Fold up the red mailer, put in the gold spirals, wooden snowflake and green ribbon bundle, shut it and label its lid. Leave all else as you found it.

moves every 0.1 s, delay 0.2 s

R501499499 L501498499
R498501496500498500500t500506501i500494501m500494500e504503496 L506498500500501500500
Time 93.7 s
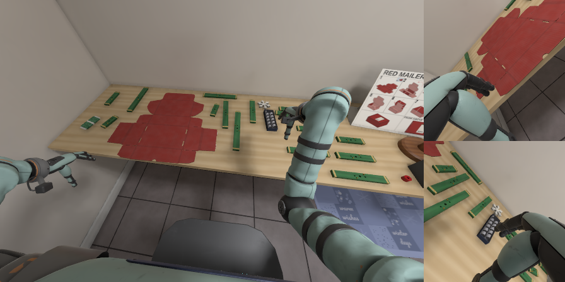C554 R568598340500600500509500600081t513490603i518589604m503590605e562610271 L385615301500600500491500400080t513510603i518411604m503411605e382586207

R493505491500494500500t500511501i500489501m500488500e509506491 L513499502500503500500
R487511484500489500500t500511501i500488501m500488500e518511482 L524499505500506500500
R480517476500484501500t500512500i500489500m500488500e530514473 L537499507500509500500
R475522470500480501500t500511500i500489500m500488500e538513467 L546500509501512500500
R472525467500477501500t500511500i500490500m500489500e530512466 L549500511501513500500
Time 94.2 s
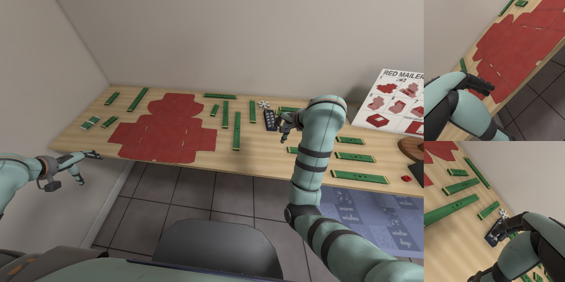C554 R563602335501600500497500600064t513500605i518577606m503578605e566612266 L393615303500600499484499401080t513510603i518411604m503411605e382587209

R471525467499477501500t500511500i500494500m500496500e514511467 L550499511500513500500
R472523469499478501500t500501500i500499500m500498500e503510469 L550500511500513499500
R477518475499482501500t500502500i500497500m500498500 L550500511500513499500
R484513482499488501500t501515497i500487498m500492499 L551500511500514499500e503509540
R492507490500493501500t500501500i500499500m500499500 L552500511500514499500e508512542
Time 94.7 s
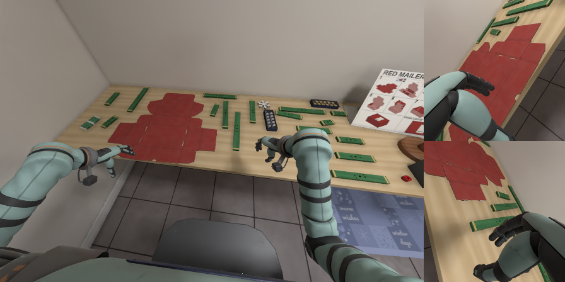C554 R547615318501600500457500590042t513513605i518567606m503567605e578619249 L420616310499600500461499408080t513510603i518411604m503411605e380589224

R498502496i500503500 L551499511501514499500e512512543
L551499511501514499500e516512543
Rt500496500 L551500511500513499500e521513544
L551499511500513499500e525513544
L552500511500513499500e529512542
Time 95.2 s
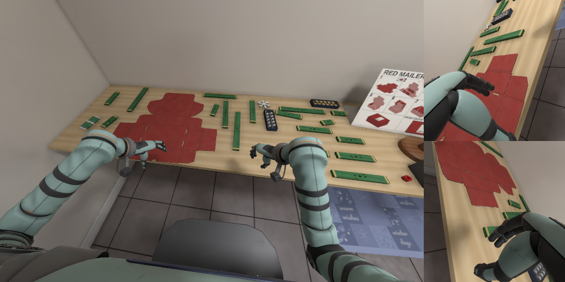C554 R544618315500600500450500586038t513514605i518565605m503566605e578621244 L448617317499600500438499421080t513510603i518411604m503411605e384595247

L550500510501513499500e531510538
L547499509501513500500e532509534
L539499508500510499500
L527499505500507499500
L515499502
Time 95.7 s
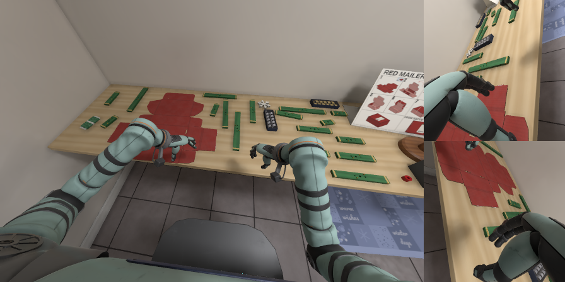C554 R544618315500600500450500586040t513513604i518565605m503566605e578621243 L474618323499600500421499438080t513510603i518411604m503411605e399601269

L506498500
hold
hold
L500499499500501500500
hold
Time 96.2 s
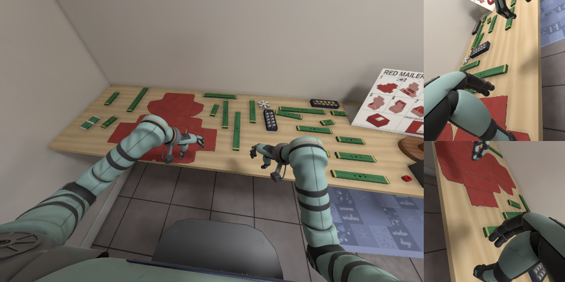C554 R544618314500600500450500586040t513513604i518565605m503566605e578621243 L480618325500600500419500442080t513510603i518411604m503411605e405601275

R500498499
R500497498
hold
hold
hold
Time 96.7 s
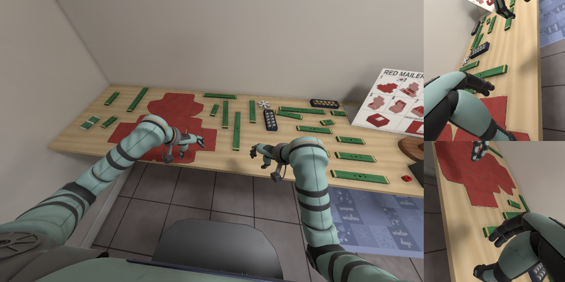C554 R544618314500600500450500586040t513513604i518565605m503566605e578621243 L480618325500600500418500442080t513510603i518411604m503411605e404601275

B501503500
B504509500
B509518500
B513528499
B517536499
B520543499
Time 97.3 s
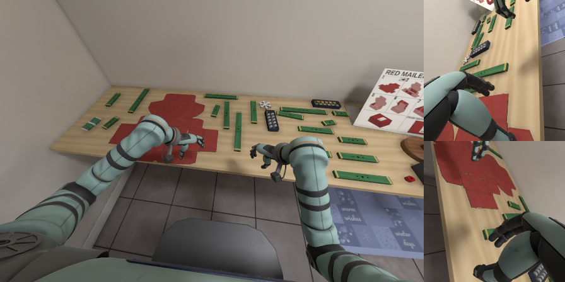C554 R543618315500600501450499586040t513513604i518565605m503566605e576621245 L479618325499600500418499442080t513510603i518411604m503411605e403602276

B523549499
B526553499
B527556499
B528559498
B528560498
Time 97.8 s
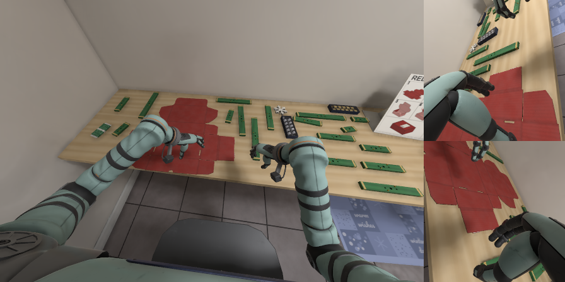C554 R544618315500600500450500586040t513513604i518565605m503566605e577621244 L480618325500600500418500442080t513510603i518411604m503411605e404601275

B528559499
B527557499
B525553499
B522547499
B519540499
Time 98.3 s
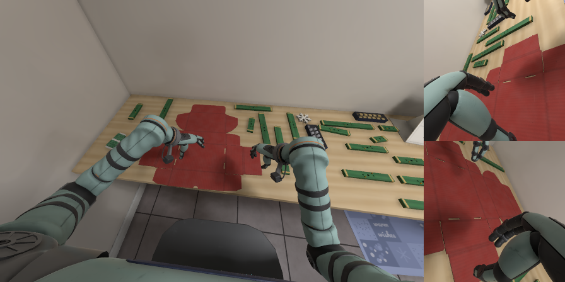C554 R544618314500600500450500586040t513513604i518565605m503566605e575621245 L480618325500600500418500442080t513510603i518411604m503411605e402601276

B515533499
B511525499
B508516500
hold
hold
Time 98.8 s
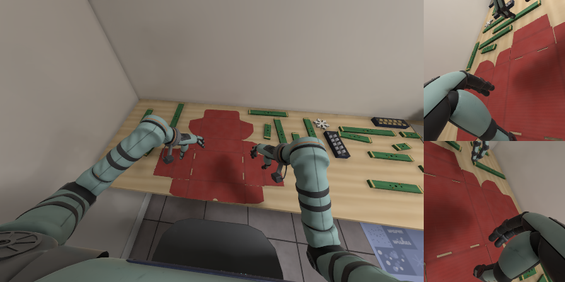C554 R545618314501600500450500586040t513513604i518565605m503566605e579621242 L480618324500600500418500442080t513510603i518411604m503411605e406601274

R503499498500500501500
hold
hold
hold
hold
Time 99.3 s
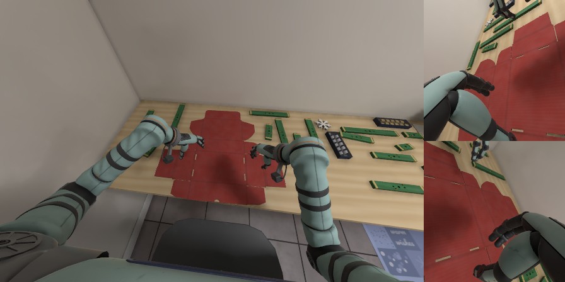C554 R544618314500600500450500586040t513513604i518565605m503566605e577621244 L479618325500600500418500442080t513510603i518411604m503411605e404601275

hold
hold
B497500500
B490500500
B484500500
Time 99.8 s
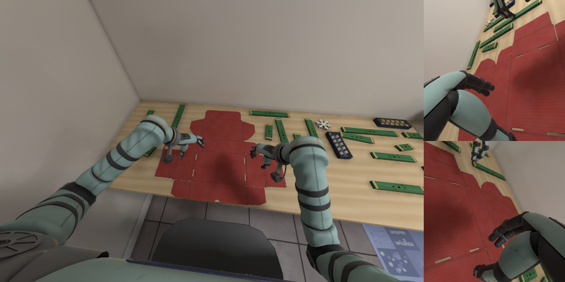C554 R544618314500600500450500586040t513513604i518565605m503566605e578621243 L480618325500600500418500442080t513510603i518411604m503411605e404601275

B487500500
hold
hold
hold
hold
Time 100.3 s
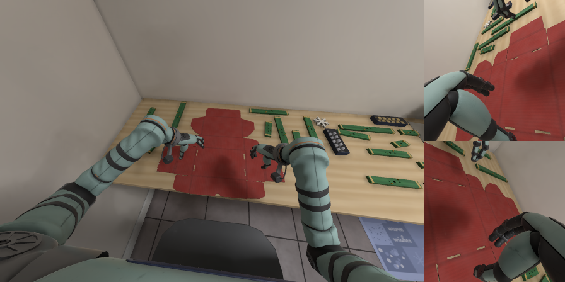C554 R544617315500600501450499586040t513513604i518565605m503566605e578621246 L480618326500600501418500442080t513510603i518411604m503411605e405602277

hold
hold
hold
hold
hold
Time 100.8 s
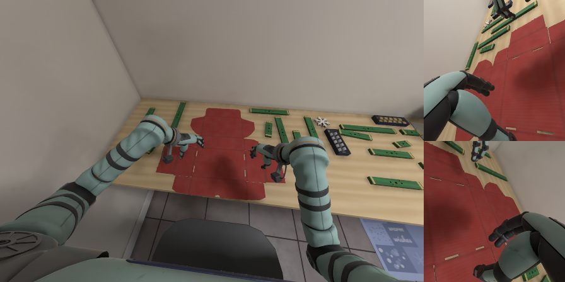C554 R544618314500600500450500586040t513513604i518565605m503566605e578621243 L480618324500600500418500442080t513510603i518411604m503411605e404601274

hold
L503504502500501500500
L508510506500503500500
L513518512500506500500
R500499498 L518526517501508500500
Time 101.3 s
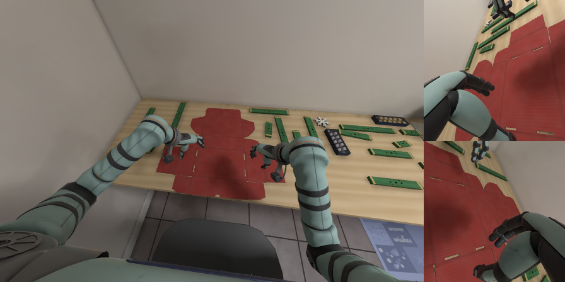C554 R544618314500600500450500586040t513513604i518565605m503566605e578621243 L480619325500600500418500443080t513510603i518411604m503411605e405602274

R496502494502500501500 L521532521501508500500
R491506487504499503500e505503479 L522533522500509500500
R483511477507498505500e509504464 L521531521501509500500
R477516468508497508500 L520528518501508499500
R473519464507492513500 L515521513501506499500
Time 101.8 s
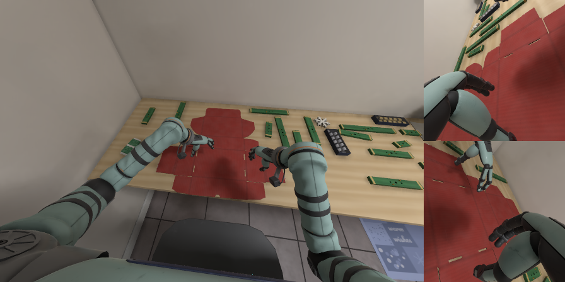C554 R542620311498600503449496586040t513513604i518565605m503566605e578621239 L490635336499600499410499455080t513510603i518411604m503411605e417605279

R472520463507488518500 L509514508501503500500
R472522462515494517500 L504510504501501500500
R473523463523503512500e473480409 L501509501
R477525469517507502500e468479432 L500508499
R482527478505507494500e477486465 L499508499
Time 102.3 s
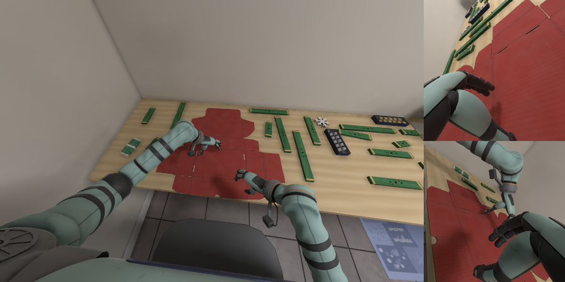C554 R526630293472594519444468576040t513513604i518566605m503566605e578621204 L496646343500600499407500464080t513510603i518411604m503411605e426606283

R489524489500503495500e495494488 L499509500
R497518496e505499498 L500508501
R501510498500500500500e505500500 L501504500
Re502500500
L499499495
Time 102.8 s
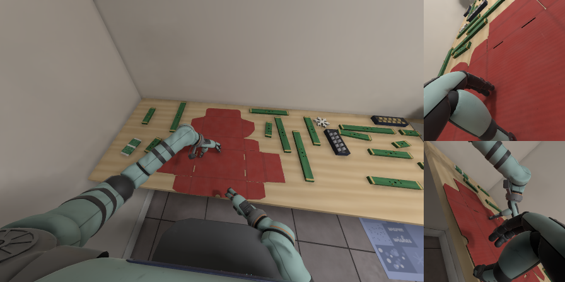C554 R519644284477591535449458575040t513513604i518566605m503566605e570614185 L497652343500600500407500464080t513510603i518411604m503411605e428607282

L499499492
L499499491
L499499490
L500499490
L500499492
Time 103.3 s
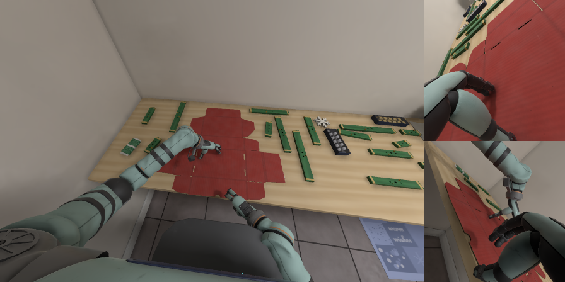C554 R519644284477591535449458575040t513513604i518566605m503566605e570614185 L496652341500600500407500464080t513510603i518411604m503410605e426608280

L499499494
hold
hold
Lm501502501
L501500500
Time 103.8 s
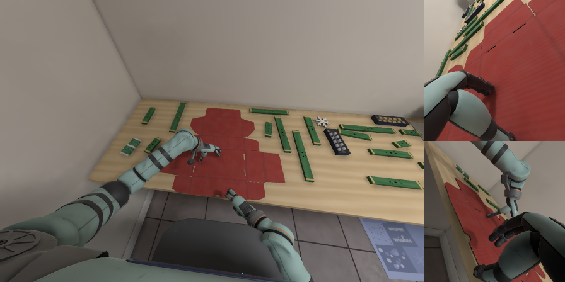C554 R519644284477591535449458575040t513513604i518566605m503566605e570614185 L496652337500600500407500464080t513510603i518411604m503409605e425609278

L501502499
L500505499
L500506499e504503497
R500499500
hold
hold
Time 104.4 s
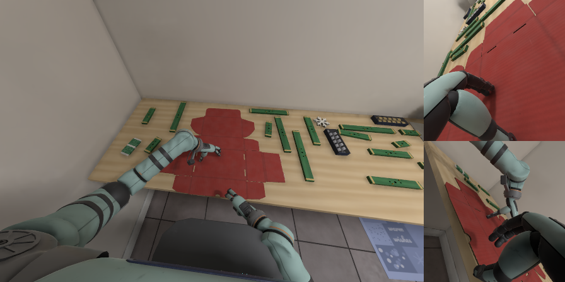C554 R519644284477591535449458575040t513513604i518566605m503566605e570614185 L497652338502600501407502464080t513511603i518411604m503410605e425610278

L499505496m501501501
L499505492
L499504489
L499504489t502500500
L499504489499501502500t503500500m504505502
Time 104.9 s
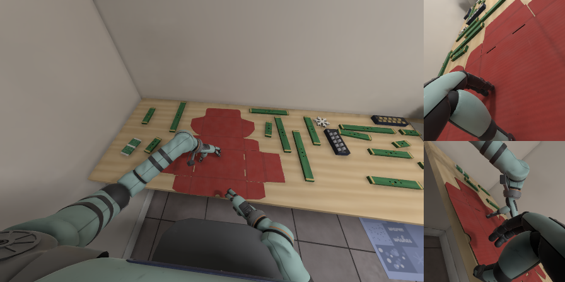C554 R519645284477591535449458575040t513513604i518566605m503566605e570614185 L496652337502600501407502464080t511510603i518411604m501409605e425611276

L499504489m504506502
Lt504500500m504508502
L499504496
Lm503510502
Lt503500500
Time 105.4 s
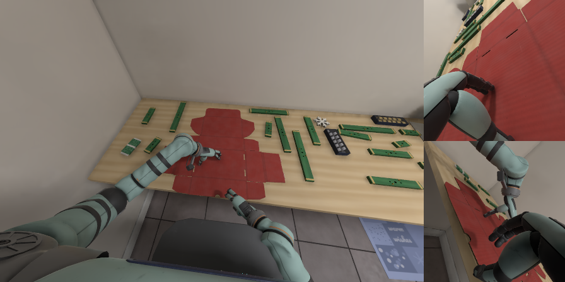C554 R519644284477591535449458575040t513513604i518566605m503566605e570614185 L496652333501600501407502464080t511511603i518411604m503406604e423612274

Lm502511502
hold
Lt503499501m502512503
hold
Lt503498501m502513503
Lt503498500m502513502
Rt500499500i500503500m500498499 Lt502498500m502514502
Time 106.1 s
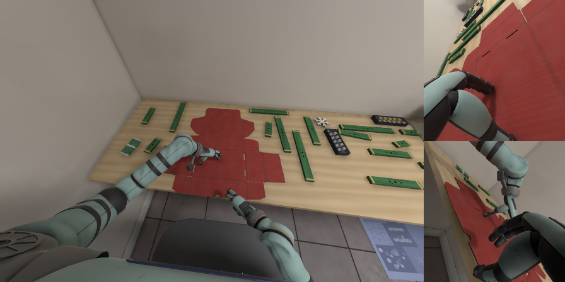C554 R519645284477591535449458575040t513513604i518566605m503566605e570614185 L496652332502600501407502464080t513511603i518411604m504407605e423612274

Rt500492501i499510501m500486492 Lm502515502
Rt500484500i497517500m501476479 Lt501497500
Rt500480499i495519498m502475466 Lt501497501m502515502
Rt500484498i496514497m500485469 Lt501496501
Ri498507498m500496481 Lt501495501m501515502
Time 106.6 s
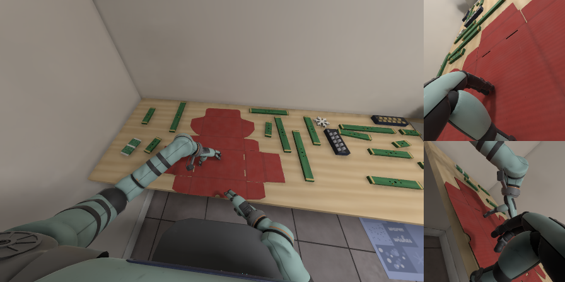C554 R519644284477591535449458575047t513502605i516579606m505546591e570614185 L496652332502600501407502464080t514510603i518411604m504409605e423612274

Rt500496499i499503499m501498493 Lt501494501
Rm501499495 Lm501515502
Lt500496501
Lt500498500
hold
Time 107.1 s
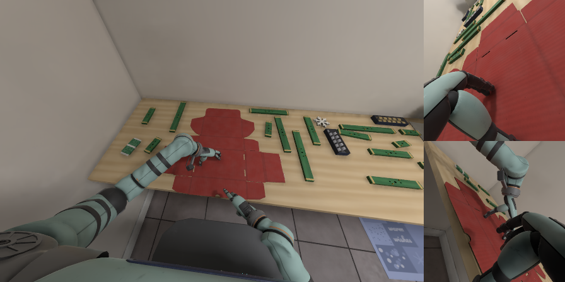C554 R519644284477591535449458575061t513489603i513590603m505536564e570614185 L496652332502600501407502464080t514507603i518411604m504410605e423612274

Lm500514502
hold
R499499501499500500500t500508501i500492501 L498504500t499498500
R498498505497501498500t500511498i500485494 L498501505
R497498509493503496500t500514493i500483489e485507512 L499498512m500513502
R495499514489505494500t500513487i500488487e482512523 L499493519t499502501
R495501518487505492500t500510489i500497494e480515532 L500488522t499503501m499503501
R496506517487505492500t500503494i500497497e484513533 L502488519t500503500m499493499
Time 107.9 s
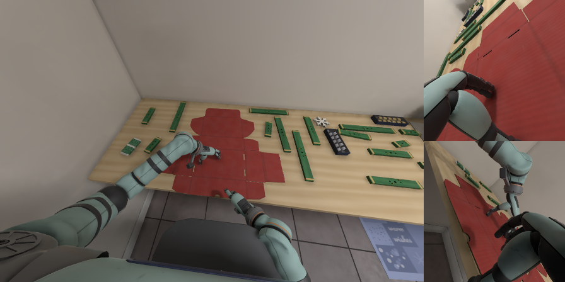C554 R518644286480593530450463578041t513501602i513574599m506536562e566616188 L496652335501600501406501465078t513506603i518411604m505419606e424611276

R497509512490504494500t500503497e492508527 L502491513t500502500m499489499
R498510505495502497500t500502500i500497499e501504516 L501498505m500489498
R500509501498501499500t500511498i501490497m500500498e507502508 L500505500
R500505499t500503499i500498500m499500500e505502504 L500508499m500497499
R500501499t500499500i500502501m500500501e502501502 L500509499
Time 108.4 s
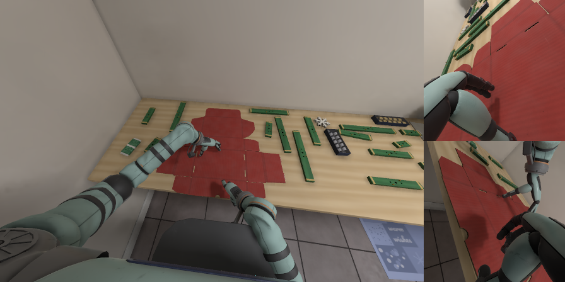C554 R517648292493599513453485587029t513510591i513568591m506536562e561622201 L497648343500600500407500464080t513510603i518411604m503415606e427607282

Rt500495500 L500509499
Rt500497500 L500507499
hold
L500505499
Lm500500501
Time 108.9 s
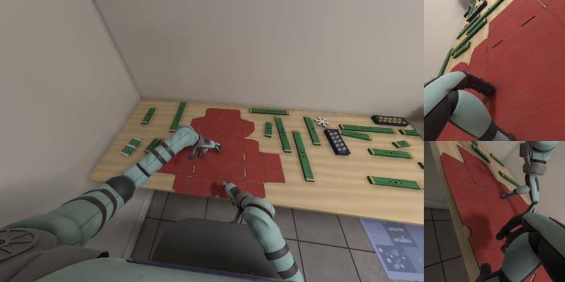C554 R517650293493599512453486587027t513512591i513566592m505536563e562622203 L497652343501600501407501464080t513510603i518411604m504410604e428608281

hold
Lm500500502
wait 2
Lm499499501
Lm499499501
hold
R501499501
hold
R500499501
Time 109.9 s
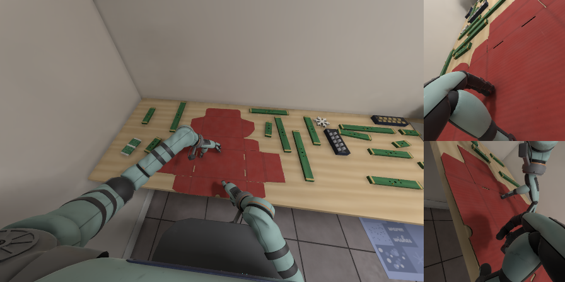C554 R517651293493599512453486587027t513512591i513567592m506536563e562622203 L497652344502600501407502464080t513511603i518411604m504411605e428608282

hold
hold
R501507501e510500504 L500506499m499498501
R501515501e518501507 L500507499t500500499
R501512502e516501508
R501507504e512502509
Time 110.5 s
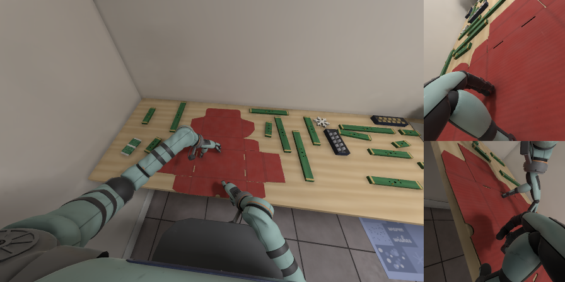C554 R517653294493599512453486587027t513512590i513567592m506536563e564622204 L497652344502600502407503464080t513510603i518411604m504411605e428608282

R501502506e509502511 L500508500t501498501
R501500507e507501511 Lt501497501
Re505501507 Lt501496502
R501500503i499501500 Lt501495502
R501500503i499501500 Lt501494502
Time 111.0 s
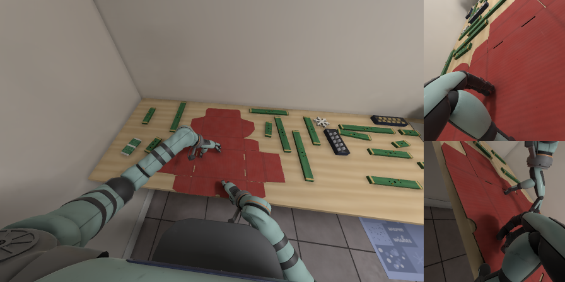C554 R517656296493599513453486587028t514511591i513566591m506536563e570623210 L497652344502600502407503464080t513510603i518411604m503410605e428609282

Rt498501500i499502500 Lt501495501
R501499502501500500500
R501495502507500504500
R502490501514500508500t497502499i500499500 Lt502495501
R503486501518500509500i500499500 Lt501496501
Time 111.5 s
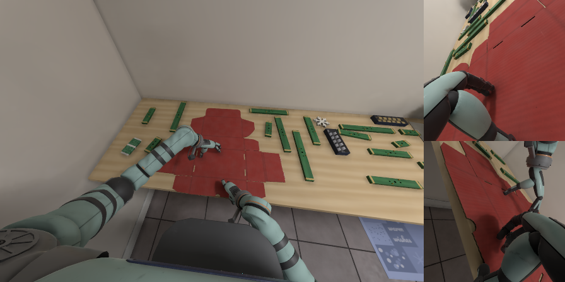C554 R517655296492599515454483587029t515510591i513568591m506536563e571623210 L497652344502600502407503464080t513509603i518411604m503410605e428608282

R503484502519500509500t496503498 Lt501497500
R502482503519500510500t497503499
R501481504518500510500 Lm501502501
R501481506516499508500 L500507499m501504501
R501481509513499506500
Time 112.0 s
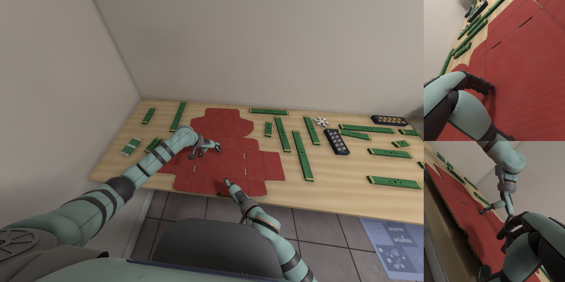C554 R517647297476586546460448576028t512511591i513567591m506536563e577619200 L496652344501600501407502464080t513509603i518411604m502407605e428608282

R501482513508500504500t499503498 Lm502506501
R500484515 Lt502497500
R500485517t499503499 Lm503507502
R500488517t500503499 Lt503497501m503508502
R500493511t500502499 Lm503509502
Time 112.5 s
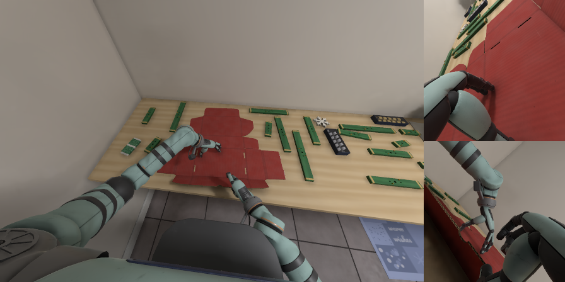C554 R518638302469576558464435567027t512512590i513567591m506536563e579619200 L497652344501600501407501464080t512509602i518411604m502406604e428608282

R500496505 Lm503510502
R500498502 Lt502497501m503510503
Rt499500500 Lm503511503
hold
Rt500499500 Lm503512502
Lm503513502
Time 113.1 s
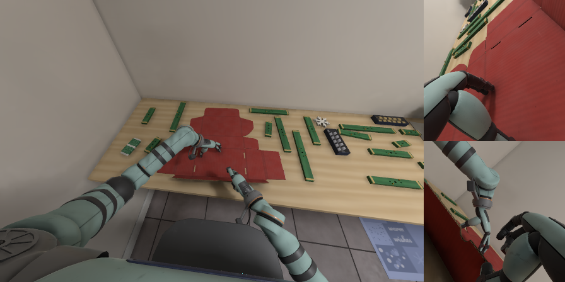C554 R518635305469575558464434566026t513513590i513567591m506536563e580620204 L497652344501600501407502464080t513509603i518411604m503407604e428608282

hold
Lm503514502
Rt499500500
Lm503514503
Rt499500500 Lm502515503
Rt499500500
hold
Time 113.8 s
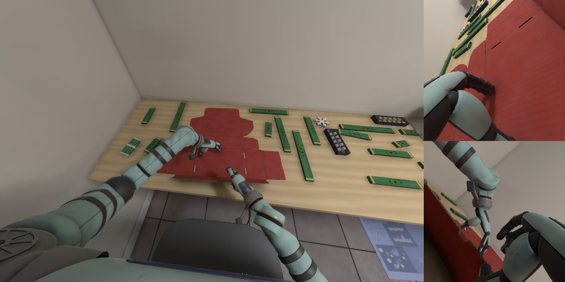C554 R518635305469575558464434566027t513512590i513567591m506536563e580620204 L497652344501600501407502464080t513510603i518411604m504408605e428608282

Lm502515502
Lm502516502
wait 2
Lm502516502
hold
Lt501497500m502516502
Lm502516502
R501498505499501500500
R503495515497503499500 Lm501517503
R505494524494504497500t499501500
R506498527489504495500
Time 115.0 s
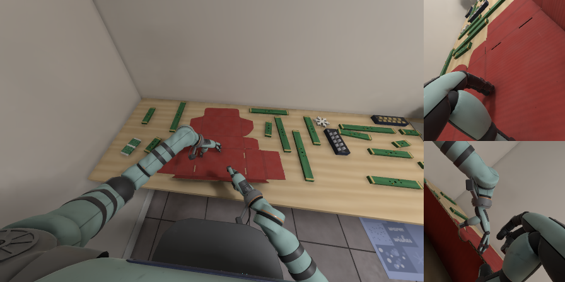C554 R518635307470576557465435568028t513511590i513567591m506536563e580620205 L497652344502600502407502464080t513508602i518411604m504410605e428608282

R506502527485504493500
R505505526482504491500
R503508523479504491500t497502500e493502547
R502510521478503491500e501497554
R502512521479502491500t497501500e503493554 Lm501515501
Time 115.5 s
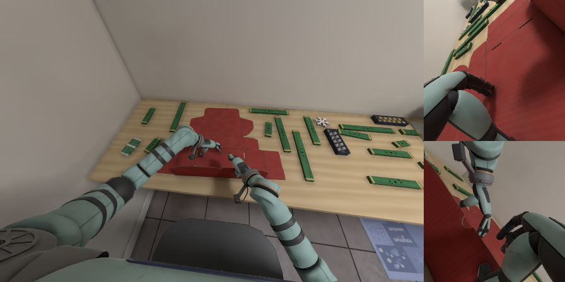C554 R521636319482589541465455582028t514511591i513567591m506536563e575624221 L497652344502600502407503464080t514508602i518411604m504411606e428608282

R502513521482502492500t497501500e503490549 Lt500498500
R502513519486501495500e503490538
R502511514493500497500e502494522
R502510510 Lt499498501m501514502
R502511510
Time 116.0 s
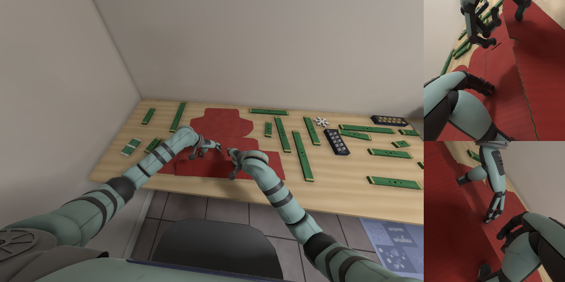C554 R522644329497600507464492593028t513511591i513567591m506536563e576620247 L497652344502600502407503464080t514508602i518411604m504411605e428608282

R502513510t496503499
R502512508
Rt495505499 Lt502500500m502511501
Rt494505499
Lt503500500m502510501
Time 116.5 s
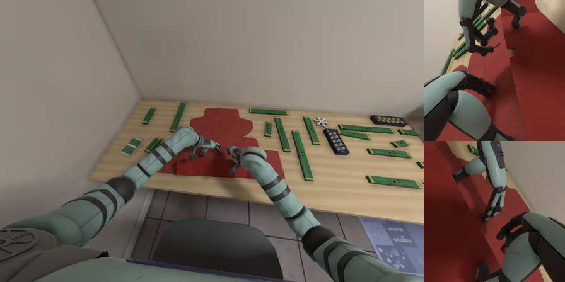C554 R523646333498600506464494593030t515509591i513567591m506536563e576619252 L497652345502600502407502464080t512506603i518411604m503413606e428608283

Rt494505499
Rt494506499 Lm501508502
Rt493506499 Lt503500500m502507502
Lt503500500
Lt503500500m502506502
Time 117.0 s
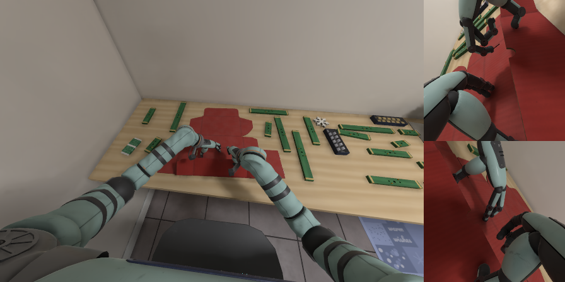C554 R523646333498600506465494593029t514510591i513567591m506536563e576619252 L497652345502600502407502464080t512506603i518411604m503414606e428608283

hold
Rt494506499 Lm502506501
Lm502505501
hold
Lm502504501
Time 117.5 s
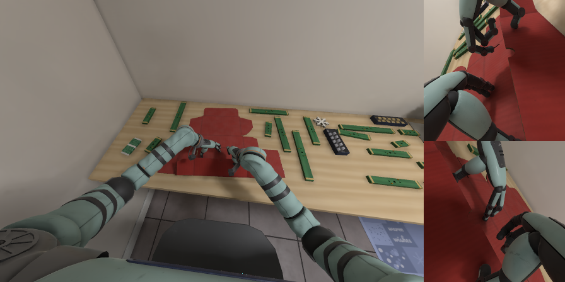C554 R523646333498600506465494593028t513511591i513567591m506536563e576619252 L497652345502600502407502464080t514506603i518411604m503413606e428608283

Lt501500500
Lm503504501
Lm503503501
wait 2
Rt496505499 Lm503502502
hold
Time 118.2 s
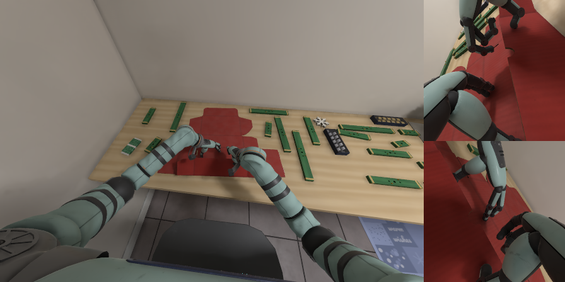C554 R523646333498600506465494593027t512512590i513567591m506536563e576619252 L497652345501600502407502464080t514506603i518411604m503412605e428608283

Lt500501500m504502501
Lm504502501
R501505501501500501500t497504500
R501497493503500502500 Lm503501501
R500488485504499502500t498503500
R499485478t499501500 Lm502500501
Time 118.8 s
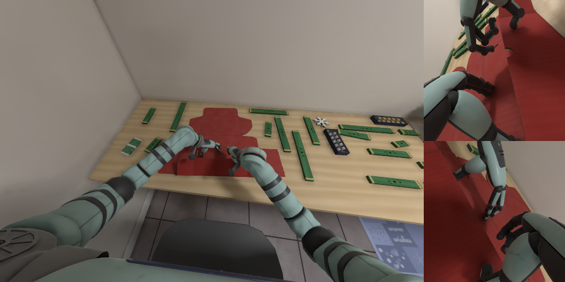C554 R523646332498600507465493593026t511513590i513567591m506536563e576619251 L497652344502600502407502464080t514506603i518411604m504412605e428608283

R498487474499500500500 Lt497499500m501499501
R498491472497500499500t500499501
R498495476497499499500t501498501 Lt497499500m501498501
R499498487t502498501 Lt497499500m501498501
Rt503497500 Lt496499500m501498501
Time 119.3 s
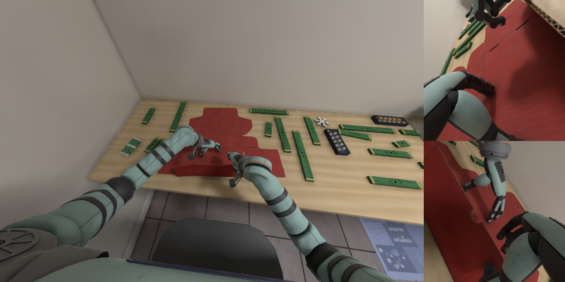C554 R522640319497600508465491593024t510515590i513567591m506536563e576622241 L497652344502600501407502464080t515507603i518411604m505412605e428608282

R500499500 Lm501497501
R500499500 Lm500497501
Lt496499500
Lm500496501
Lm500496500
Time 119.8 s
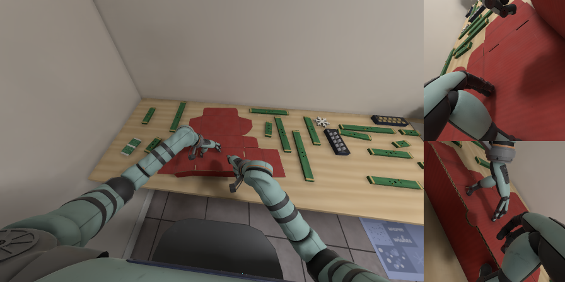C554 R522639316497600507464493593027t512512591i513567591m506536563e576622238 L497652344502600501407502464080t514506603i518411604m504412605e428608281

Lt496499500
Lm500495500
L500508499
hold
hold
Lm500494500
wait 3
Lm500493500
hold
Lm500493499
hold
Lm500493499
Lt498500500
hold
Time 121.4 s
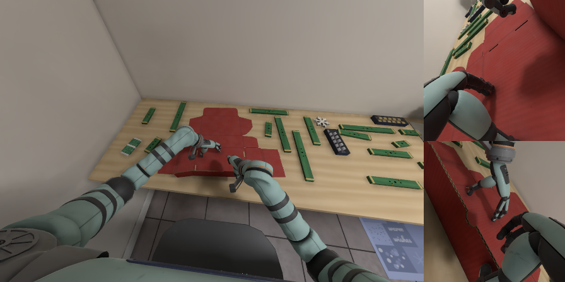C554 R522639316497600507464493593027t513512591i513567591m506536563e576622239 L497652344501600501407502464080t513506603i518411604m504409605e428608282

Lm500497501
Lm500498501
hold
hold
Lm500499500
hold
Lm500500501
hold
Lm499501501
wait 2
Lm500502501
Lt499499500
hold
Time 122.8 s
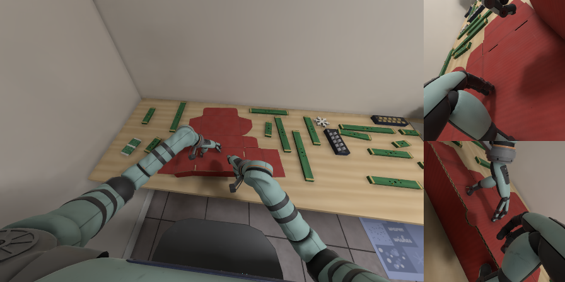C554 R522639316497600507464493593027t513512591i513567591m506536563e576622238 L497652344501600501407502464080t513507603i518411604m504408605e428608282

Lm500503501
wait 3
Lm500504502
hold
hold
Lm499505502
hold
hold
Lm500506502
hold
Rt501498503i500503505m499500504
Rt501492510i501510511m499504519
Rt501485512i502517512m498523536 Lm500507502
Rt501481509i504517507m498543537
Rt500487504i504509503m499549523
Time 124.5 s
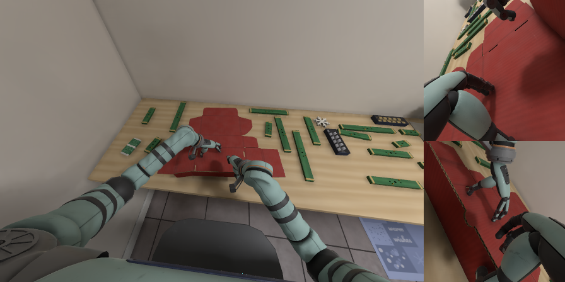C554 R522639316497600507464493593037t514507598i513575600m505537575e575622238 L497652344501600501407502464080t513507603i518411604m503409605e428608282

Rt499494500i503504500m501528507
Rt499497499m501516499 Lm500508502
hold
hold
hold
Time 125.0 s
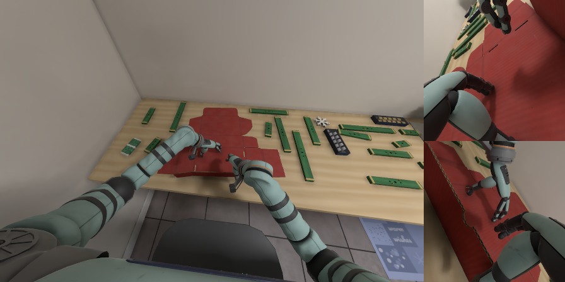C554 R522639316497600507464493593081t513490603i517589604m504587606e575622238 L497652344502600501407502464080t513507603i518411604m504409605e428608282

Lm499509502
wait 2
Lt500501501m500501500
Li499500500m500507500
Li497500500m500528495
Lt500503500i496500500m501551474
Li496500500m502551461
Li498500500m502526465
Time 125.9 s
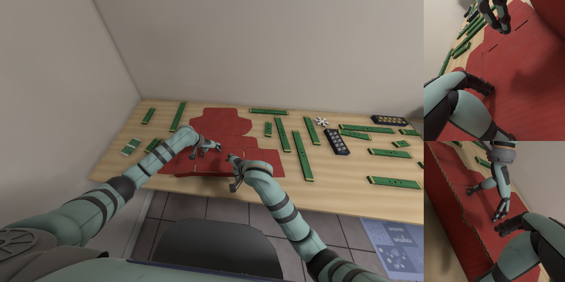C554 R522639316497600507464493593081t513489603i518589604m504589605e575622238 L497652344501600501407501464080t513508604i517411604m503413603e428608282

Li498501500
Lm500501494
Lt500503499
hold
Li498502501
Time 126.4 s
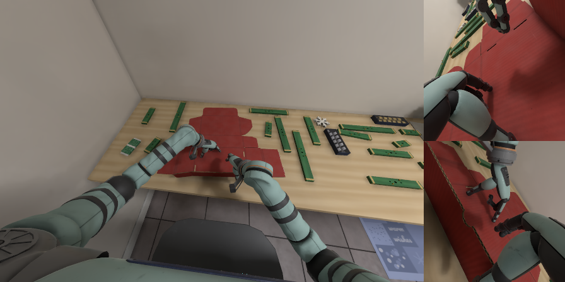C554 R522639316497600507464493593081t513489603i518589604m504589605e575622238 L497653343499600500407499465060t512509604i514410603m505463564e428608282

Lt501503499
Lt501504499i498503501
hold
L496504499t501495501i499504502
L495497499t501490498i500509501
L492488498t500488494i500512497
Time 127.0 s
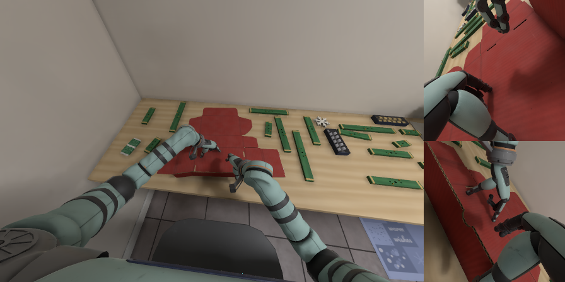C554 R522639316497600507464493593081t513489603i518589604m504589605e575622238 L497653343500600500406500465061t512510603i513410604m505463563e428608282

L488476496501501499500t499490492i500513492
R500496498 L483469492503502498500t499493493i500512487
R500487496 L474471484506503498500i500509490
R499478494500499500500e502498509 L466477478508505497500i500503495e463501474
R497474496500493499500e506495517 L462482474510506496500i500501498
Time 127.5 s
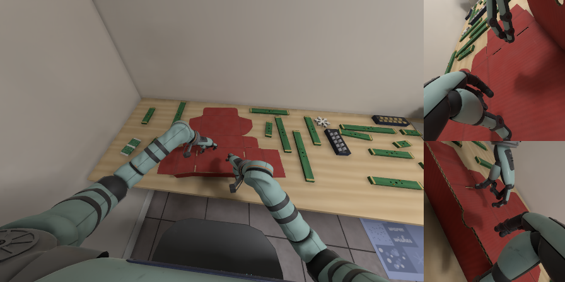C554 R522639315497600506464493593081t513489603i518589604m504589605e575622237 L493646342500600501406501465032t507489603i513426599m505462563e421606280

R497476500499486499500e510492523 L459485473510506497500
R496485506499478499500e520486531 L459487472510506497500t500503489i500501500
R494494511498472499500 L461488470511505498500t500499493
R494497512498469499500 L466490466512503501500t500496495
R494497512499468499500 L472493461512501503500t500498499e478494446
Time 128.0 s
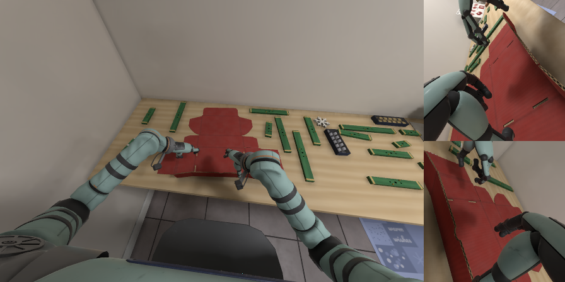C554 R520628316498600506445494583081t513489603i518589604m504590605e581619248 L472634328508597521404513477033t513493595i513432591m505463563e400606261

R494497512499468499500 L478498457513498506500t500491500i501509498m500500498e489499439
R495499511498470499500 L484504457513496508500t500498500i500500499m500500499e499502436
R496506510498474499500 L489514467511496507500i500498500
R496515508499479500500 L493524481507497505500
R498530505500488500500e488506498 L497533495504499503500
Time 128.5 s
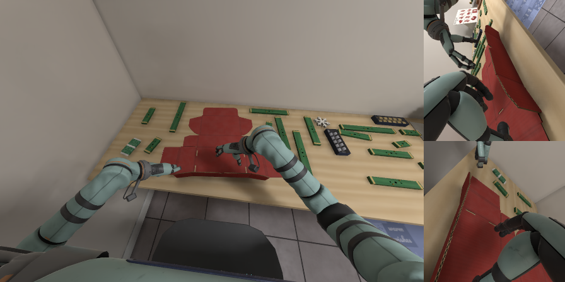C554 R517627322499600501408499538081t513489603i518589604m504590605e587608266 L457632308500590544403510480023t513486591i514437590m505463562e390604229

R500540502e487513488 L500536503
R500536499500500500500e490512487 L500528504
R500527498 L500517503
R501520499 L501508501
R501516499 L501501499
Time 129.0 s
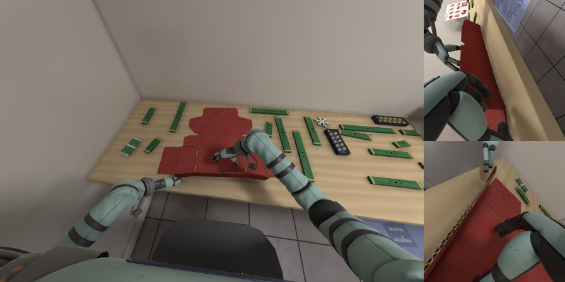C554 R515642325500600500402500519081t513489603i518589604m504590605e581610265 L455647305495586550403507478027t513488591i513433591m505463562e396607219

R501515499
R501513499
R501509498
Rm499500502
hold
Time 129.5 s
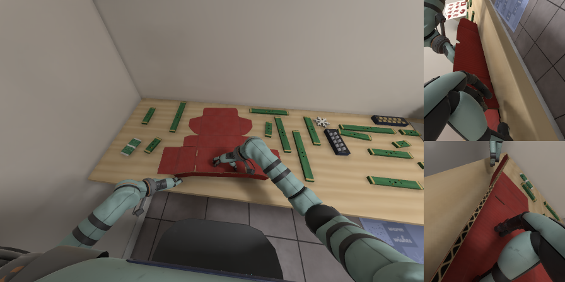C554 R515652325498600501402498519081t513489603i518589604m504589604e579612264 L455651306495586550403507478027t513488591i513433591m505463562e396607220

R501508500t501501501
hold
Rt500502501m500501503
Rm500502503
L500498501
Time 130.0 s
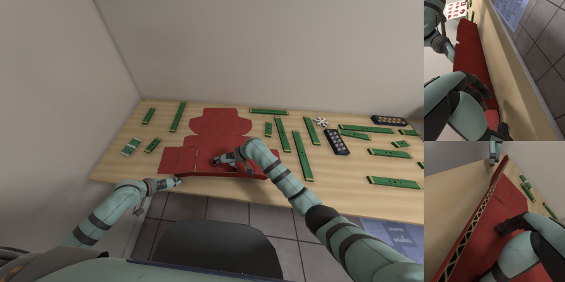C554 R515652326497600501402497519081t513488603i518589604m504589604e579613264 L455651306495586550403507478027t513488591i513433591m505463562e396607220

L500498502
hold
Rm499502501
Rt501502501
Rm499503501
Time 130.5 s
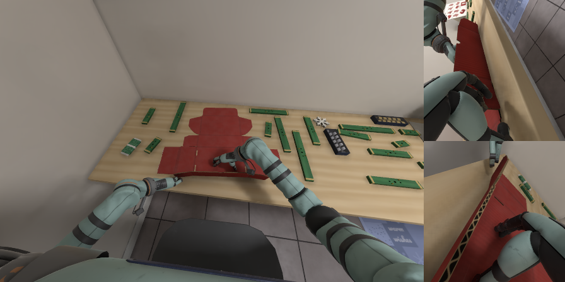C554 R515652326496600502402496519081t513489603i518589604m504589606e579613264 L455650306495586550403507478027t513488591i513433591m505463562e396607221

L501501506
Rm499503500 L501504515
L501504522
Rm499503500 L501501524500501500500m500500501
L503499523498502499500e500502527
L506499523495503496500e499500531
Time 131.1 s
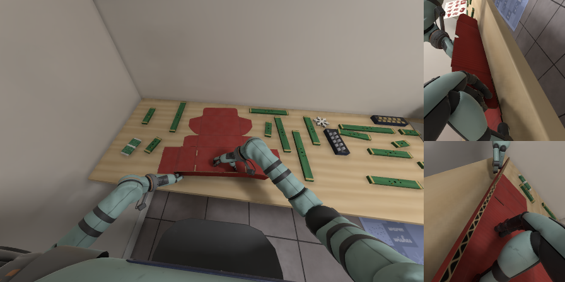C554 R515652326497600501402496519081t513489603i518589604m504589605e579613264 L455652312495586550403507478027t513488591i513433591m505463562e397609226

L509499522491504494500e498497535
L512499519488504493500
Rm499504501 L514499515486504492500i499500500
L515499512485504492500
L516498510485505492500
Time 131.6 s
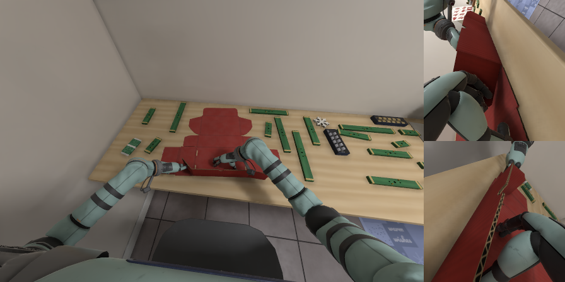C554 R515652326497600501402497519081t513489603i518589604m504589605e579613264 L460652323505592539402513483027t513488591i514433591m505463563e396608244

L517499508485505492500
L518499505484505494500
L517498501484506496500i499499501
L515498498484507497500
L514498497484506498500i499499500
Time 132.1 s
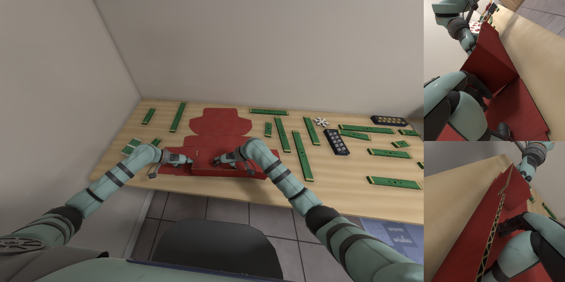C554 R515652326497600501402497519081t513489603i518589604m504589605e580613263 L468653327520597514403522486027t513488591i513433591m505463563e400606261

Rm498505501 L514498495484506498500
L513498493484506498500
L512498491484506499500
Rt500502500m498505500 L512498488484505499500
L509498490489503499500
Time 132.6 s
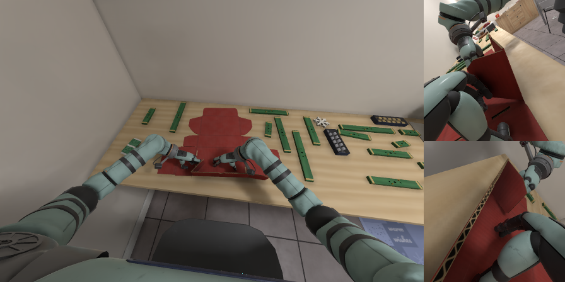C554 R515652326497600501402496519081t513489603i518589604m504589606e579613263 L477652323526594478403524491027t513488591i513433592m505463563e406604274

R500509499 L503498495495501500500
Rm498505500
hold
Rt500503501 L500500500
hold
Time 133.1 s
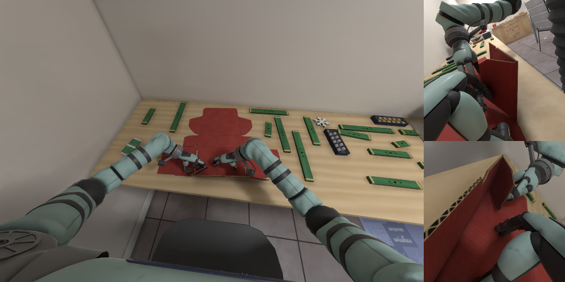C554 R515652325497600501402497519081t513489603i518589604m504590605e579613263 L481651319525589461403524492027t513488591i513432592m505463563e409603278

Rt500504501
Rt500505501
hold
Rt501505501 Li500500499
hold
Rt501504500
hold
Rm498503501 L499500500
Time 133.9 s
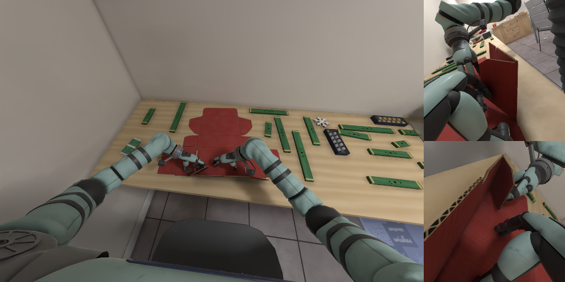C554 R515652325497600501402497519081t513491603i518589604m504591605e579613263 L481651319525589461403524492027t513488591i513433591m505463563e409603278

Li500501501
hold
hold
Rt500504501m498502501
hold
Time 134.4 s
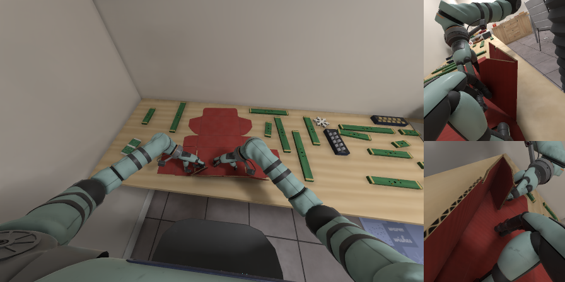C554 R515652326497600501402497519081t513490602i518589604m504591605e579612264 L481651319525589461403524492027t513488591i513433591m505463563e409603278

hold
hold
Li500499500
hold
hold
hold
hold
Rm498502501
hold
hold
hold
Rm498501500
hold
hold
Rm498501501
hold
hold
Rm498501502
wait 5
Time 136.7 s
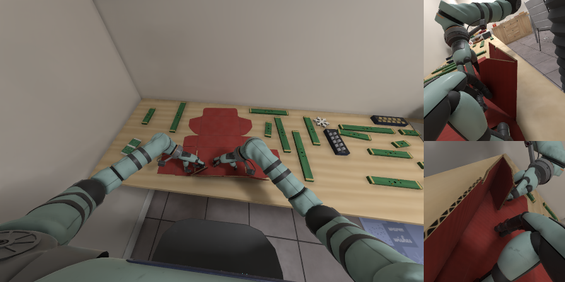C554 R515652325497600501402497519081t513490602i518589604m503590605e579613264 L481651319525589461403524492027t513488591i513433591m505463563e409603278

hold
Rm498501502
Rt501504501
hold
Rm498501501
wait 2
Rt501505501 L497499502503499500500
L494500504507498500500
L489500507513496501500
L483500510519493502500
L479501510524492504500
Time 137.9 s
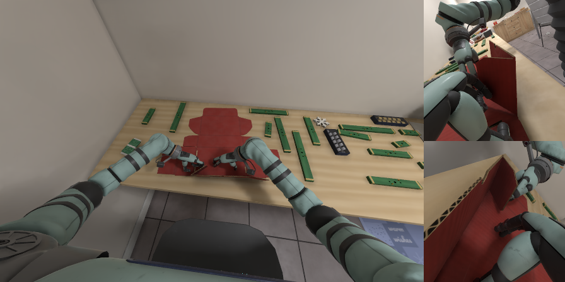C554 R515652325497600501402497518081t513490603i518589604m503590605e579613263 L479652320526592469403524491027t513488591i513433591m505463563e407604276

L476500507526491505500
Rm498500501 L475494503524492506500e480504463
L476487498521493506500
L480479499515493505500
L484473503507492504500
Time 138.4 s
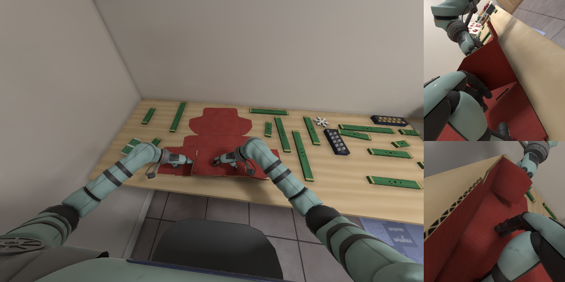C554 R515652325497600501402497518081t513490603i518589604m503590605e580612263 L467650325518597515403520487027t513488591i513433591m505463563e397605260

Rm499500501 L488474515498490502500
L492478530491488499500
L495485540487487497500
L498491546486488496500
L501498547490490497500e522497537
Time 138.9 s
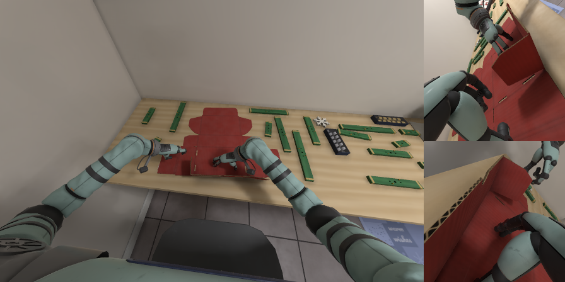C554 R515652325497600501402497519081t513490603i518589604m503590605e580612264 L459637333510598519406516468027t513488591i513433591m505463563e391600259

L503505546494492499500
L506511545497494500500
L507514543500496500500
L507518537501497500500
L505522528501498500500
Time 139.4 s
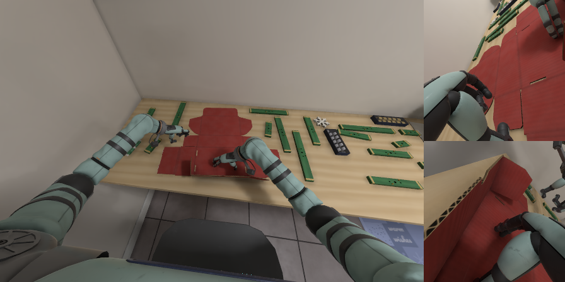C554 R515652325497600501402497519081t513490603i518589604m503590605e579612263 L460639356512599506413514453027t513488591i513433591m505463563e403597279

L503521517501498501500
L501518508
L500511502
L500504500
hold
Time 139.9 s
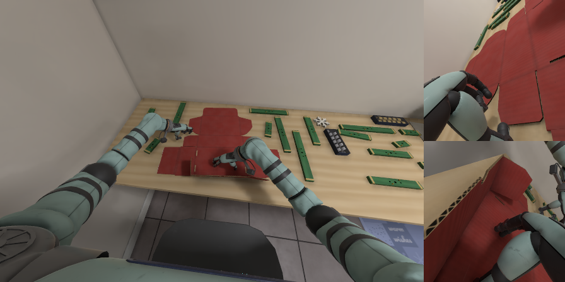C554 R515652325497600501402497519081t513490603i518589604m504590605e579612263 L462650369512599507415514449027t513488591i513433591m505463563e416598288

hold
hold
hold
hold
hold
hold
Rt500505501
Rm498500502
hold
hold
hold
hold
hold
hold
hold
hold
hold
hold
hold
hold
Rm499500501
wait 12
Rm498499501
hold
hold
hold
hold
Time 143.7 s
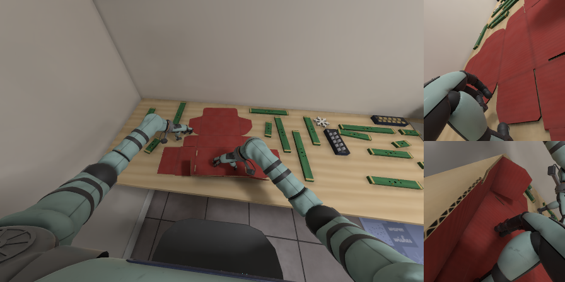C554 R515652325497600501402497519081t513490603i518589604m503590605e579612263 L462651369512599507415514449027t513488591i513433591m505463563e416598288

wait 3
L501508500
L503515500
Rm499499502 L504513500
L504507500
L505503499
L506503499
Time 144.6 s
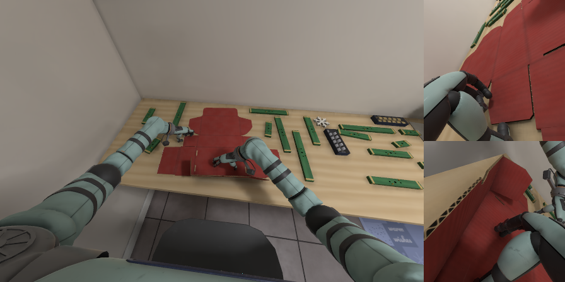C554 R515652325497600501402497518081t513490603i518589604m503590605e579612263 L463655369512599507415514449027t513488591i513433591m505463563e419599289

L505503500t501501500
Lt502500500
Lt503500500
Lt504499500
hold
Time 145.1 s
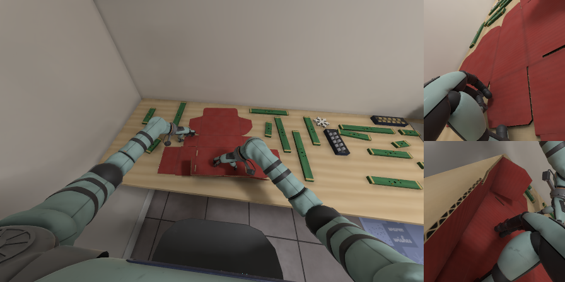C554 R515652326497600501402497519081t512490603i518589604m503589605e580613264 L465655369511599507415513449029t510489591i513433591m505463563e420599289

Rt501505501 Lt505499500
Rm500500501
Lt505498499
Rm500501501 Lt506498499
L503501500502500495500
L503496499506500488500
L503491498509500483500t506498499
L504487498510500481500t506498499
L505484498510500481500
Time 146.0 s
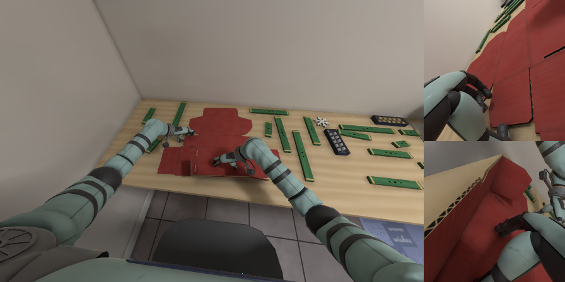C554 R515652325497600501402497519081t513490603i518589604m504589605e580612263 L465654369522597513417525451029t512489591i513433591m505463563e420601287

L505483498511499482500
L507483498510499482500
Rm499502502 L509483498509500482500
L511483498509500484500
L513485498508499487500
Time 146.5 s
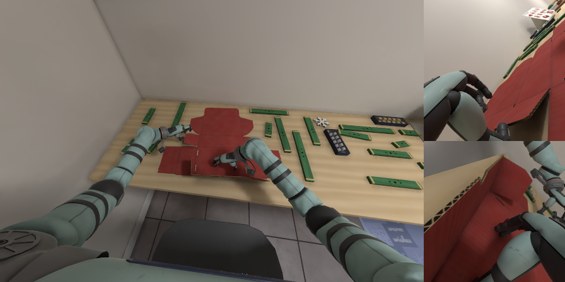C554 R515652325497600501402497519081t514490603i518589604m503589605e580613263 L466646369549582529429557458028t513488590i513433591m505463563e421608279

Rt499504501m499503501 L515487498505499490500
L517489498503500493500
L515493499502500495500t505503501
Rt498504501 Lt504504501
L504501500t504505501
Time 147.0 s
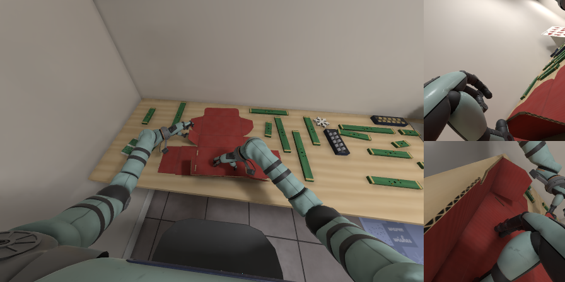C554 R515652326497600501402497519081t514491603i518589604m503589606e580613264 L472636369565566538443575467024t514485589i513433591m505463563e425611277

Rt498504500m500503500 Lt503507501
Lt503507501
Rt498503500 Lt502508501
Rm500503500 Lt502508501
Rm500503501 Lt502508501
Lt502508501
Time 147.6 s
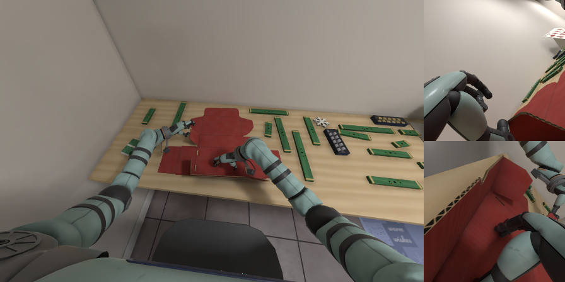C554 R515652326498600501402497519081t513491603i518589604m503590605e580613264 L473635369566565538444576467025t514486590i513433591m505463563e426611277

hold
hold
L504505500t503506500
hold
Lt504505500
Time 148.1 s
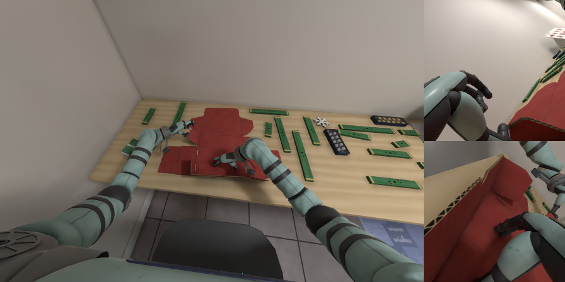C554 R515652326497600501402497519081t513491602i518589604m503589605e580613264 L473634369566565538444576467029t512489591i513433591m505463563e426611277

Rm501504501
hold
Rt498503500 Lt505504500
Rm501504500 Lt505504499
Lt505503499
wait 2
Lt505504500
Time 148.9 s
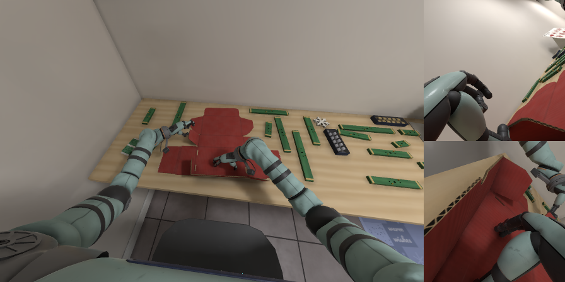C554 R515652326497600501402497519081t513491602i518589604m503590605e580613264 L473635369565565538444576467029t512489591i513433591m505463563e425611277

hold
L513502500499504502500
L527500500497509507500
L533503500494511513500t505505500
L531509500492510518500
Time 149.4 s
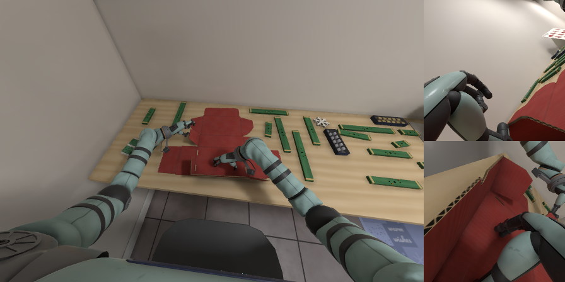C554 R515652326498600501402497519081t513491602i518589604m503590605e580613264 L475634369565566536442575468027t513488590i513433591m505463563e426611278

L525507501492508520500t501502499
Rt497503500m501503501 L520508499492507522500t499500499
Rm500503501 L518510498493507523500t498499499
Rt496503500 L518511499493508523500t498499499
L512507500495505516500t498499499
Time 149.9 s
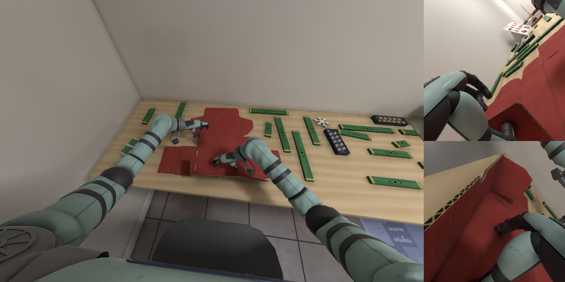C554 R515652325498600501402498519081t514492602i518589604m504590605e579612263 L489638367543589515416545472031t517492591i513433591m505463563e427602289

Rm500502501 Lt498499499
L494499500503503505500t498499499
L484500500506505508500t498499499
Rt496503500 L480500500508506510500t498499499
L479500500509507511500
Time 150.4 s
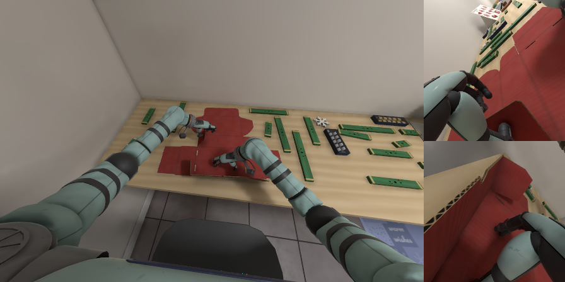C554 R515652325498600501402497519081t514492602i518589604m504590605e579613263 L492642367519598507405520478029t514490591i513433591m505463563e431595296

L479500500508507511500
Rt495503500 L479500500508507511500
Rm500501501 L486500501506505507500t501500500
L494500500
L498500500
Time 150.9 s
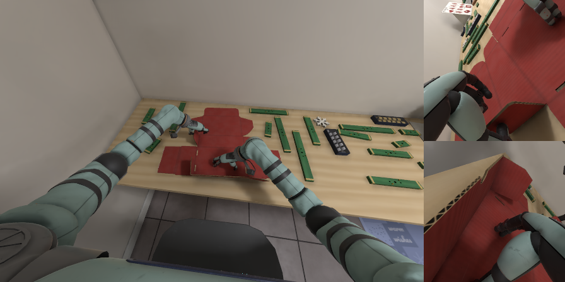C554 R515652325497600501402497519081t514492602i518589604m504590605e579613263 L480642367500598522400502492028t512488590i513433591m505463563e423594295

hold
hold
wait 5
Lt501502504i500497505m500500504
Lt503507510i501490511m500498519
Rm499501502 Lt500515513i502483512m499479536
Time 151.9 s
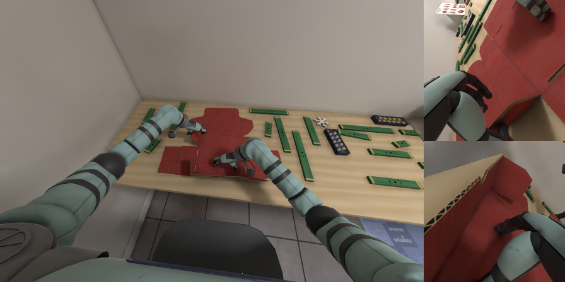C554 R515652325497600501402497519081t513492602i518589604m504590605e579613263 L479642367499597523400500494028t513488590i513433591m505463563e422594295

Lt498518509i504484507m498452536
Lt499514503i504492502m499450522
Rm499501501 Lt499508500i503496500m500472507
Lt500504499m500486500
hold
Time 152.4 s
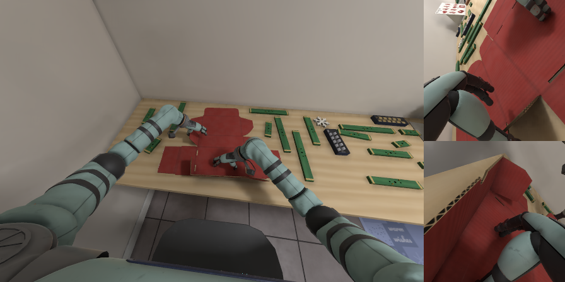C554 R515652325497600501402497519081t512492602i518589604m503590606e579613263 L479642367499597523400500494076t513507604i516413604m503424605e422594295

hold
Rt497502501
hold
Rt498502501
Rm500501500
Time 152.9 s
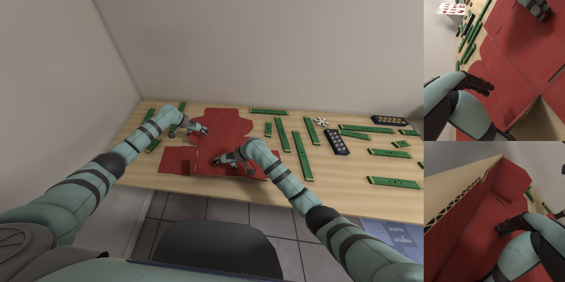C554 R515652325497600501402497519081t512492602i518589604m503590606e579613263 L479642367499597523400500494080t513511603i518411604m503410605e422594295

Rm500502500
hold
hold
Rt499502500
Rm500502501
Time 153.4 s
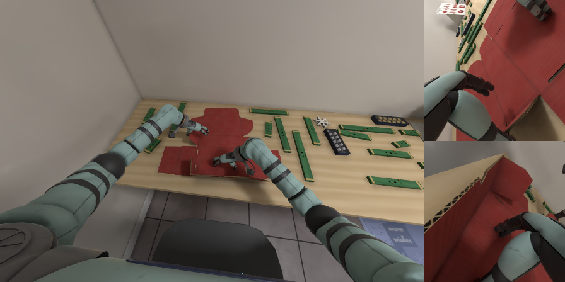C554 R515652325498600501402498519081t512492603i518589604m503589605e579612263 L479642367499597523400500494080t513511603i518411604m503410605e423594295

Rt499502500
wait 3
Rt499502500
hold
hold
Rm499502502
Rt500502501
hold
hold
Rt500502500
hold
Rm499503500
hold
hold
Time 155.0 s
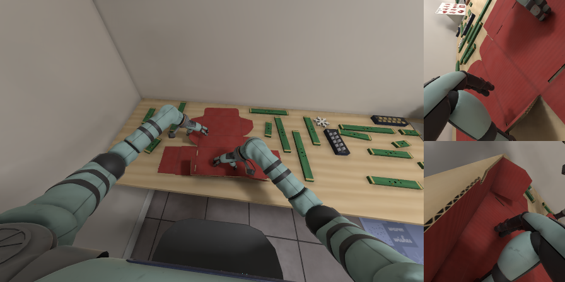C554 R515652325497600501402497519081t513492602i518589604m503589606e579613263 L479642367499597523400500494080t513511603i518411604m503410605e422594295

hold
Rt501502501
hold
hold
Rt501502500
hold
Rm499503501
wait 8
Rt502502501
hold
hold
hold
Rt502502500
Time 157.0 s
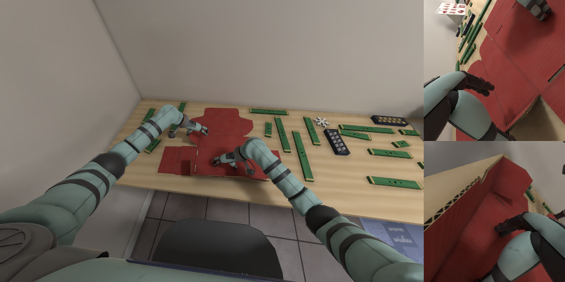C554 R515652325498600501402497519081t513492603i518589604m504589605e579612263 L479642367499597523400500494080t513511603i518411604m503410605e422594295

hold
hold
Rm499503501
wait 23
Rm498503501
Rt503501501
hold
Rt503501500
hold
hold
hold
Rm499503500
hold
hold
hold
hold
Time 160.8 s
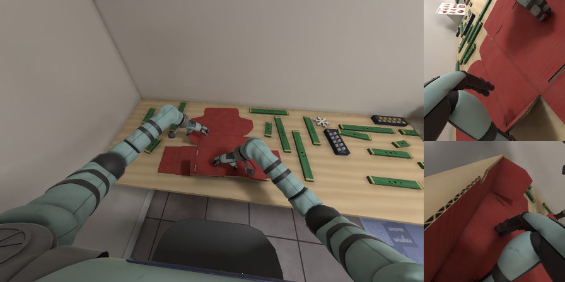C554 R515652325497600501402497518081t513492602i518589604m504590605e579612263 L479642367499597523400500494080t513511603i518411604m503410605e422594295

hold
Rm498503501
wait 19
Rt504501501
hold
Rt504501500
hold
hold
L500499500t500498501i500501500m500501500
L501495501501501501500t500488502i500506501m500506500
L503492503503502501500t500483502i500511501m500512500
L502494502502501500500i500514501m500512500
Rt504502501 Lt500490500i500512500m500512500
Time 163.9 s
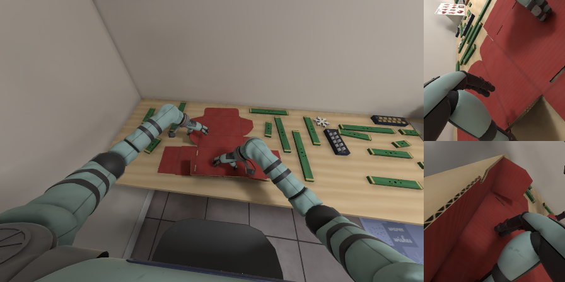C554 R515652325497600501402497518081t513492602i518589604m503590605e579612263 L479641367498597525400500495078t513505605i518415605m503414605e422594295

Lt500491500i500511500m500512500
Lt500489500i500511500m500512500
Lt500489500i500512500m500512500
Lt500490500i500512500m500512500
Lt500490500i500512500m500513500
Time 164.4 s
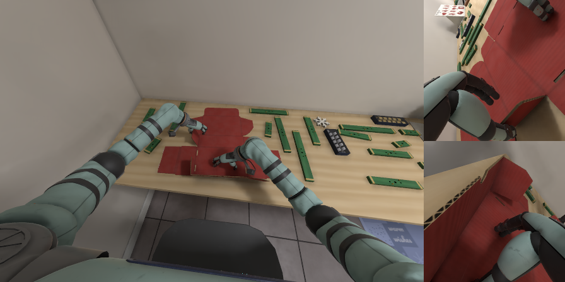C554 R515652325497600501402497518081t513492602i518589604m503590605e579612263 L480640368499597526400500495041t513487605i518434606m503433606e422593295

Lt500496500i500506500m500506500
Lt500494499i500506499m500506499
Lt500494499i500506499m500506499
Li500505500
Lt500501500i500504500m500505500
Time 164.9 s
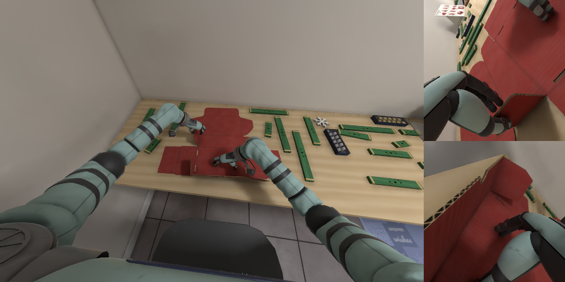C554 R515652325498600501402497518081t513492602i518589604m503590605e579612263 L480640368499597526400500495017t513477605i518448605m503447605e422593295

Li500504500m500504500
Li500505500m500504500
Li500505500m500505500
Lt500498500m500503500
Lt501491498i500503498
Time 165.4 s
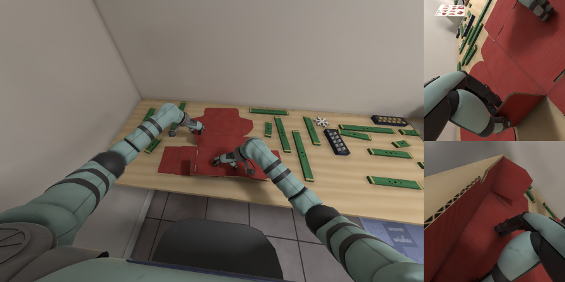C554 R515652325498600501402497518081t513492602i518589604m503590605e579612263 L480640368499597526400500495010t513477605i518455605m503454605e422593295

Lt501483495i499508496m501503498
Lt502477492i499511494m501505497
Lt502480492i499511494m501505496
Li499512494m500506497
hold
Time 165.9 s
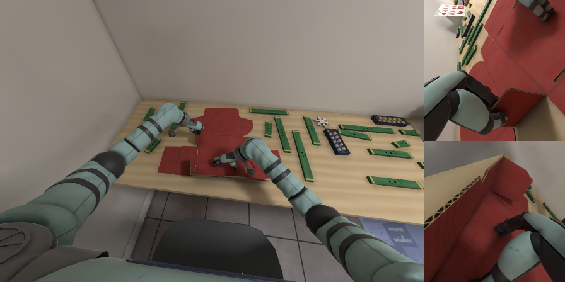C554 R515652325498600501402497518081t513492602i518589604m503590605e579612263 L480640368499597526400500495000t513469603i517459604m504457604e422593295

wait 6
L499495494501500500500
L499491487502500500500
Rt503501500 L499491484502500500500
L498492483502500500500
L499493481502500500500
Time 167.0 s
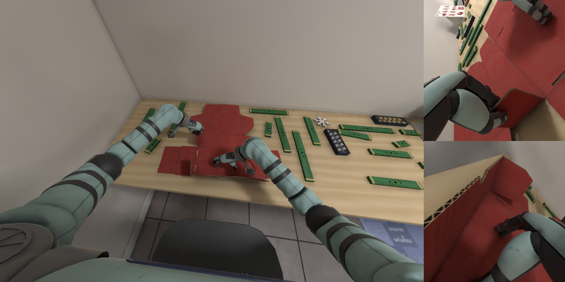C554 R515652325498600501402497518081t514492602i518589604m504590605e579612263 L480638365499596528400500495000t513469603i518459604m503458604e419594293

L499495481503500500500
L499497481503500499500
Rm497502501 L499500481502500500500
Rm496502501 L499502481502500500500t505481493i498513494
L499504481502500500500
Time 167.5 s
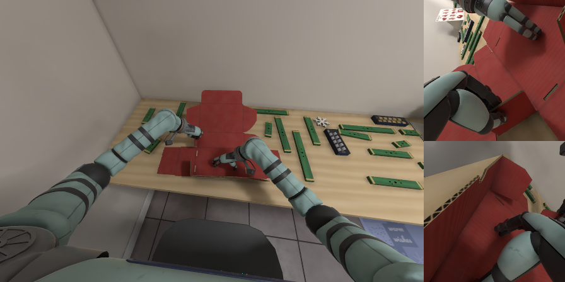C554 R515652325497600501402497518081t514492602i518589604m505590605e579612263 L479636356498594534400500495000t511469603i518459604m503458604e412597286

L499507482501500500500
L499509483501500500500t507481492m501505498
L499510484502500500500
L499511486502500500500
Rm496501500 L499509491
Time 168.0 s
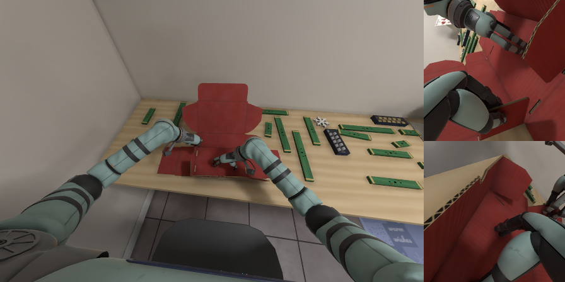C554 R515652325497600501402497518081t513492602i518589604m504590605e579612264 L479638347498592538400500495000t511469604i518460604m503458604e407601279

hold
hold
Rm496501501
hold
hold
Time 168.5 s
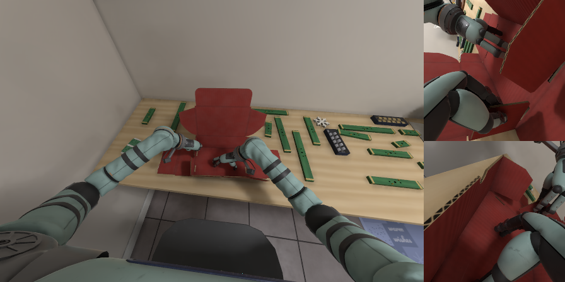C554 R515652325498600501402498518081t513492602i518589604m504590605e579612264 L479641343498591540400500495000t512469603i518460604m504458604e406603275

Lt507481491i498513492m500504498
hold
Rm496501502
Rm496500502
hold
Lt508481492
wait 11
Rm496500501
hold
Lt509481492i498514493m500504499
hold
hold
hold
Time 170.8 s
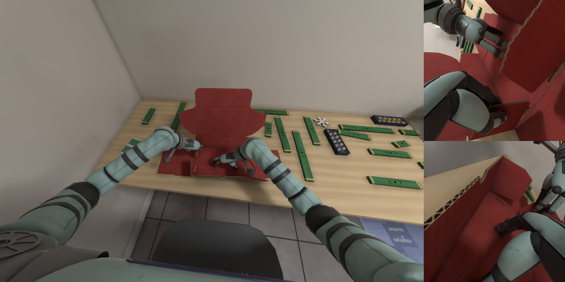C554 R515652325497600501402497518081t513492602i518589604m504590605e579612264 L479641343498592540400500495000t513469603i518459604m504458604e406603275

hold
hold
hold
Rm496499501
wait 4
Li498515492
hold
L499504499502501500500t508483494i498513493m499503499
L498508497506501500500t508484494
L498510496508501500500t508485494i499512493m500502499
L498511496508501500500t508485494i498511494
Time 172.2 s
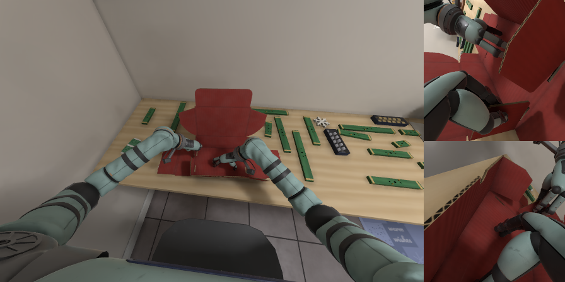C554 R515652325497600501402497518081t513492602i518589604m503590605e579612264 L479641343499591542400500496000t513469603i518460604m504458604e406603275

L498512497508501501500t507486494
L498512498508501501500t507486495m500502500
L498510499505501500500
hold
hold
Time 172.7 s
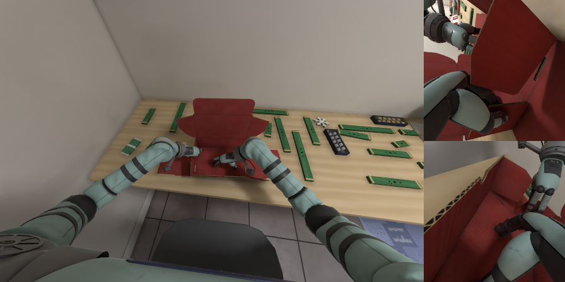C554 R515652326498600501402497518081t512492602i518589604m503590605e579612264 L478644341499584555400500498000t514470604i518460604m504457604e405607267

hold
hold
Rm497498502
hold
hold
Rm498498502
Lt506486495i498510495m500502499
hold
hold
Li499509496
Rm498498501
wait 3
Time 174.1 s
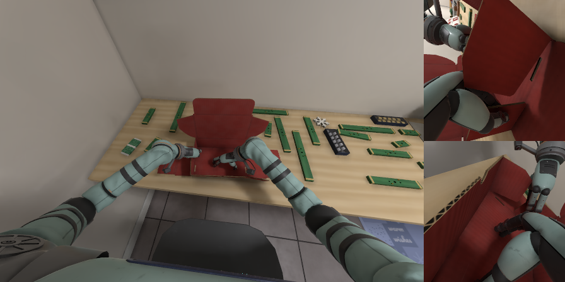C554 R515652326497600501402497518081t513492602i518589604m503590605e579612264 L478645340500582557400500499000t514470604i515460604m503457605e405608266

hold
Lt505487495
hold
Rm498497501
hold
hold
Rm498497502
hold
hold
hold
Lt504487495i502510495
hold
hold
hold
Rm499496502
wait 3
R501499500
R501487500
R500468501t499498501
R500455500t497497501m501502499 Lt503487496
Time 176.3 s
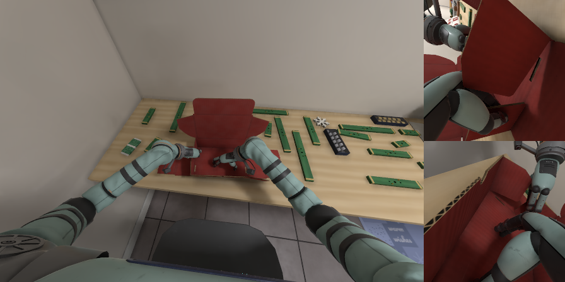C554 R515652325498600501402498518081t515493602i518589604m503590606e580612264 L478646340500582557400501499000t513470603i515460603m503457605e405608266

R500454498500502500500t497497501e509490511
R501460496500506500500e507493506
R502473492500515501500
R503487488501523502500
R504495486502527503500
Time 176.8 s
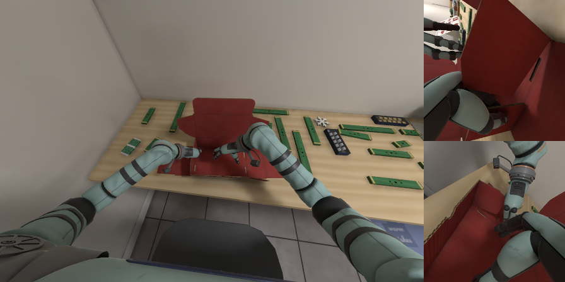C554 R515631324499600501403499523081t513489603i518589604m503589606e584607268 L478645340500582557400500499000t512470604i515460603m503457605e405608265

R504497485502529503500e495519468
R504498485502530503500e488520467
R503499486502530502500
R503503486502527502500
R503509488501523502500 Lm500503498
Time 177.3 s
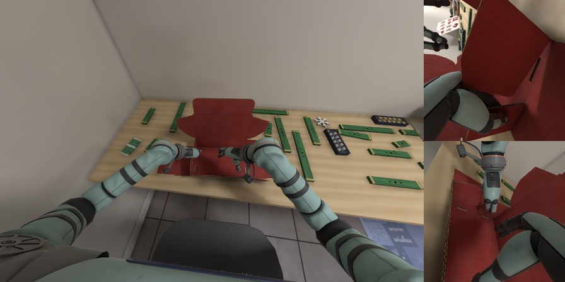C554 R518627317495600506427493568081t513490603i518589604m503589606e584616254 L478646340500582557400500499000t512470604i515460603m503457605e404608265

R502520495501515501500
R500528502501506500500
R500522509500502499500
R500510514
R500501516
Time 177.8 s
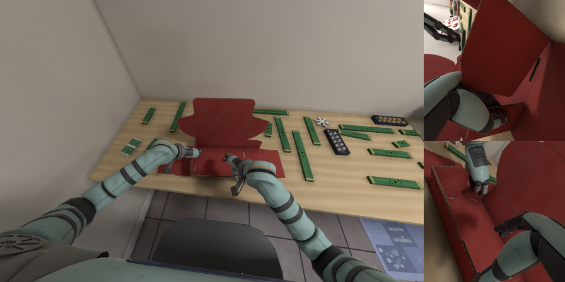C554 R519635314495599510456489589081t513490603i518589604m503589606e579621240 L478646340500582557400500499000t512470604i515460603m503458604e405608265

R501498516
R501498513
R500498509 L499505501
R500498505 L499508499
L499512497
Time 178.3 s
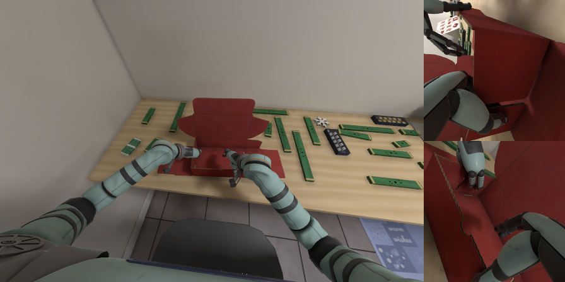C554 R519638322496599509456490589081t513489603i518589604m503589606e578620246 L478646340500582557400500499000t512470604i515460603m503458604e405608265

R500499500 L499513495
Rt499502501 L500512494500499500500
L500509496
Rt499503501
hold
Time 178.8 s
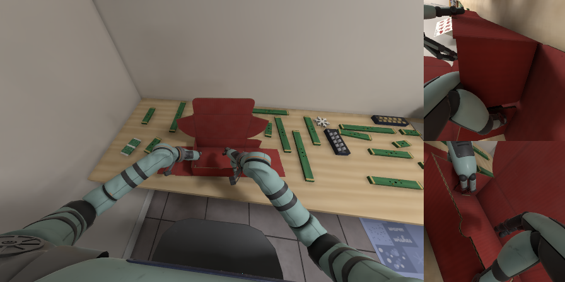C554 R519637323496599509456490589081t513488603i518589604m503589606e578620246 L478649338499582558400501498000t510470604i515460603m503458604e405609263

hold
Lt508486495i502509496m501501499
hold
R500498499
R500495497t501501501 L501505498502500501500i500506497m500502499
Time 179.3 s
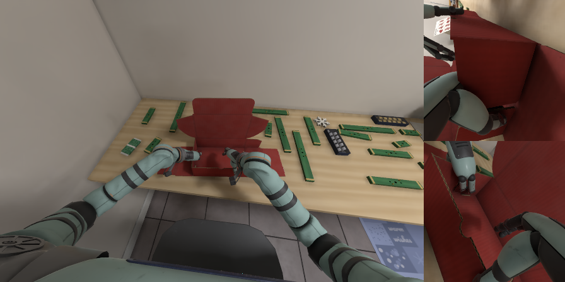C554 R519637323496599509456490589081t512490603i518589604m503589606e578620246 L478649338499582557400500498000t510470604i515460603m503458604e405609263

R500489495 L502505498504500501500
R502477495t501500500 L502505498505500500500t504486495m500503499
R506469497499500501500t500499500 L502505499505500500500
R518474499497500503500t500499500 L502505499505500500500
R531485502496500504500t500499500 L502505499506500500500
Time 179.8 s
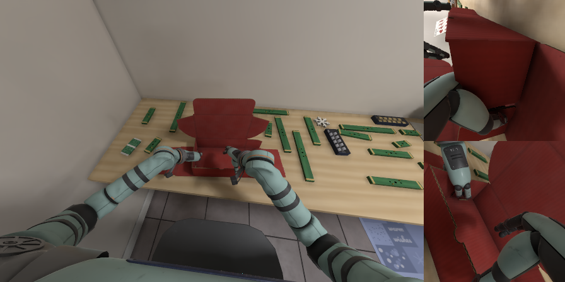C554 R520630321495599509456490589081t513491604i518589604m503589606e578620247 L479649338498579561400500497000t511470604i518460604m504458604e406610261

R542494503494501505500 L503505500507500500500
R548500503493501506500 L502505500507500500500
R549502503493501507500 L501505500507500501500
R548502503493501507500 L501506500507500501500
R547504505494501507500 L501506500506500500500
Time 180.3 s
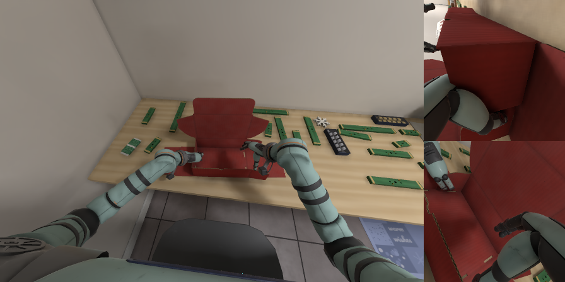C554 R537625322487599501458494590081t513490603i518589604m503589606e588617247 L480649338498575566400500497000t511470603i518459604m504458604e408612259

R545506508494502507500
R537513516493504510500e508495502
R530520525494507514500e496500509
R525524530494509516500e491501515
R521526531495509516500
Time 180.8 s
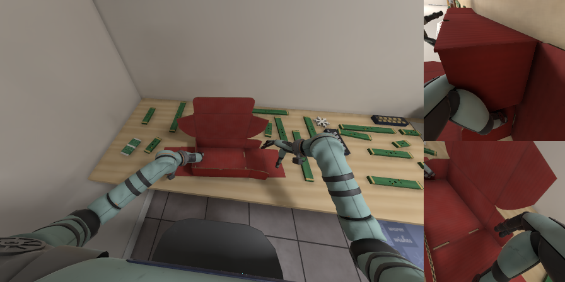C554 R563630328468594488463499593081t513490603i518589604m503589606e601611244 L481649339498574568400500497000t512470603i518459604m504458604e408613258

R515522526496507513500
R509515518497506509500
R504507509
hold
R499500500
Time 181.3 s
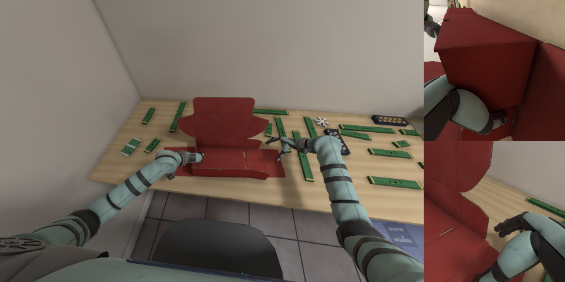C554 R571641341444582486475500597081t513489603i518589604m503589606e596610253 L481649338498574568400500497000t512470603i518459604m504458604e408613258

hold
R499499500500500500500
Rt500497499i500504498m500502499
Rt500491496i500511495m500508496
Rt500484491i500515491m500513492
Rt499483488i500518487m500514490
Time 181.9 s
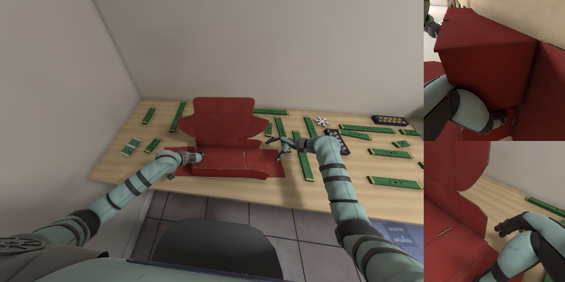C554 R571642342444582486476500597081t513488603i518590604m503590605e596610254 L481649338498574568400500497000t512470603i518459604m504458604e408613258

Rt498488489i500513489m500514489
Rm500510492
hold
Rt502499499
R498500500
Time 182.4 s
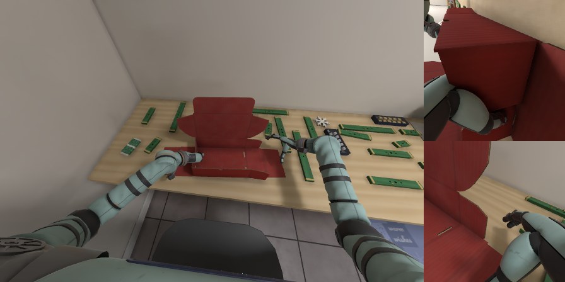C554 R571642342444582486476500597081t511470589i518610590m503610592e596610254 L481649338498574568400500497000t512470603i518459604m504458604e408613258

R488505500
R478510500
R473511500
R472509499500499500500
R478505489501494498500
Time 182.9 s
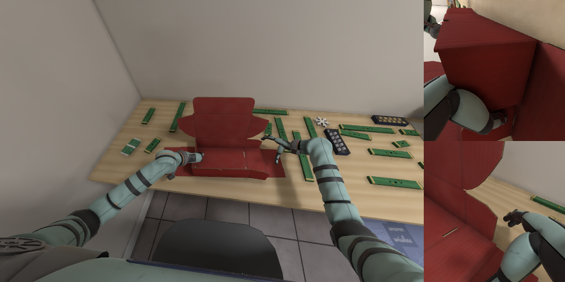C554 R565645342444582486476500597081t513469589i518610590m503611591e593612253 L481649338498574568400500497000t512470603i518459604m504458604e408613258

R485501479501488497500
R489498474501486497500
R493498473501489498500e503504485
R504499476500501501500e502506476
R514500479498512503500i502498501e502507468
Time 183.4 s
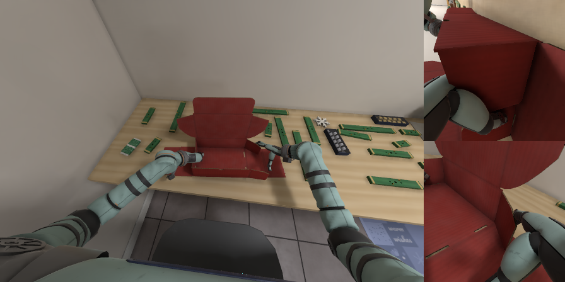C554 R556647332451584479460500592081t513469589i516611589m503611591e591614249 L481649338498574568400500497000t512470603i518459604m504458604e408613258

R513500483498517503500i502498501
R506500489499518503500i502498501
R499499494500518502500
R495499496500518500500i501499501
R493499497500519499500
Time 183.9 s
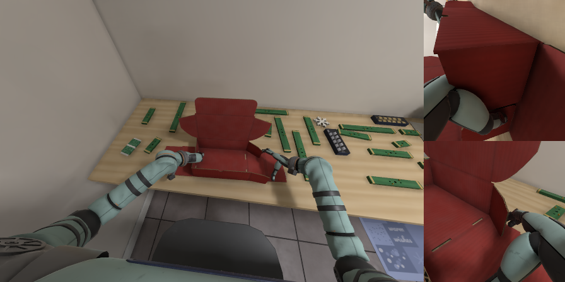C554 R560647324443582491485500599081t513469589i518610589m503611591e590619234 L481649338498574568400500497000t512470603i518459604m504458604e408613258

R493499498500519499500
R492499505500517499500i499500501
R490500514499516497500e483504503
R489500522499515494500t510499501i499501500e492502514
R489499526499512493500t511501504i500496503m500497503e495500521
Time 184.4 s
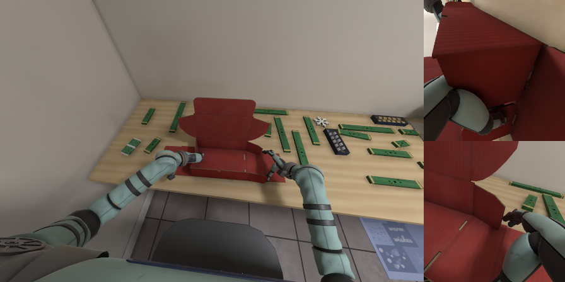C554 R558647325445583510518501598081t504469588i519610590m503611591e579623226 L480649339498573568400500497000t512470603i518459604m504458604e408613259

R490499518499505493500t509502503i500496502m500499501e498499518
R493499507499497493500t505509506i500491505m500496502
R494499502499493494500t503518510i499486507m500492503
R494499501499491494500t502521511i499485507m500491503
R495498501499491494500t502524510i499484506m500491504
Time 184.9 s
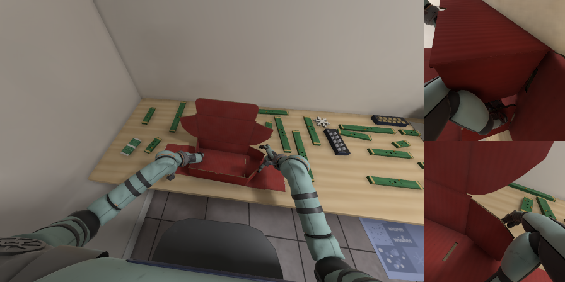C554 R555647333456589512525500597081t511474593i518603594m503608593e580622234 L481649338498573568400500497000t511470603i518460604m504458604e408613258

R495499501499491494500t502514505i500492503m500495502
R495498502499491494500t501516504i500491503m500494503
R495498501499492494500t500481493i501510499m500503502
R493498501499493494500t499483495i501506501m500498505
R491499501499495493500t499490498i501499503m500494507
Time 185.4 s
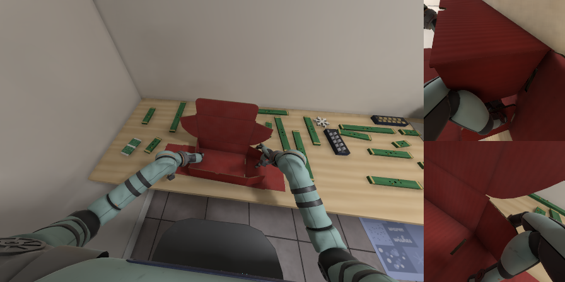C554 R552647334465594503508499600076t513502606i517585602m503596597e583621238 L481649338498573568400500497000t511470603i518460604m504458604e408613258

R488499500499498493500t500503502i500491504m500490506
R486498500500499493500i500496502m500488504
R486499501500499493500t500507502i500503499m500488501
R485499501499500493500t500507501m500494500
R482499500500500494500t500508501m500495500
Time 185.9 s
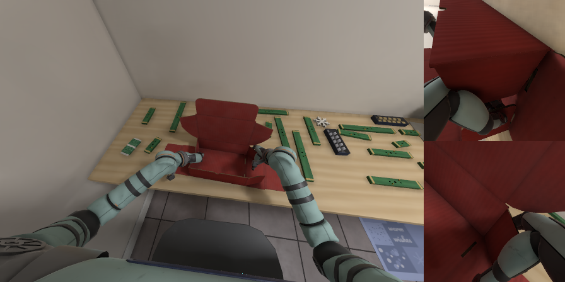C554 R546647334478598501502500600081t513490603i518587605m503587605e581620242 L481649338498573568400500497000t511470603i518460604m504458604e408613258

R478499500500499495500t500506501i501490503m500496500e492500507
R474498500t500521502i503478505m500490500e498497511
R470499499t501527502i504473506m501489500e500497511
R471500498501497502500t500516501i505481504m501495500e499499506
R478502497501497504500t500492500i506493502m501505501
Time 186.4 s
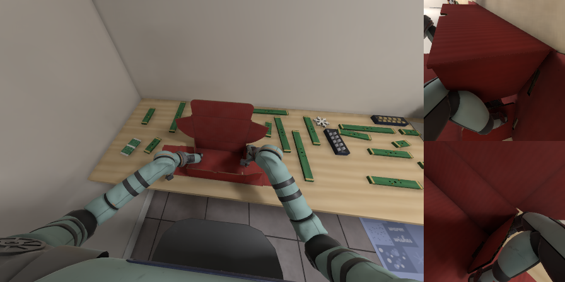C554 R539647334485599500505501600061t513507606i510586604m502576605e576620246 L479649338500573568400501499000t512470603i518459604m504459604e406612258

R480502497500495507500t499472497i508502501m501514500
R481502497500494509500t499485498i509487503m502493500
R481502497501494509500t500498498i509477504m502494500 L505506502
R481502496501494509500t500500499i511476506m501498500
Rt500492499i512475508m501510500
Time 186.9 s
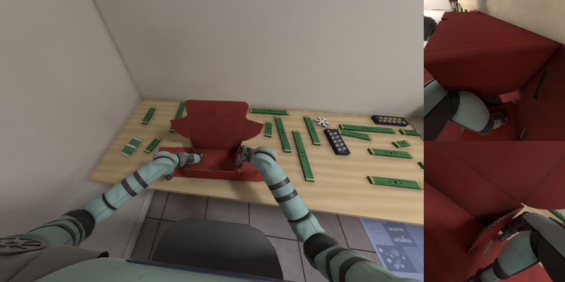C554 R533648334476597501507500600075t512500606i508597599m501578606e576620246 L479649338501572569400502500000t513470604i518458605m504460603e405611258

Rt500486497i513480508m501515499
Rt500486496i513487504m501515497
Ri512490503m502510498
Ri513490503
R493501499499496502500t500496498i513492502m502504498
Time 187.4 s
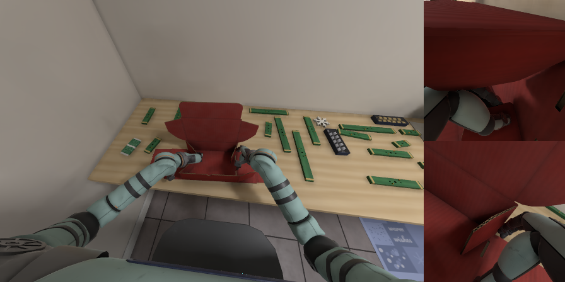C554 R530648334470595503505499600081t513489602i511590602m501590604e575621245 L480649339498571571400500497002t515474604i518458605m504461603e408613257

R495501499t500492496i516499499m501508495
R500499499499496502500t500488492i516508493m501511492
R507497499499496502500t499486490i517513489m500514489
R515493499t500491492i516515487m500511492
R523490499500497500500i513515488
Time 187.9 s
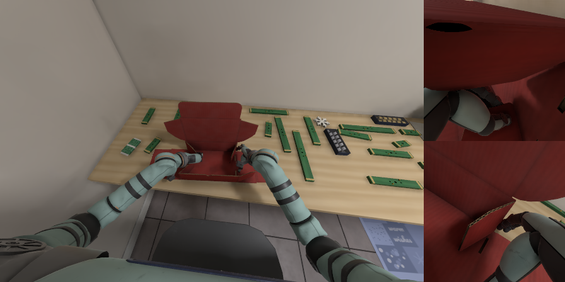C554 R531649334469595502504500600081t513476596i519594599m503602598e577621245 L480649339497571571400500496002t515474604i518458605m504461603e409614256

R529490499500498497500t501498497i503511492
R529491499500499496500i492505500
R526491499499500497500i488501503
R519493499499500498500
R512495500500500498500i493498502
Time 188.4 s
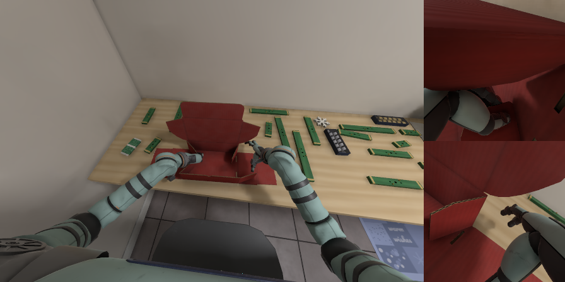C554 R545644333472596501502500600081t513469589i527612587m503611591e586618244 L481649338497571570400500496001t515472604i518457605m504461603e409614256

R507497500
hold
hold
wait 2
R511499497500501505500 L501502500
R522500494501503510500 L501500500
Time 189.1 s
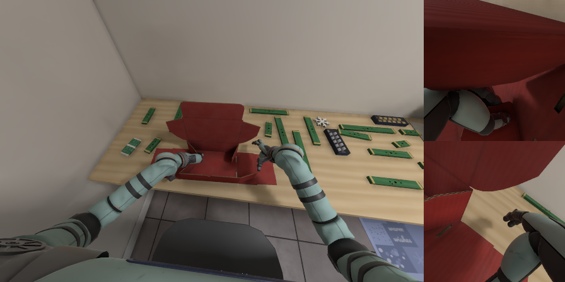C554 R550643333474597500502500600081t513469589i518610590m503611591e590617244 L481649338497571570400500496001t515472604i518457605m504461603e409614256

R524500491501504512500 L501499500t500485495i499510495
R521500489501503512500 L500498500
R510502484501502511500 L497498498
R499503480501501509500 L495499496
R497501486500500505500 L494500495
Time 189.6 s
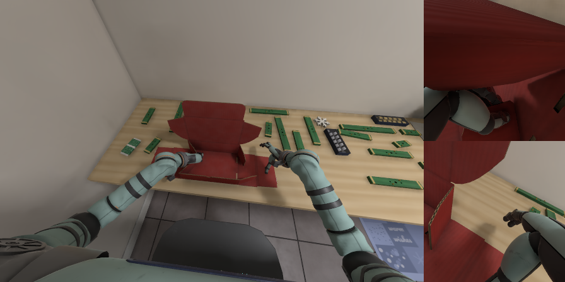C554 R559643330458591503506500600081t513469589i518610590m503611591e596616235 L480648338497571570400500496000t515471604i519457605m504461603e408613256

R498500494500500502500 L493501495
L492501496
L492502496
L492503497
L492503497
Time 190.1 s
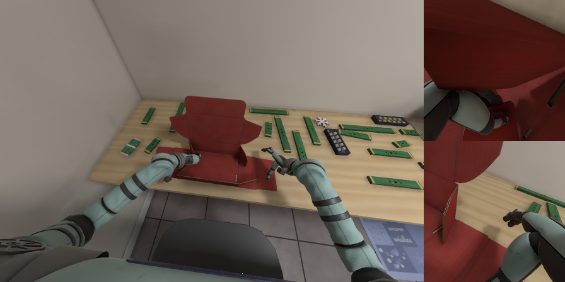C554 R558644324450587504507500600081t513469589i518610590m503611591e597616229 L477647336497571570400500496000t514471604i519458604m504460603e405612254

L493503498t501487496i497510496m500502499
L496503499
hold
hold
hold
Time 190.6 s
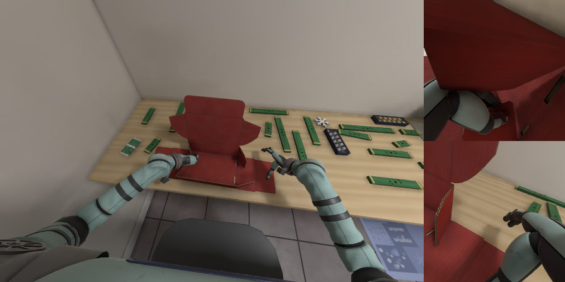C554 R558644325450587504507500600081t513469589i518610590m503611591e597616229 L475647335497572569400500496000t514470604i516459604m504460603e403611254

hold
R498499499
hold
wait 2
R491501489500503500500 L498504500t504478490i501515492m501506496
R483504479500506500500 L498505500t506468482i500522487m501510494
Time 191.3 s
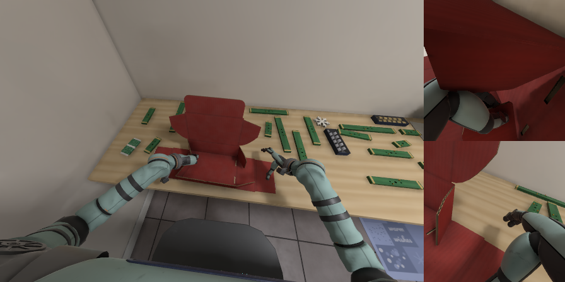C554 R558644324450587504507500600081t513469589i518610590m503611591e596616229 L475647335497572569400499496000t513470604i515459604m504460603e403611254

R479505482500506500500 Lt506468481i500522485m500510493
R476505490500504500500 Lt505468481i498524485m500511493
R472504497 Lt504468482
R472502502t500502503i500497503m500496503 L498504500
R480501503499500497500i500498502m500498501
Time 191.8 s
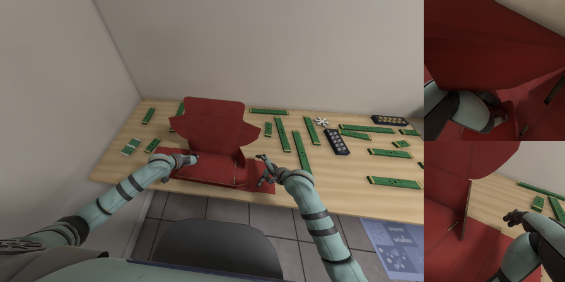C554 R548647318450586508515500599081t513469589i518610590m503611591e588620221 L475648335497572569400499496000t515468603i517459604m504460603e403611254

R490499501499500495500t500509507i500493504m500495502
R494498500499500494500t501519511i499486507m500492503
R494498501499500494500t501523511i499485507m500491504
R494498501499500494500t502525510i499484506m500491504
R494499500499500494500t502521506i500488504m500493503
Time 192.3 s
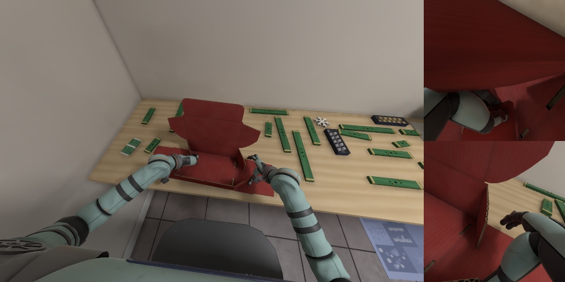C554 R541648318457590506515500599081t512481598i517599596m503603595e580623223 L475648335497572570400500496000t515469603i518459605m503461603e403611253

R494499500499500494500t501517504i500491503m500494502
R495498501499500494500i500496501m500497501
R493498501499500494500t501508501i500497501
R491498501499500493500t501504500i500499500e495500509
R489499502499500492500t501501500i500498502m500495503e497500512
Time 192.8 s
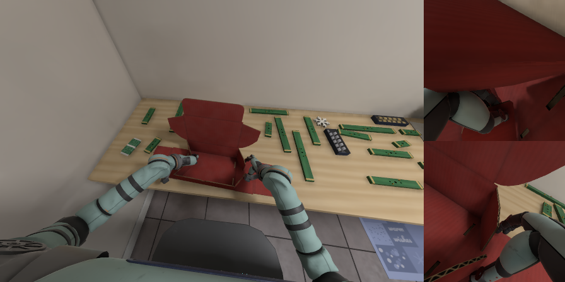C554 R538648319467594505515500599070t513506606i517584602m503594599e576623226 L475648335497572570400500496000t515469603i518459605m503461603e403611253

R487499502499500493500t500486498i501497504m500505501e495500512
R486498502499500493500t500489498i501497503m500501504e494500512
R486498502499500493500t500493498i501497502m500495505e494499513
R484498502499500494500m500490504e496499514
R482498502499500496500t500498500i500501500m500488503e498498516
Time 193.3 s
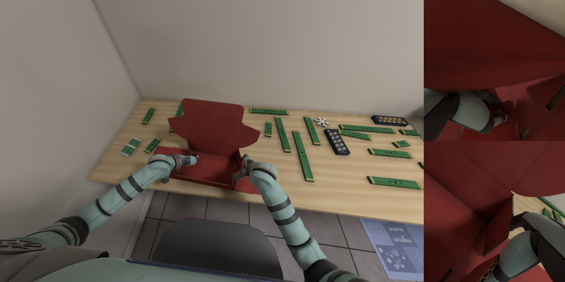C554 R532648320481598503515500599076t512500605i517581605m503596602e572624232 L475648335497572570400500496000t515469603i518459605m503461603e403611253

R480498503t501505501i500497500m500499500e499498517
R478498503t501512501i500492501m500499500e499497517
R481499502501500502500t501508501i501496501e501497513
R486499501501500505500t501496500i501504500e504498508
R489501501501500507500t501483498i500514498m501504500e507498505
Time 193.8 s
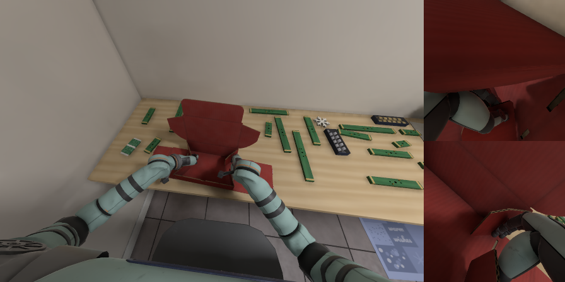C554 R522648321486599502516500599062t512506605i517575606m503586605e571623241 L475648335497571570400500497000t515469603i518459605m503461602e403611253

R491501501501499508500t501488499i500508499m501499500e509498503
R493501500501499509500t502485496i500508498m501504500e508498500
R494502500502500508500t502484494i500510496m501509498e506500498
R496501500501500505500t502484493i501511495m500511497e503500499
R498499499t502488494m500509496
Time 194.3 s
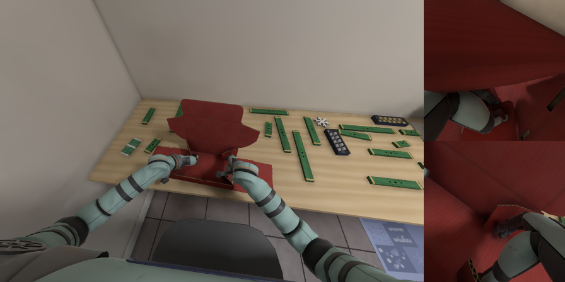C554 R516649322472596504515500599081t512492604i517586605m503587605e574621243 L475648335497571570400500497000t515469603i518459605m503461602e403611253

Ri500502499
Rt500507502i500492503m500496501
Rt500525507i499481506m500489503
R501499500t501529507i499479504m500487502 Lt503469483i497525484
R503499500500500501500t501512504i500495501m500498499
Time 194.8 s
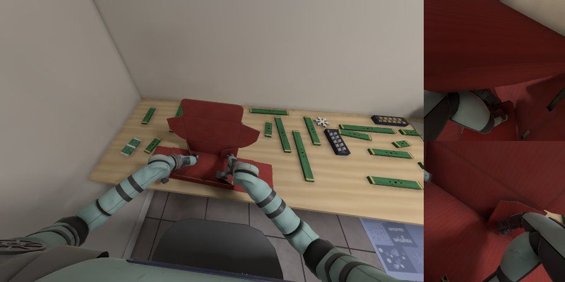C554 R515649322470595504515500599081t513483600i518590603m503593603e575621243 L475648335497571570400500496000t515469603i518459605m503461602e403611253

R507498499t498484495i500520492m500512495
R514495497501500501500t499467486i501533485m500523489
R521493496t499468483i500526486m500520489
R525492496500500499500t500477482i500516489m500516490
R527491496499500497500t500487486i500509493m500514490
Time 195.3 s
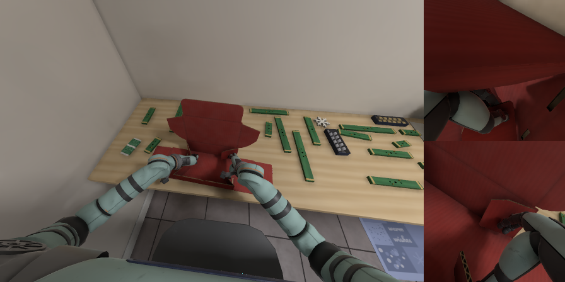C554 R520648321468595505515500599081t512481598i518600597m503600598e578621241 L475648335497571570400500496000t515469603i518459605m503461602e403611253

R527490496499500496500t500496494i500507494m500509493e519495497
R525491496499500496500t500499499i500506494m500501499
R520493496t501500501i500501499m500497503
R513495497500500498500i500498502m500496503
R506497498i500497503m500498502
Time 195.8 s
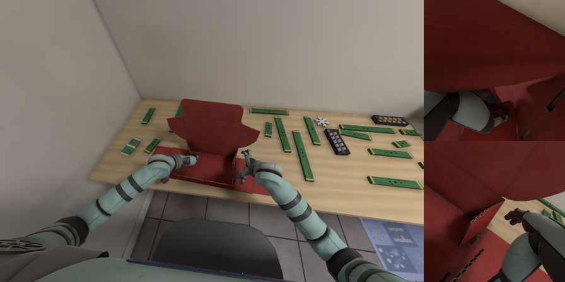C554 R534643319473596504515500599081t512469588i518613587m503614588e587619238 L475648335497571570400500496000t515469603i518459605m503461602e403611253

hold
hold
hold
hold
R500499500
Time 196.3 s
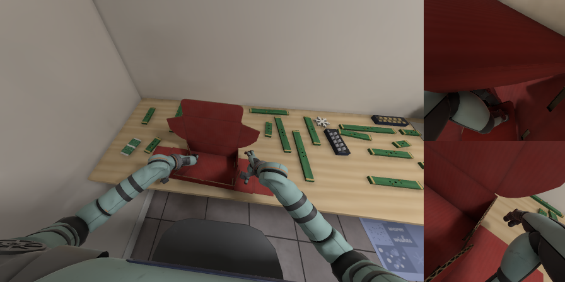C554 R536643319474597504515500599081t513469589i518610589m503611591e590618237 L475648335497571570400500496000t515469603i518459605m503461602e403611253

R501499500
hold
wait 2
R500495497499500495500t500505505i500494505m500494505
R499491494498500489500t500510509i500489509m500489509
R498487490497500481500t500511509i500489509m500488509
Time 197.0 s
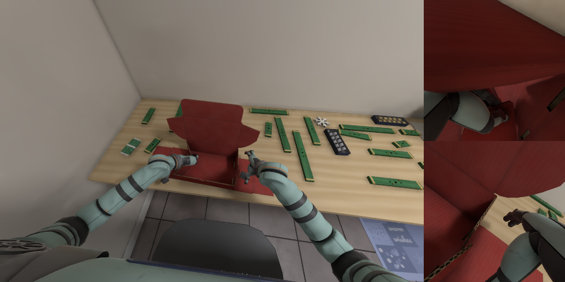C554 R537643319474597504515500599081t513469589i518610589m503611591e590618237 L475648335497571570400500496000t515469603i518459605m503461602e403611253

R497483487496500476500t500509506i500488508m500487508
R493477484496500478500i500487508m500487507
R489472482497500483500t500504502i500487507m500487505
R481473481498499491500t500505502i500487504m500488502e461505499 Lt502469483i497525483
R473477481499498499500t500506503i500488502m500489501e465503496
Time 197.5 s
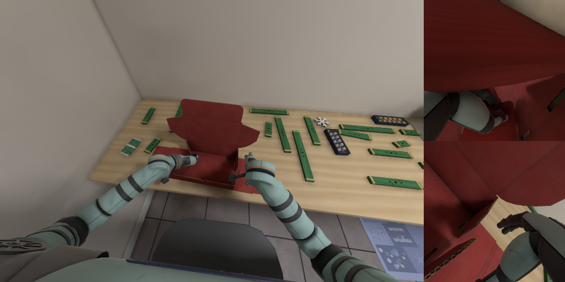C554 R536635313507600499515500599081t513481599i518594601m503594603e577622241 L475648335497571570400500496000t515469603i518459605m503461602e403611253

R464486483500497505500t500507503i500490500m500488500e470502495
R458495485501497508500t500509503m500488500e477501496
R460503487501497508500t500511502i500493499m500488500e487501497
R466510489501497508500t500509501i500490499m500488500e497500498
R478520493500498506500t500510501i500489500m500489500e510500500
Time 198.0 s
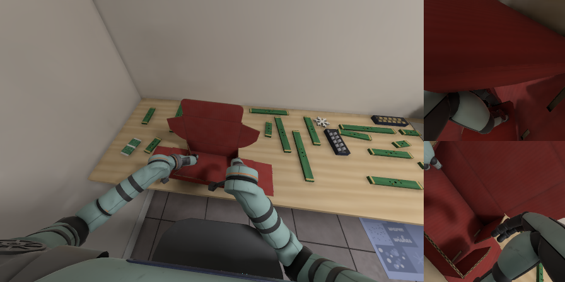C554 R520626304508600499511500599072t512490603i518576606m503575605e559623239 L475648335497571570400500496000t515469603i518459604m503461602e403611253

R490528496t500512500i500490500m500495500e519500502
R498528499t500513500i500495500m500496500
R501524500t500511500i500496500
R501517499i500499500m500499500
R500511499t500503500i500496500m500497500
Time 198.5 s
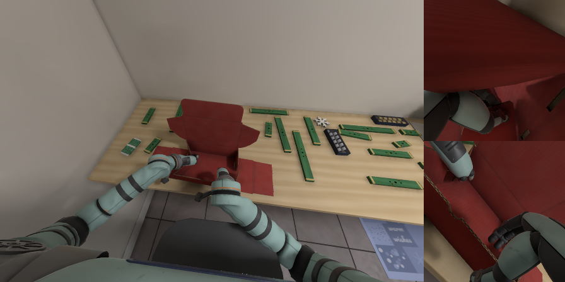C554 R509638300501600500508500600042t513507605i518562605m503562605e564623239 L475648335497572570400500496000t515469603i518459604m503461602e403611253

R500505499i500498500
Rt500505500i500495500m500495500
Rt500505500i500495500m500495500
Rt500505500i500495500m500495500
Rt500505500i500495500m500495500
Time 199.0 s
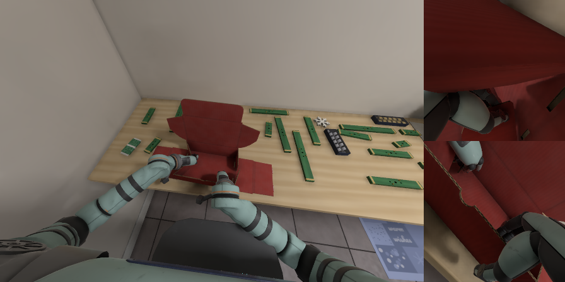C554 R509644300500600500508500600031t513514605i518558605m503558605e567623239 L475648335497571570400500496000t515469603i518459604m503461602e403611253

Rt500505500i500495500m500495500
Rt500505500i500495500m500495500
Rt500505500i500495500m500494500
Rt500505500i500495500m500494500
Rt500506500i500494500m500494500
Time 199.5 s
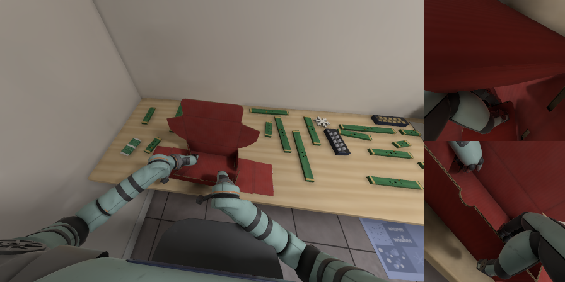C554 R509644300500600500508500600016t513522605i518550605m503550606e567623239 L475648335497571570400500496000t515469603i518459604m503461602e403611253

Rt500506500i500494500m500495500
Rt500506500
Rt500506500i500499499m500499499 Li497526483
hold
Rt500506498i499494498m500496498
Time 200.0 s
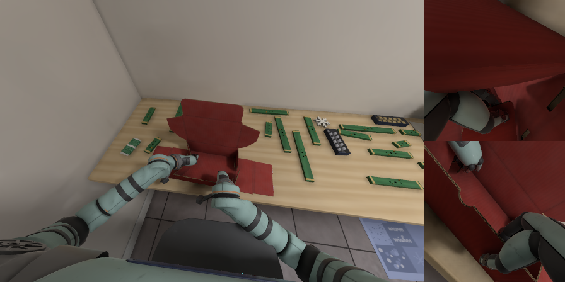C554 R509644300500600500508500600001t513530605i518544606m503543606e567623239 L475648335497571570400500496000t515469603i518459604m503461602e403611253

Rt501510496i499491497m501494498
Rt501514494i499489495m501493497
hold
Ri499490496m500495498
L500501500499500500500
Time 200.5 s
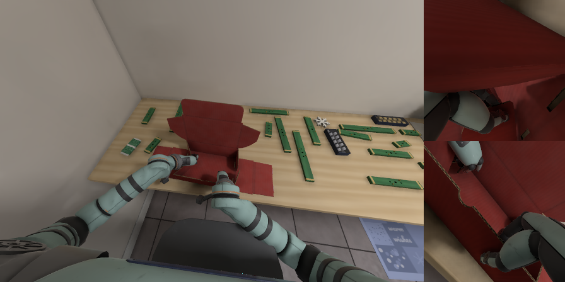C554 R509644300500600500508500600000t513531605i517542606m504541605e567623239 L475648335497571570400500496000t515469603i517460605m503461602e403611253

L500499500497500500500
L500498500497500499500
L501497500497500499500
R503499500 L502498500498501500500e502500503
R505499501
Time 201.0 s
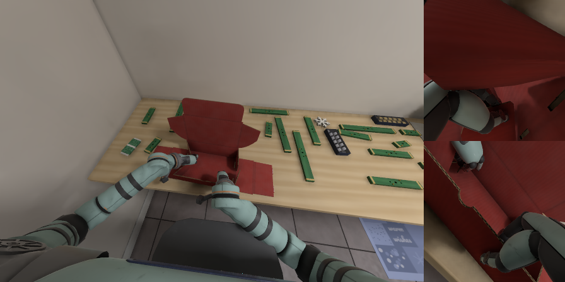C554 R509644300500600500508500600000t513531605i517542605m503541606e567623239 L475648335498575567400500496000t514469604i517460605m503461602e403610254

R508498503 L503500500499500500500
R511498504500499501500 L504500500499500500500
R513499505500498501500 L505500500t502469484i497526482
R515499505 L506500500499501500500
R515499505500499500500e516497504 L506499500
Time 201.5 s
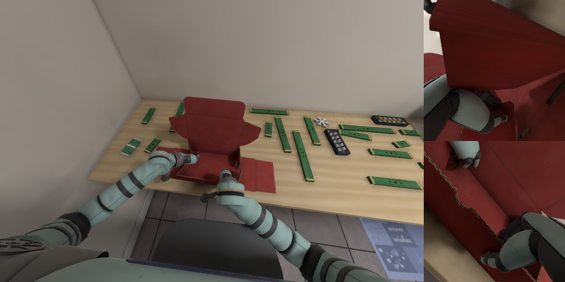C554 R512644302500600500507500600000t513531605i517542605m503541606e570623239 L476648335498576565400500497000t514469604i517460605m503461602e404611256

R515499505e516496505 L505499501
R515498505500499500500 L505500501499501500500
R515498505500498500500 L505500500t503468483
R514499505 L505500500
R514499505500499500500 L505500501
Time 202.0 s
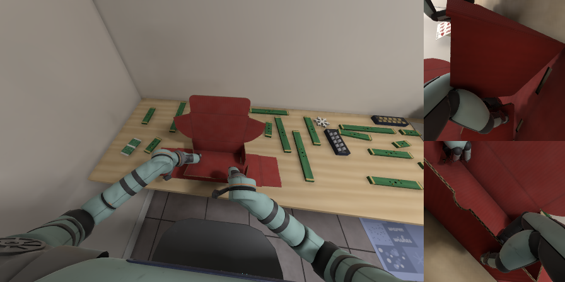C554 R521644305500600500504500600000t513531605i517542605m503541606e579621241 L479648336499577564400500498000t513470604i517461604m503461602e405611258

R511498504 L504500501499501500500
R509498503500499499500
R505499501 L501501501
R502499500500500500500 Lt504467482
R501499499
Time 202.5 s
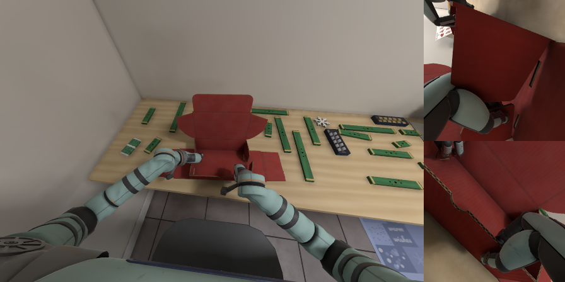C554 R526644308500600500502500600000t513531605i517542605m503542606e584619242 L481647336499578562400500499000t513471604i517461604m503461602e406611259

Ri500492497
hold
R501499500
R501500501
R500501501
R500501501 L500501500
L500502500502499500500
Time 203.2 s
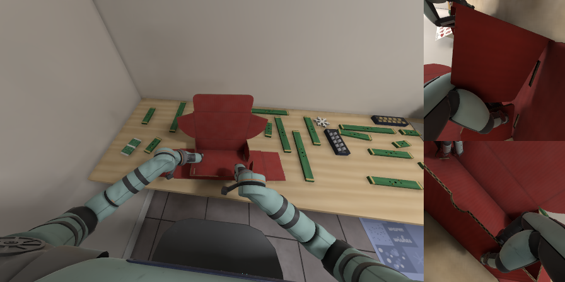C554 R527644309500600500502500600000t513530605i517541605m503541606e585619243 L481647336499578562400500499000t513471604i517461604m503461602e407611260

Rt501516494i500494498m500497498 L500503500503499500500
L499504499503499500500
L499505499503499500500
L499506499504499500500
L499507499505499500500t505464479i498520487m501507496
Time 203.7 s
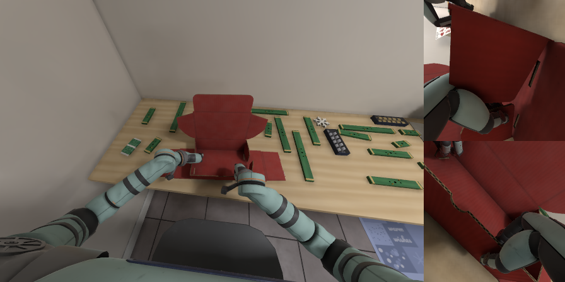C554 R527644309500600500502500600000t512530605i517540605m503541605e585619243 L481648336499577564400500498000t513471604i517462604m503461602e407612259

L498508499506499500500
L498508499506499500500
L498509498
hold
L498509499506500499500
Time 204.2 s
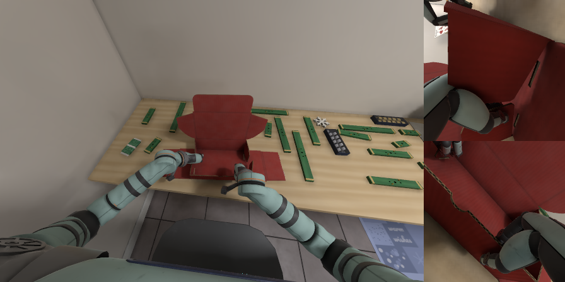C554 R526644309500600500502500600000t512530605i518541605m503541605e585619243 L481648336497576565400499496000t513470604i517461604m504461603e408613258

hold
hold
L498507499505500499500
L498506499503500499500
L498505499502500499500
L499504500502500499500
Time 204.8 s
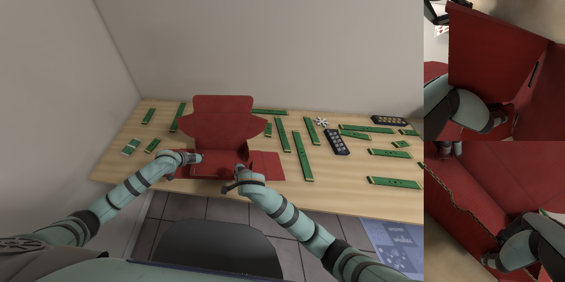C554 R526644309500600500502500600000t512530605i518541605m503541605e584619243 L481648336497577564400499496000t513470604i517461604m504460603e408613258

R500501501 L499502500501500499500
R500501502 L499501500500500500500
R500501503t502517494i499496498m501498499
R501501503
R500501503
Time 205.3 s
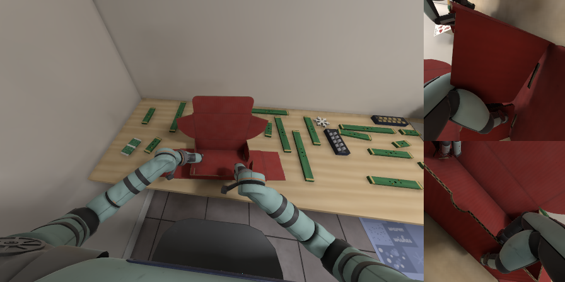C554 R527644309500600500502500600000t512530605i518540605m503541605e585619244 L481648336497580561400499496000t513470604i517461604m504460603e408612260

R500501503
hold
hold
hold
L500501500495499499500
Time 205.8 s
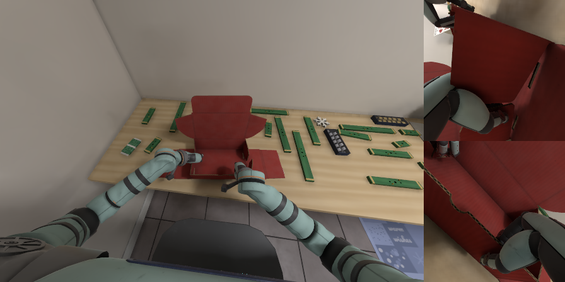C554 R527644311500600500502500600000t512529605i517540605m504541605e585619244 L481648336497579561400500496000t513470604i517461604m504461603e408612259

L500501501490499499500
L499501501489499500500
L499501501488499500500
L500501502487499499500
L499501501488499499500
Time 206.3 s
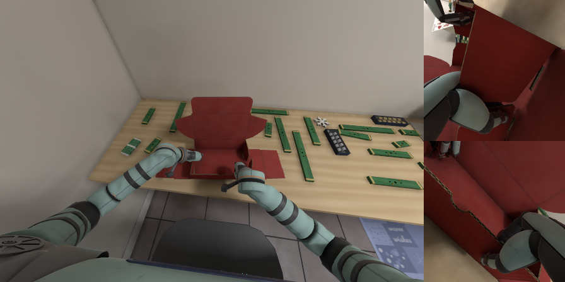C554 R527644311500600500502500600000t512530605i517540605m504541605e585619244 L480649336497587550400500494000t513470604i517461604m504461603e407610263

R500501501 L499501501493499500500
R500501502
R500502502 L500501500499500500500
R500502502
R500502502
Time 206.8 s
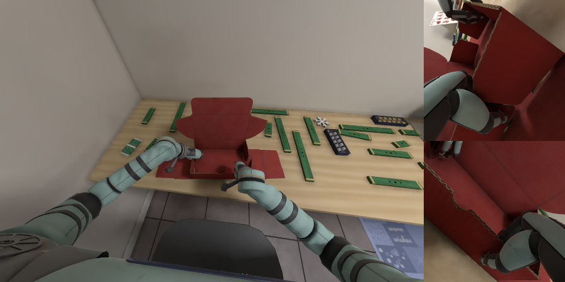C554 R527644312500600500502500600000t512530605i517540605m504541605e584619245 L480649336497592538400500493000t513470604i517460604m504461603e407607269

R500502502
Rt503517494
hold
hold
hold
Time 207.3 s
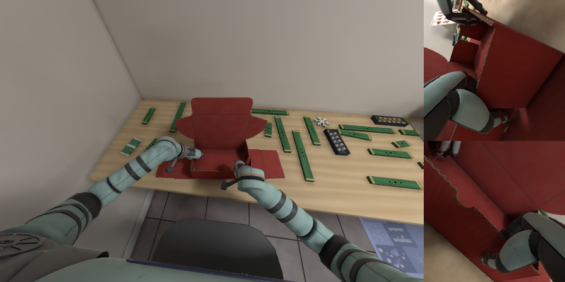C554 R527644312500600500502500600000t512530604i517540605m504541605e584619246 L480649336497592538400500493000t513470604i517460604m504461603e407607269

R500502499 L500500499505500500500
L500500499510500501500e501509484
R500502498 L499500499512500501500
L499500499513499501500
L500500499513499501500
L500500499513500501500
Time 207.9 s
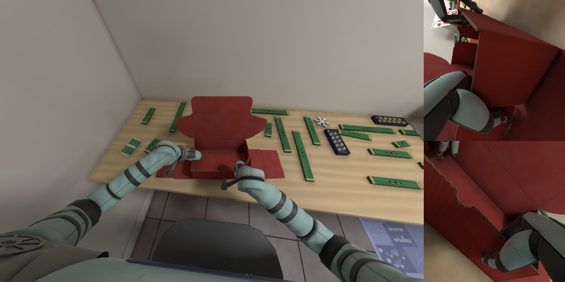C554 R527644312500600500502500600000t512531604i517541605m504542605e584619245 L480648336496587550400500493000t513469604i517460604m504460603e408610264

L499500499513500501500
L500499499512500500500
L500501499508500500500
L500503499t505466480i498522486m500510494
R500502499 L500504500
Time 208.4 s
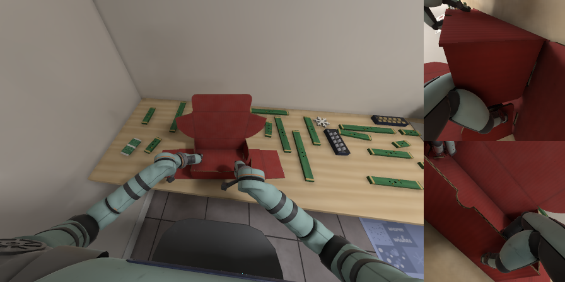C554 R527644312500600500502500600000t512531604i517541605m504542605e584619245 L480648336495573569400500493000t513469604i517460604m504459604e409614254

L500506500
L499507500
Rt504516494i500494498m500495498 L499507500
L499507500
hold
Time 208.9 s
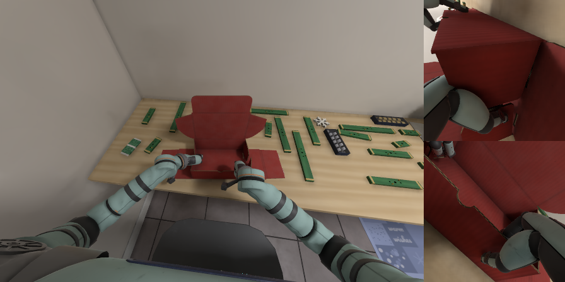C554 R527644312500600500502500600000t512532604i517542605m504543606e584619246 L480648336495572569400500492000t513469604i517460604m505460604e409614254

hold
Rt502511496i499495498m500496498
Rt501504499i500498500m500498500
Rt500499500i500501500m500501500
Rt500499500
Rt500498500i500502501m500502500
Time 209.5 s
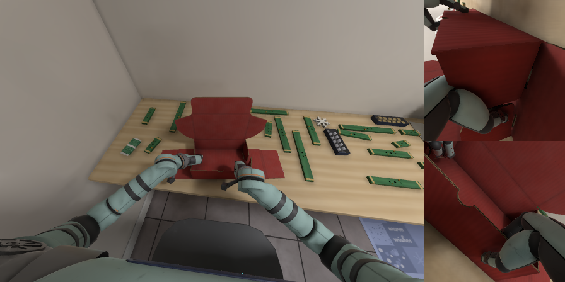C554 R527644312500600500502500600000t513532604i518542606m503543606e584619246 L480649336495573568400500492000t513469604i517460604m505460604e409614255

Rt500498500m500502500
Rt500494500i500507500m500507500
Rt500489500i500515500m500512499
Rt500485500i499516499m500516499
Rt500486500i500516499m500515499
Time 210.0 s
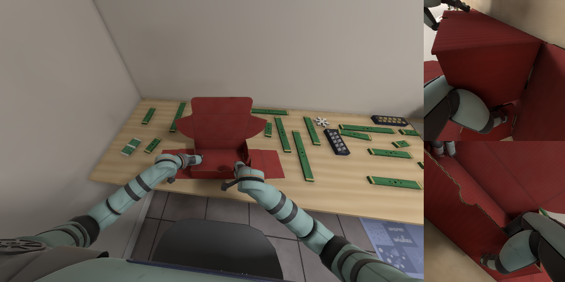C554 R527645312500600500502500600006t513528604i518546606m503547606e584619245 L480649336495573568400500493000t513469604i517460604m505460604e409614255

Rt500492500i500509499m500510500
Rt500497500
hold
hold
R500498500 L498505500504500500500
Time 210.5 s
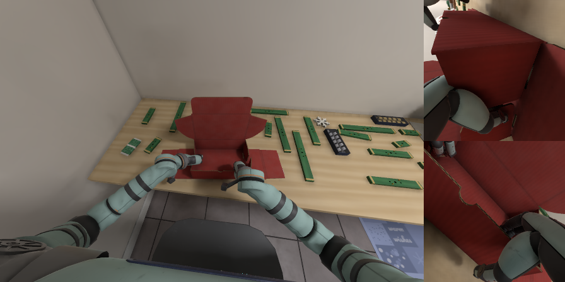C554 R527645312500600500502500600040t512513604i518566605m503566605e584619245 L480649336495573568400500492000t513469604i517460604m505460604e409614255

R500493500e501499503 L498505500503500500500
R500486500t500498500i500502500m500502500 L499504500501500500500
R499475499t500495500i500505500m500505500 L499502501500500500500
R500467500500499500500t500498500i500502500m500502500 L499501501500500500500
R507466503500498501500t500494500i500506500m500506500e496499507 L499500501500500500500
R516470507500498503500t500491500i500509500m500509500 L500499501499500499500
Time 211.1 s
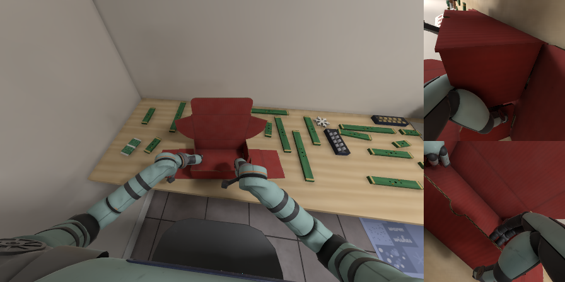C554 R527637312500600500502500600046t512510605i518569605m503569605e583619246 L480649336495575566400500492000t513469604i517460604m505460604e409614255

R529480513500499506500
R539491517500500507500t500499500i500501500m500501500
R542498519500500508500t500496500i500503500m500503500
R540503521500500509500m500503500
R530514522501500508500 L500501500
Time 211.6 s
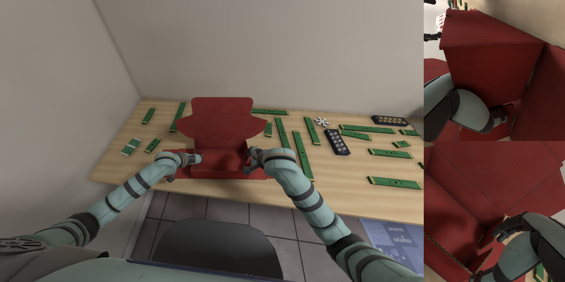C554 R541626319490600499499501600061t512503605i518576605m503576605e590616248 L480649336495576564400500492000t513469604i517460604m505460604e408613256

R517525522501500507500
R506534518501500505500 L499502500
R499538513501501504500 L499503500
R495532506 L499504500
R495523501 L499504500
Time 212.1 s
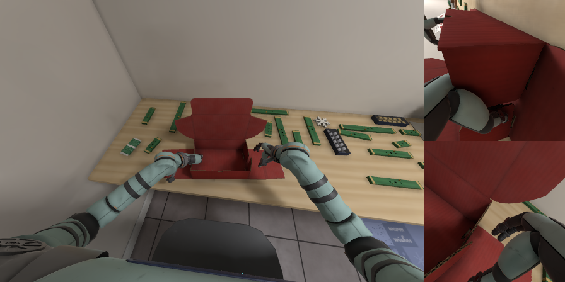C554 R551639330477597499499500600068t512499605i518579605m503580605e599612245 L480649336495576564400500492000t513469604i517460604m505460604e408613256

R496512500
hold
R499499499
hold
hold
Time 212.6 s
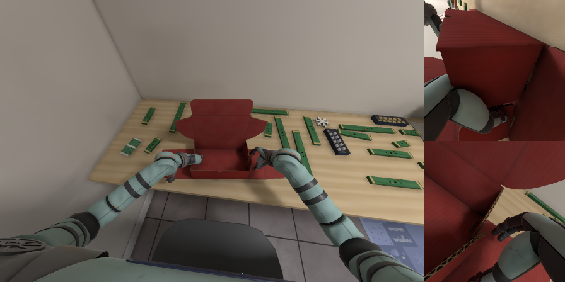C554 R549647332476597500500500600068t512499605i518579605m503580605e596614244 L480649336495577564400500492000t513469604i517460604m505460604e408613256

Rt500499500i499502500m500495499
Rt501496500i498505500m500477493
Rt501493499i496508499m501465478
Rt501492499i496507499m502467465
Rm501479466
Rt500497499
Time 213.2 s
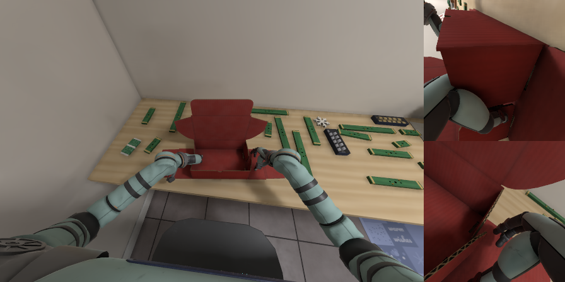C554 R550647331476597500500500600063t513495604i516585605m504557597e596614244 L480649336495577564400500492000t513469604i517460604m505460604e408613256

hold
Rm500500497
hold
Rm500500499
hold
hold
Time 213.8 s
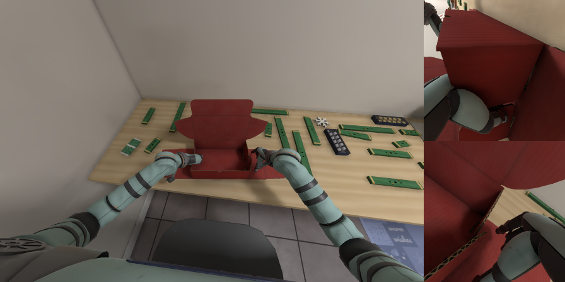C554 R549647331476597500500500600060t513489603i513587604m505537562e596614244 L480649336495577564400500492000t513469604i517460604m505460604e408613256

hold
R501499499501496499500t500509500i500495501 L499503500500501500500
R503498498503491498500t500513496i500489495 L499503500499501500500
R506497497505485496500t499516489i499488491 L499503500498500500500
R508498495506480494500t500513488i500491488 L499502500498500500500
R510498494507476493500i500492489 L499502501498500500500
R511497494508474493500t500502499i500499500 L500502500497500500500
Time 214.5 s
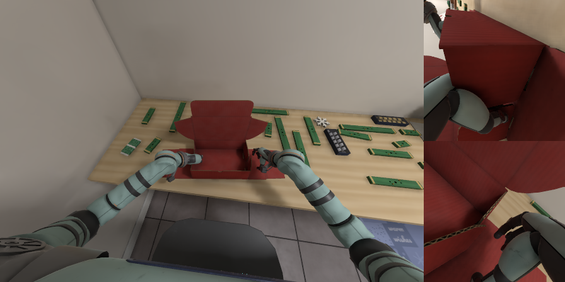C554 R552647330481598502482495598037t513505597i513573599m505536562e600612243 L480649335495579561400500493000t513469604i517460604m505460603e408613258

R510498494509473494500t500499499i500500498 L500502500497500500500
R508500493508473495500t500499500i500501499 L499502500497501499500
R505502492508473496500t500503499i500496497m500500499 L499502500
R501504492508473497500t500502499i500499498m501500500 L500502500499500500500
R498505492507472498500t500501500i500499500e506490508
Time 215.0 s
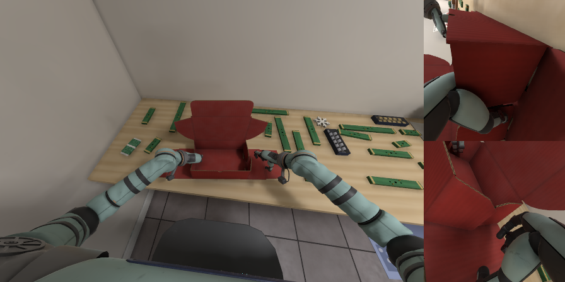C554 R557647327490599511436485575032t513509592i513570593m505536562e614600244 L480650336496582558400500493000t513469604i517460604m505460603e407612260

R496507492507472499500t500504499i501496499m500500499
R495507492507473499500t500498500i500499499m499500500
R496506493506476499500t500503499i500496499m500500499
R497505494504482500500t500500499i500501500m500500501
R498503496503489500500
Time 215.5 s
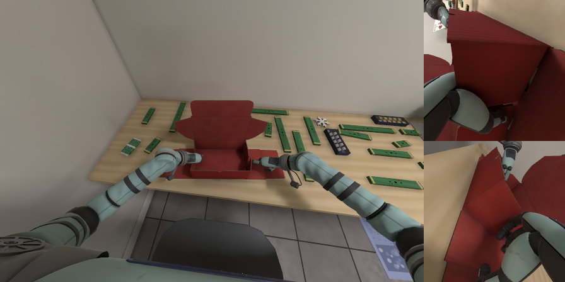C554 R556651323486597519407480531027t513511591i513566591m505536562e617595248 L480650336496582558400500493000t513470604i517460604m505460603e407612260

R499500498501495500500t500499500i500502500
R499499499500498500500
Lt506465479m500508495
hold
hold
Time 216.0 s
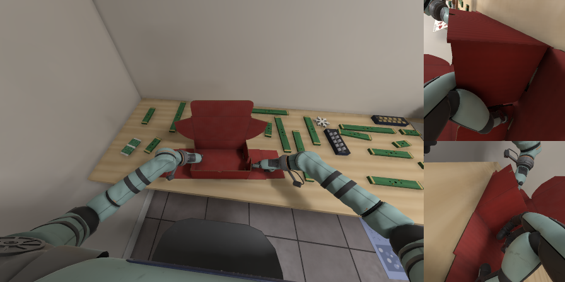C554 R555652322482596520404479516027t513512591i513567591m505536562e616596249 L480650336496582558400500493000t513470604i517460604m504460603e407612260

L499502500496500500500
R499499500 L499501500494500500500e502498507
R492499502499500500500 L499501501493500500500
R485499504497499501500 L499502501493500500500
R483498504493497503500 L499502500495500500500
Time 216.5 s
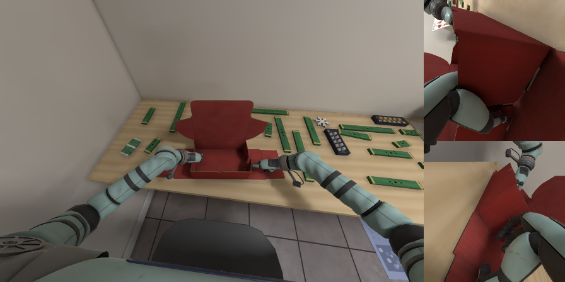C554 R554653322482596519404479516028t513512591i513567591m505536562e616597249 L480650335496585553400500493000t513469604i517460604m503460603e407611261

R483498503490496504500
R484498500488496504500
R486498498487495503500
R486498497486494503500
R487497496485494502500
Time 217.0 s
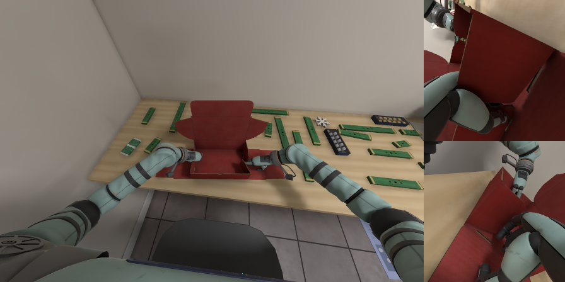C554 R545652323476597501404476514028t513512591i513567591m505536563e610597258 L480650335496587549400500493000t513469604i517460604m503460603e407610264

R488497494485495501500
R488498493486495502500 Lm502507497
R489498491487495502500i499500501
R489498489488496501500
R493498493492498500500
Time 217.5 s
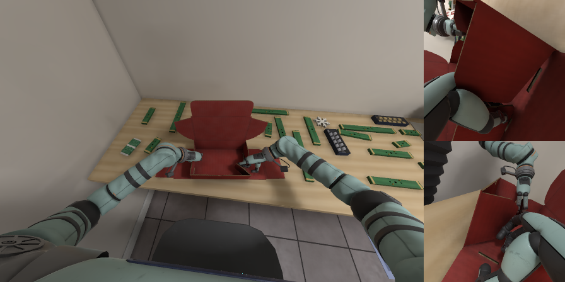C554 R538652319473592472404475510027t513512591i513567591m505536563e603596269 L480650335496587549400500493000t512469604i517460604m502460603e407610263

hold
hold
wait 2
R501499500501500500500i500501499
R504499503506502500500
R509499506512504499500
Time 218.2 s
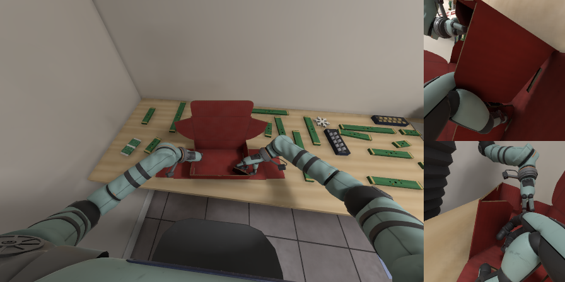C554 R536651316474589463403476510027t513512591i513567592m505536563e600596271 L480650335496587549400500493000t512469604i517460604m502460603e407610263

R516500508518506497500
R521500510523508496500
R525500506525509495500
R526500501523508494500
R521499499518506495500i500499500
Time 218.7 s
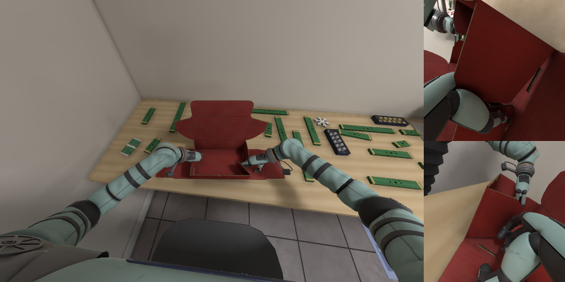C554 R543652321475596490404476512028t513512591i513568591m505536563e608596263 L480650335496587549400500493000t512469604i517460604m502460603e407610263

R515499499512505496500 Lt505465479i498523485m502508496
R508500499506503498500
R502500499502500499500
Lm500506497
R499498500500500500500
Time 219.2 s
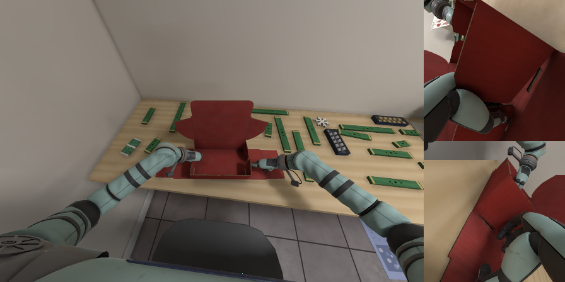C554 R554652323483596521404480517028t513512591i513567591m505536563e615597250 L480650336496587549400500493000t512469604i517460604m504460603e407610264

R499498499
R500497492
R500494483
R500491474500503501500
R499490468501506502500
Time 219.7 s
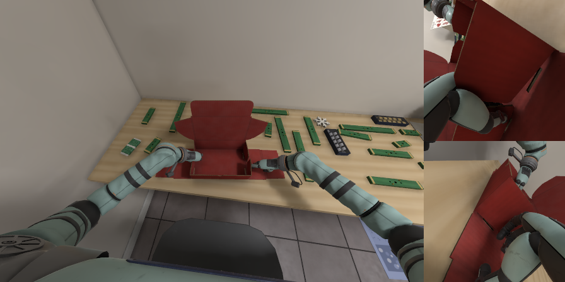C554 R554652321484596521403480516027t513512591i513567591m505536563e616597248 L480650335496587549400500493000t512469604i517460604m503460603e407610264

R497490468502512504500
R494491472503519505500
R491492476504522506500
R486492478504521507500
R479494485504515505500
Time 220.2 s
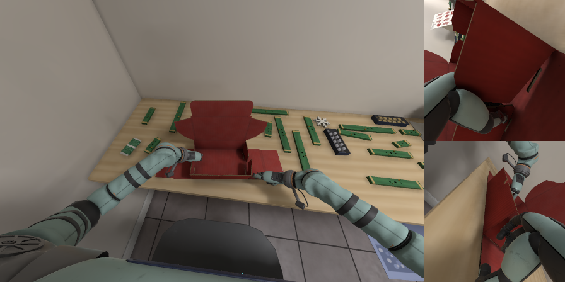C554 R553647306484595527409475534027t513512591i513567591m505536563e622595231 L480650336496587549400500493000t512469604i517460604m503460603e407610264

R473496493503509503500
R474497498501505501500
R480498501
R489499506
R496498510 L500502500
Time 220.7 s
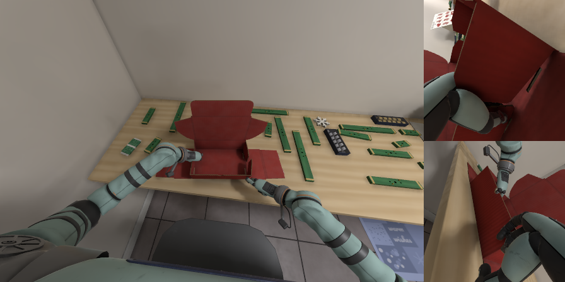C554 R542645300484592536423466554027t513512591i513567591m505536563e608608213 L480650336496587549400500493000t512469604i517460604m503460603e407610264

R500498512
R500498512 L500502500500500500500
R500498508i500501500 L500501500504500500500
L499500499508500500500
L499499499510500500500
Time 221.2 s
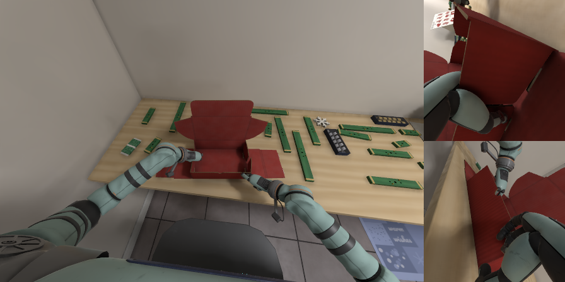C554 R539645305484592536423466554027t513512591i513566591m505536563e605611218 L480650336496587549400500493000t512469604i517460604m503460603e407610264

L500498499510500501500
L500497498510500501500
L499497498510500500500t506466479i498524484m501508496
Ri500501501 L499500498507500500500
L500502499
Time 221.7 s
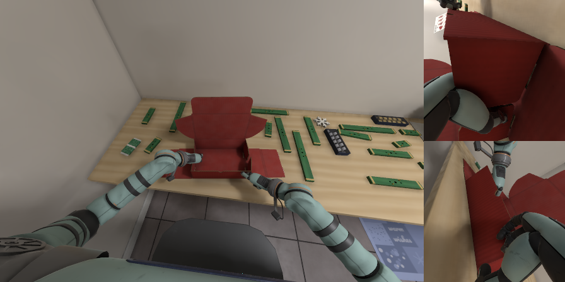C554 R539645306484592536423466554027t513512591i513567591m505536563e606611219 L480648336496577563400500493000t512469604i517460604m503459604e408613257

L500504499
L500505499
Ri500499500 L499505499
R500498499 L499506499
R505499496e502498494
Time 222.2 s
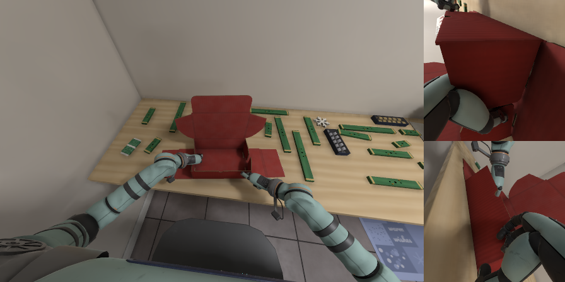C554 R539645306484592536423466554028t513512591i513568592m505536563e605611219 L480648336496574567400500493000t513469603i517460604m503460604e408613256

R513499493 Lt505466480i498521486m501510493
R524499491
R534499491
R539499496499499500500
R541499503498498500500e536461512
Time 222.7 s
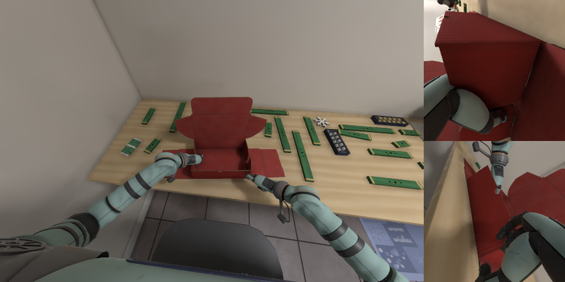C554 R545645303484592536423466554028t513512591i513567592m505536563e610607216 L480649336495575566400500493000t513469603i517460604m504460604e408613256

R537498515496495499500e531462528
R532497527494493497500
R527497537491491496500 L498504499504500500500
R523497542490489497500 L498504499
R520496544489489497500
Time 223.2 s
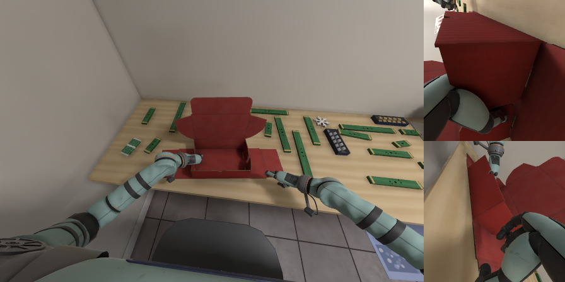C554 R564645307484594531419469551028t513512591i513567592m505536563e627587226 L480649336495575565400500493000t513469603i517460604m504460604e408613256

R518497542490489497500
R515503534492491497500
R510510524494494497500
R505513513496497498500
R501511505498499499500
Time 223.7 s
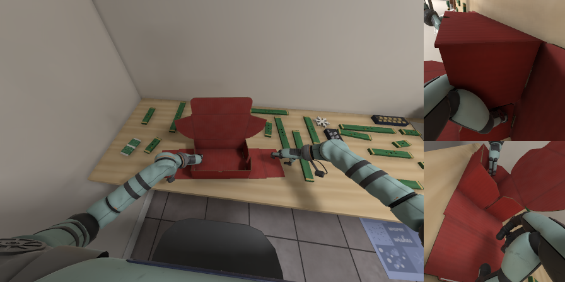C554 R576645329485598510409482537028t513512591i513567592m505536563e622586253 L480649336495575566400500493000t513469603i517460604m504460604e408613256

R500506501
hold
R499499499
hold
R499499499
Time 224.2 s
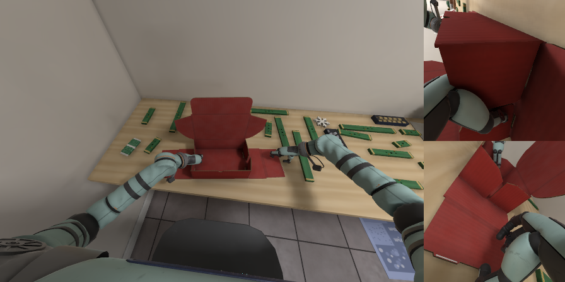C554 R579650334486599504407486534028t513512591i513567592m505536563e617588259 L480649336495575566400500493000t513469604i517460604m504460604e408613255

hold
R495499498501499500500
R488499495502497500500
R479500491504496501500
R469501487506494502500
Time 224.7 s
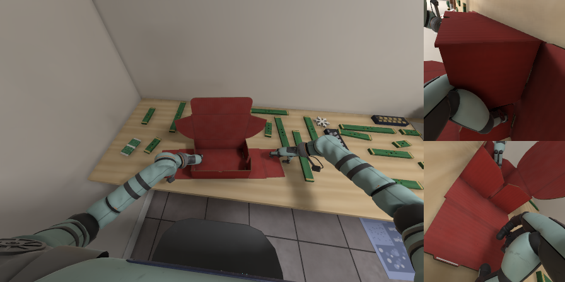C554 R577651334487599505407486532028t513512591i513567592m505536563e617588259 L480649336495575566400500493000t513469603i517460604m504460604e408613256

R463501485506492502500
R462502484506492502500
R467502486506493501500
R475500490505495501500
R483500494502497501500
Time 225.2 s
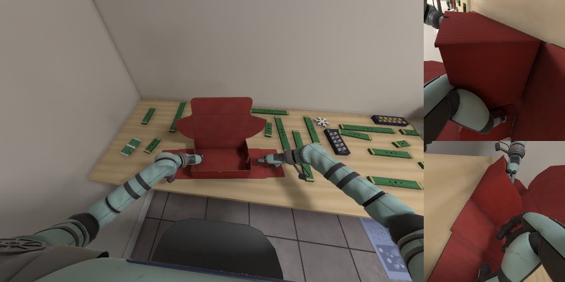C554 R562652327483598513404481520028t513512591i513567592m505536563e616593254 L480649336495575566400500493000t513469603i517460604m504460604e408613256

R486499499
R487498501499499501500
R487499501497499502500
R488499500495498502500i500500499
R488498500492497503500
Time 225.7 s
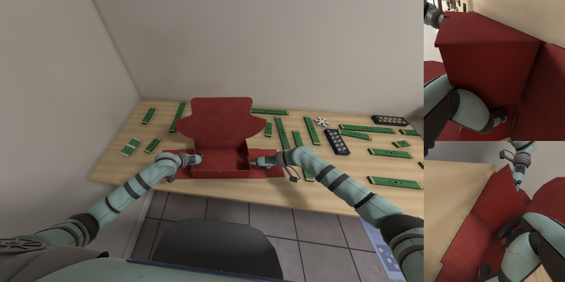C554 R551653325480597515403478514028t513512591i513567592m505536563e613596255 L480649336495575566400500493000t513469603i517460604m504460604e408613256

R490498499492497503500
hold
R503498499501501499500
R512497499505503498500
R522495502506504497500
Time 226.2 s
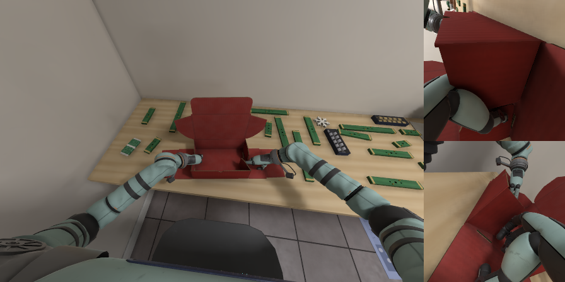C554 R546653324476597504404476512027t513512591i513567591m505536563e610596259 L480649336495575566400500493000t513469603i517460604m504460604e408613255

R532494507505505496500
R538494511501507496500
R540494515496508497500
R538494517494507498500
R536495517494506498500
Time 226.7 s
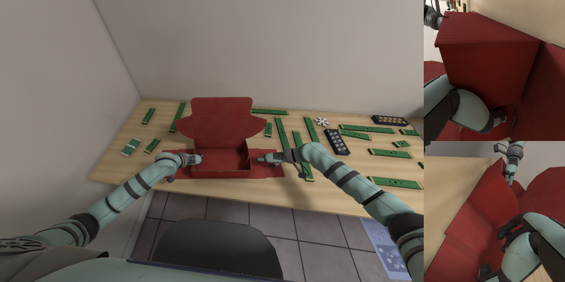C554 R563650329483598512404481521027t513512591i513567591m505536563e616593255 L480649336495575566400500493000t513469603i517460604m504460604e408613256

R530498514495506498500e501490512
R519502508497504498500
R509503503
R502500501
hold
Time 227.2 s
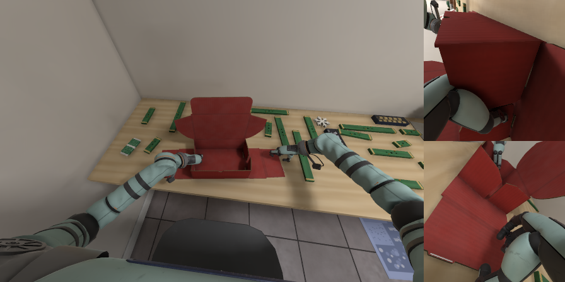C554 R579650335486599505406486532027t513512591i513567591m505536563e617588260 L480649335495575566400500493000t513469603i517460604m504460604e408613255

hold
hold
hold
R492500496501499500500
R483500492502497501500
R473500487504495501500
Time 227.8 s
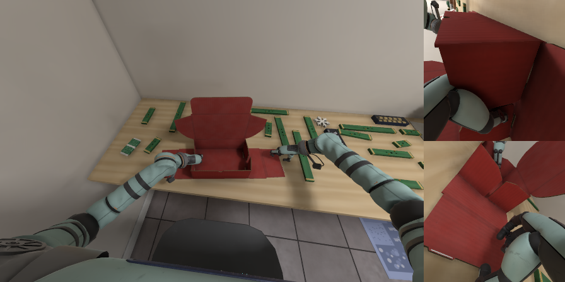C554 R579650336487599505406486532027t513512591i513567591m505536563e616588261 L480649336495575566400500493000t513469603i517460604m504460604e408613255

R465501483506494502500
R462502482507493502500
R463502482507493502500
R470501485505494502500
R478500491503496501500
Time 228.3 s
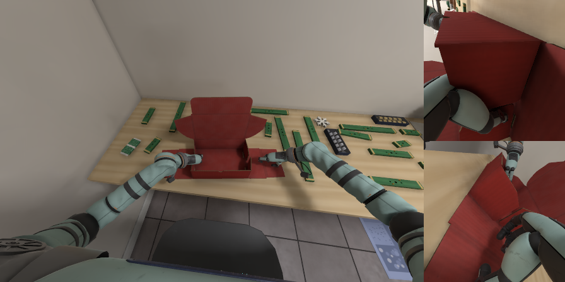C554 R562652328483598513404481519027t513512591i513567591m505536563e616592255 L480649336495575566400500493000t513469603i517460604m504460604e408613256

R481500497501498501500
R481499500498499502500
R482499501494498503500
R484498500490496504500
R485497498487495503500
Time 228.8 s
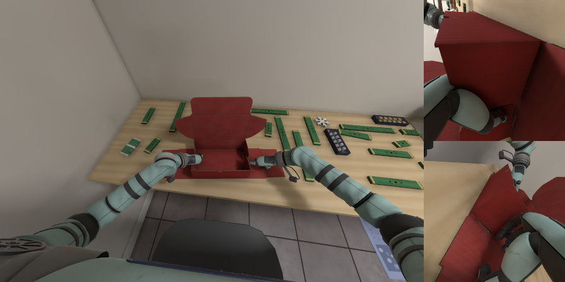C554 R550653325479597514404478514027t513512591i513567591m505536563e613596255 L480649336495575566400500493000t513469603i517460604m504460604e408613256

R486498497486494502500
R486498496486494502500
R487497495486495502500
R488497494486495501500i500500501
R488497493486494501500
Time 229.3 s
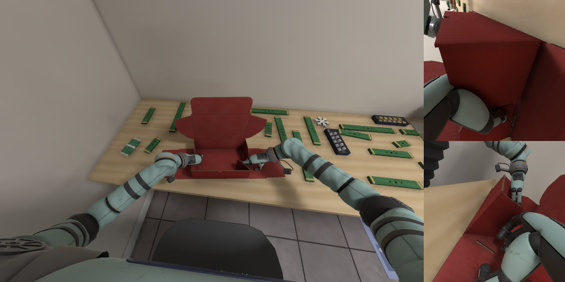C554 R542652322474596487404475510027t513512591i513567591m505536563e607596265 L480649335495575566400500493000t513469603i517460604m504460604e408613255

R489498490486495501500
R490498487488497501500i500501500
R493498491493499500500
hold
hold
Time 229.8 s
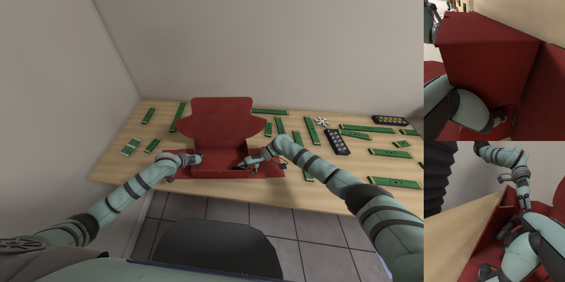C554 R537651316474589462403476508027t513512591i513567592m505536563e600595272 L480649335495575566400500493000t513469603i517460604m504460604e408613255

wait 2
R500499500501500500500
R504499503506501500500
R508499507511503499500i500501499
R514500510517506498500i500500499e516498486
R519500512522508497500
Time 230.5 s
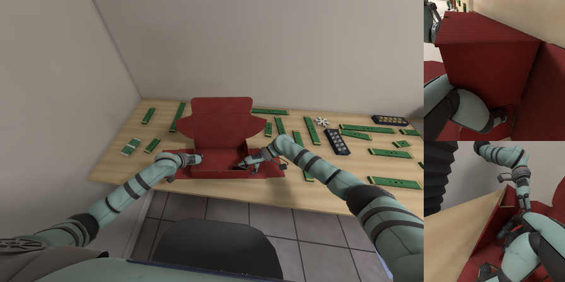C554 R537651317474590465403476508028t513512591i513568592m505536563e601595272 L480649335495575566400500493000t513469603i517460604m504460604e408613255

R523499509523508496500
R527497505522508495500
R530496505517508495500
R534495507510508496500
R538494513502507497500i500500501
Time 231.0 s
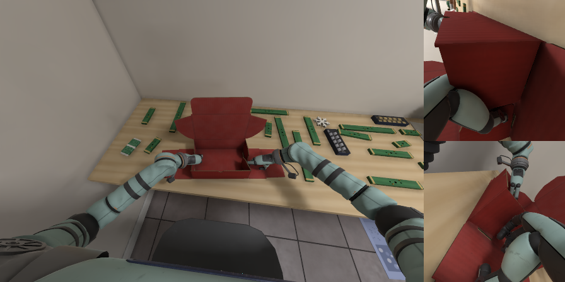C554 R549652324478597505403478513028t513512591i513568591m505536563e612595259 L480649336495575566400500493000t513469603i517460604m504460604e408613256

R541494517495507498500
R541495519492508498500
R539496518493507498500
R528499512495505498500
R516503507497503499500
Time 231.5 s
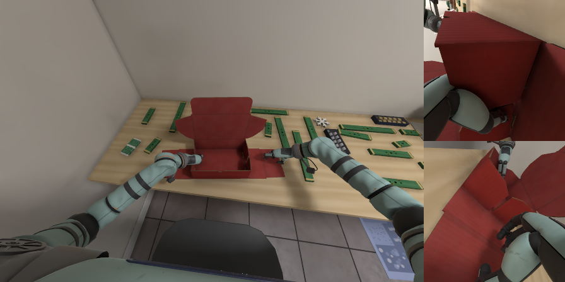C554 R573649333485599508405483528028t513512591i513568592m505536563e617590257 L480649336495575566400500493000t513469603i517460604m504460604e408613256

R507502503
hold
R499499500
hold
R499500499
R498507499
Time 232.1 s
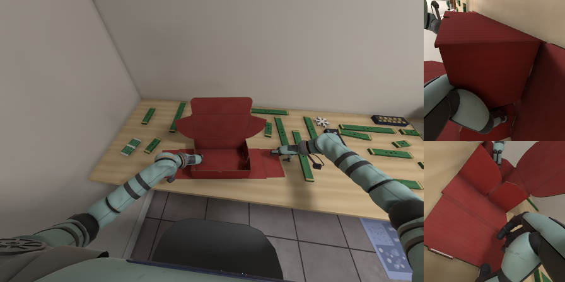C554 R579651336486599505406485532028t513512591i513568592m505536563e616588261 L480649336495575566400500493000t513469603i517460604m504460604e408613256

R497514499
R496512500
R495506500
R493504499t499500500
R492504499
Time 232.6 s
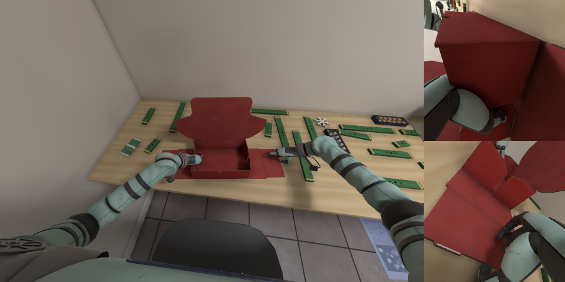C554 R579655336487599505406486532028t514511591i513568592m505536563e614591262 L480649336495575566400500493000t513469603i517460604m504460604e408613256

R493504499
hold
hold
Rt502501500
R496503500500500502500
R497500499502500507500
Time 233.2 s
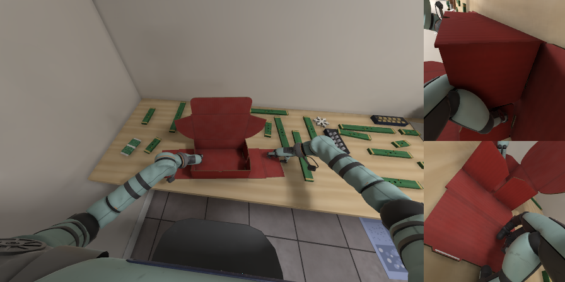C554 R577655336488599505406487532029t512511591i513568592m505536563e614591262 L480649336495575566400500493000t513469603i517460604m504460604e408613256

R498497499504500514500t502502500
R498496499506500518500
R498496498507500519500t503502499
R498495498507500519500
R498492499506500519500t503502499
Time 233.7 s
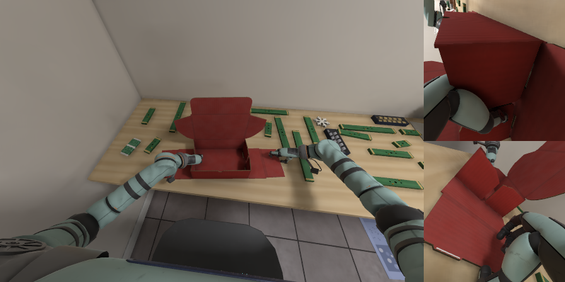C554 R577653336468594511411466530029t512511591i513568592m505536563e612594260 L480649336495575566400500493000t513469603i517460604m504460604e408613256

R497488499506500517500e486514500
R496484499506501516500e487514498
R493480498505500515500e489511497
R491478498505500513500t500501500e490509497
R490479499504500511500t498499501e491509495
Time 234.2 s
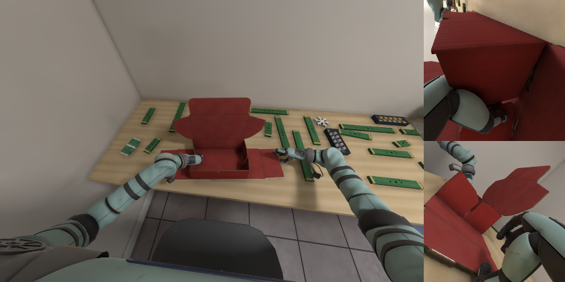C554 R576646336440577520427437525027t515512590i513568592m505536563e606601258 L480649335495575566400500493000t514469603i517460604m504460604e408614255

R488479499503500510500e490510495
R485481499502500507500t499499500e490511493
R484485499e490510493
R489491499501500501500
hold
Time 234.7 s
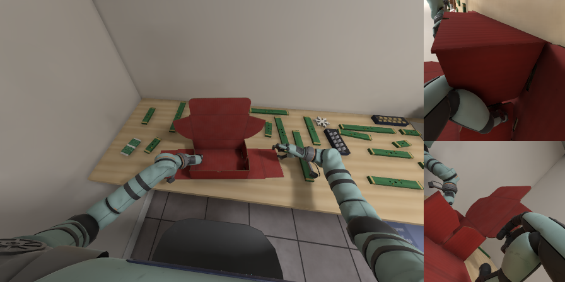C554 R569636335428565525439424521028t513512591i513568592m505536563e601606255 L480649335495575566400500493000t514469603i517460604m504460604e408614255

R499498500500500501500
hold
R500499500500500499500
R503500500499500496500
R507500500497500493500
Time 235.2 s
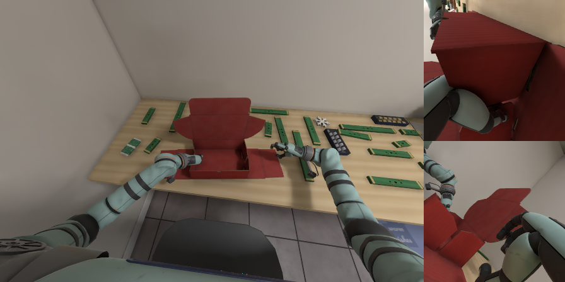C554 R568634335427564525439423521028t513512590i513568592m505536563e600608254 L480649335495575566400500493000t514469603i517460604m504460604e408614255

R513501501495500487500
R518504501494500482500
R518510501493500478500
R515516501491500476500
R510520501492500477500
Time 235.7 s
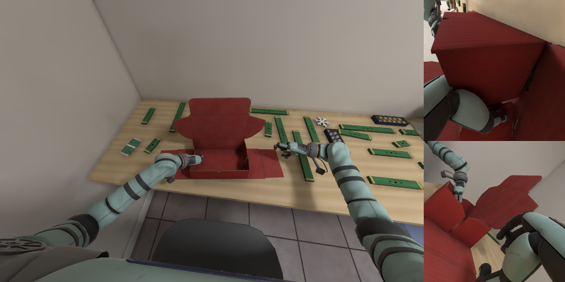C554 R575637336445581519423442526028t513512590i513568592m505536563e605604254 L480649336495575566400500493000t514469603i517460604m504460604e408614255

R505523501493500480500
R501519500495500485500
R499511500497500490500
R499505500498500495500
hold
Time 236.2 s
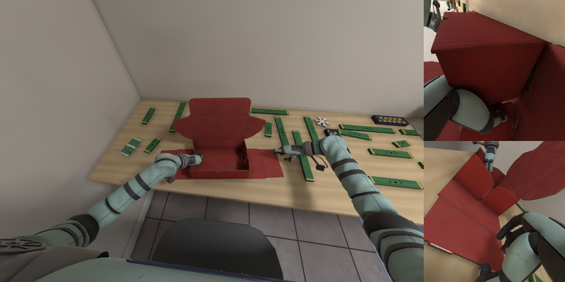C554 R580649336477597508408476531028t513512590i513568592m505536563e608600257 L480649335495575566400500493000t514469603i517460604m504460604e408614255

hold
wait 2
R493507499499500496500
R488514498498500493500
R490512499498500495500 Lt504466480i498523486m501509495
R494508500
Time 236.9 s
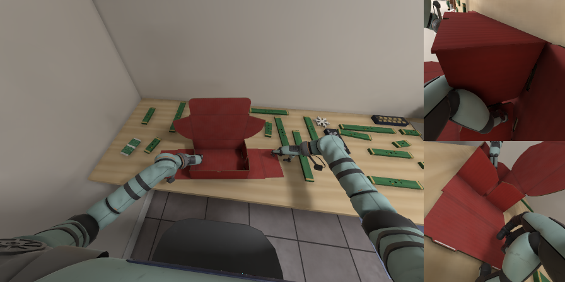C554 R579652336482598506407481531028t513512590i513568592m505536563e607600258 L480649336495575566400500493000t514469603i517460604m504460604e408614255

R494503500
R492503499
hold
hold
hold
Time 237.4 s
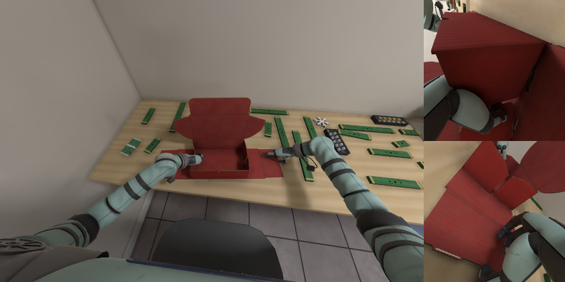C554 R576655336487599504406487532028t512511590i513568592m505536563e606601259 L480649336495575566400500493000t513469603i517459605m502460604e408614256

R497498500503500509500
R498492499506500518500
R498487499507500520500t502501500
R497484499507500520500 Lt503467480i498523485m502509494
R496482498507500520500
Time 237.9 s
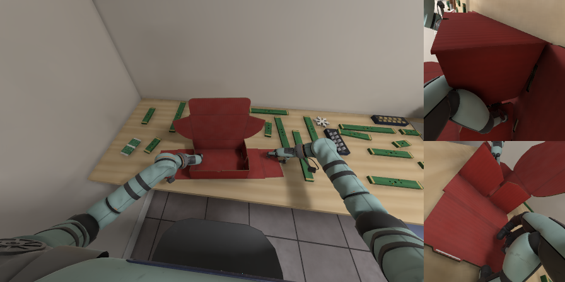C554 R575654336479598507408478531029t512511591i513568592m505536563e605603257 L480649336495575566400500493000t513469603i517459605m502460604e408614255

R495481498507500520500t502502500
R493481499507501519500
R491481499507501518500
R488481499506500515500t503503500
R486483499504500512500
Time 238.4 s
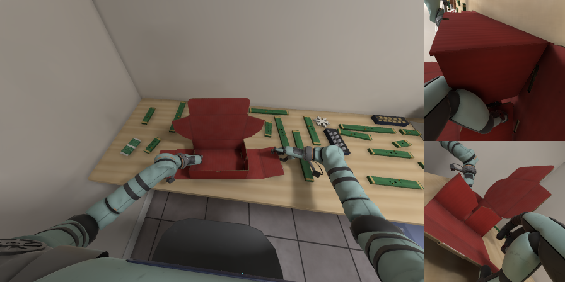C554 R574644335443580520425439526029t512510591i513568592m505536563e602605255 L480649336495574567400500493000t513469603i517459605m505460604e408614255

R483486499503500509500
R484488499502500507500
R491491500
R496496500t501502499
Rt500502499
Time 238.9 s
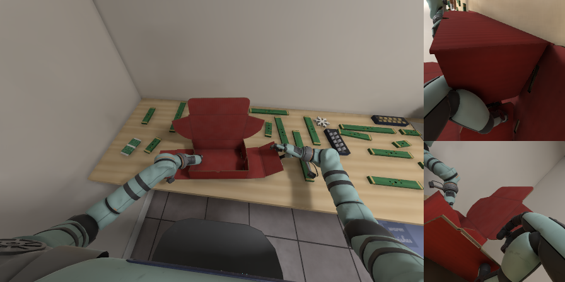C554 R567635335428565525438424521028t514512591i513568592m505536563e600608254 L480649336495574567400500493000t513469603i517459605m505460604e408614255

hold
hold
R496496500500500498500t499500500
R492491500499500496500
R487484500498500495500
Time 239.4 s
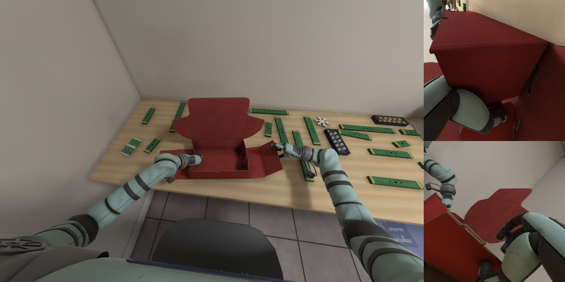C554 R566634335427564525439423521026t514513590i513568592m505536563e599609253 L480649336495574567400500493000t513469603i517459605m505460604e408614255

R481477500498500494500t499500500
R474474500498500493500
R469475500497500492500t499500500
R466479501496500490500 Lt505466480i498522486
R464484501495500487500
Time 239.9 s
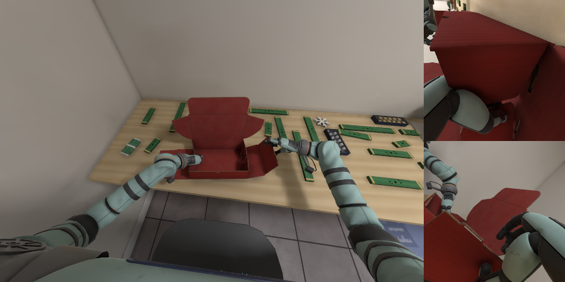C554 R558625335435573523431431523027t513512590i513568592m505536563e602608251 L480649336495574567400500493000t513469603i517459604m505460604e408614255

R461489500495500485500t500499501
R457493500494500484500
R455499500494500485500
R456504500496500487500t502500500
R462508500497500490500m500499499
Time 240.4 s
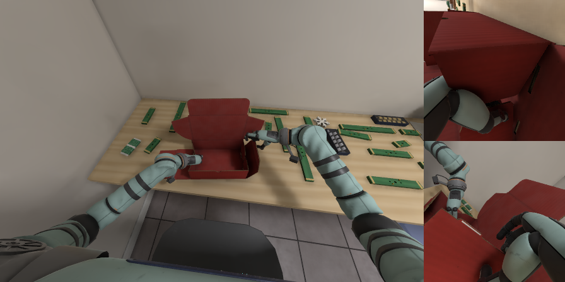C554 R540619335454587516417451528028t512511591i513568592m505537563e603603259 L480649336495574567400500493000t514469603i517459605m505460604e408614255

R469508499497500492500
R483505499
R494501500500500499500t501501500
hold
R501498499
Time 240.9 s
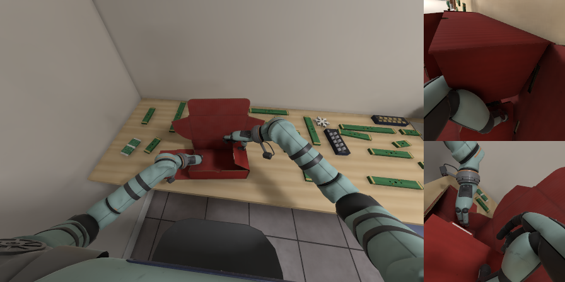C554 R521622334474596509409472531028t513511591i513568592m505536562e597601269 L480649335495575567400500493000t514469603i517459605m505460604e408614255

R507497499501500503500
R515495499502500507500
R526492499504500511500 Lt503467480
R535492499505500514500
R539493499506500516500
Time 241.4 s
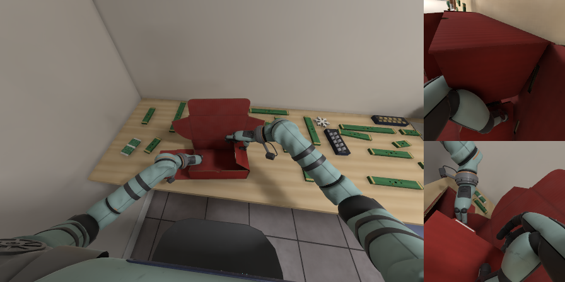C554 R524621334469595510410468531027t513512591i513568592m505536562e599601266 L480649335495575566400500493000t514469603i517459605m505460604e408614255

R540496500506500516500t499500500m500501501
R542503500505500516500
R544510499505500515500
R545513499505500514500
R545512499505500512500
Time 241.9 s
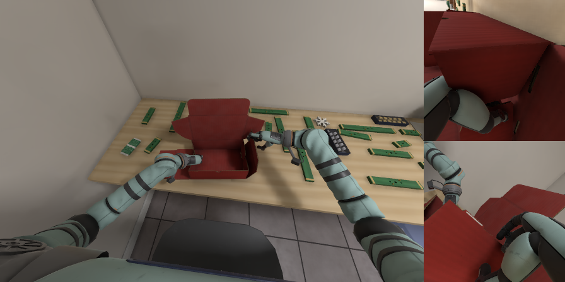C554 R544619335444580519424441526028t513512591i513568592m505537562e604605253 L480649336495575566400500493000t514469603i517459605m505460604e408614255

R545508499503500508500
R544505498501500504500
R539512493501500502500e503496502
R531520488501500502500e495503501
R520520488501499502500e491506502
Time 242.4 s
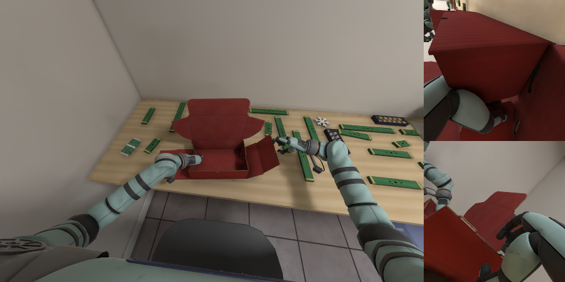C554 R568624334429567523437426522028t513512591i513568592m505537563e606605251 L480649336495575567400500493000t514469603i517459605m505460604e408614255

R511517490501499501500e492505503
R505509494e495503502
Re498501501
hold
hold
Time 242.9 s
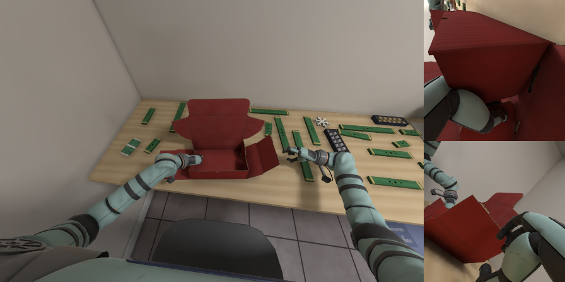C554 R579634330427564524439423520028t513512591i513568592m505537563e603607251 L480649336495574567400500493000t514468603i517459605m505460604e408614255

R499499500i500500501m500499500
Rt501496506i500505507m500500508
Rt503489512i502515512m499509527
Rt500482512i504522509m498533539
Rt498482506i504513505m499550532 Lt502467480i498523485
Rt500488501i503503502m499544515
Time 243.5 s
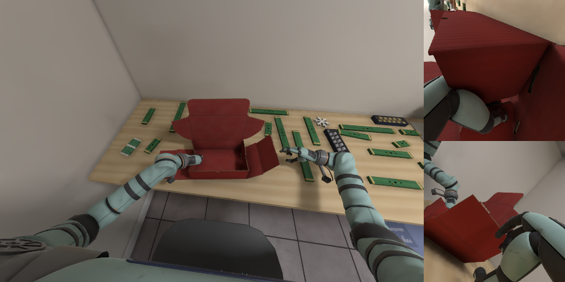C554 R579634330427564524439423520035t514508597i513575600m505537573e602607251 L480649336495574567400500493000t514469603i517459605m505460604e408614255

Rt499495499i502499501m500521503
Rt500498500i501501500m500509500
Rm500504500
hold
hold
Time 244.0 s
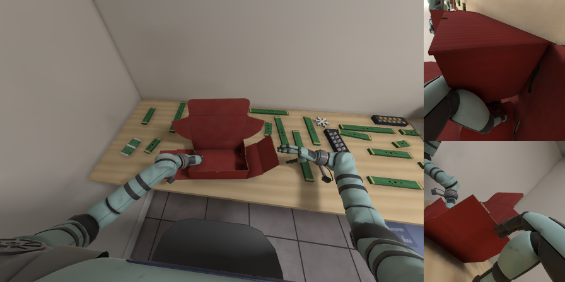C554 R579634330427564524439423520081t513490603i518588605m503588606e602607251 L480649336495575567400500493000t514469603i517459605m505460604e408614255

R485504500t500501501i500499501m500499500 L499504500
R471506500500499500500t500503501i500497501m500497500 L499505500
R469497500500499499500t500508502m500498500 L498505500
R472487500499499498500t500519503i500492502m500496500
R473483500499498498500t501531502i500483504m500491501 Lt504467480i498523486
R472484500499498498500t501532499i499481503m500489501
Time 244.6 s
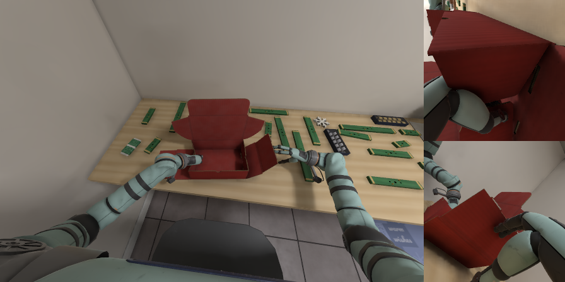C554 R571635330427565523438424519081t513491604i518587605m503588606e598611250 L480649336495575566400500493000t514469603i517459605m505460604e408614255

R470487500499499497500t502530494i499480501m500488500
R469489501499499497500t499489498i500505498m500490499
R467492501499498497500t499476500i501509497m500498499
R465497500499497496500t498490501i501497498m500488500
R464501500499497495500t499497500i501494498m500494500
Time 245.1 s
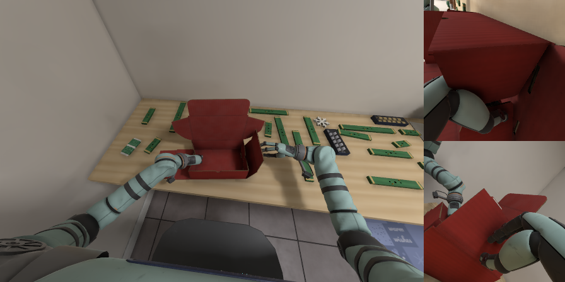C554 R554628330431569520433428519027t514529604i517565608m503573606e595613248 L480649336495575566400500493000t514468603i517459605m505460604e408614256

R465505501499497494500t500497499i501499498m500501499
R468512501499496493500t500488500i500511499m500512500
R472516500498495492500t500487500i500517500m500512500
R483511500i500516499
R492504500500499498500t502498500i500507500m500504500
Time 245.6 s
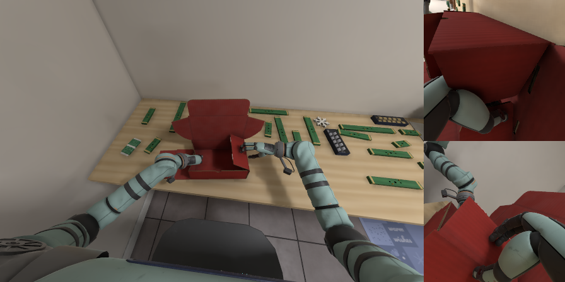C554 R535631330437577514425436516048t513509605i518568605m503571605e589615251 L480649336495575566400500493000t514468603i517459605m505460604e408614256

Ri500500501
Rt503504501i500497501
R498501500499499500500t502510502i500492501m500497500
R497506502498496494500
R496511503498494489500
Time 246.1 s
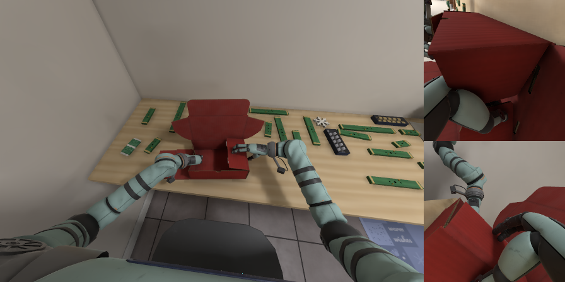C554 R531633330441580512421440514072t511495604i518580605m503579605e587615253 L480649336495575566400500493000t514468603i517459605m505460604e408614256

R497511503498494487500
R498509502499496486500
R498509502501499486500
R498507501503501488500i500497500m500498500
R500506501506502489500t499505500
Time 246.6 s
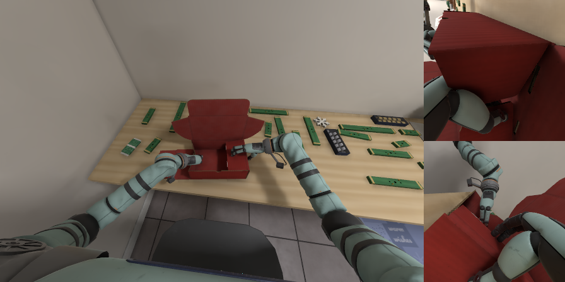C554 R531638331458590505410457509064t513499605i518576606m503577605e589611260 L480649336495575566400500493000t514468603i517459605m505460604e408614256

R501506501508503490500
R501505502509503491500t499504500i499497500m500499500
R501504502509503491500i499496500m500498500
R502504502509503491500t499503500i499495500
R502503502510502492500t501504500i500497500m500498500
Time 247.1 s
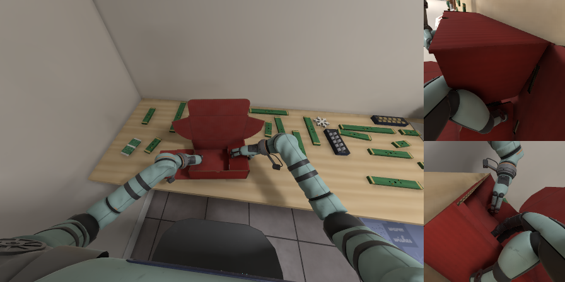C554 R532641332477596517403475508058t512504605i518574606m503575605e590611258 L480649336495575566400500493000t514468603i517459605m505460604e408614256

R502503501510501492500t501504500i500497500m500498500 L499504501500500500500
R502504501509502492500t501504500i500496500m500498500 L499503501498500500500
R502503502509502493500t501503499i499495500m500497500 L500501501497500499500
R503503502510501494500t500503499m500497500e494507489 L500500502496499499500
R504503502510501494500t500504499i500494500m500496500 L500499502495499500500
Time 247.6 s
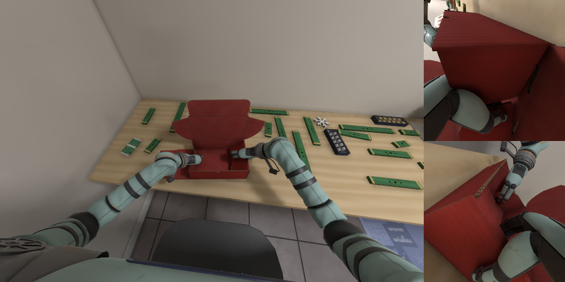C554 R533644333493593535401489509051t513509605i518572605m503572605e589614253 L480649336495577564400500493000t514468603i517459605m505460604e408613257

R504503500509501495500t500505500i500494500m500495500 L500498501495500500500
R502502500506500497500i500493500m500495500 L500498500497500500500
Rt501503500
hold
hold
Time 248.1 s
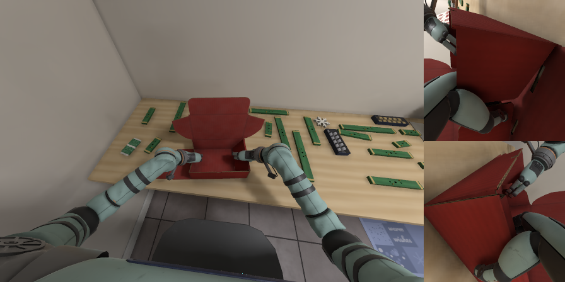C554 R535645334501587550400496509040t513514604i518567606m503566605e588616248 L480649336495582558400500492000t514468603i517459605m505460604e407612260

R504505503505499498500
R508509507509498496500
R505510505506499497500t500505499i500494499m500497499
R501509501t500506499i500493499m500496499
R500510500t500507499i500493499m500495499
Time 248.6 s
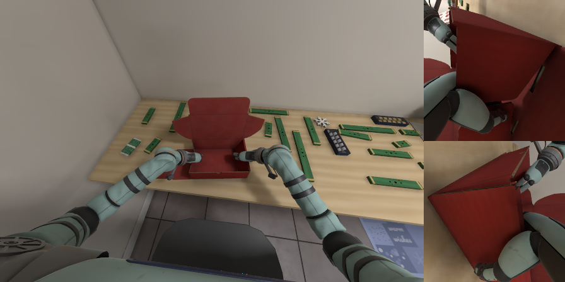C554 R537647336503583556400499506036t513516604i518565605m503565605e588617247 L480649336495582558400500492000t514468603i517459605m505460604e408612260

R500512500t500506499i500493499m500496500
R501511500t500506499i500494499m500496500
R501511500502500499500t500506499i500493499 L501500500499500500500
Rt501506499
Rt501506498i500492498m500497499
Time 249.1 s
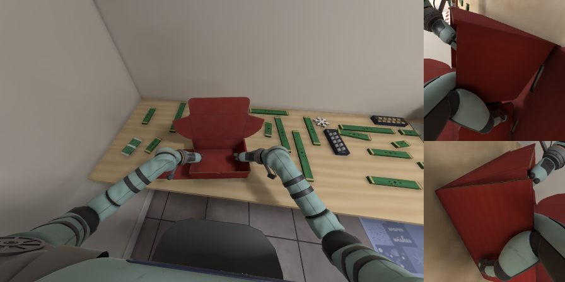C554 R537649337503583555400499506023t513523603i518559605m503559604e588617249 L480649336495581558400500492000t514468603i517459605m505460604e408612261

Rt501507498
Rt501508498i500491498
R502507501
R502503501t501510498i500490498m500496499
R502500501t501511497i500489497
R502497501
R502497500t501512496i499487496m500495498
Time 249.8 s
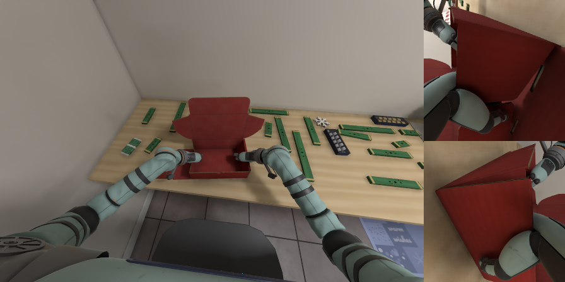C554 R537648337503583555400500506021t513525603i518559605m503559604e588616248 L480649336496582557400500492000t514468603i517459605m505460604e408611260

Rt501513495m500494498
hold
Rt500515495i499486496
hold
Rt500517494i499486496
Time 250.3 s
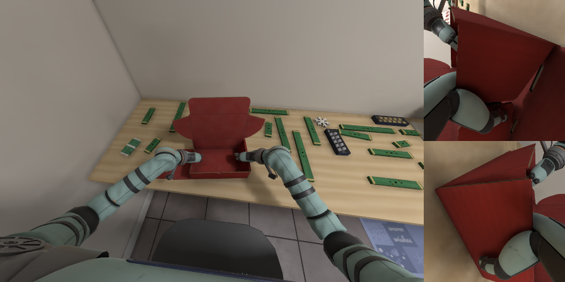C554 R537648337503582556400500506020t514526603i518558605m503558604e588616247 L480649335496582557400500492000t514468603i517459605m505460604e407611260

Rt500518493i500485495m501494498
hold
Rt501520492i500484495
hold
R500498499t501521491i499483494m500493498
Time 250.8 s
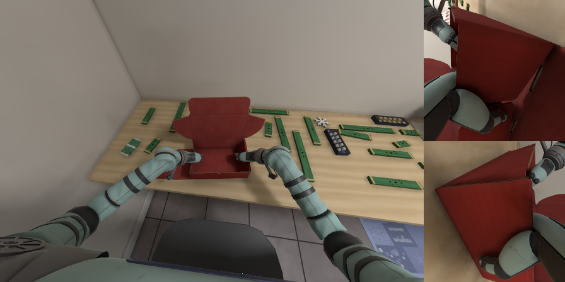C554 R537648337503582556400500506019t514526603i518557605m504557604e588616247 L480649335496582557400500492000t514468603i517459605m505460604e407611260

R500497499t501522491
R500495499t501523490i498482494
Rt501524489i498482493m500493497
Rt501525488m500493497
Rt501526488i499482493m500493497
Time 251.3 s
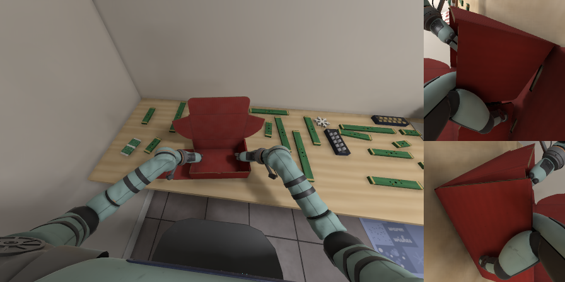C554 R537647336504582557400500506017t514526603i519556604m504556604e588616247 L480649335496582557400500492000t514468603i517459605m505460604e407611260

Rt500520492i499486495m500495498
Rt500517493i500488496m500496498
hold
Rm500496499
hold
Rt500515494i499490497m500497499
Rt499512496i499492498m500498499
Rt499510497i499493498m500499499
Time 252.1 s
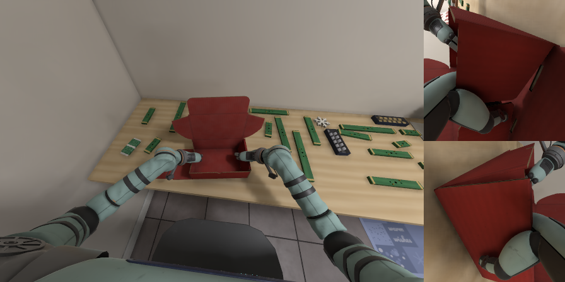C554 R537647337504582557400500507017t514526603i518556605m504556604e588616247 L480649335496582557400500492000t514468603i517459605m505460604e407611260

R499502499t499508497i499494498
R499505499t499508498i500495499m499500500e494503497
R498506499t498507498
R498508499t499512496i500491498m500498500
R499511500t500517494i499489497m500496499
R499513500t502520492i499486495m500494498
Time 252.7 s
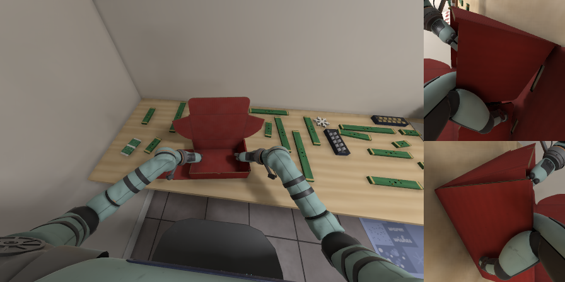C554 R537648337503583556400499506019t513525603i518556605m503557604e587617247 L480649336495582557400500492000t514468603i517459605m505460604e407611260

R499514500
hold
Rt503518493i500488495m501496498
R500513501t503516494i500489496m501497499
Rt503514495i500491497m501498499
R500512501t502513496
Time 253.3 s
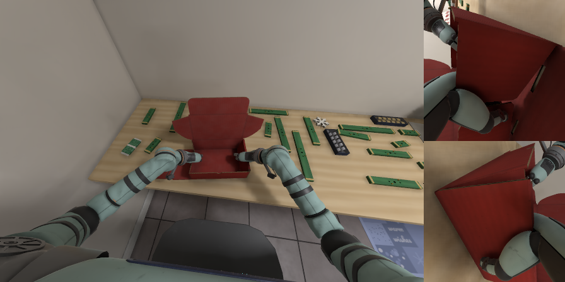C554 R536649337503584555400499506017t512525603i517555604m503555603e587617249 L480649336495582557400500492000t514468603i517459605m505460604e408612261

R501509501
R502504501t502514495
R503500501t503515495i500490497
R503497501t503519492i500486495m500495498
R502496501t503526488i500481492m500492497
R501497500t502524489i499482493 L500500500
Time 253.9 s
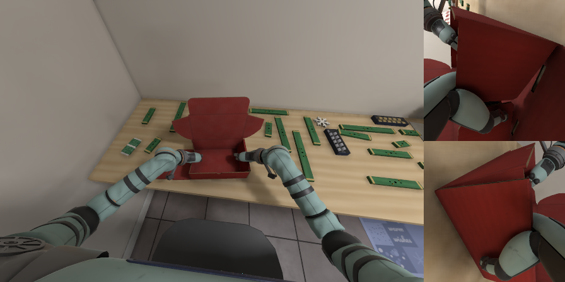C554 R537648337503583555400500506017t513526602i517556604m504556604e588617248 L480649336496582557400500492000t514468603i517459605m505460604e408612260

Rt501521492i499483494m500491498
Ri499484495
Rt502523491i499483495
Rt501522491i499484494
Ri499485495
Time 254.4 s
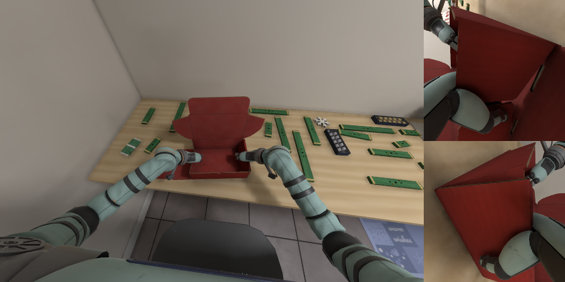C554 R537647337504583556400500506014t513527603i518554604m504554604e588617247 L480649336495582557400500492000t514468603i517459605m505460604e407611260

Rt502525489i500483493m500493497
R500498499t501523490i499485494
R500497499t501521491i499486494
R500496499m500494498
R500496499
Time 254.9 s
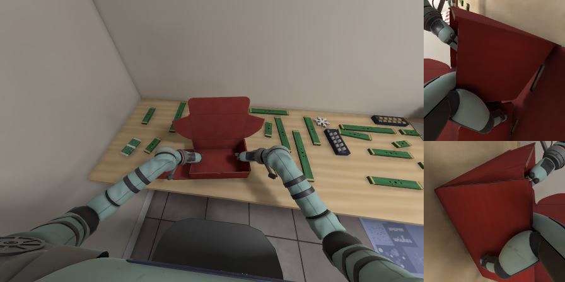C554 R537647337504583556400500506013t514527603i519552605m504553604e588617247 L480649336495582557400500492000t514468603i517459605m505460604e407611260

hold
hold
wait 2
Lt505467480m500508495
hold
hold
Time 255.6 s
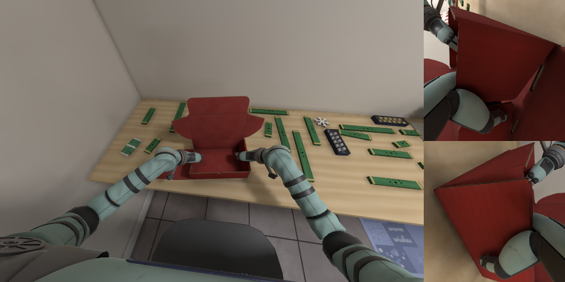C554 R537647337504582556400501507013t514527603i519552604m504553604e588617247 L480649335496582557400500492000t514468603i517459605m505460604e407611260

R500497499
hold
R500498499
hold
Rt500517494i499490496m500496498
Rt500506498i499497499m500499499
Rt500499500i500501500m500501500
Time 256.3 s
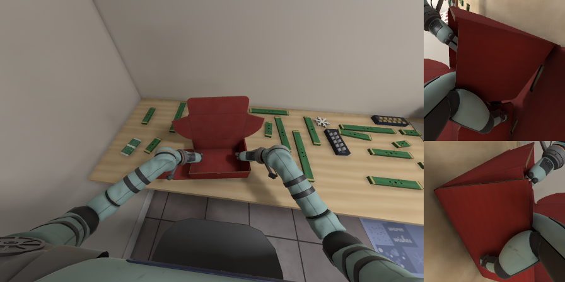C554 R537647337504582556400501507013t514527603i519552604m504553604e588617247 L480649335496582557400500492000t514468603i517459605m502460603e407611260

Rt500499500i500501500m500501500
Rt500499500i500502500m500502500
Ri500501500
R500499499
R500502499
R499506499
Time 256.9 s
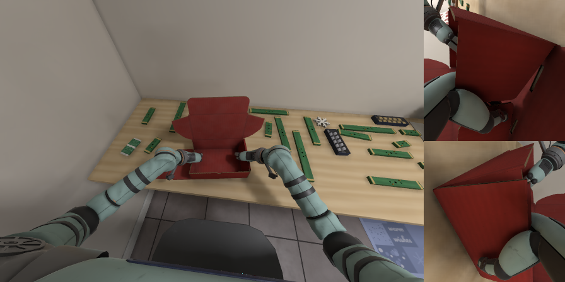C554 R537646337504582557400500506019t514524603i518555605m504555604e588617247 L480649336496582557400500492000t514468603i517459605m502460603e407611260

R498507500t500500499 Lt504467480i498524485m502509495
R498509500
R498512500
R498514500t500502501i499499500m500501501
R499514501t500509499i499495499m500498500 Lm500508495
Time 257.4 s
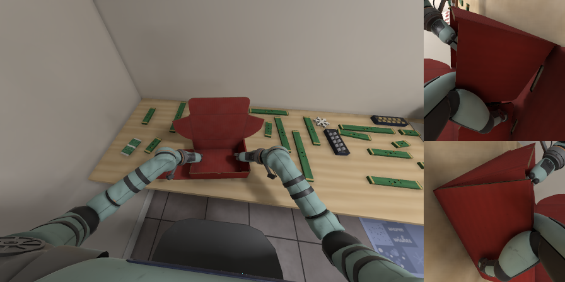C554 R537648337503582557400499506020t513523603i518555605m504555604e588617248 L480649336495582557400500492000t514468603i517459605m504460604e407612261

Rt501517496i499490497m500496499
hold
R499513501504500499500t501510498i500495499m500499500 Lt504467480m502509494
Rt501506499i500498499
Rt501504499i500499499m500501500
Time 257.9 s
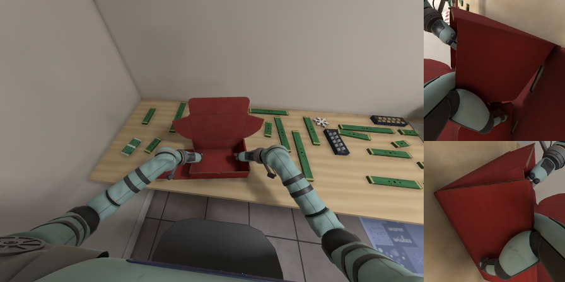C554 R536649338503584554400500506017t512524603i518553604m504554604e588616250 L480649336495582557400500492000t513468603i517459605m502460604e408612261

Rt501502500i500501500 Lm500508496
Rt501501500m500502500
Rt501500500
Rt501500500i500501500
Rt501500500
R500510502t501502500i500499500
R501506502t501500501i500502501m500501501
R502503502
R502500501t500499500i500499500m500498500
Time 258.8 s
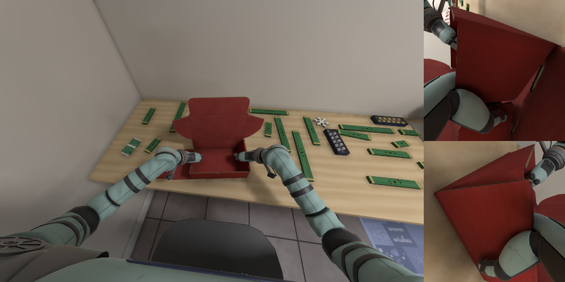C554 R536649337502584554400500505022t512521604i518555605m504556605e588616250 L480649336495582557400500492000t514468603i517459605m504460604e408612261

R501500501i500495500m500495500
Rm500495500e495503495
Rt501508499i500496499m500499499
Rt502523493i499487495m500494497
Rt504534485i499479490m500489494
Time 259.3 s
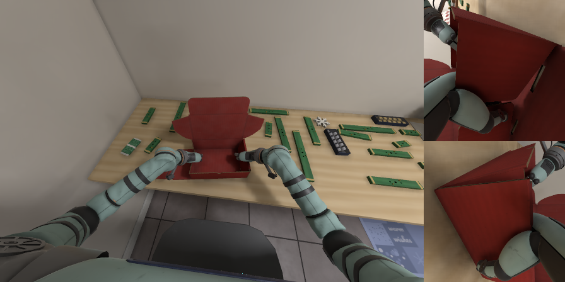C554 R537648337503583556400500505022t513520604i518555606m504555606e588617248 L480649336495582557400500492000t514468603i517459605m504460604e407611260

Rt504533483i499476488m500487494
hold
Ri498479490
Rm501491496
Ri500481491
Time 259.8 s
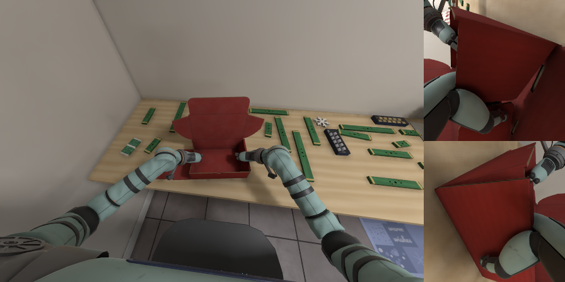C554 R537648337503582556400500506012t513527603i518551604m503552604e587617247 L480649336495582557400500492000t514468603i517459605m504460604e408611260

hold
hold
Rt502517494i501490496m500496498
Rt501500500i502500500m500501500
Rt500499500i502502500
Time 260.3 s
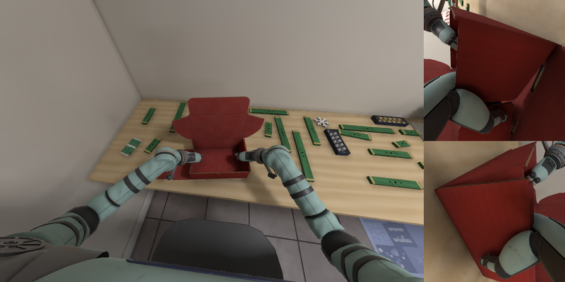C554 R537648337504583556400501506009t513528603i515549603m504550604e587617248 L480649336495582557400500492000t514468603i517459605m504460604e407611260

Rt500499500i501502500m500502500
Rt500500499i501502500m500502500
hold
Ri500500501
R500500500i500499500
L500500500502500500500
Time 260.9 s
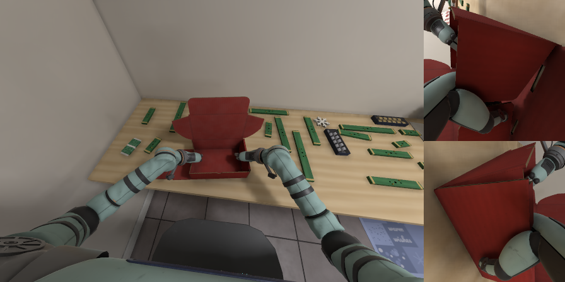C554 R537648337503582556400500506016t513524603i517552604m504553604e587617248 L480649336495582557400500492000t514468603i517459605m504460604e408612260

R501499499 L500500500505499500500
L500499500507499501500
R500499500t500498501i500503501m499502501 L500499500508499501500
Rt501503500i500499500m499500500 L500500500507499500500t503467480m500509494
Rt501509499i500495499m500498500 L500502499
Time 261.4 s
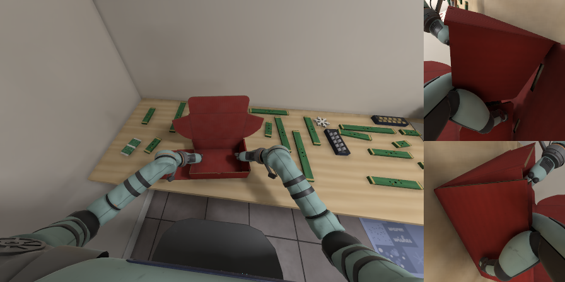C554 R537647337504582557400500506015t513524603i517551604m504553604e587617247 L480648336494577563400500491000t514468603i517459605m504460604e408613257

Rt500499502i500504501m500502501 L499503499
Rt500496502 L498504499
Ri500506502 L499505500
Rt500497500i500502500 L499506500
Rt500499500
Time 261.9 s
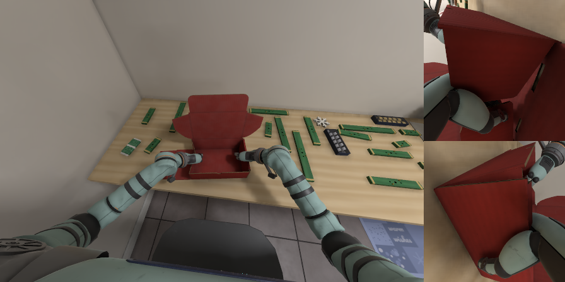C554 R537647337504582557400500506020t513523605i517555605m503555605e587617247 L480648336494576565400500490000t514468603i517459605m504460604e409614256

hold
hold
R500501499t500501500
R500503499
R501504499t500502500
R501505499
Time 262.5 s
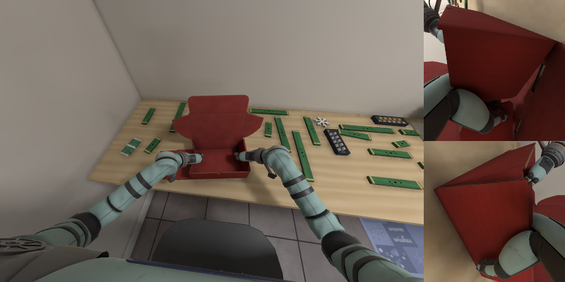C554 R537647337503582557400500506023t512521605i517556605m503556605e587617248 L480648336494577564400500490000t514468603i517459605m504460604e409614256

L499506500
L500506501e504505492
Rt501502500 L500506501
R501504500 L500506501
L501506501
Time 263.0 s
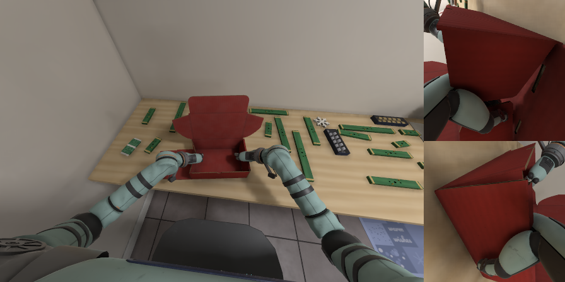C554 R537648337504583556400500506021t512522605i517556605m503556605e587617248 L481649337494577564400500490000t514468603i517459605m504460604e410614257

L501506501
Rt500501499 L500506501505500501500
L500506501
Rt500500499
hold
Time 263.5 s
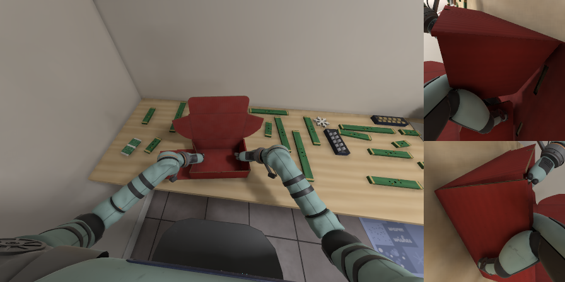C554 R537648337504583556400500506020t513523604i517556605m503556605e587617248 L482649337493576565401500490000t514468603i517458605m504460604e411615256

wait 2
R500507500t500501500i500499500m500499500
R500510500t501508499i500495499m500497499
R500512500t501515496i500490497m500494498
R499514500t502517495i500489497m500494498
R499514500t500497501i500504501m500503501
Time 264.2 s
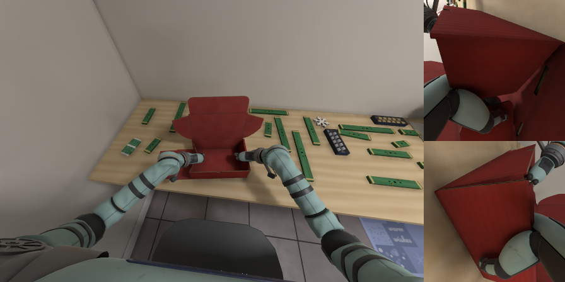C554 R537648338503583555400500506016t513525604i517553605m503554605e587617249 L482649337493576565401499490000t514468603i517458605m504460604e412615257

Rt501496501i500507502
Rt501496501i500508502
Ri500503501
Rt501499501
Ri500499500
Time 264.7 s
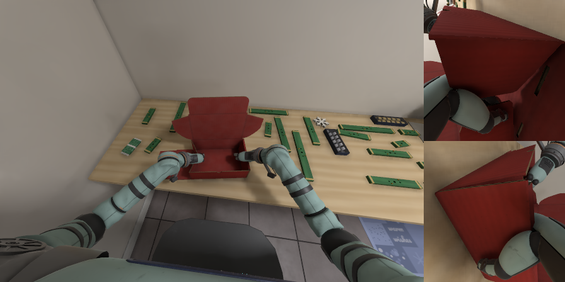C554 R536648338503584554400500506022t512522604i518557605m503556605e587617250 L482649337493576565401499490000t514468603i517458605m504460604e412615257

hold
Rt501502500
hold
Rt501503500
Rt500503499
R501510502
R502506502t500503499
R502503502
R503500502t500501500i500496500m500497500 L499505502
Rt500499500i500494500m500495500
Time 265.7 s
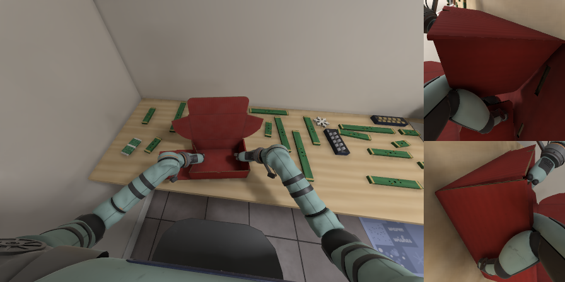C554 R536648337504584554400501506020t513523604i517556606m503556605e587617249 L482649337493576565401500490000t514468603i517458605m504460604e412615257

Ri500494500m500495500
Ri500494500m500494500
Rt501507499i500494498m500498499
Rt502522493i499486494m500493497
R502502501t504534484i499478488m501489493
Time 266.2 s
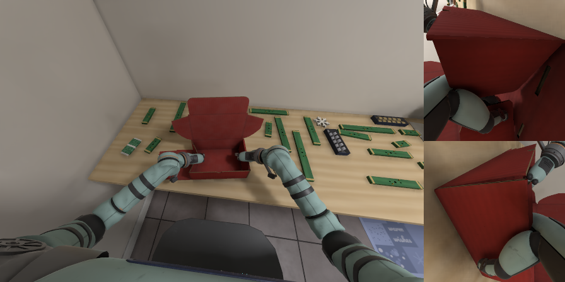C554 R537647337504582557400501506016t513522604i518551606m503552606e588617248 L482649337493575565401500490000t515468603i517458605m504460604e412615256

Rt504533482i499475487m501487493
Rt504533482i499476487m501487493
Ri499479489m500490495
Rt505532482i499481490m499492497
hold
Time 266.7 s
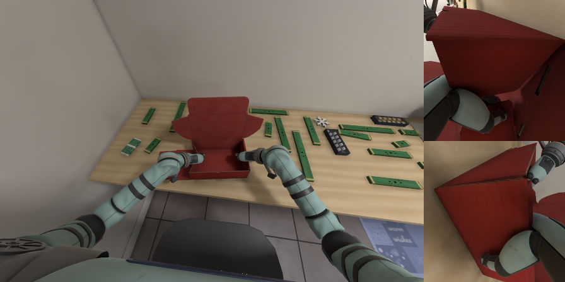C554 R537648337505582556400501507004t513529603i517545603m505546603e587617248 L482649337493575565401500490000t515468603i517458605m504460604e412615256

Rm500492496
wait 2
R501505500t504528486i499484492m500494497
R500508500t503524489i499487494m500495498
R500511499t503522490i499489494m500496498
R500514499t502516494i499491496m500497499
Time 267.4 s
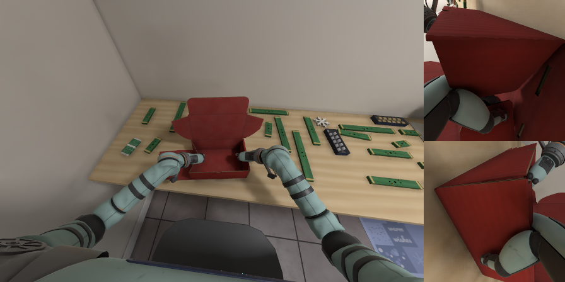C554 R537648337505582557400501507004t513529603i517544604m504546604e587617248 L482649337493575565401500490000t515468603i517458605m504460604e412615256

R499514499t501506499i499497499m500499500
R499514500t501500500i501501500m500501500
R499514500t502500500i501502500m500502500
R499514500t502500499i500503500m500503500
R498514501t502500499i500503500m500503500
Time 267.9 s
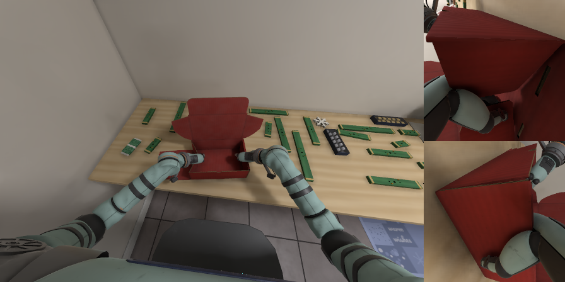C554 R536649337504583555400501507006t510526604i517545604m504546604e587617249 L482649337493575565401500490000t515468603i517458605m504460604e412615257

Rt502497500i500507501m500506501
Rt503495500i500510501m500508501
Rt503495501m500507501
Rt502496501i501506501m500505501
hold
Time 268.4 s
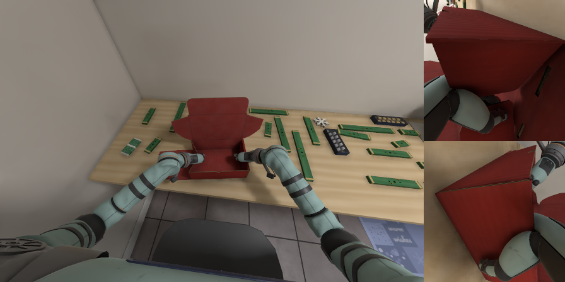C554 R536649337503584554400500506018t512522604i517552604m504553604e587617250 L482649337493575565401499490000t515468603i517458605m504460604e412615257

hold
R501509501505500500500t500501500i500495500m500495500
R503506501t499502500
R503506501t499501500i500494500m500495500
R502506501i500495500m500495500
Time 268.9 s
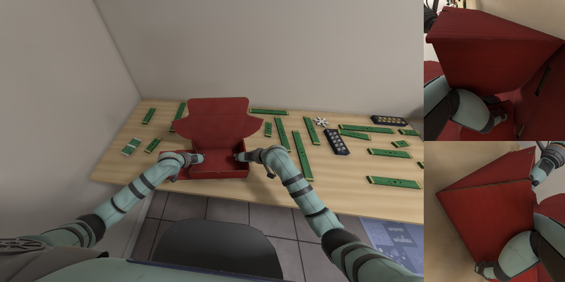C554 R536649337503584554400500505026t513517604i518556605m504556605e587616250 L482649337493576565401500490000t515468603i517458605m504460604e412615256

Ri500495500m500495500
Ri500494500m500495500
Ri500494500m500495500
Ri500494500m500495500
Ri500495500m500495500
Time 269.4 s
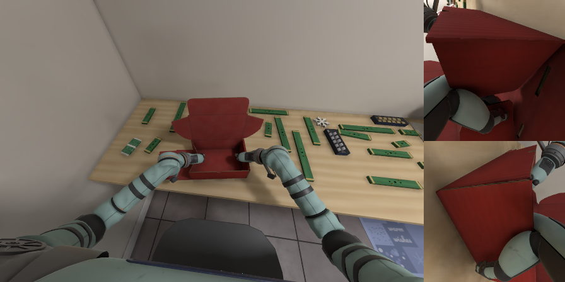C554 R536648337504583555400500506017t513518604i518548606m504548606e588617249 L482649337493576565401500490000t515468603i517458605m504460604e412615256

Rt501510498i499494497m500498498
Rt502525493i498486492m500493495
Rt504536485i498478487m500489493
Rt504533483i498477484m500489493 Lt502475488i498519490m501507496
Ri497478486 Lt500491497i500507497m500502499
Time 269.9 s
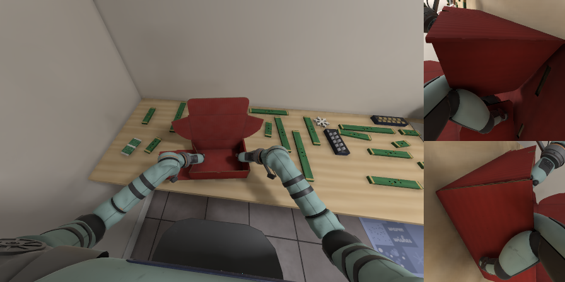C554 R536649337503583555400500506005t513526603i518542605m504544604e588617248 L482649337493576565401500490000t515468603i517458605m504460604e412615256

Rt505531484m503490494 Lt500501500i500499500m500499500
Lt500501500m501498500
Lt500502500i499499500m500498500
Lt499502500i499498500m500498500
Lt499505500i500493499m500493500
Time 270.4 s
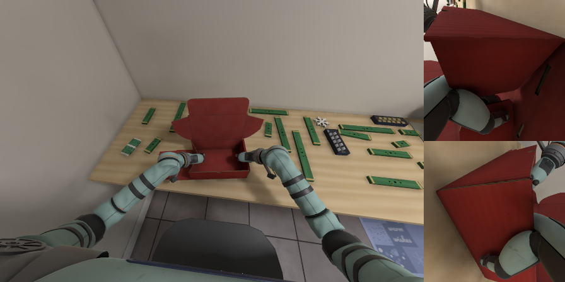C554 R536649337504583555400500506003t513527603i518542605m506544604e588617249 L482649337493575565401500490000t515470603i518456606m503459604e412615256

Lt498513501i500486500m500486501
Lt498517501i500486500m500485501
Lt497516500i500490500m500488501
Lt498511500
Lt499501500
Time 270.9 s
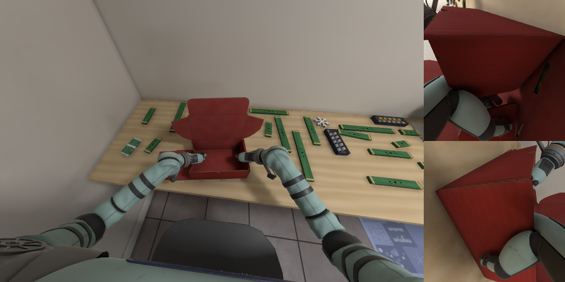C554 R536649337504583555400500506003t513527603i518542605m507544604e588617248 L482649337493576565401499490028t513484604i517442605m503444605e412615256

Lt500496500
Lt501494500
Lt501495500m500499500
Lt500496500
L499502499t500496500
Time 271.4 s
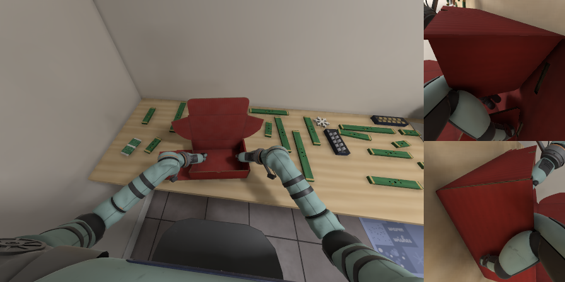C554 R536649337504583555400500506003t513527603i518542605m507544604e588617248 L482649337493576565401499490034t513487604i517439605m503440605e412615256

L499496499
L499487499
L498472500
L496461500501500499500t500504500i501496500m500496500
L495460500499498498500t500511500i501491500m500491500
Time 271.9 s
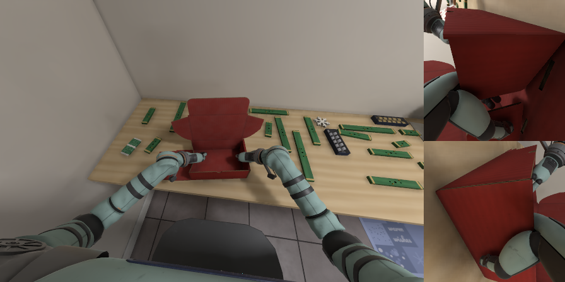C554 R537648337503583555400500506003t513527603i518542605m507544604e588617248 L481647337493575566400499490031t513483604i517439605m503439605e411615256

L492463499497495498500t500516500i500486500m500486500
L488473497493489496500t500519500i500483500m501483500
L484483495488484493500t500519499i500482500m501482500
L481491494485481491500m500485500e504505491
L479496494484479490500i500492499
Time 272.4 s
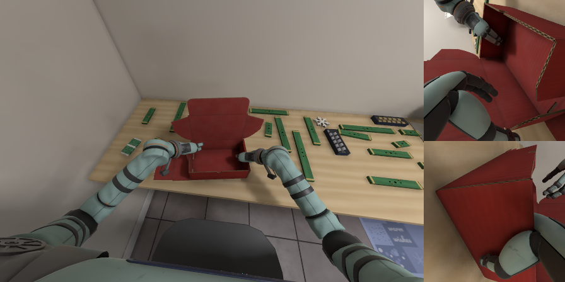C554 R537648337503583555400500506003t513527603i518542605m507544604e588617248 L476627335490580559403504478066t513501605i518422605m503422605e407612259

L478498494483477490500
L477498493482477490500
L478498494482477490500
L478499494482477490500
L480501495484478489500e500502494
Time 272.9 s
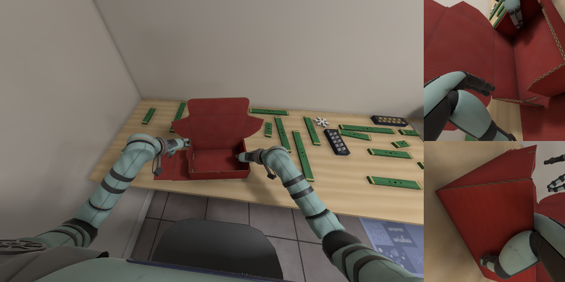C554 R537649337503583555400500506003t513527603i518542605m507544604e588617248 L463626330490596526422509438080t513511603i518412605m503411605e408614254

L482504496485479488500e502504491
L487510499487480485500
L492516501490480483500
L496520502492480481500
L498522503493480480500
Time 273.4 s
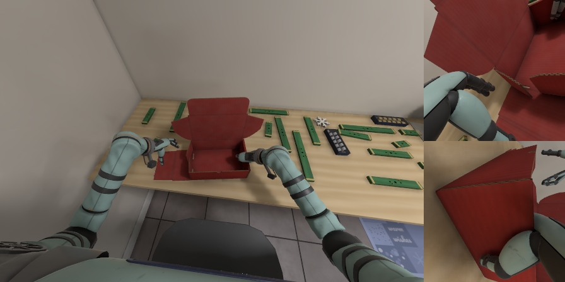C554 R537648337503583555400500506003t513527603i518542605m507544604e588617248 L454630328513599497456503410080t513511603i518412605m503411605e409615249

L498522503494481481500
L498520503495483483500
L499515502496487487500
L500509501498492492500e513504491
L501504500499496496500
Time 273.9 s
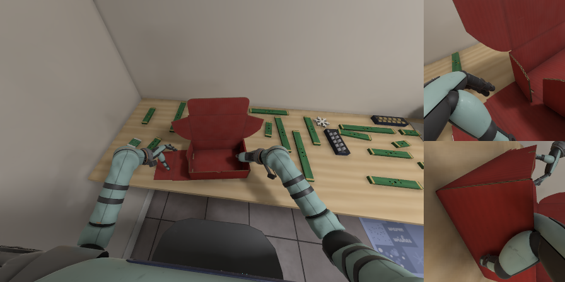C554 R537648337503583555400500506003t513527603i518542605m507544604e588617248 L453641329548587496490501400080t513511603i518412605m503411605e417620239

hold
hold
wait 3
L502498501
hold
hold
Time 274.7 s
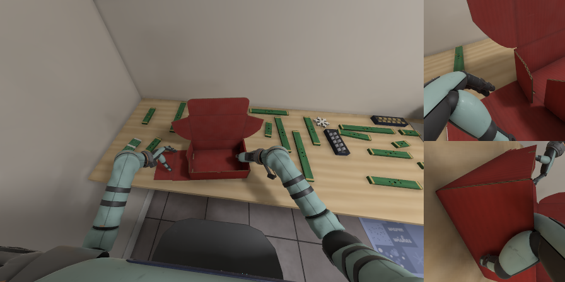C554 R537649337503583555400500506003t513527603i518542605m507544604e588617248 L454643329553585498496500400080t513511603i518412605m503411605e421621236

hold
Li500497499
Lt500505498i500491496m500496498
Lt500513493i500484491m500489493
Lt498517490i500483489m500486491
Lt499515489i500484488m500486490
Lt500509491i500491492m500488491
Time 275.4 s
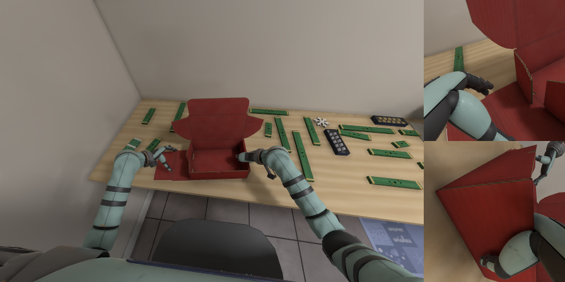C554 R537649337503583555400500506003t513527603i518542605m507544604e588617248 L454643329553585498496500400080t513513602i518408603m503408604e421621237

Li500493493
Li500497495
Li500498497
L505501500500498501500
L511505500500496502500t500501500
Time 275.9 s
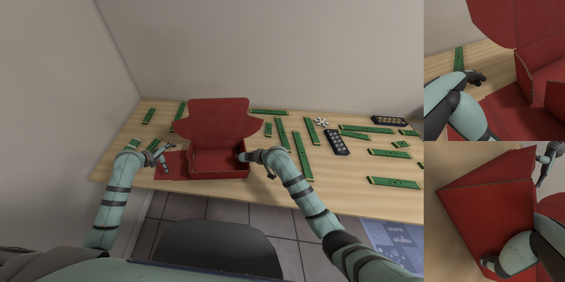C554 R537649337503583555400500506003t513527603i518542605m507544604e588617248 L454643329553585498496500400080t512530589i518391591m503390591e421621237

L515508499500495502500
L517508499500494502500e509503495
L515506500500495504500t500497503i500502502m500502502e503501498
L509502500500498505500t500494504i500505503m500503501
L506499500500500505500t500499501i500502502m500502502
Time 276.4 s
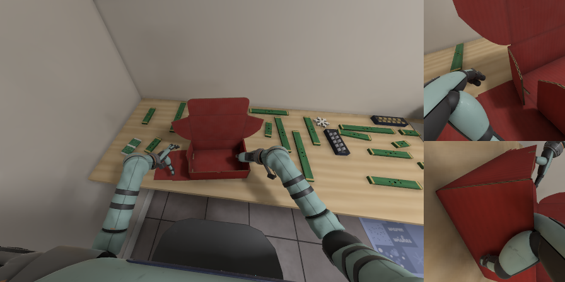C554 R536649337503583555400500506003t513527603i518542605m507544604e588617248 L459646329551586502503500400080t512531589i518390590m503389591e426623235

L506499500500500506500t500497502i500505504m500505504e501500504
L506498501499500507500t500493505i500509507m500509508e499500505
L506498501499500506500t500492507i500504503m500503502
L506499500500500506500t500492505i500506503m500503501
L506499500500500506500t500502499i500504503m500504503e500500505
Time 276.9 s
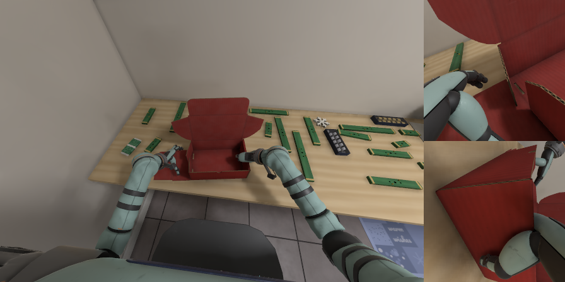C554 R536649337503583555400500506003t513527603i518542605m507544604e588617248 L463647329542591502505500400080t512527593i518395594m503394594e427623236

L507498500500500506500t500499500i500509506m500510507e497500507
L509498501500500507500t500493503i500510506m500511507e500500508
L511498501499500507500t500491505i500512505m500513505e503500509
L513499500499500507500t500491505i500506503m500505503e504500510
L515499500500501507500t500494503i500508501m500507501e506500510
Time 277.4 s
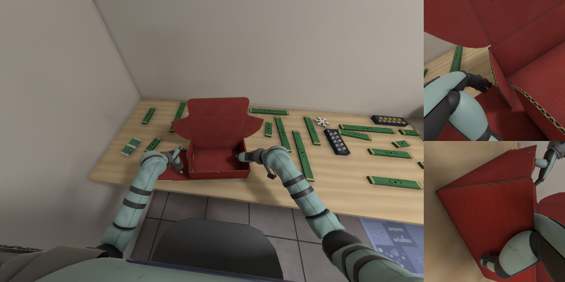C554 R536648337503583555400500506003t513527603i518542605m507544604e588617248 L466647330531595502505500400080t513521598i518405601m503403602e428623239

L515498501500501508500t500494502i500507501m500505500e507500511
L516498501500500507500t500491502e505499513
L518499500500500505500t500491501i500503500m500505500e502499514
L520498501t501491502i500507501m500506500e501498515
L522499501499500501500t501480503i500515501m500510500e502497516
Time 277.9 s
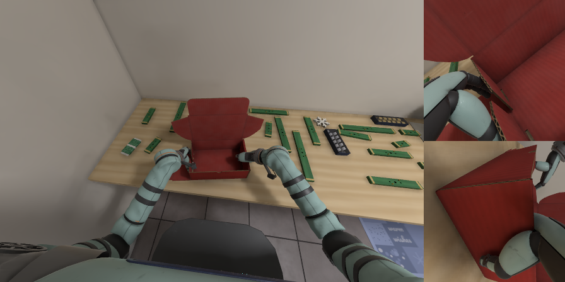C554 R536649337503583555400500506003t513527603i518542605m507544604e588617248 L473647330516599501505500400077t512507604i517419605m503416605e431623245

L521500500499500499500t501484502i500511501m500507500e502498512
L515501500500500496500t501497501i501499501m500500501
L511501500501500493500t501514498i501485499m500491500
L509501500500500492500t501522497i501483499m500486500
L508502500500500492500i501486497m500492499
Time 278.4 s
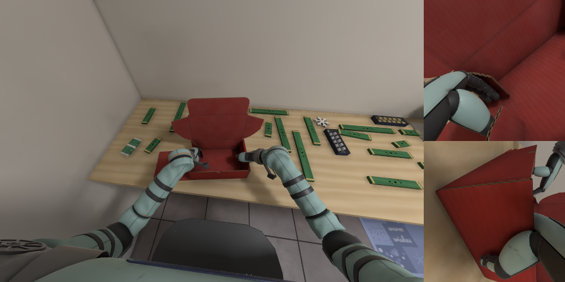C554 R536648337503583555400500506003t513527603i518542605m507544604e588617248 L483647330516599501505500400048t512488607i517430607m503425605e431622251

L507503500500500492500t501518494i500485495m500491498
L505502500500500494500t500517493i500485494m500493498
L503500500501500497500t501514493i500488494
Li500492496
Li501496497
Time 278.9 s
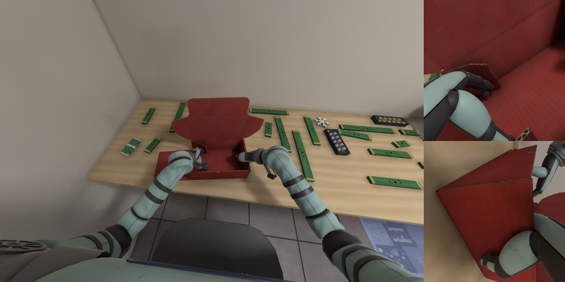C554 R536648337503583555400500506003t513527603i518542605m507544604e588617248 L488649330529596501505499400080t513512603i518409603m503411604e431622250

Lt500501499i501499499
Lt500493503i500512504m500504500
L499499500t500495502i500508503m500502499
L496498500500500499500t500503498i500498498m500493495
L490497500t499512492i500484490m500485492
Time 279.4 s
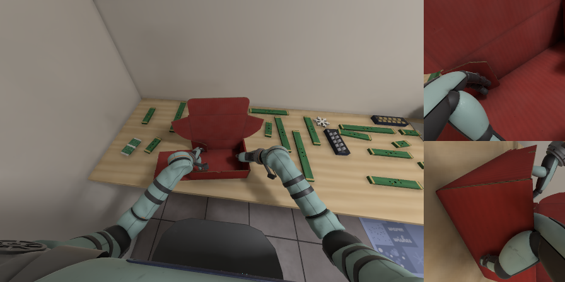C554 R536648337503583555400500506003t513527603i518542605m507544604e588617248 L488649330531595502505500400080t513520598i518404600m503408603e430622250

L483495500500500499500t499513490i500482488m500483489
L478493500t500510491i500484488m500487491
L474491500499500502500t500507493i500489491
L473491499499500504500t500505493i500492493e480494500
L474491499500500504500i500494495e480494499
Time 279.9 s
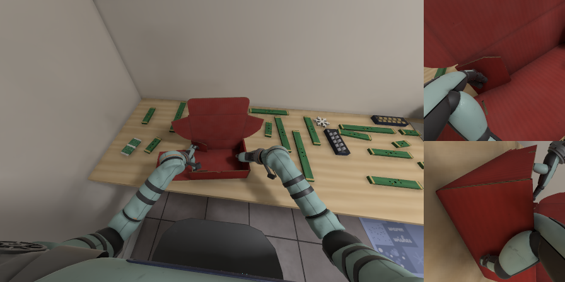C554 R536648337503583555400500506003t513527603i518542605m507544604e588617248 L481647330532595502505500400080t513529592i518393592m503392593e425622248

L478492499500500503500t500501499i500498499
L485494500500500503500t500500501i500503503
L492496500t501500501i500505504
L497498500i500504503
Li500502502
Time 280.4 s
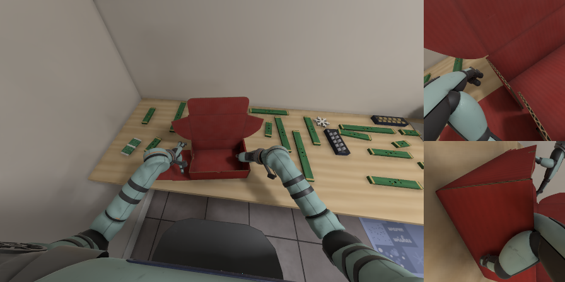C554 R537648337503583555400500506003t513527603i518542605m507544604e588617248 L468643330526596502505500400080t512531588i518386586m503389590e416619247

hold
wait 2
Li500501501m500501501
Lt500496504i498505505m500513505
Lt500489509i496513510m500550502
Lt502484512i496518512m501567482
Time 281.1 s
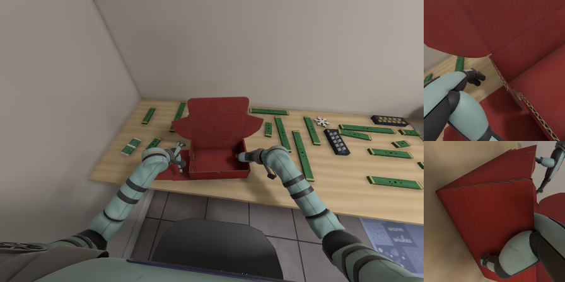C554 R537648337503583555400500506003t513527603i518542605m507544604e588617248 L467643330526597502505500400080t513531589i518390590m503389591e415619247

Lt501484510i497516509m502555468
Lt501489506
hold
Lt500497501m501502495
Lt499499500m500501497
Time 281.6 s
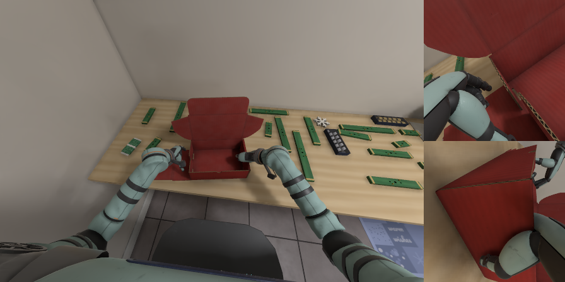C554 R537648337503583555400500506003t513527603i518542605m507544604e588617248 L467643330526597502505500400066t514513602i513409603m505461568e415619247

Lm500501498
Lt499500500
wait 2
L497498500501504500500t500492501i500509501
L492498500503509500500t500488497i500515493
L485499499506515500500t500485491i500517488
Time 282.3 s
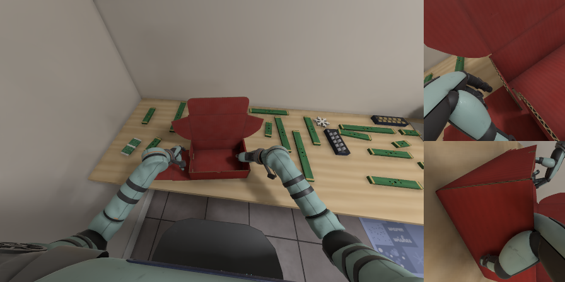C554 R537648337503583555400500506003t513527603i518542605m507544604e588617248 L467643330526597502505500400061t513511603i513411603m505463562e415619247

L479499499509521500500t500487487i500512488
L475499498511526500500t500490490i500503494
L474498498512528500500t500496495i500503498
L474498498512528500500t500498499i500499500
L474498498512529499500t500495499i501507498m500500499e458446515
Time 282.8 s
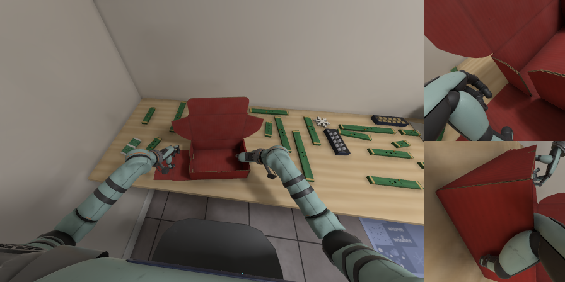C554 R537648337503583555400500506003t513527603i518542605m507544604e588617248 L457642329526596506472513405031t513491593i513431592m505463562e397608245

L472498500511528500500t500499499i500501499m501500500e472457512
L471498501511525500500m501500500e491486500
L474499500511524498500m500500501e504510492
L478502499512523496500e511519493
L483507499512518492500
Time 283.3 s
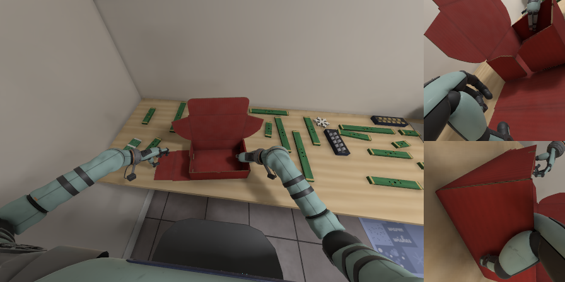C554 R537649337503583555400500506003t513527603i518542605m507544604e588617248 L442642328530595512429531437026t513488591i513434591m506463562e380588248

L489512499511511487500
L494512499508505487500
L498510499505501490500
L501506499503500495500
hold
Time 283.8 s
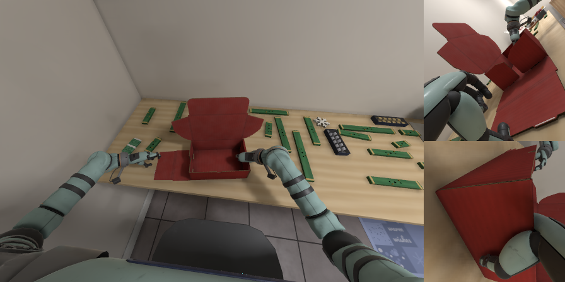C554 R537649337503583555400500506003t513527603i518542605m507544604e588617248 L434646328550584521423555467028t513489590i513433591m505463563e388600245

hold
R502506500503500502500 L501500500500500499500
R503506500503500504500e497504493 L501501500
R503506500503499504500 L501501501500500498500
R503506500502499504500 L502502500501500498500
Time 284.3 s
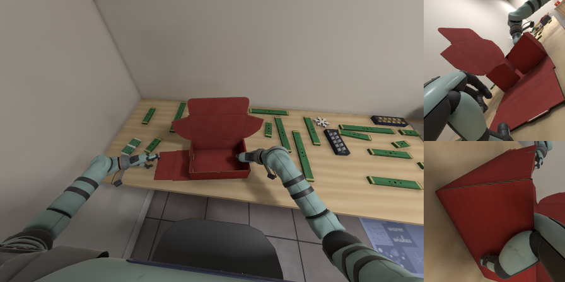C554 R537649337503583555400499506003t513527603i518542605m507544604e588617248 L434648328555580523426560469028t513489590i513433591m505463563e391603245

R503506501502500505500 L502502500501500498500
R503506501503500505500 L501502500501500498500
L501501500e508507500
R502506500 L503502500500500499500e509508499
L509502500500500499500
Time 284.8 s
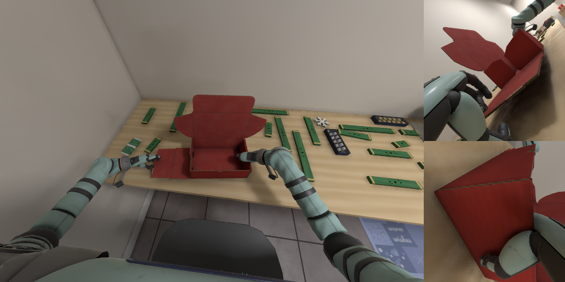C554 R537648337497583555401492507003t513527603i518542605m507544604e589617247 L434649328558577525429563470028t513489590i513433591m505463563e393605246

L515501501
L518501501
L518500501
L514491500501500497500
L509481500502500494500
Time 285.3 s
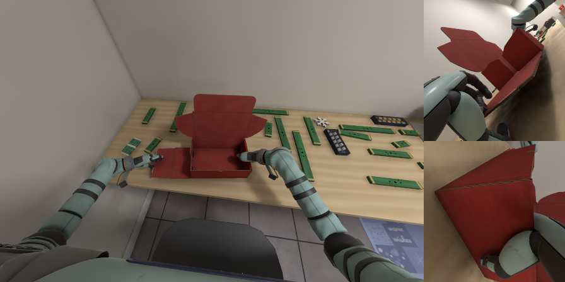C554 R537648337496583555401491506003t513527603i518542605m507544604e589617247 L439650328558577525429564470028t512489590i513433591m505463563e396608245

R501506500503499499500 L509477500503500493500
R501506500503499497500 L511478500503500493500
R500506500503500496500 L514479500503500492500
R500506500503500496500 L515482500503500492500
R500506500503499496500 L510489500502500495500
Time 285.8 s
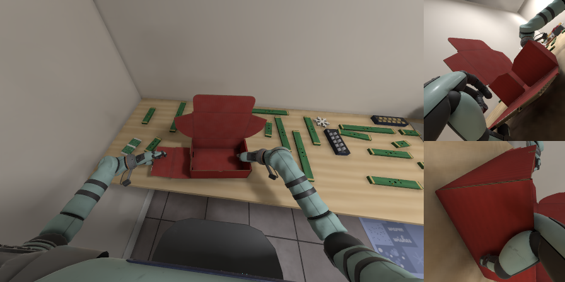C554 R537648337498583555400494506003t513527603i518542605m507544604e589617247 L445641328565571528435571472028t513489590i513433591m505463563e397609243

R500506500503499497500 L505496500501500498500
R501506500503500498500
Lt500499500
hold
hold
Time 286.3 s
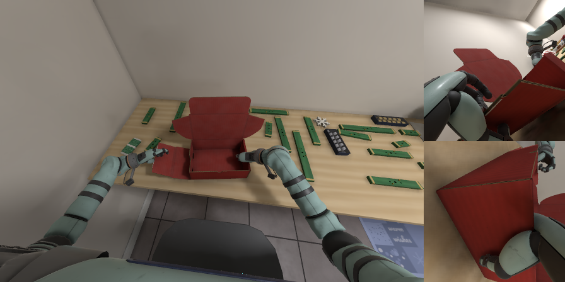C554 R537648337503583555400500505003t513527603i518542605m507544604e588617248 L449636328570564530441577475028t513489590i513433591m505463563e399610242

L502493501499500502500
L505486501499500504500
L512479502498500505500
L519475503497500506500
L526474503497500507500e485486511
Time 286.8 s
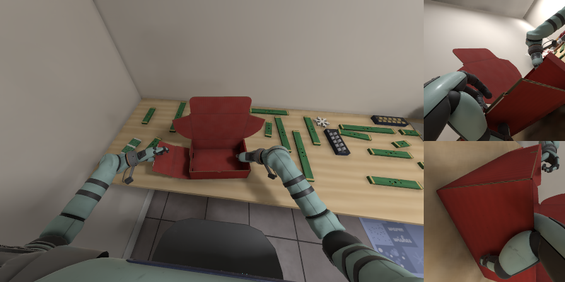C554 R537648337502583555400500505003t513527603i518542605m507544604e588617248 L450632329568567529438574473027t513488591i513433591m505463563e397609242

L531475503497500508500e485483517
L534479503496500511500
L536484503495501514500
L540489503494501515500m500500499
L542493504493500515500
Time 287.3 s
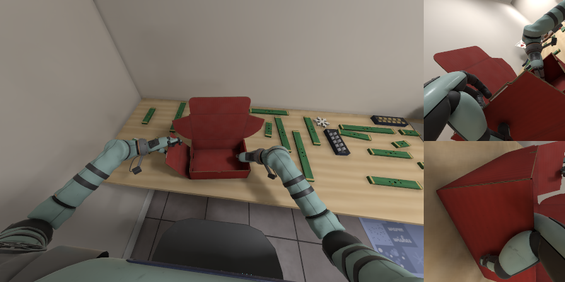C554 R537649337503583555400500505003t513527603i518542605m507544604e588617248 L465621330555581523426559469028t513489591i513433591m505463563e389600251

L543497504494499514500e516489545
L543502504495499513500m500501500e527502539
R501506500 L540506503495500510500m500502500e531507532
L534510503496500507500t503493498m500503500
L521507502498499504500t504493497
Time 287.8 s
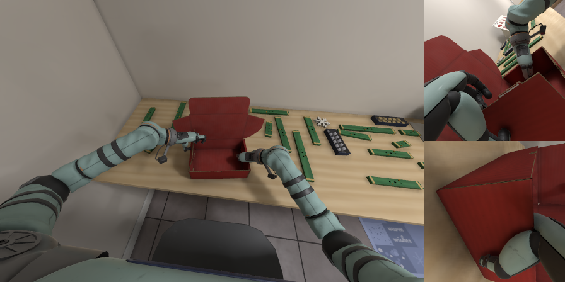C554 R537648337504583555400501506003t513526603i518542605m506543604e588617248 L485620332532594514414535464034t510493592i513433591m505460563e393591275

Lm500501499
hold
L499499499500500499500
L493498500501500497500
L485496499503500494500t500501500
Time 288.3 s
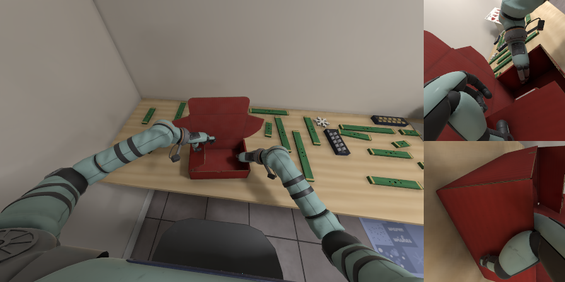C554 R537648337504583555400500506003t513527603i518542605m506543604e588617248 L493622333525596511412528462025t514486589i513433591m505464562e401593282

L475493497504500489500t500502501
L467492497505500486500t500503501
L463493497506500485500e475499463
L461496497506500485500t499501500e483508458
L459504497506500485500m500499501e494520454
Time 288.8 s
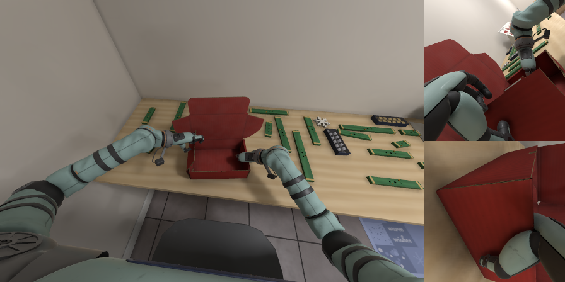C554 R537648337504583555400500506003t513527603i518542605m506543604e588617248 L481619332542589517418545465026t514488590i513433591m505464562e391591272

L457510498506500485500
L456513497506499485500
L455513497506499487500
L455509497504500492500
L456506497502500496500
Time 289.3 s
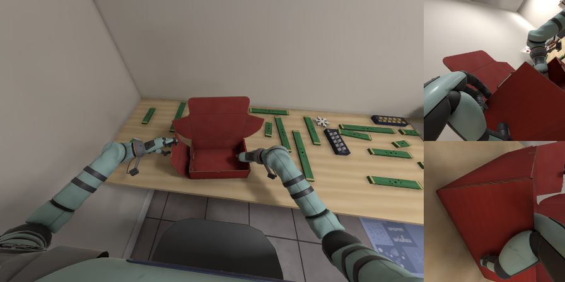C554 R537648337504583555400500506003t513527603i518542605m506543604e588617248 L458622330564572527434570472027t513488590i513433591m505463563e389601248

L461512494501500497500e507507489
L469519490501501497500e515514490
L479521490e515514493
L488518492500501499500e513512496
L495510496e508507499
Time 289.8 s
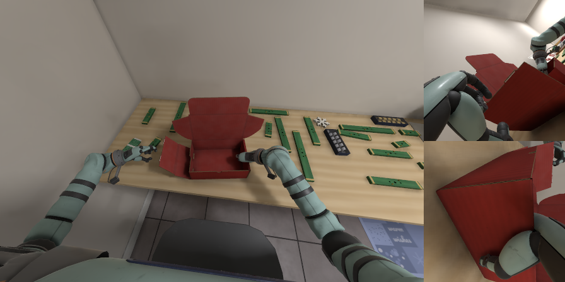C554 R537649337504583555400500506003t513527603i518542605m506543604e588617248 L438630326571565529440576475027t513488590i513433591m505463563e394606240

L499502499500500500500
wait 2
Li500500501
Lt501502503i500497505m500501503
Lt501507510i501491511m499496519
Lt501514513i502483512m498477537
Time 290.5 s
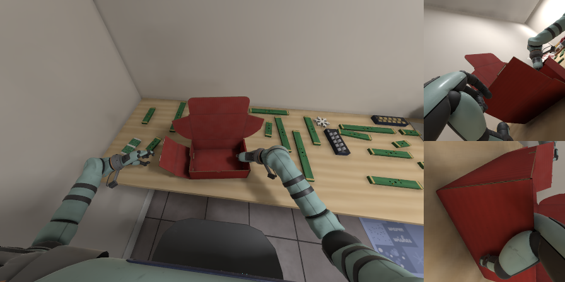C554 R537648337504583555400500506003t513527603i518542605m506543604e588617248 L435633324571564529441577476028t513488590i513433592m505463563e397609239

Lt498519510i503485508m499456537
Lt499515503i503490502m499456522
Lt499508500i503496500m500468506
Lt500503499m500484500
hold
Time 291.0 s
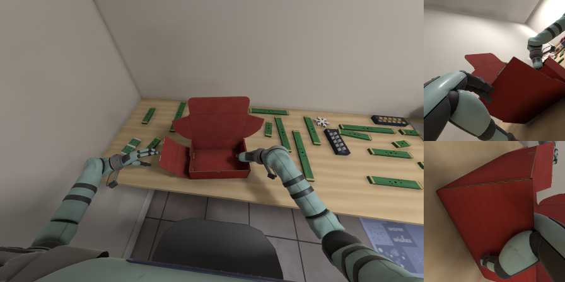C554 R537648337504583555400500506003t513527603i518542605m506543604e588617248 L435633324571564529441577476075t513507604i516413605m504427605e397609239

hold
Lt500501500
hold
hold
hold
L515503503t500498501i500501501m500501500
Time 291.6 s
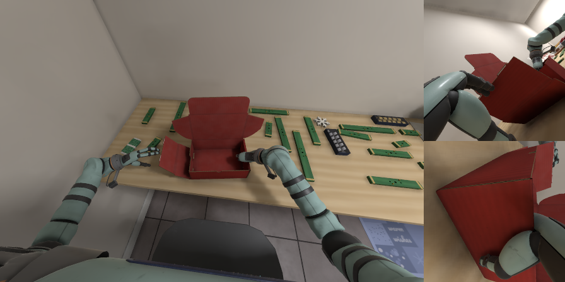C554 R537648337504583555400500506003t513527603i518542605m506543604e588617248 L435633324571564529441577476080t513511603i518411604m504411605e397609239

L528505506500501501500t500497501i500503501m500503500
L530496505500502502500t500495501i500506501m500502500
L527487502499502502500t500485503i500511503m500505501
L527484501499502502500t500471503i500519501m500511501
L528485501499502503500t501469501i500519500m500512500
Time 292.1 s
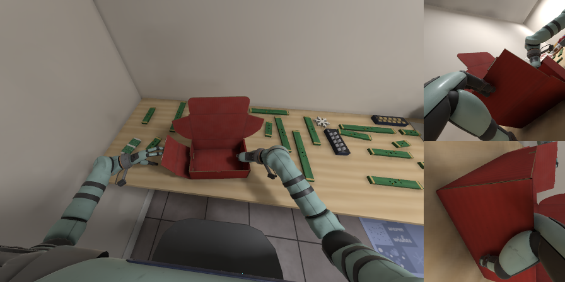C554 R537648337504583555400500506003t513527603i518542605m506543604e588617248 L444634326571565528439576477080t513508604i517416606m504413605e400611241

L530487502499501503500t501469497i500519497m500512499
L532489502499501502500t502478494i500513497m500511498
L533493501499502503500t499507498i500500498m500516499
L534497502499503504500t499513500i500497500m500516500
L535501502498503505500t499519501i500491500m500507500
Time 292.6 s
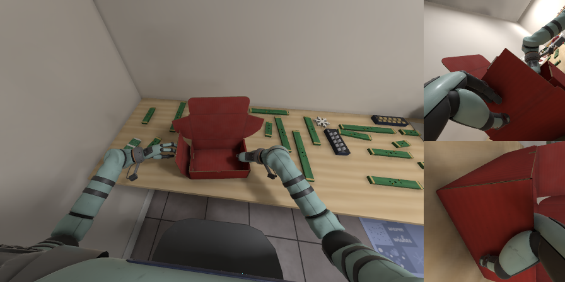C554 R537648337504583555400500506003t513527603i518542605m506543604e588617248 L460627327568569524435572477019t514468604i517443605m504429605e402612243

L535505502498503506500t500516501i500486501m500493501
L532511502498504508500t500517500i501479499m500482500
L527516502498505508500t500515500i501476499m500482501
L517511501499503505500i501483498m500488500
Lt501503500i500498500m500492500
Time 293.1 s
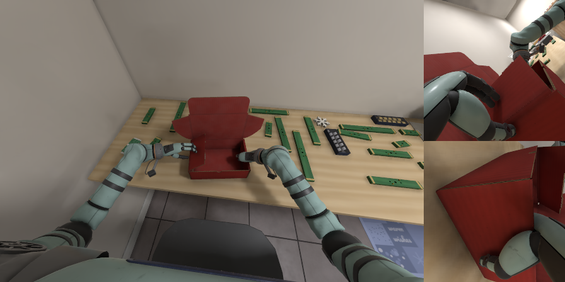C554 R537648337504583555400500506003t513527603i518542605m506543604e588617248 L478630328562577517426564479046t513491605i517430605m503434605e406613252

Li500505501m500495500
L503501500500500500500t503497501i500506501
Lt503496501m500499500
L503502501499501501500t503489502i499506501m500504500
L504507502498504506500
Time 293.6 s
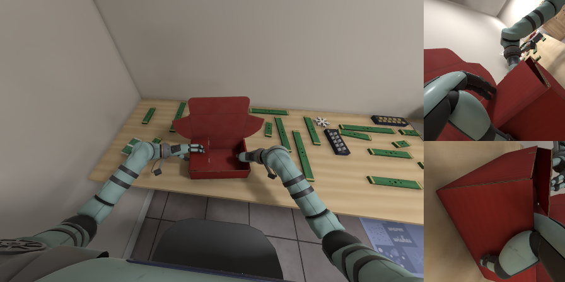C554 R537648337504583555400500506003t513527603i518542605m506543604e588617248 L482633329558580515422560480072t510504604i518419605m503419605e408613255

L505512502497506511500
L505512502498505513500
L503510502499504514500
L502509502500501513500t501491501
L501508502502498512500m500501500
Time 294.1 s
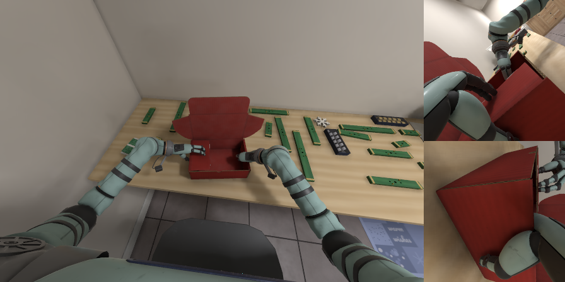C554 R537648337504583555400500506003t513527603i518542605m506543604e588617248 L482636329546588509413547484067t512502604i517423606m503422605e406610262

L501505501505498511500
L500504501507498510500t499494500i500503500m500501500
L500504502508497509500m500501500
L500505502509497509500i500504500m500502500
L499504502509498509500t499496500i500504500m500503500
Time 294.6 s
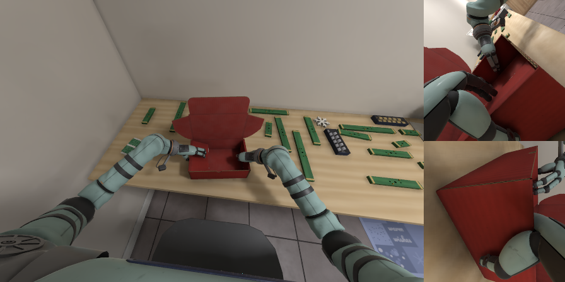C554 R537648337504583555400500506003t513527603i518542605m506543604e588617248 L481640330525596515405527485060t513497605i517425606m503424605e404607266

L498503502509498509500t499496500i500505500
L498503502510498508500t501495500i500504500m500503500
L498504502509498508500t501495500
L498504501509498508500t501495500i499505500m500503500
L498503502509499507500t501496500i499506500m500503500
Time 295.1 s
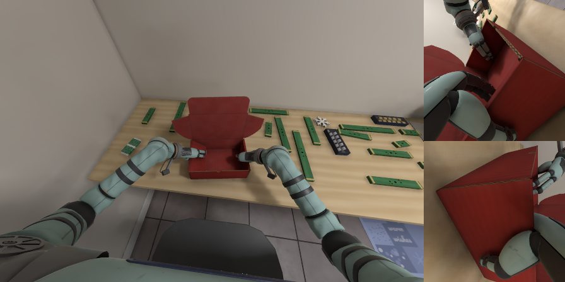C554 R537648337504583555400500506003t513527603i518542605m506543604e588617248 L480643331508594533402514485052t512492605i518427606m503427605e405609263

L498503502509499506500t500496500i499506500m500504500
L497503502509499505500t500496499i500507499m500504499
L498502501506500503500t500496499i500507499m500504499
Lt500496499i500507500m500504500
Lt500497500i499507500
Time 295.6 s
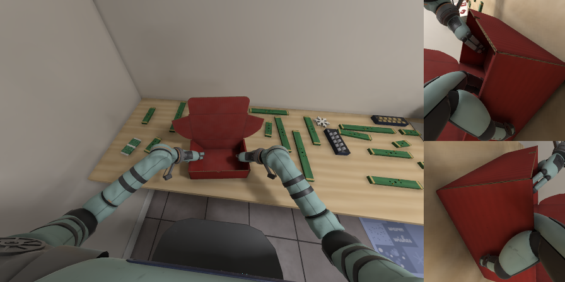C554 R537648337504583555400500506003t513527603i518542605m506543604e588617248 L478644333496587548401505484041t513485605i518431605m503432605e407612258

Lt501497500m500503500
Lt501497500i500507500m500503500
Lt501496499i500506499m500504499
Li500506499m500503500
Lt500495499i500506499
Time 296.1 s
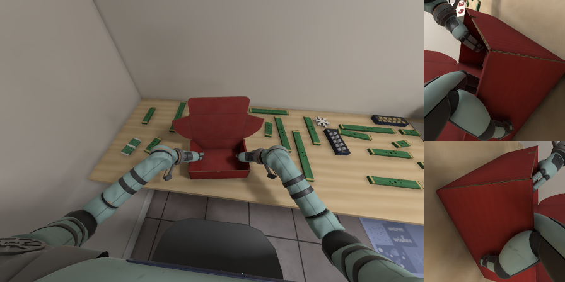C554 R537648337504583555400500506003t513527603i518542605m506543604e588617248 L478645333496587550401504485034t513482604i518435606m503436605e407612258

Lt500494499i500506499m500503500
Lt501493499i500507499
Lt501491499i499507499m500503499
Lt501490498i499507499m500503499
Lt501489498i500507499m500504499
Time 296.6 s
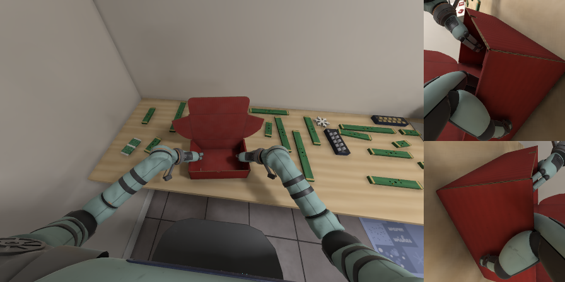C554 R537648337504583555400500506003t513527603i518542605m506543604e588617248 L478645333496587550401504484029t513481604i518438605m503439605e407612258

Lt501488498i500508499
Lt502486497m500504500
Lt502485496i500508498
Lt502484496i500508498m500504500
Lt502483495i500508498m500504499
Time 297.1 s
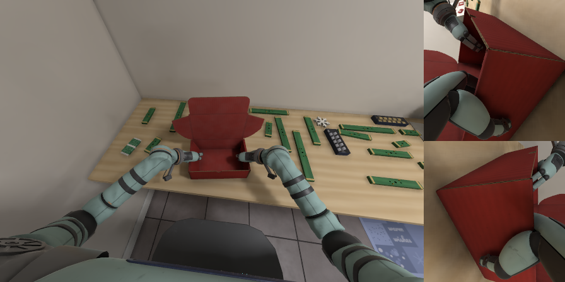C554 R537648337504583555400500506003t513527603i518542605m506543604e588617248 L478645333495587550401504484023t513478604i518443605m503443604e407612258

L501500501501500501500t502481494i499508498m500504499
L498503503505501503500t502480494i499509498
L495507504508502504500t502480493i499510497m500505498
L496511504505501503500i500512497m500506498
L497514504t502481493i500515495
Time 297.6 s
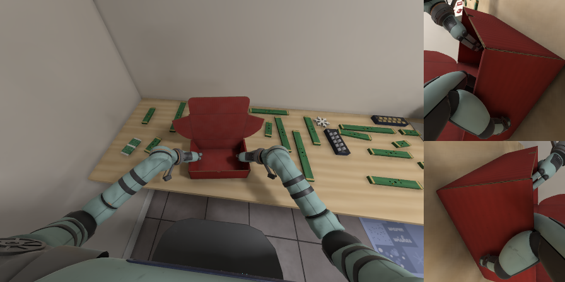C554 R537648337504583555400500506003t513527603i518542605m506543604e588617248 L477645333495586551401503485020t513477604i518444605m503444605e407612257

L498518504500499502500t502480493m501508498
L498520505
Lt504478492i500516496
L497518505t505477491i500517495m501509497
Lt505476491i500518495
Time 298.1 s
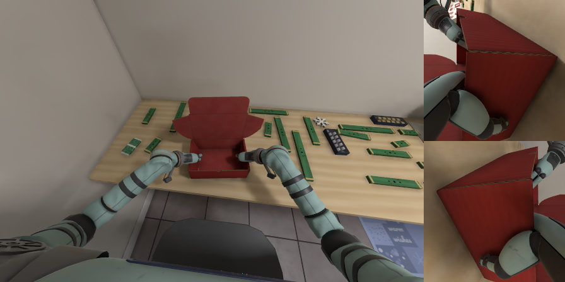C554 R537649338504583555400501506003t513527603i518542605m506543604e587617250 L477647335494582558401503487020t511475603i517443604m503443605e407613257

Lt505475490i500519494m501510497
Li500520494m501511497
L497516504t506474489
L497512504t506473488i500521493
L497509504e505503498
L496505504t506475490i500520494e504502499
L496503504t506471487i500523492m500513496e502501500
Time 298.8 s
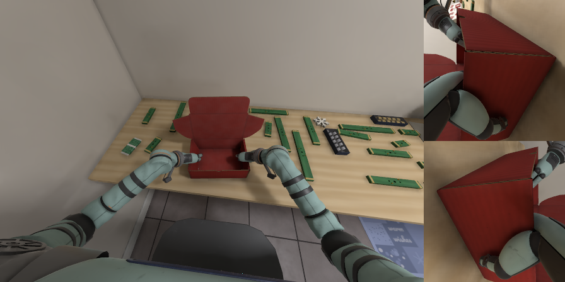C554 R537648337504583555400501506003t513526603i518542605m506543604e587617249 L477646334495582557401503487020t510474603i517442604m503442605e406613257

L497503504t506471486m500513495
Lt505470485i500524491m500514495
Li500525491
Lt505469484i499525490
hold
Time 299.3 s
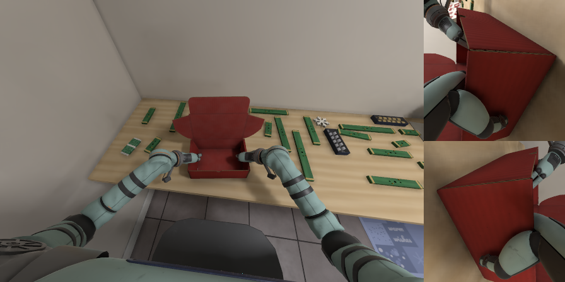C554 R537648337504583556400501506003t513526603i518542605m506543604e587617248 L476646334494582557401502487018t511473603i519442605m503442605e406613256

hold
Li492515494m500506498
Lt505471484i493514495m500508498
Lt504480491i495512495m500506498
Lt502496498i501503498m500502499
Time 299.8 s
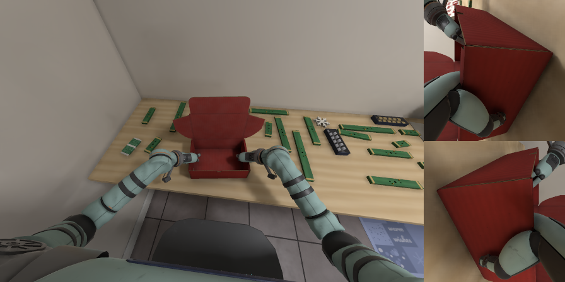C554 R537648337504583556400501506003t513526603i518542604m506543604e588617248 L475647334492582557401500485004t511468601i521453602m503450603e407613255

Lt501501500i501500499m501499499
Li501499499
L501501501i501500500
hold
L501502501t501502500i499496501m500498501
L501505501t501502501i498496502
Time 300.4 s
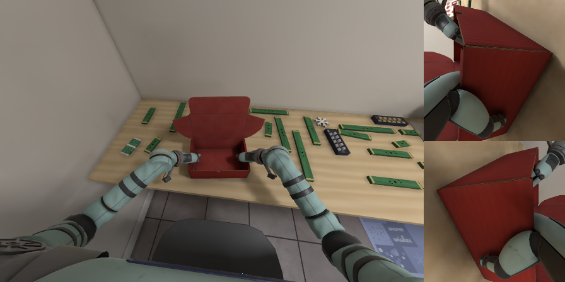C554 R537648337504583555400501506003t513526603i518542605m506543604e588617248 L476647334492582557401500486007t511471602i524452602m504449602e407613255

L502509500t501502501i498496501
L502512500i499500501
L501514501i500501500
Lt501499500
L499512502
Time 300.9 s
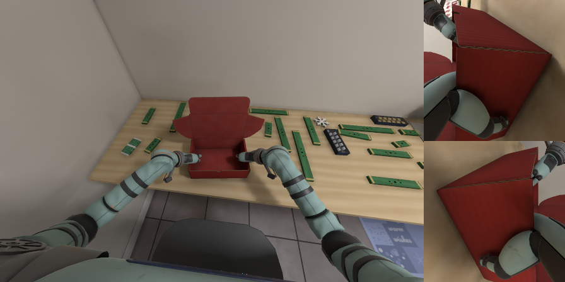C554 R537648337504583555400501506003t513526603i518542605m506543604e587617248 L476648334492583556401500486014t512475603i522448604m504448603e408613256

Lt501498500
Lt502497500
Lt502497499
L499510503t502497499
L499507503t501496499
L498503502
L498500502t501496499
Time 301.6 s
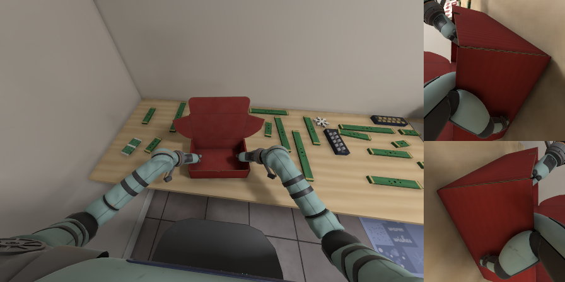C554 R537648337504583555400501506003t513526603i518542605m506543604e587617249 L476649334492584554401500486013t512475603i523449604m504448603e408613257

L499498502t501502501i496499501m500500502
L499498502t500503501i495501501m500501502
Lt500503501m500502501
Li498503500m500504500
Li500504500m500505500
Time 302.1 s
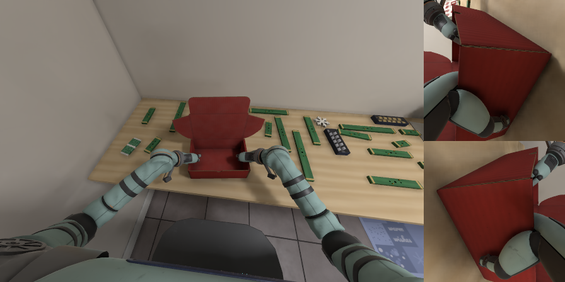C554 R537648337504583555400501506003t513526603i518542605m506543604e587617248 L476648334492583556401500486014t513475604i519449605m504448605e407613256

Lt500501500
Li500504500m500499500
Lt500497500i500501500m500501500
Lt502482495i499509496m500506497
Lt504469486i498518490m500512494
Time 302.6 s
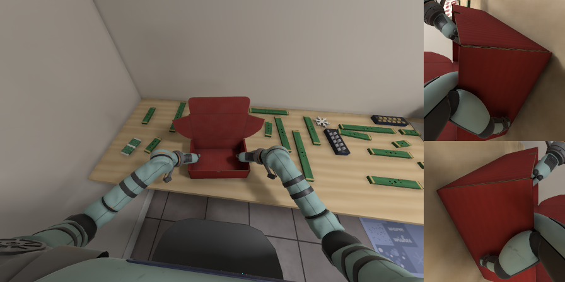C554 R537648337504583555400501506003t513526603i518542605m506543604e587617248 L476648334492582557401500486012t513477604i518453605m504451606e407613256

Lt505467482i498522487m500513493
hold
Lt505468482i497521488m502513493
Lt505468482
hold
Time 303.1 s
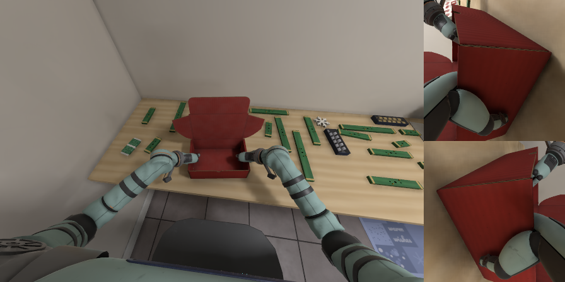C554 R537648337504583555400501506003t513526603i518542605m506543604e587617248 L476648334492582556401500486004t512471603i518455604m501453605e407613256

Li498522488
hold
L500501500t504471485i498519490m501512494
L500504500t503475488i499517491m501510495
L501507501t503478491i499514493m501509496
L501510501t503480492i499513494
L501512501t502487495i500509496m501505497
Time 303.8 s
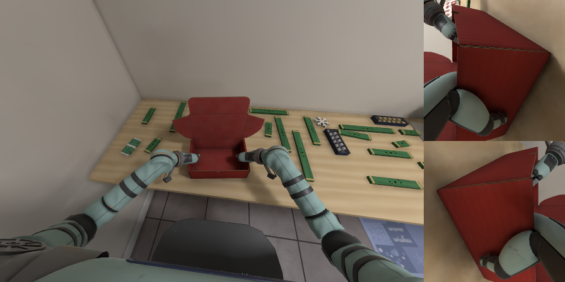C554 R537648337504583555400501506003t513526603i518542605m506543604e587617248 L476648334492582556401500486004t512471603i517455604m502453605e407613256

L501512501t501496499i500502500m500501500
L501513501t501500500i501499500m500499500
L501513502t502500500i501498500m499498500
L502513502t502500500i501497500m500497500
L502513502t502500499i500496500m500496500
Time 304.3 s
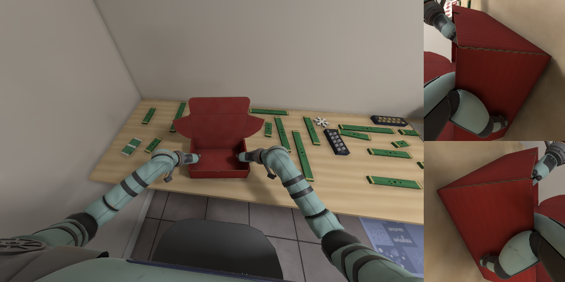C554 R537649337504583555400501506003t513526603i518542605m506543604e587617249 L477649334492583555401500486007t510474604i516455604m503453605e408613257

Lt502504500i500491501m500492501
L502513503t503507500i500490501m500491501
Li501492501m501493501
Lt502505500i501495500m501496500
Lt501503501
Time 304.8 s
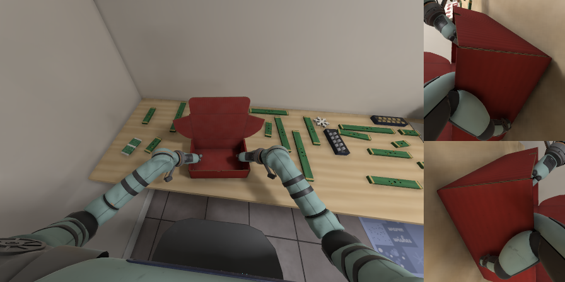C554 R537648337504583555400501506003t513526603i518542605m506543604e588617249 L477649334494584553401501487023t512480604i517445605m502444605e408613258

hold
Lt501500501
hold
Lt500498500
L500512503t500503500i500494500m500495500
L500509503t500505500i500493500m500493500
L499504503t500506499
L499497503503499501500
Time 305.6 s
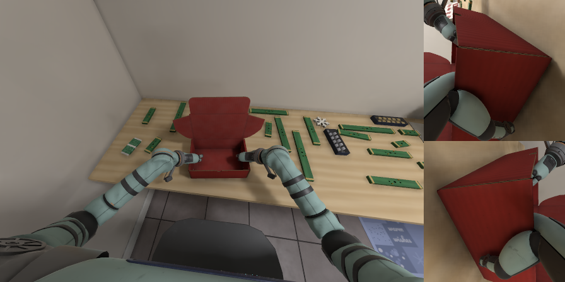C554 R537648337504583555400501506003t513526603i518542605m506543604e588617249 L477649334494584553401501487031t513485605i518440605m503440605e408613258

L498487502500498500500
L499476500494496498500e500497505
L499470498487494497500t500504500i500495500m500495500
L499467497480493496500t499508500i500490500m500490500
L496466497475492495500t499506500
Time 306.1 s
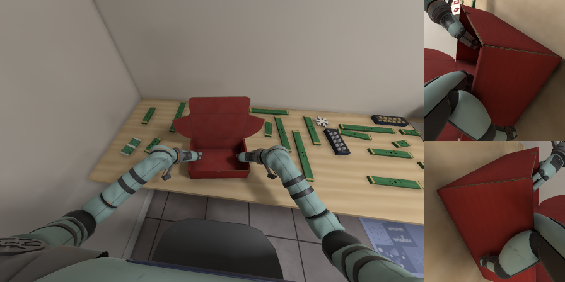C554 R537648337504583555400501506003t513526603i518542605m506543604e588617248 L476643334492587550401501484043t513490604i518435605m503435605e407612258

L487470498473492494500
L477476500472493492500
L465482501472493491500
L459487502473492491500e478477504
L461490505476491489500
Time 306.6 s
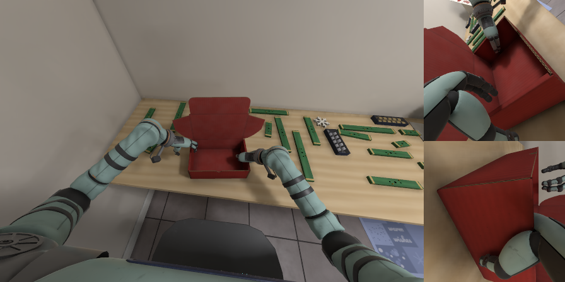C554 R537649337504583555400500506003t513526603i518542605m506543604e587617248 L470628331499600506405501469059t512497604i518425605m503425605e400601272

L467492508479488488500
L476495511484484487500
L484497513487480486500
L490499514489478486500
L492499515490477486500
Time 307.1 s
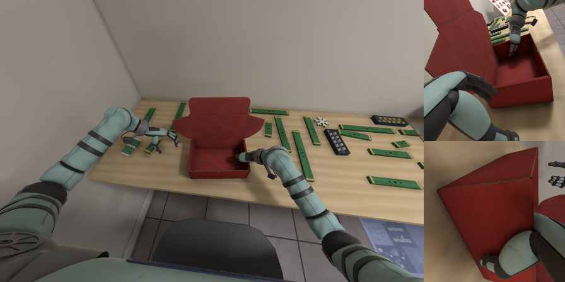C554 R537649337504583555400501506003t513526603i518542605m506543604e588617248 L452623333525591468415506448059t512497604i518425605m503425605e392592271

L493499514490476486500
L493500514490475485500
L493500514491475485500
L493499514491475485500e506515483
L494499513490476485500
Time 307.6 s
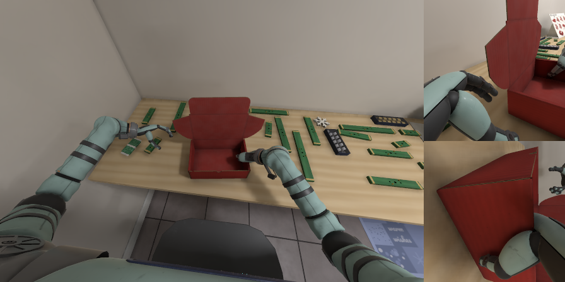C554 R537649337504583555400501506003t513526603i518542605m506543604e588617248 L448622341563572471449511415059t512497604i518425605m503425605e392597264

L496500514491477486500
L499500518492480488500
L502499522494484491500
L507499527496489494500
L510499529498494497500
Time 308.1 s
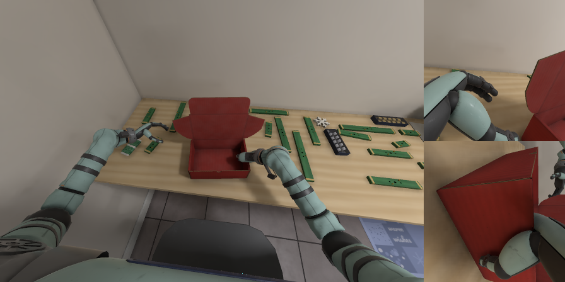C554 R537649337504583555400501506003t513526603i518542605m506543604e588617248 L445621351588547495493503400059t512497604i518425605m503425605e395603258

L510500524
L507499516
L504499507
L502499502
hold
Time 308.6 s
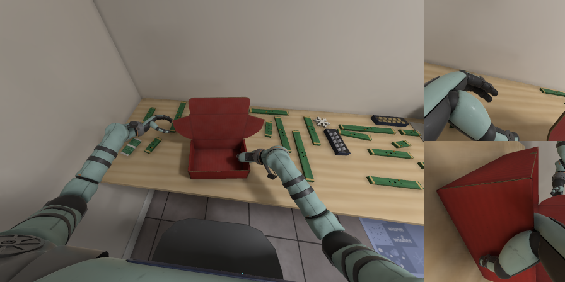C554 R537649337504583555400501506003t513526603i518542605m506543604e588617248 L448621364591542502503499400059t512497604i518425605m503425605e401604267

hold
L510499501
L518499502
L521498502500501500500
L522498501
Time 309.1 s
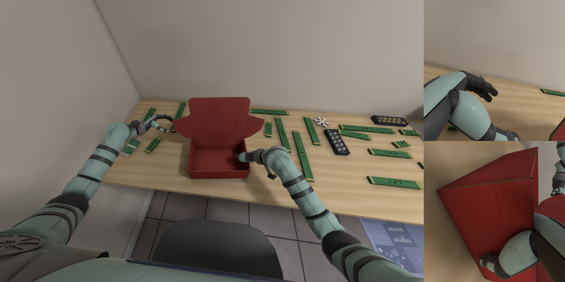C554 R537649337504583555400501506003t513526603i518542605m506543604e588617248 L449621364591542503504499400059t512497604i518425605m503425605e402604268

L523499501
L523499499
L515499488
L507499477
L503498474t500500501
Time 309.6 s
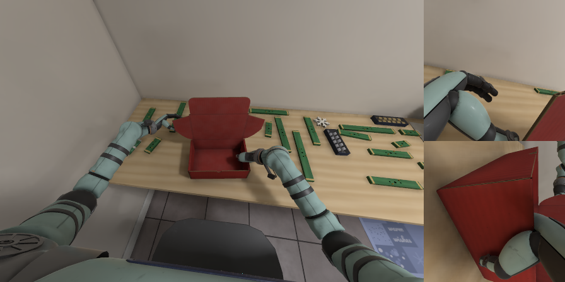C554 R537649337504583555400501506003t513526603i518542605m506543604e588617248 L461621365591542502503499400059t512497604i518425605m503425605e405605270

L503498476t501500501
L507499481
L511499484t501503500
L514499487
L517499491t501503499i500501500e507507495
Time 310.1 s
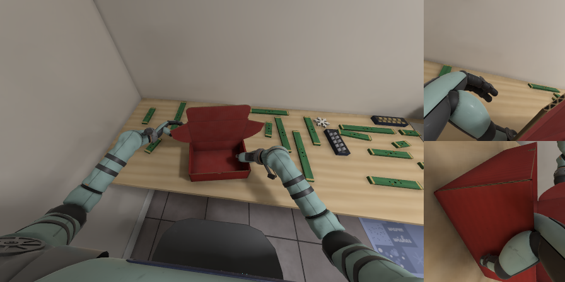C554 R537649337503583555400500505003t513527603i518542605m507544604e588617248 L465621353591542502503499400056t512493605i518425605m503425605e401607260

L521499495m500502500
L523499498t500501500i500504500m500503500
L521499500t500500501m500501500
L519500502t500492500i500507501m500503500
L518500503t502480496i499514499m500507499
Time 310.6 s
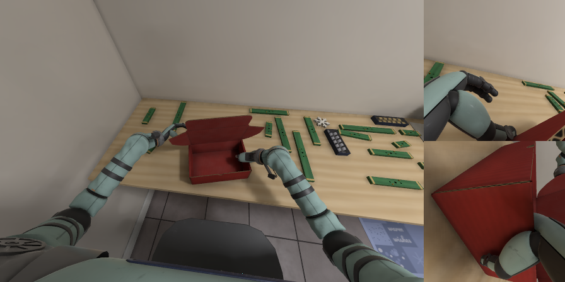C554 R536648336501583555400499504004t513528603i518543605m507545604e589617248 L474621349591542502502499400051t513490604i518426605m503426605e404610259

L516500503t502477494i499517498m500511499
L514500503t499508500i500501500m500505500
L514500504t498515503i500497501m500501501
L514502504t498515503i501496501m500499501
L514504503t498510502i500502500m500502500
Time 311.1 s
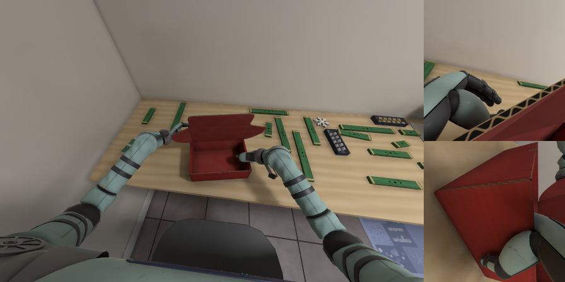C554 R537649337502583555400499504003t513527603i518542605m507544604e589616248 L480620351591541501502499400017t515468601i517442604m503435605e408611263

L515504502t498508501m500505500
L515504502t498505501i500505500m500505500
L514505503m500505500
L514506503t498502501i500505500m500505500
L513506502m500505500
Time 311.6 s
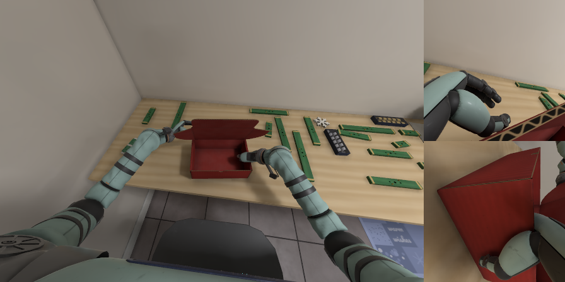C554 R538649337501583555400498504003t513526603i518541604m506542603e590616248 L483619353591541500500499400021t515474603i518440605m503438605e410610266

L512506501t497501501i500505500m500505500
Lm500505500
L511505501t498497499i500506498m500503499
Lt499485494i499513495m500507497
Lt497507502i500499500m500501500
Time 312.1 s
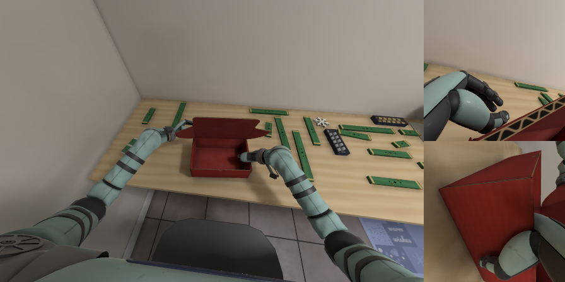C554 R538649337501583555400499504003t513525603i518540604m506541603e589616248 L484619354591540499500499400010t515469603i518447605m503446605e411610267

Lt497512504i500496502
Lt498514504
L501500501t500505501
hold
Lt501499499
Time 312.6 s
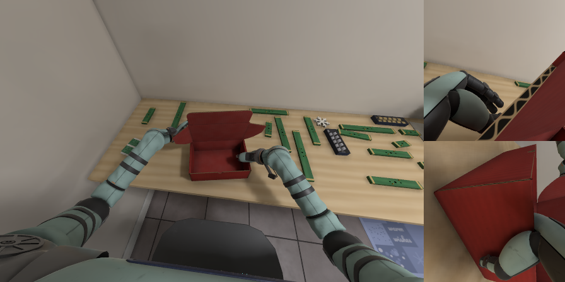C554 R537648336502583555400499505003t513526603i518541604m506543603e588617248 L486621354591541501501499400012t512473605i517449605m503448605e412611266

Lt500501500i500498500m500498500
Lt500502500i500497500m500497500
L500499499t500503500
hold
Lt500504500i500498500m500498500
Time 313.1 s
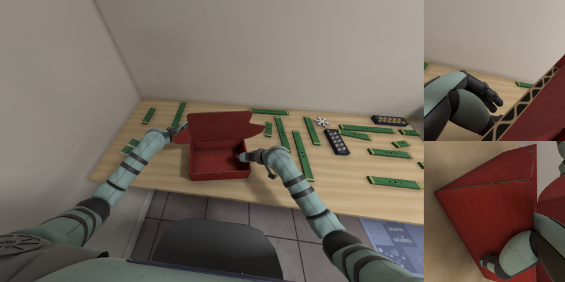C554 R537649336502583555400499505003t513526603i518541604m506543604e588617248 L486621354591542501502499400016t513475605i517446605m503446605e413612266

L500500499t500505500i500497500m500497500
L499500497
L496499496t500507500i500495500m500495500
L493499497t500505500i500498500m500498500
L489499497t500508499i500495500m500495500
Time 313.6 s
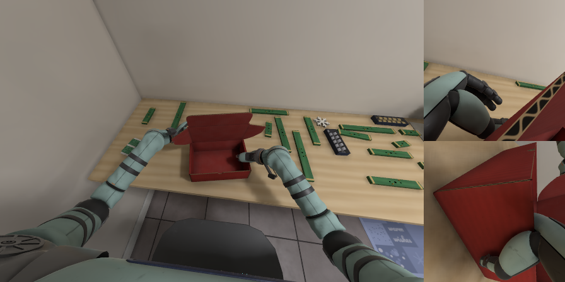C554 R537649336502583555400499504003t513526603i518542604m507543604e588617248 L485621353591542501502499400024t513480604i517443605m503443605e412612266

L485499497i500497500m500498500
L479499497t500510499i500494500m500494500
L473500497t499508500i500497500m500497500
L467500497t499511500i500495500m500494500
L463499496m500497500e483493488
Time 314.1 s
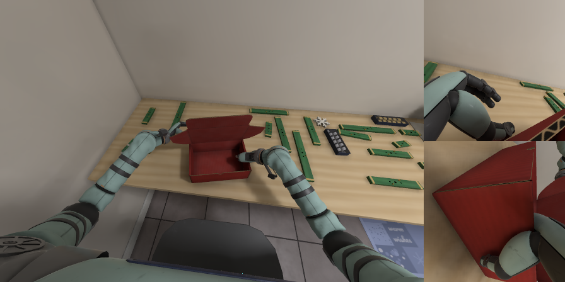C554 R536649336501583555400499504003t513527603i518542605m507544604e588617248 L476621352591542502503499400038t514487604i517436605m503436605e407610263

L462499493t499510500i500495500m500495500
L465499492i500496500
L479499494t499505500
L494499498t500502500
Lt500496500
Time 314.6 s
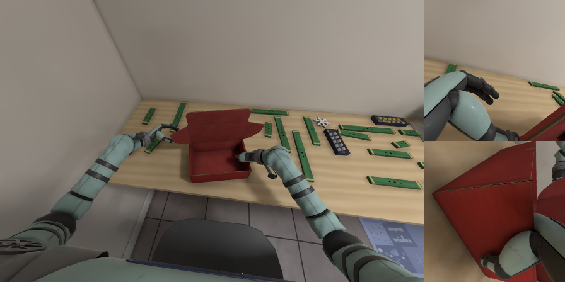C554 R537649337501583555400499504003t513527603i518542605m507544604e588617248 L457621349591542502503499400055t512498604i517430605m503430605e397606256

Lt501494501
L501498499t500496501i500503500m500503500
L499495494t500493500i500508500m500508500
L498491489500499502500t500488500i500511500m500511500
L499483484502495506500i500505500m500505500
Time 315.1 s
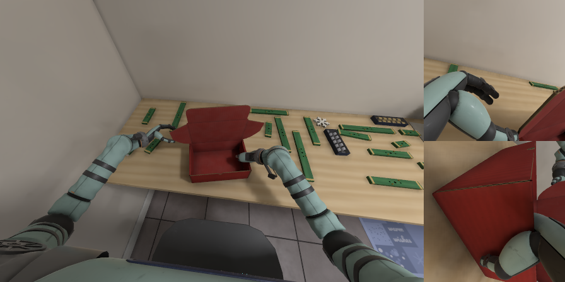C554 R536649337501583555400499504003t513527603i518542605m507544604e588617248 L457621348591542502503499400050t513494605i517431605m503431605e396606254

L501476481503490511500t500490500i500505500m500505500e486492482
L505471482504487515500t501495499i500506499m500503499e499504483
L507470485505484517500t501494499i500508499m500505499e513515489
L508477490504485515500t500499500i500502500m500502500
L510486496503488512500t500498501i500503501m500504501
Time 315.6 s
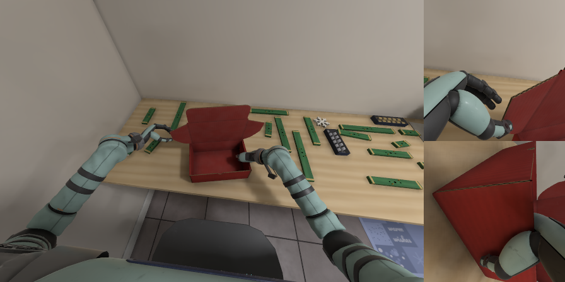C554 R537649337501583555400499504003t513527603i518542605m507544604e588616248 L457610339579558518518506402026t513481604i517443605m503441605e392604246

L513499501502494507500t500498501
L514509505t500496500i500502500
L512510506t500490498i500507498m500504499
L509508504t501481494i500513495m501507497
L505504502t500497500i500505500m500505500
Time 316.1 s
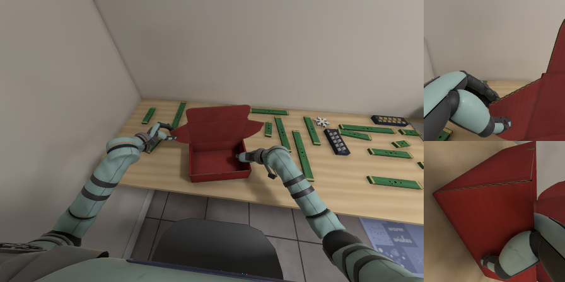C554 R536648337501583555400499504003t513527603i518542605m507544604e588617248 L462608339566568532531514406018t513477605i517447606m503446605e401611247

Lt499501502m500503501
Lt499508502i500494502m500502501
L501499500m500504500
Lm500505500
Lm500505500
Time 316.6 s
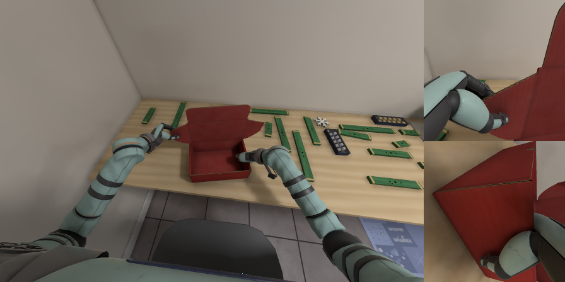C554 R536648337501583555400499504003t513527603i518542605m507544604e588617248 L464610340566568532531514406008t513472604i518451605m503452605e404613248

Lt501493499i500505499m500501499
Lt502481494i499513496m500504497
Lt504471487i499519492m501507495
Lt503474486i499517491m501509494
Lt503475487m501511494
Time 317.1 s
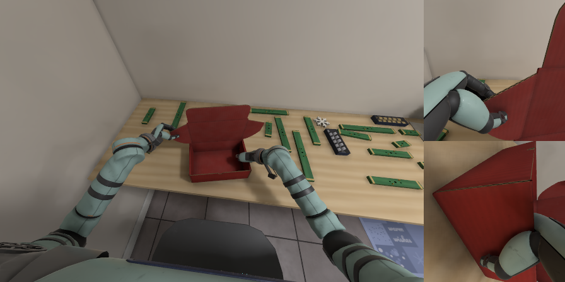C554 R536648337501583555400499504003t513527603i518542605m507544604e588617248 L464610340566568532531514406000t513467603i517455604m503455605e404613248

hold
hold
Lm497511494
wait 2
L500498499
hold
L500499500
hold
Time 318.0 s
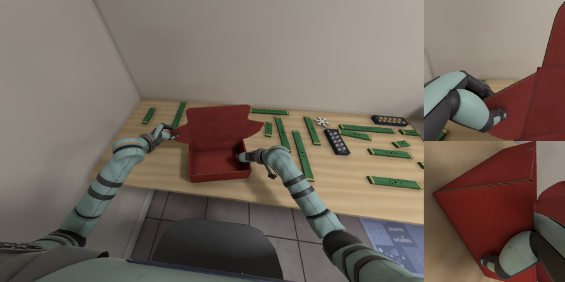C554 R536648336501583555400499504003t513527603i518542605m507544604e588616248 L464610340566568532531514406000t514466603i518456603m506456604e404613248

hold
L500498500e482486507
Le466472514
L500498500e464466517
Le468463519
Le472462519
Lt504475486m498512493e477462520
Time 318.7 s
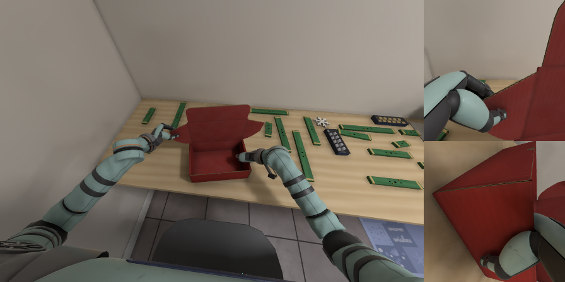C554 R536648336502583555400499504003t513527603i518542605m507544604e588617248 L464610340566568532531514406000t514466603i518456603m506456604e393603252

Le481462520
L501499497500495499500e492479513
L504500492500485498500
L506500489500478497500i499514493m500511494
L507500488500475497500e538549490
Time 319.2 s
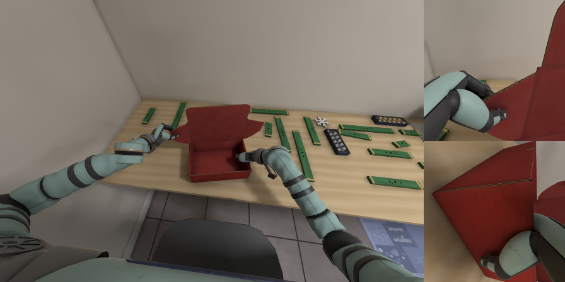C554 R536648336501583555400499504003t513527603i518542605m507544604e588617248 L464610339566567534534514407000t514466603i518456603m504456604e382586261

L509500489500474497500
L511501490500475496500t504476487i500515492m498513492e555547489
L512501490500475496500e558539492
L513501491499474497500e563533492
L514500493499474497500i498514493
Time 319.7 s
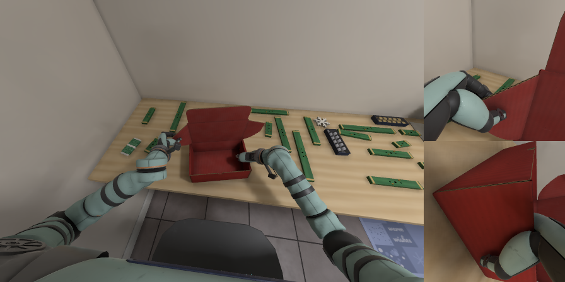C554 R537648336501583555400499504003t513527603i518542605m507544604e588616248 L467610335548563561572511432000t513465603i517456603m506455605e403610256

L515500494500474497500
L515501495500474496500
L515501496500475496500e562505493
L512500497499480497500e548499496
L507500498499490499500e526498498
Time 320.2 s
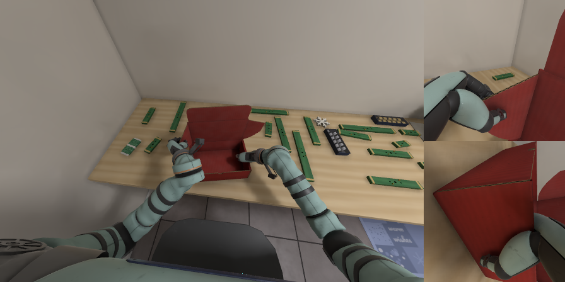C554 R536648337501583555400499504003t513527603i518542605m507544604e588617248 L472611332518560578596505474000t513465603i517456604m505455605e438623251

L501500499499500500500t502486494i500509496m499507496
L496499500499507501500t500499500i500501500m500501500
L492499501500514502500t500501500i500499500m500499500
L488499502500521502500t500501500i500498500m501498500
L484499501499525503500t500501499i500498499m501498499
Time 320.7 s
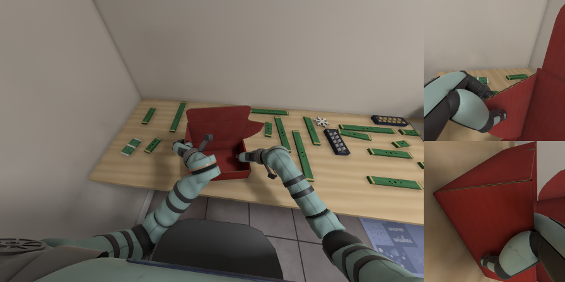C554 R536649337502583555400499504003t513527603i518542605m507544604e588617248 L474611331508560579599503487000t513466603i517455604m504455605e447623251

L480500499499526504500t500502500i500498500m501498500e439490491
L478500498500526504500t500505500i500496500m500495500e437484487
L478499499500526504500t500511501i500489501m500489500e427471494
L477500502500526503500t500517501i500483501m500485500e422455501
L476502506500526503500t500520501i500480501m499483500e425441503
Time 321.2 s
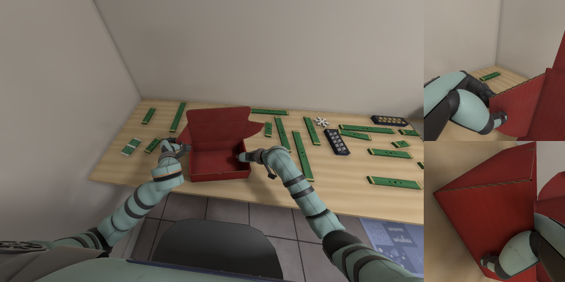C554 R536649337502583555400499505003t513527603i518542605m507544604e588617248 L467611331536562570585508449004t513469603i517452604m506451605e416619248

L479504511500526503500t499519501i500481501m498482501e437436506
L484507517500527501500i500488500m498488500e455439511
L490509523500527500500t500507500m499493500e471448518
L495510526501526499500e485457526
L500510528502523497500
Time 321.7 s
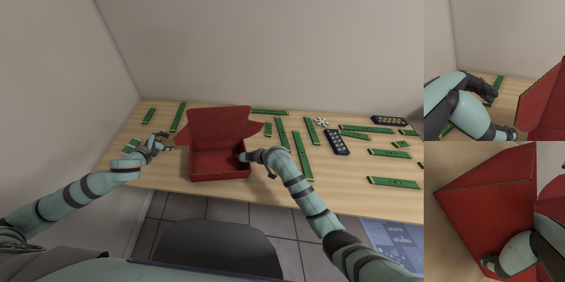C554 R537648337502583555400499505003t513527603i518542605m507544604e588617248 L456614334564565541544513411055t512494605i517426606m504427606e380589250

L506508528502517495500
L510506525501510494500
L512504519500504495500
L510502512500501496500
L505501505
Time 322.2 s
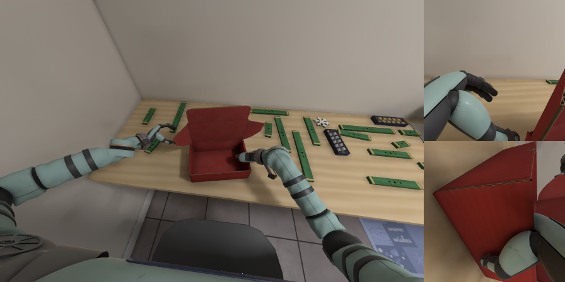C554 R537649337502583555400499505003t513527603i518542605m507544604e588617248 L458619347579559517510514402059t513497604i517424605m504425605e379577265

hold
L501499500
hold
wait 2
Le501505498
Le502510495
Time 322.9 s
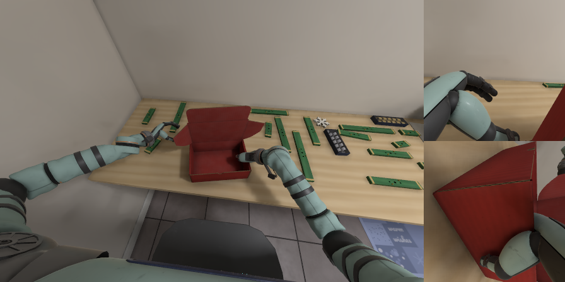C554 R537649337502583555400499505003t513527603i518542605m507544604e588617248 L460620350581557516510514401059t513497604i517424605m504425605e381579268

Le503514492
Le505517491
Le507521489
L501499500e511526486
Le516532483
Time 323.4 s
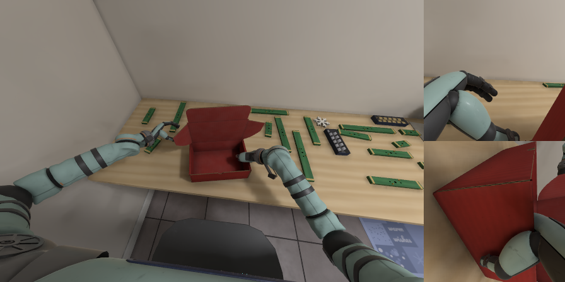C554 R537648337502583555400499505003t513527603i518542605m507544604e588617248 L460620350581557516510514401059t513497604i517424605m504425605e382584265

Le523538481
Le532543480
Le539542482
Le529527489
hold
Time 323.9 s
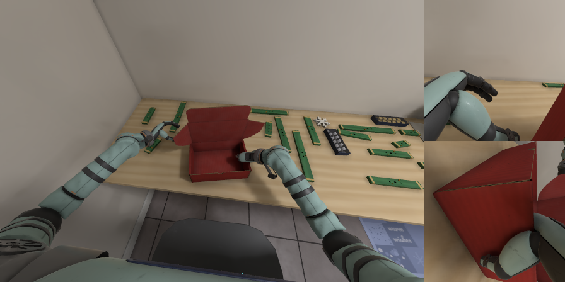C554 R537649337502583555400499505003t513527603i518542605m507544604e588617248 L460620350581557516510514401059t513497604i517424605m504425605e393602256

hold
L500499500
hold
L503500497500501498500
L507502491501501495500
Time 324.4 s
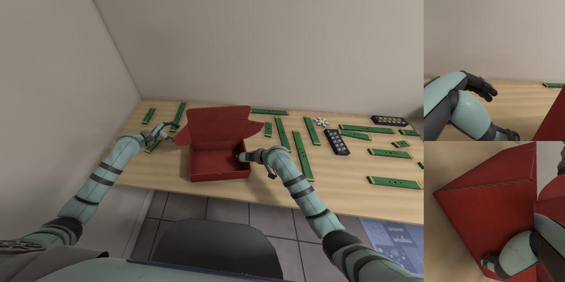C554 R537649337502583555400499505003t513527603i518542605m507544604e588617248 L460620350581557516510514401059t513497604i517424605m504425605e400609253

L510503485502501493500
L512503483501502491500
L513503484500502492500
L514502487501501494500t500501500e510508488
L517501491501501496500t500499500i501502500m500502500
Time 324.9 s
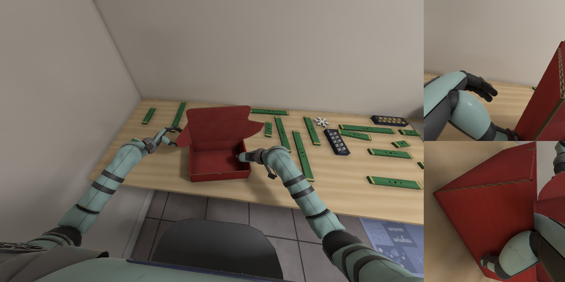C554 R537649337502583555400499505003t513527603i518542605m507544604e588617248 L465621344587546515509515401059t513496604i517424605m504425605e401611248

L520500497500500498500
L520499502t500497500i500505500m500504500
L519498505t501490500i500506500
L517498507t501479498i499512500m500506499
L515499507500500500500t503466493i499520497m500511498
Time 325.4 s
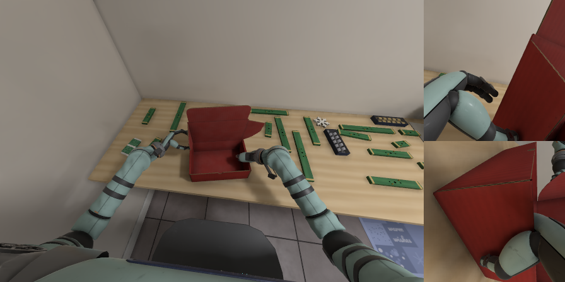C554 R537649337502583555400499505003t513527603i518542605m507544604e588617248 L474622342590542515509515402054t512495604i518428605m504427605e408616246

L512499506t503468491i500520496m500513498
L511499505t502482495i500512497m500508499
L510499504t501493498i500509498m500507499
L509498503t500503502i500505500m500504500
L509499503t500502501i500502500m500501500
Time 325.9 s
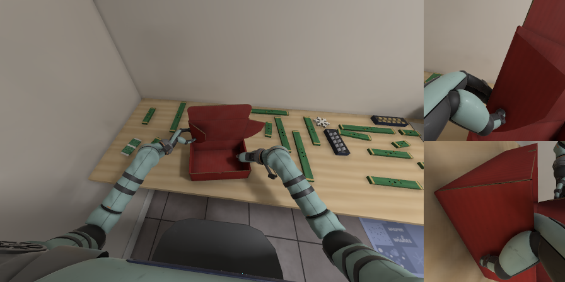C554 R537649337502583555400500505003t513527603i518542605m507544604e588617248 L481622345590542515509515402010t513465600i517444603m504441603e414618249

L508499503t501500500i500499500m500497500
L506499503t500512504i501497502m500499502
L505499503t500514504
L504499503t500509503i500496501m500502501
L502499503t501500500i500501500m500499500
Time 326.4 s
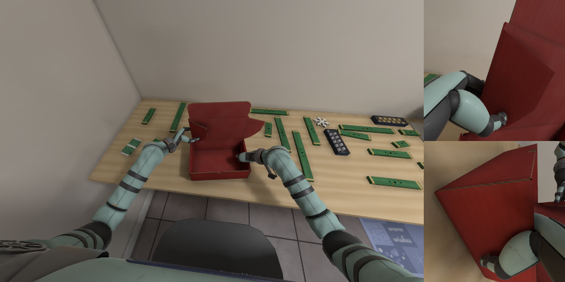C554 R537649337503583555400500505003t513527603i518542604m507544604e588617248 L484621347590542515509515402018t512473603i518443605m504442604e417618252

L501499502t501490498i500505498m500501499
L501499502i500506499
Lm500501500
hold
Lt501493498i500503499m500501500
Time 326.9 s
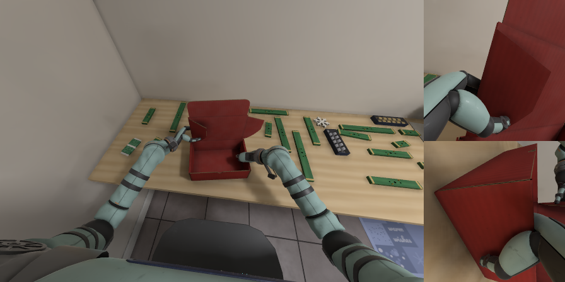C554 R537649337503583555400500505003t513527603i518542605m507544604e588617248 L485621348590542515509515402019t512475604i518445604m504443604e418618253

Lt501492498i500504499m500502500
Lt501492498i500505499
Lt501492498i500506499
Lt501492498i499507498m500502499
Lt500491497i499507498m500503499
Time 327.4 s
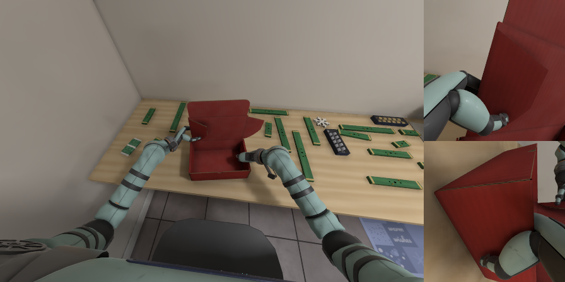C554 R537649337503583555400500505003t513527603i518542605m507544604e588617248 L485621348590542515509515402012t513471603i518447604m504445605e418618253

Lt500496499i500503499m500501500
L500499499t500502500i501499500m500499500
Li501498501m500498501
L499499498t500503500i500498500m500497500
L497500497m500499500
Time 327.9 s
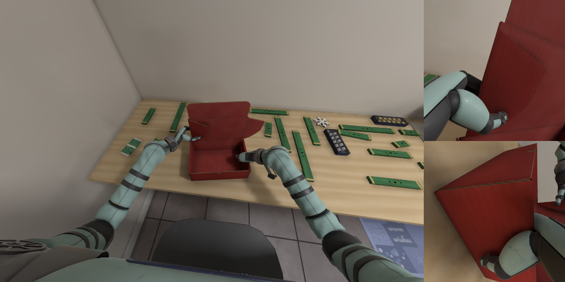C554 R537649337503583555400500505003t513527603i518542605m507544604e588617248 L485621348590542515509515402010t513470603i518448604m504446604e418618253

L496500497m500498500
L492499497t500503500i500497500m500495500
L487499497t500511501i500492500m500492501
L482499496i500494500m500495501
L477500496t500513500i500492500m500494500e482494493
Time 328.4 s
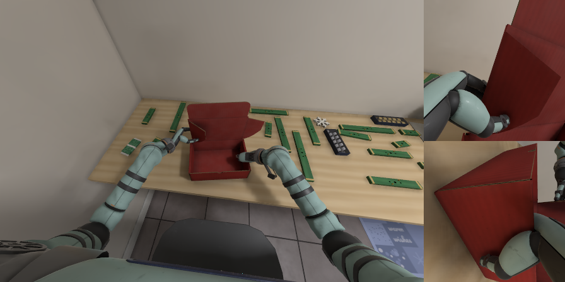C554 R537649337503583555400500505003t513527603i518542605m507544604e588617248 L482621346590542515509515402020t513475603i518442605m504441604e415618251

L472500496t500508500i500497500m500497500e478491492
L466499495t500506500i500495500m500495500e474487491
L463499493e473486488
L462500490t500503500i500495500m500495500e476487485
L470500491
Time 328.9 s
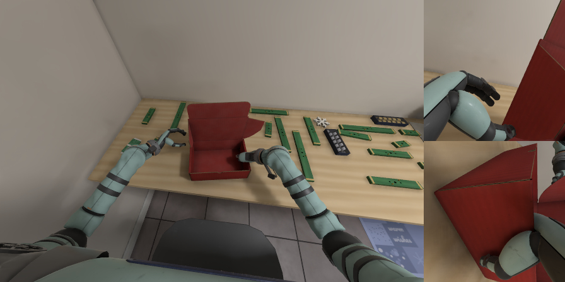C554 R537649337503583555400500505003t513527603i518542605m507544604e588617248 L466622343590542515509515402043t513489604i518434605m504434605e404613247

L486499496
hold
L501500500
hold
hold
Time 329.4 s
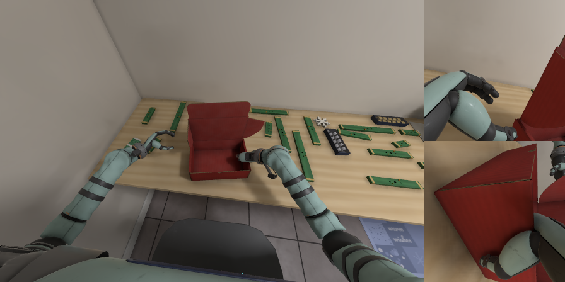C554 R537648337503583555400500505003t513527603i518542605m507544604e588617248 L456622340590542515509515402049t513491604i518430605m504430605e397609241

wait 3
L501500501
hold
L500499500
hold
L502499501t500502500i499499500m500499500
L512498508496502500500t500503500i499498500m500498500
L524498515493503500500t500501500i500499500m500499500
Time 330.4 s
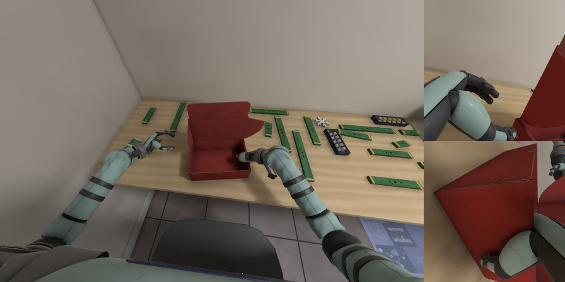C554 R537648337503583555400500505003t513527603i518542605m507544604e588617248 L456622340590542515509515402049t513491604i518430605m504430605e397609241

L529498512495502500500t500503500i500497500m500497500
L529498505t500501500i500499500m500499500
L527498501t500502500i500498500m500498500
L524498501t500498500i500502500m500502500
L520499502t500494500i500504500m500501500
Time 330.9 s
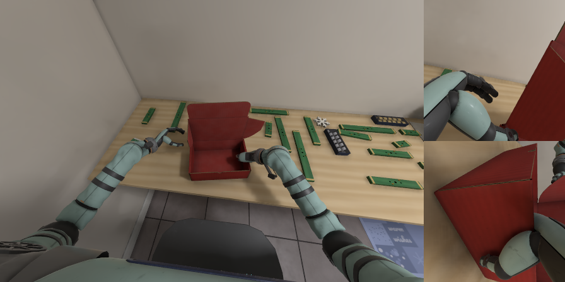C554 R537648336503583555400500505003t513527603i518542605m507544604e588617248 L466622344590542509506508401054t513494604i518427605m504427605e400610251

L517499503t500497500i500503500
L515499504t500497500m500501500
L513499505t501493500i500504500m500503500
L511499505t501488500i500508500m500505500
L510499504t501487499i500508500m500505500
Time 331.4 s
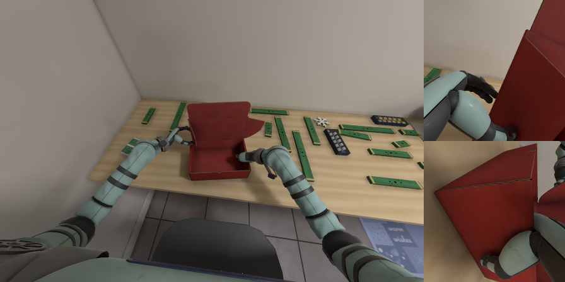C554 R537648337503583555400500505003t513527603i518542605m507544604e588617248 L478622346590542509506508401050t512491604i518430605m504428605e407613254

L508499504t500496500i500501500m500501500
L507499504t500495500i500503500m500504500
L506499503t500496500i500503500m500504500
L506498503
L505498503t500495500i500504500m500504500
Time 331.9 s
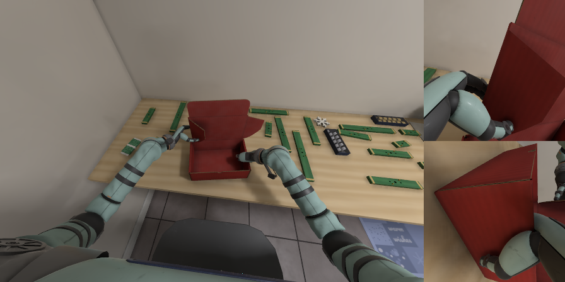C554 R537648337503583555400500505003t513527603i518542604m507544604e588617248 L483622349590542509506508401035t513483604i518437605m504433605e411615257

L504499503t501495499
L503500503t501495499i500504500m500503500
Lt501494498i500504499m500504499
L501499498t501493499i500504499
L501499495t501493499i500504499m500503500
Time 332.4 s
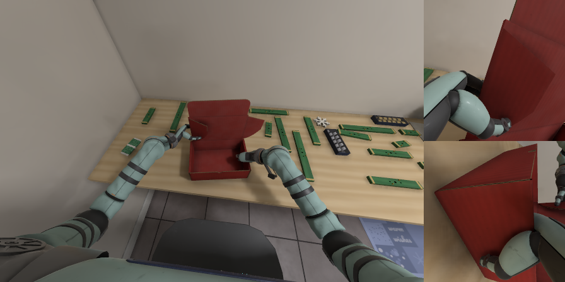C554 R537648337503583555400500505003t513527603i518542604m507544604e588617248 L485621350590542509506508401024t512478604i517442605m504439605e413615259

L500499496t501493499i500504499m500503500
Lt501493498i500504499m500503499
Lt501492498i500505499m500504499
Lt501491498i500506499
Lt502491498i500506499m500503500
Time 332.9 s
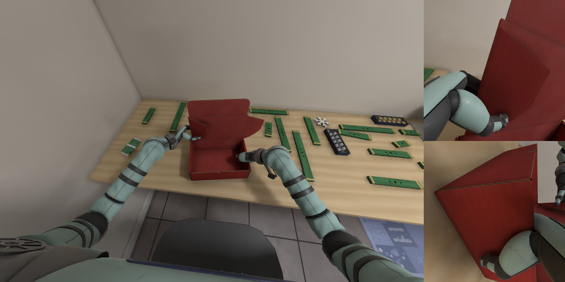C554 R537648337503583555400500505003t513527603i518542605m507544604e588617248 L485621349590542509506508401014t513472603i517447604m504443604e413615257

Lt501491497i500507498m500503500
Li500507498m500503500
Lt501492497m500503500
Li499508498
Lt501491497m500502499
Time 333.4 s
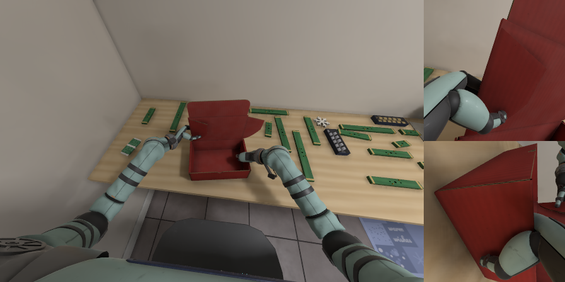C554 R537648337503583555400500505003t513527603i518542605m507544604e588617248 L485621349590542509506508401005t513467602i518450604m504449604e413615257

Lt502488496i499510497m500503499
Lt502484493i499512495m500504498
Lt502487495i500509496m500503499
L500499501t501495499i500504499m500501500
Lt500501500i501500500m500499500
L499499501t500501500i500499500m500498500
L498499501t500499500i500501500m500501500
L496499500t500499499i499500500m500499500e500500498
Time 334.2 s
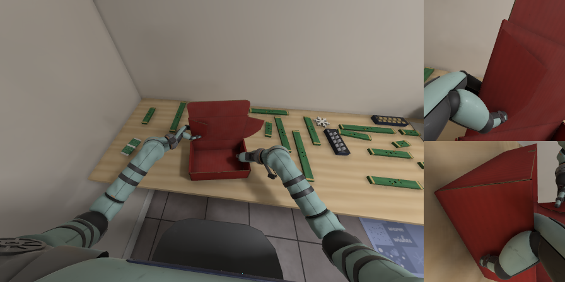C554 R537648337503583555400500505003t513527603i518542605m507544604e588617248 L485621349590542509506508401005t513468603i517451605m504450604e413615258

L494499499t500500499i500498500m500498500
L490499498t500507500i500491500m500491501
L486499498t500504500i500495500m500497501
L480499498t500509500i500493500m500493501
L475500498i500498500m500497500
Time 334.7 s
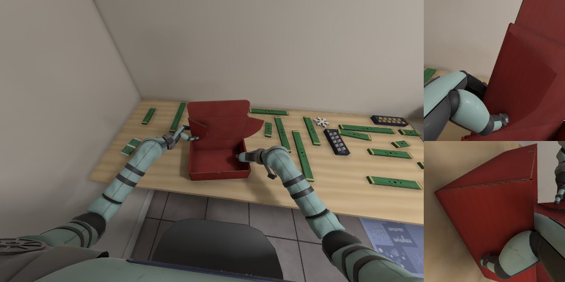C554 R537649337503583555400500505003t513527603i518542605m507544604e588617248 L482622348590542509506508401013t513473603i517447605m504447604e411615257

L469499497t500511500i500493500m500491500
L464499495t500503501i500497501m500496501
L462500492t500506501i500493501m500492501e479489485
L464500491t500507500i500491500m500492500e484492483
L477499494t500507500
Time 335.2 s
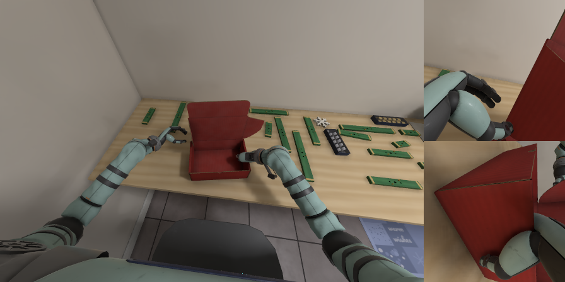C554 R537649337503583555400500505003t513527603i518542605m507544604e588617248 L467622346590542509506508401034t512485604i517438605m504437605e399609252

hold
hold
L502499500
Rt503526488i498482490m498492496 L501499499
R500504500t501511497i499493497m499497499 L501499498501503502500
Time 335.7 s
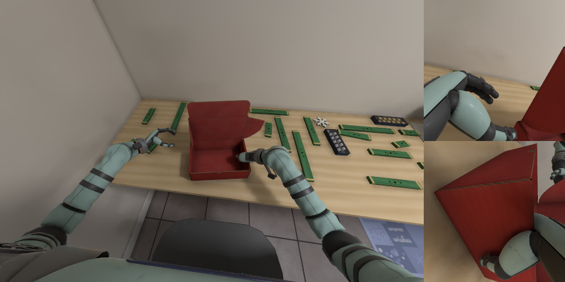C554 R537649337503583555400500505003t513527603i518542605m507544604e588617248 L456622344590542509506508401049t512491604i517429605m504429605e395606248

R500502500t500499500i500501500m500501500 L501499496503507505500
R500496500502500500500t500499500i500501500 L502499492505513509500
R500488499501501500500t500499500i500502500m501502500 L503498488507518513500
R500476495496503501500t500499500i500502500m501502500 L504498486508521516500
R501468489490506502500t500498500i500503500m501503500e505495509 L504497484509524517500
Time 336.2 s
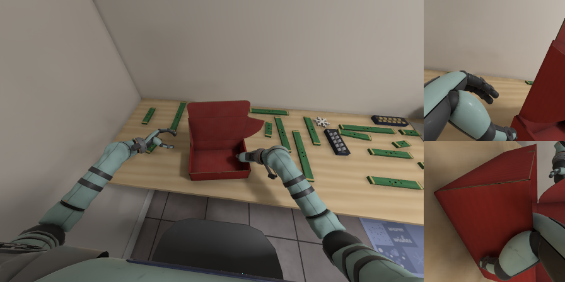C554 R537648336503583555400500505008t513524603i518544605m506545604e588616248 L457622341587549501494513401050t512492604i517429605m504429605e393605248

R504463486482509503500t500493500i500513500m501510500e509490517 L504497483509525518500
R508461486476510504500t500492501i500515501m499511501 L505498484509525518500
R516465492474511506500t500495501i500512500m498510501 L506498484510526518500
R525471498473511508500t500499500 L506499484510526518500
R533477503472511509500t500501500m497503500 L505499483509525518500
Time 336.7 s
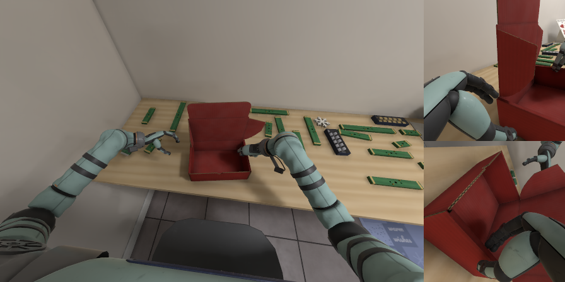C554 R538632330505595532402499518023t512518604i518554605m508555605e593611255 L458623332562576478448518417050t512492604i517429605m504429605e389597257

R537480507473511510500i500501500 L506498482509524518500t500496500i500503500m500502500
R535480509475513510500 L508499483511522517500t501495500m500501500
R530480510478515511500e512479513 L511500485514520515500t501483498i500510499m500505499
R522481512484518511500e506488507 L516501488518516513500t500499500i500502500m500503500e508505507
R513481514489522511500 L521503490523512511500t501490499i500507500m500505500
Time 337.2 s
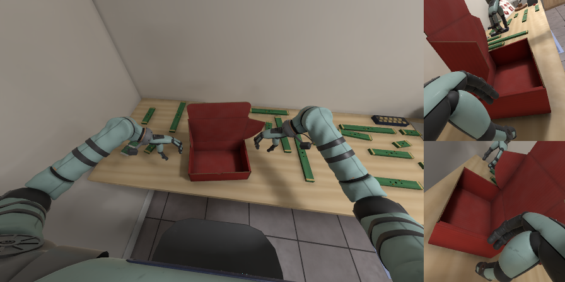C554 R554619331490598482409498541030t512517604i518560605m504561605e606596266 L460623323520595476412506453046t512489604i517431605m504430605e386589266

R506480516493525511500 L524504491526510509500t500503501i500500501m500501501
R503481516494527511500 L526505492527509507500t500500501i500501500
R502482516495528511500 L523507495525508506500t499504500m500503500
R501482516495529511500 L518509500522506505500t500502500m500503500
R500481516495528511500 L511513506517504504500t500501500
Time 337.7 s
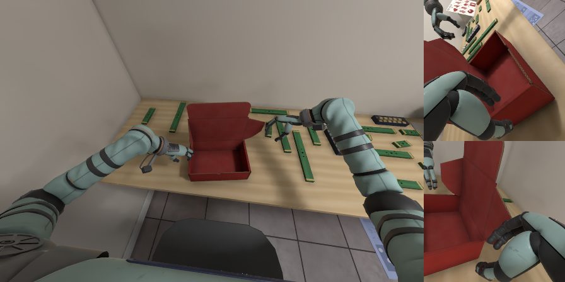C554 R560609340458587473436493576030t512517604i518560605m504561605e609592266 L471626319497598517403501477034t513482604i517437605m504434605e392596266

R500483515495527511500e497508494 L504517511512502503500e512517488
R496488514496523509500 L500519514510500502500e510514488
R491495512498517507500 L499519515509500501500e508510491
R490501508499511504500 L499518515508500501500
R491504504499505502500 L498518513507500501500
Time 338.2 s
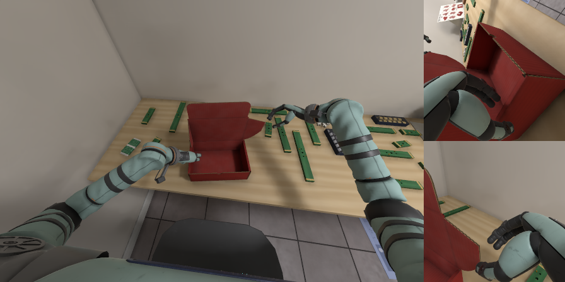C554 R559600350433574493483494598030t512517604i518560605m504561605e609595263 L476634325492588546401499484034t513484605i517437605m504437605e399606260

R494503501 L499513510506500500500
L499508507504499500500t500498500i500502500m500503500
L499508503502499500500t500495500i500504500m500505500
L500509500501500500500m500505500
L499510499t500495500i500504500m500505500
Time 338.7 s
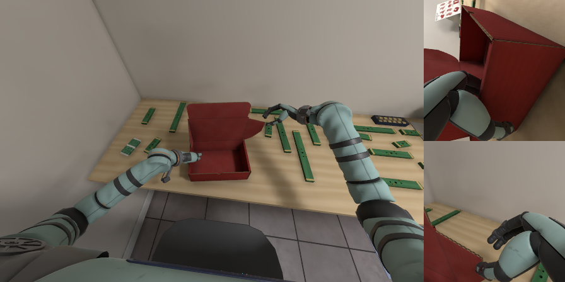C554 R555601353429571499493495600030t512517604i518560605m504561605e606598263 L476643332491582556401500484033t513484605i517437605m504438605e402609258

L499510499t500496500i500504500m500505500
L500510499t500496500i500504500m500505500
L500510499t500496500i500504500m500505500
L499509499t500501500i500504500m500505500
Li500504500m500505500
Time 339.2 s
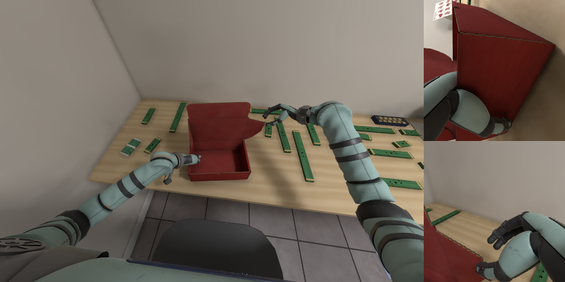C554 R555601353429571499493495600030t512517604i518560605m504561605e606598263 L476648333491582556401501484019t513477605i517444605m504446605e403610257

Li500504500m500506500
Li500504500m500506500
Li500504500m500506500
Li500504500m500501499
R499499501 Li500505500
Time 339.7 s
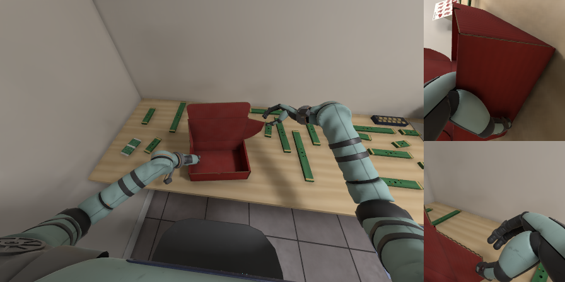C554 R555601353429571499493495600030t512517604i518560605m504561605e606598264 L476649333491584554401500484014t513478605i517450605m504453606e403610259

Li500505500
Li500505500
R499499500500501500500 Lt501486497i500507497m500505498
Lt503472489i499516491m500510495
Lt505463480i498523485m501514492
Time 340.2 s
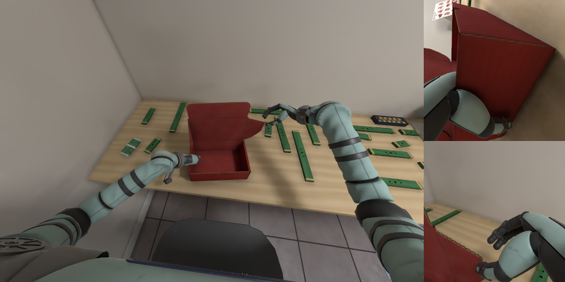C554 R555601353429571499493495600030t512517604i518560605m504561605e605598264 L476649333492584554401500484011t513478605i517455606m504453606e403610259

R495503499t500504500i500496500m500495500
R486512495502500500500 Lt505466481m502514493
R480517494t500504500i500496500m500495500 L497507501i498522487
R481516497501501500500t500503500i500496500m500496500 Lt505466481
R487510499t500503500i500496500m500495500
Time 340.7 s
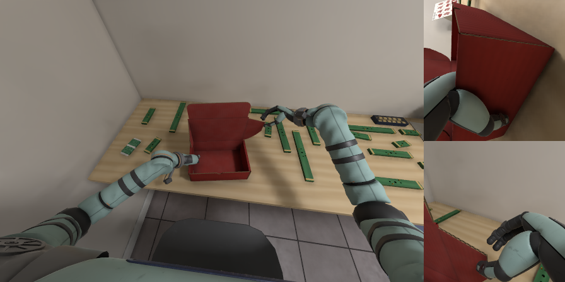C554 R554603353429570500494495600027t513519604i518558605m504558605e604600262 L476649333491584554401500484003t513472604i518457604m501455605e403609259

R494504500t500503500i500496500m500495500
Rt500503500i500496500m500495500
Rt500503500i500496500m500495500
Rt500503500i500496500m500495500
Rt500504500i500495500m500495500
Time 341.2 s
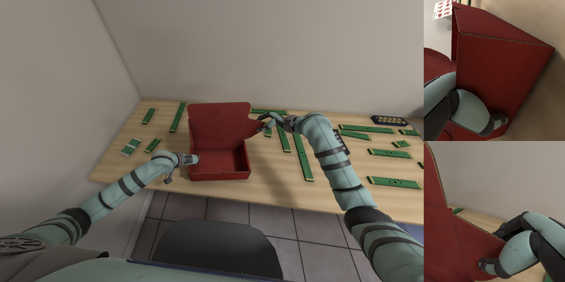C554 R547609352429570501495493600014t513524604i518552605m504550605e600604261 L476649333491584554401500484003t513472604i518457605m504455605e403610259

Rt500504500i500495500m500495500
Rt500504500i500495500m500496500
Rt500504500i500495500
Rt500504501m500499500
Rt501509497i499494497m500496498
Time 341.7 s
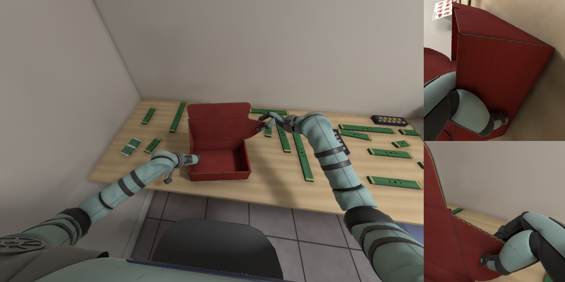C554 R547609352429570501495493600003t513529604i518545605m504543606e600604261 L476649333491584554401500484003t513472604i518457605m504455605e403610259

Rt502521491i498487493m500491495
Rt504530482i498480488m501488492
Rt504529483i497482489
Rt504530483i496481490m502488493
Rt504530484m502488494
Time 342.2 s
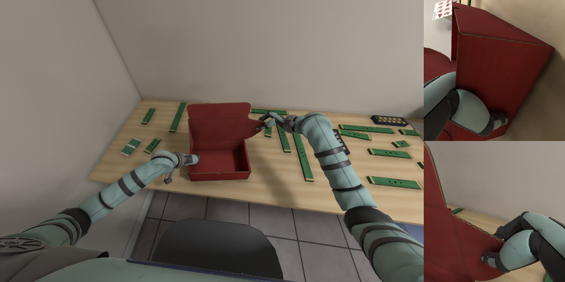C554 R547609352429570501495493600000t513532604i520541605m502542605e600604261 L476649333491584554401500484003t513472604i518457605m504455605e403610259

R499499497500505500500
R499500492500515501500
R497500488499522501500
R495500486499525502500e478525476
R494501487500526502500e467528477
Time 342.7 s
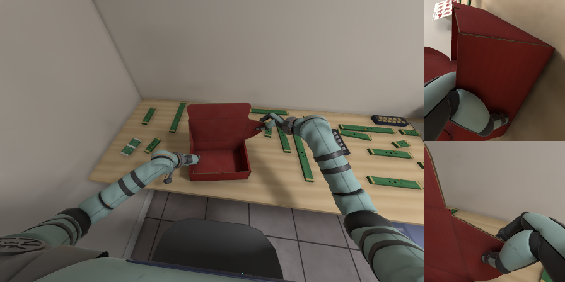C554 R547610350429570509506493600000t513532604i517541605m504542606e600606257 L476649333491584554401500484003t513472604i518457605m504455605e403610259

R492501488500526501500m501486492e459526480
R490500488500526501500e453522482
R488501489499526502500e457516486
R487501490499526502500e466510491
R486501491500526502500t507530484m502484490e470507496
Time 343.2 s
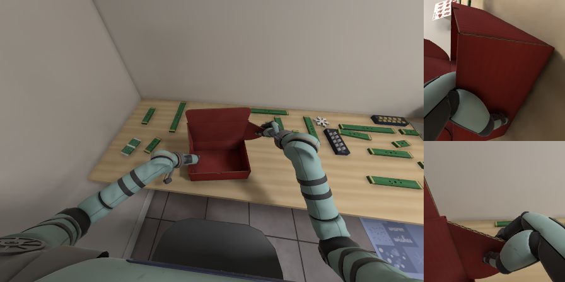C554 R546610344440568542552494585000t511532603i517540605m503543606e582619246 L476649333491584554401500484003t513472604i518457605m504455605e403609259

R486501492500526502500e470505501
R485502493499526502500e469502505
R485501495499526501500e468499509
R484500496499526501500e466496512
R486500497499521501500e471496511
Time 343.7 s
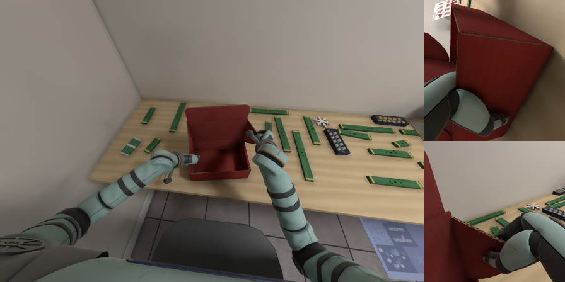C554 R541610340464566566587497550000t512532604i517541605m503542606e566622244 L476649333491584554401500484003t513472604i518457605m504455605e403609259

R492499499500510500500
R498499501500500500500t503518493i499489495m501492496
R503500502499492500500t500502500i500499500m500499500
R507500503499485499500t500499500i500501500m500501500
R512500503500479499500i500501500m500502500e552498501
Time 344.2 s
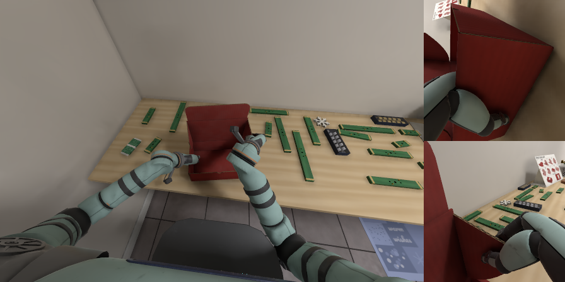C554 R538610338483565574597498524000t513532604i517541605m503542606e556621247 L476649333491584554401500484003t513472604i518457605m504455605e403610259

R516500503500475499500t500499499i500504500m500502499e566492500
R519500501500473498500t500498499i500504499m500503499e568486496
R522500499500473498500t500498500i500506500m500503500e570478492
R526502499500473498500t500492500i500514499m500511500e572469490
R527504503500475499500t500487501i500516500m500514500
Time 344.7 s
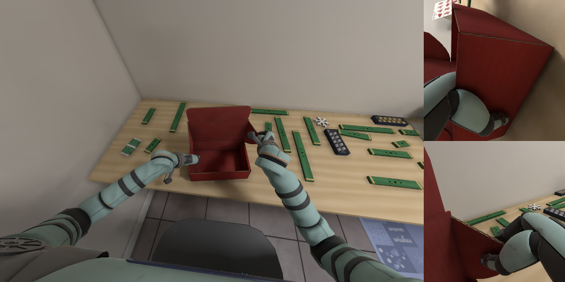C554 R544610339457566561580496560003t512529604i517544606m503545605e584618247 L476649333491584554401500484003t513472604i518457605m504455605e403610259

R524508511501480501500t500483500i500518500m500515499
R520511520502485503500t500482500i500517500m500517500
R514513526502489504500t500484500i500516500m500517500
R507513529503491505500t500491500
R497513528503489506500
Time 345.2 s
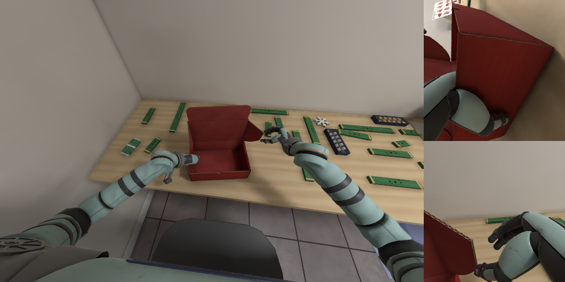C554 R556615343436566540549495587040t512512604i517565605m503563605e613602245 L476649333491584554401500484003t513472604i518457605m504455605e403610259

R489510523503489506500
R487506517503491505500
R490503510502493503500
R495500504
R498499501
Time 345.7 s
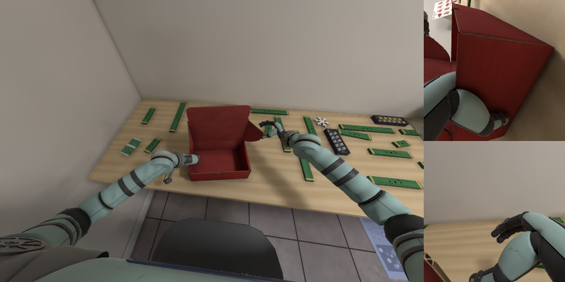C554 R553620355423556530532494595060t512503604i517576605m503575605e615594256 L476649333491584554401500484003t513472604i518457604m504455605e403610259

R499499500500500500500
hold
hold
Re498503499
Re490515494
Re481527490
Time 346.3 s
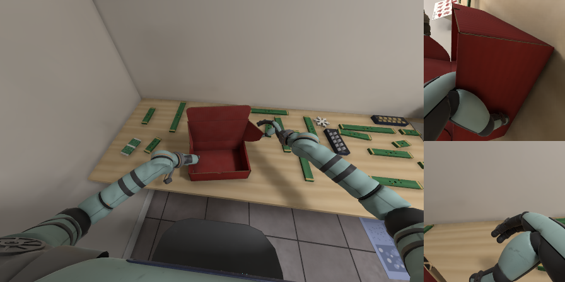C554 R552621356421555528529494595060t512503604i517576605m503575605e615592258 L476649333491584554401500484003t513472604i518457604m504455605e403610259

Re474531489
Re468532490
Re462531491
Re458529493
Re466520496
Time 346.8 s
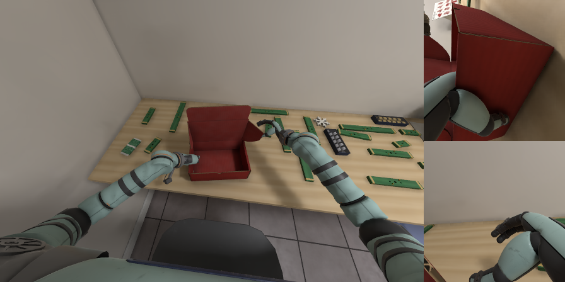C554 R552621356421555527529494596060t512503604i517576605m503575605e604605253 L476649333491584554401500484003t513472604i518457604m504455605e403610259

hold
hold
hold
R494500493505497502500
R489501486508493503500
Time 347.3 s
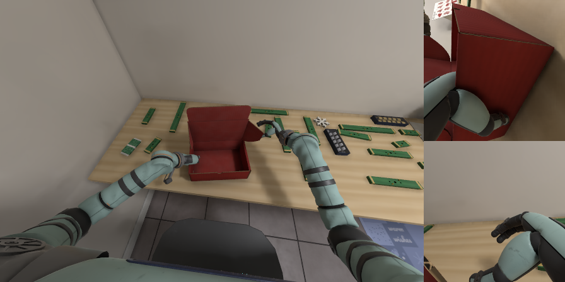C554 R552621356421555528529494595060t512503604i517576605m503575605e591614251 L476649333491584554401500484003t513472604i518457604m504455605e403610259

R488501484506490504500
R488502485503488505500
R485502488502487506500
R482501492501486505500t501501500i500498500m500498500
R480500497500486504500t501505500i500497500
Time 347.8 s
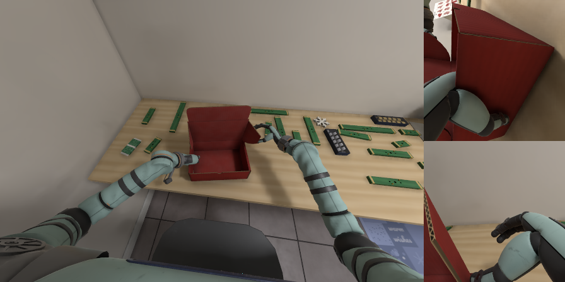C554 R547622350415548521516486598059t512504604i517576605m503575605e594614247 L476649333491584554401500484003t513472604i518457605m504455605e403610259

R479499500500487503500t501503500m500497500
R479499503500492501500t501503500m500499500
R481498505500497500500t501508500i500495500m500497500
R484498505t501513499i500492500m500496500
R486499504t501513499i500492500m500496500
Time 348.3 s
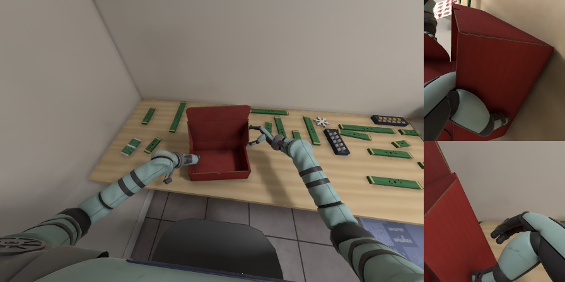C554 R536622347409542501494486599054t512507604i517573605m503573605e592613253 L476649333491584554401500484003t513472604i518457605m504455605e403610259

R488498504t501516498i500491499m500494499
R489498504t500511498m500494499
R491499504t500504500i500498500m500496500
R492499503t500502500i500498500m500497500
R494499503t500503500m500497500
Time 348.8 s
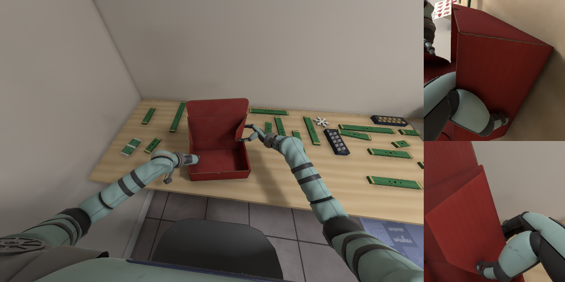C554 R530621349409542500494486599034t513519604i517563605m503567605e589613256 L476649333491584554401500484003t513472604i518457605m504456605e403610259

R494499503i500498500m500497500
R495499503t501503500i500498500e493502502
R495499503t501503500i500498500m500498500e494502502
R496499502t501503500i500498500m500498500
Rt501504500i500498500m500498500
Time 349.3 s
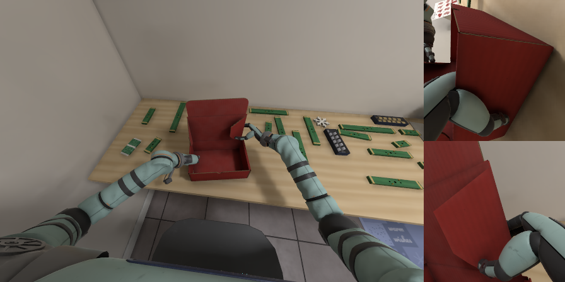C554 R526621351409542500494486599026t512522603i517560605m503562605e586613258 L476649333491584554401500484003t513472604i518457605m504456605e403610259

R499499498m500498500
R500500496t501504500i500498500m500498500
R500500497i500498500m500498500
Rt500504499i500497500m500498500
Rt500505499i500496499m500497500
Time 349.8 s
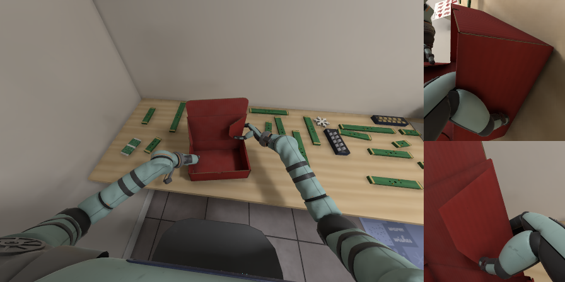C554 R526621350409542500494486599020t513525604i517557605m503559605e586613257 L476649333491584554401500484003t513472604i518457605m504456605e403610259

Rt501504499
hold
Rt501504499i500497500
hold
Rm500499500
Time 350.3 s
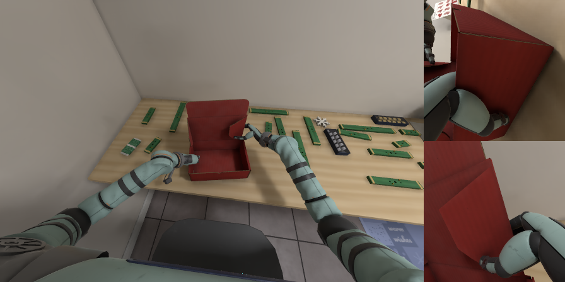C554 R526621350409542500494486599016t513527603i517555604m503555605e586613257 L476649333491584554401500484003t513472604i518457605m504456605e403610259

Rt501504499i500496499
hold
Rt501505499m500499500
hold
hold
Rm500499500
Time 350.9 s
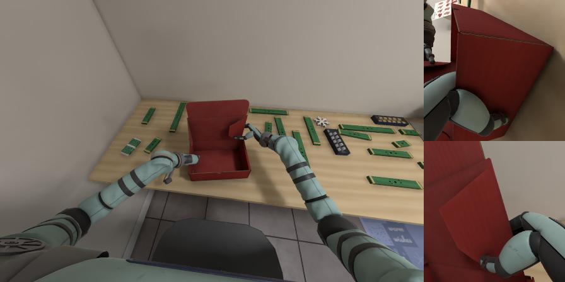C554 R526621350409542500494486599014t513527603i517554605m503554605e586613257 L476649333491584554401500484003t513472604i518457605m504456605e403610259

R500499501
R501499501t501503500
Rt500501500i500499500
R502499500t500500499i500501500m500501500
R504499500t500499500i500502500m500502500
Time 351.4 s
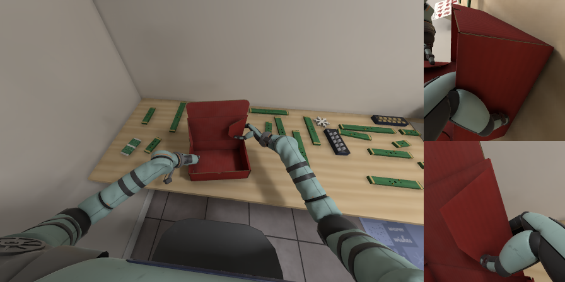C554 R526621350409542500494486599013t513528604i517554605m503554605e586613257 L476649333491584554401500484003t513472604i518457605m504456605e403610259

R507499500t500501500i500499500m500501500
R510499500t500501500i500500499
R514499500t500500499i500502500m500503500
R520499499t500492499i500510500m500509500
R526500499t500496499i500505500m500503500
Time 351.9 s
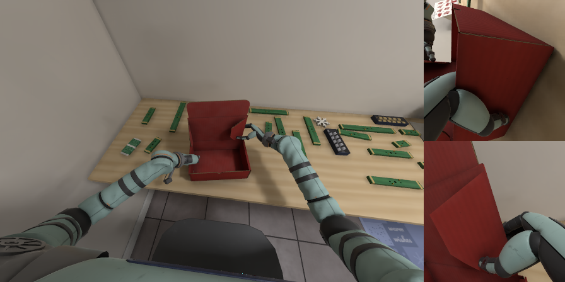C554 R529621350409542500494486599018t512525604i517555605m503555605e588613257 L476649333491584554401500484003t513472604i518457604m504456605e403610259

R532500500t500491500i500507500m500506500
R537499499t500495501i500503501
R538500496t500491501i500508500m500509500
R535500494t500492500m500508500
R521500496t500493500
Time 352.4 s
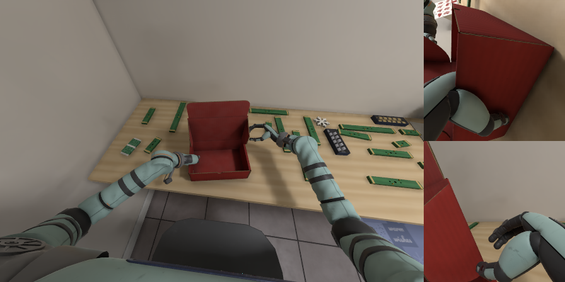C554 R545621350409542501494486599034t512517604i517564605m503563605e595611255 L476649333491584554401500484003t513472604i518457604m504456605e403610259

R506499499i500502500
R500499500
hold
hold
hold
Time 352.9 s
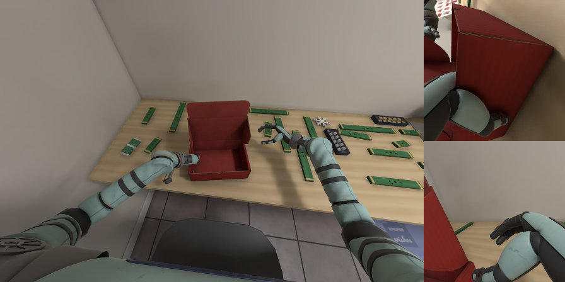C554 R555622348409542500494486599049t512508604i517570605m503570605e599609253 L476649333491584554401500484003t513472604i518457604m504456605e403610259

R487498504495500500500t501498500i500502500m500502500
R475497507491500500500
R470498504493500499500t500497500i500503500m500503500
R470499499t500498500
R474498498500500500500i500501500
R477498499t500502500i500497500m500498500
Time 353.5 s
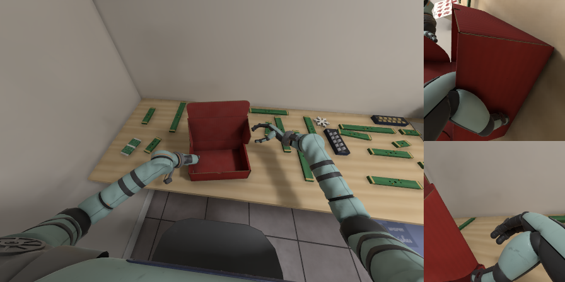C554 R546622350409542497494495600054t513506604i517573605m503572605e598608256 L476649333491584554401500484003t513472604i518457604m504456605e403610259

R480498501t500506500i500496500m500498500
R483499502t500503500i500497500
R485499503
R486499503t501506500i500496500m500498500
R488499503t501512499i500492500m500496500e491502504
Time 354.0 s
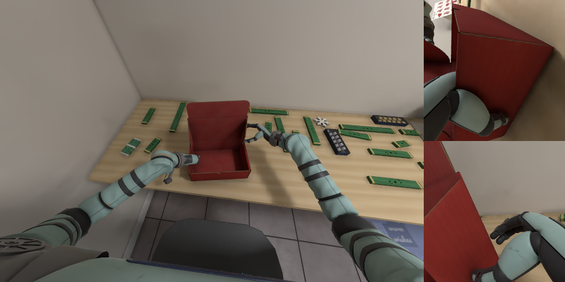C554 R534621349409542496494495600051t512508604i517570605m503572605e594610257 L476649333491584554401500484003t513472604i518457604m504456605e403610259

R490499503m500496500e491502504
R491499503t500504500i500498500m500498500
R492499503t500505500i500497500m500496500
R494499504i500497500m500496500
R494499504t500505500m500496500
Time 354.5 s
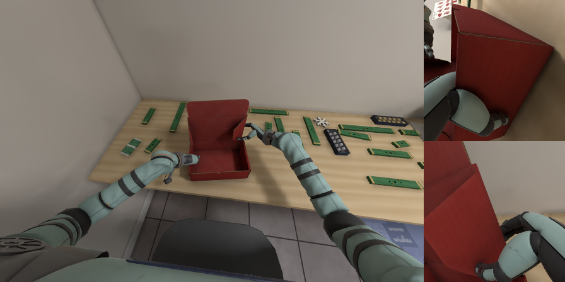C554 R528621351409542496494495600037t513516604i517563605m503568605e590611260 L476649333491584554401500484003t513472604i518457604m504456605e403610259

R495499503t501505500i500497500m500497500
R496499502t501505500i500497500m500497500
R497499502t501506499i500496499m500496500
Rt501507499i500495499m500496500
R499500498t501508498i500495499m500496499
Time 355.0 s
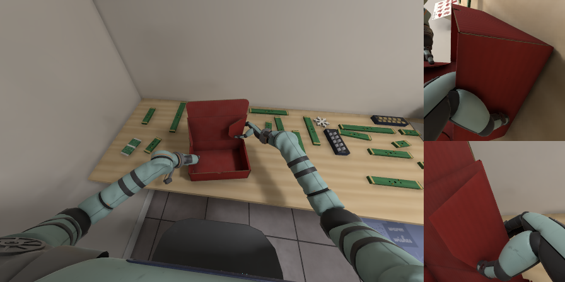C554 R526621353409542496494495600028t513520604i517559605m503563605e588610261 L476649333491584554401500484003t513472604i518457604m504456605e403610259

R499500495t501508498i500495499m500496499
Rt501508498i500496499m500496499
R500499499t501508498i500496499m500497500
Rt501508498i500496499m500497500
Rt501508498i500495499m500497500
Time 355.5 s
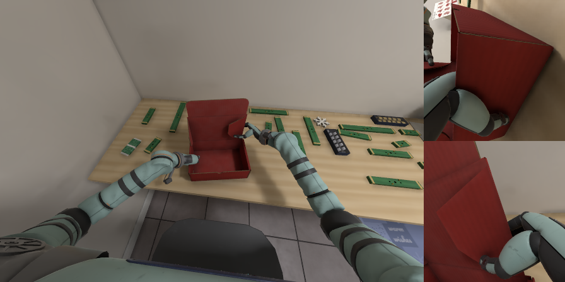C554 R525621351409542497494495600014t513527603i517552604m503557604e588611260 L476649333491584554401500484003t513472604i518457605m504456605e403610259

Rt501509498i500494499m500497500
Ri500494499m500497500
Rt501508498i500493499m500497500
Ri500493498m500497499
Rt501509497i500492497m500497499
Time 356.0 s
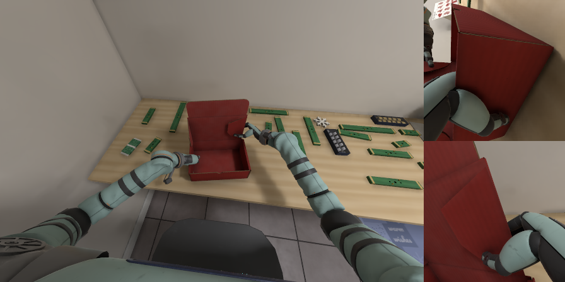C554 R526621351409542497494495600006t513532602i517550604m504552604e589611260 L476649333491584554401500484003t513472604i518457605m504456605e403610259

Ri499492497m500497499
Rt501510496
Rt501508497i500494498m500499500
R500499501t500503499i501498499
Rt500499500i501500500m500501500
R501499501t500499500i500501500m500502500
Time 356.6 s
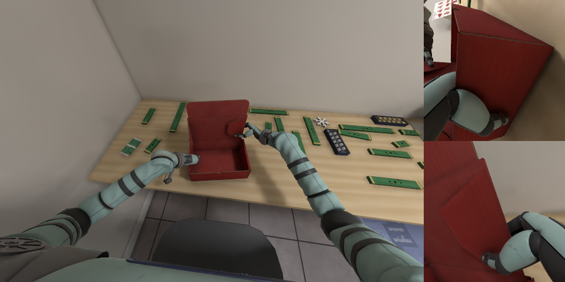C554 R526621351409542497494495600004t513532603i517549604m503550604e589611260 L476649333491584554401500484003t513472604i518457604m504456605e403610259

R502499501t500501500m500501500
R504499500t500501500m500501500
R507499500t500500499i500502500m500502500
R510499500t500491500i500509501m500509501
R514499500t500495500i500505501m500503501
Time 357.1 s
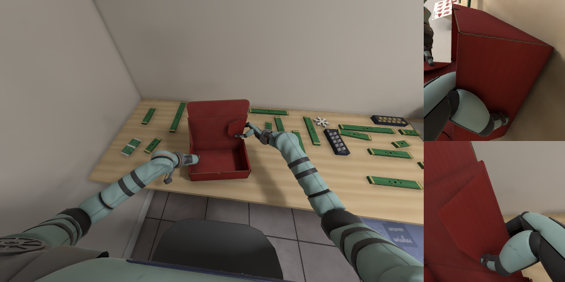C554 R527621352409542497494495600009t513529604i518550604m503551604e589611260 L476649333491584554401500484003t513472604i518457604m504456605e403610259

R520499500t500490501i500508501m500507501
R526499500t500495500i500503500m500502500
R532499499t500490500i500508500m500508500
R536500499t500498500i500502500m500503500
R538500497t500495500i500507500m500507500
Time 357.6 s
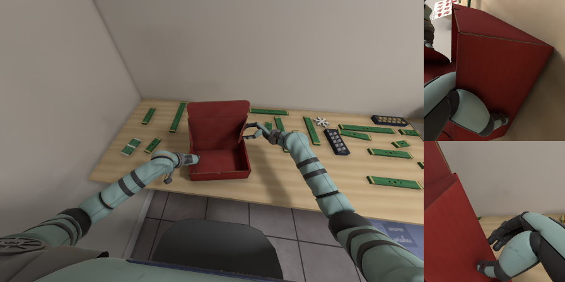C554 R537621352409542497494495600028t513519604i518559605m503559605e594609259 L476649333491584554401500484003t513472604i518457604m504456605e403610259

R536499494t500494500i500508500m500508500
R522499495
hold
hold
hold
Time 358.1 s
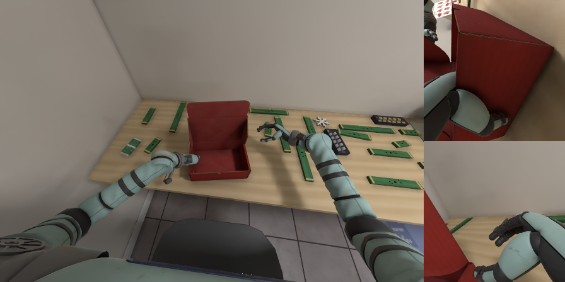C554 R555621350409542497494495600046t512510604i518569605m503569605e600607256 L476649333491584554401500484003t513472604i518457604m504456605e403610259

hold
hold
R498493500500500495500t500506500i500495500m500495500
R497485501501501490500
R496475501502502483500i500495500m500495500
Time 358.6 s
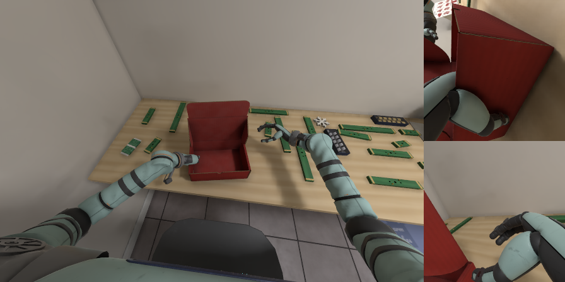C554 R555621350410543497494495600049t512509604i518570605m503570605e601607256 L476649333491584554401500484003t513472604i518457604m504456605e403610259

R494467501503502476500t500504500i500495500m500495500e523476509
R493463501503502471500t500503500i500497500m500499500e520471516
R492461501503502469500t501516497i499490498m500495499e516467523
R491460501504502469500t500500501i500499500m500500501
R491460501504503469500t501512497i500491498m500494499
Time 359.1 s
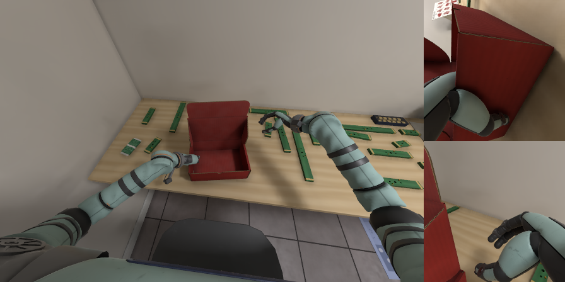C554 R553606351436577503495492600034t513516604i518563605m503563605e610596260 L476649333491584554401500484003t513472604i518457604m504456605e403610259

R491462501503503470500t500494501i500503501m500500501
R489464502503503471500
R483472501502502477500
R478482500501501484500m500501500
R478491500501500491500i500501500
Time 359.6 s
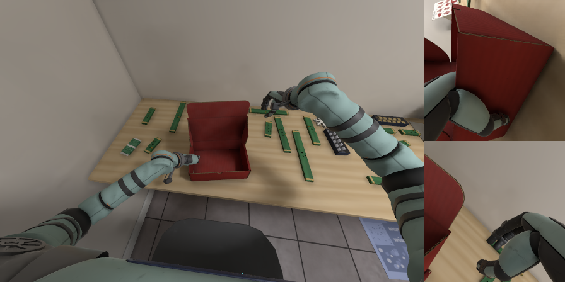C554 R549587351487598512494487599029t513519604i518560605m503561605e611576278 L476649333491584554401500484003t513472604i518457604m504456605e403610259

R482497500501500496500
R491500500500500499500
R497500499
hold
hold
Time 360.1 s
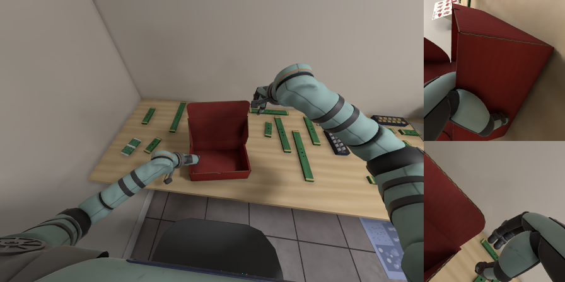C554 R541584351499599514494486599032t513517604i518562605m503562605e604570287 L476649333491584554401500484003t513472604i518457604m504456605e403610259

hold
hold
R487504501
R474508500
R469510500
R471510500t500502500i500498500m500498500
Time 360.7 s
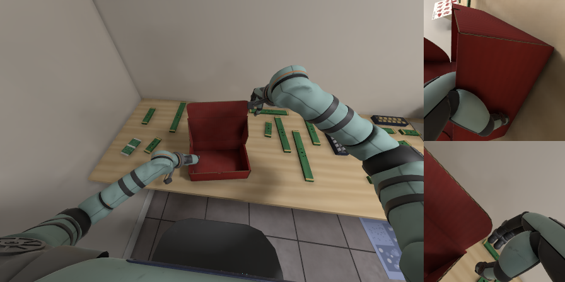C554 R537586351499599514493486599032t513517604i518562605m503562605e602571288 L476649333491584554401500484003t513472604i518457604m504456605e403610259

R477506499502500500500t500508499i500495499m500497499
R484502498504500500500t500502500i500498500m500498500
R487500498505500501500t500501500i500499500m500499500
R488500499506500501500t501510498i500493499m500496499
R488500498506500500500t500500501i500499500m500498500
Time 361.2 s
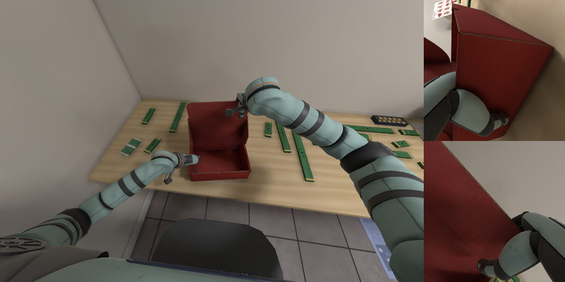C554 R525589350499598517494483598025t513521604i518559605m503559605e593574292 L476649333491584554401500484003t513472604i518457604m504456605e403610259

R490500499506500500500t500502500i500496500m500496500
R494501501511500501500t499501501i500498501m500496501
R497501503516500501500i500497500m500496500
R500502506517500501500t500506498i500496499m500498499
R500503510518500501500t502518494i500488496m500494498
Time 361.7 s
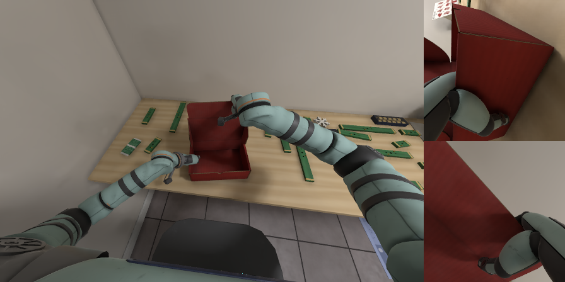C554 R520590351498594534494466594016t513525604i518554605m503554605e590577292 L476649333491584554401500484003t513472604i518457604m504456605e404610259

R499503515518500501500t503524490i499486494m500492497
R499504519518500501500t503525489i499487495
R500506520519500501500t502520492i500496499
R500508519519500501500t501513495i500499500m501500500
R499509516515500500500t500503499m500501501e498504498
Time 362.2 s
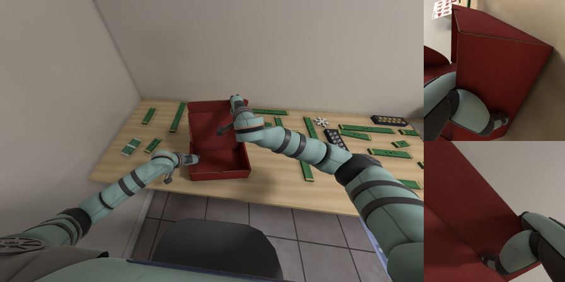C554 R520591358496580560495440580001t513531603i517543601m503546602e592582288 L476649333491584554401500483003t513472604i518457604m504456605e404610259

R500510513510499500500t499500500m500500501e498502500
R500511510506499500500t500499500i500498499m499501500e498504500
R500513509503500500500t500501500i500497499m500499500e497504500
R500513507t500499500i500497499m500501500
R500513504t500498500i500497498m500501499
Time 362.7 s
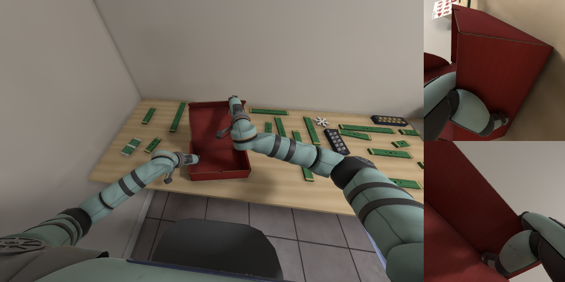C554 R519594367495564577496423564003t513531603i517546603m503547603e591584288 L476649333491584554401500483003t513472604i518457604m504456605e404610259

R500514502500500500500t500491501i500503499m500508500
R501514502t500496500i500499498m500503499
R501513502t500492501i500502499m500506499
R500512501t500496500
R500512500t500490501i500505500m501507500
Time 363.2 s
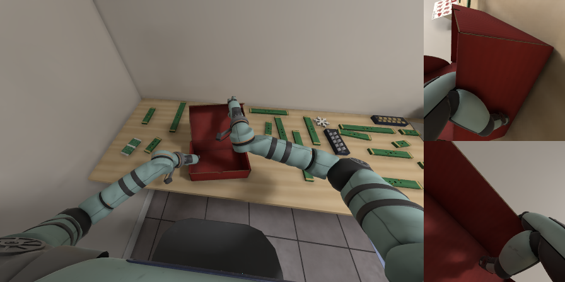C554 R519599368495562578496422562019t513526603i517557605m503558605e590586287 L476649333491584554401500483003t513472604i518457604m504456605e404610259

R501511498t500494501i500501500m501503500
R501511497t500490501i500504500m501506500
R500510497t500495500m500502499
R500510496t500491500i500504500m500505499
R501510496t500495500i500499500m500500499
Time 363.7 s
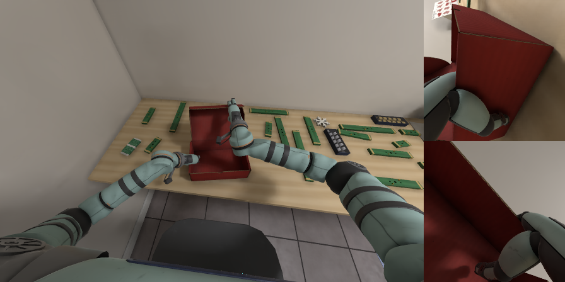C554 R519603367495562578496422562045t513515605i518572605m504572605e589588286 L476649333491584554401500483003t513472604i518457604m504456605e404610259

R500511496t500491500i500501500m500503499e500502498
R500511496
Rm500497501
Ri500492502m500493501
Ri500489503m500490502
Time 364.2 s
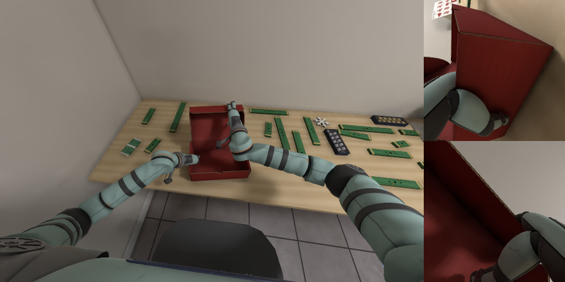C554 R519607365495562578496422562067t513505605i517584603m504585603e589590285 L476649333491584554401500483003t513472604i518457604m504456605e404610259

Ri500487503m500488501
Ri500486502m500486501
Ri500485502m500485501
Ri501484501m500485500
Ri501484501m501484500
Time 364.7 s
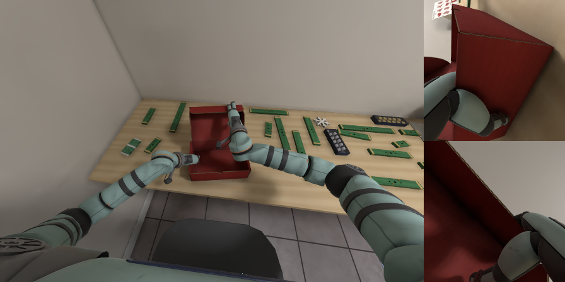C554 R519607365495562578496421562066t513504605i517582605m503583605e589590284 L476649333491584554401500483003t513472604i518457604m504456605e404610259

Ri500483501m501484499
Rm500484499
Ri500484500m500484498
Ri500484500m500484498
Rm500484498
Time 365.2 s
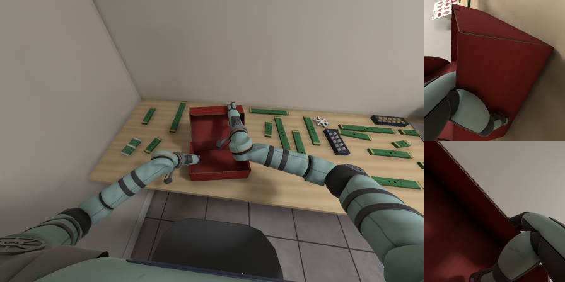C554 R519607366495562579496421562062t513503605i518578605m504578606e589590284 L476649333491584554401500483003t513472604i518457604m504456605e404610259

Ri500485500
hold
R500500497m500485498
R501492494496500500500m500484498
R503480489494500500500
R507470484493501500500m500489498e514489501
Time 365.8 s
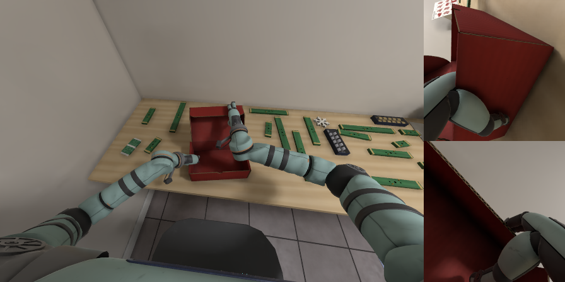C554 R519605365495562578496422562058t513503605i518574606m503574605e590590284 L476649333491584554401500484003t513472604i518457604m504456605e404610259

R513465480492501500500i500494500m500494499e519486499
R518464476492500499500i500503500m500502500e522486495
R523469473491499499500i500510500m500511502e525486492
R525477471490498499500i500511500m500512502e528485488
R524491470489494498500i500508500m500509501e532483483
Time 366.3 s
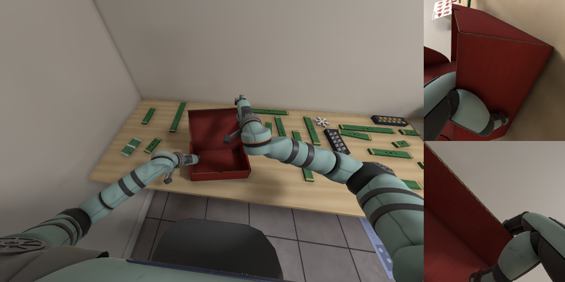C554 R526589354495572569495430572049t513503605i518565606m503564604e598584283 L476649333491584554401500484003t513472604i518457604m504456605e403610259

R521506468488490497500e536481477 Lt504469485i498519489m500511494
R518519466488487497500e537481471 L498506501t501486495i499508496m500505497
R517527466487485497500 L498503501t500501500i500499500m501500500
R519529468487484497500 L498497500503500500500i500499500m501499500
R524528472487484496500 L498488499502499500500t500501500i500499500m500498500
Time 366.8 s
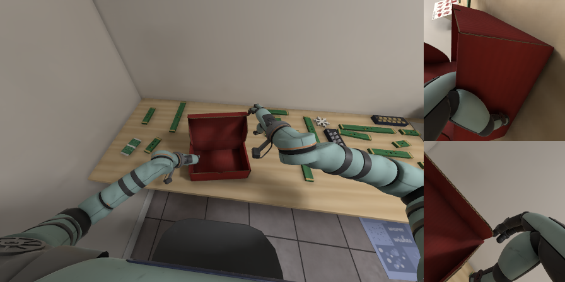C554 R537591336488584552479446582060t513503605i518577605m503575605e616575272 L476649333491584554401500484005t513473604i517457605m503455605e403610259

R531524477487484495500 L499476495496497499500t500501500i500498500m500498500
R538520482487485494500 L500466489489494497500t500503500i500495500m501495500
R541517486487487494500 L498462484483490495500t500509500i500488500m501488500
R541515489488488494500 L493463481478486493500t500513500i500483500m500486499
R533510493491490496500 L484470481479481492500t500510500i500485500m499486499e489491502
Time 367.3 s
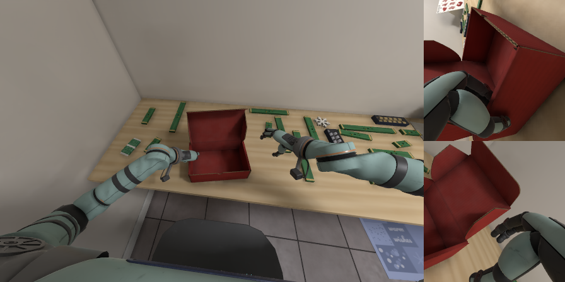C554 R554606322486595527450469581060t513503605i518575606m503575605e632557254 L476638329490590543403501477013t513477604i518452605m504450606e402608260

R522506496494494497500 L475479481481477492500t500497500i500498500m499499500e485493490
R511502497496497498500 L469487484484475492500t500499500i500498500m500497500
R503500498 L465492488488474493500t500505500i500493500m500493500
L464496497491473494500t500513500i500486500m500486500
L464500506495472496500t500517500i500483500m500483500
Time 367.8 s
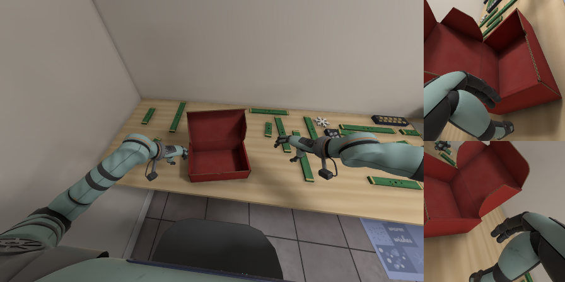C554 R567610319489598514439482577060t513503605i518575606m503575605e634542248 L466626319495599510417502444032t513483604i518439605m503439605e394603258

L465502514498471499500t500516500i500485500m500485500e498503485
L465503518499470500500t500510500e504507490
L465504520500469500500e507508494
L465504520500468501500e509509498
L465504520500466501500
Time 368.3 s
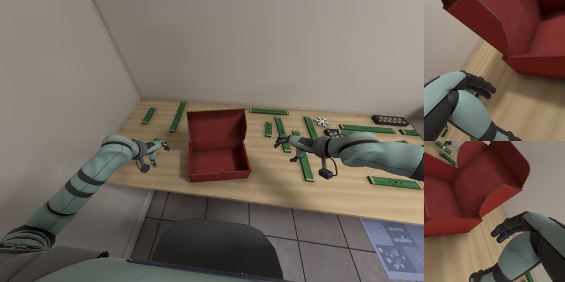C554 R567610319489598513438483577060t513503605i518575606m503575605e634542249 L446626323501600500459500409073t513504604i518418605m504418605e390602248

L464504520501466501500
L465503520501466501500
L466503520500465501500
L465503521500465501500
L465504521500466502500
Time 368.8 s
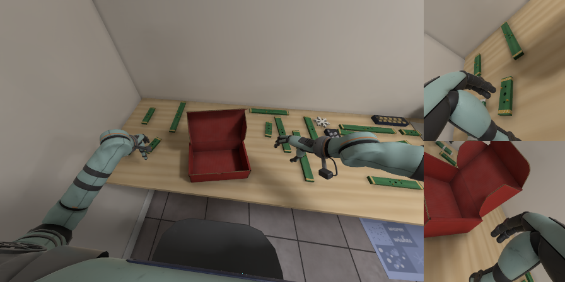C554 R567610319489598513438483577060t513503605i518575606m503575605e634542249 L424629335501600500528500404076t513505604i518417605m504416605e396607249

L466504520500468502500
L466503520500469501500
L467502520500470501500
L469502519500473501500e512493528
L476502514500480501500
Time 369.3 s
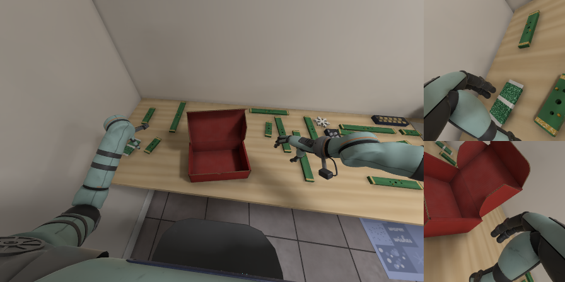C554 R567610319489598513438483577060t513503605i518575606m503575605e634542248 L405632346501600500580499439075t513505604i518417605m504416605e407611261

L484500509500487502500
L492499505501493501500
hold
hold
hold
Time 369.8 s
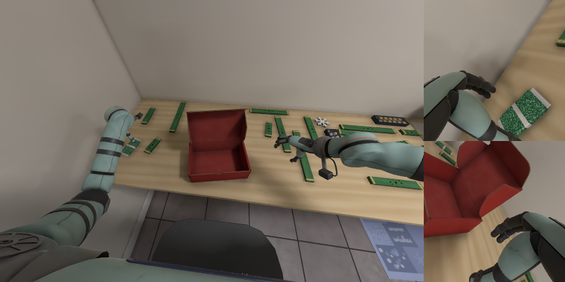C554 R567610319489598513438483577060t513503605i518575606m503575605e634542248 L395633352501600500593499464075t513505604i518417605m504416605e411608271

hold
L499499499
R500499498 L499498498
L499498498
hold
hold
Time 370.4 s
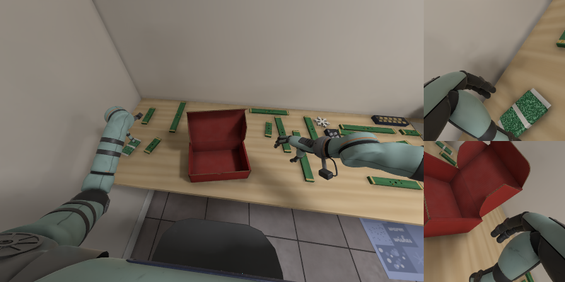C554 R567611319489598513438483577060t513503605i518575606m503575605e634542248 L395633352500600500593500464075t513505604i518417605m504416605e411608271

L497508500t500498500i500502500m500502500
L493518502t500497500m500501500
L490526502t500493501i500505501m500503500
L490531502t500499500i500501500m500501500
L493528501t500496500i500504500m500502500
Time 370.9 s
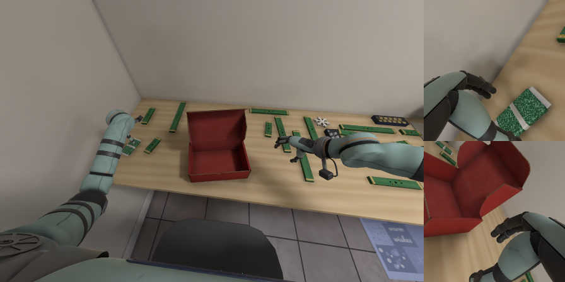C554 R567611319489598513438483577060t513503605i518575606m503575605e634542248 L393639353500600500593500464072t513502605i518419605m504417605e410608270

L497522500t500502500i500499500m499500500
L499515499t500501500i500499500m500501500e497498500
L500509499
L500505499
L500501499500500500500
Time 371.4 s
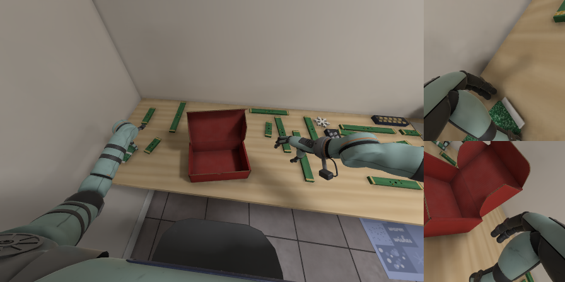C554 R567611319489598513438483577060t513503605i518575606m503575605e634542248 L390651354500600500593500464069t513501605i518420606m503419605e408607270

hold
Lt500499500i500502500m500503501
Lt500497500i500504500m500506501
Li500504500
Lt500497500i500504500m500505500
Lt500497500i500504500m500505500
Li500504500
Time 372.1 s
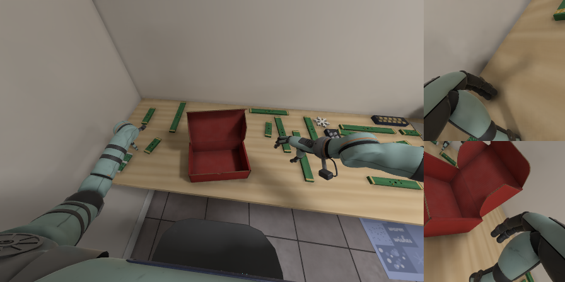C554 R567611319489598513438483577060t513503605i518575606m503575605e634542248 L390652354499600500593501464063t513498605i518424606m504421605e408607270

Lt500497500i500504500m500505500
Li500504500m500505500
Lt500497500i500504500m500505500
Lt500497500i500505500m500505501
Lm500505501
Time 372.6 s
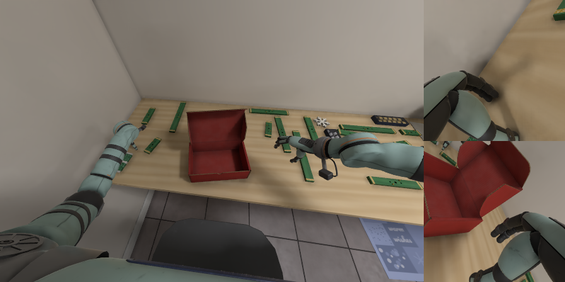C554 R567611319489598513438483577060t513503605i518575606m503575605e634542248 L390652354500600500593501464056t513496605i518429605m504425605e408607270

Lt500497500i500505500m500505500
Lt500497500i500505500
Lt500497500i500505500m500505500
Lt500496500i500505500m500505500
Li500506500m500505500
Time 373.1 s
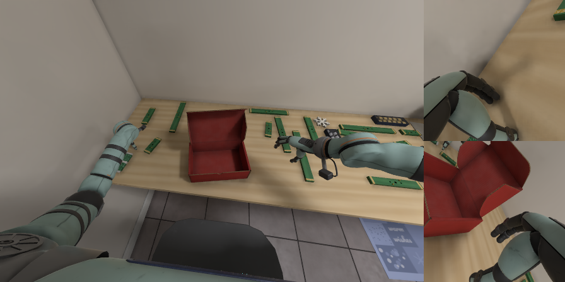C554 R567611319489598513438483577060t513503605i518575606m503575605e634542248 L390652354499600500593501464048t513493605i518434605m504430605e408607270

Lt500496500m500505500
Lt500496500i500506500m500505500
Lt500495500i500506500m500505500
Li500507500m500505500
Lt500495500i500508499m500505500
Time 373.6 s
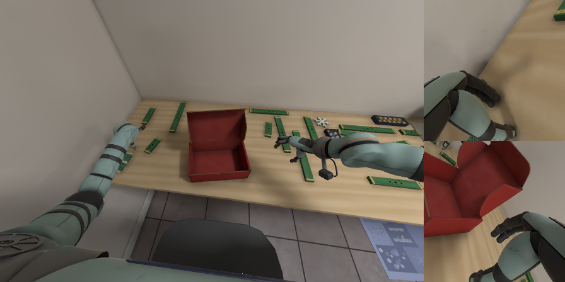C554 R567611319489598513438483577060t513503605i518575606m503575605e634542248 L390652354499600501593501464038t513488605i518437606m504437605e408607270

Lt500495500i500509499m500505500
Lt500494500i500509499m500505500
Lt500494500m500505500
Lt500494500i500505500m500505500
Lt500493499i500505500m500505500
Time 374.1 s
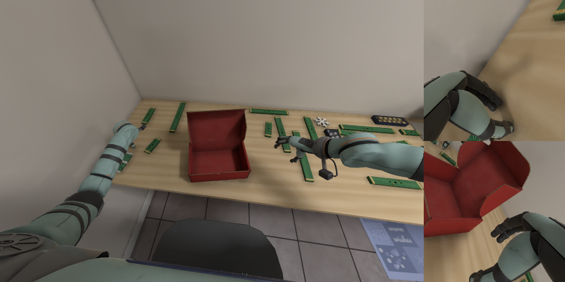C554 R567611319489598513438483577060t513503605i518575606m503575605e634542248 L390652354500600500593500464024t513483605i518447605m504445605e408607270

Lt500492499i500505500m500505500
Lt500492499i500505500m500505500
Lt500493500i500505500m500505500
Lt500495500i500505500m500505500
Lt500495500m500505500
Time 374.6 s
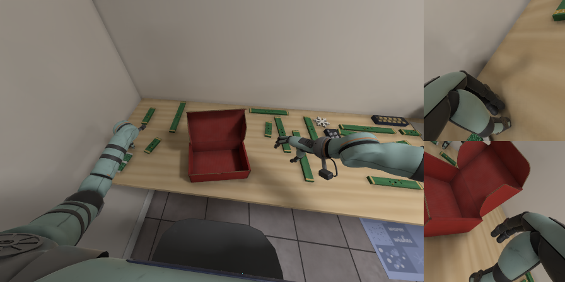C554 R567611319489598513438483577060t513503605i518575606m503575605e634542248 L390652354500600500593500464010t513476604i518454606m504453605e408607270

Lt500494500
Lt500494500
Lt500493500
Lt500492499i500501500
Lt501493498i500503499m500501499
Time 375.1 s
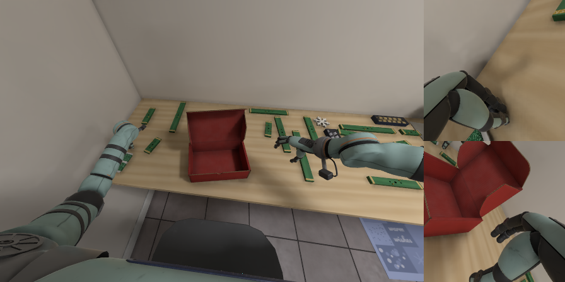C554 R567611319489598513438483577060t513503605i518575606m503575605e634542248 L390652354500600500593500464001t513471605i518458606m504458605e408607270

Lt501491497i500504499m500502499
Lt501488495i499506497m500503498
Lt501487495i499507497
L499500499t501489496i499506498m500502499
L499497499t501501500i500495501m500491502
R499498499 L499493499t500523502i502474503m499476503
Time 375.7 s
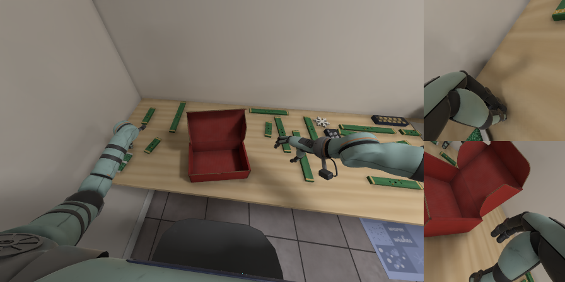C554 R567611319489598513438483577060t513503605i518575606m503575605e634542248 L390652354500600500593500464000t512465604i518459605m504460604e408607270

L500486499t500538501i502461501m499462501
L500481498t500535500i500469500m500471500
L500481494i499481497m501482498
L500483490500499500500m501491499
L500487485500498500500m500495499
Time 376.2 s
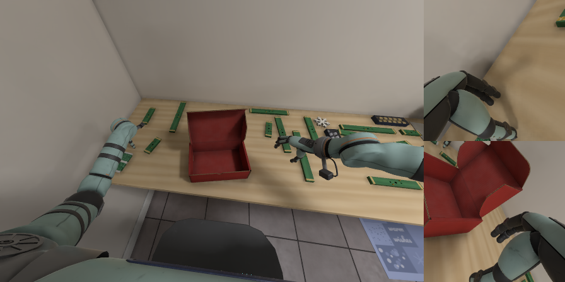C554 R567610319489598513438483577060t513503605i518575606m503575605e634542248 L390647353500600500593500464057t512496606i519425608m503426607e408607270

L499491481500497500500
L499493478500497500500
L500495476499497500500e500507484
L499495476499497501500
L499496477500497500500
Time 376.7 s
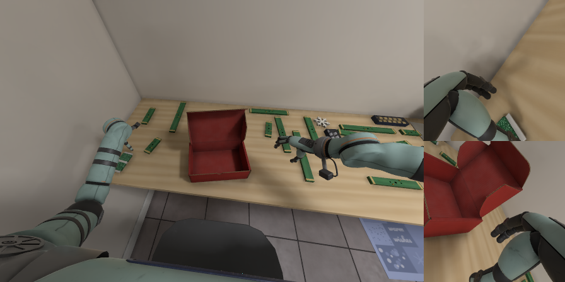C554 R567611319489598513438483577060t513503605i518575606m503575605e634542248 L390641345500600501595500467074t512504605i518418605m503418605e409611263

L500496478500497500500
L500496480499497500500
L499497485499498500500
L499498490
L500498495500499500500
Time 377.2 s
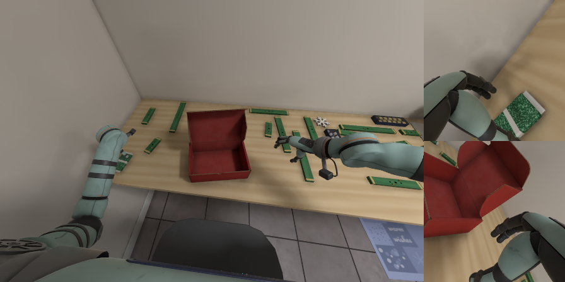C554 R567611319489598513438483577060t513503605i518575606m503575605e634542248 L390639333500600501596500473074t512504605i518418605m503418605e410615254

hold
hold
hold
L500499499
hold
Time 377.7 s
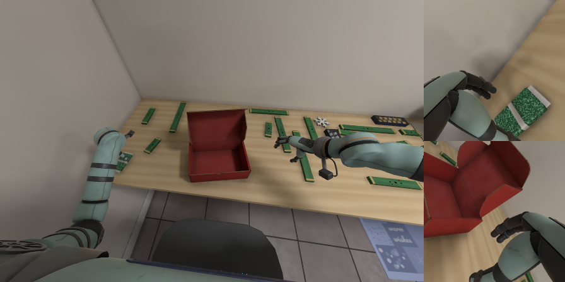C554 R567611319489598513438483577060t513503605i518575606m503575605e634542248 L390639330500600500597500474074t512504605i518418605m503418605e411616252

hold
L497505499t500498500i500502500m500502500
L494511500500501500500m500501500
L492516500t501493501i499505501m500503500e487495496
L493519500500501500500t501500500i499500500m500501500
L496519499500501500500t500497500i500503500m500502500
L499515499t500501499i500498499m501500500
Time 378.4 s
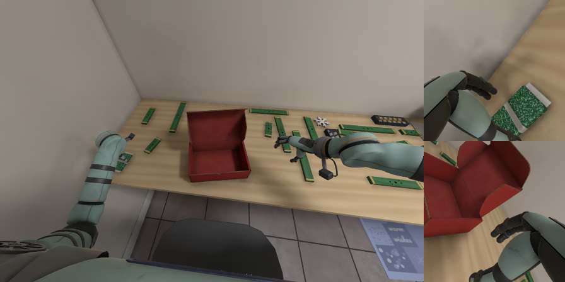C554 R567610319489598513438483577060t513503605i518575606m503575605e634542248 L388645331500600500596500473067t513500605i518421606m503420605e408615251

L500510499t500498500i500501500m500501500
L500507499t500502500i500498500m500499500
hold
hold
Lt500498500i500502500m500503500
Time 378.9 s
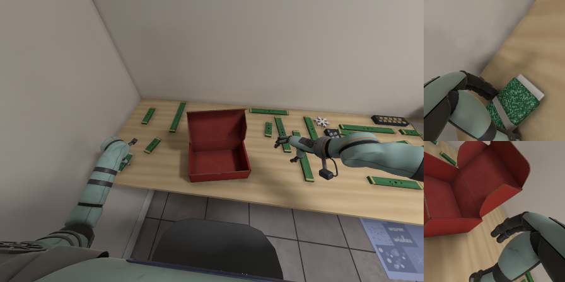C554 R567610319489598513438483577060t513503605i518575606m503575605e634542248 L387652331500600500596500472066t513500605i518421605m503420605e406614249

Lt500497500i500504500m500505500
Lt500497500i500504500
Lt500497500i500504500m500505500
Lt500497500i500504500m500505500
Lt500497500i500504500m500505500
Lt500497500i500504500m500505501
Lt500497500i500504500m500505501
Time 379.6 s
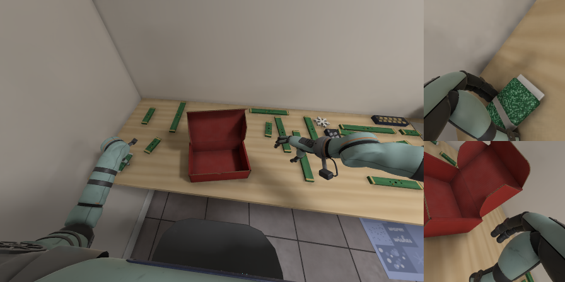C554 R567610319489598513438483577060t513503605i518575606m503575605e634542248 L387652331500600500596500472059t513497605i517426605m504426605e406614249

Lt500497500i500504500m500505500
Li500505500m500505500
Lt500497500i500505500m500506500
Lt500501500i500501500m500501500
Lt500496500i500502500m500501500
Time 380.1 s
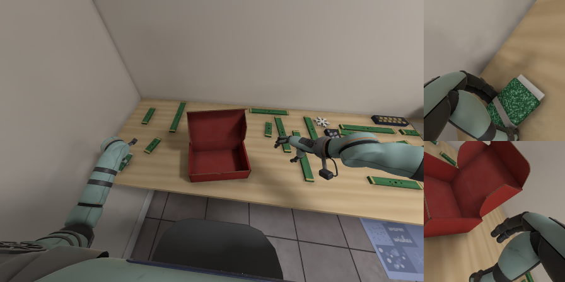C554 R567610319489598513438483577060t513503605i518575606m503575605e634542248 L387652331500600500596500472050t513494605i517431605m504431605e406614249

Lt500491499i500504499m500502499
Lt500488499i500506499
Lm500503499
Lt501489499i500508499m500506499
Li500509499m500507499
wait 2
L500494499
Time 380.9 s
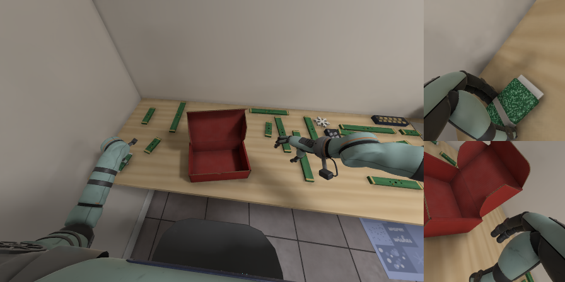C554 R567610319489598513438483577060t513503605i518575606m503575605e634542248 L387652331500600500596500472044t513491604i518434605m504434605e406614249

L500488499
L500480499t500489499
L500472499e501499505
L500464499e502499509
L501459499
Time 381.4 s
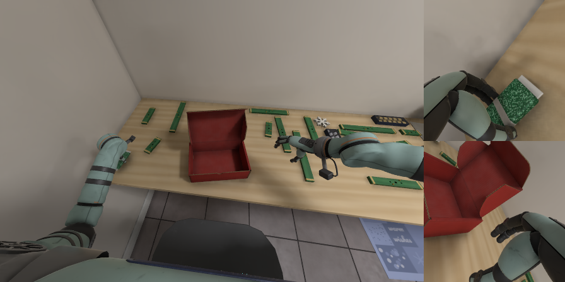C554 R567610319489598513438483577060t513503605i518575606m503575605e634542248 L387646330500600500596500472042t513490604i518436605m504436605e407614249

L506461497
L514466494
L525478489
L534488485e533512500
L540494482e536512495
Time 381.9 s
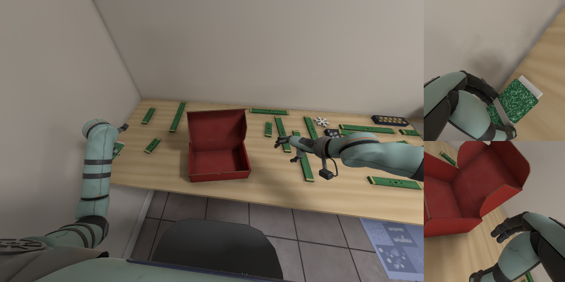C554 R567610319489598513438483577060t513503605i518575606m503575605e634542248 L392626329500600501596500472041t513490604i518436605m504436605e413616255

L544498480e539511492
L545499480e541510490
L545499481e541507489
L545499481e539505487
L545499480e534503486
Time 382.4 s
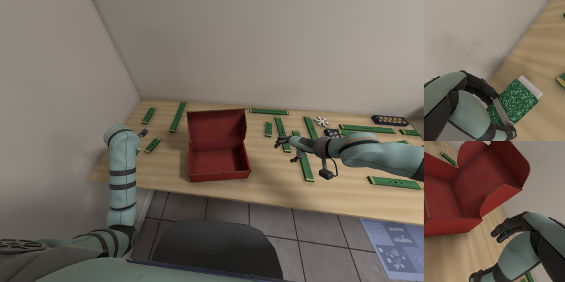C554 R567610319489598513438483577060t513503605i518575606m503575605e634542248 L415624319500600501596501472041t513490604i518436605m504436605e433622251

L545500482499502499500e528501485
L544500484499506499500e524500485
L542499488499512500500
L539499494500518500500
L538500498500524499500
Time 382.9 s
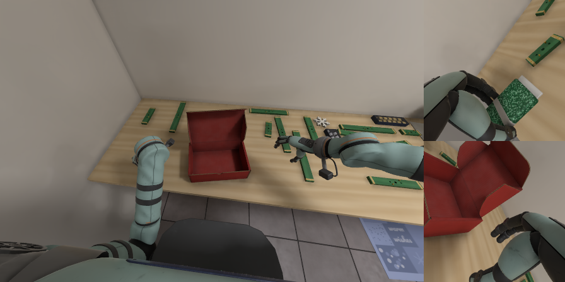C554 R567611319489598513438483577060t513503605i518575606m503575605e634542248 L440624310499600500594501466041t513490604i518436605m504436605e449624243

L537500500499528499500
L537500501499530499500
L537499501500531499500
L538499501500532499500
L538499501500531499500
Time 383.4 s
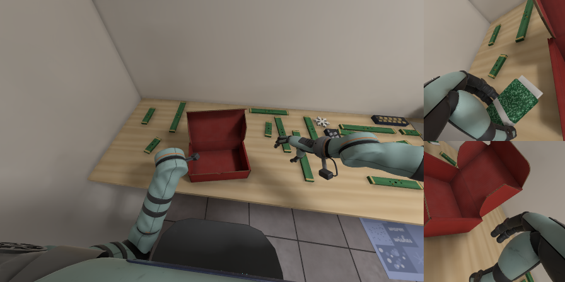C554 R567610319489598513438483577060t513503605i518575606m503575605e634542248 L459625310499600500571501429041t513490604i518436605m504436605e445624242

L537499501499531499500e478494526
L536499501499530499500e478492531
L534499506500526498500
L532499512500521498500
L527499519499512499500
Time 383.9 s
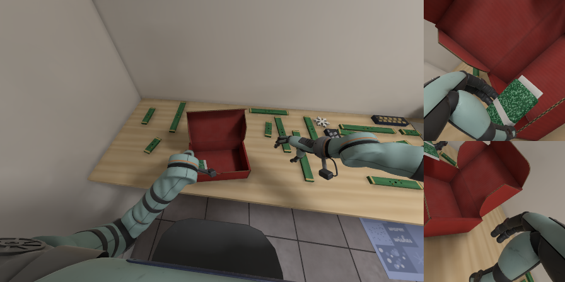C554 R567610319489598513438483577060t513503605i518575606m503575605e634542248 L482624312499600501515501401041t513490604i518436605m504436605e434622254

L521499525
L514499523e507490523
L508499516501499499500e503492517
L503499508
hold
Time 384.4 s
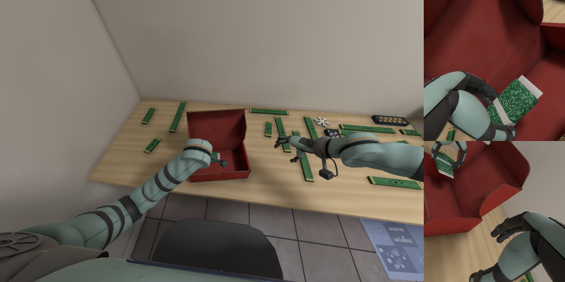C554 R567611319489598513438483577060t513503605i518575606m503575605e634542248 L493625323499600500501500400041t513490604i518436605m504436605e435617269

L499498499500500499500
L499498499
hold
L499500500
L499507502
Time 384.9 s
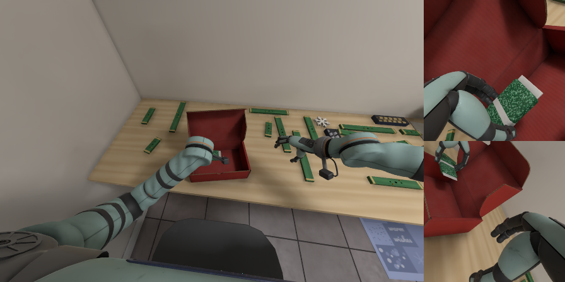C554 R567610319489598513438483577060t513503605i518575606m503575605e634542248 L494624325500600500501500400041t513490604i518436605m504436605e436616271

L498516505
L498527506
L499536506e484495504
L499538504e486495503
L498535501e490497501
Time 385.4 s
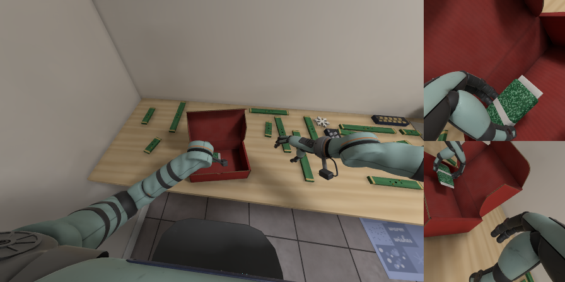C554 R567610319489598513438483577060t513503605i518575606m503575605e634542248 L494635327500600500502500400041t513490604i518436605m504436605e432615272

L498526500e494499500
L499517499e497500500
L499510499e499500500
L499505499t501493500i500505500m500502500e500499500
Lt500498500i500502500m500501500e500499501
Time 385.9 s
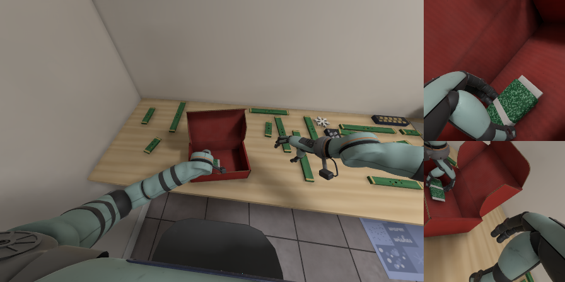C554 R567610319489598513438483577060t513503605i518575606m503575605e634542248 L494650328500600500501500400041t513490604i518436605m504436605e427613272

Lt500501500i500499500m500499500
L500499499t500501500i500499500m500499500
Lt500501500i500498500m500498500
Lt500502500i500498500m500497500
Lt500505500i500493500m500493500
Lt500509500i500489500m500489500
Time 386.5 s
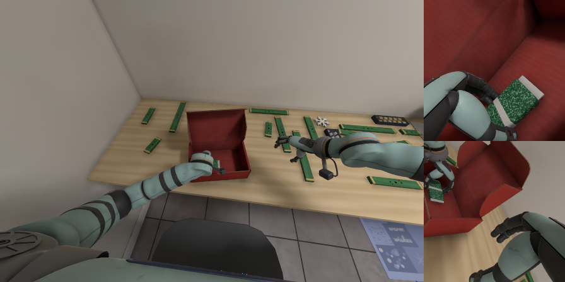C554 R567610319489598513438483577060t513503605i518575606m503575605e634542248 L494651328500600500501500400046t513492604i518434605m503434605e427613272

Lt500507500
Lt500503500m500495500
hold
Lt500499500
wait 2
R499502492498500498500 L499495499
R498506484496500497500 L499491499
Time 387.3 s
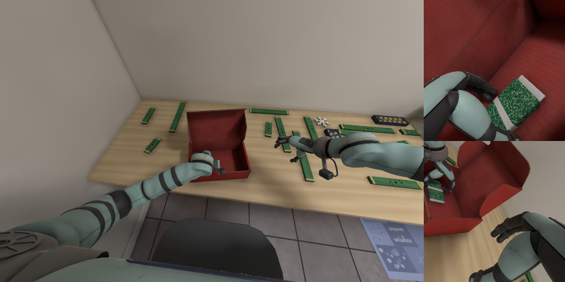C554 R567610319489598513438483577060t513503605i518575606m503575605e634542248 L494651328500600500501500400064t513499604i518423605m503423605e427613272

R498510475494499495500 L499484499
R497513468492498493500 L499477498
R498512472493499494500 L499469496
R498508480495500496500 L499463493e509502500
R498503490 L497462486e510504495
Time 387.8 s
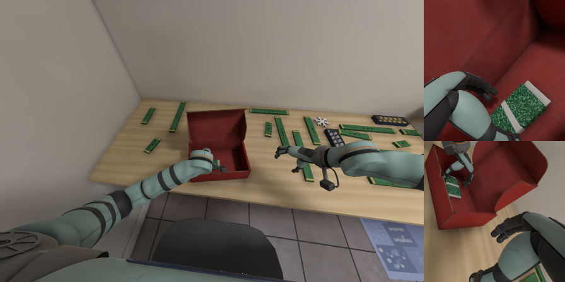C554 R567614310495600506437492577060t513503605i518575606m503575605e635542246 L494646328500600500501500400064t513499604i518422605m503423605e428614272

R499500497 L493465478e510508487
L485474472500502501500
L476483470500506501500
L465490476500513500500
L456495483498519500500e435481493
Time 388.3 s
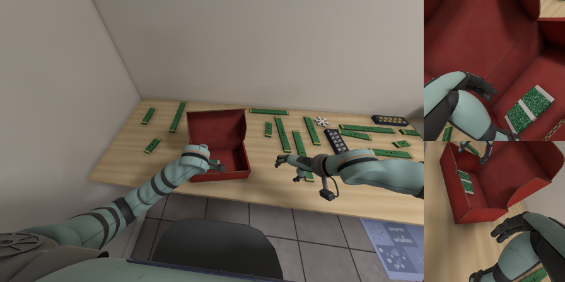C554 R567618303500600500436500577060t513503605i518575606m503575605e635542245 L490627319500600500500500400064t513499604i518422605m503423605e430617266

L451496489491524501500e428468498
L450496493486528500500e432461495
L452495495491528497500e441464479
L456493497500527494500e453470466
R500498498 L468489503508524496500e470479472
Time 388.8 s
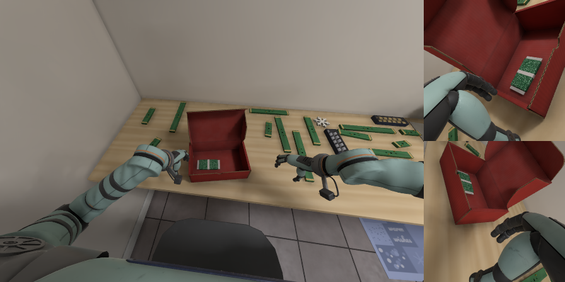C554 R567618304500600500436500577060t513503605i518575606m503575605e635542246 L468623310499599490462490408064t513499604i518422605m503423605e399606260

L480488509512520500500e485487487
L490490511508516501500e493491501
L497493510502512500500
L499495506500506500500
hold
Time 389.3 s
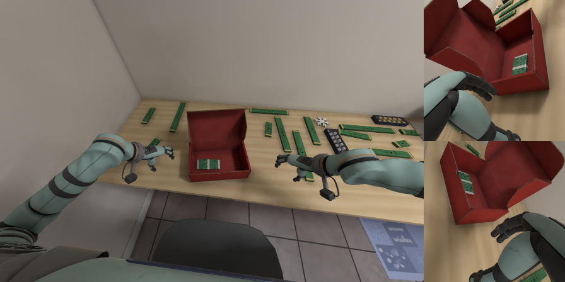C554 R567618304500600500436500577060t513503605i518575606m503575605e635542246 L453618313500600500427500432064t513499604i518422605m503423605e384595250

hold
hold
hold
hold
hold
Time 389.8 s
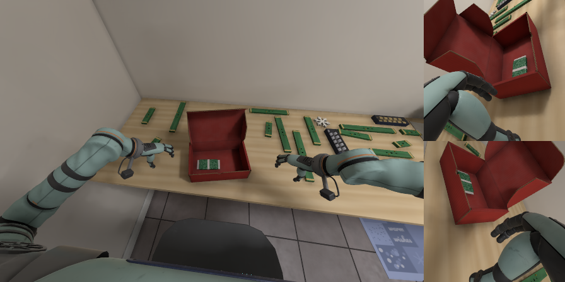C554 R567618303500600500436500577060t513503605i518575606m503575605e635542245 L453617314500600500423500436064t513499604i518422605m503423605e384594252

Re501510496
Re502521491
Re502525489
Re501526489 L500499499
Re500530488
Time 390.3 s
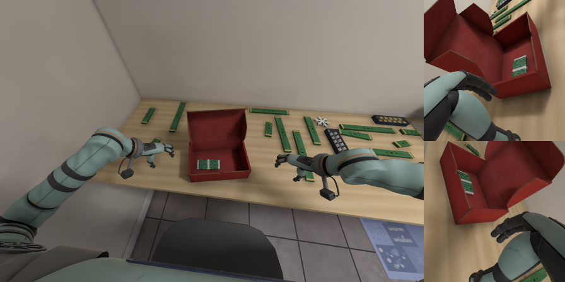C554 R567618303500600500436500577060t513503605i518575606m503575605e636546243 L453617314500600500423500436064t513499604i518422605m503423605e384594251

Re497537487
R499499499e495542486
Re491546486
Re486551485
Re479554487
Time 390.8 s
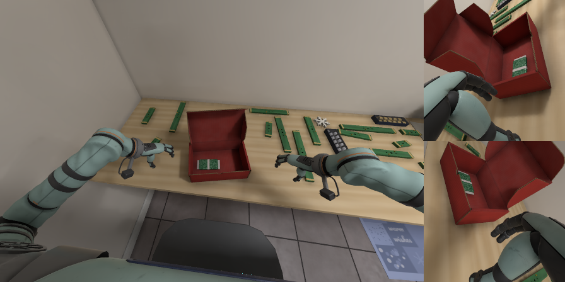C554 R567618303499600500436500577060t513503605i518575606m503575605e635564236 L453618314500600500423500436064t513499604i518422605m503423605e384594252

Re473555490
Re467554493
Re461552497
R499498500e455548500
Re451543504
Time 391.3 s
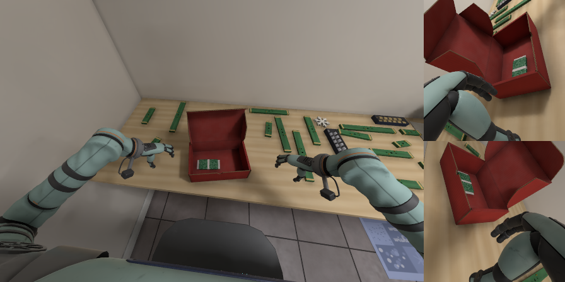C554 R567618303499600500436499577060t513503605i518575606m503575605e623594229 L453618314500600500423500436064t513499604i518422605m503423605e384594252

Re457532506
Re477516506
hold
hold
hold
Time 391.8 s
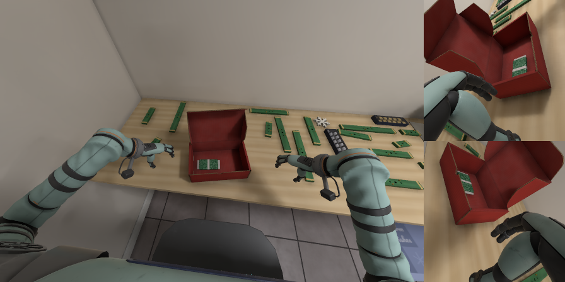C554 R567618303499600500436499577060t513503605i518575606m503575605e602613229 L453618314500600500423500436064t513499604i518422605m503423605e384594252

R500499499
B500496501
B500488502
B499478504
B499469505
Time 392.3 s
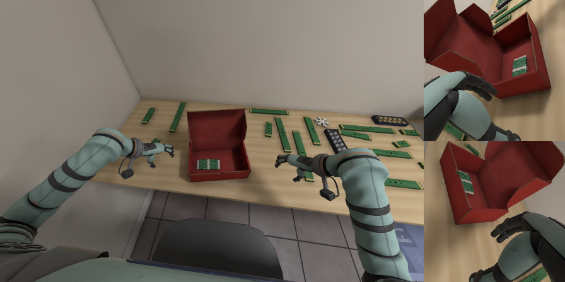C554 R568618303500600500436500577060t513503605i518575606m503575605e603613229 L453618314500600500423500436064t513499604i518422605m503423605e385594252

B499460507
B499452508
B499446509
B499441510
B499436511
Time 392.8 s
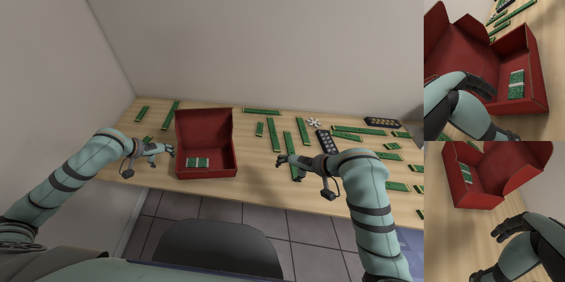C554 R568618303500600500436500577060t513503605i518575606m503575605e603613229 L454618314500600500423500436064t513499604i518422605m503423605e385594252

B500434511
B500434511
B499434511
B499436511
B499441511
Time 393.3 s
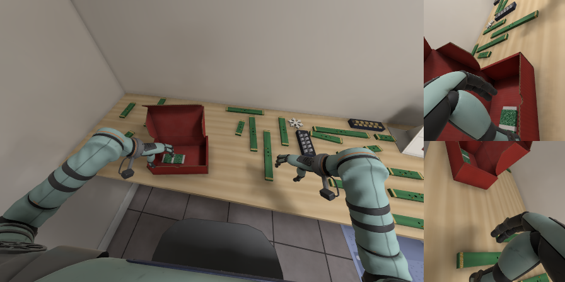C554 R567618304500600500436500577060t513503605i518575606m503575605e602613229 L453618314500600500423500436064t513499604i518422605m503423605e384594252

B499446510
B499452508
B499459507
B499468505
B500477504
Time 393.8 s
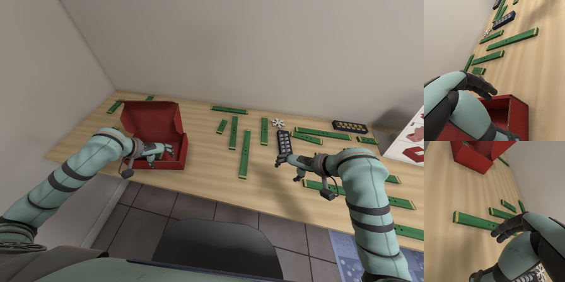C554 R567618304499600500436499577060t513503605i518575606m503575605e601613229 L452617314500600500423500436064t513499604i518422605m503423605e383594252

B500487502
B500494502
B499491505
B497479510
B495467516
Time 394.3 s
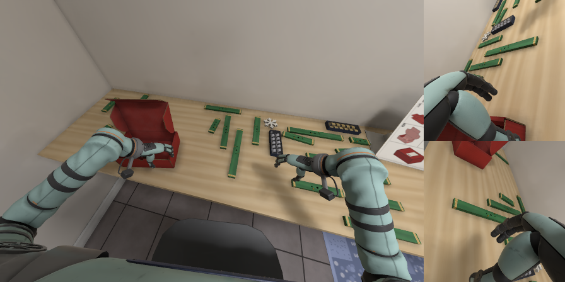C554 R567618304500600500436500577060t513503605i518575606m503575605e601613229 L452618314500600500423500436064t513499604i518422605m503423605e383594252

B494456521
B494447524
B493442527
B493440529
B493440529
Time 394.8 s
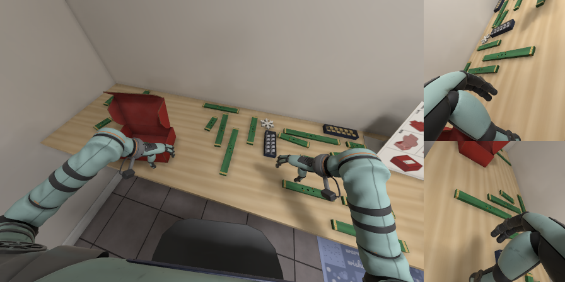C554 R568618303500600500436500577060t513503605i518575606m503575605e603613229 L454617314500600500423500436064t513499604i518422605m503423605e385594252

B493443527
B494449524
B495458520
B496468515
B497480509
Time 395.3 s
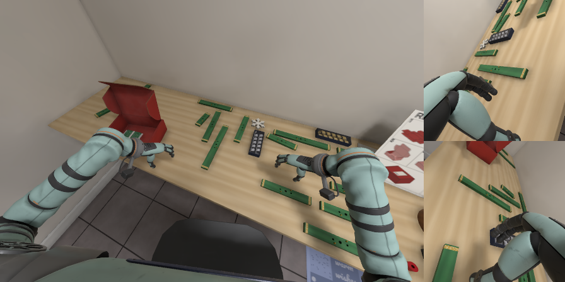C554 R567618304500600500436499577060t513503605i518575606m503575605e601613229 L452617314500600500423500436064t513499604i518422605m503423605e383594252

hold
B500499501
B500499501
B500498501
B500497501
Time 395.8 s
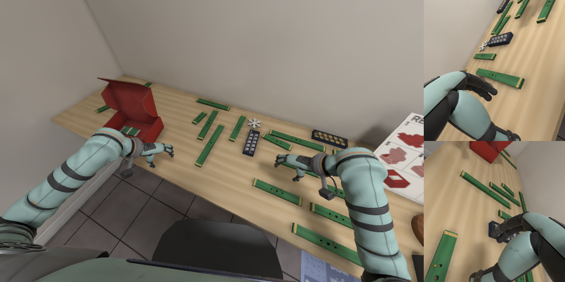C554 R567618304500600500436500577060t513503605i518575606m503575605e601613229 L452618314500600500423500436064t513499604i518422605m503423605e383594252

B500496502
B499495502
B499495502
B499494503
B499493504
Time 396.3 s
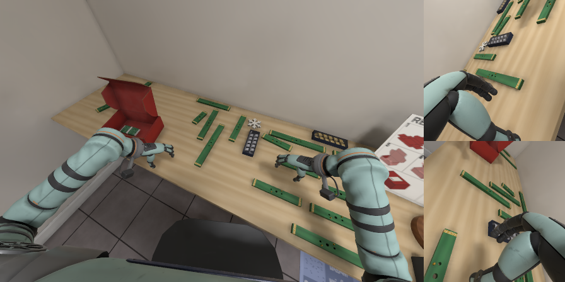C554 R567618303500600500436500577060t513503605i518575606m503575605e602613229 L453618314500600500423500436064t513499604i518422605m503423605e384594252

B499492504
B499492504
B499491504
B499491504
B498490505
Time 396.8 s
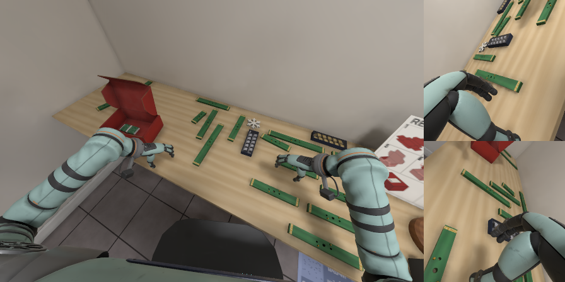C554 R567618303500600500436500577060t513503605i518575606m503575605e602613229 L453618314500600500423500436064t513499604i518422605m503423605e384594252

B498490505
B499490505
B499490505
B498490505
B498489505
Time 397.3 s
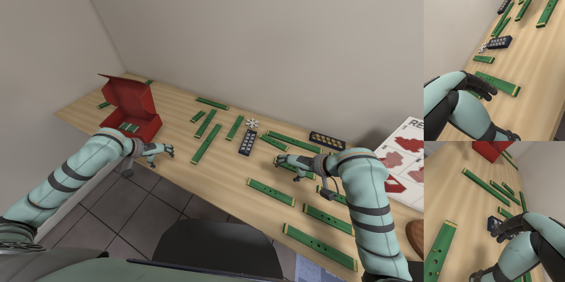C554 R567618304500600500436500577060t513503605i518575606m503575605e602613229 L453618314500600500423500436064t513499604i518422605m503423605e384594252

B499489504
B499490504
B499490505
B499490505
B498491504
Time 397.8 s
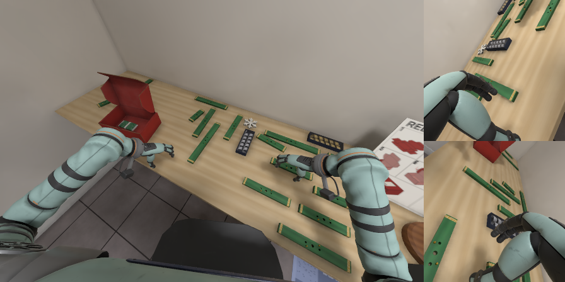C554 R567618304500600500436500577060t513503605i518575606m503575605e602613229 L453618314500600500423500436064t513499604i518422605m503423605e384594252

B498492504
B499492504
B499493504
B499493503
B499494503
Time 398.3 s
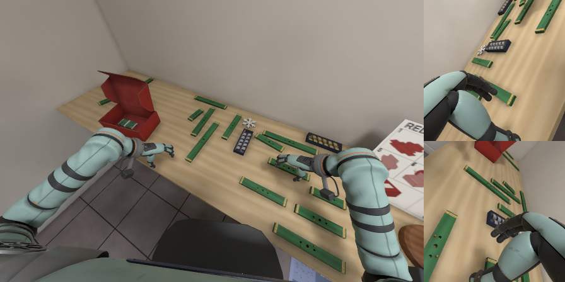C554 R567618304500600500436500577060t513503605i518575606m503575605e602613229 L453618314500600500423500436064t513499604i518422605m503423605e384594252

B500495503
B500495502
B499496501
B499497501
hold
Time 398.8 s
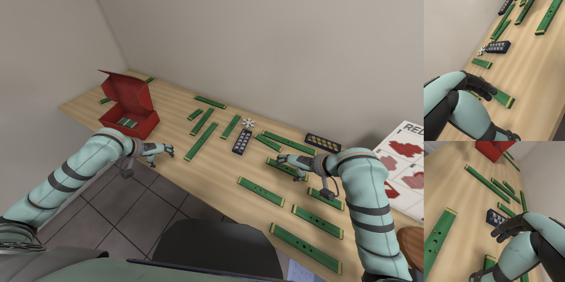C554 R567618304500600500436500577060t513503605i518575606m503575605e602613229 L453618314500600500423500436064t513499604i518422605m503423605e384594252

hold
hold
hold
hold
hold
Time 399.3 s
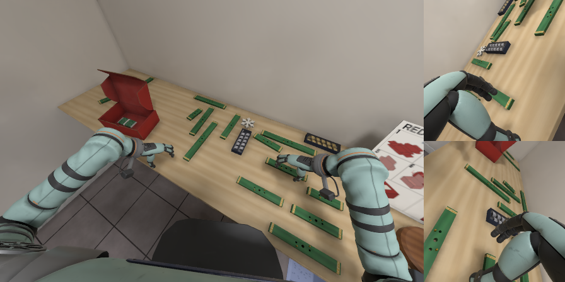C554 R567618304500600500436500577060t513503605i518575606m503575605e602613229 L453618314500600500423500436064t513499604i518422605m503423605e384594252

hold
hold
hold
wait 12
R507499502501504500500t500497500i500503500m500503500
R516500507501510499500t500496500i500504500m500504500
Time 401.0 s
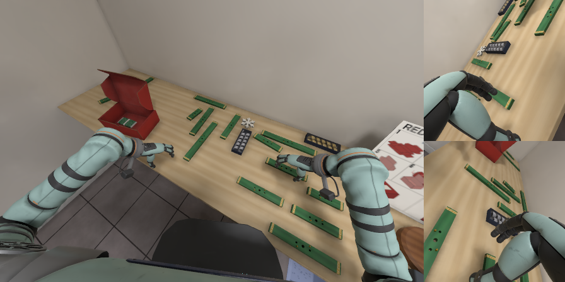C554 R567618304500600500436500577060t513503605i518575606m503575605e602613229 L453618314500600500423500436064t513499604i518422605m503423605e384594252

R527502512501517498500m500503500
R537503516502523498500e492505499
R542503519503527498500e488507501
R544504520503529497500e489506505
R546504521503530496500e490505509
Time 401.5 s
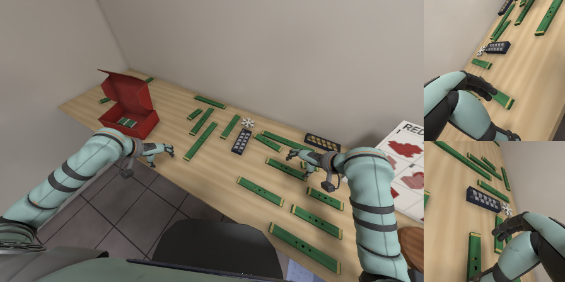C554 R579619309502600502457499590067t513499605i518579606m503579605e600614228 L453618314500600500423500436064t513499604i518422605m503423605e384594252

R546503521504531496500
R545503521504531496500
R545504522503530496500
R545505522503528497500
R543506523503525497500
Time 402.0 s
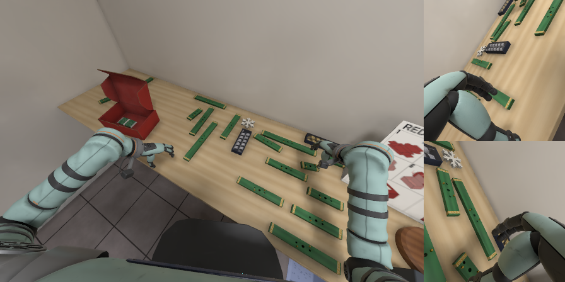C554 R606622323509600504518494598067t513499605i518579606m503579605e596616234 L453618314500600500423500436064t513499604i518422605m503423605e384594252

R539510527502518497500
R535515530502511497500
R531518533502505498500
R528520534
R527520533
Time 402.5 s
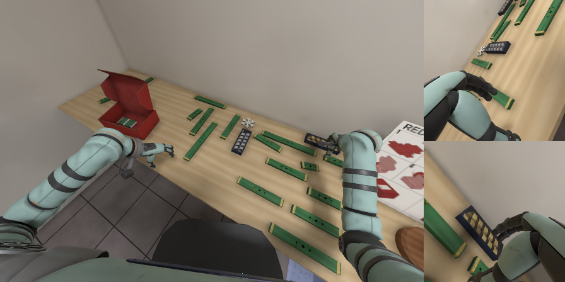C554 R628629339513599503550491586067t513499605i518579606m503579605e597612247 L453618314500600500423500436064t513499604i518422605m503423605e384594251

R525518530
R518513523
R512507515
R506502507
hold
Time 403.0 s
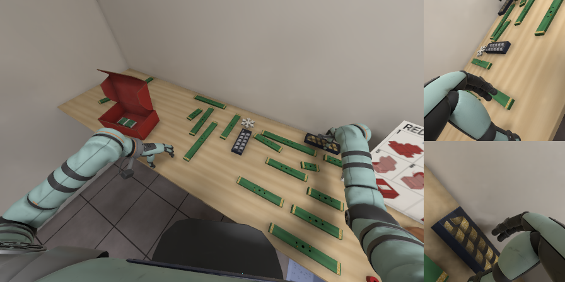C554 R640639354514599503550490586067t513499605i518579606m503579605e601602261 L453618314500600500423500436064t513499604i518422605m503423605e384594251

hold
hold
R502501505m500501500
R505504509
R505509508
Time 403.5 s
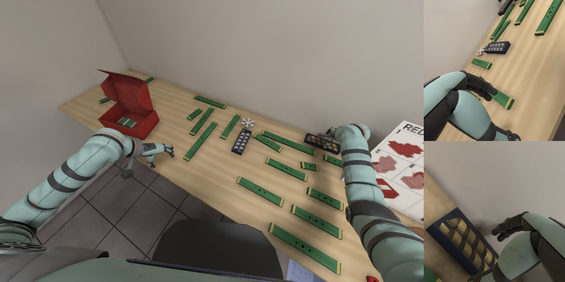C554 R642640356514599504550489586067t513499605i518579606m503579605e602601264 L453618314500600500423500436064t513499604i518422605m503423605e384594251

R503513505
R501516502
R500516500
R499512499
R499508499
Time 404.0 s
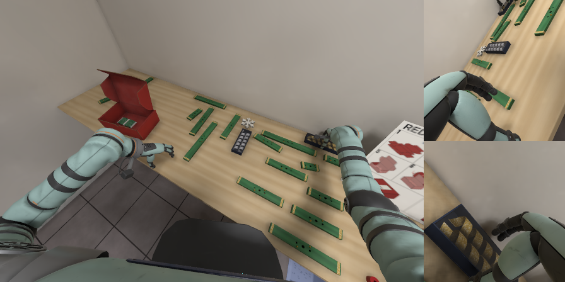C554 R644648360514599504550490586068t513499605i518579606m503580605e601597269 L453618314500600500423500436064t513499604i518422605m503423605e384594251

hold
hold
R500500498
Rt500505500i500496500m500495500
hold
Ri500496500m500495500
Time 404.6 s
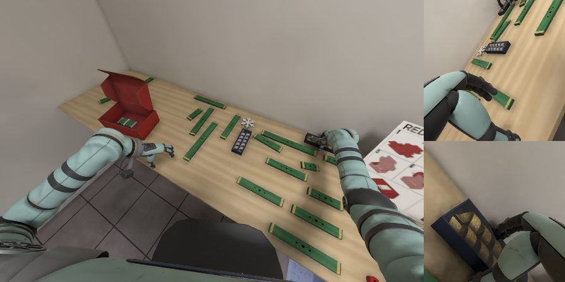C554 R643651360514599504550490586067t512499605i518579606m503580605e600597270 L453618314500600500423500436064t513499604i518422605m503423605e384594251

Rt500505500i500496500m500495500
Rt501506500i500496500m500495500
Ri500496500m500495500
Rt501506500i500496500m500495500
Rt501503500i500496500m500499500
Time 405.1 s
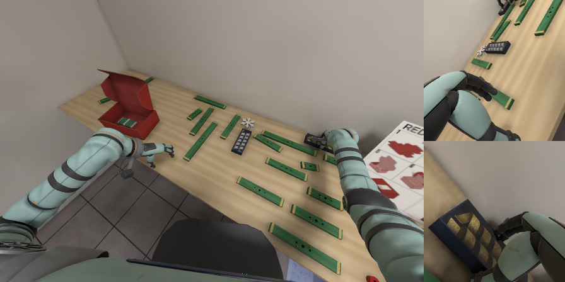C554 R643651360514599504550490586056t512503604i518572606m503571605e600597270 L453618314500600500423500436064t513499604i518422605m503423605e384594251

Rt500501501i500496500
Rt500503501i500500499m500499500
Rt501508500i500498499m500497499
Rt501510500i500497500
hold
Ri500496500
hold
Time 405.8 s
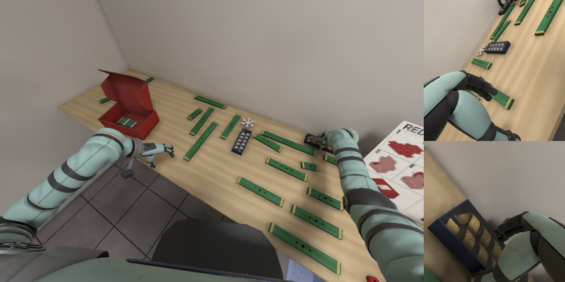C554 R643651360514599504550490586053t512504604i518569605m503570605e600597270 L453618314500600500423500436064t513499604i518422605m503423605e384594251

hold
R500495499i500497500
R500490499
R499483497
R497476495
R494472491
R490469488
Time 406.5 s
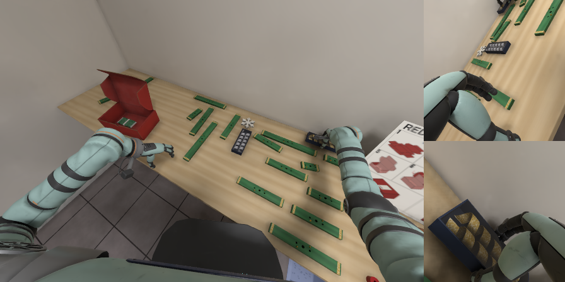C554 R643646359514599504550489586052t513505605i518570605m503570605e601598268 L453618314500600500423500436064t513499604i518422605m503423605e384594251

R486468485
R484469482499499500500
R478474481499497500500
R470480481500495500500
R463486480500492501500e492514482
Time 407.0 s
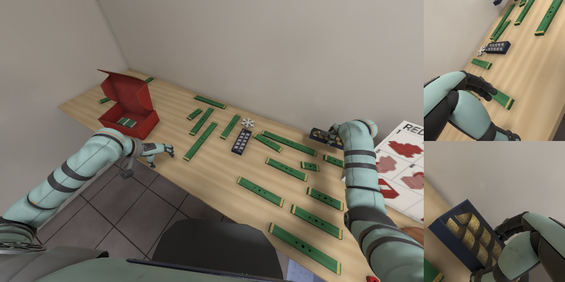C554 R637631352515599504550489586052t513505605i518570605m503570605e601604260 L453618314500600500423500436064t513499604i518422605m503423605e384594251

R456491479499490501500e491514481
R454493479499489500500
R453495480499488500500
R453495480499488501500
R452495480499488501500
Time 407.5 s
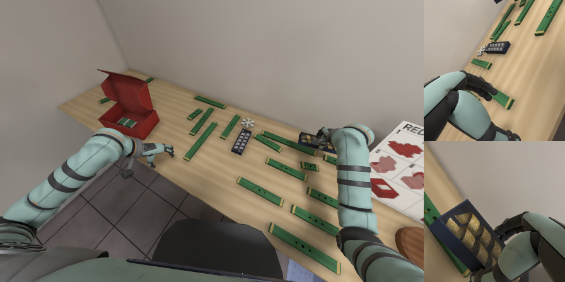C554 R614624340514599507533489594052t513505605i518570605m503570605e596612249 L453618314500600500423500436064t513499604i518422605m503423605e384594251

R453495480499488501500
R453495480500488501500
R453495480500488501500
R452495479499488501500
R452495479499488501500
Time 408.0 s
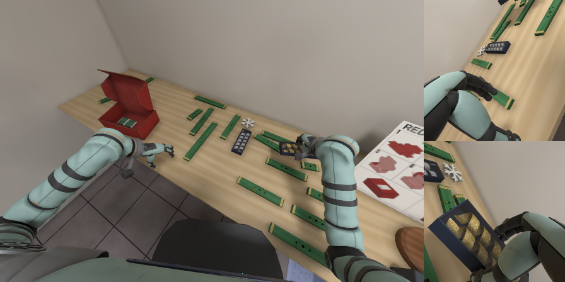C554 R588622329512599510512489599052t513505605i518570605m503570605e588618240 L453618314500600500423500436064t513499604i518422605m503423605e384594252

R453495480499488501500t500507500m500497500
R453495480499488501500
R453495480500488501500e488504495
R455495481500488500500e497501497
R459495482499489500500e499500501
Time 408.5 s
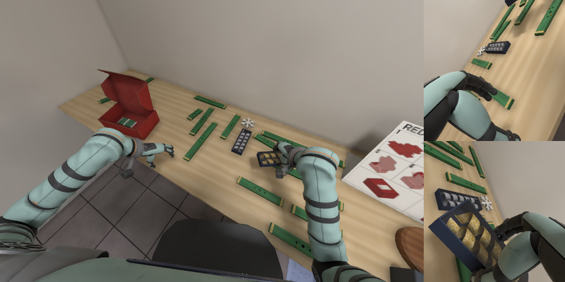C554 R562619318510599512490489599052t513505605i518570605m503570605e579622235 L453618314500600500423500436064t513499604i518422605m503423605e384594252

R469496486497492501500e494500505
R480498491496494501500e495500508
R490498496e499499507
Re500499504
R500499499
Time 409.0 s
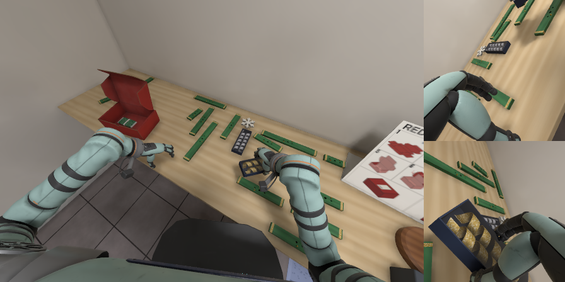C554 R545617311508599510475492596052t513505605i518570605m503570605e577622236 L453618314500600500423500436064t513499604i518422605m503423605e384594252

hold
hold
B500500494
B500500483
B500501472
B500501461
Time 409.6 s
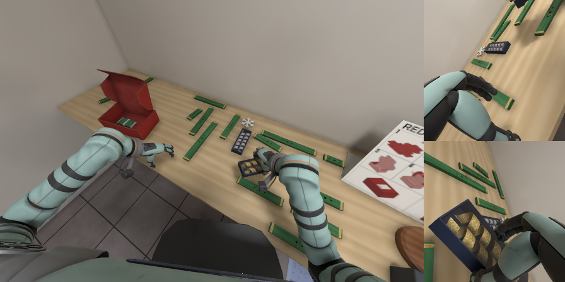C554 R545617311508599510474493596052t513505605i518570605m503570605e577622236 L453618314500600500423500436064t513499604i518422605m503423605e384594252

B500501451
B500501443
B499502435
B499502430
B500502427
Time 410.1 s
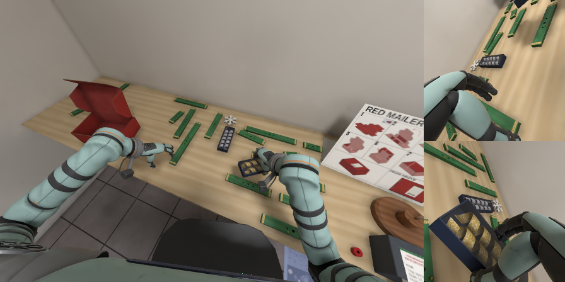C554 R545617311508599510474493596052t513505605i518570605m503570605e577622236 L453618314500600500423500436064t513499604i518422605m503423605e384594252

B500502425
B500501424
B500501426
B500502430
B500502437
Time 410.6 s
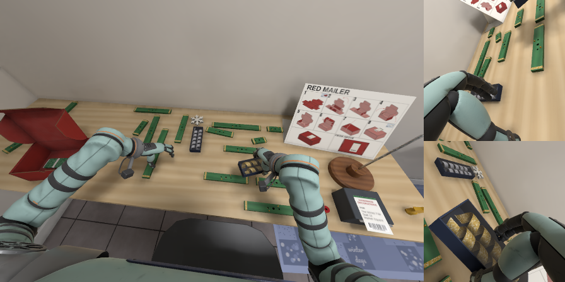C554 R545617311508599510474493596052t513505605i518570605m503570605e577622236 L453618314500600500423500436064t513499604i518422605m503423605e384594252

B500501444
B499501452
B499501462
B500501473
B500500485
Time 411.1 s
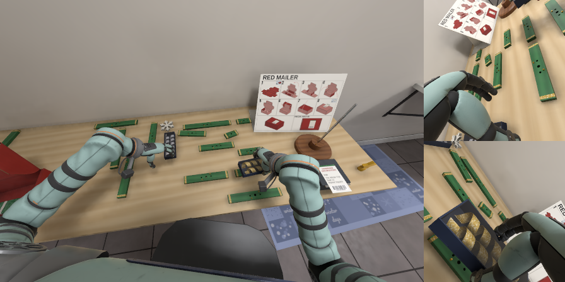C554 R545617310508599510474493596052t513505605i518570605m503570605e577622236 L453618314500600500423500436064t513499604i518422605m503423605e384594251

hold
hold
hold
L497500505500498500500t500504500i500496500m500495500 B500500500
L494502513500496500500t500510499i500493500m500490500
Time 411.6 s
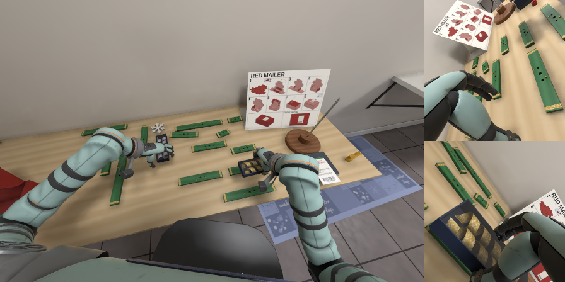C554 R545617311508599510474493596052t513505605i518570605m503570605e577622236 L453618314500600500423500436064t513499604i518422605m503423605e384594252

L490505523500492500500t500510499i500493500m500490500
L485507531500489500500i500493499
L482508537500488500500m500497500e510507511
L481509540501487501500
L481510541501486501500
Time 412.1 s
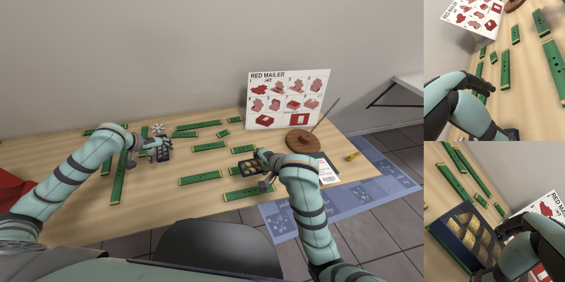C554 R545617311508599510474493596052t513505605i518570605m503570605e577622236 L448620324501600499431500428080t513509604i518414605m503412605e385594255

L481510541501486501500
L480509541501486501500
L480509541501485500500
L481509541501485500500
L481509541501486501500e519503523
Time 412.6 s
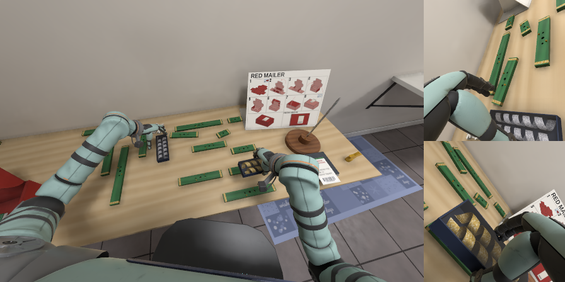C554 R545618311508599510474493596052t513505605i518570605m503570605e577622236 L438626345500600499449499414080t513510603i518411604m503411605e392597264

L480509541502486501500
L481509540502486501500
L482508538501487501500
L484507535501488501500
L488504526501491501500
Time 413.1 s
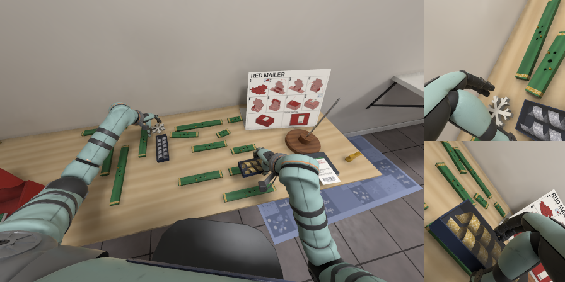C554 R545617310508599510474493596052t513505605i518570605m503570605e577622236 L425633370501600499476499403080t513510603i518411604m503411605e401597277

L493502516501494501500
L496500507
hold
hold
hold
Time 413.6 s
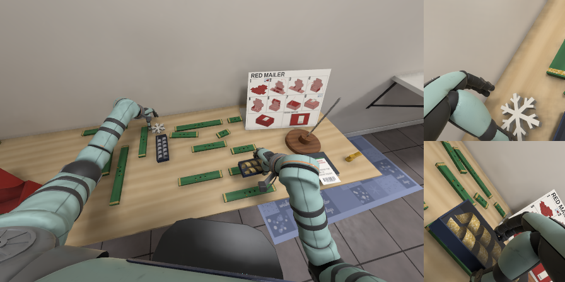C554 R545617310508599510474493596052t513505605i518570605m503570605e577622235 L419636382500600499490499400080t513510603i518411604m503411605e408593287

hold
hold
L501498499
L502497499
hold
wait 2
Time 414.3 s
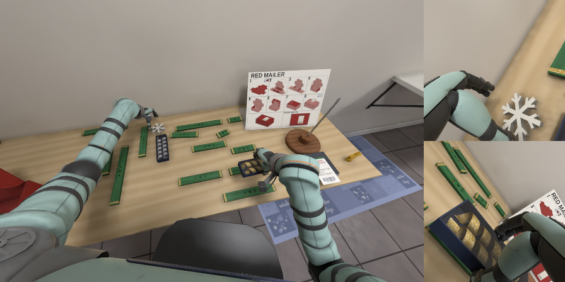C554 R545617310508599510474493596052t513505605i518570605m503570605e577622236 L419636383500600500491500400080t513510603i518411604m503411605e408593287

L500506502t500499501i500503501
L500514505500499500500t500494502i500505502m500502500
L501520507t500499501i500502501m500501500
L501524507i500499500
L500522504
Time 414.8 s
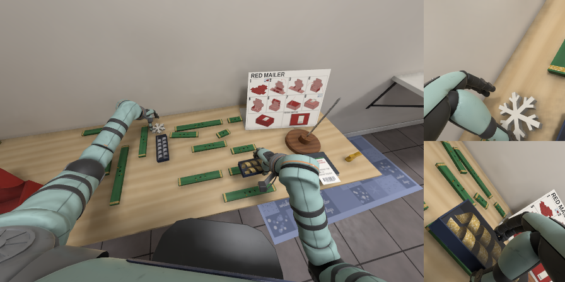C554 R545617310508599510474493596052t513505605i518570605m503570605e577622236 L419641384500600499491499400080t513507604i518415605m503412605e410593288

L500517501
L500512498
L501507498
L501503499
hold
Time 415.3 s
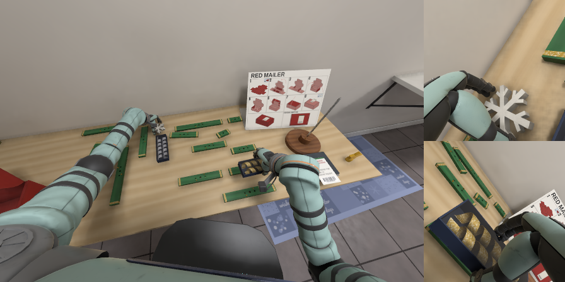C554 R545617310508599510474493596052t513505605i518570605m503570605e577622236 L419651386500600500491500400080t513509604i518414605m503412605e415593291

hold
Lt500494501i500501500m500503500
Lt500492501i500504500m500505500
Li500503500
Lt500495500i500500499m500505500
Lt500495500i500498499m500505500
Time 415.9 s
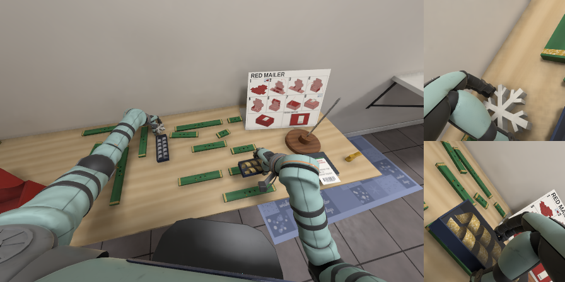C554 R545617310508599510474493596052t513505605i518570605m503570605e577622236 L419652386500600500491500400079t513506604i518416606m503413605e416593292

Lt500495500i500497498m500505500
Lt500495500i500493498m500505500
Lt500499500m500505500
Lm500501500
Lt500495500i500499499m500502500
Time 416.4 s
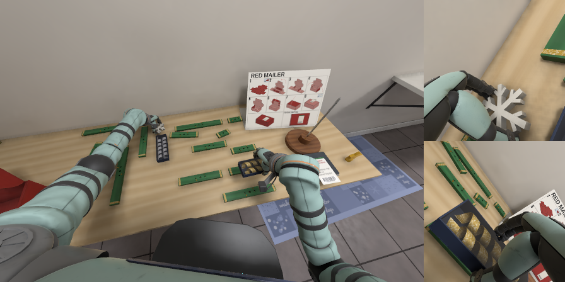C554 R545617310508599510474493596052t513505605i518570605m503570605e577622236 L419652386500600500491500400065t513498604i517420607m503420605e416593292

Lt500492500i500502500
Lm500502500
Lt500493500m500504500
Li500499500m500505500
Lm500504500
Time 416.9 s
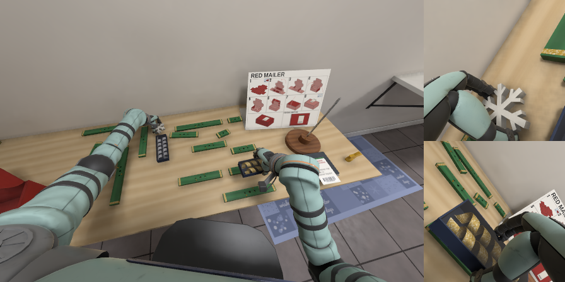C554 R545617310508599510474493596052t513505605i518570605m503570605e577622236 L419652386500600500491500400062t513495604i517419607m503421605e416593292

L500498498
L500494498
L500487499
L500478499
L501471499
L501463499
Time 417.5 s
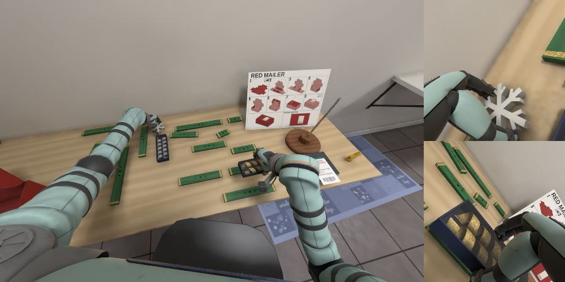C554 R545617310508599510474493596052t513505605i518570605m503570605e577622236 L419650386500600500491500400062t513494604i517418606m503420605e415593291

L501458498
L504459492500501500500
L507464485500502500500
L511474474500504500500
L515484465500506500500
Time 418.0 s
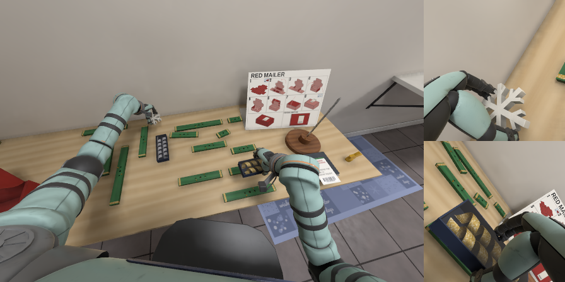C554 R545617310508599510474493596052t513505605i518570605m503570605e577622236 L419631385500600500491500400062t513494604i517418606m503420605e408591289

L518490459499507499500
L520494455499508499500
L520495455499508499500
L521495455499508499500
L520495454499508500500
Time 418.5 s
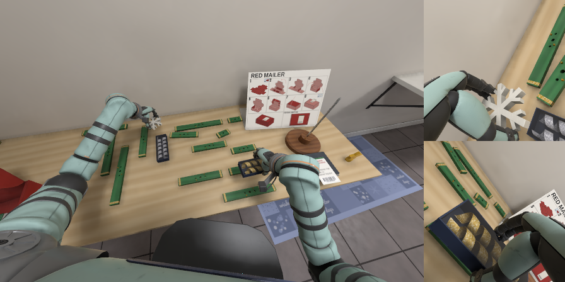C554 R545617310508599510474493596052t513505605i518570605m503570605e577622236 L427623369500600501482501402062t513494604i517418606m503420605e399596276

L520495454499509500500
L521495455499509499500
L521495455499508499500e492504478
L521494454499508500500e494504479
L520494455499508500500
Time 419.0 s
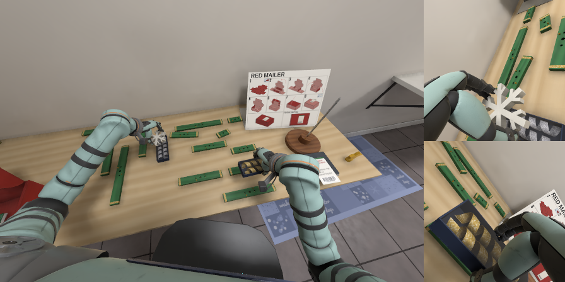C554 R545617310508599510474493596052t513505605i518570605m503570605e577622236 L439620342499600501465501406062t513494604i517418606m503420605e392598262

L519495457499507499500
L518496461498507499500
L513497471496507499500
L509498481495506498500
L505498490496503499500
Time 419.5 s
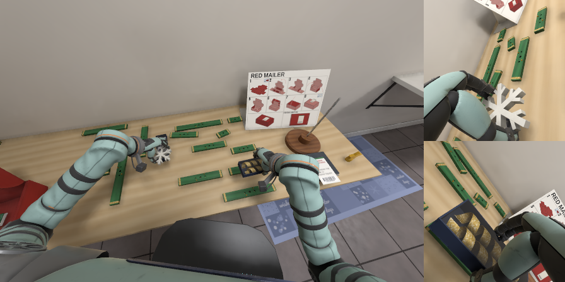C554 R545617311508599510474493596052t513505605i518570605m503570605e577622236 L450618319500600501453500412062t513494604i517418606m503420605e388599251

hold
hold
hold
B499503501
B496510505
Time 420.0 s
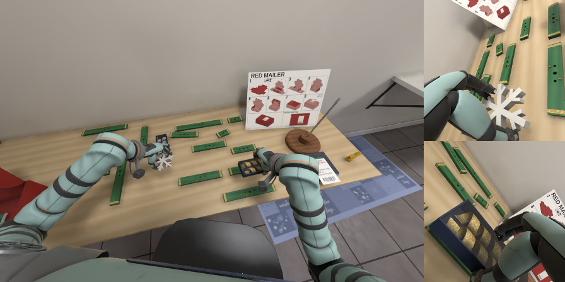C554 R545617311508599510474493596052t513505605i518570605m503570605e577622236 L452617313501600496448497415062t513494604i517418606m503420605e387598251

B492520510
B488530516
B484539521
B481547524
B479553527
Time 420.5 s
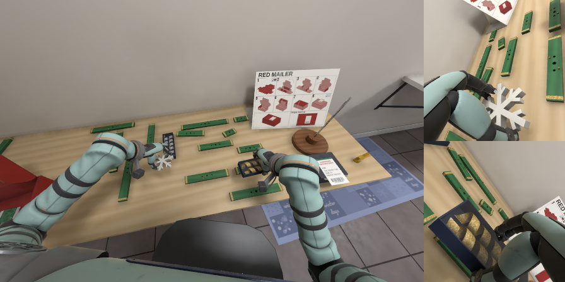C554 R544618310507599510474493596052t513505605i518570605m503570605e575622235 L451617313500600495448496415062t513494604i517418606m503420605e385597250

B477557530
B476559531
B476559530
B476556529
B478552528
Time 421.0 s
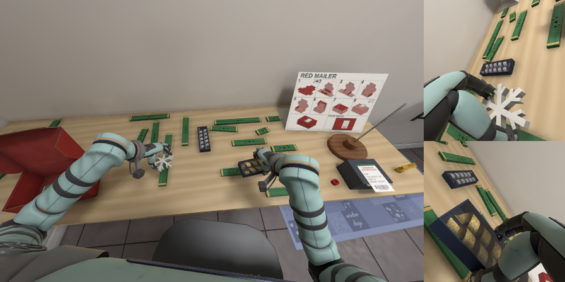C554 R545617310508599510474493596052t513505605i518570605m503570605e577622236 L452617313501600495448497415062t513494604i517418606m503420605e387598251

L503498499 B481547525
B484540520
B488531516
B492520511
B496509505
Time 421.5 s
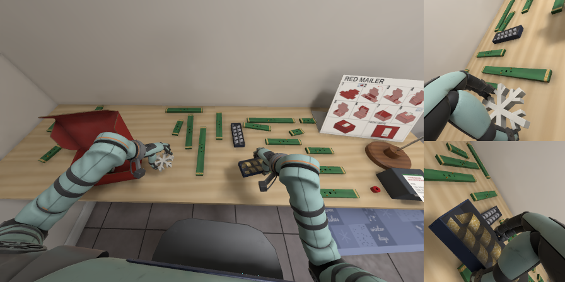C554 R546617311508599510474493596052t513505605i518570605m503570605e579622236 L453617314501600496448497415062t513494604i517418606m503420605e389598252

B499506502
B500511503
B500520506
B499530509
B499539512
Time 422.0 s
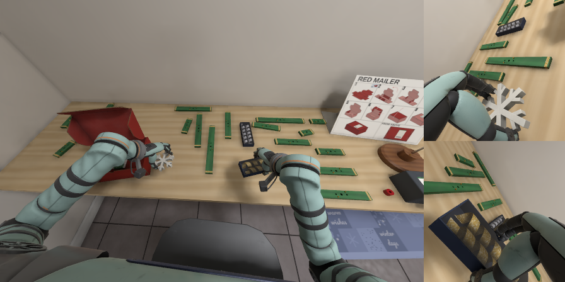C554 R544618311507599510474492596052t513505605i518570605m503570605e575622236 L452617314500600496448496415062t513494604i517418606m503420605e385598252

B498547515
B498554517
B498559519
B498563520
B497565521
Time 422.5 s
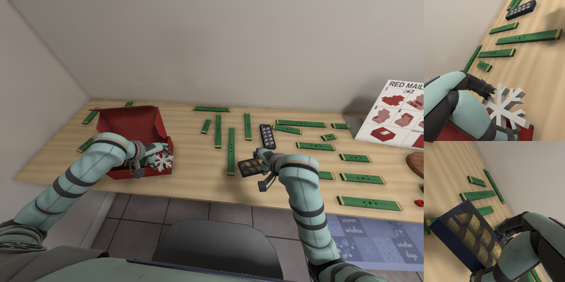C554 R545617311508599510474493596052t513505605i518570605m503570605e576622236 L452617313501600496448497415062t513494604i517418606m503420605e387598251

B497566521
B497566521
B497564520
B498560519
B498555517
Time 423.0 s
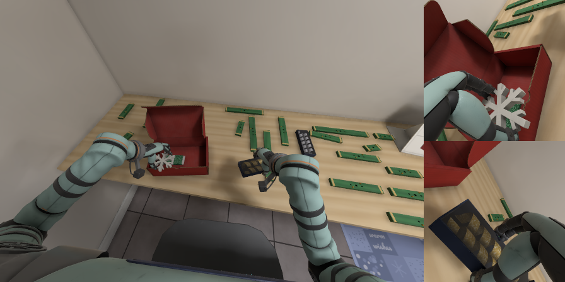C554 R545617310508599510474493596052t513505605i518570605m503570605e577622236 L452617313501600496448497415062t513494604i517418606m503420605e387598251

B498548515
B499540513
B499532510
B499523507
B500513504
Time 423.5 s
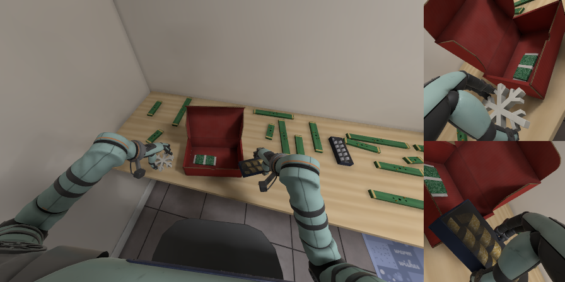C554 R546617310508599510474493596052t513505605i518570605m503570605e579622236 L453618313501600496448497415062t513494604i517418606m503420605e389598251

hold
hold
hold
hold
hold
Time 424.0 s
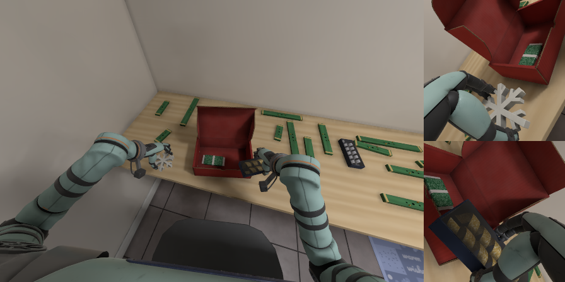C554 R545618311508599510474493596052t513505605i518570605m503570605e578622236 L453617313501600496448497415062t513494604i517418606m503420605e388598251

hold
hold
hold
R509499499498500500500 L509499499499499500500
R518500499497501500500 L518500500499498500500
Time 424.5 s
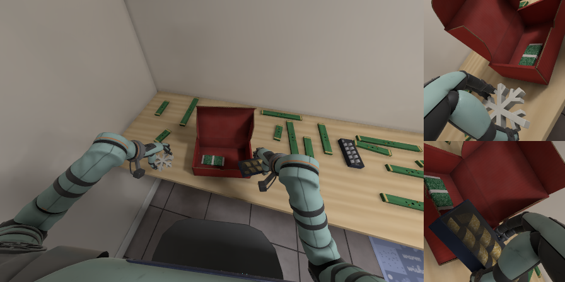C554 R545617311508599510474493596052t513505605i518570605m503570605e577622236 L452617314501600496448497415062t513494604i517418606m503420605e387598251

R529501499498502500500 L530501501501496500500
R540502498499502501500 L540502500502494500500e532520524
R547502498502503501500 L547503500502492501500e542523525
R549502497504504500500 L551503500501492501500e548522525
R547502497504504499500 L551503500501493500500e551519522
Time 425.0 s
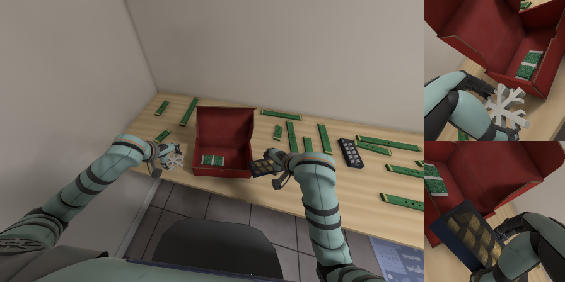C554 R555618311508599506476496597052t513505605i518570605m503570605e583621233 L462619314501600496452497412062t513494604i517418606m503420605e396603259

R543502497504504499500 L550503500502493500500
R532501498503503499500 L550503500502492500500
R520500499501502499500 L549503501501492500500
R509499499 L549503501501493500500
L548503502501493500500e543496514
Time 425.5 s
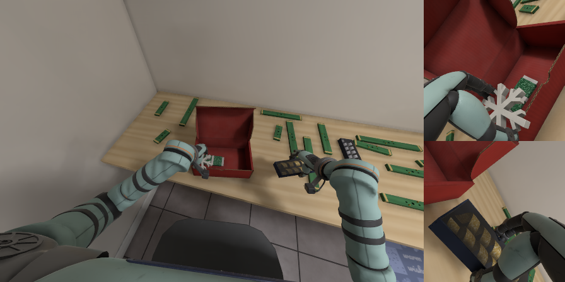C554 R580620310508599512483489598052t513505605i518570605m503570605e595617222 L492622316500600498468498405062t513494604i517418606m503420605e424613271

L543503508501493499500e534488522
R499498499 L537503516501493499500e531486521
L530501525501494499500e527485520
L522499530500495499500e520482520
L513499526500496499500e513485516
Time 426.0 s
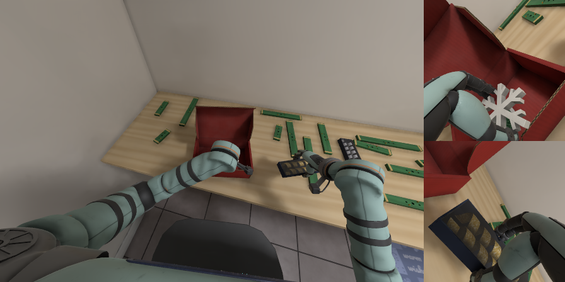C554 R583620310509599512484490598052t513505605i518570605m503570605e596617221 L517624320499600500482500402062t513494604i517418606m503420605e448611280

L507498519501497499500e506489511
L502498510
L499498502500500499500
hold
hold
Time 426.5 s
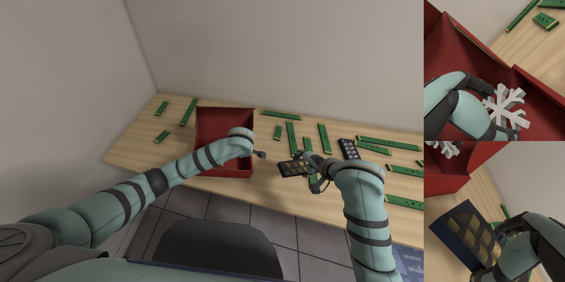C554 R583620310509599512484490598052t513505605i518570605m503570605e596617221 L525624332499600500489500401062t513494604i517418606m503420605e455604287

hold
hold
L498499500
L497499500
L497499499
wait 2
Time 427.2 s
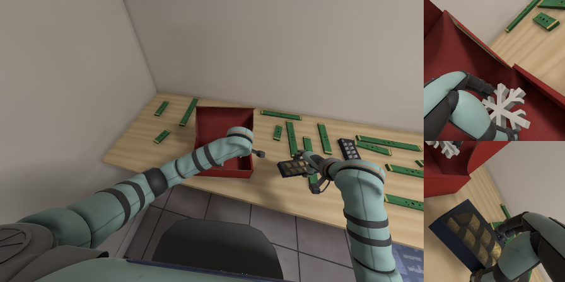C554 R583620310509599512484490598052t513505605i518570605m503570605e596617221 L525624333500600500488500401062t513494604i517418606m503420605e455604287

L499507503
L499516506
R498498500 L499526507t499494500i500501500
L499535506500499500500
L499538504e495500501
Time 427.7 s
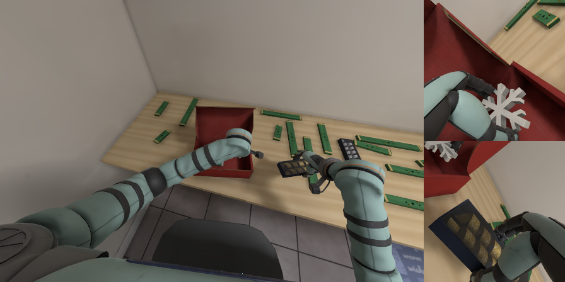C554 R583620310509599512484490598052t513505605i518570605m503570605e596617221 L525629334500600500488500401062t513494604i517418606m503420605e454604287

L499535502
L499526500
L499517499
L499510499
L499505499t500494500m500505500
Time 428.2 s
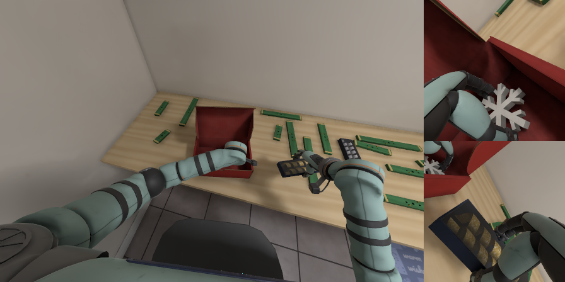C554 R583620310509599512484490598052t513505605i518570605m503570605e596617221 L525648336499600500489500401061t513494604i517419606m503420605e452605287

Lt500499501i500499500m500503501
Lt500507501i500497499m500498500
Lt500512500i500496499m500495500
Lt500512499m500494500
hold
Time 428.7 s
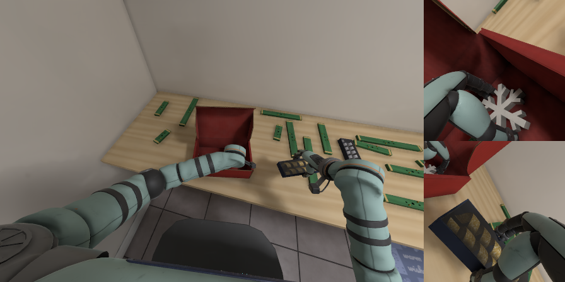C554 R583620310509599512484490598052t513505605i518570605m503570605e596617221 L525651336500600500489500401064t513496605i517418606m503420605e452605286

hold
Lt500501500
Lt500499500
Lt500499500
hold
hold
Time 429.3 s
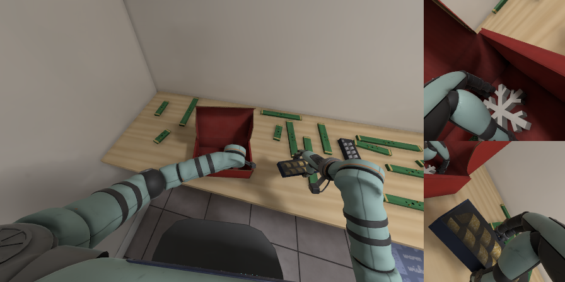C554 R583620310509599512484490598052t513505605i518570605m503570605e596617221 L525651336500600500489500401080t513508604i517415605m503414605e452605286

L499496500
L499492499
L499485499
L499479499
L499472497t500501500e500497504
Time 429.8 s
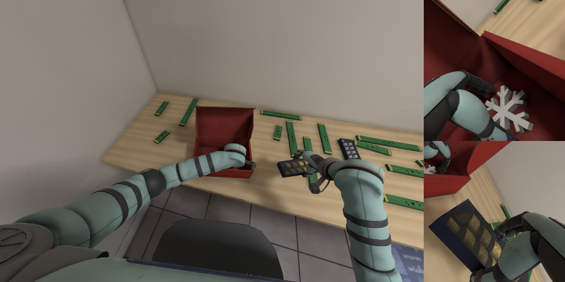C554 R583620310509599512484490598052t513505605i518570605m503570605e596617221 L525649336500600500489500401079t513506604i517415605m503414605e452605286

L499465494e500497503
L497463488
L494464481
L489472473500501500500
L483481467
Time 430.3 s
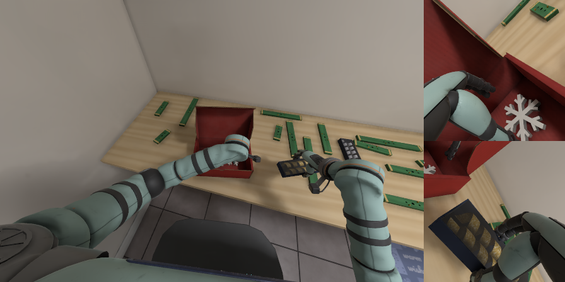C554 R583620310509599512484490598052t513505605i518570605m503570605e596617221 L524632332500600500489500401080t513507604i517415605m503414605e452605287

L475488471500503501500e483515483
R498498499 L467493478500507501500e470510489
R492499500 L459496488500510501500e456504494
R484499502500501500500 L453497496499512500500e446496499
R473500503e481509510 L450497499499514500500
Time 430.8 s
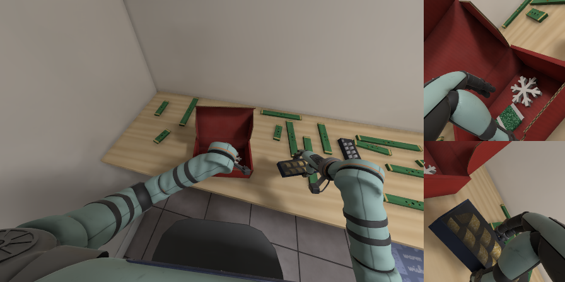C554 R582620310509599512484490598052t513505605i518570605m503570605e596617222 L511624319500600501481501402080t513507604i517415605m503414605e444612278

R463500504500501500500 L450497500500514501500
R456500504500502500500 L450498500499514501500
R453501504500502500500 L450498500499514500500
R453501505500502500500 L450497500500514500500
R453500505500502500500e480503518 L451497500500514500500
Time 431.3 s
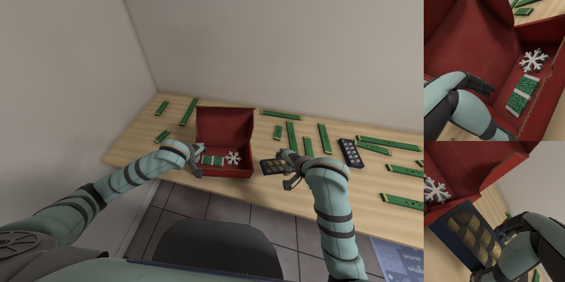C554 R564621312509599512487490599052t513505605i518570605m503570605e585621227 L484623318500600500456500410080t513507604i517415605m503414605e412606275

R453501505500502500500e491499521 L454497500499513500500
R454502505500502501500e495497525 L459497500500511500500
R454502505500502501500e496496530 L469498500500509500500
R455501507500502501500e495493534 L481498500500506501500
R458500513500503501500e493490539 L491498500
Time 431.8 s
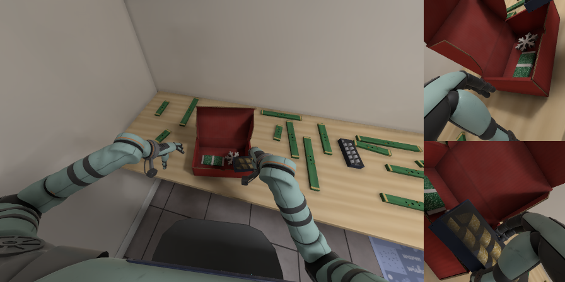C554 R538623315510599511491490599052t513505605i518570605m503570605e575622238 L460622318500600500436501423080t513507604i517415605m503414605e385589262

R463500518500503501500e491486542
R468500524500503501500e488485540 L501499499500500500500
R474498526500504501500e483487532
R481498521500503501500
R488498513
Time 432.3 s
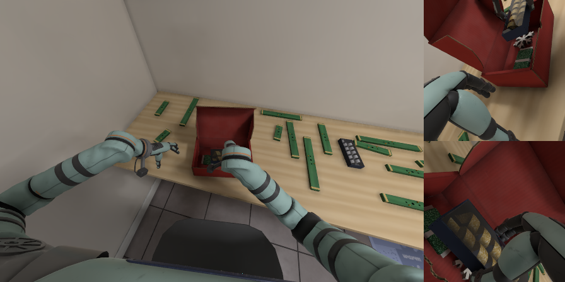C554 R516624325511599511498490599052t513505605i518570605m503570605e569616259 L456622318500600500433500426080t513507604i517415605m503414605e381585259

R495498506
R500498501
L501498499
hold
hold
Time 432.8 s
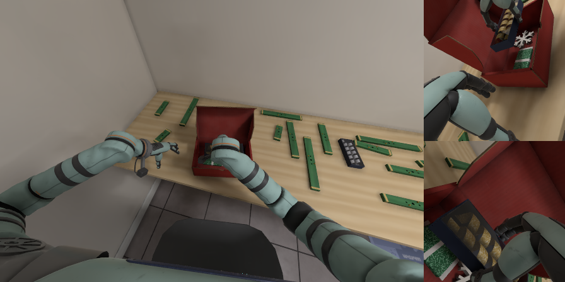C554 R511623330511599510500490599052t513505605i518570605m503570605e564613265 L456622318500600500433500426080t513507604i517415605m503414605e381585259

hold
R502499499500501500500
L502499498
R502498499
hold
hold
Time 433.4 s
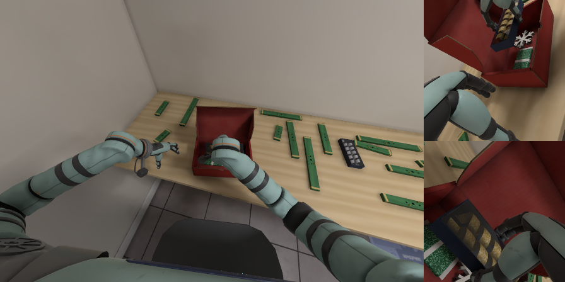C554 R512623330511599510500490599052t513505605i518570605m503570605e564613265 L456622318500600500433500426080t513507604i517415605m503414605e381585259

hold
R501506502
R501515505
R502525507
R502533507e513497503
R501533504e511497502
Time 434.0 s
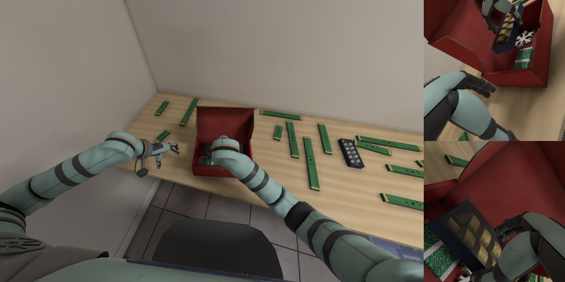C554 R512627332511599510500490599052t513505605i518570605m503570605e565613265 L456622318500600500433500426080t513507604i517415605m503414605e381585259

R501530502e508499500
R501522500e505500500
R501513499
R501507499
R500504499t499505500i500497500m500498500
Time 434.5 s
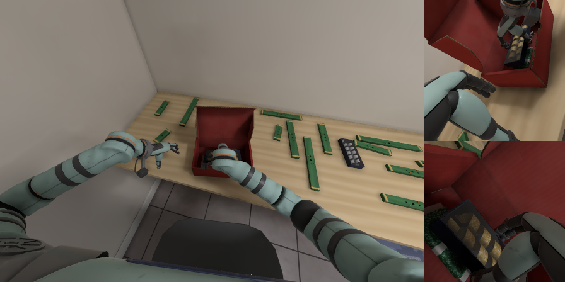C554 R512644334511599510501490599052t513505605i518570605m503570605e570612266 L456622318500600500433500426080t513507604i517415605m503414605e381585259

Rt500502500i500499500m500499500
R501499499t500499500i500501500m500501500
Rt500499500m500501500
Rt500498500i500502500m500502500
Rt500498500i500503500m500503500
Rt500494500i500507500m500507500
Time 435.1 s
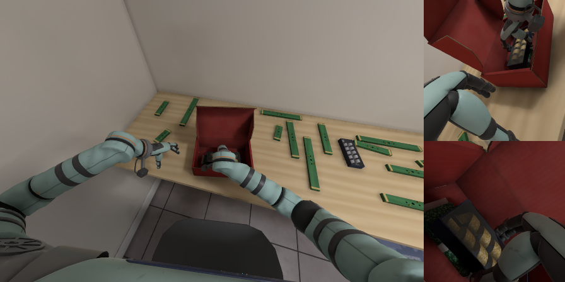C554 R512647334511599510500490599055t512504605i518571605m503571605e570612266 L456622318500600500433500426080t513507604i517415605m503414605e381585259

Ri500508500m500508500
Rt500497500
hold
hold
hold
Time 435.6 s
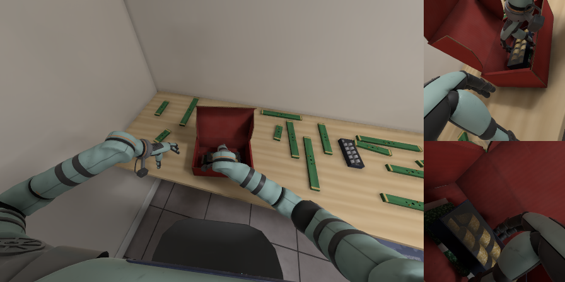C554 R512647334511599510500490599069t512498604i518579605m503579605e570612266 L456622318500600500433500426080t513507604i517415605m503414605e381585259

R500496499 L504500505498499498500t500504499i500496499m500496500
R500492499 L507502513496499495500
R501486499 L510504523494498491500
R501480498499500501500 L514506531491496488500
R501473496497500504500e498499501 L517508536489495486500
R503468493495500506500e502497505 L518509539489495485500
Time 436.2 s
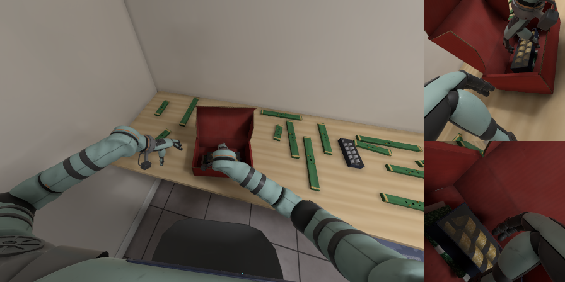C554 R512644334510599510500490599069t512498605i518580605m503580605e570613266 L459624324508600494434501425080t513510603i517412605m503411605e384587263

R506467485495500506500e508496505 L518510540489495485500
R507468476495500505500t501502500i500497500m500497500e511497502 L518511540489495485500
R509470470498500505500t501505500i500496500m500496500e509503493 L519512536489495485500
R510472469501500505500t500503500i500498500m500499500e506508484 L518514529491495487500
R509467475505499507500t501517500i499489500m500494499 L517516517494496491500
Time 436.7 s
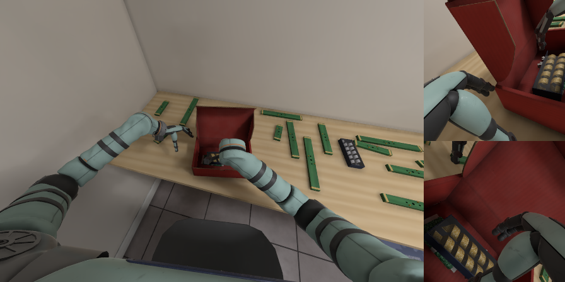C554 R513629329502600503501497600069t512498605i518580605m503580605e573612266 L468629343533591476441501419080t513511603i517412605m503410605e398593277

R507460483509499510500t500504500i500497500m500498500 L515518505496497494500
R507456489511499512500t501516499i500489500m500493500 L511516496
R506453493511499512500t499493500i500505500m500501501e507498502 L507511493
R504452494506499510500i500505500m500502500e494496511 L504506495
R503452496501498508500e487490524 L501501498500500500500
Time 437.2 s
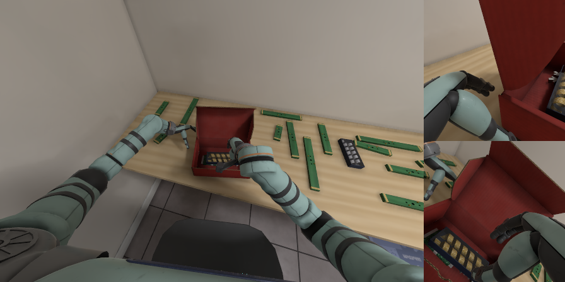C554 R517608317484598514500485599049t513510605i518571606m503574605e576615260 L477639353552579467446500416080t513511603i517412605m503410605e411599283

R498455501501498508500e496481532 L500499499
R491460506505499508500e501479530
R483467512512500509500
R476473518516501509500
R473478525512501506500
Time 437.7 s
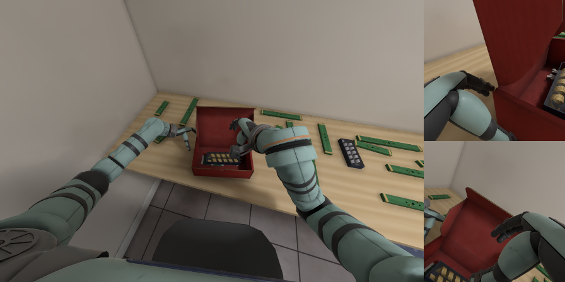C554 R516583317467592522501477597060t512503605i518575606m503576605e574608272 L478641352552579467446500416080t513511603i517412605m503410605e411600282

R473483530
R479488536
R485492541
R490495544e504477519
R494497546
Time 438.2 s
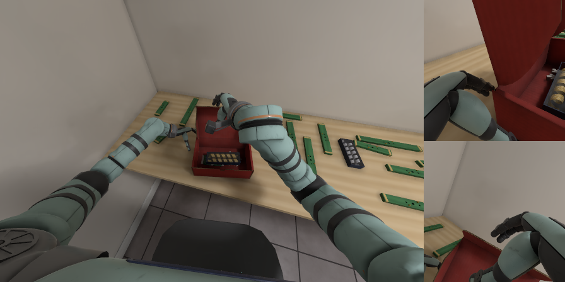C554 R502573333460584535504463593060t512503605i518575606m503576605e569598283 L478641352552579467446500416080t513511603i517412605m503410605e411600282

R495498544
R495498540
R497498529
R499499519
R500499509
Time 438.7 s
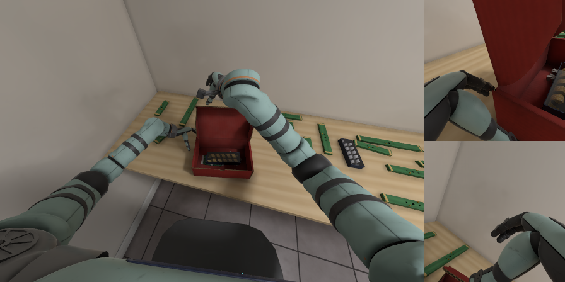C554 R497572357459585535504463593060t512503605i518575606m503576605e568587292 L478641352552579467446500416080t513511603i517412605m503410605e411600282

hold
hold
hold
R501512500 L503503495
R500524500 L505508492
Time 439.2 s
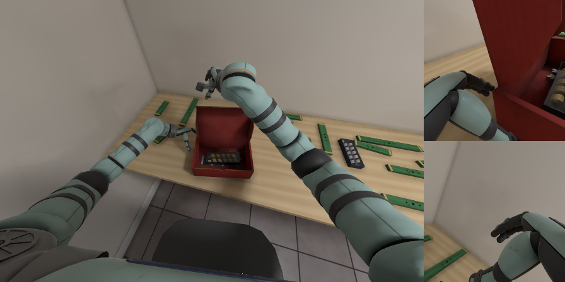C554 R496571362459584536504463593060t512503605i518575606m503576605e567584293 L478641352552579467446500416080t513511603i517412605m503410605e411600282

R500523493 L506510491
R500517484e507513491 L507510491
R500513478 L507510490
R500512474 L506509491
R499512473t500499499 L503505494
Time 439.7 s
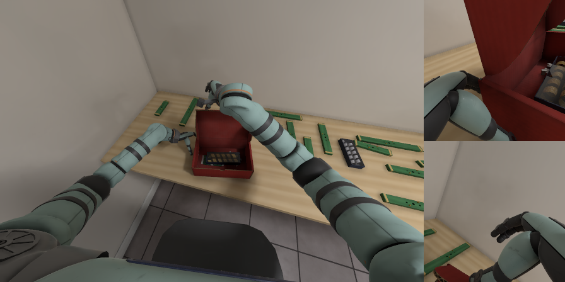C554 R496582358459584536504462593059t512504605i518575606m503576605e569590289 L481646348552579467446500416080t513511603i517412605m503410605e412602279

R499513473
R499514473 L501499499
R499514474t499497500
R499514474t499497500e504513485 Li501498499
R499515474
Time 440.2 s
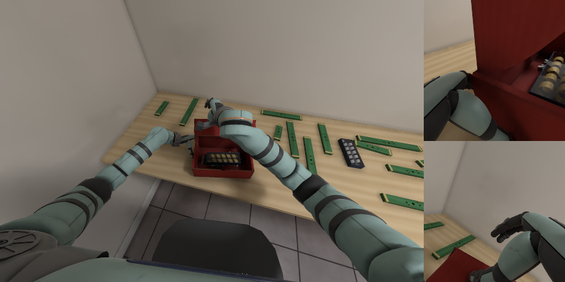C554 R495589344459584536504462593058t514504604i518575606m503576605e570600281 L482648346552579467446500416080t513511603i517412605m503410605e413604278

R499516475
R498517476t498498500
R499519478 Li500496499
R499521480
R499522481e509508485
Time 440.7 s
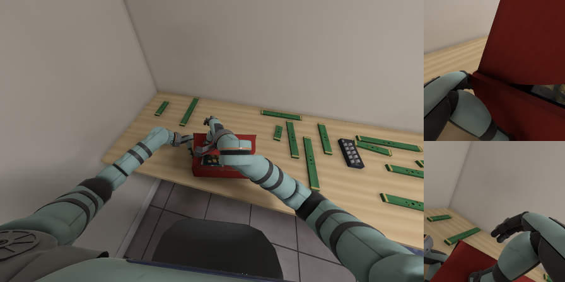C554 R495597332459584536504463593060t514503604i518575606m503576605e572608272 L482649347552579467446500416080t513511603i518413605m503410605e413604278

R500522482e511507487 Li499500500
R500518487502500500500 Li500501500
R500515492503500500500t498500500
R500513494504500499500 Li500501500
R500512494504500499500t498501500
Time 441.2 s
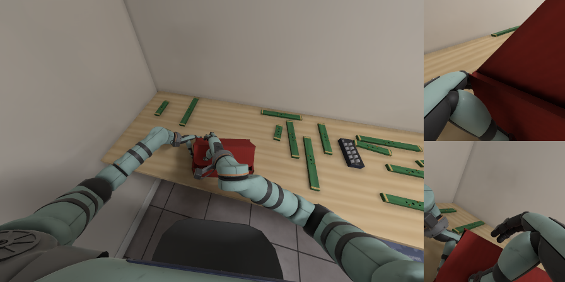C554 R494610322459583537504461592062t513501604i518575606m503576605e576613263 L482648347552579467446500416080t513511603i518411604m503410605e413604278

R500512496505499500500t498502500
R501512499505499500500
R502509504505500500500t499503500
R501505509506500500500
R501505510505500500500
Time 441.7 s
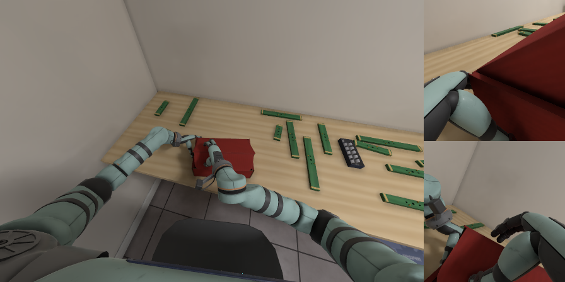C554 R494617321460580544504454588062t512501604i518575606m503576605e580614260 L482648347552579467446500416080t513511603i518411604m503410605e413604278

R501506509t499503500
R501509506499500500500t499504500e502497505
R500511501495500500500e501498503
R500512498495500500500e500500499
R500511497t499502501i500503500m500503500e500501497
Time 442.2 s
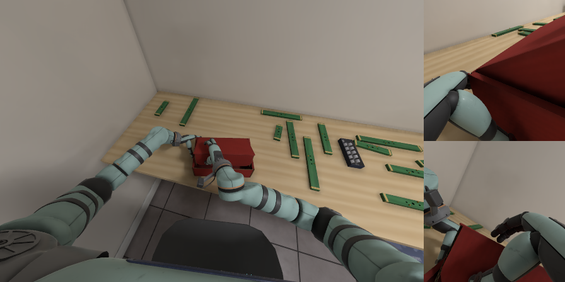C554 R494621325459579546503451587062t512501604i518575606m503576605e581613261 L482648347552579467446500416080t513511603i518411604m503410605e413604278

R500508494499500500500t500501501e500502496 Li500501500
R500505491498500500500m500502500e500503495 Li500502500
R500504490498500501500t500498501i500504500m500504500e500503495 Li500503501
R500503490498500501500m500503500 Li500504501
R500504490498500500500t500493500i500506500m500505500 Li500505502
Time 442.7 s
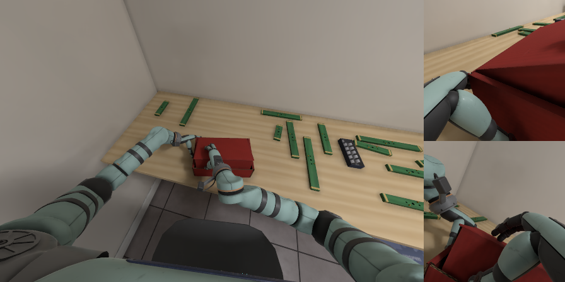C554 R494626322459581541503456590066t512501605i518578606m503580605e581614259 L482649347552579467446500416080t513511603i518412604m503410605e413604278

R500505490497500500500 Li500506501
R499505490496500500500t501493498i500505499m500504500 Li500503501
R499506490496500500500m499502501 Li500503501
R500507491497500500500t501496499i500503499m499502501
R500507491497500501500m499499501 Li501500500
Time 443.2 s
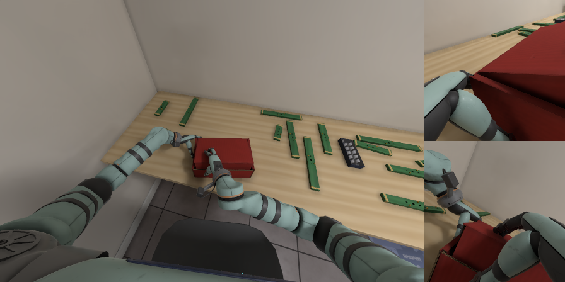C554 R494629317459583538504460592081t512493604i518587605m504591604e581616255 L482648347552579467446500416080t513511603i517417606m503410605e413604278

R500508492496500501500t500499500m499496502 Li501498499
R500509494497500500500m499494502 L500497500i500494499
R500510496m500493502e501499500 L498494502i500493499
R500509497499500500500m500493501 L496489505
R500505498m500493501 L493482511
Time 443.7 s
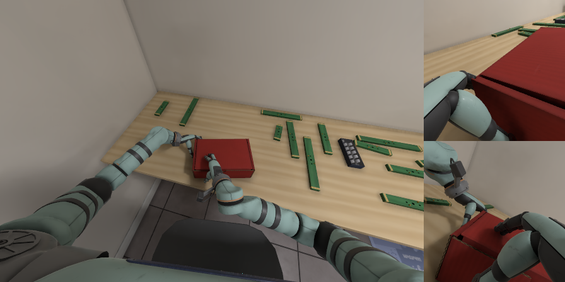C554 R494634313459585533504465594081t513490603i518589604m503594605e581617252 L482648347552579467446500416080t513511603i518414605m503410605e413604278

R500501499m499492501 L489477515
R500492500m499490501 L488474516
R500483500m499489501 L489474516
R500477499m499496500 L492479512
R501477498m500503500e497499505 L495486507
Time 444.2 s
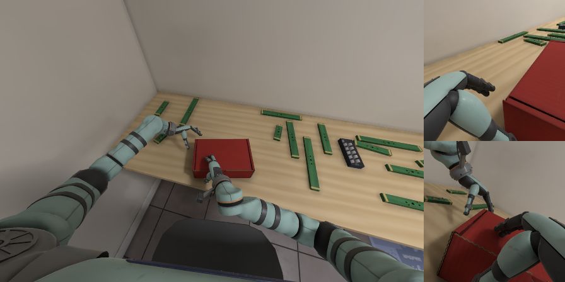C554 R494635313459585533504465594081t513490603i518589604m504589605e581617252 L477639353552579467446500416080t513511603i518413605m503410605e411599283

R501485499m500505500e499498505 L497492503
Re499499503
L501499499
hold
hold
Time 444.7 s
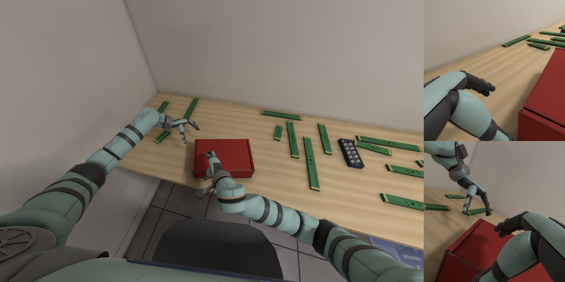C554 R494627313459585533504466594081t513490603i518589604m503589606e580617254 L474633358552579467446500416080t513511603i518413605m503410605e410595286

hold
R507497498501499499500 L498495496503502502500
R515494497501498497500 L494491492506505505500
R526491496501496495500 L490486488509509508500
R536489495501495494500e539483502 L486482484512512512500
R542487495502494493500e546476503 L483478481515513514500
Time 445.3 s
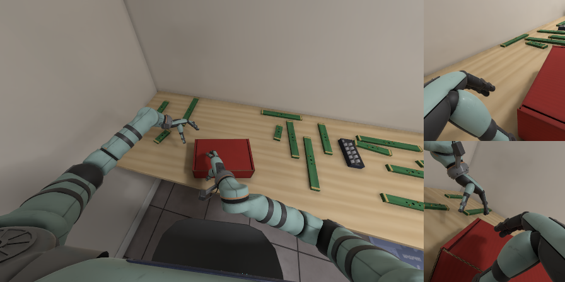C554 R497626312460586533501465594081t513490603i518589604m503590605e583616253 L473631356548582469443501418080t513511603i518413605m503410605e408595285

R545486495502493492500t500502501i500495501m500497500e549471500 L482477480516515515500
R546487496503492493500t500508501i500489501m500492500e551465497 L481477478516515516500e478486491
R546488498504492494500t500512501i500486501m500489500e551459493 L481478477515513516500e478486489
R546489502506492496500t500511501i500489500m500489500e548454485 L483483474512507513500e478487484
R546491506508493498500t500509501i500489500m500488500e542454478 L485489471508499510500
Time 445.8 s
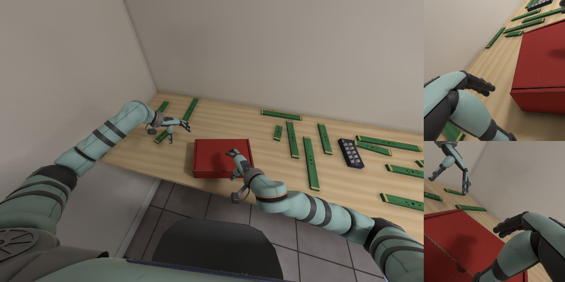C554 R520620310468589532485462591080t513492604i518583605m503586605e608602253 L462621347517598486424504436080t513511603i518413605m503410605e395587280

R545493509510498497500t500505499i500489500m500488500e530464476 L488496469504490506500
R545495510510503495500t500503498i500489500m500488500 L492500470502484503500
R545494511511503495500t500506499i500495500m500489500 L495501477501486501500
R545495512511501496500t500509500i500496500m500494500 L497502484500490500500
R542495511511499497500t499511500m500496500 L498500492499495500500
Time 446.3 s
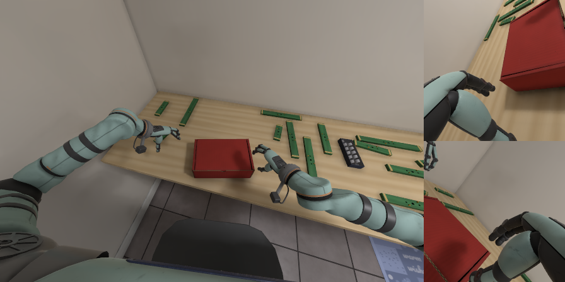C554 R545615315472586543475450583048t513505605i518565606m503568606e629581242 L455617332500600500429500430080t513511603i518413605m503410605e383583268

R538495510510499498500t500508499i500492499m500496499e506490477 L499499497
R529497507507499498500t500500499i500499500m500499500 L500499499500500500500
R519498504504500499500t500502500
R509498501i500503500
R502499499501500500500
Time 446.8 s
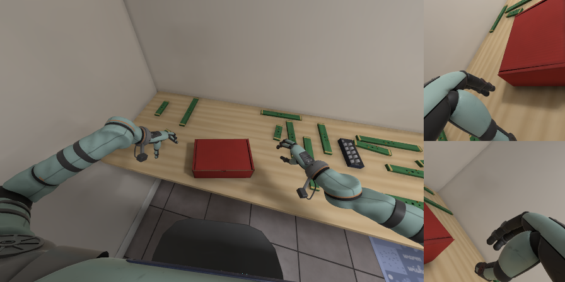C554 R567613322475578558471437572029t513516604i518558605m503559605e634573229 L454618328500600500435500424080t513511603i518413605m503410605e381583265

hold
hold
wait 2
R499498499
R498498500
hold
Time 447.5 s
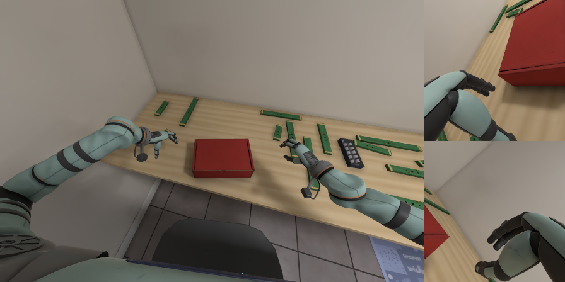C554 R569613322475577559471436571030t513518605i518560605m503560605e634573227 L454618328500600500435500424080t513511603i518413605m503410605e382583265

hold
hold
Re498507496
Re493520488
Re489527484
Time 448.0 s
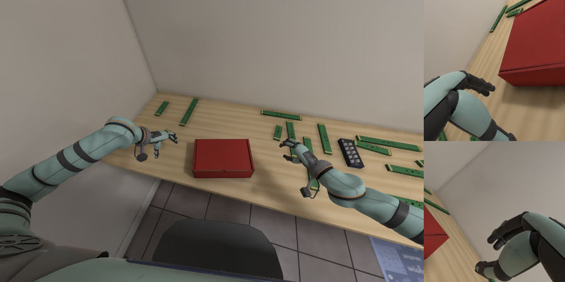C554 R569613323475577559471436571030t513518605i518560605m503560605e634573227 L454618328500600500435500424080t513511603i518413605m503410605e382583265

Re487527485
Re486525487
Re486524488
Re484524489
Re482525489
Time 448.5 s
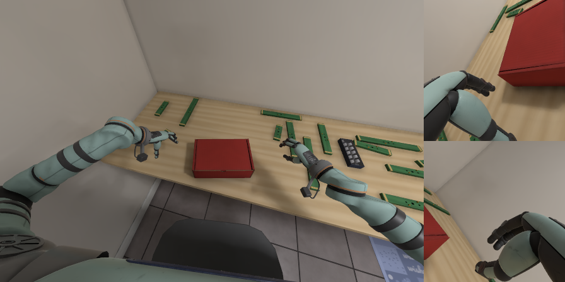C554 R569613323475577559471436571030t513518605i518560605m503560605e628586220 L454618328500600500435500424080t513511603i518413605m503410605e382583265

Re479526490
Re476528490
Re470530491
Re463533492
Re454536495
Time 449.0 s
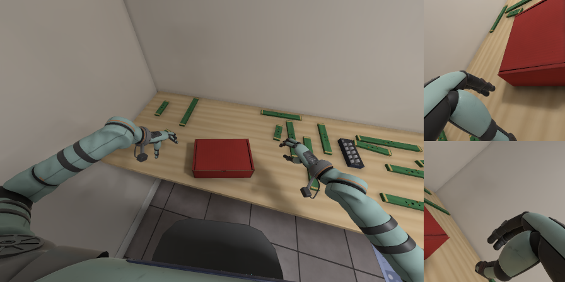C554 R569613323475577559471436571030t513518605i518560605m503560605e618600214 L454618328500600500435500424080t513511603i518413605m503410605e382583265

Re455531498
hold
hold
hold
hold
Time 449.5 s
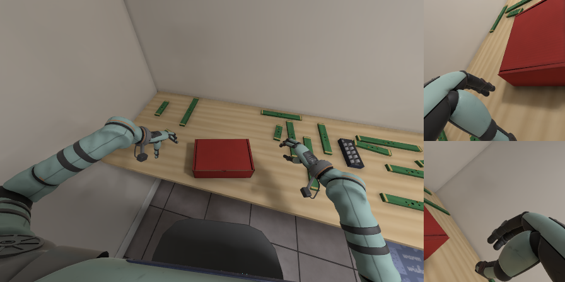C554 R569613323475577559471436571030t513518605i518560605m503560605e599614212 L454618328500600500435500424080t513511603i518413605m503410605e382583265

B500498499
B500493497
B501488495
B502482493
B502477491
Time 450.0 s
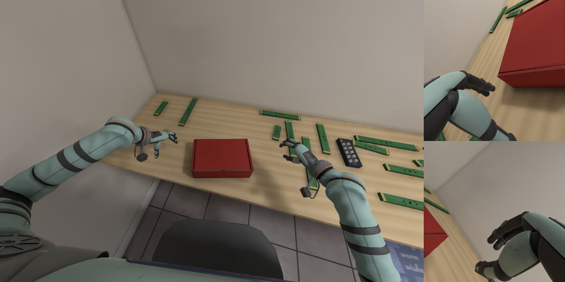C554 R569613323476577559471436571030t513518605i518560605m503560605e599614212 L454618328500600500435500424080t513511603i518413605m503410605e382583265

B501472488
B502467486
B502462484
B502457483
B503453481
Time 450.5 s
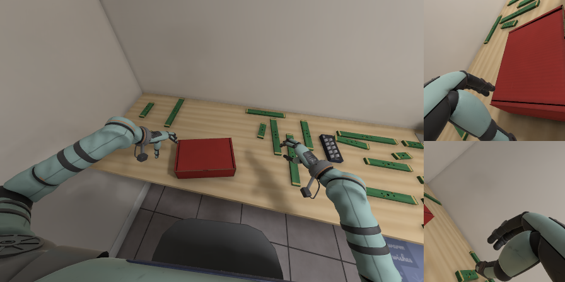C554 R569613323476577559471436571030t513518605i518560605m503560605e597614212 L454618328500600500435500424080t513511603i518413605m503410605e380583264

B503450479
B503445477
B503442476
B503439475
B503436474
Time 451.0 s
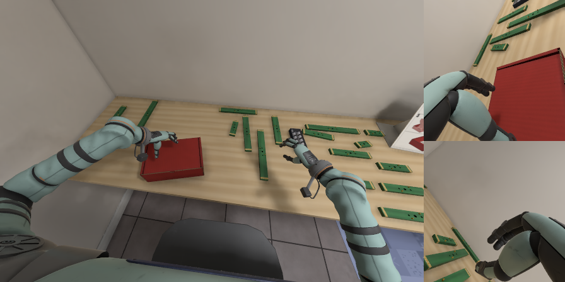C554 R569613323476577559471436571030t513518605i518560605m503560605e596614212 L454618328500600500435500424080t513511603i518413605m503410605e379583264

B503434473
B503432471
B503430471
B503429471
B503428470
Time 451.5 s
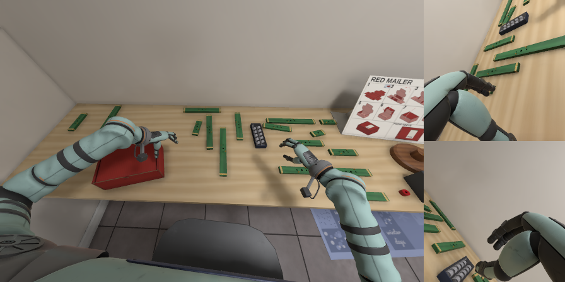C554 R569613322475577559471436571030t513518605i518560605m503560605e595614213 L454618328500600500435500424080t513511603i518413605m503410605e377583263

B503428470
B503428470
B503428470
B503429471
B503430472
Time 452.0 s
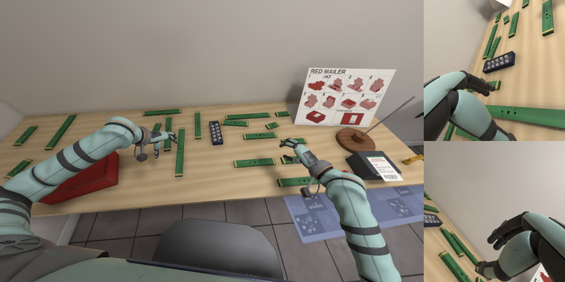C554 R569613322475577559471436571030t513518605i518560605m503560605e594614213 L454618328500600500435500424080t513511603i518413605m503410605e377583263

B503432472
B503434472
B503436473
B503438475
B503442476
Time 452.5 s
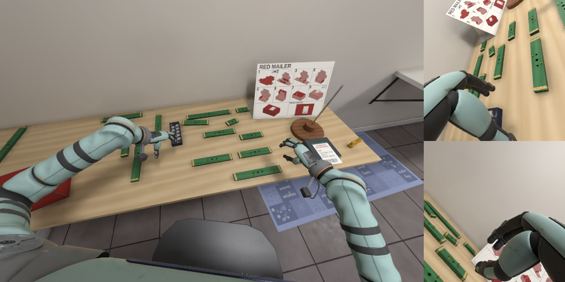C554 R569613322475577559471436571030t513518605i518560605m503560605e595614213 L454618328500600500435500424080t513511603i518413605m503410605e377583263

B503445477
B503449479
B503453481
B502457482
B502461484
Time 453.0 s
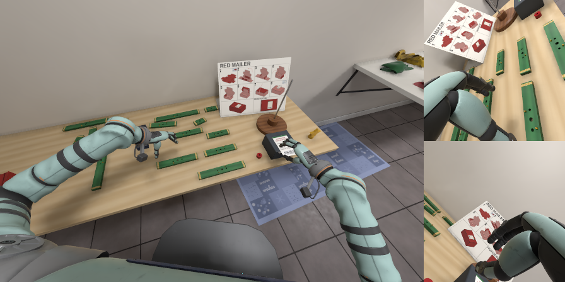C554 R569613323475577559471436571030t513518605i518560605m503560605e595614212 L453618328500600500435500424080t513511603i518413605m503410605e378583264

B502466486
B502471488
R498498499 B501476490
B501482492
B501487495
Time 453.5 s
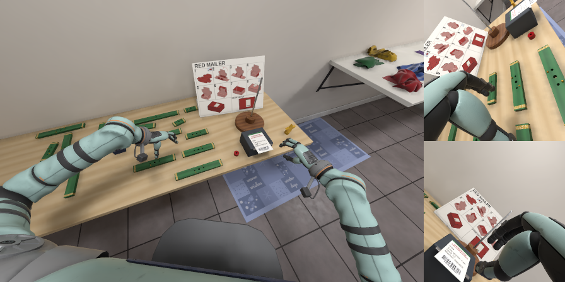C554 R569613323475577559471436571030t513518605i518560605m503560605e596614212 L453618328500600500435500424080t513511603i518413605m503410605e379583264

B500492497
hold
hold
hold
hold
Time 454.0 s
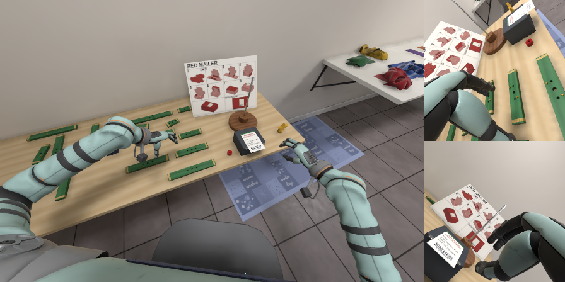C554 R569613323475577559471436571030t513518605i518560605m503560605e598614212 L453618328500600500435500424080t513511603i518413605m503410605e381583265

hold
hold
hold
hold
R496505500503500501500
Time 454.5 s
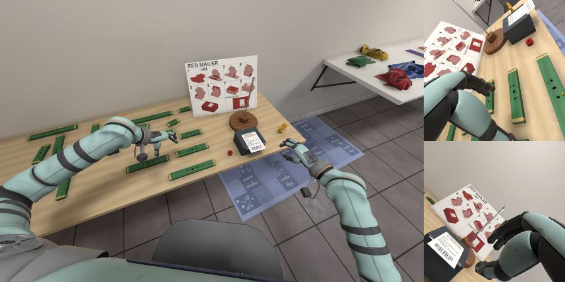C554 R569613323475577559471436571030t513518605i518560605m503560605e598614212 L454618328500600500435500424080t513511603i518413605m503410605e382583265

R491514501507501502500
R485524502512501504500
R479531503516501506500
R480535507514502506500
R486537510511503504500
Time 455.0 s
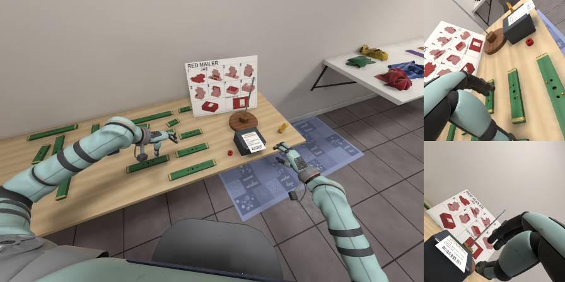C554 R563621324472566569475425561030t513518605i518561605m503560605e596615209 L454618328500600500435500424080t513511603i518413605m503410605e382583265

R492528510508502502500
R493514509504500502500
R495505504
hold
R500498499
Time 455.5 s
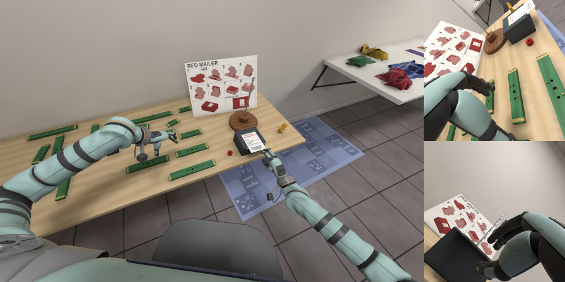C554 R556635329471553580482415550030t513518605i518561605m503560605e610608223 L454618328500600500435500424080t513511603i518413605m503410605e382583264

hold
hold
hold
hold
R501499499
hold
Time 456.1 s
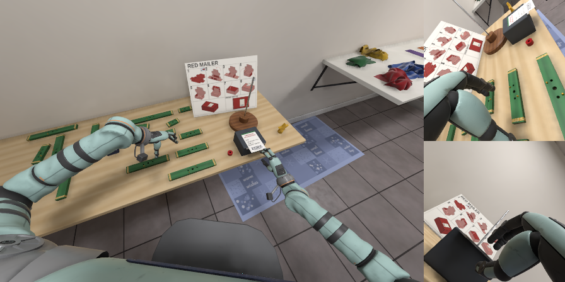C554 R556635330471553579482415550030t513518605i518561605m503560605e610608224 L454618328500600500435500424080t513511603i518413605m503410605e382583265

hold
R496499511t500503500i500498500m500497500
R492500523i500499500m500499500
R491500524t500509498i500495499m500497499
R493500519t500501500i500499500m500499500
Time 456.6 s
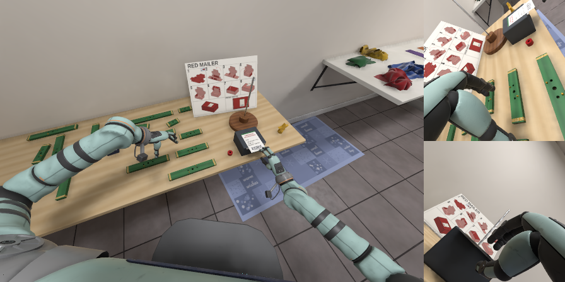C554 R555636333470553579482415550028t513519605i518560605m503559606e609609226 L454618328500600500435500424080t513511603i518413605m503410605e382583265

R496499510t500507498i500496499m500497499
Rt500498501i500500501m500499501
Rt500503500i500498500m500498500
Rt501509498i500494499m500497499
Rt500502500i500496500m500495500
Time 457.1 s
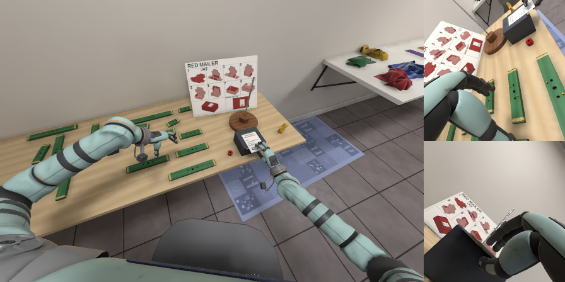C554 R553636340470553579482415550020t513524604i518557605m503557605e605611234 L454618328500600500435500424080t513511603i518413605m503410605e382583265

Rt500501501i500497501
Rt499499502i500498501m500496501
R500498499t499502501i500495500m500495500
Rt500504500i500494500m500494500
Rt500506500i500494500m500494500
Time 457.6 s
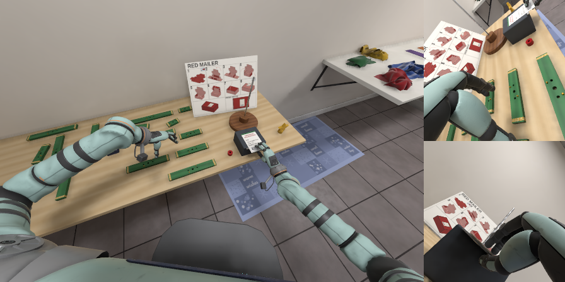C554 R553636340471553579482415550011t513528605i518551606m503551606e605611233 L454618328500600500435500424080t513511603i518413605m503410605e382583265

Rt500505500i500498500m500499500
Rt500505500i500500499m500500499
Rt500505498i499494498m500495498
Rt501512495i499488496m501492497
Rt502518492i499484494m501489496
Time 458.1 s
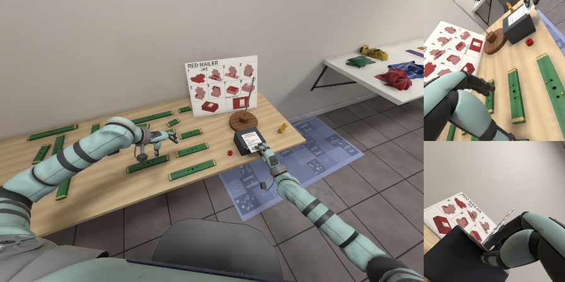C554 R553636340471553579482415550004t513532605i518548606m503549606e605611234 L454618328500600500435500424080t513511603i518413605m503410605e382583265

Rt502518492i499484493m501489495
Rt502515493
R501498497
R501495496
R501489493
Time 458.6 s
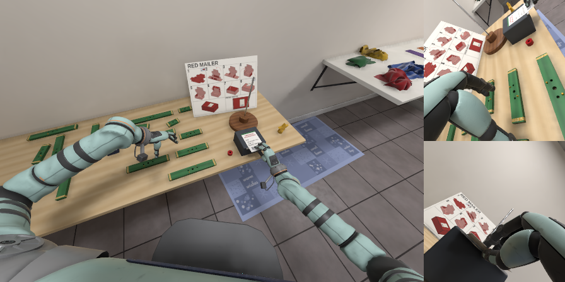C554 R553635341470553580482415549000t514536604i521545606m504547606e605611234 L454618328500600500435500424080t513511603i518413605m503410605e382583265

R503483489
R504476487
R503471490t502517493i495489495m500494497
R502467492
R501464493501500500500
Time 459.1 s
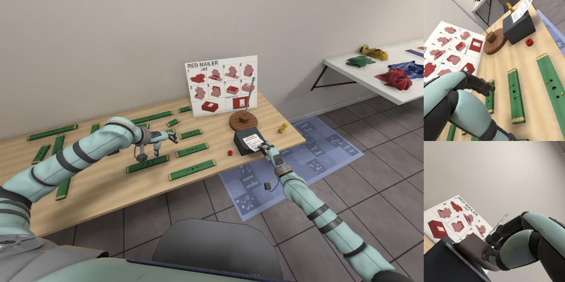C554 R554627337471553579482416550000t513535604i521542605m504544605e604612227 L454618328500600500435500424080t513511603i518413605m503410605e381583265

R502462491
R505464488
R509470484500503500500
R512477480500504500500
R511485481501504500500
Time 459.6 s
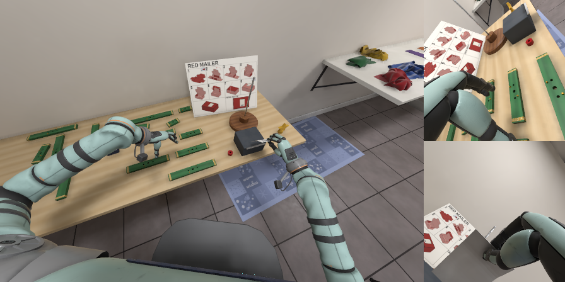C554 R557608331471553580482415550000t512536604i514544605m504544605e584621216 L454618328500600500435500424080t513511603i518413605m503410605e382583265

R508492485501503500500i503486494
R504496492e494500493
R501499497e495501498
Re499500500
hold
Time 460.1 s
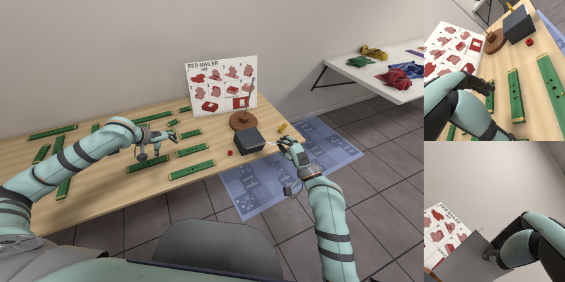C554 R561603324475553581484415551000t512536604i514544605m504543605e578622209 L454618328500600500435500424080t513511603i518413605m503410605e382583265

Rt502516493m500496498
B499504502
B498512505
B497520509
B496528513
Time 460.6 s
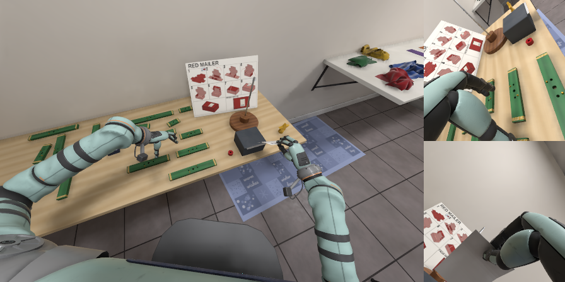C554 R560603324475553581485415551000t512536604i514544605m503543605e577622208 L453618328499600500435500424080t513511603i518413605m503410605e381583265

B494536517
B492543520
B492549522
B491554524
Rt501516493i502485493 B489559527
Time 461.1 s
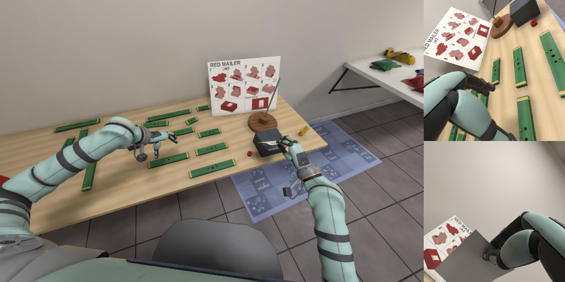C554 R560603324475553581484415551000t512536604i514544605m503543605e580622207 L453618328500600500435500424080t513511603i518413605m503410605e384583266

B489563529
B489565530
Ri499489494 B488567531
B487568531
Ri498490495 B488567531
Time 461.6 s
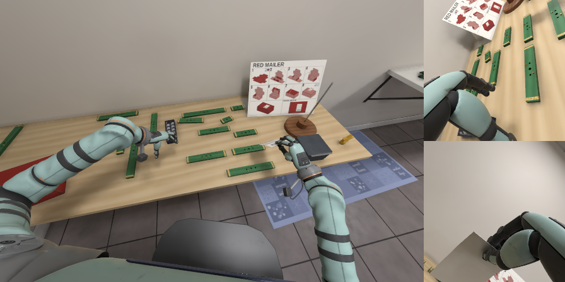C554 R561603324475553581484415551000t513536604i519543605m503545605e581622207 L454618328500600500435500424080t513511603i518413605m503410605e386583266

B488566530
B488563529
B489559527
B491554525
R503499499 B492549522
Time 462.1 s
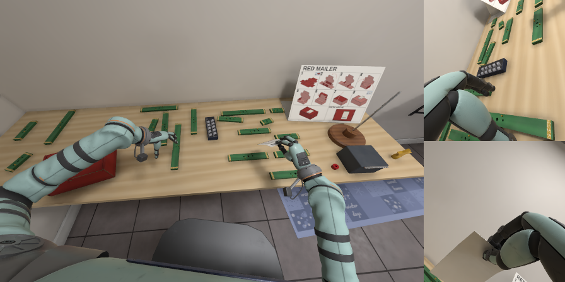C554 R561603324476553581484415551000t512536604i518543605m503545605e582622207 L454618328500600500435500424080t513511603i518413605m503410605e386583266

B493543520
B494536517
B495529513
B496521509
B498512506
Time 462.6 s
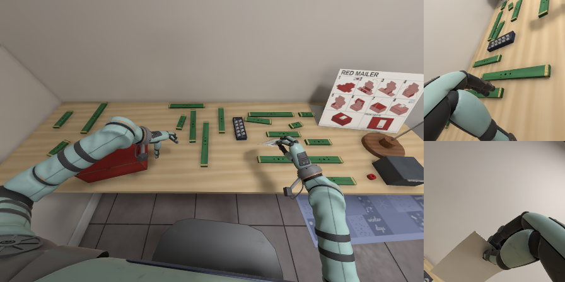C554 R561603324476553581484415551000t512536604i518543605m503545605e581621208 L454618328500600500435500424080t513511603i518413605m503410605e385583266

B500505503
B501507503
B501516507
B502527513
B503537518
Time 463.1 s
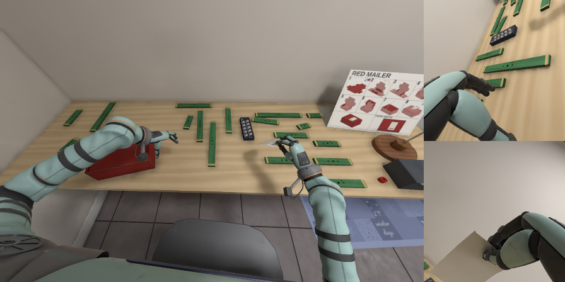C554 R560603324475553581485415551000t512536604i518543605m503545605e577622208 L453617328499600500435500424080t513511603i518413605m503410605e381583266

B504546522
B505553526
B505558528
B505562530
B505564531
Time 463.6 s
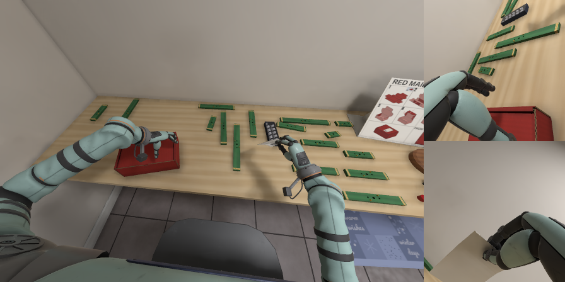C554 R561603324475553581484415551000t512536604i518543605m503545605e580622207 L454618328500600500435500424080t513511603i518413605m503410605e385583265

B504564531
B504563531
B505559529
B505553525
Rt502516493m501494497 B504546522
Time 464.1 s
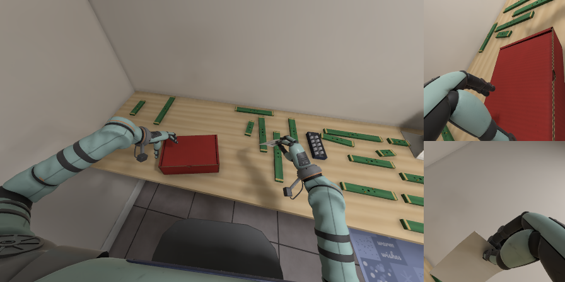C554 R561603324476553581484415551000t512536604i518543605m503545605e581622207 L454618328500600500435500424080t513511603i518413605m503410605e386583265

B503536518
B502527513
B501517508
hold
hold
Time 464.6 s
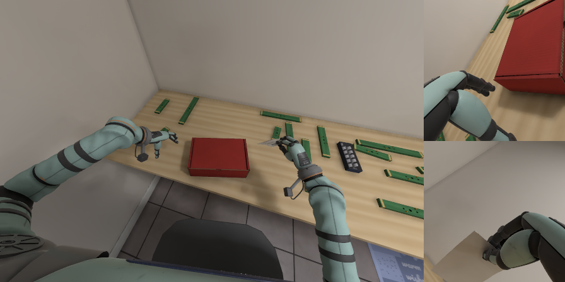C554 R562603324476553581484415551000t513536604i518544605m504545605e580621207 L455618328500600500435500424080t513511603i518413605m503410605e385583265

hold
hold
hold
hold
hold
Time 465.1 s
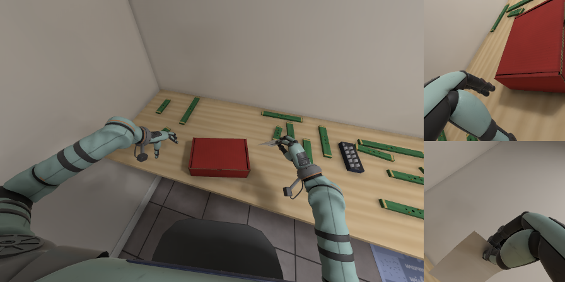C554 R561603324475553581485415551000t513536604i518544605m504545605e577622208 L453618328500600500435500424080t513511603i518413605m503410605e381583265

hold
hold
Re515496499
Re534490499
Re540487500
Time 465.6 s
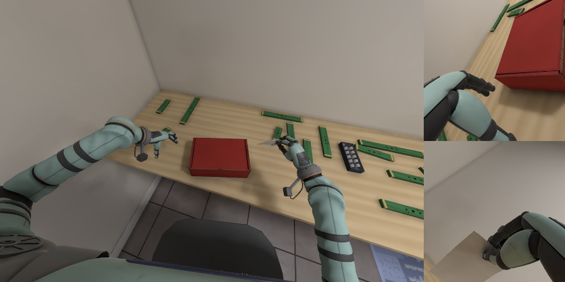C554 R561603324475553581485415551000t513536604i518544605m504545605e577622208 L454618328500600500435500424080t513511603i518413605m503410605e382583265

Re535487502
Re528489503
Re522490503
Re519490503
Re518490504
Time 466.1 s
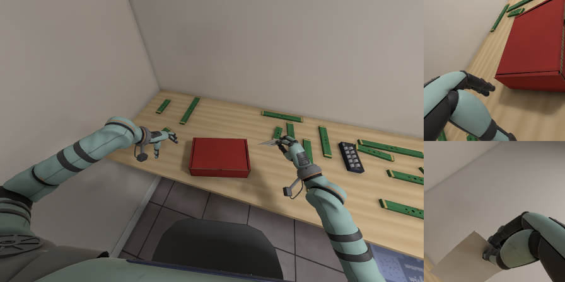C554 R561603324475553581484415551000t513536604i518544605m504545605e595615209 L454618328500600500435500424080t513511603i518413605m503410605e382583265

Re516491504
Re516491505
Rt503516492m500493496e516490505
Re517488506
Re519486508
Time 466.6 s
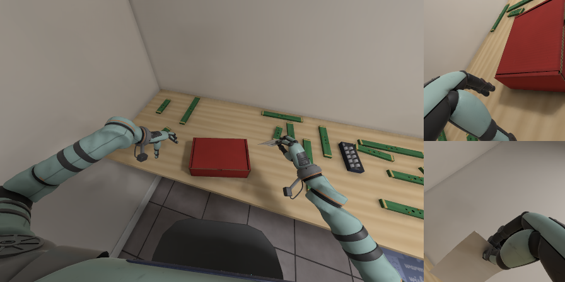C554 R561603324475553581484415551000t513536604i518544605m504545605e605610211 L454618328500600500435500424080t513511603i518413605m503410605e382583265

R498499499e519486510 L501499499500499500500t500497501i500503500m500503500
R492499501500501500500e509494511 L503499501500496498500t500495502i500505501m500505500
R484499503500503500500e496505512 L507500503499492495500i500503500
R472501505500506500500e483516516 L512501506498486491500t500495501i500500499m500505500
R462502506500507500500e471525520 L516501509498480488500t500495500i500497498m500505500
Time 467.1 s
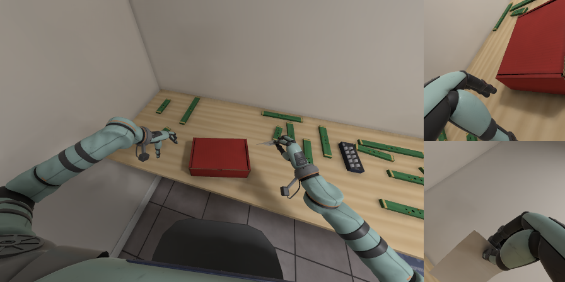C554 R558603325477553582485415551000t513536603i518544605m504544605e613605215 L455618329502600500439501421078t513508604i518419607m503414605e382584265

R456502507500508501500e459529521 L518502510498476486500t500495500i500497498m500505500
R454502508500509501500e450529521 L520502510498475485500i500492498m500505500
R452502509500509500500e443525519 L520501510499474485500t500496500m500505500
R453502508499509500500e441519516 L521502510498473485500t500496500m500505500
R456501507499509500500e448511517 L521502510498473484500t500496500m500505500
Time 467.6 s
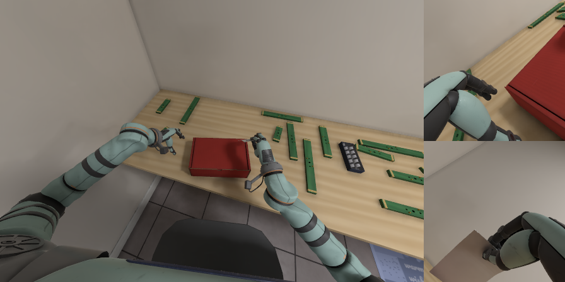C554 R536605329490553584494415552000t513536603i518544605m504544605e594618225 L465619334527596502478508403069t513501605i518418606m503421605e391596265

R461502507500507500500e461505521 L521503509499474485500t500496500m500505500
R471501505500505500500e477501519 L521503509499476486500t500496500m500505500
R482500502500503500500e485500512 L519502508498479488500t500496500m500505500
R492498500e492500505 L515500505499485491500t500496500m500505500
Re498500501 L510500502500490495500t500496500m500505500
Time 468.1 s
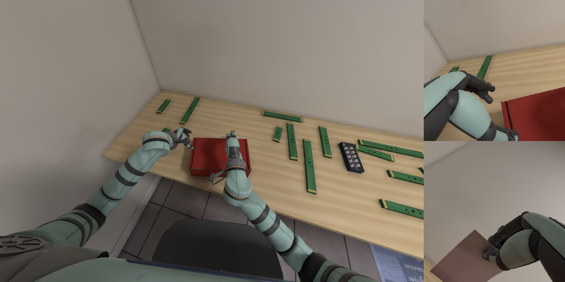C554 R516606333502553585501415553000t513536603i518544605m504544605e569624235 L477621341549586517527503404061t513495605i518413605m503429605e411612263

Rt502515493i498488495m500494497 L504499500500495498500m500505500
Lt500497500m500505500
Lt500497500m500505500
Ri501486493 Lt500497500m500505500
Ri501485493m500496498 Lt500497500m500505500
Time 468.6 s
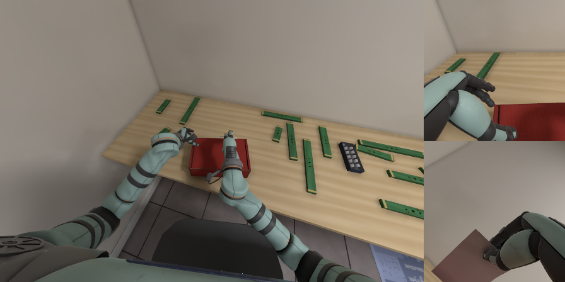C554 R514606333502553585501415553000t513536603i515544605m503544605e567624236 L480622342552582523540500408053t513490605i518413605m503436605e420616261

Lt500497500m500505500
Ri499488494 Lt500497500m500505500
R500499499t501516493i497492496 L501499499t500497500m500505500
Ri498491496 Lt500497500m500506500
Ri501486494 Lt500497500m500506500
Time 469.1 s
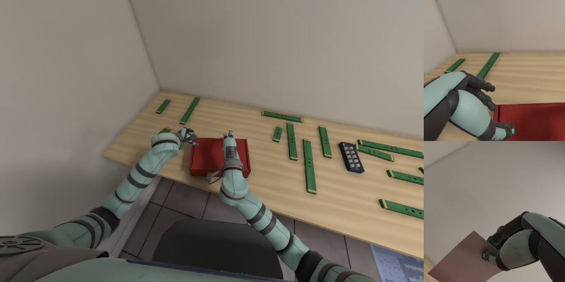C554 R514606333502553585501415553000t513536603i517543605m503544605e567624236 L480622342552582523540500408045t513486605i518413605m503444605e420616261

Ri499487494 Lt500497500m500506500
L500498499t500497500m500506500
Ri502485493 Lt500496500m500506500
Lt500496500m500506500
Lt500496500
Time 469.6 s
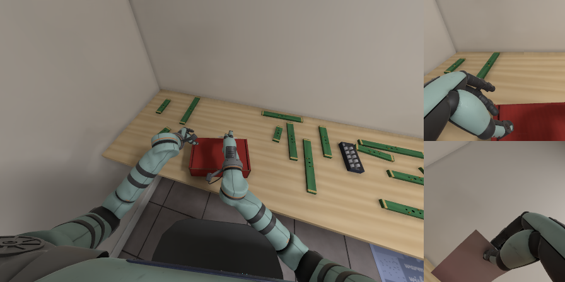C554 R514607333502553585501415553000t512536603i514544605m503544605e567624236 L480622342552582523540500408036t513482605i518413605m503453606e420616261

Lt500496500
Rt502515493i500486493 Lt500496500
Lt500496500
Rt501515493i499488494 Lt499496500
Ri497492496 Lt499496500
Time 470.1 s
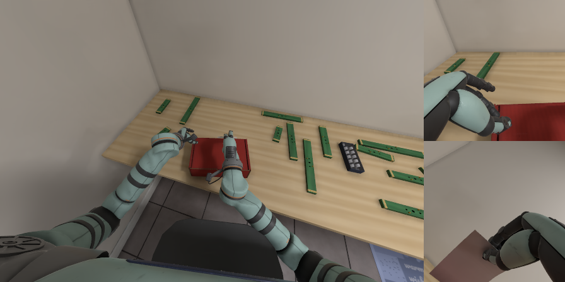C554 R514607333502553585501415553000t513536603i519543605m503544605e567624236 L480622342552582523540500408028t513476605i518413605m503458606e420616261

Lt500495500
Ri500488494 Lt500495500
Lt500495500
Ri498490496 Lt500495500
Ri496495498m501494497 Lt500495500
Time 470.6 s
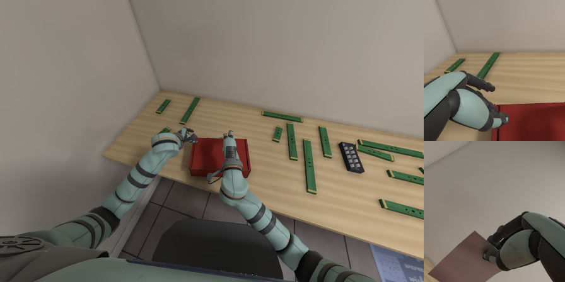C554 R514607333502553585501415553000t513536603i521543605m503545605e567624236 L480622342552582523540500408021t513470605i518413605m503458606e420616261

Lt500498499i500501500m500501499
Ri497491496 Lt501488495i500509502m501504497
Ri497489495m501493497 Lt500498500i500502501m500501500
Li500504500
hold
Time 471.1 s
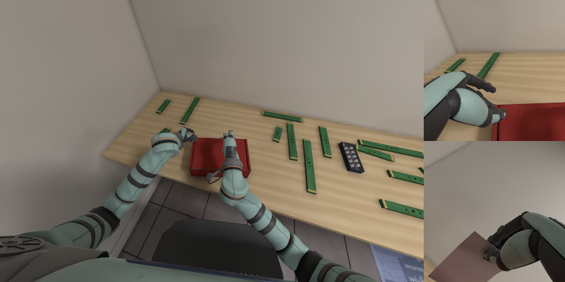C554 R514607333502553585501415553000t512536603i519543605m503545605e567624236 L480622342552582523540500408010t514462603i518418606m504459604e420616261

Rt504514494i500487494
Li500502500
Ri501486493 Li500503500
hold
Li500503500
Rt504515494i500489495 Li500503500
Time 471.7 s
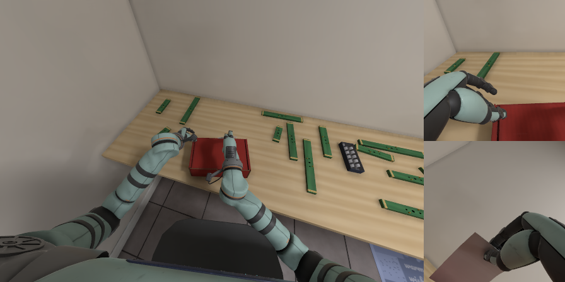C554 R514607333502553585501415553000t511536603i515543605m503545605e567624236 L480622342552582523540500408011t513463605i518421606m503459606e420616261

hold
Li500503500
Ri497492496m500493496 Li500503500
hold
Li500503500
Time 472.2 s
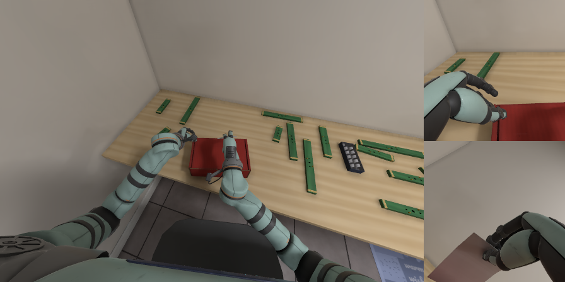C554 R514607333502553585501415553000t513536603i521542605m503545606e567624236 L480622342552582523540500408008t513463605i517426606m503459606e420616261

Ri498489495m501494497 Li500503500
hold
Li500503500
Li500504500
Rt503515493i497491496
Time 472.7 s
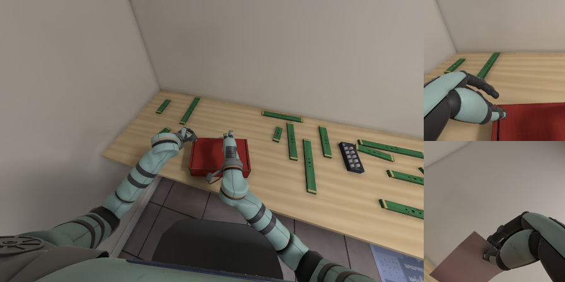C554 R514607333502553585501415553000t513536603i520543605m503545605e567624236 L480622342552582523540500408006t513463605i517430606m503459606e420616261

R501503499 Li500505500
R501511499500501500500 Li500506500
R500516497i497490495 L504499499i500506500
R500516493 L512500499i500507500
R500514489 L523502499i500507500
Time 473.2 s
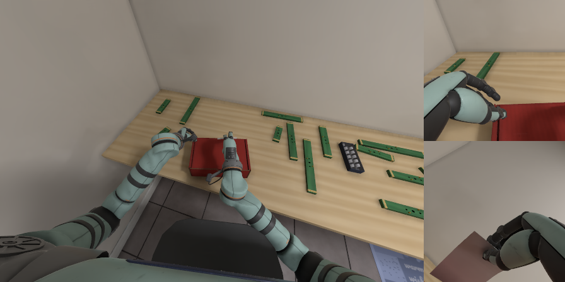C554 R515609333502553585501415553000t513536603i520543605m503545605e567624235 L480622342552582523540500408003t513463605i517436606m503459606e420616261

R500513486 L535503498i500507500
R500513485t504515494i498488495e506500490 L542503497i500507500
R500514485 L545504497i500507500
R500514487 L543504498i500507500e522496516
R500515488 L538505498i500508500e510490524
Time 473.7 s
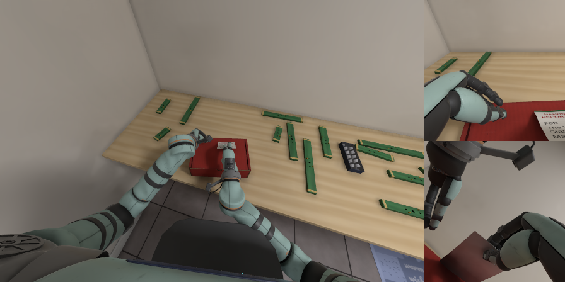C554 R514618327503553585501415553000t512536603i519543605m503545605e569624229 L495624342552582522540500408000t513463605i517447606m503459606e432618264

R499516490 L528506498i500508499e505491520
R499517492 L515508499t500492497i500507497m500502498
R499514494 L505509499t500492497
R500506497 L501509499t500495498i500502498m500501499
L500508499t500497499i500502499m501500500
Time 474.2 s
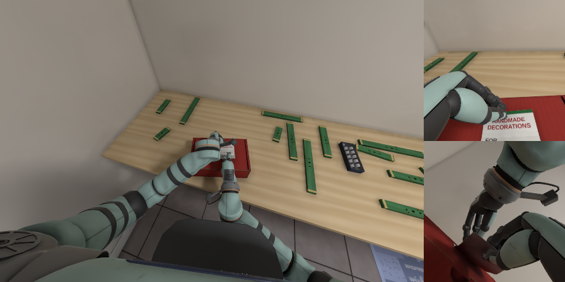C554 R514627322503553585502415553000t513536604i519543605m503545605e570624224 L513628342552582523540500408000t513464605i518456606m503459605e439615272

R500499499 L499508499t500497499
Rt503509497i498494497m500496498 L499508499m500499501
R500498501t500501500i500499500m500499500
R500497502t500499500i500501500m500501500 L500507498
R500496501t500499500i501501500m500502500
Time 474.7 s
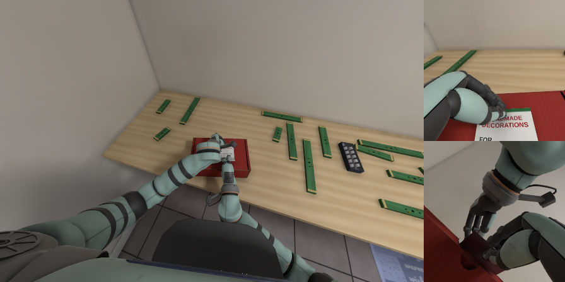C554 R514629321503553585502415553000t513536604i519543605m503544605e570624225 L513631343553582523540500408000t513463604i518454605m504461602e439615273

R500496501t500498500i500502500m500503500
Rt500498500i500503500m500503500
R500497500t500491500i500509500m500508500
Rt500485500i499511500m500510500
R500498498t500484500
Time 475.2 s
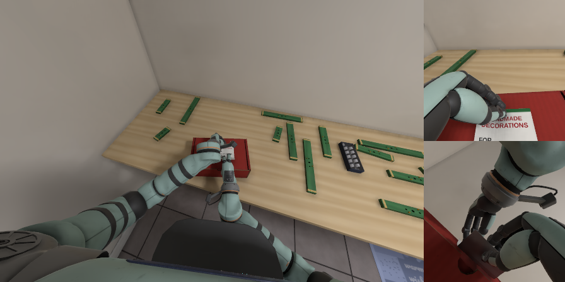C554 R514628322503553585502415553001t513533604i519546605m503548606e570624225 L513631343553582523540500408000t513462604i518454605m504461602e439615272

R499499493t500486500i499505500
R499499489t500491499
R499499488i499501500 L499505499500500500500
R499500487t500493500 Lt499490496i499507497m500496504
R499500485 L500504500t500483492i499512495m500497503
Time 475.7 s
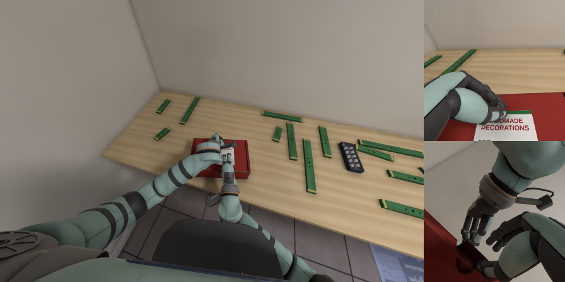C554 R514628320503553585502415553025t513519604i518557605m503557606e571624223 L513631342553582523540500408000t514463604i518454606m504466600e439616272

R500500485 Lt500480491i498514494m500498503
R500500484t498493501
R499500483t498494501 Li499514494
R499500482
R500500486t498493501
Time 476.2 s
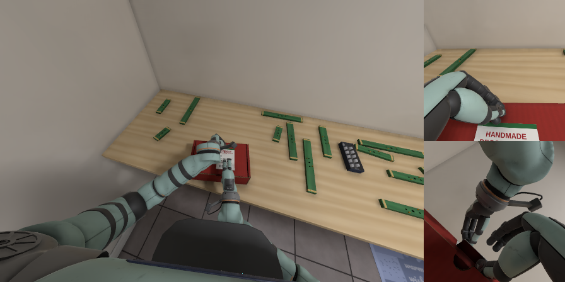C554 R514628314503553585502415553025t514520603i518557605m503557606e571624218 L513631342553582523539500408000t514460604i515454605m504468599e439616272

Lt501485492i498513494m500496503
Lt501486494i497512495
Rt498492502 Lt501486493
Lt502485492i499514493
Lt502486493i499514494
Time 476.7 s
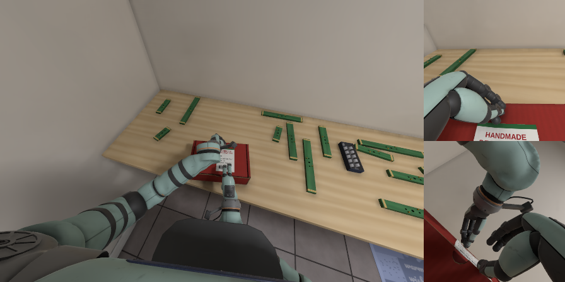C554 R514628309503553585502415553024t513521604i518557605m503557606e572624215 L513632342553582523539500408000t513458603i518454606m504468599e439616272

Rt499492501 Lt502485493i498514494
R502500498 L500502499500501500500t500493496i497507497m499494505
R507498493 L501499495500503500500t499501499i498502499m499492506
R515495486 L503497491500504501500t499502500i499502500m499492506
R525491478t498492500e527491481 L504498489
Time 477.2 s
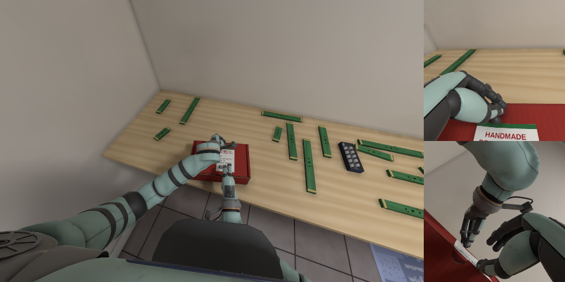C554 R514628308503553585502415553024t513521605i518557605m503557606e572623214 L513631342553582522539500408000t513458603i520455605m504468599e439616272

R532488473500499500500t498490499i500505500m500504499e534486477 L504500489i499503499
R535486473498498500500t500492499i500510500m500510500e538482475 L503502490
R537487479495496499500t501492499i500515500m500515500e543478480 L502502489
R537489489492492497500t501489500i500517500m500517500 L501503487t499499500m499497504
R536491496493485498500t501486500i500518500m500518500 L501503484i500503499e497504491
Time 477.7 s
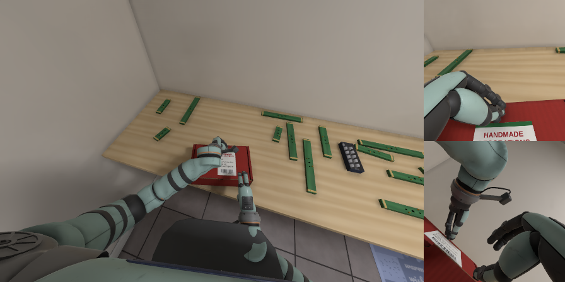C554 R528623297501555584501416555039t511510605i518562605m503561605e588617203 L515631337553582521536500407000t514460603i519453606m504465601e438617270

R536491501499477501500t501485499i500517499m500518500 L501503483e495502493
R536492504496470504500 L501503483m500496503e493501497
R534492506481465503500 L499503483e492500498
R528492507473468499500t500498499 L498503483e494502494
R519493505477479496500 L498503483
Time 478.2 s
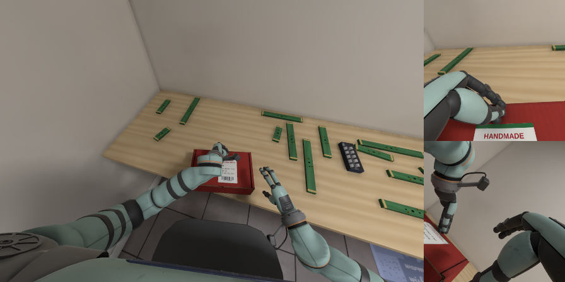C554 R547619295472563572479422559081t513492604i518588605m503588606e622591207 L515631330553582521536501407000t514460603i519453606m504467601e437618267

R510494503485490496500 L497503483t498499499
R503496500 L497503482
R500498499499499499500 L498503482
L498503482500500500500
L499503485
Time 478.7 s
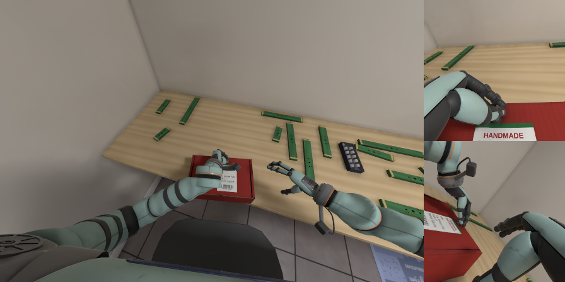C554 R556617296456583534454447571081t513490603i518589604m503590606e637561222 L515631321553582521536500407000t514460603i519453606m504467601e435620261

L499503492
L498500497t498503500i500499500m499492505e497499502
L496495500t497521504i502483503m498476509
L490487502t498543502i501466501m499456507
L482481504t498547500i500461497m498449502
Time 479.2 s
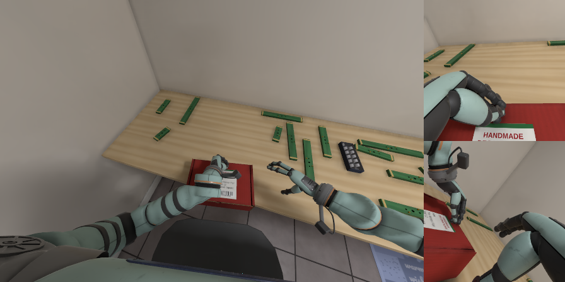C554 R556617296456583534454447571081t513490603i518589604m503590606e636561223 L514631315553582521536500407000t514461603i519453606m504466601e434621258

L473480505t500534496i498473495m501465497
L465482506m501482496e475496500
R499499499 L459486506m501494498e468493500
L456488507t501502499e464491497
L457490507t501500500i499500500e464489496
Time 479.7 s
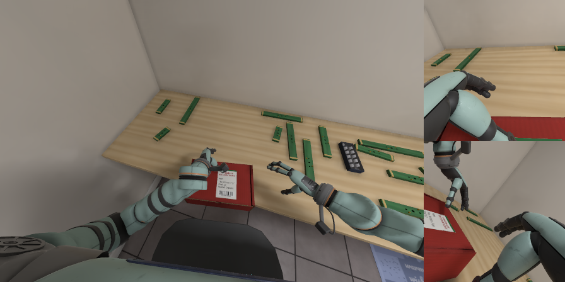C554 R556617296456583534454447571081t513490603i518589604m503590606e636561223 L503623318553582520536500407080t512510603i519411604m503412606e427620258

L460490506e465487496
L467492505i499501500
L477494503t500499500
L486496502
L494498500
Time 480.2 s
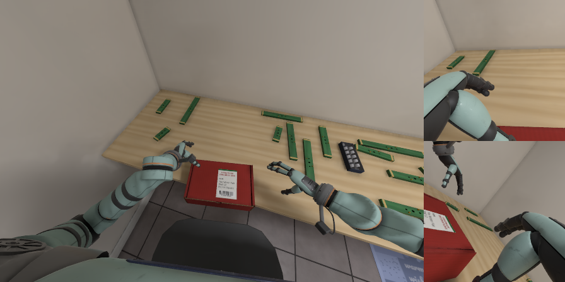C554 R557617296456583534453447571081t513490603i518589604m503590606e637561222 L481617321554582520536500407080t512511603i518411604m503410605e408614255

hold
hold
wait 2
L499499500
R498499499 L498499500
hold
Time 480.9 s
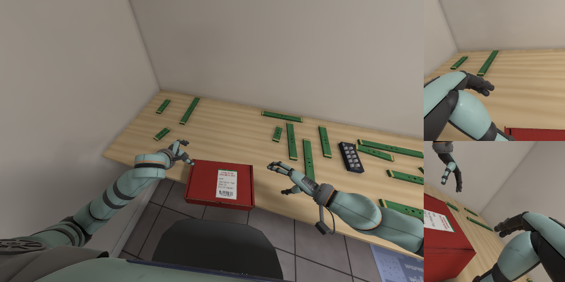C554 R557617296456583534454447571081t513490603i518589604m503590606e637561223 L478617322553582520536500407080t512510603i518411604m503410605e405612254

R499498499
hold
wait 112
R499500500497502502500 L494502496497507499500
R498501502493505505500 L489506492495515498500
R496503504487510507500 L481510485499519498500
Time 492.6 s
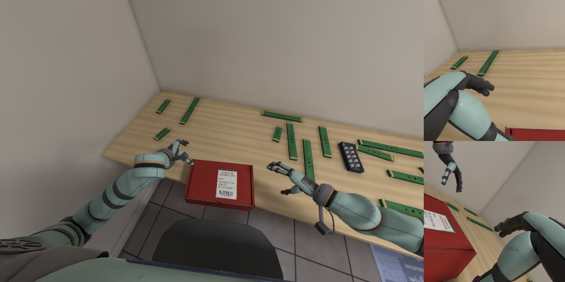C554 R556617296455583533454447571081t513490603i518589604m503590606e637561223 L477617322554582519534499406080t512510603i518411604m503410605e405612254

R495505506482514509500 L476515480503521499500
R495506506479516510500 L480522479504519500500
R496507507478517510500 L488529480502515501500
R496508507477519509500 L497535483500509500500
R495510506478520508500 L504537488500503500500
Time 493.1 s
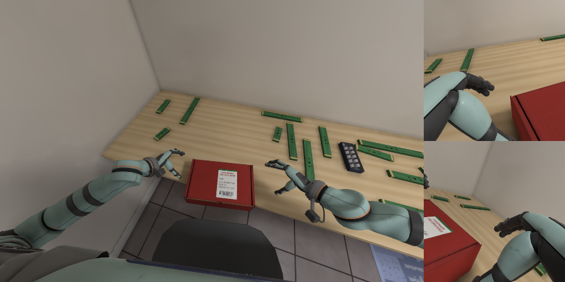C554 R554620299448583519481467593081t513490603i518589604m503590606e637559232 L468626312557582500500500400080t512510603i518411604m503410605e386598244

R493516503483517505500e495514519 L506529492500501500500
R491523499488513502500 L504519494
R490531496493508501500 L502508496
R489535493
R491528494500501500500 L500499499
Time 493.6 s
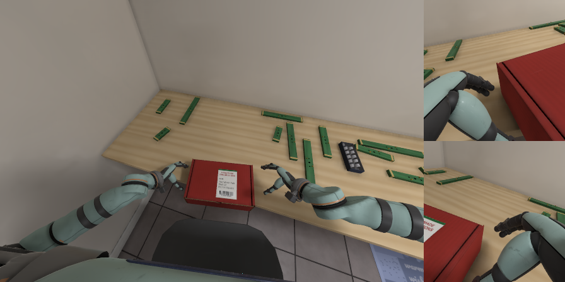C554 R550631301443582508513499599081t513490603i518589604m503590606e634566242 L470642307557582497494500400080t512510603i518411604m503410605e387601237

R495518496 L500499499
R497509497
hold
hold
hold
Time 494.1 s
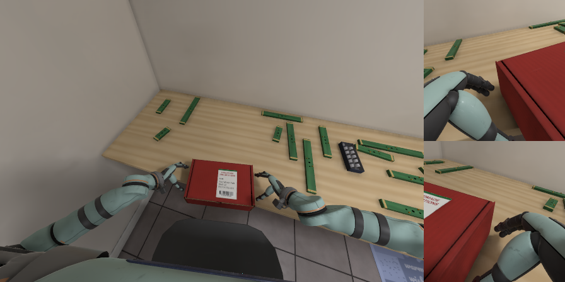C554 R547643298443582508515500599081t513490603i518589604m503590606e630579241 L470642307557582497494500400080t512510603i518411604m503410605e388601237

hold
hold
R501498500
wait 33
R494500500 L506500498
R489501500 L511501498
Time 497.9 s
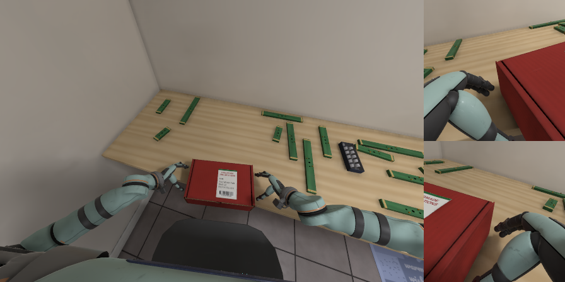C554 R547642299443582508515500599081t513490603i518589604m503590606e630579241 L470642307557582497495500400080t512510603i518411604m503410605e388601237

R490501500e495507508 L511500498
R491499500e496504507 L509499498
R495498500
R497498500 L502499499
R498499503i502500500 L502499502t504500500i502500500
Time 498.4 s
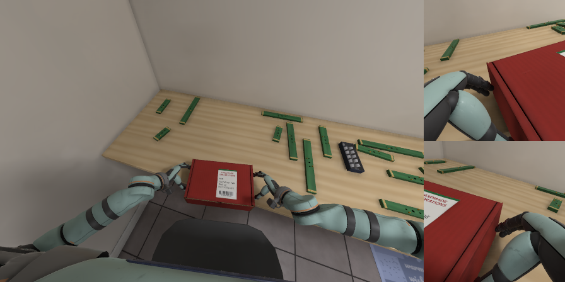C554 R543643299443582509515500599081t511489603i516589604m503590606e628582243 L474643307557582497495500400080t510511603i516411604m503410605e391605237

R499499508 L502499507
R500499514t503500500i503500500 L503499514t505500500
R501499520t504500500 L504499520i503500500
R501499524i503500500 L505499523t506499500e505501523
R501498525t505501500i504500500 L505499524t506498501i503501500e505500524
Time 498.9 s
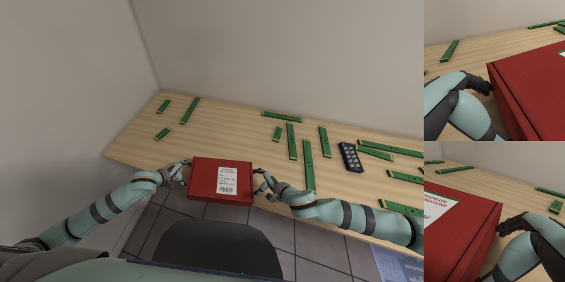C554 R543643304443582508515500599081t511489603i516589604m503590606e627582246 L475643312557582496494500400080t510511602i516411604m503410605e392605241

R501498525 L505498525t507497501
R501498525t506501500 L505498525t507495502i503503501
R501498525t506503501i504498501 L505498524t507494502i503505502
R500498524t507504502 L506498524t508494502i503506502
R500498523t507505502i503497501e493496518 L506498523i503508503
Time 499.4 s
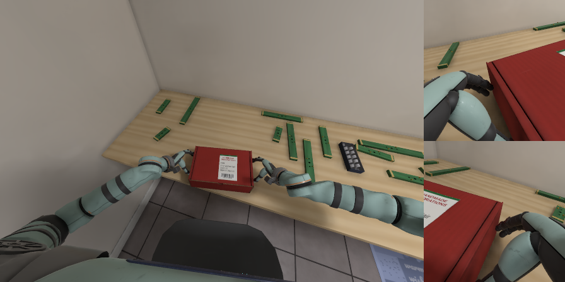C554 R545644318443582508515500599081t511490602i517591603m503590606e625580254 L476643325557582496494499400080t511510603i517410603m503410605e394605253

R499498522t508506502i503495501 L505498521t508494501i503509502
R498498516t508505501i503494502 L504498515i503510502
R498498510t508503501i503494502 L504498509t508496501i503510502
R497498505t509503500i503492502 L504498503t508498500i503509502
Rt509502500i503491502 L504499500t507500500i503511503
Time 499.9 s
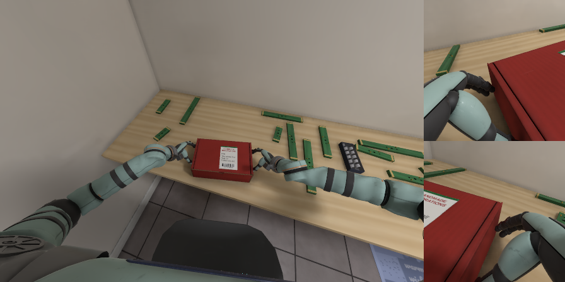C554 R546644329443582508515500599081t511492603i518589604m503590606e622578261 L477643336557582497495500400080t512506603i517415605m503410605e398603262

Rt510502500i503491502
Rt510502501i503490503 Lt508500500
Rt510502501i503489503 L504499498t508499500
Rt510502501i503489503 Li503508501
Rt510502500i503489502
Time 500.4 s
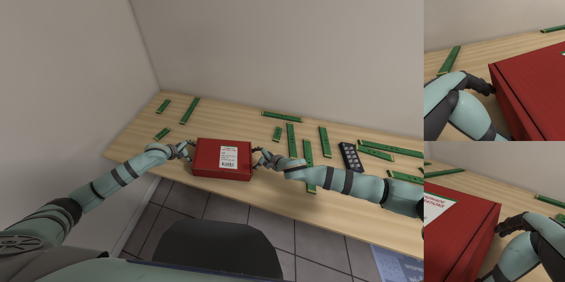C554 R547643330444582509515500599081t512491603i517586605m503590606e622578262 L477643338557582497495500400080t513508603i517418606m503410605e398603263

Li503507501
hold
Rt509503500 Li503506501
Lt509498500
hold
Lt509499500
hold
Li503507501
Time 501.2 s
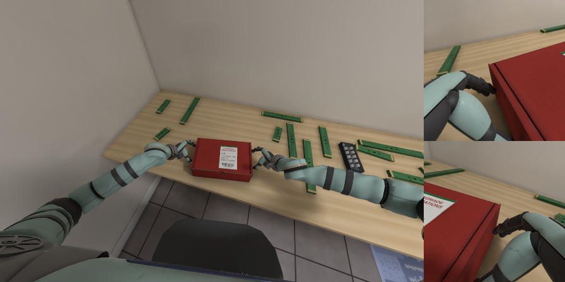C554 R547643330444582509515500599081t513491602i517582606m503590606e622578262 L477643338557582497495500400080t512508603i517419606m503410605e398603263

Lt510499500
Rt508502500
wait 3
Rt507502501 Li503507501
hold
Rt507502500
Lt509498500
Li503507502
Rt506503501
Lt508498500
hold
Rt505503500 Li504506501
Li504505500
Lt507499500i504504500
Li504503500
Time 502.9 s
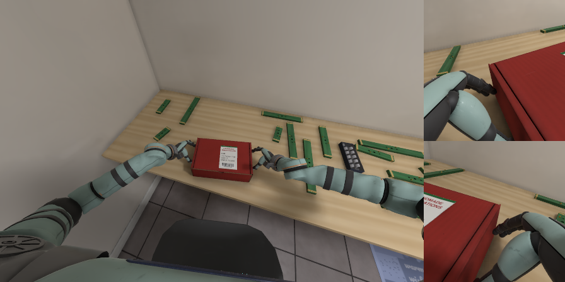C554 R547643330444582509515500599081t513491602i517582606m503590606e622578262 L477643338557582497495500400080t513508602i517419607m503410605e398603263

hold
Rt504502501 Li504504501
Lt506498500i504505501
Rt504502500
Ri504492501
hold
Li504506501
hold
Ri504492502 Li503507501
Lt505499500
hold
Li503508502
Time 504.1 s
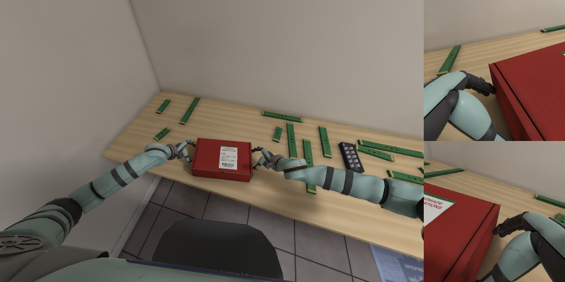C554 R547643330444582509516500599080t513493602i517582606m503590606e622578262 L477643337557582497495500400080t512508602i517419606m503410605e398604263

Lt505498501
Ri505493501 Li504507501
Rt504501501i505494501
Li504506501
hold
hold
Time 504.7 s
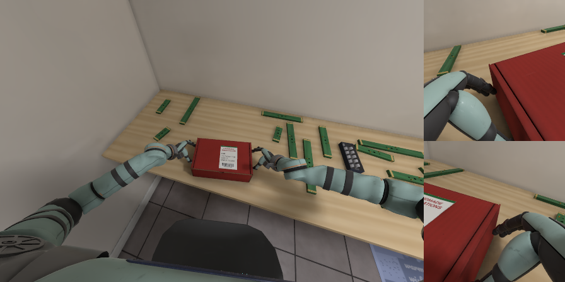C554 R547643330444582509516500599080t513492602i517581606m503590606e622578262 L477643338557582497496500400080t512508602i517420606m503410605e398604263

Ri505495501 Li504505501
hold
hold
Ri505496501
Li504504501
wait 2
Ri505497501 Li504503500
Ri505497500
R500498498i505498500 L500498499i504502500
R508497497 L492497500
R511493497t502500500 L488493500i503503501
R507486498t498497501i499504500 L492487499t499502501i500496500
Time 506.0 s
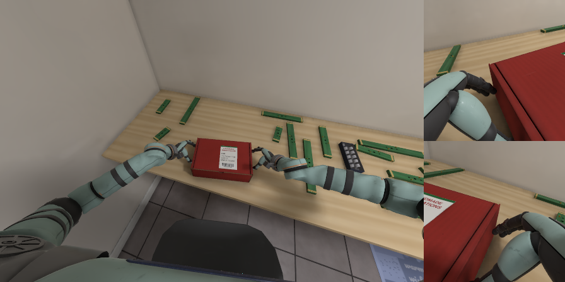C554 R547643330443582509516500599080t514493603i519581606m503590606e622577262 L477643337557582497495500400079t513507602i518420606m503410605e398603263

R502478499t497496501i496508499 L497478499t497489502i497502499m500505500
R500470499501499500500i496508498 L499468499t496489502i497500499
R494469499502497500500e505478506 L504465496500497500500t497492501m500505500
R486476498504494499500t499500500 L512468491500493500500t499495500i499502499m500505500
R483485498505492499500 L522476485500489500500m500505500
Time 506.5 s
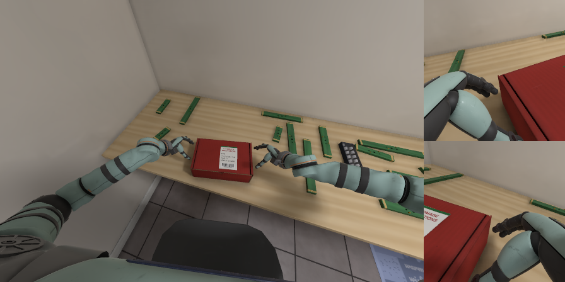C554 R550634330443582509514499599081t514490603i519587605m503590606e626570261 L473634338557582497495500400069t514500605i519422606m503414605e393598265

R483494498504493500500 L531485480500485500500t500496500i500503500m500505500
R488499498503495500500 L538491477500483500500t500496500i500505500m500505500
R495499499 L542495477500483500500t500496500i500505500m500505500
L543498478500486500500t500497500m500505500e557528492
L544503480500491500500t500497500i500505500m500505500e551519494
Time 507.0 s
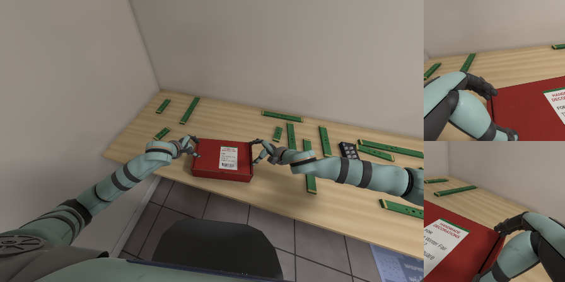C554 R542627329443582508503492600081t513490603i518589604m503590606e625568264 L487623330556582510518500402058t513494605i518425605m503421605e407609263

L542507483501495500500t500497500i500505500m500505500e543513495
R499499499 L539508486t500496500i500505500m500505500e535508497
L532507489i500505500m500505500e527504499
L521505492t500496500i500505500m500505500e517501500
L512503494i500505500m500505500
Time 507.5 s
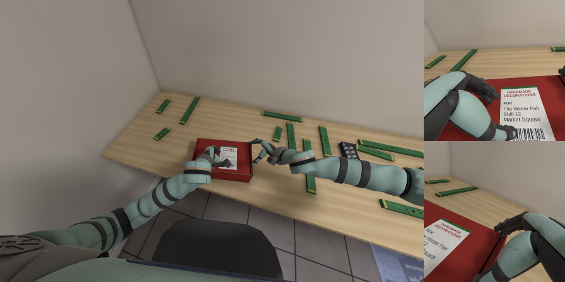C554 R542627329443582508503492600081t513490603i518589604m503590606e624568264 L510625321554582520534500406045t513489605i518433605m503429605e433620260

Lt500496500i500505500m500505500
Lt500496500i500505500m500505500
Lt500496500i500505500m500505500
Lt500495500i500505500m500505500
Lt500495500i500505500m500505500
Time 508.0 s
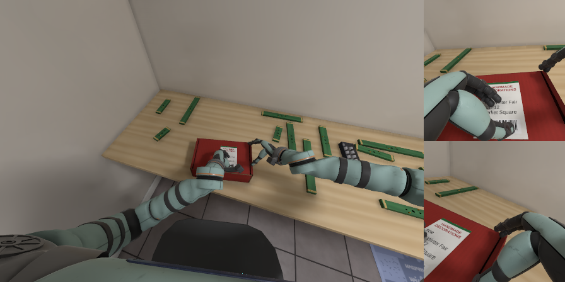C554 R542628329443582508503492600081t513490603i518589604m503590606e624568264 L517627319554582520533500406033t513484605i518441605m504436605e438620260

Lt500495500i500505500m500505500
Lt500495500i500505500m500505500
Lt500495500i500506500m500505500
Lt500495500i500506500m500505500
Lt500495500i500506500m500505500
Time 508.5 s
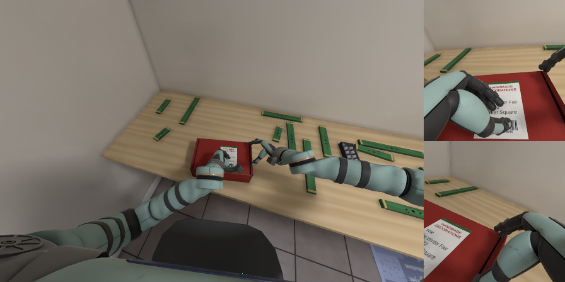C554 R542628329443582508503492600081t513490603i518589604m503590606e624568264 L517627319554582519533500406019t513477605i518448606m504444605e438620260

Lt500495500i500506500m500505500
Lt500494500i500505500m500505500
Lt500494500m500505500
R499502498 L500499497t500494500m500505500
R499507496 L501500493t500495500m500505500
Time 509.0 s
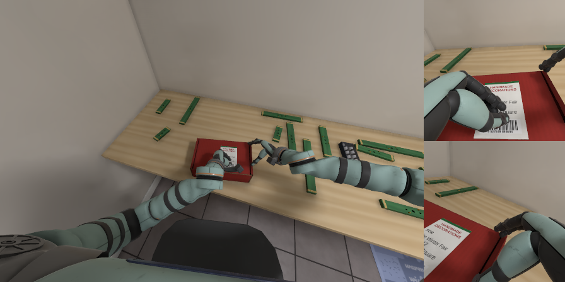C554 R542628329443582508503492600081t513490603i518589604m503590606e624568264 L517627319554582519533500406003t513470605i518456606m504452605e438620260

R499509496 L501501492t500494498i499504499m500502499
R499509498 L501501492t501488495i499508497m500503498
R499506499 L500503493t500494497i500505498m500501499
R498505498 L500506496t501495499i500503499
Rt496500500m498500500 L500508498t501495499
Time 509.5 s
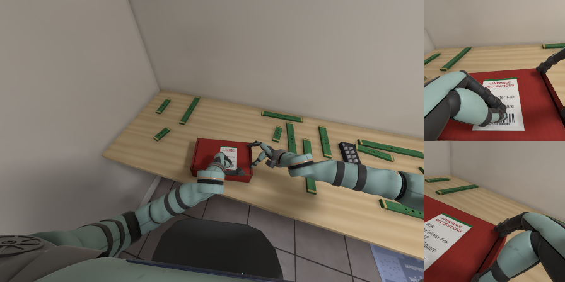C554 R542631328443582508502492600081t515489603i518589604m504589606e624571264 L517628316554582520533500406000t512465605i517458605m504457605e438621258

L499507500
Rt495500500 L499504500t501495498
Rt494500500m497499500 Lt501496498i500502499m500499501
L499502505e499498507
Rt493500500 L500502512t501495498m500499501
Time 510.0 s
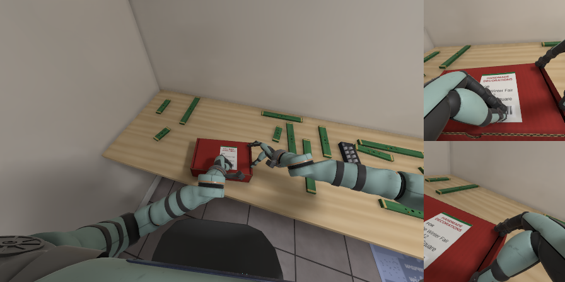C554 R542631329443582508502492600081t516489603i518589604m505590605e624571264 L518631315554582520533501406000t512465605i518458605m504459603e437621258

L501501516
Rt492500500m497498501 L502501517
L502501517
Rt492501499m497498501 L501501517t500494498
Rt491500499 L501501518500500500500e501494515
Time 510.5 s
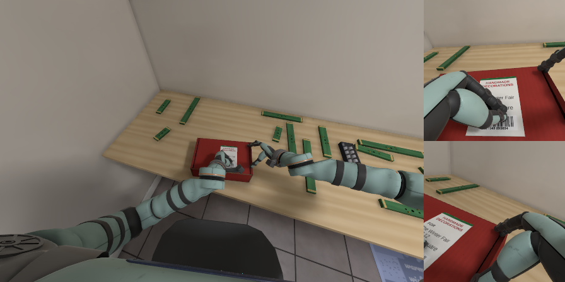C554 R542631329443582508502492600081t515489603i518589604m504591605e624570265 L519632322554582519533500406000t512467605i518460605m504462601e438620262

Rm497497501 L502501518
L502501518t501489496i500503498m500497503
L502501518t502481493i499508496m500499502
Rt491500499m498497501 L502501518t502477490i498511494m500500501e499492517
L501501517i498510495e498490518
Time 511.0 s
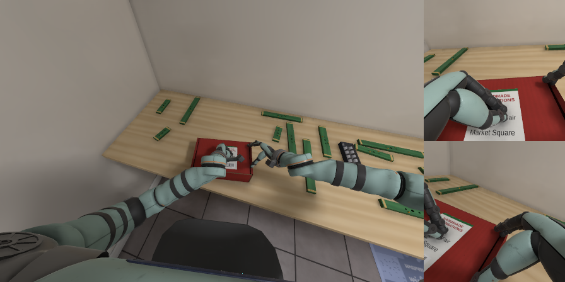C554 R542631329443582508503492600081t514489603i518589604m503590605e624571264 L519631331554582519533500406000t512467605i518460605m504463601e439617269

Rt491501499 L501501518t503480492e500492514
L501501517t503480491i498512494e502493512
L501501511
Rm498496502 L500501505
Rt489502499 L500496502
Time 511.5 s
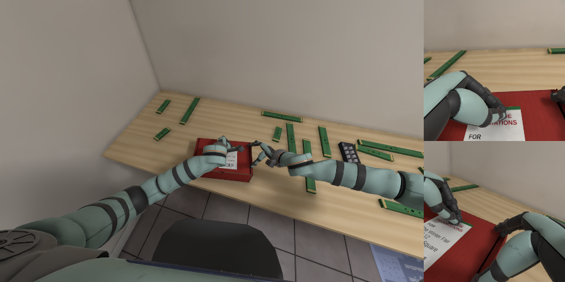C554 R542631329443582508503492600081t514489603i518589604m503590605e624571264 L520631340554582519533500406000t512464604i517459605m504463601e440613277

R499505499 L500489501
R499497499m499496501 L495481499
R499488499t488502499 L488477496
R498487499t494502500 L490483496
R499492498t505500501m501502499
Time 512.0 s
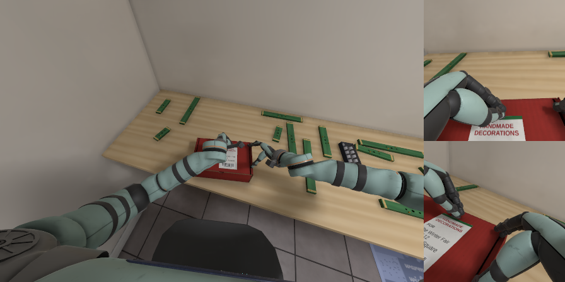C554 R542630328443582508503492600081t509489603i518589604m502589606e624570264 L519627340554582519533500406000t512463604i517458605m504461603e440613277

Rt509499501m501503499
Rt509499501 Lt503483492i500512494
L499499499t502491496i500506497m499499501
Lt501499499i502502499m499496502
R498499499 Li504502500
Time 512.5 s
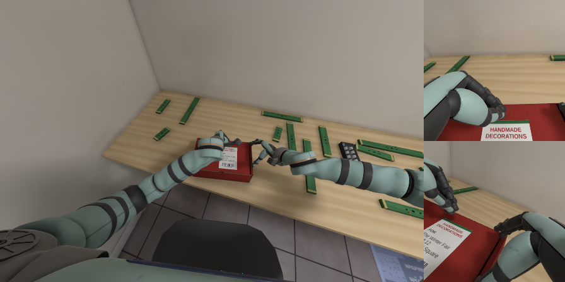C554 R542627328443582508503492600081t511490603i518589604m503589605e625568263 L517623339554582519533500406000t511463604i516458605m504461603e439613276

hold
R498499499
hold
hold
L505509501
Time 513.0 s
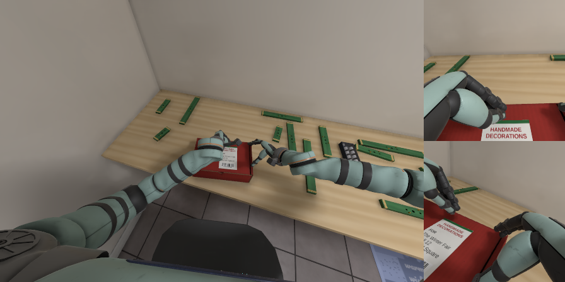C554 R541627328443582508503492600081t513490603i518589604m503589605e625568264 L517623339554582519533500406000t512464604i518457606m503457604e439613276

L510519502e504498504
L507517500m501501500
L502512499
L499509499
L498509499
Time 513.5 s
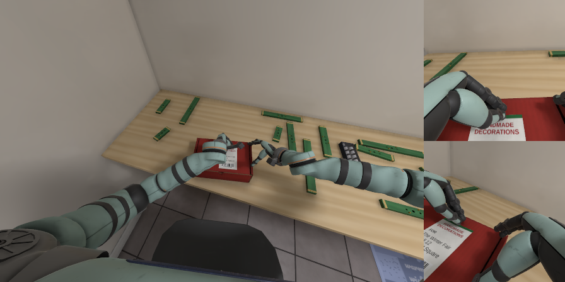C554 R541627328443582508503492600081t513490603i518589604m503589605e624568263 L520629340554582519533500406000t512464604i518457606m503457605e439613276

L499508499i500502499
L499508499499500501500
hold
hold
Li499502499
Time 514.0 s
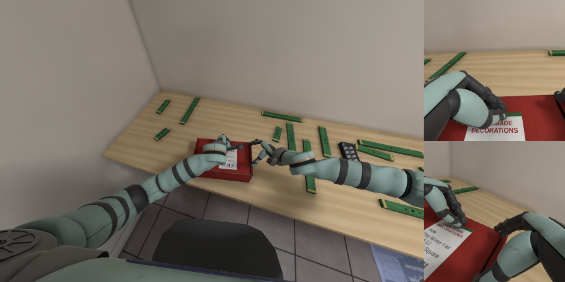C554 R541627328443582508503492600081t513490603i518589604m503589605e624569264 L520631341554582520533501406000t512465604i519458605m504460602e439613277

L499506498
L499499498
L497489498
L488478497e494498502
L480472496
L485481497
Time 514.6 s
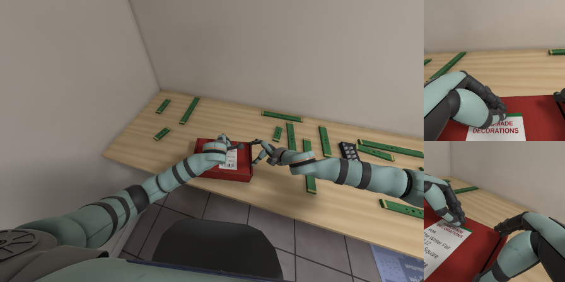C554 R541627328443582508503492600081t513490603i518589604m503589605e624568264 L520629340554582519533500406000t512465604i518457605m504458604e440613276

hold
L499498499
hold
R500498499 L498498500i500502500m500499500
R504492498 L492497499t500509502i501491503m499489503
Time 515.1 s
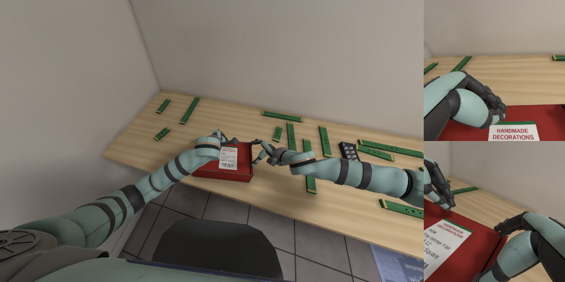C554 R541627328443582508503492600081t513490603i518589604m503589605e625568264 L515622339554582519533500406000t512465604i518457605m504458605e437613276

R510486497 L484495498t500531503i501470503m499468504
R519479494 L473491497t500545499i501459499m500459501
R527473491 L463489496t501538497i499467498e470498494
R534474487 L458488496i499478496m500480497e464496493
R539477484 L454487496t500508498i499489497m500491498e463494491
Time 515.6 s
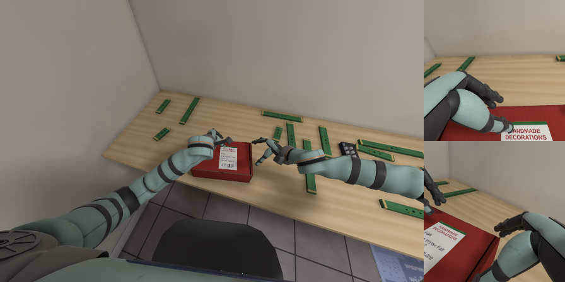C554 R547622327443582508503492600081t513490603i518589604m503589605e628562260 L508620338554582519533500406046t512490607i519433609m503430609e431613274

R540480482 L453487495e462492489
R537483483 L453488495e461490487
R528487487 L452489494e460487484
R518491491 L452490493e459485480
R508495495 L452492492e460482477
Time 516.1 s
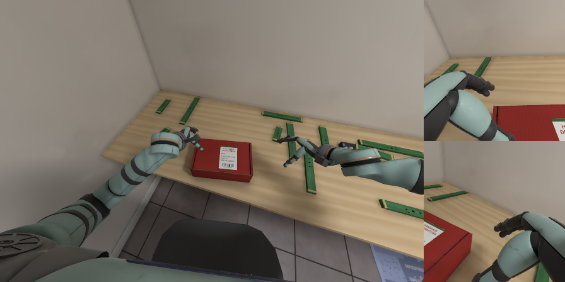C554 R568610319443582509503492600081t513490603i518589604m503589605e635542244 L483613336554582519533500406080t512511603i518411604m503411606e411610268

L453492491
L456492492
L461494493
R500499499 L471495494
L481496495
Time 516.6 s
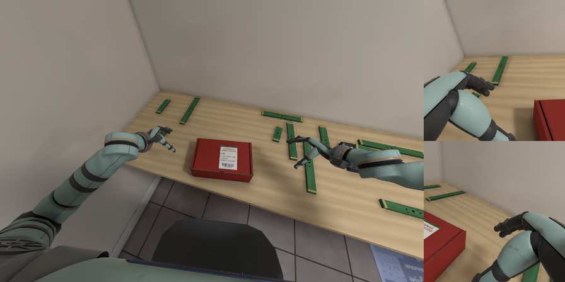C554 R573608317443582508503492600081t513490603i518589604m503589605e636537240 L457609332554582519533500406080t512511603i518410604m503410606e389599254

L490497498
hold
hold
hold
hold
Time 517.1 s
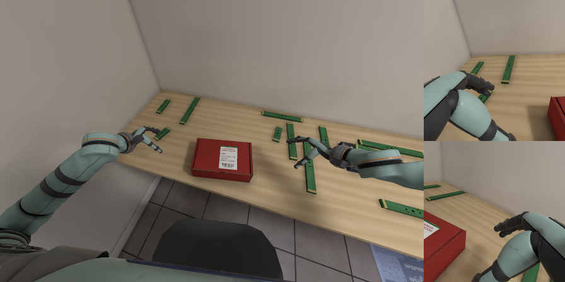C554 R573608317443582508503492600081t513490603i518589604m503589605e636537240 L448607330554582519533500406080t512511603i518410604m503411606e383594248

hold
hold
L500499499
hold
hold
hold
R500499498
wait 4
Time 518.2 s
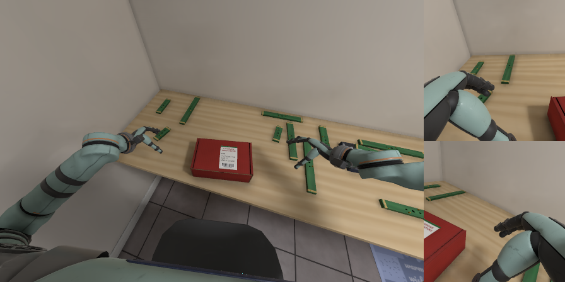C554 R573608317443582508503492600081t513490603i518589604m503589605e636537239 L448608330554582519533500406080t512511603i518410604m503411606e383594248

hold
hold
hold
hold
hold
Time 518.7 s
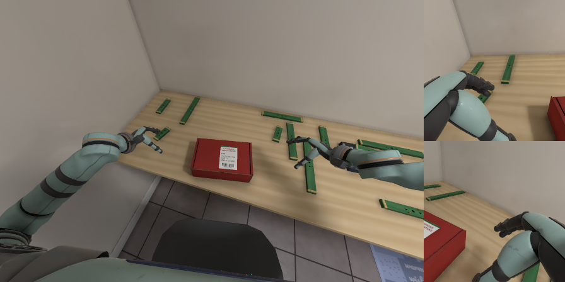C554 R573608317443582508503492600081t513490603i518589604m503589605e636537239 L448608330554582519533500406080t512511603i518410604m503411606e383594248

hold
hold
hold
hold
hold
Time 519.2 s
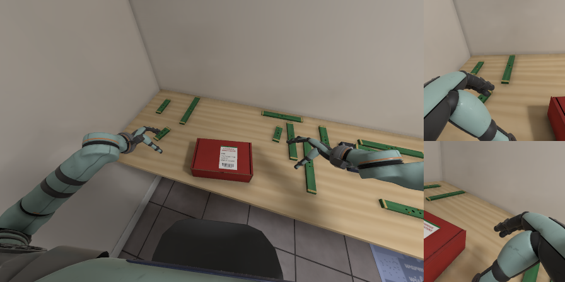C554 R573608317443582508503492600081t513490603i518589604m503589605e636537239 L448608330554582519533500406080t512511603i518410604m503411606e383594248

done
